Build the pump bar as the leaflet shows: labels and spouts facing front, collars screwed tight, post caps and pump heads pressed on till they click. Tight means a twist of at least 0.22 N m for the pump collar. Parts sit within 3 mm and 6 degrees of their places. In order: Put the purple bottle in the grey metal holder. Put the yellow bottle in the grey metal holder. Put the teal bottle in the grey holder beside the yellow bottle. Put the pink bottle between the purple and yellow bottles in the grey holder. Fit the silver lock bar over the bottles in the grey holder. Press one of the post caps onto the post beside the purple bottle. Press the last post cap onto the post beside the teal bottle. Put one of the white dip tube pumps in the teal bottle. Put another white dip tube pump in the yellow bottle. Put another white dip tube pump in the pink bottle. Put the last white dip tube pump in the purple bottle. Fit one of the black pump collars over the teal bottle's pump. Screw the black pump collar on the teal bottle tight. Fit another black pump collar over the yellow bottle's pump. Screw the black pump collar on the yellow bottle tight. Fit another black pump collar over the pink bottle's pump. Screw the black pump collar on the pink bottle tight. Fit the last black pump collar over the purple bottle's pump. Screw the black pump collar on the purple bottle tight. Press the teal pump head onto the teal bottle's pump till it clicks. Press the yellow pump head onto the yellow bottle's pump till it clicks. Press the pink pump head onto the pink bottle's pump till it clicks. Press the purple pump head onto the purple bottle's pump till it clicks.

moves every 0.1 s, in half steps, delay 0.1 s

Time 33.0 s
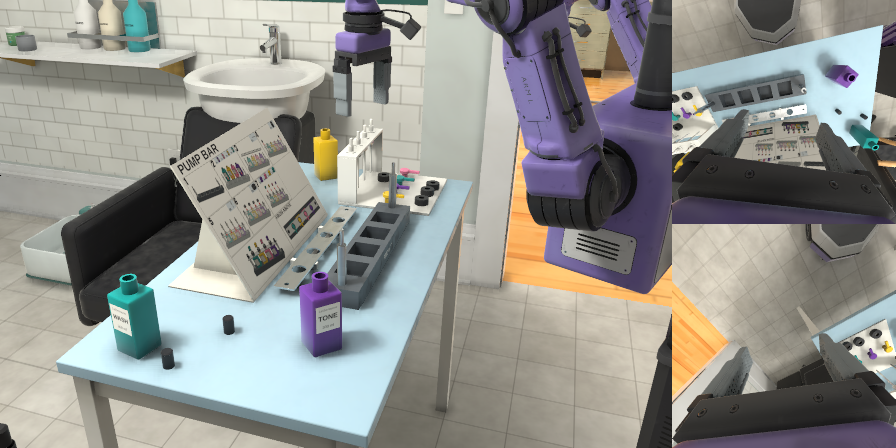C525 R629598667500600500434500424094e628529584 L506576530500600500435500424094e550520459

hold
R500496500 L500496500
R500482500e500484500 L500484500e500484500
R500466500e500466500 L500466500e500466500
R500446500e500450500 L500446500e500450500
R501436498e503444499 L501434498e502446501
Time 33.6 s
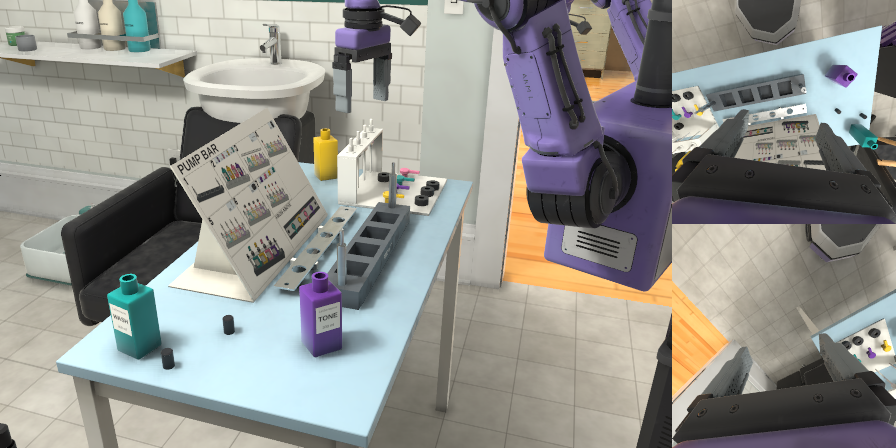C525 R629596667500600500434500424094e629527584 L506574530500600500435500424094e550518459

R501438498e503446499 L501438498e502446501
R500442500e503446499 L500444500e502448501
R500448500e500448500 L500450500e500448500
R500448500e500448500 L500448500e500448500
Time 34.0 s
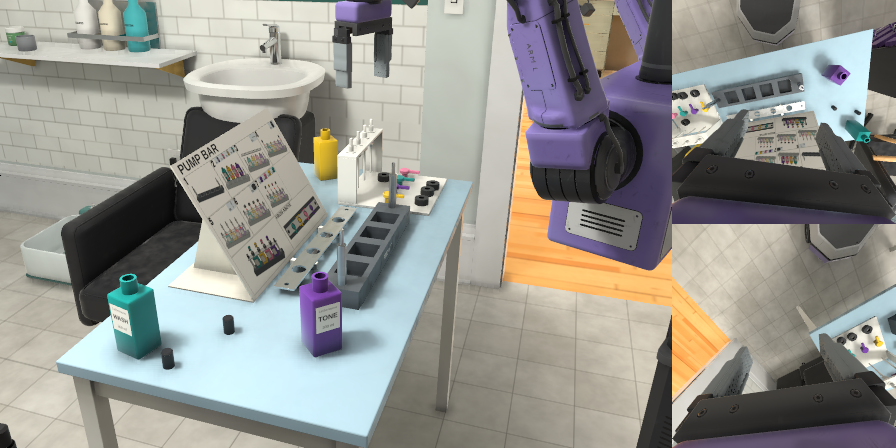C525 R629585666500600500434500424094e629517584 L506563530500600500435500424094e550508459

R500450500e500448500 L500450500e500448500
R500454500e497450501 L500454500e498448499
R500466500e496456502 L500466500e497454498
hold
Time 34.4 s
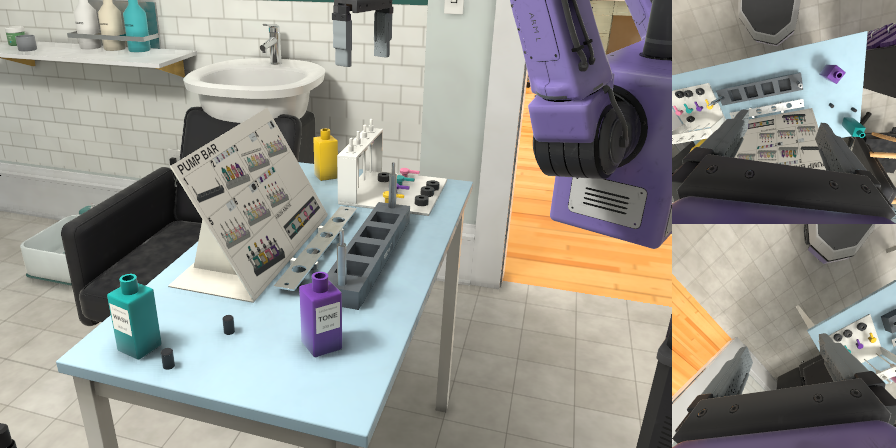C525 R629576667500600500434500424094e629508584 L506555530500600500435500424094e550499459

hold
hold
hold
hold
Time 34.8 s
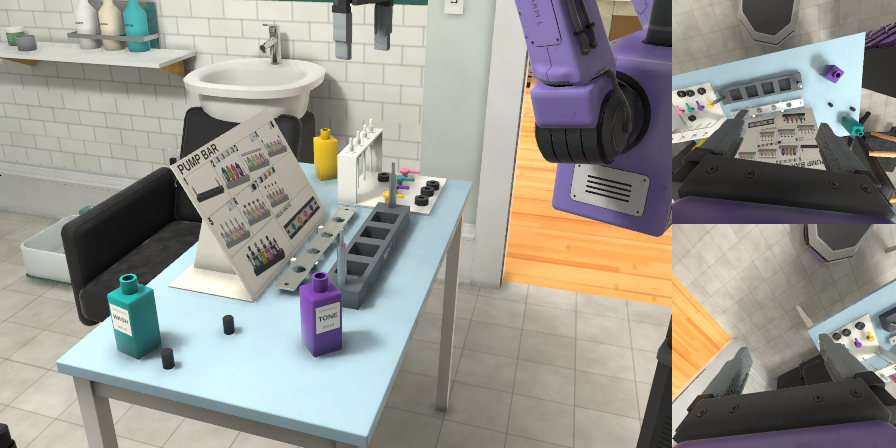C525 R629574667500600500434500424094e628505584 L506553530500600500435500424094e550496459

hold
B505500493
B515500479
R501502503 L498502503 B528499462
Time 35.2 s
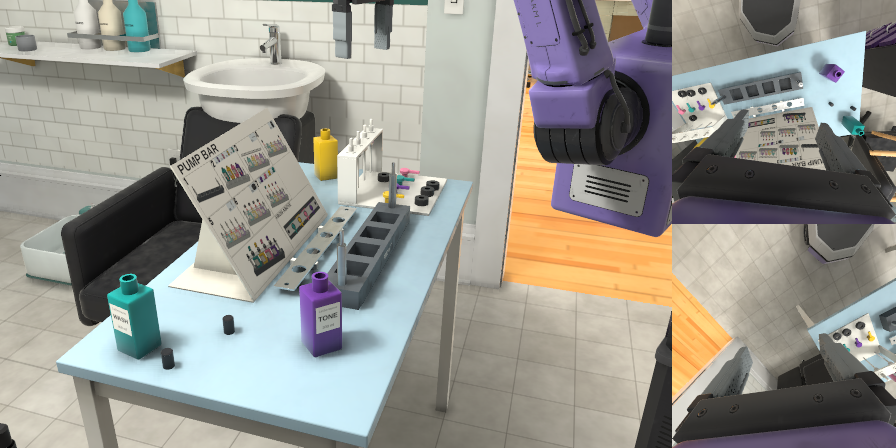C525 R630574667500600500434500425094e628505584 L506552531500600500434500425094e549496459

L496504511 B540498446
R499508511 B548497436
B553497430
L502500505 B553497430
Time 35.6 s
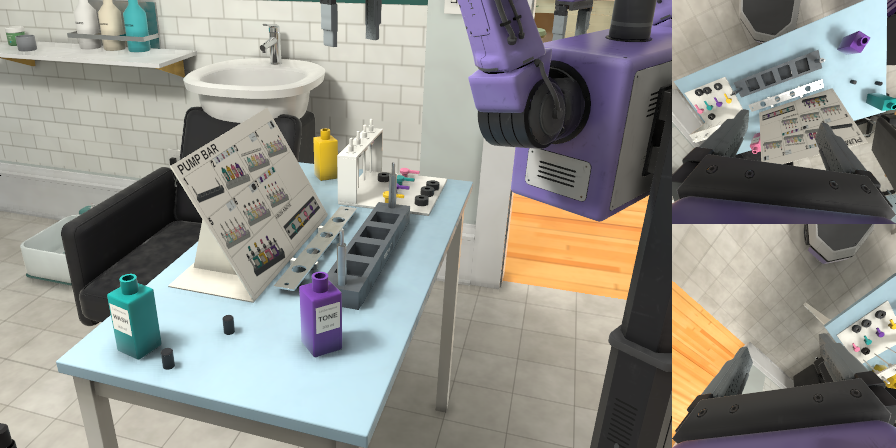C525 R646574677500600500423500437094e631505594 L501553563500600500423500437094e535496481

B550497433
B543497442
B533498456
B521499473
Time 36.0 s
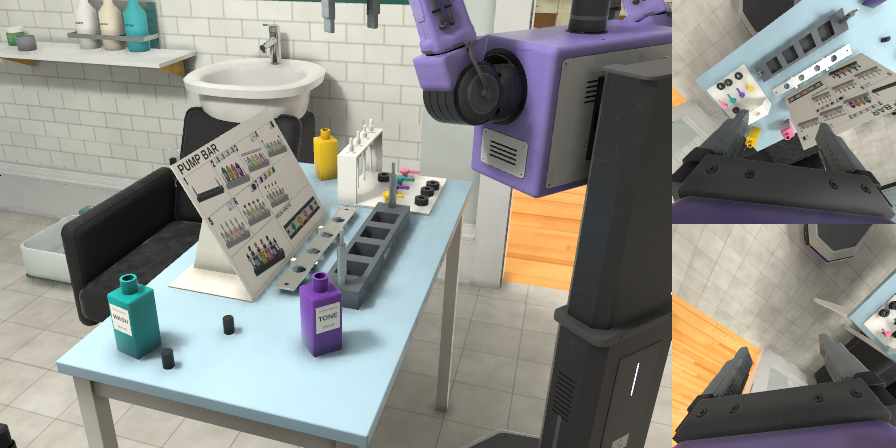C525 R666575685500600500412500452094e636505606 L502553600500600500412500452094e520496514

R498496495 L500496491 B508500491
R496494491 L499496486 B501500507
B499500520
B500500532
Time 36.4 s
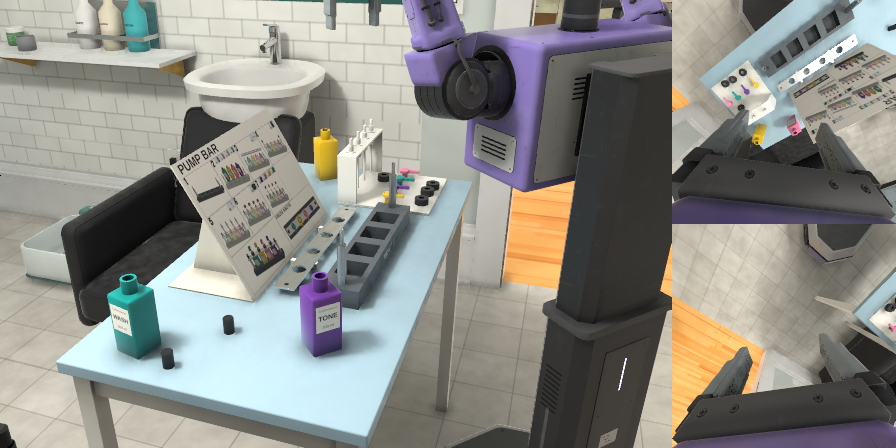C525 R666574687500600500412500453094e637505610 L502552604500600500412500453094e517496523

R495500504 L495502502 B500500543
R493502508 B500500554
B500500562
L498498495 B500500570
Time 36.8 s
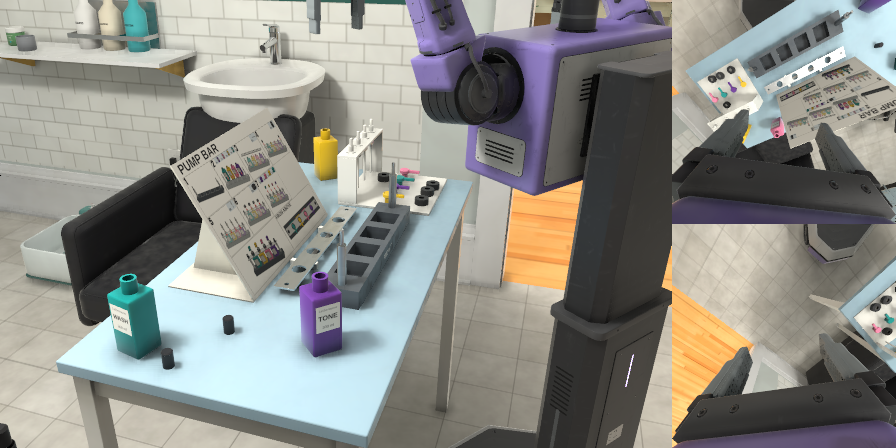C525 R644575694500600500418500442094e627505613 L492553591500600500419500442094e518496512

R498496495 B500500576
B500500581
B500500582
L500502500 B500500582
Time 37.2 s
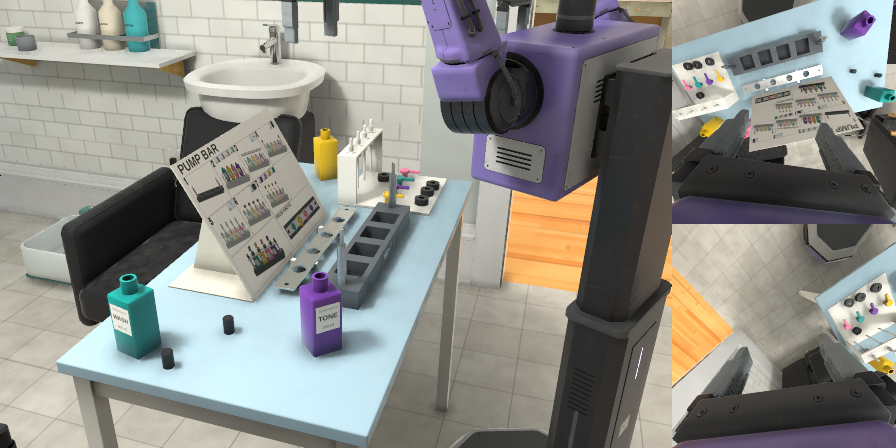C525 R606574698500600500433500426094e608505616 L481552564500600500433500426094e523496494

B500500580
B500500577
L501498498 B500500572
B500500564
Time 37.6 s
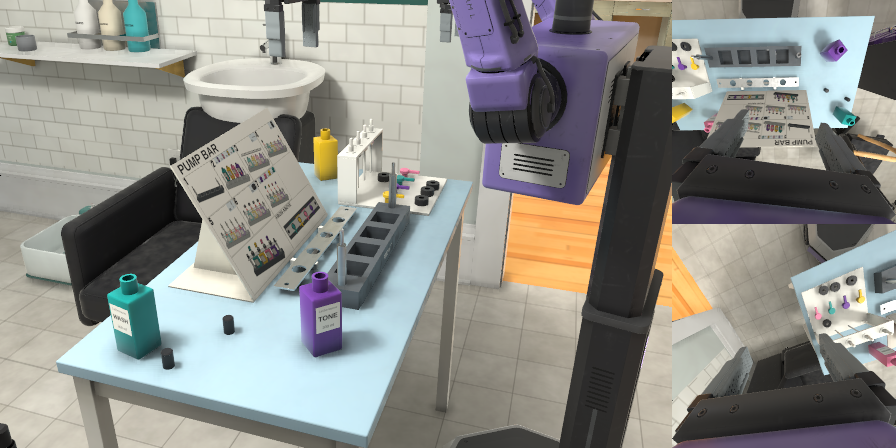C525 R568574694500600500451500413094e587505614 L476553535500600500451500413094e532496476

B500500555
B500500544
R503500502 L502500504 B500500533
R503500502 L502500504 B500500521
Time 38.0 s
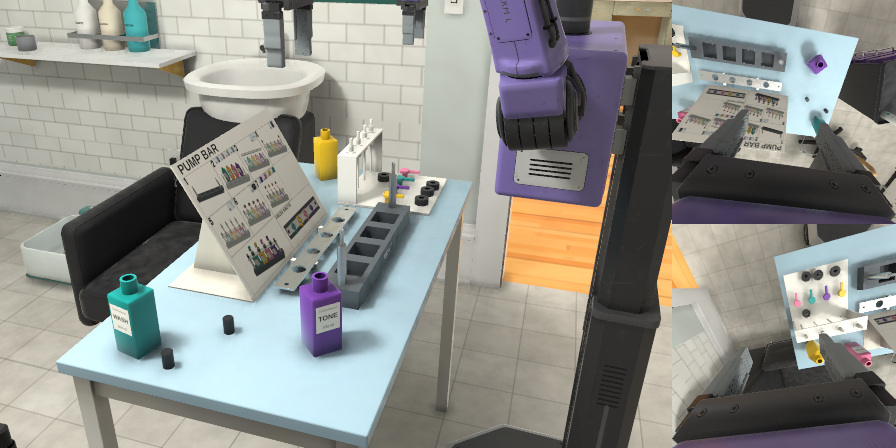C525 R543574687500600500465500406094e573505610 L475553516500600500465500406094e541496465

R505500503 B500500510
L500498504
hold
hold
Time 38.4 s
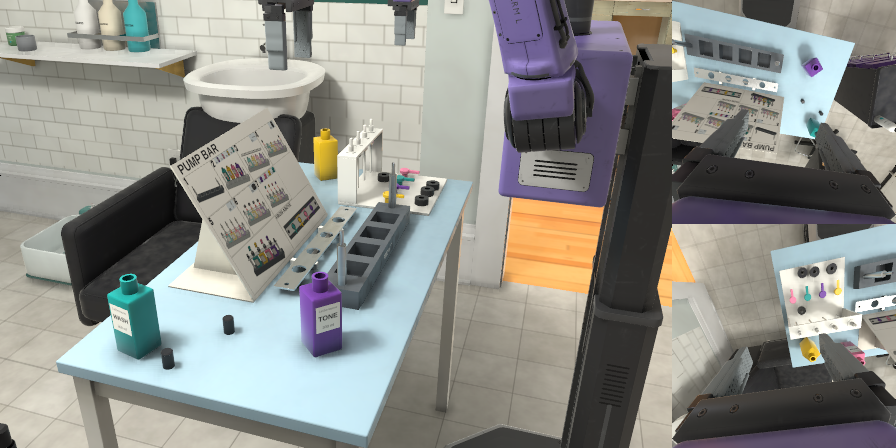C525 R539574686500600500468500405094e570505609 L476552513500600500468500405094e544496463

hold
hold
R490504497502510501500 L501506494500508500500
R479512497503520502500 L504516489500516500500e495506476
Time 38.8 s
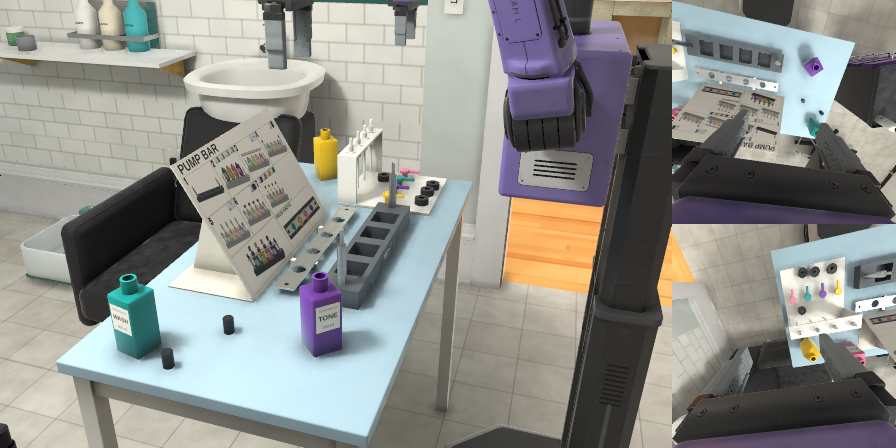C525 R539574686500600500467500405094e570505609 L476552513500600500468500405094e544496463

R452534496505532503500 L508542477500524500500e487514449
R429556492508540502500 L512570463500528500500e481524427
R409576490507544504500 L514596451500532500500e478534414
R401584488509544505500 L515610444500534500500e478540414
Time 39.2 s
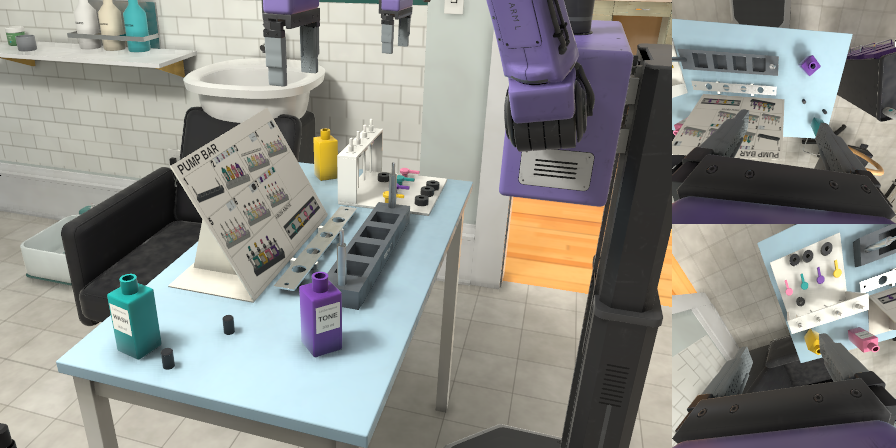C525 R531581685499600503450502414094e565508608 L478560509500600500455500411094e542498457

R399590487508544507500 L518616444500534500500e478546416
R400590489508542507500 L522616446500532500500e469562409
R401592488508542507500 L522616446500532500500e459586398
R400592489507542508500 L519616446500530500500e454610391
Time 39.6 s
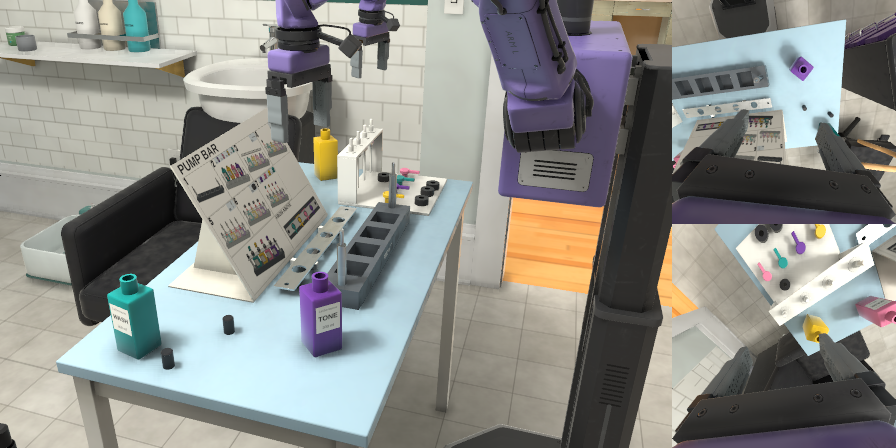C525 R514596683498600508429504430094e554518607 L481580499500600500438500422094e538506441

R399594487507542508500 L517618445500530500500e458630396
R401596488507542508500 L517620445500530500500e467644403
R407596489507542508500 L518620448500532500500e481648416
R417594492507542511500 L519618451500530500500e498632430
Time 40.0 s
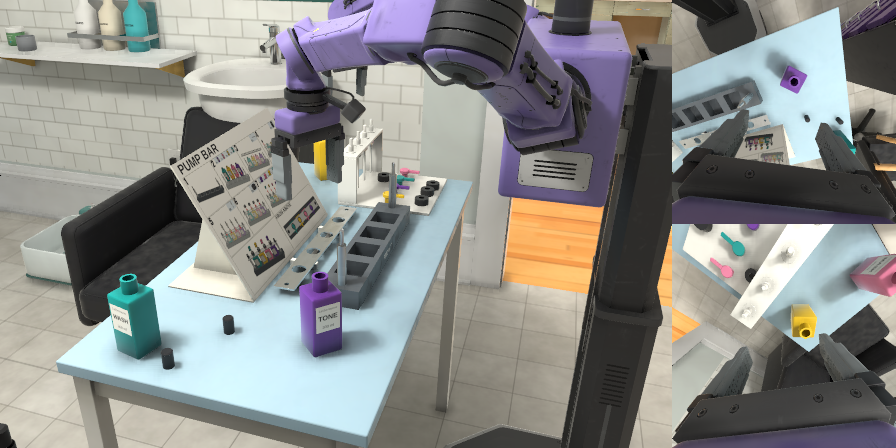C525 R497612681497599512414504450094e546531608 L484601489500600501424500435094e530527423

R441580494506534510500 L517616454499530502500e507610451
R465560496505526507500 L515612461499528502500e509586468
R484534500 L510590474499524502500e506556481
L508564486500518500500e498532495
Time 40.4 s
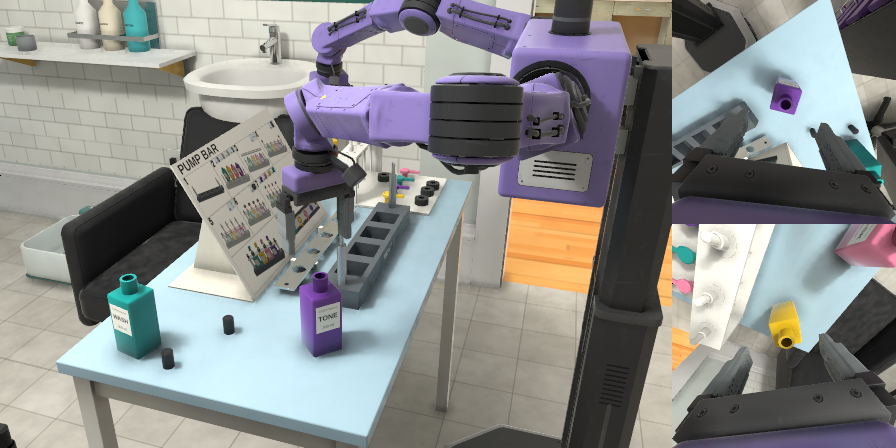C525 R487625680495599516405501468094e541544610 L486621482500600501414500449094e530548413

R499504502501502503500 L503534495
hold
hold
hold
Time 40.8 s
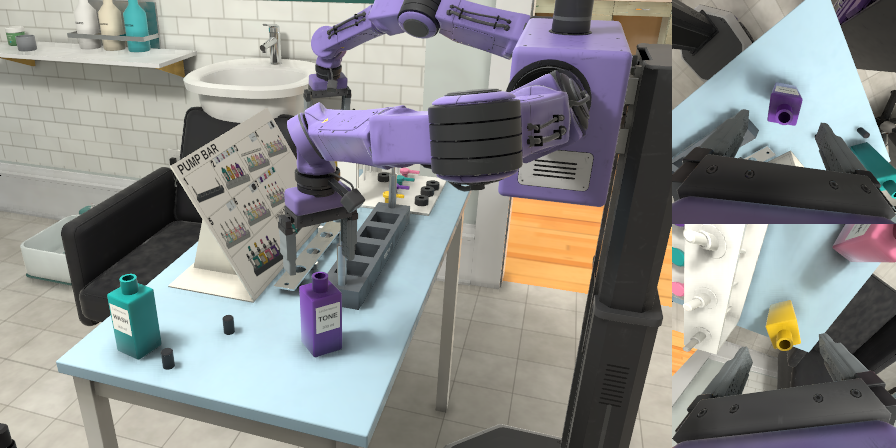C525 R486626680495598517405500470094e540545610 L487627481500600501411500455094e530552412

L501514498
L501534498
L501562498497502501500
L502582501
L502586501
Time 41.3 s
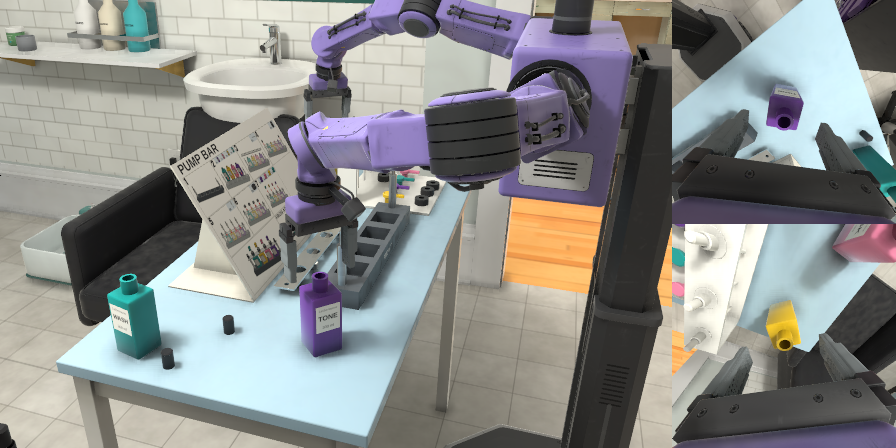C525 R486626680494598517405500470094e540545610 L487632480500600500411500455094e529551413

R500500500 L500576500
L500556500
L500540500
L500522500
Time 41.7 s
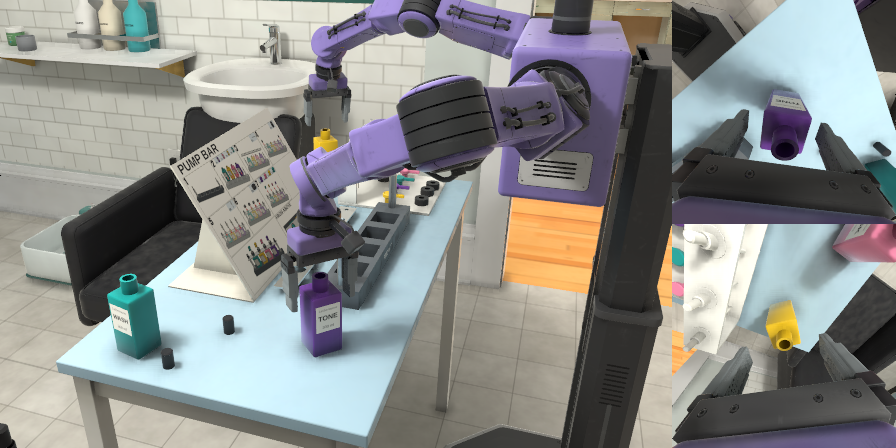C525 R486626680494598517405500470094e540545610 L487646481500600499411500455094e523550417

hold
hold
hold
L500500500500500500460
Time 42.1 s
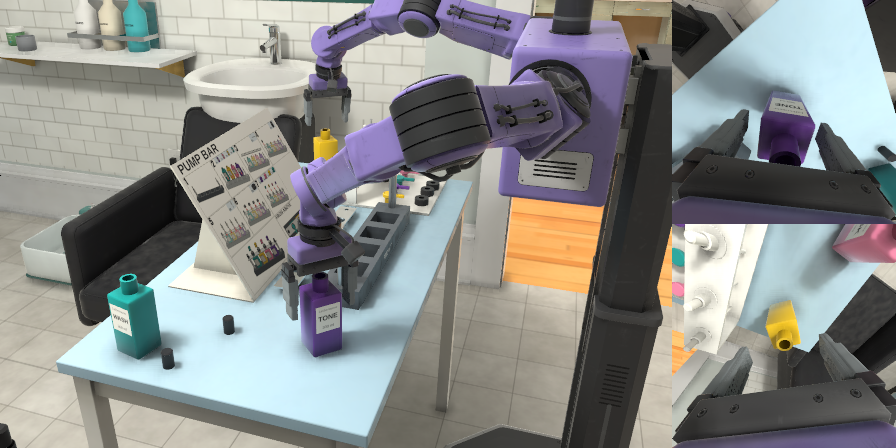C525 R486626680494598517405500470094e540545610 L487649481500600500411499455094e522550418

L500500500500500500460
L500500500500500500460
L500500500500500500486
hold
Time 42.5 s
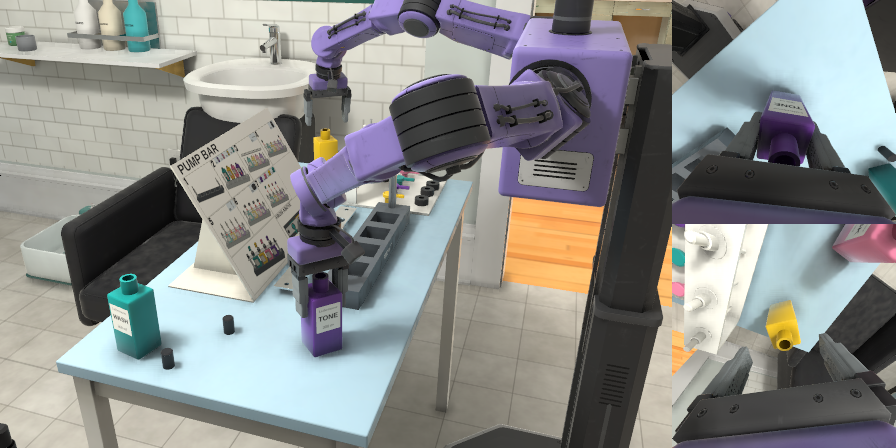C525 R486626680494598517405500470094e540545610 L487649481500600500411499455059e522550418

hold
L500490500
L500476500e514506487
L505456503500496500500
L511442509500490500500
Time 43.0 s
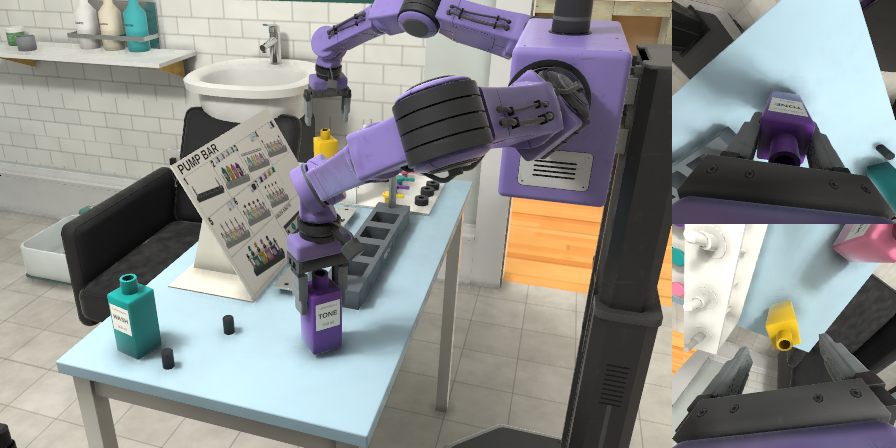C525 R486626680495598517405500470094e540545610 L487647481500600500411499455059e523550417

L528438527500484500500
L551446552500478500500
L573458574500474500500
L587470591501472498500e459440557
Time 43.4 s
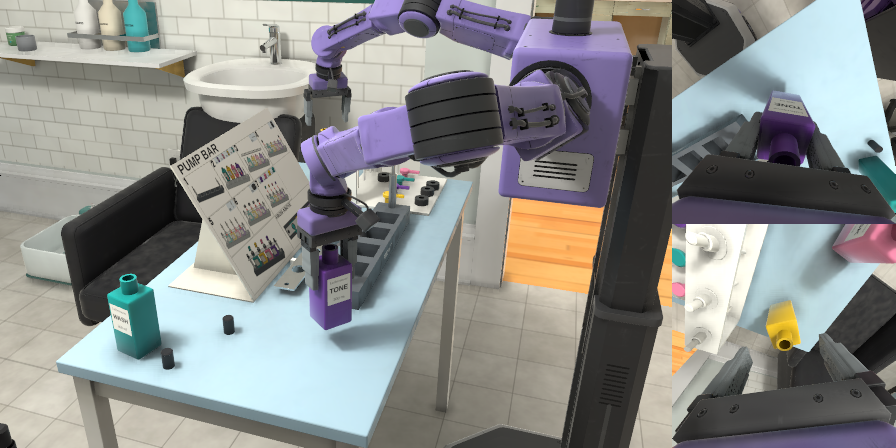C525 R486626680494598517405500470094e540545610 L492637486499600500416499446059e525548416

L589476599501472498500e447436578
L585482606501472498500e438434601
L577486612501472498500e437436623
L565492620503474499500e440444638
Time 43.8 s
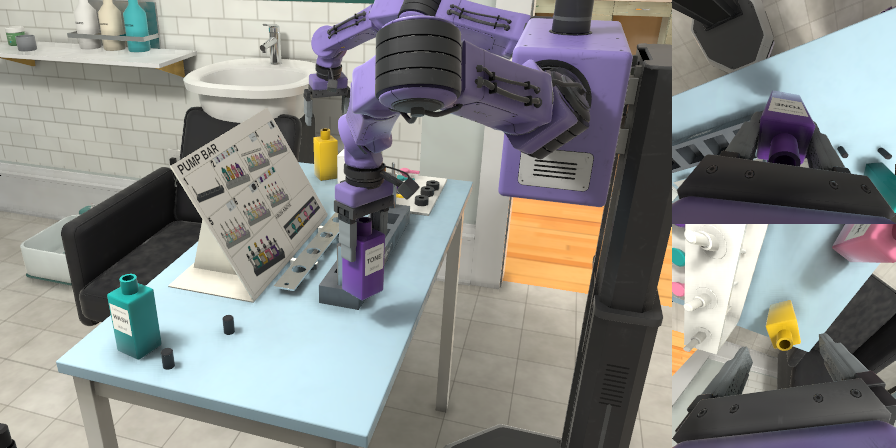C525 R486626680494598517405500470094e540545610 L507633503499600499426499433059e517537429

L554494627503476499500e448458648
L542496632503478499500e458470651
L532498638503480499500e470484651
L524498640503480499500e480494645
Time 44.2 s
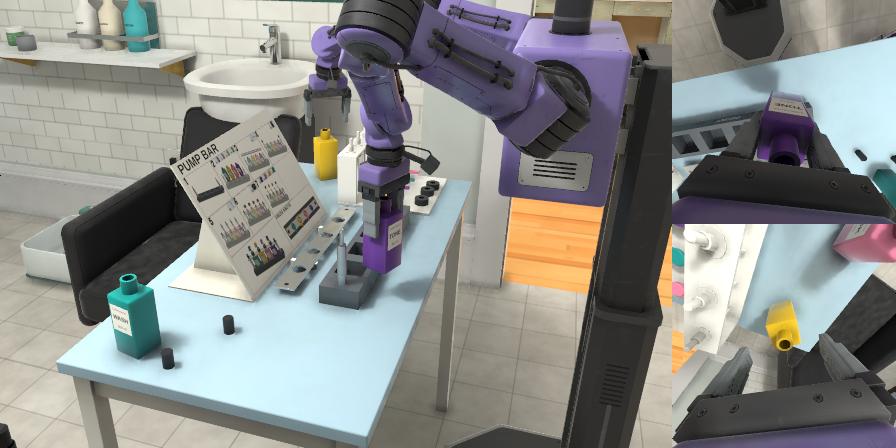C525 R486626680494598517405500470094e540545610 L516632524499600498437498423059e507528454

L517498641503482499500e489502636
L515498640503482499500e499510628
L512498640504482500500e506516623
L512500640504482500500e514522618
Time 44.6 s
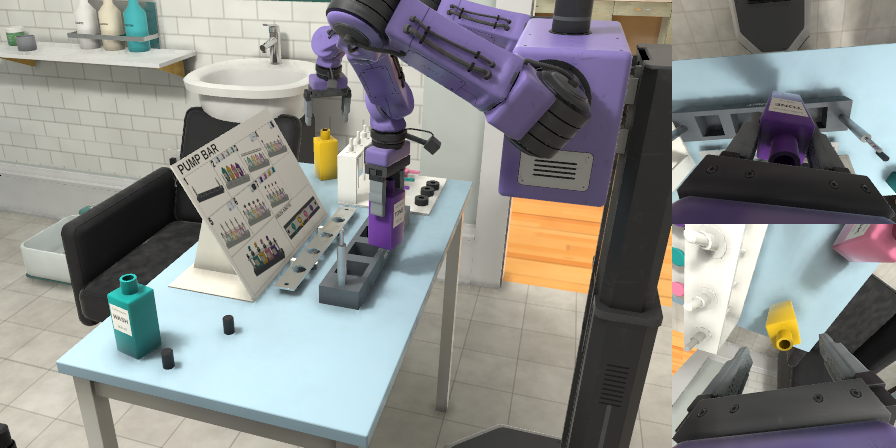C525 R486626680494598517405500470094e540545610 L519632547500600498446498416059e505527479

L510500641504482500500e520526615
L510500641503482499500e524534612
L509502638503480499500e531536607
L509504634502480501500e536544603
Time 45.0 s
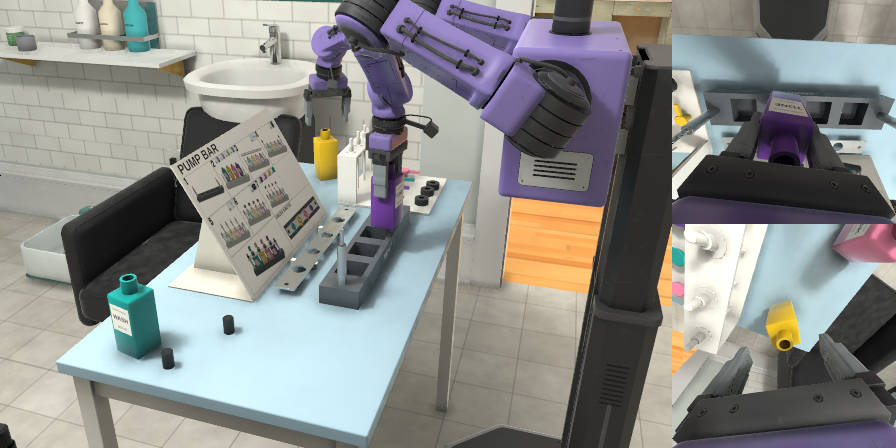C525 R486626680494598517405500470094e540545610 L521632571500600499455499410059e508532499

L507510614502482501500
L504516583502484501500
L500516548504488500500
L500510521
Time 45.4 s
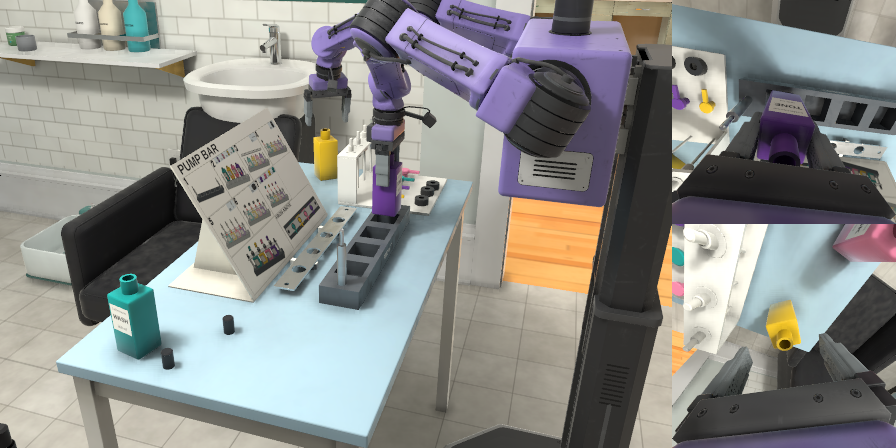C525 R486626680494598517405500470094e540545610 L522634589500600498465498406059e514539515

R499498497
L499500502
hold
hold
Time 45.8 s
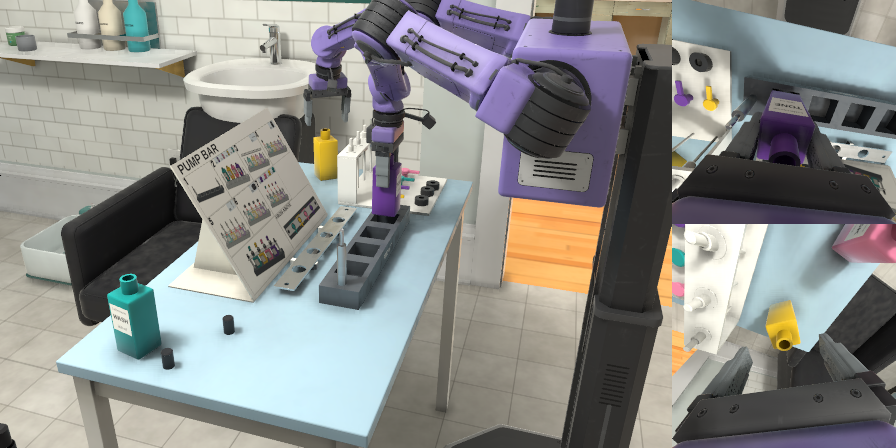C525 R486626680494598517405500470094e540545610 L522635591500600500467500406059e515540517

L499510502498500499500
L497520501
L497528501497498501500
L497532501
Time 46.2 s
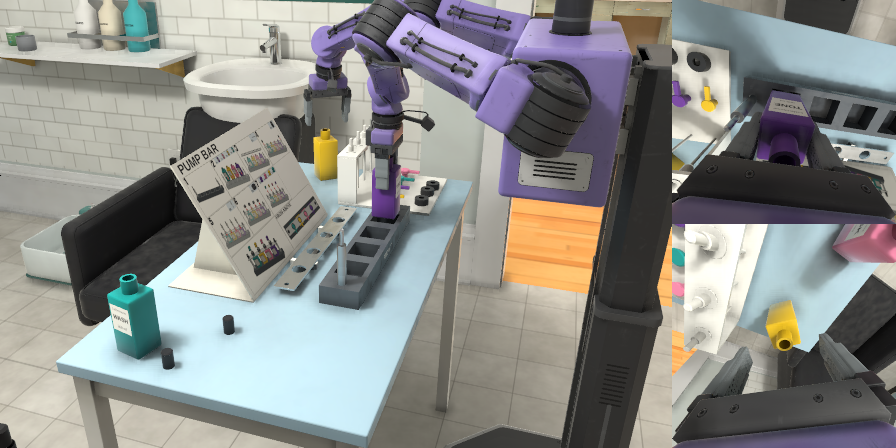C525 R486626680494598517405500470094e540545610 L522637591500600499467500406059e515542518

L500538500
L500544500e495532509
L500540500e493534505
L500532500e490534501
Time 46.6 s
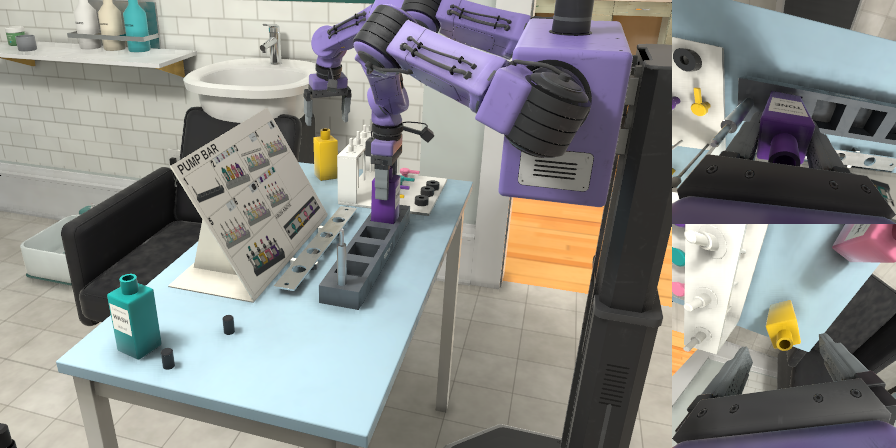C525 R486626680494598517405500470094e540545610 L522644591500600499468499405059e515545520

L500518500e493518496
Le497508498
hold
L500502500
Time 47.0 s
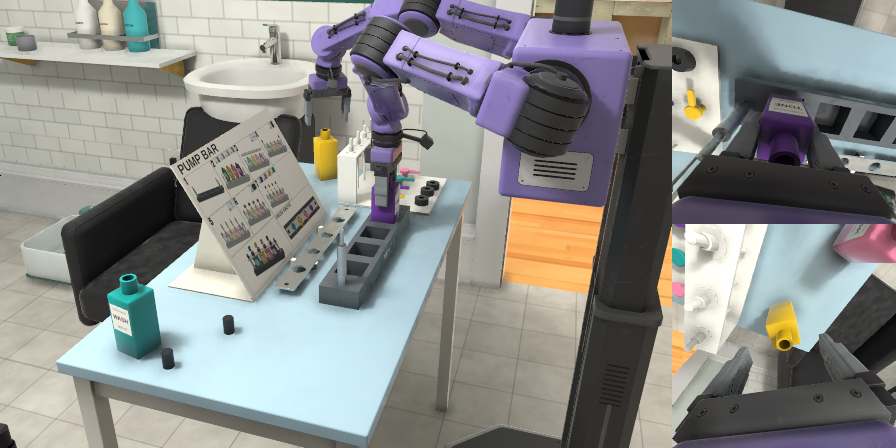C525 R486626680494598517405500470094e540545610 L521647591500600499468499405059e514549520

hold
L500502500500500500514
L500502500500500500512
hold
hold
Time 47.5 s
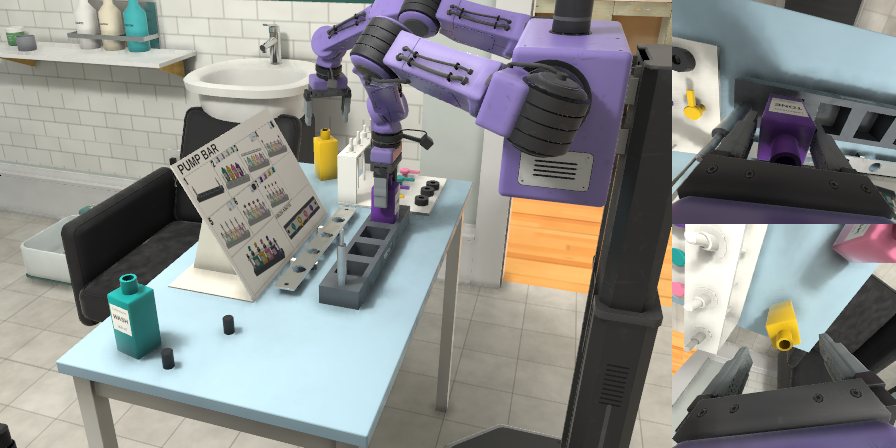C525 R486626680494598517405500470094e540545610 L521647591500600499468499405071e514550520

R500502500 L500496500
R501514503500498500500 L501482498
R498532508500496500500 L500460500
R497560514498494499500 L497426498
R495582518498494499500 L490400497502502501500
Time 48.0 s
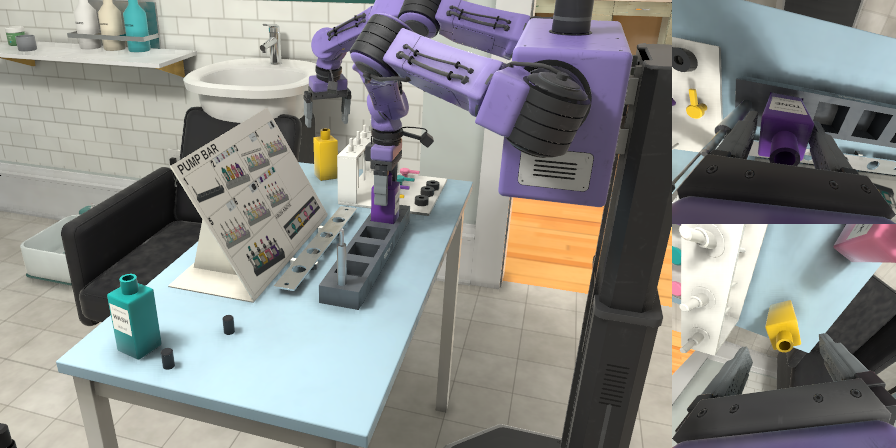C525 R486628680494598517405500469094e540546611 L521645591500600499468499405071e514548519

R495588518 L471392481502504504500e490436453
R497580514 L449400464502504504523e479442435
R497560510502498501500 L425422437503504506500e468454418
R497540505 L408444418503506506500e465460407
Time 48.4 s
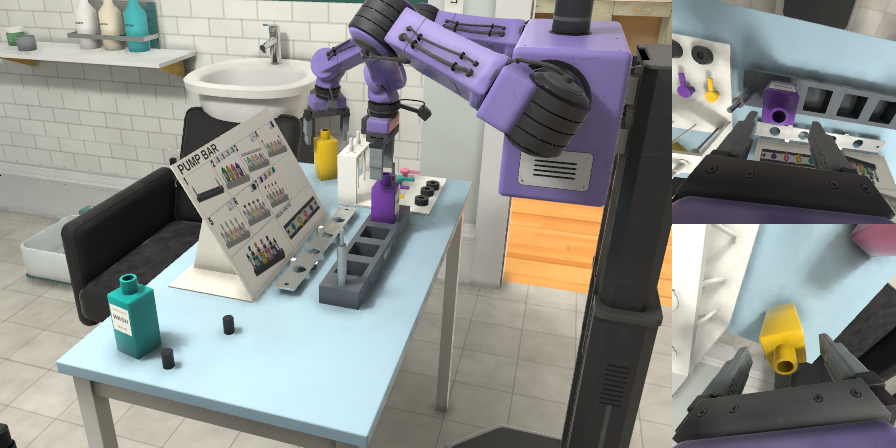C525 R486642684495599516406500466094e541557617 L517628589498600501466500406071e513537512

R497522501 L402470405503506506500e463474399
R500510500500500500460 L401484398503506506500e465484395
R500502500500500500460 L403496395503506506500e469494393
R500500500500500500471 L404502393502506508500e473500393
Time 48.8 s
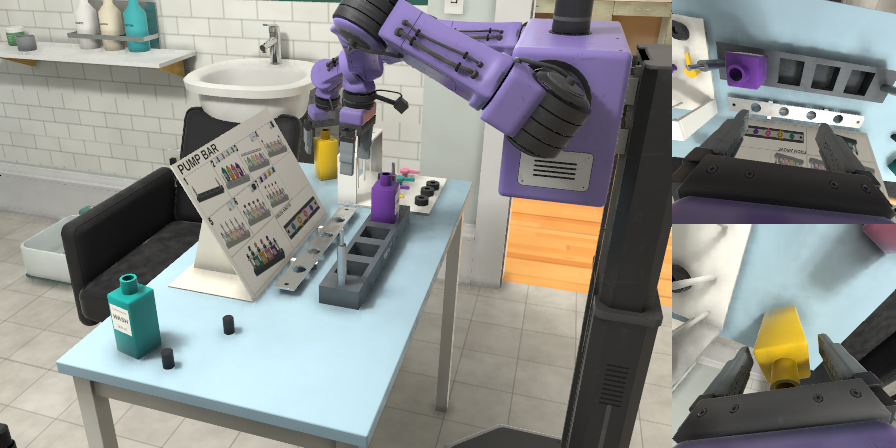C525 R485648684494599516406500466076e541561618 L501620574494600503463501407094e506532495

L404506393502504508500e479506396
L404504393502504508500e485510397
L404504393503504506500e491514398
R500496500 L403504395502506508500e496518401
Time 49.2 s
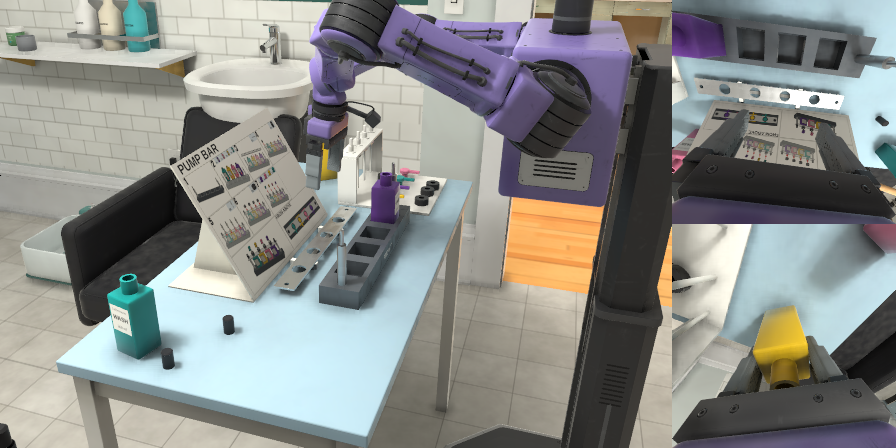C525 R485648684495599516406500466059e541562618 L485621556490599506460502408094e502532477

R500484500 L403504395502506508500e500522406
R501466498500498500500 L403504395502504508500e505524411
R500446491499482497500 L405502396503504506500e507528414
R499434477499464493500 L406502394503504506500e510530421
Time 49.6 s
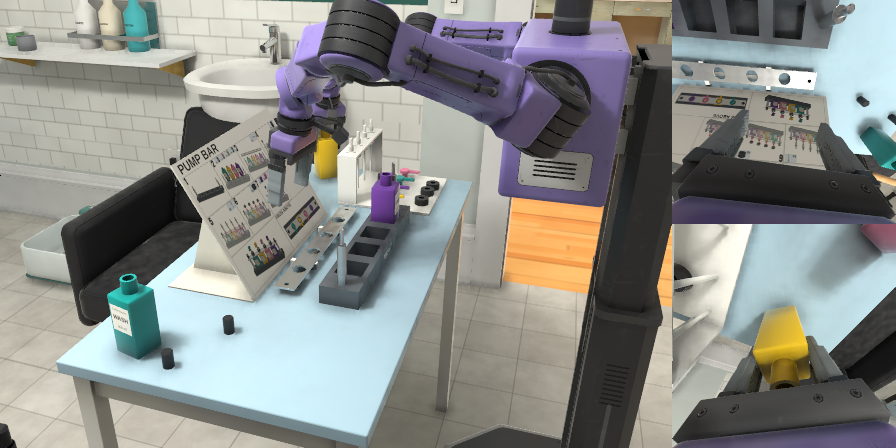C525 R485646684494599516406500466059e541560618 L468621538486599509457502410094e502536459

R494430446500442488500 L406504394502504508500e512534426
R489434413500428484500 L404506393502504508500
R483442387500422484500 L404506393502504508500
R479448375498424483500e494446414 L404504393502506508500
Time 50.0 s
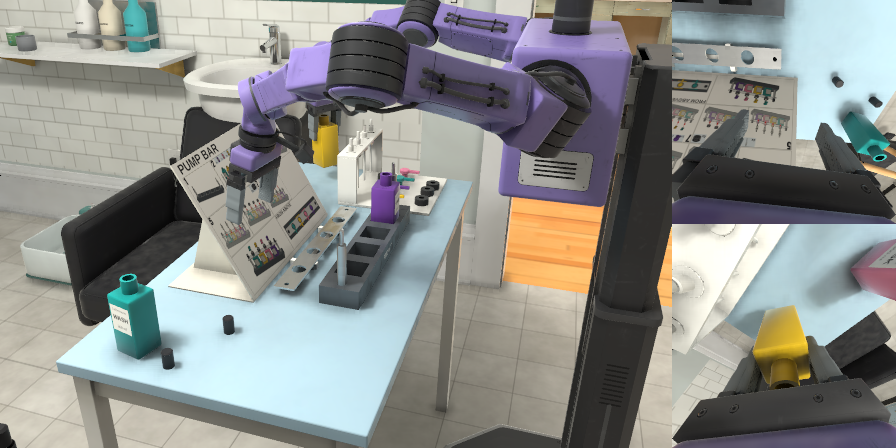C525 R484635677495599515420505440059e540549611 L452622520482598511454502411094e504542446

R473452374497426485500e501450425 L406504394504506509500
R468454374497426485500e508450445 L405504396504506509500
R468456374496424486500e517442466 L405502396504504509500
R474456372494418485500e522440478 L404504397502504508500
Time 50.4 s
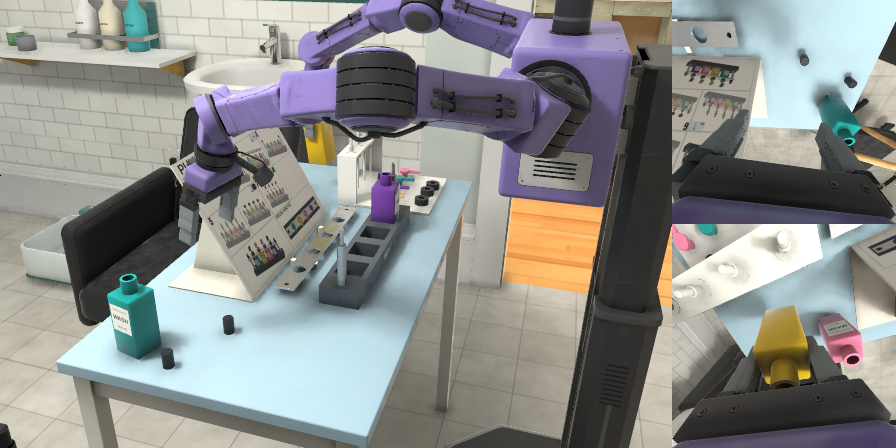C525 R480626655498599513455510411059e540540598 L435623501478597514451502413094e506547438

R486458370493410484500e528436491 L406504398501504510500
R501462369494400483500e535434499 L412506404501504510500
R519472368491394483500e540432507 L431514424501504510500
R534482367490388485500e540438502 L453516448502504508500
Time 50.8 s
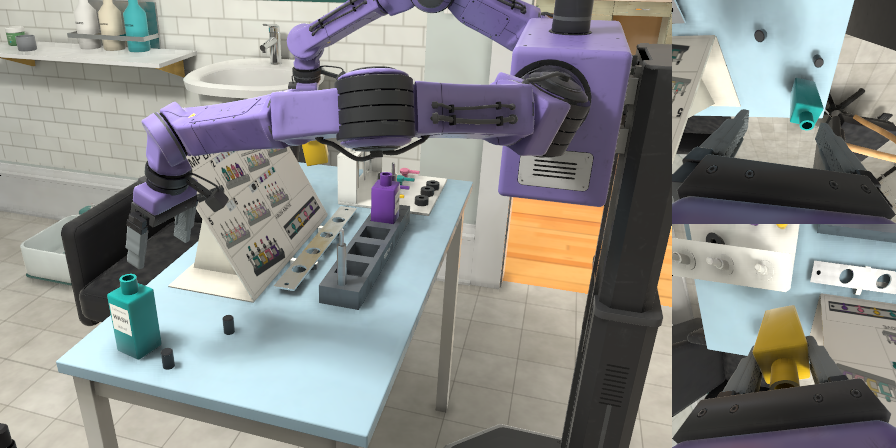C525 R477619634501600510506510401059e544529595 L419624484474595516449501414094e506552437

R546494370487388486500 L475514475
R554506372487388486500
R558514374487390486500 L497502501501500503500
R558520374486390488500
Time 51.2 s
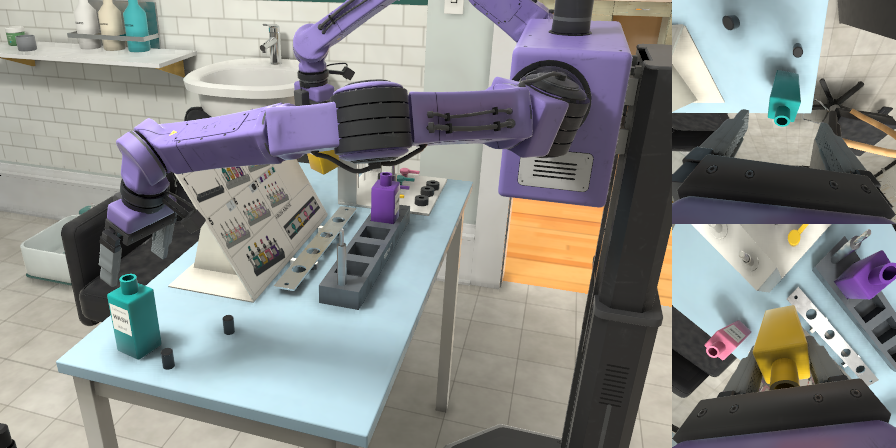C525 R484618611505600506567501426059e551519594 L412626477472594518447500415094e505555438

R556526373485390489500
R555528375484388491500
R551532373482388492500
R549530374482390492500
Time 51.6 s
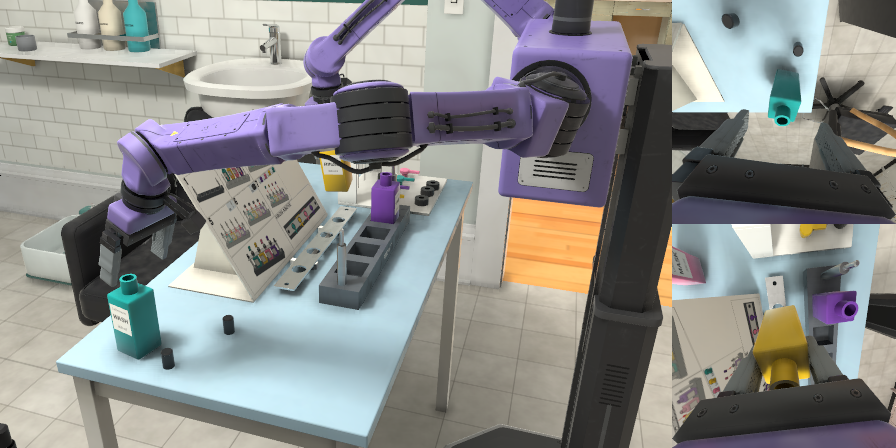C525 R493622589509600503598492483059e554515592 L412626477471594518447500415094e505555438

R549532374481392494500
R548532375480392495500
R547534380479388497500
R543534391477388496500e474534501
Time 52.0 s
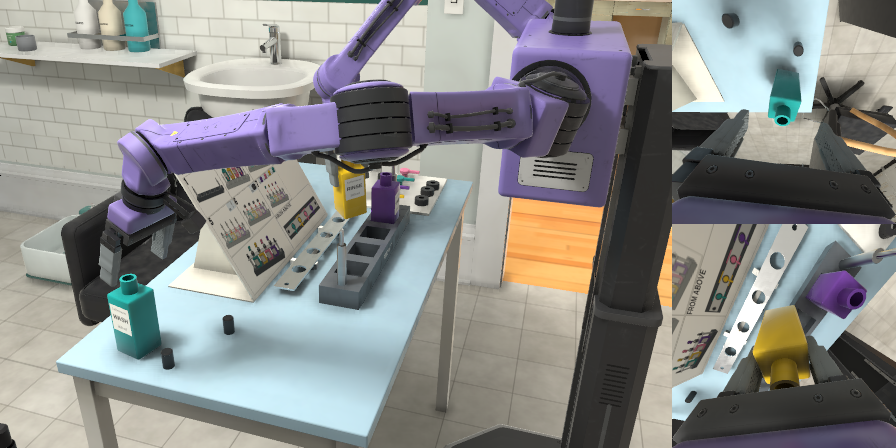C525 R502627568513599499587490548059e552517593 L412626477471594518447500415094e505555438

R532532419479398497500
R521528450482418499500
R508518477488448500500
R504508493493476501500
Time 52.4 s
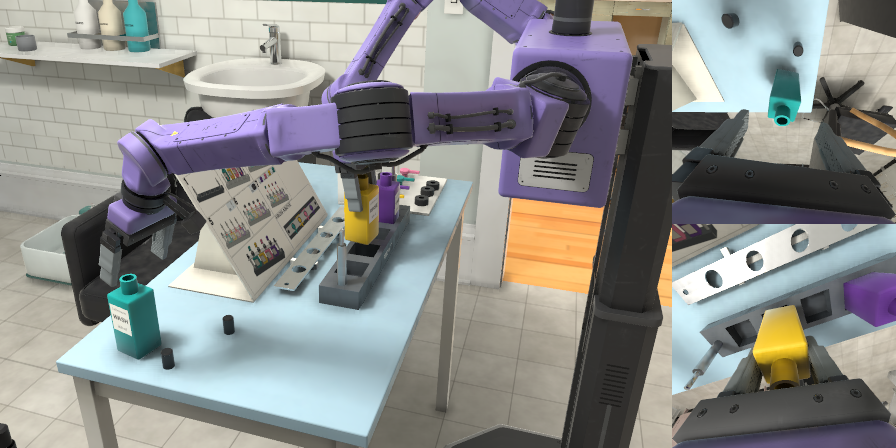C525 R508633552516599496542497591059e548523593 L412626477471594518447500415094e505556438

hold
hold
hold
R504508498
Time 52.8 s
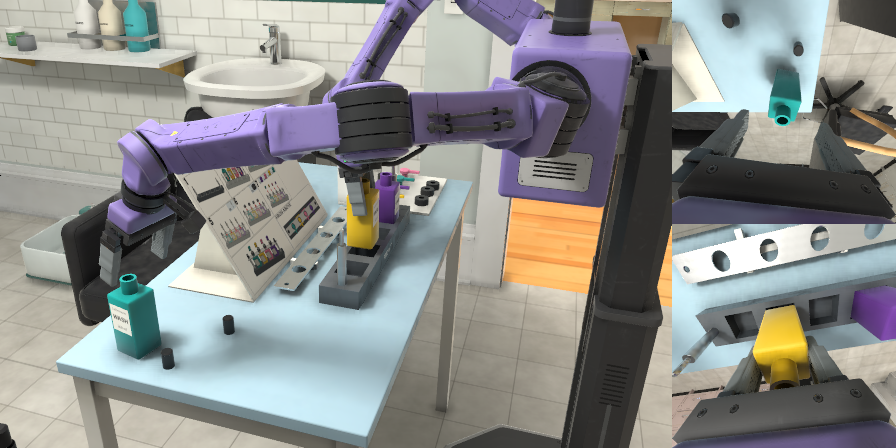C525 R508634551517598494532500595059e547524595 L412626477471594518447500415094e505556438

R506516497499500502500
R506526497
R504530500
R502538501
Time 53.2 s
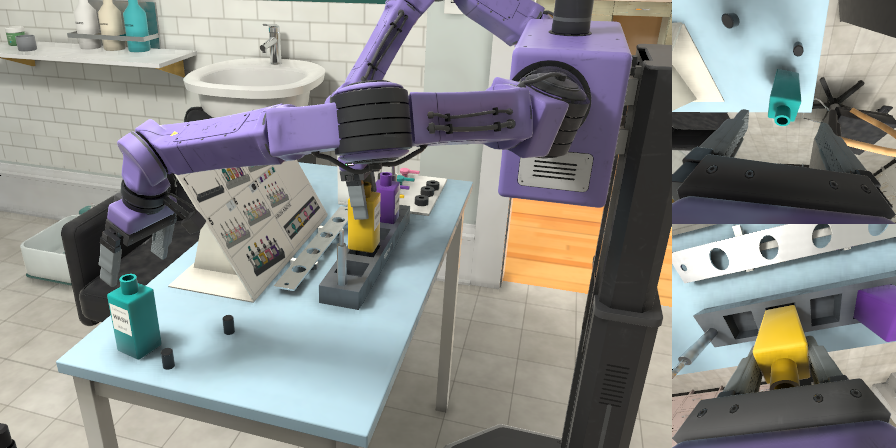C525 R509636551516598494532501595059e546525595 L412626477471594518447500415094e505556438

R500542500
R500540500
R500530500
R500518500
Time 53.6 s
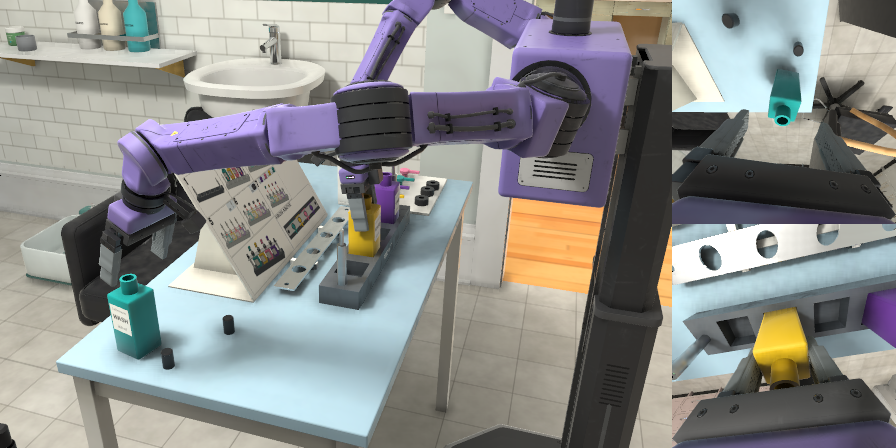C525 R509643551516598494532501595059e544529593 L412626477471594518447500415094e505556438

hold
hold
hold
R502500501500500500514
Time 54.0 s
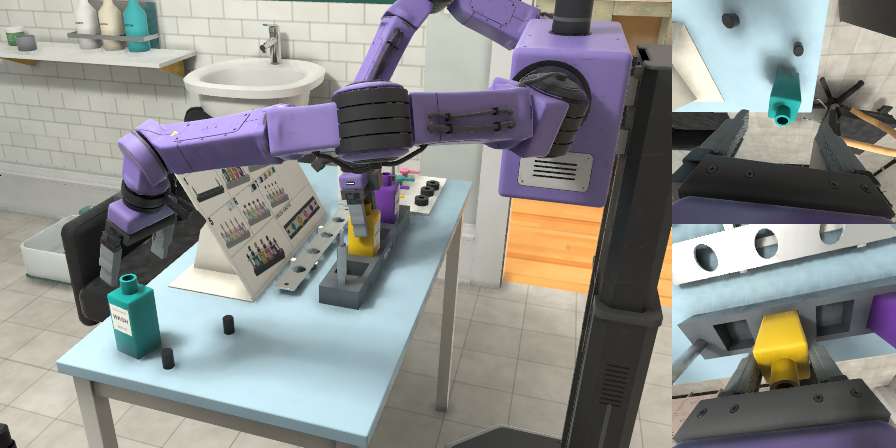C525 R509646551516599494532501595059e543531593 L412626477471594518447500415094e505556438

R502500501500500500512
hold
hold
R500496500 L500500500
R497482501 L495512504
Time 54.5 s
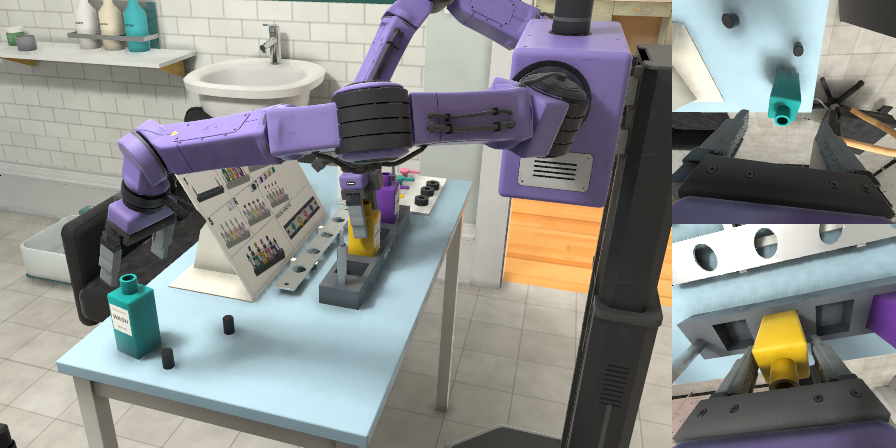C525 R509646551516599494532501595071e543531593 L412626477471594518447500415094e505556438

R494460503502502501500 L491528508500498500500
R487432506502508501500 L483554513
R480410514503518502509 L477574517500498500500
R468406537507540504500 L475578516500498500500
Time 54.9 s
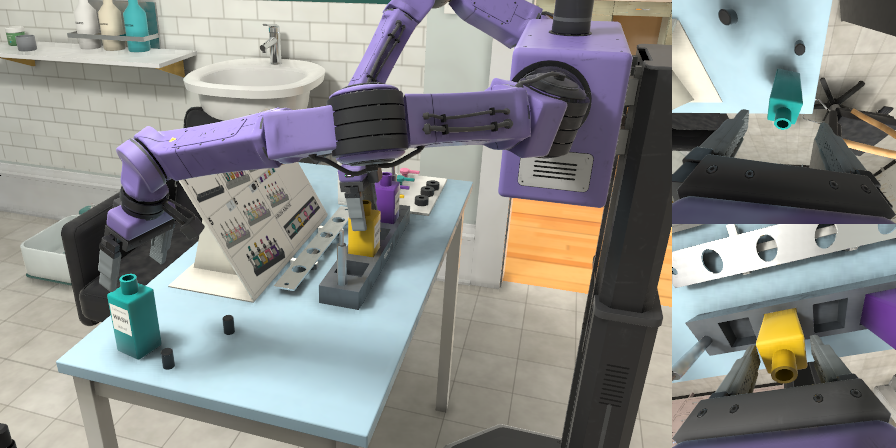C525 R508640551515599494534500594071e545527594 L411630478471594518448500415094e503557440

R456414565512564507500 L478570515
R450436596514582508500 L484552512
R450456617513592510500 L489538507
R452474629512594511500 L494520503
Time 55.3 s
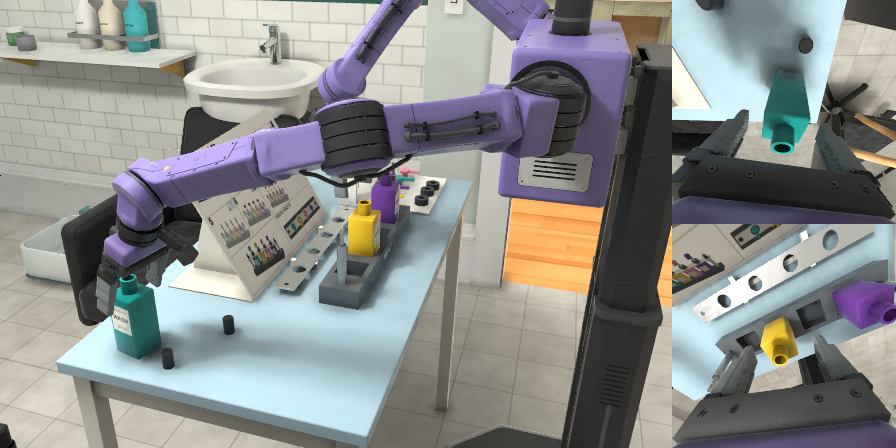C525 R502625560510599496562497578080e552518596 L407643481471594518448500414094e499564448

R454484635509594512500 L496508502500500500460
R456490638508592514500 L500502500500500500460
R456492638506592515500 L500500500500500500460
R456492638504592514500 L500500500500500500488
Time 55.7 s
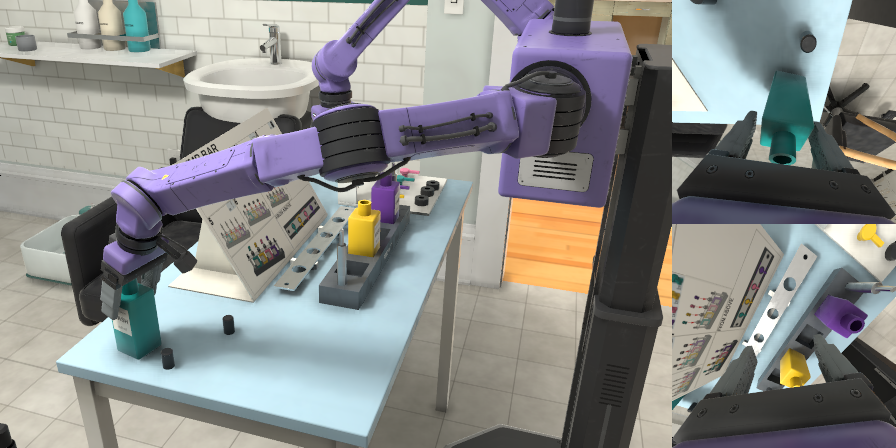C525 R493622583501600498595499533080e556514599 L406645481471594518448500414059e499566450

R454494637501592514500e498504512
R454496637500592516500e492510514
R454496637499594518500 L500496500
R453496636496596519500 L500482500
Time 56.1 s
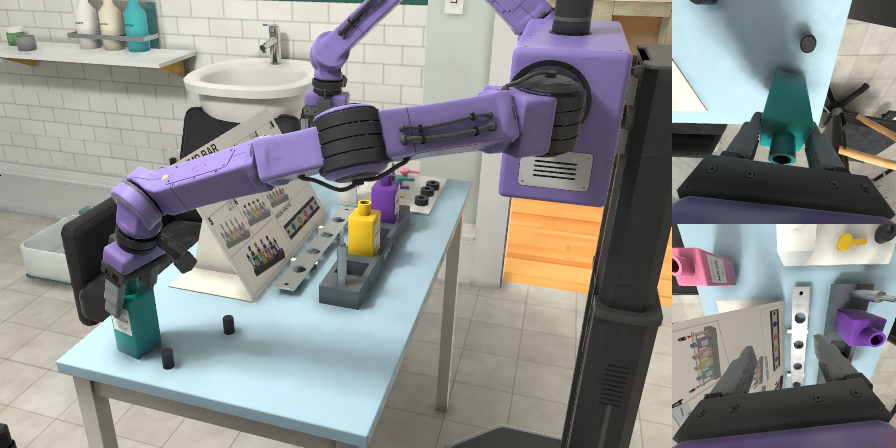C525 R486621607492600501597507478080e556514602 L406645481471594518448500414059e499566451

R450498633492600518500 L502464501500498500500
R442502623488608521500 L509446505499488497500e509470480
R432508608483618525500 L524438511499476493500
R423514576480624528500 L553442528500460491500
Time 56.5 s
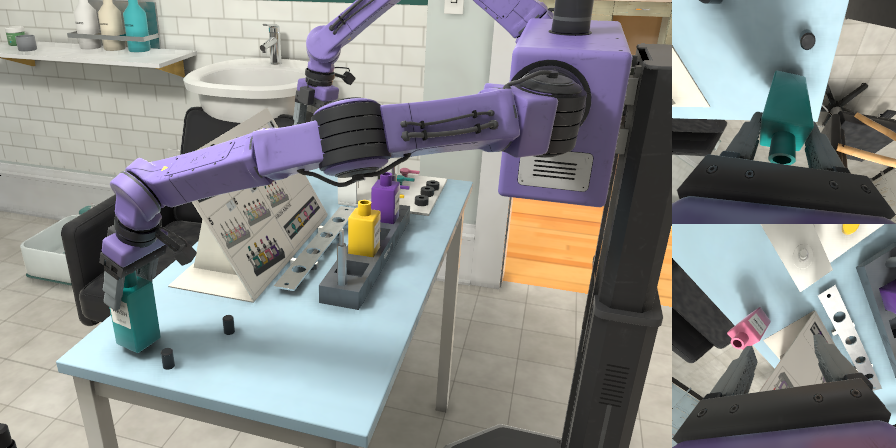C525 R477620630483599504566514426080e553519607 L406641481471594517450500413059e499563449

R423520546476624530500 L583454540500450488500
R436524519477610528500 L610466553501444487500
R458524506479590525500 L622474557501444487500
R479518500487556515500 L626478562500444488500e519438490
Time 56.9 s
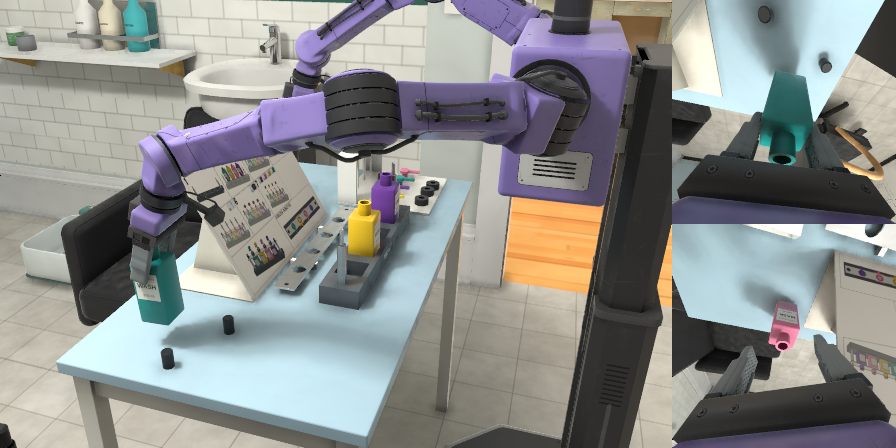C525 R464623641471596508498507400080e546529607 L418632487472596509475502403059e503552443

L625480564497444489500e516440504
L625482568496444491500e510444519
R499502497499500502500 L621486571497444494500e505442535
L621490575496446495500e502442549
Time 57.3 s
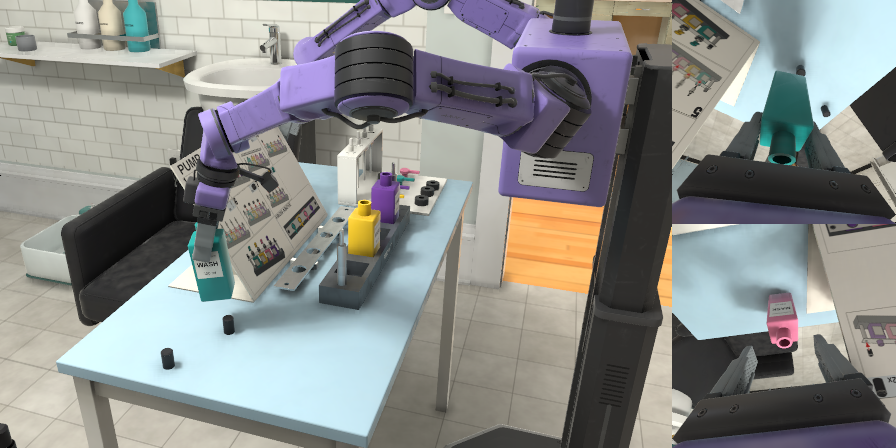C525 R461625641467594510473500404080e545531605 L439628498476597500508502400059e506541442

L616492579496446495500e499442566
L614496583496448495500e498444584
L612498586497448498500e500448597
L608502589496446500500e503452608
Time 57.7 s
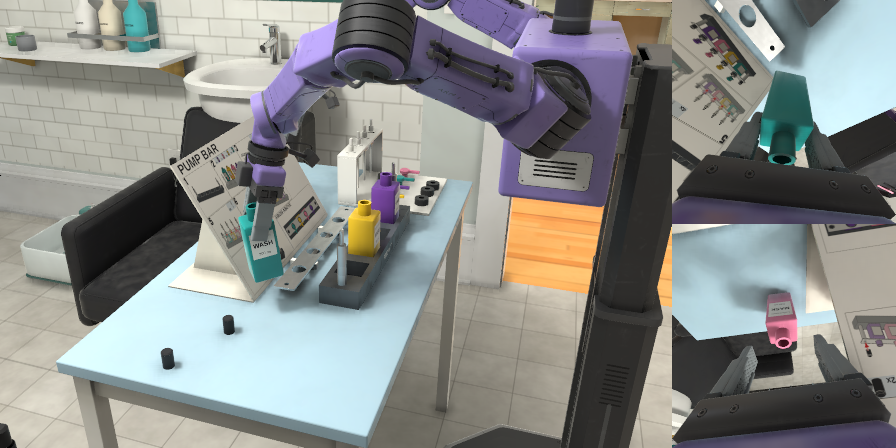C525 R461625641467594509473500404080e545531605 L459627511480597491539500408059e506532453

L608502589495446502500e509458618
L612504582494442503500e516462622
L619506570493440505500e535454628
L621510541492436507500e562440630
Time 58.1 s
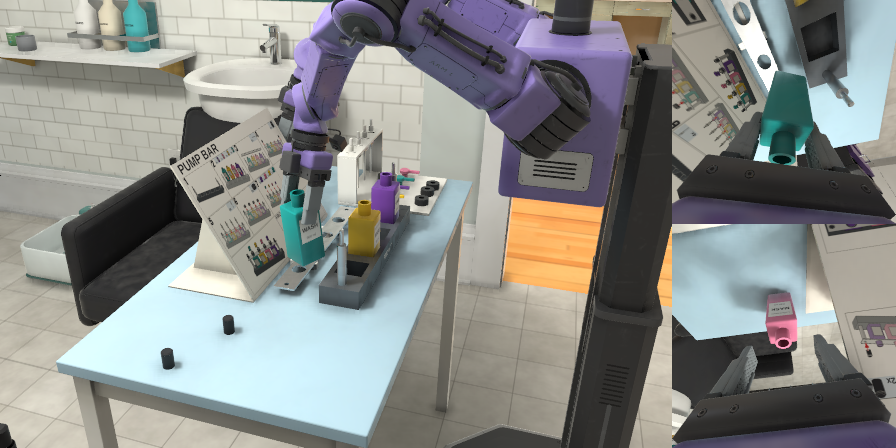C525 R461626641467594509473500404080e545531605 L478627526483597482567498425059e507524472

L618512512491434508500e585436626
L590518491492440509500e576454601
L557522484493450508500e564474582
L526518487497470505500
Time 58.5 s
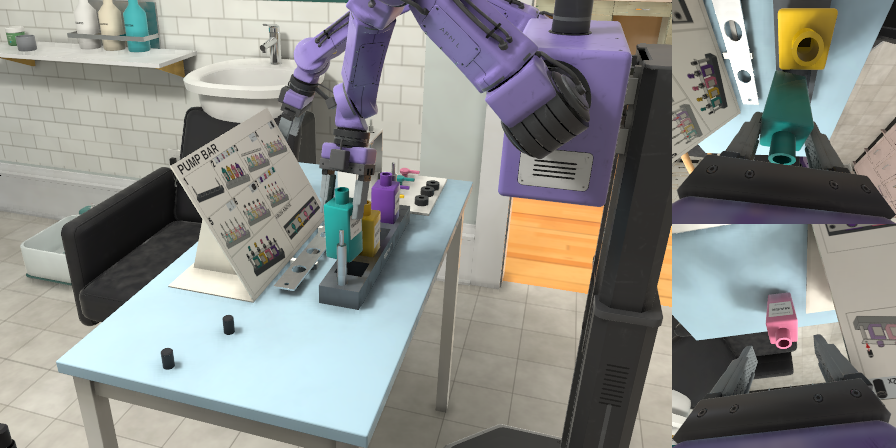C525 R461626641467594509473500404080e545531605 L498629531487595471590498456059e519514494

R498500499
L501502498499496502500
L500498500
hold
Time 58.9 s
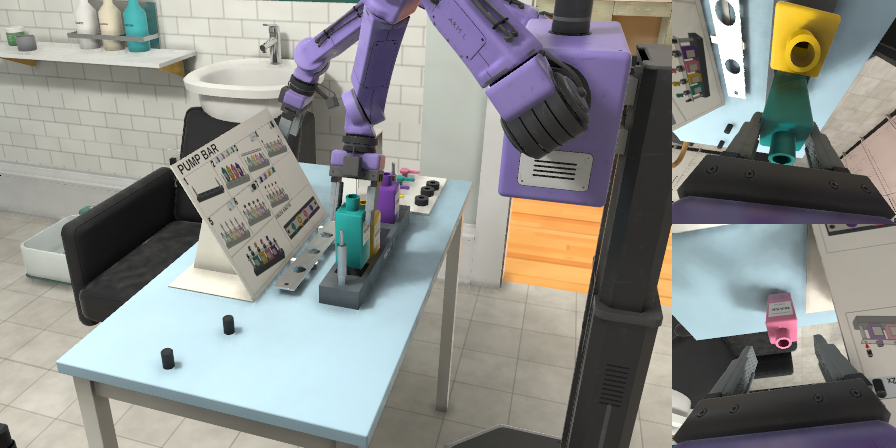C525 R461626641467594509473500404080e545531605 L501632529489594468595500468059e524513500

L500500500
L499510502
L498524503502498501500
L498538503
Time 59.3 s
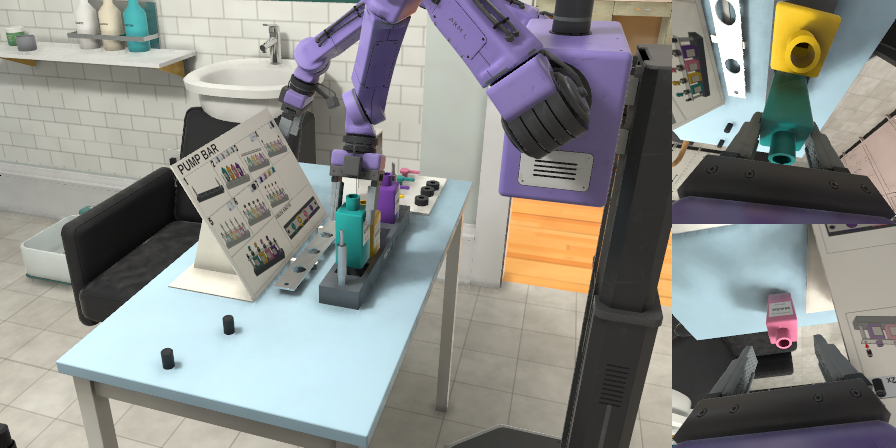C525 R461625641467594509473500404080e545531605 L501632530489594467595500468059e524513501

L499548502
L502548501e498526536
L500540500
L500524500
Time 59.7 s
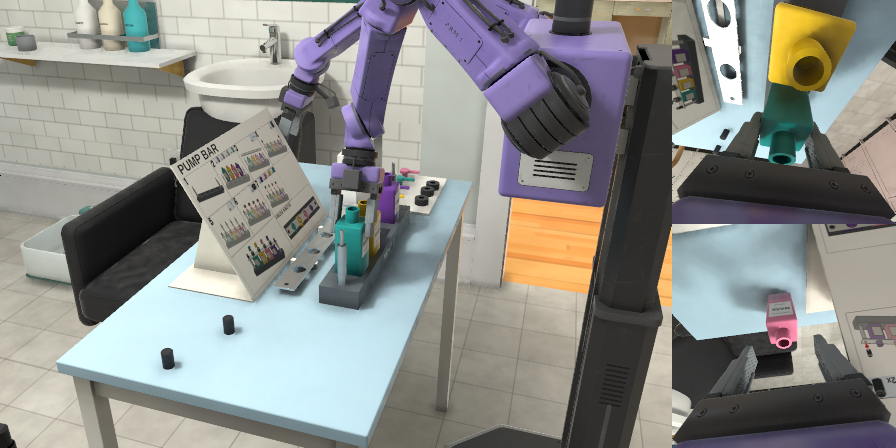C525 R461625641467594509473500404080e545531605 L501640530489594468595501469059e523517506

hold
hold
hold
L500500500500500500514
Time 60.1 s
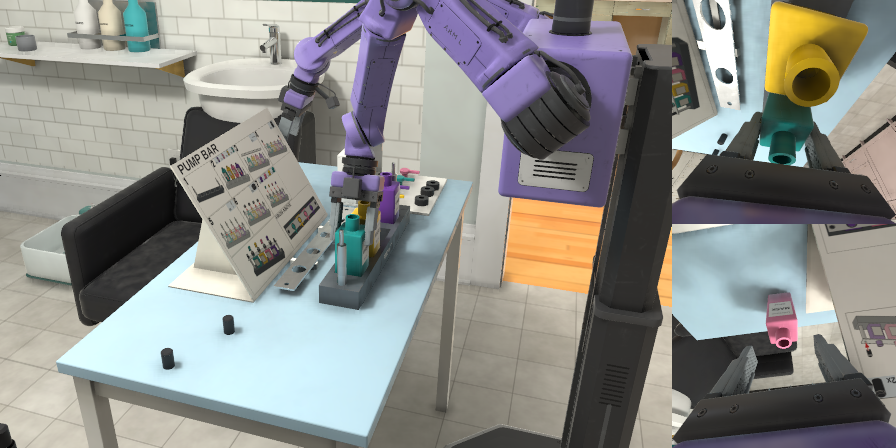C525 R461625641467594509473500404080e545531605 L501643530489594468595501469059e523519508

L500500500500500500512
hold
hold
R497508501500502500500 L501490503
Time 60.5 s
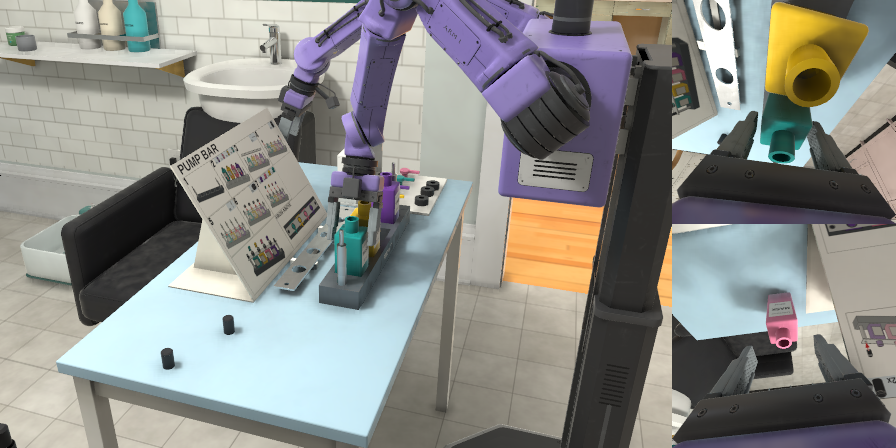C525 R461625641467594509473500404080e545531605 L500643530489594468595501469071e523519508

R495520502500506500500 L504474509
R488544505500510500500 L506450517498504499500
R480568507500514500500 L508426523499512497500e531458481
R474582509500512500500 L503416511501528489500e526452457
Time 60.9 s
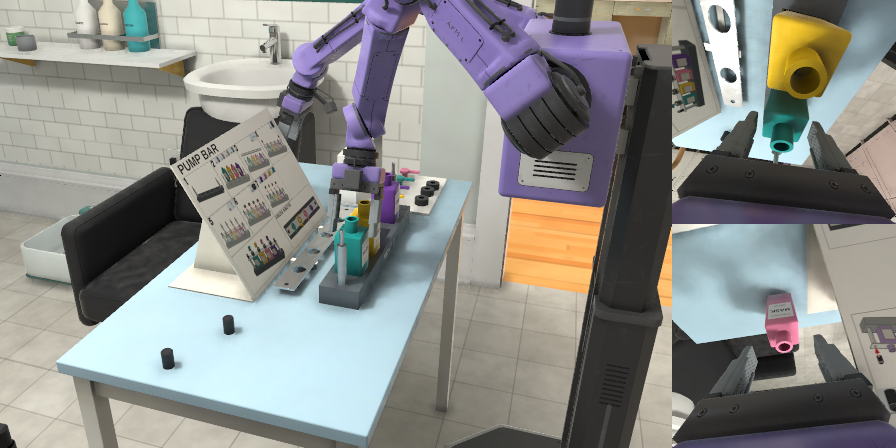C525 R460630641467594510469500405080e544533605 L501637532489594468595501468071e524517507

R473578510 L492418486502548480500e516450431
R479564509 L476428449503568474500e492458392
R485546506 L462436414505582471500e472470351
R491528504 L453444393505588471500e460490314
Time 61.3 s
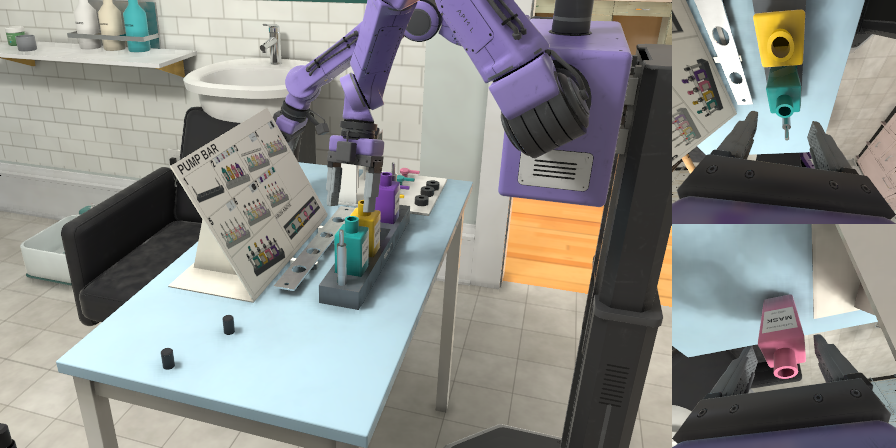C525 R456643643468594511465500406080e539547606 L499624529490596473580492441071e527508496

R496514500 L450450382506588473500e467512299
R498504499502500501467 L447454378506586478500e484530300
L447456378506584478500e505544309
L447456378506586481500e521558321
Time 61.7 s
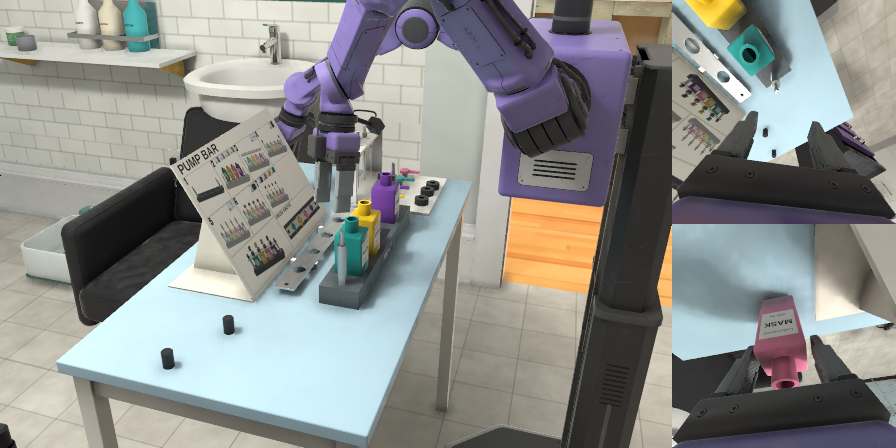C525 R455646643468594512465500406059e538551607 L490615509493598482538486409071e522508463

L447458378505586482500e533572332
L447460378506588485500e539586345
L446462377508588486500e540602364
L456472399507574488500e534596395
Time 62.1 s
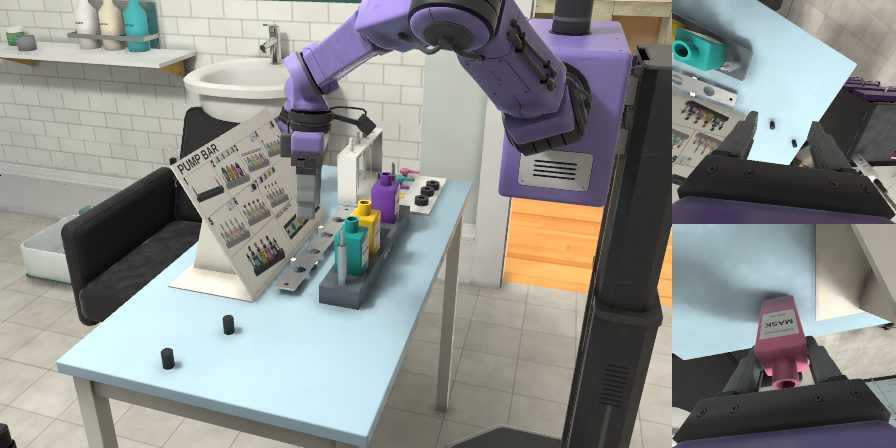C525 R455646643468594512465500406059e538551607 L481607488496599490486490402071e527520432

Re505498519 L474484437504546493500e519564442
Re511496534 L490494473e504526481
R500500504e514496545
Re515500547
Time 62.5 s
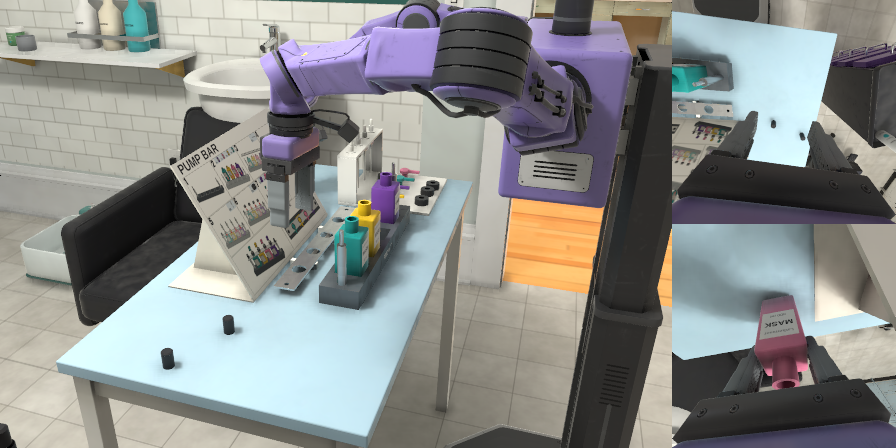C525 R455646643468594513465501406059e539550609 L477604477498600495459494409071e532533418

Re517502547
Re517506547
Re517510547
Re520512546
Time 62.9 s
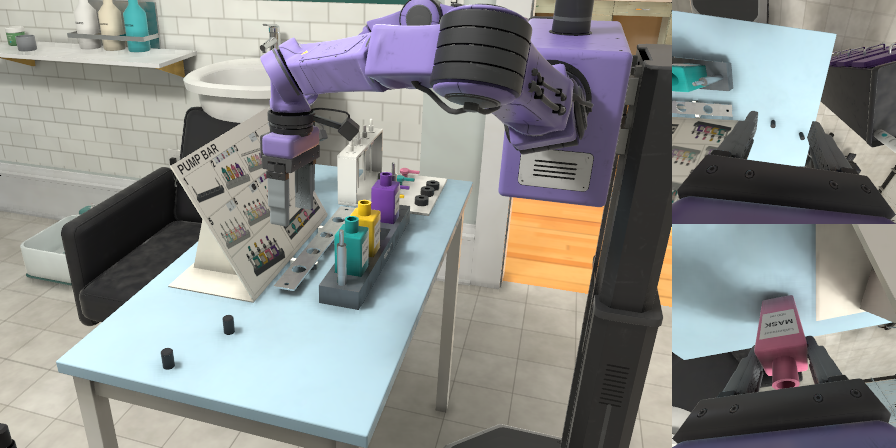C525 R455646643468594512465500406059e542550617 L477604477498600494460493409071e531533418

Re518518545
Re518524545
Re521526544
R500496500e518528540 L497498494500506500500
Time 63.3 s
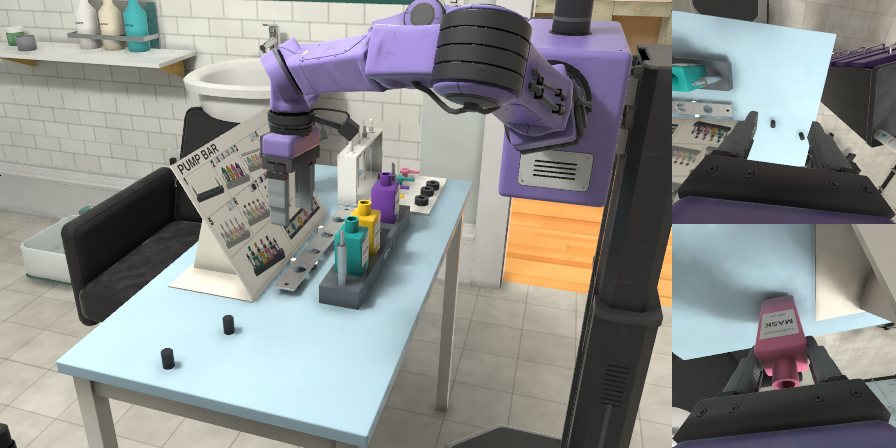C525 R455646643468594512465500406059e545553625 L477604478498600494460493409071e531533418

R500482500e516510528 L483494465504532498500e505562466
R502462501e514486520 L472490436507560495500e512614447
R511430497500500500500e521450519 L472498431510570494500e512628450
R525404489e534424521 L480512445507560495500e509596468
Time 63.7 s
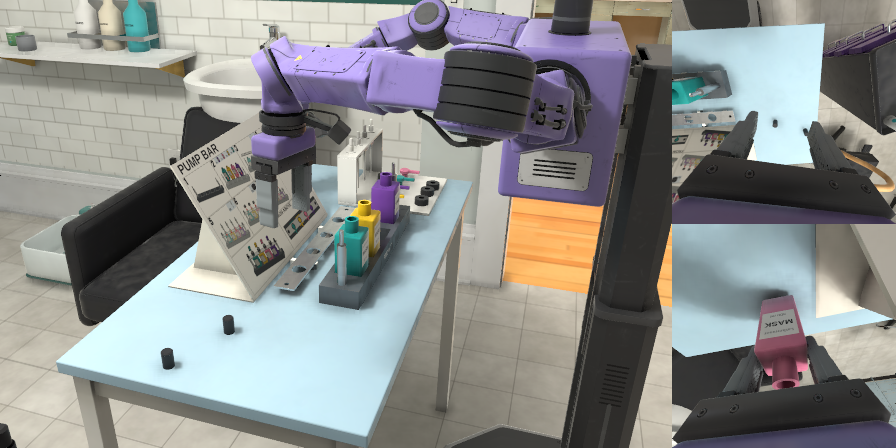C525 R455642644468594512465500406059e548555630 L474603472498600497441496419071e532541414

R548390484e551402527 L491514472505538496500e502552488
R570390482e568394530 L498508492501518498500
R585396475
R592402463
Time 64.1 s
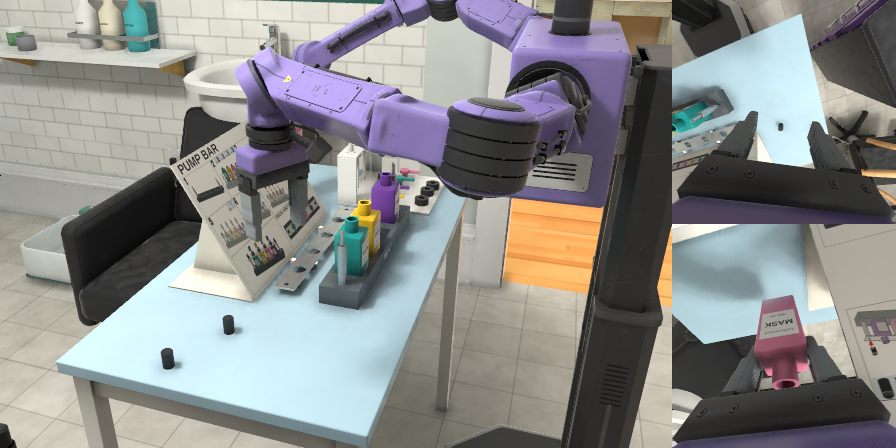C525 R463624641467594513465500406059e556540635 L472605467500600500425501434071e533554410

R593416442499498497500
R587432420e567420495
R575460400e546434480
R564484387e522444464
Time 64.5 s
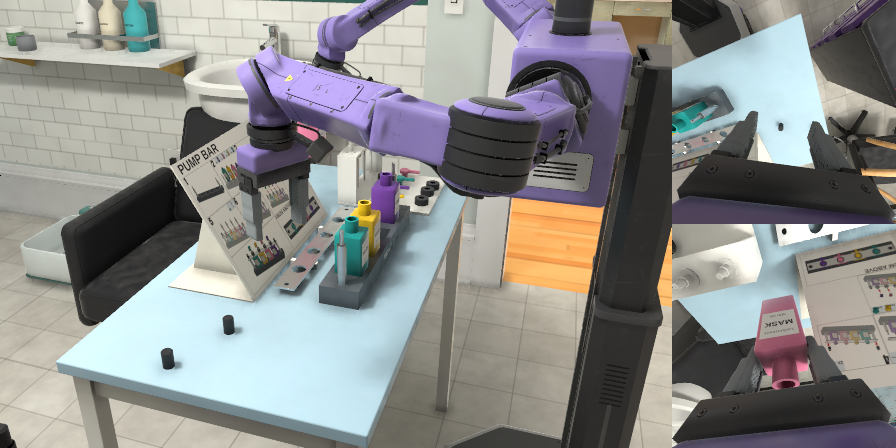C525 R478610630467594512466500406059e570523636 L472605466500600500425500434071e533554410

R552508376e499452449
R542522370e481460436
R537532367e468468427
R533538369498498499500
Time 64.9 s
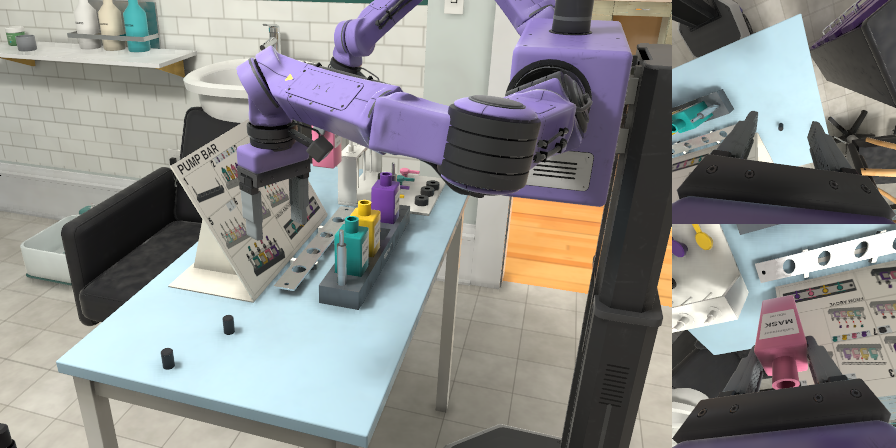C525 R487611609467594512466500406059e571514629 L472605467500600500425500434071e533554410

R536544371
R541546376
R554548384e472484404
R568550396500498500500e482486407
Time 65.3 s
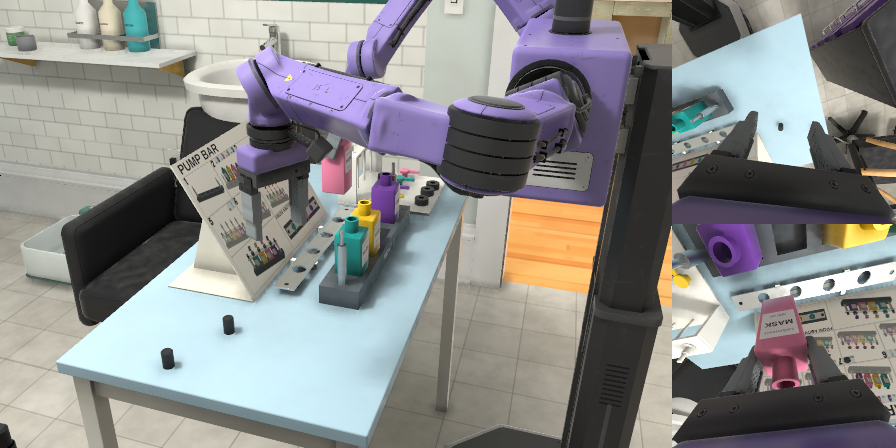C525 R493618587468594512467500406059e565510613 L472605467500600500425500434071e533554410

R587554416e492486417
R595556439e500484415
R581550466
R557542484
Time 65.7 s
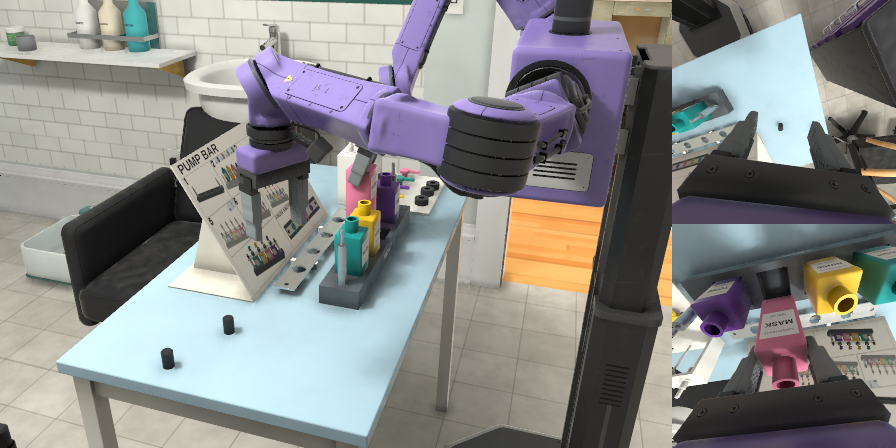C525 R507627573467594512467500405059e563507598 L472605466500600500425500434071e533554410

R528526495
R512514500
hold
hold
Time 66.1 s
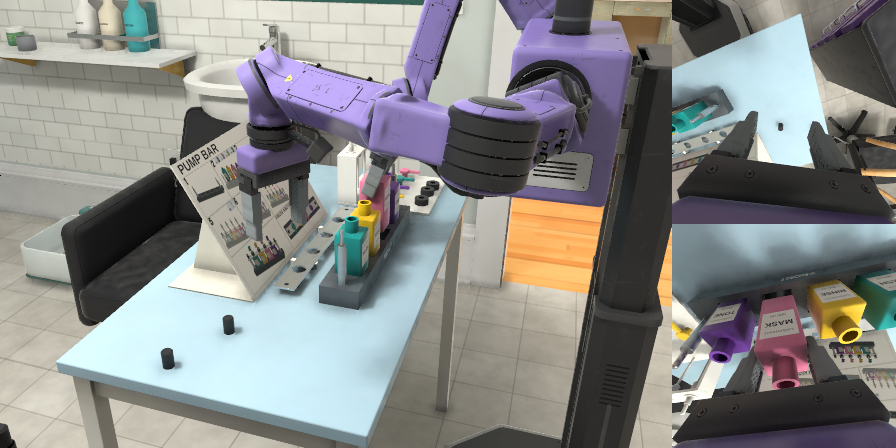C525 R512632572468594512467500405059e563506589 L472605466500600500425500434071e533554410

hold
hold
hold
R501512498500498500500
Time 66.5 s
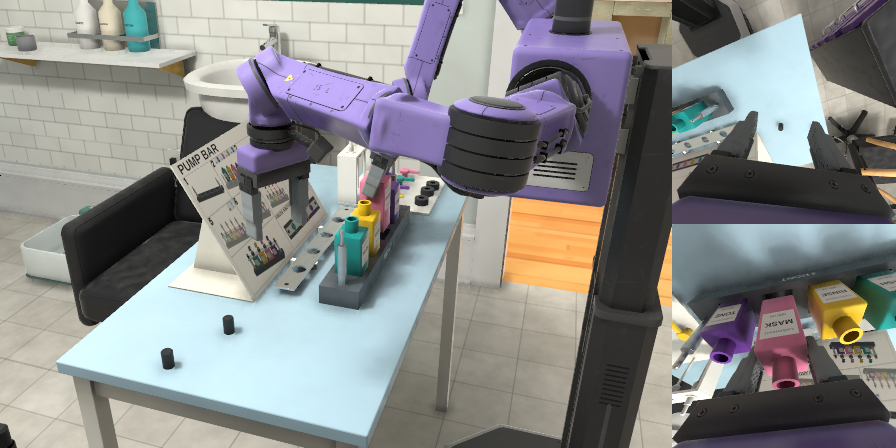C525 R513632572468594511467500405059e563506589 L472605467500600500425500434071e533554410

R504526498e482516492
R505542498e467528497
R503550499e459536511
R500548500e458540518
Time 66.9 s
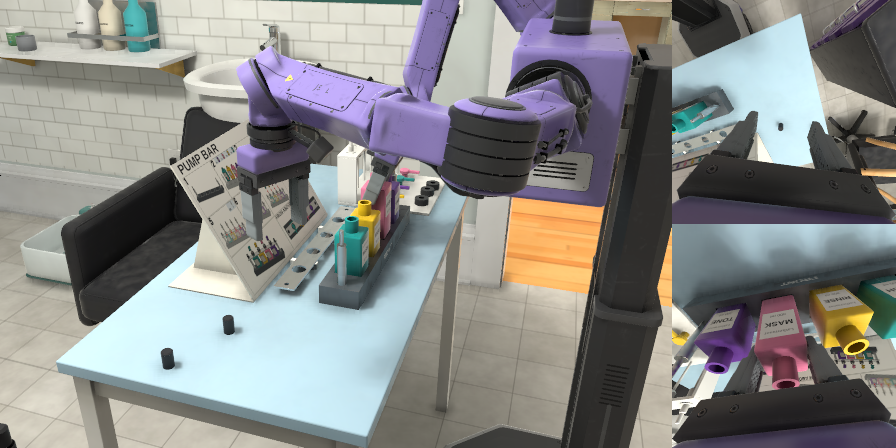C525 R513637571468594511468500405059e560509588 L472605466500600500425500434071e533554410

R500542500e466536515
R500526500
hold
hold
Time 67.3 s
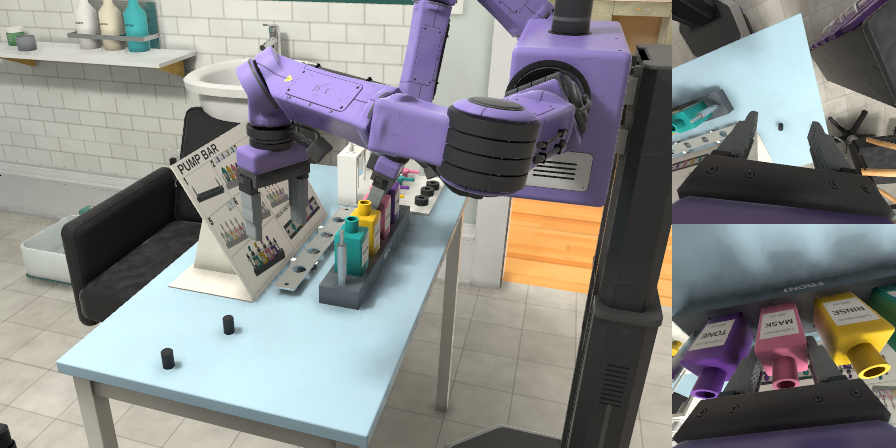C525 R513644572468594511468500405059e554515590 L472605467500600500425500434071e533554410

hold
hold
R500500500500500500514
R500500500500500500512
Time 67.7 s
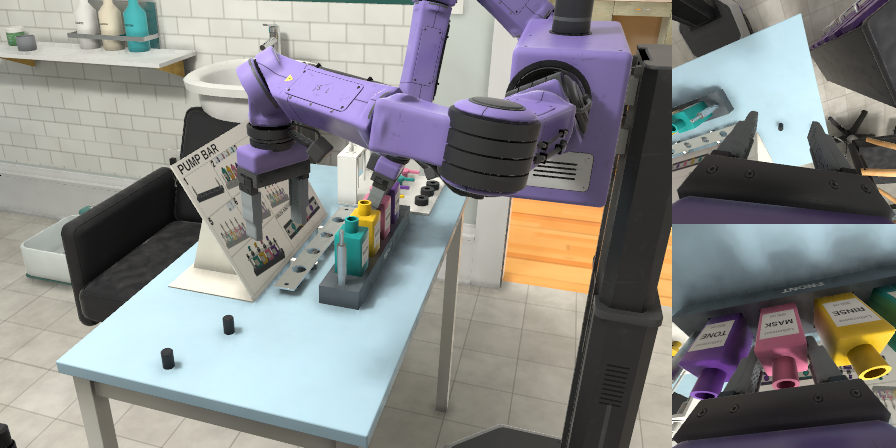C525 R513644572468594511468500405059e554515590 L472605467500600500425500434071e533554410

hold
hold
R502496501
R507482499
R514464496
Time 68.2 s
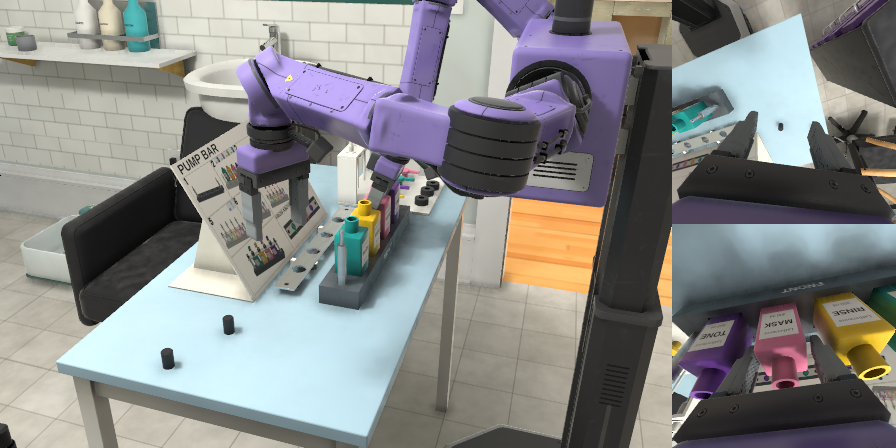C525 R513644571468594511468500405071e554515590 L472605467500600500425500434071e533554410

R520438493501494498500
R523422492505484496489e555452540
R502426497509464489500e538474579
R473444503514442480500e510512609
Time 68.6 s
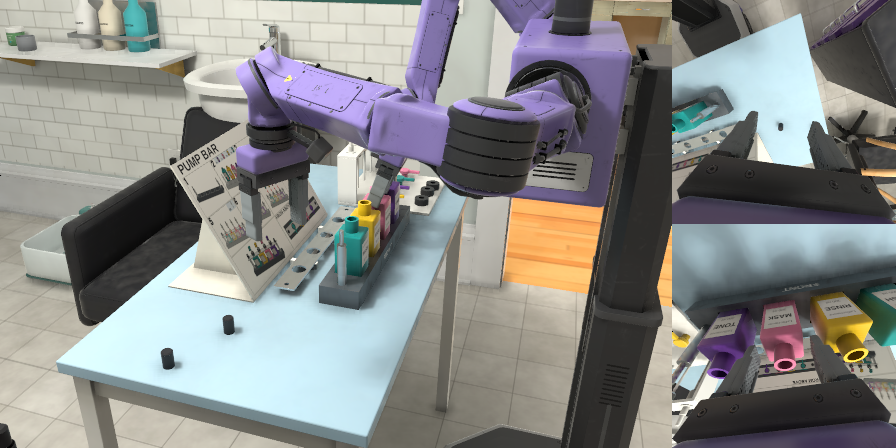C525 R516635571468594511471501404066e561509592 L472605466500600500425500434071e533554410

R430474506518418473500e468560622
R396500505518398469500e441600609
R379528503517386466500e422630585
R381550499514380467500e419646550
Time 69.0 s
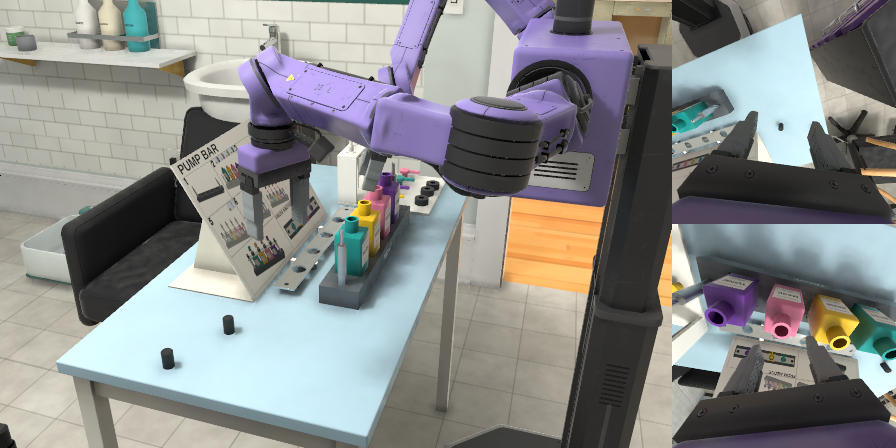C525 R507628571477597508514511402060e558515611 L472605467500600500425500434071e534554410

R396570496508378470500e425652527
R414580497504378472500e437646506
R443574500498396478500e455622498
R468558500497422485500e472588493
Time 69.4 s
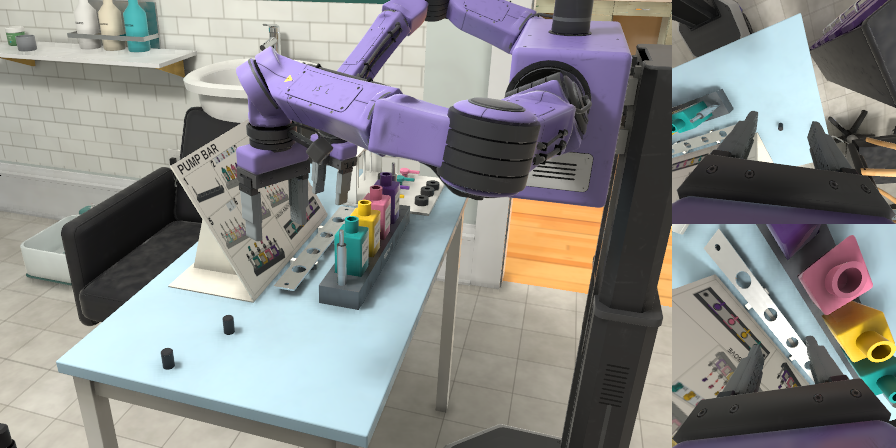C525 R488638570493600502577507437060e545541618 L472605466500600500425500434071e534554410

R487534499497454494500
hold
hold
R501500498
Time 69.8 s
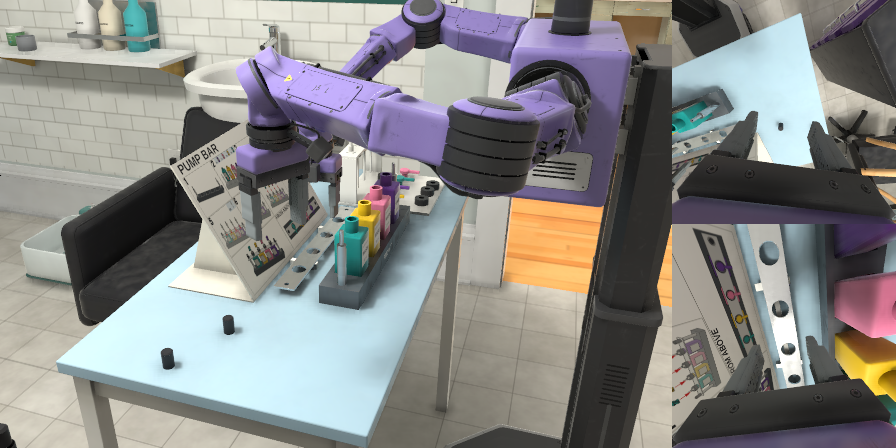C525 R484646571500600500595499468060e542552618 L472605467500600500425500434071e533554410

hold
hold
hold
R501512498
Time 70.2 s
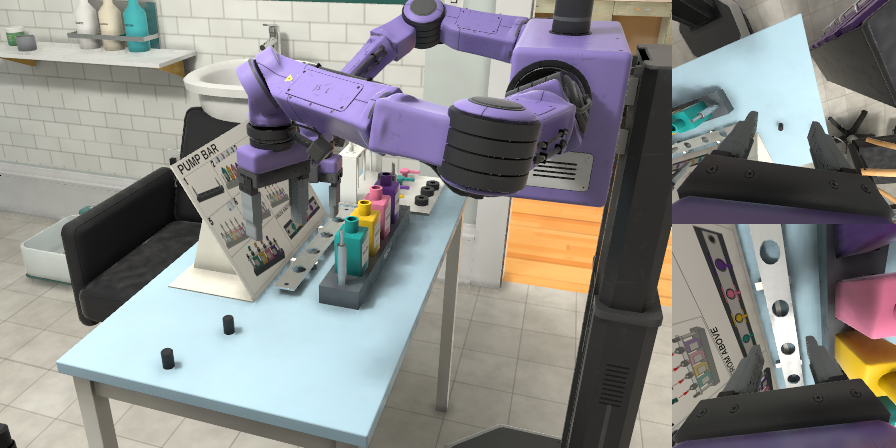C525 R484646570500600500595500468060e542552618 L472605467500600500425500434071e533554410

R503528499
R502556501503502499500
R501574503
R500578500e490550485
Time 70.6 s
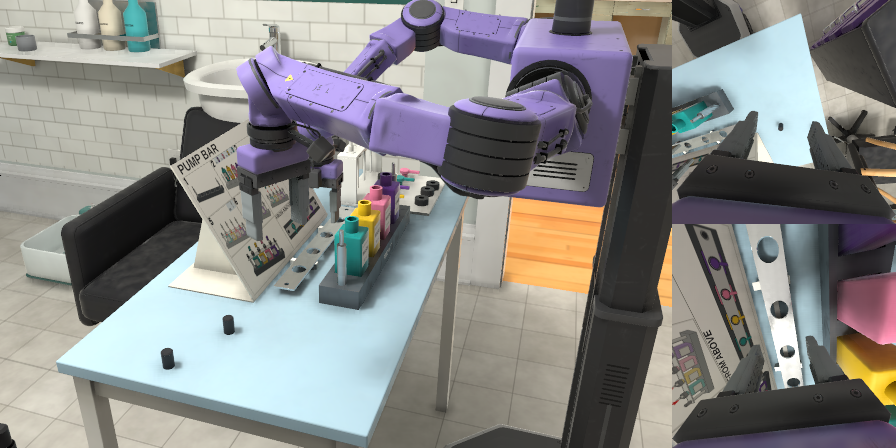C525 R484650570500600500595500468060e541554617 L472605467500600500425500434071e533554410

R500568500
R500550500
R500536500
hold
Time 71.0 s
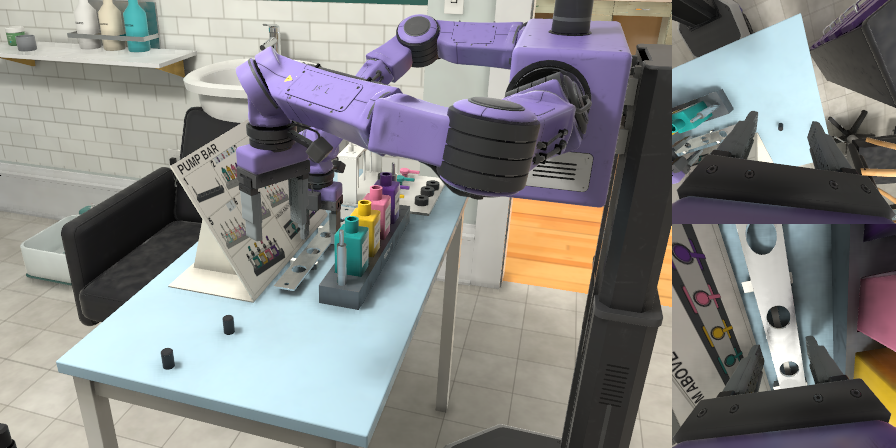C525 R484662570500600501595500467060e539562614 L472605467500600500425500434071e533554410

R500508500
hold
hold
R502500501500500500471
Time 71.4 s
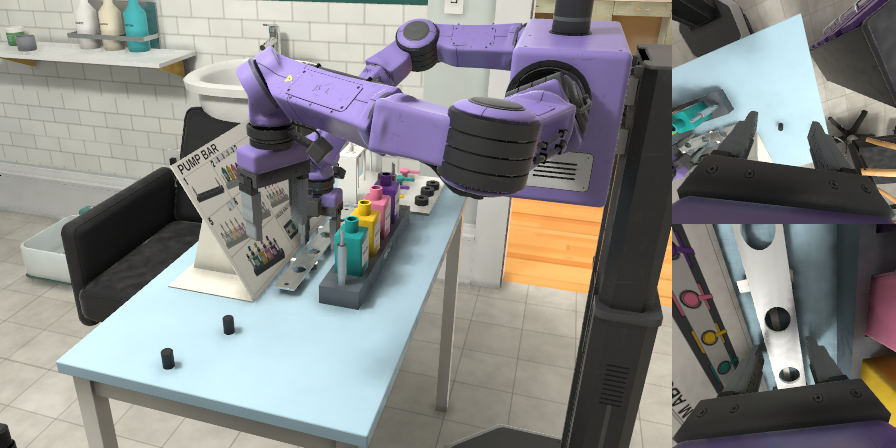C525 R484665570500600501595500468060e539564613 L472605467500600500425500434071e533554410

hold
hold
hold
R500492500
R500476500
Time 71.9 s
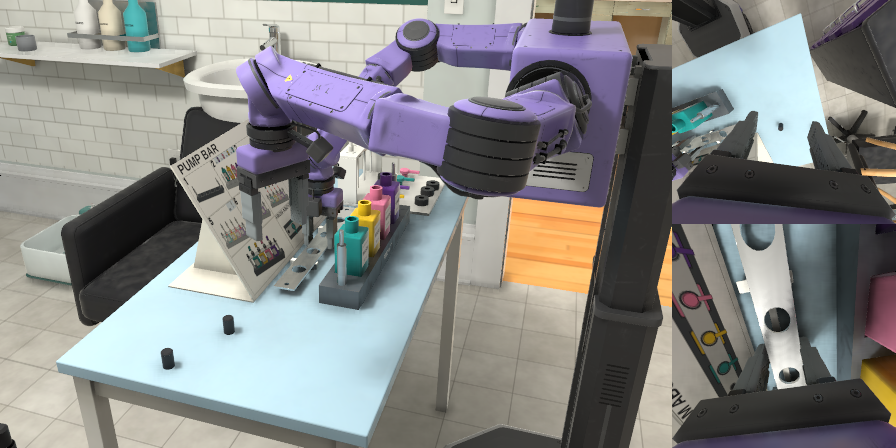C525 R484665570500600501595500468043e539564613 L472605467500600500425500434071e533554410

R503448499
R508416498e511444520
R520390493e517428526
R532378488e524422530
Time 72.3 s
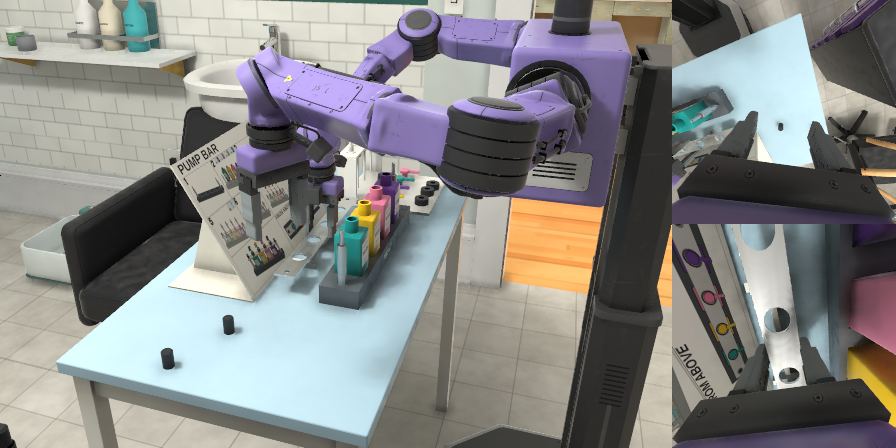C525 R485655570500600501595501468043e540558615 L472605467500600500425500434071e533554410

R544376483e529414526
R553380479e535416524
R564388476e538416519
R576402472
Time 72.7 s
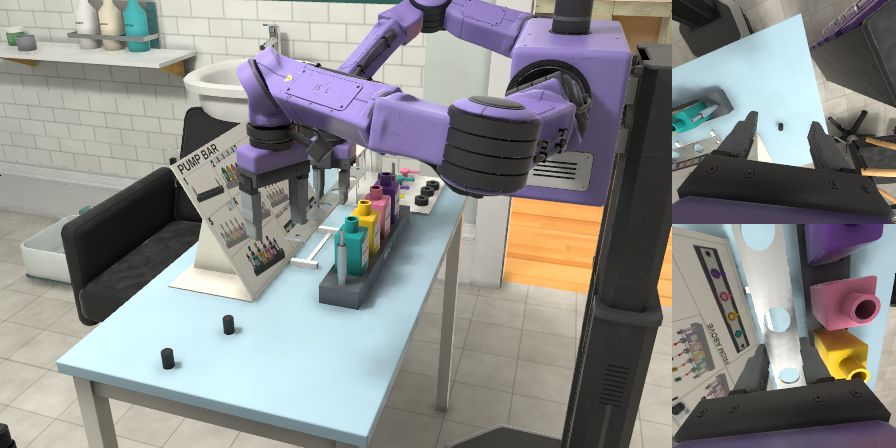C525 R492635567499600501595501468043e545544620 L472605467500600500425500434071e533554410

R586430470
R587466471
R576500476
R550522485e502500504
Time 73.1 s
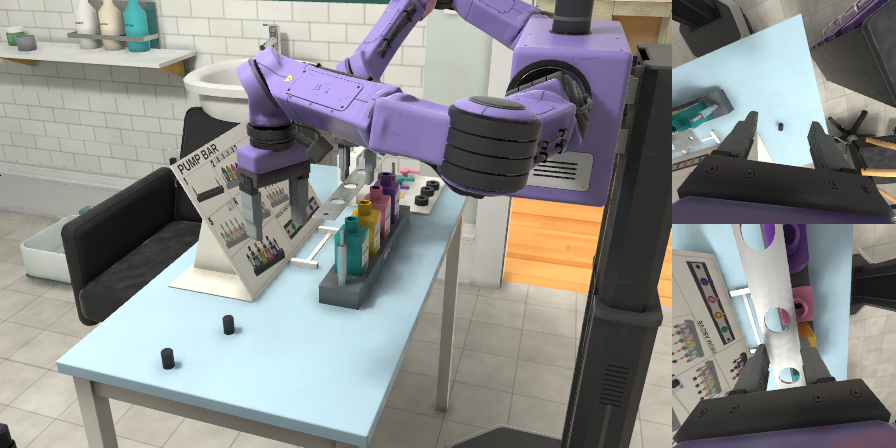C525 R506624562499600501595501468043e551532622 L472605467500600500425500434071e533554410

R527526492e496510502
R511518497
hold
hold
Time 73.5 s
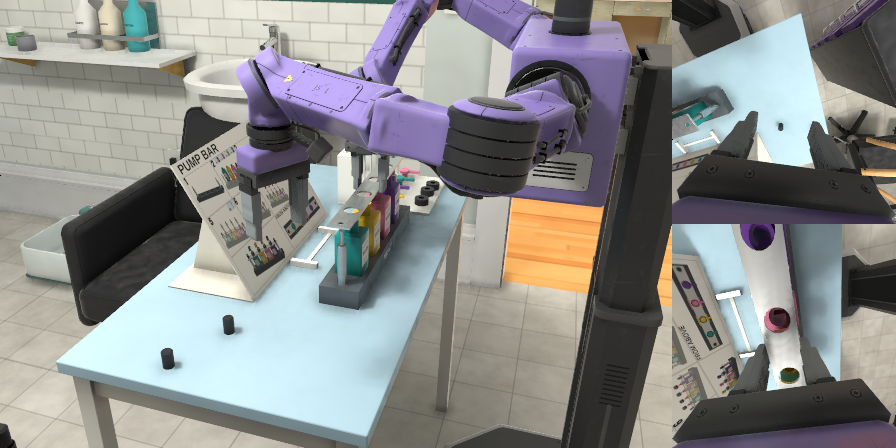C525 R511627561500600501595500468043e551532622 L472605467500600500425500434071e533554410

hold
hold
R500506500
R503514499
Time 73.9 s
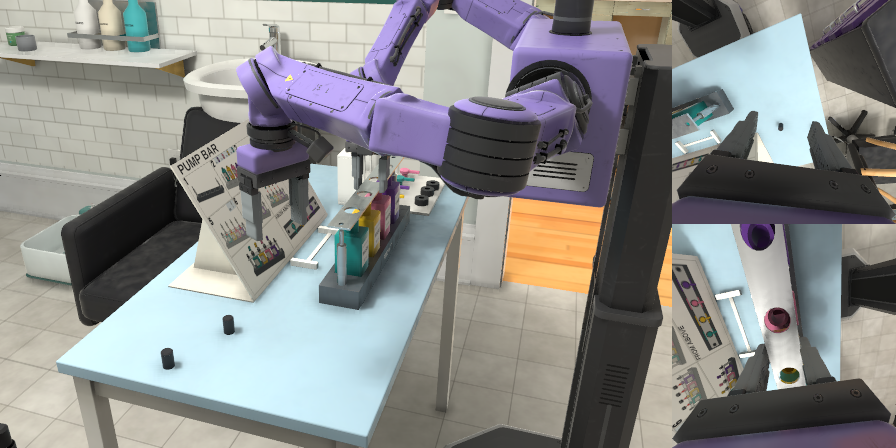C525 R511627561500600501595500468043e551532622 L472605467500600500425500434071e533554410

R503522499
R503524499
R500528500
R500532500
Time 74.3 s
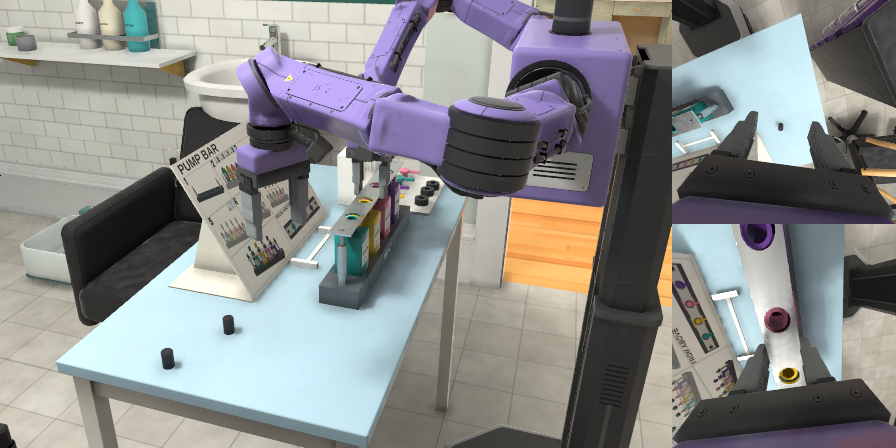C525 R511631561500600501595500468043e550533622 L472605467500600500425500434071e533554410

R500532500
R500526500
R500514500
hold
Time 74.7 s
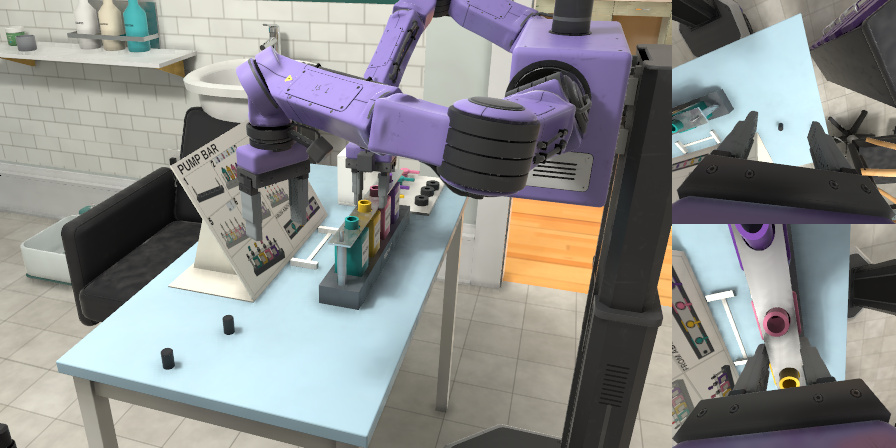C525 R511637561500600501595500468043e548536621 L472605467500600500425500434071e533554410

hold
hold
R502500501500498500517
hold
hold
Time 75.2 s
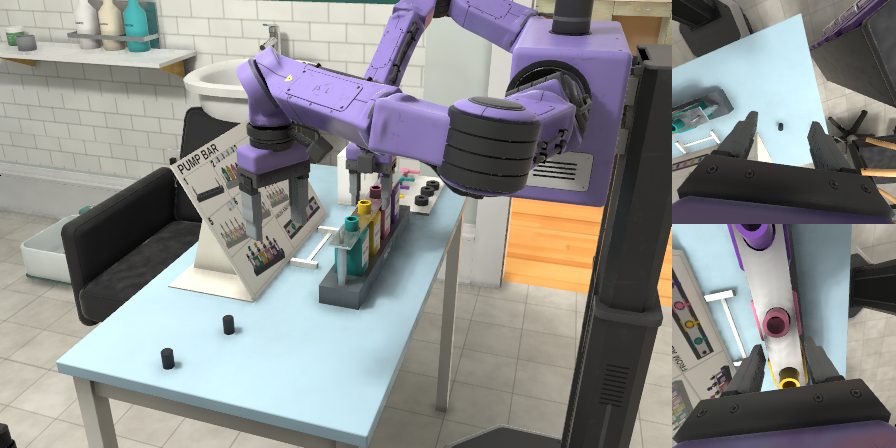C525 R511637561500600501595500468060e548536620 L472605467500600500425500434071e533554410

hold
R500492500 L498500503
R500478500 L491504508
R502460505500506500500e515480511 L480518519500500500479
R505444516500514500500e526470519 L465540533
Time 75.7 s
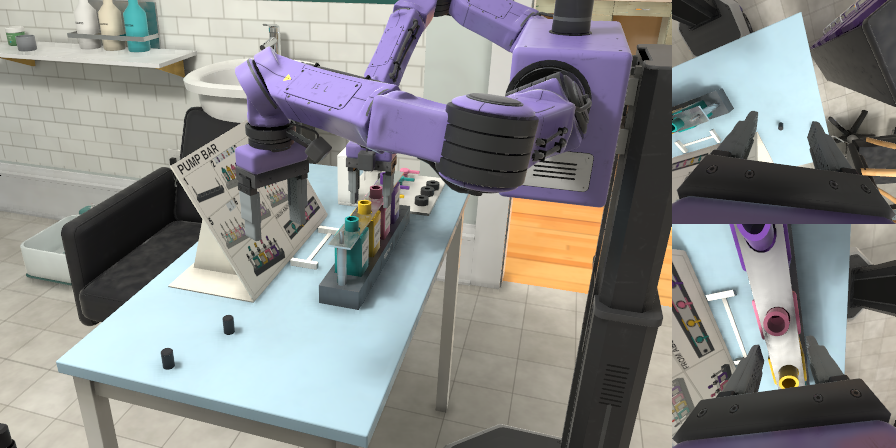C525 R511635561500600501595500468060e548535621 L471605467500600500425500434068e533553410

R510440540500522500500e542464535 L454562545
R519442573500528500500e561462555 L443580555
R525452602500532500500e577468571 L439588559
R530458618500534500500e590476581 L438592561
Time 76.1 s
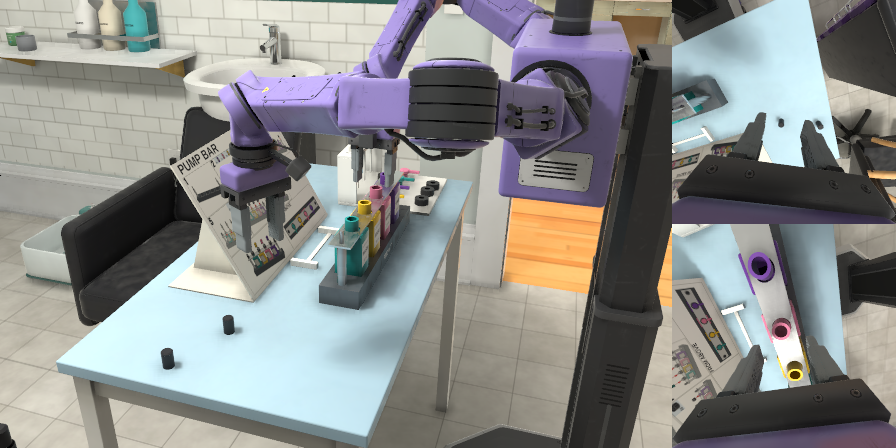C525 R513625569500600501590501456060e555530626 L463616475501600500425500434050e525545418

R533464624500534500500e595484579 L440594560
R533464624500534500500e600492575 L442596557
R534466623501534498500e603500570 L444598554
R533468624501534498500 L448598547
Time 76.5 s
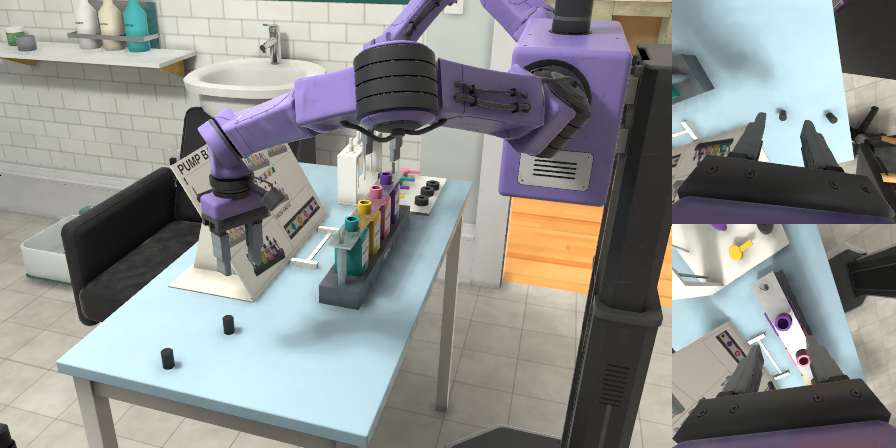C525 R519618590499600500579501439060e571526640 L453632485501600499425500434050e511544432

R535470625501532498500 L459588539
R534470627501532498500 L475568525
R535470625501532498500e603530545 L488544514
R535470625501534498500e600540538
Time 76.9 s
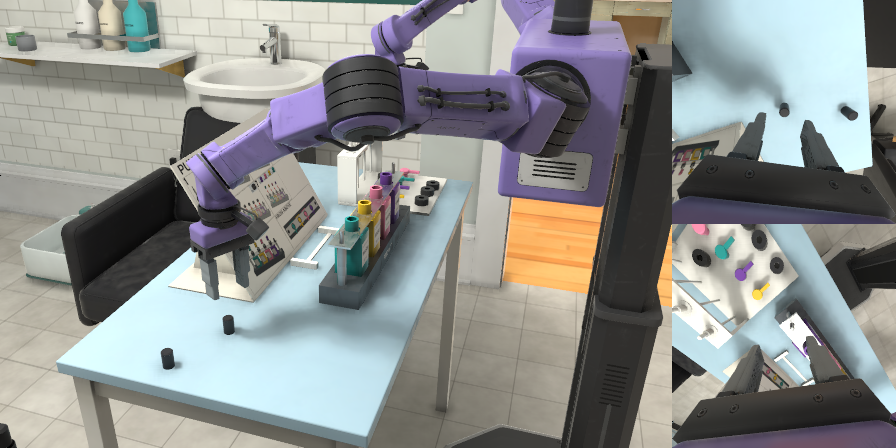C525 R524613611499600500566501425060e590528650 L446647491501600500425501434050e503550444

R535470625501534498500
R534472627501534498500
R531472628501534498500e578562524
R531474628501534498500e569584525
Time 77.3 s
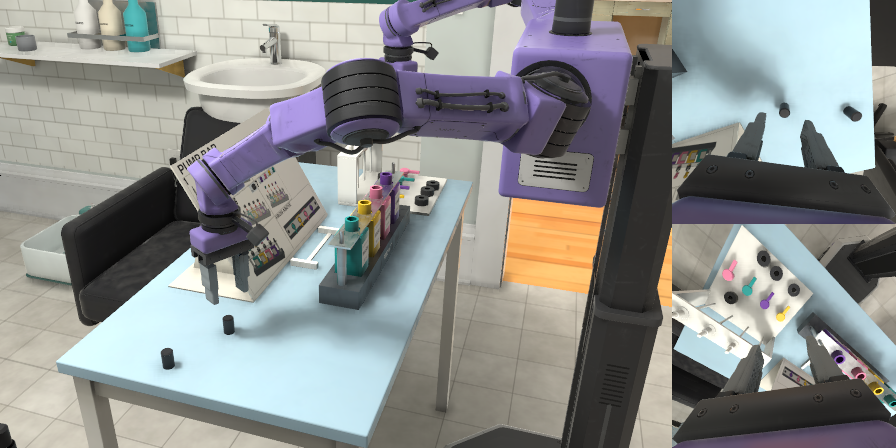C525 R530607633499600499550500413060e608536657 L446648491500600500425500434050e502551445

R533478624501534498500e554596522
R533482620501534498500e545590514
R528492601501532498500e533568507
R520504571502530497500e519544504
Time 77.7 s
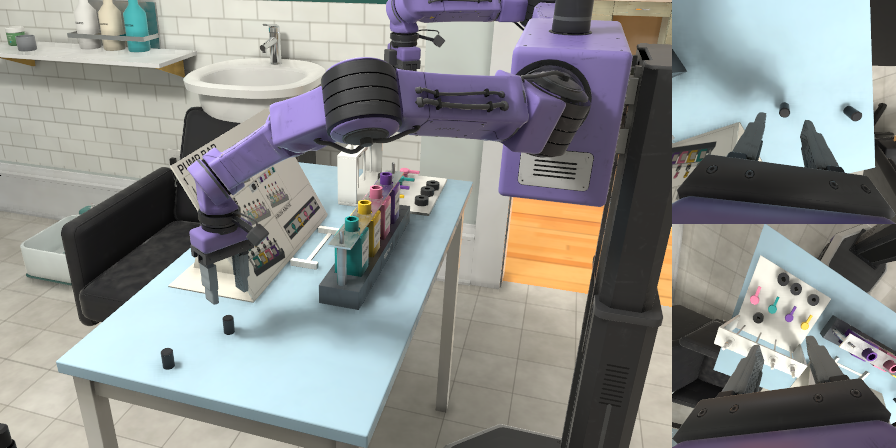C525 R535603653499600499531499405060e619551660 L446648491500600500425500434050e502551445

R511512541502522497500e506520501
hold
hold
hold
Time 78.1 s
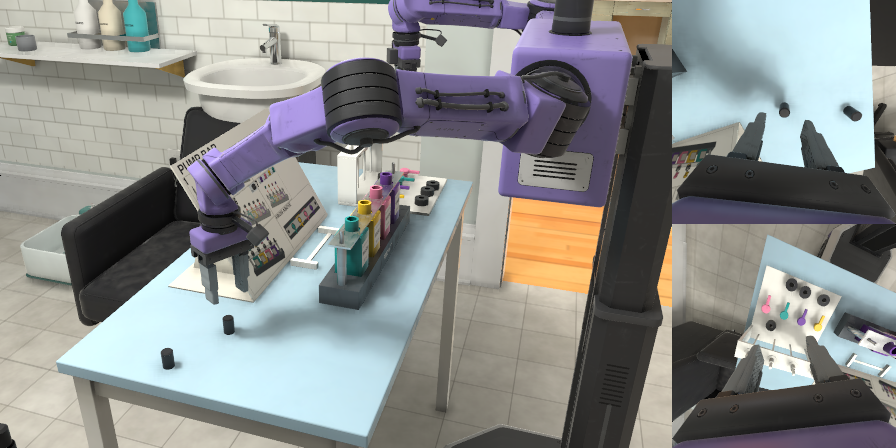C525 R537605660500600499520499402060e621557661 L446648491500600500425500434050e502551445

hold
L499520502
L496542502
L495570502e487540518
L496580500e487548518
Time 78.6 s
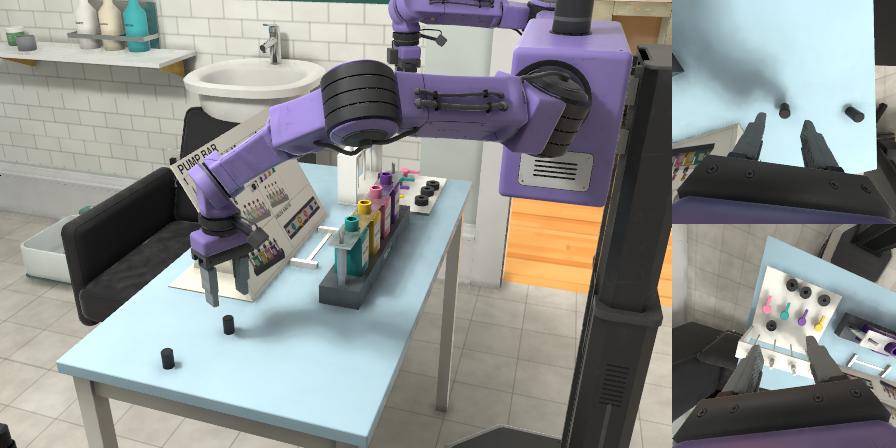C525 R537605660500600500520500402060e621557661 L446651491500600500425500434050e501553446

L498572499
L500552500
L500528500
hold
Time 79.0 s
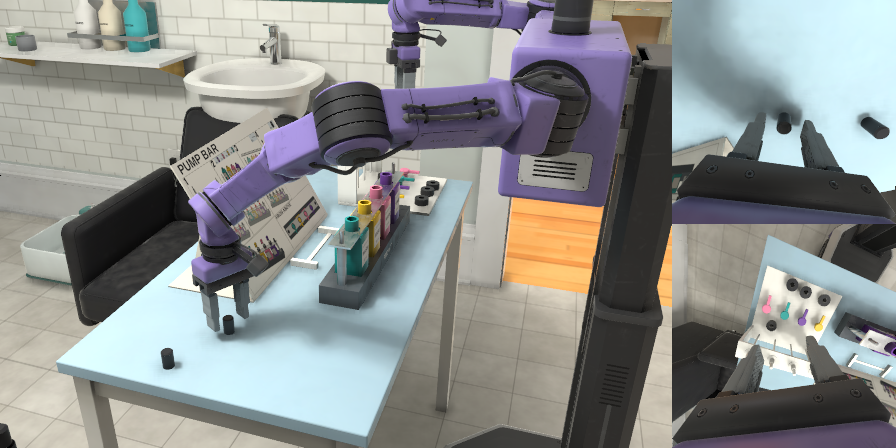C525 R537605660500600500520500402060e621557661 L445663492500600500425500434050e499560449

hold
L500500500
L500500500500500500460
L500500500500500500460
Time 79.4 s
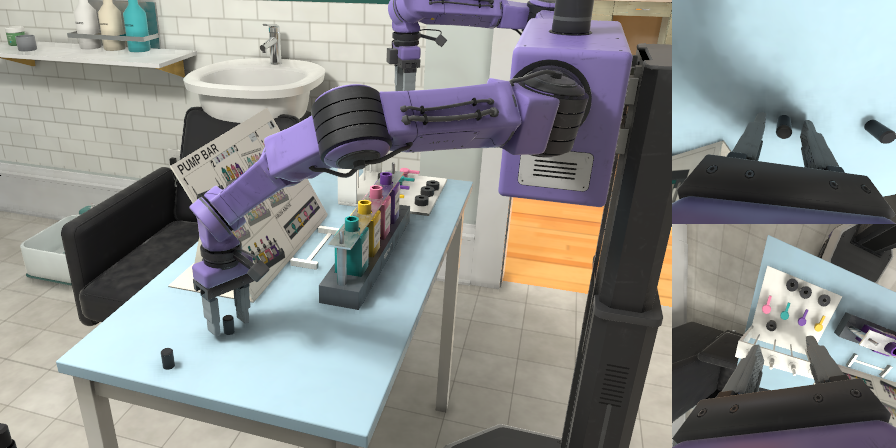C525 R537605661500600500520500402060e621557661 L445665492500600500425500434050e499561450

L500500500500500500471
hold
hold
Le503510490
Le505520482
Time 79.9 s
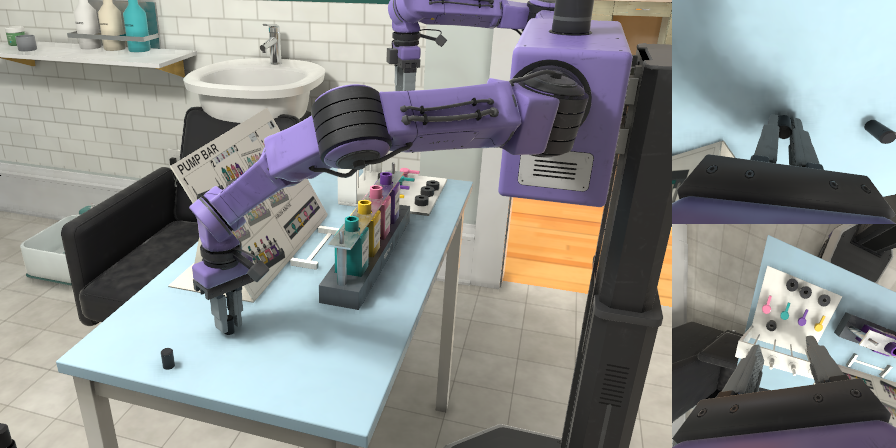C525 R537605661500600500520500402060e621557661 L445665492500600500425500434019e499561450

Le509530473
Re500498500 Le510534474
L500490500
L501474498e508512477
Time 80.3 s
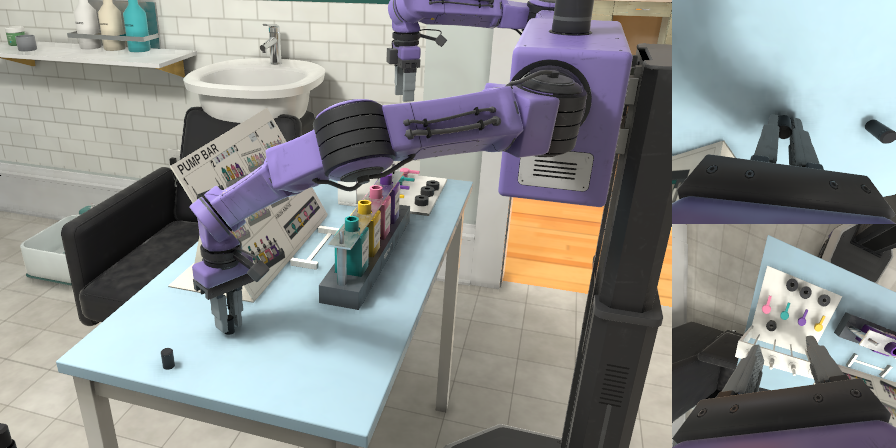C525 R537605660500600500520500402060e621557661 L445665492500600500425500434019e500564447

L505456507499498502500
L514444520500494500500
L530440545500490500500
L550444570500488500500
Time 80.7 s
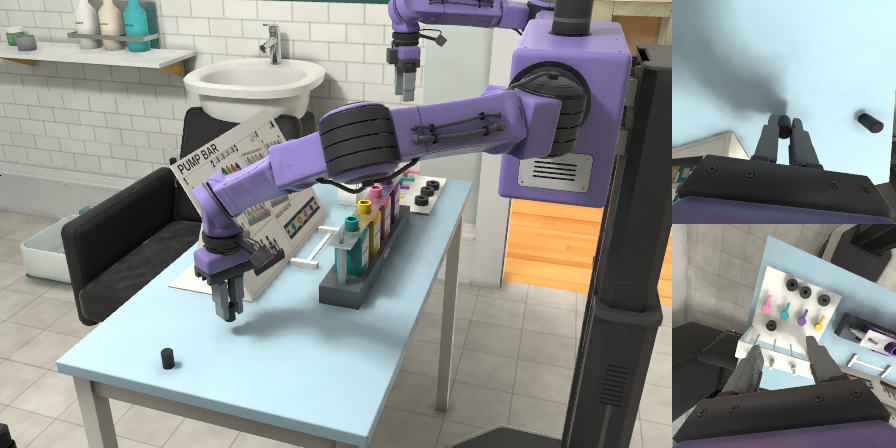C525 R537605660500600500520500402060e621557661 L446657493499600500426500433019e501564443

L567452593500486500500e494464519
L575458602500486500500e490468529
L578460606501488498500e487472539
L576462605501488498500e487470548
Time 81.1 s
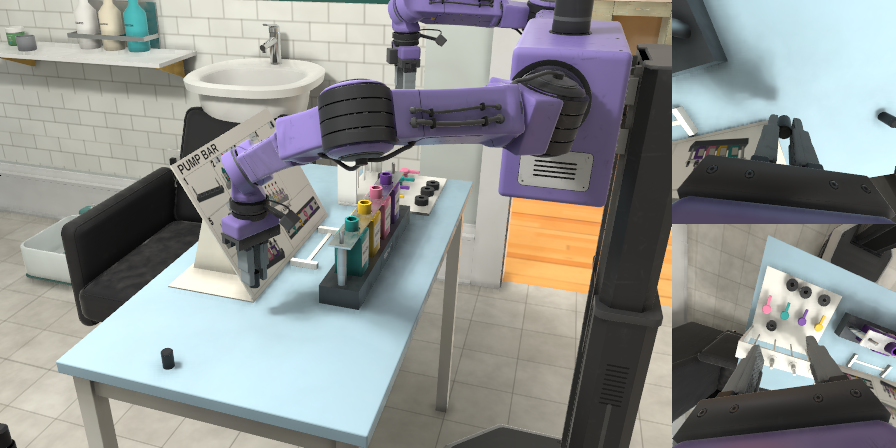C525 R537605661500600500520500402060e621556661 L457649509499600500432499427019e501557446

L575460607501488498500e486470557
L575462607501488498500e487470564
L575460607500488500500e489468568
L578462606500488500500e492468576
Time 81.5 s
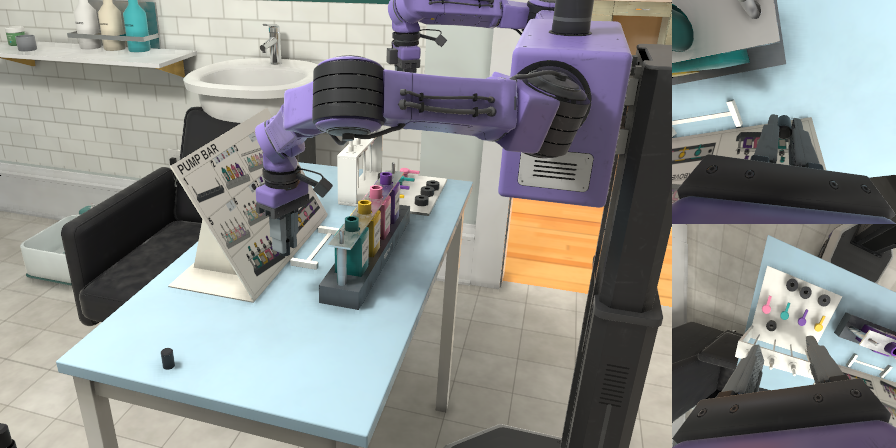C525 R537605660500600500520500402060e621556661 L470642527499600500437500422019e498552455

L578462606500488500500e496466580
L578462606501488498500e499470582
L575462607501488498500e504472587
L575462607501488498500e509474590
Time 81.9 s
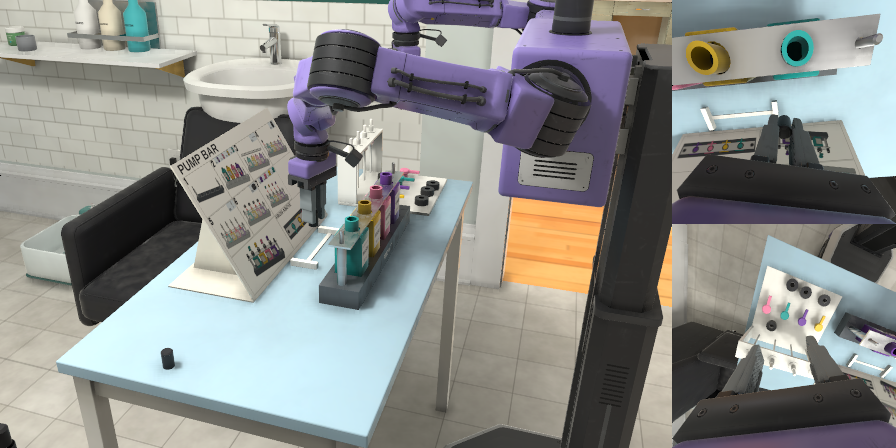C525 R537605661500600500520500402060e621556661 L484636546499600500443499418019e497546469

L576462605500488500500e514476593
L578460606502488501500e520476594
L578462606502488501500e526478595
L577462608503486499500e533482597
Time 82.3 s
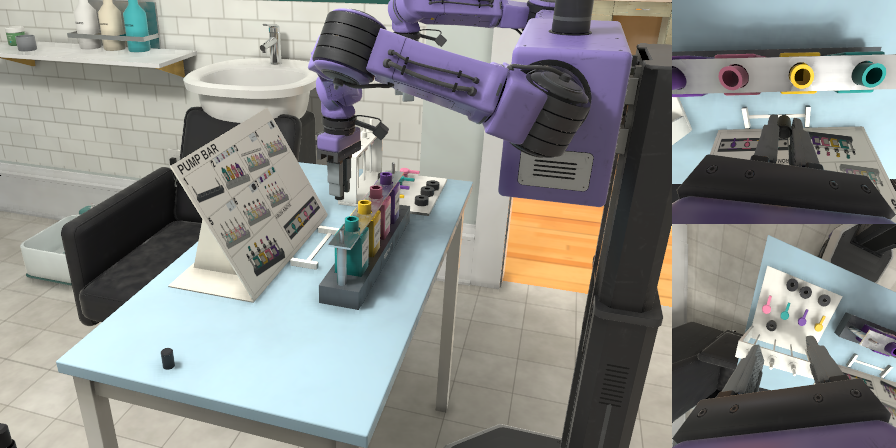C525 R537605661500600500520500402060e621556661 L497629564499600499450499414019e499542485

L575464607501486498500e538486595
L575464607501488498500e543490594
L576464605500488500500e550494595
L578462606502488501500e555498593
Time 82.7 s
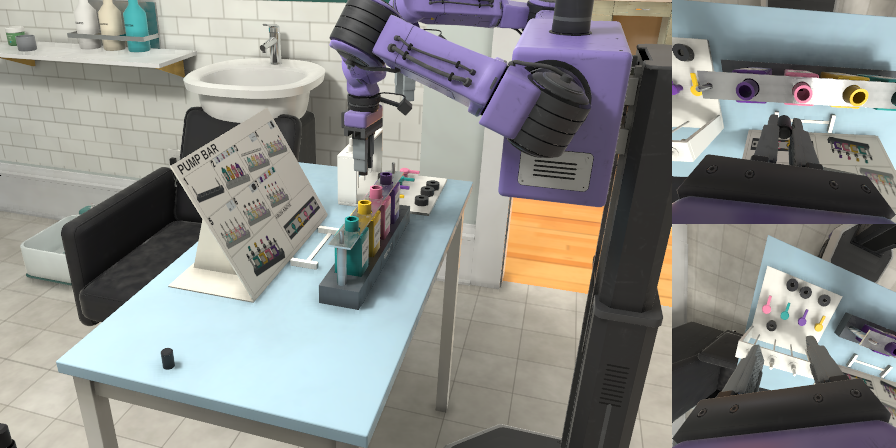C525 R537605661500600500520500402060e621556661 L510623583500600499457500410019e506539502

L576464605502488501500e562504590
L572470600502488501500e560516585
L559482582502488501500e550524570
L541496558502488501500e533528547
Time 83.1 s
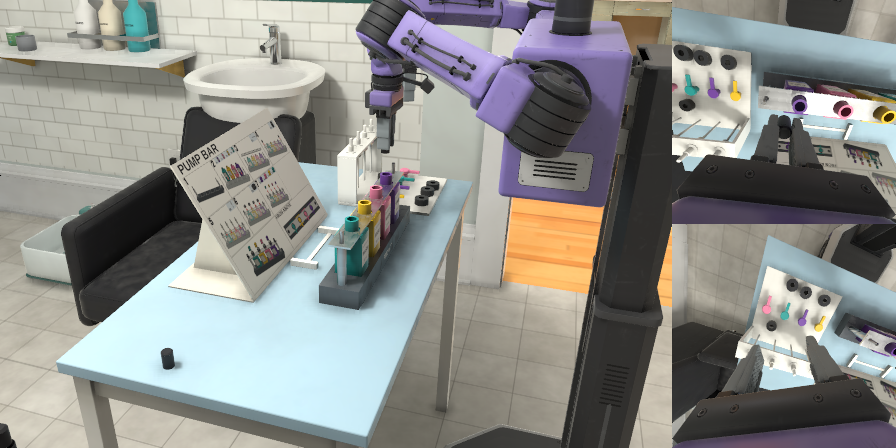C525 R537605661500600500520500402060e621556661 L523617601500600499463499407019e516540518

L522504531e516522525
L509506512
hold
hold
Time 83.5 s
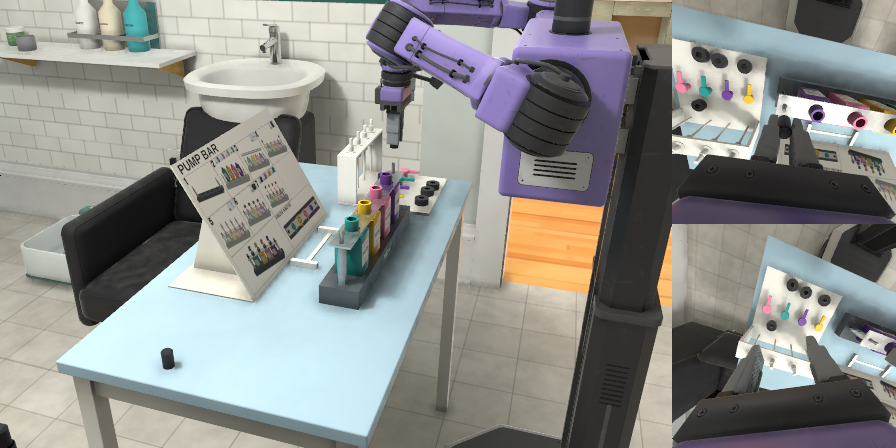C525 R537605661500600500520500402060e621556661 L527617606499600500468500405019e520544525

hold
L498502499
L498516499
L497532498501498498500
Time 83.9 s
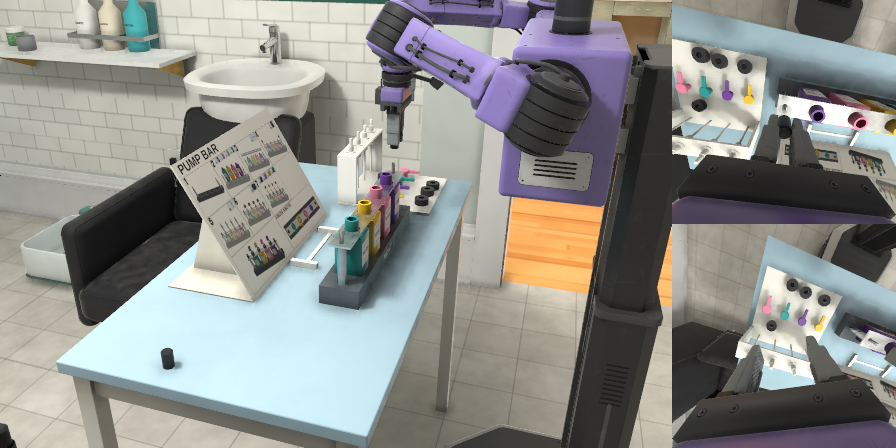C525 R537605661500600500520500402060e621556661 L527617606499600500467500405019e520544525

L498544499
L498546499
L500540500e495526504
L500532500e492530502
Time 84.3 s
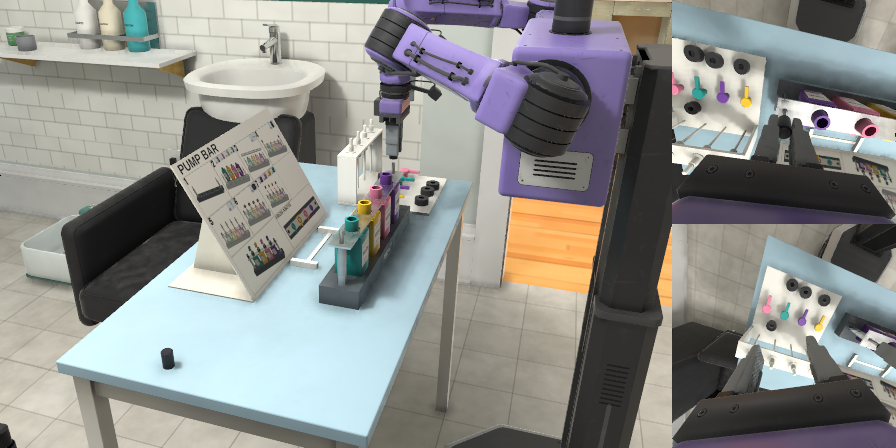C525 R537605661500600500520500402060e621556661 L527625606500600500468500405019e520547525

L500530500e489534499
L498534499e494532503
L498536499
L500532500
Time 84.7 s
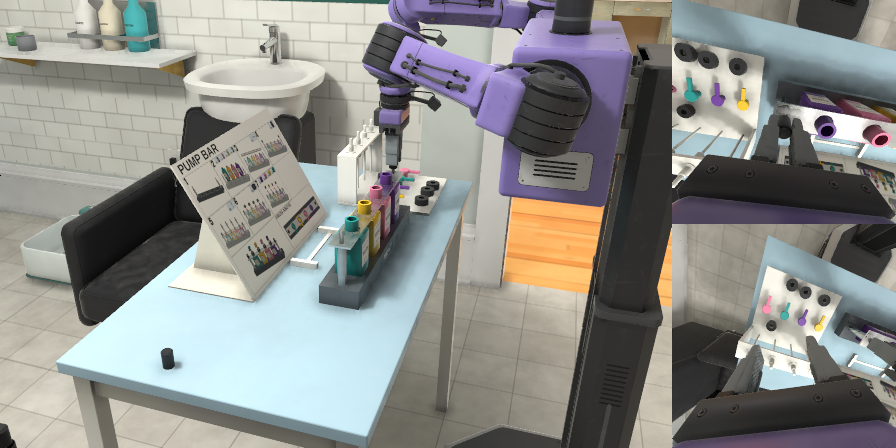C525 R537605660500600500520500402060e621556661 L527630606500600500468500405019e519552525

L500524500
L500520500
hold
hold
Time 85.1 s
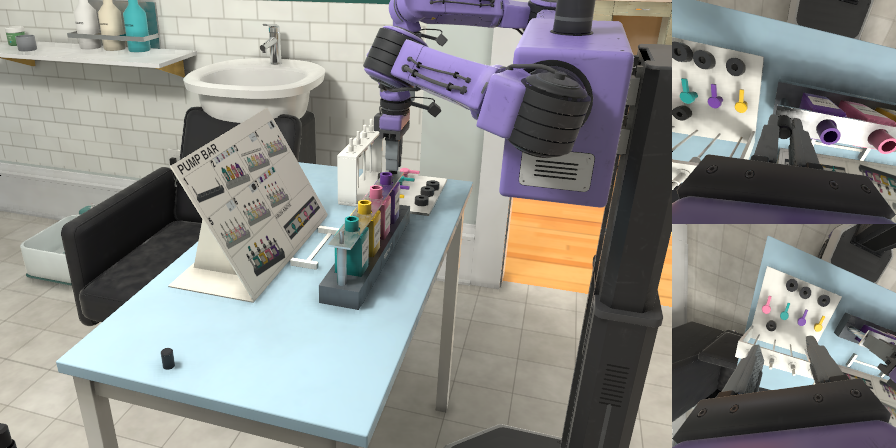C525 R537605660500600500520500402060e621556661 L527633606500600501468501405019e519554526

hold
L498508499
L498498499
L498496499
hold
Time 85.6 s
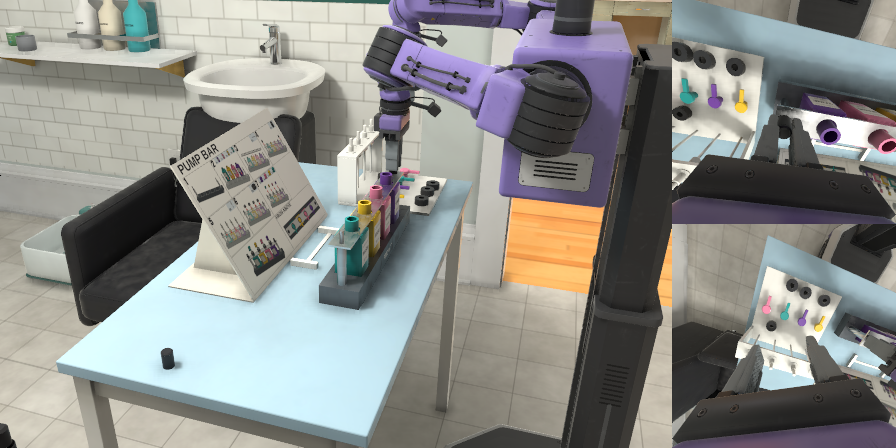C525 R537605661500600500520500402060e621557661 L527633606500600500468500405019e519554526

hold
hold
hold
L498496499500500500521
hold
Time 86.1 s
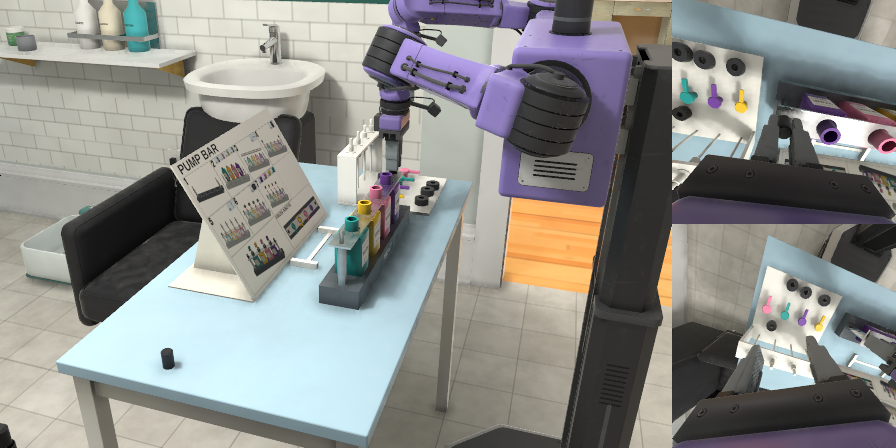C525 R537605661500600500520500402060e621556661 L527633606500600500468500405019e519553526

hold
hold
L502498501
L502482501
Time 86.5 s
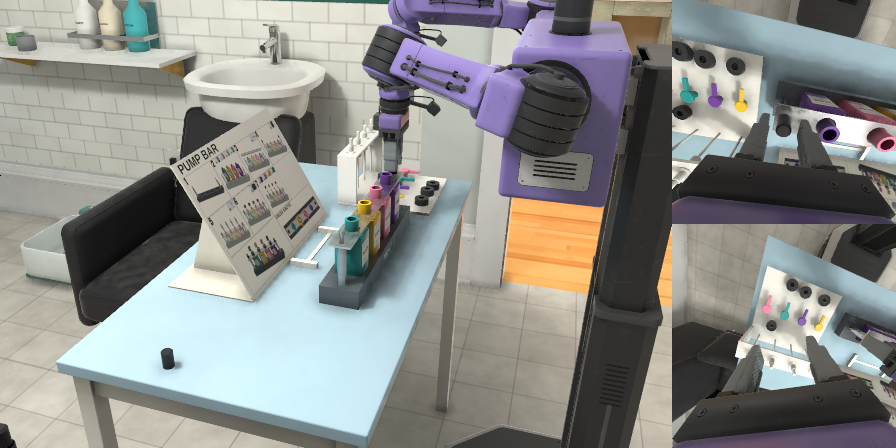C525 R537605661500600500520500402060e621556661 L527632606500600500468500405040e519553526

L499464497
L493442492e492472486
L482432478e483464474
L461440455e465464452
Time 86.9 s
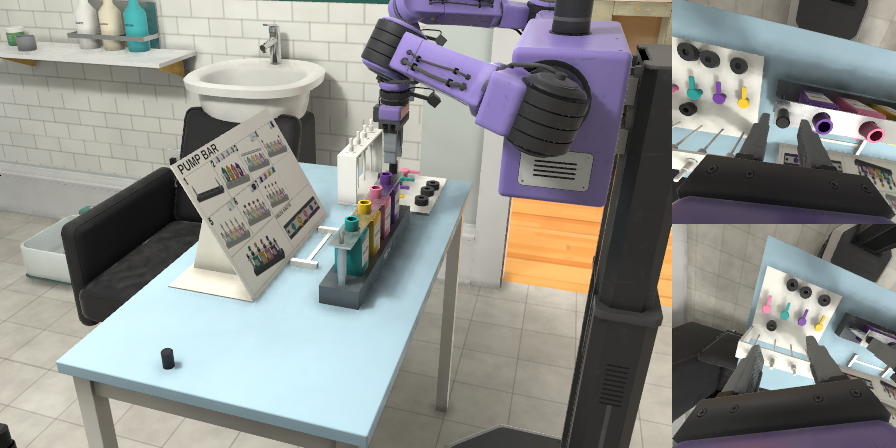C525 R537605661500600499520499402060e621556661 L526626606500600501468501405040e518550525

L437458428498500499510e450466430
L420482406e439478413
L412500395e439486401
L412514388e443492394
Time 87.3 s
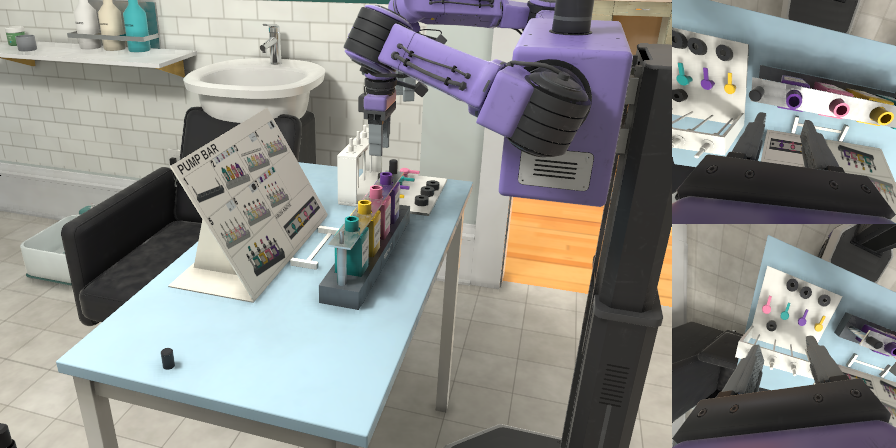C525 R537605661500600499520499402060e621556661 L516619594500600501468501405050e511544514

L416520385e450498393
L418524385e457502393
L419528383e464508392
L419528383e472512392
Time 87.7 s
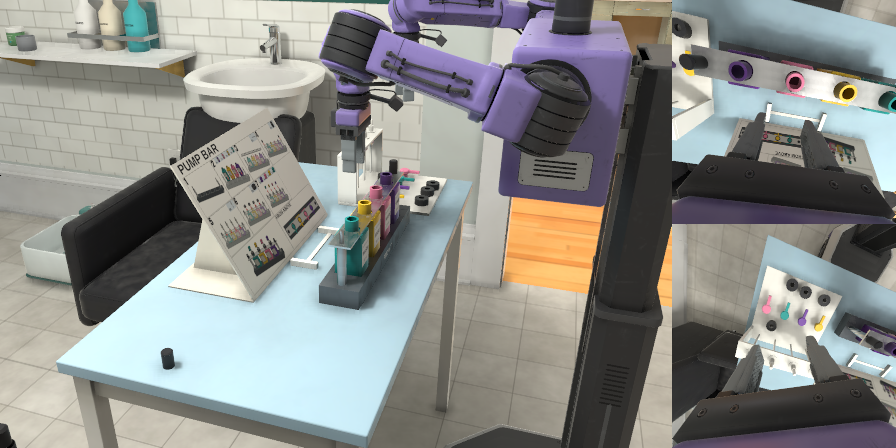C525 R537605661500600499520499402060e621556661 L501622574500600501468501405050e502543496

L419528383e479516391
L418528385e486518395
L418526385e493518399
L418526385e498520407
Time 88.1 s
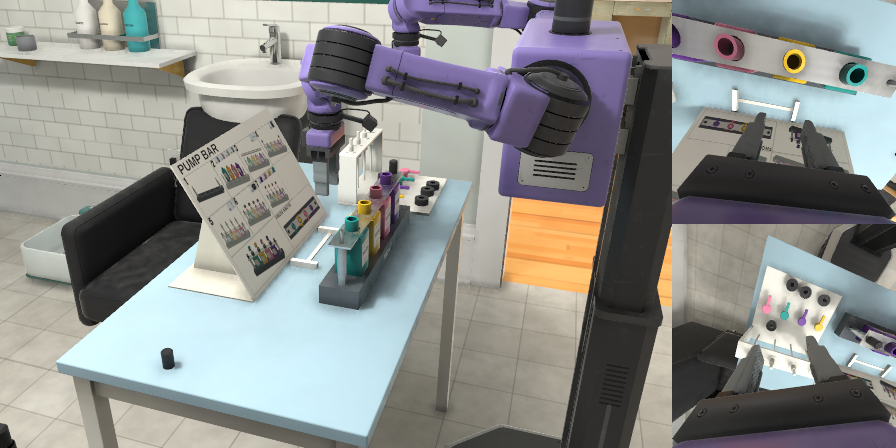C525 R537605661500600499520499402060e621556661 L487626555501600501468501405050e497546477

L417524386e503522410
L418526385e507524414
L417526386e511524419
L419526387e515522426
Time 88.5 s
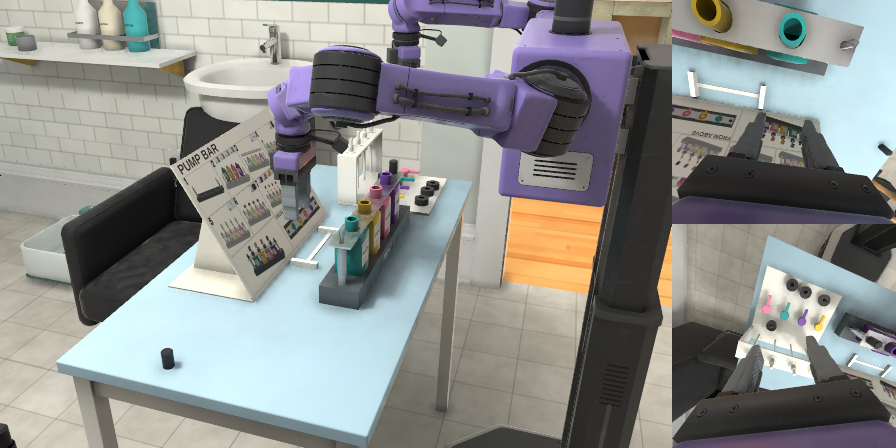C525 R537605661500600499520499402060e621556661 L473631535501600500468501405050e498550461

L419526387e516526431
L420526386
L420526386
L419526387
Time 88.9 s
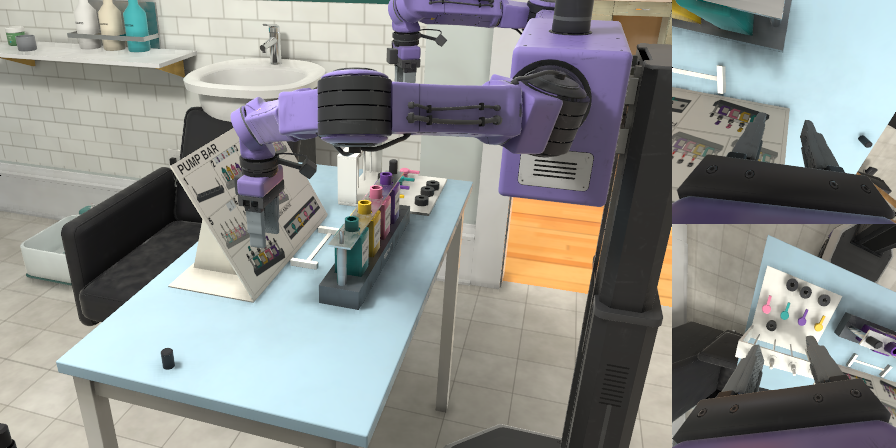C525 R537605661500600500520500402060e621556661 L459635515501600500468501405050e500554448

L419526387e515526462
L417524386e512526470
L418524385e507530479
L417524386
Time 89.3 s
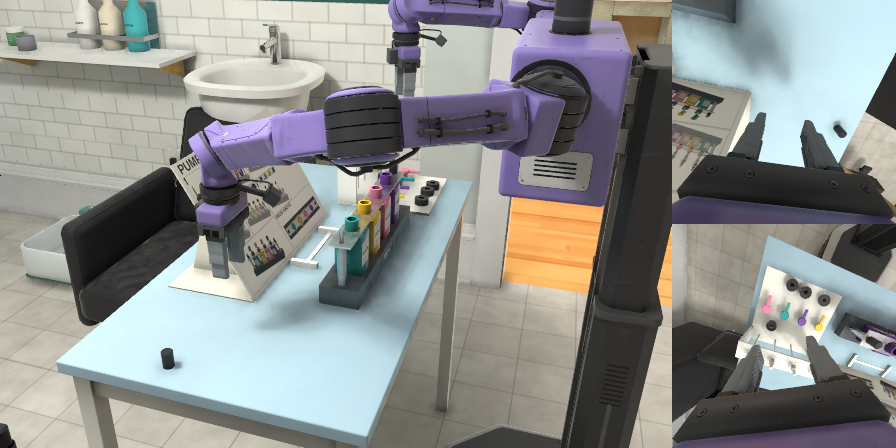C525 R537605661500600500520500402060e621556661 L444640496501600500468501405050e502558442

L419524387
L420526390
L425526398
L441530421
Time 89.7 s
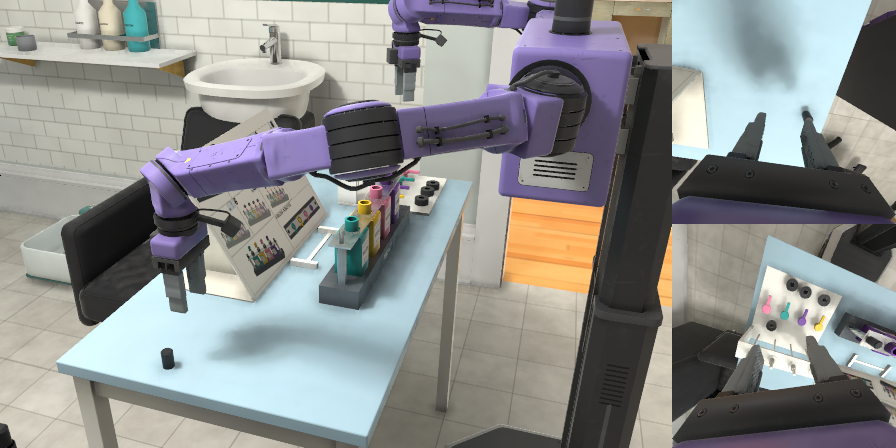C525 R537605660500600500520500402060e621556661 L430644476501600500468501405050e502562441

L459528447
L480520475
L492508491
hold
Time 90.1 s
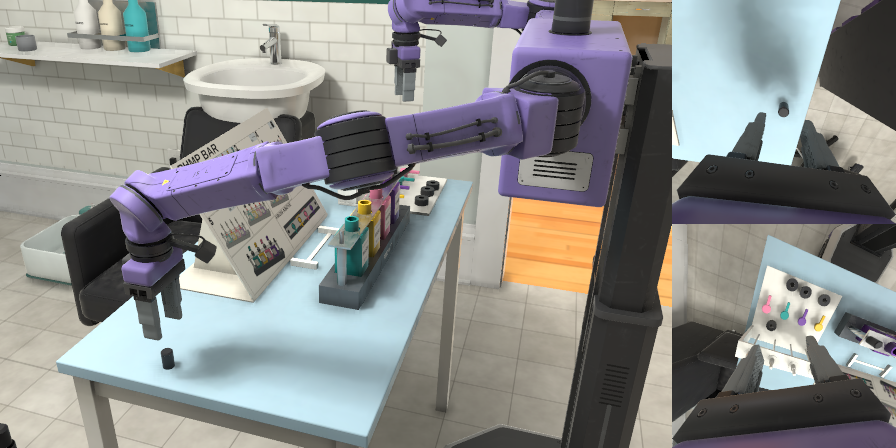C525 R537605660500600500520500402060e621556661 L424649467501600500468501405050e500567446

hold
hold
L503506499504500514500e517498461
L506514501507500525500
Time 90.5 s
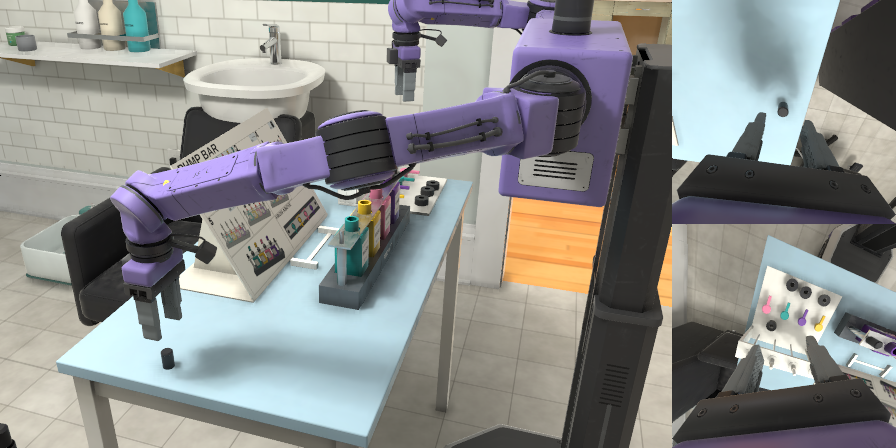C525 R537605660500600500520500402060e621556661 L424648467500600500468500405050e500567446

L506524501509500526500
L502536504508500518500
L496556502504500509500
L491572504
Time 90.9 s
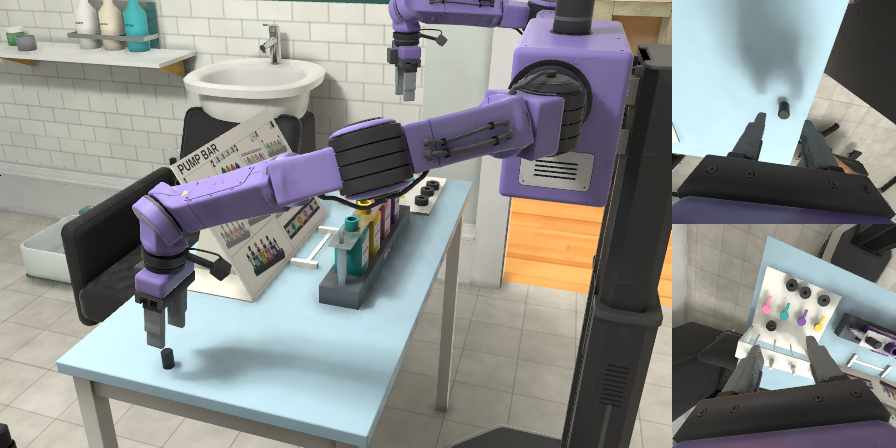C525 R537605660500600500520500402060e621556661 L424653467487599504468500405050e504567438

L491566504
L494550503
L497526501
hold
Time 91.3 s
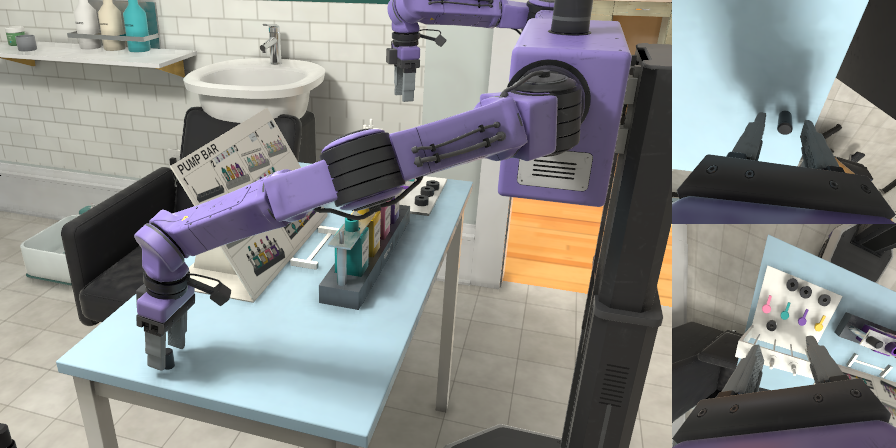C525 R537605661500600500520500402060e621556661 L423664468487599504468500405050e503572442

hold
hold
L500500500500500500460
L500500500500500500460
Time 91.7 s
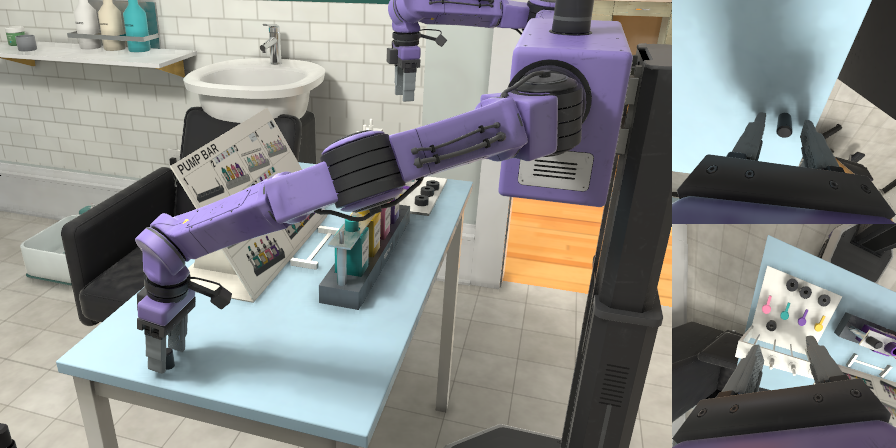C525 R537605661500600500520500402060e621556661 L423664468486599504468500405050e502573443

L500500500500500500464
hold
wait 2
L500490500
L500474500
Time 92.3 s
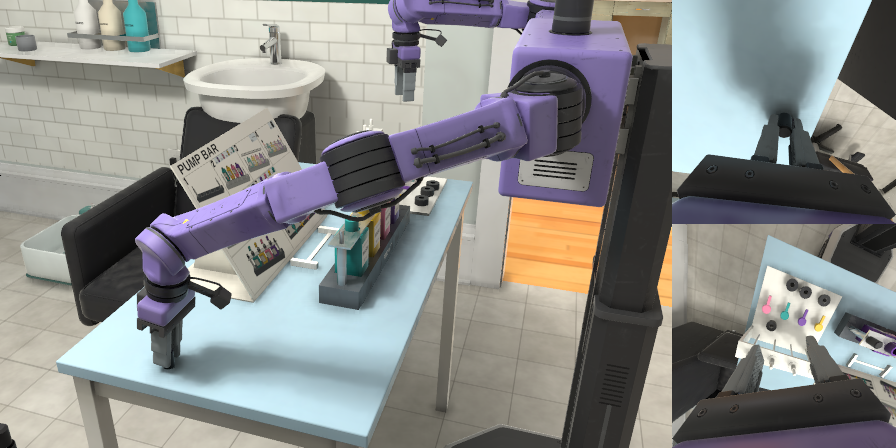C525 R537605661500600500520500402060e621556661 L423664468486599504468500405019e502573443

L505454503e508482477
L516434512
L537426523
L563424543
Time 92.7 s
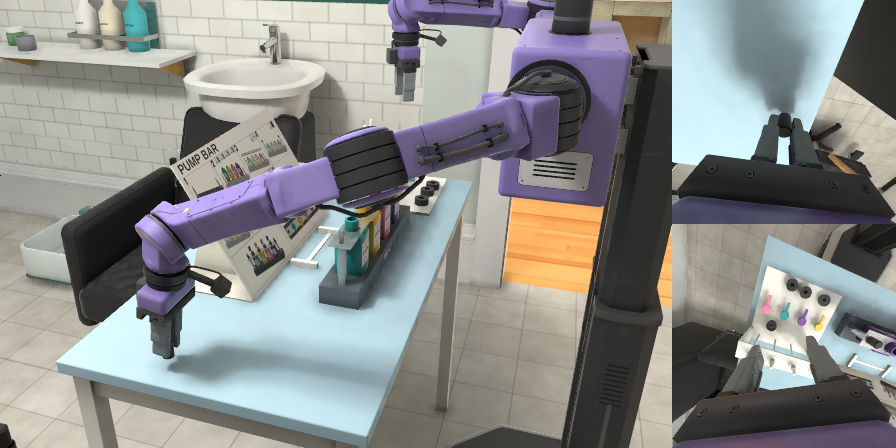C525 R537605660500600500520500402060e621556661 L424658468486599504468500405019e504570439

L586430556
L597434564
L600438566e534470457
L602440567e529478466
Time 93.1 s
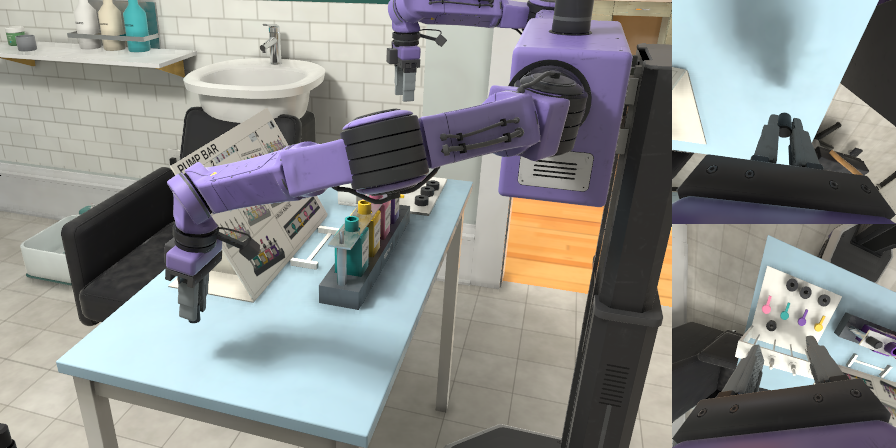C525 R537605660500600500520500402060e621556661 L436646477485599504468500405019e509562430

L602444567e526484471
L603444570
L603446570
L603446570
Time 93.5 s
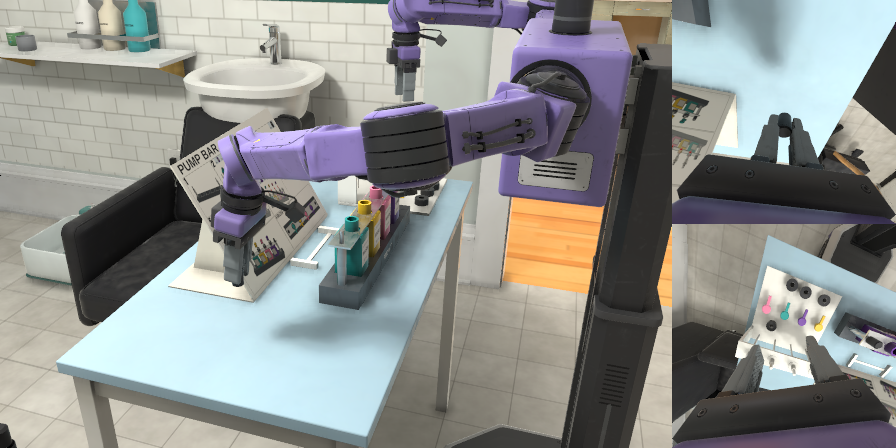C525 R537605660500600500520500402060e621556661 L453635488486599504468500405019e514558424

L603446570
L603446570
L604448568e493476512
L606448569
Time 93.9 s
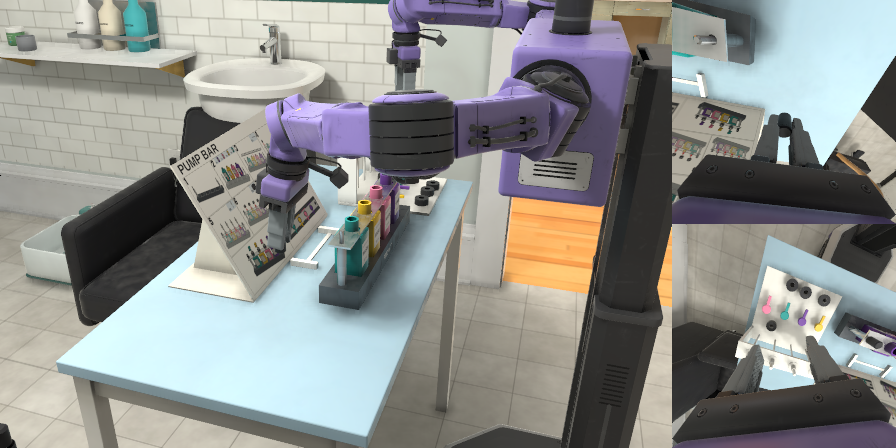C525 R537605660500600500520500402060e621556661 L471626500486599505468500405019e515554424

L602452567
L599458565
L580474554
L556492539
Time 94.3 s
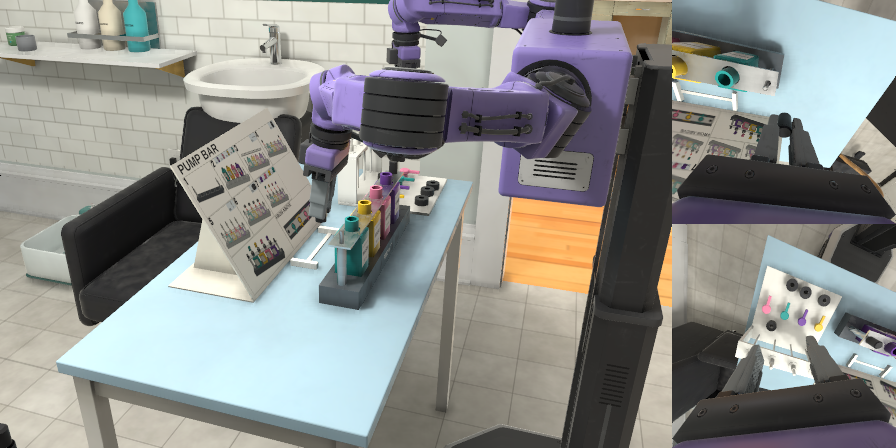C525 R537605660500600500520500402060e621556661 L488617511486599504468500405019e513548428

L532506520
hold
hold
hold
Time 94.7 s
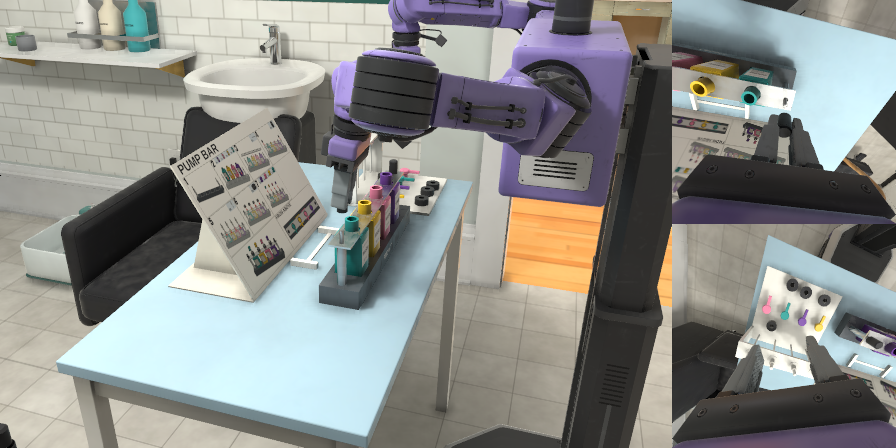C525 R537605661500600500520500402060e621556661 L496617517486599504468500405019e510545432

hold
hold
L497516501e496514500
L496532500
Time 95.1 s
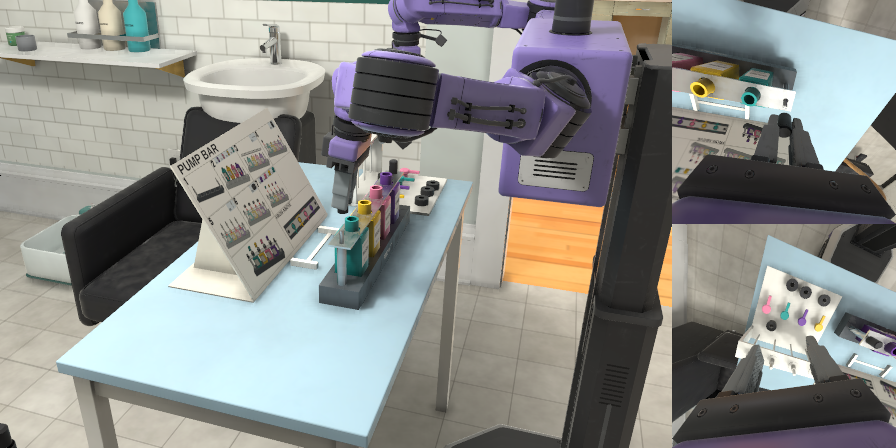C525 R537605661500600500520500402060e621556661 L496617517486599504468500405019e510545432

L496546500
L497546501
L500540500
L500532500
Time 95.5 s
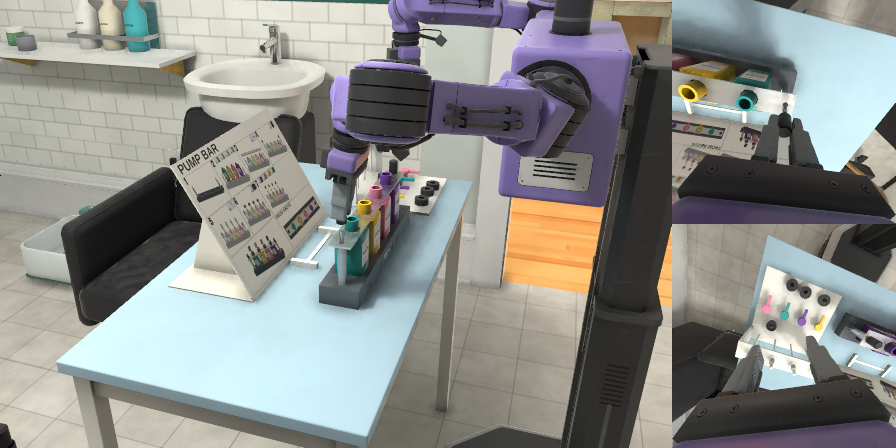C525 R537605660500600500520500402060e621556661 L495623517487599504468500405019e509549433

L501530498
L500532500
L500534500
L500532500
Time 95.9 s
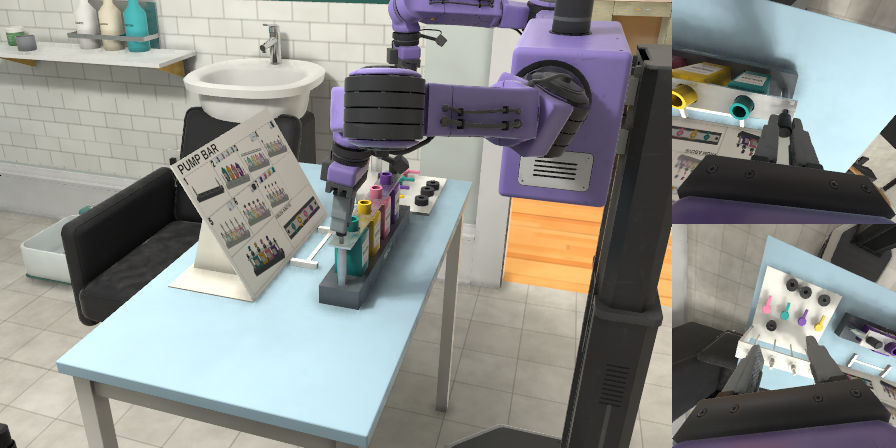C525 R537605661500600500520500402060e621556661 L495629517486599504468500405019e508550434

L500526500
L500520500
hold
hold
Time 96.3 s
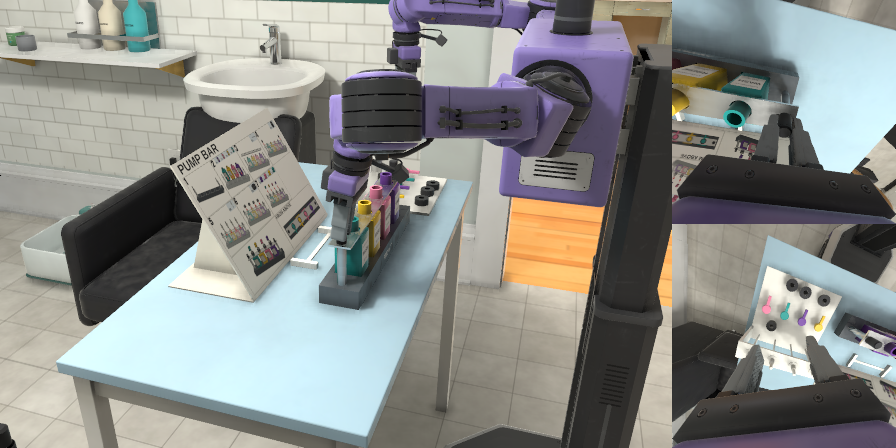C525 R537605660500600500520500402060e621556661 L495632517486599504468500405019e507552435

hold
L500506500e500510496
L500498500
L500496500
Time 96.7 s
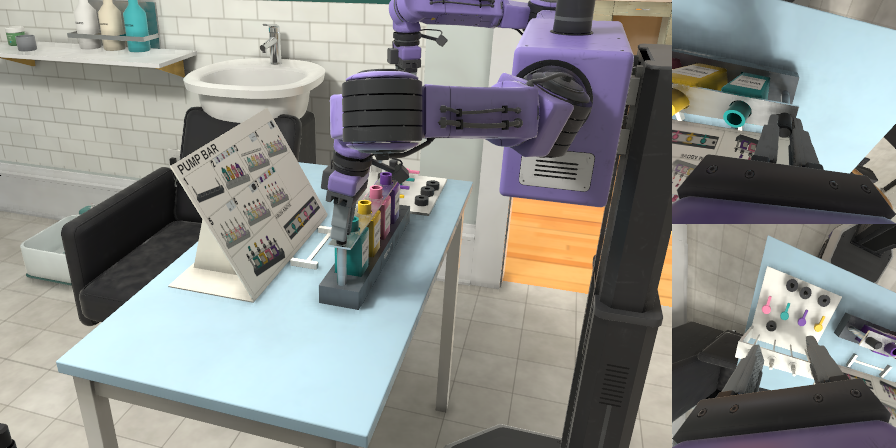C525 R537605660500600500520500402060e621556661 L495632517486599504468500405019e507552435

hold
hold
hold
hold
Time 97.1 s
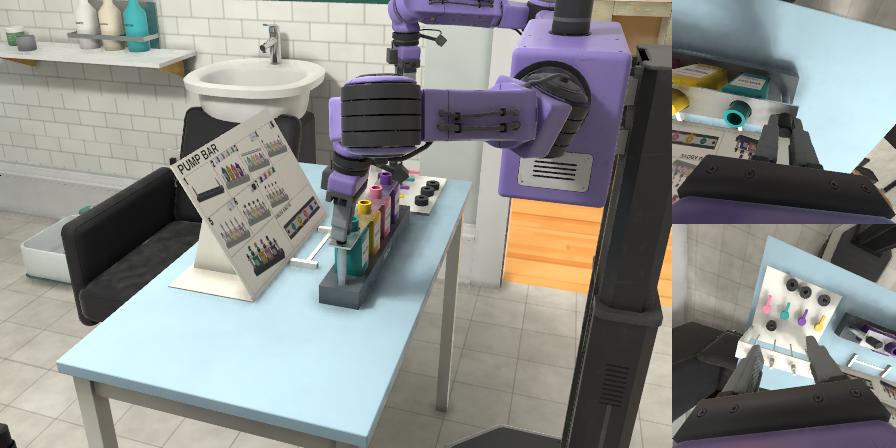C525 R537605660500600500520500402060e621557661 L495632517486599504468500405019e507553434

L500496500500500500521
hold
hold
hold
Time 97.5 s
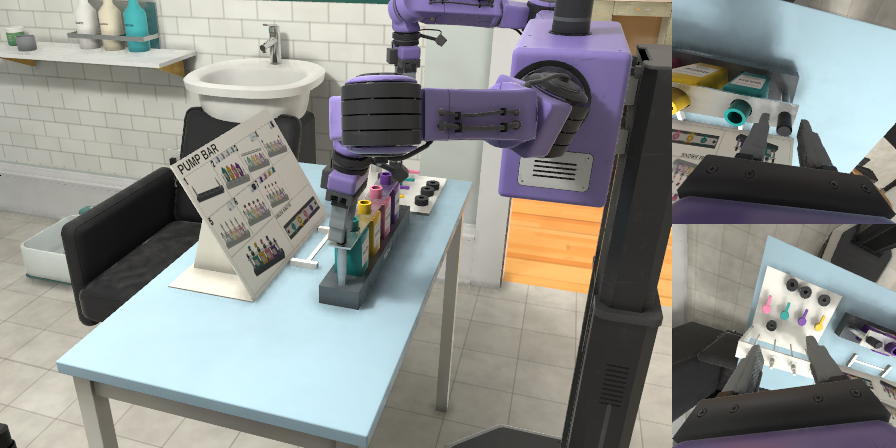C525 R537605661500600500520500402060e621556661 L495632517486599505468500405040e507552434

R498500499500502500500 L503498499
R487496495500508500500 L503484499
R472494489500516500480 L504464498500502500500
R442496476500524500500 L501440489499506497500
R412504464500530500500 L495424476498512496500
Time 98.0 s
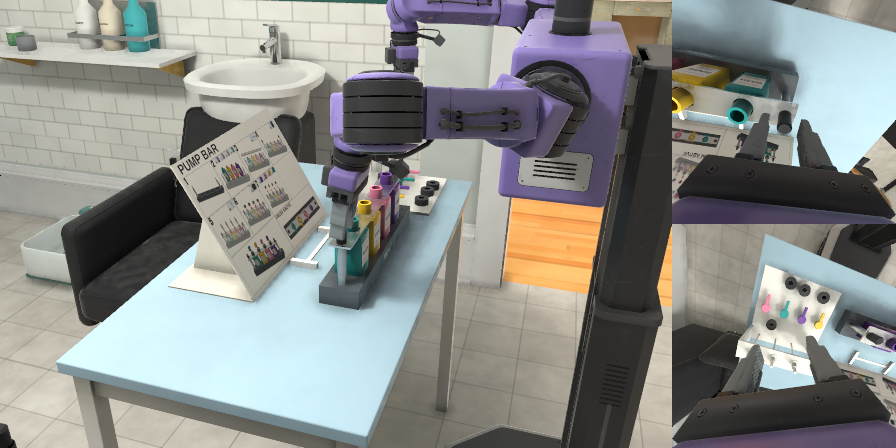C525 R535604660500600499516499401049e619554661 L496629517486599504468500405040e508551434

R388512455502534501500e385416481 L474422453496518495500
R376520451501534503500 L453428429496524495500
R373528449501534503500 L434438410494528494500e554522434
R376534448499534502500 L425444400495528493500
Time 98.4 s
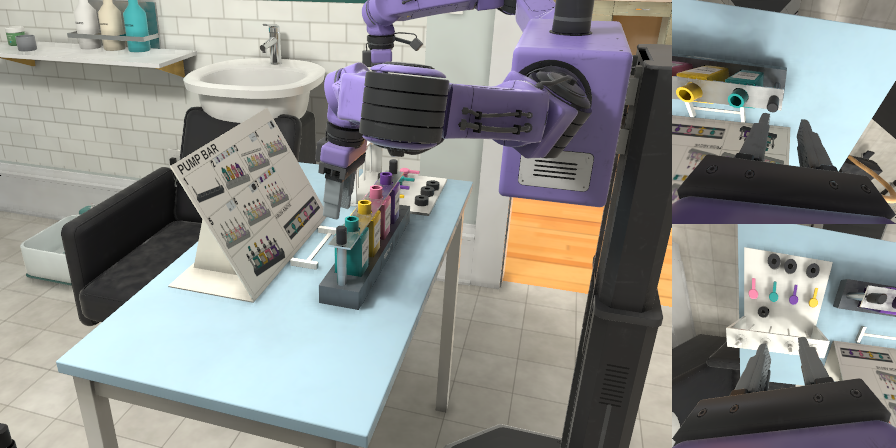C525 R519606654501600500497500400040e601539658 L492617510488599504459499409040e514548426

R382542452499534502500 L421452396493528492500
R396548457498532503500 L418458394495528493500
R424548468500526504500 L418462394494530494500
R454542481501520503500 L418468394494530494500
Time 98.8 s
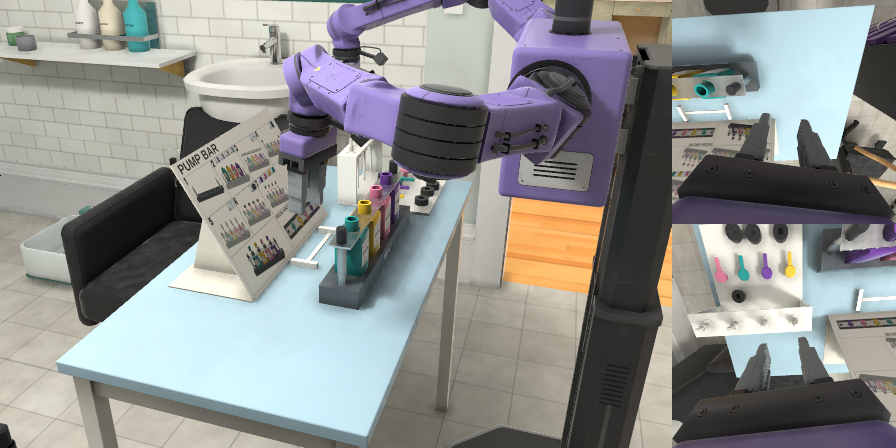C525 R498613645501600500477500403040e579535650 L479608493493600503444499417040e523553417

R482528492501512503500 L422474398494530494500
R494514499 L429486407495528493500
L447502431496524495500
L467516456496518495500
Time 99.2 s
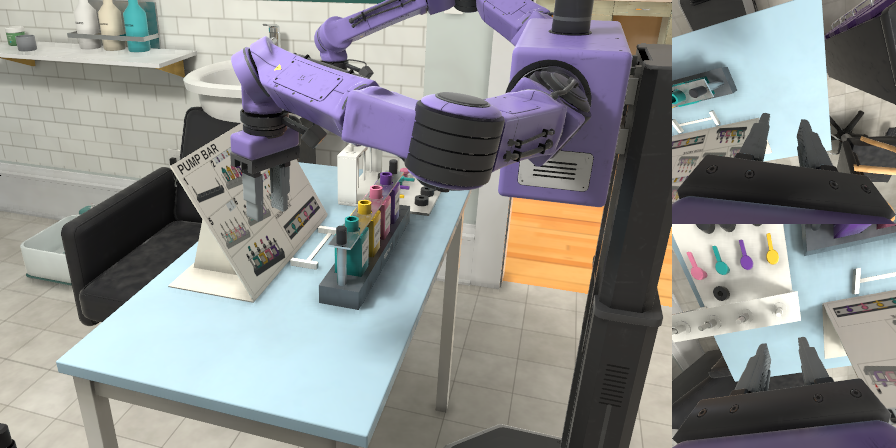C525 R493619643500600500468500405040e572537647 L466603476498600502431500428040e526554415

L485516478
hold
L499502497
hold
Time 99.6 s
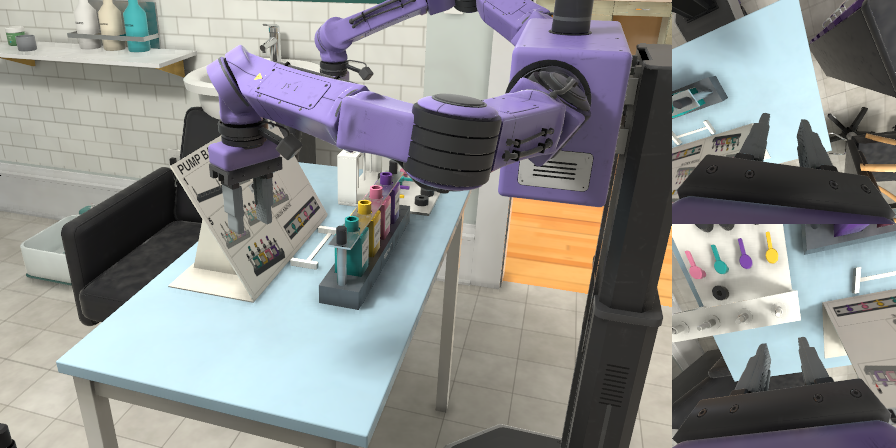C525 R492619643500600500468500405040e572537647 L461605470500600501425500434040e525554415

hold
B496500500
L500500500500502500500 B485500500
B473500500
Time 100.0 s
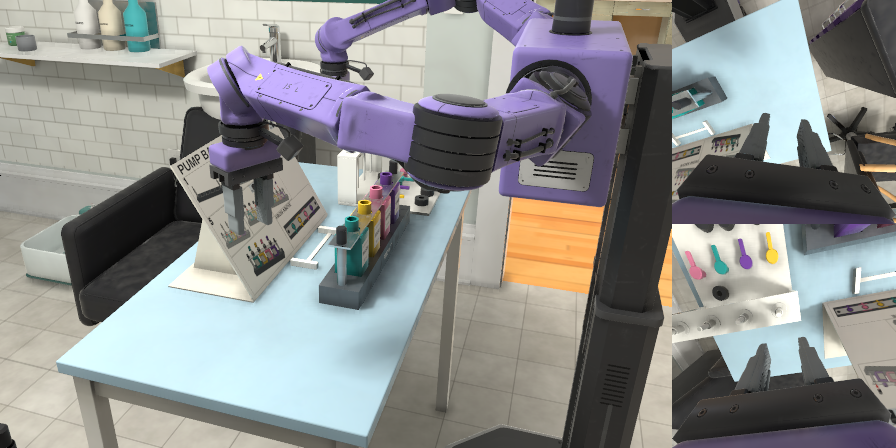C525 R493619643500600500468500405040e572537647 L462605470500600500425500434040e525554415

B470500500
L511494497 B479500500
hold
hold
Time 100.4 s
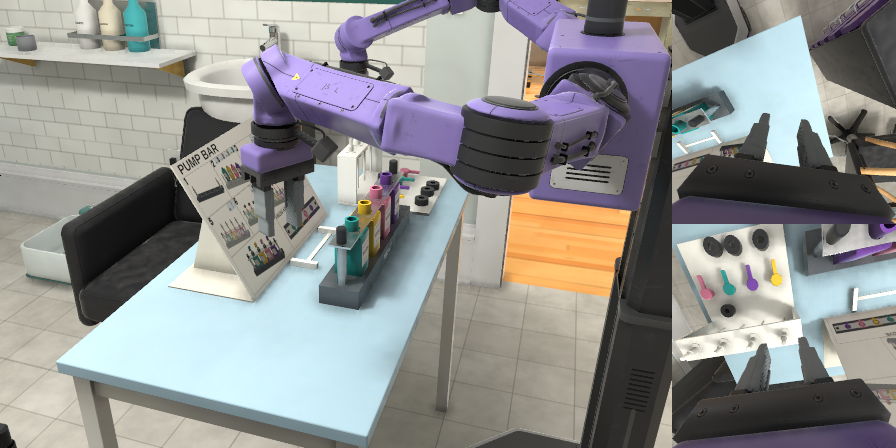C525 R505617638499600500468500405040e582537643 L474604466499600501425500434040e535554411

hold
hold
hold
hold
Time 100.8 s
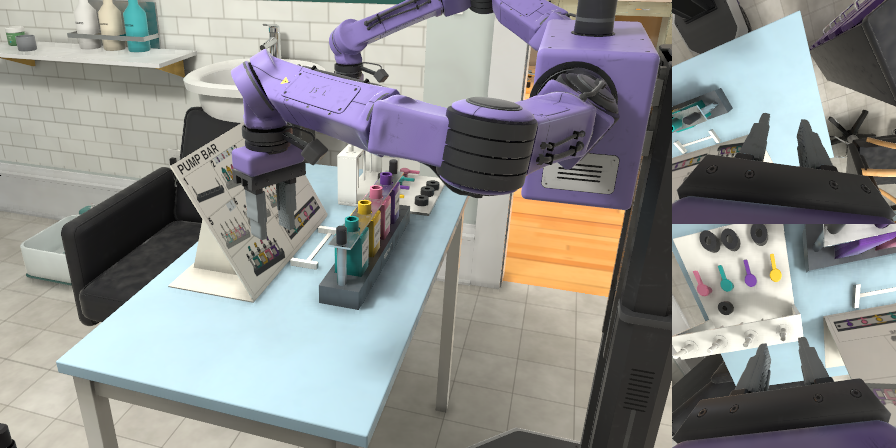C525 R502619640500600500468500405040e582537643 L471605467500600500425500434040e535554412

hold
hold
hold
hold
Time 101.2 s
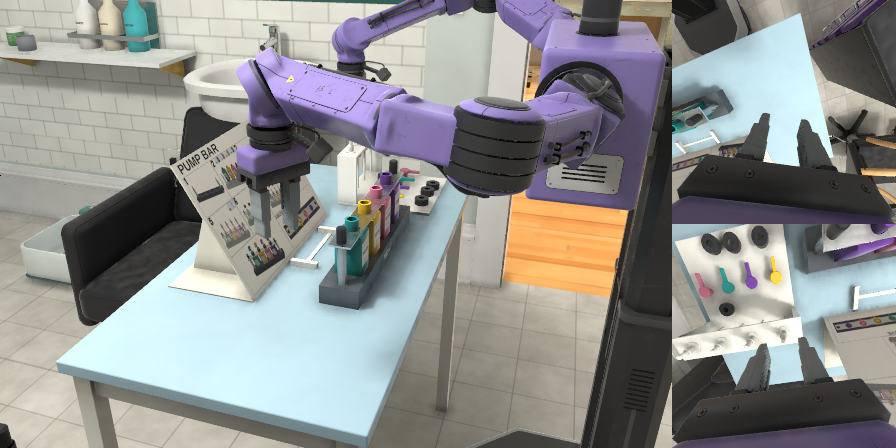C525 R502619639500600500468500405040e582537643 L471605466500600500425500434040e535554411

hold
hold
R503516499
R502536501
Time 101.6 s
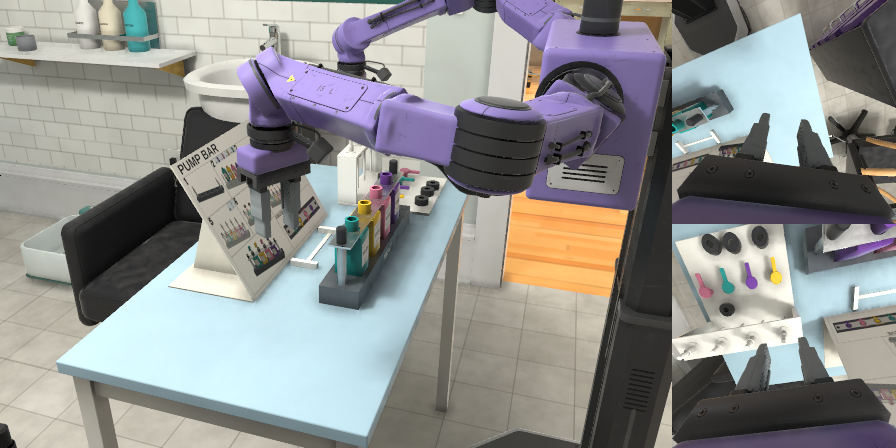C525 R503619639500600500468500405040e582537643 L472605466500600500425500434040e535554411

R503558502
R502566501500502500500
R503558499
R503544499
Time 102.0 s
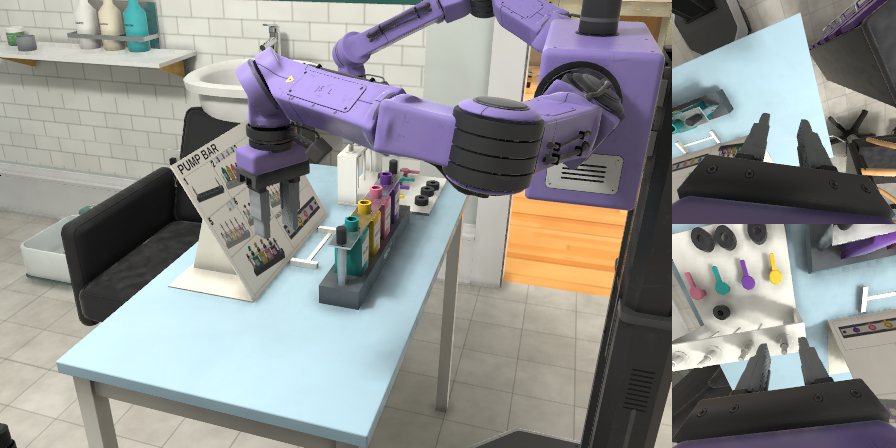C525 R503628639500600500468500405040e580540644 L472605466500600500425500434040e535554411

R502524501
hold
R500502500
hold
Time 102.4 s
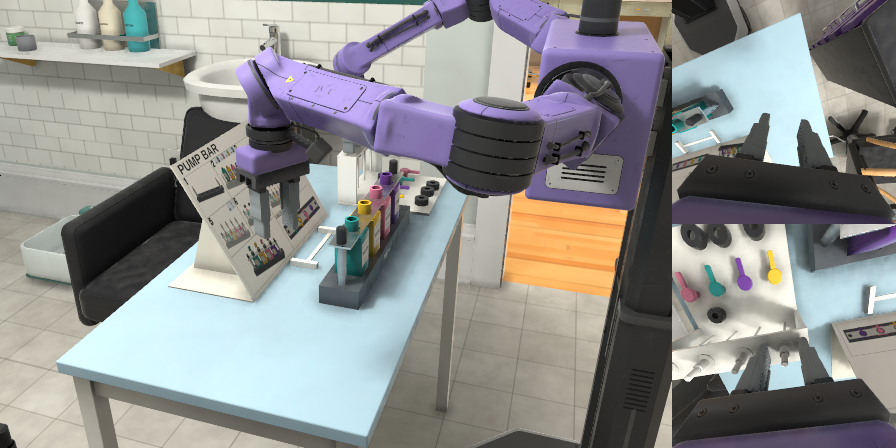C525 R503632639500600500467500405040e579542644 L471605466500600500425500434040e535554411

R500500500500500500460
hold
hold
hold
hold
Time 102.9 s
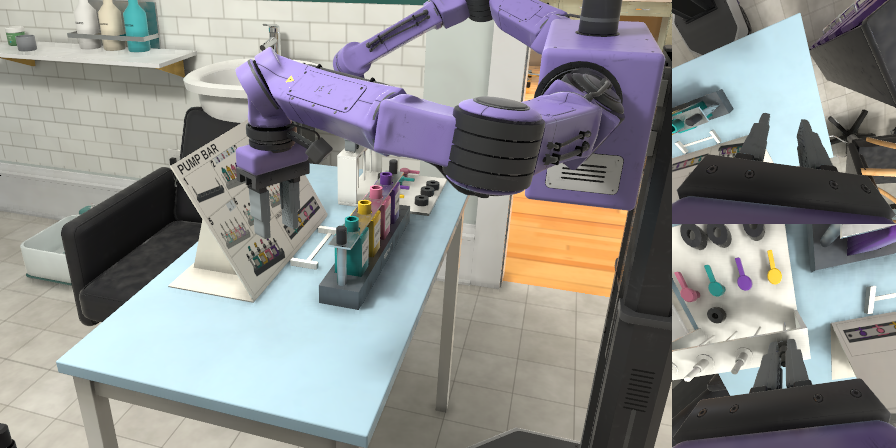C525 R503632639500600500467500405012e579542643 L471605466500600500425500434040e535554411

hold
R500490500
R500474500e510494503
R500444500e517482503
R501410498e522468501
R501382498e525454496
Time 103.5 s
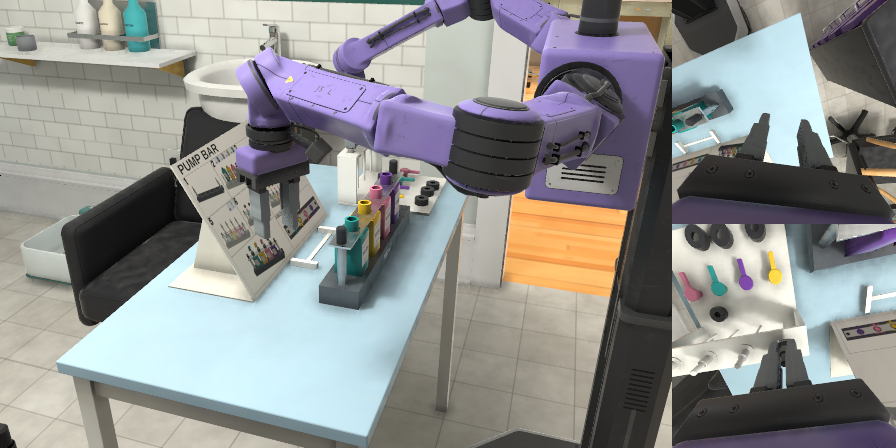C525 R503629639500600500467500405012e580541644 L471605466500600500425500434040e535554411

R501368498e526450491
R499368497e521452487
R499376493e516454484
R500392472e510456478
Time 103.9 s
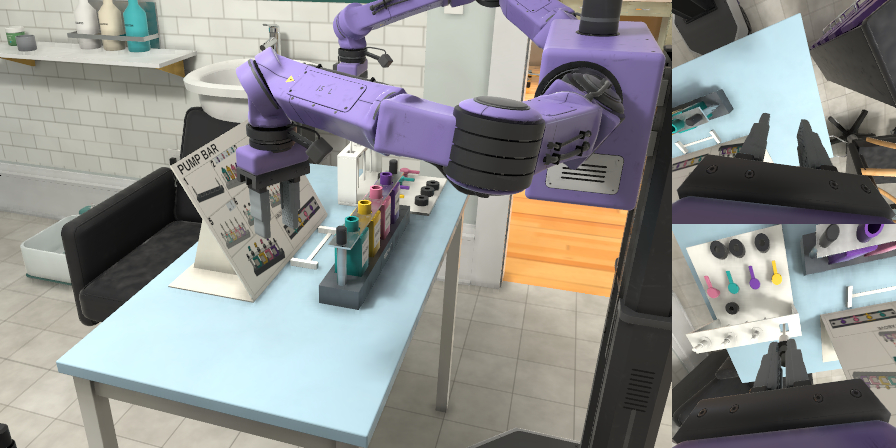C525 R503608639499600500467500405012e585533643 L472605466500600500425500434040e535554411

R499410442e504456472
R498434407e495458468
R498456382e487460463
R497476367e480464459
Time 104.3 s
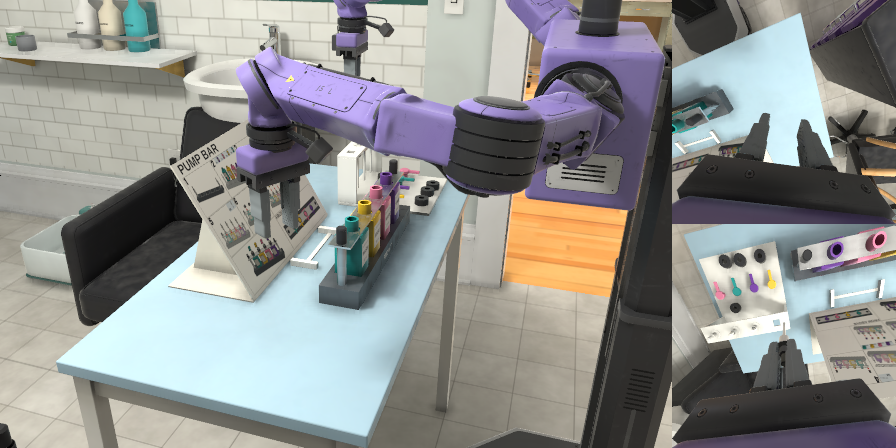C525 R503591631499600500467500405012e586525639 L472605467500600500425500434040e535554411

R497490363e476470454
R498498361e470474451
R498502361e468476447
R498504361e464478443
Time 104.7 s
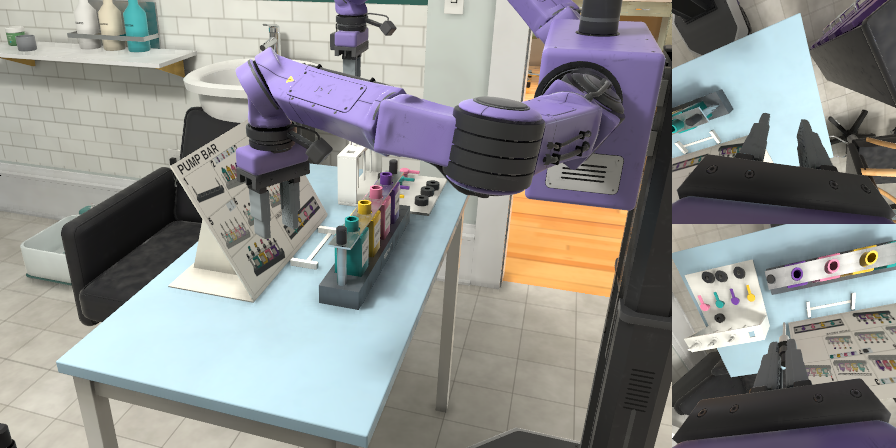C525 R502588608500600501467501405012e582519631 L472605466500600500425500434040e535554411

R499504359e462480437
R498506361e461484432
R498506361e461488427
R498506361e460492424
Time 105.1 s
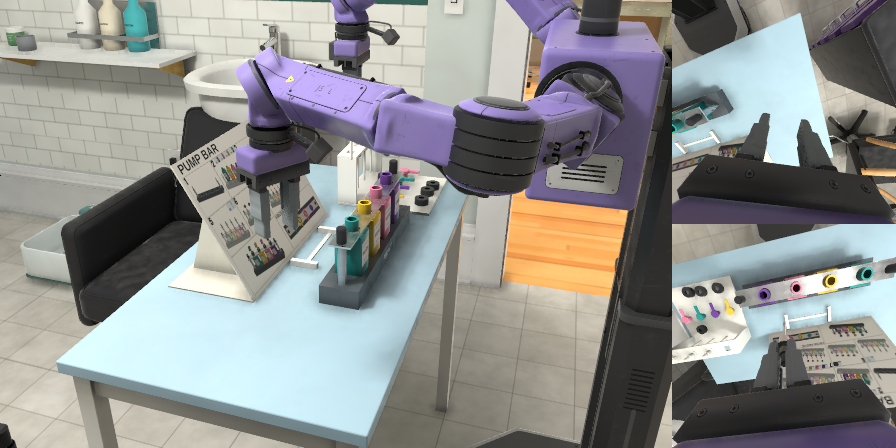C525 R502589584500600501467501405012e575515620 L471605466500600500425500434040e535554411

R498508361e460496420
R498508361e461500416
R498510361e463504410
R497510363e464510409
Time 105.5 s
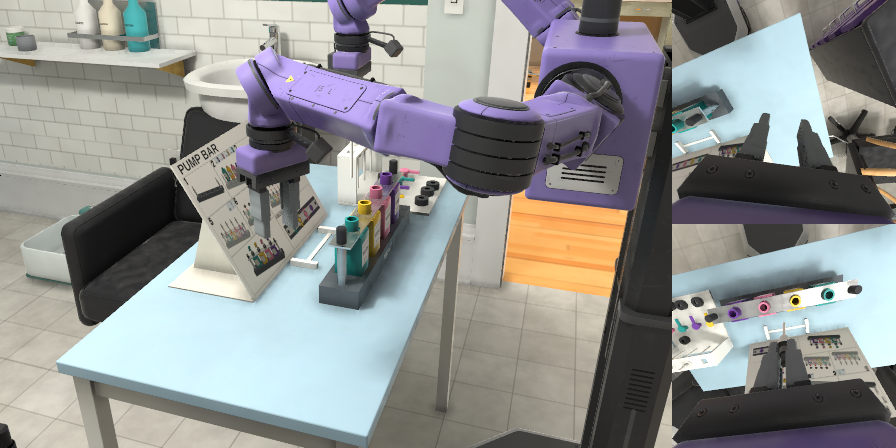C525 R502590560500600500467501405012e568514606 L471605466500600500425500434040e535554411

R498512366e467516408
R497516388e474520421
R497522420e480518443
R498522455e488514468
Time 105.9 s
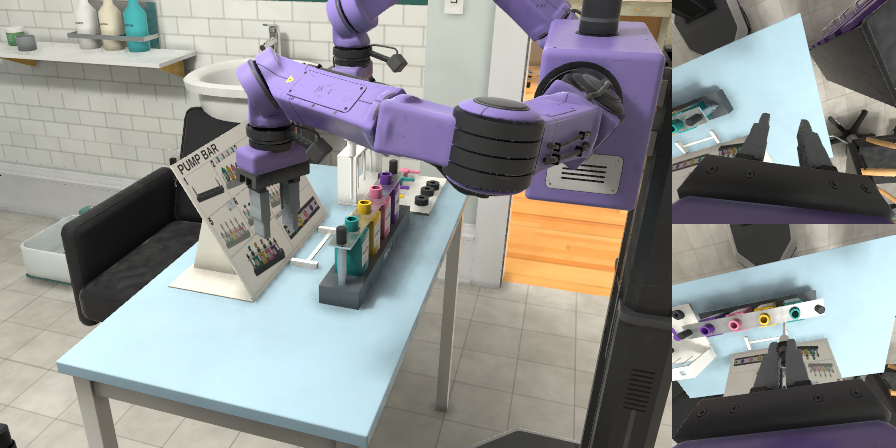C525 R502592537501600501467501405012e563517590 L471605466500600500425500434040e535554411

Re494506487
hold
hold
hold
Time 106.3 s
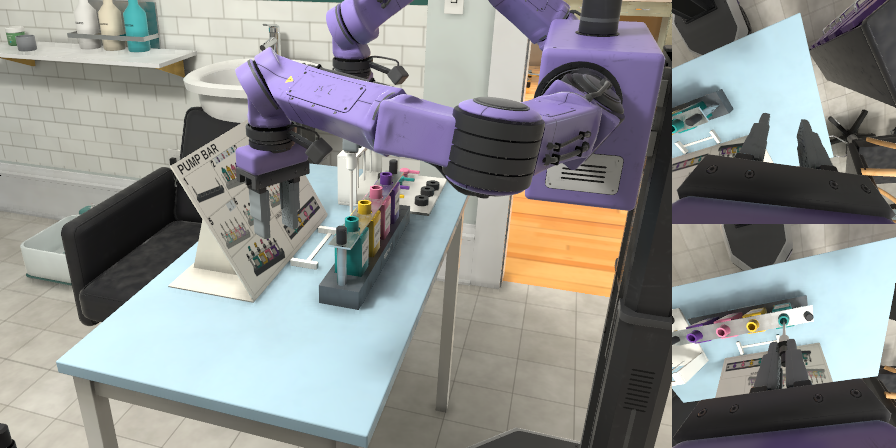C525 R501595531500600500467500405012e561518586 L471605466500600500425500434040e535554411

hold
R501512503
R501526503
R502544504
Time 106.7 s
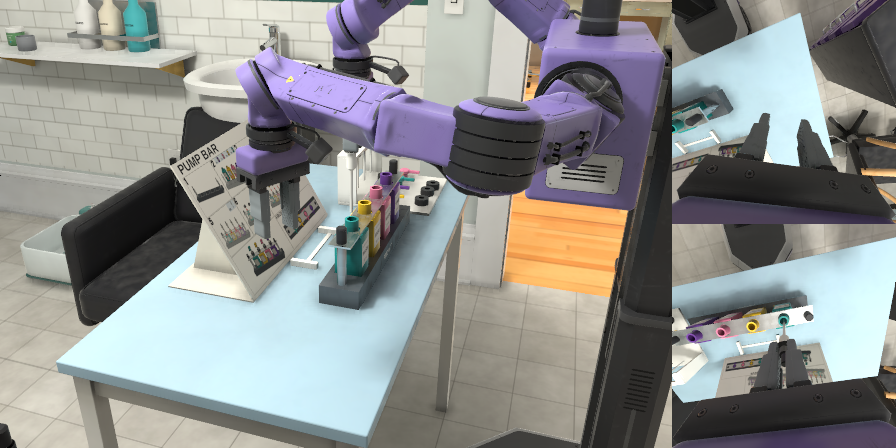C525 R501595531500600500467500405012e561518586 L471605466500600500425500434040e535554411

R501556503
R499576502e479528500
R500592500e476536498
R500596500e475538495
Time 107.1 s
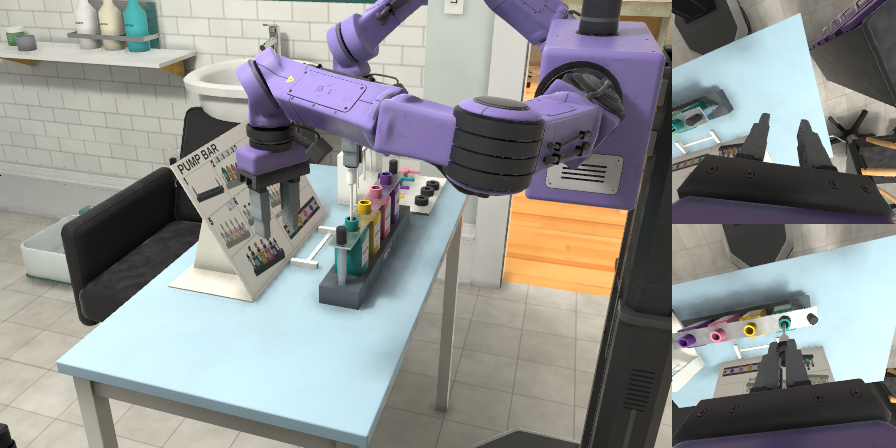C525 R501605531500600500467500405012e559521586 L472605466500600500425500434040e535554411

R500586500e481534494
R500564500
R502550501
R502542501
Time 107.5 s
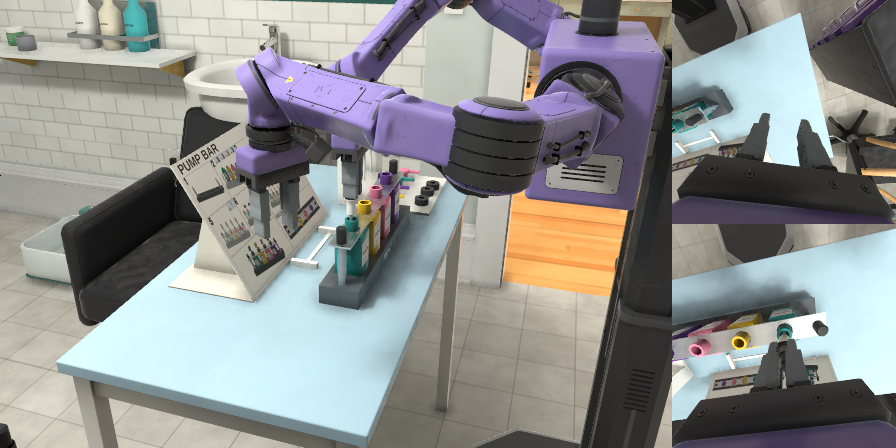C525 R501620531500600500467500405012e555528584 L471605466500600500425500434040e535554411

R502542501
R500536500
R500528500
R500518500
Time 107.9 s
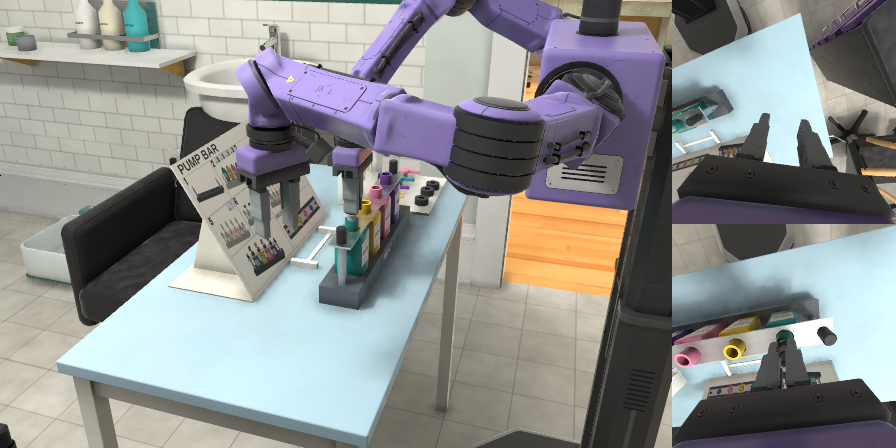C525 R501627531500600500467500405012e553531583 L471605466500600500425500434040e535554411

hold
hold
R500500500500500500525
hold
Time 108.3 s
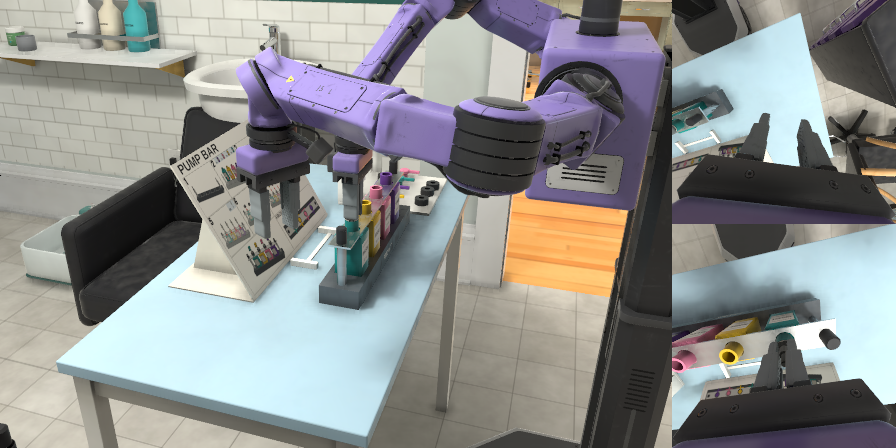C525 R501629531500600500467500405012e553532583 L472605466500600500425500434040e535554411

hold
R500500500
R500498500
R500482500
R501464503
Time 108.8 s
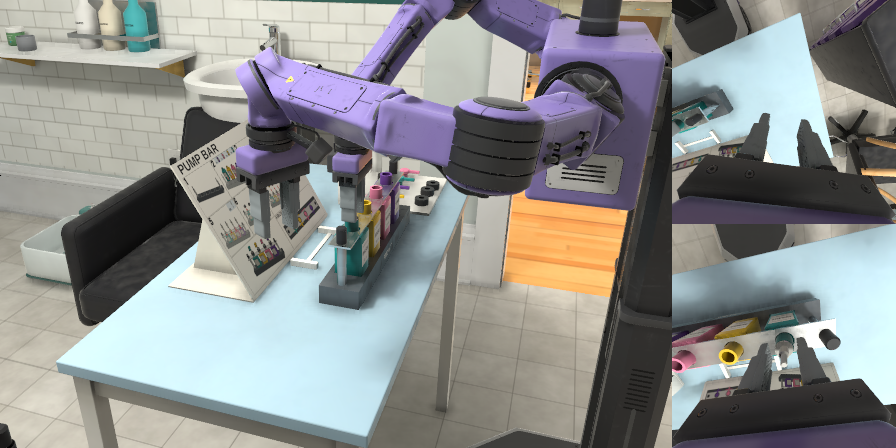C525 R501629531500600500467500405037e553532583 L471605466500600500425500434040e535554411

R500438509
R498426520500500500504e518466529
R497426549
R498442581
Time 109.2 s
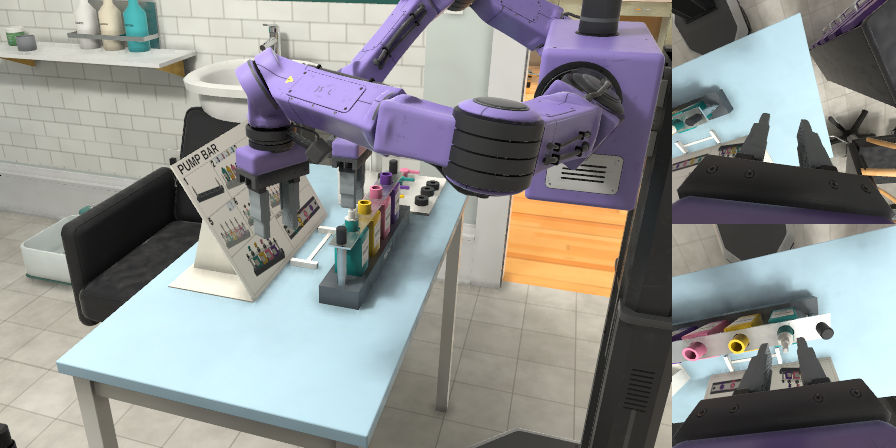C525 R501621533500600500467500405040e555527585 L471605466500600500425500434040e535554411

R498464614
R501480632e531478591
R506492639e533486597
R510498641e535492596
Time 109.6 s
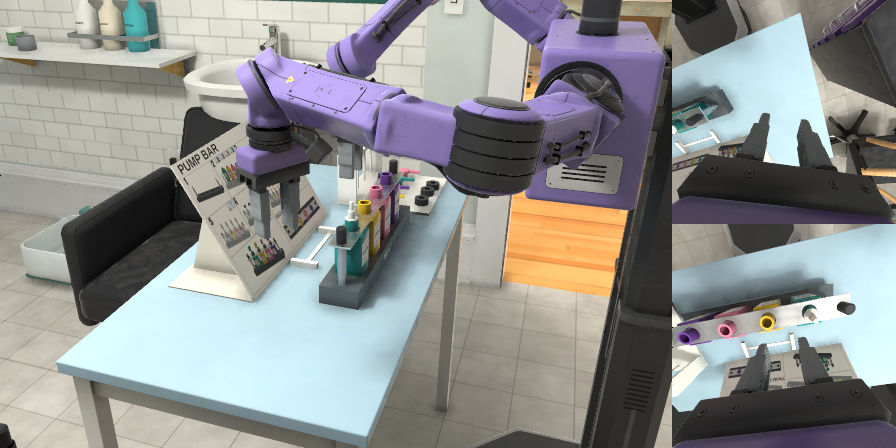C525 R501613549499600500467500405041e560522597 L471605466500600500425500434040e535554411

R511502639e538498591
R510504641e540502587
R510504641e543506582
R510504641e543508577
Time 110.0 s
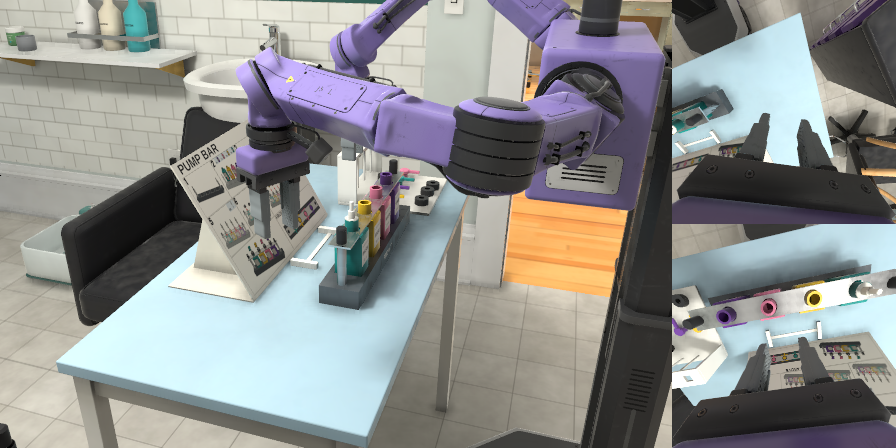C525 R502613573499600500468499405041e566521614 L472605466500600500425500434040e535554411

R510504641e544514573
R510504641e544518569
R511504639e544520564
R509506638e543522559
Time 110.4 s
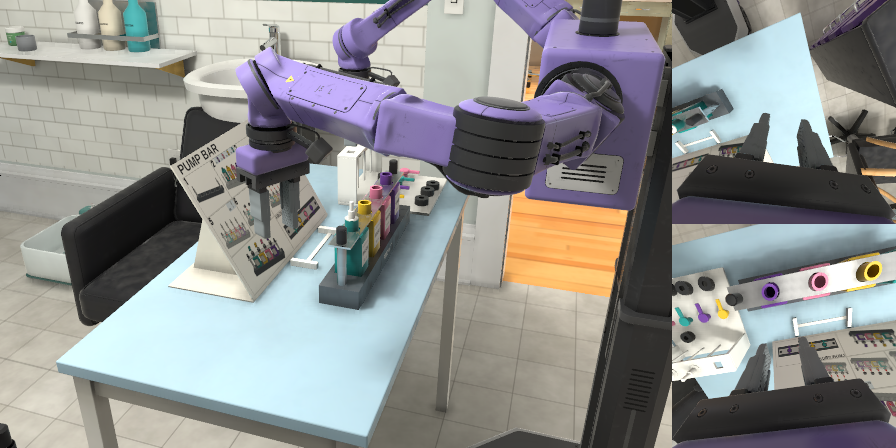C525 R504613597500600500468499405041e574523627 L472605466500600500425500434040e535554411

R509506638e540526555
R508506640e538530551
R511506639e536530546
R511506639e530530540
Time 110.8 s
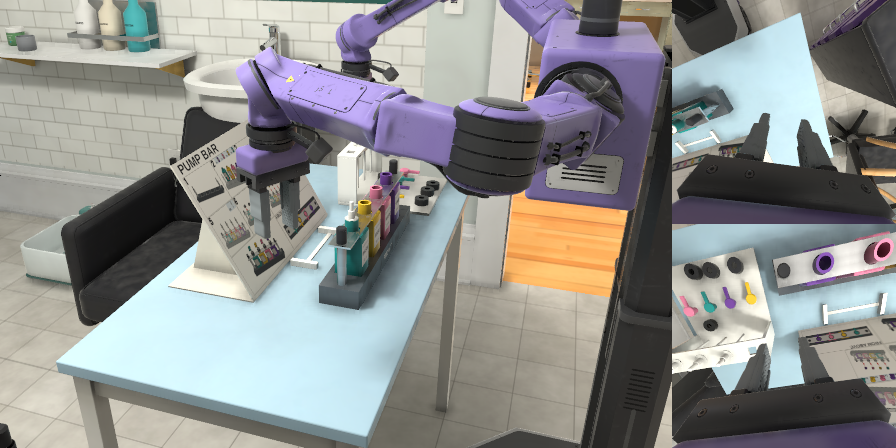C525 R505614621500600499468499405041e581527637 L472605466500600500425500434040e535554411

R510508637e524532534
R509512627e518534529
R507518601503500499500
R504522566
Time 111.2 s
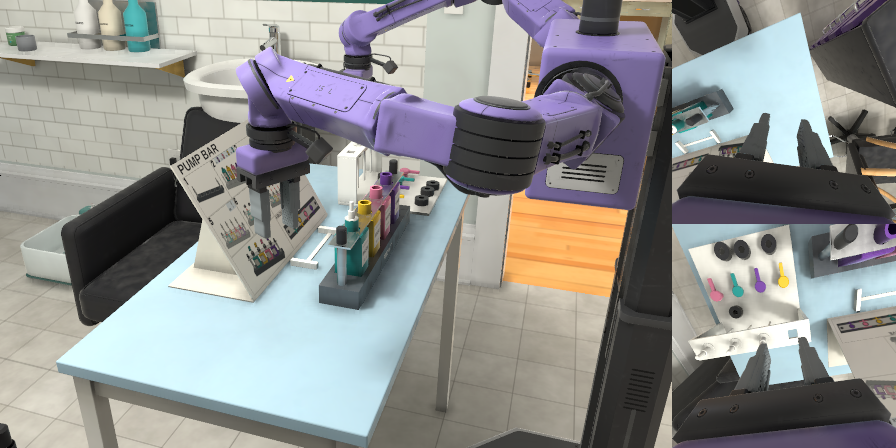C525 R507615645500600499468499405041e586533644 L472605466500600500425500434040e535554411

R502516533
hold
hold
hold
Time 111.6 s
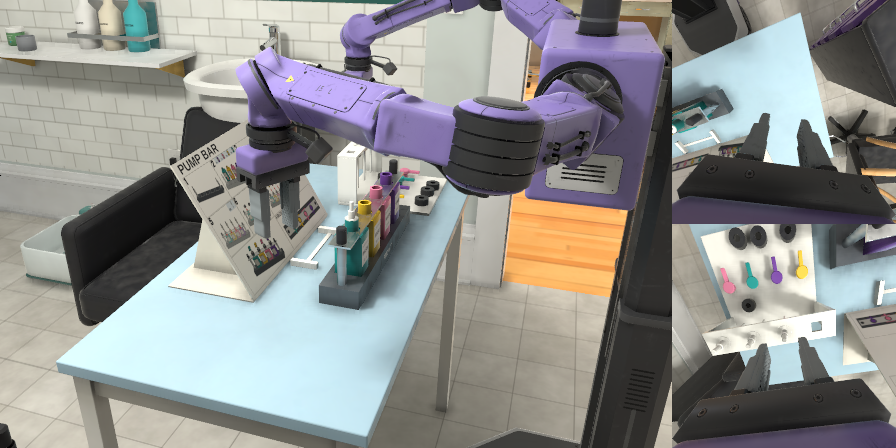C525 R507618654500600500468500405041e586536645 L471605466500600500425500434040e535554411

hold
R499518497
R499536497
R501558498
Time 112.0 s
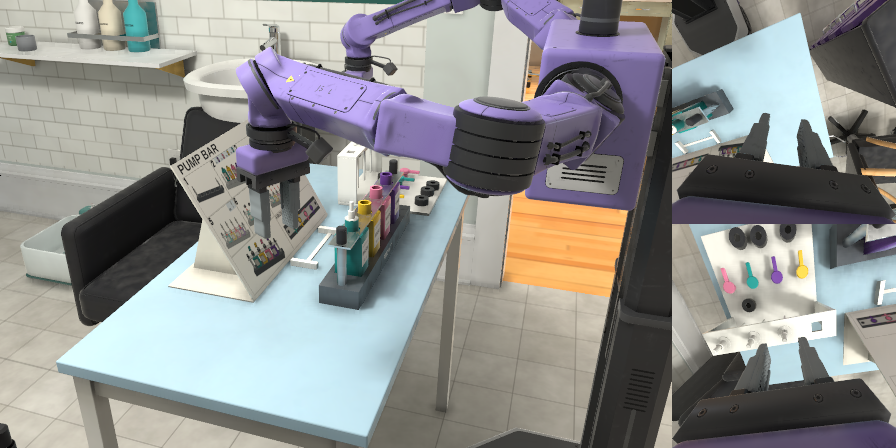C525 R507619654500600501468500405041e586536645 L472605466500600500425500434040e535554411

R500568500499498502500
R500562500
R500546500
R500524500
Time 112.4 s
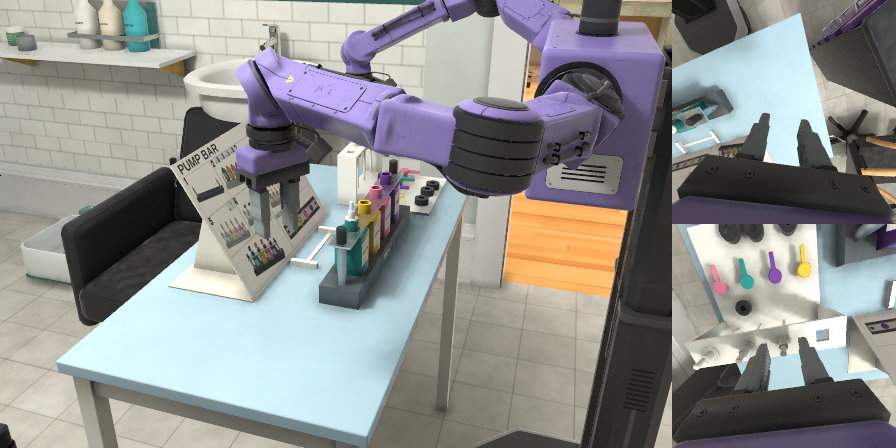C525 R507629653500600500468500405041e584540646 L471605466500600500425500434040e535554411

hold
hold
hold
R500500500500502500460
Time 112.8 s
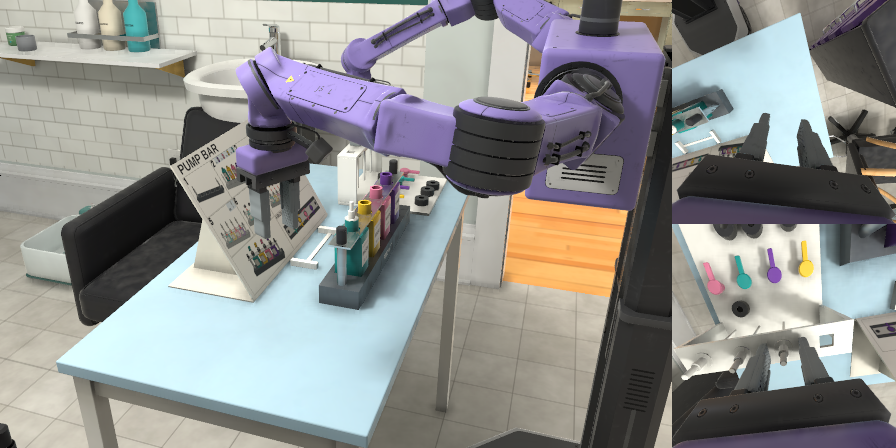C525 R507633653500600500468500405041e583541646 L472605466500600500425500434040e535554411

Re504506505
hold
hold
R500498500
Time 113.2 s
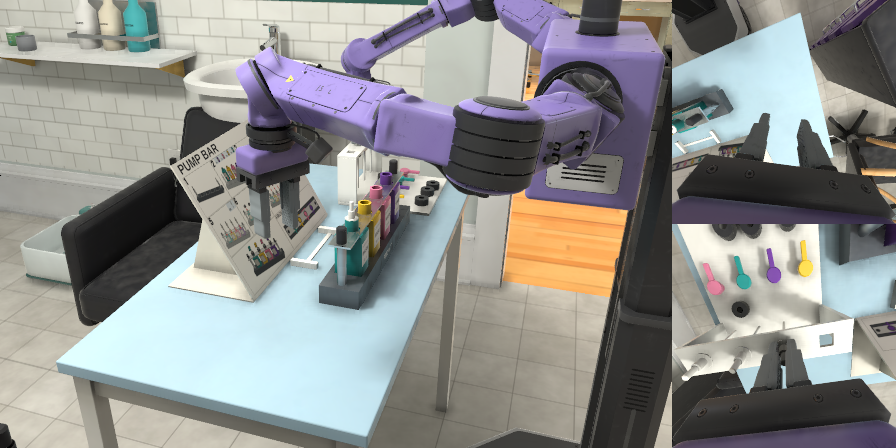C525 R507633653500600500468500405012e583542646 L471605466500600500425500434040e535554411

R500484500
R500464500
R500430500
R503400499
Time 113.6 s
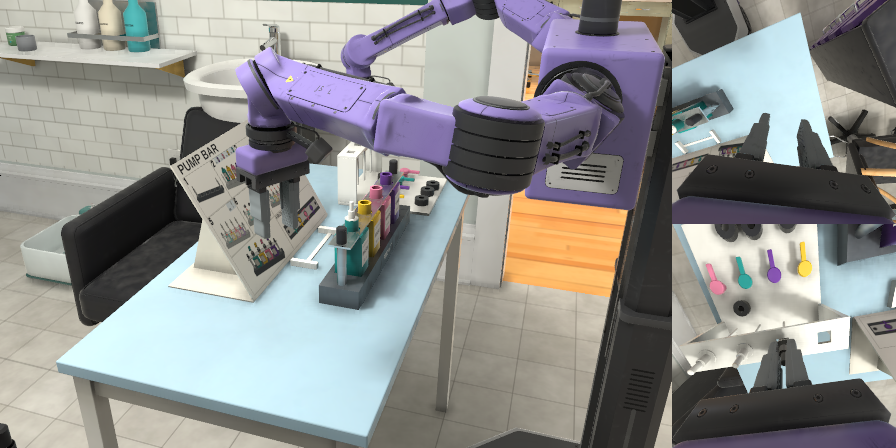C525 R507629654499600500468500405012e584541646 L471605466500600500425500434040e535554411

R503378499
R501370498e526456491
R499374497
R499382490
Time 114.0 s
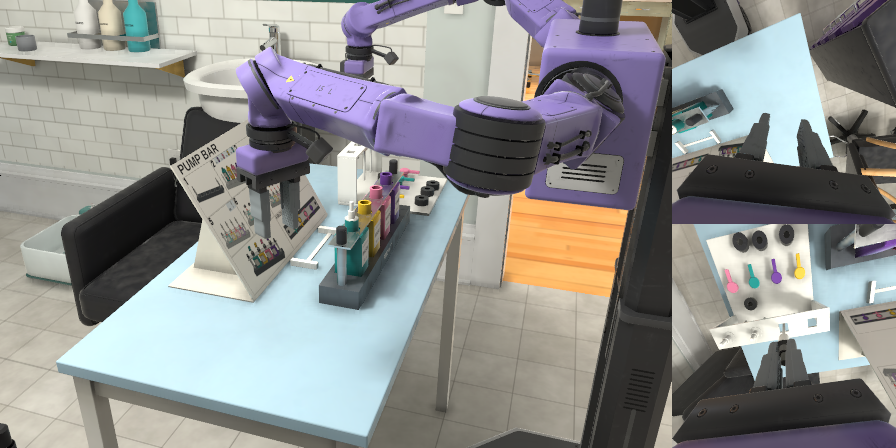C525 R508609653499600500468500405012e588533645 L472605466500600500425500434040e535554411

R501400466
R500416436
R501440404e506460473
R500460383e500464472
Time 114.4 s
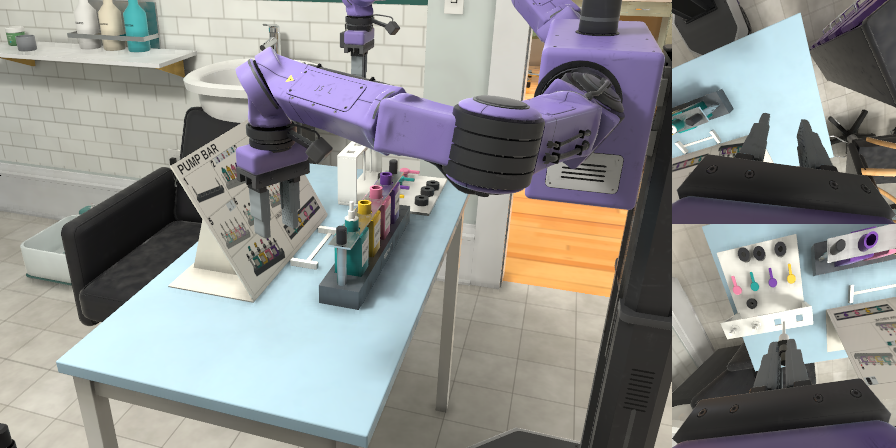C525 R507592647499600500468500405012e591526642 L472605467500600500425500434040e535554411

R501480369e494468469
R500492367e487468465
R501500365e482470462
R501502365e477470459
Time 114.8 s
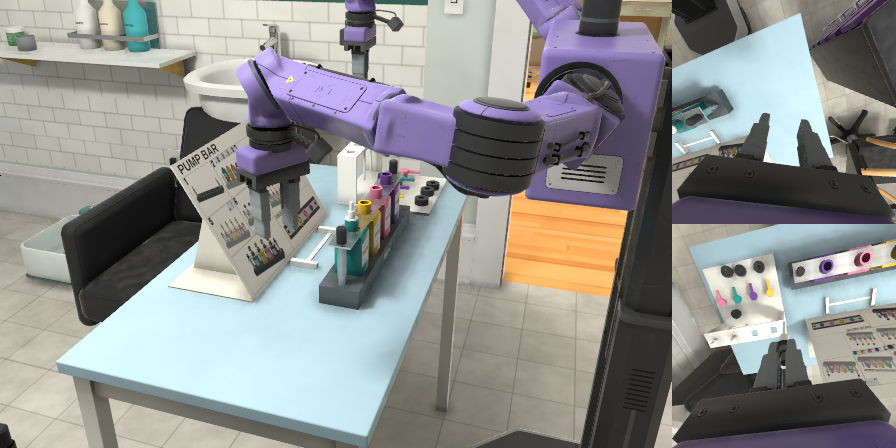C525 R508588625500600501468501405012e590519637 L472605466500600500425500434040e535554411

R501504365e473472455
R501504365e470474451
R500504367e469476446
R501506365e466478442
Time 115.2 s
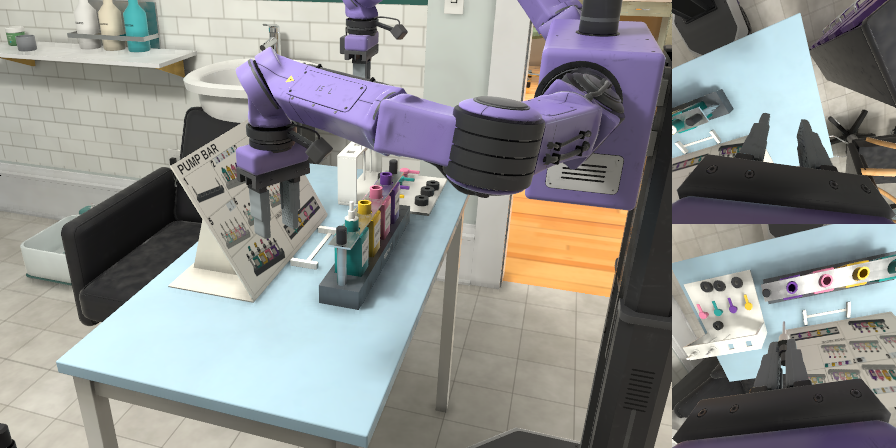C525 R508589601500600501468501405012e586514629 L472605466500600500425500434040e535554411

R501508365e465482436
R501508365e462484433
R501508365e462488430
R502508368e462492425
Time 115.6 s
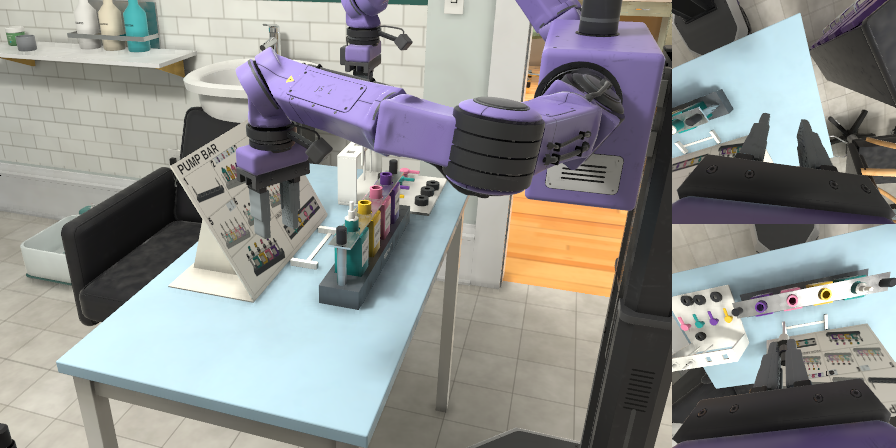C525 R508590578500600501468501405012e579511618 L471605466500600500425500434040e535554411

R500512371e462498425
R499516380
R499522408
R501524441
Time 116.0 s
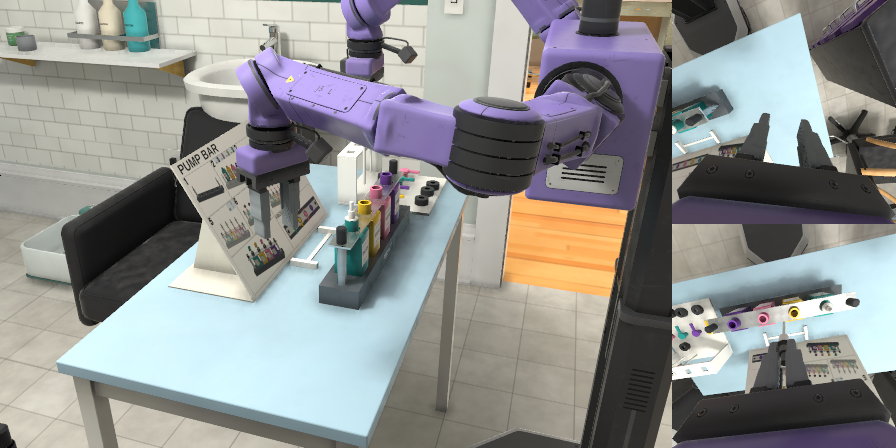C525 R508592556500600501468501405012e572510604 L471605466500600500425500434040e535554411

R500518475
hold
hold
hold
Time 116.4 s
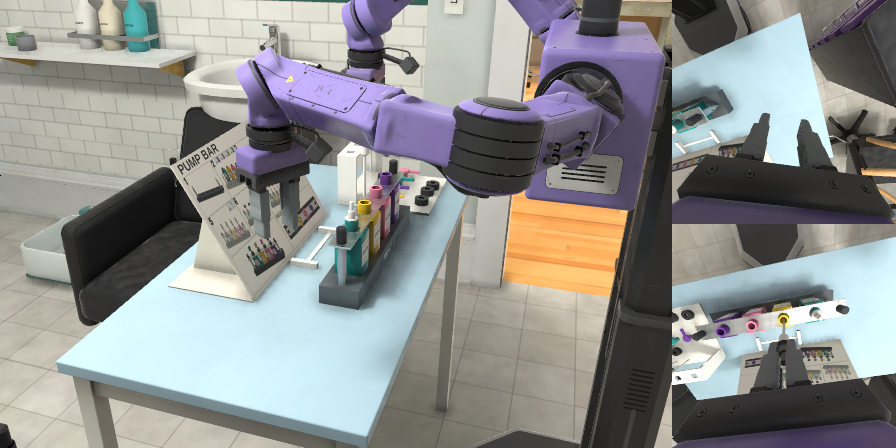C525 R508595551500600500468500405012e570511599 L471605466500600500425500434040e535554411

R500500500
R501502498
R500512500
R502526501499500502500
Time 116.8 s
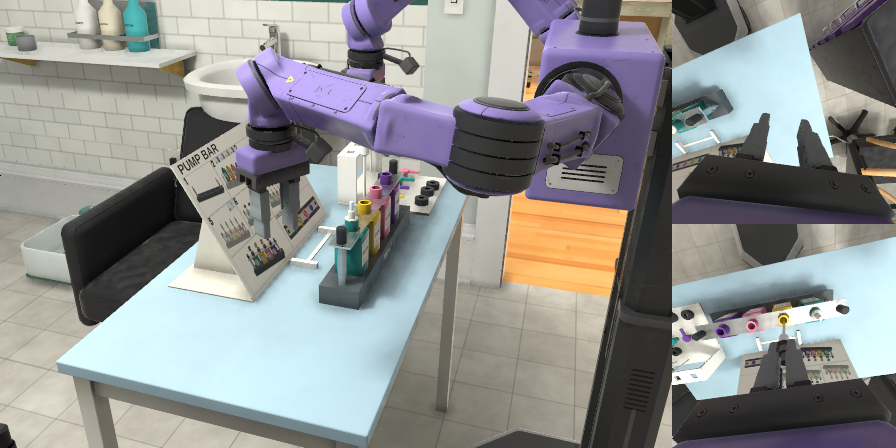C525 R508595551500600500468500405012e570511599 L471605466500600500425500434040e535554411

R501542503
R502556501
R500576500e473526499
R500592500e466534495
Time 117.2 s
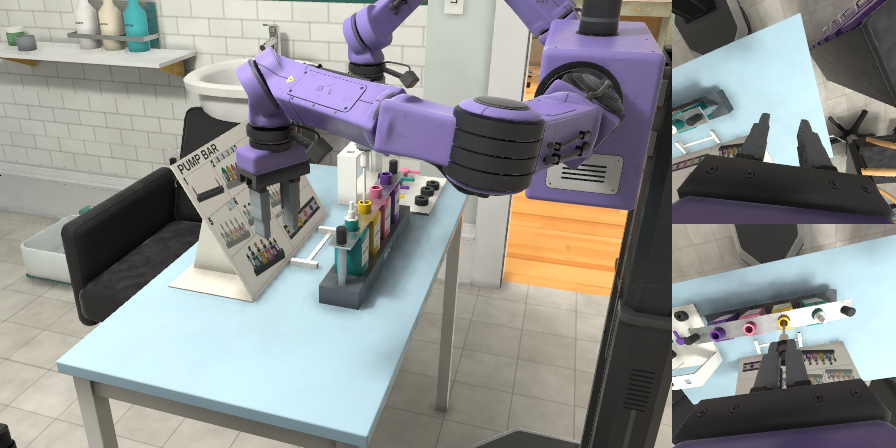C525 R508603551499600500468499405012e568512599 L472605466500600500425500434040e535554411

R500594500e465536494
R500584500e471532490
R502566501
R502550501
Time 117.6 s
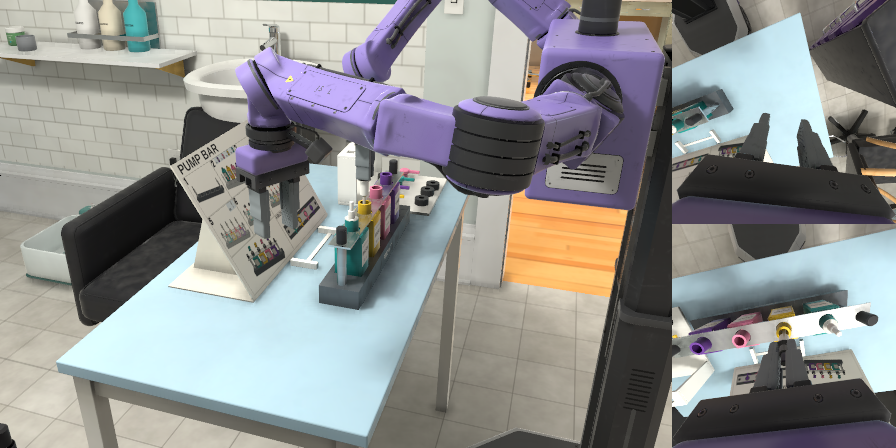C525 R508619551499600500468500405012e562518598 L471605466500600500425500434040e535554411

R500540500
R500540500
R500536500
R500530500
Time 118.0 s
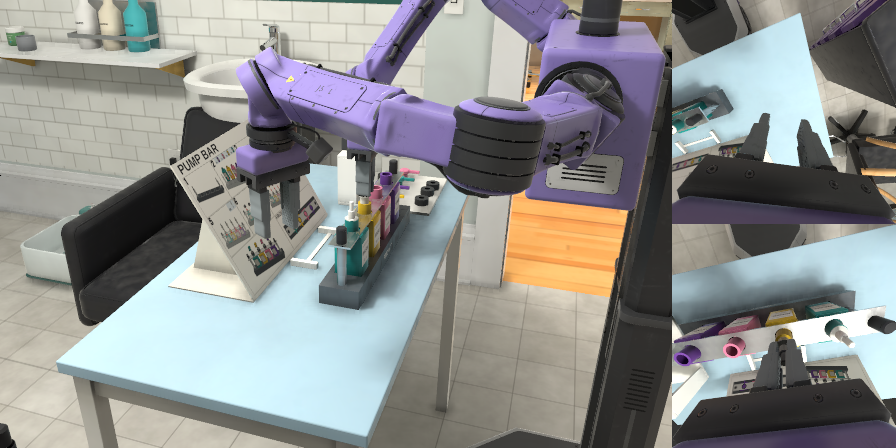C525 R508626551499600500468500405012e560521596 L472605466500600500425500434040e535554411

R500518500
hold
hold
hold
R502500501500498500525
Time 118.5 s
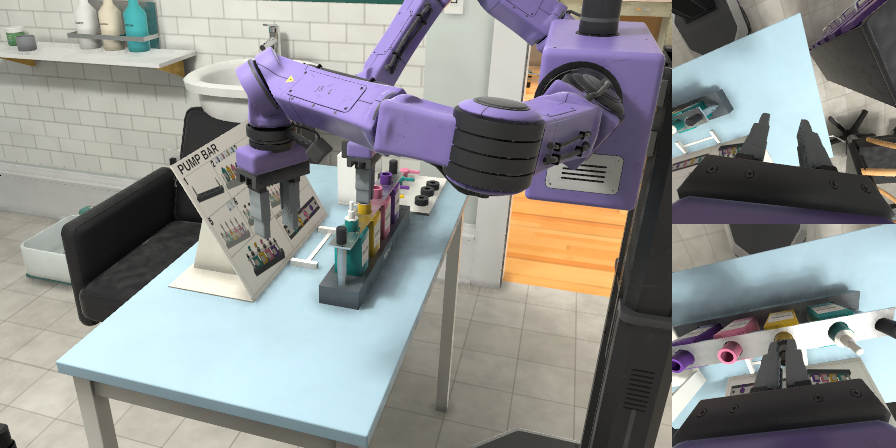C525 R508629551499600500468499405012e558523595 L472605466500600500425500434040e535554411

hold
R500500500
hold
R500492500
R500476500
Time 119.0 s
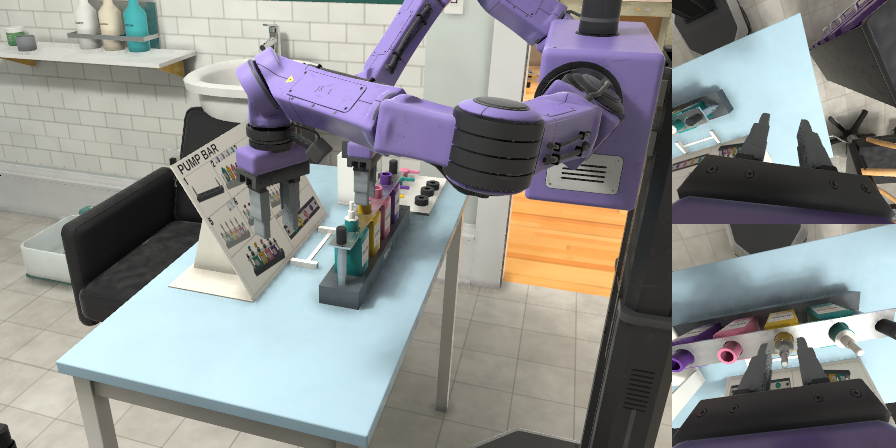C525 R508629551499600500468499405037e558523595 L471605466500600500425500434040e535554411

R500454504e515480513
R500432509e525472521
R498426529500502500504e530472533
R495432557e533474547
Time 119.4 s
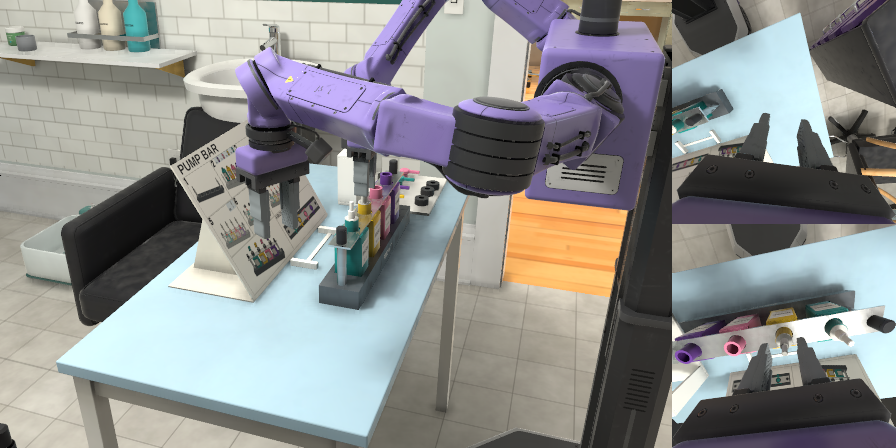C525 R508623552499600500468499405037e561520597 L471605466500600500425500434040e535554411

R494452591e535482564
R497472615501500498500e535490575
R500486629e537498581
R506496635
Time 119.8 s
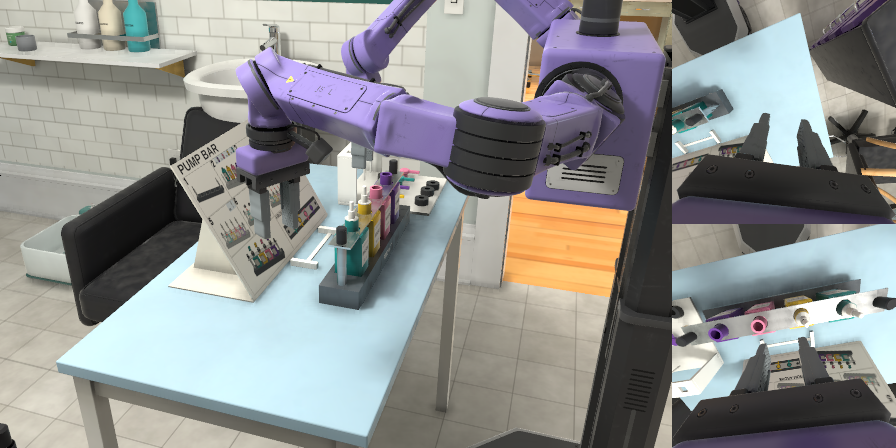C525 R507613564498600500468499405041e567516607 L472605466500600501425500434040e535554411

R508500636
R508502636
R506502635e543516570
R506502635e543522570
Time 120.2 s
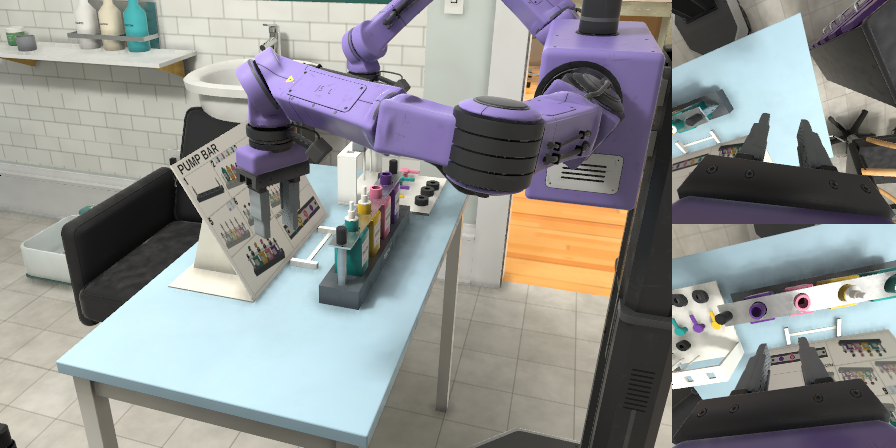C525 R508613588499600500468499405041e574517621 L472605466500600500425500434040e535554411

R506504635e543526566
R508504636e541524558
R508504636e539526552
R508502636e537528548
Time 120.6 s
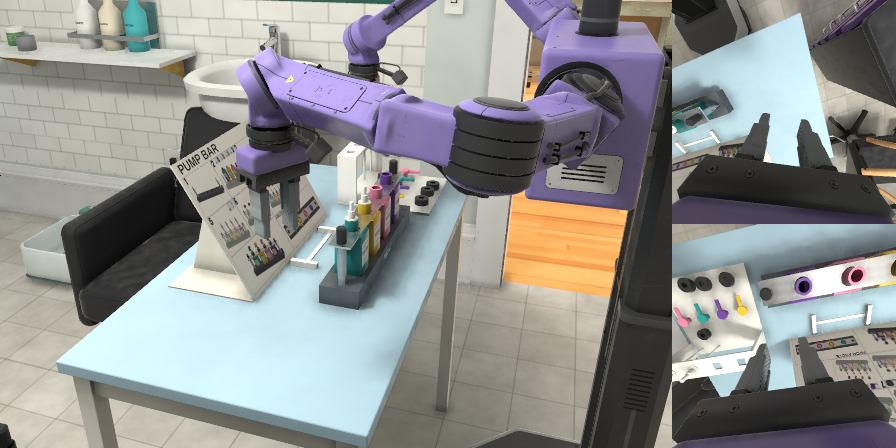C525 R509613611499600499468499405041e582521633 L471605466500600500425500434040e535554411

R506504635e532532546
R507504633e527532541
R507506633e521534535
R509506634e517534530
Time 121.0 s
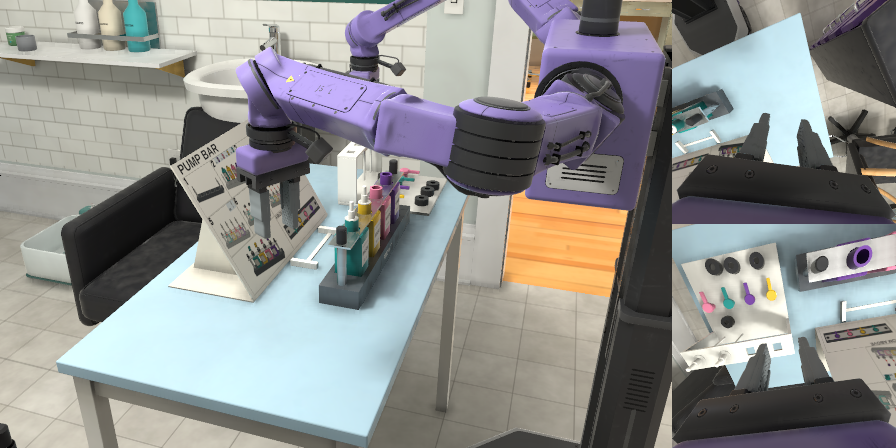C525 R510614634499600500468499405041e588526641 L472605466500600500425500434040e535554411

R507508633e510536527
R508510628e503538523
R505516609503500499500e496536516
R504520578
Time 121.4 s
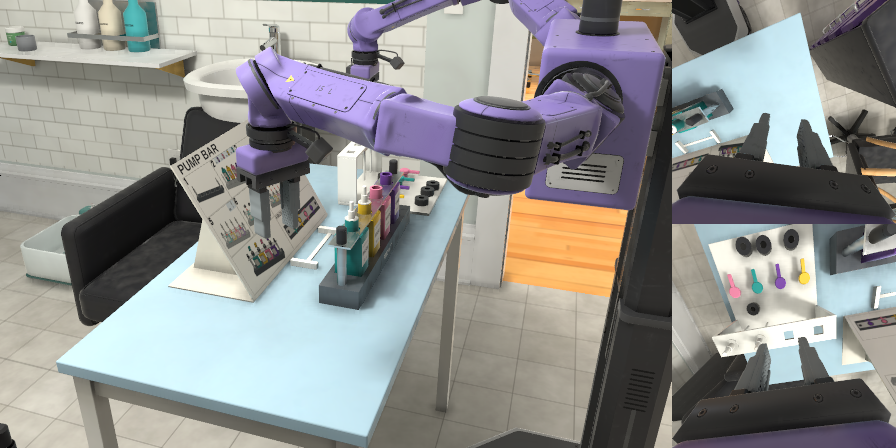C525 R511615657499600499468499405041e590533646 L472605466500600500425500434040e535554411

R502520545
hold
hold
hold
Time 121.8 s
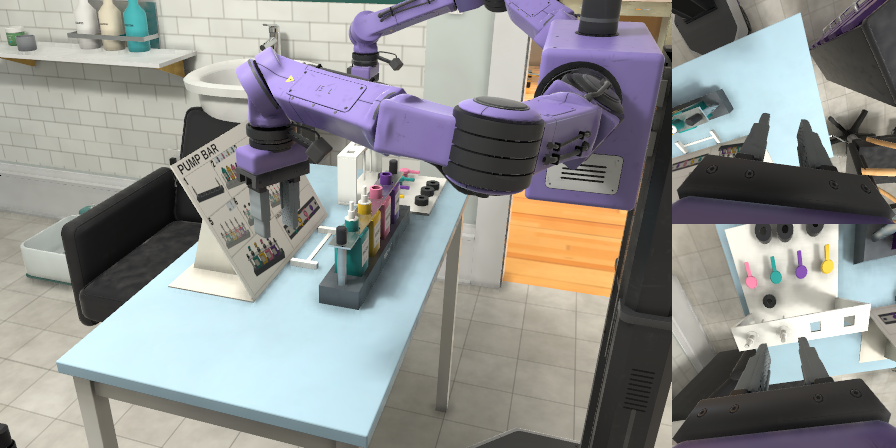C525 R512619668500600500468500405041e589537647 L471605466500600500425500434040e535554411

R500500500500500500500
R500500500
hold
R500508500
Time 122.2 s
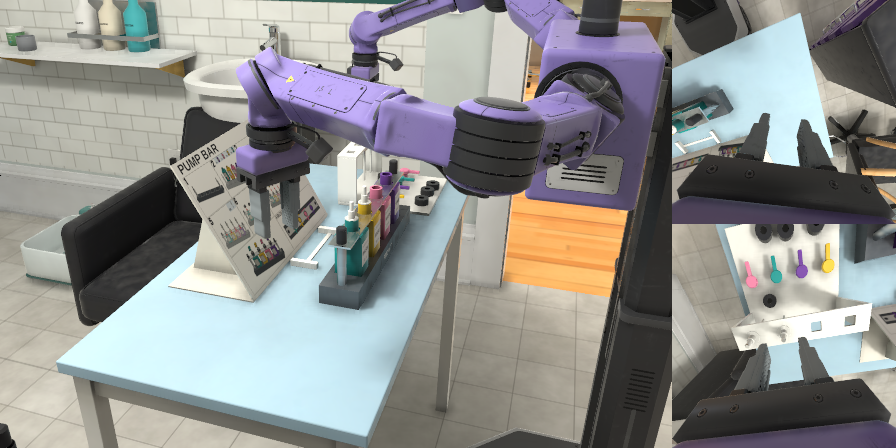C525 R512619668500600500468500405041e589537647 L472605466500600500425500434040e535554411

R501524498
R501546498
R501564498
R502566501498500499500
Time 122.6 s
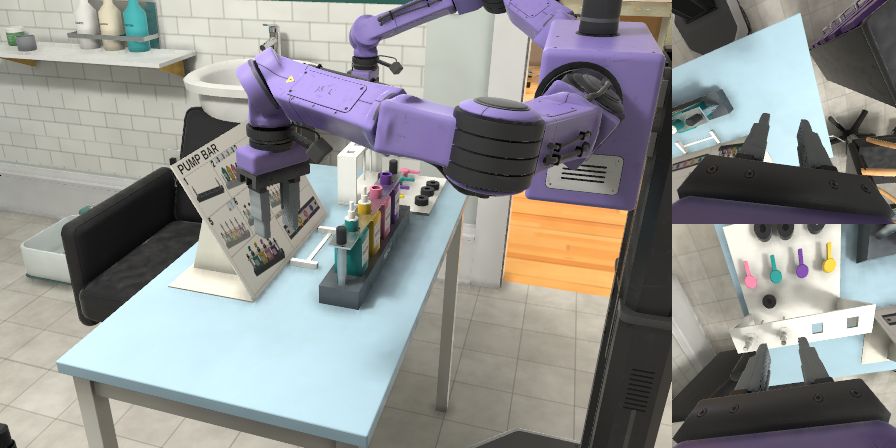C525 R512622668500600500468500405041e589538647 L472605466500600500425500434040e535554411

R502554501
R500534500
R500516500
hold
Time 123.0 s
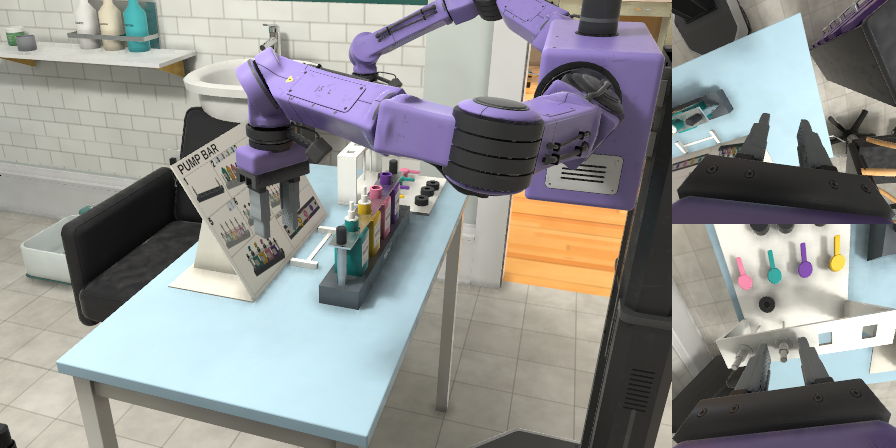C525 R512632668500600500468500405041e586542648 L471605466500600500425500434040e535554411

hold
hold
R500500500500500500460
hold
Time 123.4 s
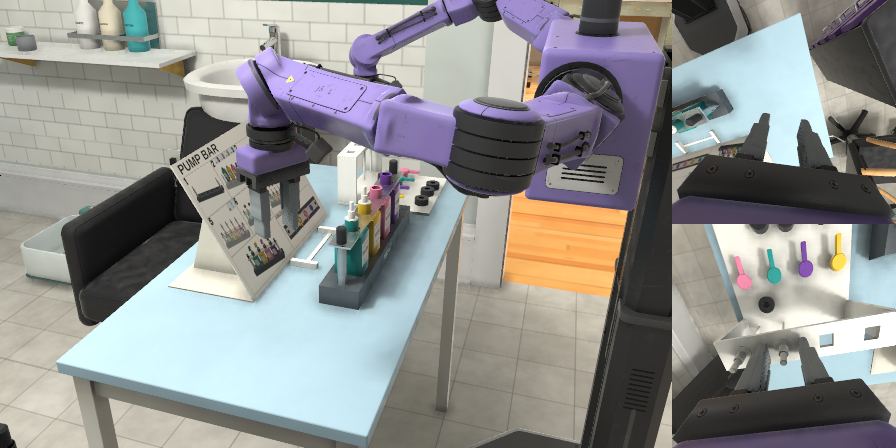C525 R512633668500600500468500405041e586542648 L471605466500600500425500434040e535554411

hold
R500498500
R500490500
R500472500
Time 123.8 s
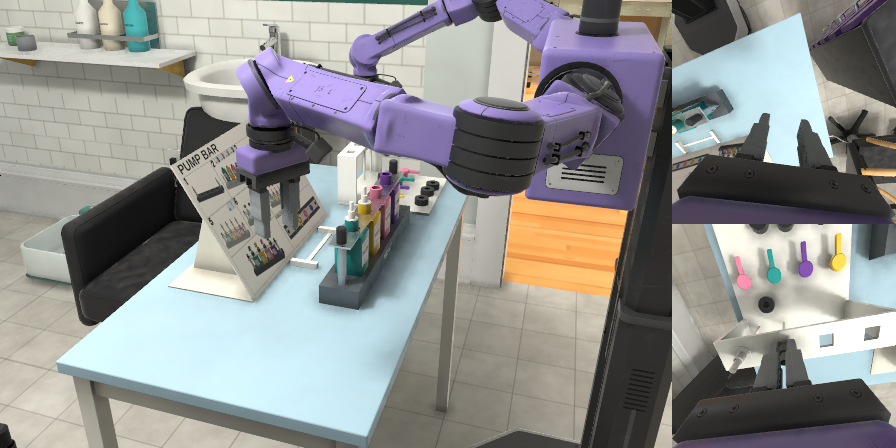C525 R512633668500600500468500405012e586542648 L471605466500600500425500434040e535554411

R500444500e518480501
R500410500e523468499
R500382500e526458494
R501366498e525452489
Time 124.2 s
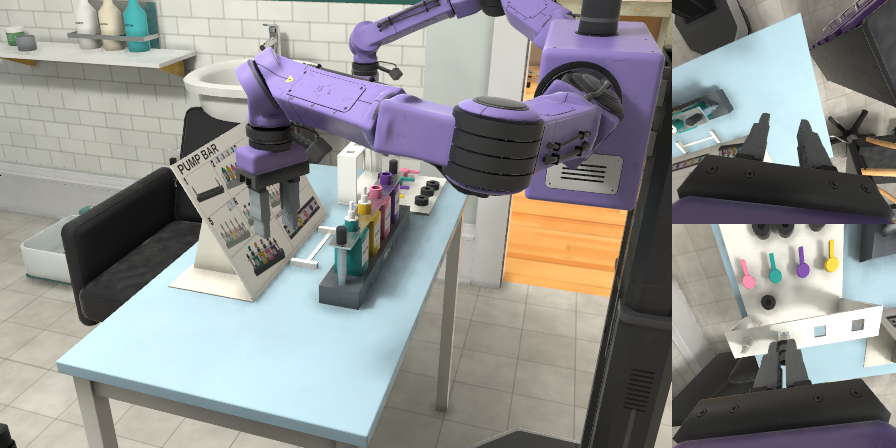C525 R512622668500600500468500405012e588539648 L471605466500600500425500434040e535554411

R502368497e520452486
R500376491e516456484
R501392470e513456482
R501410438e516456479
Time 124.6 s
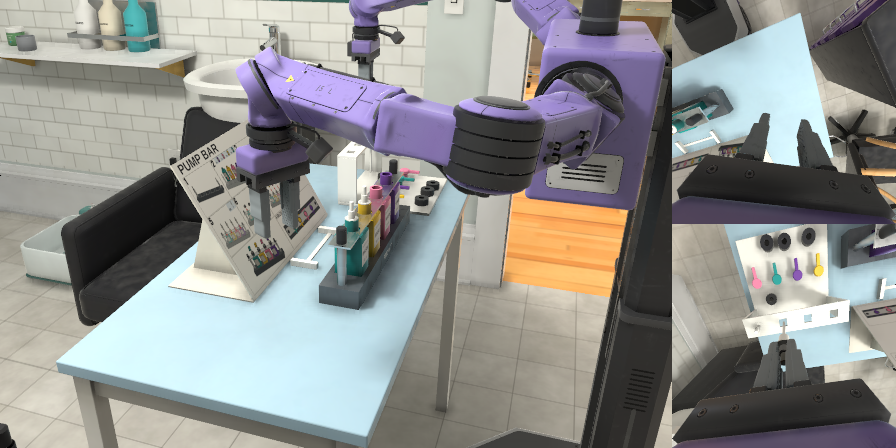C525 R512600667500600500468500405012e592531646 L472605466500600500425500434040e535554411

R501434404
R502456379
R505476365
R504490360e504462472
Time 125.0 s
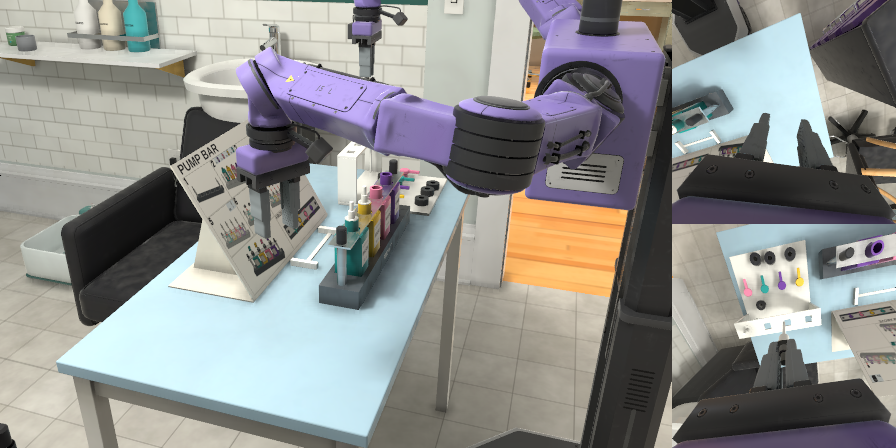C525 R513589651500600500468500405012e595523642 L472605466500600500425500434040e535554411

R505500358e498468471
R504504360e491470467
R505506358e485468462
R503506357e478468458
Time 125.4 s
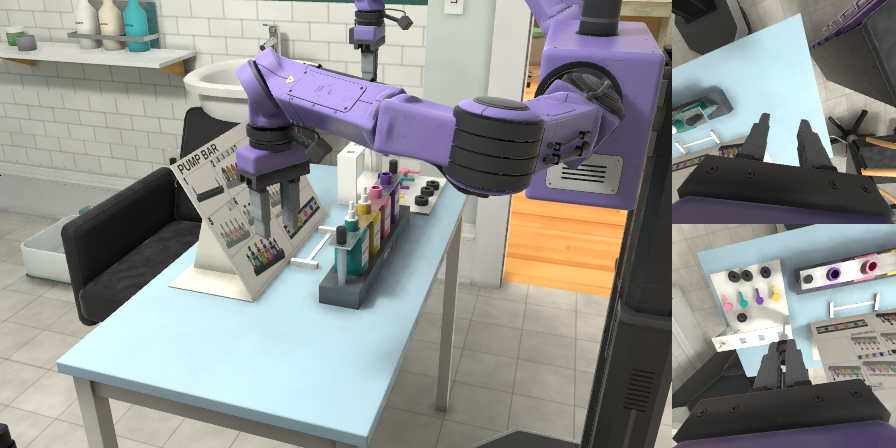C525 R513588627500600500468500405012e595517637 L472605466500600500425500434040e535554411

R504508355e474470453
R503508357e470472448
R505510358e465474444
R505510358e463476440
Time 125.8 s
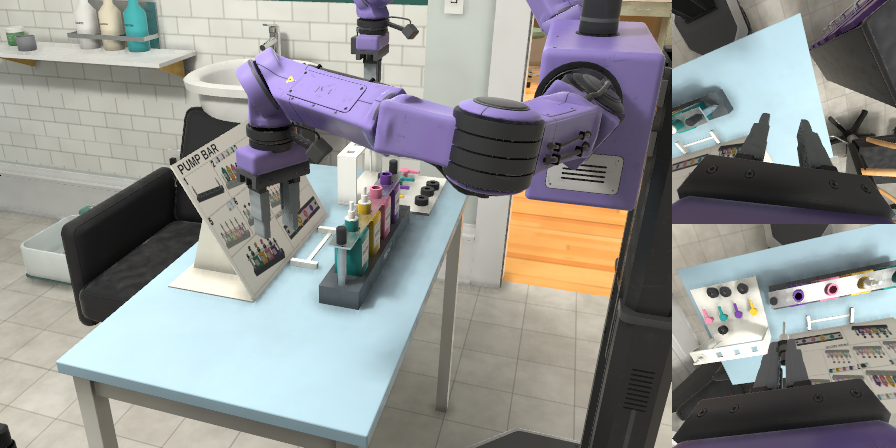C525 R514589603500600500468501405012e591511629 L472605466500600500425500434040e535554411

R504514360e460480436
R504516364e460484433
R503522385e462490442
R503526417e469498457
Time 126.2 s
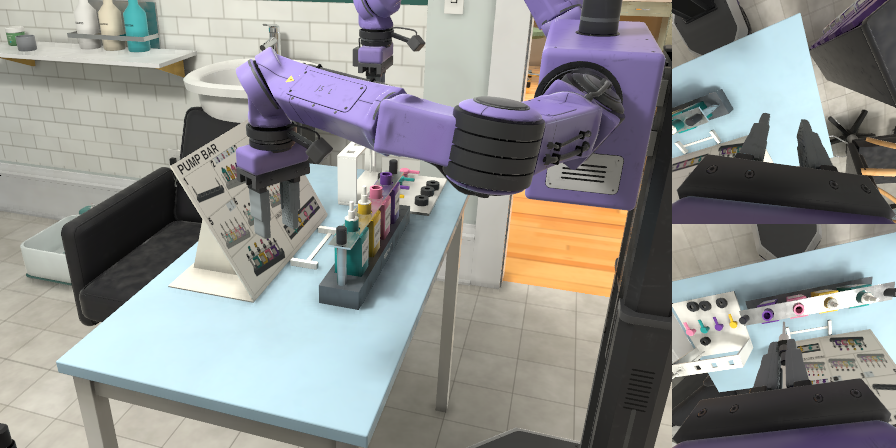C525 R514591579500600501468501405012e584507618 L472605466500600500425500434040e535554411

R502526453e479502477
Re490504490
hold
hold
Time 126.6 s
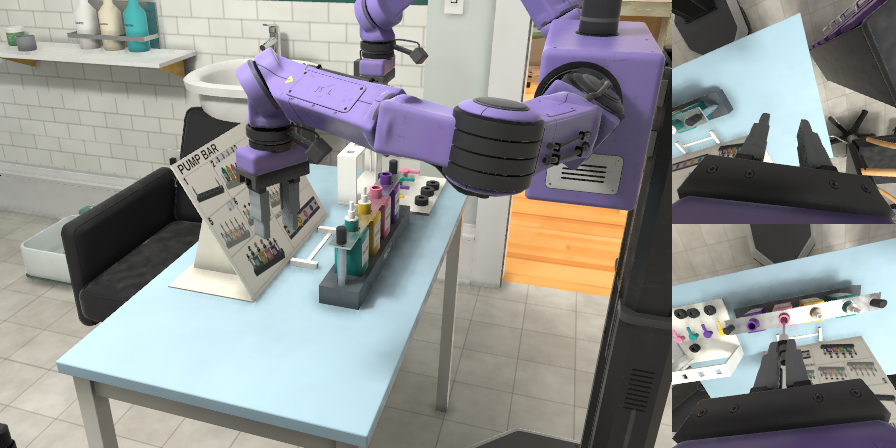C525 R514595571500600500468500405012e580507612 L471605466500600500425500434040e535554411

hold
hold
R501512498
R501526498
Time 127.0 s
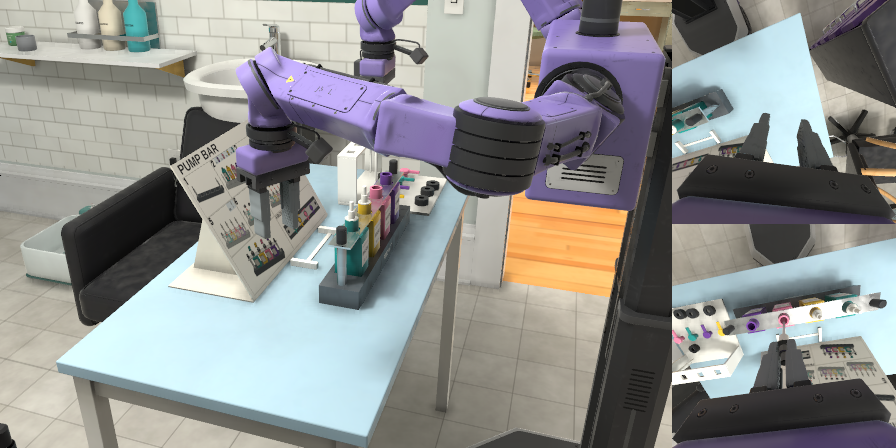C525 R515595571500600500468500405012e580507612 L471605466500600500425500434040e535554411

R503544499
R503556499499500502500
R500576500e469522501
R500592500e460530498
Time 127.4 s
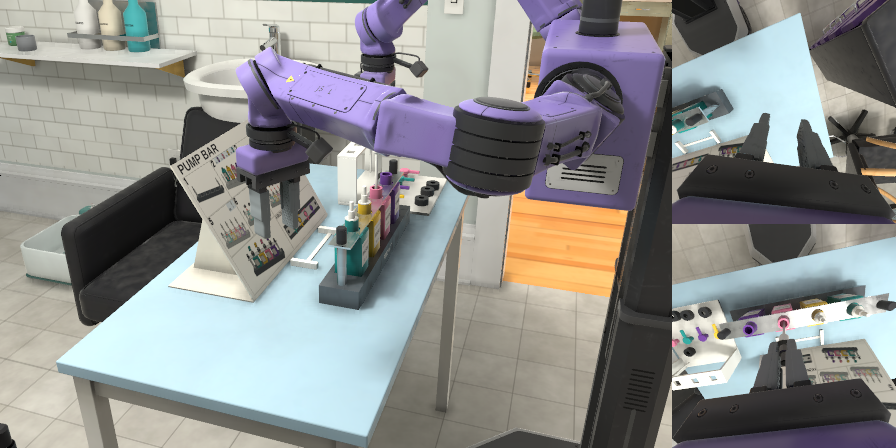C525 R515603571500600500468500405012e578508611 L471605466500600500425500434040e535554411

R500596500e456534496
R500586500
R502566501
R502550501
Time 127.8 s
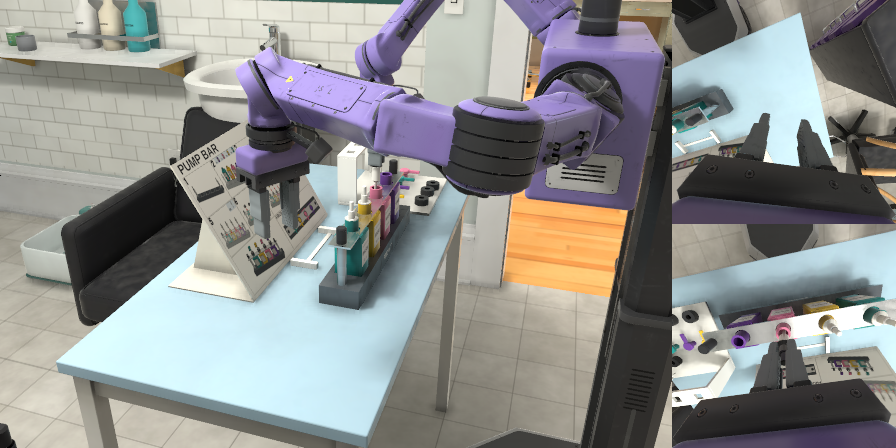C525 R515619571500600499468500405012e571514610 L471605466500600500425500434040e535554411

R502540501
R500540500
R500536500
R500530500
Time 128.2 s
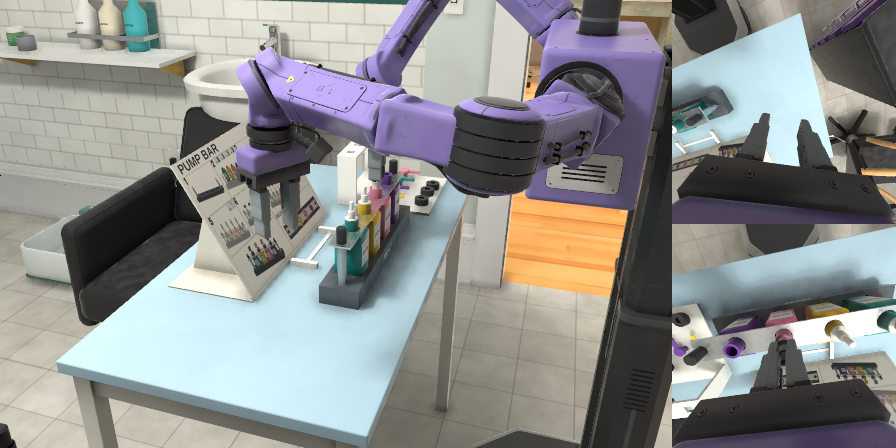C525 R515626571500600499468499405012e567517609 L472605466500600500425500434040e535554411

R500518500
hold
hold
hold
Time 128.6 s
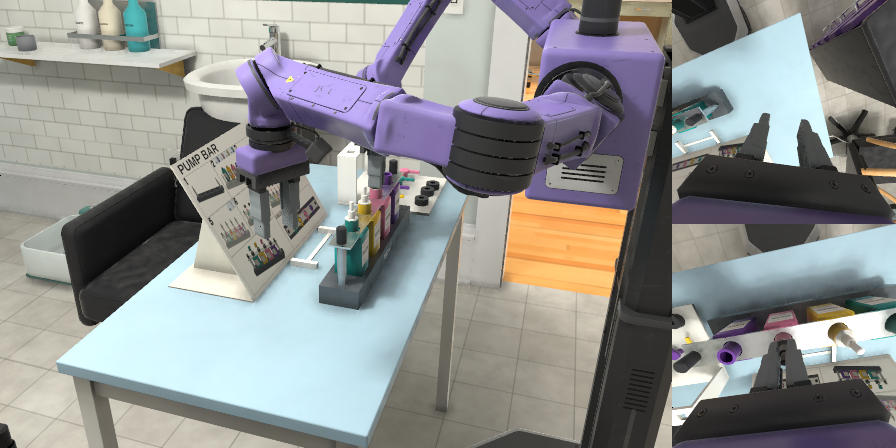C525 R515629571499600499468499405012e565518608 L472605466500600500425500434040e535554411

R500500500500500500525
hold
hold
hold
R502496501
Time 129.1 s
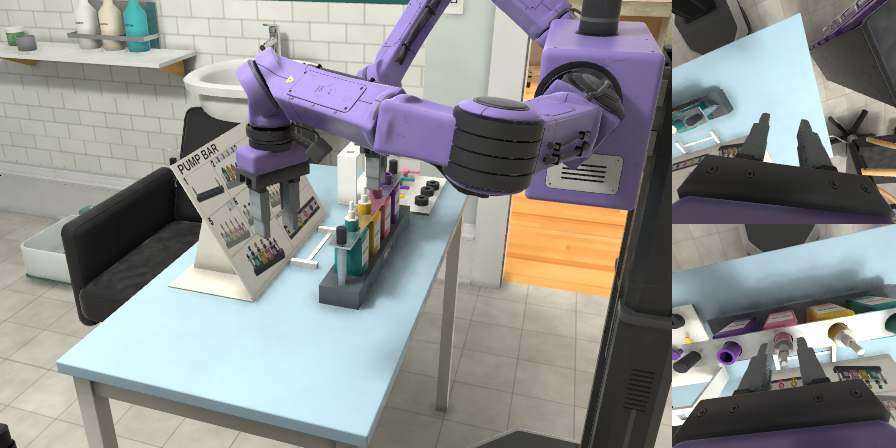C525 R515629571499600499468499405037e565518608 L471605466500600500425500434040e535554411

R502482501
R499464502e516488512
R498440508e529480519
R496426519500500500504e536476525
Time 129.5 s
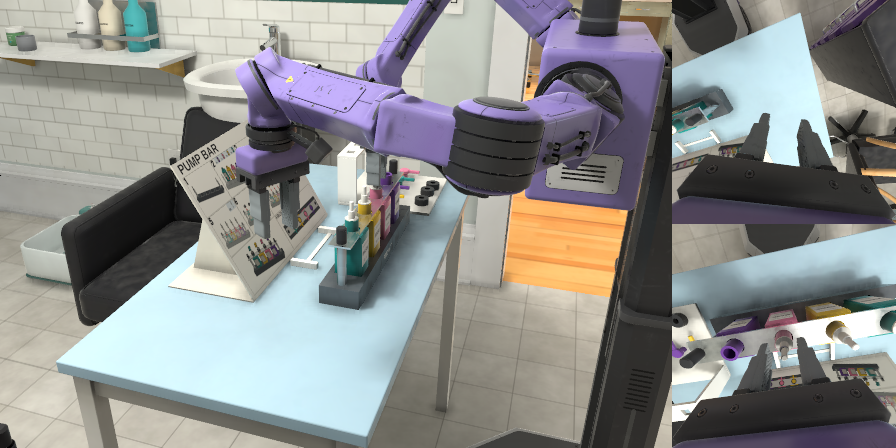C525 R515626571499600499468499405037e567517609 L471605466500600500425500434040e535554411

R495428550e543478538
R494444584e546488553
R494466616e547502568
R498482632e546510572
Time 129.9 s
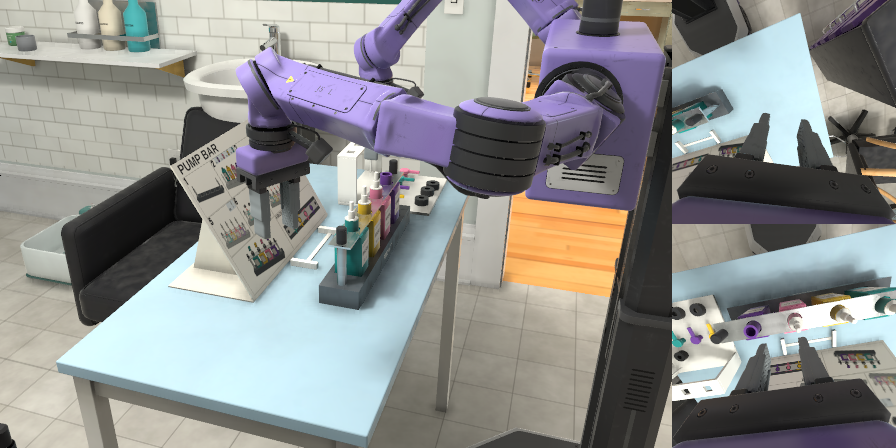C525 R514614580499600499468499405041e574513615 L472605466500600501425500434040e535554411

R502492639e546516572
R505498641e544520569
R505502641503502499500e544524564
R505502641e541528558
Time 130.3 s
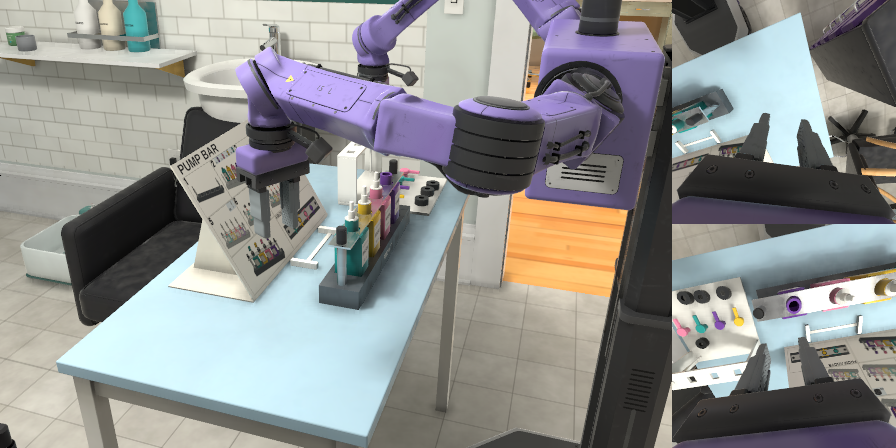C525 R514613604499600499468499405041e582516628 L471605466500600500425500434040e535554411

R505504641e538530554
R507504642e537532548
R507504642e532534546
R507504642e527536541
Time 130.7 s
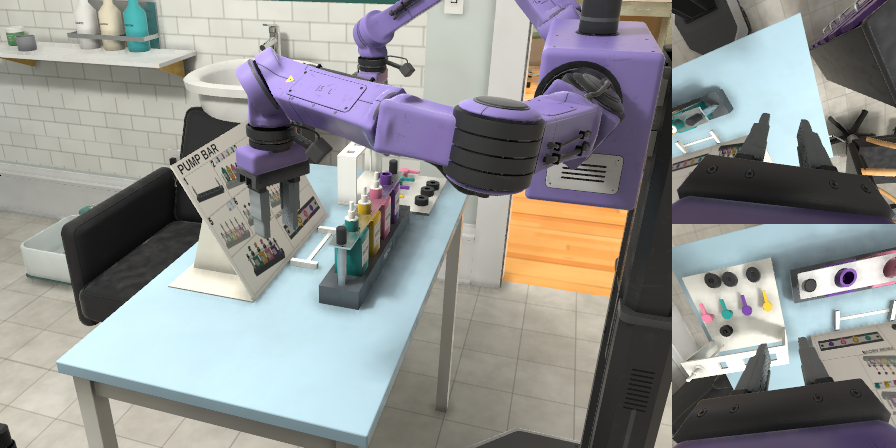C525 R515613628499600499467499405041e589521638 L471605466500600500425500434040e535554411

R505504641e521538535
R505506641e514538531
R505506641e506540526
R505508641e499540522
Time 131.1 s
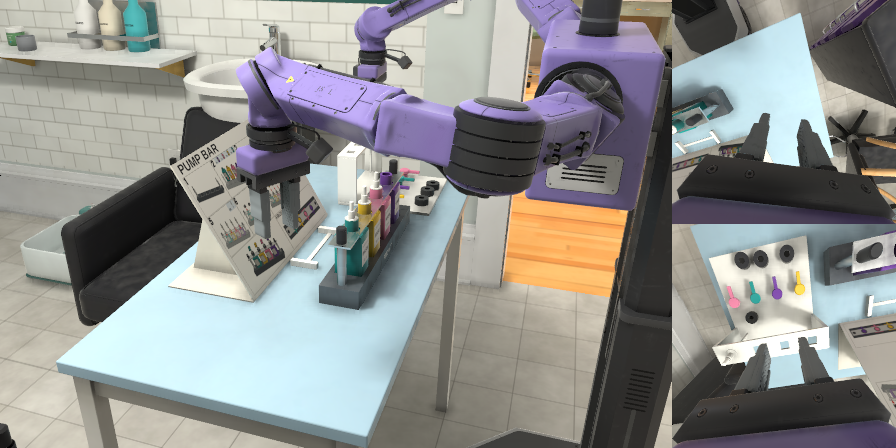C525 R516614652500600499467499405041e594528644 L472605466500600500425500434040e535554411

R504510638e492544518
R505512629
R503518600
R502522565
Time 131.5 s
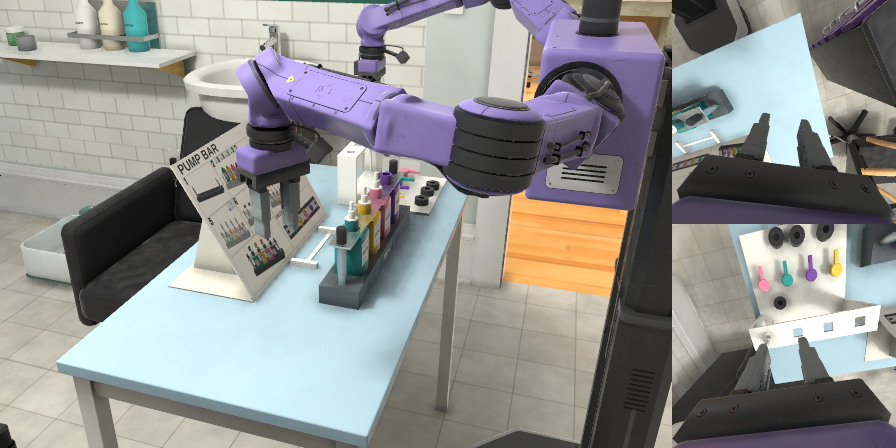C525 R517616676500600499467499405041e593535648 L472605466500600500425500434040e535554411

R498516531
hold
R497500501
hold
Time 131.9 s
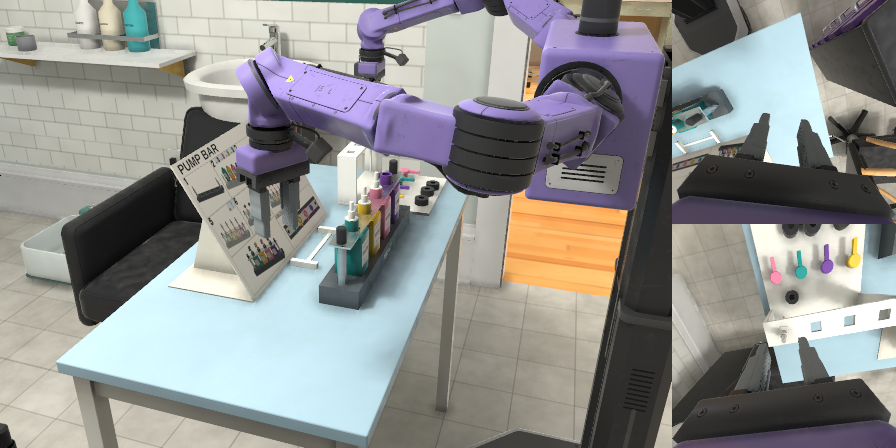C525 R517618682500600500467500405041e590539649 L471605466500600500425500434040e535554411

hold
R500518500
R500536500
R500558500503500499500
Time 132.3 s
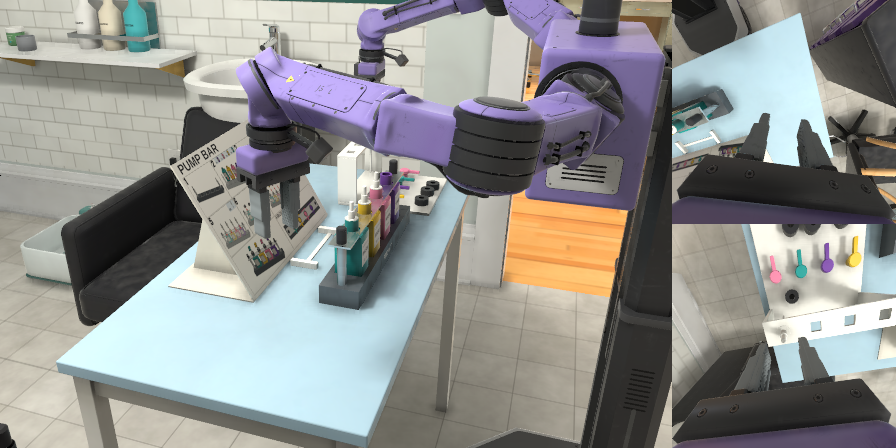C525 R517620682500600500467500406041e590539649 L472605466500600500425500434040e535554411

R500568500
R502562501
R502546501500500500500
R502524501
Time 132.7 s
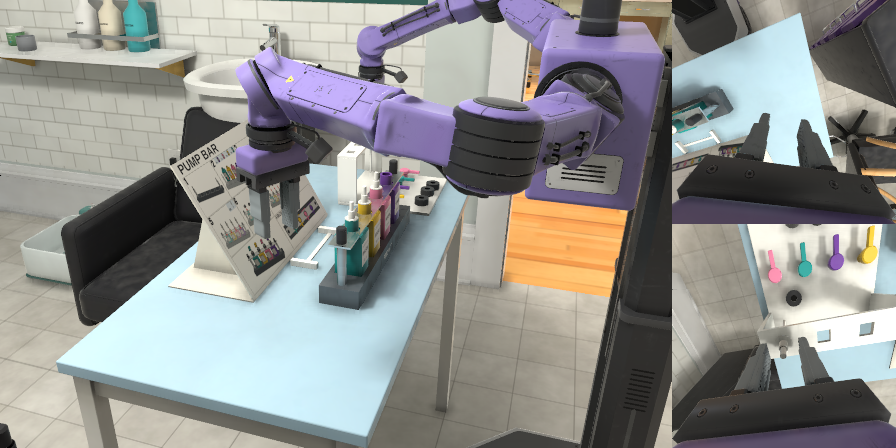C525 R517631682500600501467501406041e588543649 L471605466500600500425500434040e535554411

R500510500
hold
hold
hold
R500500500500500500460
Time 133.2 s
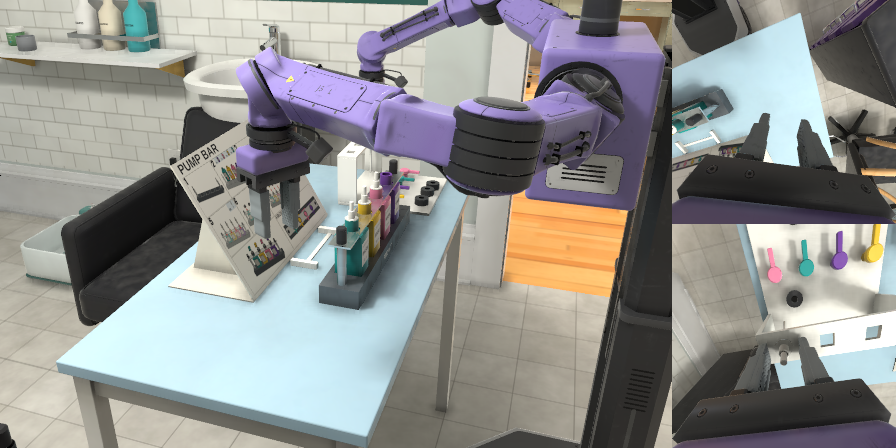C525 R517633682500600501467501405041e587544649 L472605466500600500425500434040e535554411

hold
hold
hold
R500490500
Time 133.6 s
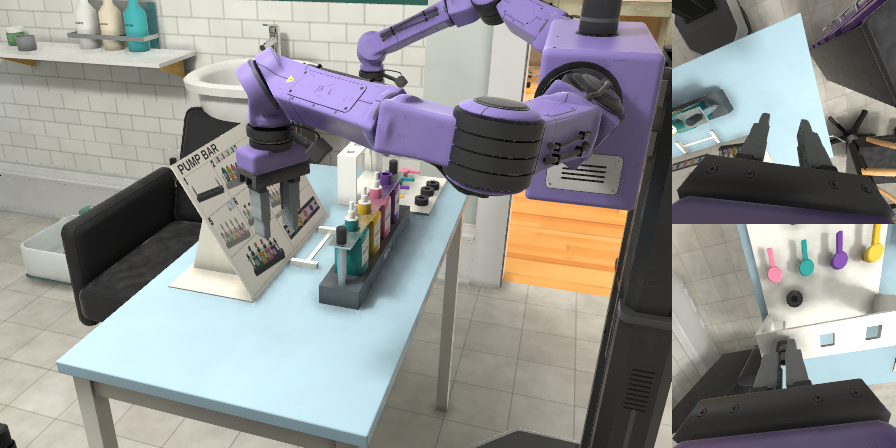C525 R517633682500600501467501405012e587544649 L472605466500600500425500434040e535554411

R500474500
R500446500e517482503
R501414498
R500388500
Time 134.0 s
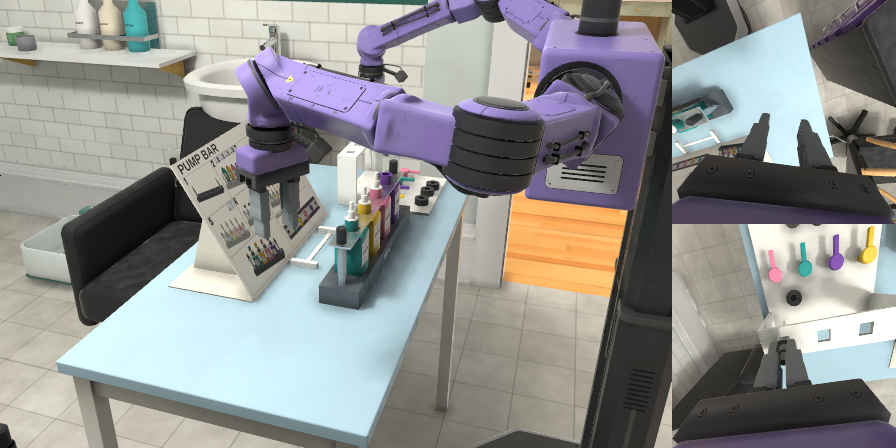C525 R517627682500600501467501405012e588543649 L471605466500600500425500434040e535554411

R501372498
R502370497
R501376494
R501390478e515462486
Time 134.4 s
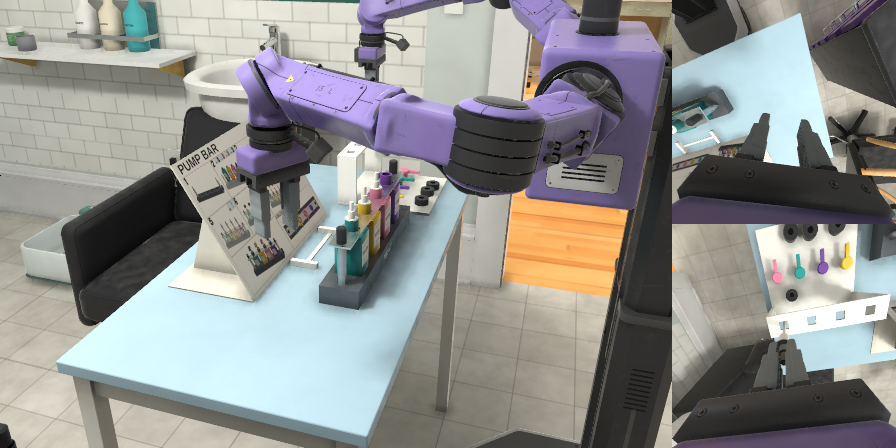C525 R517606682499600501467501405012e592535648 L472605466500600500425500434040e535554411

R503406451
R502428419
R507450391
R508472373
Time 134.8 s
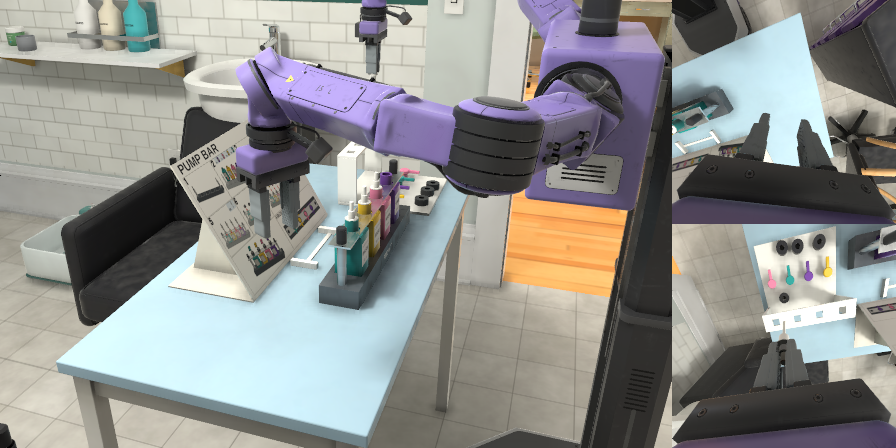C525 R517591673500600501467501405012e596528645 L471605467500600500425500434040e535554411

R505488365e526462483
R506498363e519468483
R506502363
R506504363
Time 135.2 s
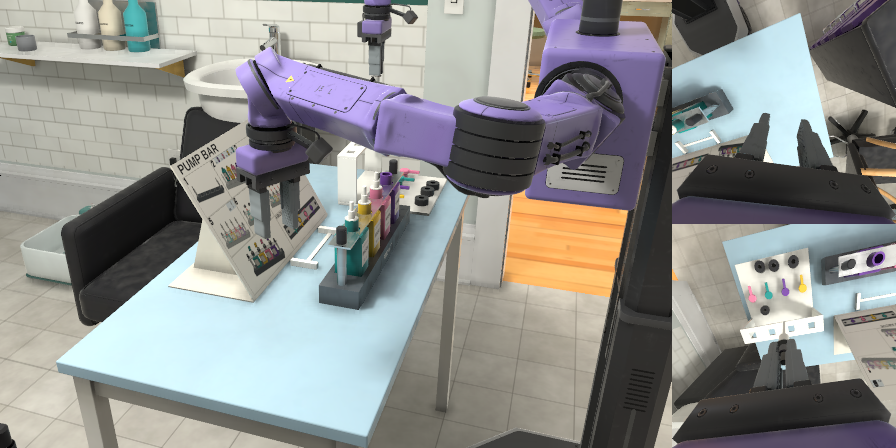C525 R518588650500600502467502405012e601520642 L472605466500600500425500434040e535554411

R507506362
R507506362e491470467
R507508362e487472465
R506510363e480474463
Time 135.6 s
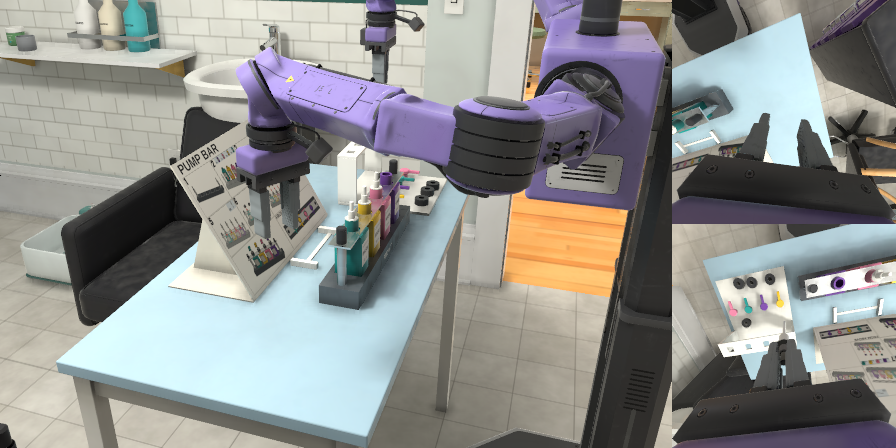C525 R520589627500600502467502405012e601514636 L472605466500600500425500434040e535554411

R506512363
R507514366
R508518369
R506522388e468484459
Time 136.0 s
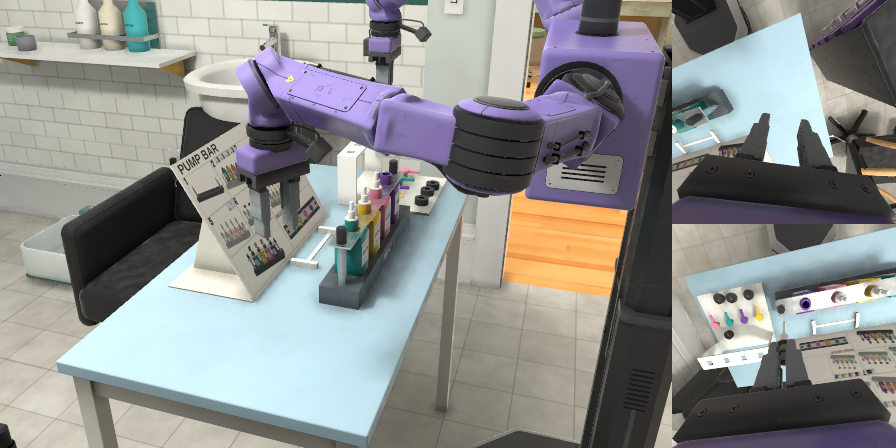C525 R521591604500600502467502405012e597509629 L471605466500600500425500434040e535554411

R505526422e472494473
R501524457
R501518482
hold
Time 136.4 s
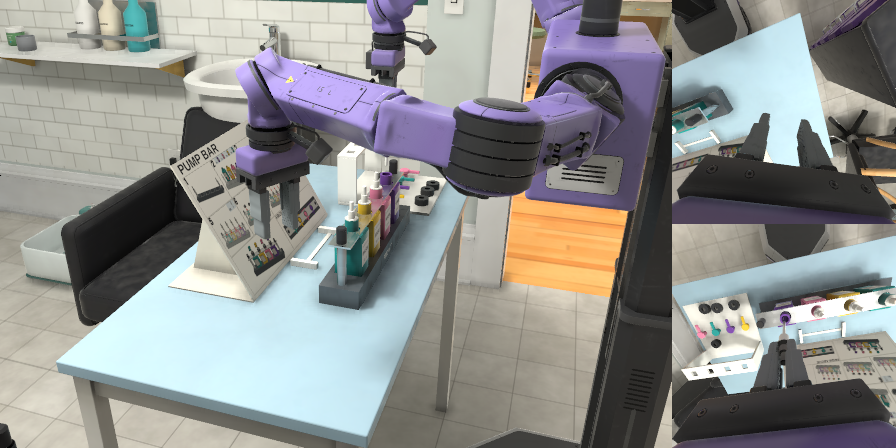C525 R521595591500600501467501405012e592507623 L471605466500600500425500434040e535554411

hold
hold
R502510501497500501500
R502524501
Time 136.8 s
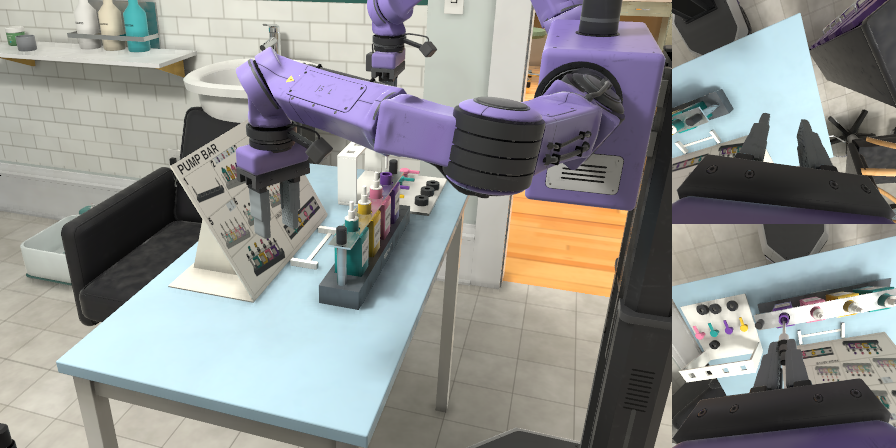C525 R521595591500600501467501405012e591507622 L472605466500600500425500434040e535554411

R502542504497500501500
R501556503
R502576501
R500592500e457526503
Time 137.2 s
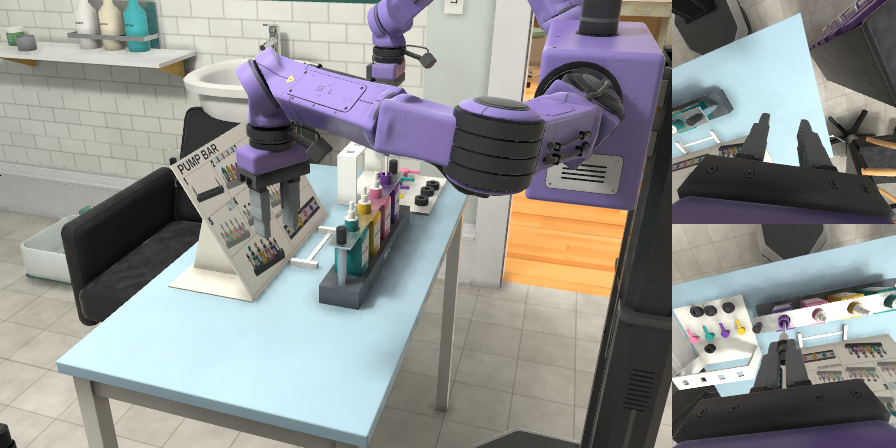C525 R522603591500600500467500405012e589508623 L472605466500600500425500434040e535554411

R500596500e454530504
R500586500
R500566500
R500548500
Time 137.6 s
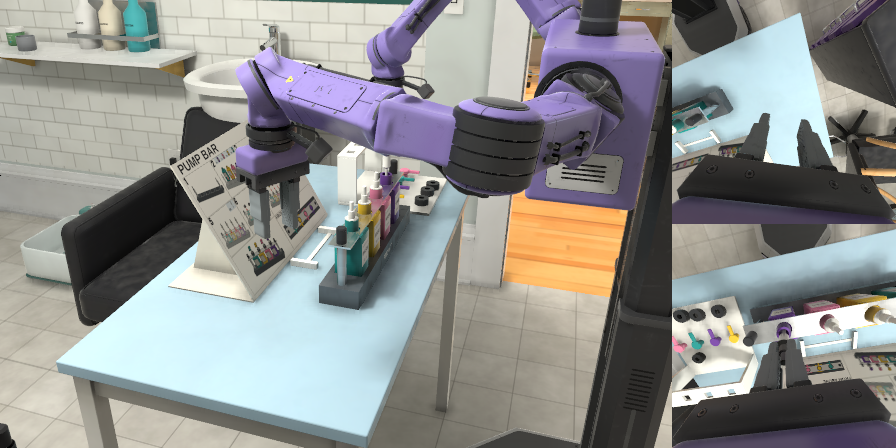C525 R521619591500600500467500405012e581513623 L471605466500600500425500434040e535554411

R500540500
R501540498
R500538500
R502530501
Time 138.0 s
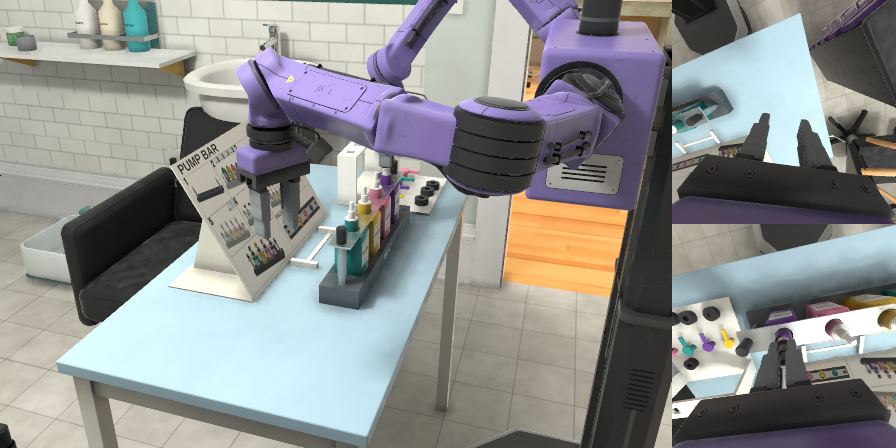C525 R521626591500600500467500405012e577516622 L472605466500600500425500434040e535554411

R502518501
hold
R500502500
hold
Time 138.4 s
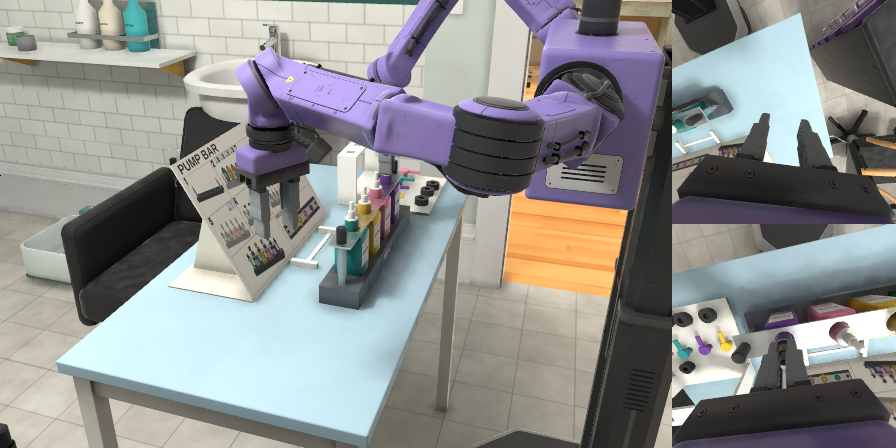C525 R522629591500600500467499405012e575517622 L471605466500600500425500434040e535554411

hold
R500500500500500500525
hold
hold
hold
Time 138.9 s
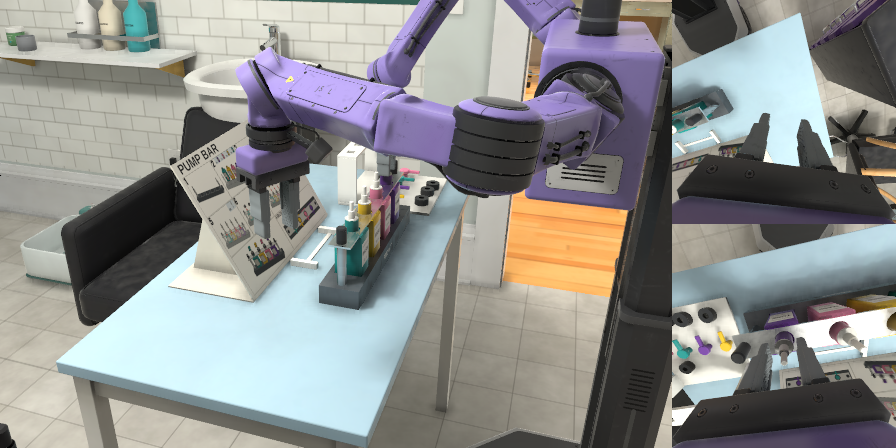C525 R521629591500600500467500405037e575517622 L471605466500600500425500434040e535554411

R500496500
R500482500
R500464500500498500500e523490513
R505438503500486500500
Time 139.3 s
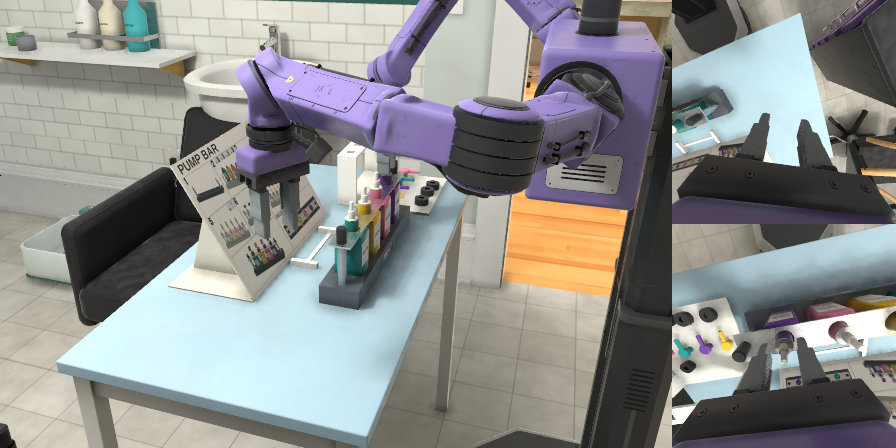C525 R521628591500600500467500405037e575517622 L471605466500600500425500434040e535554411

R513424510500470500515
R528432527500448500500
R545456546500432500500
R558496572500420500500e576534585
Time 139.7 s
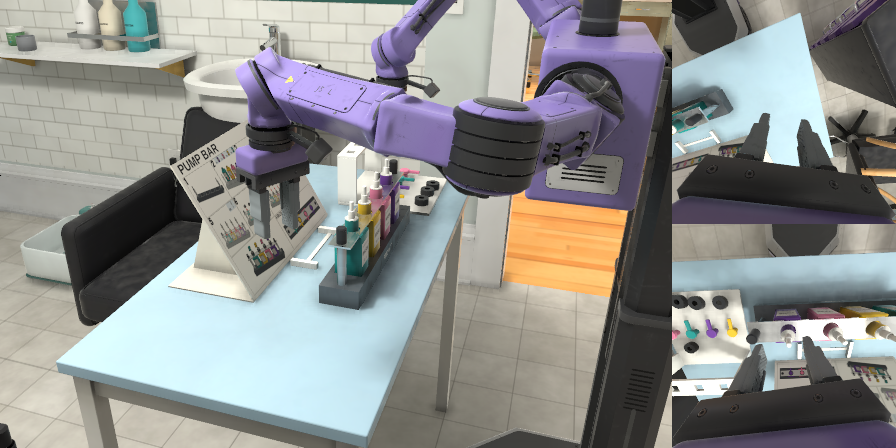C525 R524616593499600499487499401052e584514626 L471605466500600500425500434040e535554411

R565532588501418498500e576556594
R565562597501420498500
R562578597503426499500
R558586593503430499500
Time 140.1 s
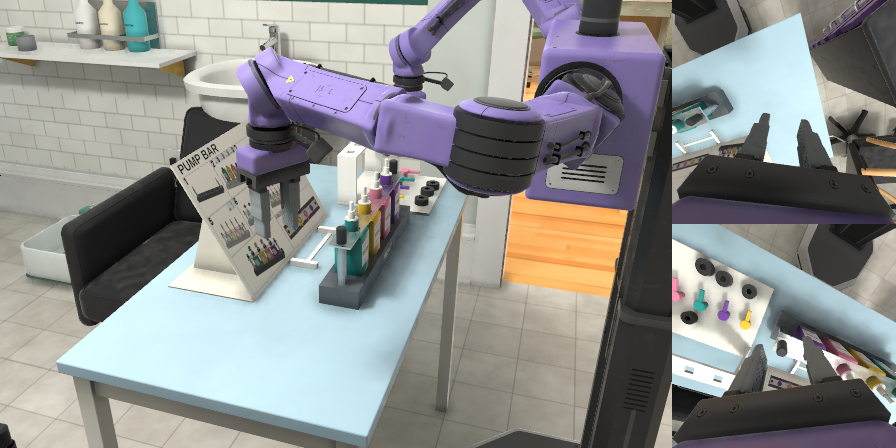C525 R535621608499600499534499406052e597522641 L472605466500600500425500434040e535554411

R555592589503434499500e560584560
R551596584503434499500
R546596577503436499500
R534584558502446501500
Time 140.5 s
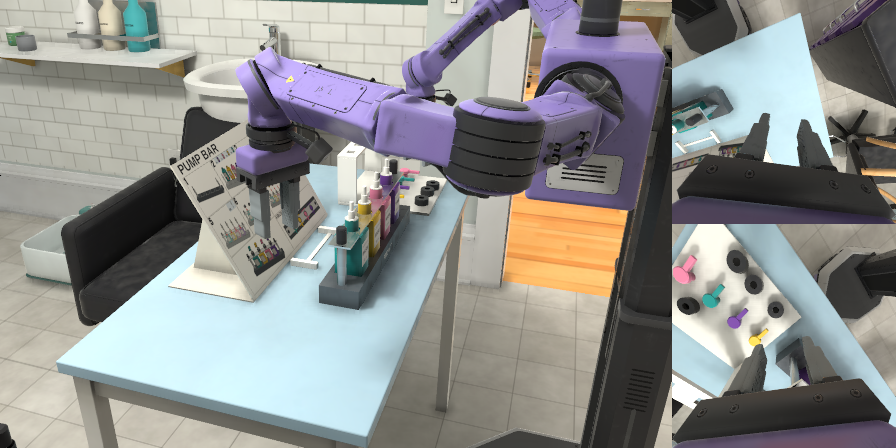C525 R544637623499600499568500427052e608536652 L472605466500600501425500434040e535554411

R521564535500460500500
R510536515500478500500
R502516504503490499500
hold
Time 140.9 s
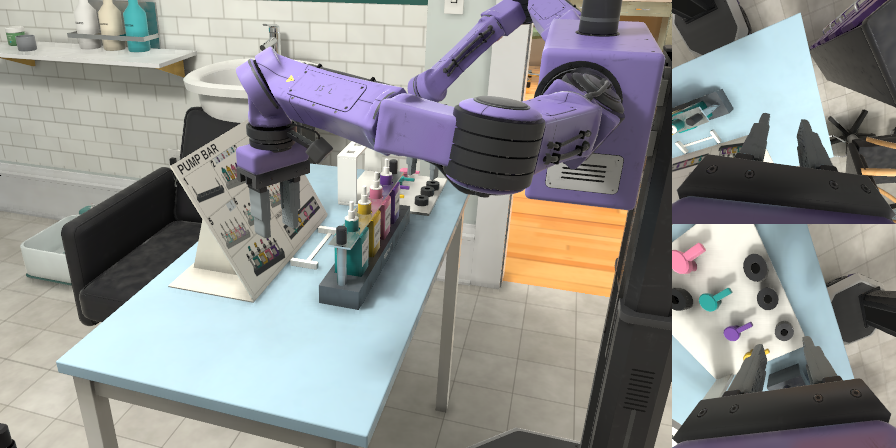C525 R547647629500600499583500444052e611544656 L472605466500600500425500434040e535554411

hold
R500500500500500500500
hold
hold
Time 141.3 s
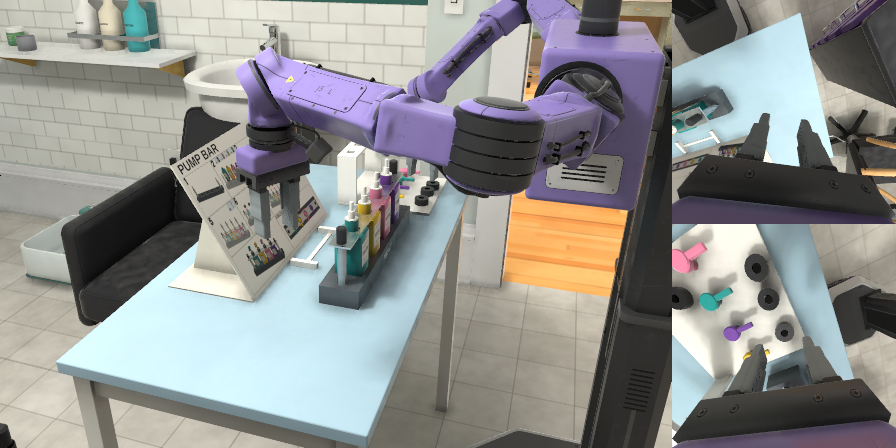C525 R547647629500600500583500445052e610544656 L472605466500600500425500434040e535554411

R500512500
R500526500
R502552501e476520502
R502568501e465528501
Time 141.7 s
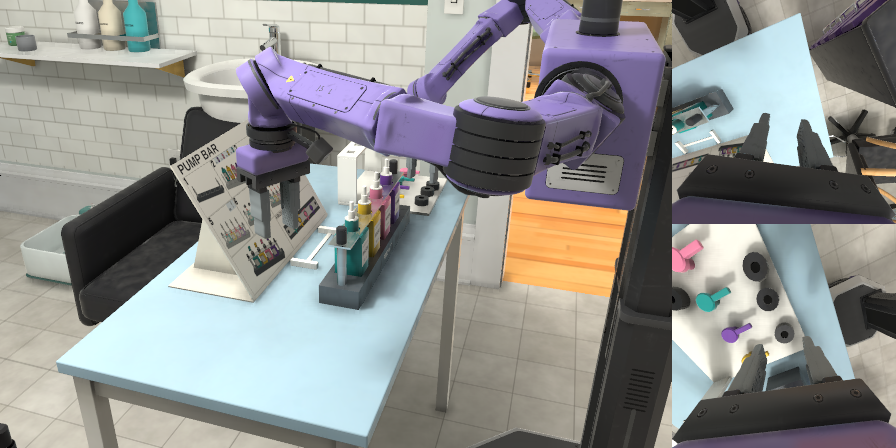C525 R547650629500600500583500445052e609544656 L472605466500600500425500434040e535554411

R503572499
R500562500
R500546500
R501532498
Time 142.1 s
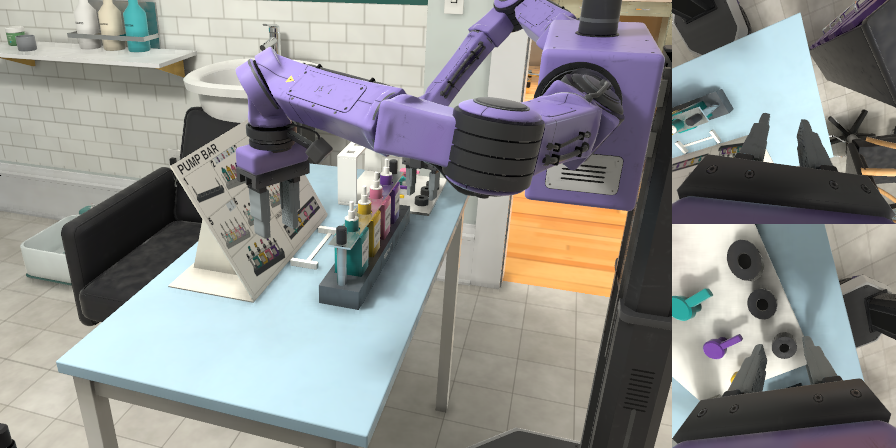C525 R547662629500600500583500444052e603548655 L471605466500600500425500434040e535555411

R500518500
R500508500499500502470
hold
hold
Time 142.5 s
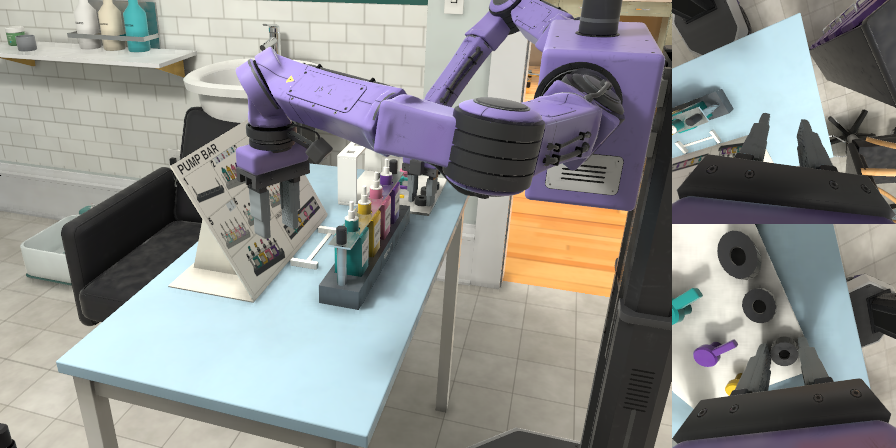C525 R547665629500600500583500444034e600550655 L471605466500600500425500434040e535554411

hold
R501498498
R501484498
R501466498500496500500
R500444496500480500500e535482504
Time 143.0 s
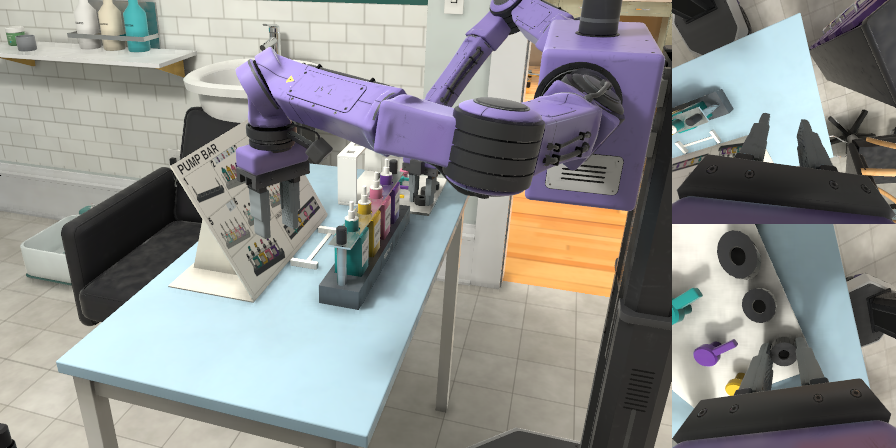C525 R547664629499600500583500444034e601550655 L471605466500600500425500434040e535554411

R500430484501456498500e535482504
R501424454501424498500e525478500
R500422422501398498500e501474494
R496428397500386500500
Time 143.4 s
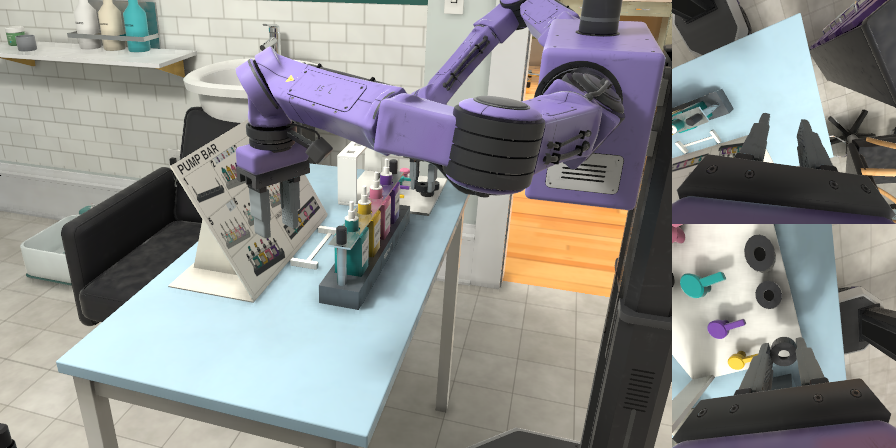C525 R547653626499600500593500464034e607546656 L472605466500600500425500434040e535554411

R491432387500384500500
R482438382500384500500
R473440381500384500500e424466464
R462442380498386499500e415472456
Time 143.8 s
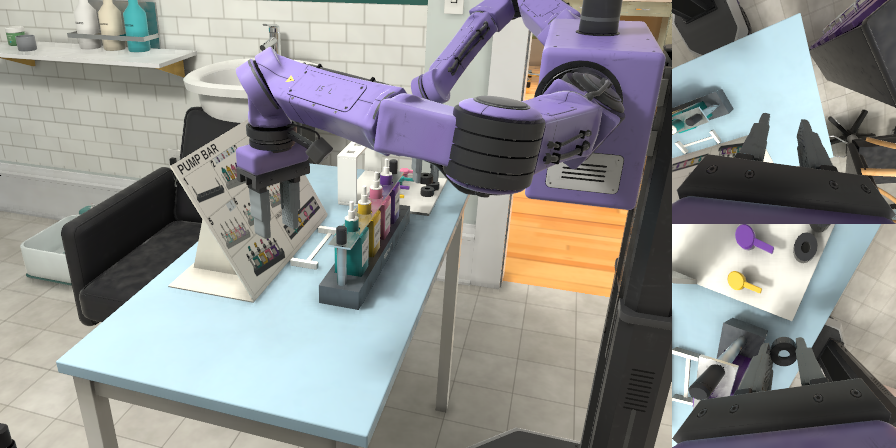C525 R546641608499600500595500531034e600540652 L472605466500600500425500434040e535554411

R455446380498388499500e411478450
R448448381498390499500e410482444
R444450383497392501500e413492442
R440452383497392501500e414500440
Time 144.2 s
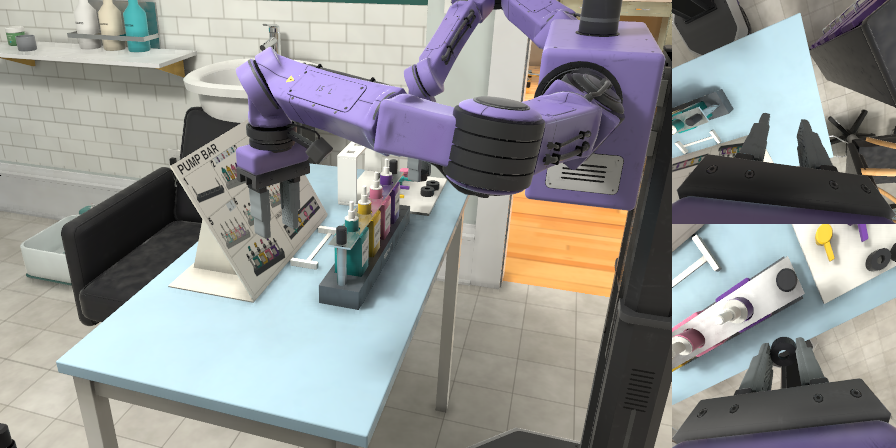C525 R539632588500600501554499584034e585535644 L472605466500600500425500434040e535554411

R438454387497392501500e418506438
R434454385497390501500e420514434
R431456387497388501500e423522429
R427458390499386502500e425530425
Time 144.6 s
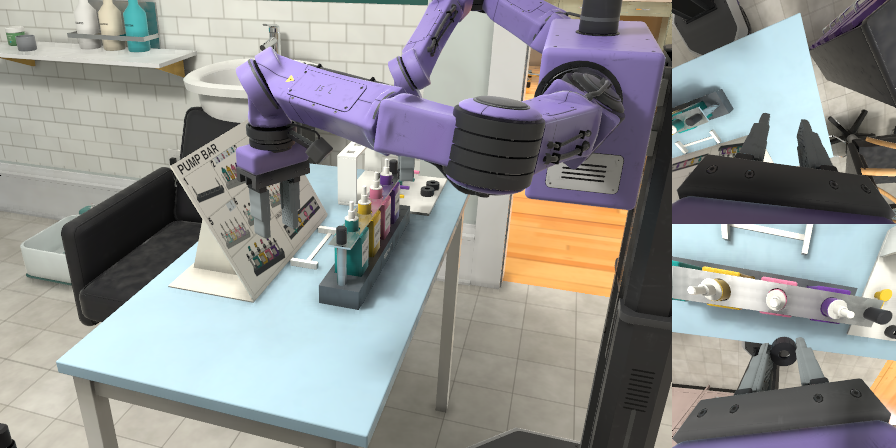C525 R529623568500600501491499600034e570535633 L472605466500600500425500434040e535554411

R423460392499384502500e428538420
R419462392499382502500e433542416
R418466394497382501500e437548409
R419470399497380501500e443552406
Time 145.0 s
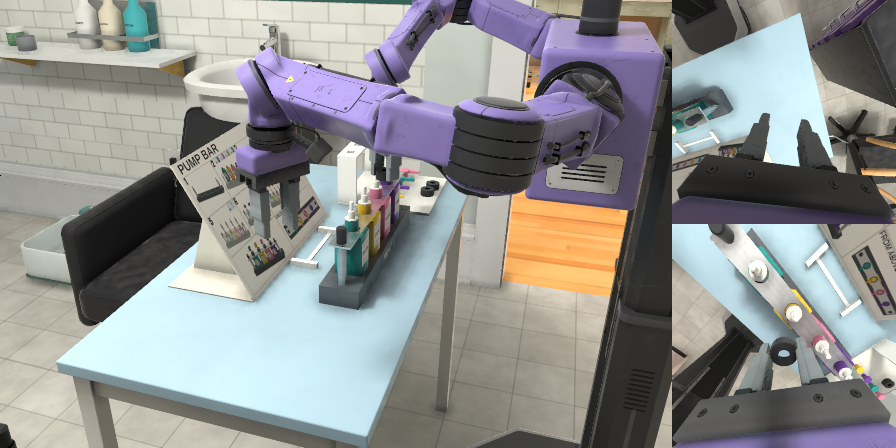C525 R516616549500600501429500571034e557540619 L471605466500600500425500434040e535554411

R425478409499382502500e449574411
R445492430499394502500e456638431
R465506457499414502500e474692448
R481512485499448502500e491664467
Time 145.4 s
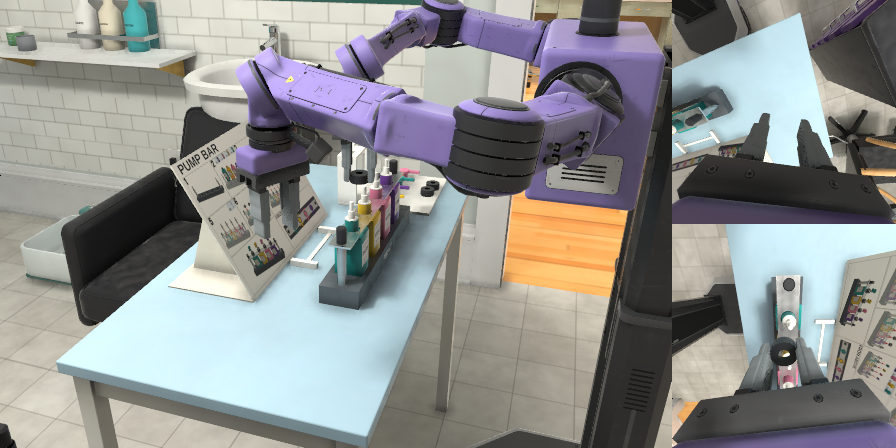C525 R504612533500600500400500508034e548553604 L471605466500600500425500434040e535554411

R487510502e500592479
hold
hold
hold
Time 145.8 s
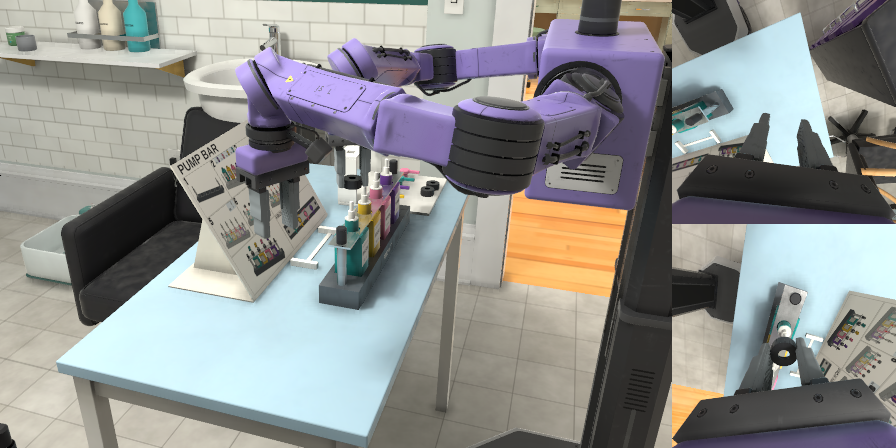C525 R501613531500600500401499485034e547573600 L471605467500600500425500434040e535554411

R499516502e503518499
R498532503501500498500e506538494
R498552503e510560490
R499560502e516576484
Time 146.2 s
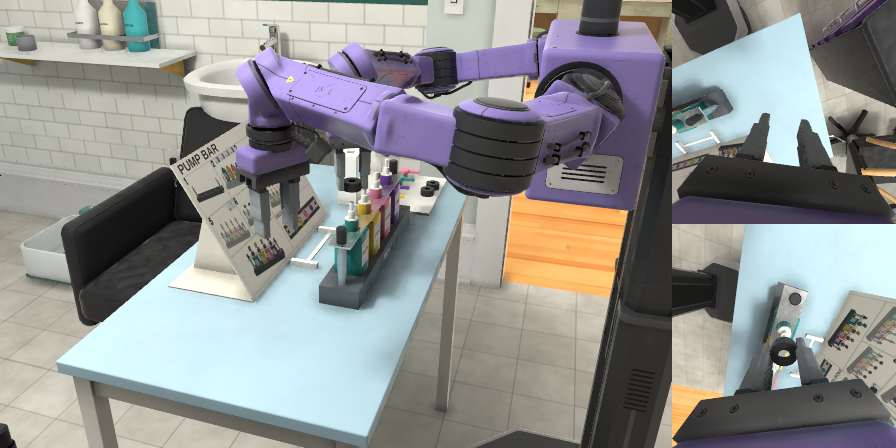C525 R501615531500600500401500485034e547576600 L471605466500600500425500434040e535554411

R500564500e522582482
R500558500e524580477
R502546501e522566478
R501534503e520552481
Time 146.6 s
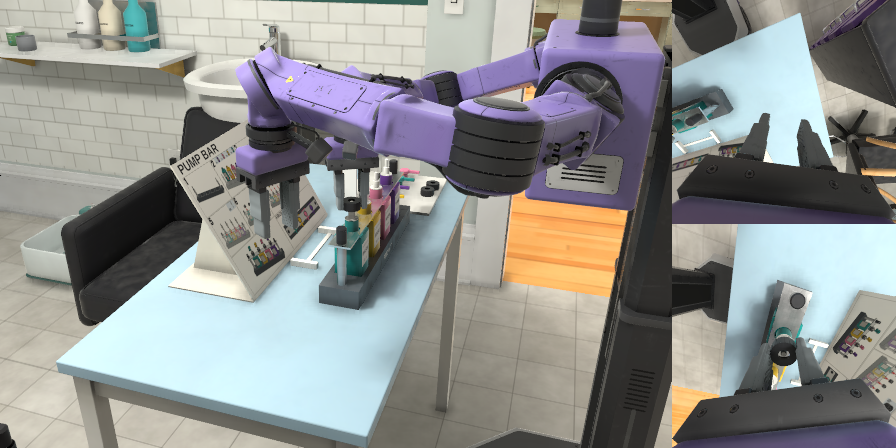C525 R501626531500600500401500485034e550589596 L471605466500600500425500434040e535554411

R501524503e516540484
R500518500e513530485
Re509520489
hold
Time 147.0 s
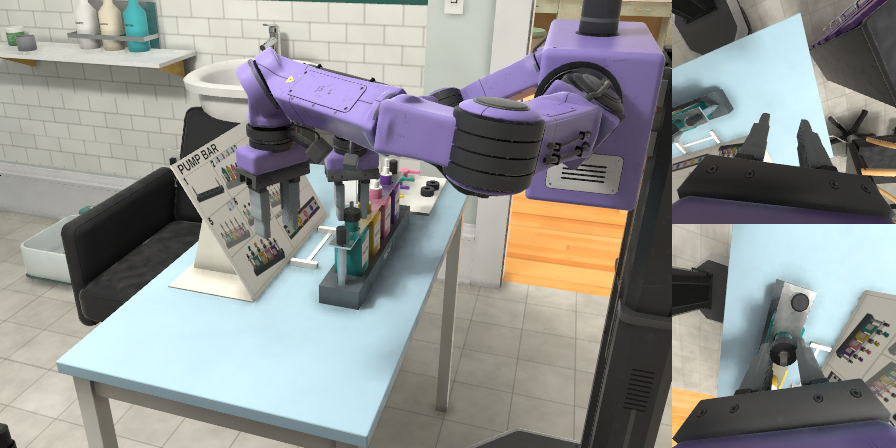C525 R501630532500600500401500485034e553597593 L472605466500600500425500434040e535554411

hold
hold
R500510500501532498500
R500510500500568500500e498492508
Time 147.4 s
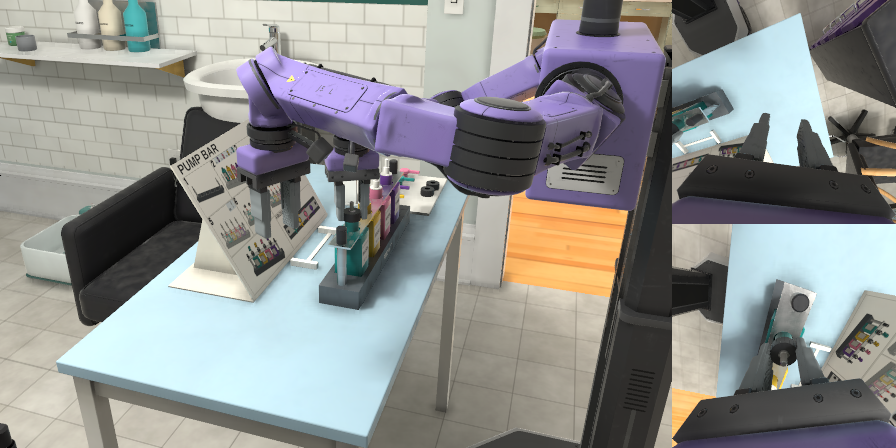C525 R501630531500600500401500485034e554598592 L472605466500600500425500434040e535554411

R499510502500604500500e496488511
R499504502500620500500e495484513
R499504502500630500500
R499504502500634500500e491478516
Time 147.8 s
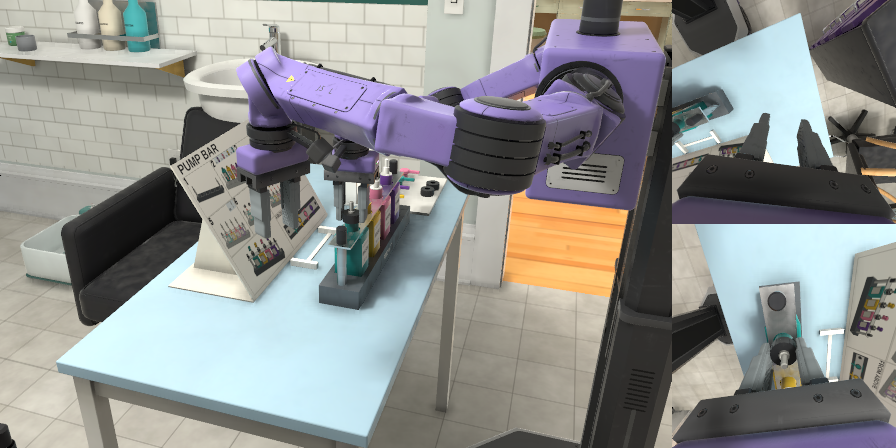C525 R501631531500600500406500534034e553595594 L472605466500600500425500434040e535554411

R499504502500636500500
R499504502500636500500e493480512
R499504502502636501500
R499504502502636501500e494478510
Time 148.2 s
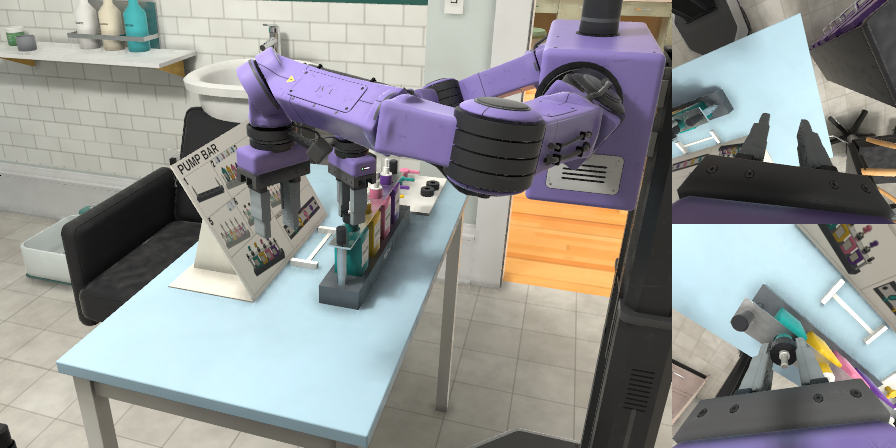C525 R501631531500600500458500591034e551591597 L472605466500600500425500434040e535554411

R499504502500636500500
R499504502500634500500e494478510
R499504502500634500500e492474509
R499504502502636501500e493476508
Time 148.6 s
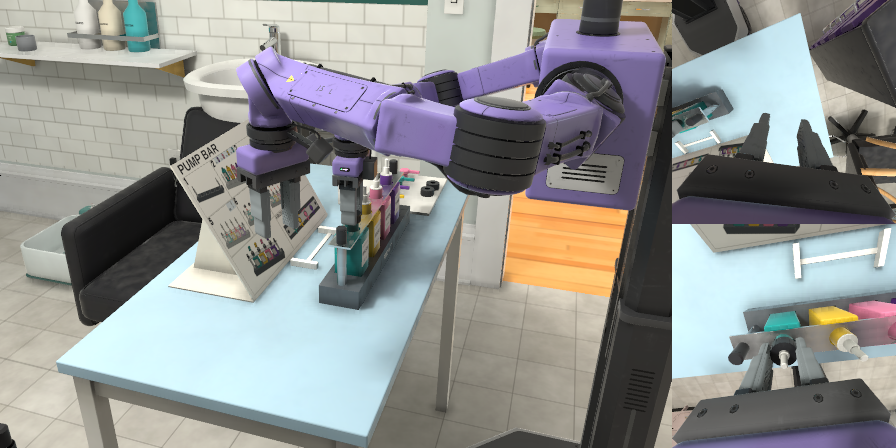C525 R501631531500600500536500593034e550586599 L472605466500600500425500434040e535554411

R499504502502636501500
R499504502500636500500e493472508
R499504502500636500500e494472506
R499504502500636500500
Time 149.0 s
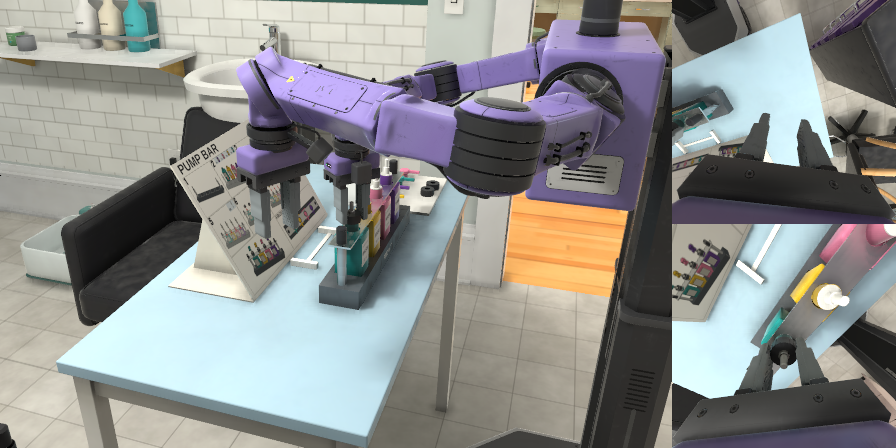C525 R501631531500600500592500539034e549582600 L472605466500600500425500434040e535554411

R499504502500636500500e494470503
R499504502500634500500
R499504502500634500500e495472502
R499504502500634500500e494470499
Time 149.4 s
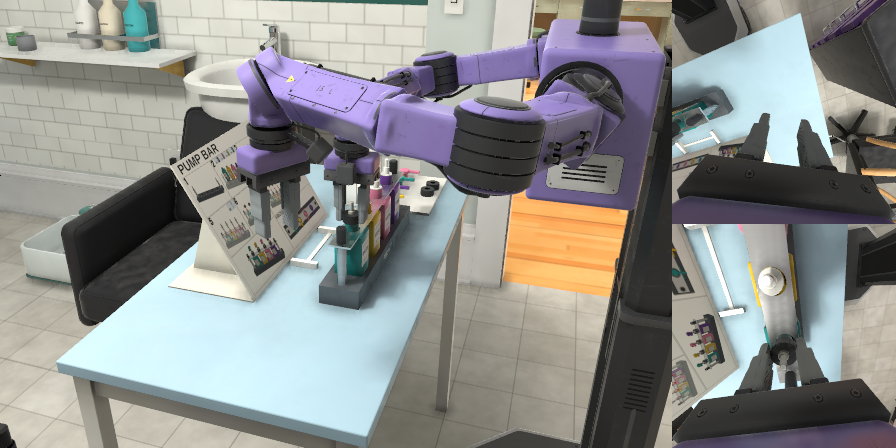C525 R501631531500600500592500460034e548576601 L472605466500600500425500434040e535554411

R500504500500636500500
R500504500500636500500e497470501
R500504500500636500500
R499504502500634500500e498472499
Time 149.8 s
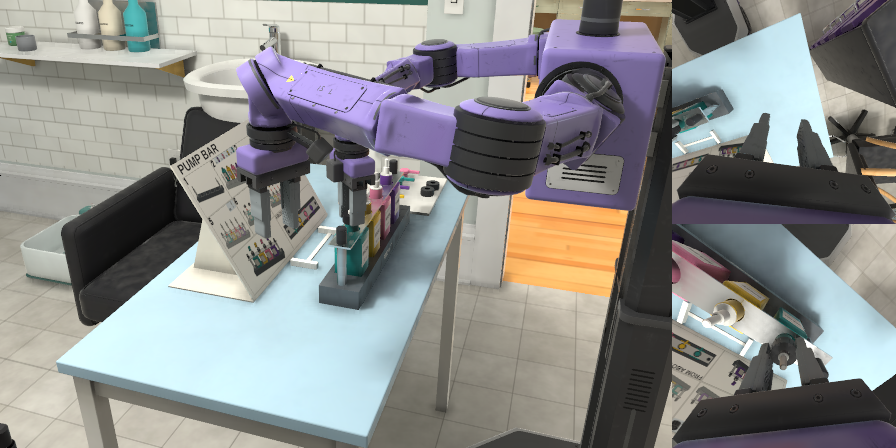C525 R501631531500600500535500406034e547570601 L472605466500600500425500434040e535554411

R499504502500634500500
R499504502500636500500e497468498
R499504502500636500500
R499504502500636500500e499462493
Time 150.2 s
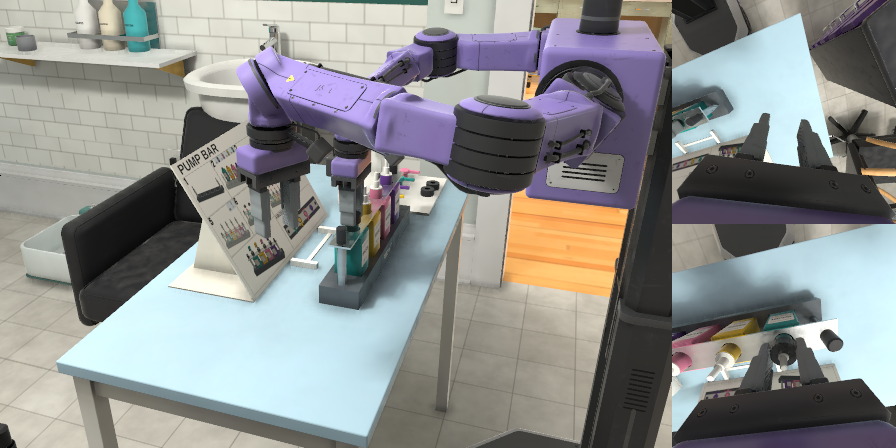C525 R501631531500600500457500409034e547565601 L472605466500600500425500434040e535554411

R499504502500634500500e499464490
R500504500500632500500e500444479
R501504498500622500500e508402458
R501504498500606500500e519362421
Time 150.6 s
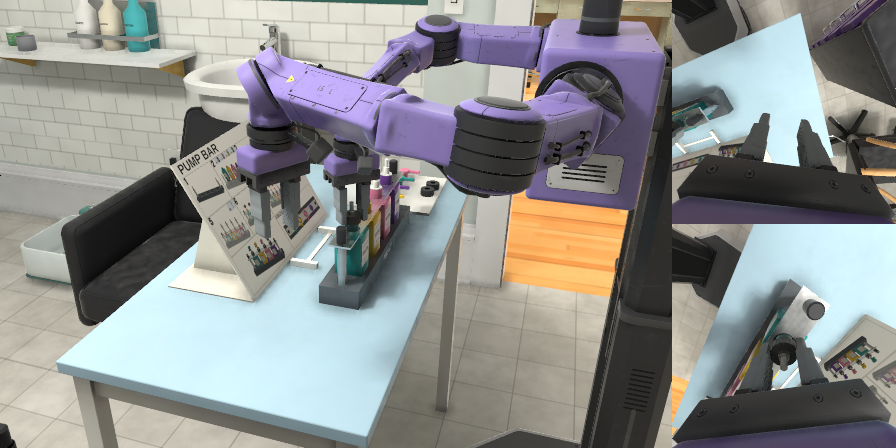C525 R501631531500600500406500467034e547558599 L472605466500600500425500434040e535554411

R499504502500570500500e522386425
R496504502502538501500
hold
hold
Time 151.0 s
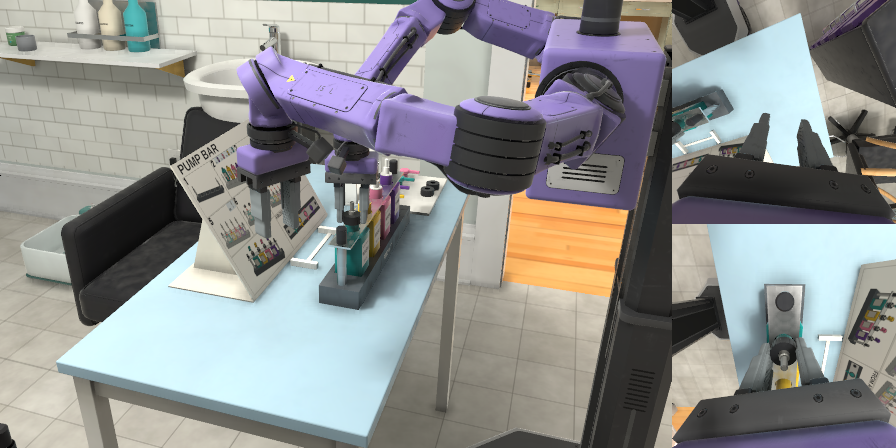C525 R501632531500600500401500515034e549539589 L472605466500600500425500434040e535554411

hold
hold
hold
R497504501500500500514
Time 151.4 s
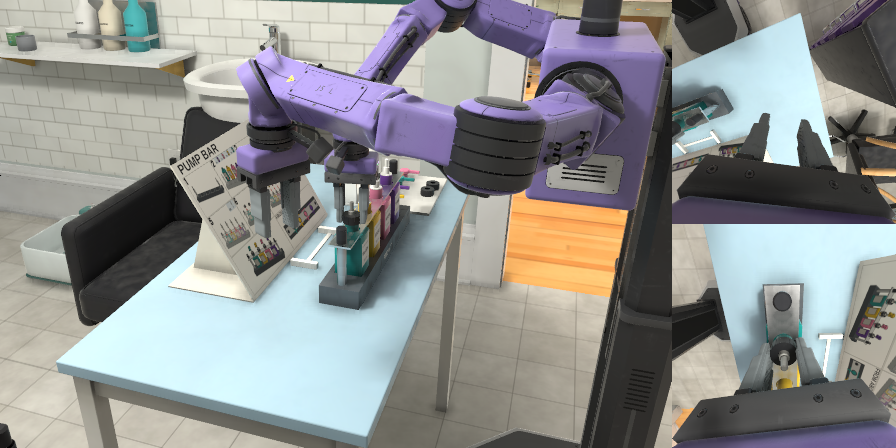C525 R501632531500600500401500517034e550539588 L472605466500600500425500434040e535554411

R497504501500500500512
hold
hold
hold
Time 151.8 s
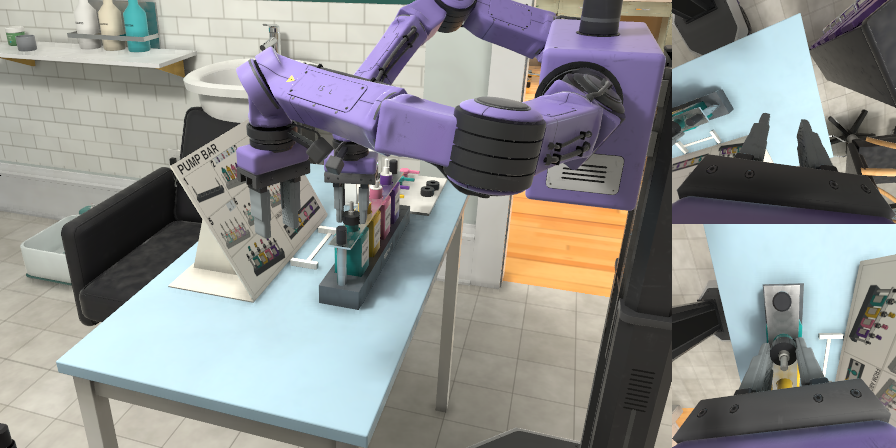C525 R501632531501600500401501517043e550539588 L472605466500600500425500434040e535554411

R500498500
R502498501500494500500
R502498501500468500500
R499498502500434500500
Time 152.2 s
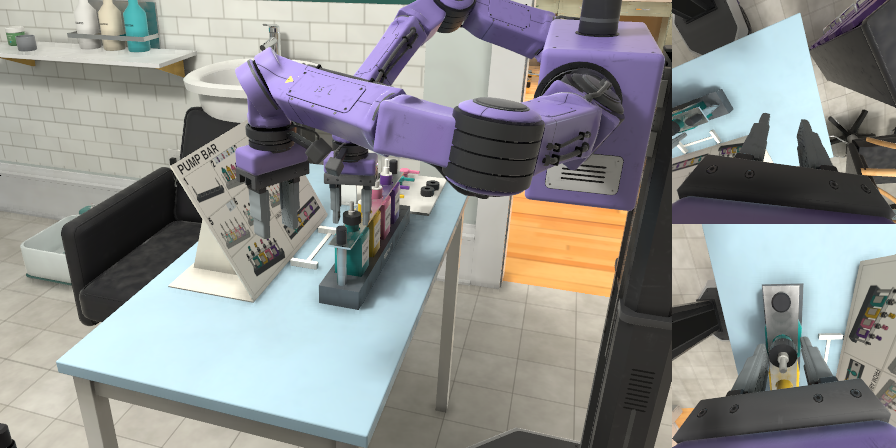C525 R501632531501600500401500516046e550539588 L471605466500600500425500434040e535554411

R499500502500400500500e491530525
R499500502500380500500
R500500500500370500500e490544534
R500500500500368500500
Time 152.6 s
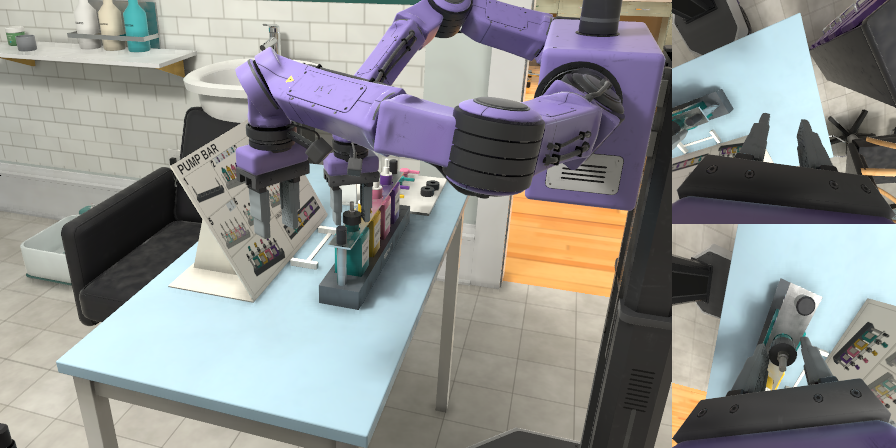C525 R501632531501600500406501467046e548543591 L471605466500600500425500434040e535554411

R502500501500368500500e493544528
R502500501500368500500
R500500500500366500500e496544523
R500500500500366500500
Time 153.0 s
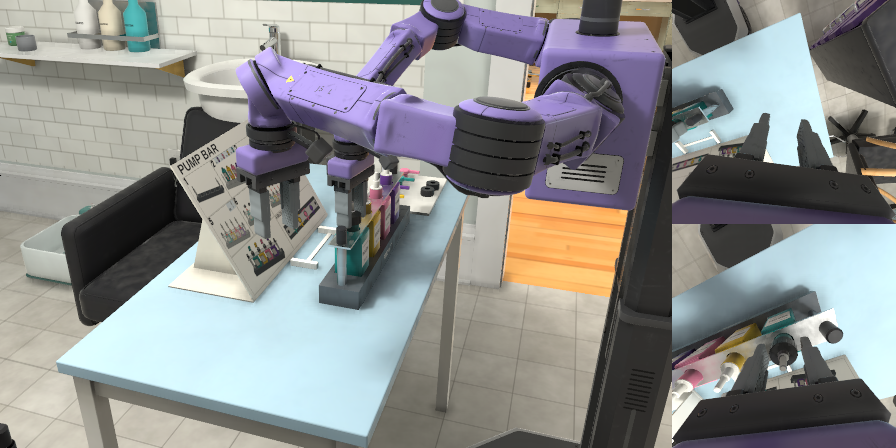C525 R501632531500600500457500410046e547550596 L472605466500600500425500434040e535554411

R500502500500366500500e497542517
R502500501500368500500e499542518
R502500501500366500500
R502500501500366500500e499544511
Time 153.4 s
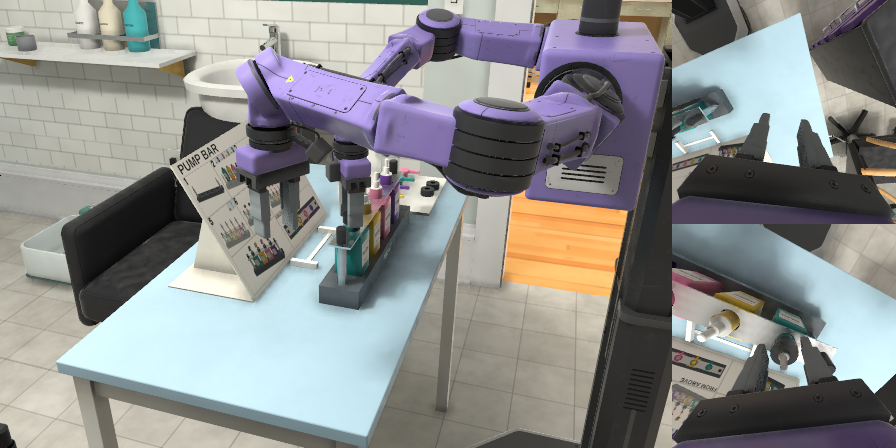C525 R501632531500600500536500407046e547557599 L471605466500600500425500434040e535554411

R500500500500366500500
R500500500500368500500e500542504
R500500500500368500500
R500500500500366500500e502540504
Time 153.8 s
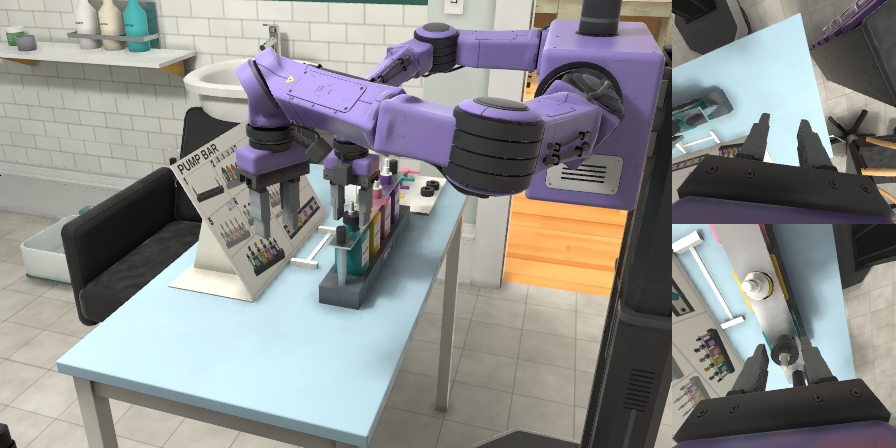C525 R501632531500600500592500461046e547564601 L471605466500600500425500434040e535554411

R500500500500366500500
R500500500500366500500e503536499
R501502503500368500500
R500500500500366500500e504534500
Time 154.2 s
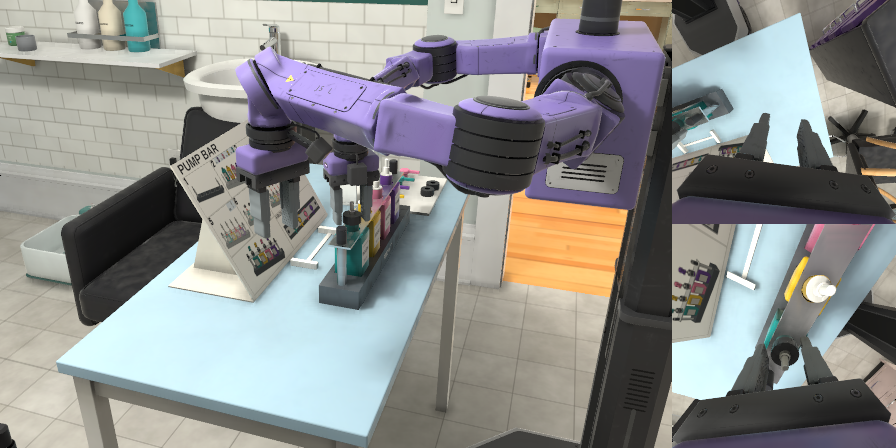C525 R501632531501600500592499539046e547570601 L471605466500600500425500434040e535554411

R499500502499366502500e504536500
R500500500499366502500
R502500501500368500500e505534496
R502500501500368500500
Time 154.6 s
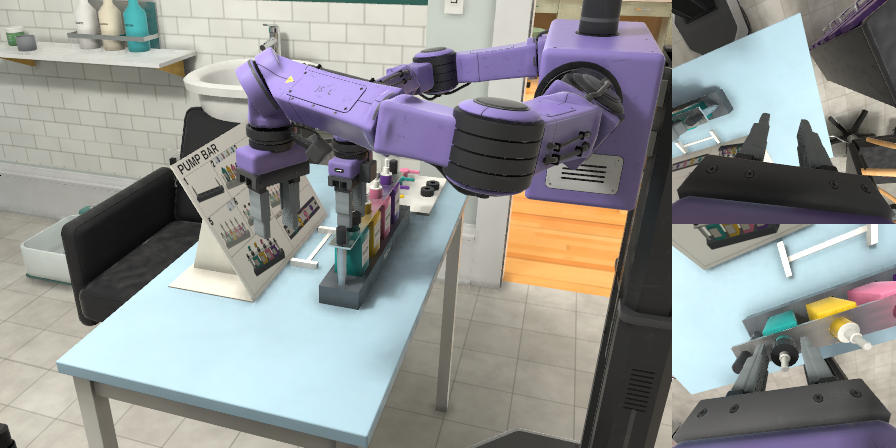C525 R501632531500600500536500593046e548576601 L471605466500600500425500434040e535554411

R501500498500366500500e507536492
R500500500500366500500
R500500500500366500500e508534493
R500500500500366500500
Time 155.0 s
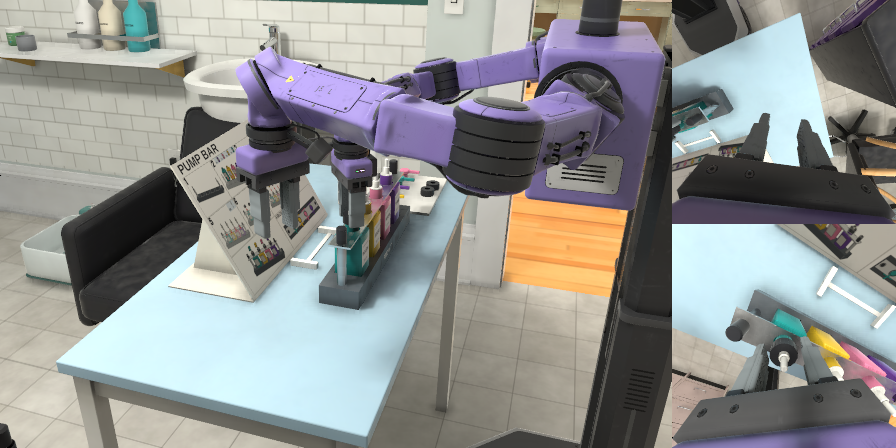C525 R501632531500600500459500591046e549581600 L471605466500600500425500434040e535554411

R500500500498366499500e508532491
R500500500500372500500
R502500501500394500500e507526492
R500500500500420500500
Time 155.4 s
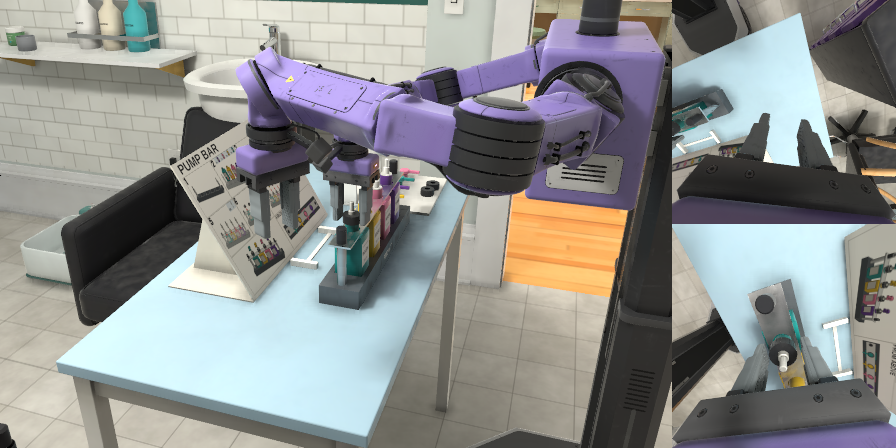C525 R501632531501600500406501534046e550586599 L471605466500600500425500434040e535554411

R501500498500440500500e511534485
R501498498500452500500e525570464
R502500501500470500500e526570462
hold
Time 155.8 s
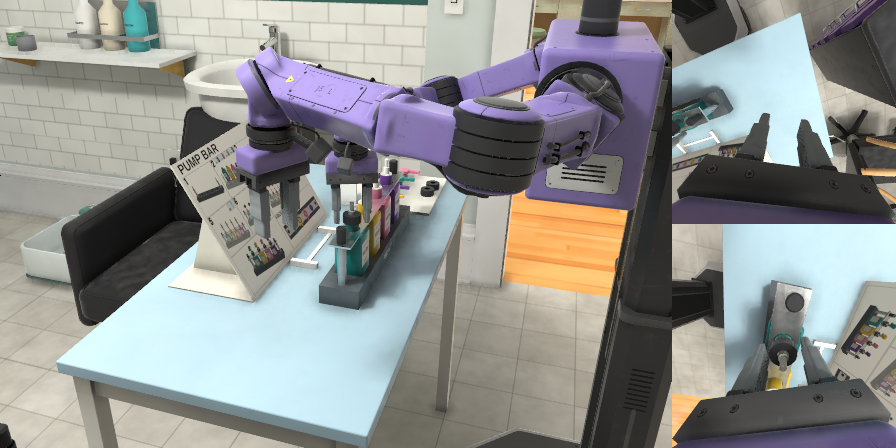C525 R501631531500600500400500492046e552592596 L471605466500600500425500434040e535554411

hold
hold
hold
R500500500500500500476
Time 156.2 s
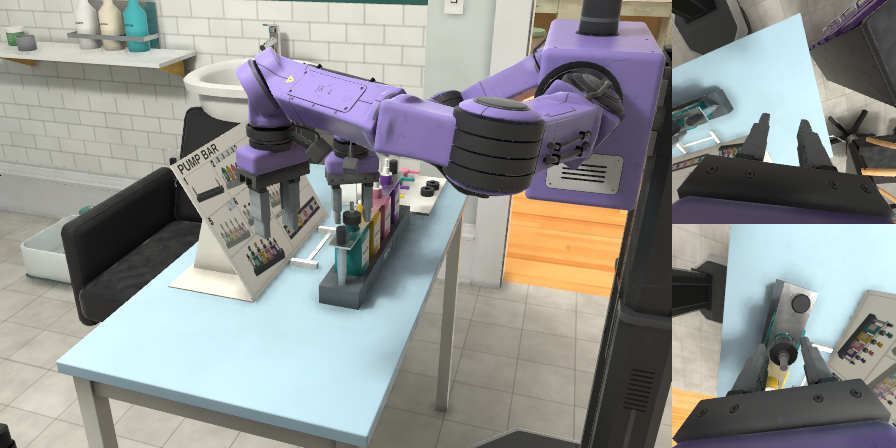C525 R501632531500600500401500486046e554598593 L471605466500600500425500434040e535554411

hold
hold
hold
R500500500500510500500
R500500500500540500500
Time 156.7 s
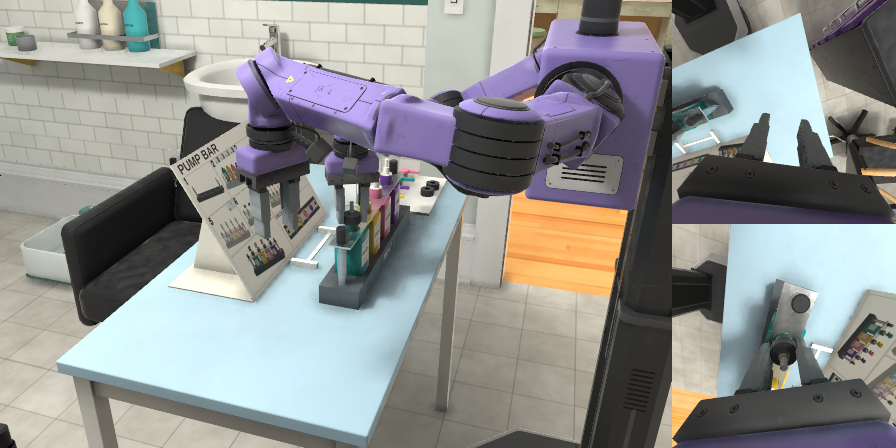C525 R501632531500600500401500486034e554598593 L471605466500600500425500434040e535554411

R500502500500574500500e495490509
R500502500500604500500e496488511
R500502500500622500500
R500502500500630500500e492480514
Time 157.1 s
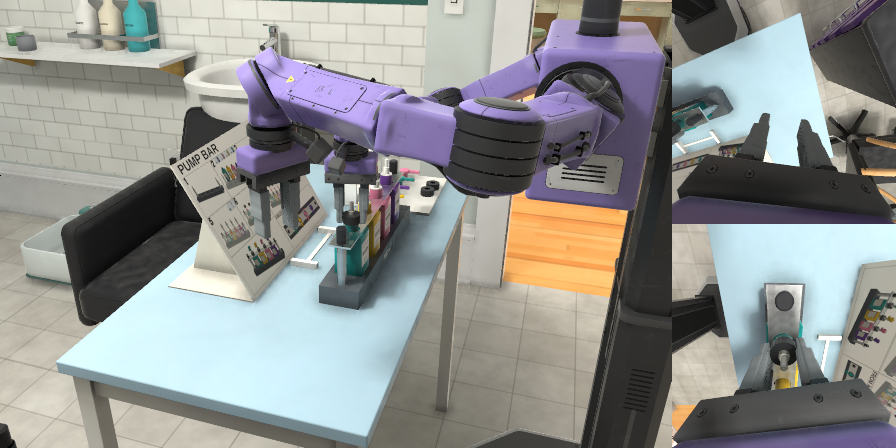C525 R501632531500600500402500521034e553596594 L472605466500600500425500434040e535554411

R499502502500634500500e492478514
R499502502500634500500e495482513
R499502502502634501500
R500502500502634501500e493476512
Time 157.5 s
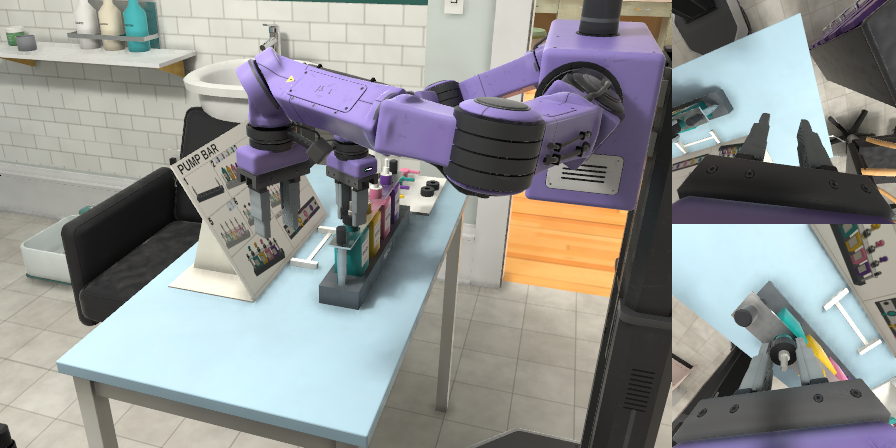C525 R501632532501600500446500584034e552592596 L472605466500600500425500434040e535554411

R500502500502634501500e492478509
R499502502502636501500
R497502501500634500500e494476510
R499502502502634501500e493474508
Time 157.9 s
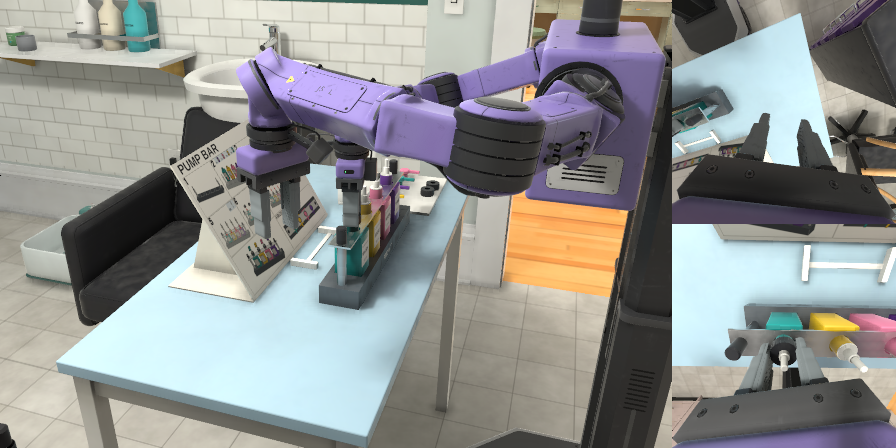C525 R501632531500600500523500597034e550588598 L472605466500600500425500434040e535555411

R499502502502634501500
R499502502502634501500e493472505
R499502502500634500500
R499502502500634500500e496476507
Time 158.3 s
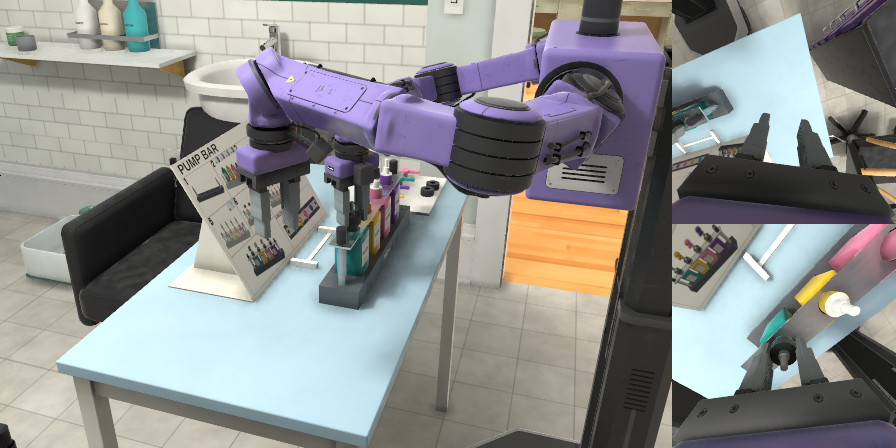C525 R501632531500600500586500551034e549583600 L472605466500600500425500434040e535554411

R499502502500636500500
R499502502500636500500e493472501
R499502502500634500500e495474502
R499502502500634500500
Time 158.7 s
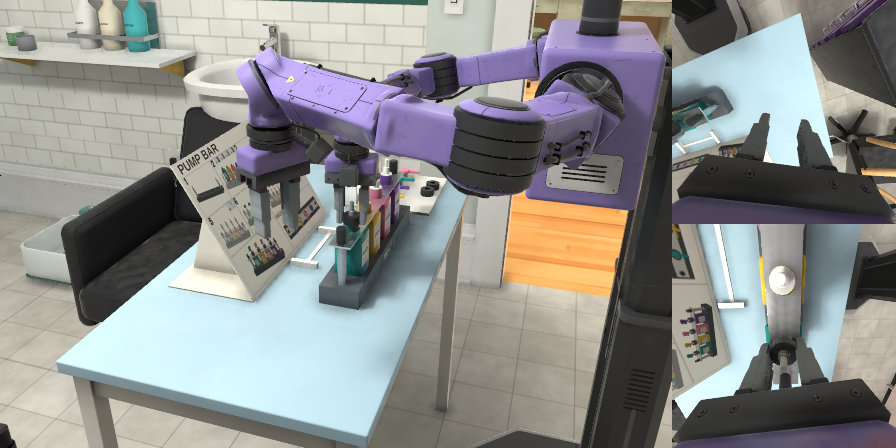C525 R501632531500600500596500473034e548577601 L472605466500600500425500434040e535554411

R500502500500634500500e496472500
R500502500500634500500
R500502500500634500500e497470501
R500502500500634500500
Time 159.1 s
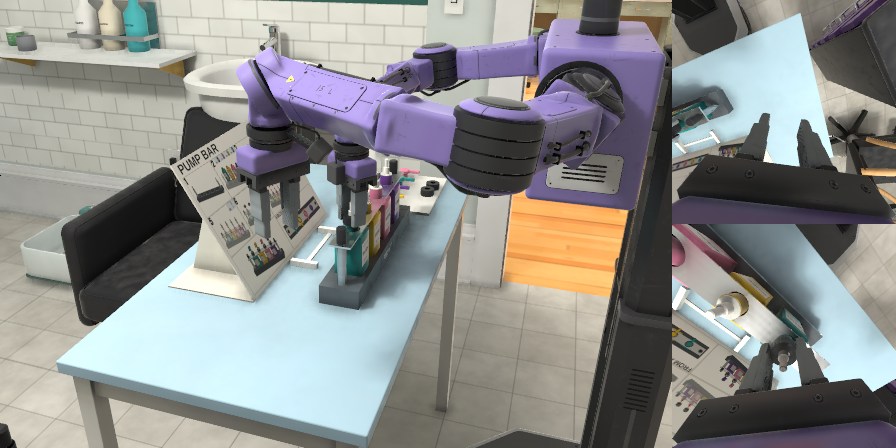C525 R501632531500600500548500412034e547572601 L472605466500600500425500434040e535554411

R500502500500634500500e498468499
R500502500500634500500
R500502500500634500500e499466493
R500502500500634500500e498466492
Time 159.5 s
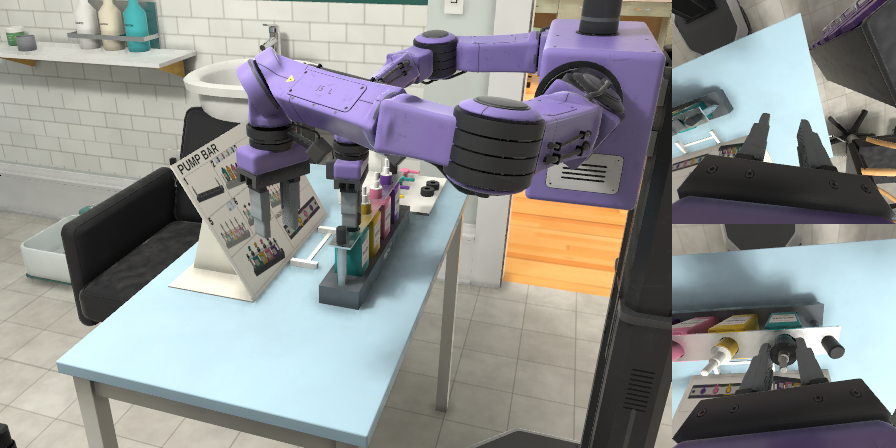C525 R501632532500600500470500405034e547566601 L472605466500600500425500434040e535554411

R500502500500634500500e499468493
R500502500500634500500
R500502500500630500500e503432479
R502502497501618498500e512382442
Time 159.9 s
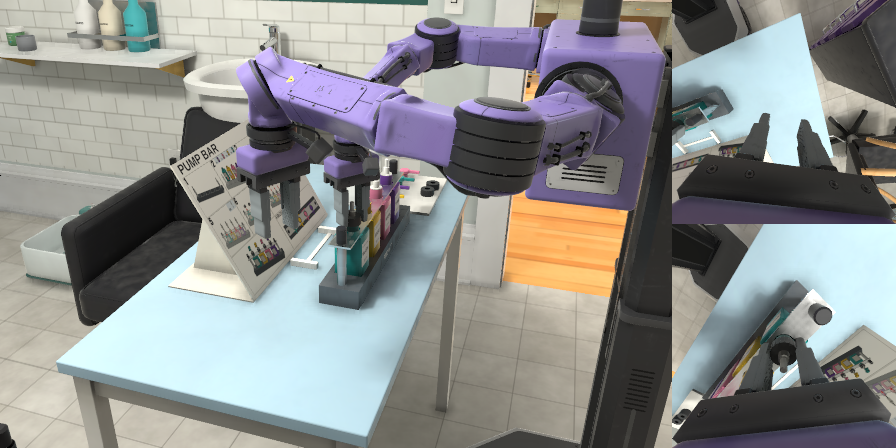C525 R501632531500600500410500456034e546559599 L472605466500600500425500434040e535555411

R501502498500598500500e524358410
R497502501502564501500
hold
hold
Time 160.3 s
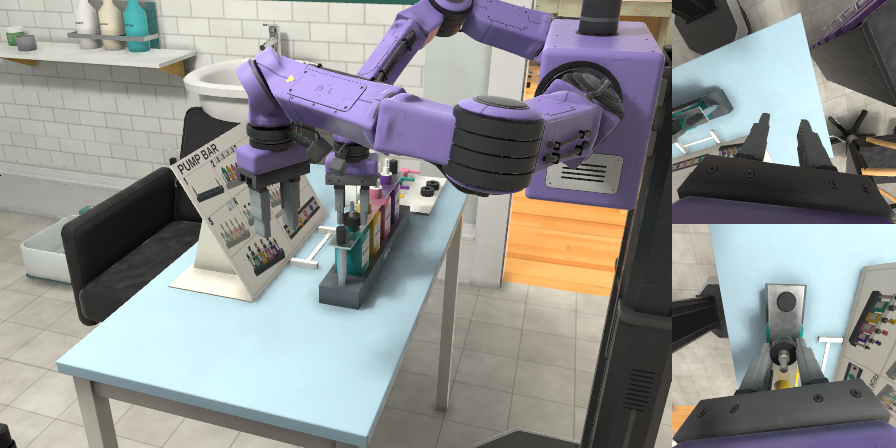C525 R501632531501600499401501515034e549539588 L472605466500600500425500434040e535554412

hold
hold
hold
hold
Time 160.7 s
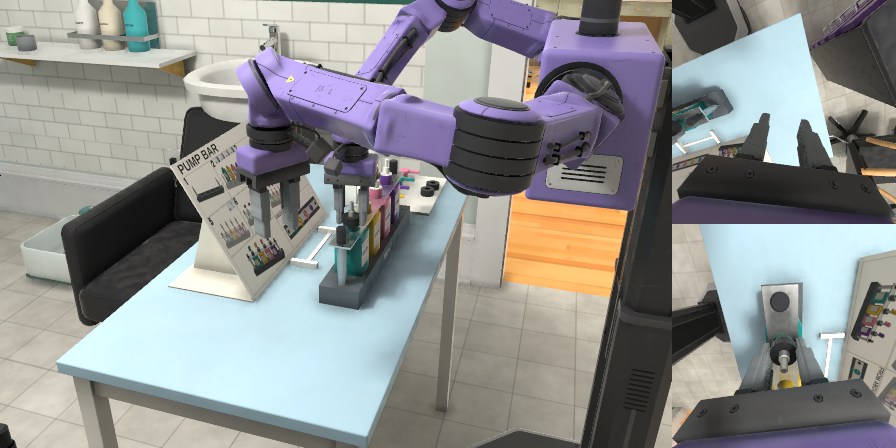C525 R501632531501600500402501520034e550538587 L472605466500600500425500434040e535554411

R497502501502498501515
R499502502500498500512
hold
R500498500
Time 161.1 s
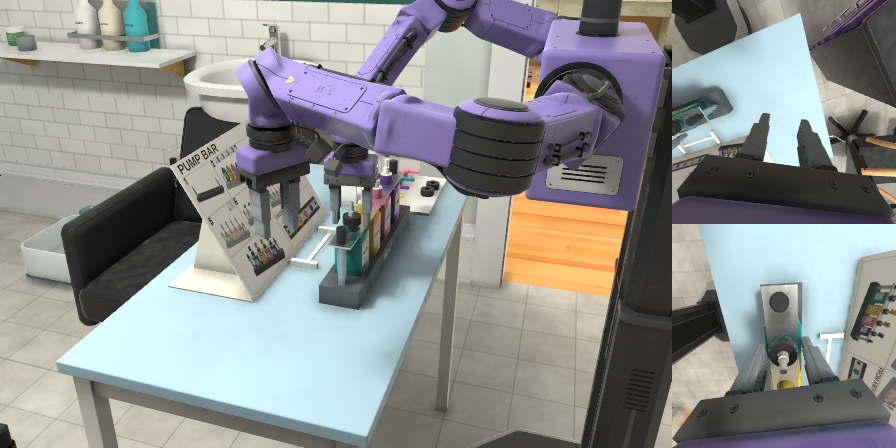C525 R501633532501600500402501519046e550539587 L471605466500600500425500434040e535554411

R500498500500490500500
R500498500500460500500
R500500500500426500500
R500500500499396502500
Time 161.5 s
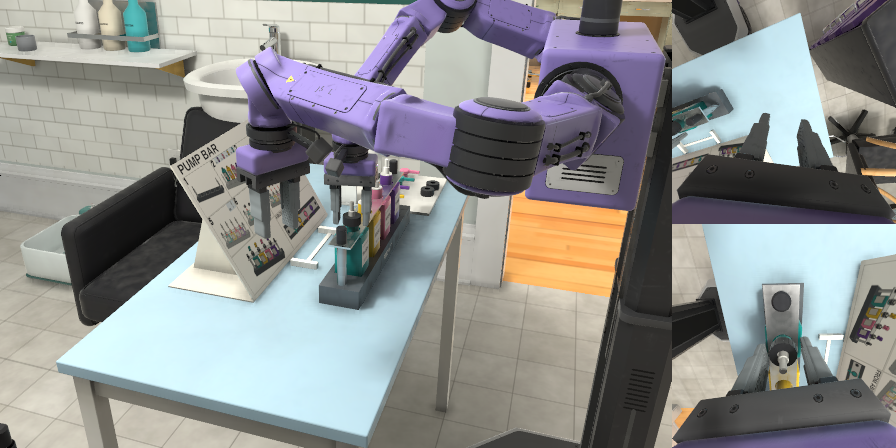C525 R501633532501600500401501512046e550539587 L472605466500600500425500434040e535554411

R500500500500378500500e491532527
R502500501500370500500
R502500501500368500500e489544531
R500500500500366500500
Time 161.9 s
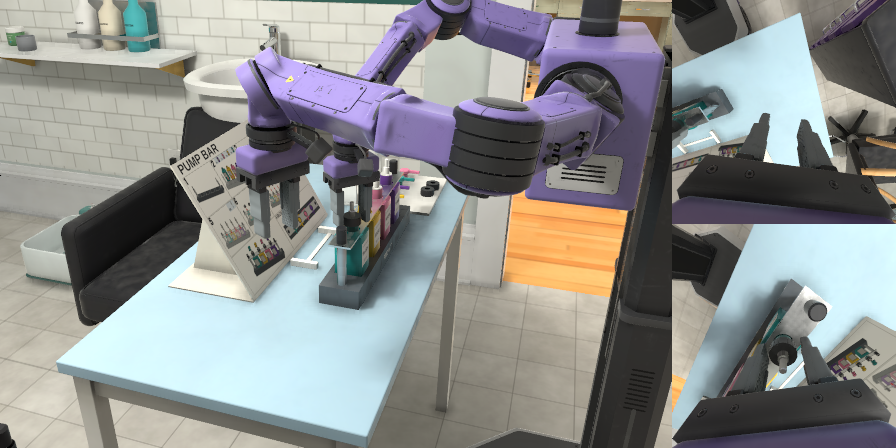C525 R501633532500600500415500448046e548544592 L471605466500600500425500434040e535554411

R500500500500366500500e493548528
R500500500500366500500
R500500500500366500500e495544520
R500500500500366500500
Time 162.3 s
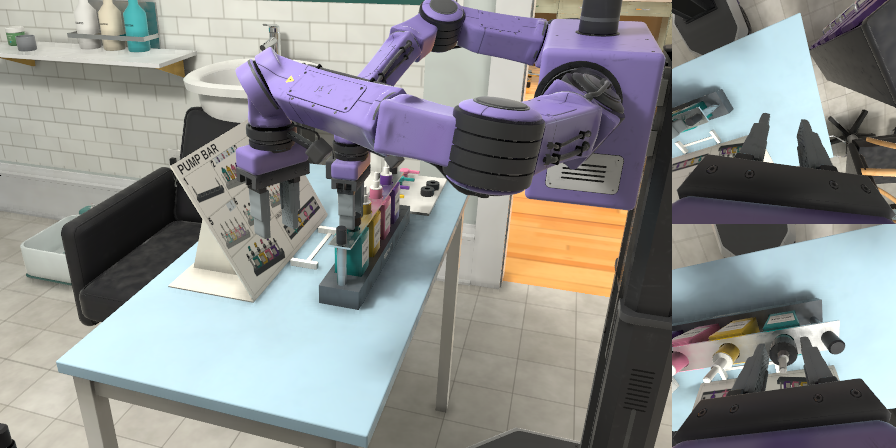C525 R501633532500600500478500402046e547551596 L471605466500600500425500434040e535554411

R500500500500366500500e499542518
R500500500500366500500
R502500501500366500500e499544513
R500500500500366500500
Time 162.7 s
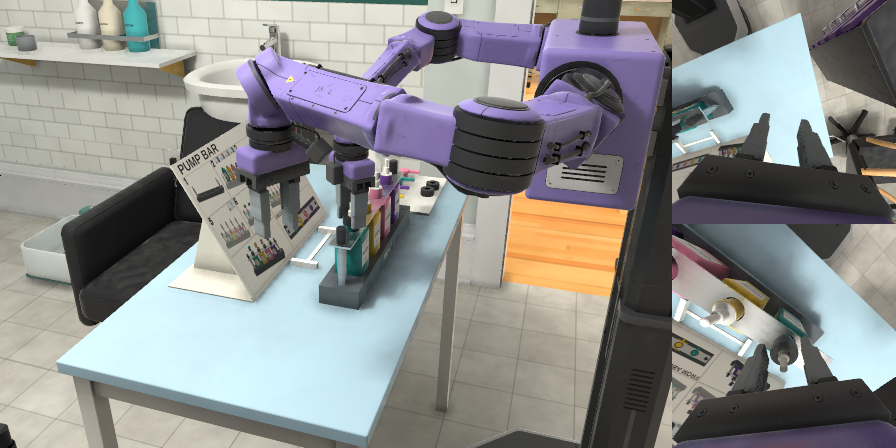C525 R501632531500600500556500417046e546558599 L472605466500600500425500434040e535554411

R502502501500366500500e501542507 Le500500500
R500500500500366500500
R500500500500366500500e501540503
R500500500500366500500
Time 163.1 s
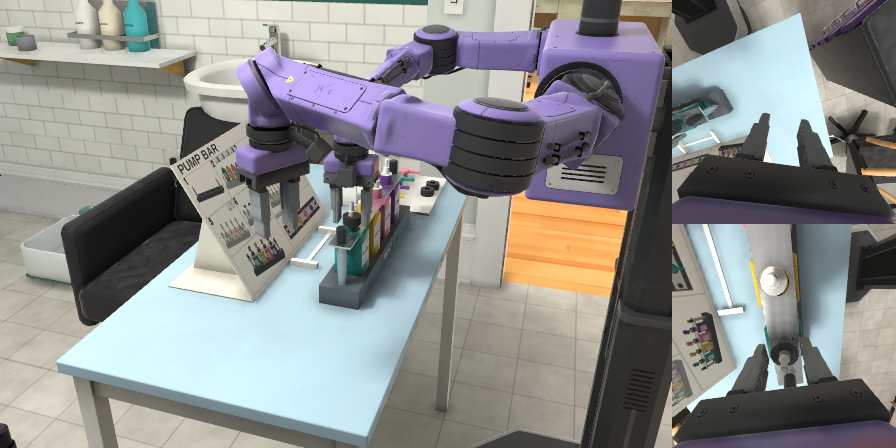C525 R501633531500600500598500482046e547565601 L471605466500600500425500434040e535554411

R500500500500366500500e503542502
R499500502500366500500
R502500501500366500500e504536500
R502500501500368500500
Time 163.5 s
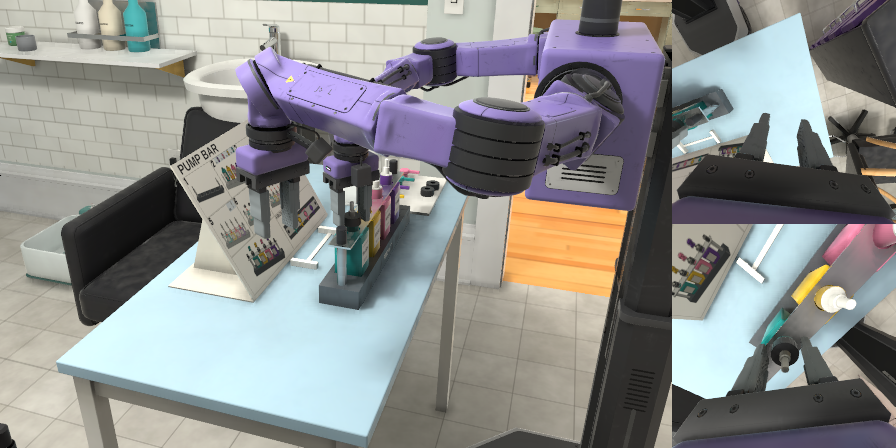C525 R501632531501600500581500559046e547571601 L471605466500600500425500434040e535554411

R502500501500366500500e505536498
R500500500500366500500
R500500500500366500500e506536497
R500500500499366502500
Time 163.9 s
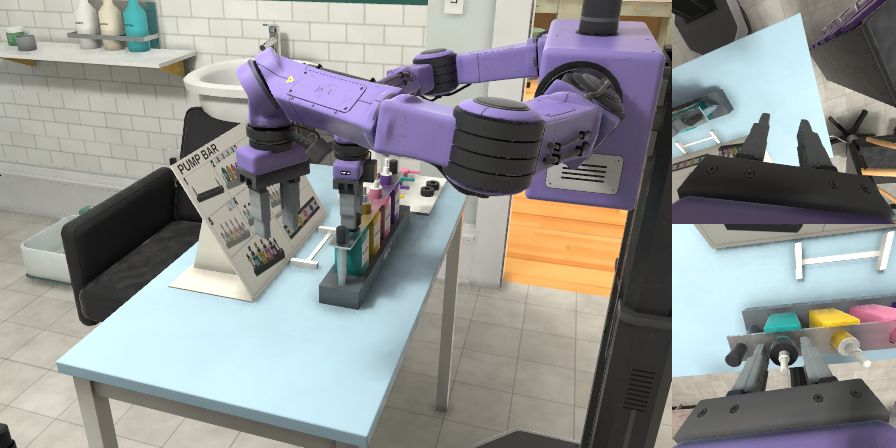C525 R501632532501600500514499599046e548577601 L472605466500600500425500434040e535554411

R500500500498366499500e507534495
R500500500498366499500
R500500500500366500500e507532492
R500500500499366502500
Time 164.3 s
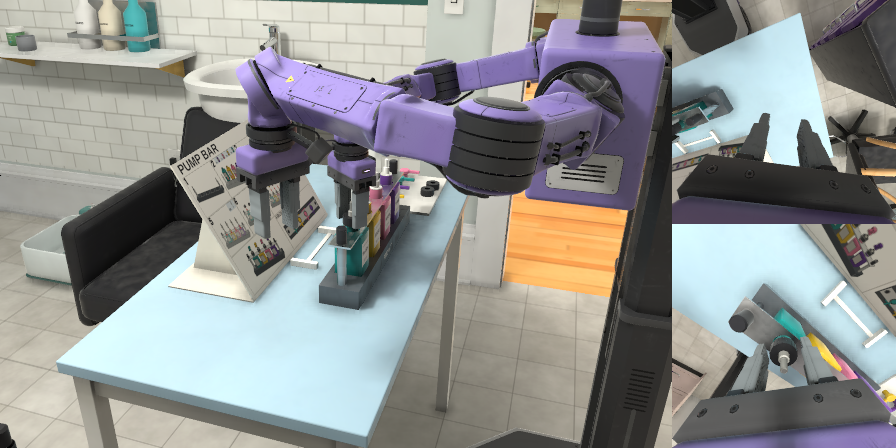C525 R501632531501600500438500579046e549582600 L471605466500600500425500434040e535554411

R501500498500374500500e508530491
R500500500500400500500
R502500501500426500500
R501500498500444500500e514544480
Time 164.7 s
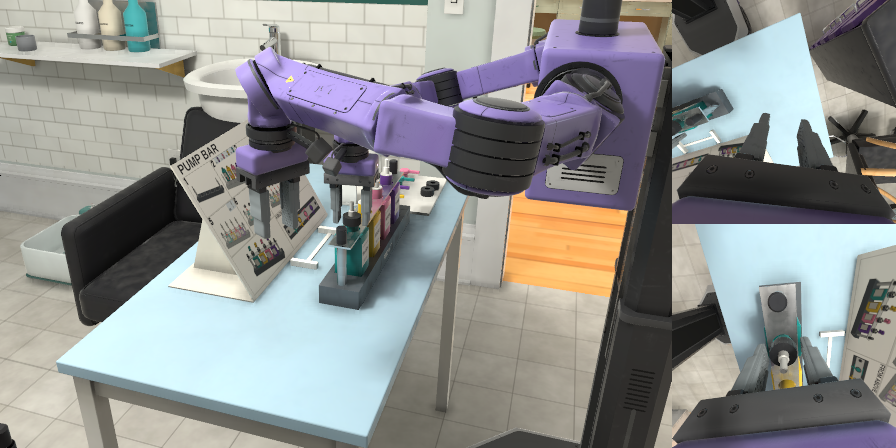C525 R501632531500600500401500516046e550587599 L471605466500600500425500434040e535554411

R501498498500456500500e531588453
R500502500500472500500e532586452
hold
hold
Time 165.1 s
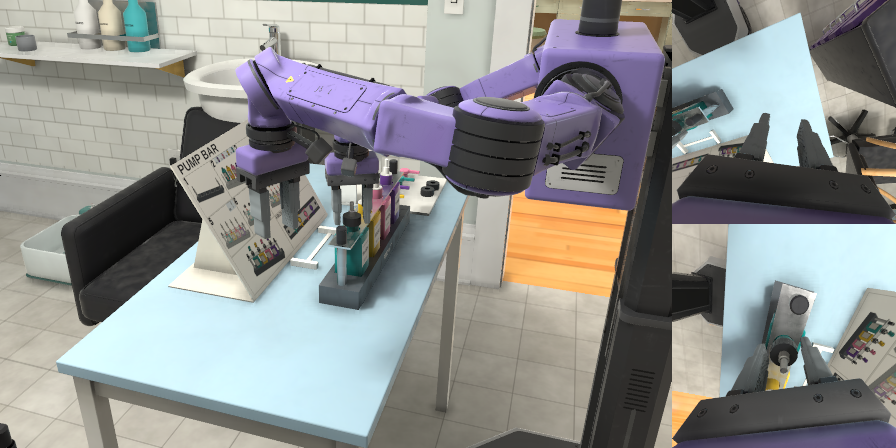C525 R501632531500600500401500487046e554597593 L471605466500600500425500434040e535555411

R501500503
hold
R502500501500500500476
hold
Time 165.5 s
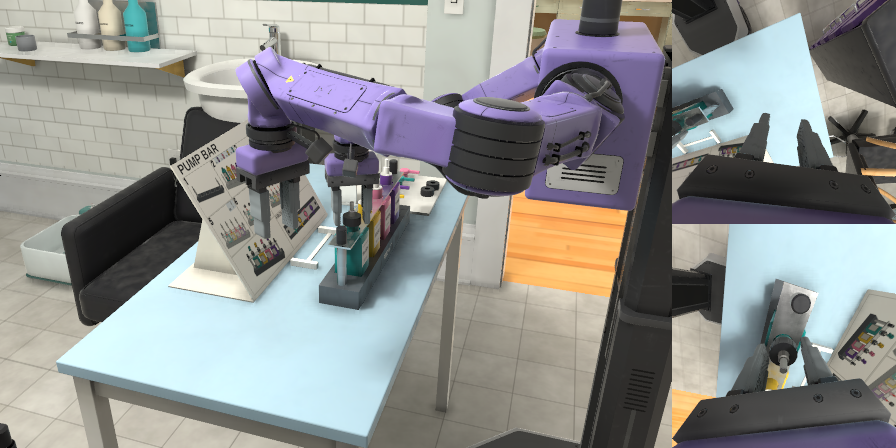C525 R501632532500600500401500486046e555599592 L471605466500600500425500434040e535554411

R500500500
hold
R500500500500510500500
R500500500500540500500e497496501
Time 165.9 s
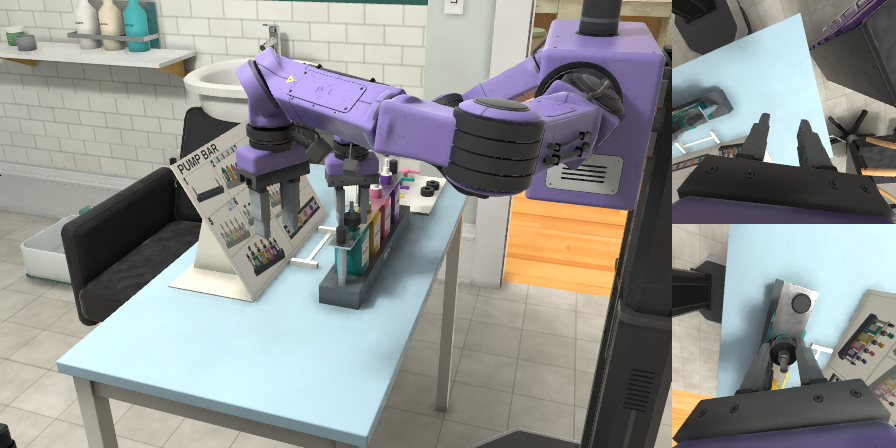C525 R501632532500600500401500486033e555599592 L472605466500600500425500434040e535554411

R500500500500574500500
R500502500500604500500e494486510
R500502500500622500500e493482512
R500502500500630500500e494484510
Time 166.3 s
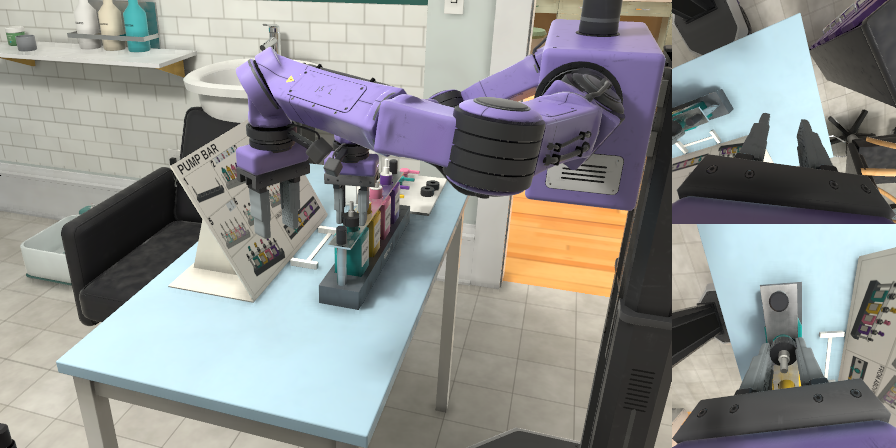C525 R501632532500600500405500530033e554597593 L472605466500600500425500434040e535554411

R500502500500634500500
R500502500500634500500e490480513
R500502500500634500500e491480511
R500502500500634500500
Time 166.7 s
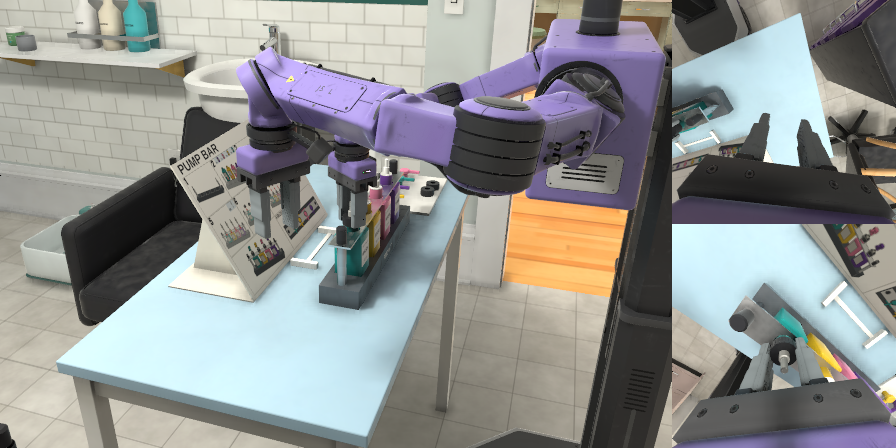C525 R501633531500600500455500589033e552594596 L472605466500600500425500434040e535554411

R497502501500634500500e492478509
R497502501500634500500
R497502501500634500500e493480508
R499502502502634501500e494478510
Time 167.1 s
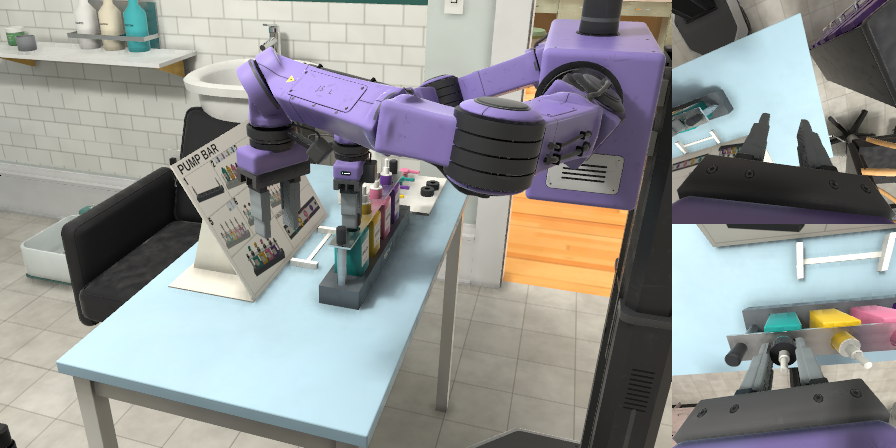C525 R501633531501600500532500595033e551590597 L472605466500600500425500434040e535554411

R499502502502636501500
R499502502502636501500e493476508
R499502502502634501500
R499502502502634501500e494476506
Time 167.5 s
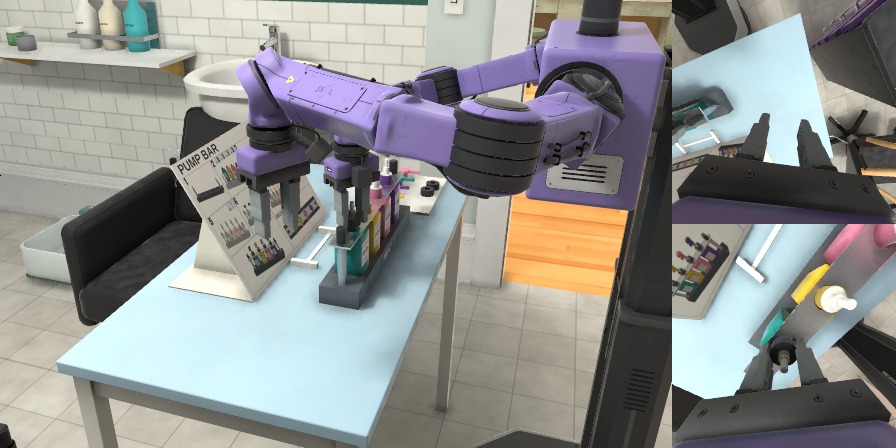C525 R501633531501600500591500542033e550585599 L472605466500600500425500434040e535554411

R499502502502634501500
R499502502500634500500e494474506
R499502502500634500500e496474507
R499502502500634500500e495474504
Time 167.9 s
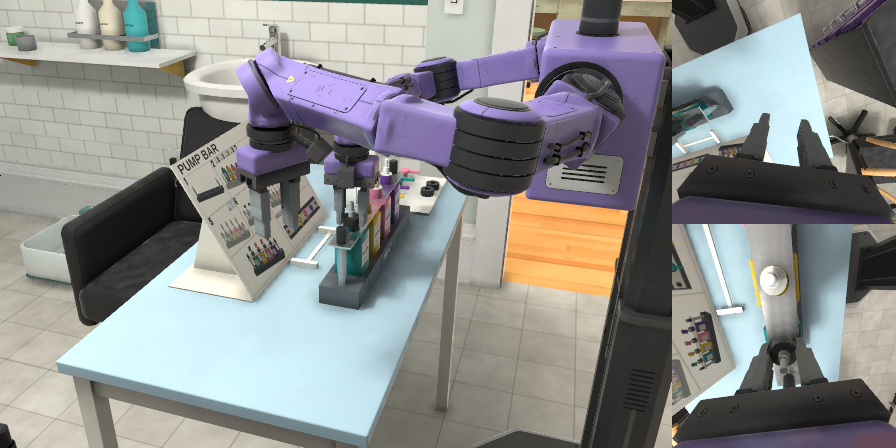C525 R501633531500600500593500464033e548580600 L472605466500600500425500434040e535554411

R499502502502634501500e495472502
R499502502502634501500
R499502502500634500500e494470499
R499502502500634500500e496470500
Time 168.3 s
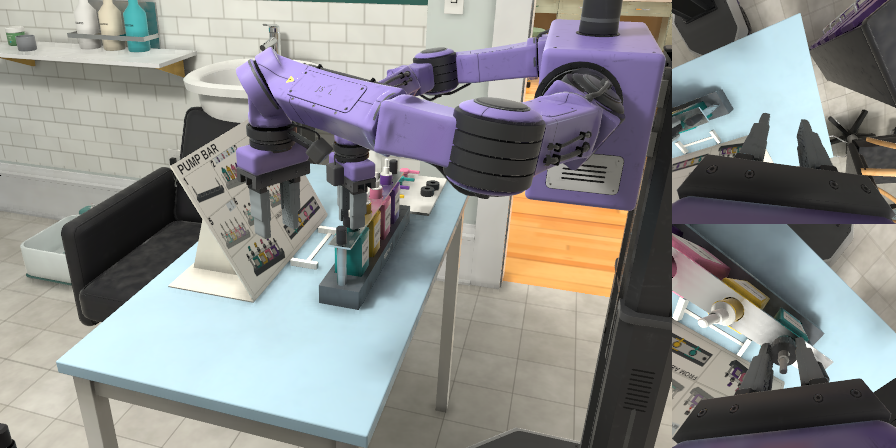C525 R501633531500600500539500408033e548575601 L472605466500600500425500434040e535554411

R499502502500636500500
R500502500500636500500e497466501
R500502500500634500500e496470495
R500502500501634498500
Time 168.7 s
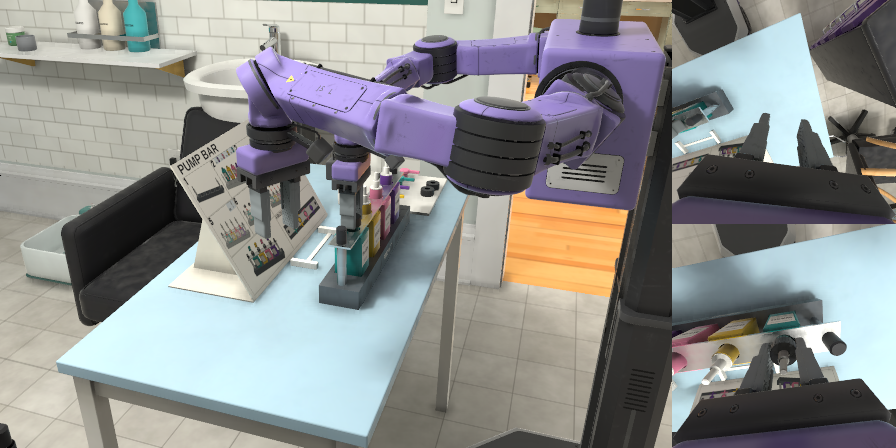C525 R501633532500600500460500408033e547569601 L472605466500600500425500434040e535554411

R500502500500634500500e495466493
R500504500500634500500
R501504498500628500500e498430478
R503504495501614498500e507370442
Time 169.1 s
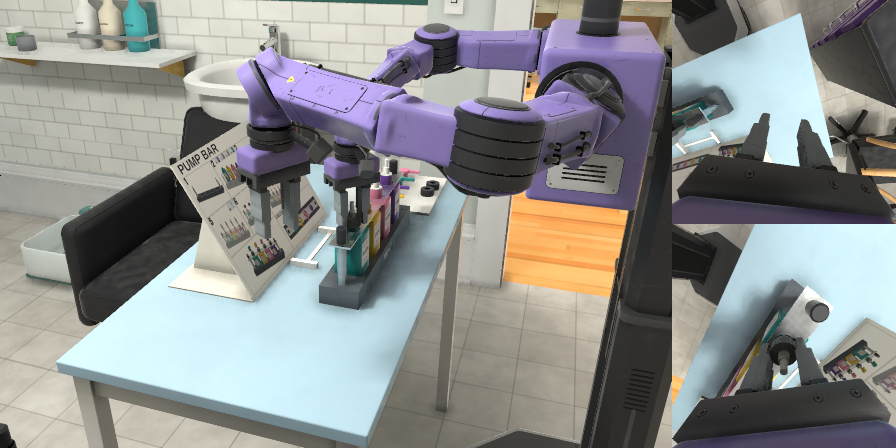C525 R501633532500600500407500464033e547563600 L472605466500600500425500434040e535554411

R501504498501600498500e521338406
R496502502502570501500e524372413
R497500505502538501500
hold
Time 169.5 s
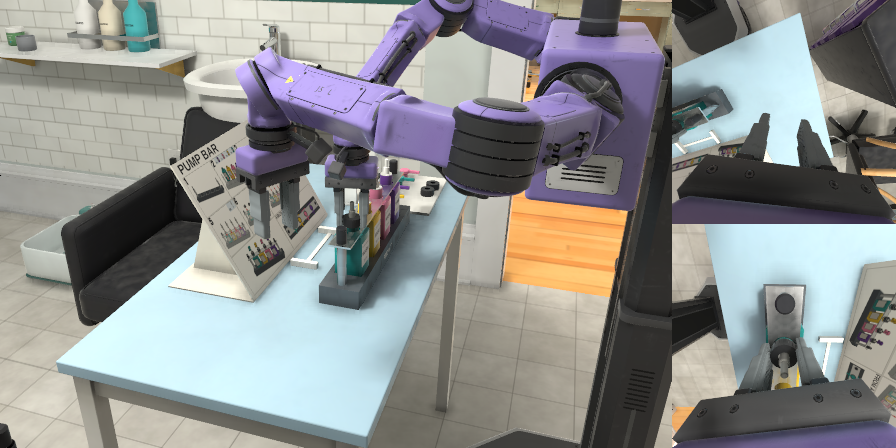C525 R501634531500600500401500516034e549541589 L472605466500600500425500434040e535555411

hold
R498500503
hold
R499500502502502501514
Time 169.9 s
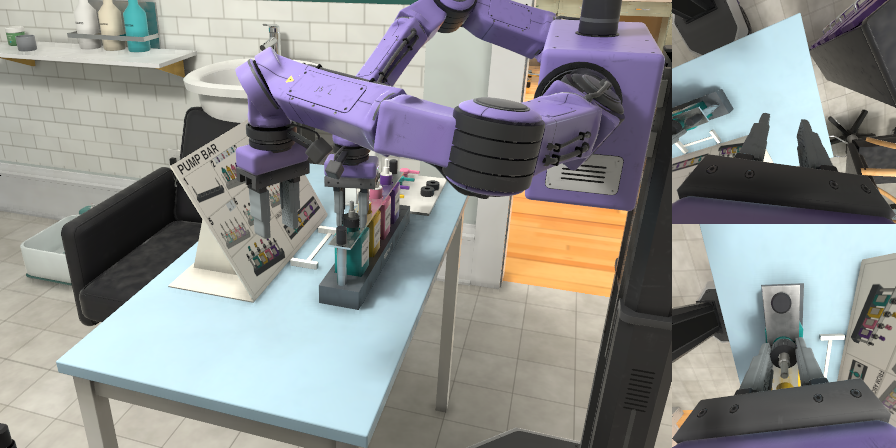C525 R501634531500600500402500518033e550539587 L472605466500600500425500434040e535555411

R499500502502502501513
R499500502500502500500
hold
R500498500
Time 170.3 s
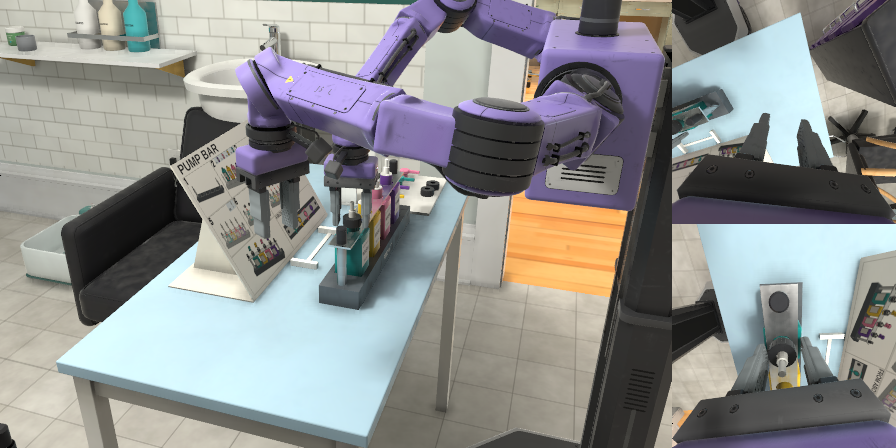C525 R501634532500600500402500519046e550539587 L471605466500600500425500434040e535555411

R501484498
R502468501
R502450508500498500500
R507440520500492500500e523448508
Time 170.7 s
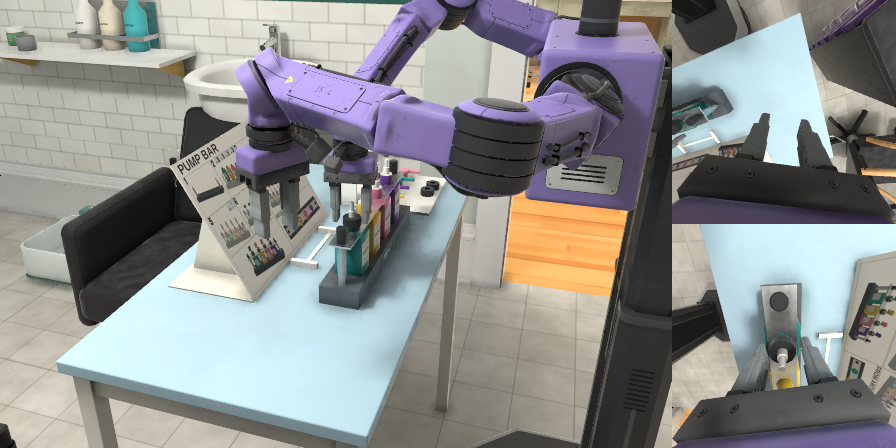C525 R501631532500600500402500519046e550537587 L471605466500600500425500434040e535555411

R515436550500482500500e537428521
R525442581500470500506e548416537
R538452607500456500500
R549464620501444498500
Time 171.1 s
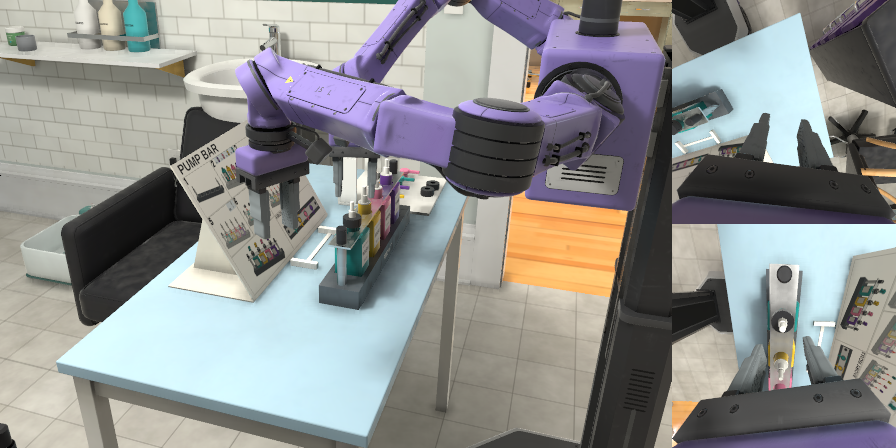C525 R503620541500600500400500507052e556526590 L471605466500600501425500434040e535554411

R560474621501432498500
R568482619501424498500e558484625
R573490615501416498500e562500630
R577498612501412498500e568516631
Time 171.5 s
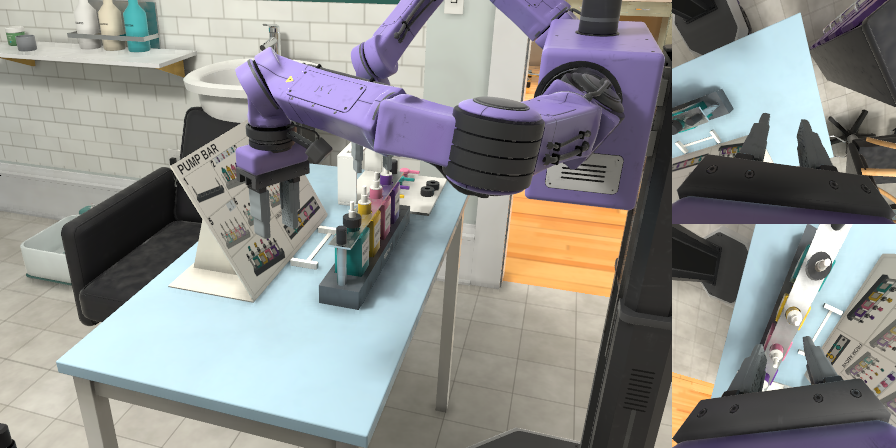C525 R513616561499600500405499468052e565519608 L471605466500600500425500434040e535554411

R576508614501410498500e572528624
R572518617501410498500e579540621
R566528618501410498500e583552614
R564536619503412499500e588562605
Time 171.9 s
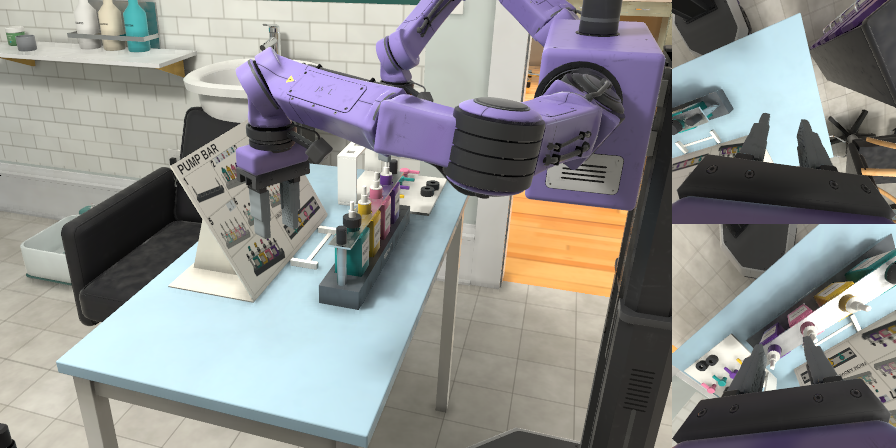C525 R526617580499600499435499424052e578522630 L472605466500600500425500434040e535554411

R560542617503414499500e591570595
R558548616503416499500e595576584
R554552616501418498500e599582572
R551556616501420498500e603584558
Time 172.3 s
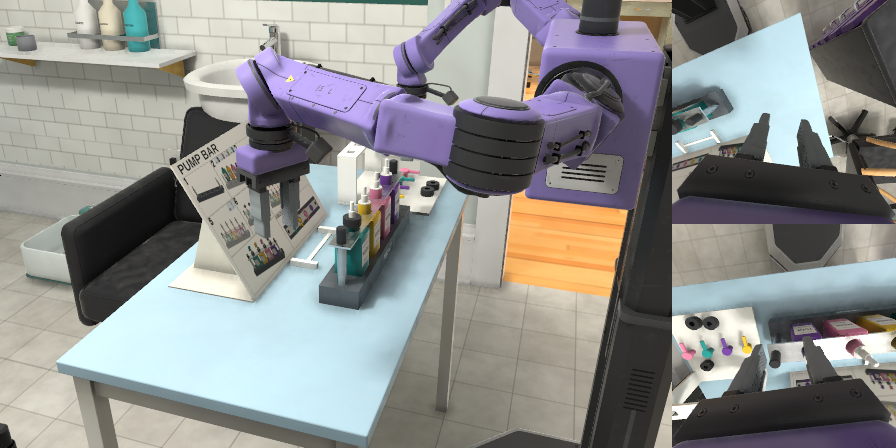C525 R536624600499600499480499402052e594534648 L471605466500600500425500434040e535554411

R548556619501420498500e605586546
R548558619503420499500e601586532
R548556619503420499500
R548558619503422499500
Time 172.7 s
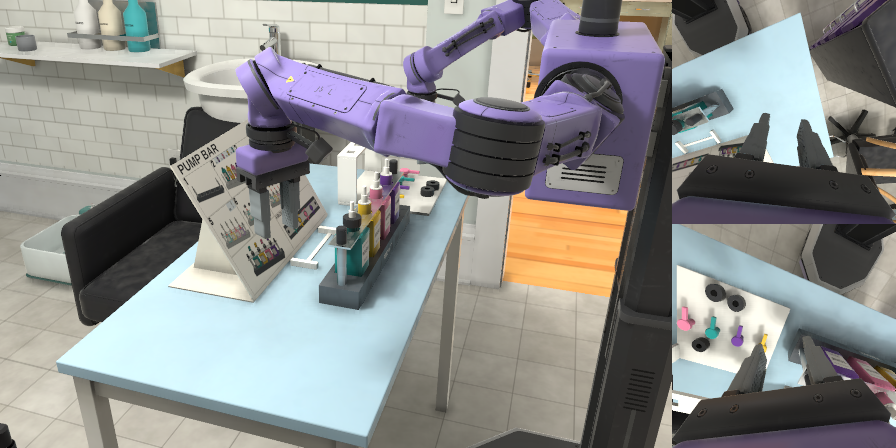C525 R544633620500600499527499404052e612549657 L471605466500600500425500434040e535555411

R545558615503420499500
R543560607503420499500
R533554583503428499500
R521546556503440499500
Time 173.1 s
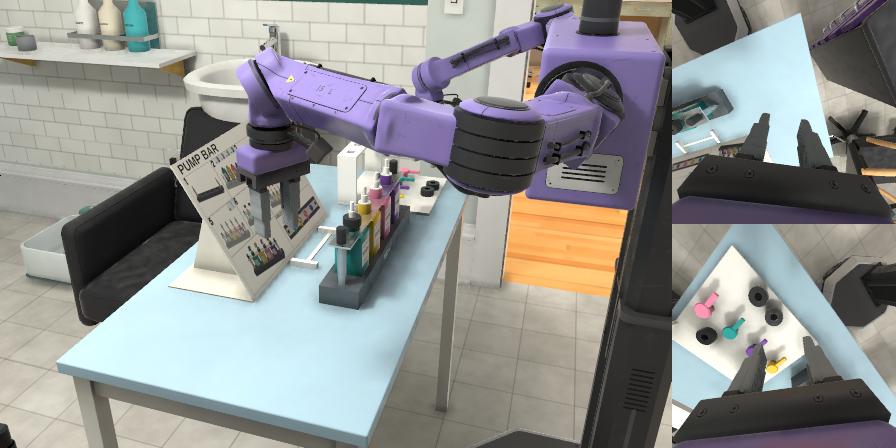C525 R551643639500600499568500427052e628561658 L472605466500600500425500434040e535554411

R510528527503462499500
R504514509503480499500
R501504503
hold
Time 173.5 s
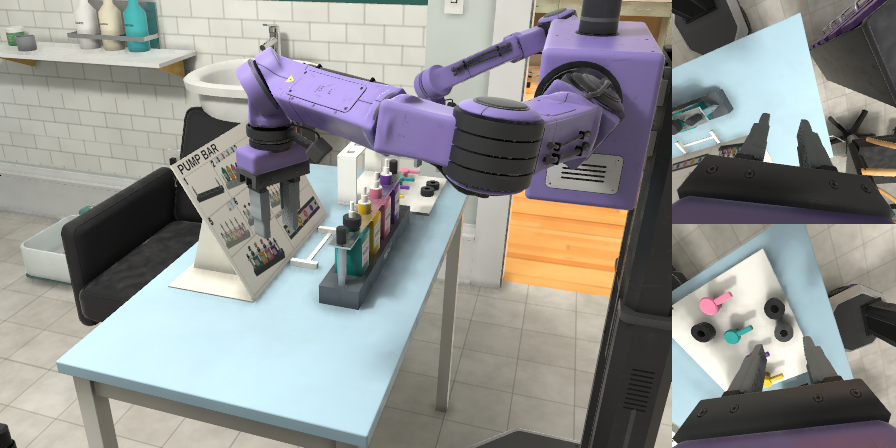C525 R553647644500600500583500444052e631563658 L471605466500600500425500434040e535554411

hold
R502512501
R502526501
R500552500
R500568500
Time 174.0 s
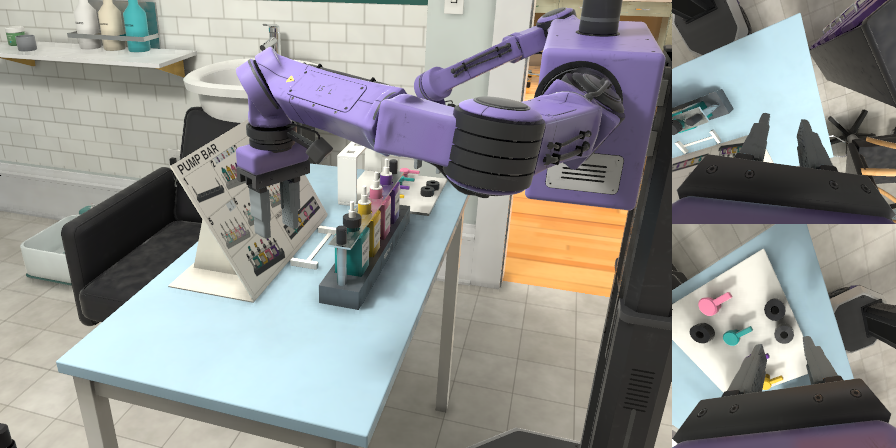C525 R553649644500600500583500444052e630563658 L472605466500600500425500434040e535554411

R499572502
R500562500499500502500
R500546500
R500532500
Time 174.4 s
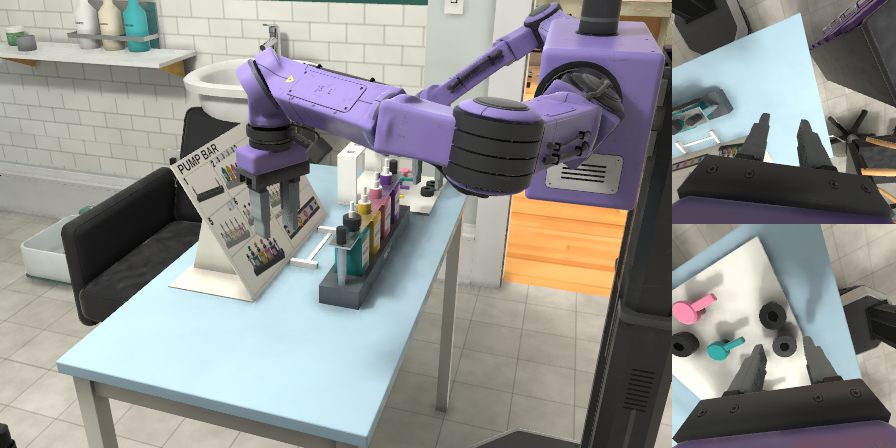C525 R553661644501600500583500444052e622561659 L471605466500600500425500434040e535554411

R500518500
R500508500500500500470
hold
hold
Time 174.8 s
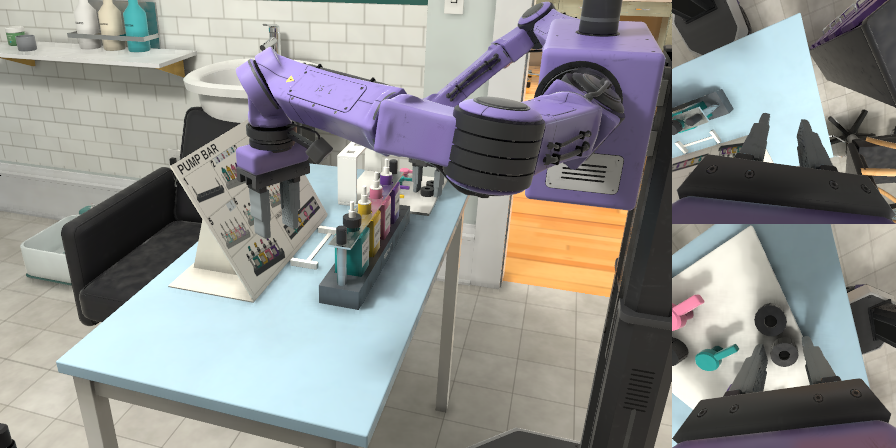C525 R553665644500600500583500444035e619561659 L472605466500600500425500434040e535554411

hold
R500496500
R500482500
R501464498500496500500
R500440491500476500500
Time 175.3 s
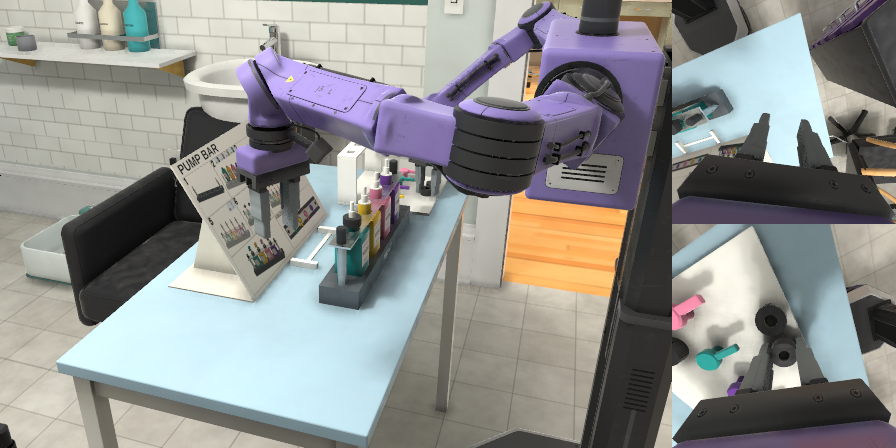C525 R553664644500600500583500444033e620561659 L471605466500600500425500434040e535554411

R498422478500450500500
R495414449500418500500
R489414418500394500500e503494499
R481420392501382498500e467474502
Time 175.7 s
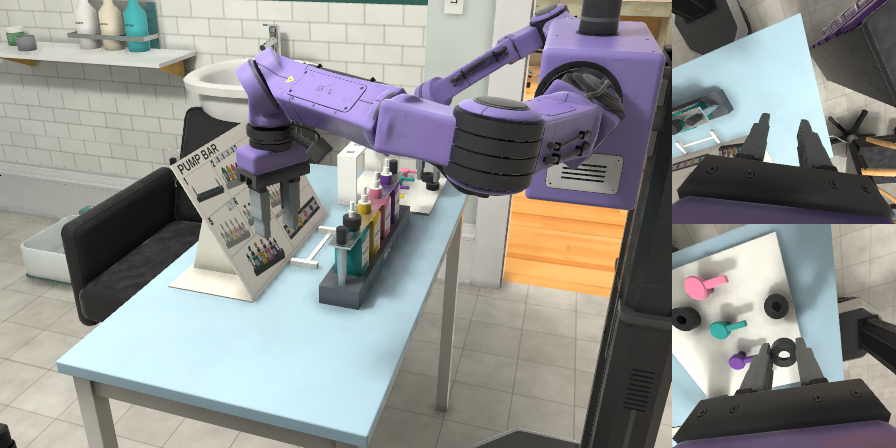C525 R553652641499600500594501465033e627561658 L472605466500600500425500434040e535554411

R470426382501378498500e439456502
R463432378499380497500e410444497
R460438376498380499500e398438488
R456440374498382499500e390436479
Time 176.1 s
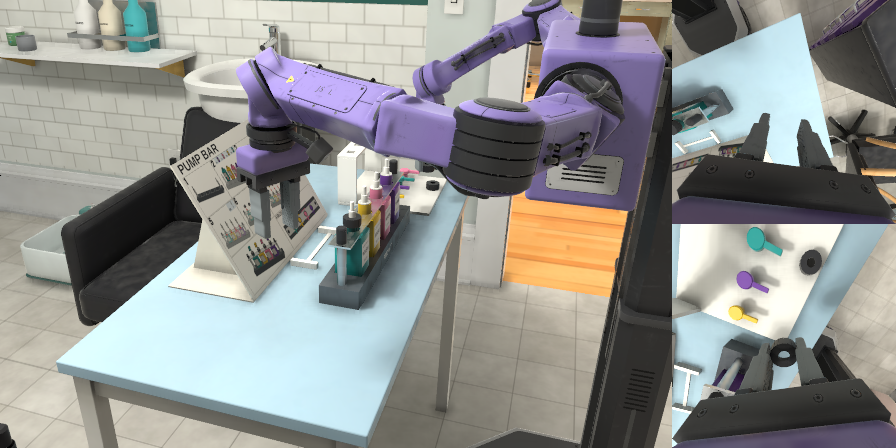C525 R548639622500600501594500535033e618555658 L472605466500600500425500434040e535555411

R454444375497382501500e387440468
R449444375497384501500e386452461
R446448375498384499500e383458450
R441450377498384499500e386472445
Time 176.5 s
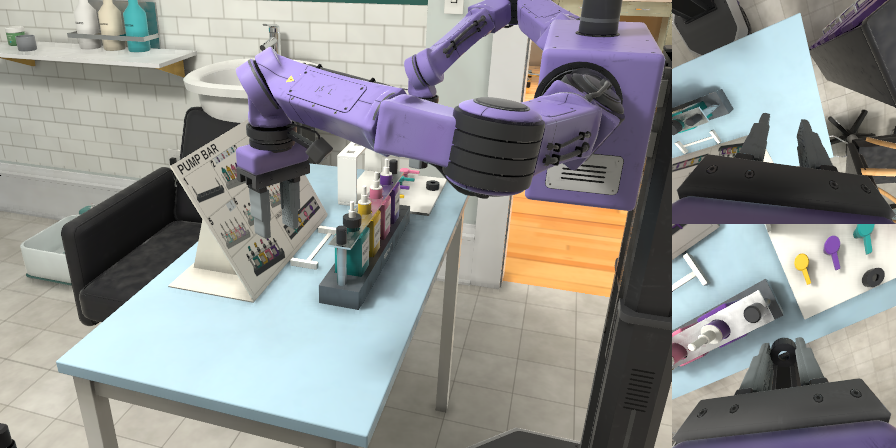C525 R541629601500600501549499587033e599545654 L472605466500600500425500434040e535554411

R436452378498382499500e389482437
R430454380497380501500e395494434
R425456381497376501500e398504428
R421460384497374501500e403516424
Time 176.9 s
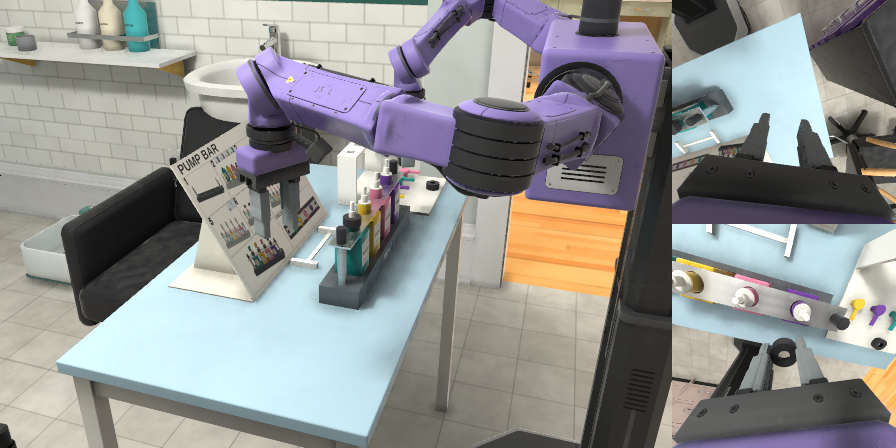C525 R530620581501600501481499598033e579540643 L471605466500600500425500434040e535555411

R417462386497372501500e407526417
R417468391497372501500e415534415
R423474401497374501500e426540419
R441490425497388501500e443552438
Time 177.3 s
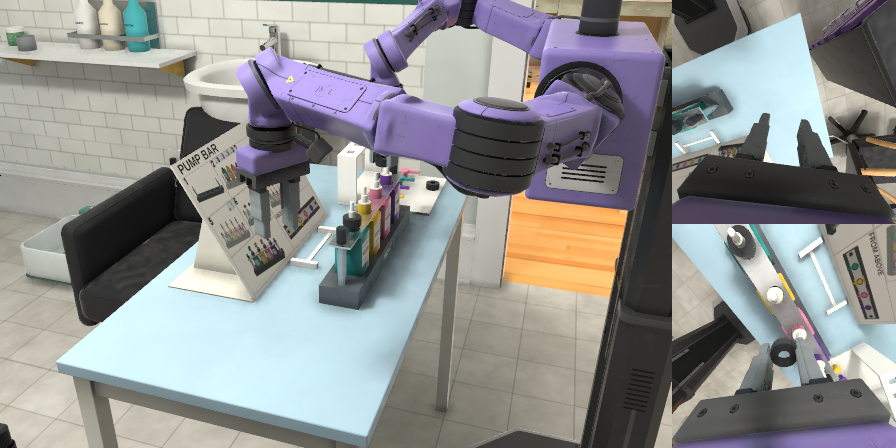C525 R516614562500600501418500558033e563543629 L471605466500600500425500434040e535554411

R463502452497408501500e458598465
R482510478499442502500e478598490
R492508493499472502500e489576499
Re497528498
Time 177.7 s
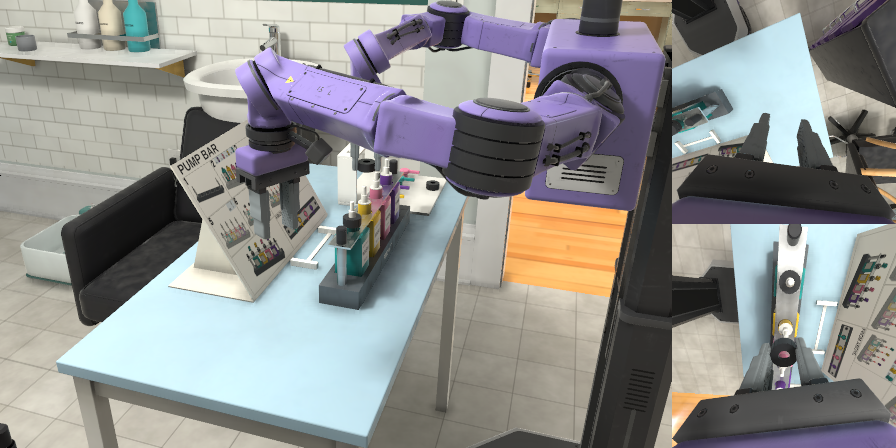C525 R508613551500600500400500503033e555557621 L471605466500600500425500434040e535554411

hold
hold
hold
R498514499
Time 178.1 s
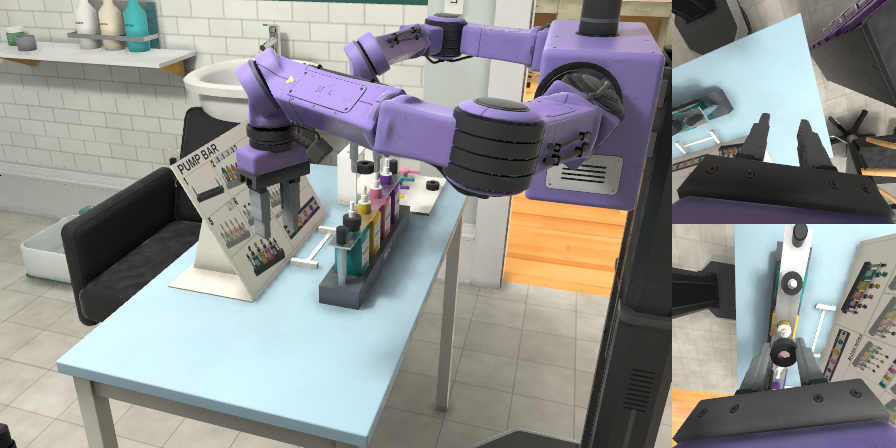C525 R508613551500600500400500500033e554560621 L472605466500600500425500434040e535555411

R498532499e496526495
R499550497501500498500e496546495 Le501500498
R499560497e498560495
R500562500e502562497
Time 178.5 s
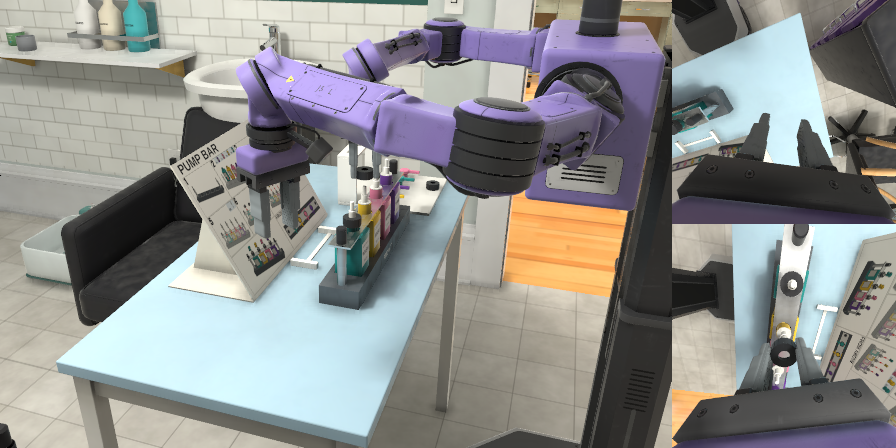C525 R508618551500600500400500500033e554564621 L472605466500600500425500434040e535555411

R500558500e505560498
R502546501e505548498
R500532500e505538498
R500522500e504528498
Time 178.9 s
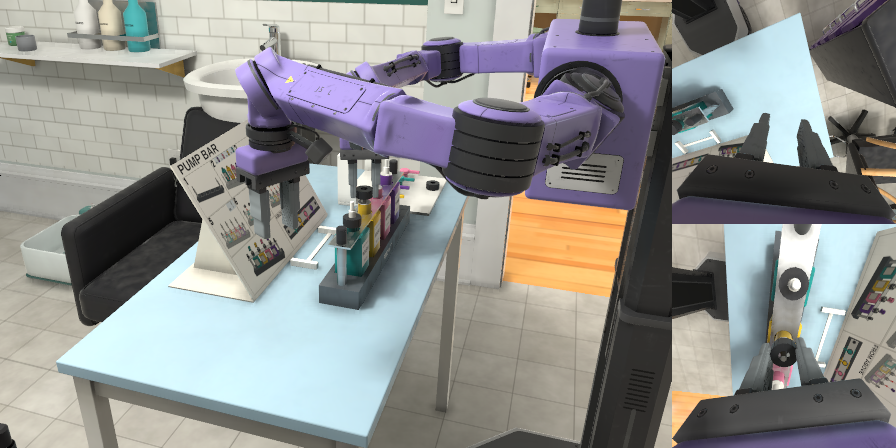C525 R507627551501600500400501500033e554574620 L471605466500600500425500434040e535555411

R500516500
R500514500
R500508500
hold
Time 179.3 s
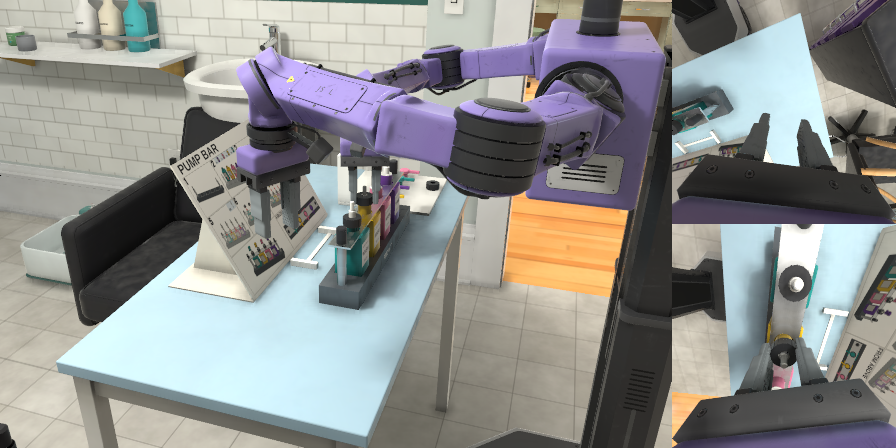C525 R508630551500600501400500500033e555577620 L472605466500600500425500434040e535555411

hold
R500508500500532500500
R500508500499566502500e500488504
R499508502499602502500e498480503
R497504501499620502500e498478503
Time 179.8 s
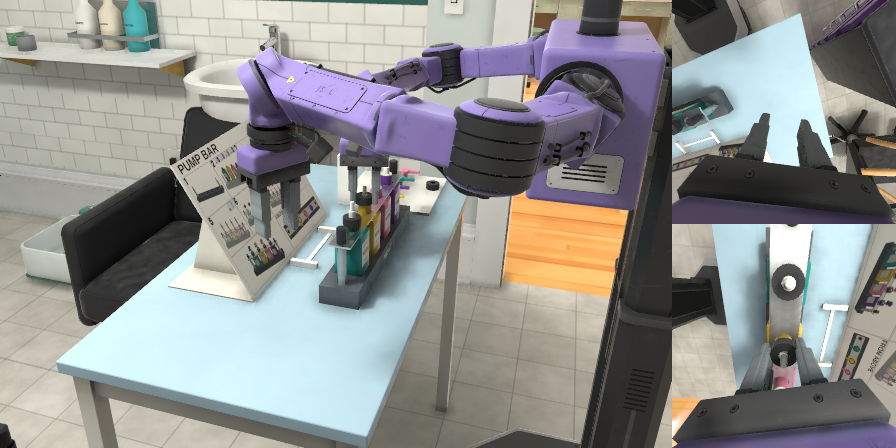C525 R508631551500600501401500515033e554576620 L472605466500600500425500434040e535555411

R497502501500632500500
R497502501500634500500e496466500
R499502502500636500500
R499502502500634500500e497462501
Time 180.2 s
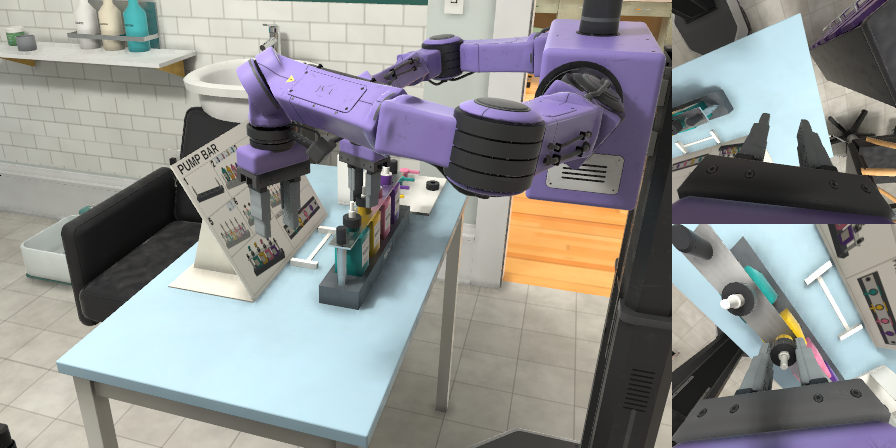C525 R507631551500600500437500578033e554571620 L472605466500600500425500434040e535555411

R499502502500634500500e498462499 Le500500500
R499502502500634500500
R499502502500634500500e497464494
R500502500500634500500
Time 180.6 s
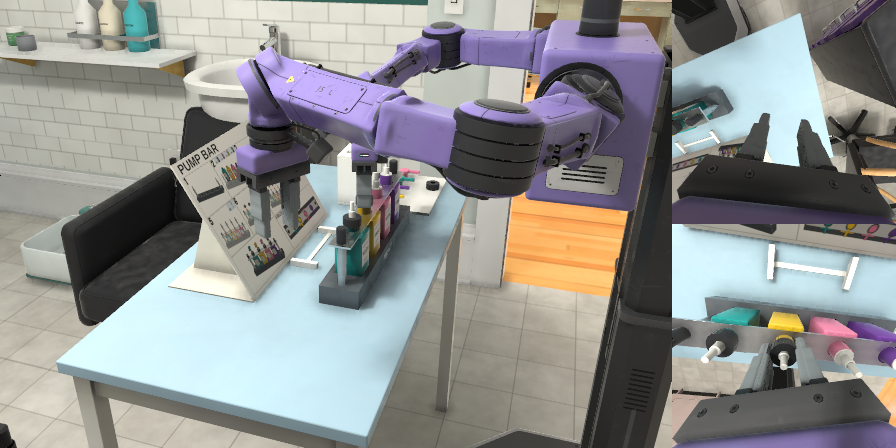C525 R507631551500600500512500599033e553564620 L472605466500600500425500434040e535555411

R502502501500634500500e500464496
R502502501500634500500
R502502501500634500500e501462494
R500502500500634500500
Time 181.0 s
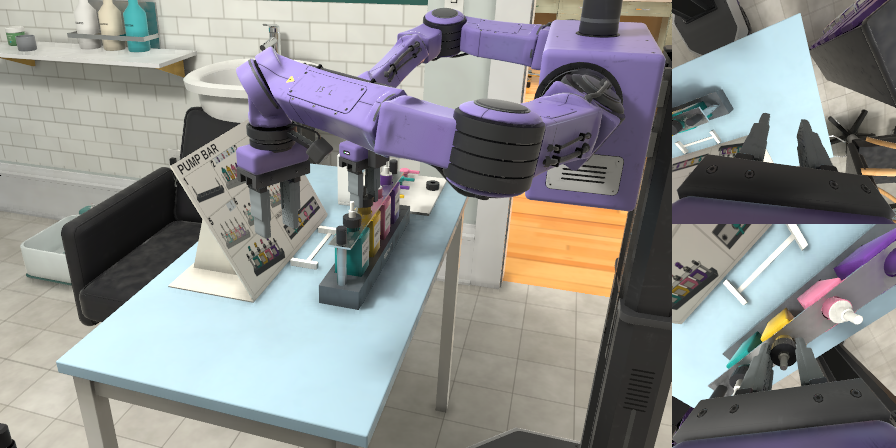C525 R508631551500600500580500560033e553557619 L472605466500600500425500434040e535555411

R501502498500634500500e499462486
R501502498500634500500
R501502498500634500500e501460482
R501502498500634500500
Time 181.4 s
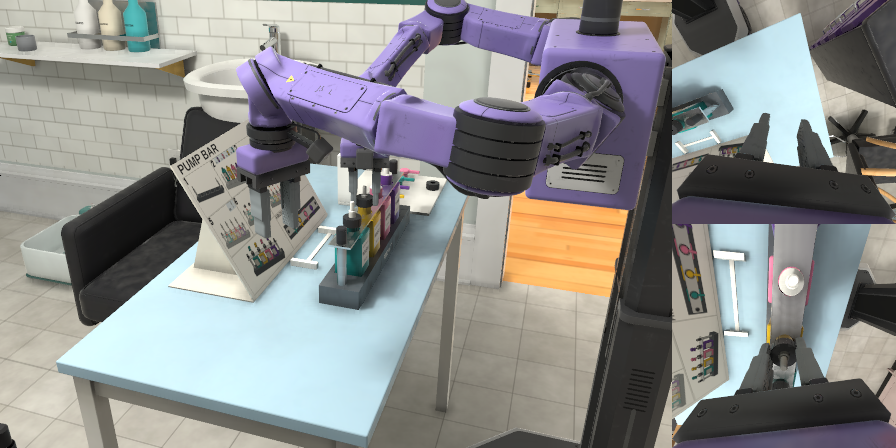C525 R508631551500600500599500484033e553550616 L472605466500600500425500434040e535555411

R501502498500634500500e503460479
R501502498500634500500
R499502497499634502500e504458472
R499502497499634502500
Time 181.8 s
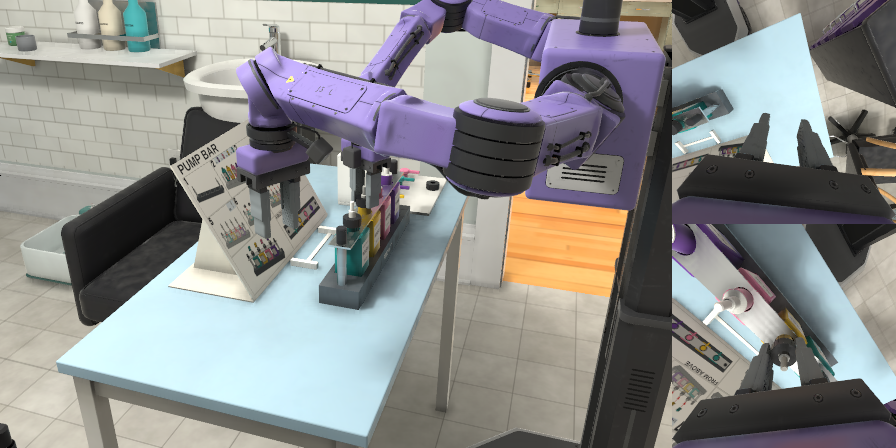C525 R508631551500600501557500418033e554542612 L472605466500600500425500434040e535555411

R499502497500634500500e505458464
R499502497500634500500
R499502497500634500500e508460458
R499502497500634500500
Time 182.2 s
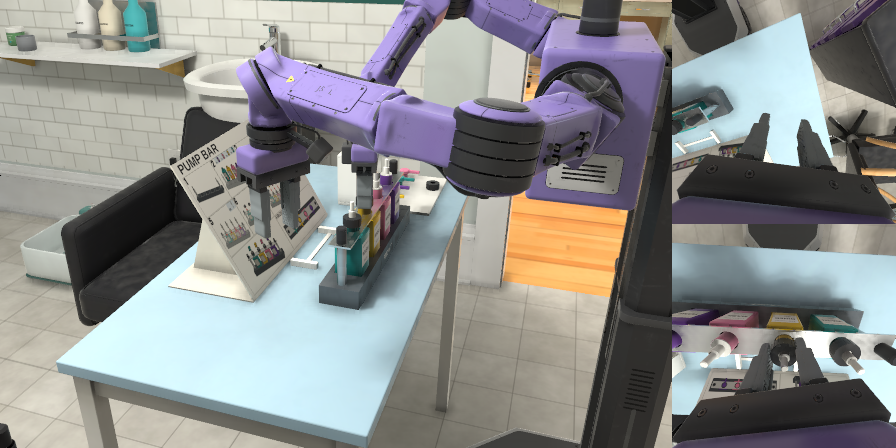C525 R508631551501600500480500402033e555534606 L472605466500600500425500434040e535555411

R498502499499634502500e510462455
R498502499499632502500
R498502499500632500500e511466449
R497502498500632500500
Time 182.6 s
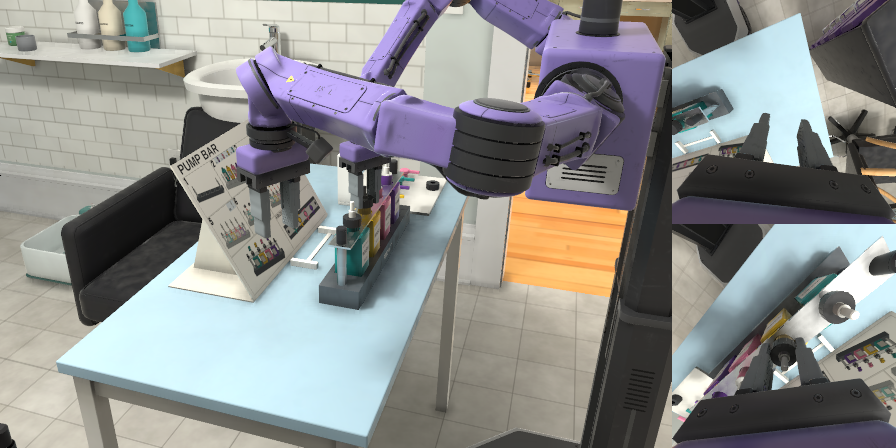C525 R508632551500600500416500446033e556527598 L472605466500600500425500434040e535555411

R497502498500622500500e512476447
R498502499502604501500
R498502499500568500500
R498502499500534500500
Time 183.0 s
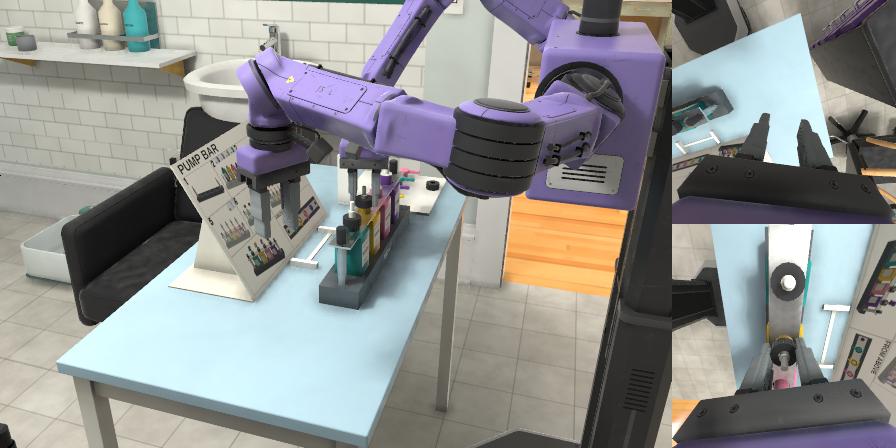C525 R508632551500600500401500516033e558522589 L472605466500600500425500434040e535555411

hold
hold
hold
R500502500500498500514
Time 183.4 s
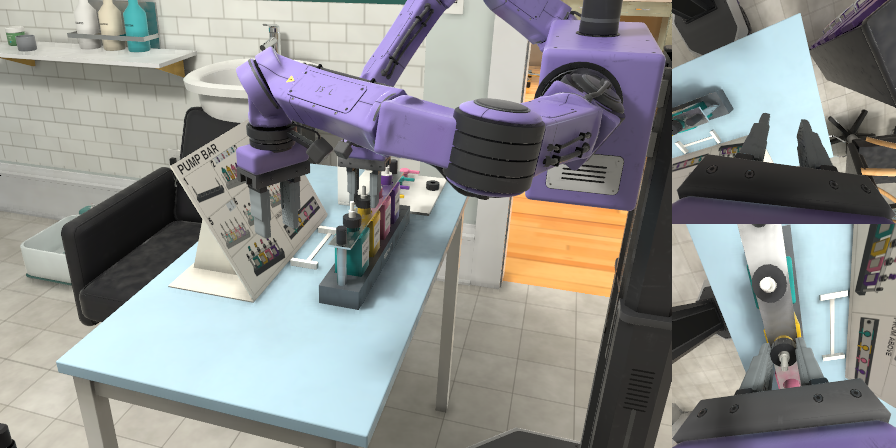C525 R508632551500600500405500532033e559521586 L472605466500600500425500434040e535555411

R500502500500498500513
hold
hold
R500498500499494502500
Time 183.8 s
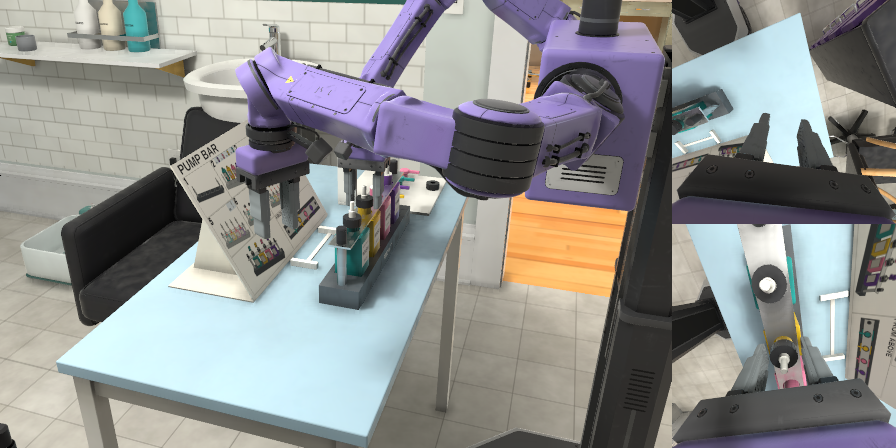C525 R507632551501600500405500531046e559521586 L471605466500600500425500434040e535555411

R500498500500468500500e495506520
R500500500500434500500
R500500500500400500500
R499500502500380500500e486530554
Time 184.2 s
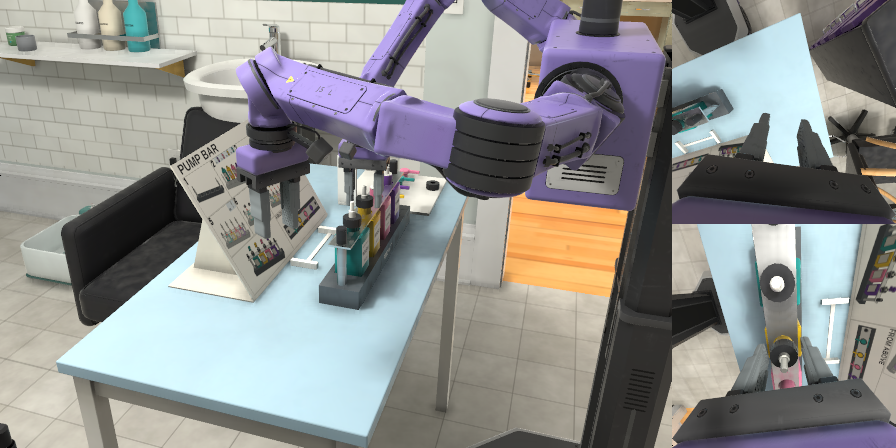C525 R508632550500600500401500515046e558522589 L472605466500600500425500434040e535555411

R502500501500370500500
R502500501500368500500e485540558
R500500500500368500500
R500500500498368499500e488544550
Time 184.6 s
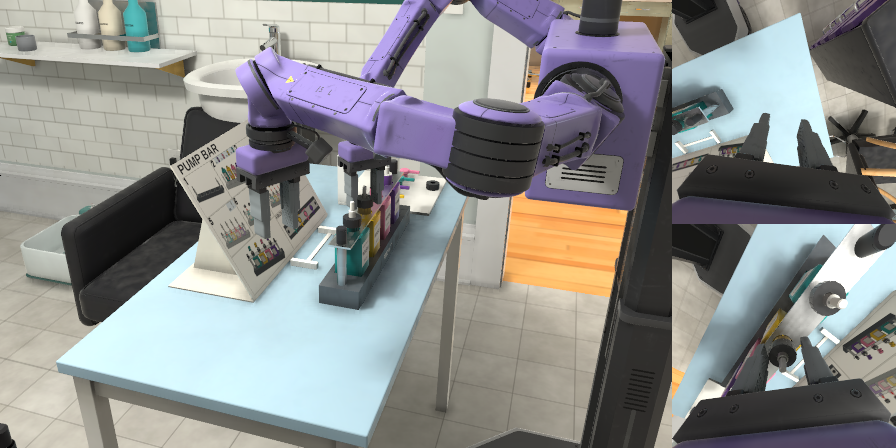C525 R508632551500600500417500445046e556527598 L471605466500600500425500434040e535555411

R500500500500366500500e489546547
R500500500501366498500
R500500500500366500500e492548539
R499500502500368500500
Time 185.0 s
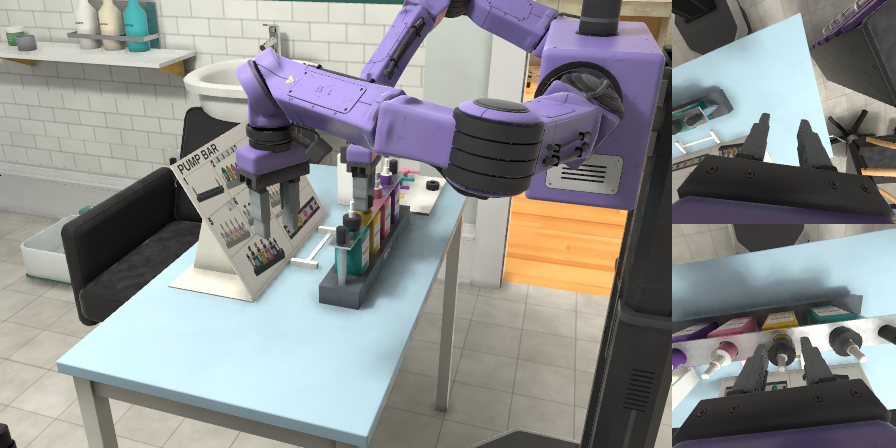C525 R508632551500600500482500402046e554535606 L471605466500600500425500434040e535555411

R501500503500368500500e495548536
R502500501500366500500
R502500501500366500500e496550528
R500500500500366500500
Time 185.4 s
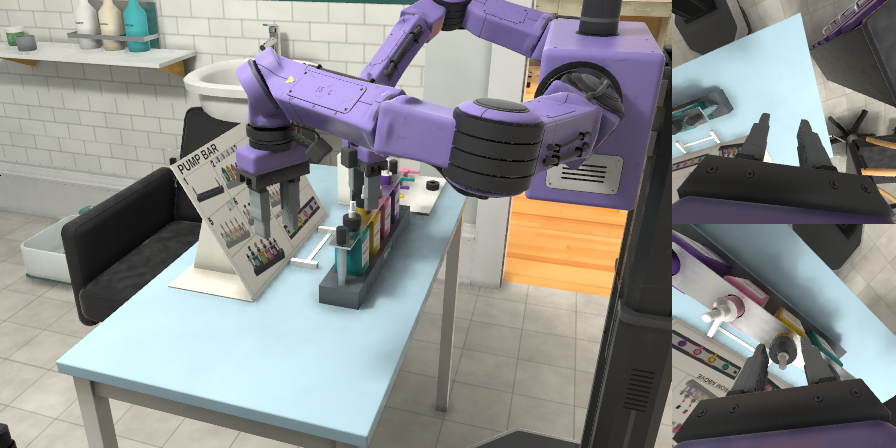C525 R508632551500600500558500419046e553543612 L471605466500600500425500434040e535555411

R500500500500366500500e497548521
R500500500500366500500
R500500500500366500500e499548518
R502500501500368500500
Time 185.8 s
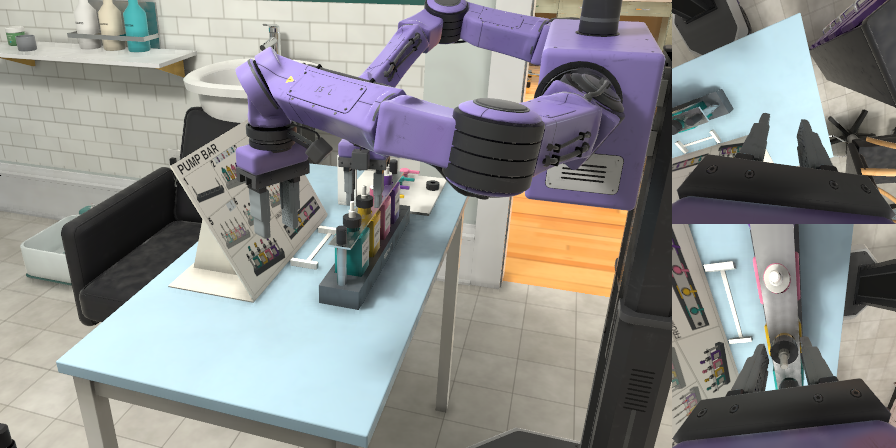C525 R507631551500600500599500486046e553551616 L471605466500600500425500434040e535555411

R502500501500368500500e501546514
R502500501500366500500
R500500500500366500500e501542507
R500500500500366500500
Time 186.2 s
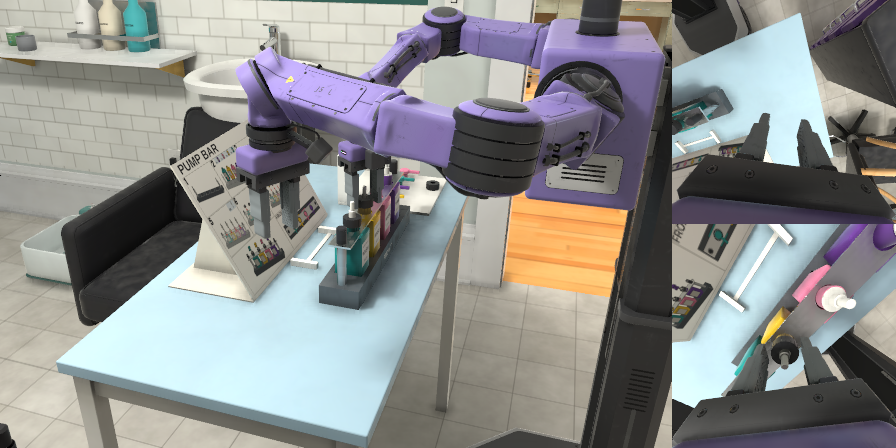C525 R508631551500600500579500561046e553558619 L471605466500600500425500434040e535555411

R500500500500366500500e503542506 Le501504498
R500500500500366500500
R500500500500366500500e504544505
R500502500500368500500
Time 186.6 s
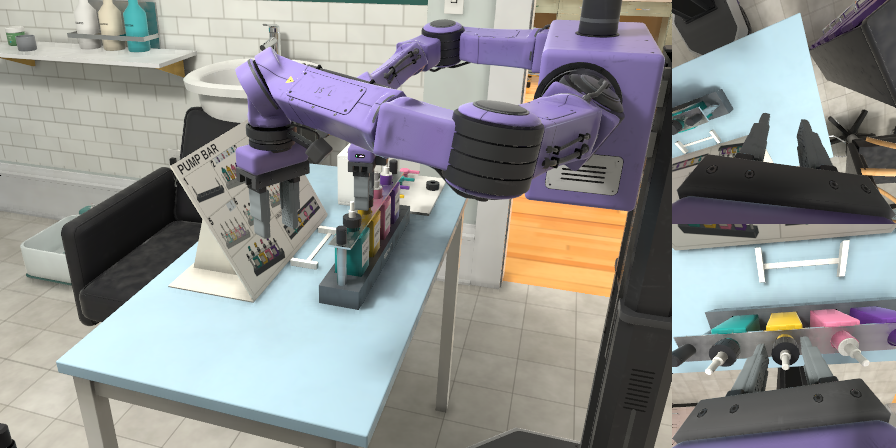C525 R508631551501600500511500599046e553565620 L471605466500600500425500434040e535555411

R502500501500368500500e505542503
R501500503500366500500
R501500503498366499500e504538500
R499500502498368499500
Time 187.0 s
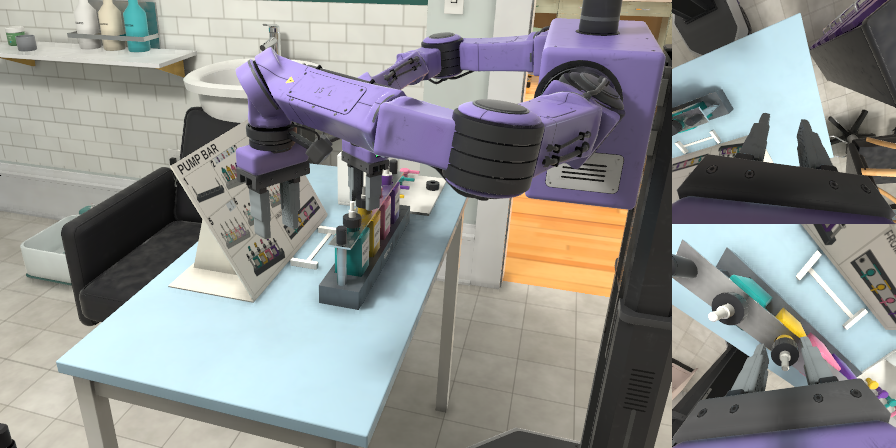C525 R508631551500600501437500577046e554572620 L472605466500600500425500434040e535555411

R500500500498378499500e505536498
R500500500500396500500 Le503492499
R500500500500432500500
R500500500500466500500
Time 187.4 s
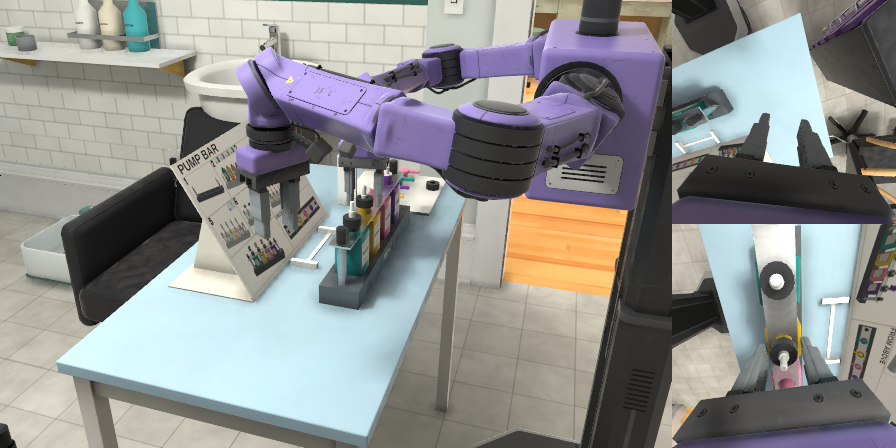C525 R507631551500600500401500514046e555577620 L471605466500600500425500434040e535555411

hold
hold
hold
R502500501500500500476
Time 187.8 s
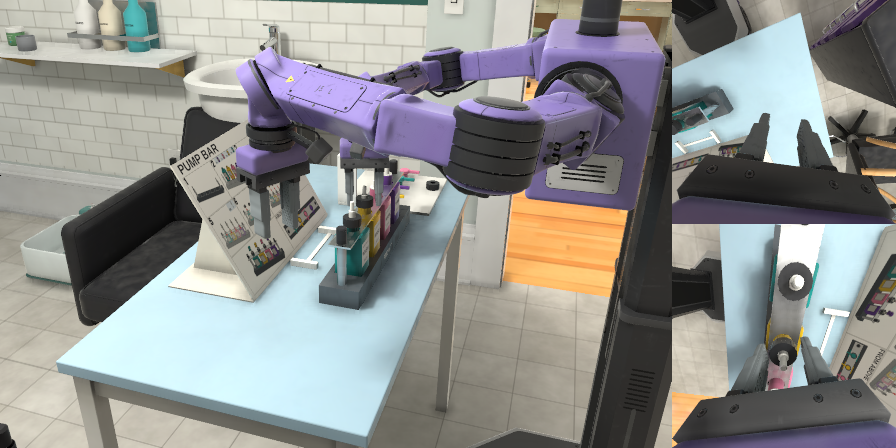C525 R507631551500600500400500499046e555578620 L471605466500600500425500434040e535554411

hold
hold
hold
R500500500500506500500
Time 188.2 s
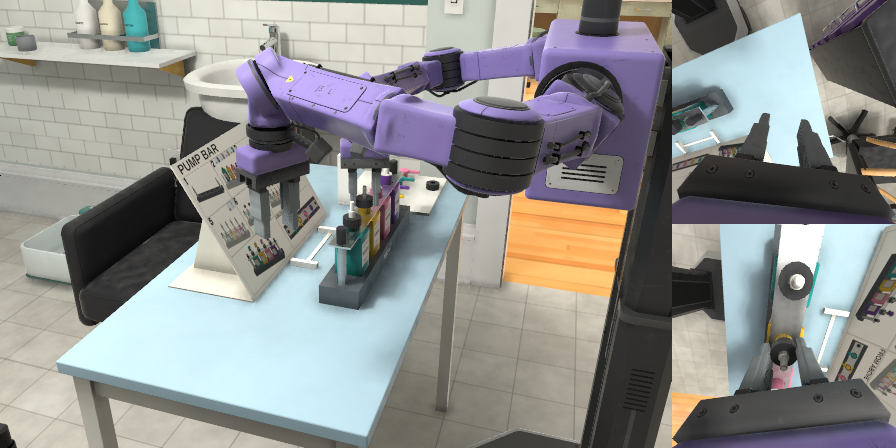C525 R508631551500600500400500499034e555578620 L471605466500600500425500434040e535554411

R500500500500532500500e498496499
R500500500500566500500
R500502500502600501500e498480503
R500502500500620500500
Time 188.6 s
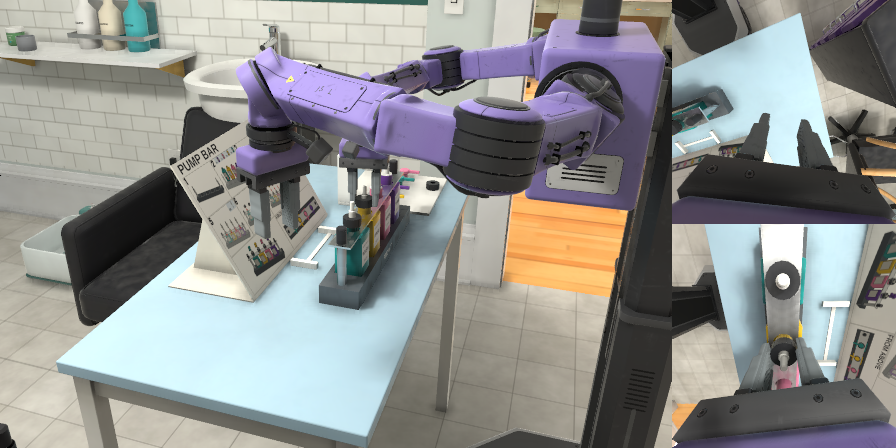C525 R508631551500600500403500522034e555578620 L472605466500600500425500434040e535554411

R500502500500630500500e494468499
R500502500500634500500e494464499
R500502500500634500500e496466500
R500502500500634500500
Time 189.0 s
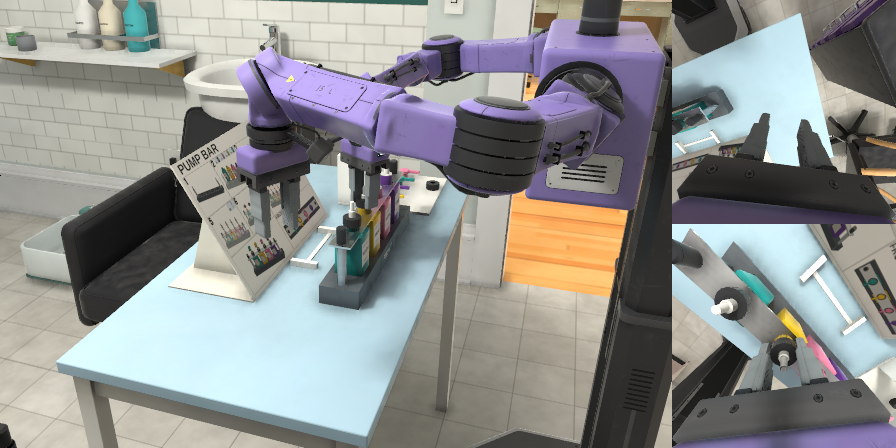C525 R508632551500600500446500584034e554572620 L472605466500600500425500434040e535554411

R501502498500634500500e497464498
R501502498500634500500e496466495
R501502498500634500500
R501502498500634500500e497466494
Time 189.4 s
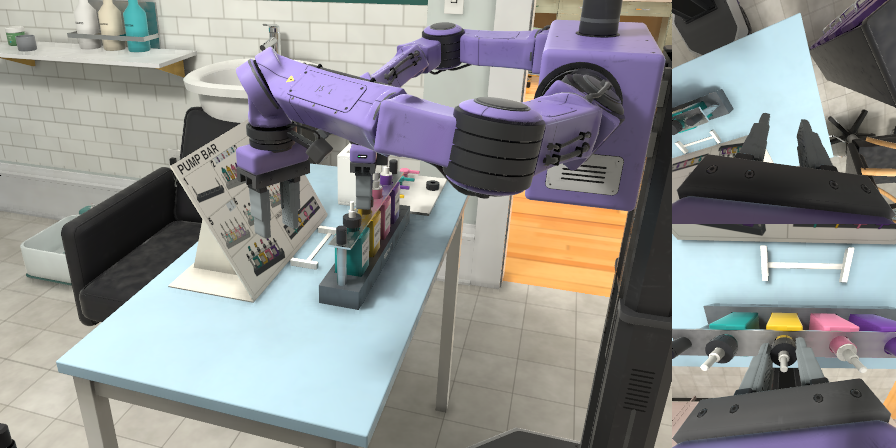C525 R508632551500600500523500597034e554565620 L472605466500600500425500434040e535555411

R501502498500634500500
R501502498500634500500e498466492
R499502497500634500500
R499502497500634500500e498464487
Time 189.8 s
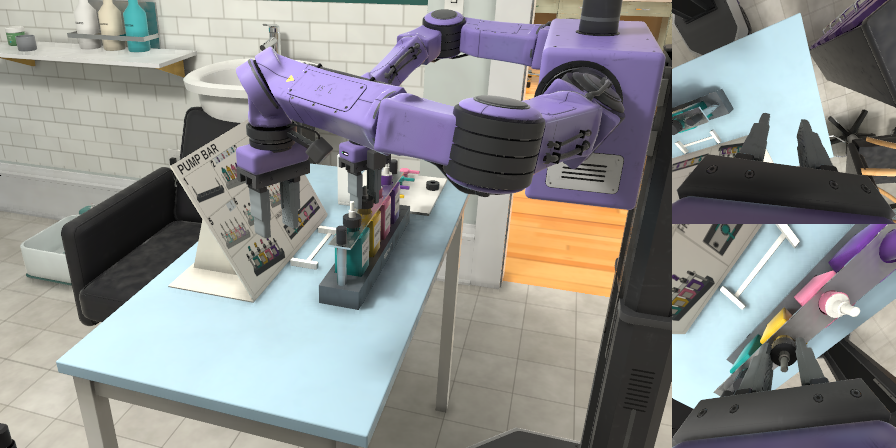C525 R508632551500600501586500551034e553559619 L472605466500600500425500434040e535554411

R498502499500634500500
R500502500500634500500e501462487
R500502500499634502500
R500502500499634502500e501460482
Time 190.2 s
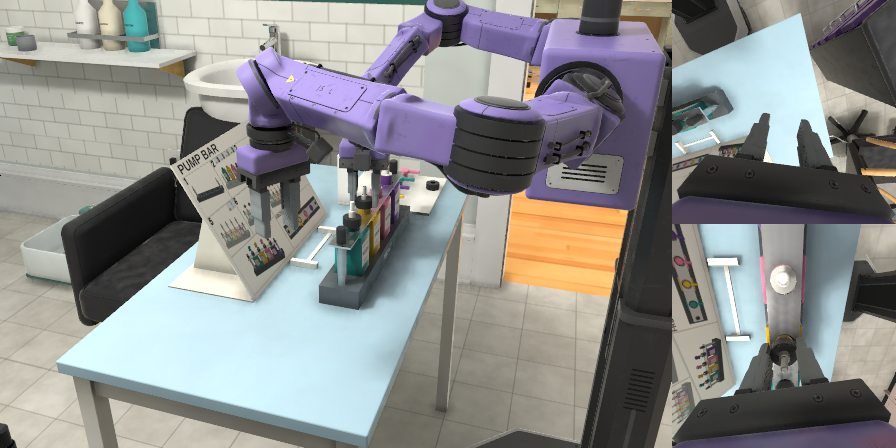C525 R508632551500600501597500474034e553551616 L472605466500600500425500434040e535554411

R498502499500634500500
R498502499500634500500e500460475
R498502499500636500500
R498502499500636500500e504460472
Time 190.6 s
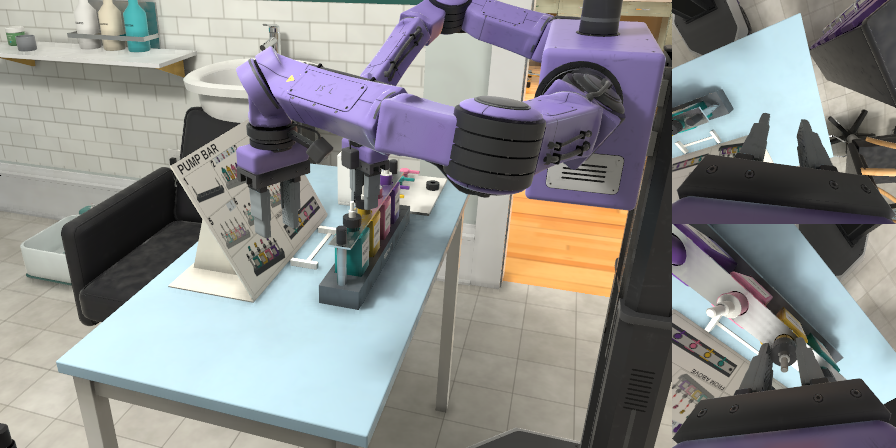C525 R508632551500600501548500412034e553544613 L472605466500600500425500434040e535554411

R500502500499634502500
R500502500499634502500e505460466
R500502500500634500500
R498502499500634500500e507460460
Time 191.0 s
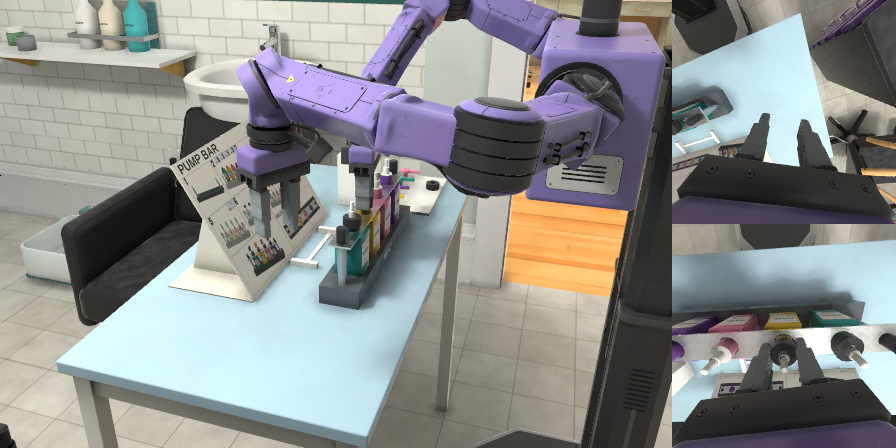C525 R508632551500600500470500405034e554536607 L472605466500600500425500434040e535554411

R498502499500634500500
R498502499500634500500e509462452
R500502500500634500500
R500502500500632500500e512466450
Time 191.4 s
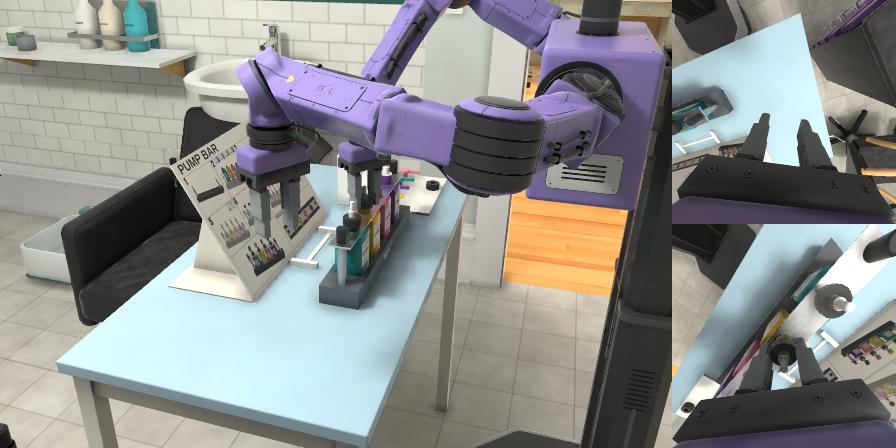C525 R508632551501600500410501456034e556529599 L472605466500600500425500434040e535554411

R500502500500622500500
R500502500502604501500
R500502500502568501500e508486470
R500502500500534500500
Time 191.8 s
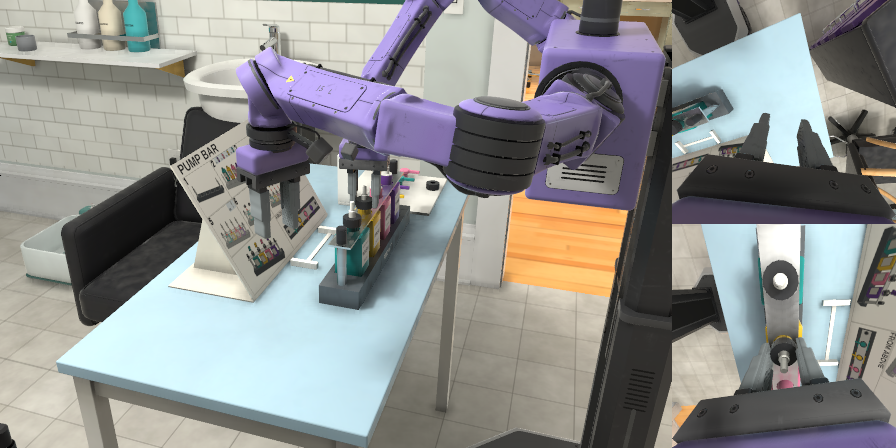C525 R508632551500600500403500524034e558523591 L472605466500600500425500434040e535554411

R500502500500510500500
hold
hold
R500502500500498500515
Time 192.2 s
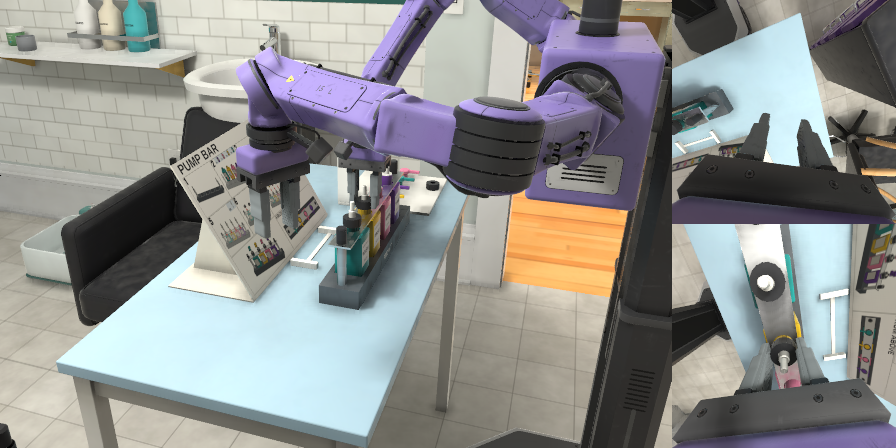C525 R508632551500600500406500533034e558522589 L472605466500600500425500434040e535554411

R498502499500498500512
hold
hold
R502498501500494500500
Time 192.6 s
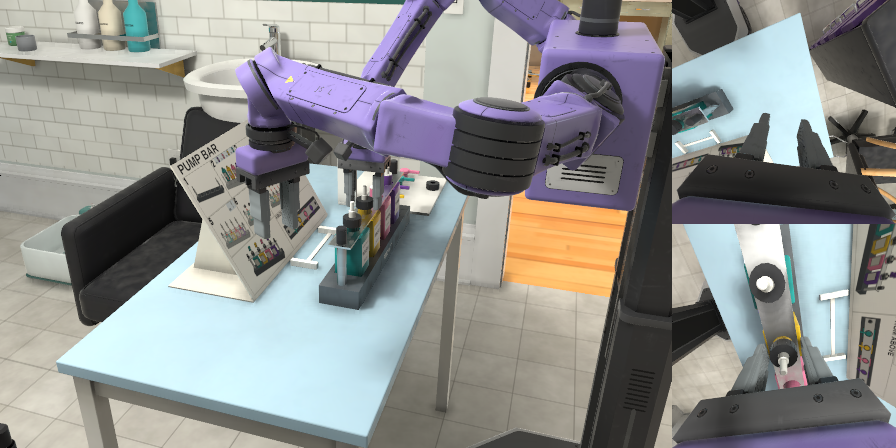C525 R507633551500600500405500533046e558523589 L471605466500600500425500434040e535554411

R502498501500468500500
R502498501500434500500
R500500500500400500500e489524544
R500500500500380500500
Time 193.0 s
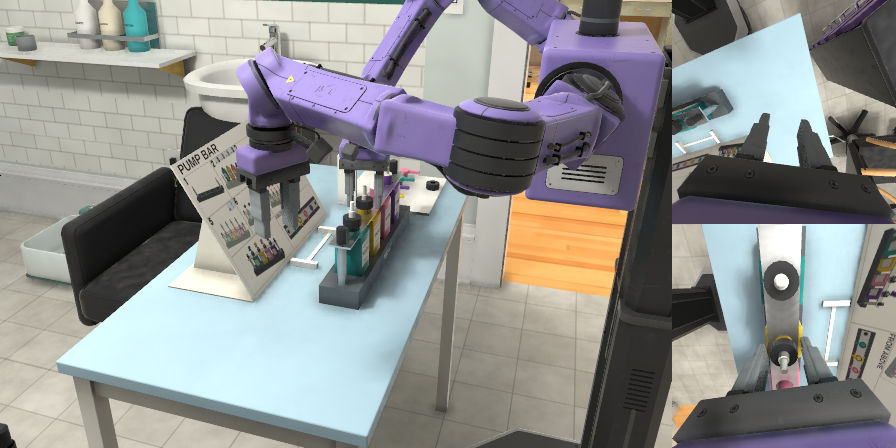C525 R508632551500600500400500510046e558523591 L472605466500600500425500434040e535554411

R500500500500370500500e486538557
R500500500500368500500
R500500500500366500500e488544553
R500500500500366500500
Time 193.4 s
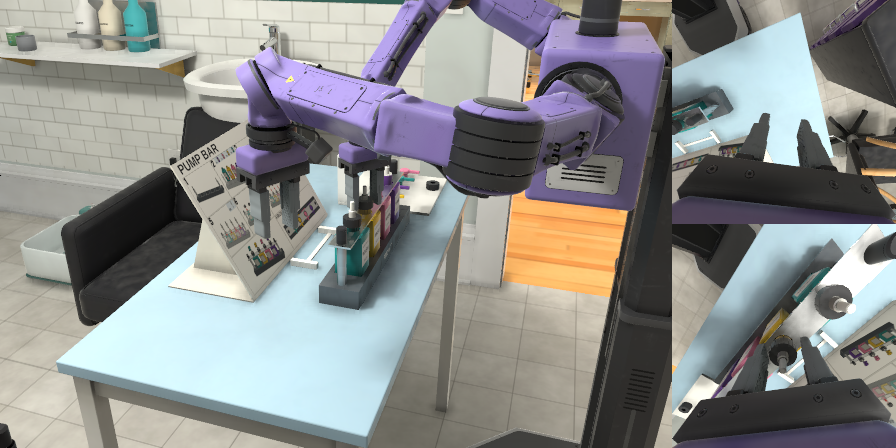C525 R508632551500600500422500438046e556529600 L471605466500600500425500434040e535554411

R500500500500366500500e490548545
R499500502501366498500
R499500502501366498500e493550537
R500500500500366500500
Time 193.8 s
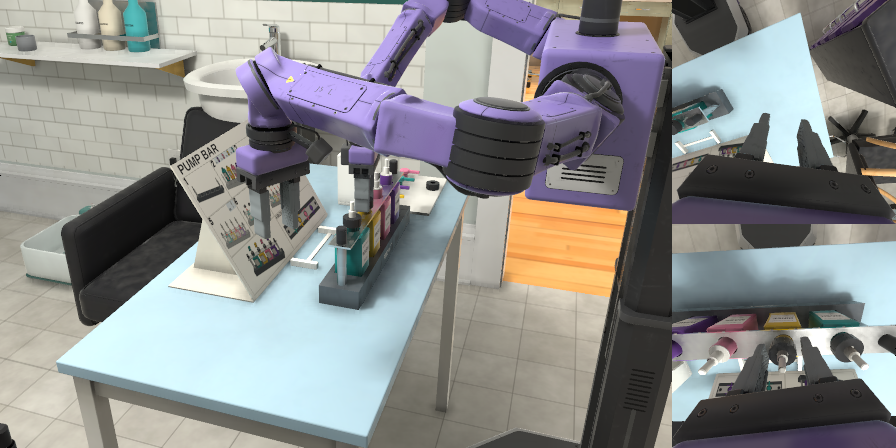C525 R507632551500600500491500400046e554537608 L472605466500600500425500434040e535554411

R500500500500366500500e496548532
R502500501500368500500
R502500501500368500500e497548526
R500500500500366500500
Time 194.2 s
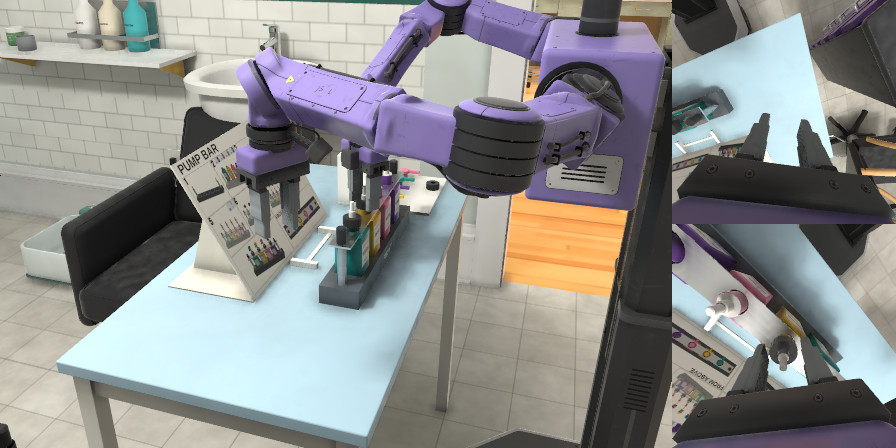C525 R508632551500600500565500424046e553545613 L471605466500600500425500434040e535554411

R500500500500366500500e498548520
R500502500500366500500
R500502500500366500500e500548516
R500500500500366500500
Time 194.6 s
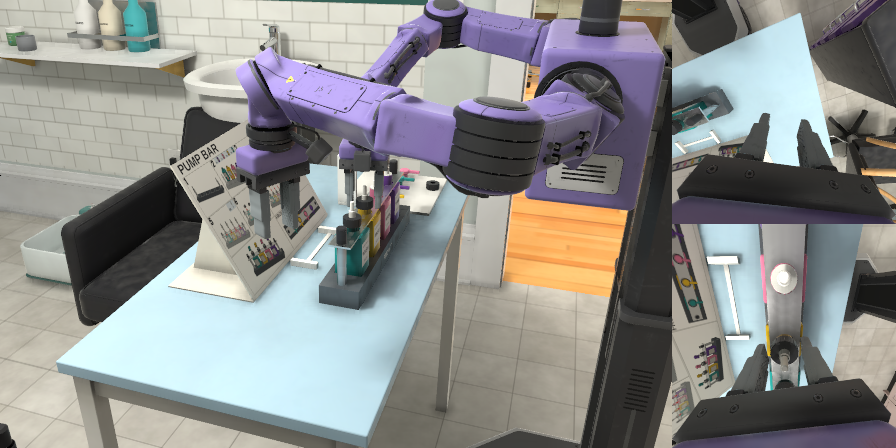C525 R508632551500600500600500494046e553552617 L472605466500600500425500434040e535554411

R500500500500366500500e502542513
R502500501500366500500
R500500500500366500500e501544507
R500498500500366500500
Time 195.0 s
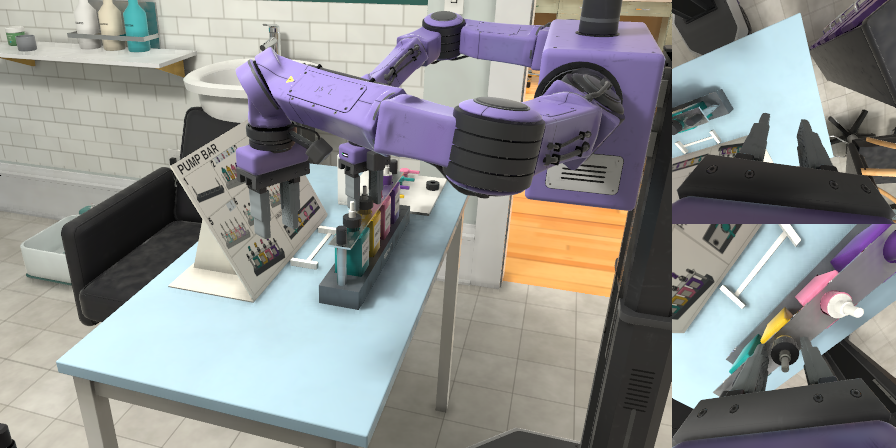C525 R508632551500600500573500568046e553560619 L472605466500600500425500434040e535554411

R500500500500366500500e503540506
R500500500500366500500e504542505
R500502500500366500500
R500500500500368500500e505540503
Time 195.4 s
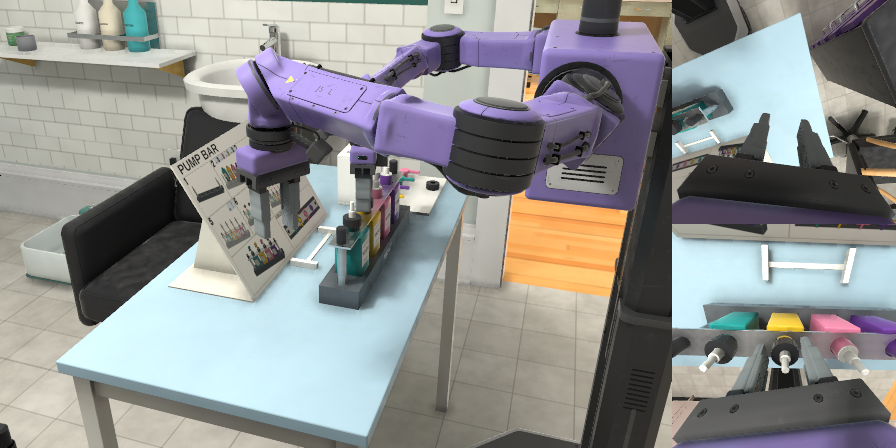C525 R508632551500600500501500600046e554566620 L471605466500600500425500434040e535554411

R502502501500366500500
R502500501500366500500e504538500
R500498500500366500500
R500500500500368500500e505538498
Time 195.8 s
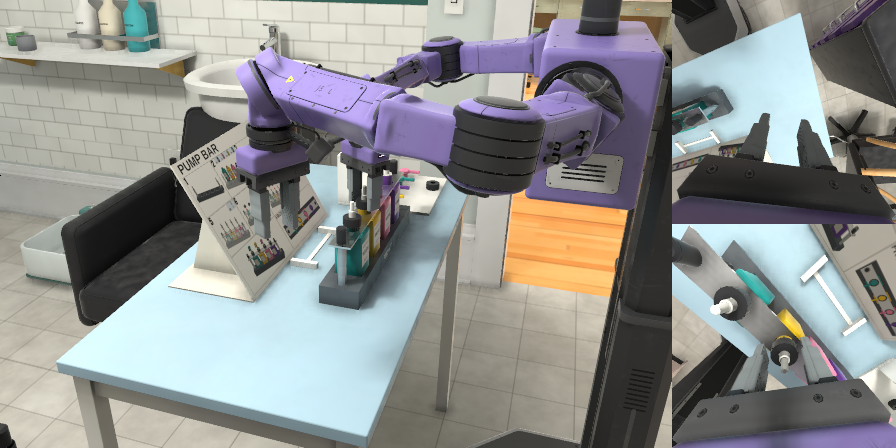C525 R508632551500600500429500571046e554573620 L472605466500600500425500434040e535554411

R500500500500378500500
R500500500500396500500e505532496
R500500500500432500500
R500500500500466500500
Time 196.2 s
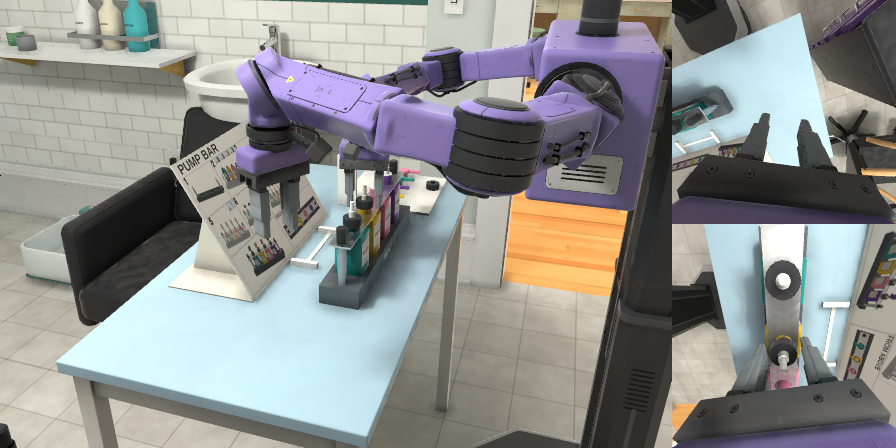C525 R507632551500600500400500508046e555578620 L471605466500600500425500434040e535554411

hold
hold
hold
R500500500500500500476
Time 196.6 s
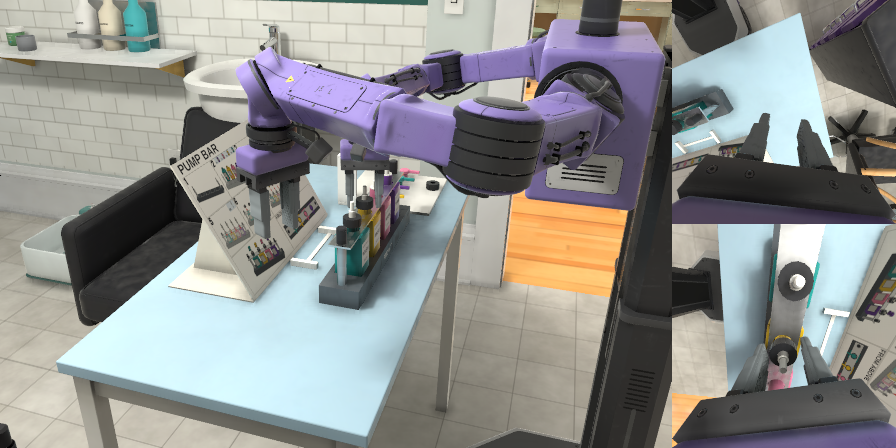C525 R507632551500600500400500499046e555580620 L471605466500600500425500434040e535554411

hold
hold
hold
R502500501500518500500
R502500501500548500500e497488501
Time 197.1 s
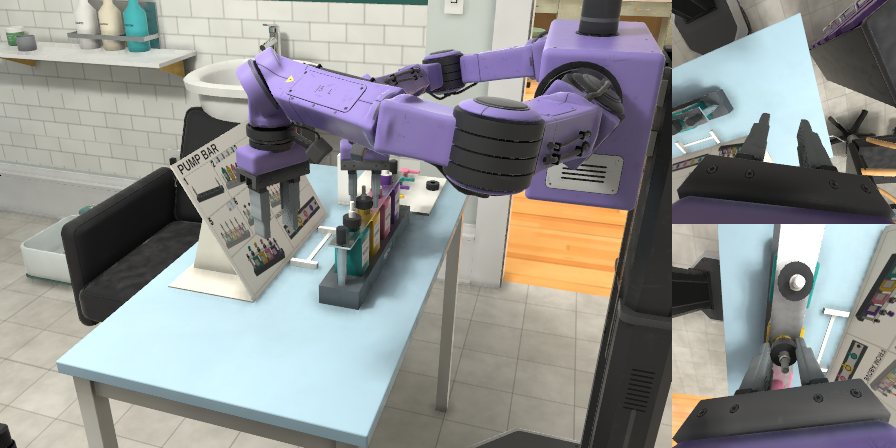C525 R507632551500600500400500499034e555580620 L472605466500600500425500434040e535554411

R502500501500584500500
R500502500500612500500e496476502
R500502500500626500500
R501502498500632500500e496474500
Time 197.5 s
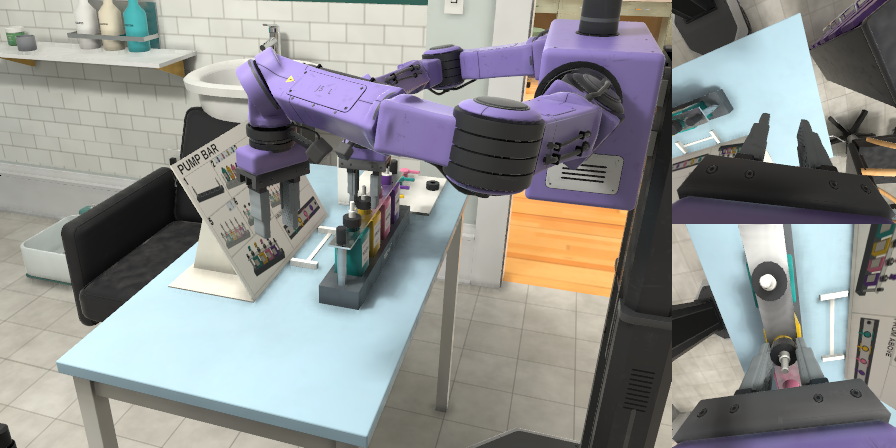C525 R508632551500600501408499539034e555576620 L472605466500600500425500434040e535554411

R501502498500634500500
R501502498498634499500e496468500
R500502500498634499500
R501502498498634499500e497470498
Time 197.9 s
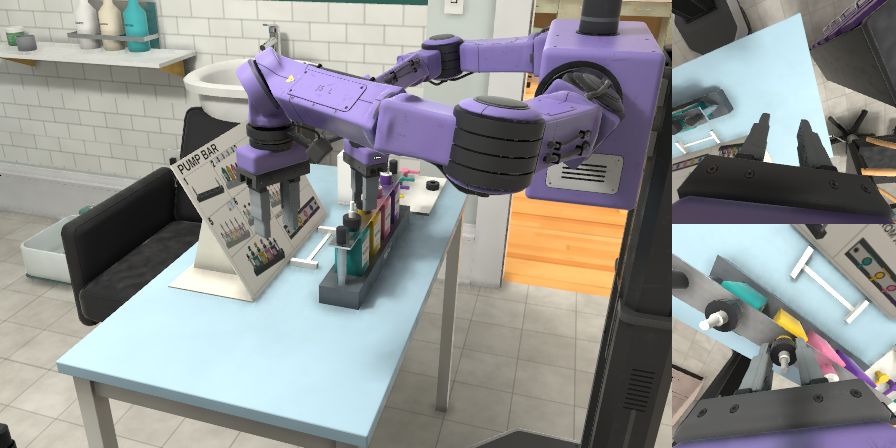C525 R508632551500600501463499593034e554571620 L472605466500600500425500434040e535554411

R501502498500634500500
R499502497499634502500e497470498
R499502497499634502500
R499502497499634502500e498464495
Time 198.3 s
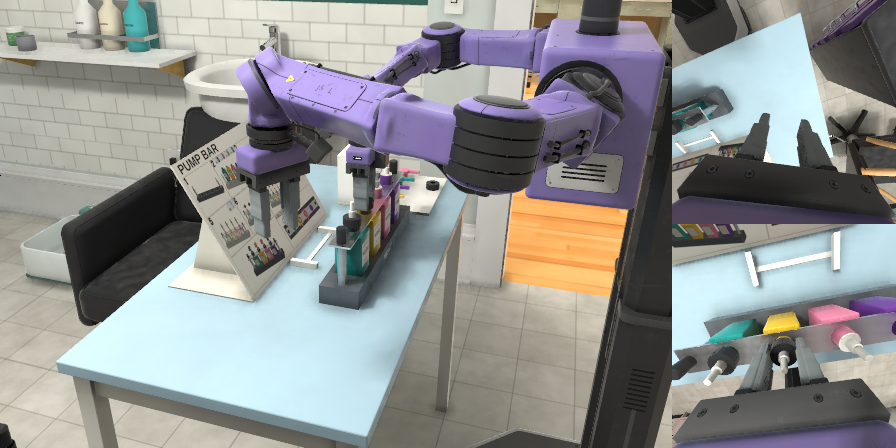C525 R508633551500600501541499591034e553564620 L472605466500600500425500434040e535554411

R499502497499634502500
R499502497499634502500e499464493
R499502497499634502500
R499502497499636502500e500464491
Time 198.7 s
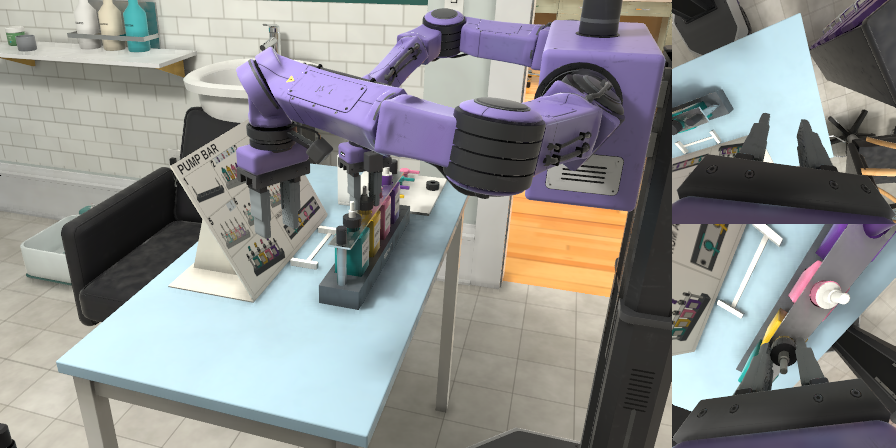C525 R508633551500600501594500533034e553557618 L472605466500600500425500434040e535555411

R498502499499634502500
R498502499499634502500e501462487
R498502499500634500500
R498502499500634500500e500460479
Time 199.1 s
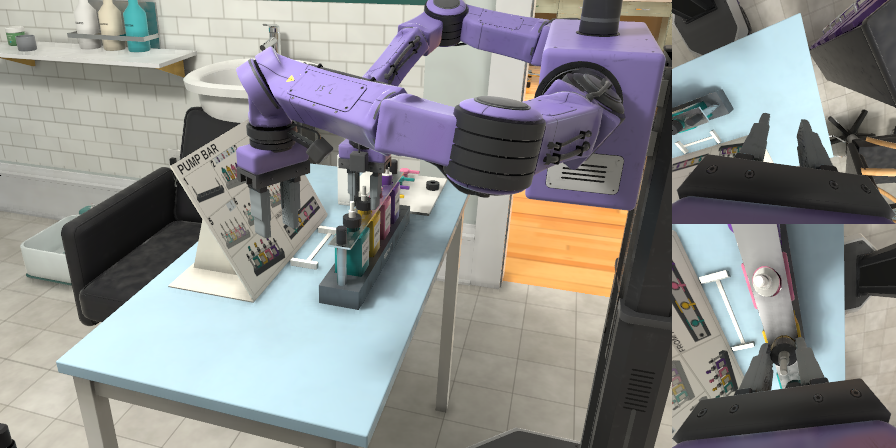C525 R508633551500600500589500455034e553550616 L472605466500600500425500434040e535554411

R498502499502634501500
R500502500500634500500e504458477
R500502500500634500500
R500502500500634500500e505460471
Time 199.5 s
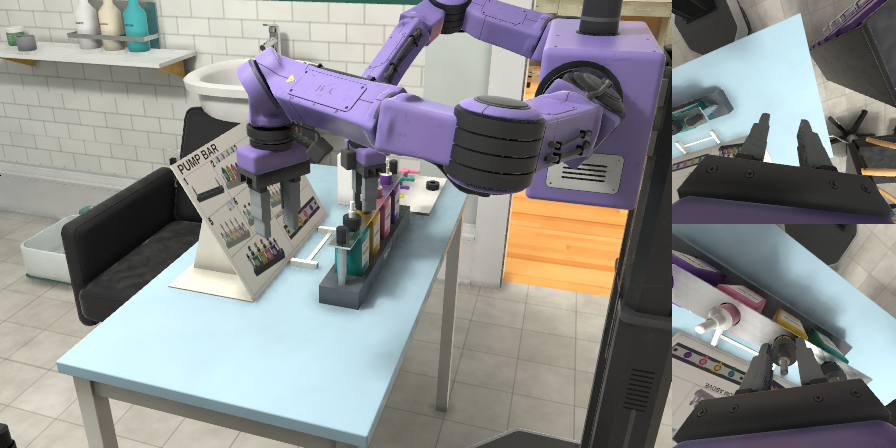C525 R508633551500600500530500405034e553543612 L472605466500600500425500434040e535554411

R500502500502634501500
R500502500500634500500e505460464
R500502500500634500500
R500502500500634500500e507462456
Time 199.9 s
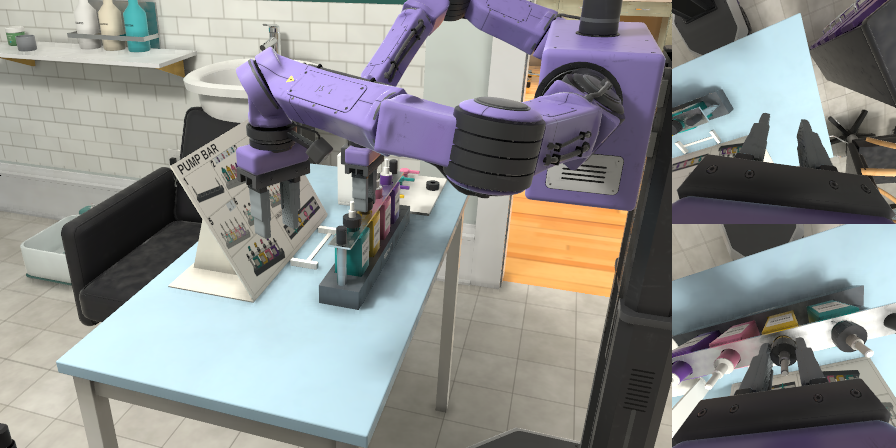C525 R508633551500600500452500412034e554535606 L472605466500600500425500434040e535554411

R500502500500634500500
R500502500500634500500e511464449
R500504500502628501500
R498504499502618501500
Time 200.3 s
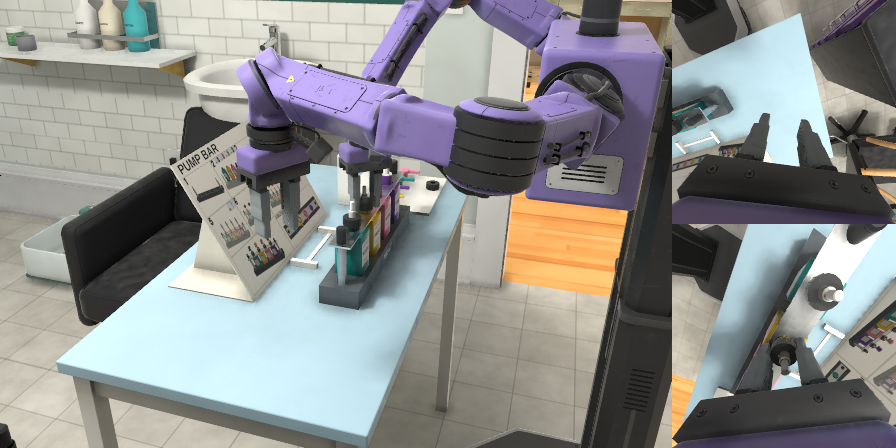C525 R508633551500600500404500473034e556528598 L472605466500600500425500434040e535554411

R497502501500590500500e511472444
R497502501500556500500
hold
hold
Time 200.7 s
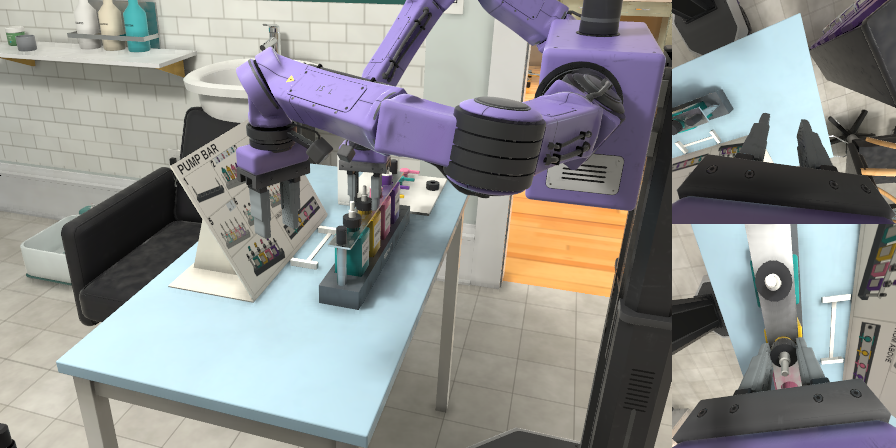C525 R508633551500600500404500529035e558523589 L472605466500600500425500434040e535554411

hold
R499502502500502500514
R499502502500502500512
hold
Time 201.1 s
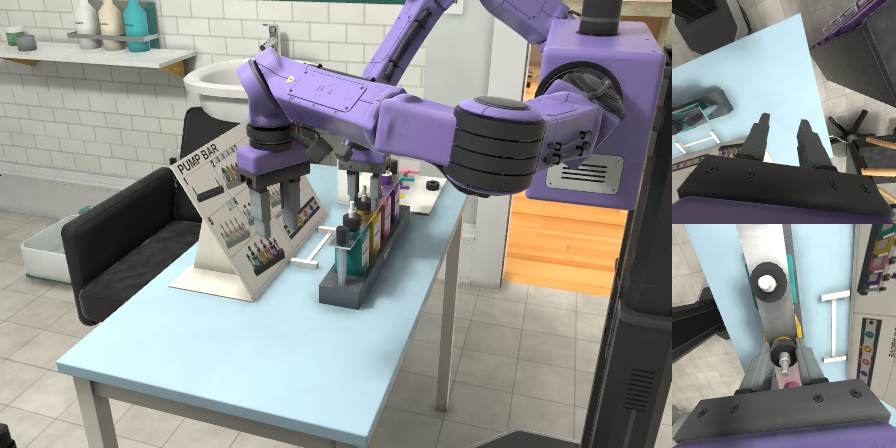C525 R508633551500600500405500532043e558523588 L472605466500600500425500434040e535554411

hold
R501496498
R501482498
R502466501500498500500
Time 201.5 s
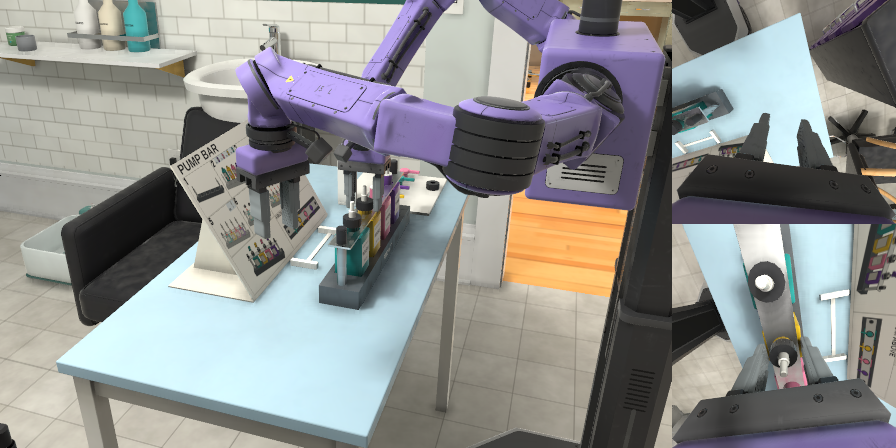C525 R508633551500600500405500533046e558523588 L471605466500600500425500434040e535554411

R503446511500490500500
R506436526500480500506e533460523
R517436560500462500500
R527442591500446500500
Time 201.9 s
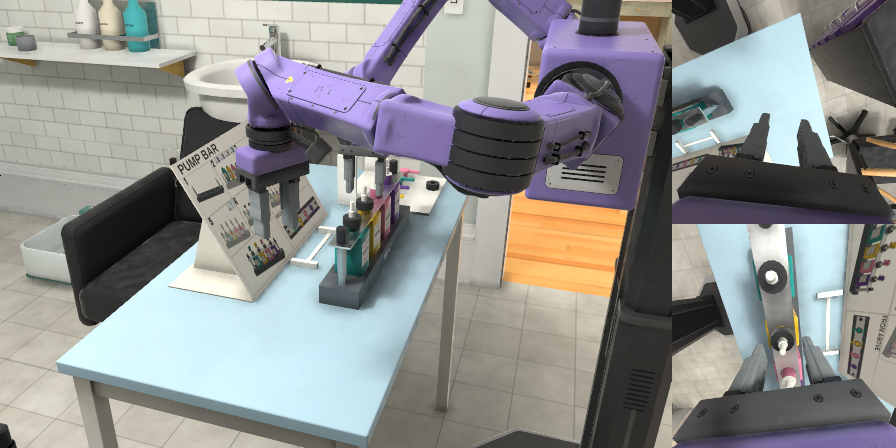C525 R508624553500600500403500526052e561518591 L471605466500600500425500434040e535554411

R539454614501430498500
R547464623501420498500e560488626
R557474627501408498500e568502635
R562482625501400498500e576516637
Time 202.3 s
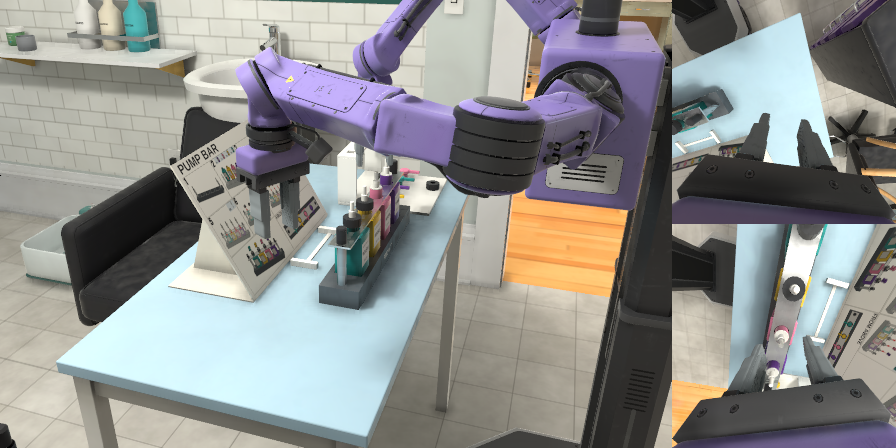C525 R515616572500600500401500484052e570512606 L471605466500600500425500434040e535554411

R566492623501396498500e584528632
R569504622501396498500e589542626
R566516623501396498500e591556619
R566526623501398498500e596568610
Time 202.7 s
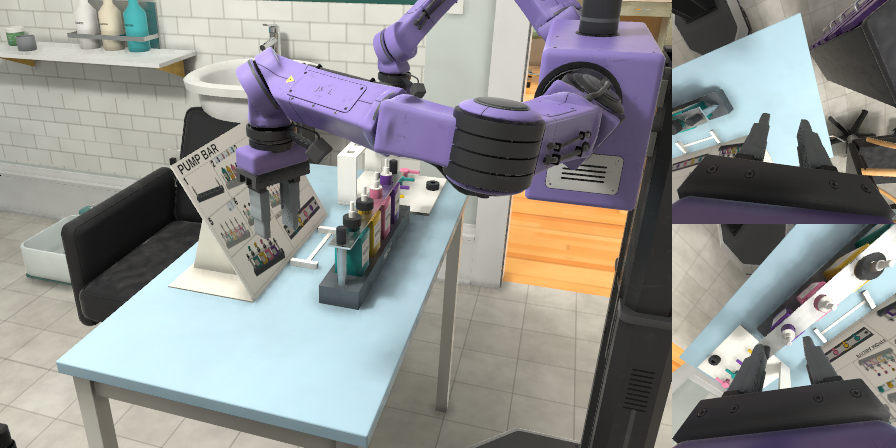C525 R526615593500600500428499430052e585516630 L472605466500600500425500434040e535554411

R563538621501400498500e596580598
R562546618503402499500e599588586
R563554616503402499500e600596571
R561560615503402499500e603602558
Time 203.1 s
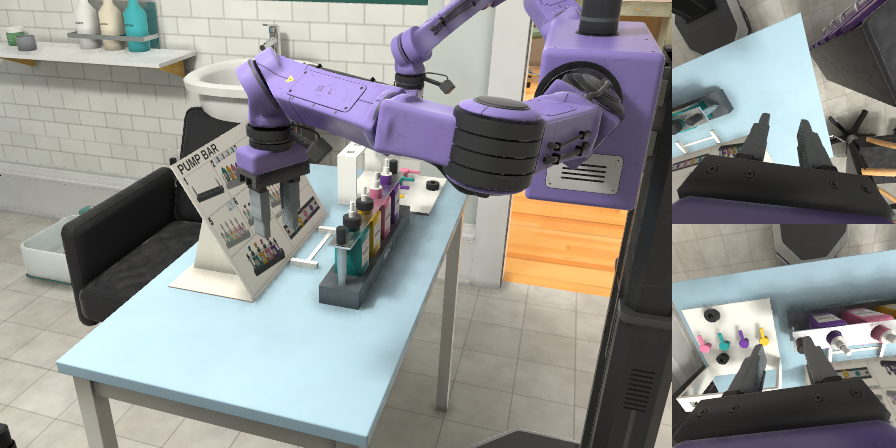C525 R536621614499600499480499402052e602529648 L471605466500600500425500434040e535554411

R560562612501402498500e602610544
R560564612503402499500
R560566612503402499500
R559566611503402499500
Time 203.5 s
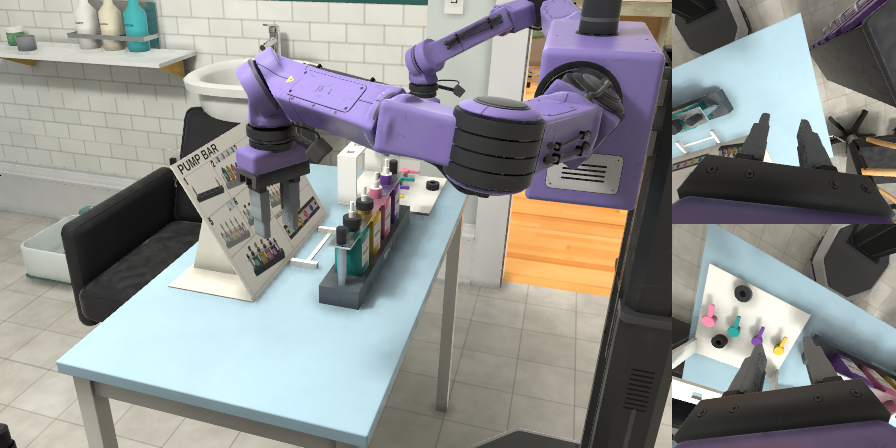C525 R546631633499600499538499407052e621548657 L471605466500600500425500434040e535554411

R558566609504400498500
R554566600504400498500
R541560574503412499500
R526550547501428498500
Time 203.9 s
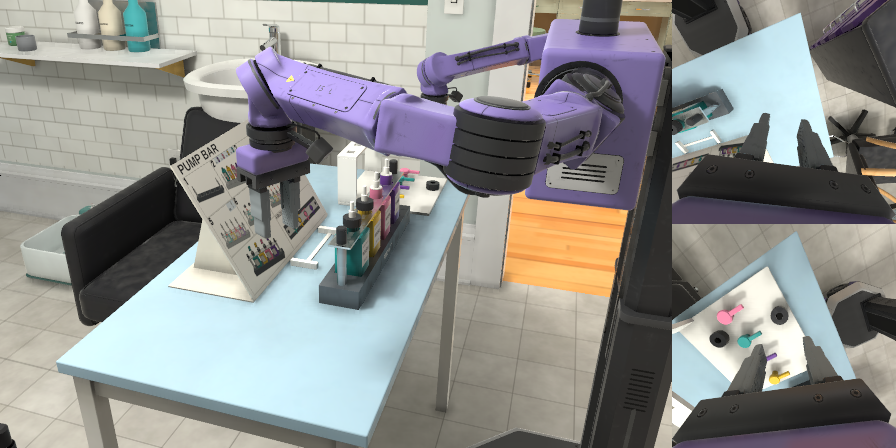C525 R556642651500600499583500444052e637569656 L472605466500600500425500434040e535554411

R512530523501456498500
hold
hold
hold
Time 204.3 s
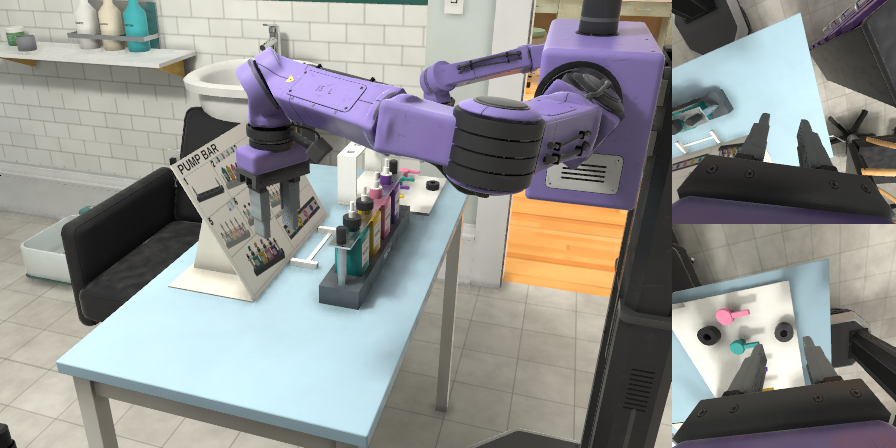C525 R558647655500600500595500467052e640574655 L471605466500600500425500434040e535554411

R502500501502500501500
hold
hold
hold
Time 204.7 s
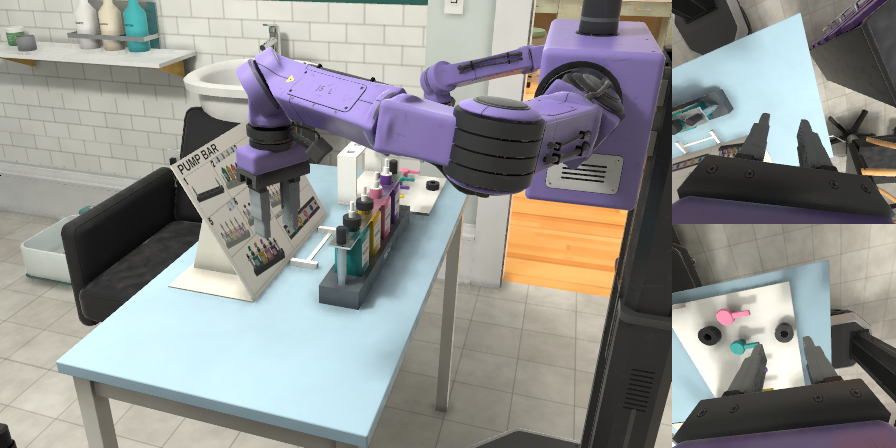C525 R558647655500600500595500468052e640574655 L472605466500600500425500434040e535554411

R501514498
R499528497
R498554496498500499500
R498568499
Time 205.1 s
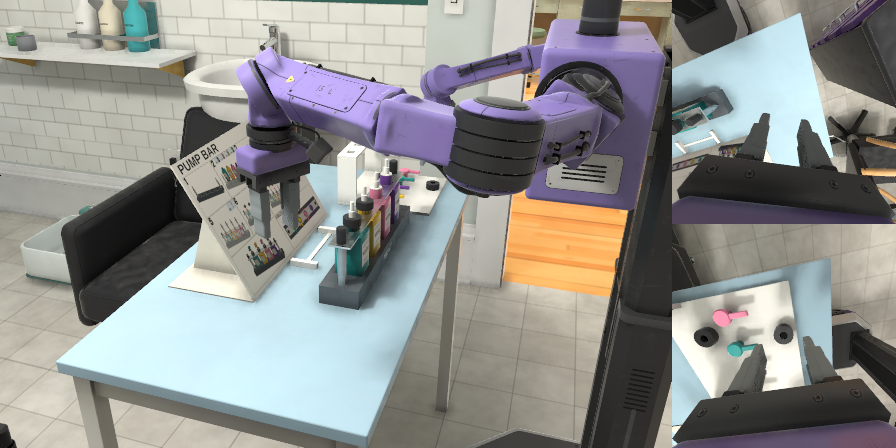C525 R558650655500600500595500467052e639573655 L472605466500600500425500434040e535554411

R499572502
R499562502
R498546499
R498532499
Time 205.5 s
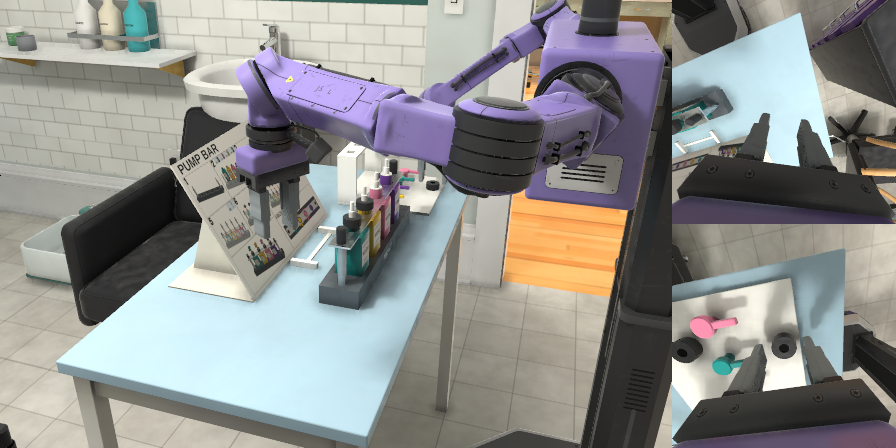C525 R558662655501600500595499468052e627559658 L471605466500600500425500434040e535554411

R500520500
R500508500501500503470
hold
R500500500500500500500
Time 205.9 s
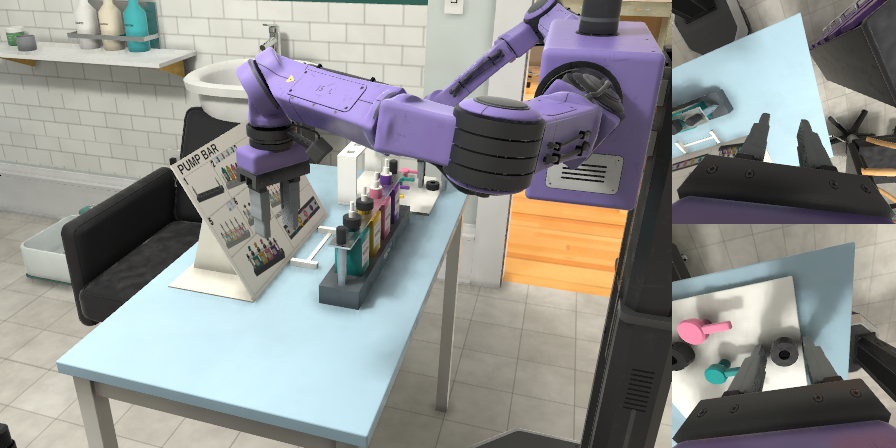C525 R558665655500600500595500467038e623557658 L471605466500600500425500434040e535554411

hold
R500498500
R500484500
R501468498500498500500e540516498
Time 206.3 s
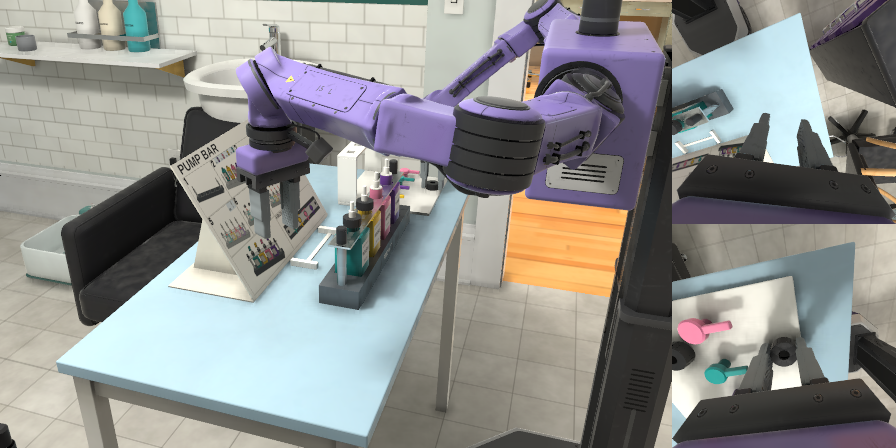C525 R558665655500600500595499468034e623557658 L471605466500600500425500434040e535554411

R498446495500482500500
R494430485500460500500
R482420462500430500500e535526495
R470418435500406500500e497488501
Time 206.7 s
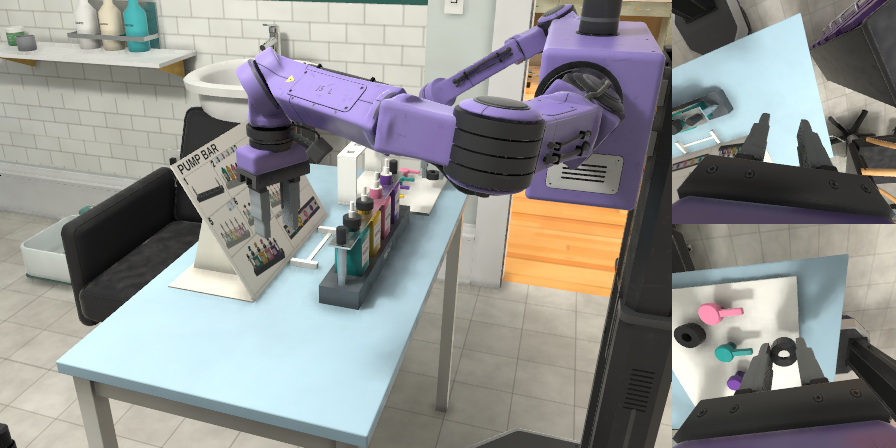C525 R557655653500600500598500481034e631561658 L472605466500600500425500434040e535554411

R460422413501392498500e456440505
R453426400501390498500
R451430396498392499500
R450432393497392501500
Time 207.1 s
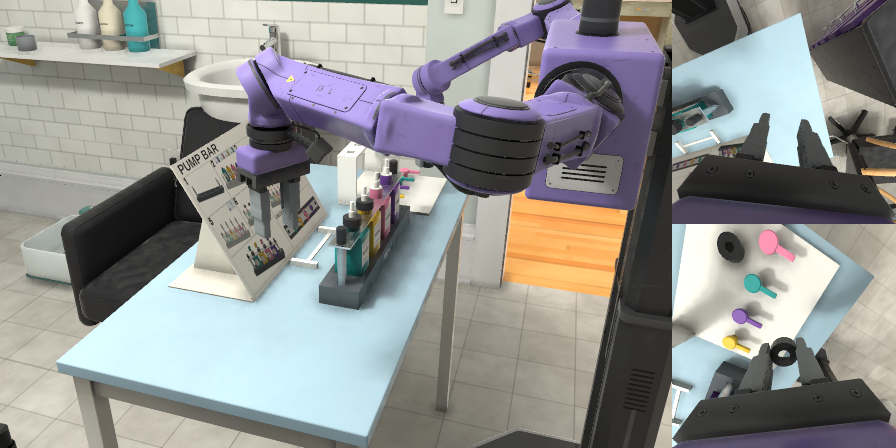C525 R550642639500600501591499542034e626555658 L471605466500600500425500434040e535554411

R452434394497394501500
R450436393497394501500e417444480
R448436393498396499500e415450475
R448438390498396499500
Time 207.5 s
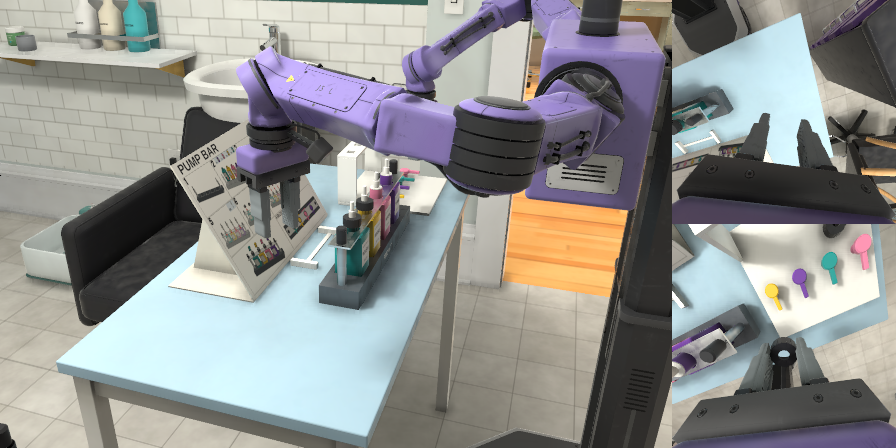C525 R542631621500600501548499588034e612543655 L472605466500600500425500434040e535554411

R446440389497396501500
R445442391497396501500
R443444390497394501500
R440450390497392501500e410490456
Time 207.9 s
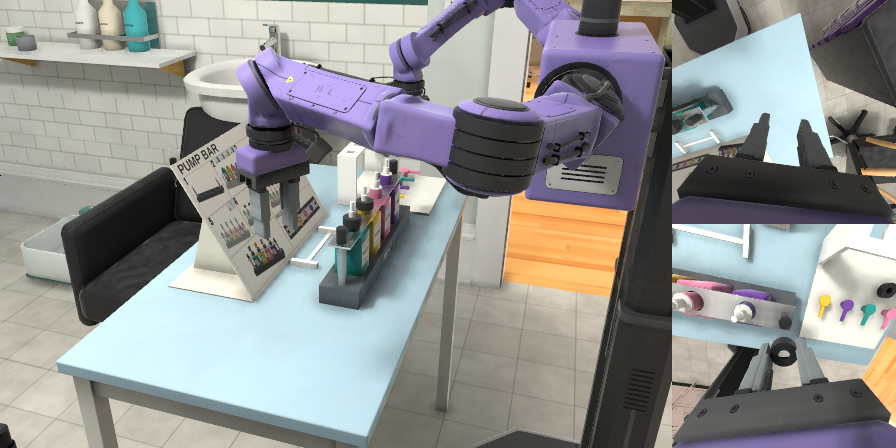C525 R533620602500600501488499599034e597535649 L471605466500600500425500434040e535554411

R437456388497390501500e407506454
R435464387497388501500e406516451
R435474392497386501500e408518443
R440484399497388501500e416526445
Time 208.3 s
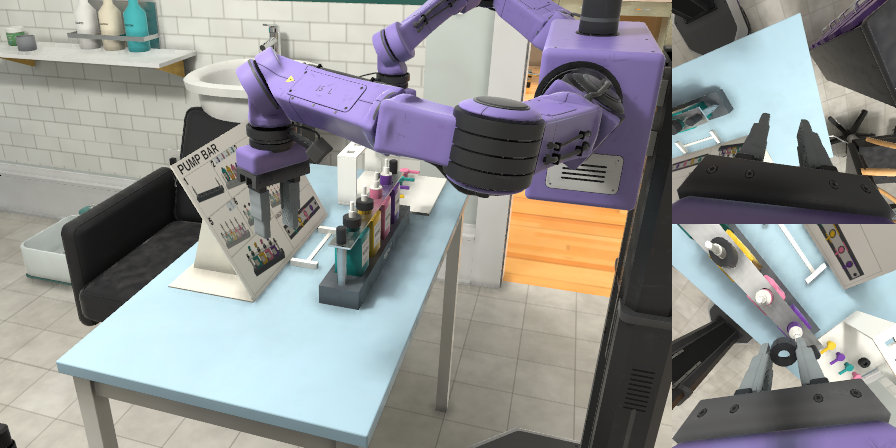C525 R522613583501600501429500571034e581534641 L471605466500600500425500434040e535554411

R456498424497402501500e433558469
R472508452497422501500e452606500
R487512483499454502500e475602516
R494508499499480502500e490566513
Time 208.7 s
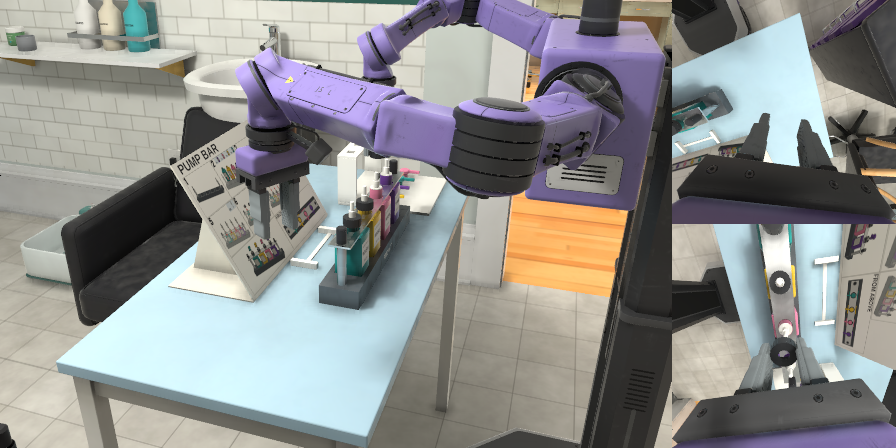C525 R515613570501600500402501522034e568542634 L471605466500600500425500434040e535554411

hold
hold
hold
hold
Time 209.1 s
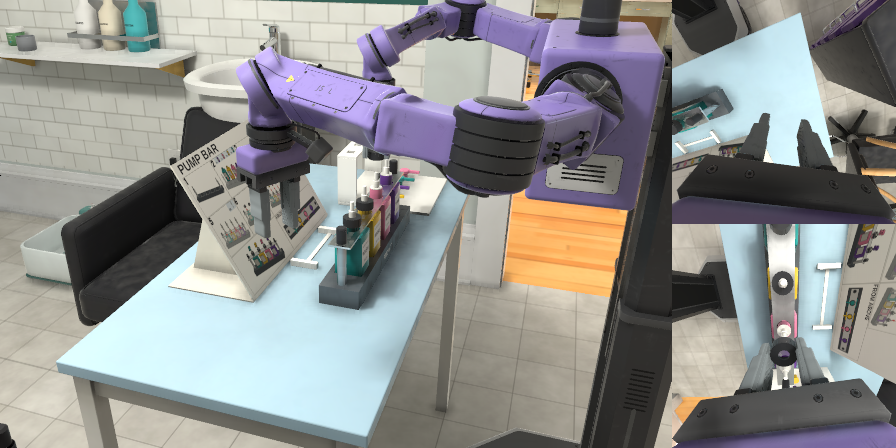C525 R515613571500600500402500517034e567551636 L472605466500600500425500434040e535554411

hold
R499516502
R500532500
R500550500e493536501
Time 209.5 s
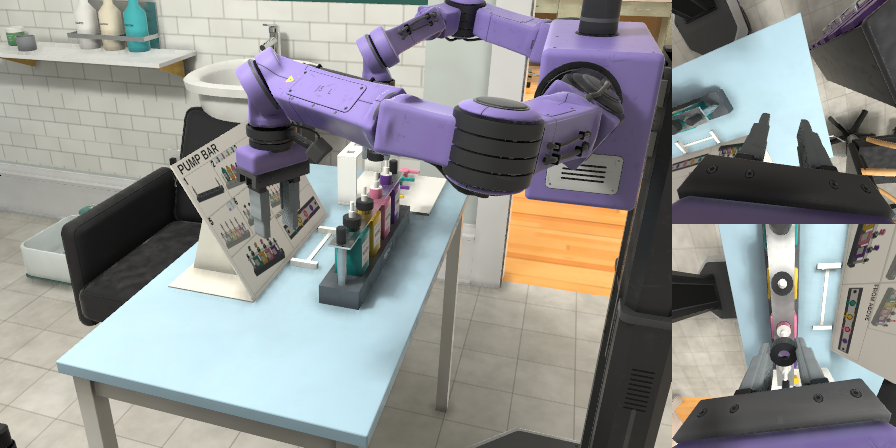C525 R514615571500600500402500518034e567551636 L472605466500600500425500434040e535554411

R500558500e493544501
R500562500e495548502
R500558500e496544500
R500546500e497540501
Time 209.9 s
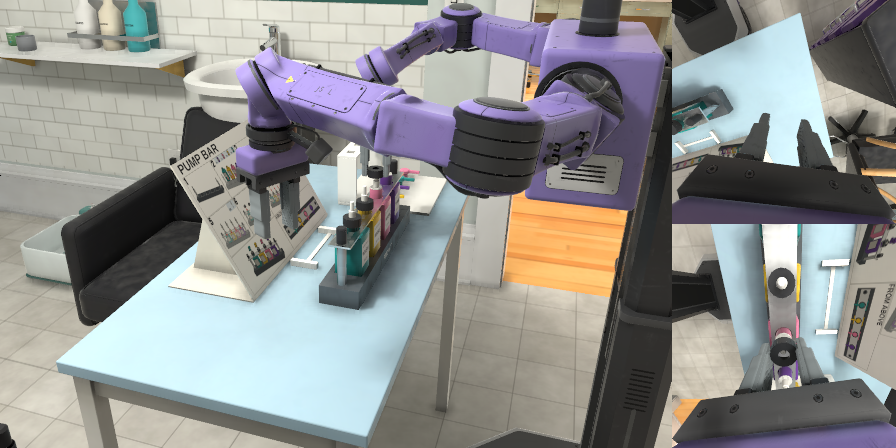C525 R514625571500600500402500518034e565557636 L471605466500600500425500434040e535554411

R500532500e499532502
R500522500e500522500
R502518501e500516500
hold
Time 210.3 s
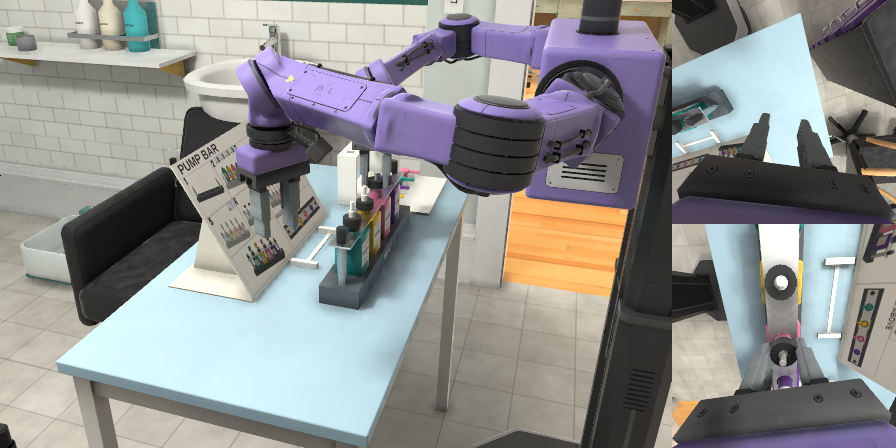C525 R514629571500600500402500518034e565563636 L472605466500600500425500434040e535554411

R500514500
hold
hold
R500508500500532500500
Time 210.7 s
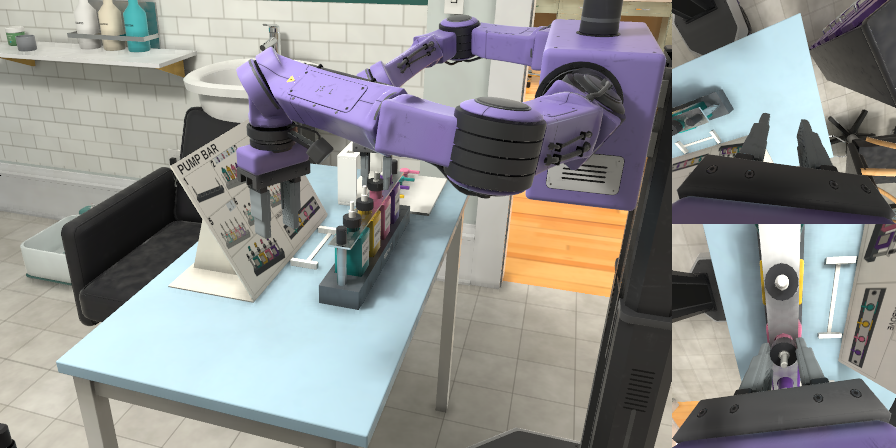C525 R515630570500600500402500518034e565564636 L472605466500600500425500434040e535554411

R499508502500566500500
R499508502498602499500e498478496
R499506502498620499500e499474497
R500504500500630500500
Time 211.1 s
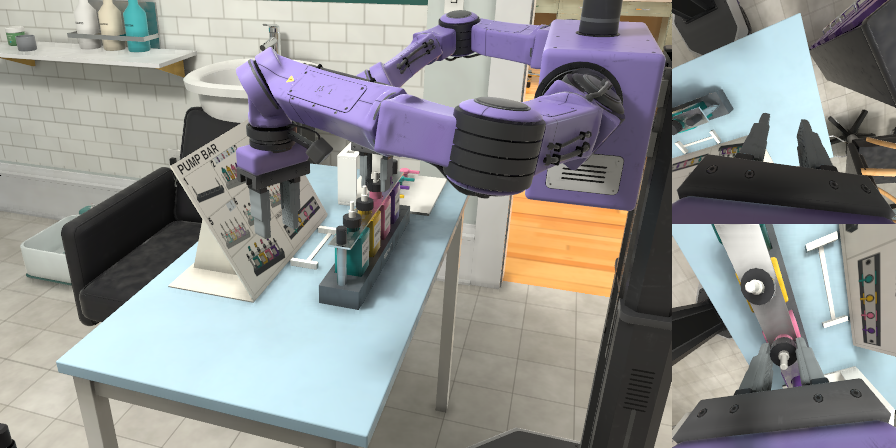C525 R514631571500600500416500554034e565561636 L472605466500600500425500434040e535554411

R500504500500634500500e494468490
R500504500500636500500
R500504500500636500500e498466492
R500504500498636499500
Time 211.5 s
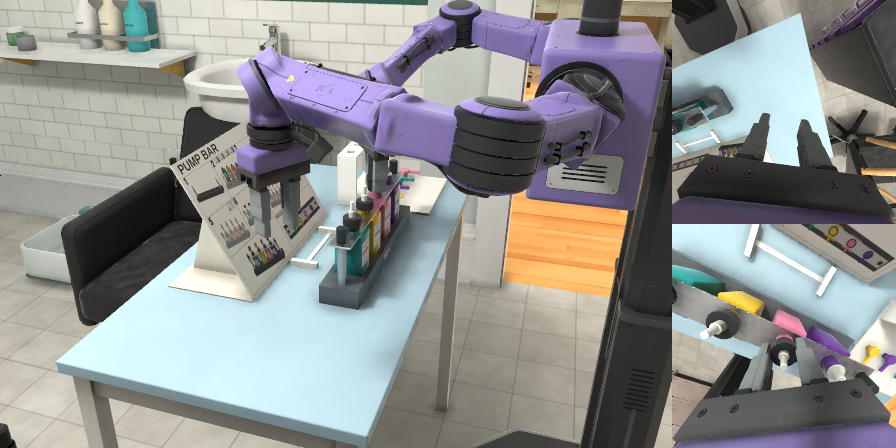C525 R514631571499600500480500598034e564556635 L472605466500600500425500434040e535554411

R500504500498636499500e497470489
R500504500498636499500
R501504498498634499500
R501504498498634499500e496462482
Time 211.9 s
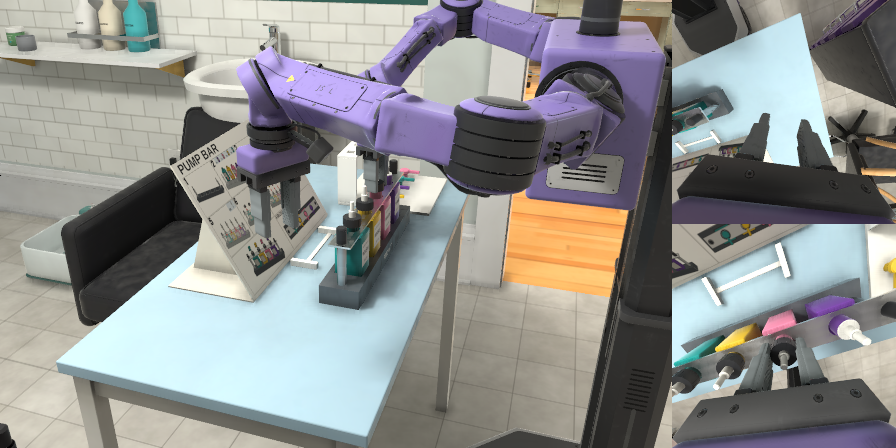C525 R514631571500600501556500583034e564549633 L472605466500600500425500434040e535554411

R501504498500634500500
R501504498500636500500e497464480
R501504498500636500500
R500504500500636500500
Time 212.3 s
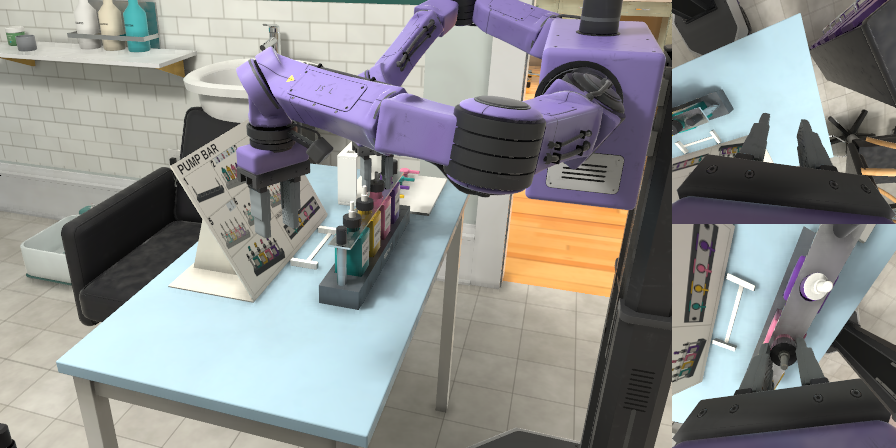C525 R515631571500600501598500517034e564542629 L472605466500600500425500434040e535554411

R499504497500636500500e497458469
R499504497499636502500
R499504497499636502500
R501504498499636502500e501456462
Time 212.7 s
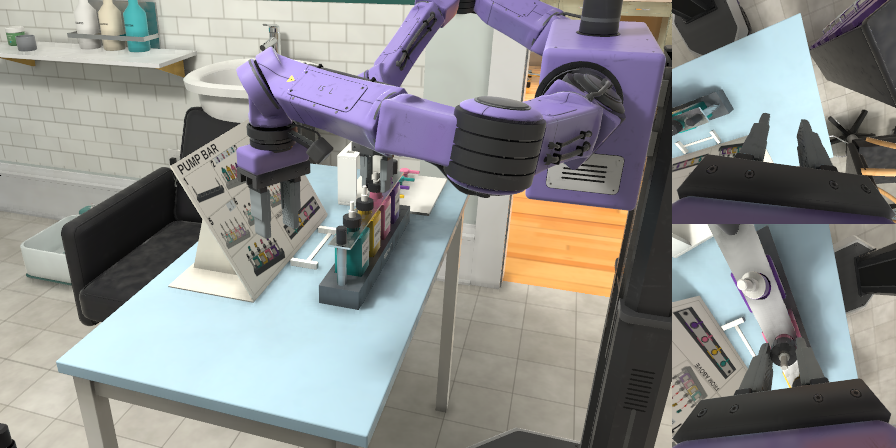C525 R515631571500600501581500441034e563535624 L472605466500600500425500434040e535554411

R501504498500636500500
R501504498500636500500
R500504500498634499500e501458450
R501504498497634501500
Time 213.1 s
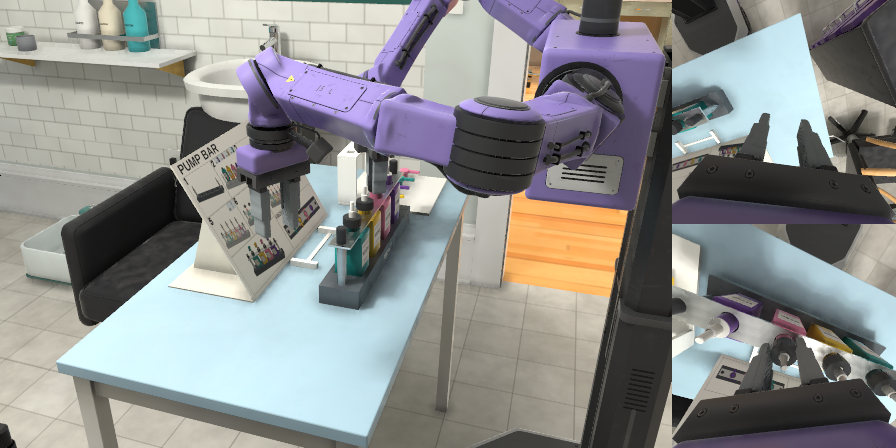C525 R515631571500600501514501401034e563526617 L472605466500600500425500434040e535554411

R501504498499636502500e503464446
R499504497500636500500
R499504497500636500500
R498504499498636499500
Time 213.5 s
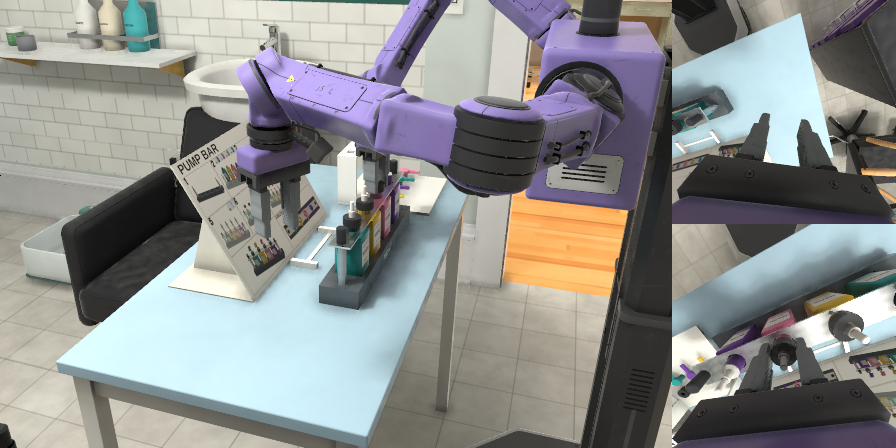C525 R515632571500600501438501421034e564520607 L472605466500600500425500434040e535554411

R498504499499636502500e505474434
R498504499499636502500
R498504499500634500500
R498504499500624500500
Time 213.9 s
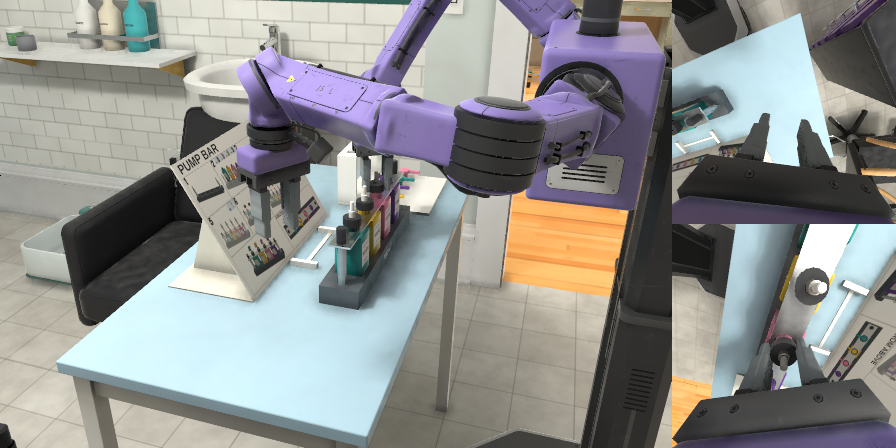C525 R515632571500600500401500490034e565515596 L472605466500600500425500434040e535554411

R498502499500606500500e506490448
R498502499500570500500
R500502500499536502500
hold
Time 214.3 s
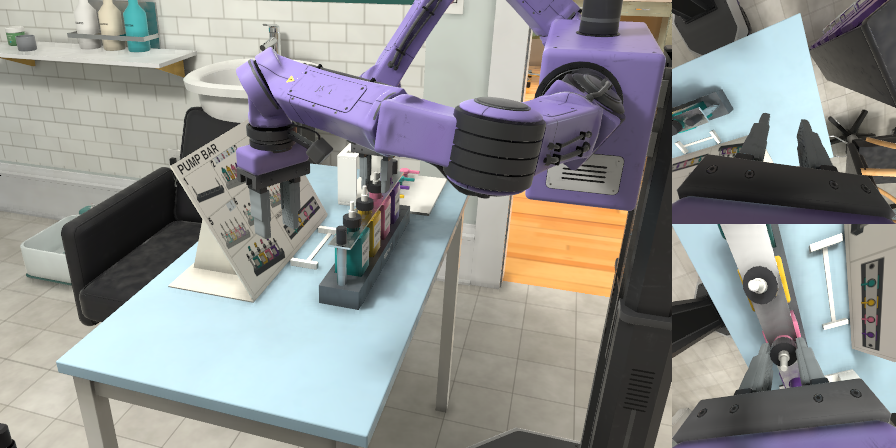C525 R514632571500600501410500545034e566513587 L472605466500600500425500434040e535554411

hold
hold
R498502499500500500514
R498502499500500500512
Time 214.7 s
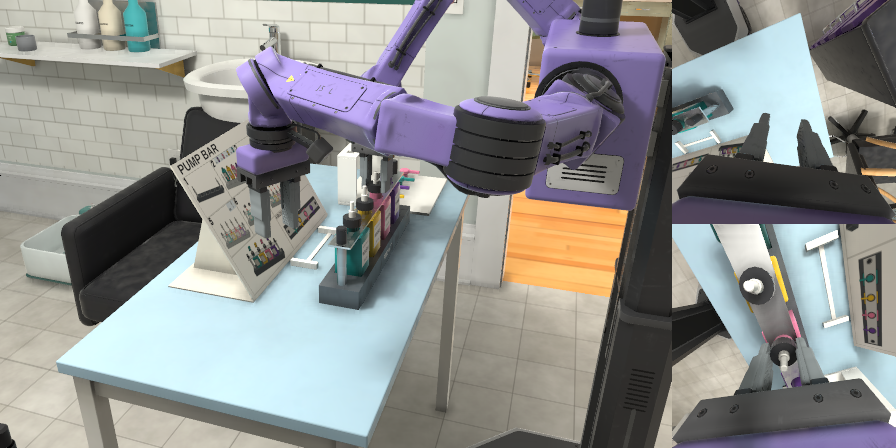C525 R515632571500600500412500547039e566512586 L472605466500600500425500434040e535554411

R498502499500496500500
R500500500500468500500
R502498501500434500500
R502498501500400500500e494510552
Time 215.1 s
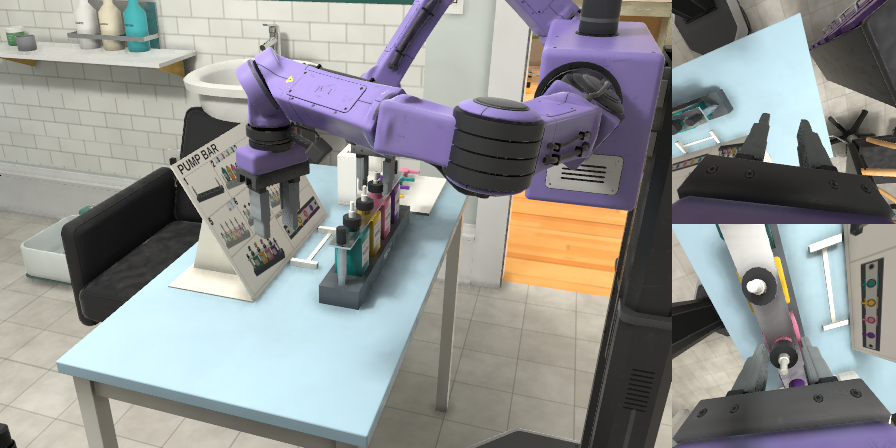C525 R514632571500600500408500538046e566513586 L471605466500600500425500434040e535554411

R502500501500382500500
R500502500500372500500
R499500502500368500500e493524569
R500500500500366500500
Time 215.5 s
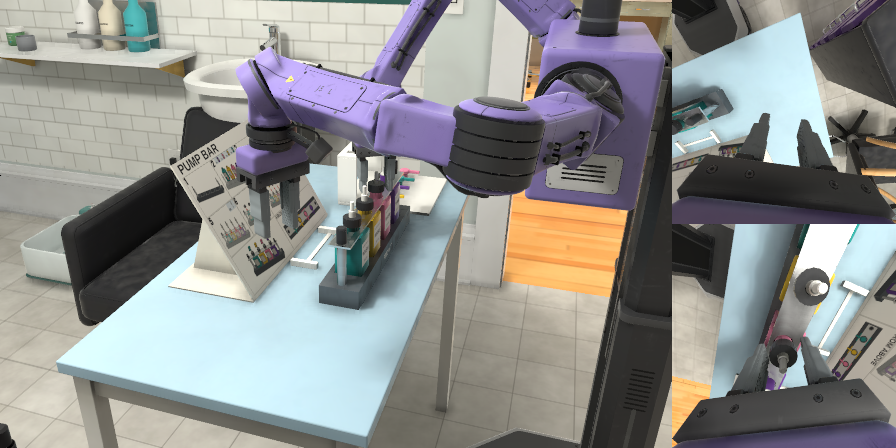C525 R514632571500600500405500470046e565515595 L471605466500600500425500434040e535554411

R500498500500366500500
R500500500501368498500e494538568
R500500500501368498500
R500500500500368500500
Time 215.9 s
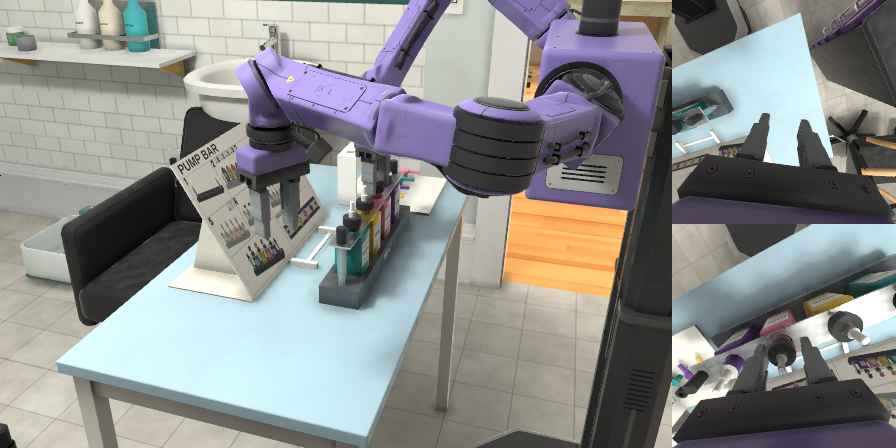C525 R514632570500600500456500410046e564520607 L472605466500600500425500434040e535554411

R500500500500366500500e497544558
R500500500500366500500
R502500501500366500500
R499500502500368500500e499546543
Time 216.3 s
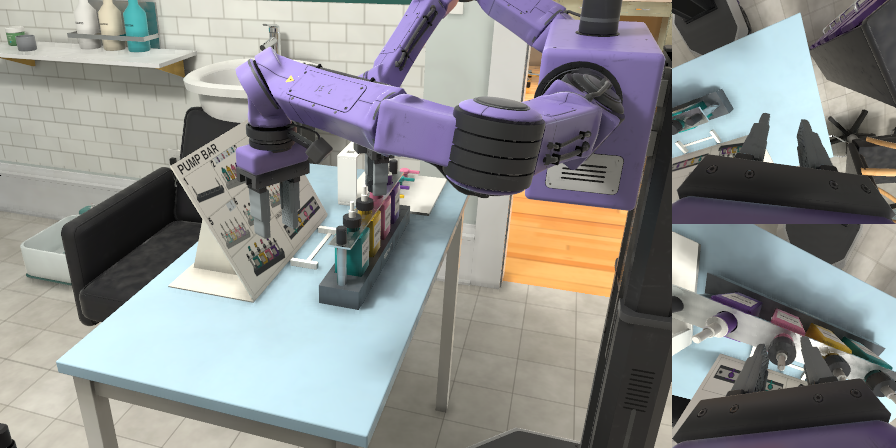C525 R514632571500600500534500406046e563527618 L472605466500600500425500434040e535554411

R500500500500368500500
R500500500500368500500e499550538
R502500501500366500500
R502500501500366500500e501548531
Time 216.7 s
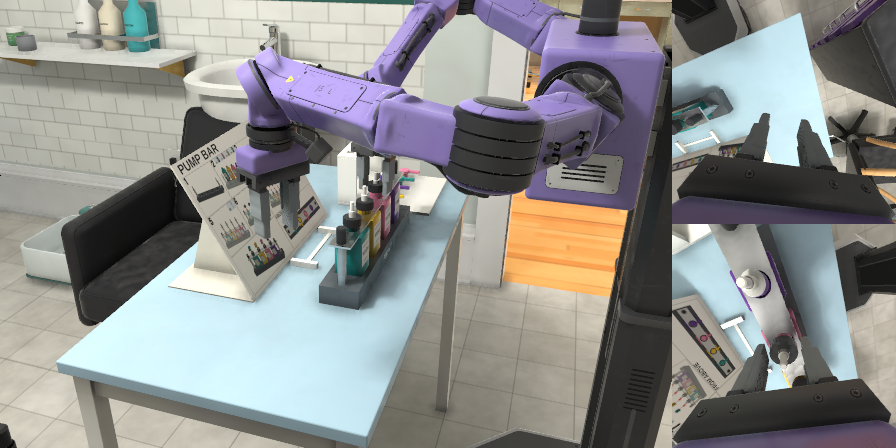C525 R514632571500600500591500459046e563535625 L471605466500600500425500434040e535554411

R500500500500366500500
R500500500500366500500e501546523
R500500500500366500500
R502500501500366500500e501544519
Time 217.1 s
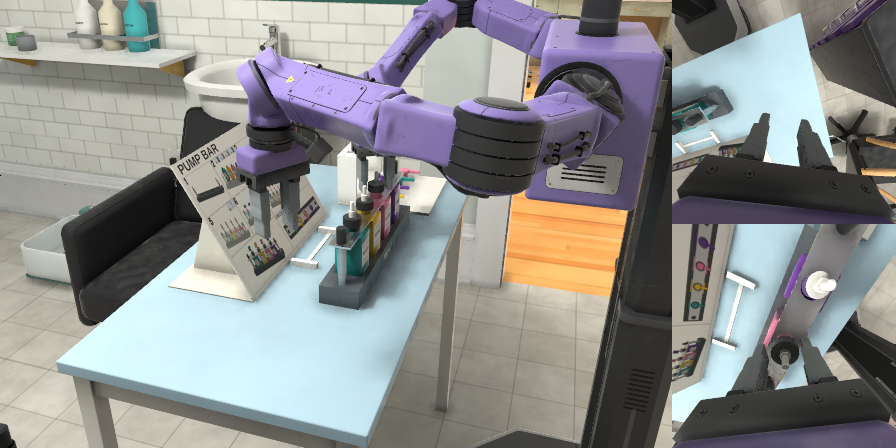C525 R514632571500600500593500537046e564543630 L471605466500600500425500434040e535554411

R502500501500366500500
R500500500500368500500e501542514
R500500500500368500500
R500500500500366500500e502544513
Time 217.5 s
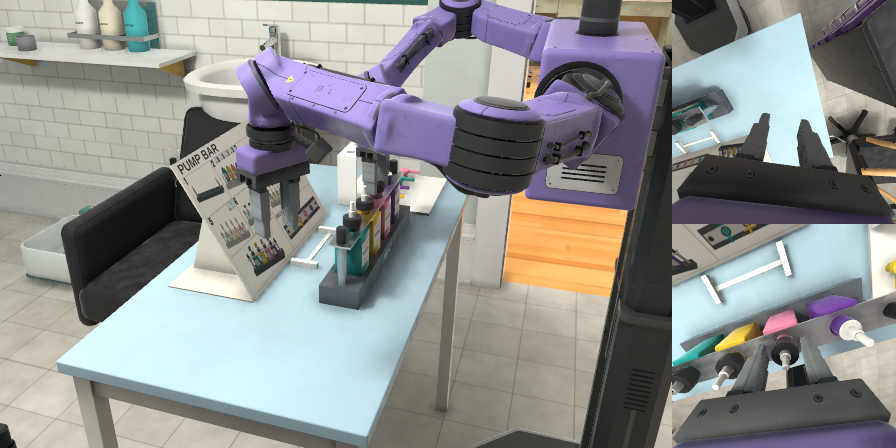C525 R514632571500600500538500592046e564550633 L472605466500600500425500434040e535554411

R500500500500366500500
R500500500500366500500
R502500501500366500500e504536509
R500500500500366500500
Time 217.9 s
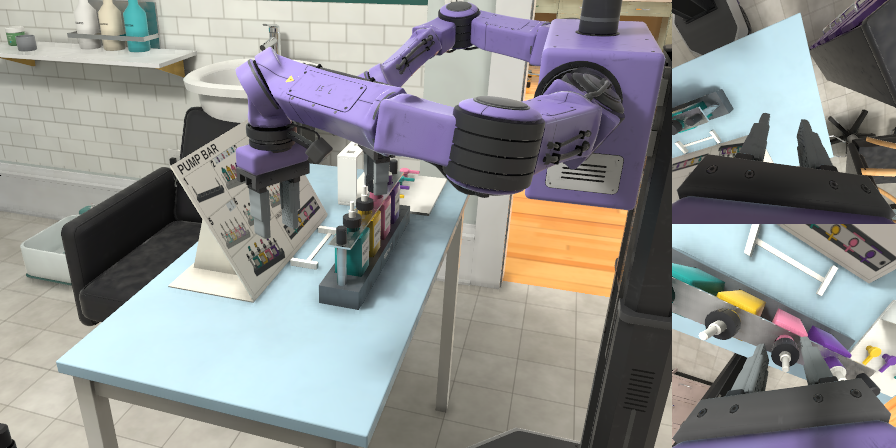C525 R514632571500600500460500592046e564556635 L471605466500600500425500434040e535554411

R502500501498368499500
R500500500498378499500e502534505
R500500500500396500500
R500500500500432500500
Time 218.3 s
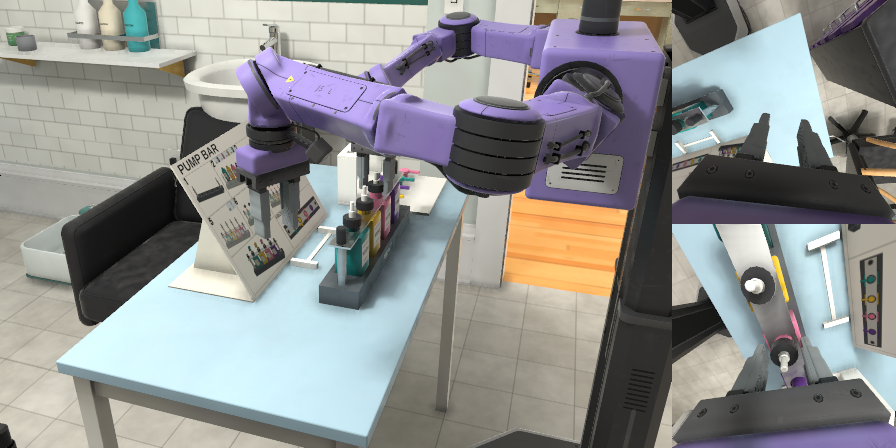C525 R514631571500600500407500538046e565562636 L472605466500600500425500434040e535554411

R500500500500466500500
hold
hold
hold
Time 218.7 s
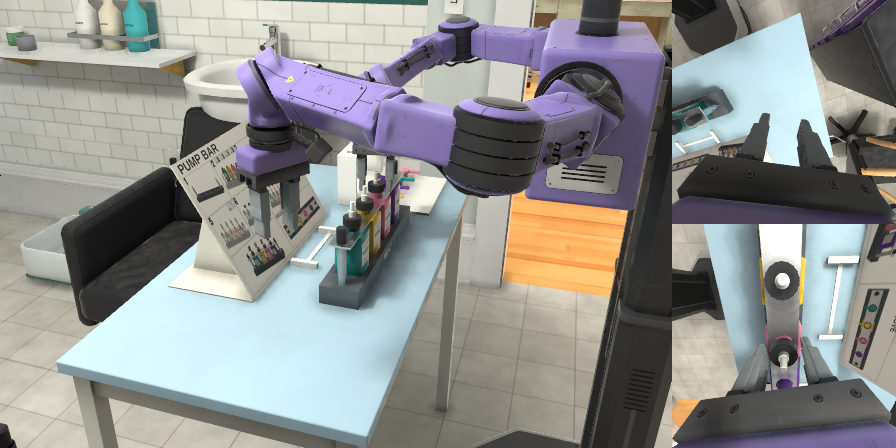C525 R514632571500600500401500516046e565564636 L471605466500600500425500434040e535554411

R500500500500500500476
hold
hold
hold
R500500500500506500500
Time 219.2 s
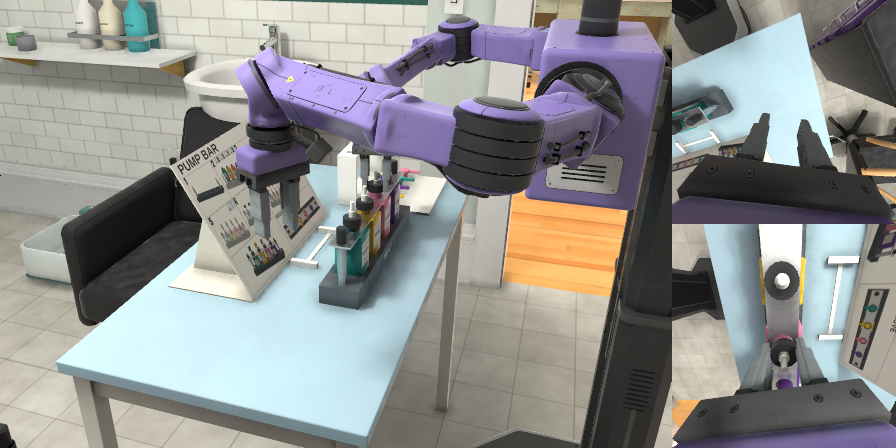C525 R514632571500600500401500516034e565564636 L471605466500600500425500434040e535554411

R500500500500534500500e500500500
R500500500500566500500
R502502501500600500500
R502502501500620500500e498472496
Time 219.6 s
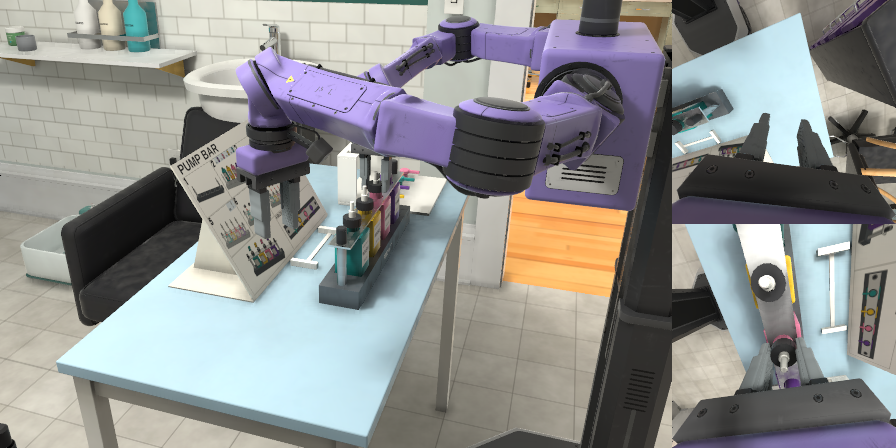C525 R514632571500600500408500539034e565564636 L472605466500600500425500434040e535554411

R502502501500630500500
R500502500500632500500e497470494
R501502498500634500500
R501502498500634500500e496468491
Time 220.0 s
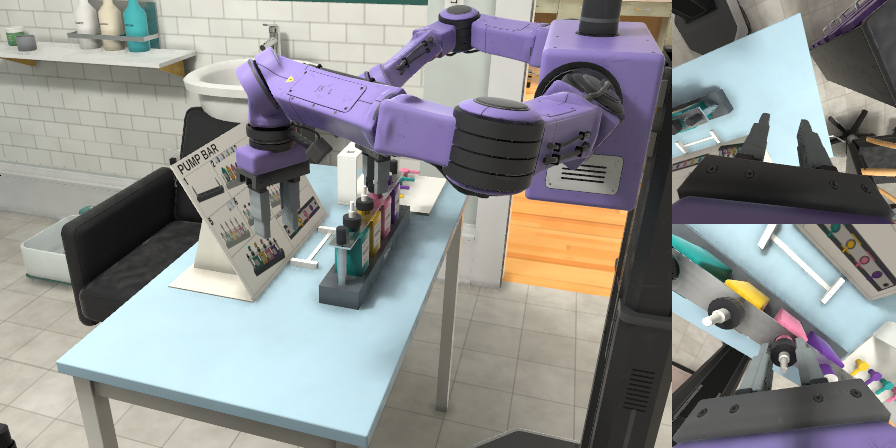C525 R514632571500600500461500592034e565558635 L471605466500600500425500434040e535554411

R501502498500634500500
R501502498500634500500e497466489
R501502498500634500500
R501502498500634500500e498466487
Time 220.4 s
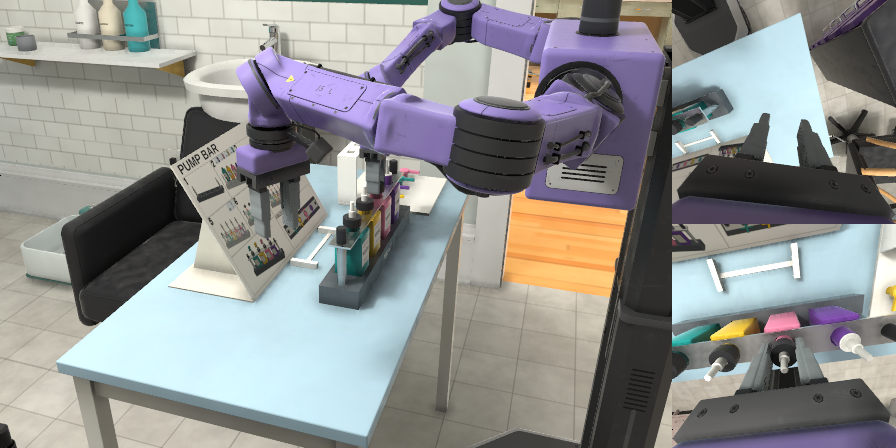C525 R514632571500600501539500592034e564552634 L472605466500600500425500434040e535554411

R501502498500634500500
R501502498500636500500e497466485
R499502497499636502500
R499502497499634502500
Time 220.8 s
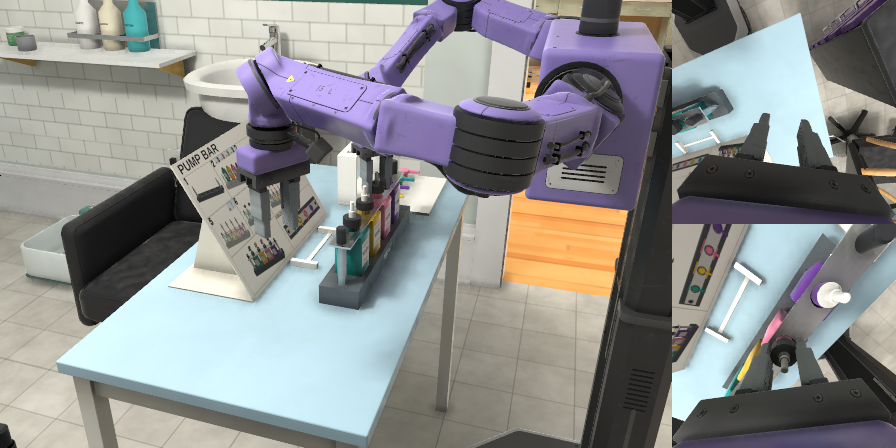C525 R515632571500600501593500536034e564545631 L472605466500600500425500434040e535554411

R499502497499634502500e498460476
R499502497500634500500
R499502497500634500500e500462472
R499502497500634500500
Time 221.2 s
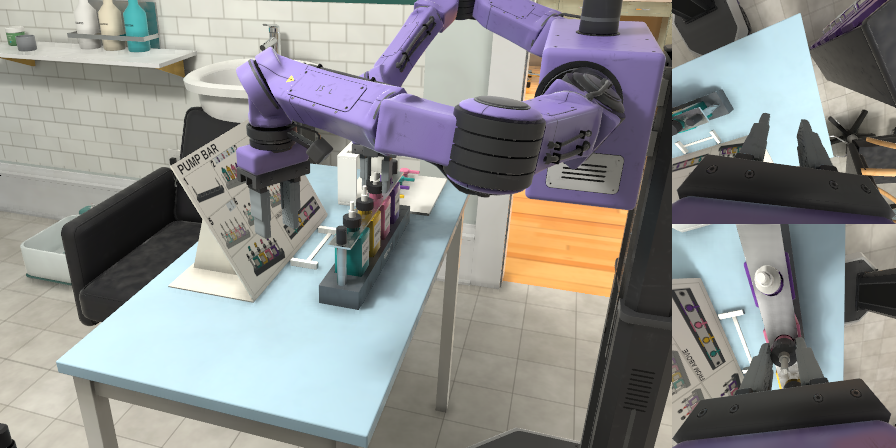C525 R515632571500600501590500457034e563538627 L472605466500600500425500434040e535554411

R500502500499634502500
R500502500499634502500e501456462
R500502500499634502500
R498502499498634499500e500462456
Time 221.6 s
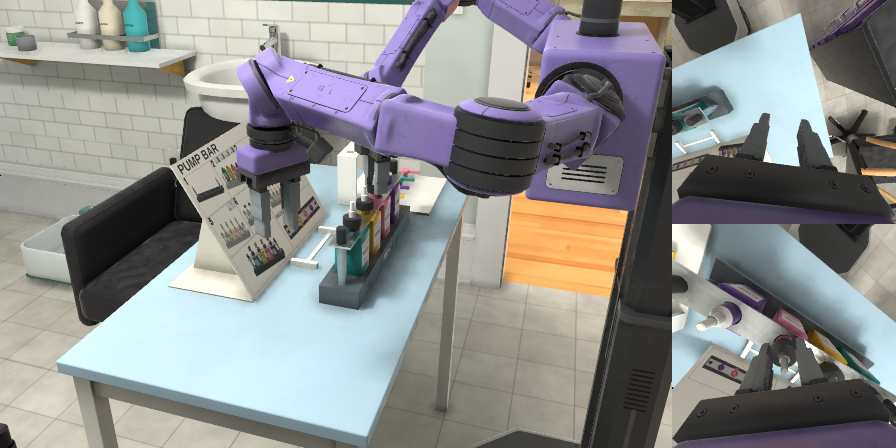C525 R515632571500600501532501405034e563530620 L472605466500600500425500434040e535554411

R498502499498634499500
R498502499500634500500e500462447
R498502499500634500500
R498502499500634500500
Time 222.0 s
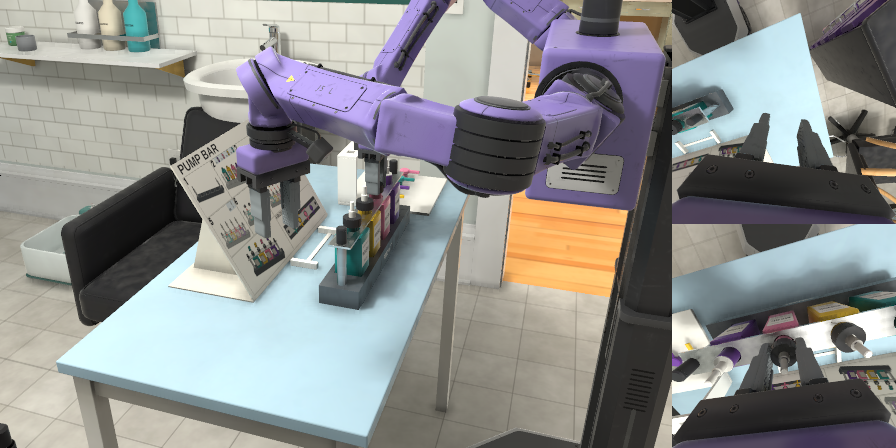C525 R515632571500600500454500411034e563523611 L472605466500600500425500434040e535554411

R500502500500634500500e504468436
R500502500500634500500
R500502500500634500500
R500502500500632500500e507478435
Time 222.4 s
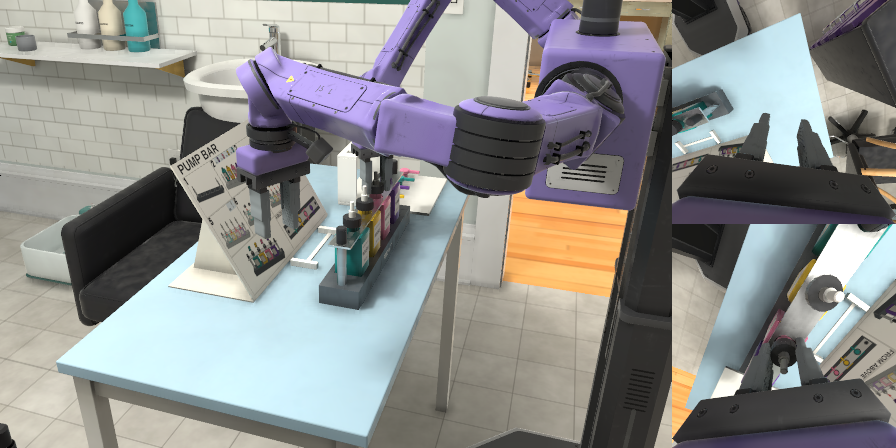C525 R515632571501600500404500472034e564517601 L472605466500600500425500434040e535554411

R500502500502622501500
R500502500502604501500
R500502500500568500500
R500502500500534500500
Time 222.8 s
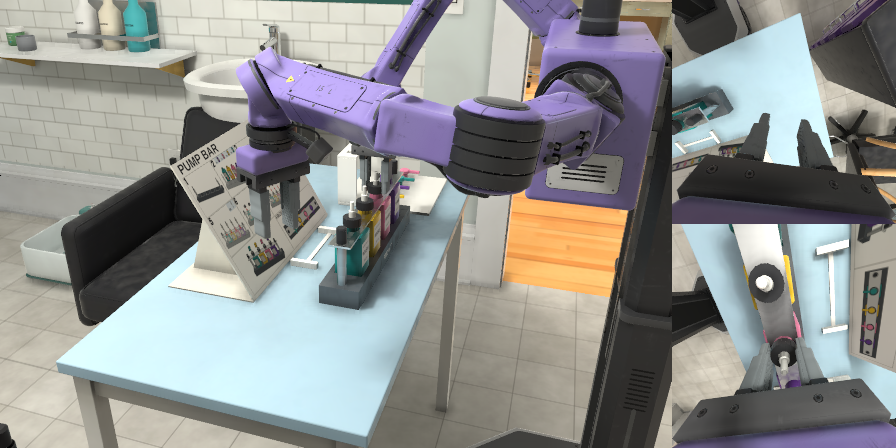C525 R514632571500600500409500541034e565514590 L472605466500600500425500434040e535554411

hold
hold
hold
R500502500500498500514
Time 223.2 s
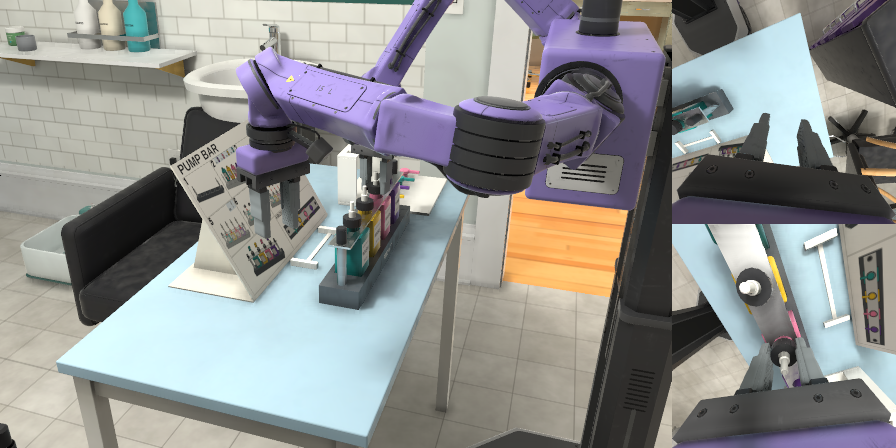C525 R514633571500600500413500549033e566513587 L472605466500600500425500434040e535554411

R500502500500498500513
hold
hold
R502498501500482500500e498502515
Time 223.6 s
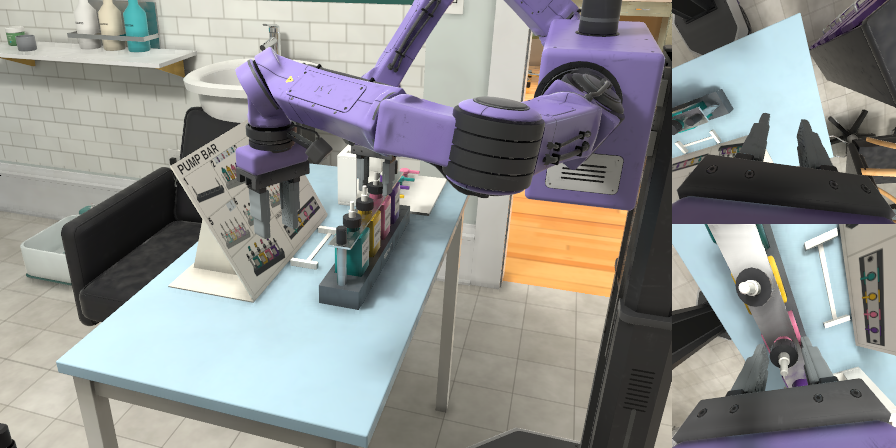C525 R514633571500600500413500549046e565513587 L471605466500600500425500434040e535554411

R502498501500450500500
R500500500500416500500
R500500500500388500500e493516556
R500500500500374500500
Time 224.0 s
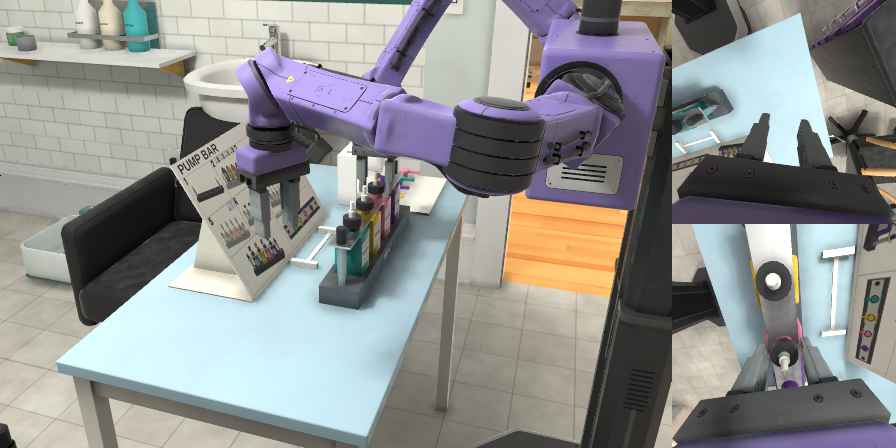C525 R515633571500600500402500518046e565514591 L472605466500600500425500434040e535554411

R500500500500368500500e493526569
R500500500500368500500
R500500500500368500500e493534569
R499500502500368500500
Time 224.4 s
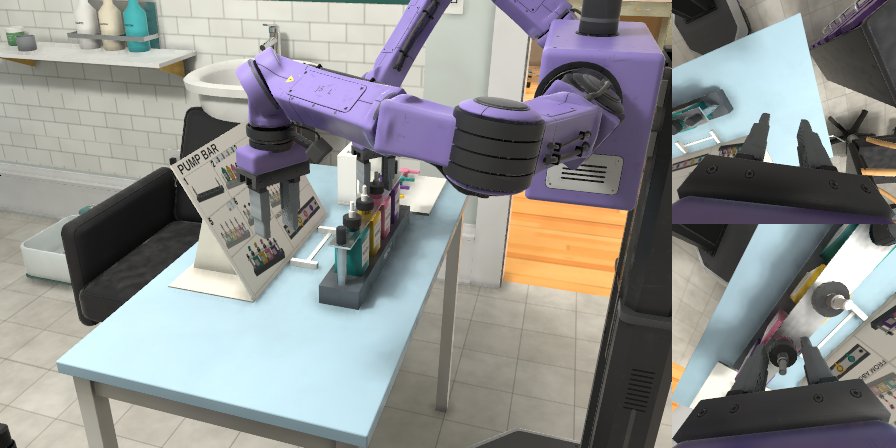C525 R515633570500600500418500443046e564518602 L472605466500600500425500434040e535554411

R500500500500366500500
R500500500500366500500e497542558
R500500500500366500500
R502500501500366500500e499548555
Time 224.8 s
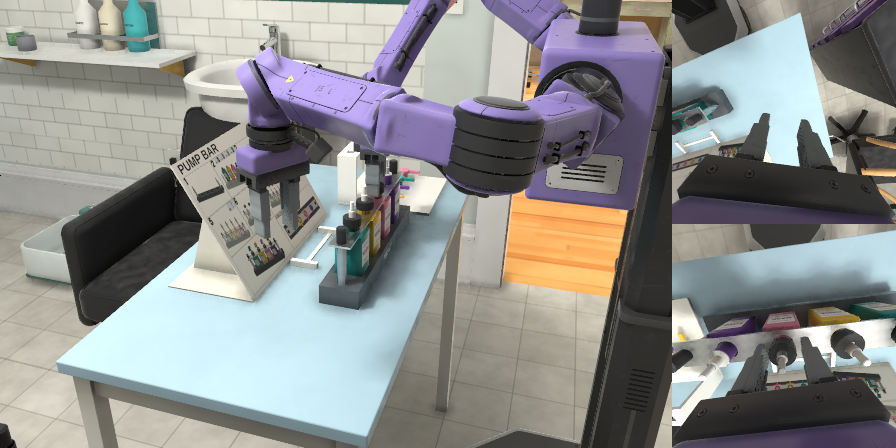C525 R514633571500600500484500401046e563524613 L472605466500600500425500434040e535554411

R502500501500366500500
R500500500500368500500e499548546
R500500500500368500500
R500500500500368500500e500550537
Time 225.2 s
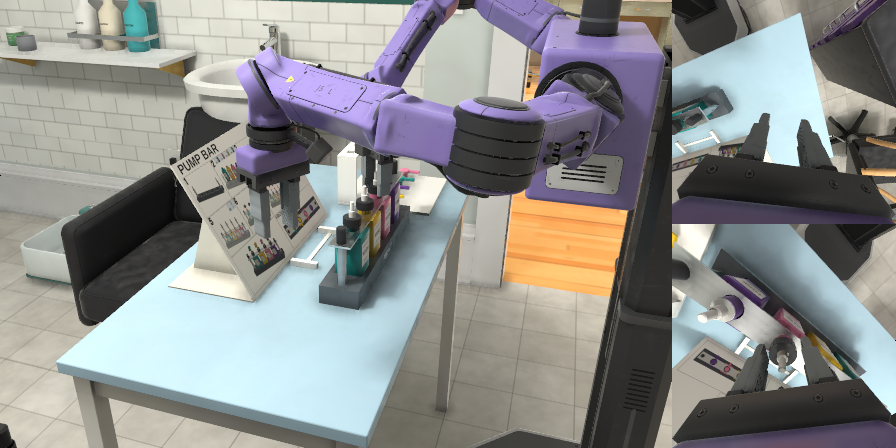C525 R515633571500600500560500420046e563532622 L471605466500600500425500434040e535554411

R500500500501366498500
R500500500500366500500e501548531
R500500500500366500500
R500500500500366500500e503544527
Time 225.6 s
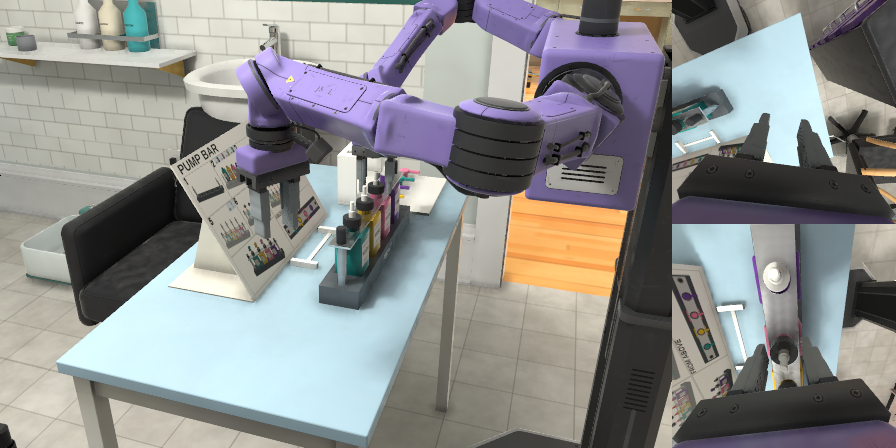C525 R514632571500600500599500487046e563540628 L471605466500600500425500434040e535554411

R502500501500366500500
R500500500500366500500e503544520
R500500500500366500500
R500500500500366500500e503542515
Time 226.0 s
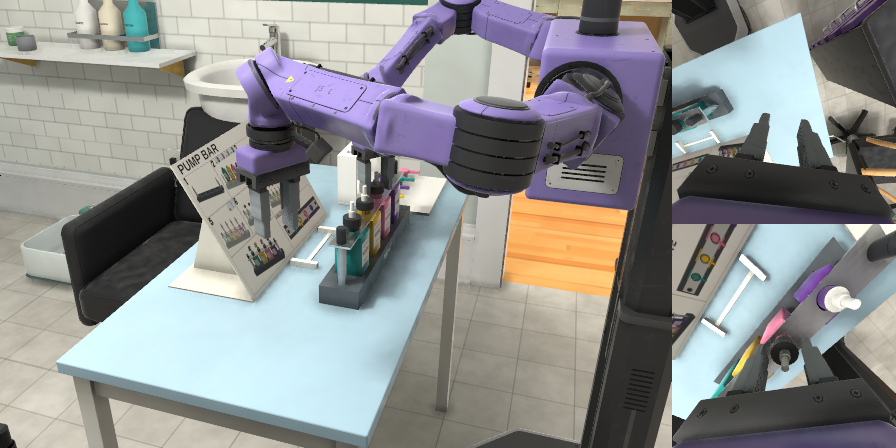C525 R515632571500600500578500563046e564547632 L472605466500600500425500434040e535554411

R500500500500366500500
R502502501500366500500
R502500501500366500500e503540511
R500500500500366500500
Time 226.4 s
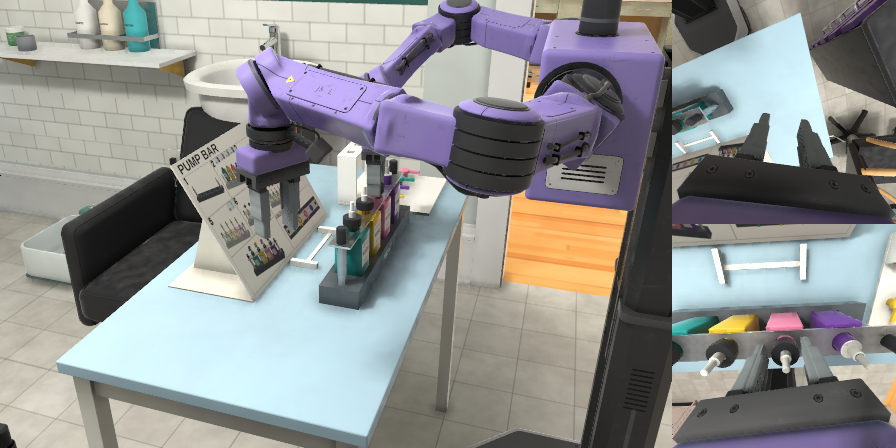C525 R514632571500600500509500600046e564554634 L471605466500600500425500434040e535554411

R500500500498366499500
R500500500498366499500e503534506
R500500500498366499500
R500500500500372500500e503536506
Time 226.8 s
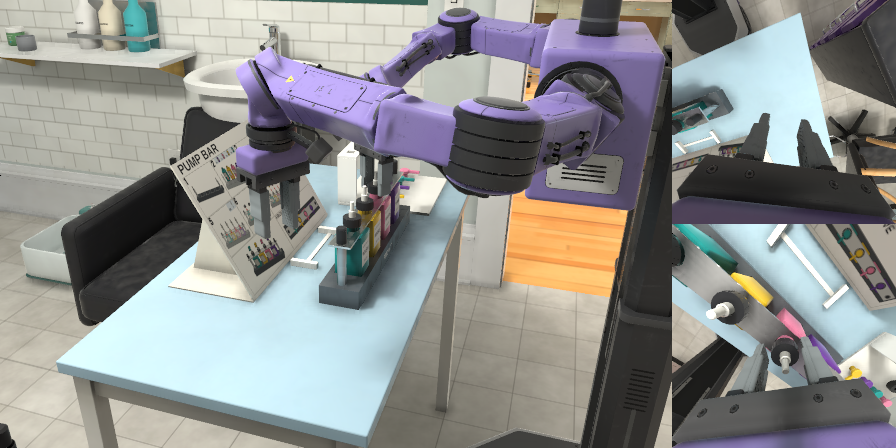C525 R515632571501600500434500576046e565560635 L472605466500600500425500434040e535554411

R500500500500384500500
R500500500500412500500
R500500500500450500500
hold
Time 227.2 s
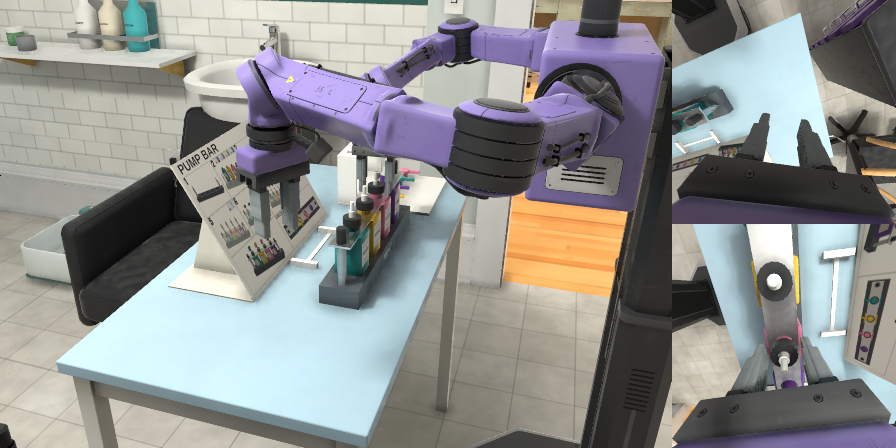C525 R514632571500600500402500521046e565565636 L471605466500600500425500434040e535555411

hold
hold
R500500500500500500475
hold
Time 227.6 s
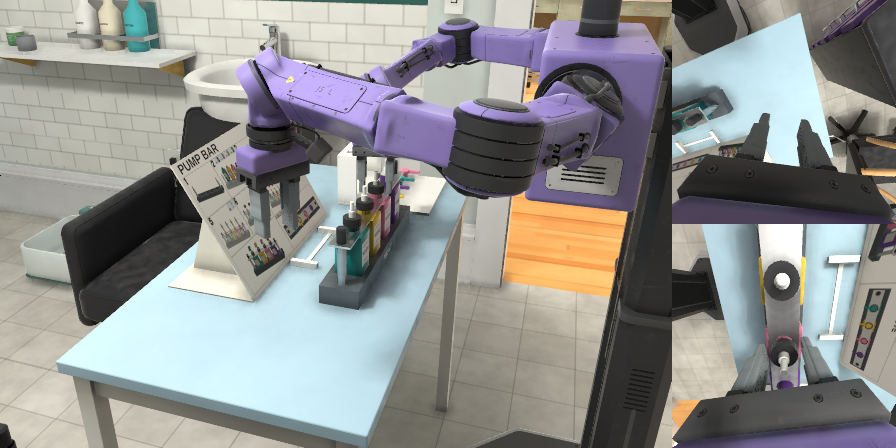C525 R514632571500600500401500517046e565565636 L471605466500600500425500434040e535555411

hold
hold
R500500500500506500500
R500500500500532500500e500496500
R500500500500566500500
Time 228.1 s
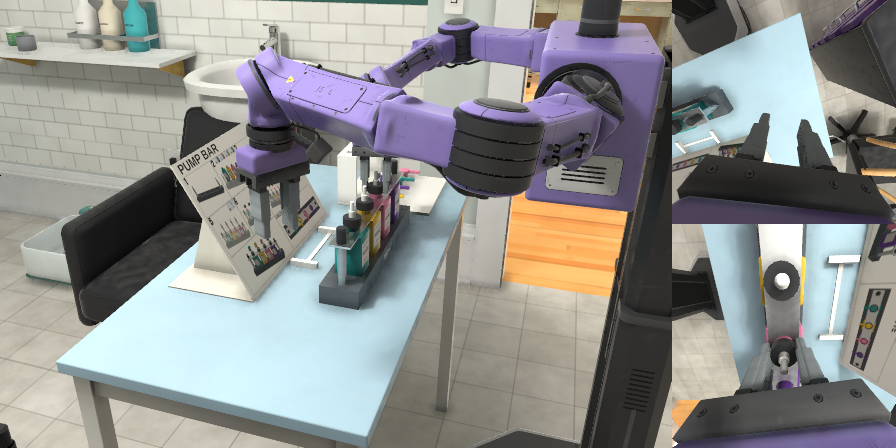C525 R514632571500600500401500517034e565565636 L472605466500600500425500434040e535555411

R502502501500600500500e500480500
R502502501500620500500
R500502500500630500500e498472496
R500502500500634500500
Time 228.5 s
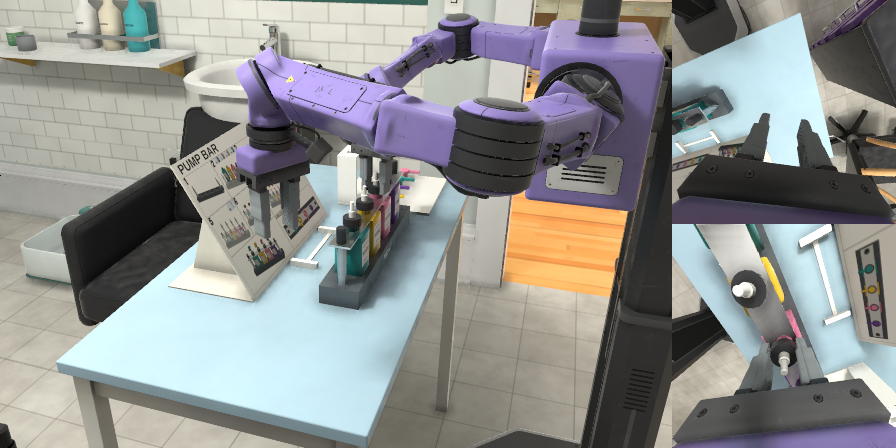C525 R514633571500600500422500562034e565562636 L472605466500600500425500434040e535555411

R501502498500634500500e497470494
R501502498500634500500
R501502498500634500500e496472491
R501502498500634500500
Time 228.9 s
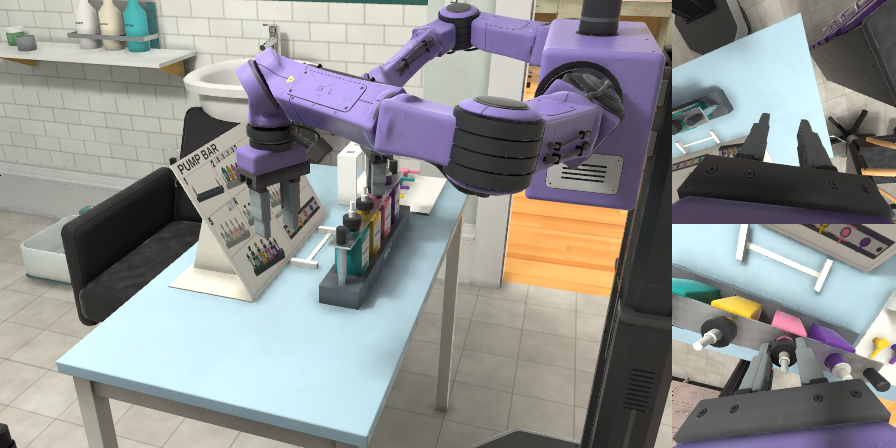C525 R514633571500600500490500599034e564556635 L472605466500600500425500434040e535554411

R501502498500634500500
R501502498500634500500e496466486
R501502498500634500500
R501502498500634500500
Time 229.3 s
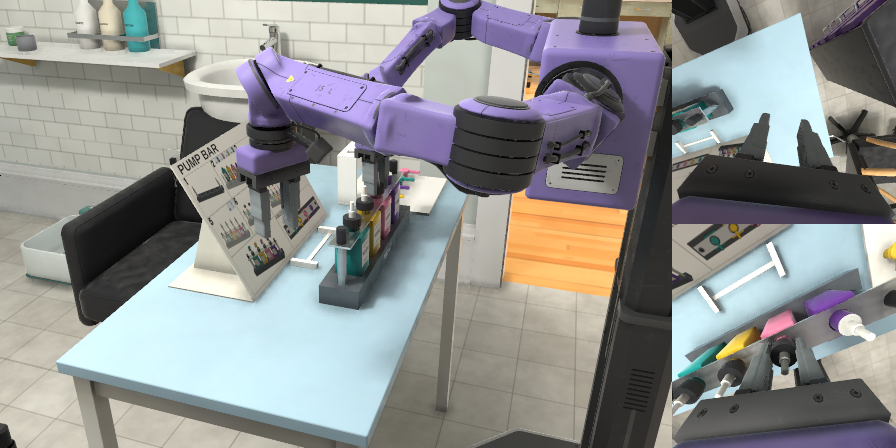C525 R514633571500600501565499576034e564550632 L472605466500600500425500434040e535554411

R501502498499634502500e498462483
R499502497499634502500
R499502497500634500500e497464477
R499502497500634500500
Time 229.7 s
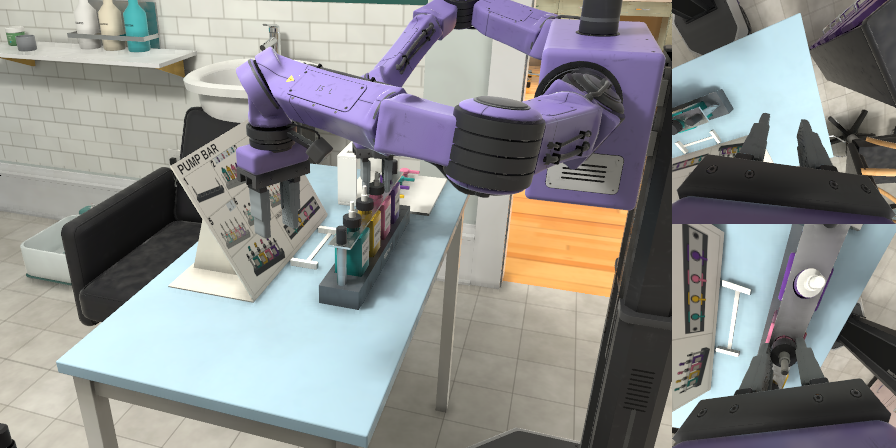C525 R515633571500600501600500507034e563543630 L472605466500600500425500434040e535554411

R499502497500634500500e498460471
R501502498499634502500
R500502500499636502500e500460468
R498502499500634500500
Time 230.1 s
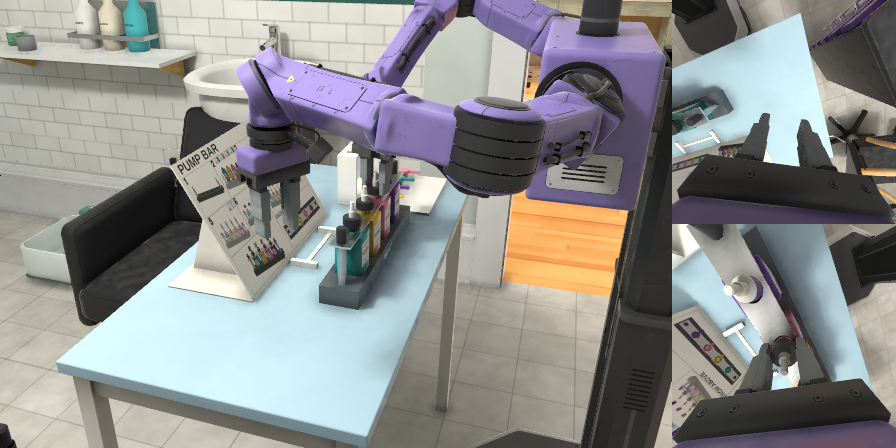C525 R515633571500600501574501433034e563536624 L472605466500600500425500434040e535554411

R498502499498634499500
R498502499498634499500e498458455
R500502500500634500500
R499502497500634500500e501462450
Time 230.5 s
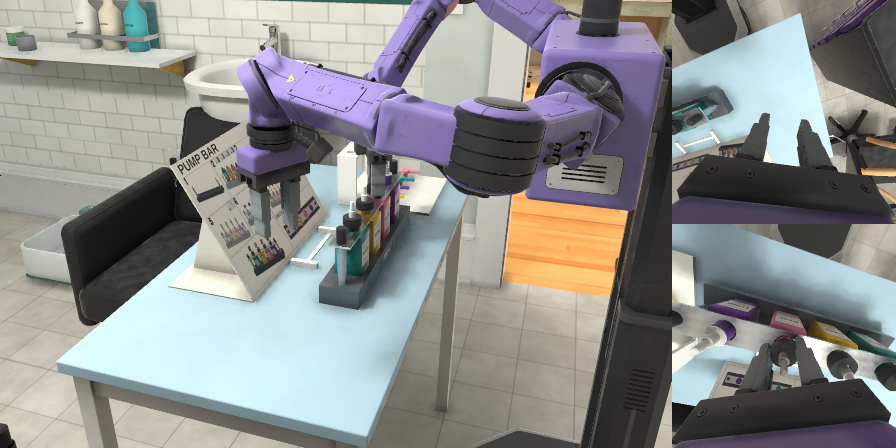C525 R515633571500600500503500400034e563528617 L472605466500600500425500434040e535554411

R498502499500634500500
R498502499500634500500
R500502500499634502500e504466440
R500504500499634502500
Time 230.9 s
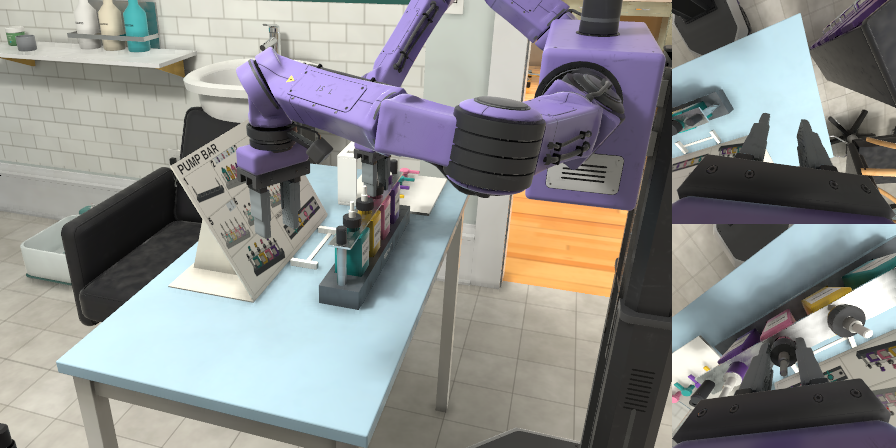C525 R515633571501600500430501429034e563521607 L472605466500600500425500434040e535554411

R500504500500634500500
R500504500500632500500e505478434
R498504499500622500500
R500504500500608500500
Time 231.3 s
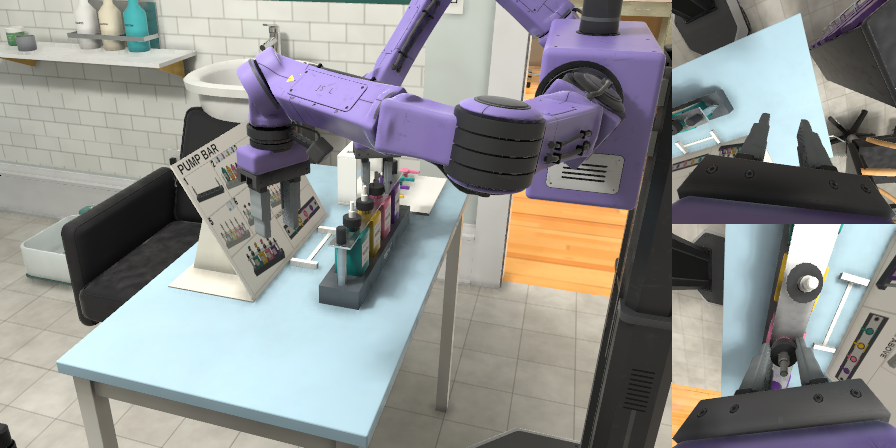C525 R515633571500600500400500500034e564516596 L472605466500600500425500434040e535554411

R499502502500572500500
hold
R500502500500512500500
hold
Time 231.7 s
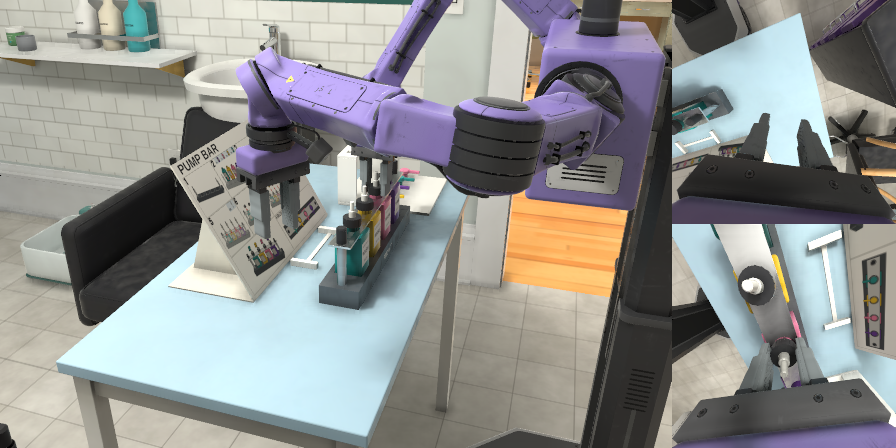C525 R515633571500600500411500546034e565514589 L472605466500600500425500434040e535554411

hold
R500502500500504500514
R500502500500504500513
hold
hold
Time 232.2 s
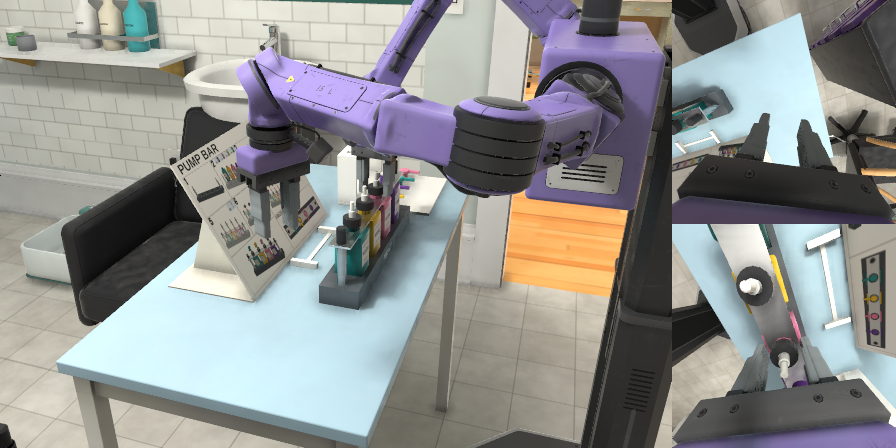C525 R514634571500600500412500547046e565514589 L472605466500600500425500434040e535554411

R500496500
R500484500
R502468501
R503450506502496501500e528474516
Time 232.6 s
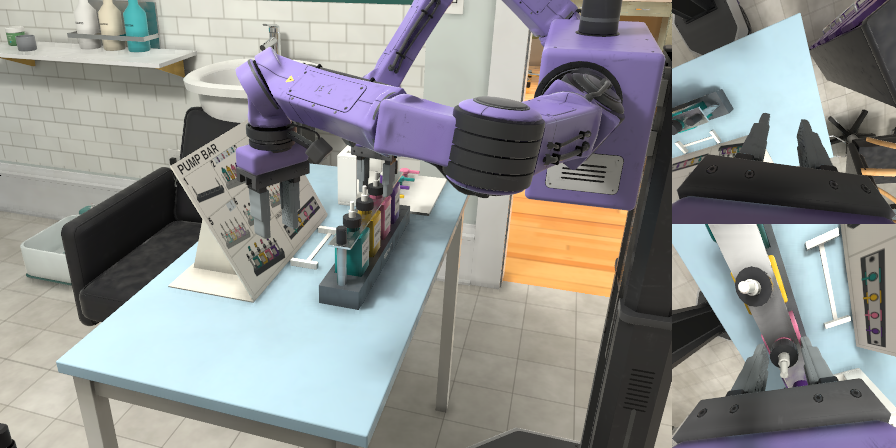C525 R514633571500600500412500548046e565514589 L471605466500600500425500434040e535554411

R509442517502488501506
R518446545502476504500
R528460576503466506500
R535478605503458506500
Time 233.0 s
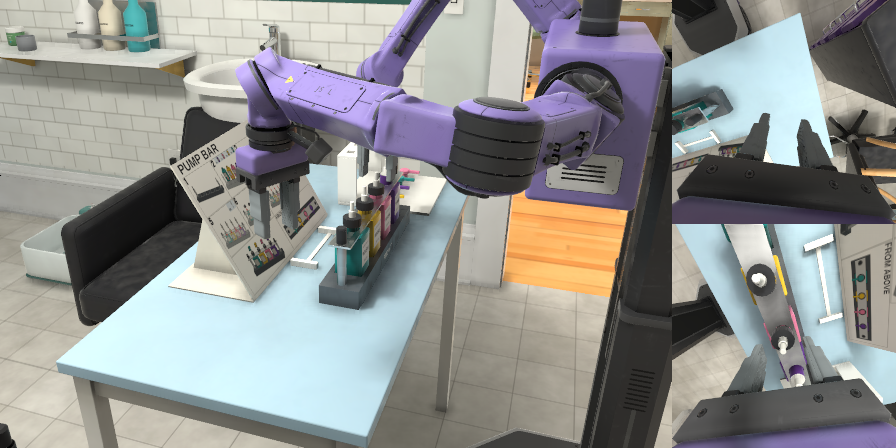C525 R516624573499600501409499542052e571509593 L471605466500600500425500434040e535554411

R538490620505452507500e555484586
R536502626507446508500e552494594
R533508629508444509500e551502593
R528516629509442508500e546512588
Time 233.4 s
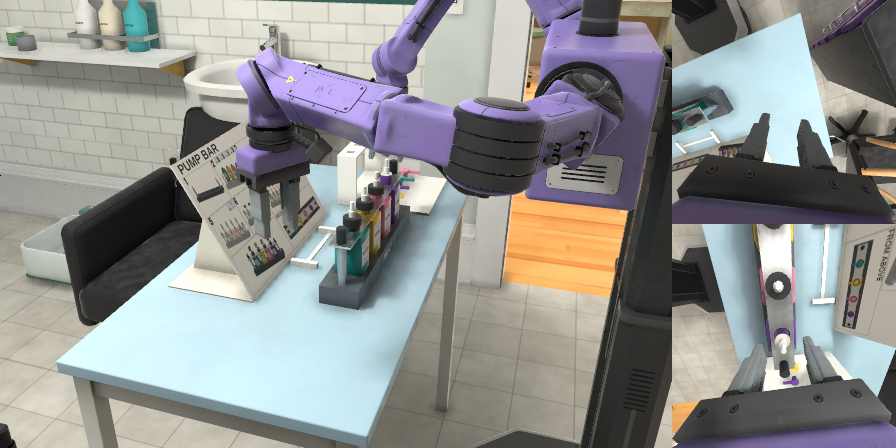C525 R522621593493600502402493516052e580505607 L472605466500600500425500434040e535554411

R525524629511442509500e546520586
R521530629514440508500e542530584
R518536630514440508500e542536584
R515540628515440506500e541544581
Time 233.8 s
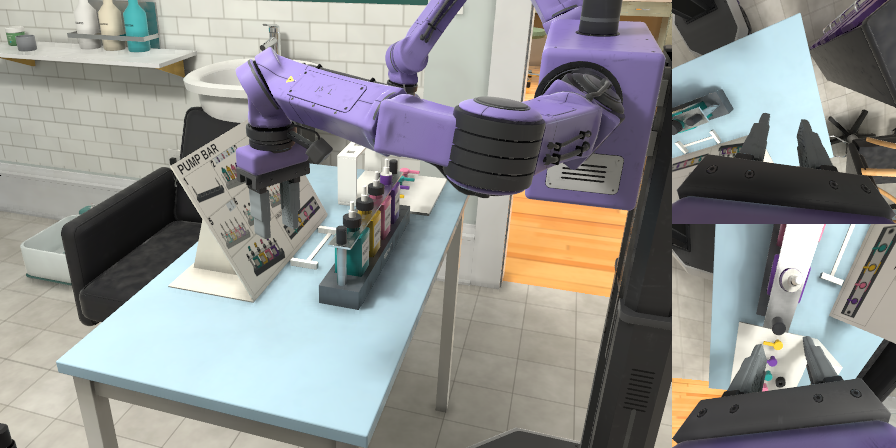C525 R526625615487599504403488481052e589508623 L472605466500600500425500434040e535554411

R512542629517440507500e542552579
R510544628517440507500e546558577
R512546629518440508500e549564576
R512548629519440506500e552570571
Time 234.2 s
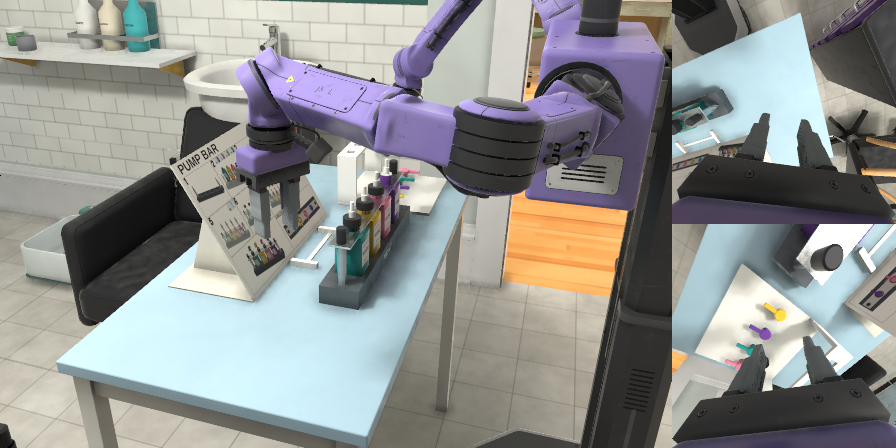C525 R528632636480598506417487446052e597517637 L471605466500600500425500434040e535554411

R510548628521440507500e553574565
R509550622524440507500e550582558
R509550613524440507500e546578549
R506546586522448506500e533566535
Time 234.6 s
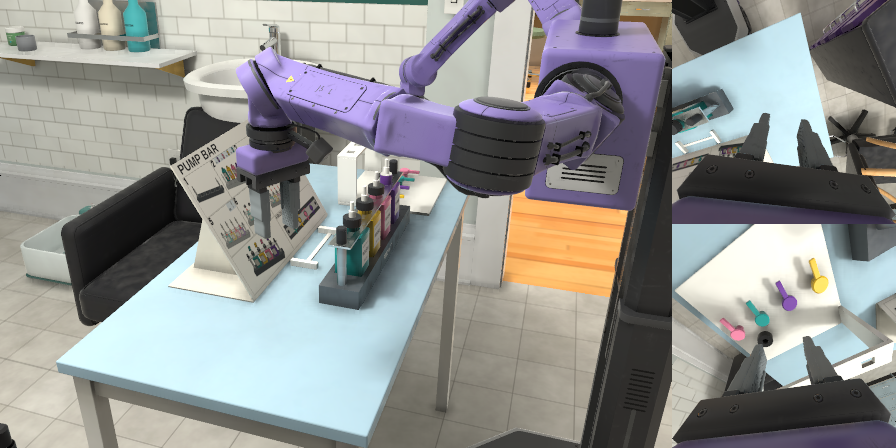C525 R530640658473596509442491419052e606530649 L472605466500600500425500434040e535554411

R505538556519458504500
R501524526512474502500
hold
hold
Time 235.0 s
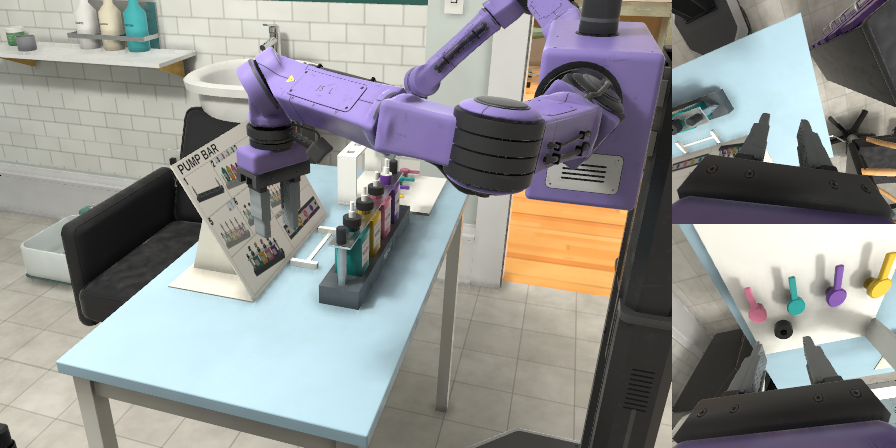C525 R531647669468594511466500406052e611539654 L472605467500600500425500434040e535554411

hold
hold
R496510502
R491524504
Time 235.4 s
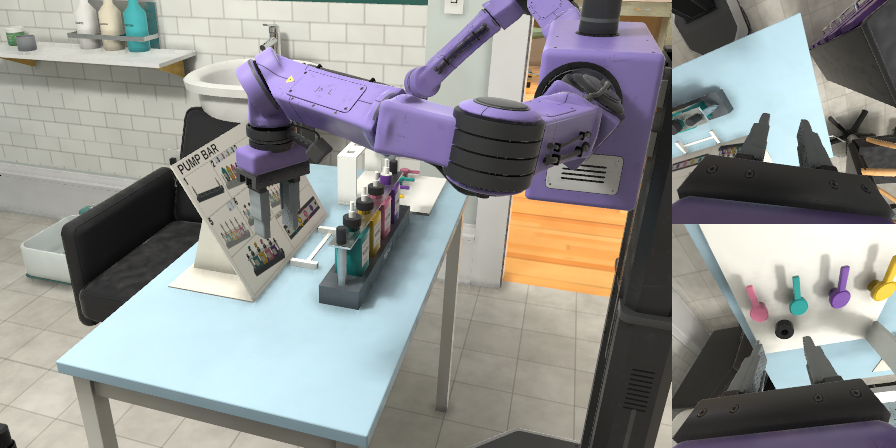C525 R531647669468594511468500405052e611539654 L472605466500600500425500434040e535554411

R484548505
R478566506499502502500
R477568508
R480560507
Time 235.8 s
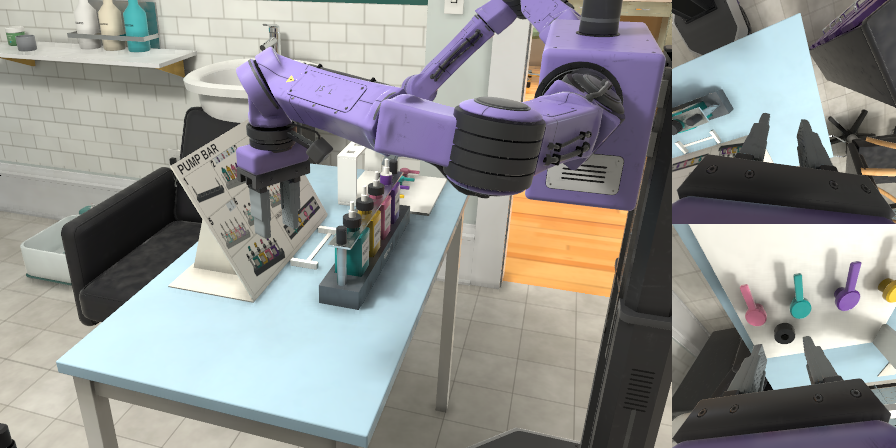C525 R529654670468594511468500405052e605543654 L472605466500600500425500434040e535554411

R485544506
R489530503
R495516502
R497506501500500500470
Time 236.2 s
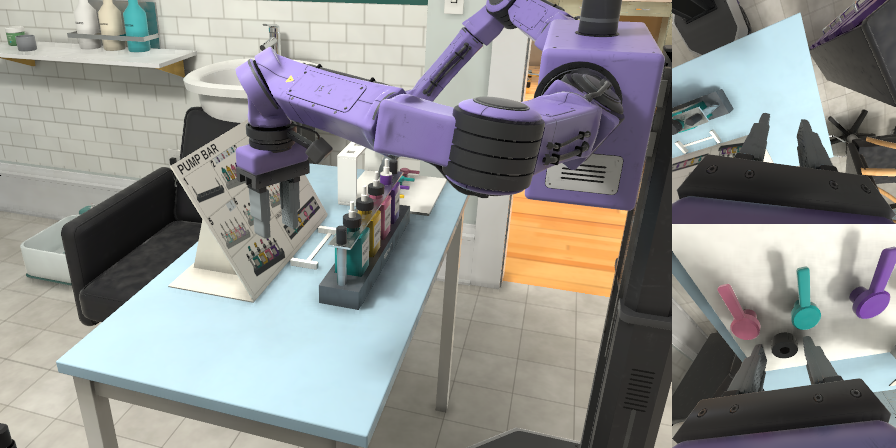C525 R526663671467594511467500406052e598548654 L471605466500600500425500434040e535554411

hold
hold
hold
R500498500
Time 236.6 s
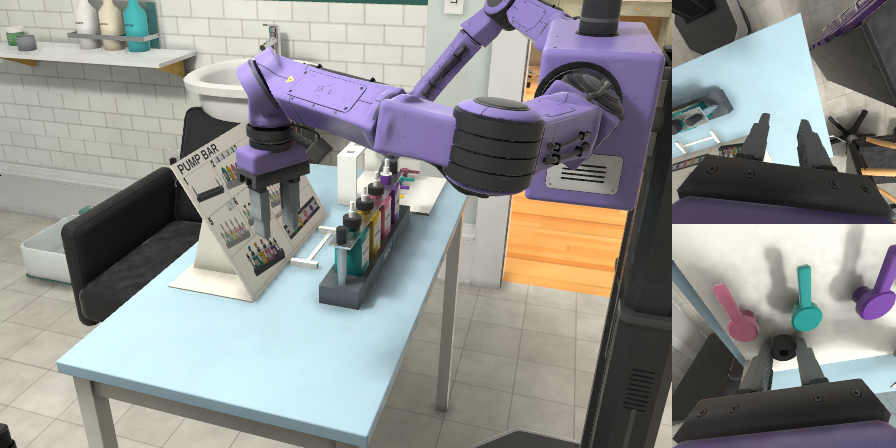C525 R525664671468594511467500406034e597548654 L472605466500600500425500434040e535554411

R500486500e516498504
R501468498500496500500e525490505
R501446494503484495500e534482505
R503430486506468490500e539476504
R503422458511444481500e538472501
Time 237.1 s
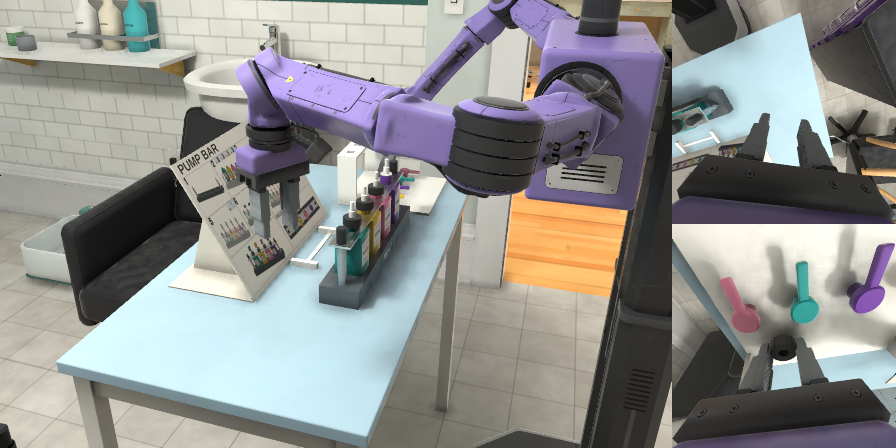C525 R525659671468594511469500405034e600547655 L471605466500600500425500434040e535554411

R505422430514422476500
R504426403514406471500
R502428391511398472500
R497432383507396472500e486474488
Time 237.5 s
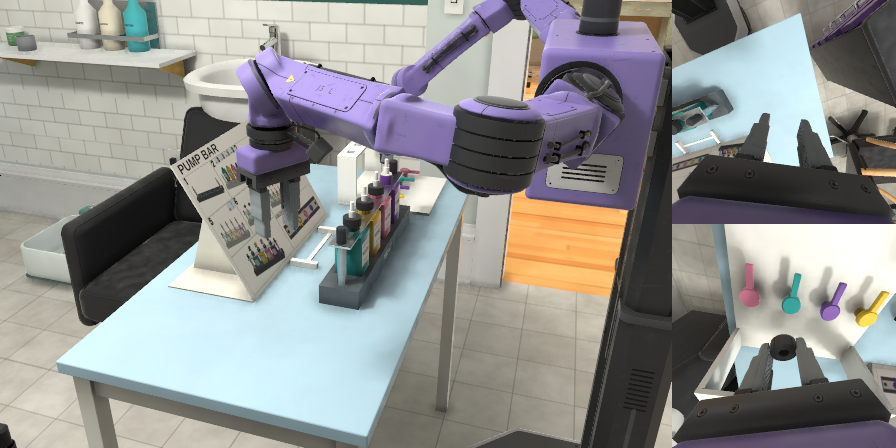C525 R526646661476597507510509401034e606541654 L472605466500600500425500434040e535554411

R495434382503396474500e477478487
R494436381499396477500e469480485
R494438381497396477500e460480482
R493438379495396481500e456482480
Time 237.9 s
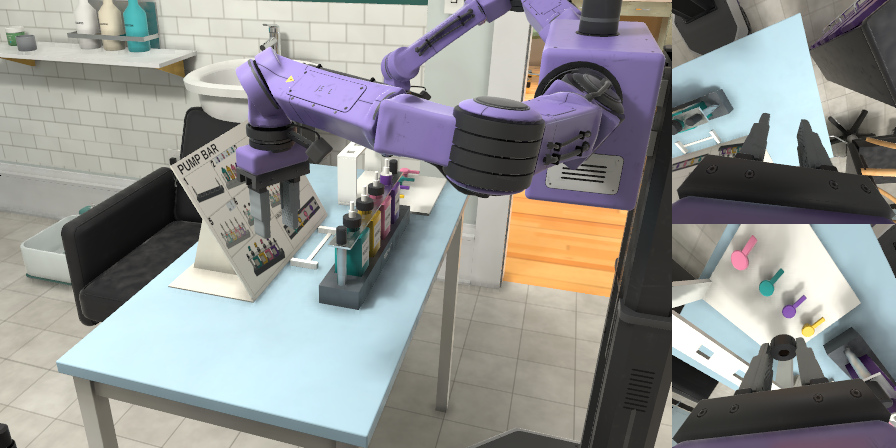C525 R525634642489599499566507425034e603537652 L471605466500600500425500434040e535554411

R491438378491394483500e451484477
R491438378486394485500e449488476
R491440378481392485500e443492475
R491442378477390487500e440498473
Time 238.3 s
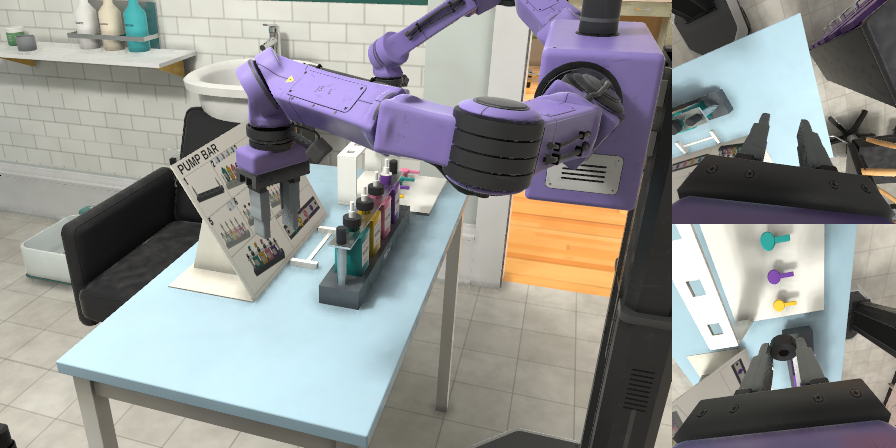C525 R524624621502600493598496478034e595534648 L472605466500600500425500434040e535554411

R491442378474388490500e436502471
R491450387470390492500e436512471
R494460398467396493500
R496482426468412496500
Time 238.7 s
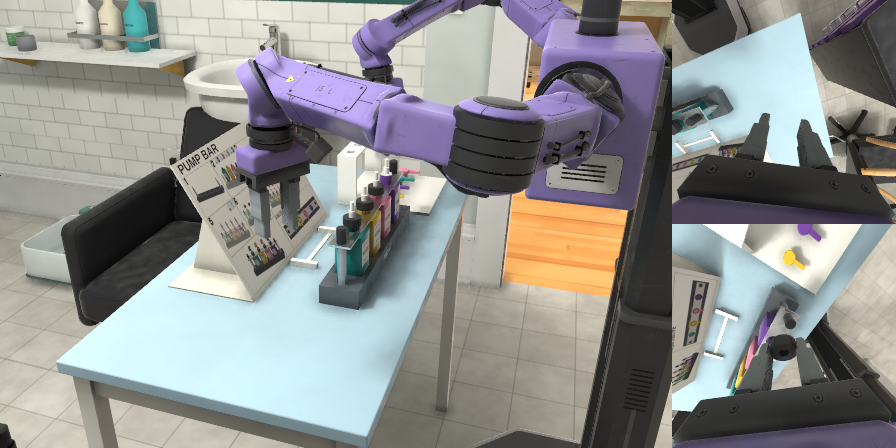C525 R522614601517598486590491544034e585533643 L471605466500600500425500434040e535554411

R498500455474432497500
R499508481482460499500
hold
R500500500497496501500
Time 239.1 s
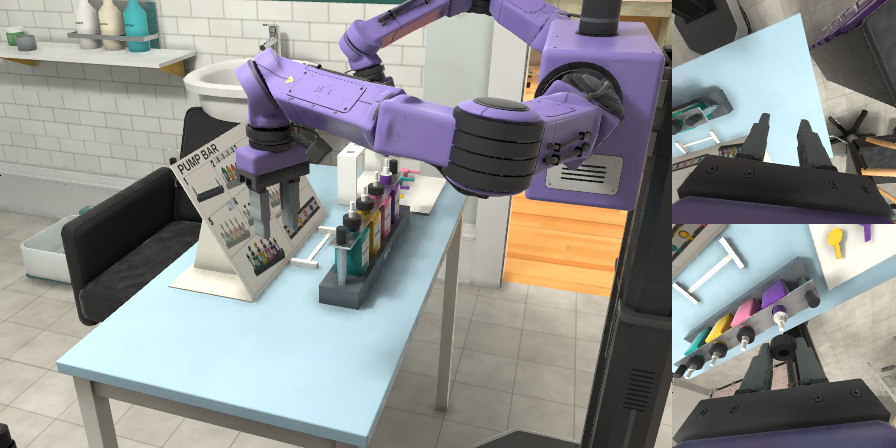C525 R522612591527594480561499579034e578537641 L471605466500600500425500434040e535554411

hold
hold
R503516499
R503532499
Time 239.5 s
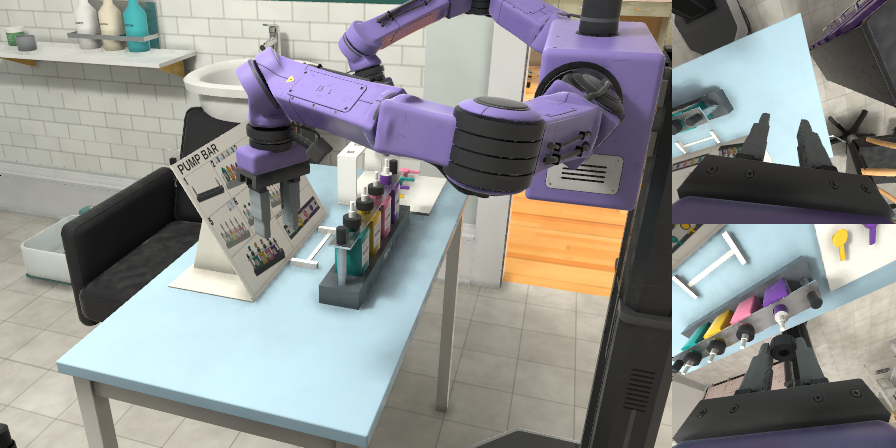C525 R522612591527594480560500580034e578538641 L472605466500600500425500434040e535554411

R504550500
R502558501
R502562501
R499558502e487530502
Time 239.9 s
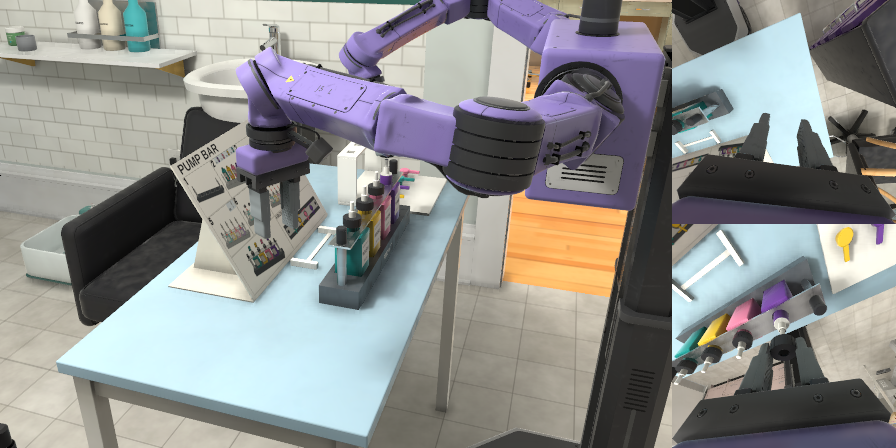C525 R522619590528594480560500580034e576541641 L472605466500600500425500434040e535554411

R499546502e490524501
R500532500e491518500
R502522501e494510499
R503516499e496510500
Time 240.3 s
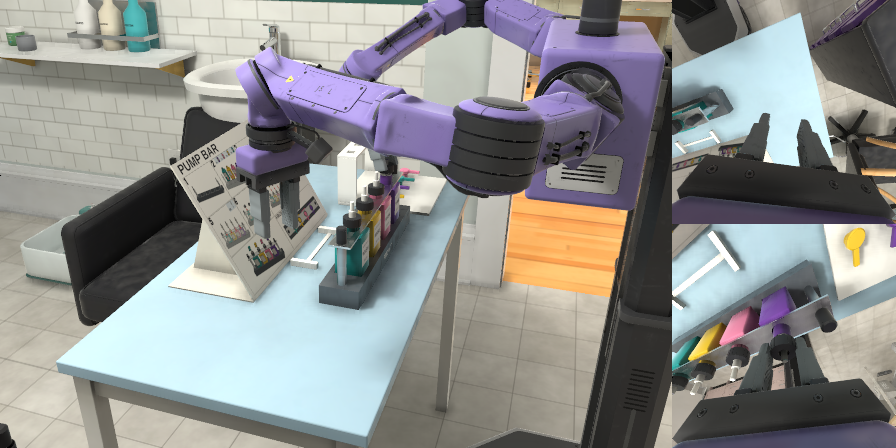C525 R522628591527594480560500580034e574545641 L471605466500600500425500434040e535554411

R502512501e497508501
R500508500e499508502
hold
R500502500
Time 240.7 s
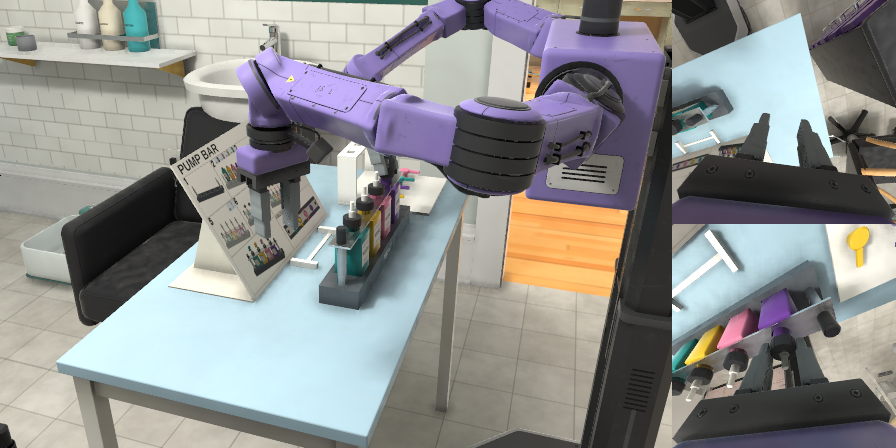C525 R522630591527594480560500580034e574546641 L472605466500600500425500434040e535554411

hold
R500502500500500500514
R500502500500500500512
hold
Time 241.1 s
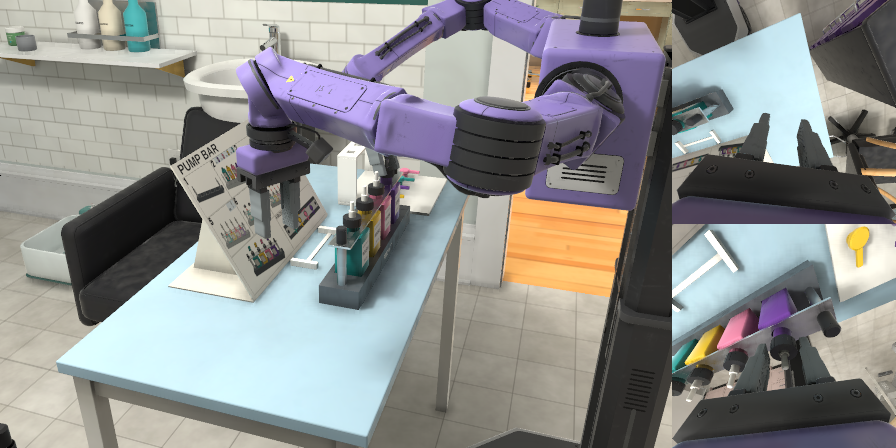C525 R522630591527594480560500580047e574546641 L472605466500600500425500434040e535554411

hold
R500500500502496501500
R500500500498476508500
R500500500493450517500
R499502502490422526500
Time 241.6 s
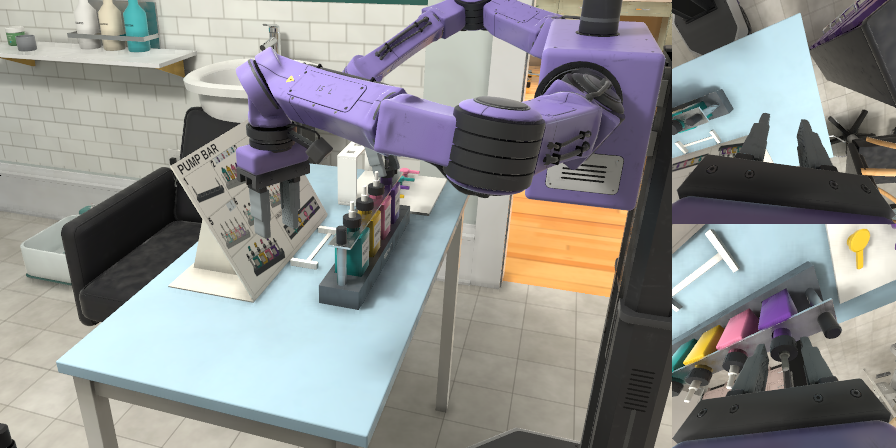C525 R522630591527594481557500582046e574546641 L472605466500600500425500434040e535554411

R499502502488404533500
R499502502490394534500e517526519
R500502500492390530500
R499502502495390529500
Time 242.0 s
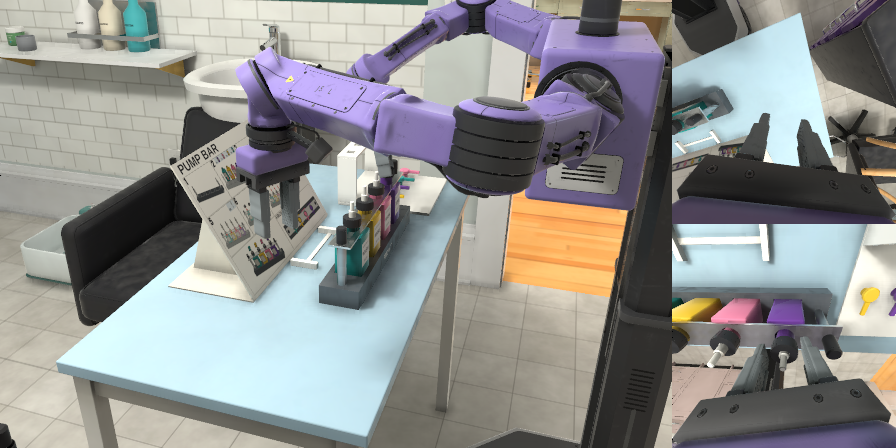C525 R522630591519597487507512599046e576549644 L471605466500600500425500434040e535554411

R497502501499388527500
R497500501500388525500e512522511
R500500500503388523500
R499502502505400519500
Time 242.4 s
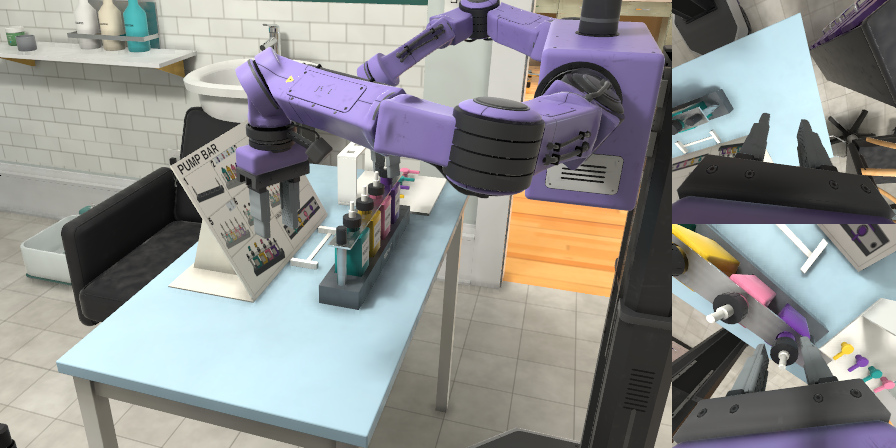C525 R522631591509599494442510581046e578553646 L471605466500600500425500434040e535554411

R499502502506416515500e506516506
R499500502505446507500
R500500500502474504476
hold
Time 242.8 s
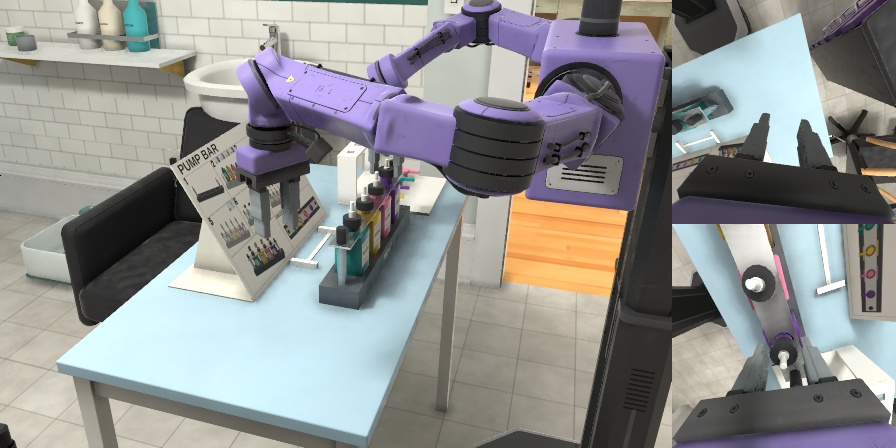C525 R521631591501600500409501541046e580556648 L472605466500600500425500434040e535554411

hold
hold
R500500500500506500500
R500500500500532500500
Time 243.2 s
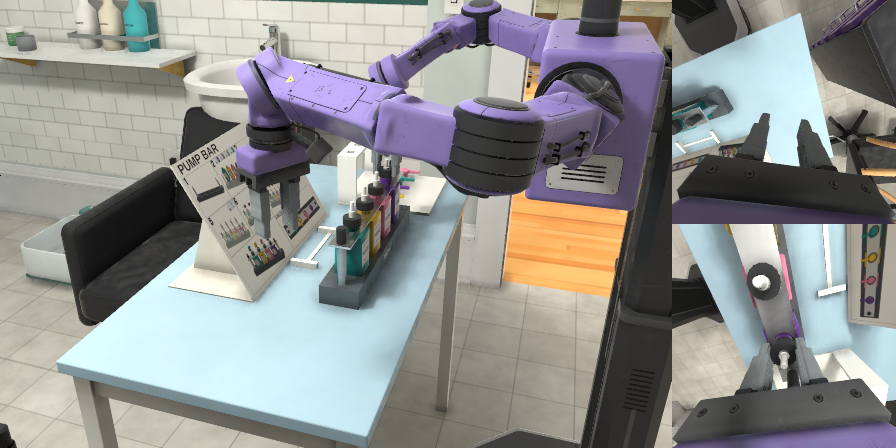C525 R521631591500600500408500538033e580556648 L472605466500600500425500434040e535554411

R500502500500566500500e500494500
R500502500500600500500
R500502500500620500500
R500502500502630501500e495474493
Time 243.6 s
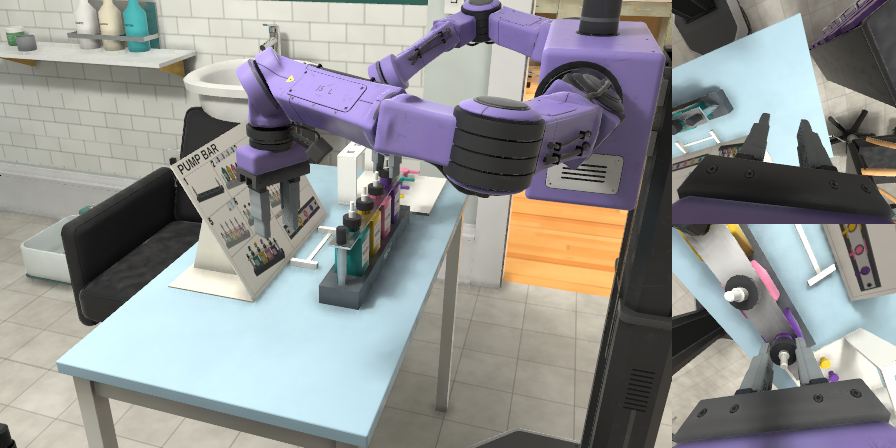C525 R521631591500600500430500572033e580555647 L472605466500600500425500434040e535554411

R500502500502632501500
R500502500502634501500
R500502500501634503500e498470492
R500502500501634503500
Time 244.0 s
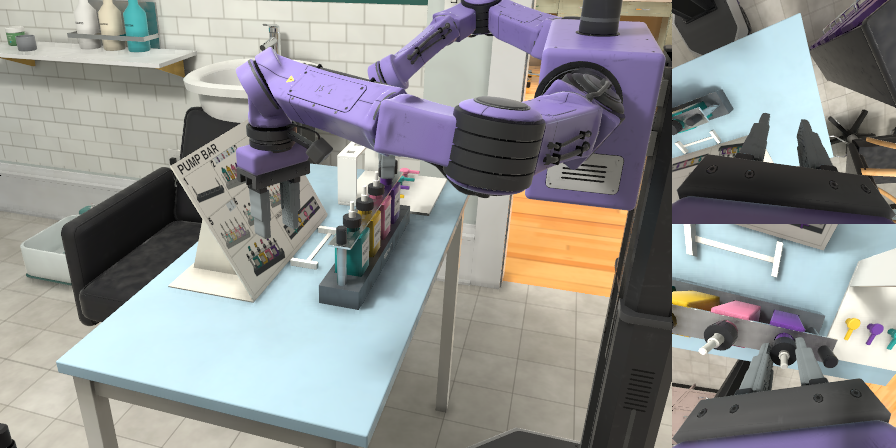C525 R521631591500600500502500600033e579550646 L472605466500600500425500434040e535554411

R500502500502634501500
R499502502500634500500e494468485
R499502502500634500500
R499502502502634501500e494470485
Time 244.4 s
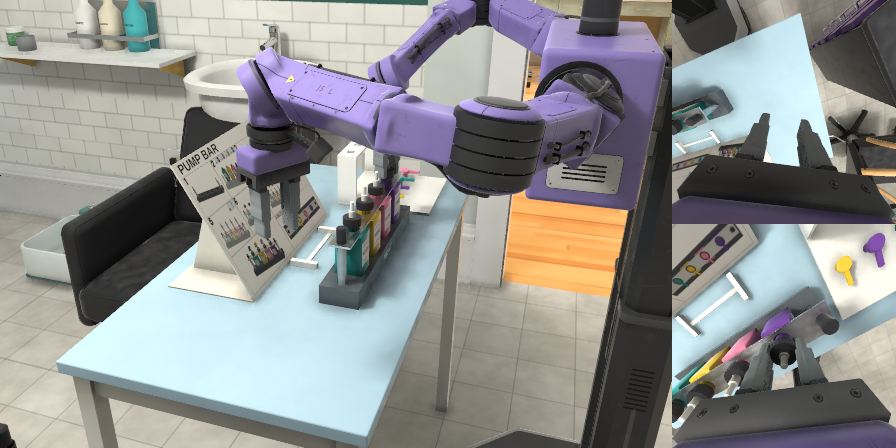C525 R522631591500600500573500568033e578544644 L472605466500600500425500434040e535554411

R500502500502634501500
R500502500502634501500
R500502500502634501500e491460474
R500502500502634501500
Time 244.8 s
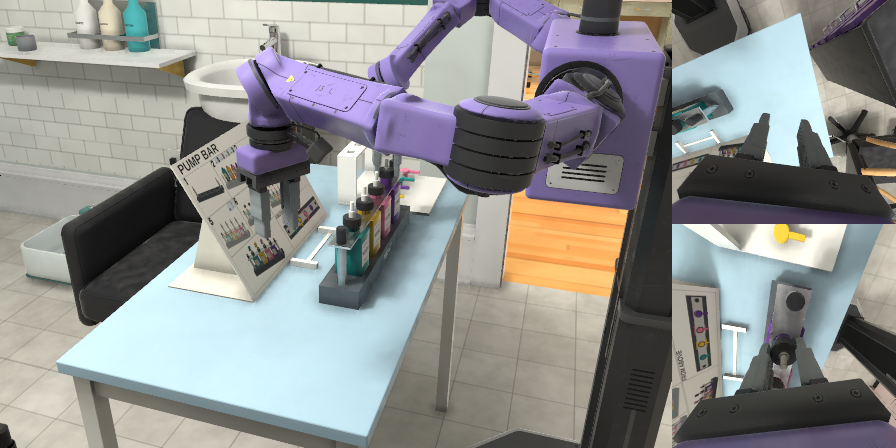C525 R522631591500600500600500495033e577538641 L472605466500600500425500434040e535554411

R499502502502634501500e492462470
R499502502500634500500
R499502502500634500500e490460465
R500502500500634500500
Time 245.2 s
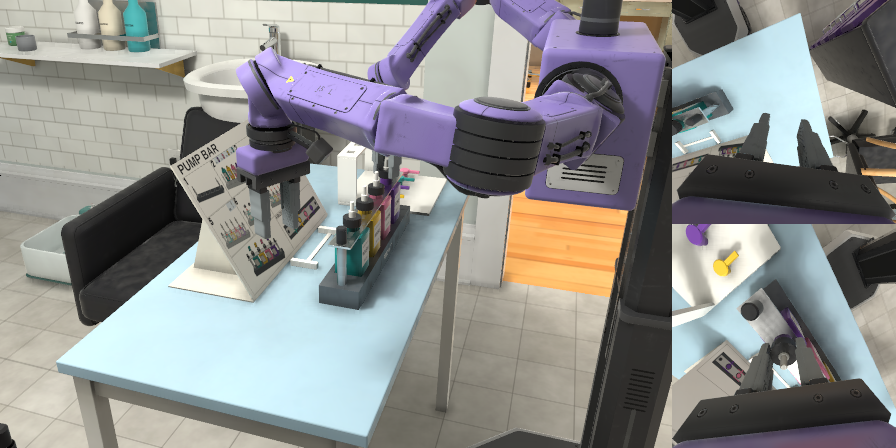C525 R521631591500600500566500424033e576531636 L472605466500600500425500434040e535554411

R500502500502634501500e489456455
R500502500500634500500
R500502500500634500500
R500502500500634500500e490458441
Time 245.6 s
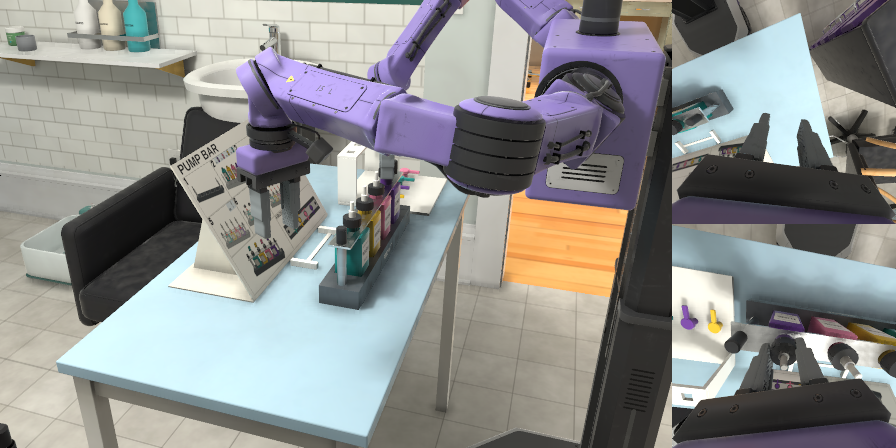C525 R522631591500600500491500400033e575524629 L472605466500600500425500434040e535554411

R500502500500634500500
R500502500500634500500e490466437
R500502500500632500500
R500502500500632500500e490470432
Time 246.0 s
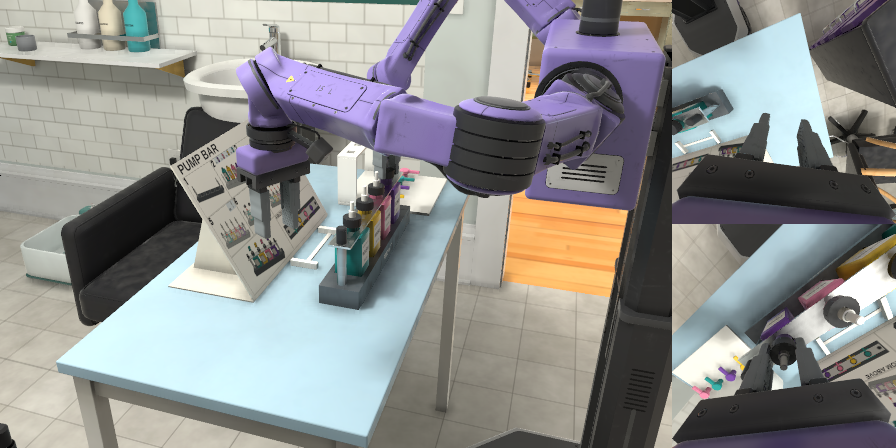C525 R522631591500600500422500437033e573516618 L472605466500600500425500434040e535554411

R500502500500632500500
R500502500500634500500e492478433
R500502500500632500500
R500502500500622500500
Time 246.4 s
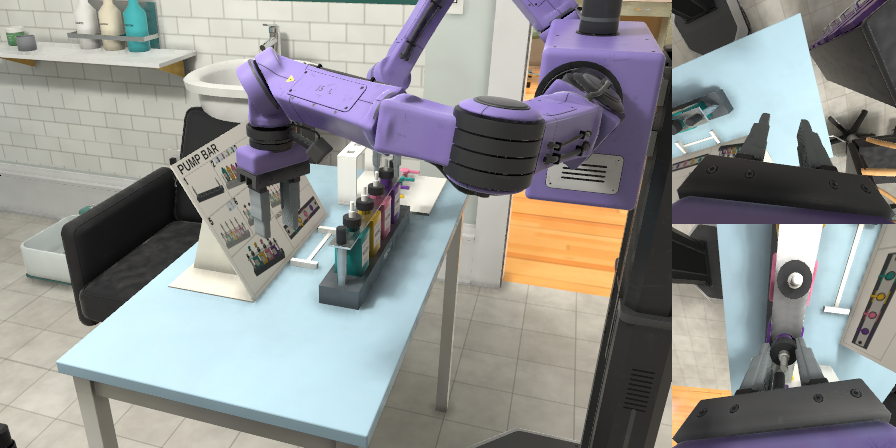C525 R522632591500600500401500512033e572511606 L472605466500600500425500434040e535554411

R500502500500604500500
R500502500500568500500
R500502500500534500500
Re500500500
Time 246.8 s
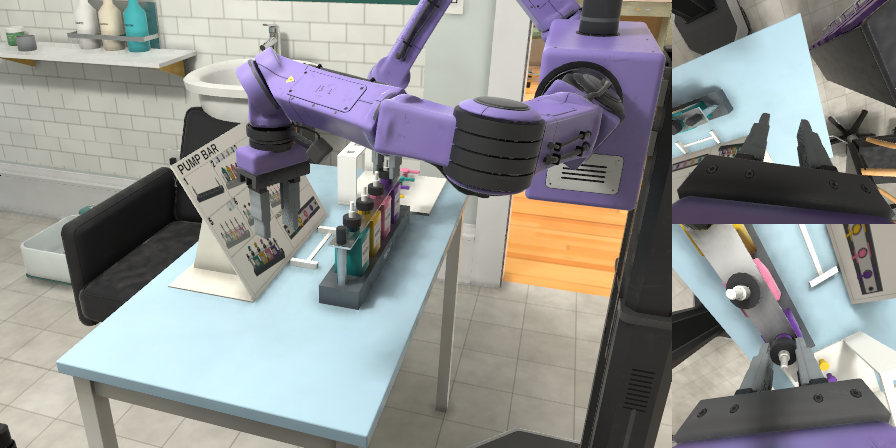C525 R522632591500600500423500564033e571509597 L472605466500600500425500434040e535554411

hold
hold
hold
R500502500500498500514
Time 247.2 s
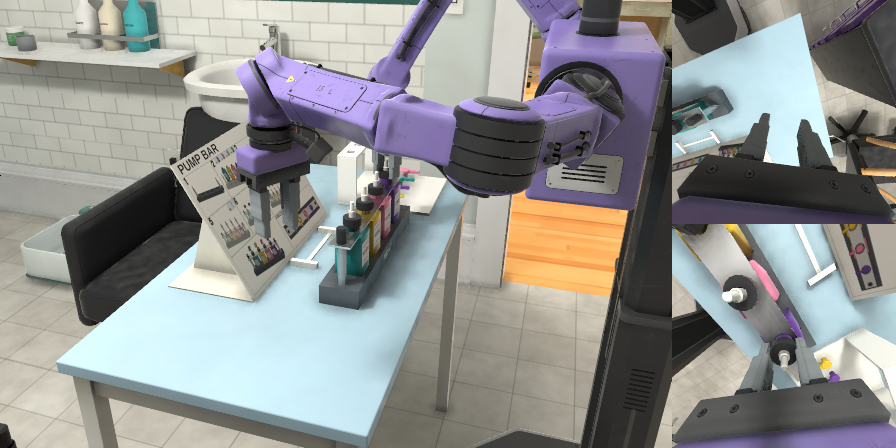C525 R522632591500600500424500566033e571509597 L472605466500600500425500434040e535554411

R500502500500498500513
hold
hold
R500500500500494500500
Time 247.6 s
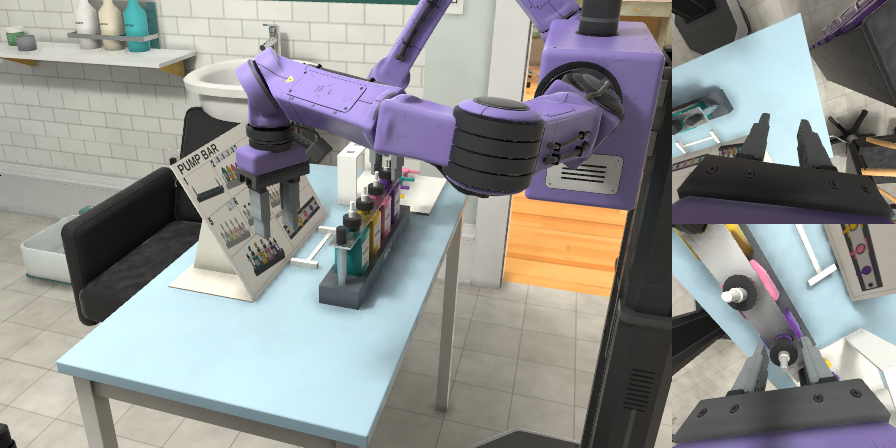C525 R521632591500600500424500565046e571509597 L471605466500600500425500434040e535554411

R500500500500468500500
R500500500500436500500
R500500500500402500500e504510550
R502500501500382500500
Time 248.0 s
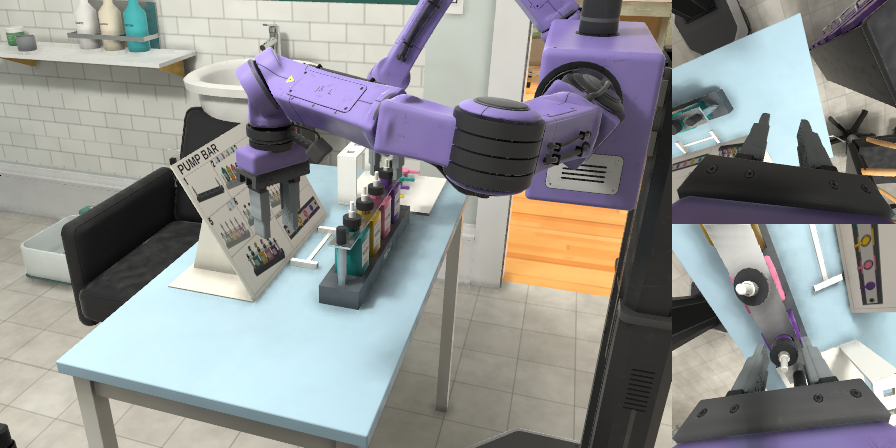C525 R521632591500600500411500546046e571510599 L471605466500600500425500434040e535554411

R500498500500372500500
R502500501500368500500e506524570
R500500500500368500500
R500500500501368498500e509534574
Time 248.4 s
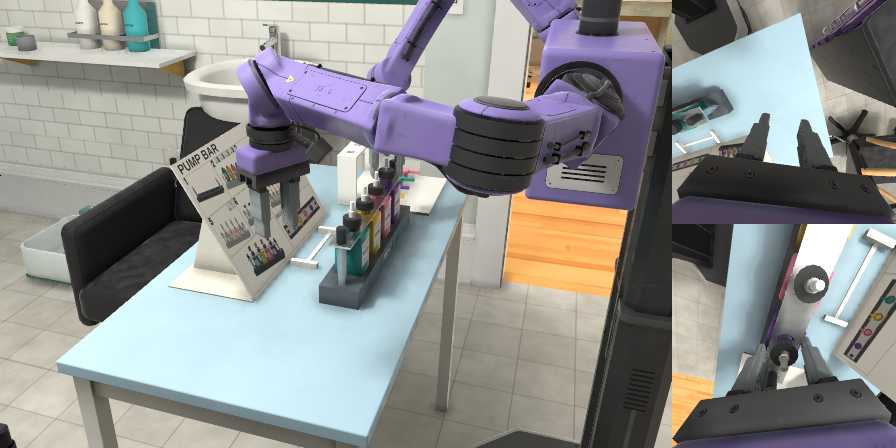C525 R522632591500600500404500472046e572512609 L472605466500600500425500434040e535554411

R499500502501368498500
R499500502501368498500
R500500500498368499500e508542562
R500500500498368499500
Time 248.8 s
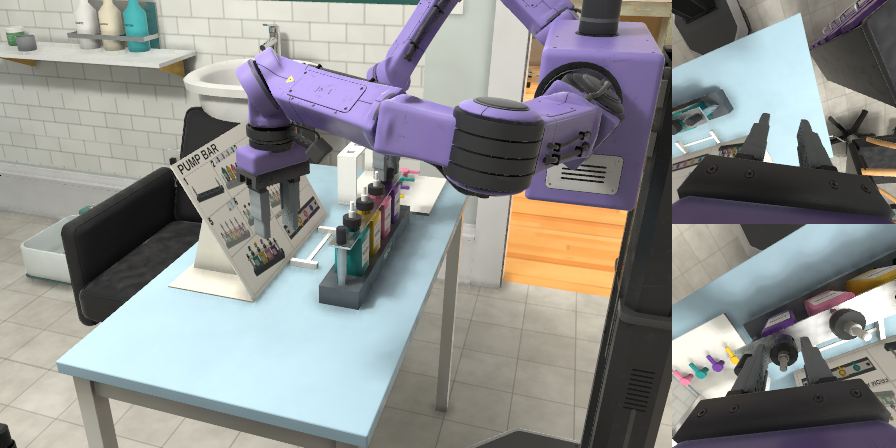C525 R521632591500600501453501412046e573518621 L471605466500600500425500434040e535554411

R500500500500368500500e509548558
R500500500500368500500
R500500500500368500500
R500500500501368498500e507546541
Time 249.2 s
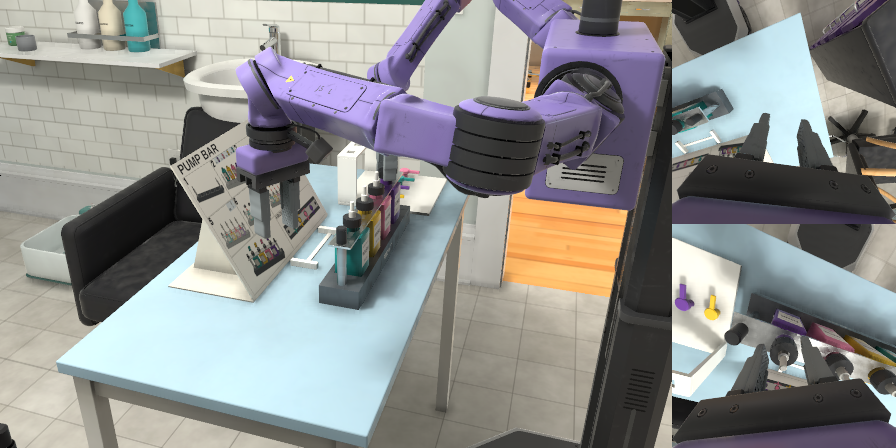C525 R521632591500600500530500405046e575526631 L471605466500600500425500434040e535554411

R500500500500368500500
R500500500500368500500
R502500501500368500500e508542530
R500500500501368498500
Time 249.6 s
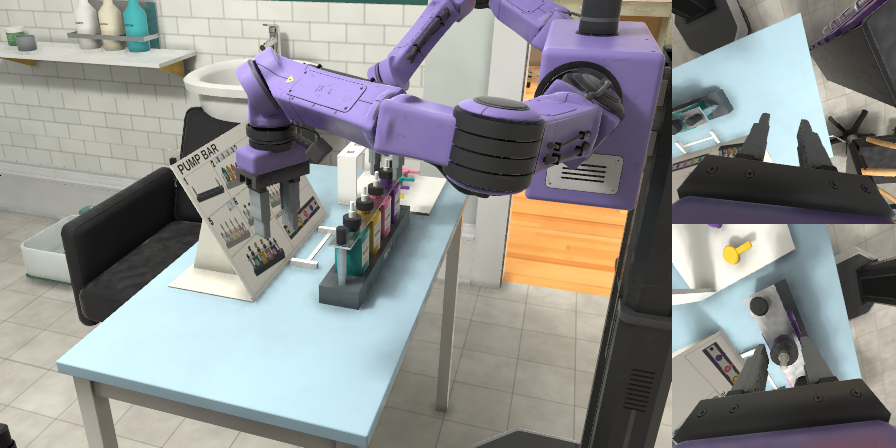C525 R521632591500600500589500455046e576534638 L471605466500600500425500434040e535554411

R500500500501366498500
R500500500500366500500e508538523
R500500500498366499500
R500500500498368499500e509540521
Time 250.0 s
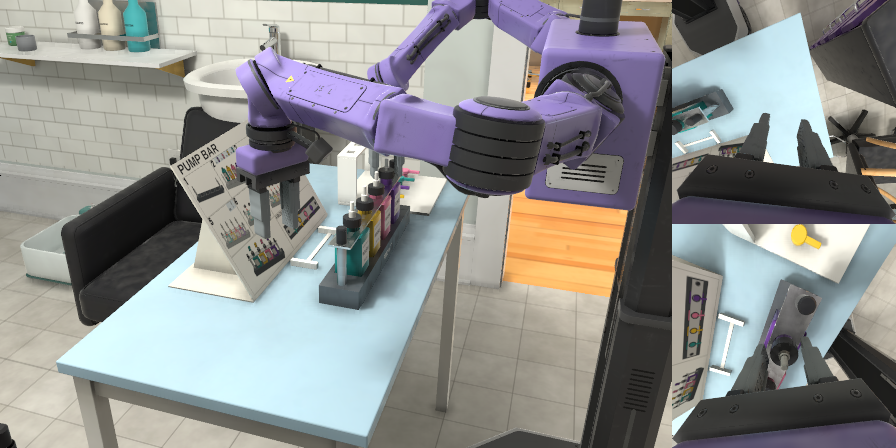C525 R521632591500600501594500533046e577540641 L471605466500600500425500434040e535554411

R500500500500368500500
R500500500500368500500e506536515
R500498500500368500500
R500500500500368500500
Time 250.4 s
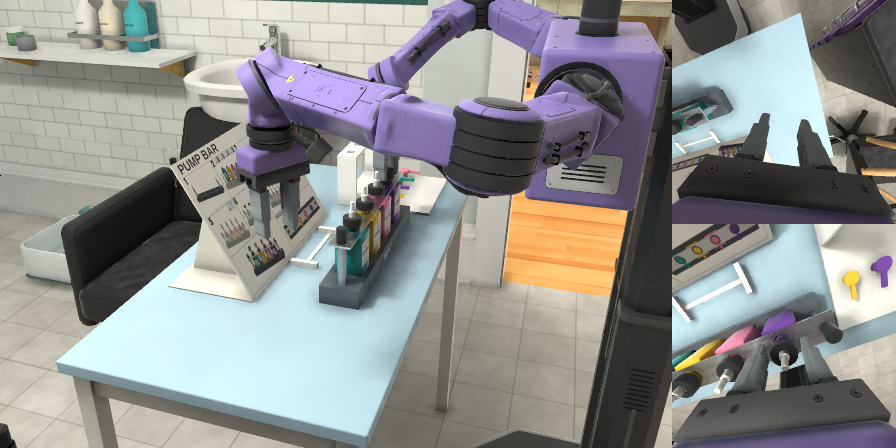C525 R521632591500600501543499590046e578546644 L471605466500600500425500434040e535554411

R500500500500368500500e506534513
R502500501500366500500
R502500501500366500500
R500500500499370497500e502528505
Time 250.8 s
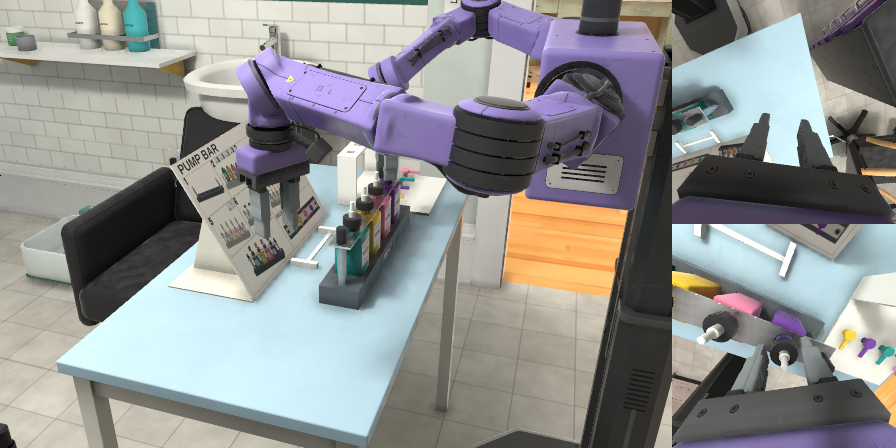C525 R521631591500600501465499594046e579552647 L471605466500600500425500434040e535554411

R500500500499380497500
R500500500500396500500
R500500500500432500500
R501500498500466500500
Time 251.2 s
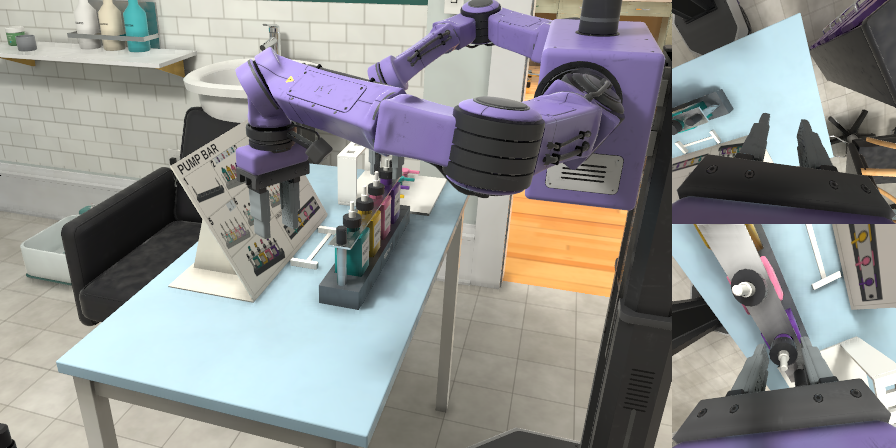C525 R521632591500600501413500550046e580556648 L471605466500600500425500434040e535554411

R500500500
hold
hold
R500500500500500500476
hold
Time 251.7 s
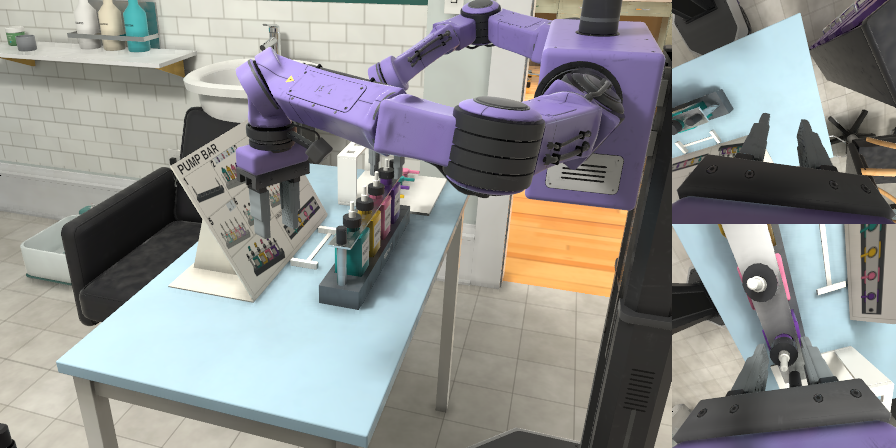C525 R521632591500600501409500542046e580557648 L471605466500600500425500434040e535554411

hold
hold
R500500500500506500500
R500500500500534500500
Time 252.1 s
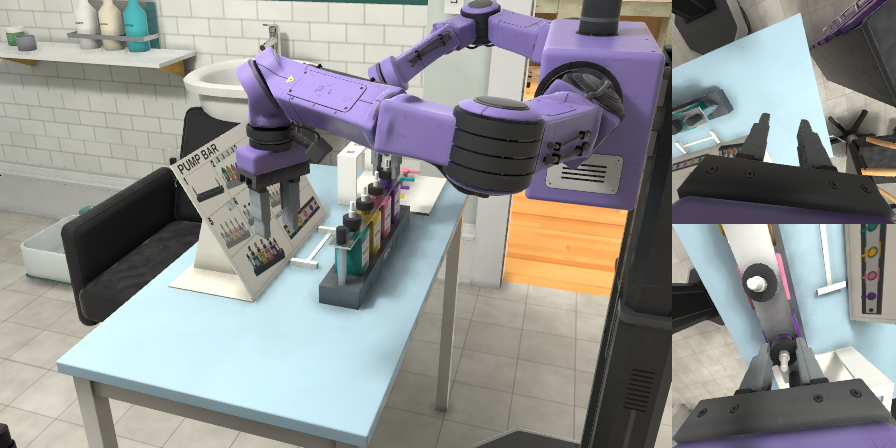C525 R521632591500600501409500542034e580557648 L472605466500600500425500434040e535554411

R500500500500568500500e502492501
R500502500499602502500
R500502500499622502500
R500502500502632501500e495474493
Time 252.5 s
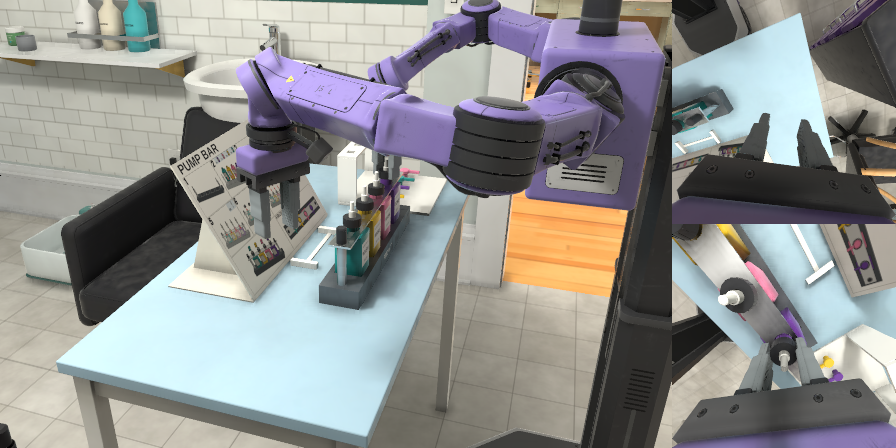C525 R522632591500600500434500575034e579555647 L472605466500600500425500434040e535554411

R500502500502634501500
R500502500502636501500
R500502500502636501500e496470491
R500502500502636501500
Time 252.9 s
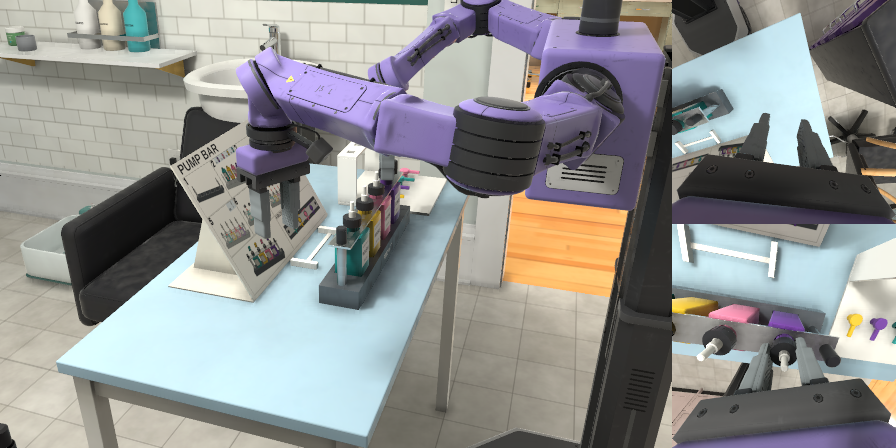C525 R522632591500600500509500600034e579550646 L472605466500600500425500434040e535554411

R500502500502636501500
R499502502502636501500e493466484
R499502502502636501500
R499502502502636501500e494468485
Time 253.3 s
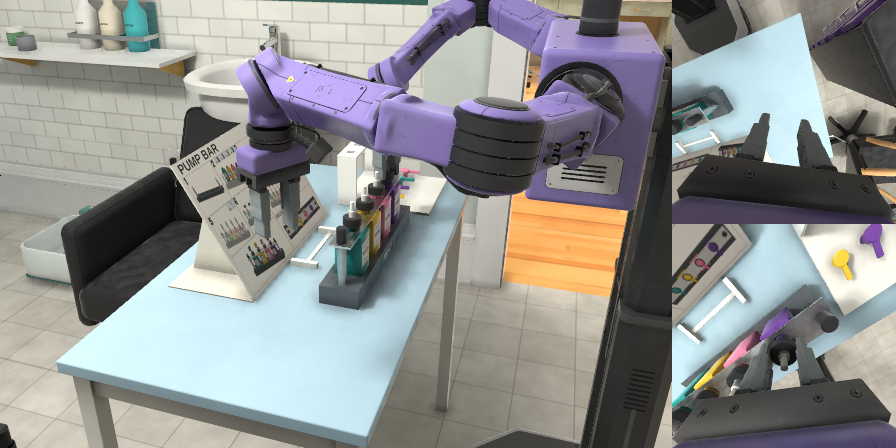C525 R522632591500600500578500562034e578544644 L472605466500600500425500434040e535554411

R500502500502636501500
R500502500500636500500e493464480
R500502500500636500500
R500502500500638500500e493462475
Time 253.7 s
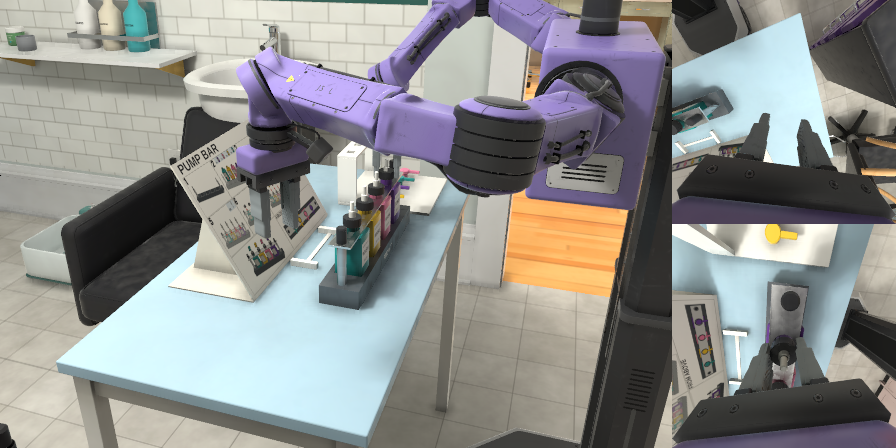C525 R521632591500600500599500486034e577538641 L472605466500600500425500434040e535554411

R500502500502638501500
R500502500502636501500e493460468
R500502500500636500500
R499502502500636500500e492458461
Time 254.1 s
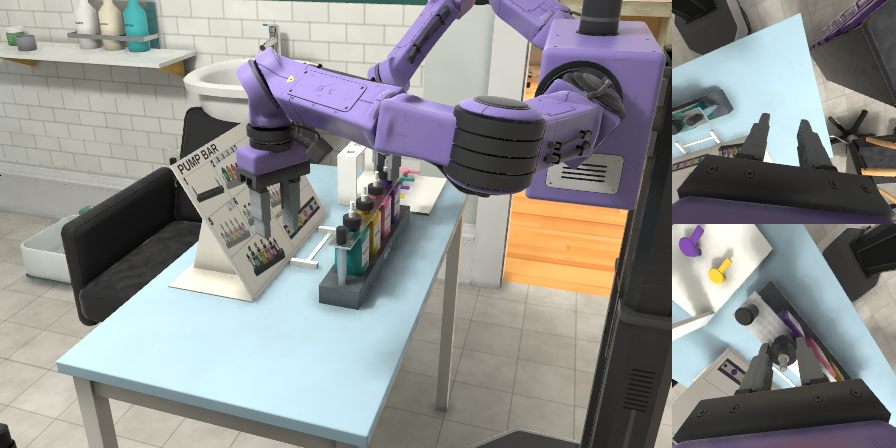C525 R522632591500600500557500418034e575531636 L472605466500600500425500434040e535554411

R500502500500636500500
R500502500500636500500e491456451
R500502500502636501500
R500502500502636501500e490460444
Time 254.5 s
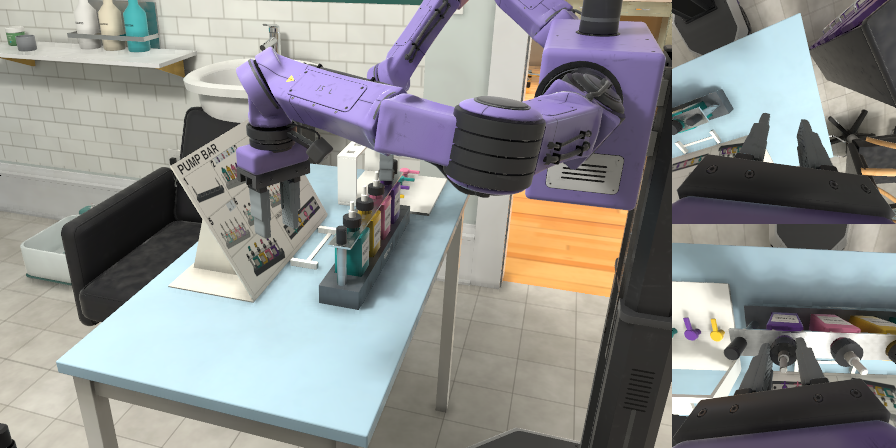C525 R522632591500600500479500402034e574524628 L472605466500600500425500434040e535554411

R500502500500636500500
R500502500500636500500
R500502500500636500500e491464431
R500502500502636501500
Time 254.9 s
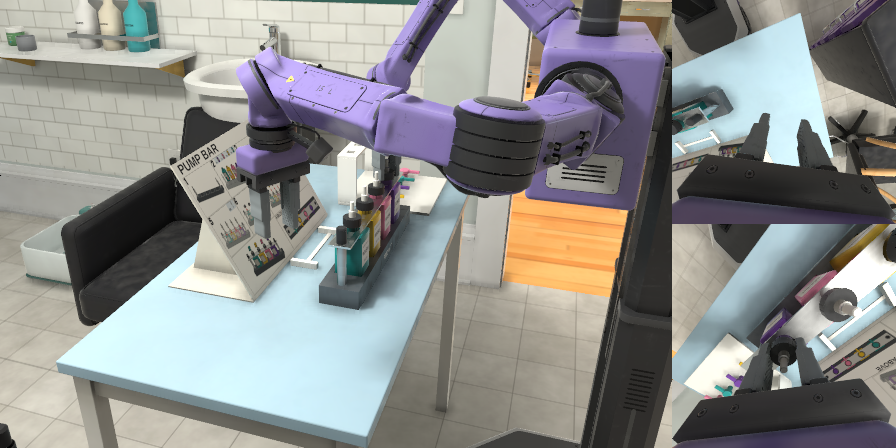C525 R522632591500600500414500448034e573517618 L472605466500600500425500434040e535554411

R500502500502634501500e491474431
R500502500502624501500
R500502500500606500500
R500502500500570500500
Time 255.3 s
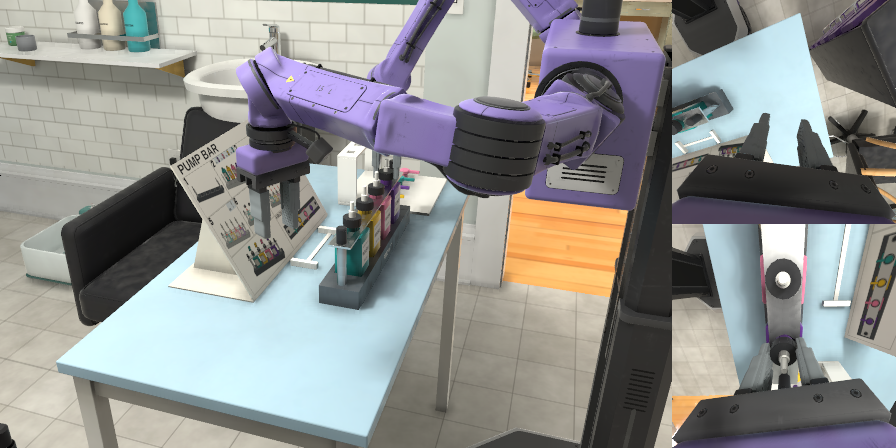C525 R522632591500600500403500524034e571512606 L472605466500600500425500434040e535554411

hold
hold
hold
hold
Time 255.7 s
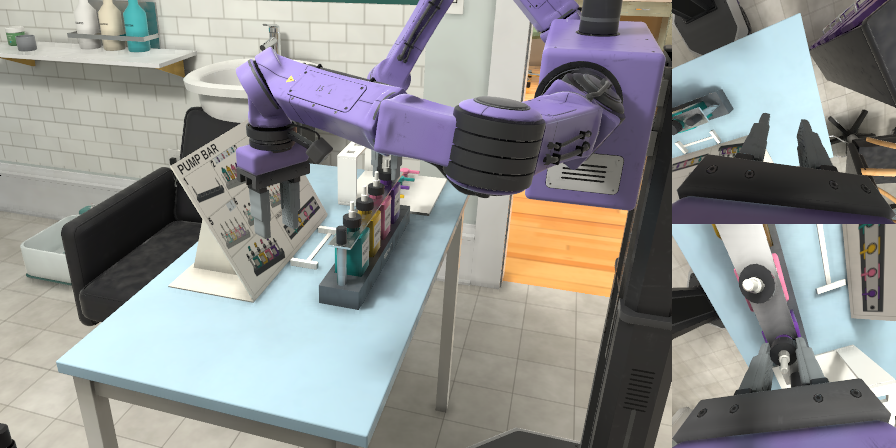C525 R522632591500600500411500545034e571510601 L472605466500600500425500434040e535554411

R500500500500498500515
R500500500500498500512
hold
hold
R500500500500482500500
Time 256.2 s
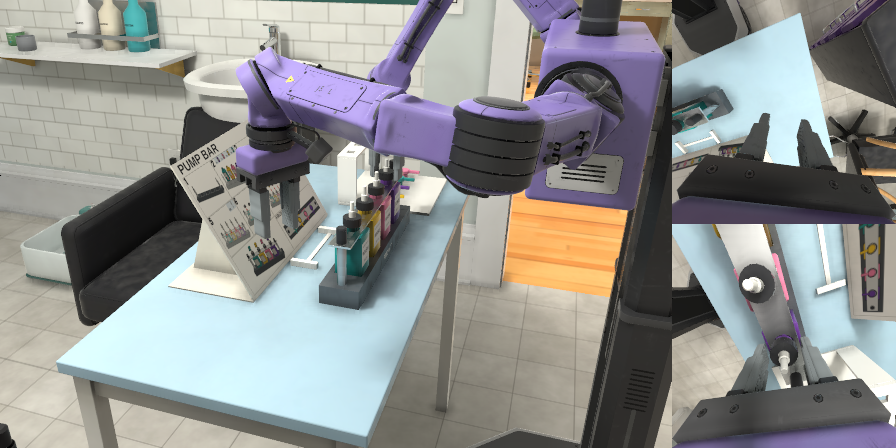C525 R521633591500600500411500545046e571510601 L471605466500600500425500434040e535554411

R500500500500450500500
R500500500500414500500e504514546
R500500500500388500500
R501500503500372500500e508526571
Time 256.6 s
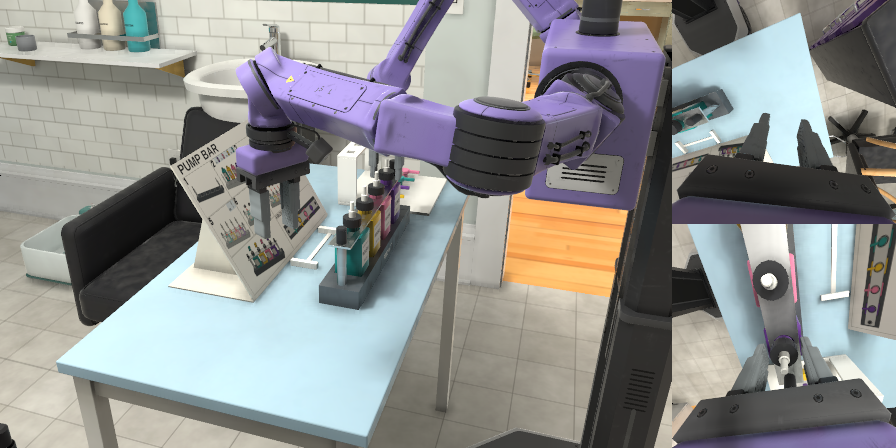C525 R521632591500600500403500522046e571511604 L472605466500600500425500434040e535554411

R501500503500366500500
R500500500501364498500e507536573
R500500500501366498500
R498500499500366500500
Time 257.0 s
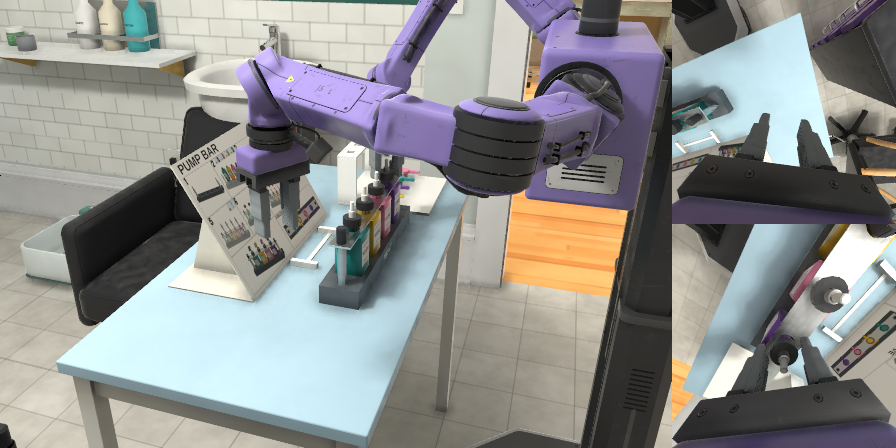C525 R522633591500600500415500447046e572516616 L472605466500600500425500434040e535554411

R500500500500366500500e508544562
R500500500500364500500
R502500501501364498500
R501500503501364498500e509548549
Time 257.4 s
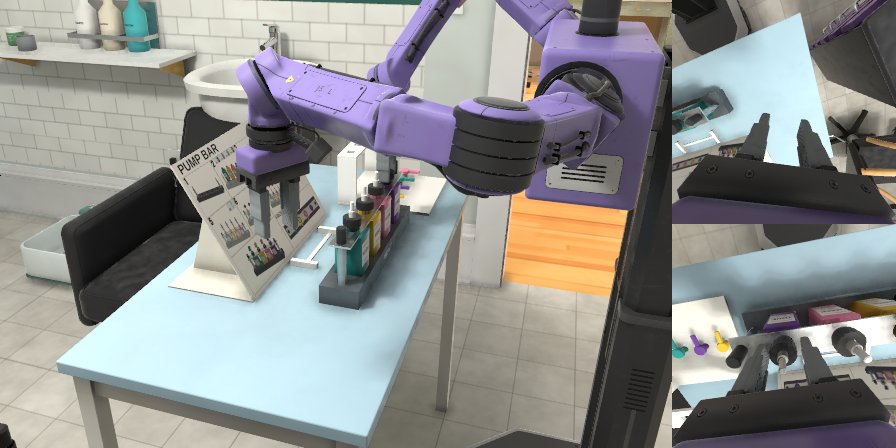C525 R521632591500600501480501402046e574523627 L471605466500600500425500434040e535554411

R500500500501364498500
R500500500498364499500
R500500500498364499500e507546536
R500500500500364500500
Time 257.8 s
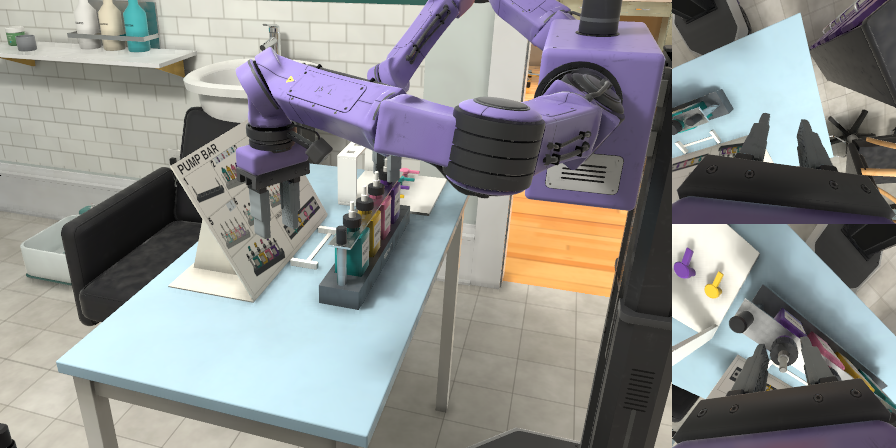C525 R521632591500600501558500419046e575531635 L471605466500600500425500434040e535554411

R500500500500364500500e507544529
R500500500500364500500
R500500500501366498500e509542526
R500500500500364500500
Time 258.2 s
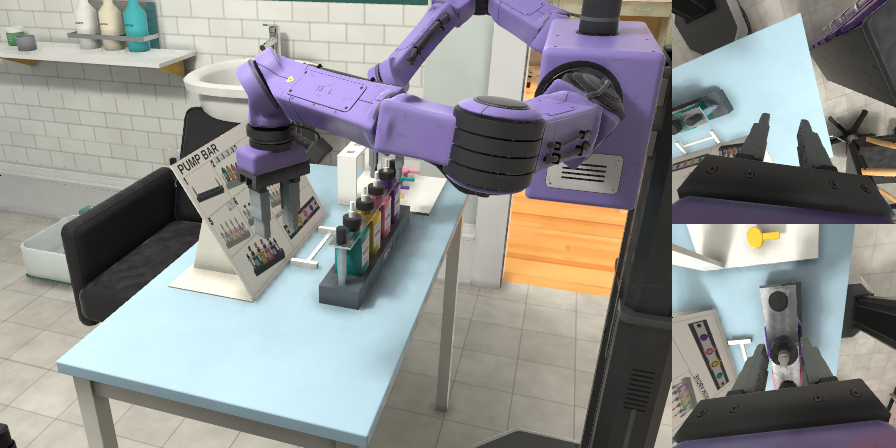C525 R521632591500600500599500487046e577538640 L472605466500600500425500434040e535554411

R502500501500364500500
R502500501500364500500e506534515
R500500500500364500500
R500500500500364500500e507536516
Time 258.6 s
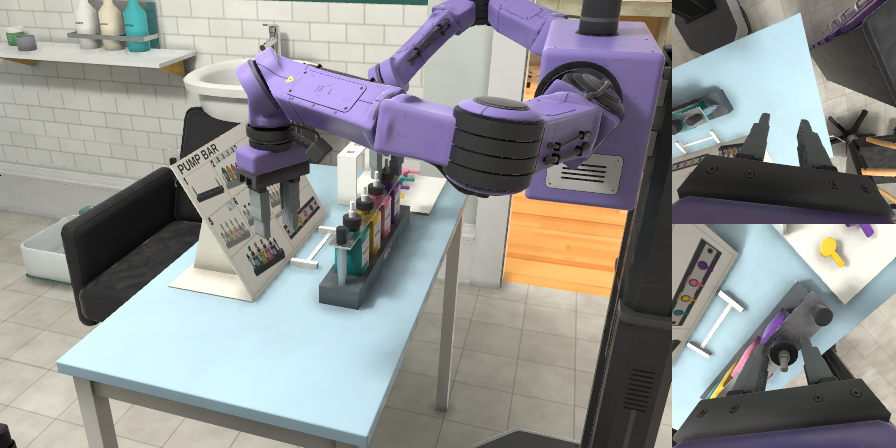C525 R522632591500600501578500563046e578544644 L471605466500600500425500434040e535554411

R500500500498364499500
R500500500500364500500e506534513
R500500500500364500500
R500500500500364500500
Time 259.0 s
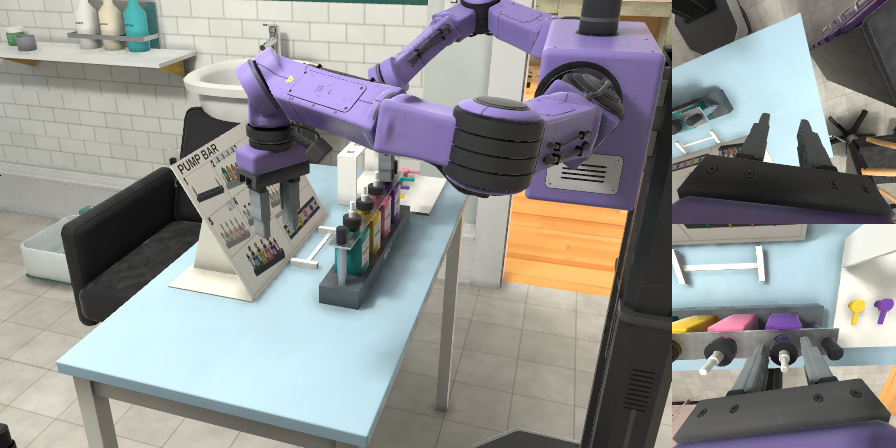C525 R521632591500600500507500600046e579550646 L471605466500600500425500434040e535554411

R500500500501364498500e502528505
R500500500501370498500
R500500500500382500500
R500500500498412499500e504520505
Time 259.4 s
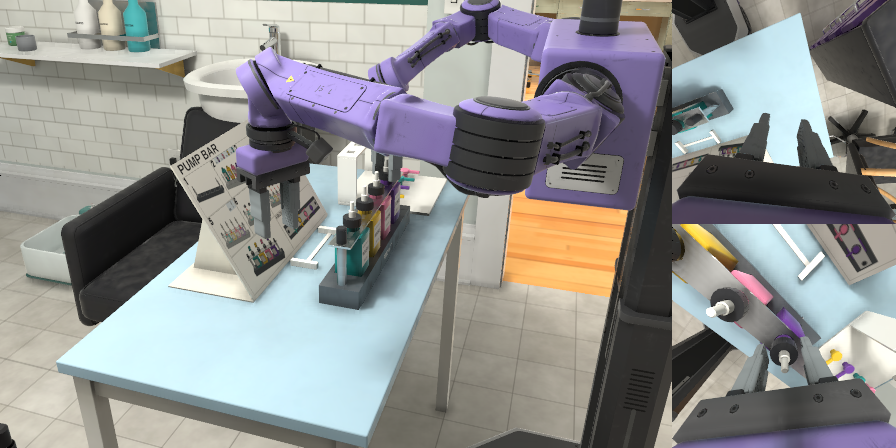C525 R521632591500600501433499574046e579555647 L472605466500600500425500434040e535554411

R502500501498448499500
R502500501500480500500
R500500500
hold
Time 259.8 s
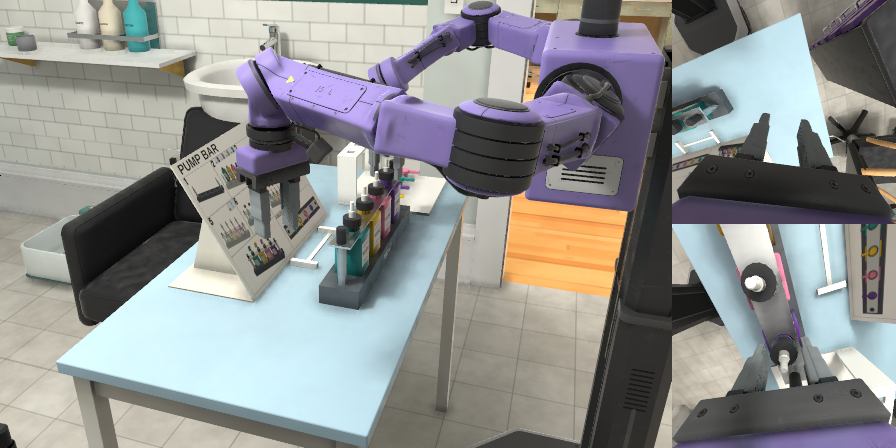C525 R521632591500600500409500542046e580558648 L472605466500600500425500434040e535555411

hold
R500500500500500500476
hold
hold
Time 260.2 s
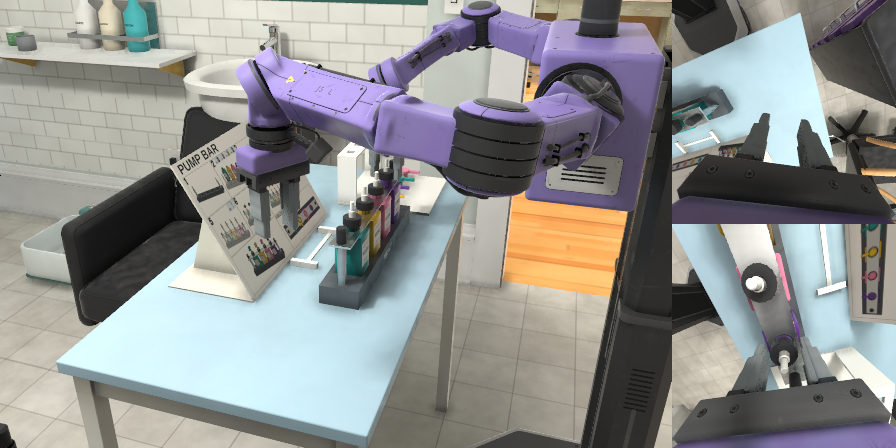C525 R521632591500600501409500542034e580558648 L471605466500600500425500434040e535555411

hold
R500500500500518500500
R500500500500550500500
R500502500500586500500e496484495
R500502500500614500500
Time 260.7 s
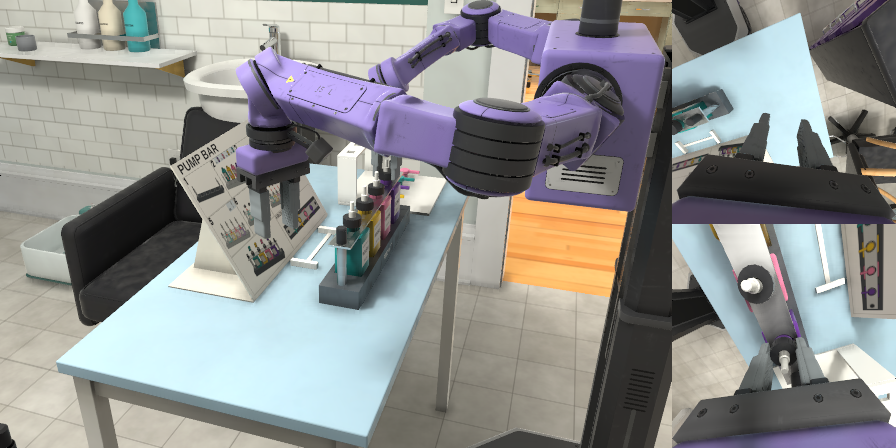C525 R521632591500600501414500551034e580557648 L472605466500600500425500434040e535555411

R500502500500628500500e496482495
R500502500500634500500
R500502500500636500500
R500502500502636501500e494468490
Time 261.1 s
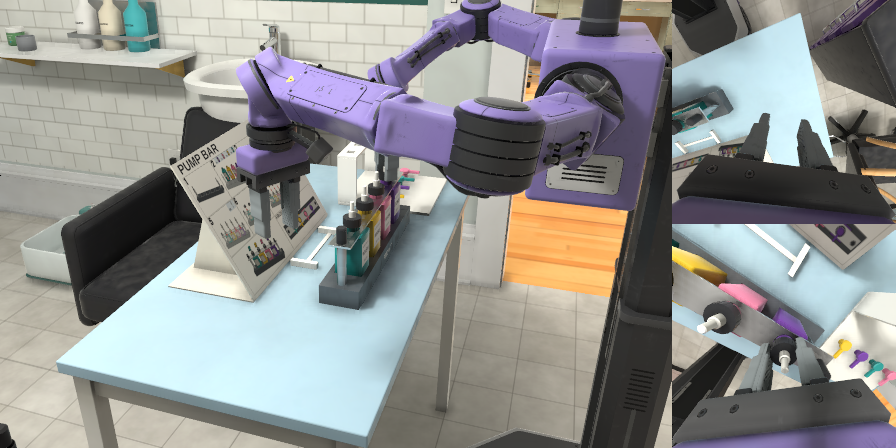C525 R521632591500600500468500595034e579553647 L472605466500600500425500434040e535554411

R500502500502636501500
R500502500502636501500e496474491
R500502500501636503500
R500502500501636503500
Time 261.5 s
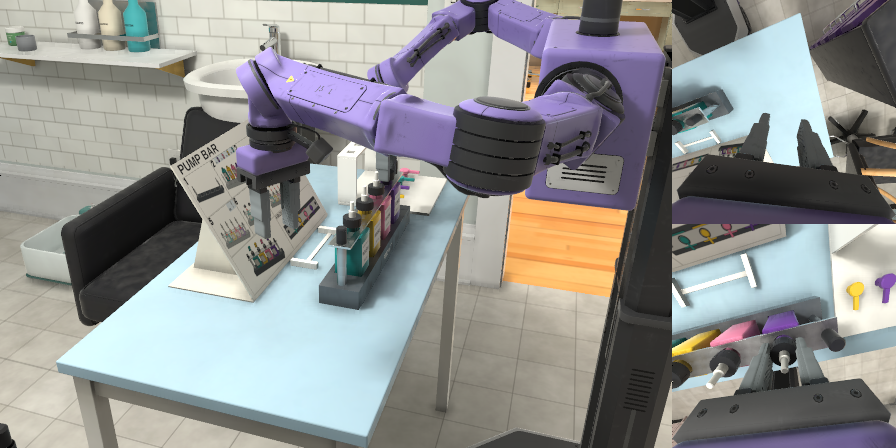C525 R521632591501600500547499588034e578548645 L472605466500600500425500434040e535554411

R500502500502636501500e494466485
R500502500500636500500
R500502500500636500500
R500502500500636500500e493464480
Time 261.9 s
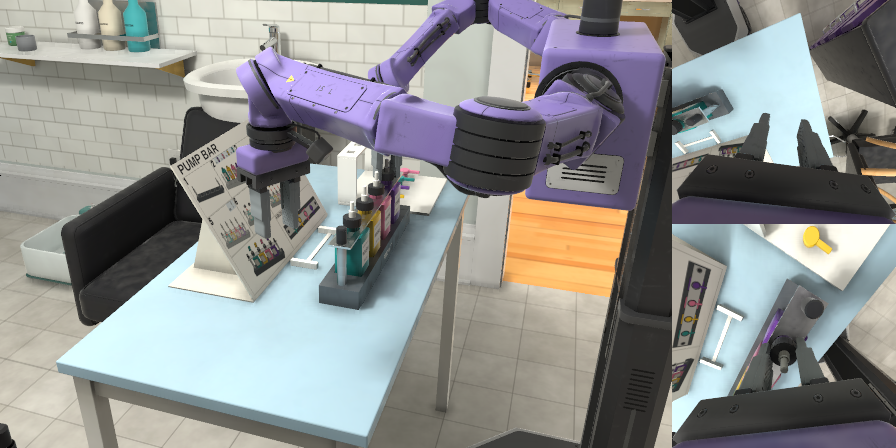C525 R522633591500600500597500526034e577542642 L472605466500600500425500434040e535554411

R500502500502636501500
R500502500502636501500e491464474
R500502500502638501500
R499502502502638501500
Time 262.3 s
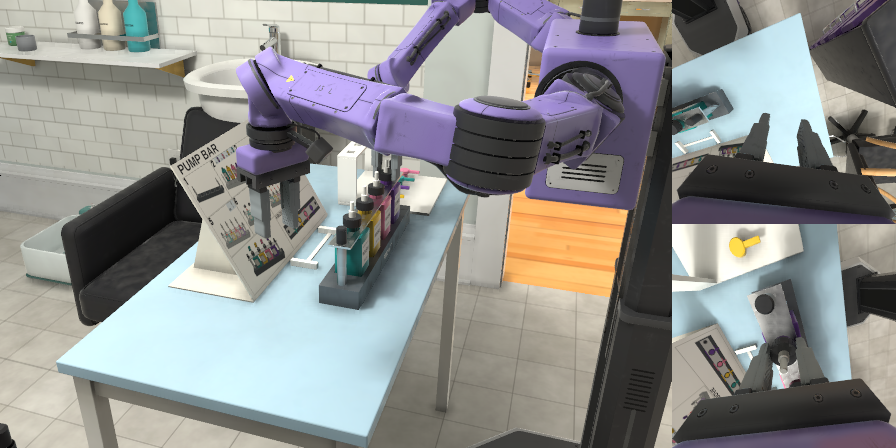C525 R522633591500600500585500448034e576535638 L472605466500600500425500434040e535554411

R499502502500636500500e491458463
R499502502500636500500
R500502500502636501500e490460457
R500502500502636501500
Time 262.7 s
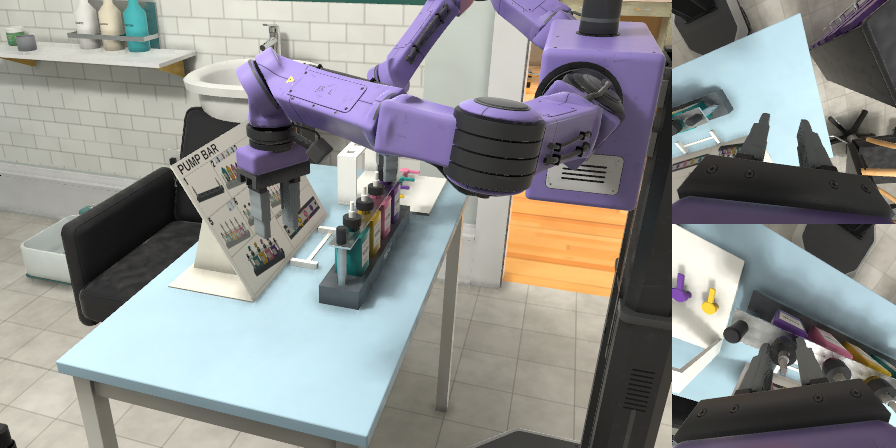C525 R522633591500600500520500402034e575528632 L472605466500600500425500434040e535554411

R500502500502636501500
R499502502500636500500e488458440
R499502502500636500500
R500502500500636500500e489464434
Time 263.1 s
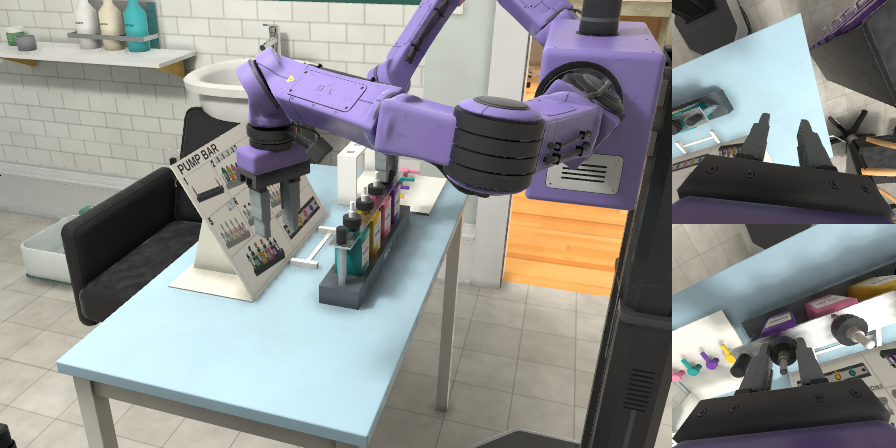C525 R522633591500600500442500418034e573520623 L472605466500600500425500434040e535554411

R500502500502636501500
R500502500503636499500e489472430
R500502500503630499500
R500504500500618500500
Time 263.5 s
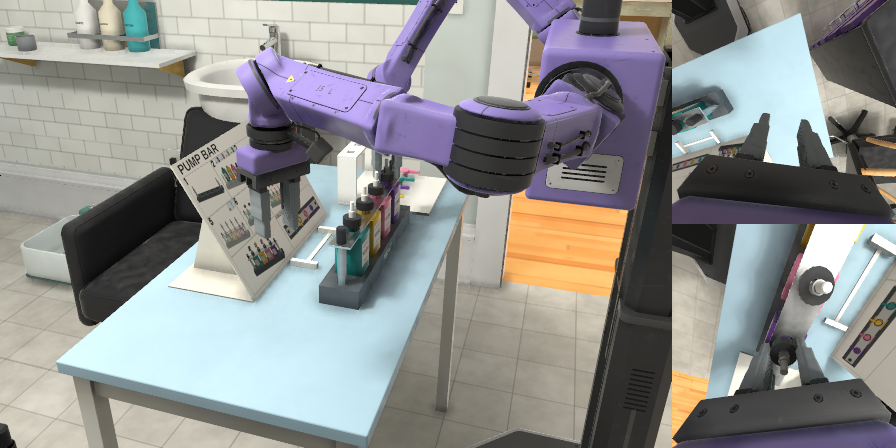C525 R522633591500600500401500487034e571514611 L472605466500600500425500434040e535554411

R499504502500588500500
R500504500500552500500
hold
R500502500
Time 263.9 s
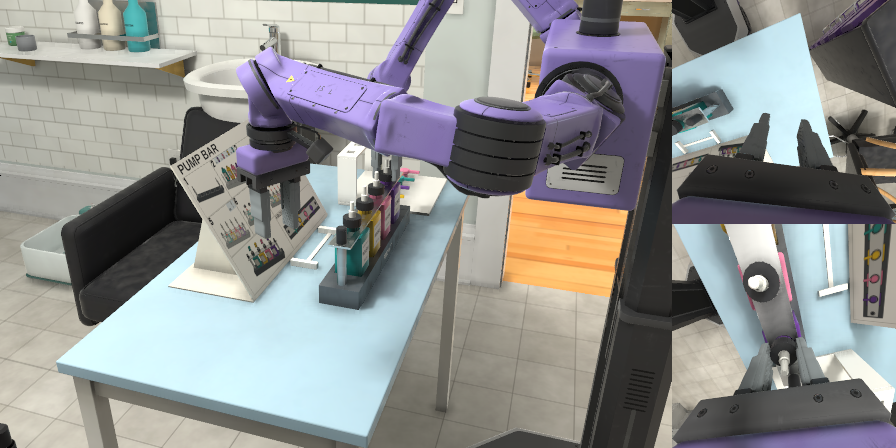C525 R522633591500600500409500542035e570511603 L472605466500600500425500434040e535554411

hold
hold
R500502500500500500515
R500502500500500500512
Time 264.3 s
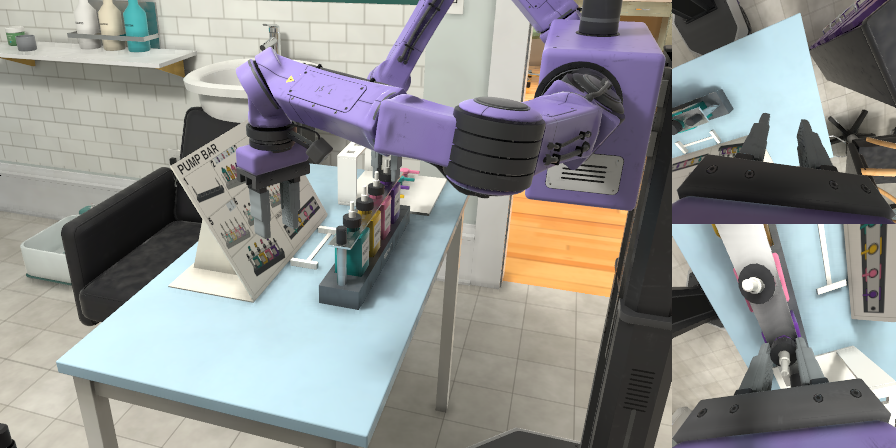C525 R521633591500600501410500545034e570511602 L472605466500600500425500434040e535554411

hold
hold
R500490500
R502474501
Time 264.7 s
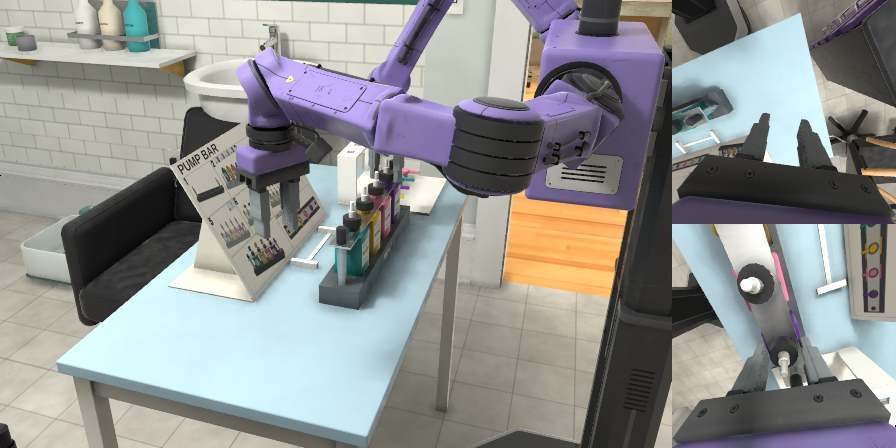C525 R521633591500600501411500545046e570511602 L471605466500600500425500434040e535554411

R502456504500494500500e530480517
R505444512500484500500
R513448535500466500503
R524466567500450500500
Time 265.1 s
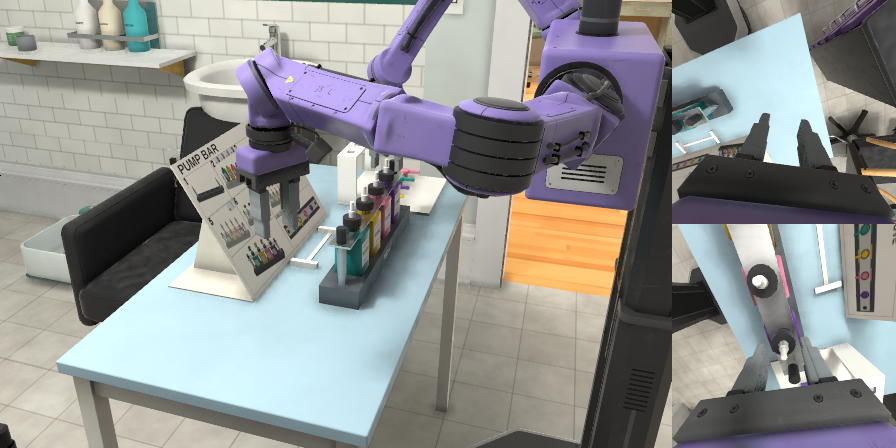C525 R522626592500600501408500540047e574508604 L471605466500600500425500434040e535554411

R532490598501434498495e550510595
R530510621501424498500
R527526630499420497500
R527536635499420497500
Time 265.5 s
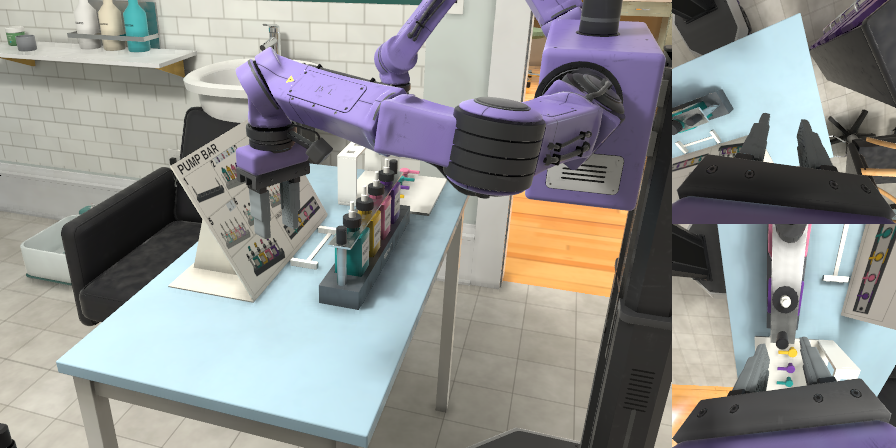C525 R527624608500600501400500502044e583509619 L472605466500600501425500434040e535554411

R526542632501420498500e551562605
R525544631502420501500e553570597
R525548629502418501500e555576589
R525550631500416500500e552580578
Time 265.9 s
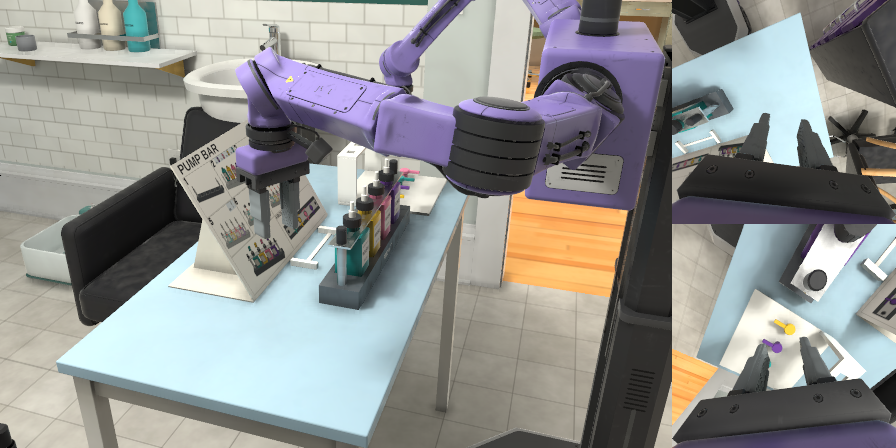C525 R531631631500600500411500455044e592519637 L471605466500600500425500434040e535554411

R525554629501414498500e548582569
R524556624503414499500e543586559
R520556603503422499500
R513550570502436501500
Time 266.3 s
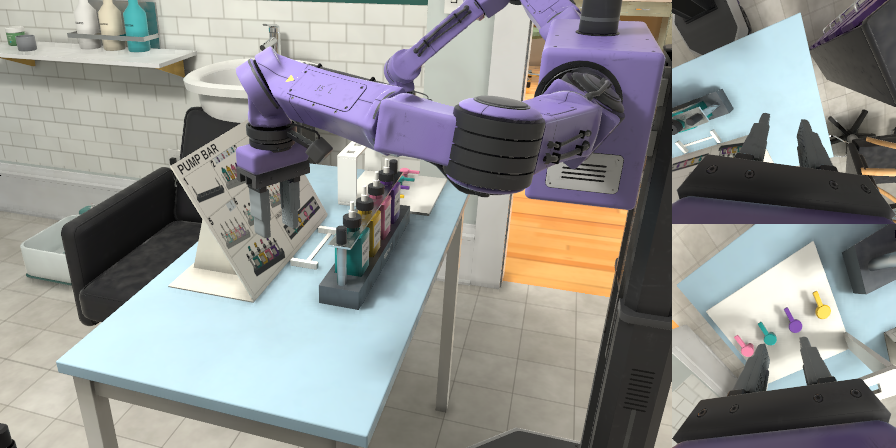C525 R535640653500600500445500417044e601533650 L472605466500600500425500434040e535554411

R506536538502456501500
R501520514502476501500
hold
hold
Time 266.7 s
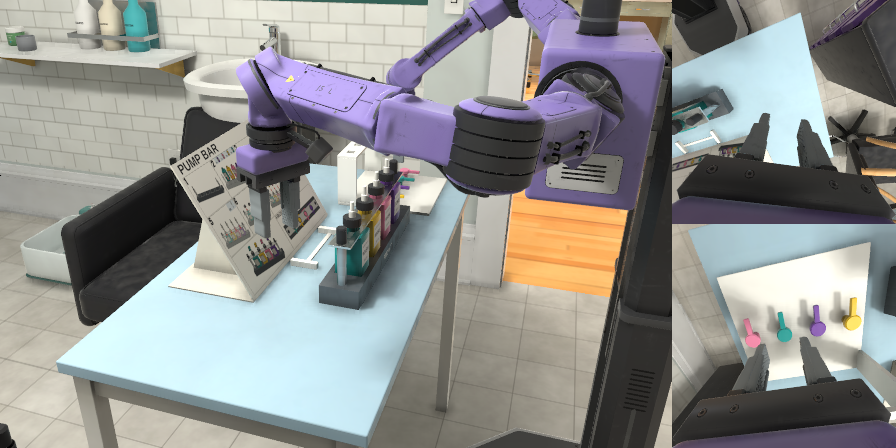C525 R536646660500600500467500405044e603541654 L472605466500600500425500434040e535554411

hold
hold
R499518502
R497540501
R497566501
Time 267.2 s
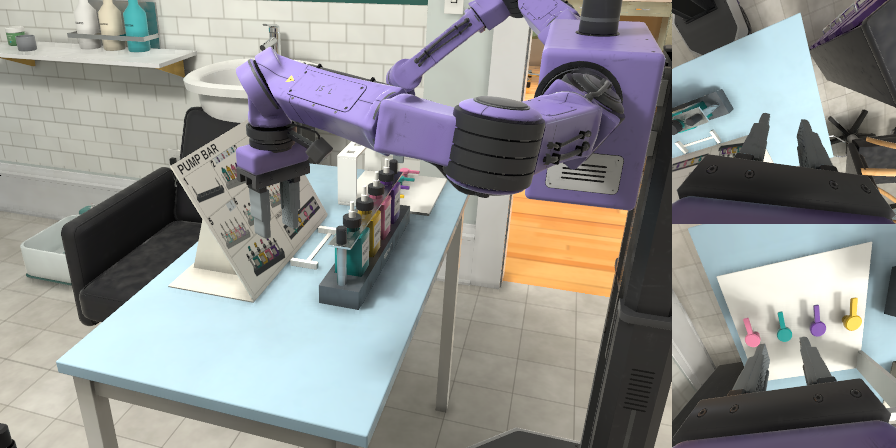C525 R536647660500600501467500405044e603541654 L472605466500600500425500434040e535554411

R498578499e467538502
R500572500
R500554500
R500528500
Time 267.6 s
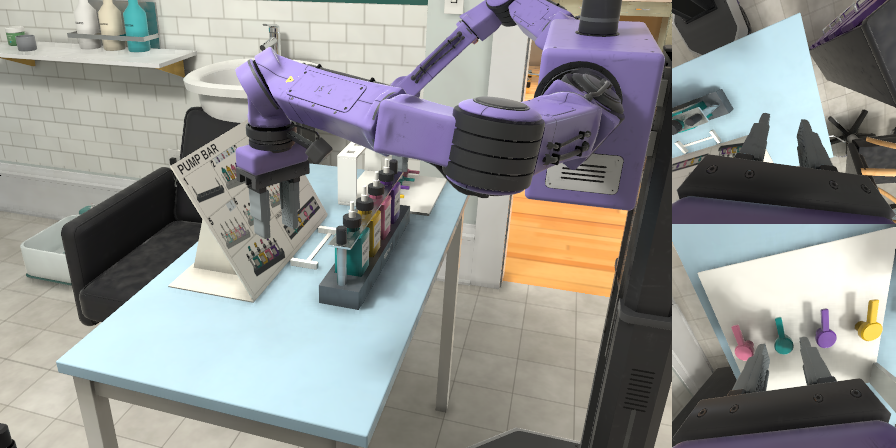C525 R536659660500600500467501405044e597547654 L471605466500600500425500434040e535554411

hold
hold
hold
hold
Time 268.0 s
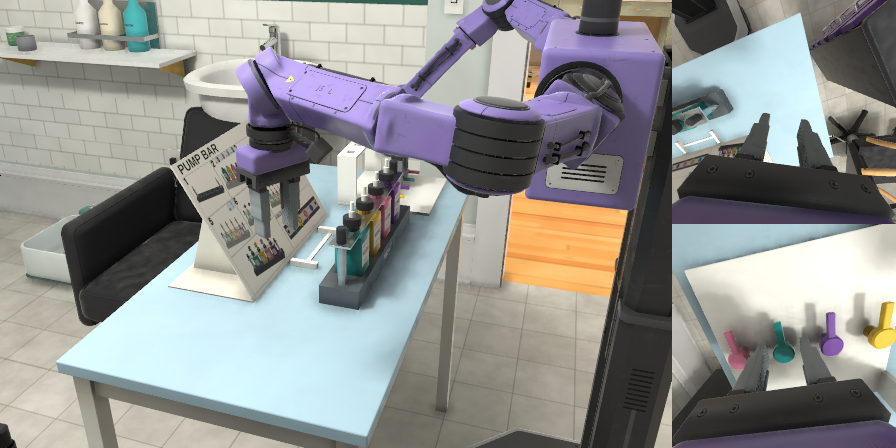C525 R536662660500600501467501405044e595548654 L472605466500600500425500434040e535554411

R502500501500500500470
hold
hold
R500500500
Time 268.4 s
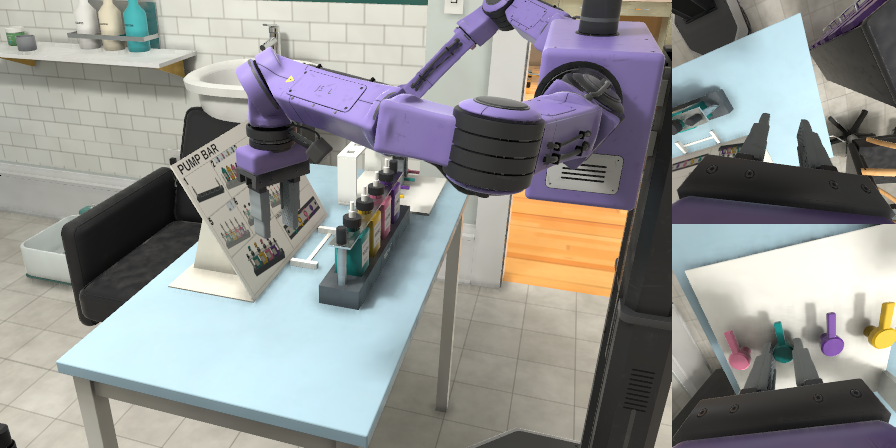C525 R536662660500600501467501405027e595548654 L472605466500600500425500434040e535554411

R500496500
R500482500
R498464499
R495442488
R491426472
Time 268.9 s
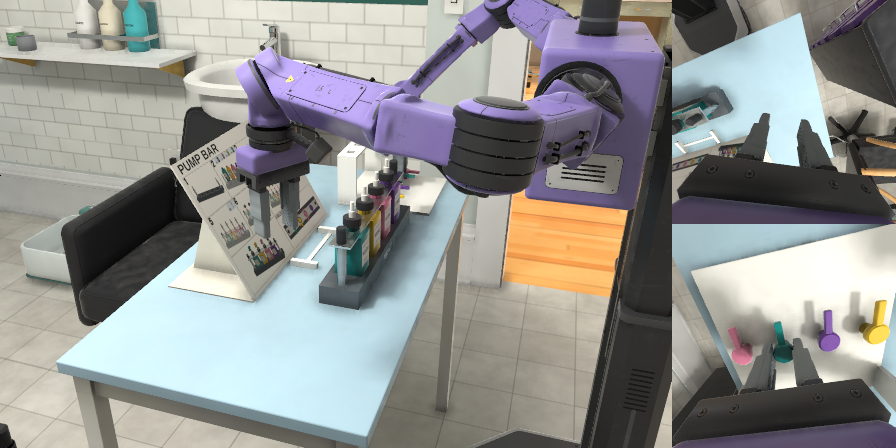C525 R536659660500600501467500405027e597547654 L471605466500600500425500434040e535554411

R478418442e509456489
R468420415
R461424395
R458426387
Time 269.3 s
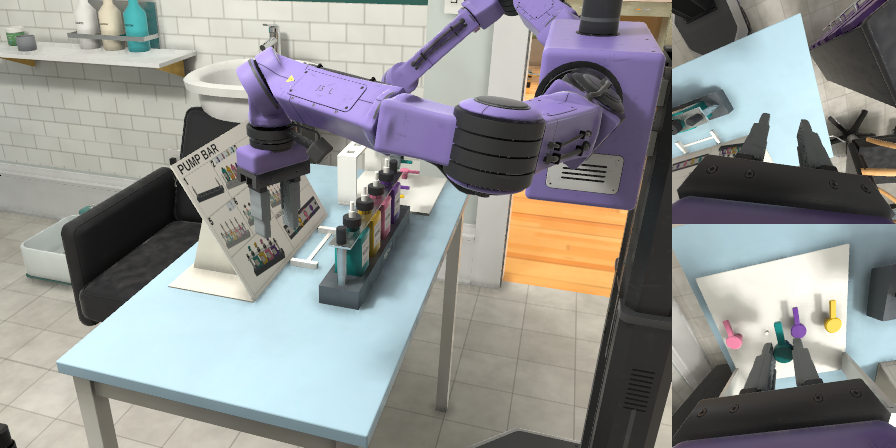C525 R532645649500600501467501405027e599539652 L472605466500600500425500434040e535554411

R458428384e463446460
R459430382e462452458
R459432382
R459434382
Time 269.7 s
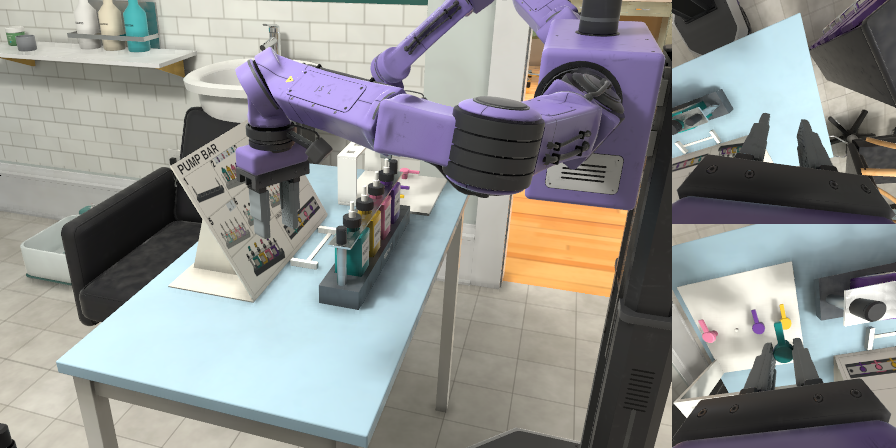C525 R525633630500600501467501405027e592530645 L471605466500600500425500434040e535554411

R459438378
R460442376e455464442
R464448374e454470439
R466454370e455474438
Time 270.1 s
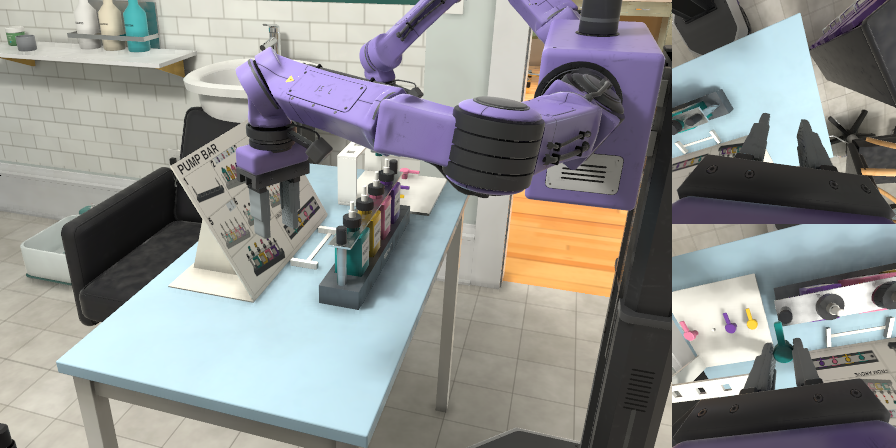C525 R518622609500600501467501405027e584521635 L471605466500600500425500434040e535554412

R468460369e453476429
R470466366e452480427
R471470364e452486422
R472474362e454490419
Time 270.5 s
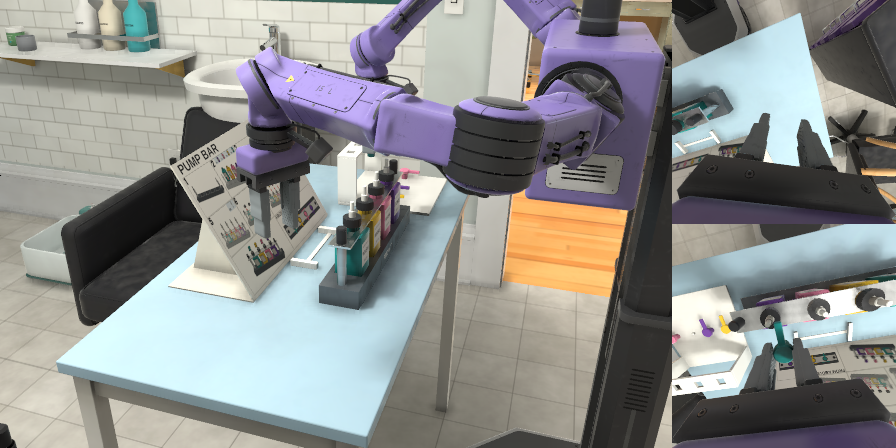C525 R512615586500600501467501405027e576517623 L472605466500600500425500434040e535554411

R472476362e456496415
R472478362e457500414
R471478364e461506411
R473478365e463510410
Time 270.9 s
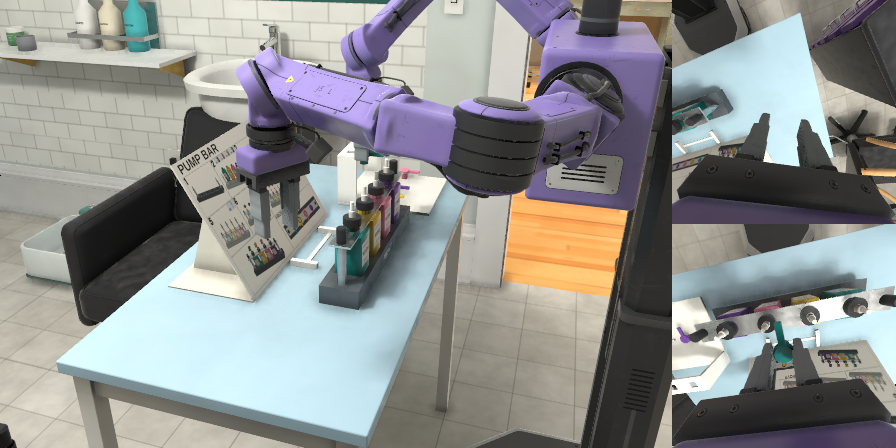C525 R507611562501600501467501405027e567516608 L471605466500600500425500434040e535554411

R472480367
R474484375
R479496403
R486506435
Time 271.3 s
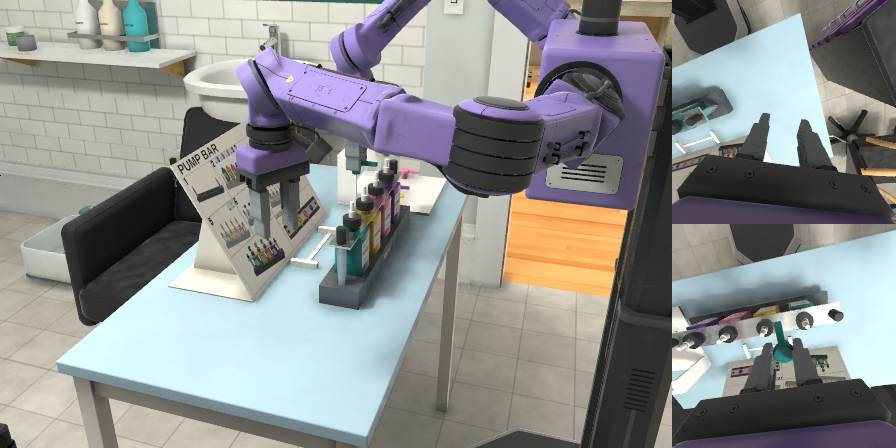C525 R503608539501600501467501405027e561519591 L471605466500600500425500434040e535554411

R492510470
hold
R500502500
hold
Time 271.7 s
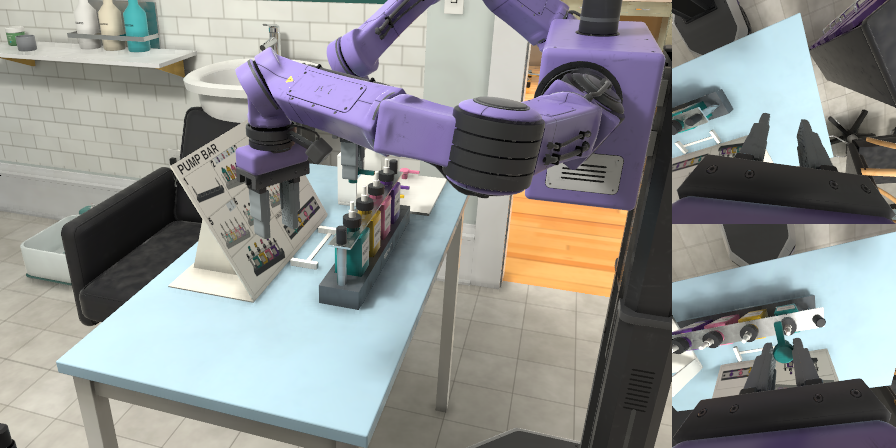C525 R501609533500600501467501405027e559521584 L471605466500600500425500434040e535554411

hold
R498514495
R499530490
R499546490502498501500e484524488
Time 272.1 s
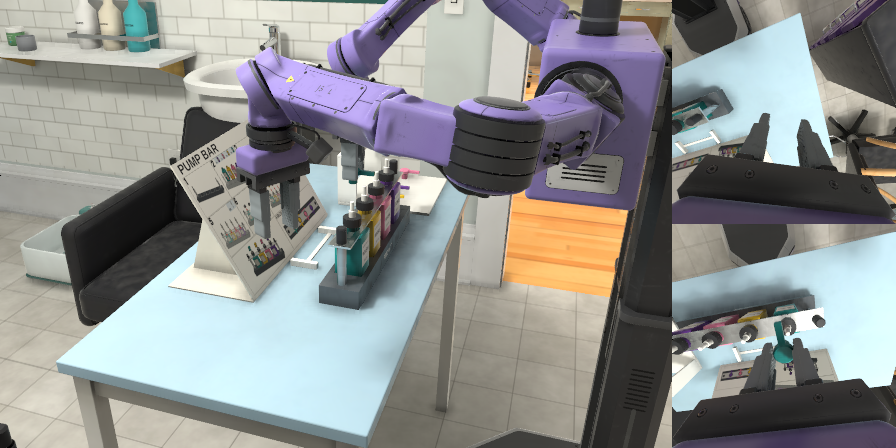C525 R502610533500600501467501405027e559521584 L472605466500600500425500434040e535554411

R498548492
R498542496
R498532499
R500526500
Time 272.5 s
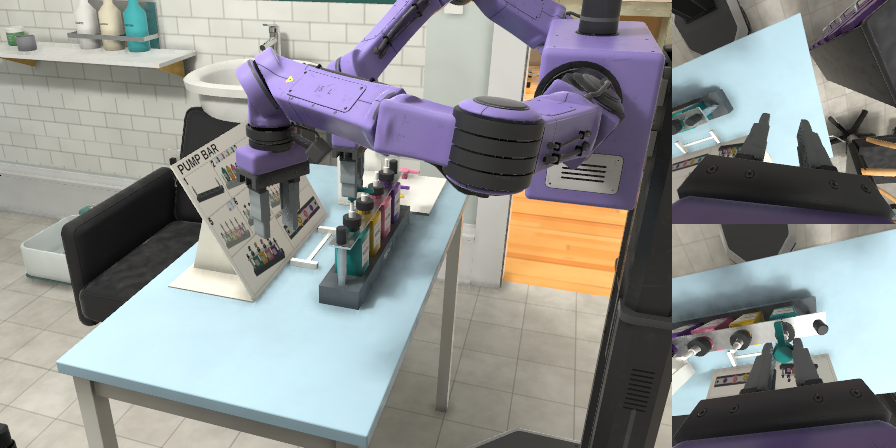C525 R501618532500600502468501405027e556525582 L471605466500600500425500434040e535554411

R502524501
R502524501
R502526501
hold
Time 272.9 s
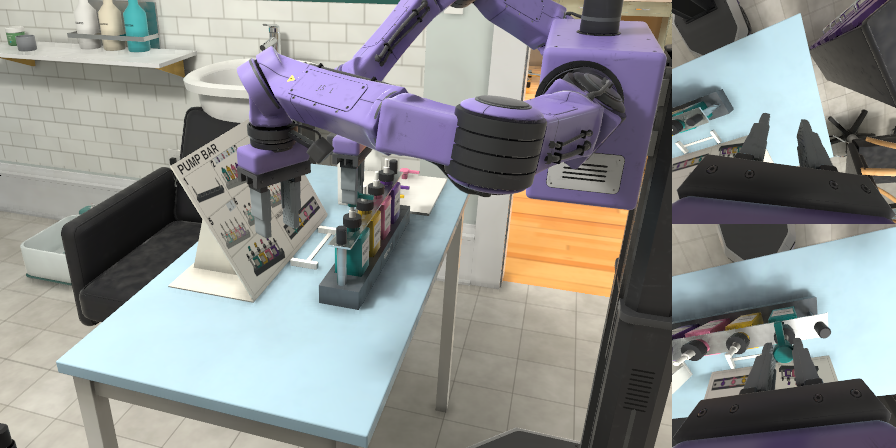C525 R501621532499600501468501405027e555526582 L472605466500600500425500434040e535554411

hold
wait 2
R500508500
R500502500499500497516
R500500500
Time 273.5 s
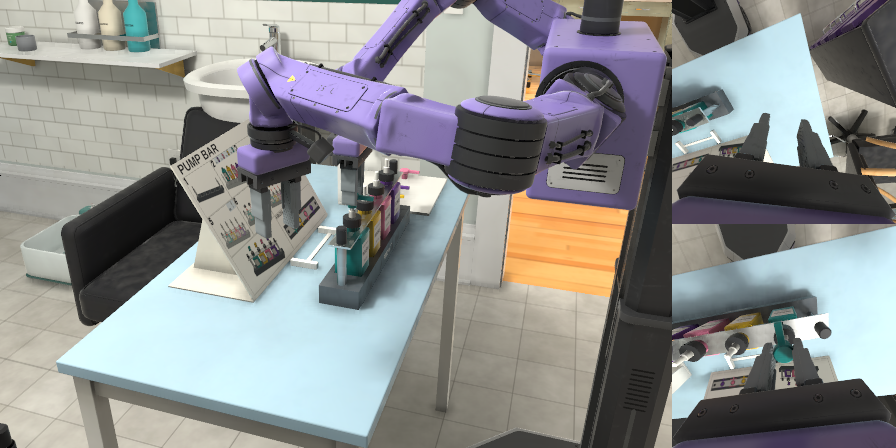C525 R501621532499600501468501405027e555527581 L472605466500600500425500434040e535554411

hold
hold
R502500501
hold
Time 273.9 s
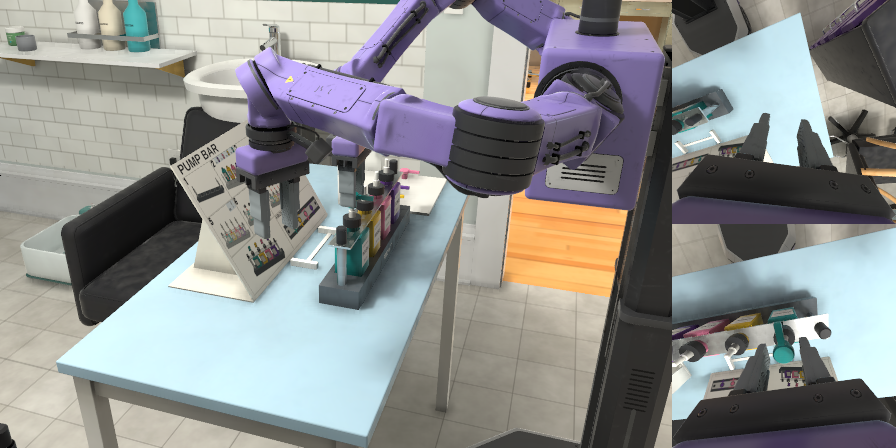C525 R501621531500600501468501405043e555527582 L471605466500600500425500434040e535554411

R502496501
R500482500
R499466502
R502452513
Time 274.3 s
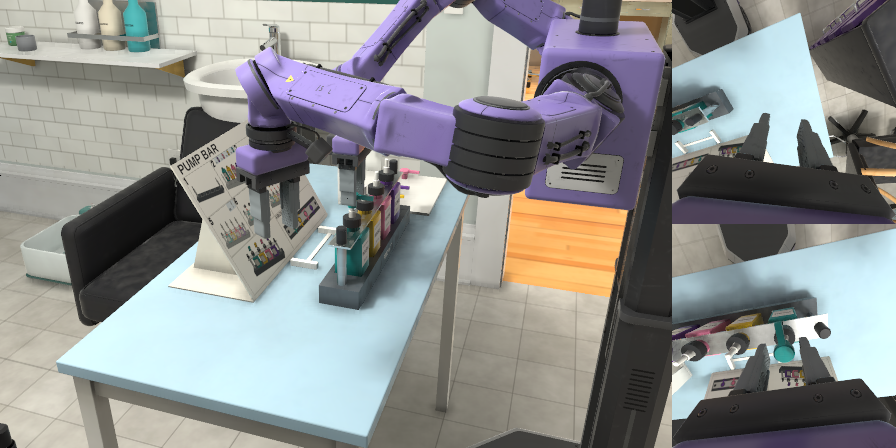C525 R501620531500600501468501405043e556526582 L471605466500600500425500434040e535554411

R506448531500500500505e519472531
R514462565e523468557
R517478599500500500497e527468578
R523498626e531472591
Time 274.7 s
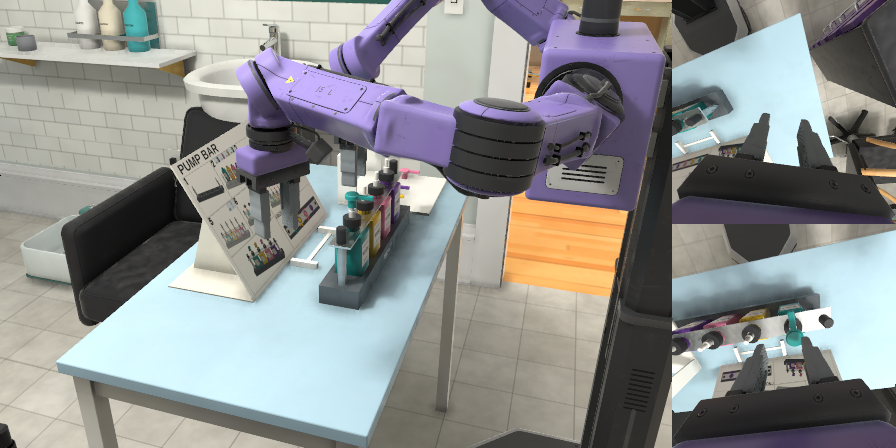C525 R502612538500600501468501405048e559522586 L472605466500600501425500434040e535554411

R524510636e534478595
R525518638500500500507e535486596
R526520637e537492592
R526524637e539500589
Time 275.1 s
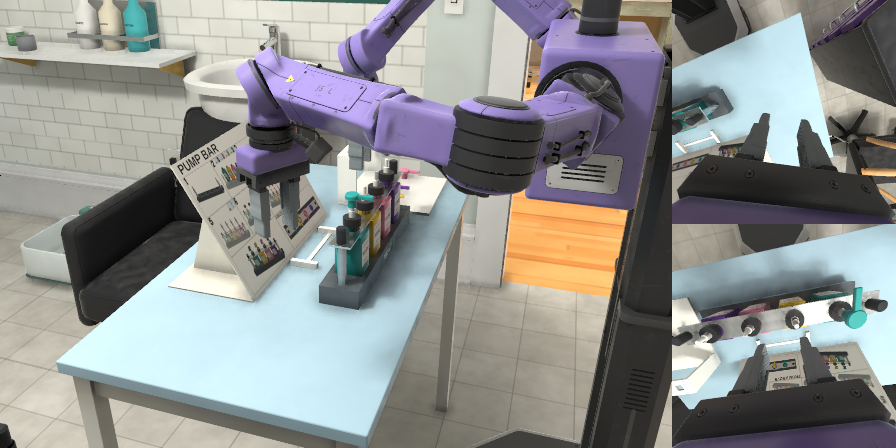C525 R506613561499600500468500405045e564517603 L471605466500600500425500434040e535554411

R526526637501500498500e541506585
R526528637e543510582
R529528636e544514580
R529530636e546518577
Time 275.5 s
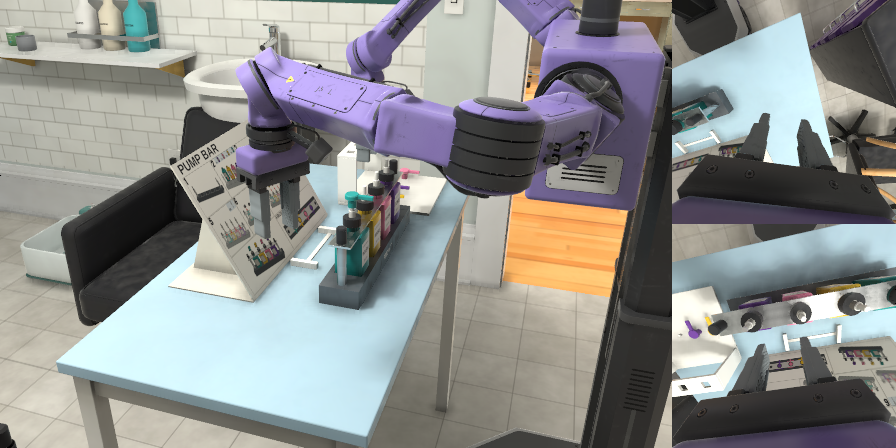C525 R511618584499600500468500405045e572518618 L471605466500600500425500434040e535554411

R530532634e548522573
R531536632e548526569
R533542629e548530566
R537552625
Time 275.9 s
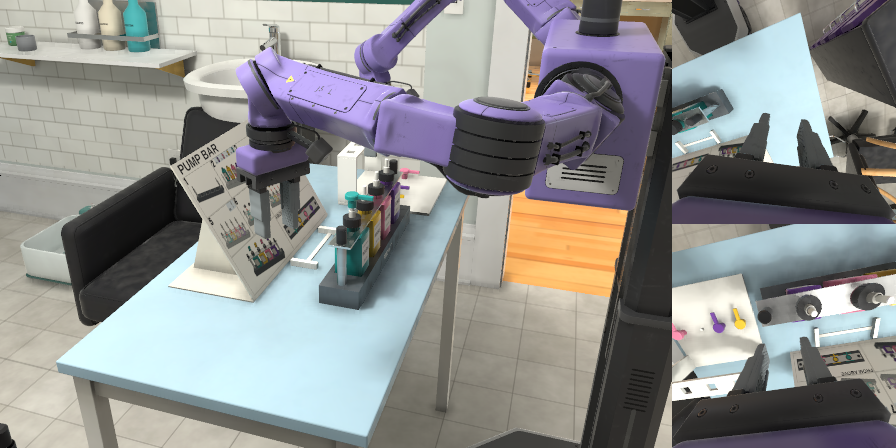C525 R516623608499600500468500405045e580521632 L472605466500600500425500434040e535554411

R542566616500500500500
R544582596
R544590576e518546538
R532582548e503546527
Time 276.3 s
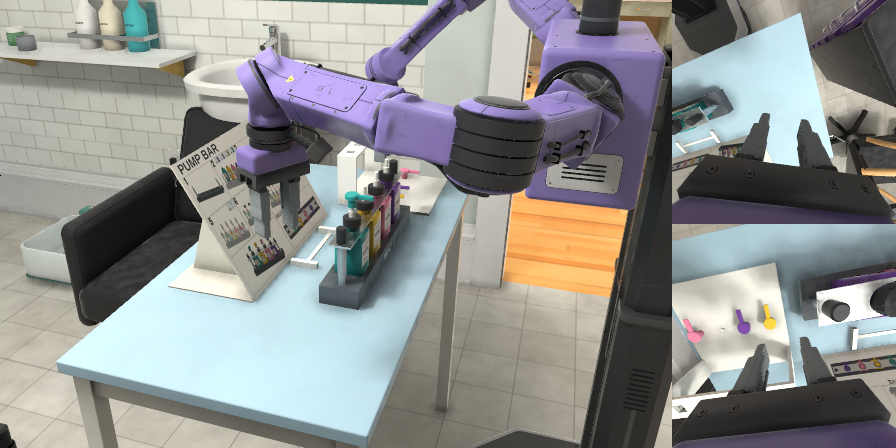C525 R523635627499600499469499405045e587528642 L472605466500600500425500434040e535554411

R519564527e496534516
R508538509
hold
hold
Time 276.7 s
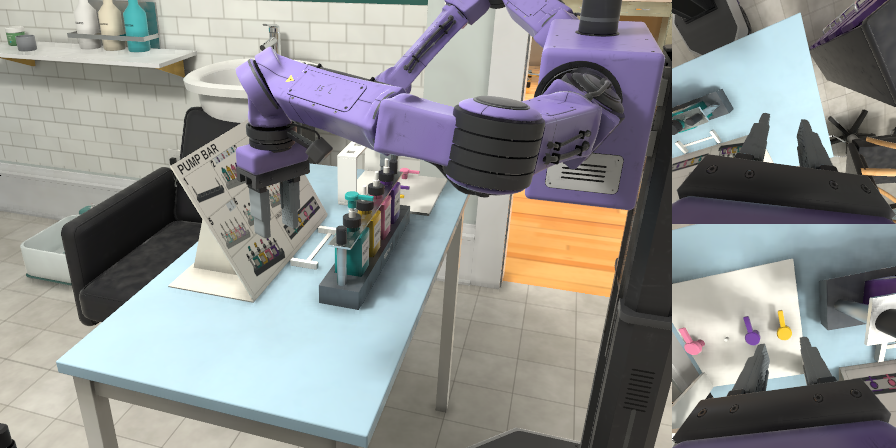C525 R526646632499600500468500405045e587534645 L471605466500600500425500434040e535554411

hold
hold
R500520500
R498542499500502500500
R500568500
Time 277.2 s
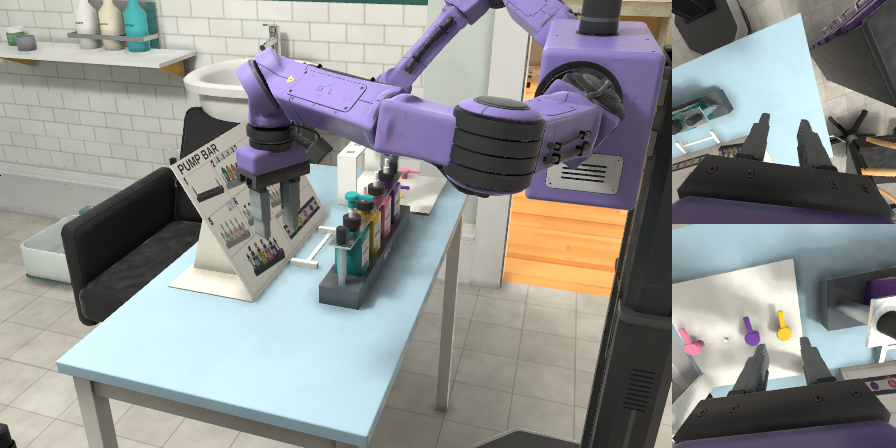C525 R526647631499600500468500405045e587535645 L472605466500600500425500434040e535554411

R500580500
R500572500e467544497
R500552500500500500500
R500528500
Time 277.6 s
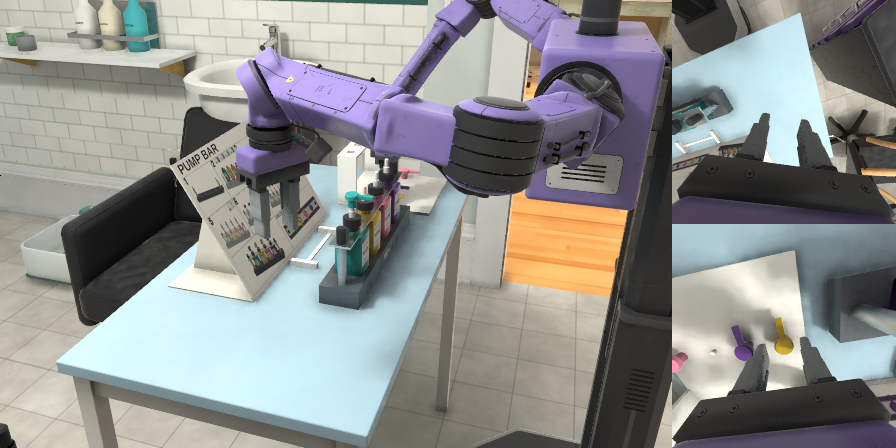C525 R526659631500600500468500405045e580541644 L471605466500600500425500434040e535554411

hold
hold
hold
R500498500500500500470
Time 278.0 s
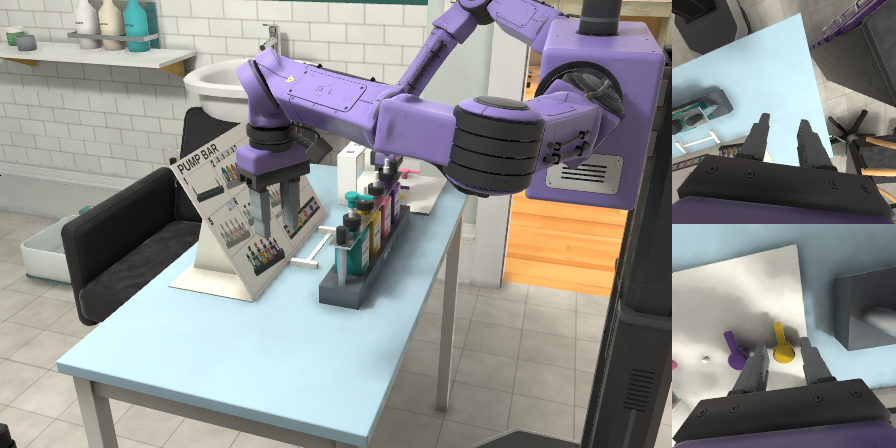C525 R526663631500600500468500405045e579543644 L472605466500600500425500434040e535554411

hold
hold
hold
R500498500
R500484500
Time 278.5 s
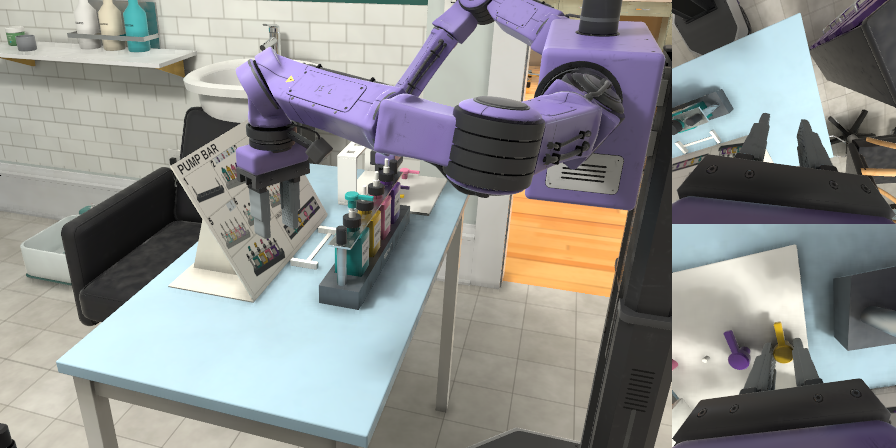C525 R526662631500600500468500405027e579543644 L472605466500600500425500434040e535554411

R500464500
R496430495
R492402486e535448499
R484384472e533442491
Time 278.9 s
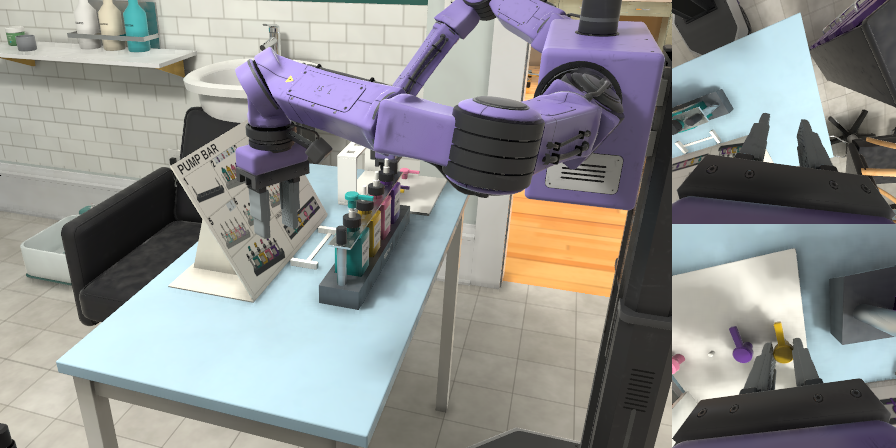C525 R526657631500600500468500405027e581540644 L471605466500600500425500434040e535554411

R476380457e523442483
R471384442e511442472
R470390430e501444466
R469400416e493448459
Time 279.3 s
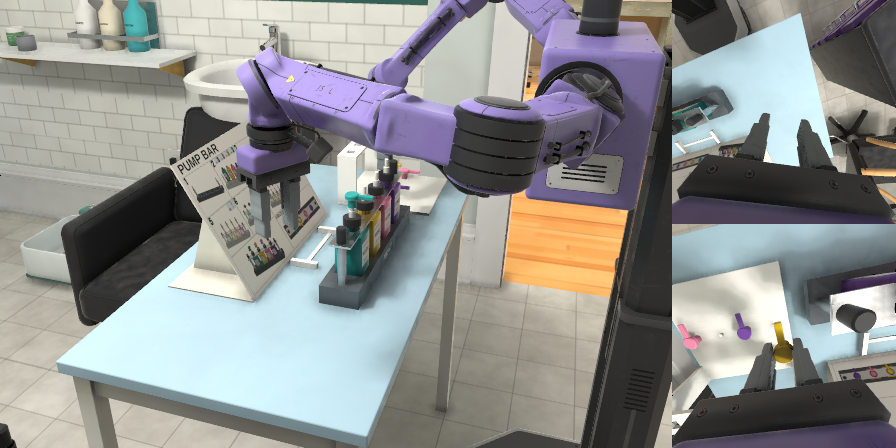C525 R523637625499600500468500405027e586530642 L472605466500600500425500434040e535554411

R472410404e483454453
R474426391e475458447
R477438383e469462441
R478452377e463468435
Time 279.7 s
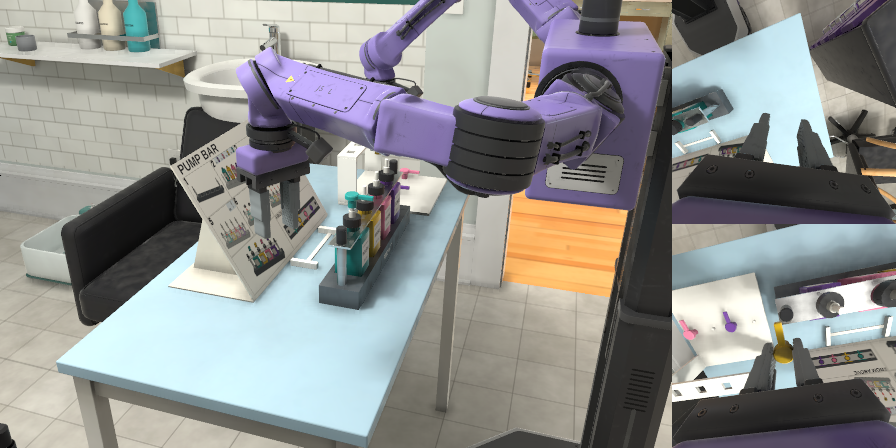C525 R518621609500600500467500405027e584521634 L472605466500600500425500434040e535554411

R478458373e461472432
R479464371e458478428
R480468369e459482426
R480472369e458488423
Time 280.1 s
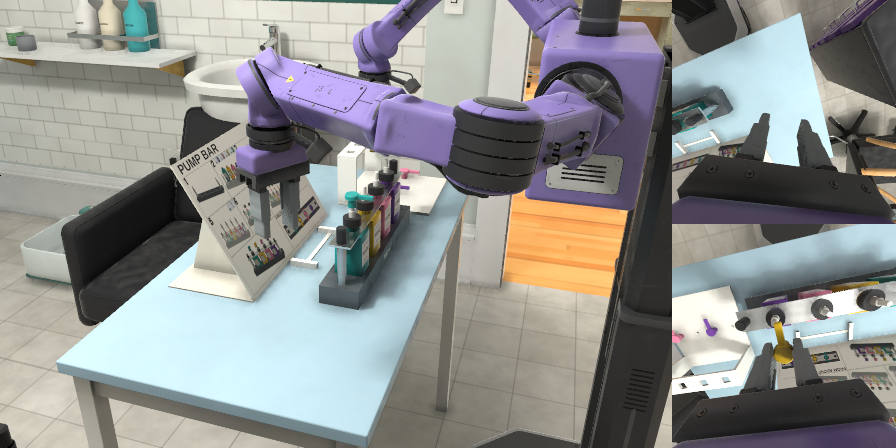C525 R514613588500600501467501405027e577515622 L471605466500600500425500434040e535554411

R479474371e459492422
R480478376e463498424
R483484384e465502427
R487498414
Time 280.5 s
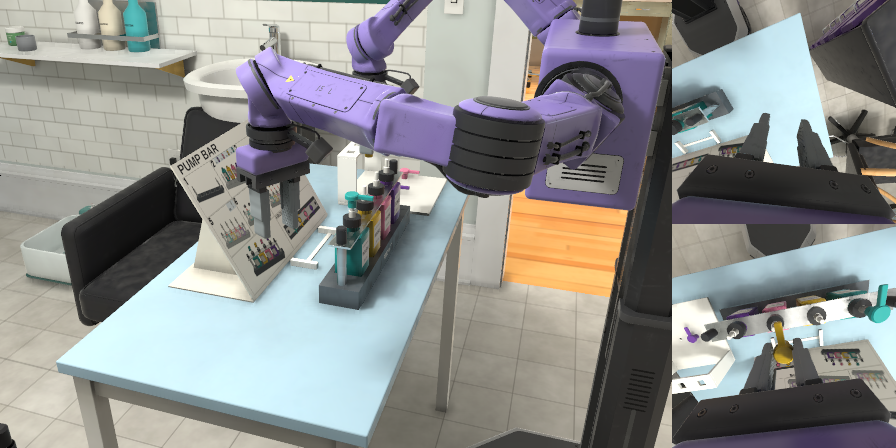C525 R510608566500600501468501405027e570514608 L471605466500600500425500434040e535554411

R492508445
R495512476
hold
R500502500
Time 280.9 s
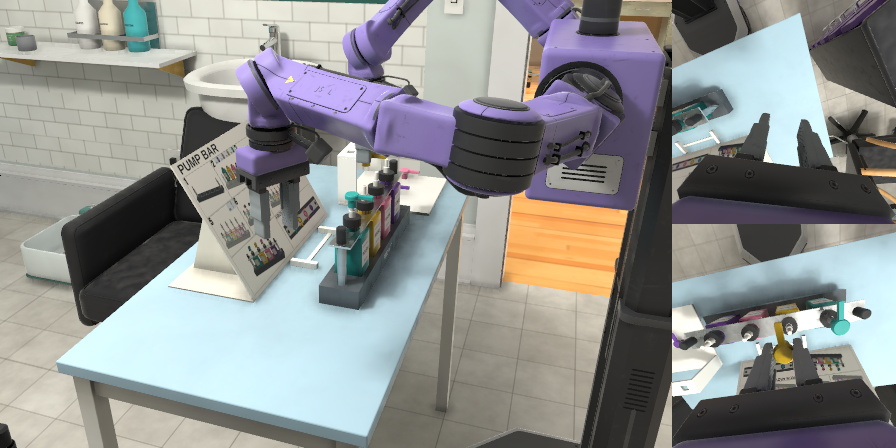C525 R508609553500600500468500405027e566515600 L471605466500600500425500434040e535554411

hold
hold
R498514495
R497530489502500501500
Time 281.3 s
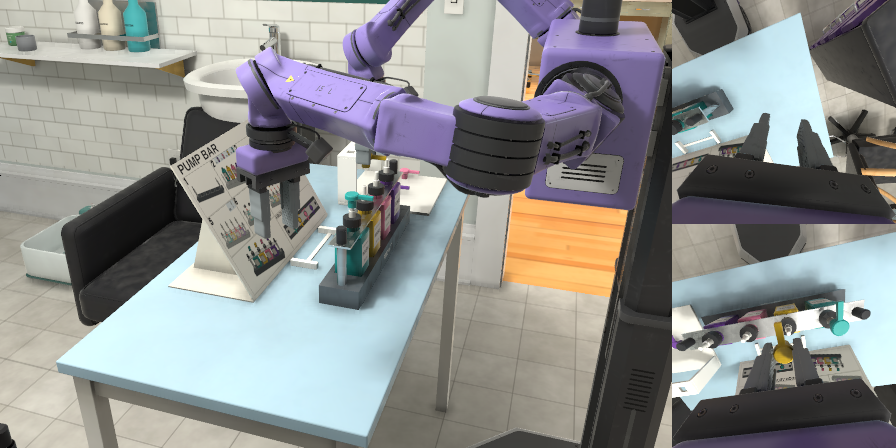C525 R508609553500600500468500405027e566515600 L472605466500600500425500434040e535554411

R498546487
R499548490502498501500
R500542496
R501532498
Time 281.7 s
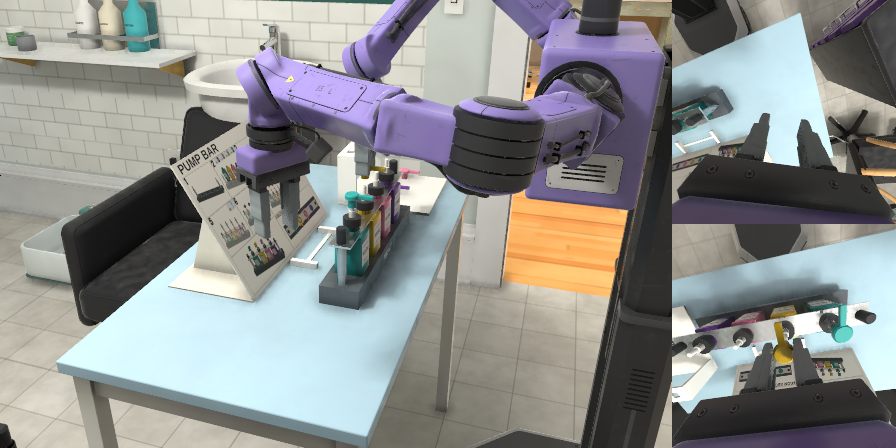C525 R508616552500600501468501405027e563517597 L471605466500600500425500434040e535554411

R500528500500500500500
R500526500
R500524500
R502524501
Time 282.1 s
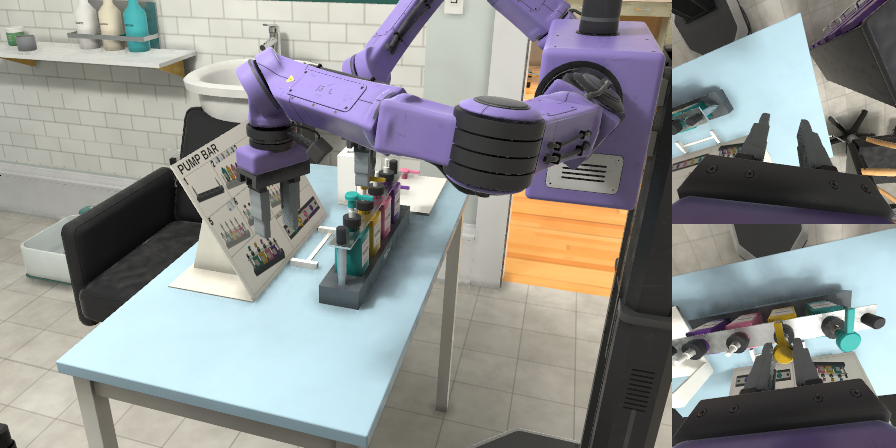C525 R508620551499600501468501405027e561519596 L472605466500600500425500434040e535554411

R502520501
R502516501
hold
hold
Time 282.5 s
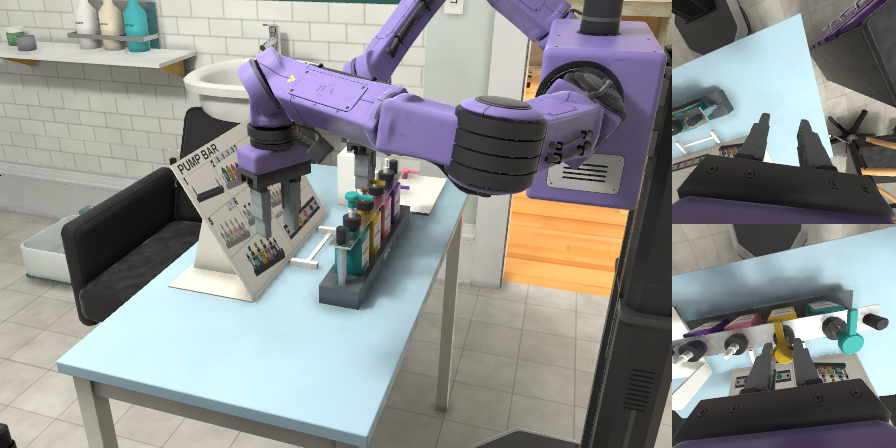C525 R508621551499600501468501405027e561519596 L472605466500600500425500434040e535554411

R502508501e497508505
R502502501501500498516
hold
R500500500
hold
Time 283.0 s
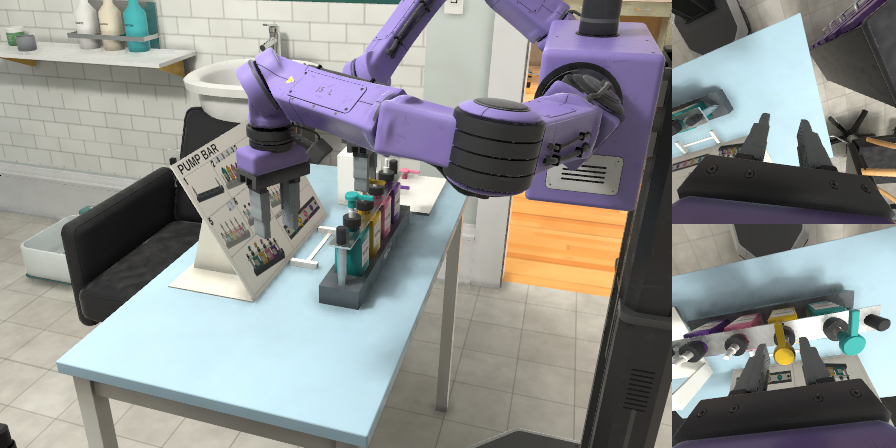C525 R508622551500600502468501405043e561520596 L471605466500600500425500434040e535555411

R503494499
R500482500
R499468502
R500454512
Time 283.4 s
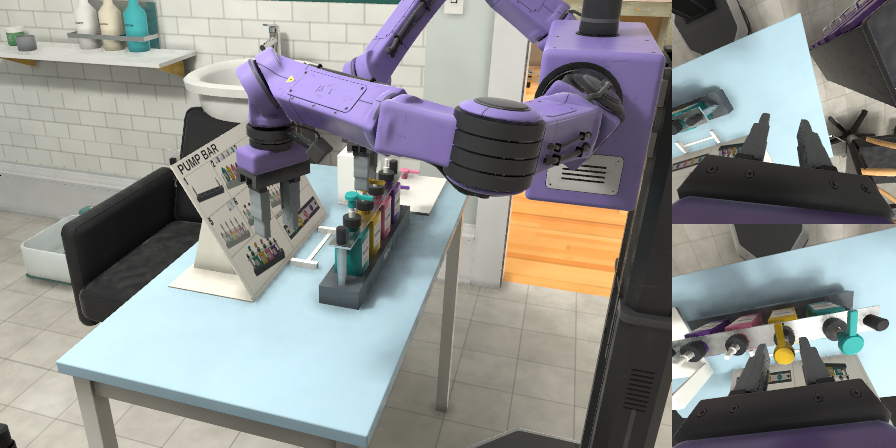C525 R508621551500600502468501405043e561519596 L472605466500600500425500434040e535554411

R508448527500500500505
R517458560
R524472592498500499497e541480574
R528490617e546488588
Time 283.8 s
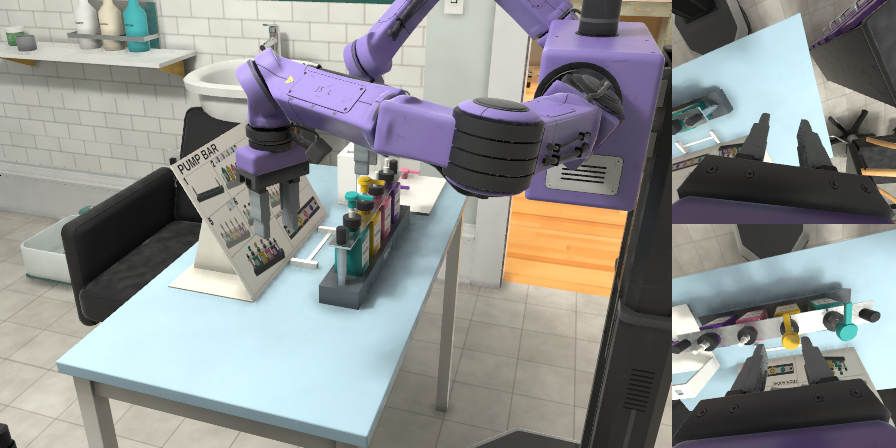C525 R509613555499600502468501405048e566515600 L471605466500600500425500434040e535554411

R530500630e549494592
R532508633e552498587
R533514632e554504583
R534520630e554512579
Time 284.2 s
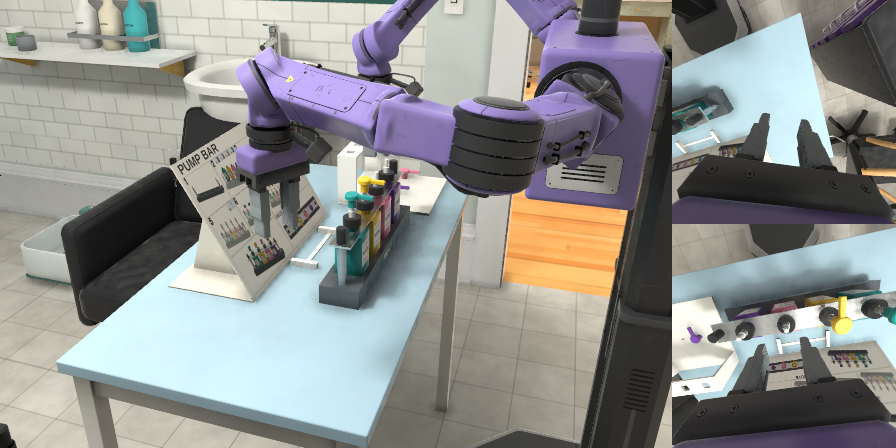C525 R514612576500600500468500405044e574513615 L471605467500600500425500434040e535554411

R534524630e554516574
R534530630e554522572
R535534628e553526569
R534538627e553530565
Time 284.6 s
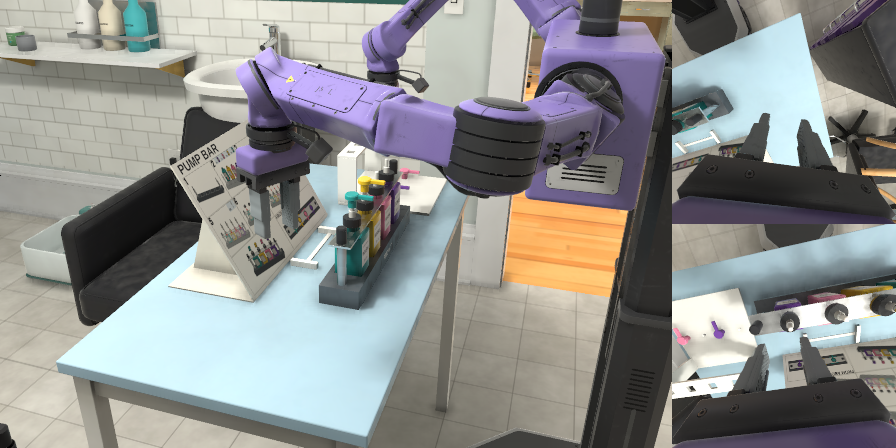C525 R520615598500600500468500405044e584516629 L472605466500600500425500434040e535554411

R535540625e553534560
R536544624e553538557
R537546625
R537546625
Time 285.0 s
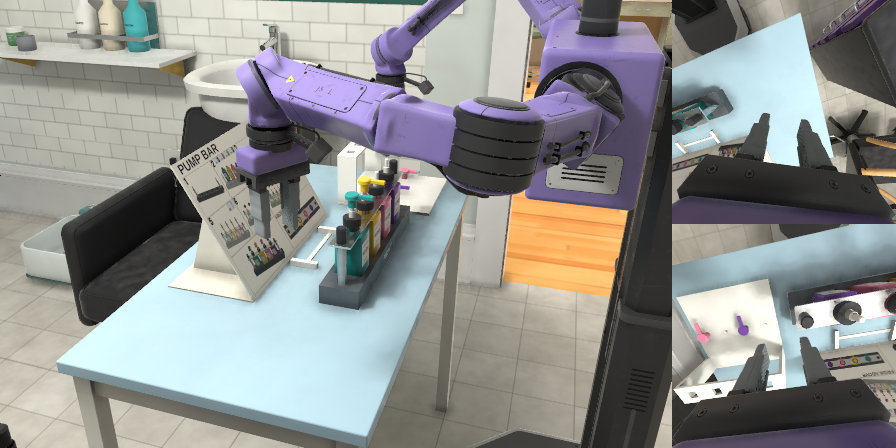C525 R525622620500600500468500405044e593522640 L472605466500600500425500434040e535554411

R536548624e549544544
R536548624e545550542
R536550624e543552538
R536548624e537550532
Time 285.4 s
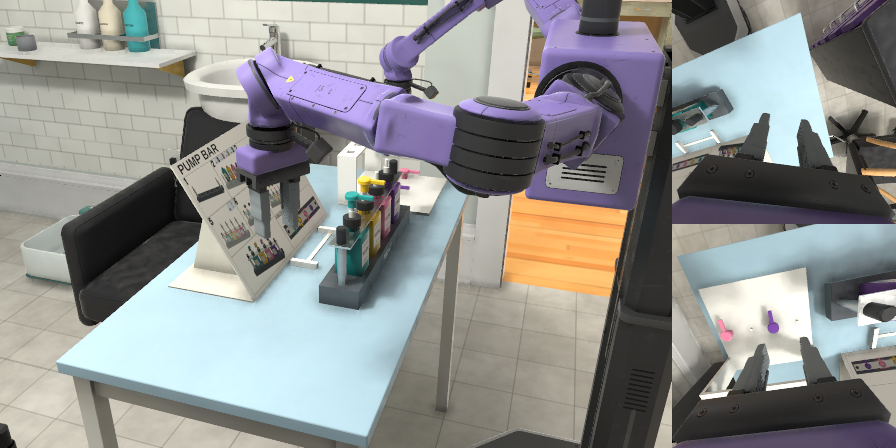C525 R531630641500600500468500405044e602530648 L472605466500600500425500434040e535554411

R536548624e533550528
R533548620e526550524
R532550610500500500500
R523546585
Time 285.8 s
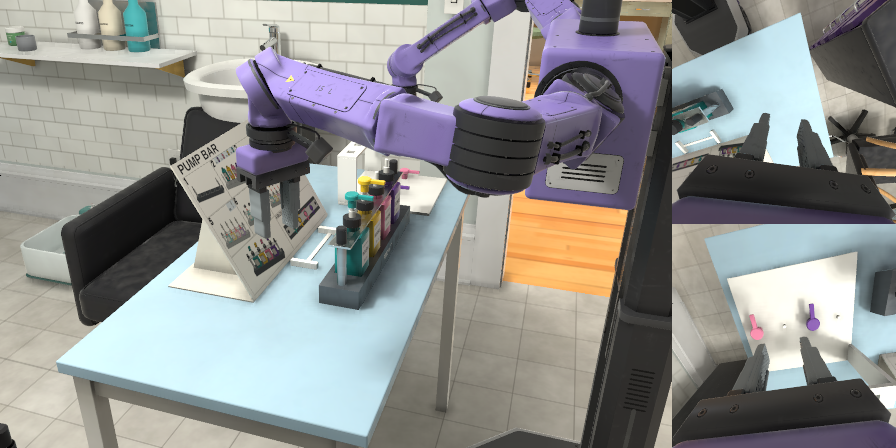C525 R538639662500600500468500405044e608539654 L472605466500600500425500434040e535554411

R517540556
R508524527
hold
hold
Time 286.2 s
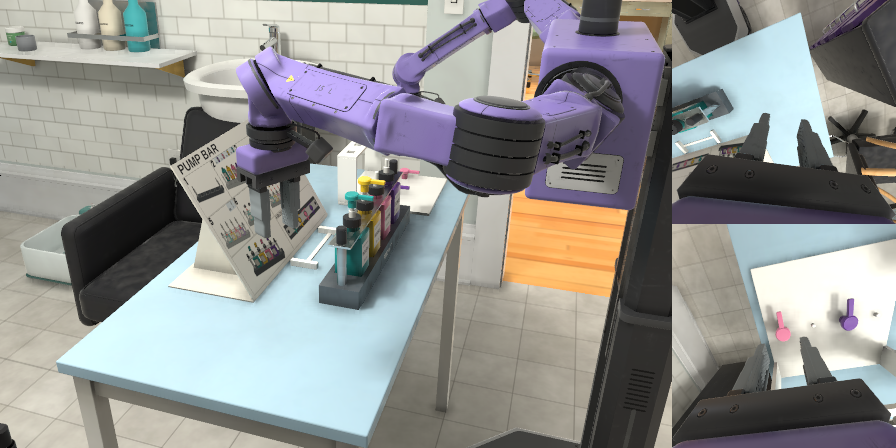C525 R541646674500600499468499405044e609544656 L472605467500600500425500434040e535554411

hold
hold
R497520501
R497542501
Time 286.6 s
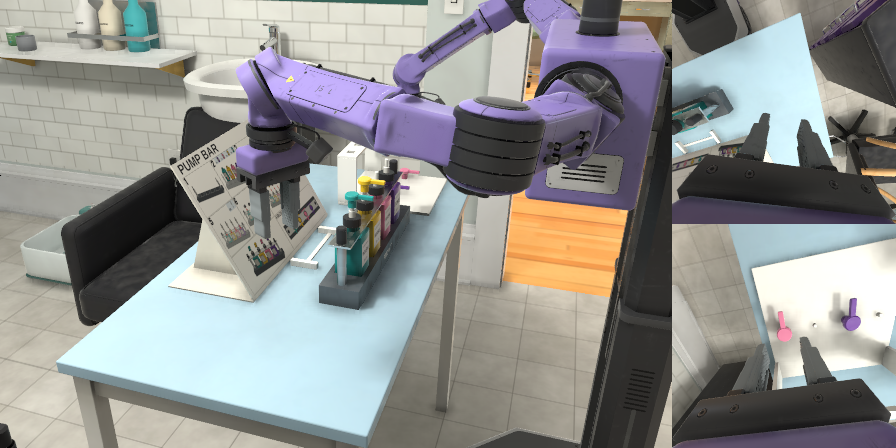C525 R541646674500600500468500405044e609544656 L472605466500600500425500434040e535554411

R497570501500498500500
R498582499
R498574499e469536501
R500554500502500501500
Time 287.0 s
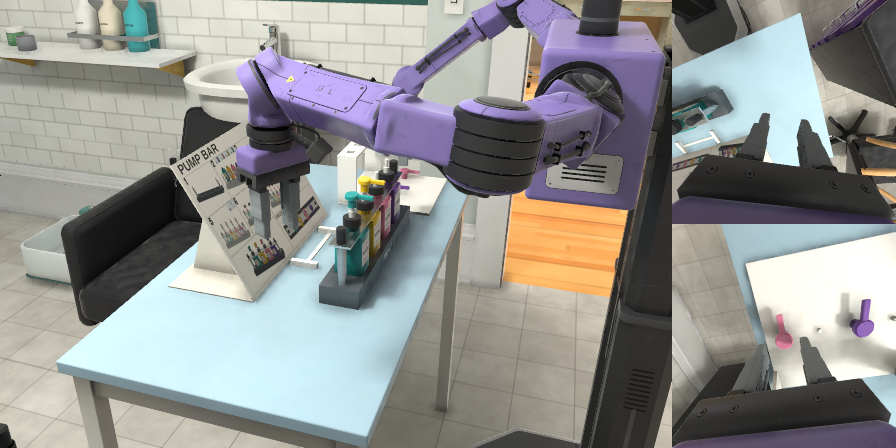C525 R541656674500600500469500405044e603548656 L472605466500600500425500434040e535554411

R500528500
hold
hold
hold
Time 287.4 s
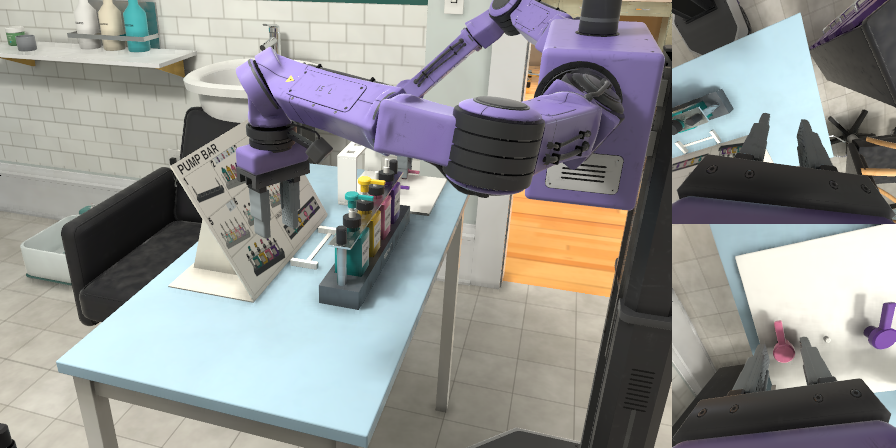C525 R540663674500600500469500405044e600551656 L472605466500600500425500434040e535554411

R500500500500500500470
hold
hold
hold
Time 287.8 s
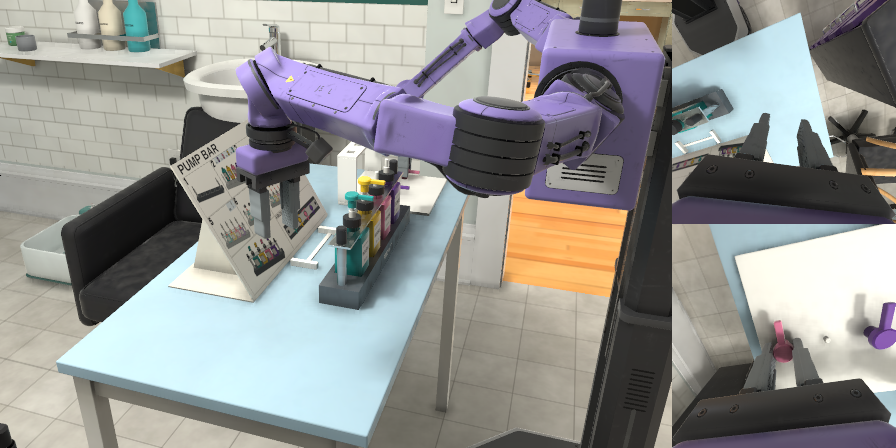C525 R540663674500600501469501405027e600551656 L472605466500600500425500434040e535554411

R500496500
R500482500
R501464498
R497442489
R495428472
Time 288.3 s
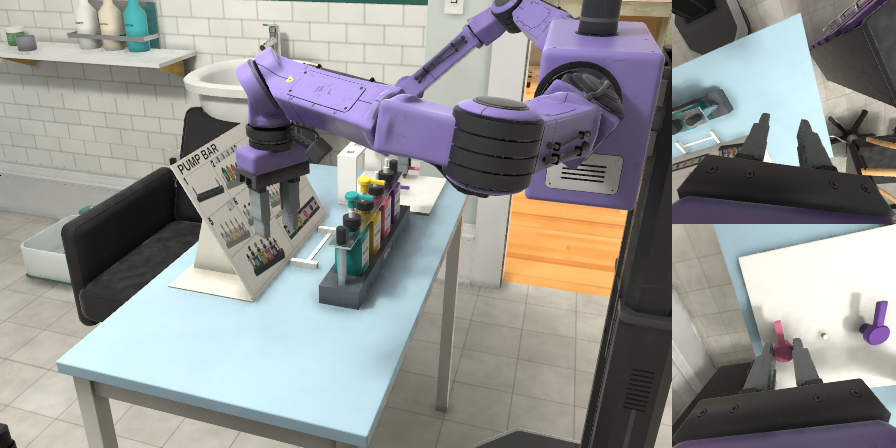C525 R540659674500600501469501405027e601550656 L471605466500600500425500434040e535554411

R485422441e518454492
R479424412e510450487
R471430389e495446481
R469434381e482444476
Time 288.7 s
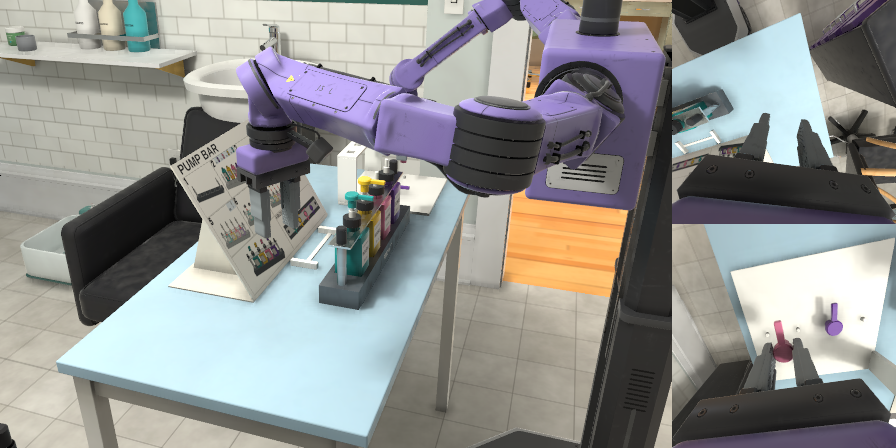C525 R538646663499600501469501405027e605543655 L472605466500600500425500434040e535554411

R468436378e473444471
R468436378e469444466
R469438377e464446461
R469440377e459448458
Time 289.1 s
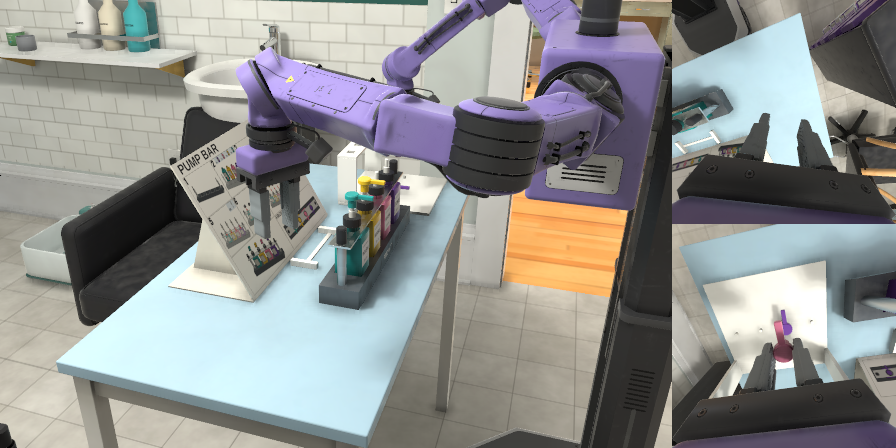C525 R532635643500600501469501405027e601533650 L472605466500600500425500434040e535554411

R468442374e457450455
R468444374e455452449
R468444374e454454447
R469444372e455458442
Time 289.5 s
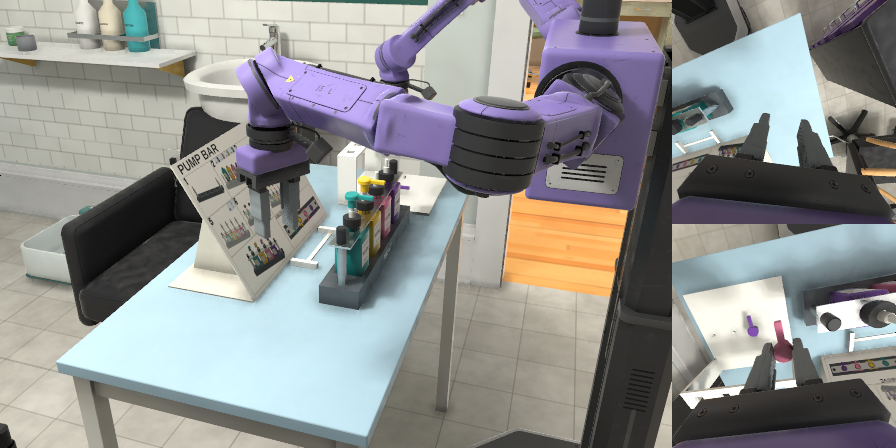C525 R527625622500600501469501405027e594524642 L472605466500600500425500434040e535554412

R467446371497502501500e454462439
R468450369e454466435
R468452369e453470432
R468454369e454474428
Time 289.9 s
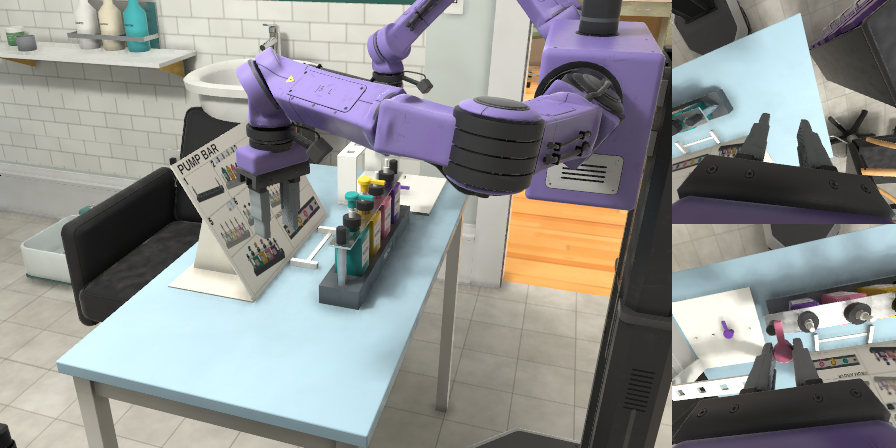C525 R521616600500600501468501405027e586516631 L472605466500600500425500434040e535554411

R470458375e455478429
R472466383e459484431
R480482410e466492446
R488498440e474500465
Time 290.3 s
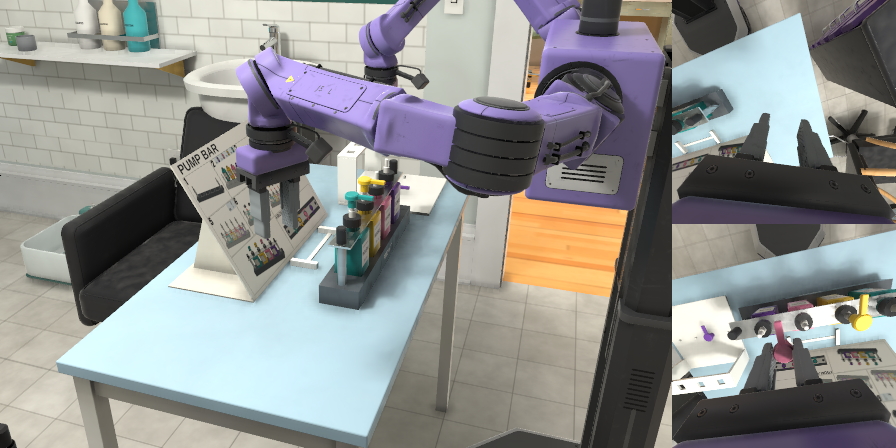C525 R516609579500600501468501405027e579512619 L471605466500600500425500434040e535554411

R493506471e484504484
hold
hold
hold
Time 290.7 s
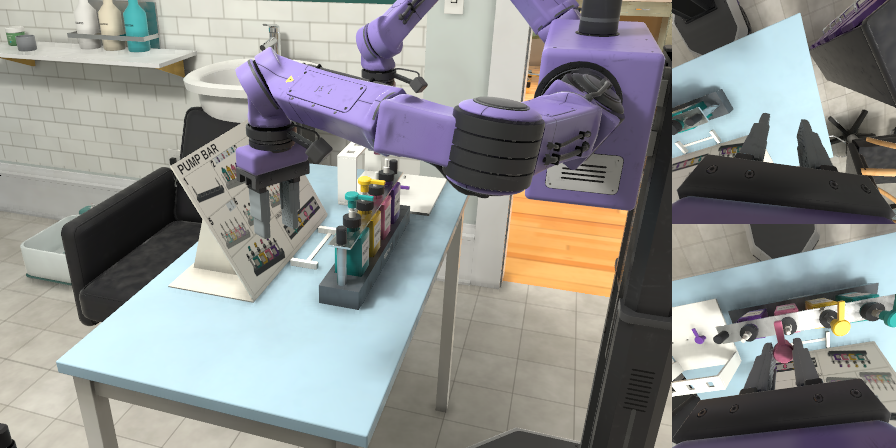C525 R515609573500600500468500405027e575512614 L471605466500600500425500434040e535554411

hold
R499514493503500499500
R497530489
R498544487503498499500
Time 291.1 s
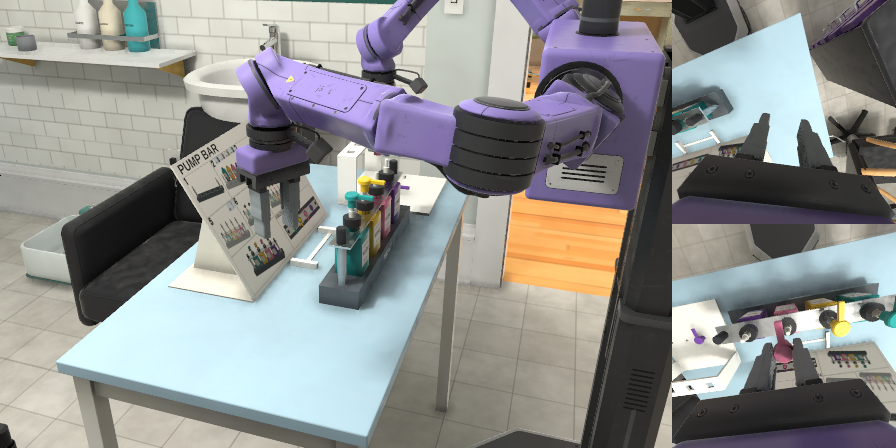C525 R515610573500600501468501405027e575512614 L472605466500600500425500434040e535554411

R496548491
R498542495
R501532498
R502526501
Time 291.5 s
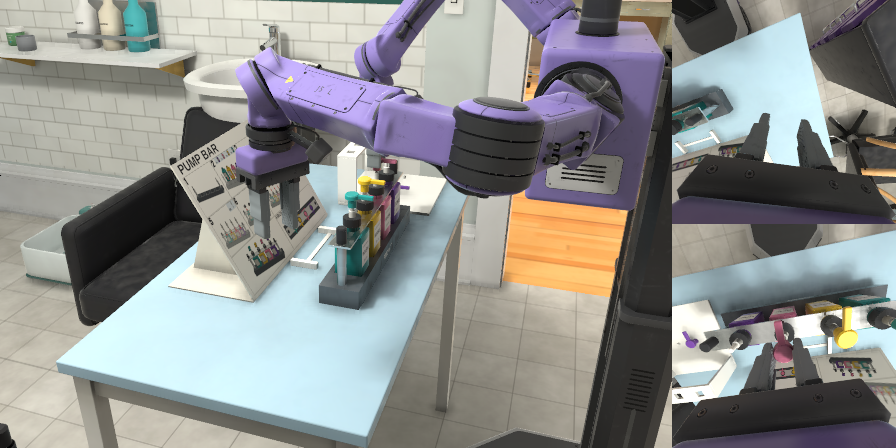C525 R514618571500600502469502405027e570515611 L471605466500600500425500434040e535554411

R502524501e488512500
R500524500e487514502
R500524500
R500520500
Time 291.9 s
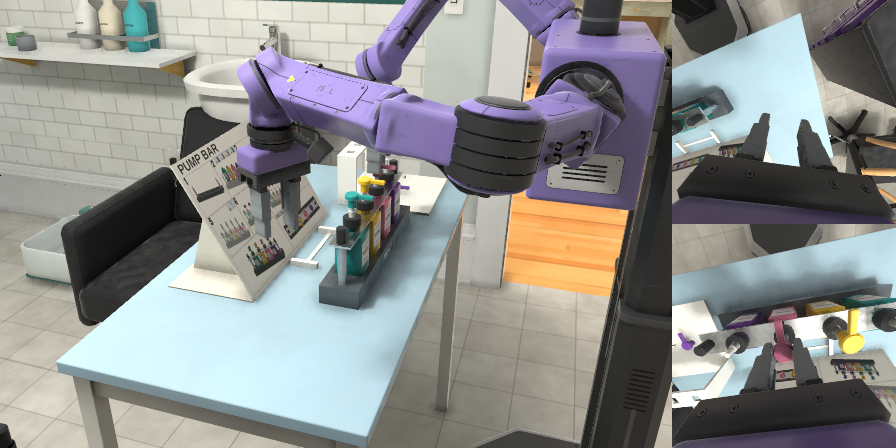C525 R515621571500600502469502405027e569516610 L472605466500600500425500434040e535554411

hold
hold
hold
R502508501
R502502501499500497516
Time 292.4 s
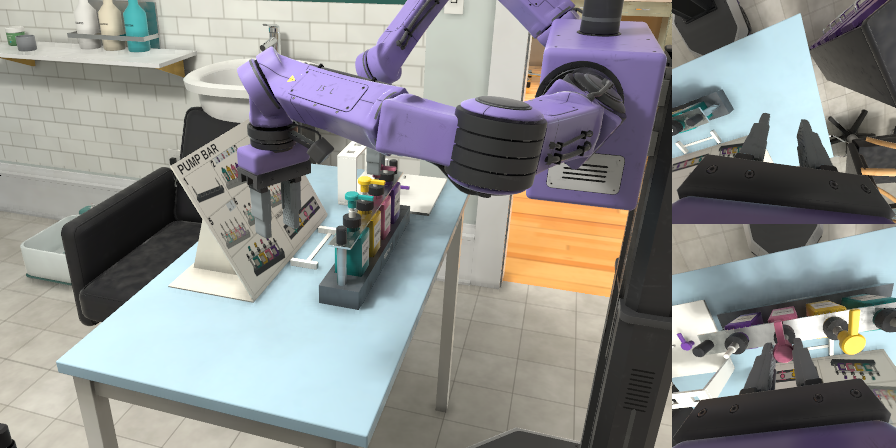C525 R515621571500600502469502405027e568516610 L472605466500600500425500434040e535554411

hold
R500498500
hold
R501494498
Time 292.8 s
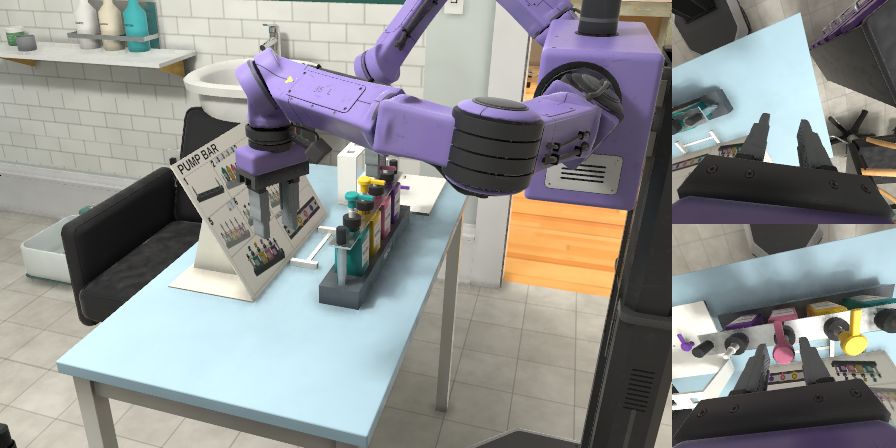C525 R515622571501600502469502405043e568517611 L471605466500600500425500434040e535554411

R500486500
R500472500
R500452500
R501438498499502502500
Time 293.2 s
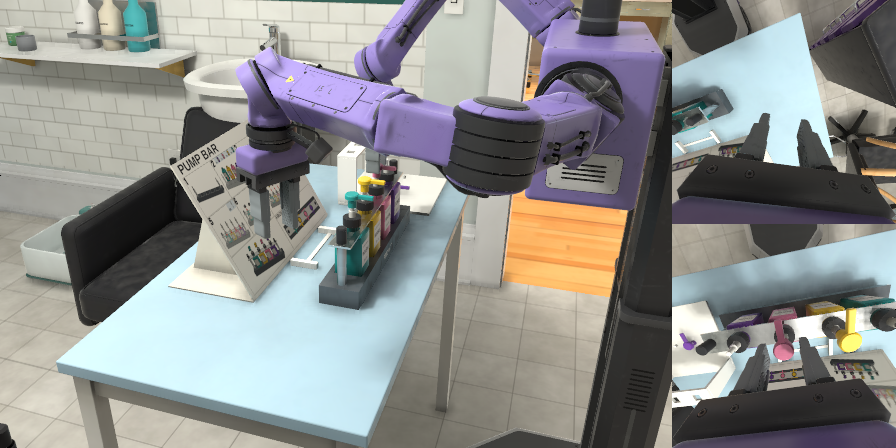C525 R515619571501600502469502405043e569516611 L471605466500600500425500434040e535554411

R503444499
R503462499497502501500
Re507500511
hold
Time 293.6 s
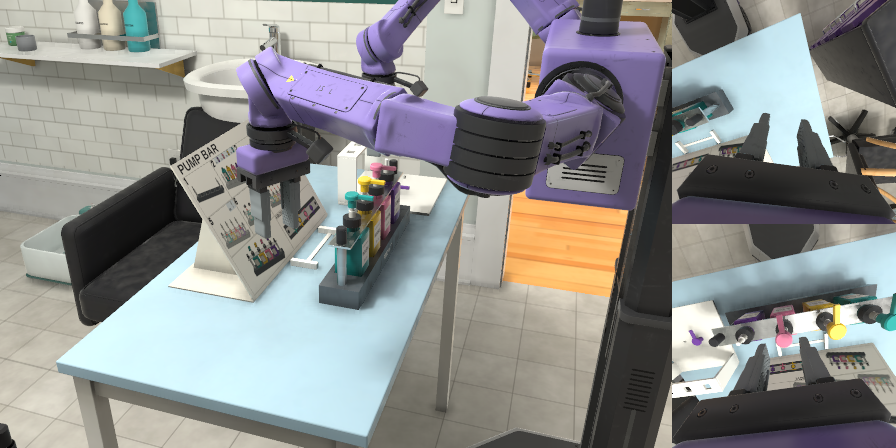C525 R515610571500600501468500405043e574512611 L472605466500600500425500434040e535554411

hold
R500500500500500500460
R502500501500500500460
R502500501500500500475
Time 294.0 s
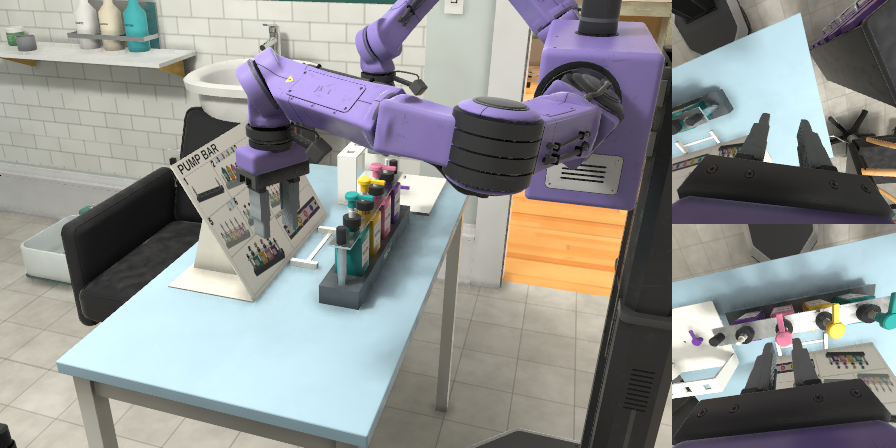C525 R515610571500600500468500405010e574512613 L471605466500600500425500434040e535554411

hold
R500500500
hold
hold
R500512500
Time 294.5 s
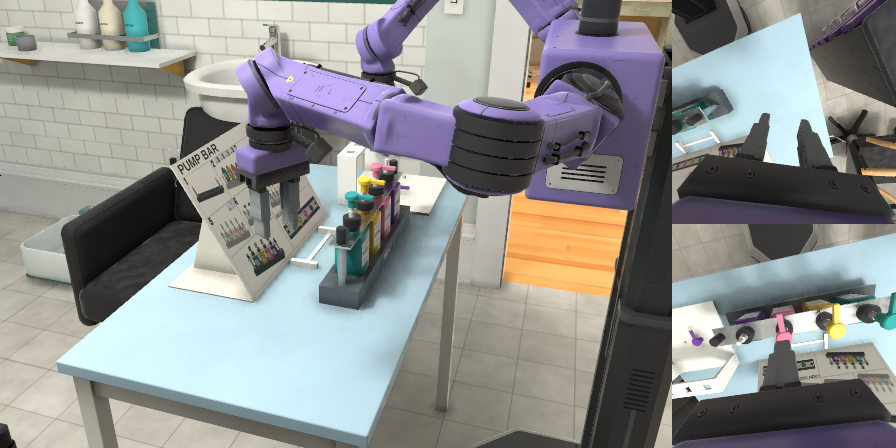C525 R515610571500600500468500405000e574512613 L471605466500600500425500434040e535554411

R500526500
R499536502
R499538502
R500532500
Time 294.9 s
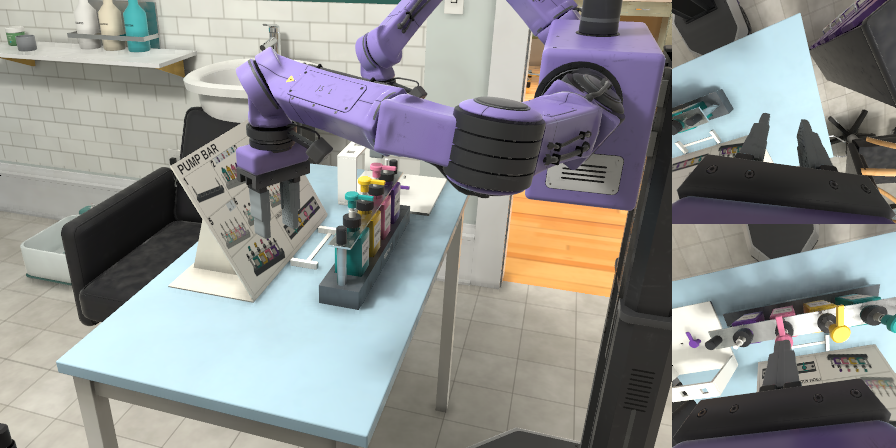C525 R515614571500600500468500405000e572513612 L472605466500600500425500434040e535554411

R502526501
R502520501
R502516501
R502516501
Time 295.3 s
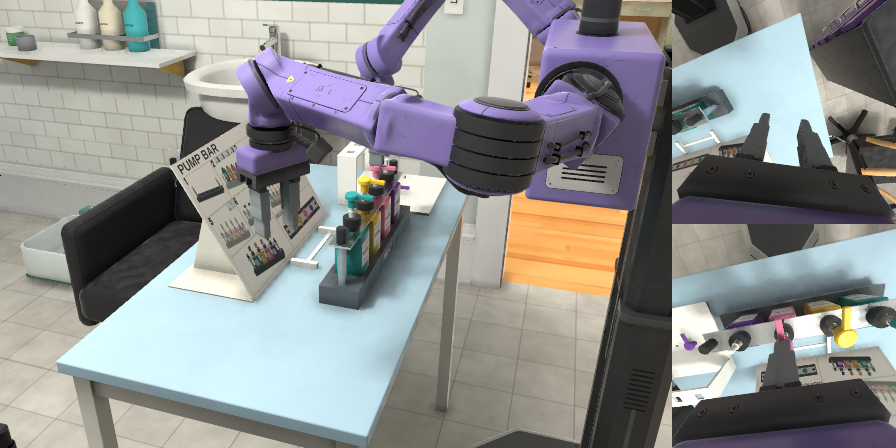C525 R515618571500600500468500405000e571515611 L472605466500600500425500434040e535554411

R502514501
R502498501
R502478501e510494506
R500458500e518488508
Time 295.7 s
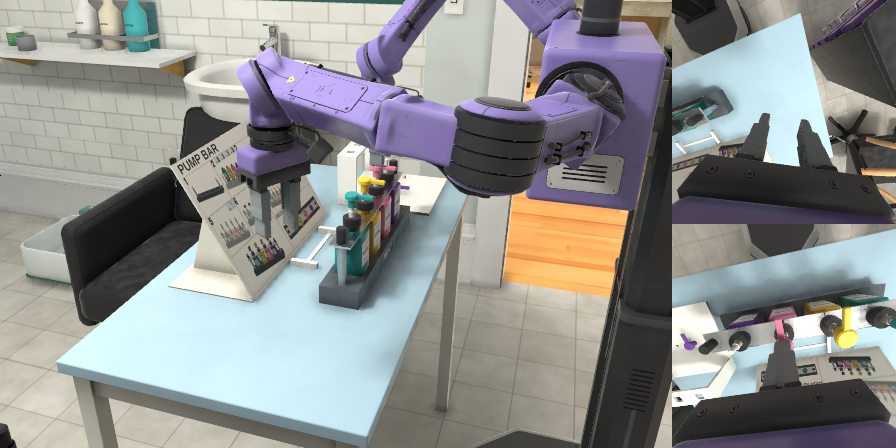C525 R515618571500600500468500405000e571515611 L472605466500600500425500434040e535554411

R500446500e523484508
R503460499e516486504
Re508494502
R500494500
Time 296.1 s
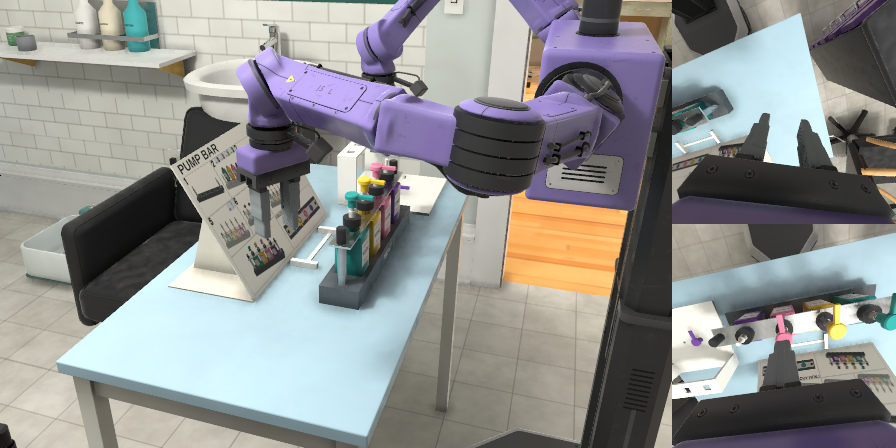C525 R515610571500600500468500405000e574512613 L472605466500600500425500434040e535554411

hold
hold
R503498515
R506500533502500501540
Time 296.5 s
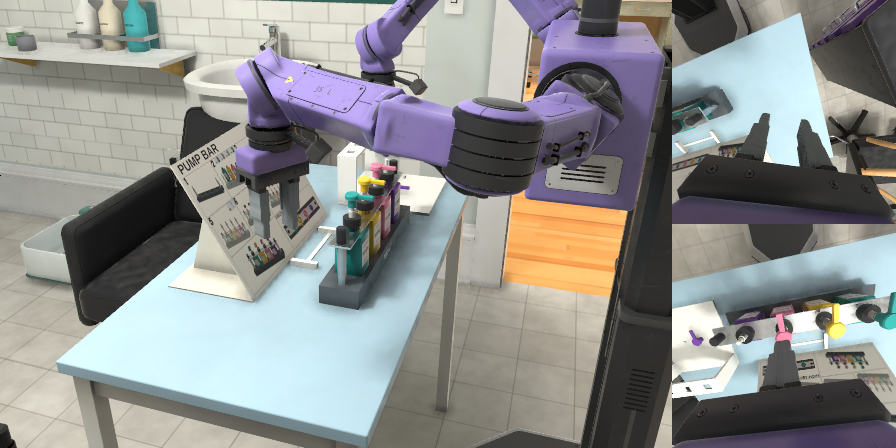C525 R515610571500600500468500405000e574512613 L471605466500600500425500434040e535554411

R511508566502500501540
R514516593500500500534e531510559
R516526617e536518574
R519532625e539524577
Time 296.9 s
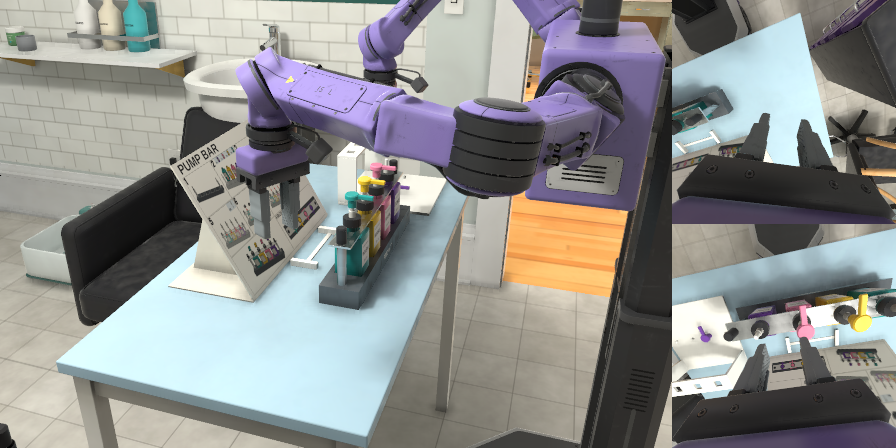C525 R517611583500600500468500405044e578512618 L471605466500600501425500434040e535554411

R521538629e540528571
R523540626e542530568
R524544624e541534562
R525550622e539536557
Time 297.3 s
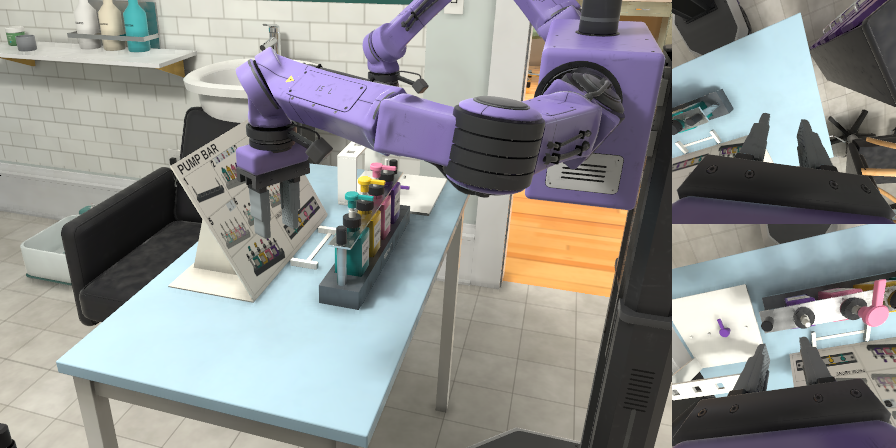C525 R520618605500600500468500405044e585517631 L472605466500600500425500434040e535554411

R527556619e537540553
R528562617e535544552
R531568612e532546548
R532572610e528548544
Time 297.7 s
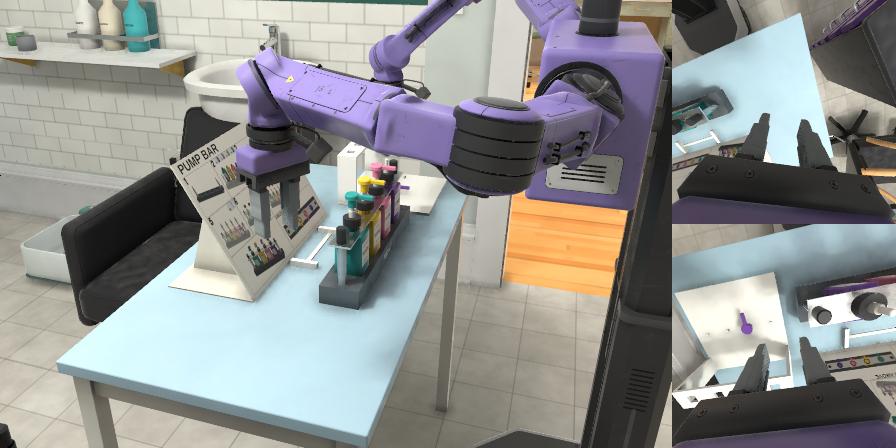C525 R525627625500600500468500405044e591524641 L471605466500600500425500434040e535554411

R532578601e524550539
R529576590e518550533
R523568566
R514554540
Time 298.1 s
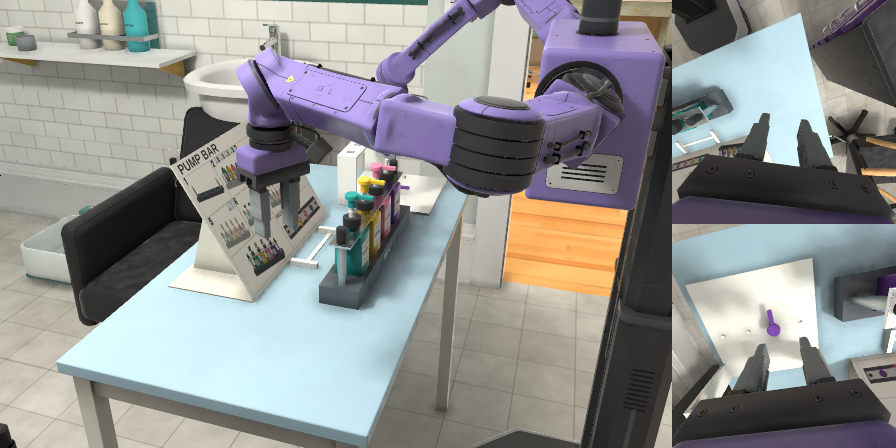C525 R530641642500600500468500405044e596533648 L472605466500600500425500434040e535554411

R506532517
hold
hold
hold
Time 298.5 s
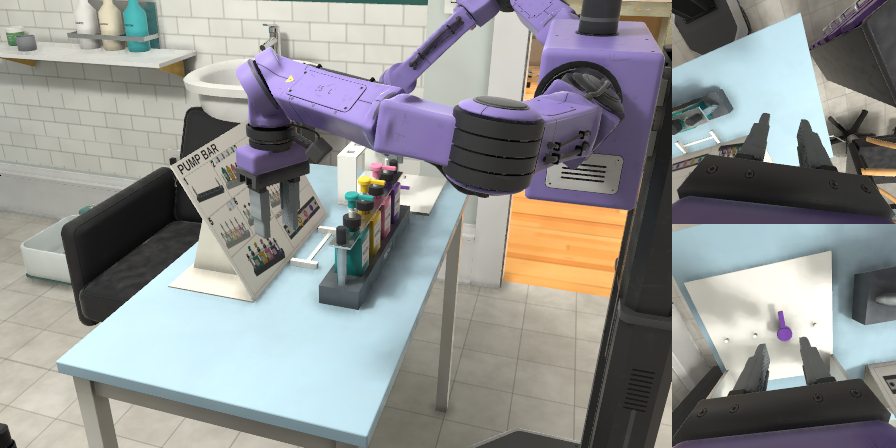C525 R531646646500600500468500405044e595537650 L471605466500600500425500434040e535554411

hold
R499518502
R498540499
R500568500
R498580499e465542501
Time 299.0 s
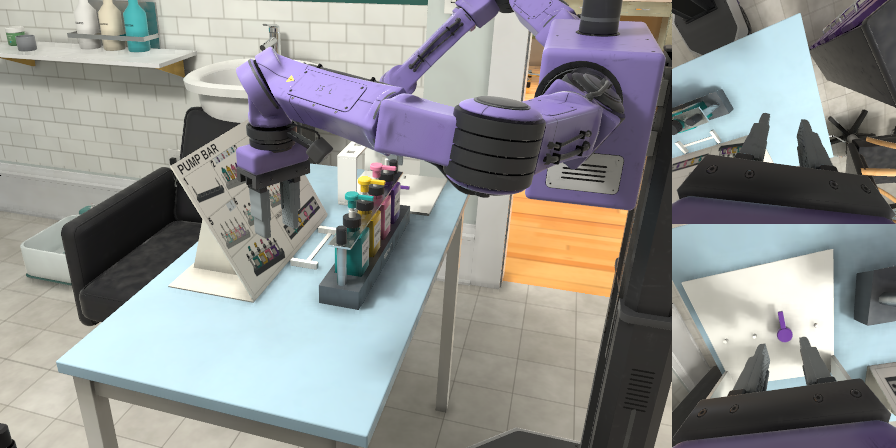C525 R531649646500600500468500405044e594538650 L472605466500600500425500434040e535554411

R500572500
R500554500
R500528500
hold
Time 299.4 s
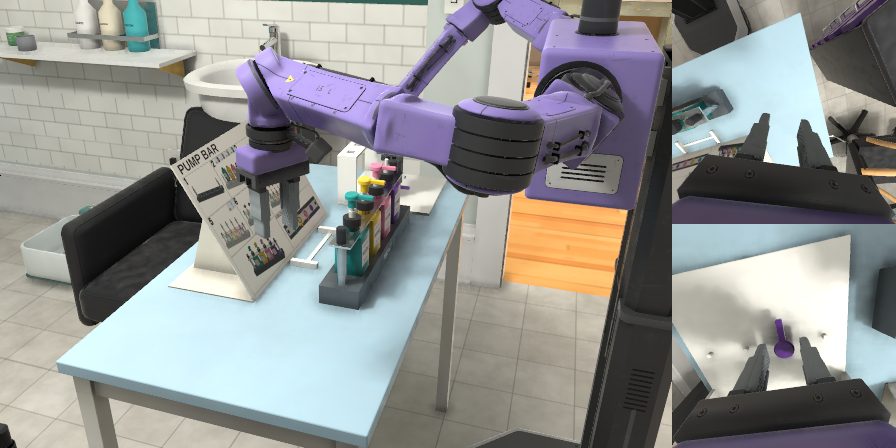C525 R531661646500600500468500405044e588545650 L471605466500600500425500434040e535554411

hold
hold
R500500500500500500471
hold
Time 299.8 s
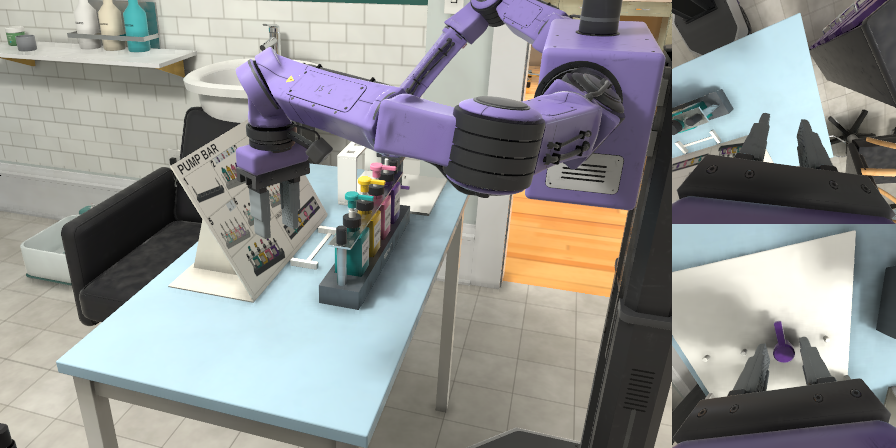C525 R531662646500600500468500405043e587545650 L472605466500600500425500434040e535554411

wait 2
R502498501
R502484501
R501466498
R498436492
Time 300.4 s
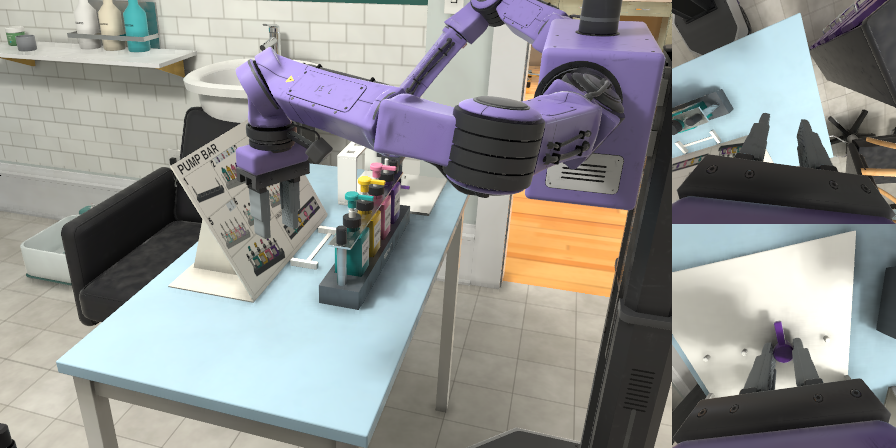C525 R531662646500600500468500405027e588545650 L471605466500600500425500434040e535554411

R497414480e533454498
R492402457500500500500e530448492
R489400434
R486404416
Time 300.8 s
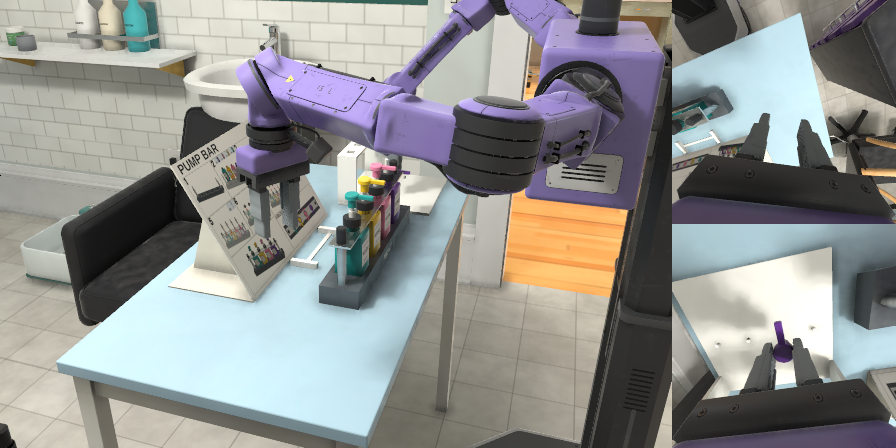C525 R530649643499600500468500405027e593538649 L472605466500600500425500434040e535554411

R485406409
R484410403
R485412402e492446461
R484414399e490450460
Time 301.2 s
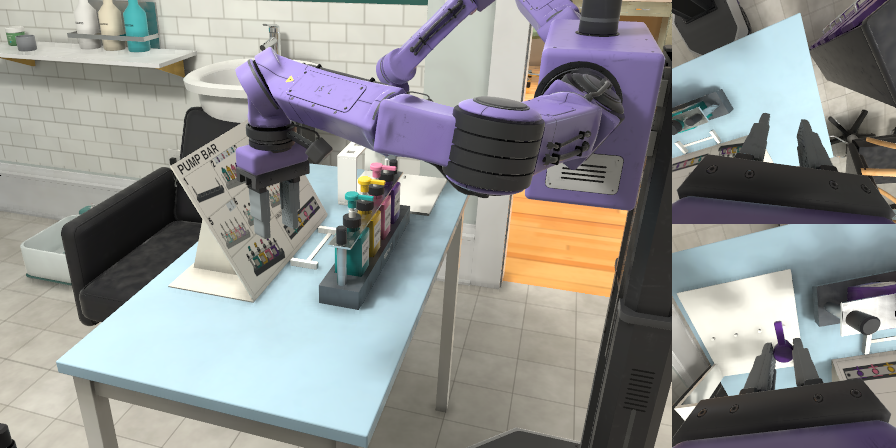C525 R528633628499600501468501405027e593527643 L471605466500600500425500434040e535554412

R485418397e490454457
R483420396e485454450
R481424395e483456449
R483432401e482462451
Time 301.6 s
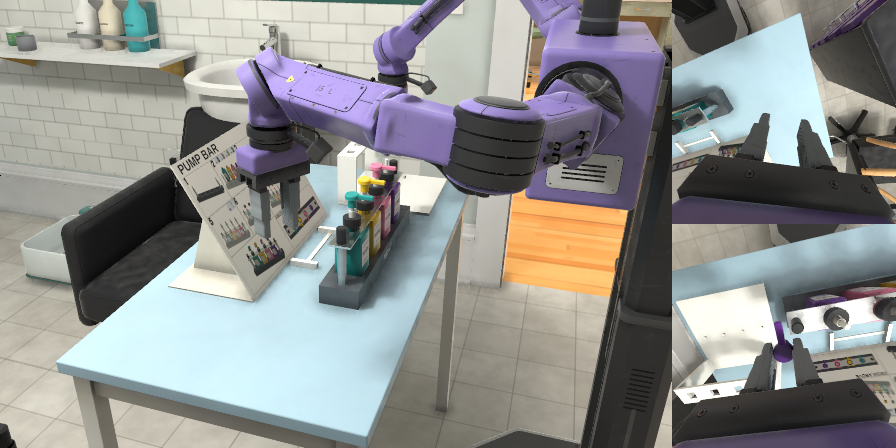C525 R525618611499600501468501405027e591518636 L472605466500600500425500434040e535554412

R485446413e481470457
R489472439
R494494462
R497506485
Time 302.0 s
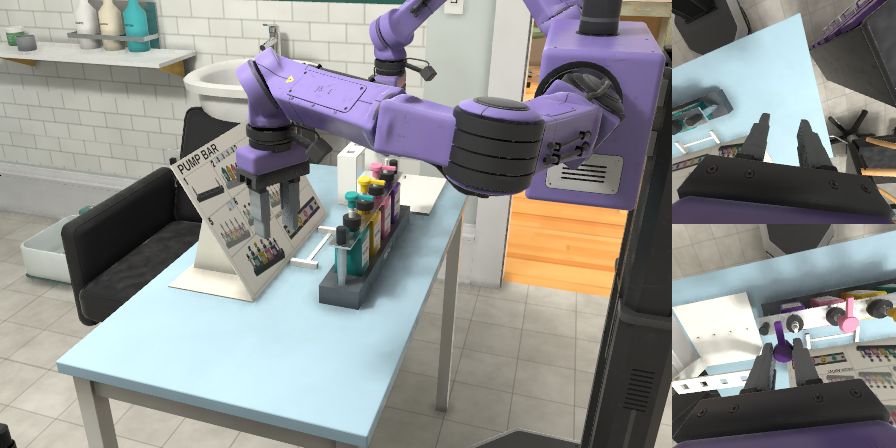C525 R522608595500600501468501405027e588512628 L472605466500600500425500434040e535554411

R498506495
hold
hold
hold
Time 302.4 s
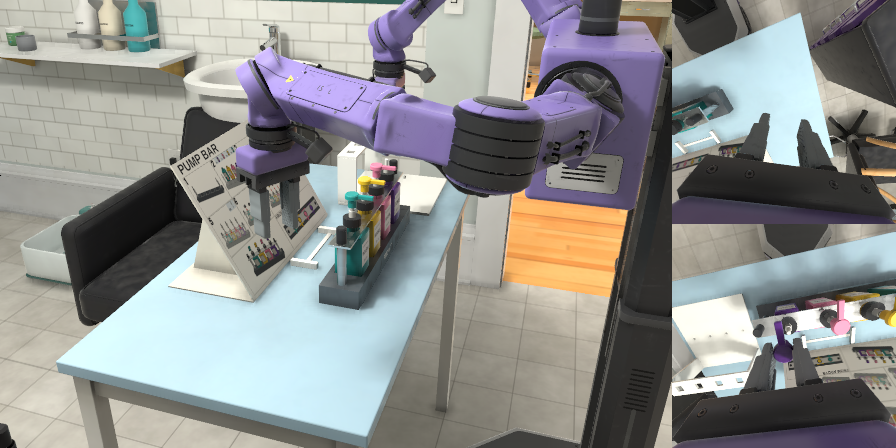C525 R522609593500600500468500405027e586512627 L472605466500600500425500434040e535554411

R498514495
R499530490499500502500
R498546487
R499548490501498503500
R499542493
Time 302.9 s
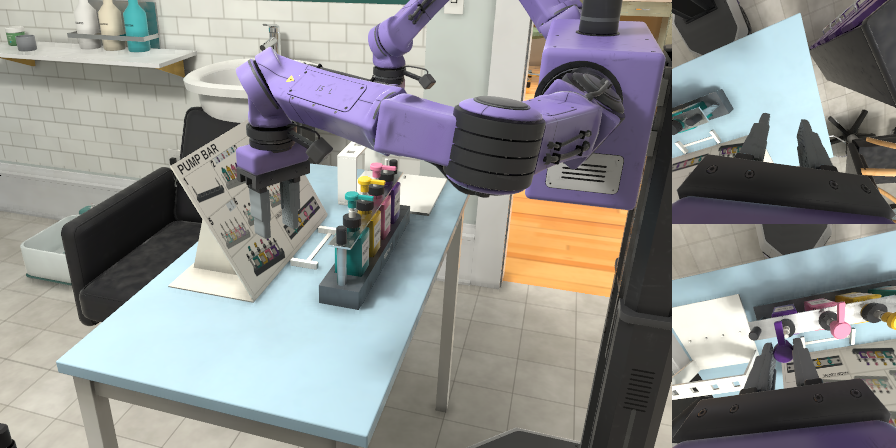C525 R522613592499600500468500405027e584513626 L472605466500600500425500434040e535554411

R499532497
R500528500e487514502
R502526501e488514505
R502524501
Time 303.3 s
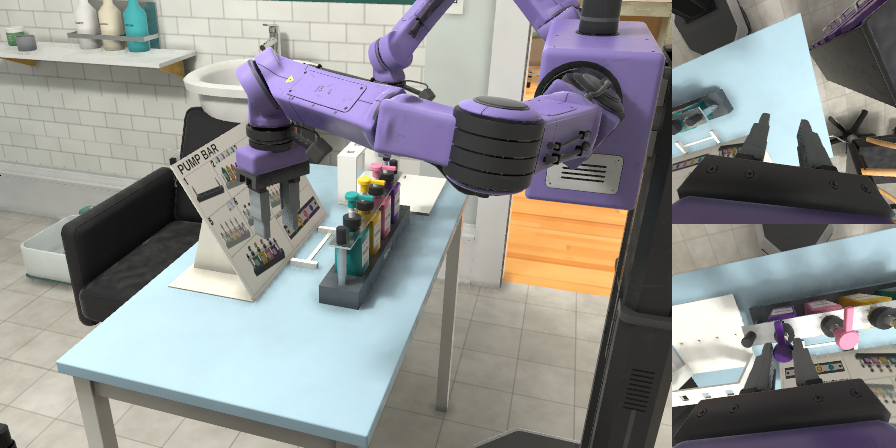C525 R521619591499600501469500405027e581515625 L472605466500600500425500434040e535554411

R500524500
R500520500
hold
hold
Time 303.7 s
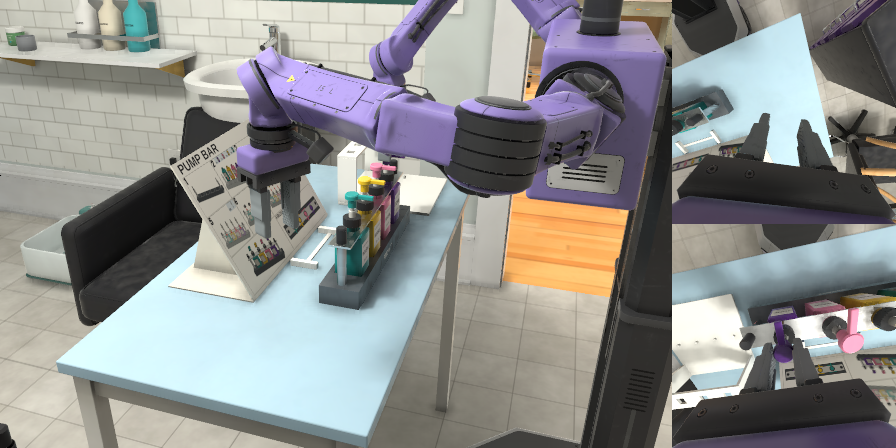C525 R521621591498600501468500405027e579516625 L472605466500600500425500434040e535554411

hold
R502508501
R502502501499500497516
hold
R500500500
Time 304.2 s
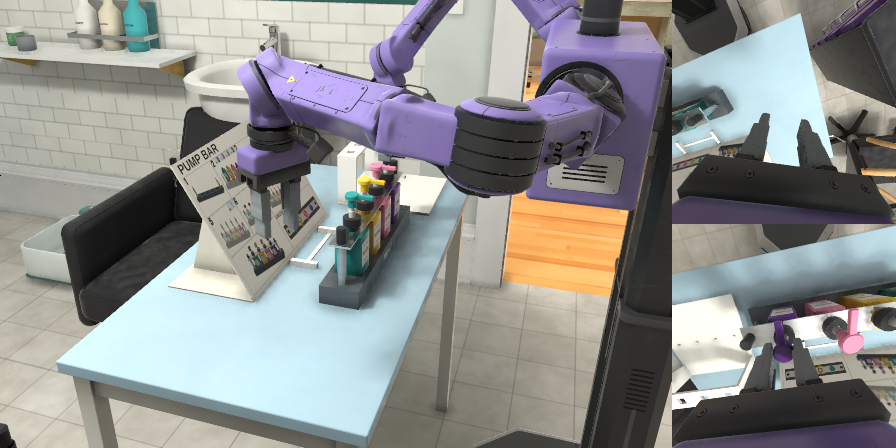C525 R522621591498600501468500405035e580516625 L472605466500600500425500434040e535554411

hold
R501494498
R500484500
R500468500499500502517
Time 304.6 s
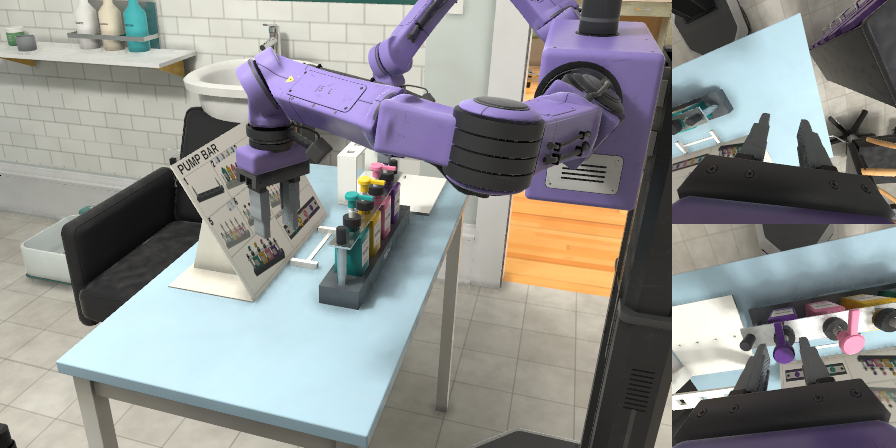C525 R522621591499600501469501405043e580516625 L472605466500600500425500434040e535554411

R502438497
R508410493500500500500e546472503
R516390484e556466499
R522384478499500497500e556466495
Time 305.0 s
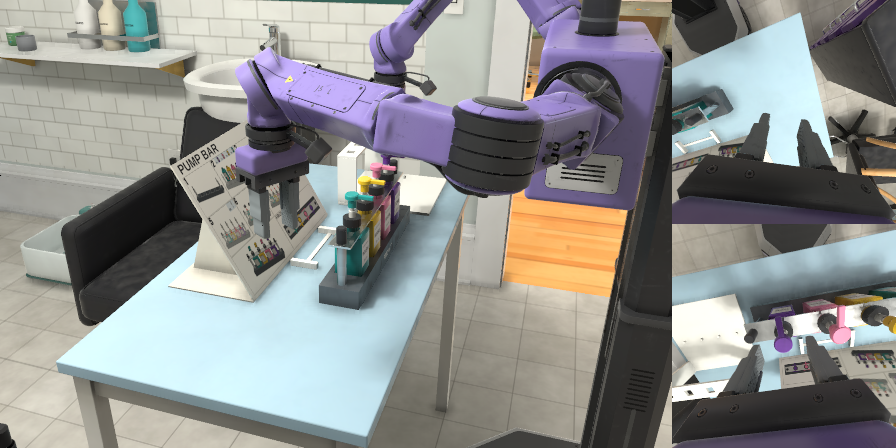C525 R522612591498600501469500405060e585512625 L471605466500600500425500434040e535554411

R525394473e550466489
R522410473e541472489
R517442478e527482490
R512470486
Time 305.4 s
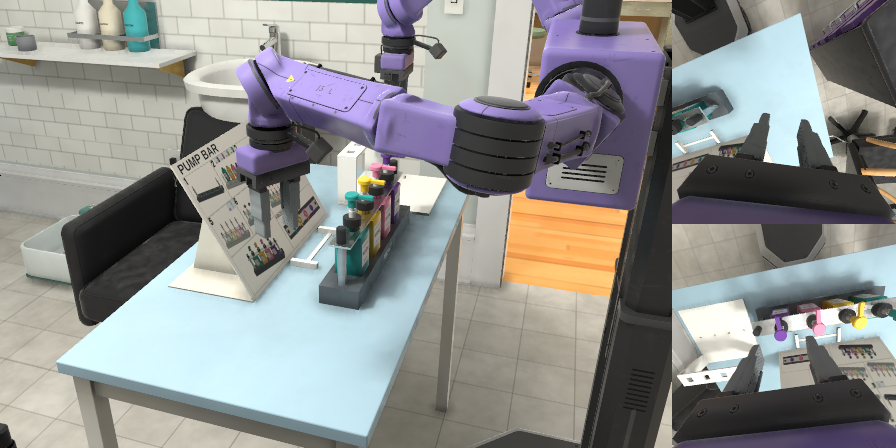C525 R526594586499600500469500405060e594506624 L472605466500600500425500434040e535554411

R507490492
hold
hold
hold
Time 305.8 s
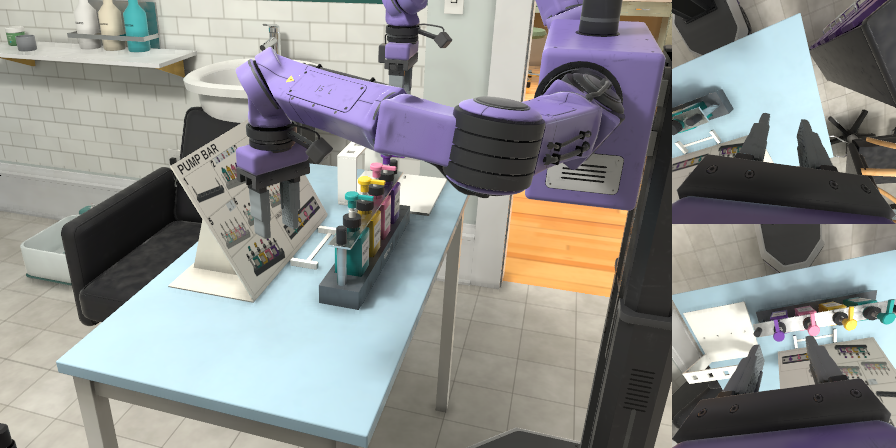C525 R527590584499600500469500405060e596505623 L472605466500600500425500434040e535554411

hold
hold
hold
hold
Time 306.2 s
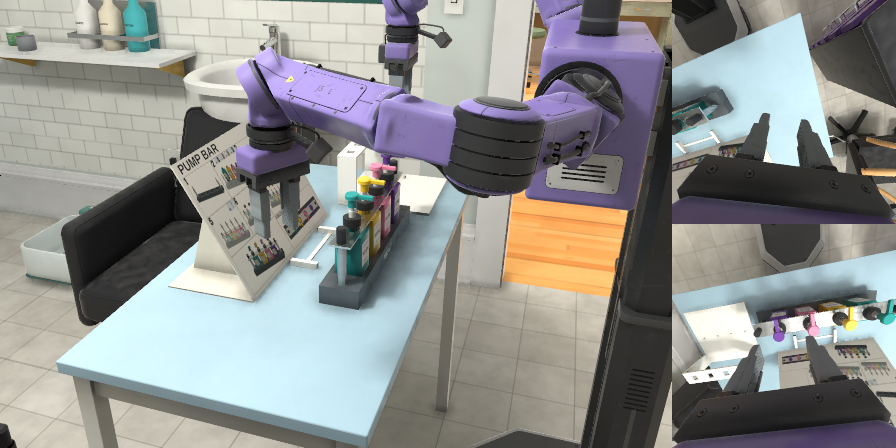C525 R527590584499600500469500405060e596505623 L472605466500600500425500434040e535554411

hold
hold
hold
hold
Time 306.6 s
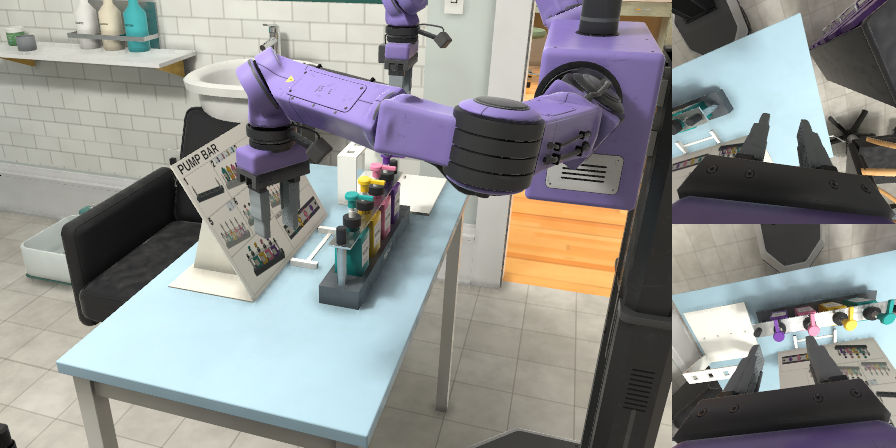C525 R527590584499600500469500405060e596505623 L471605466500600500425500434040e535554411

done
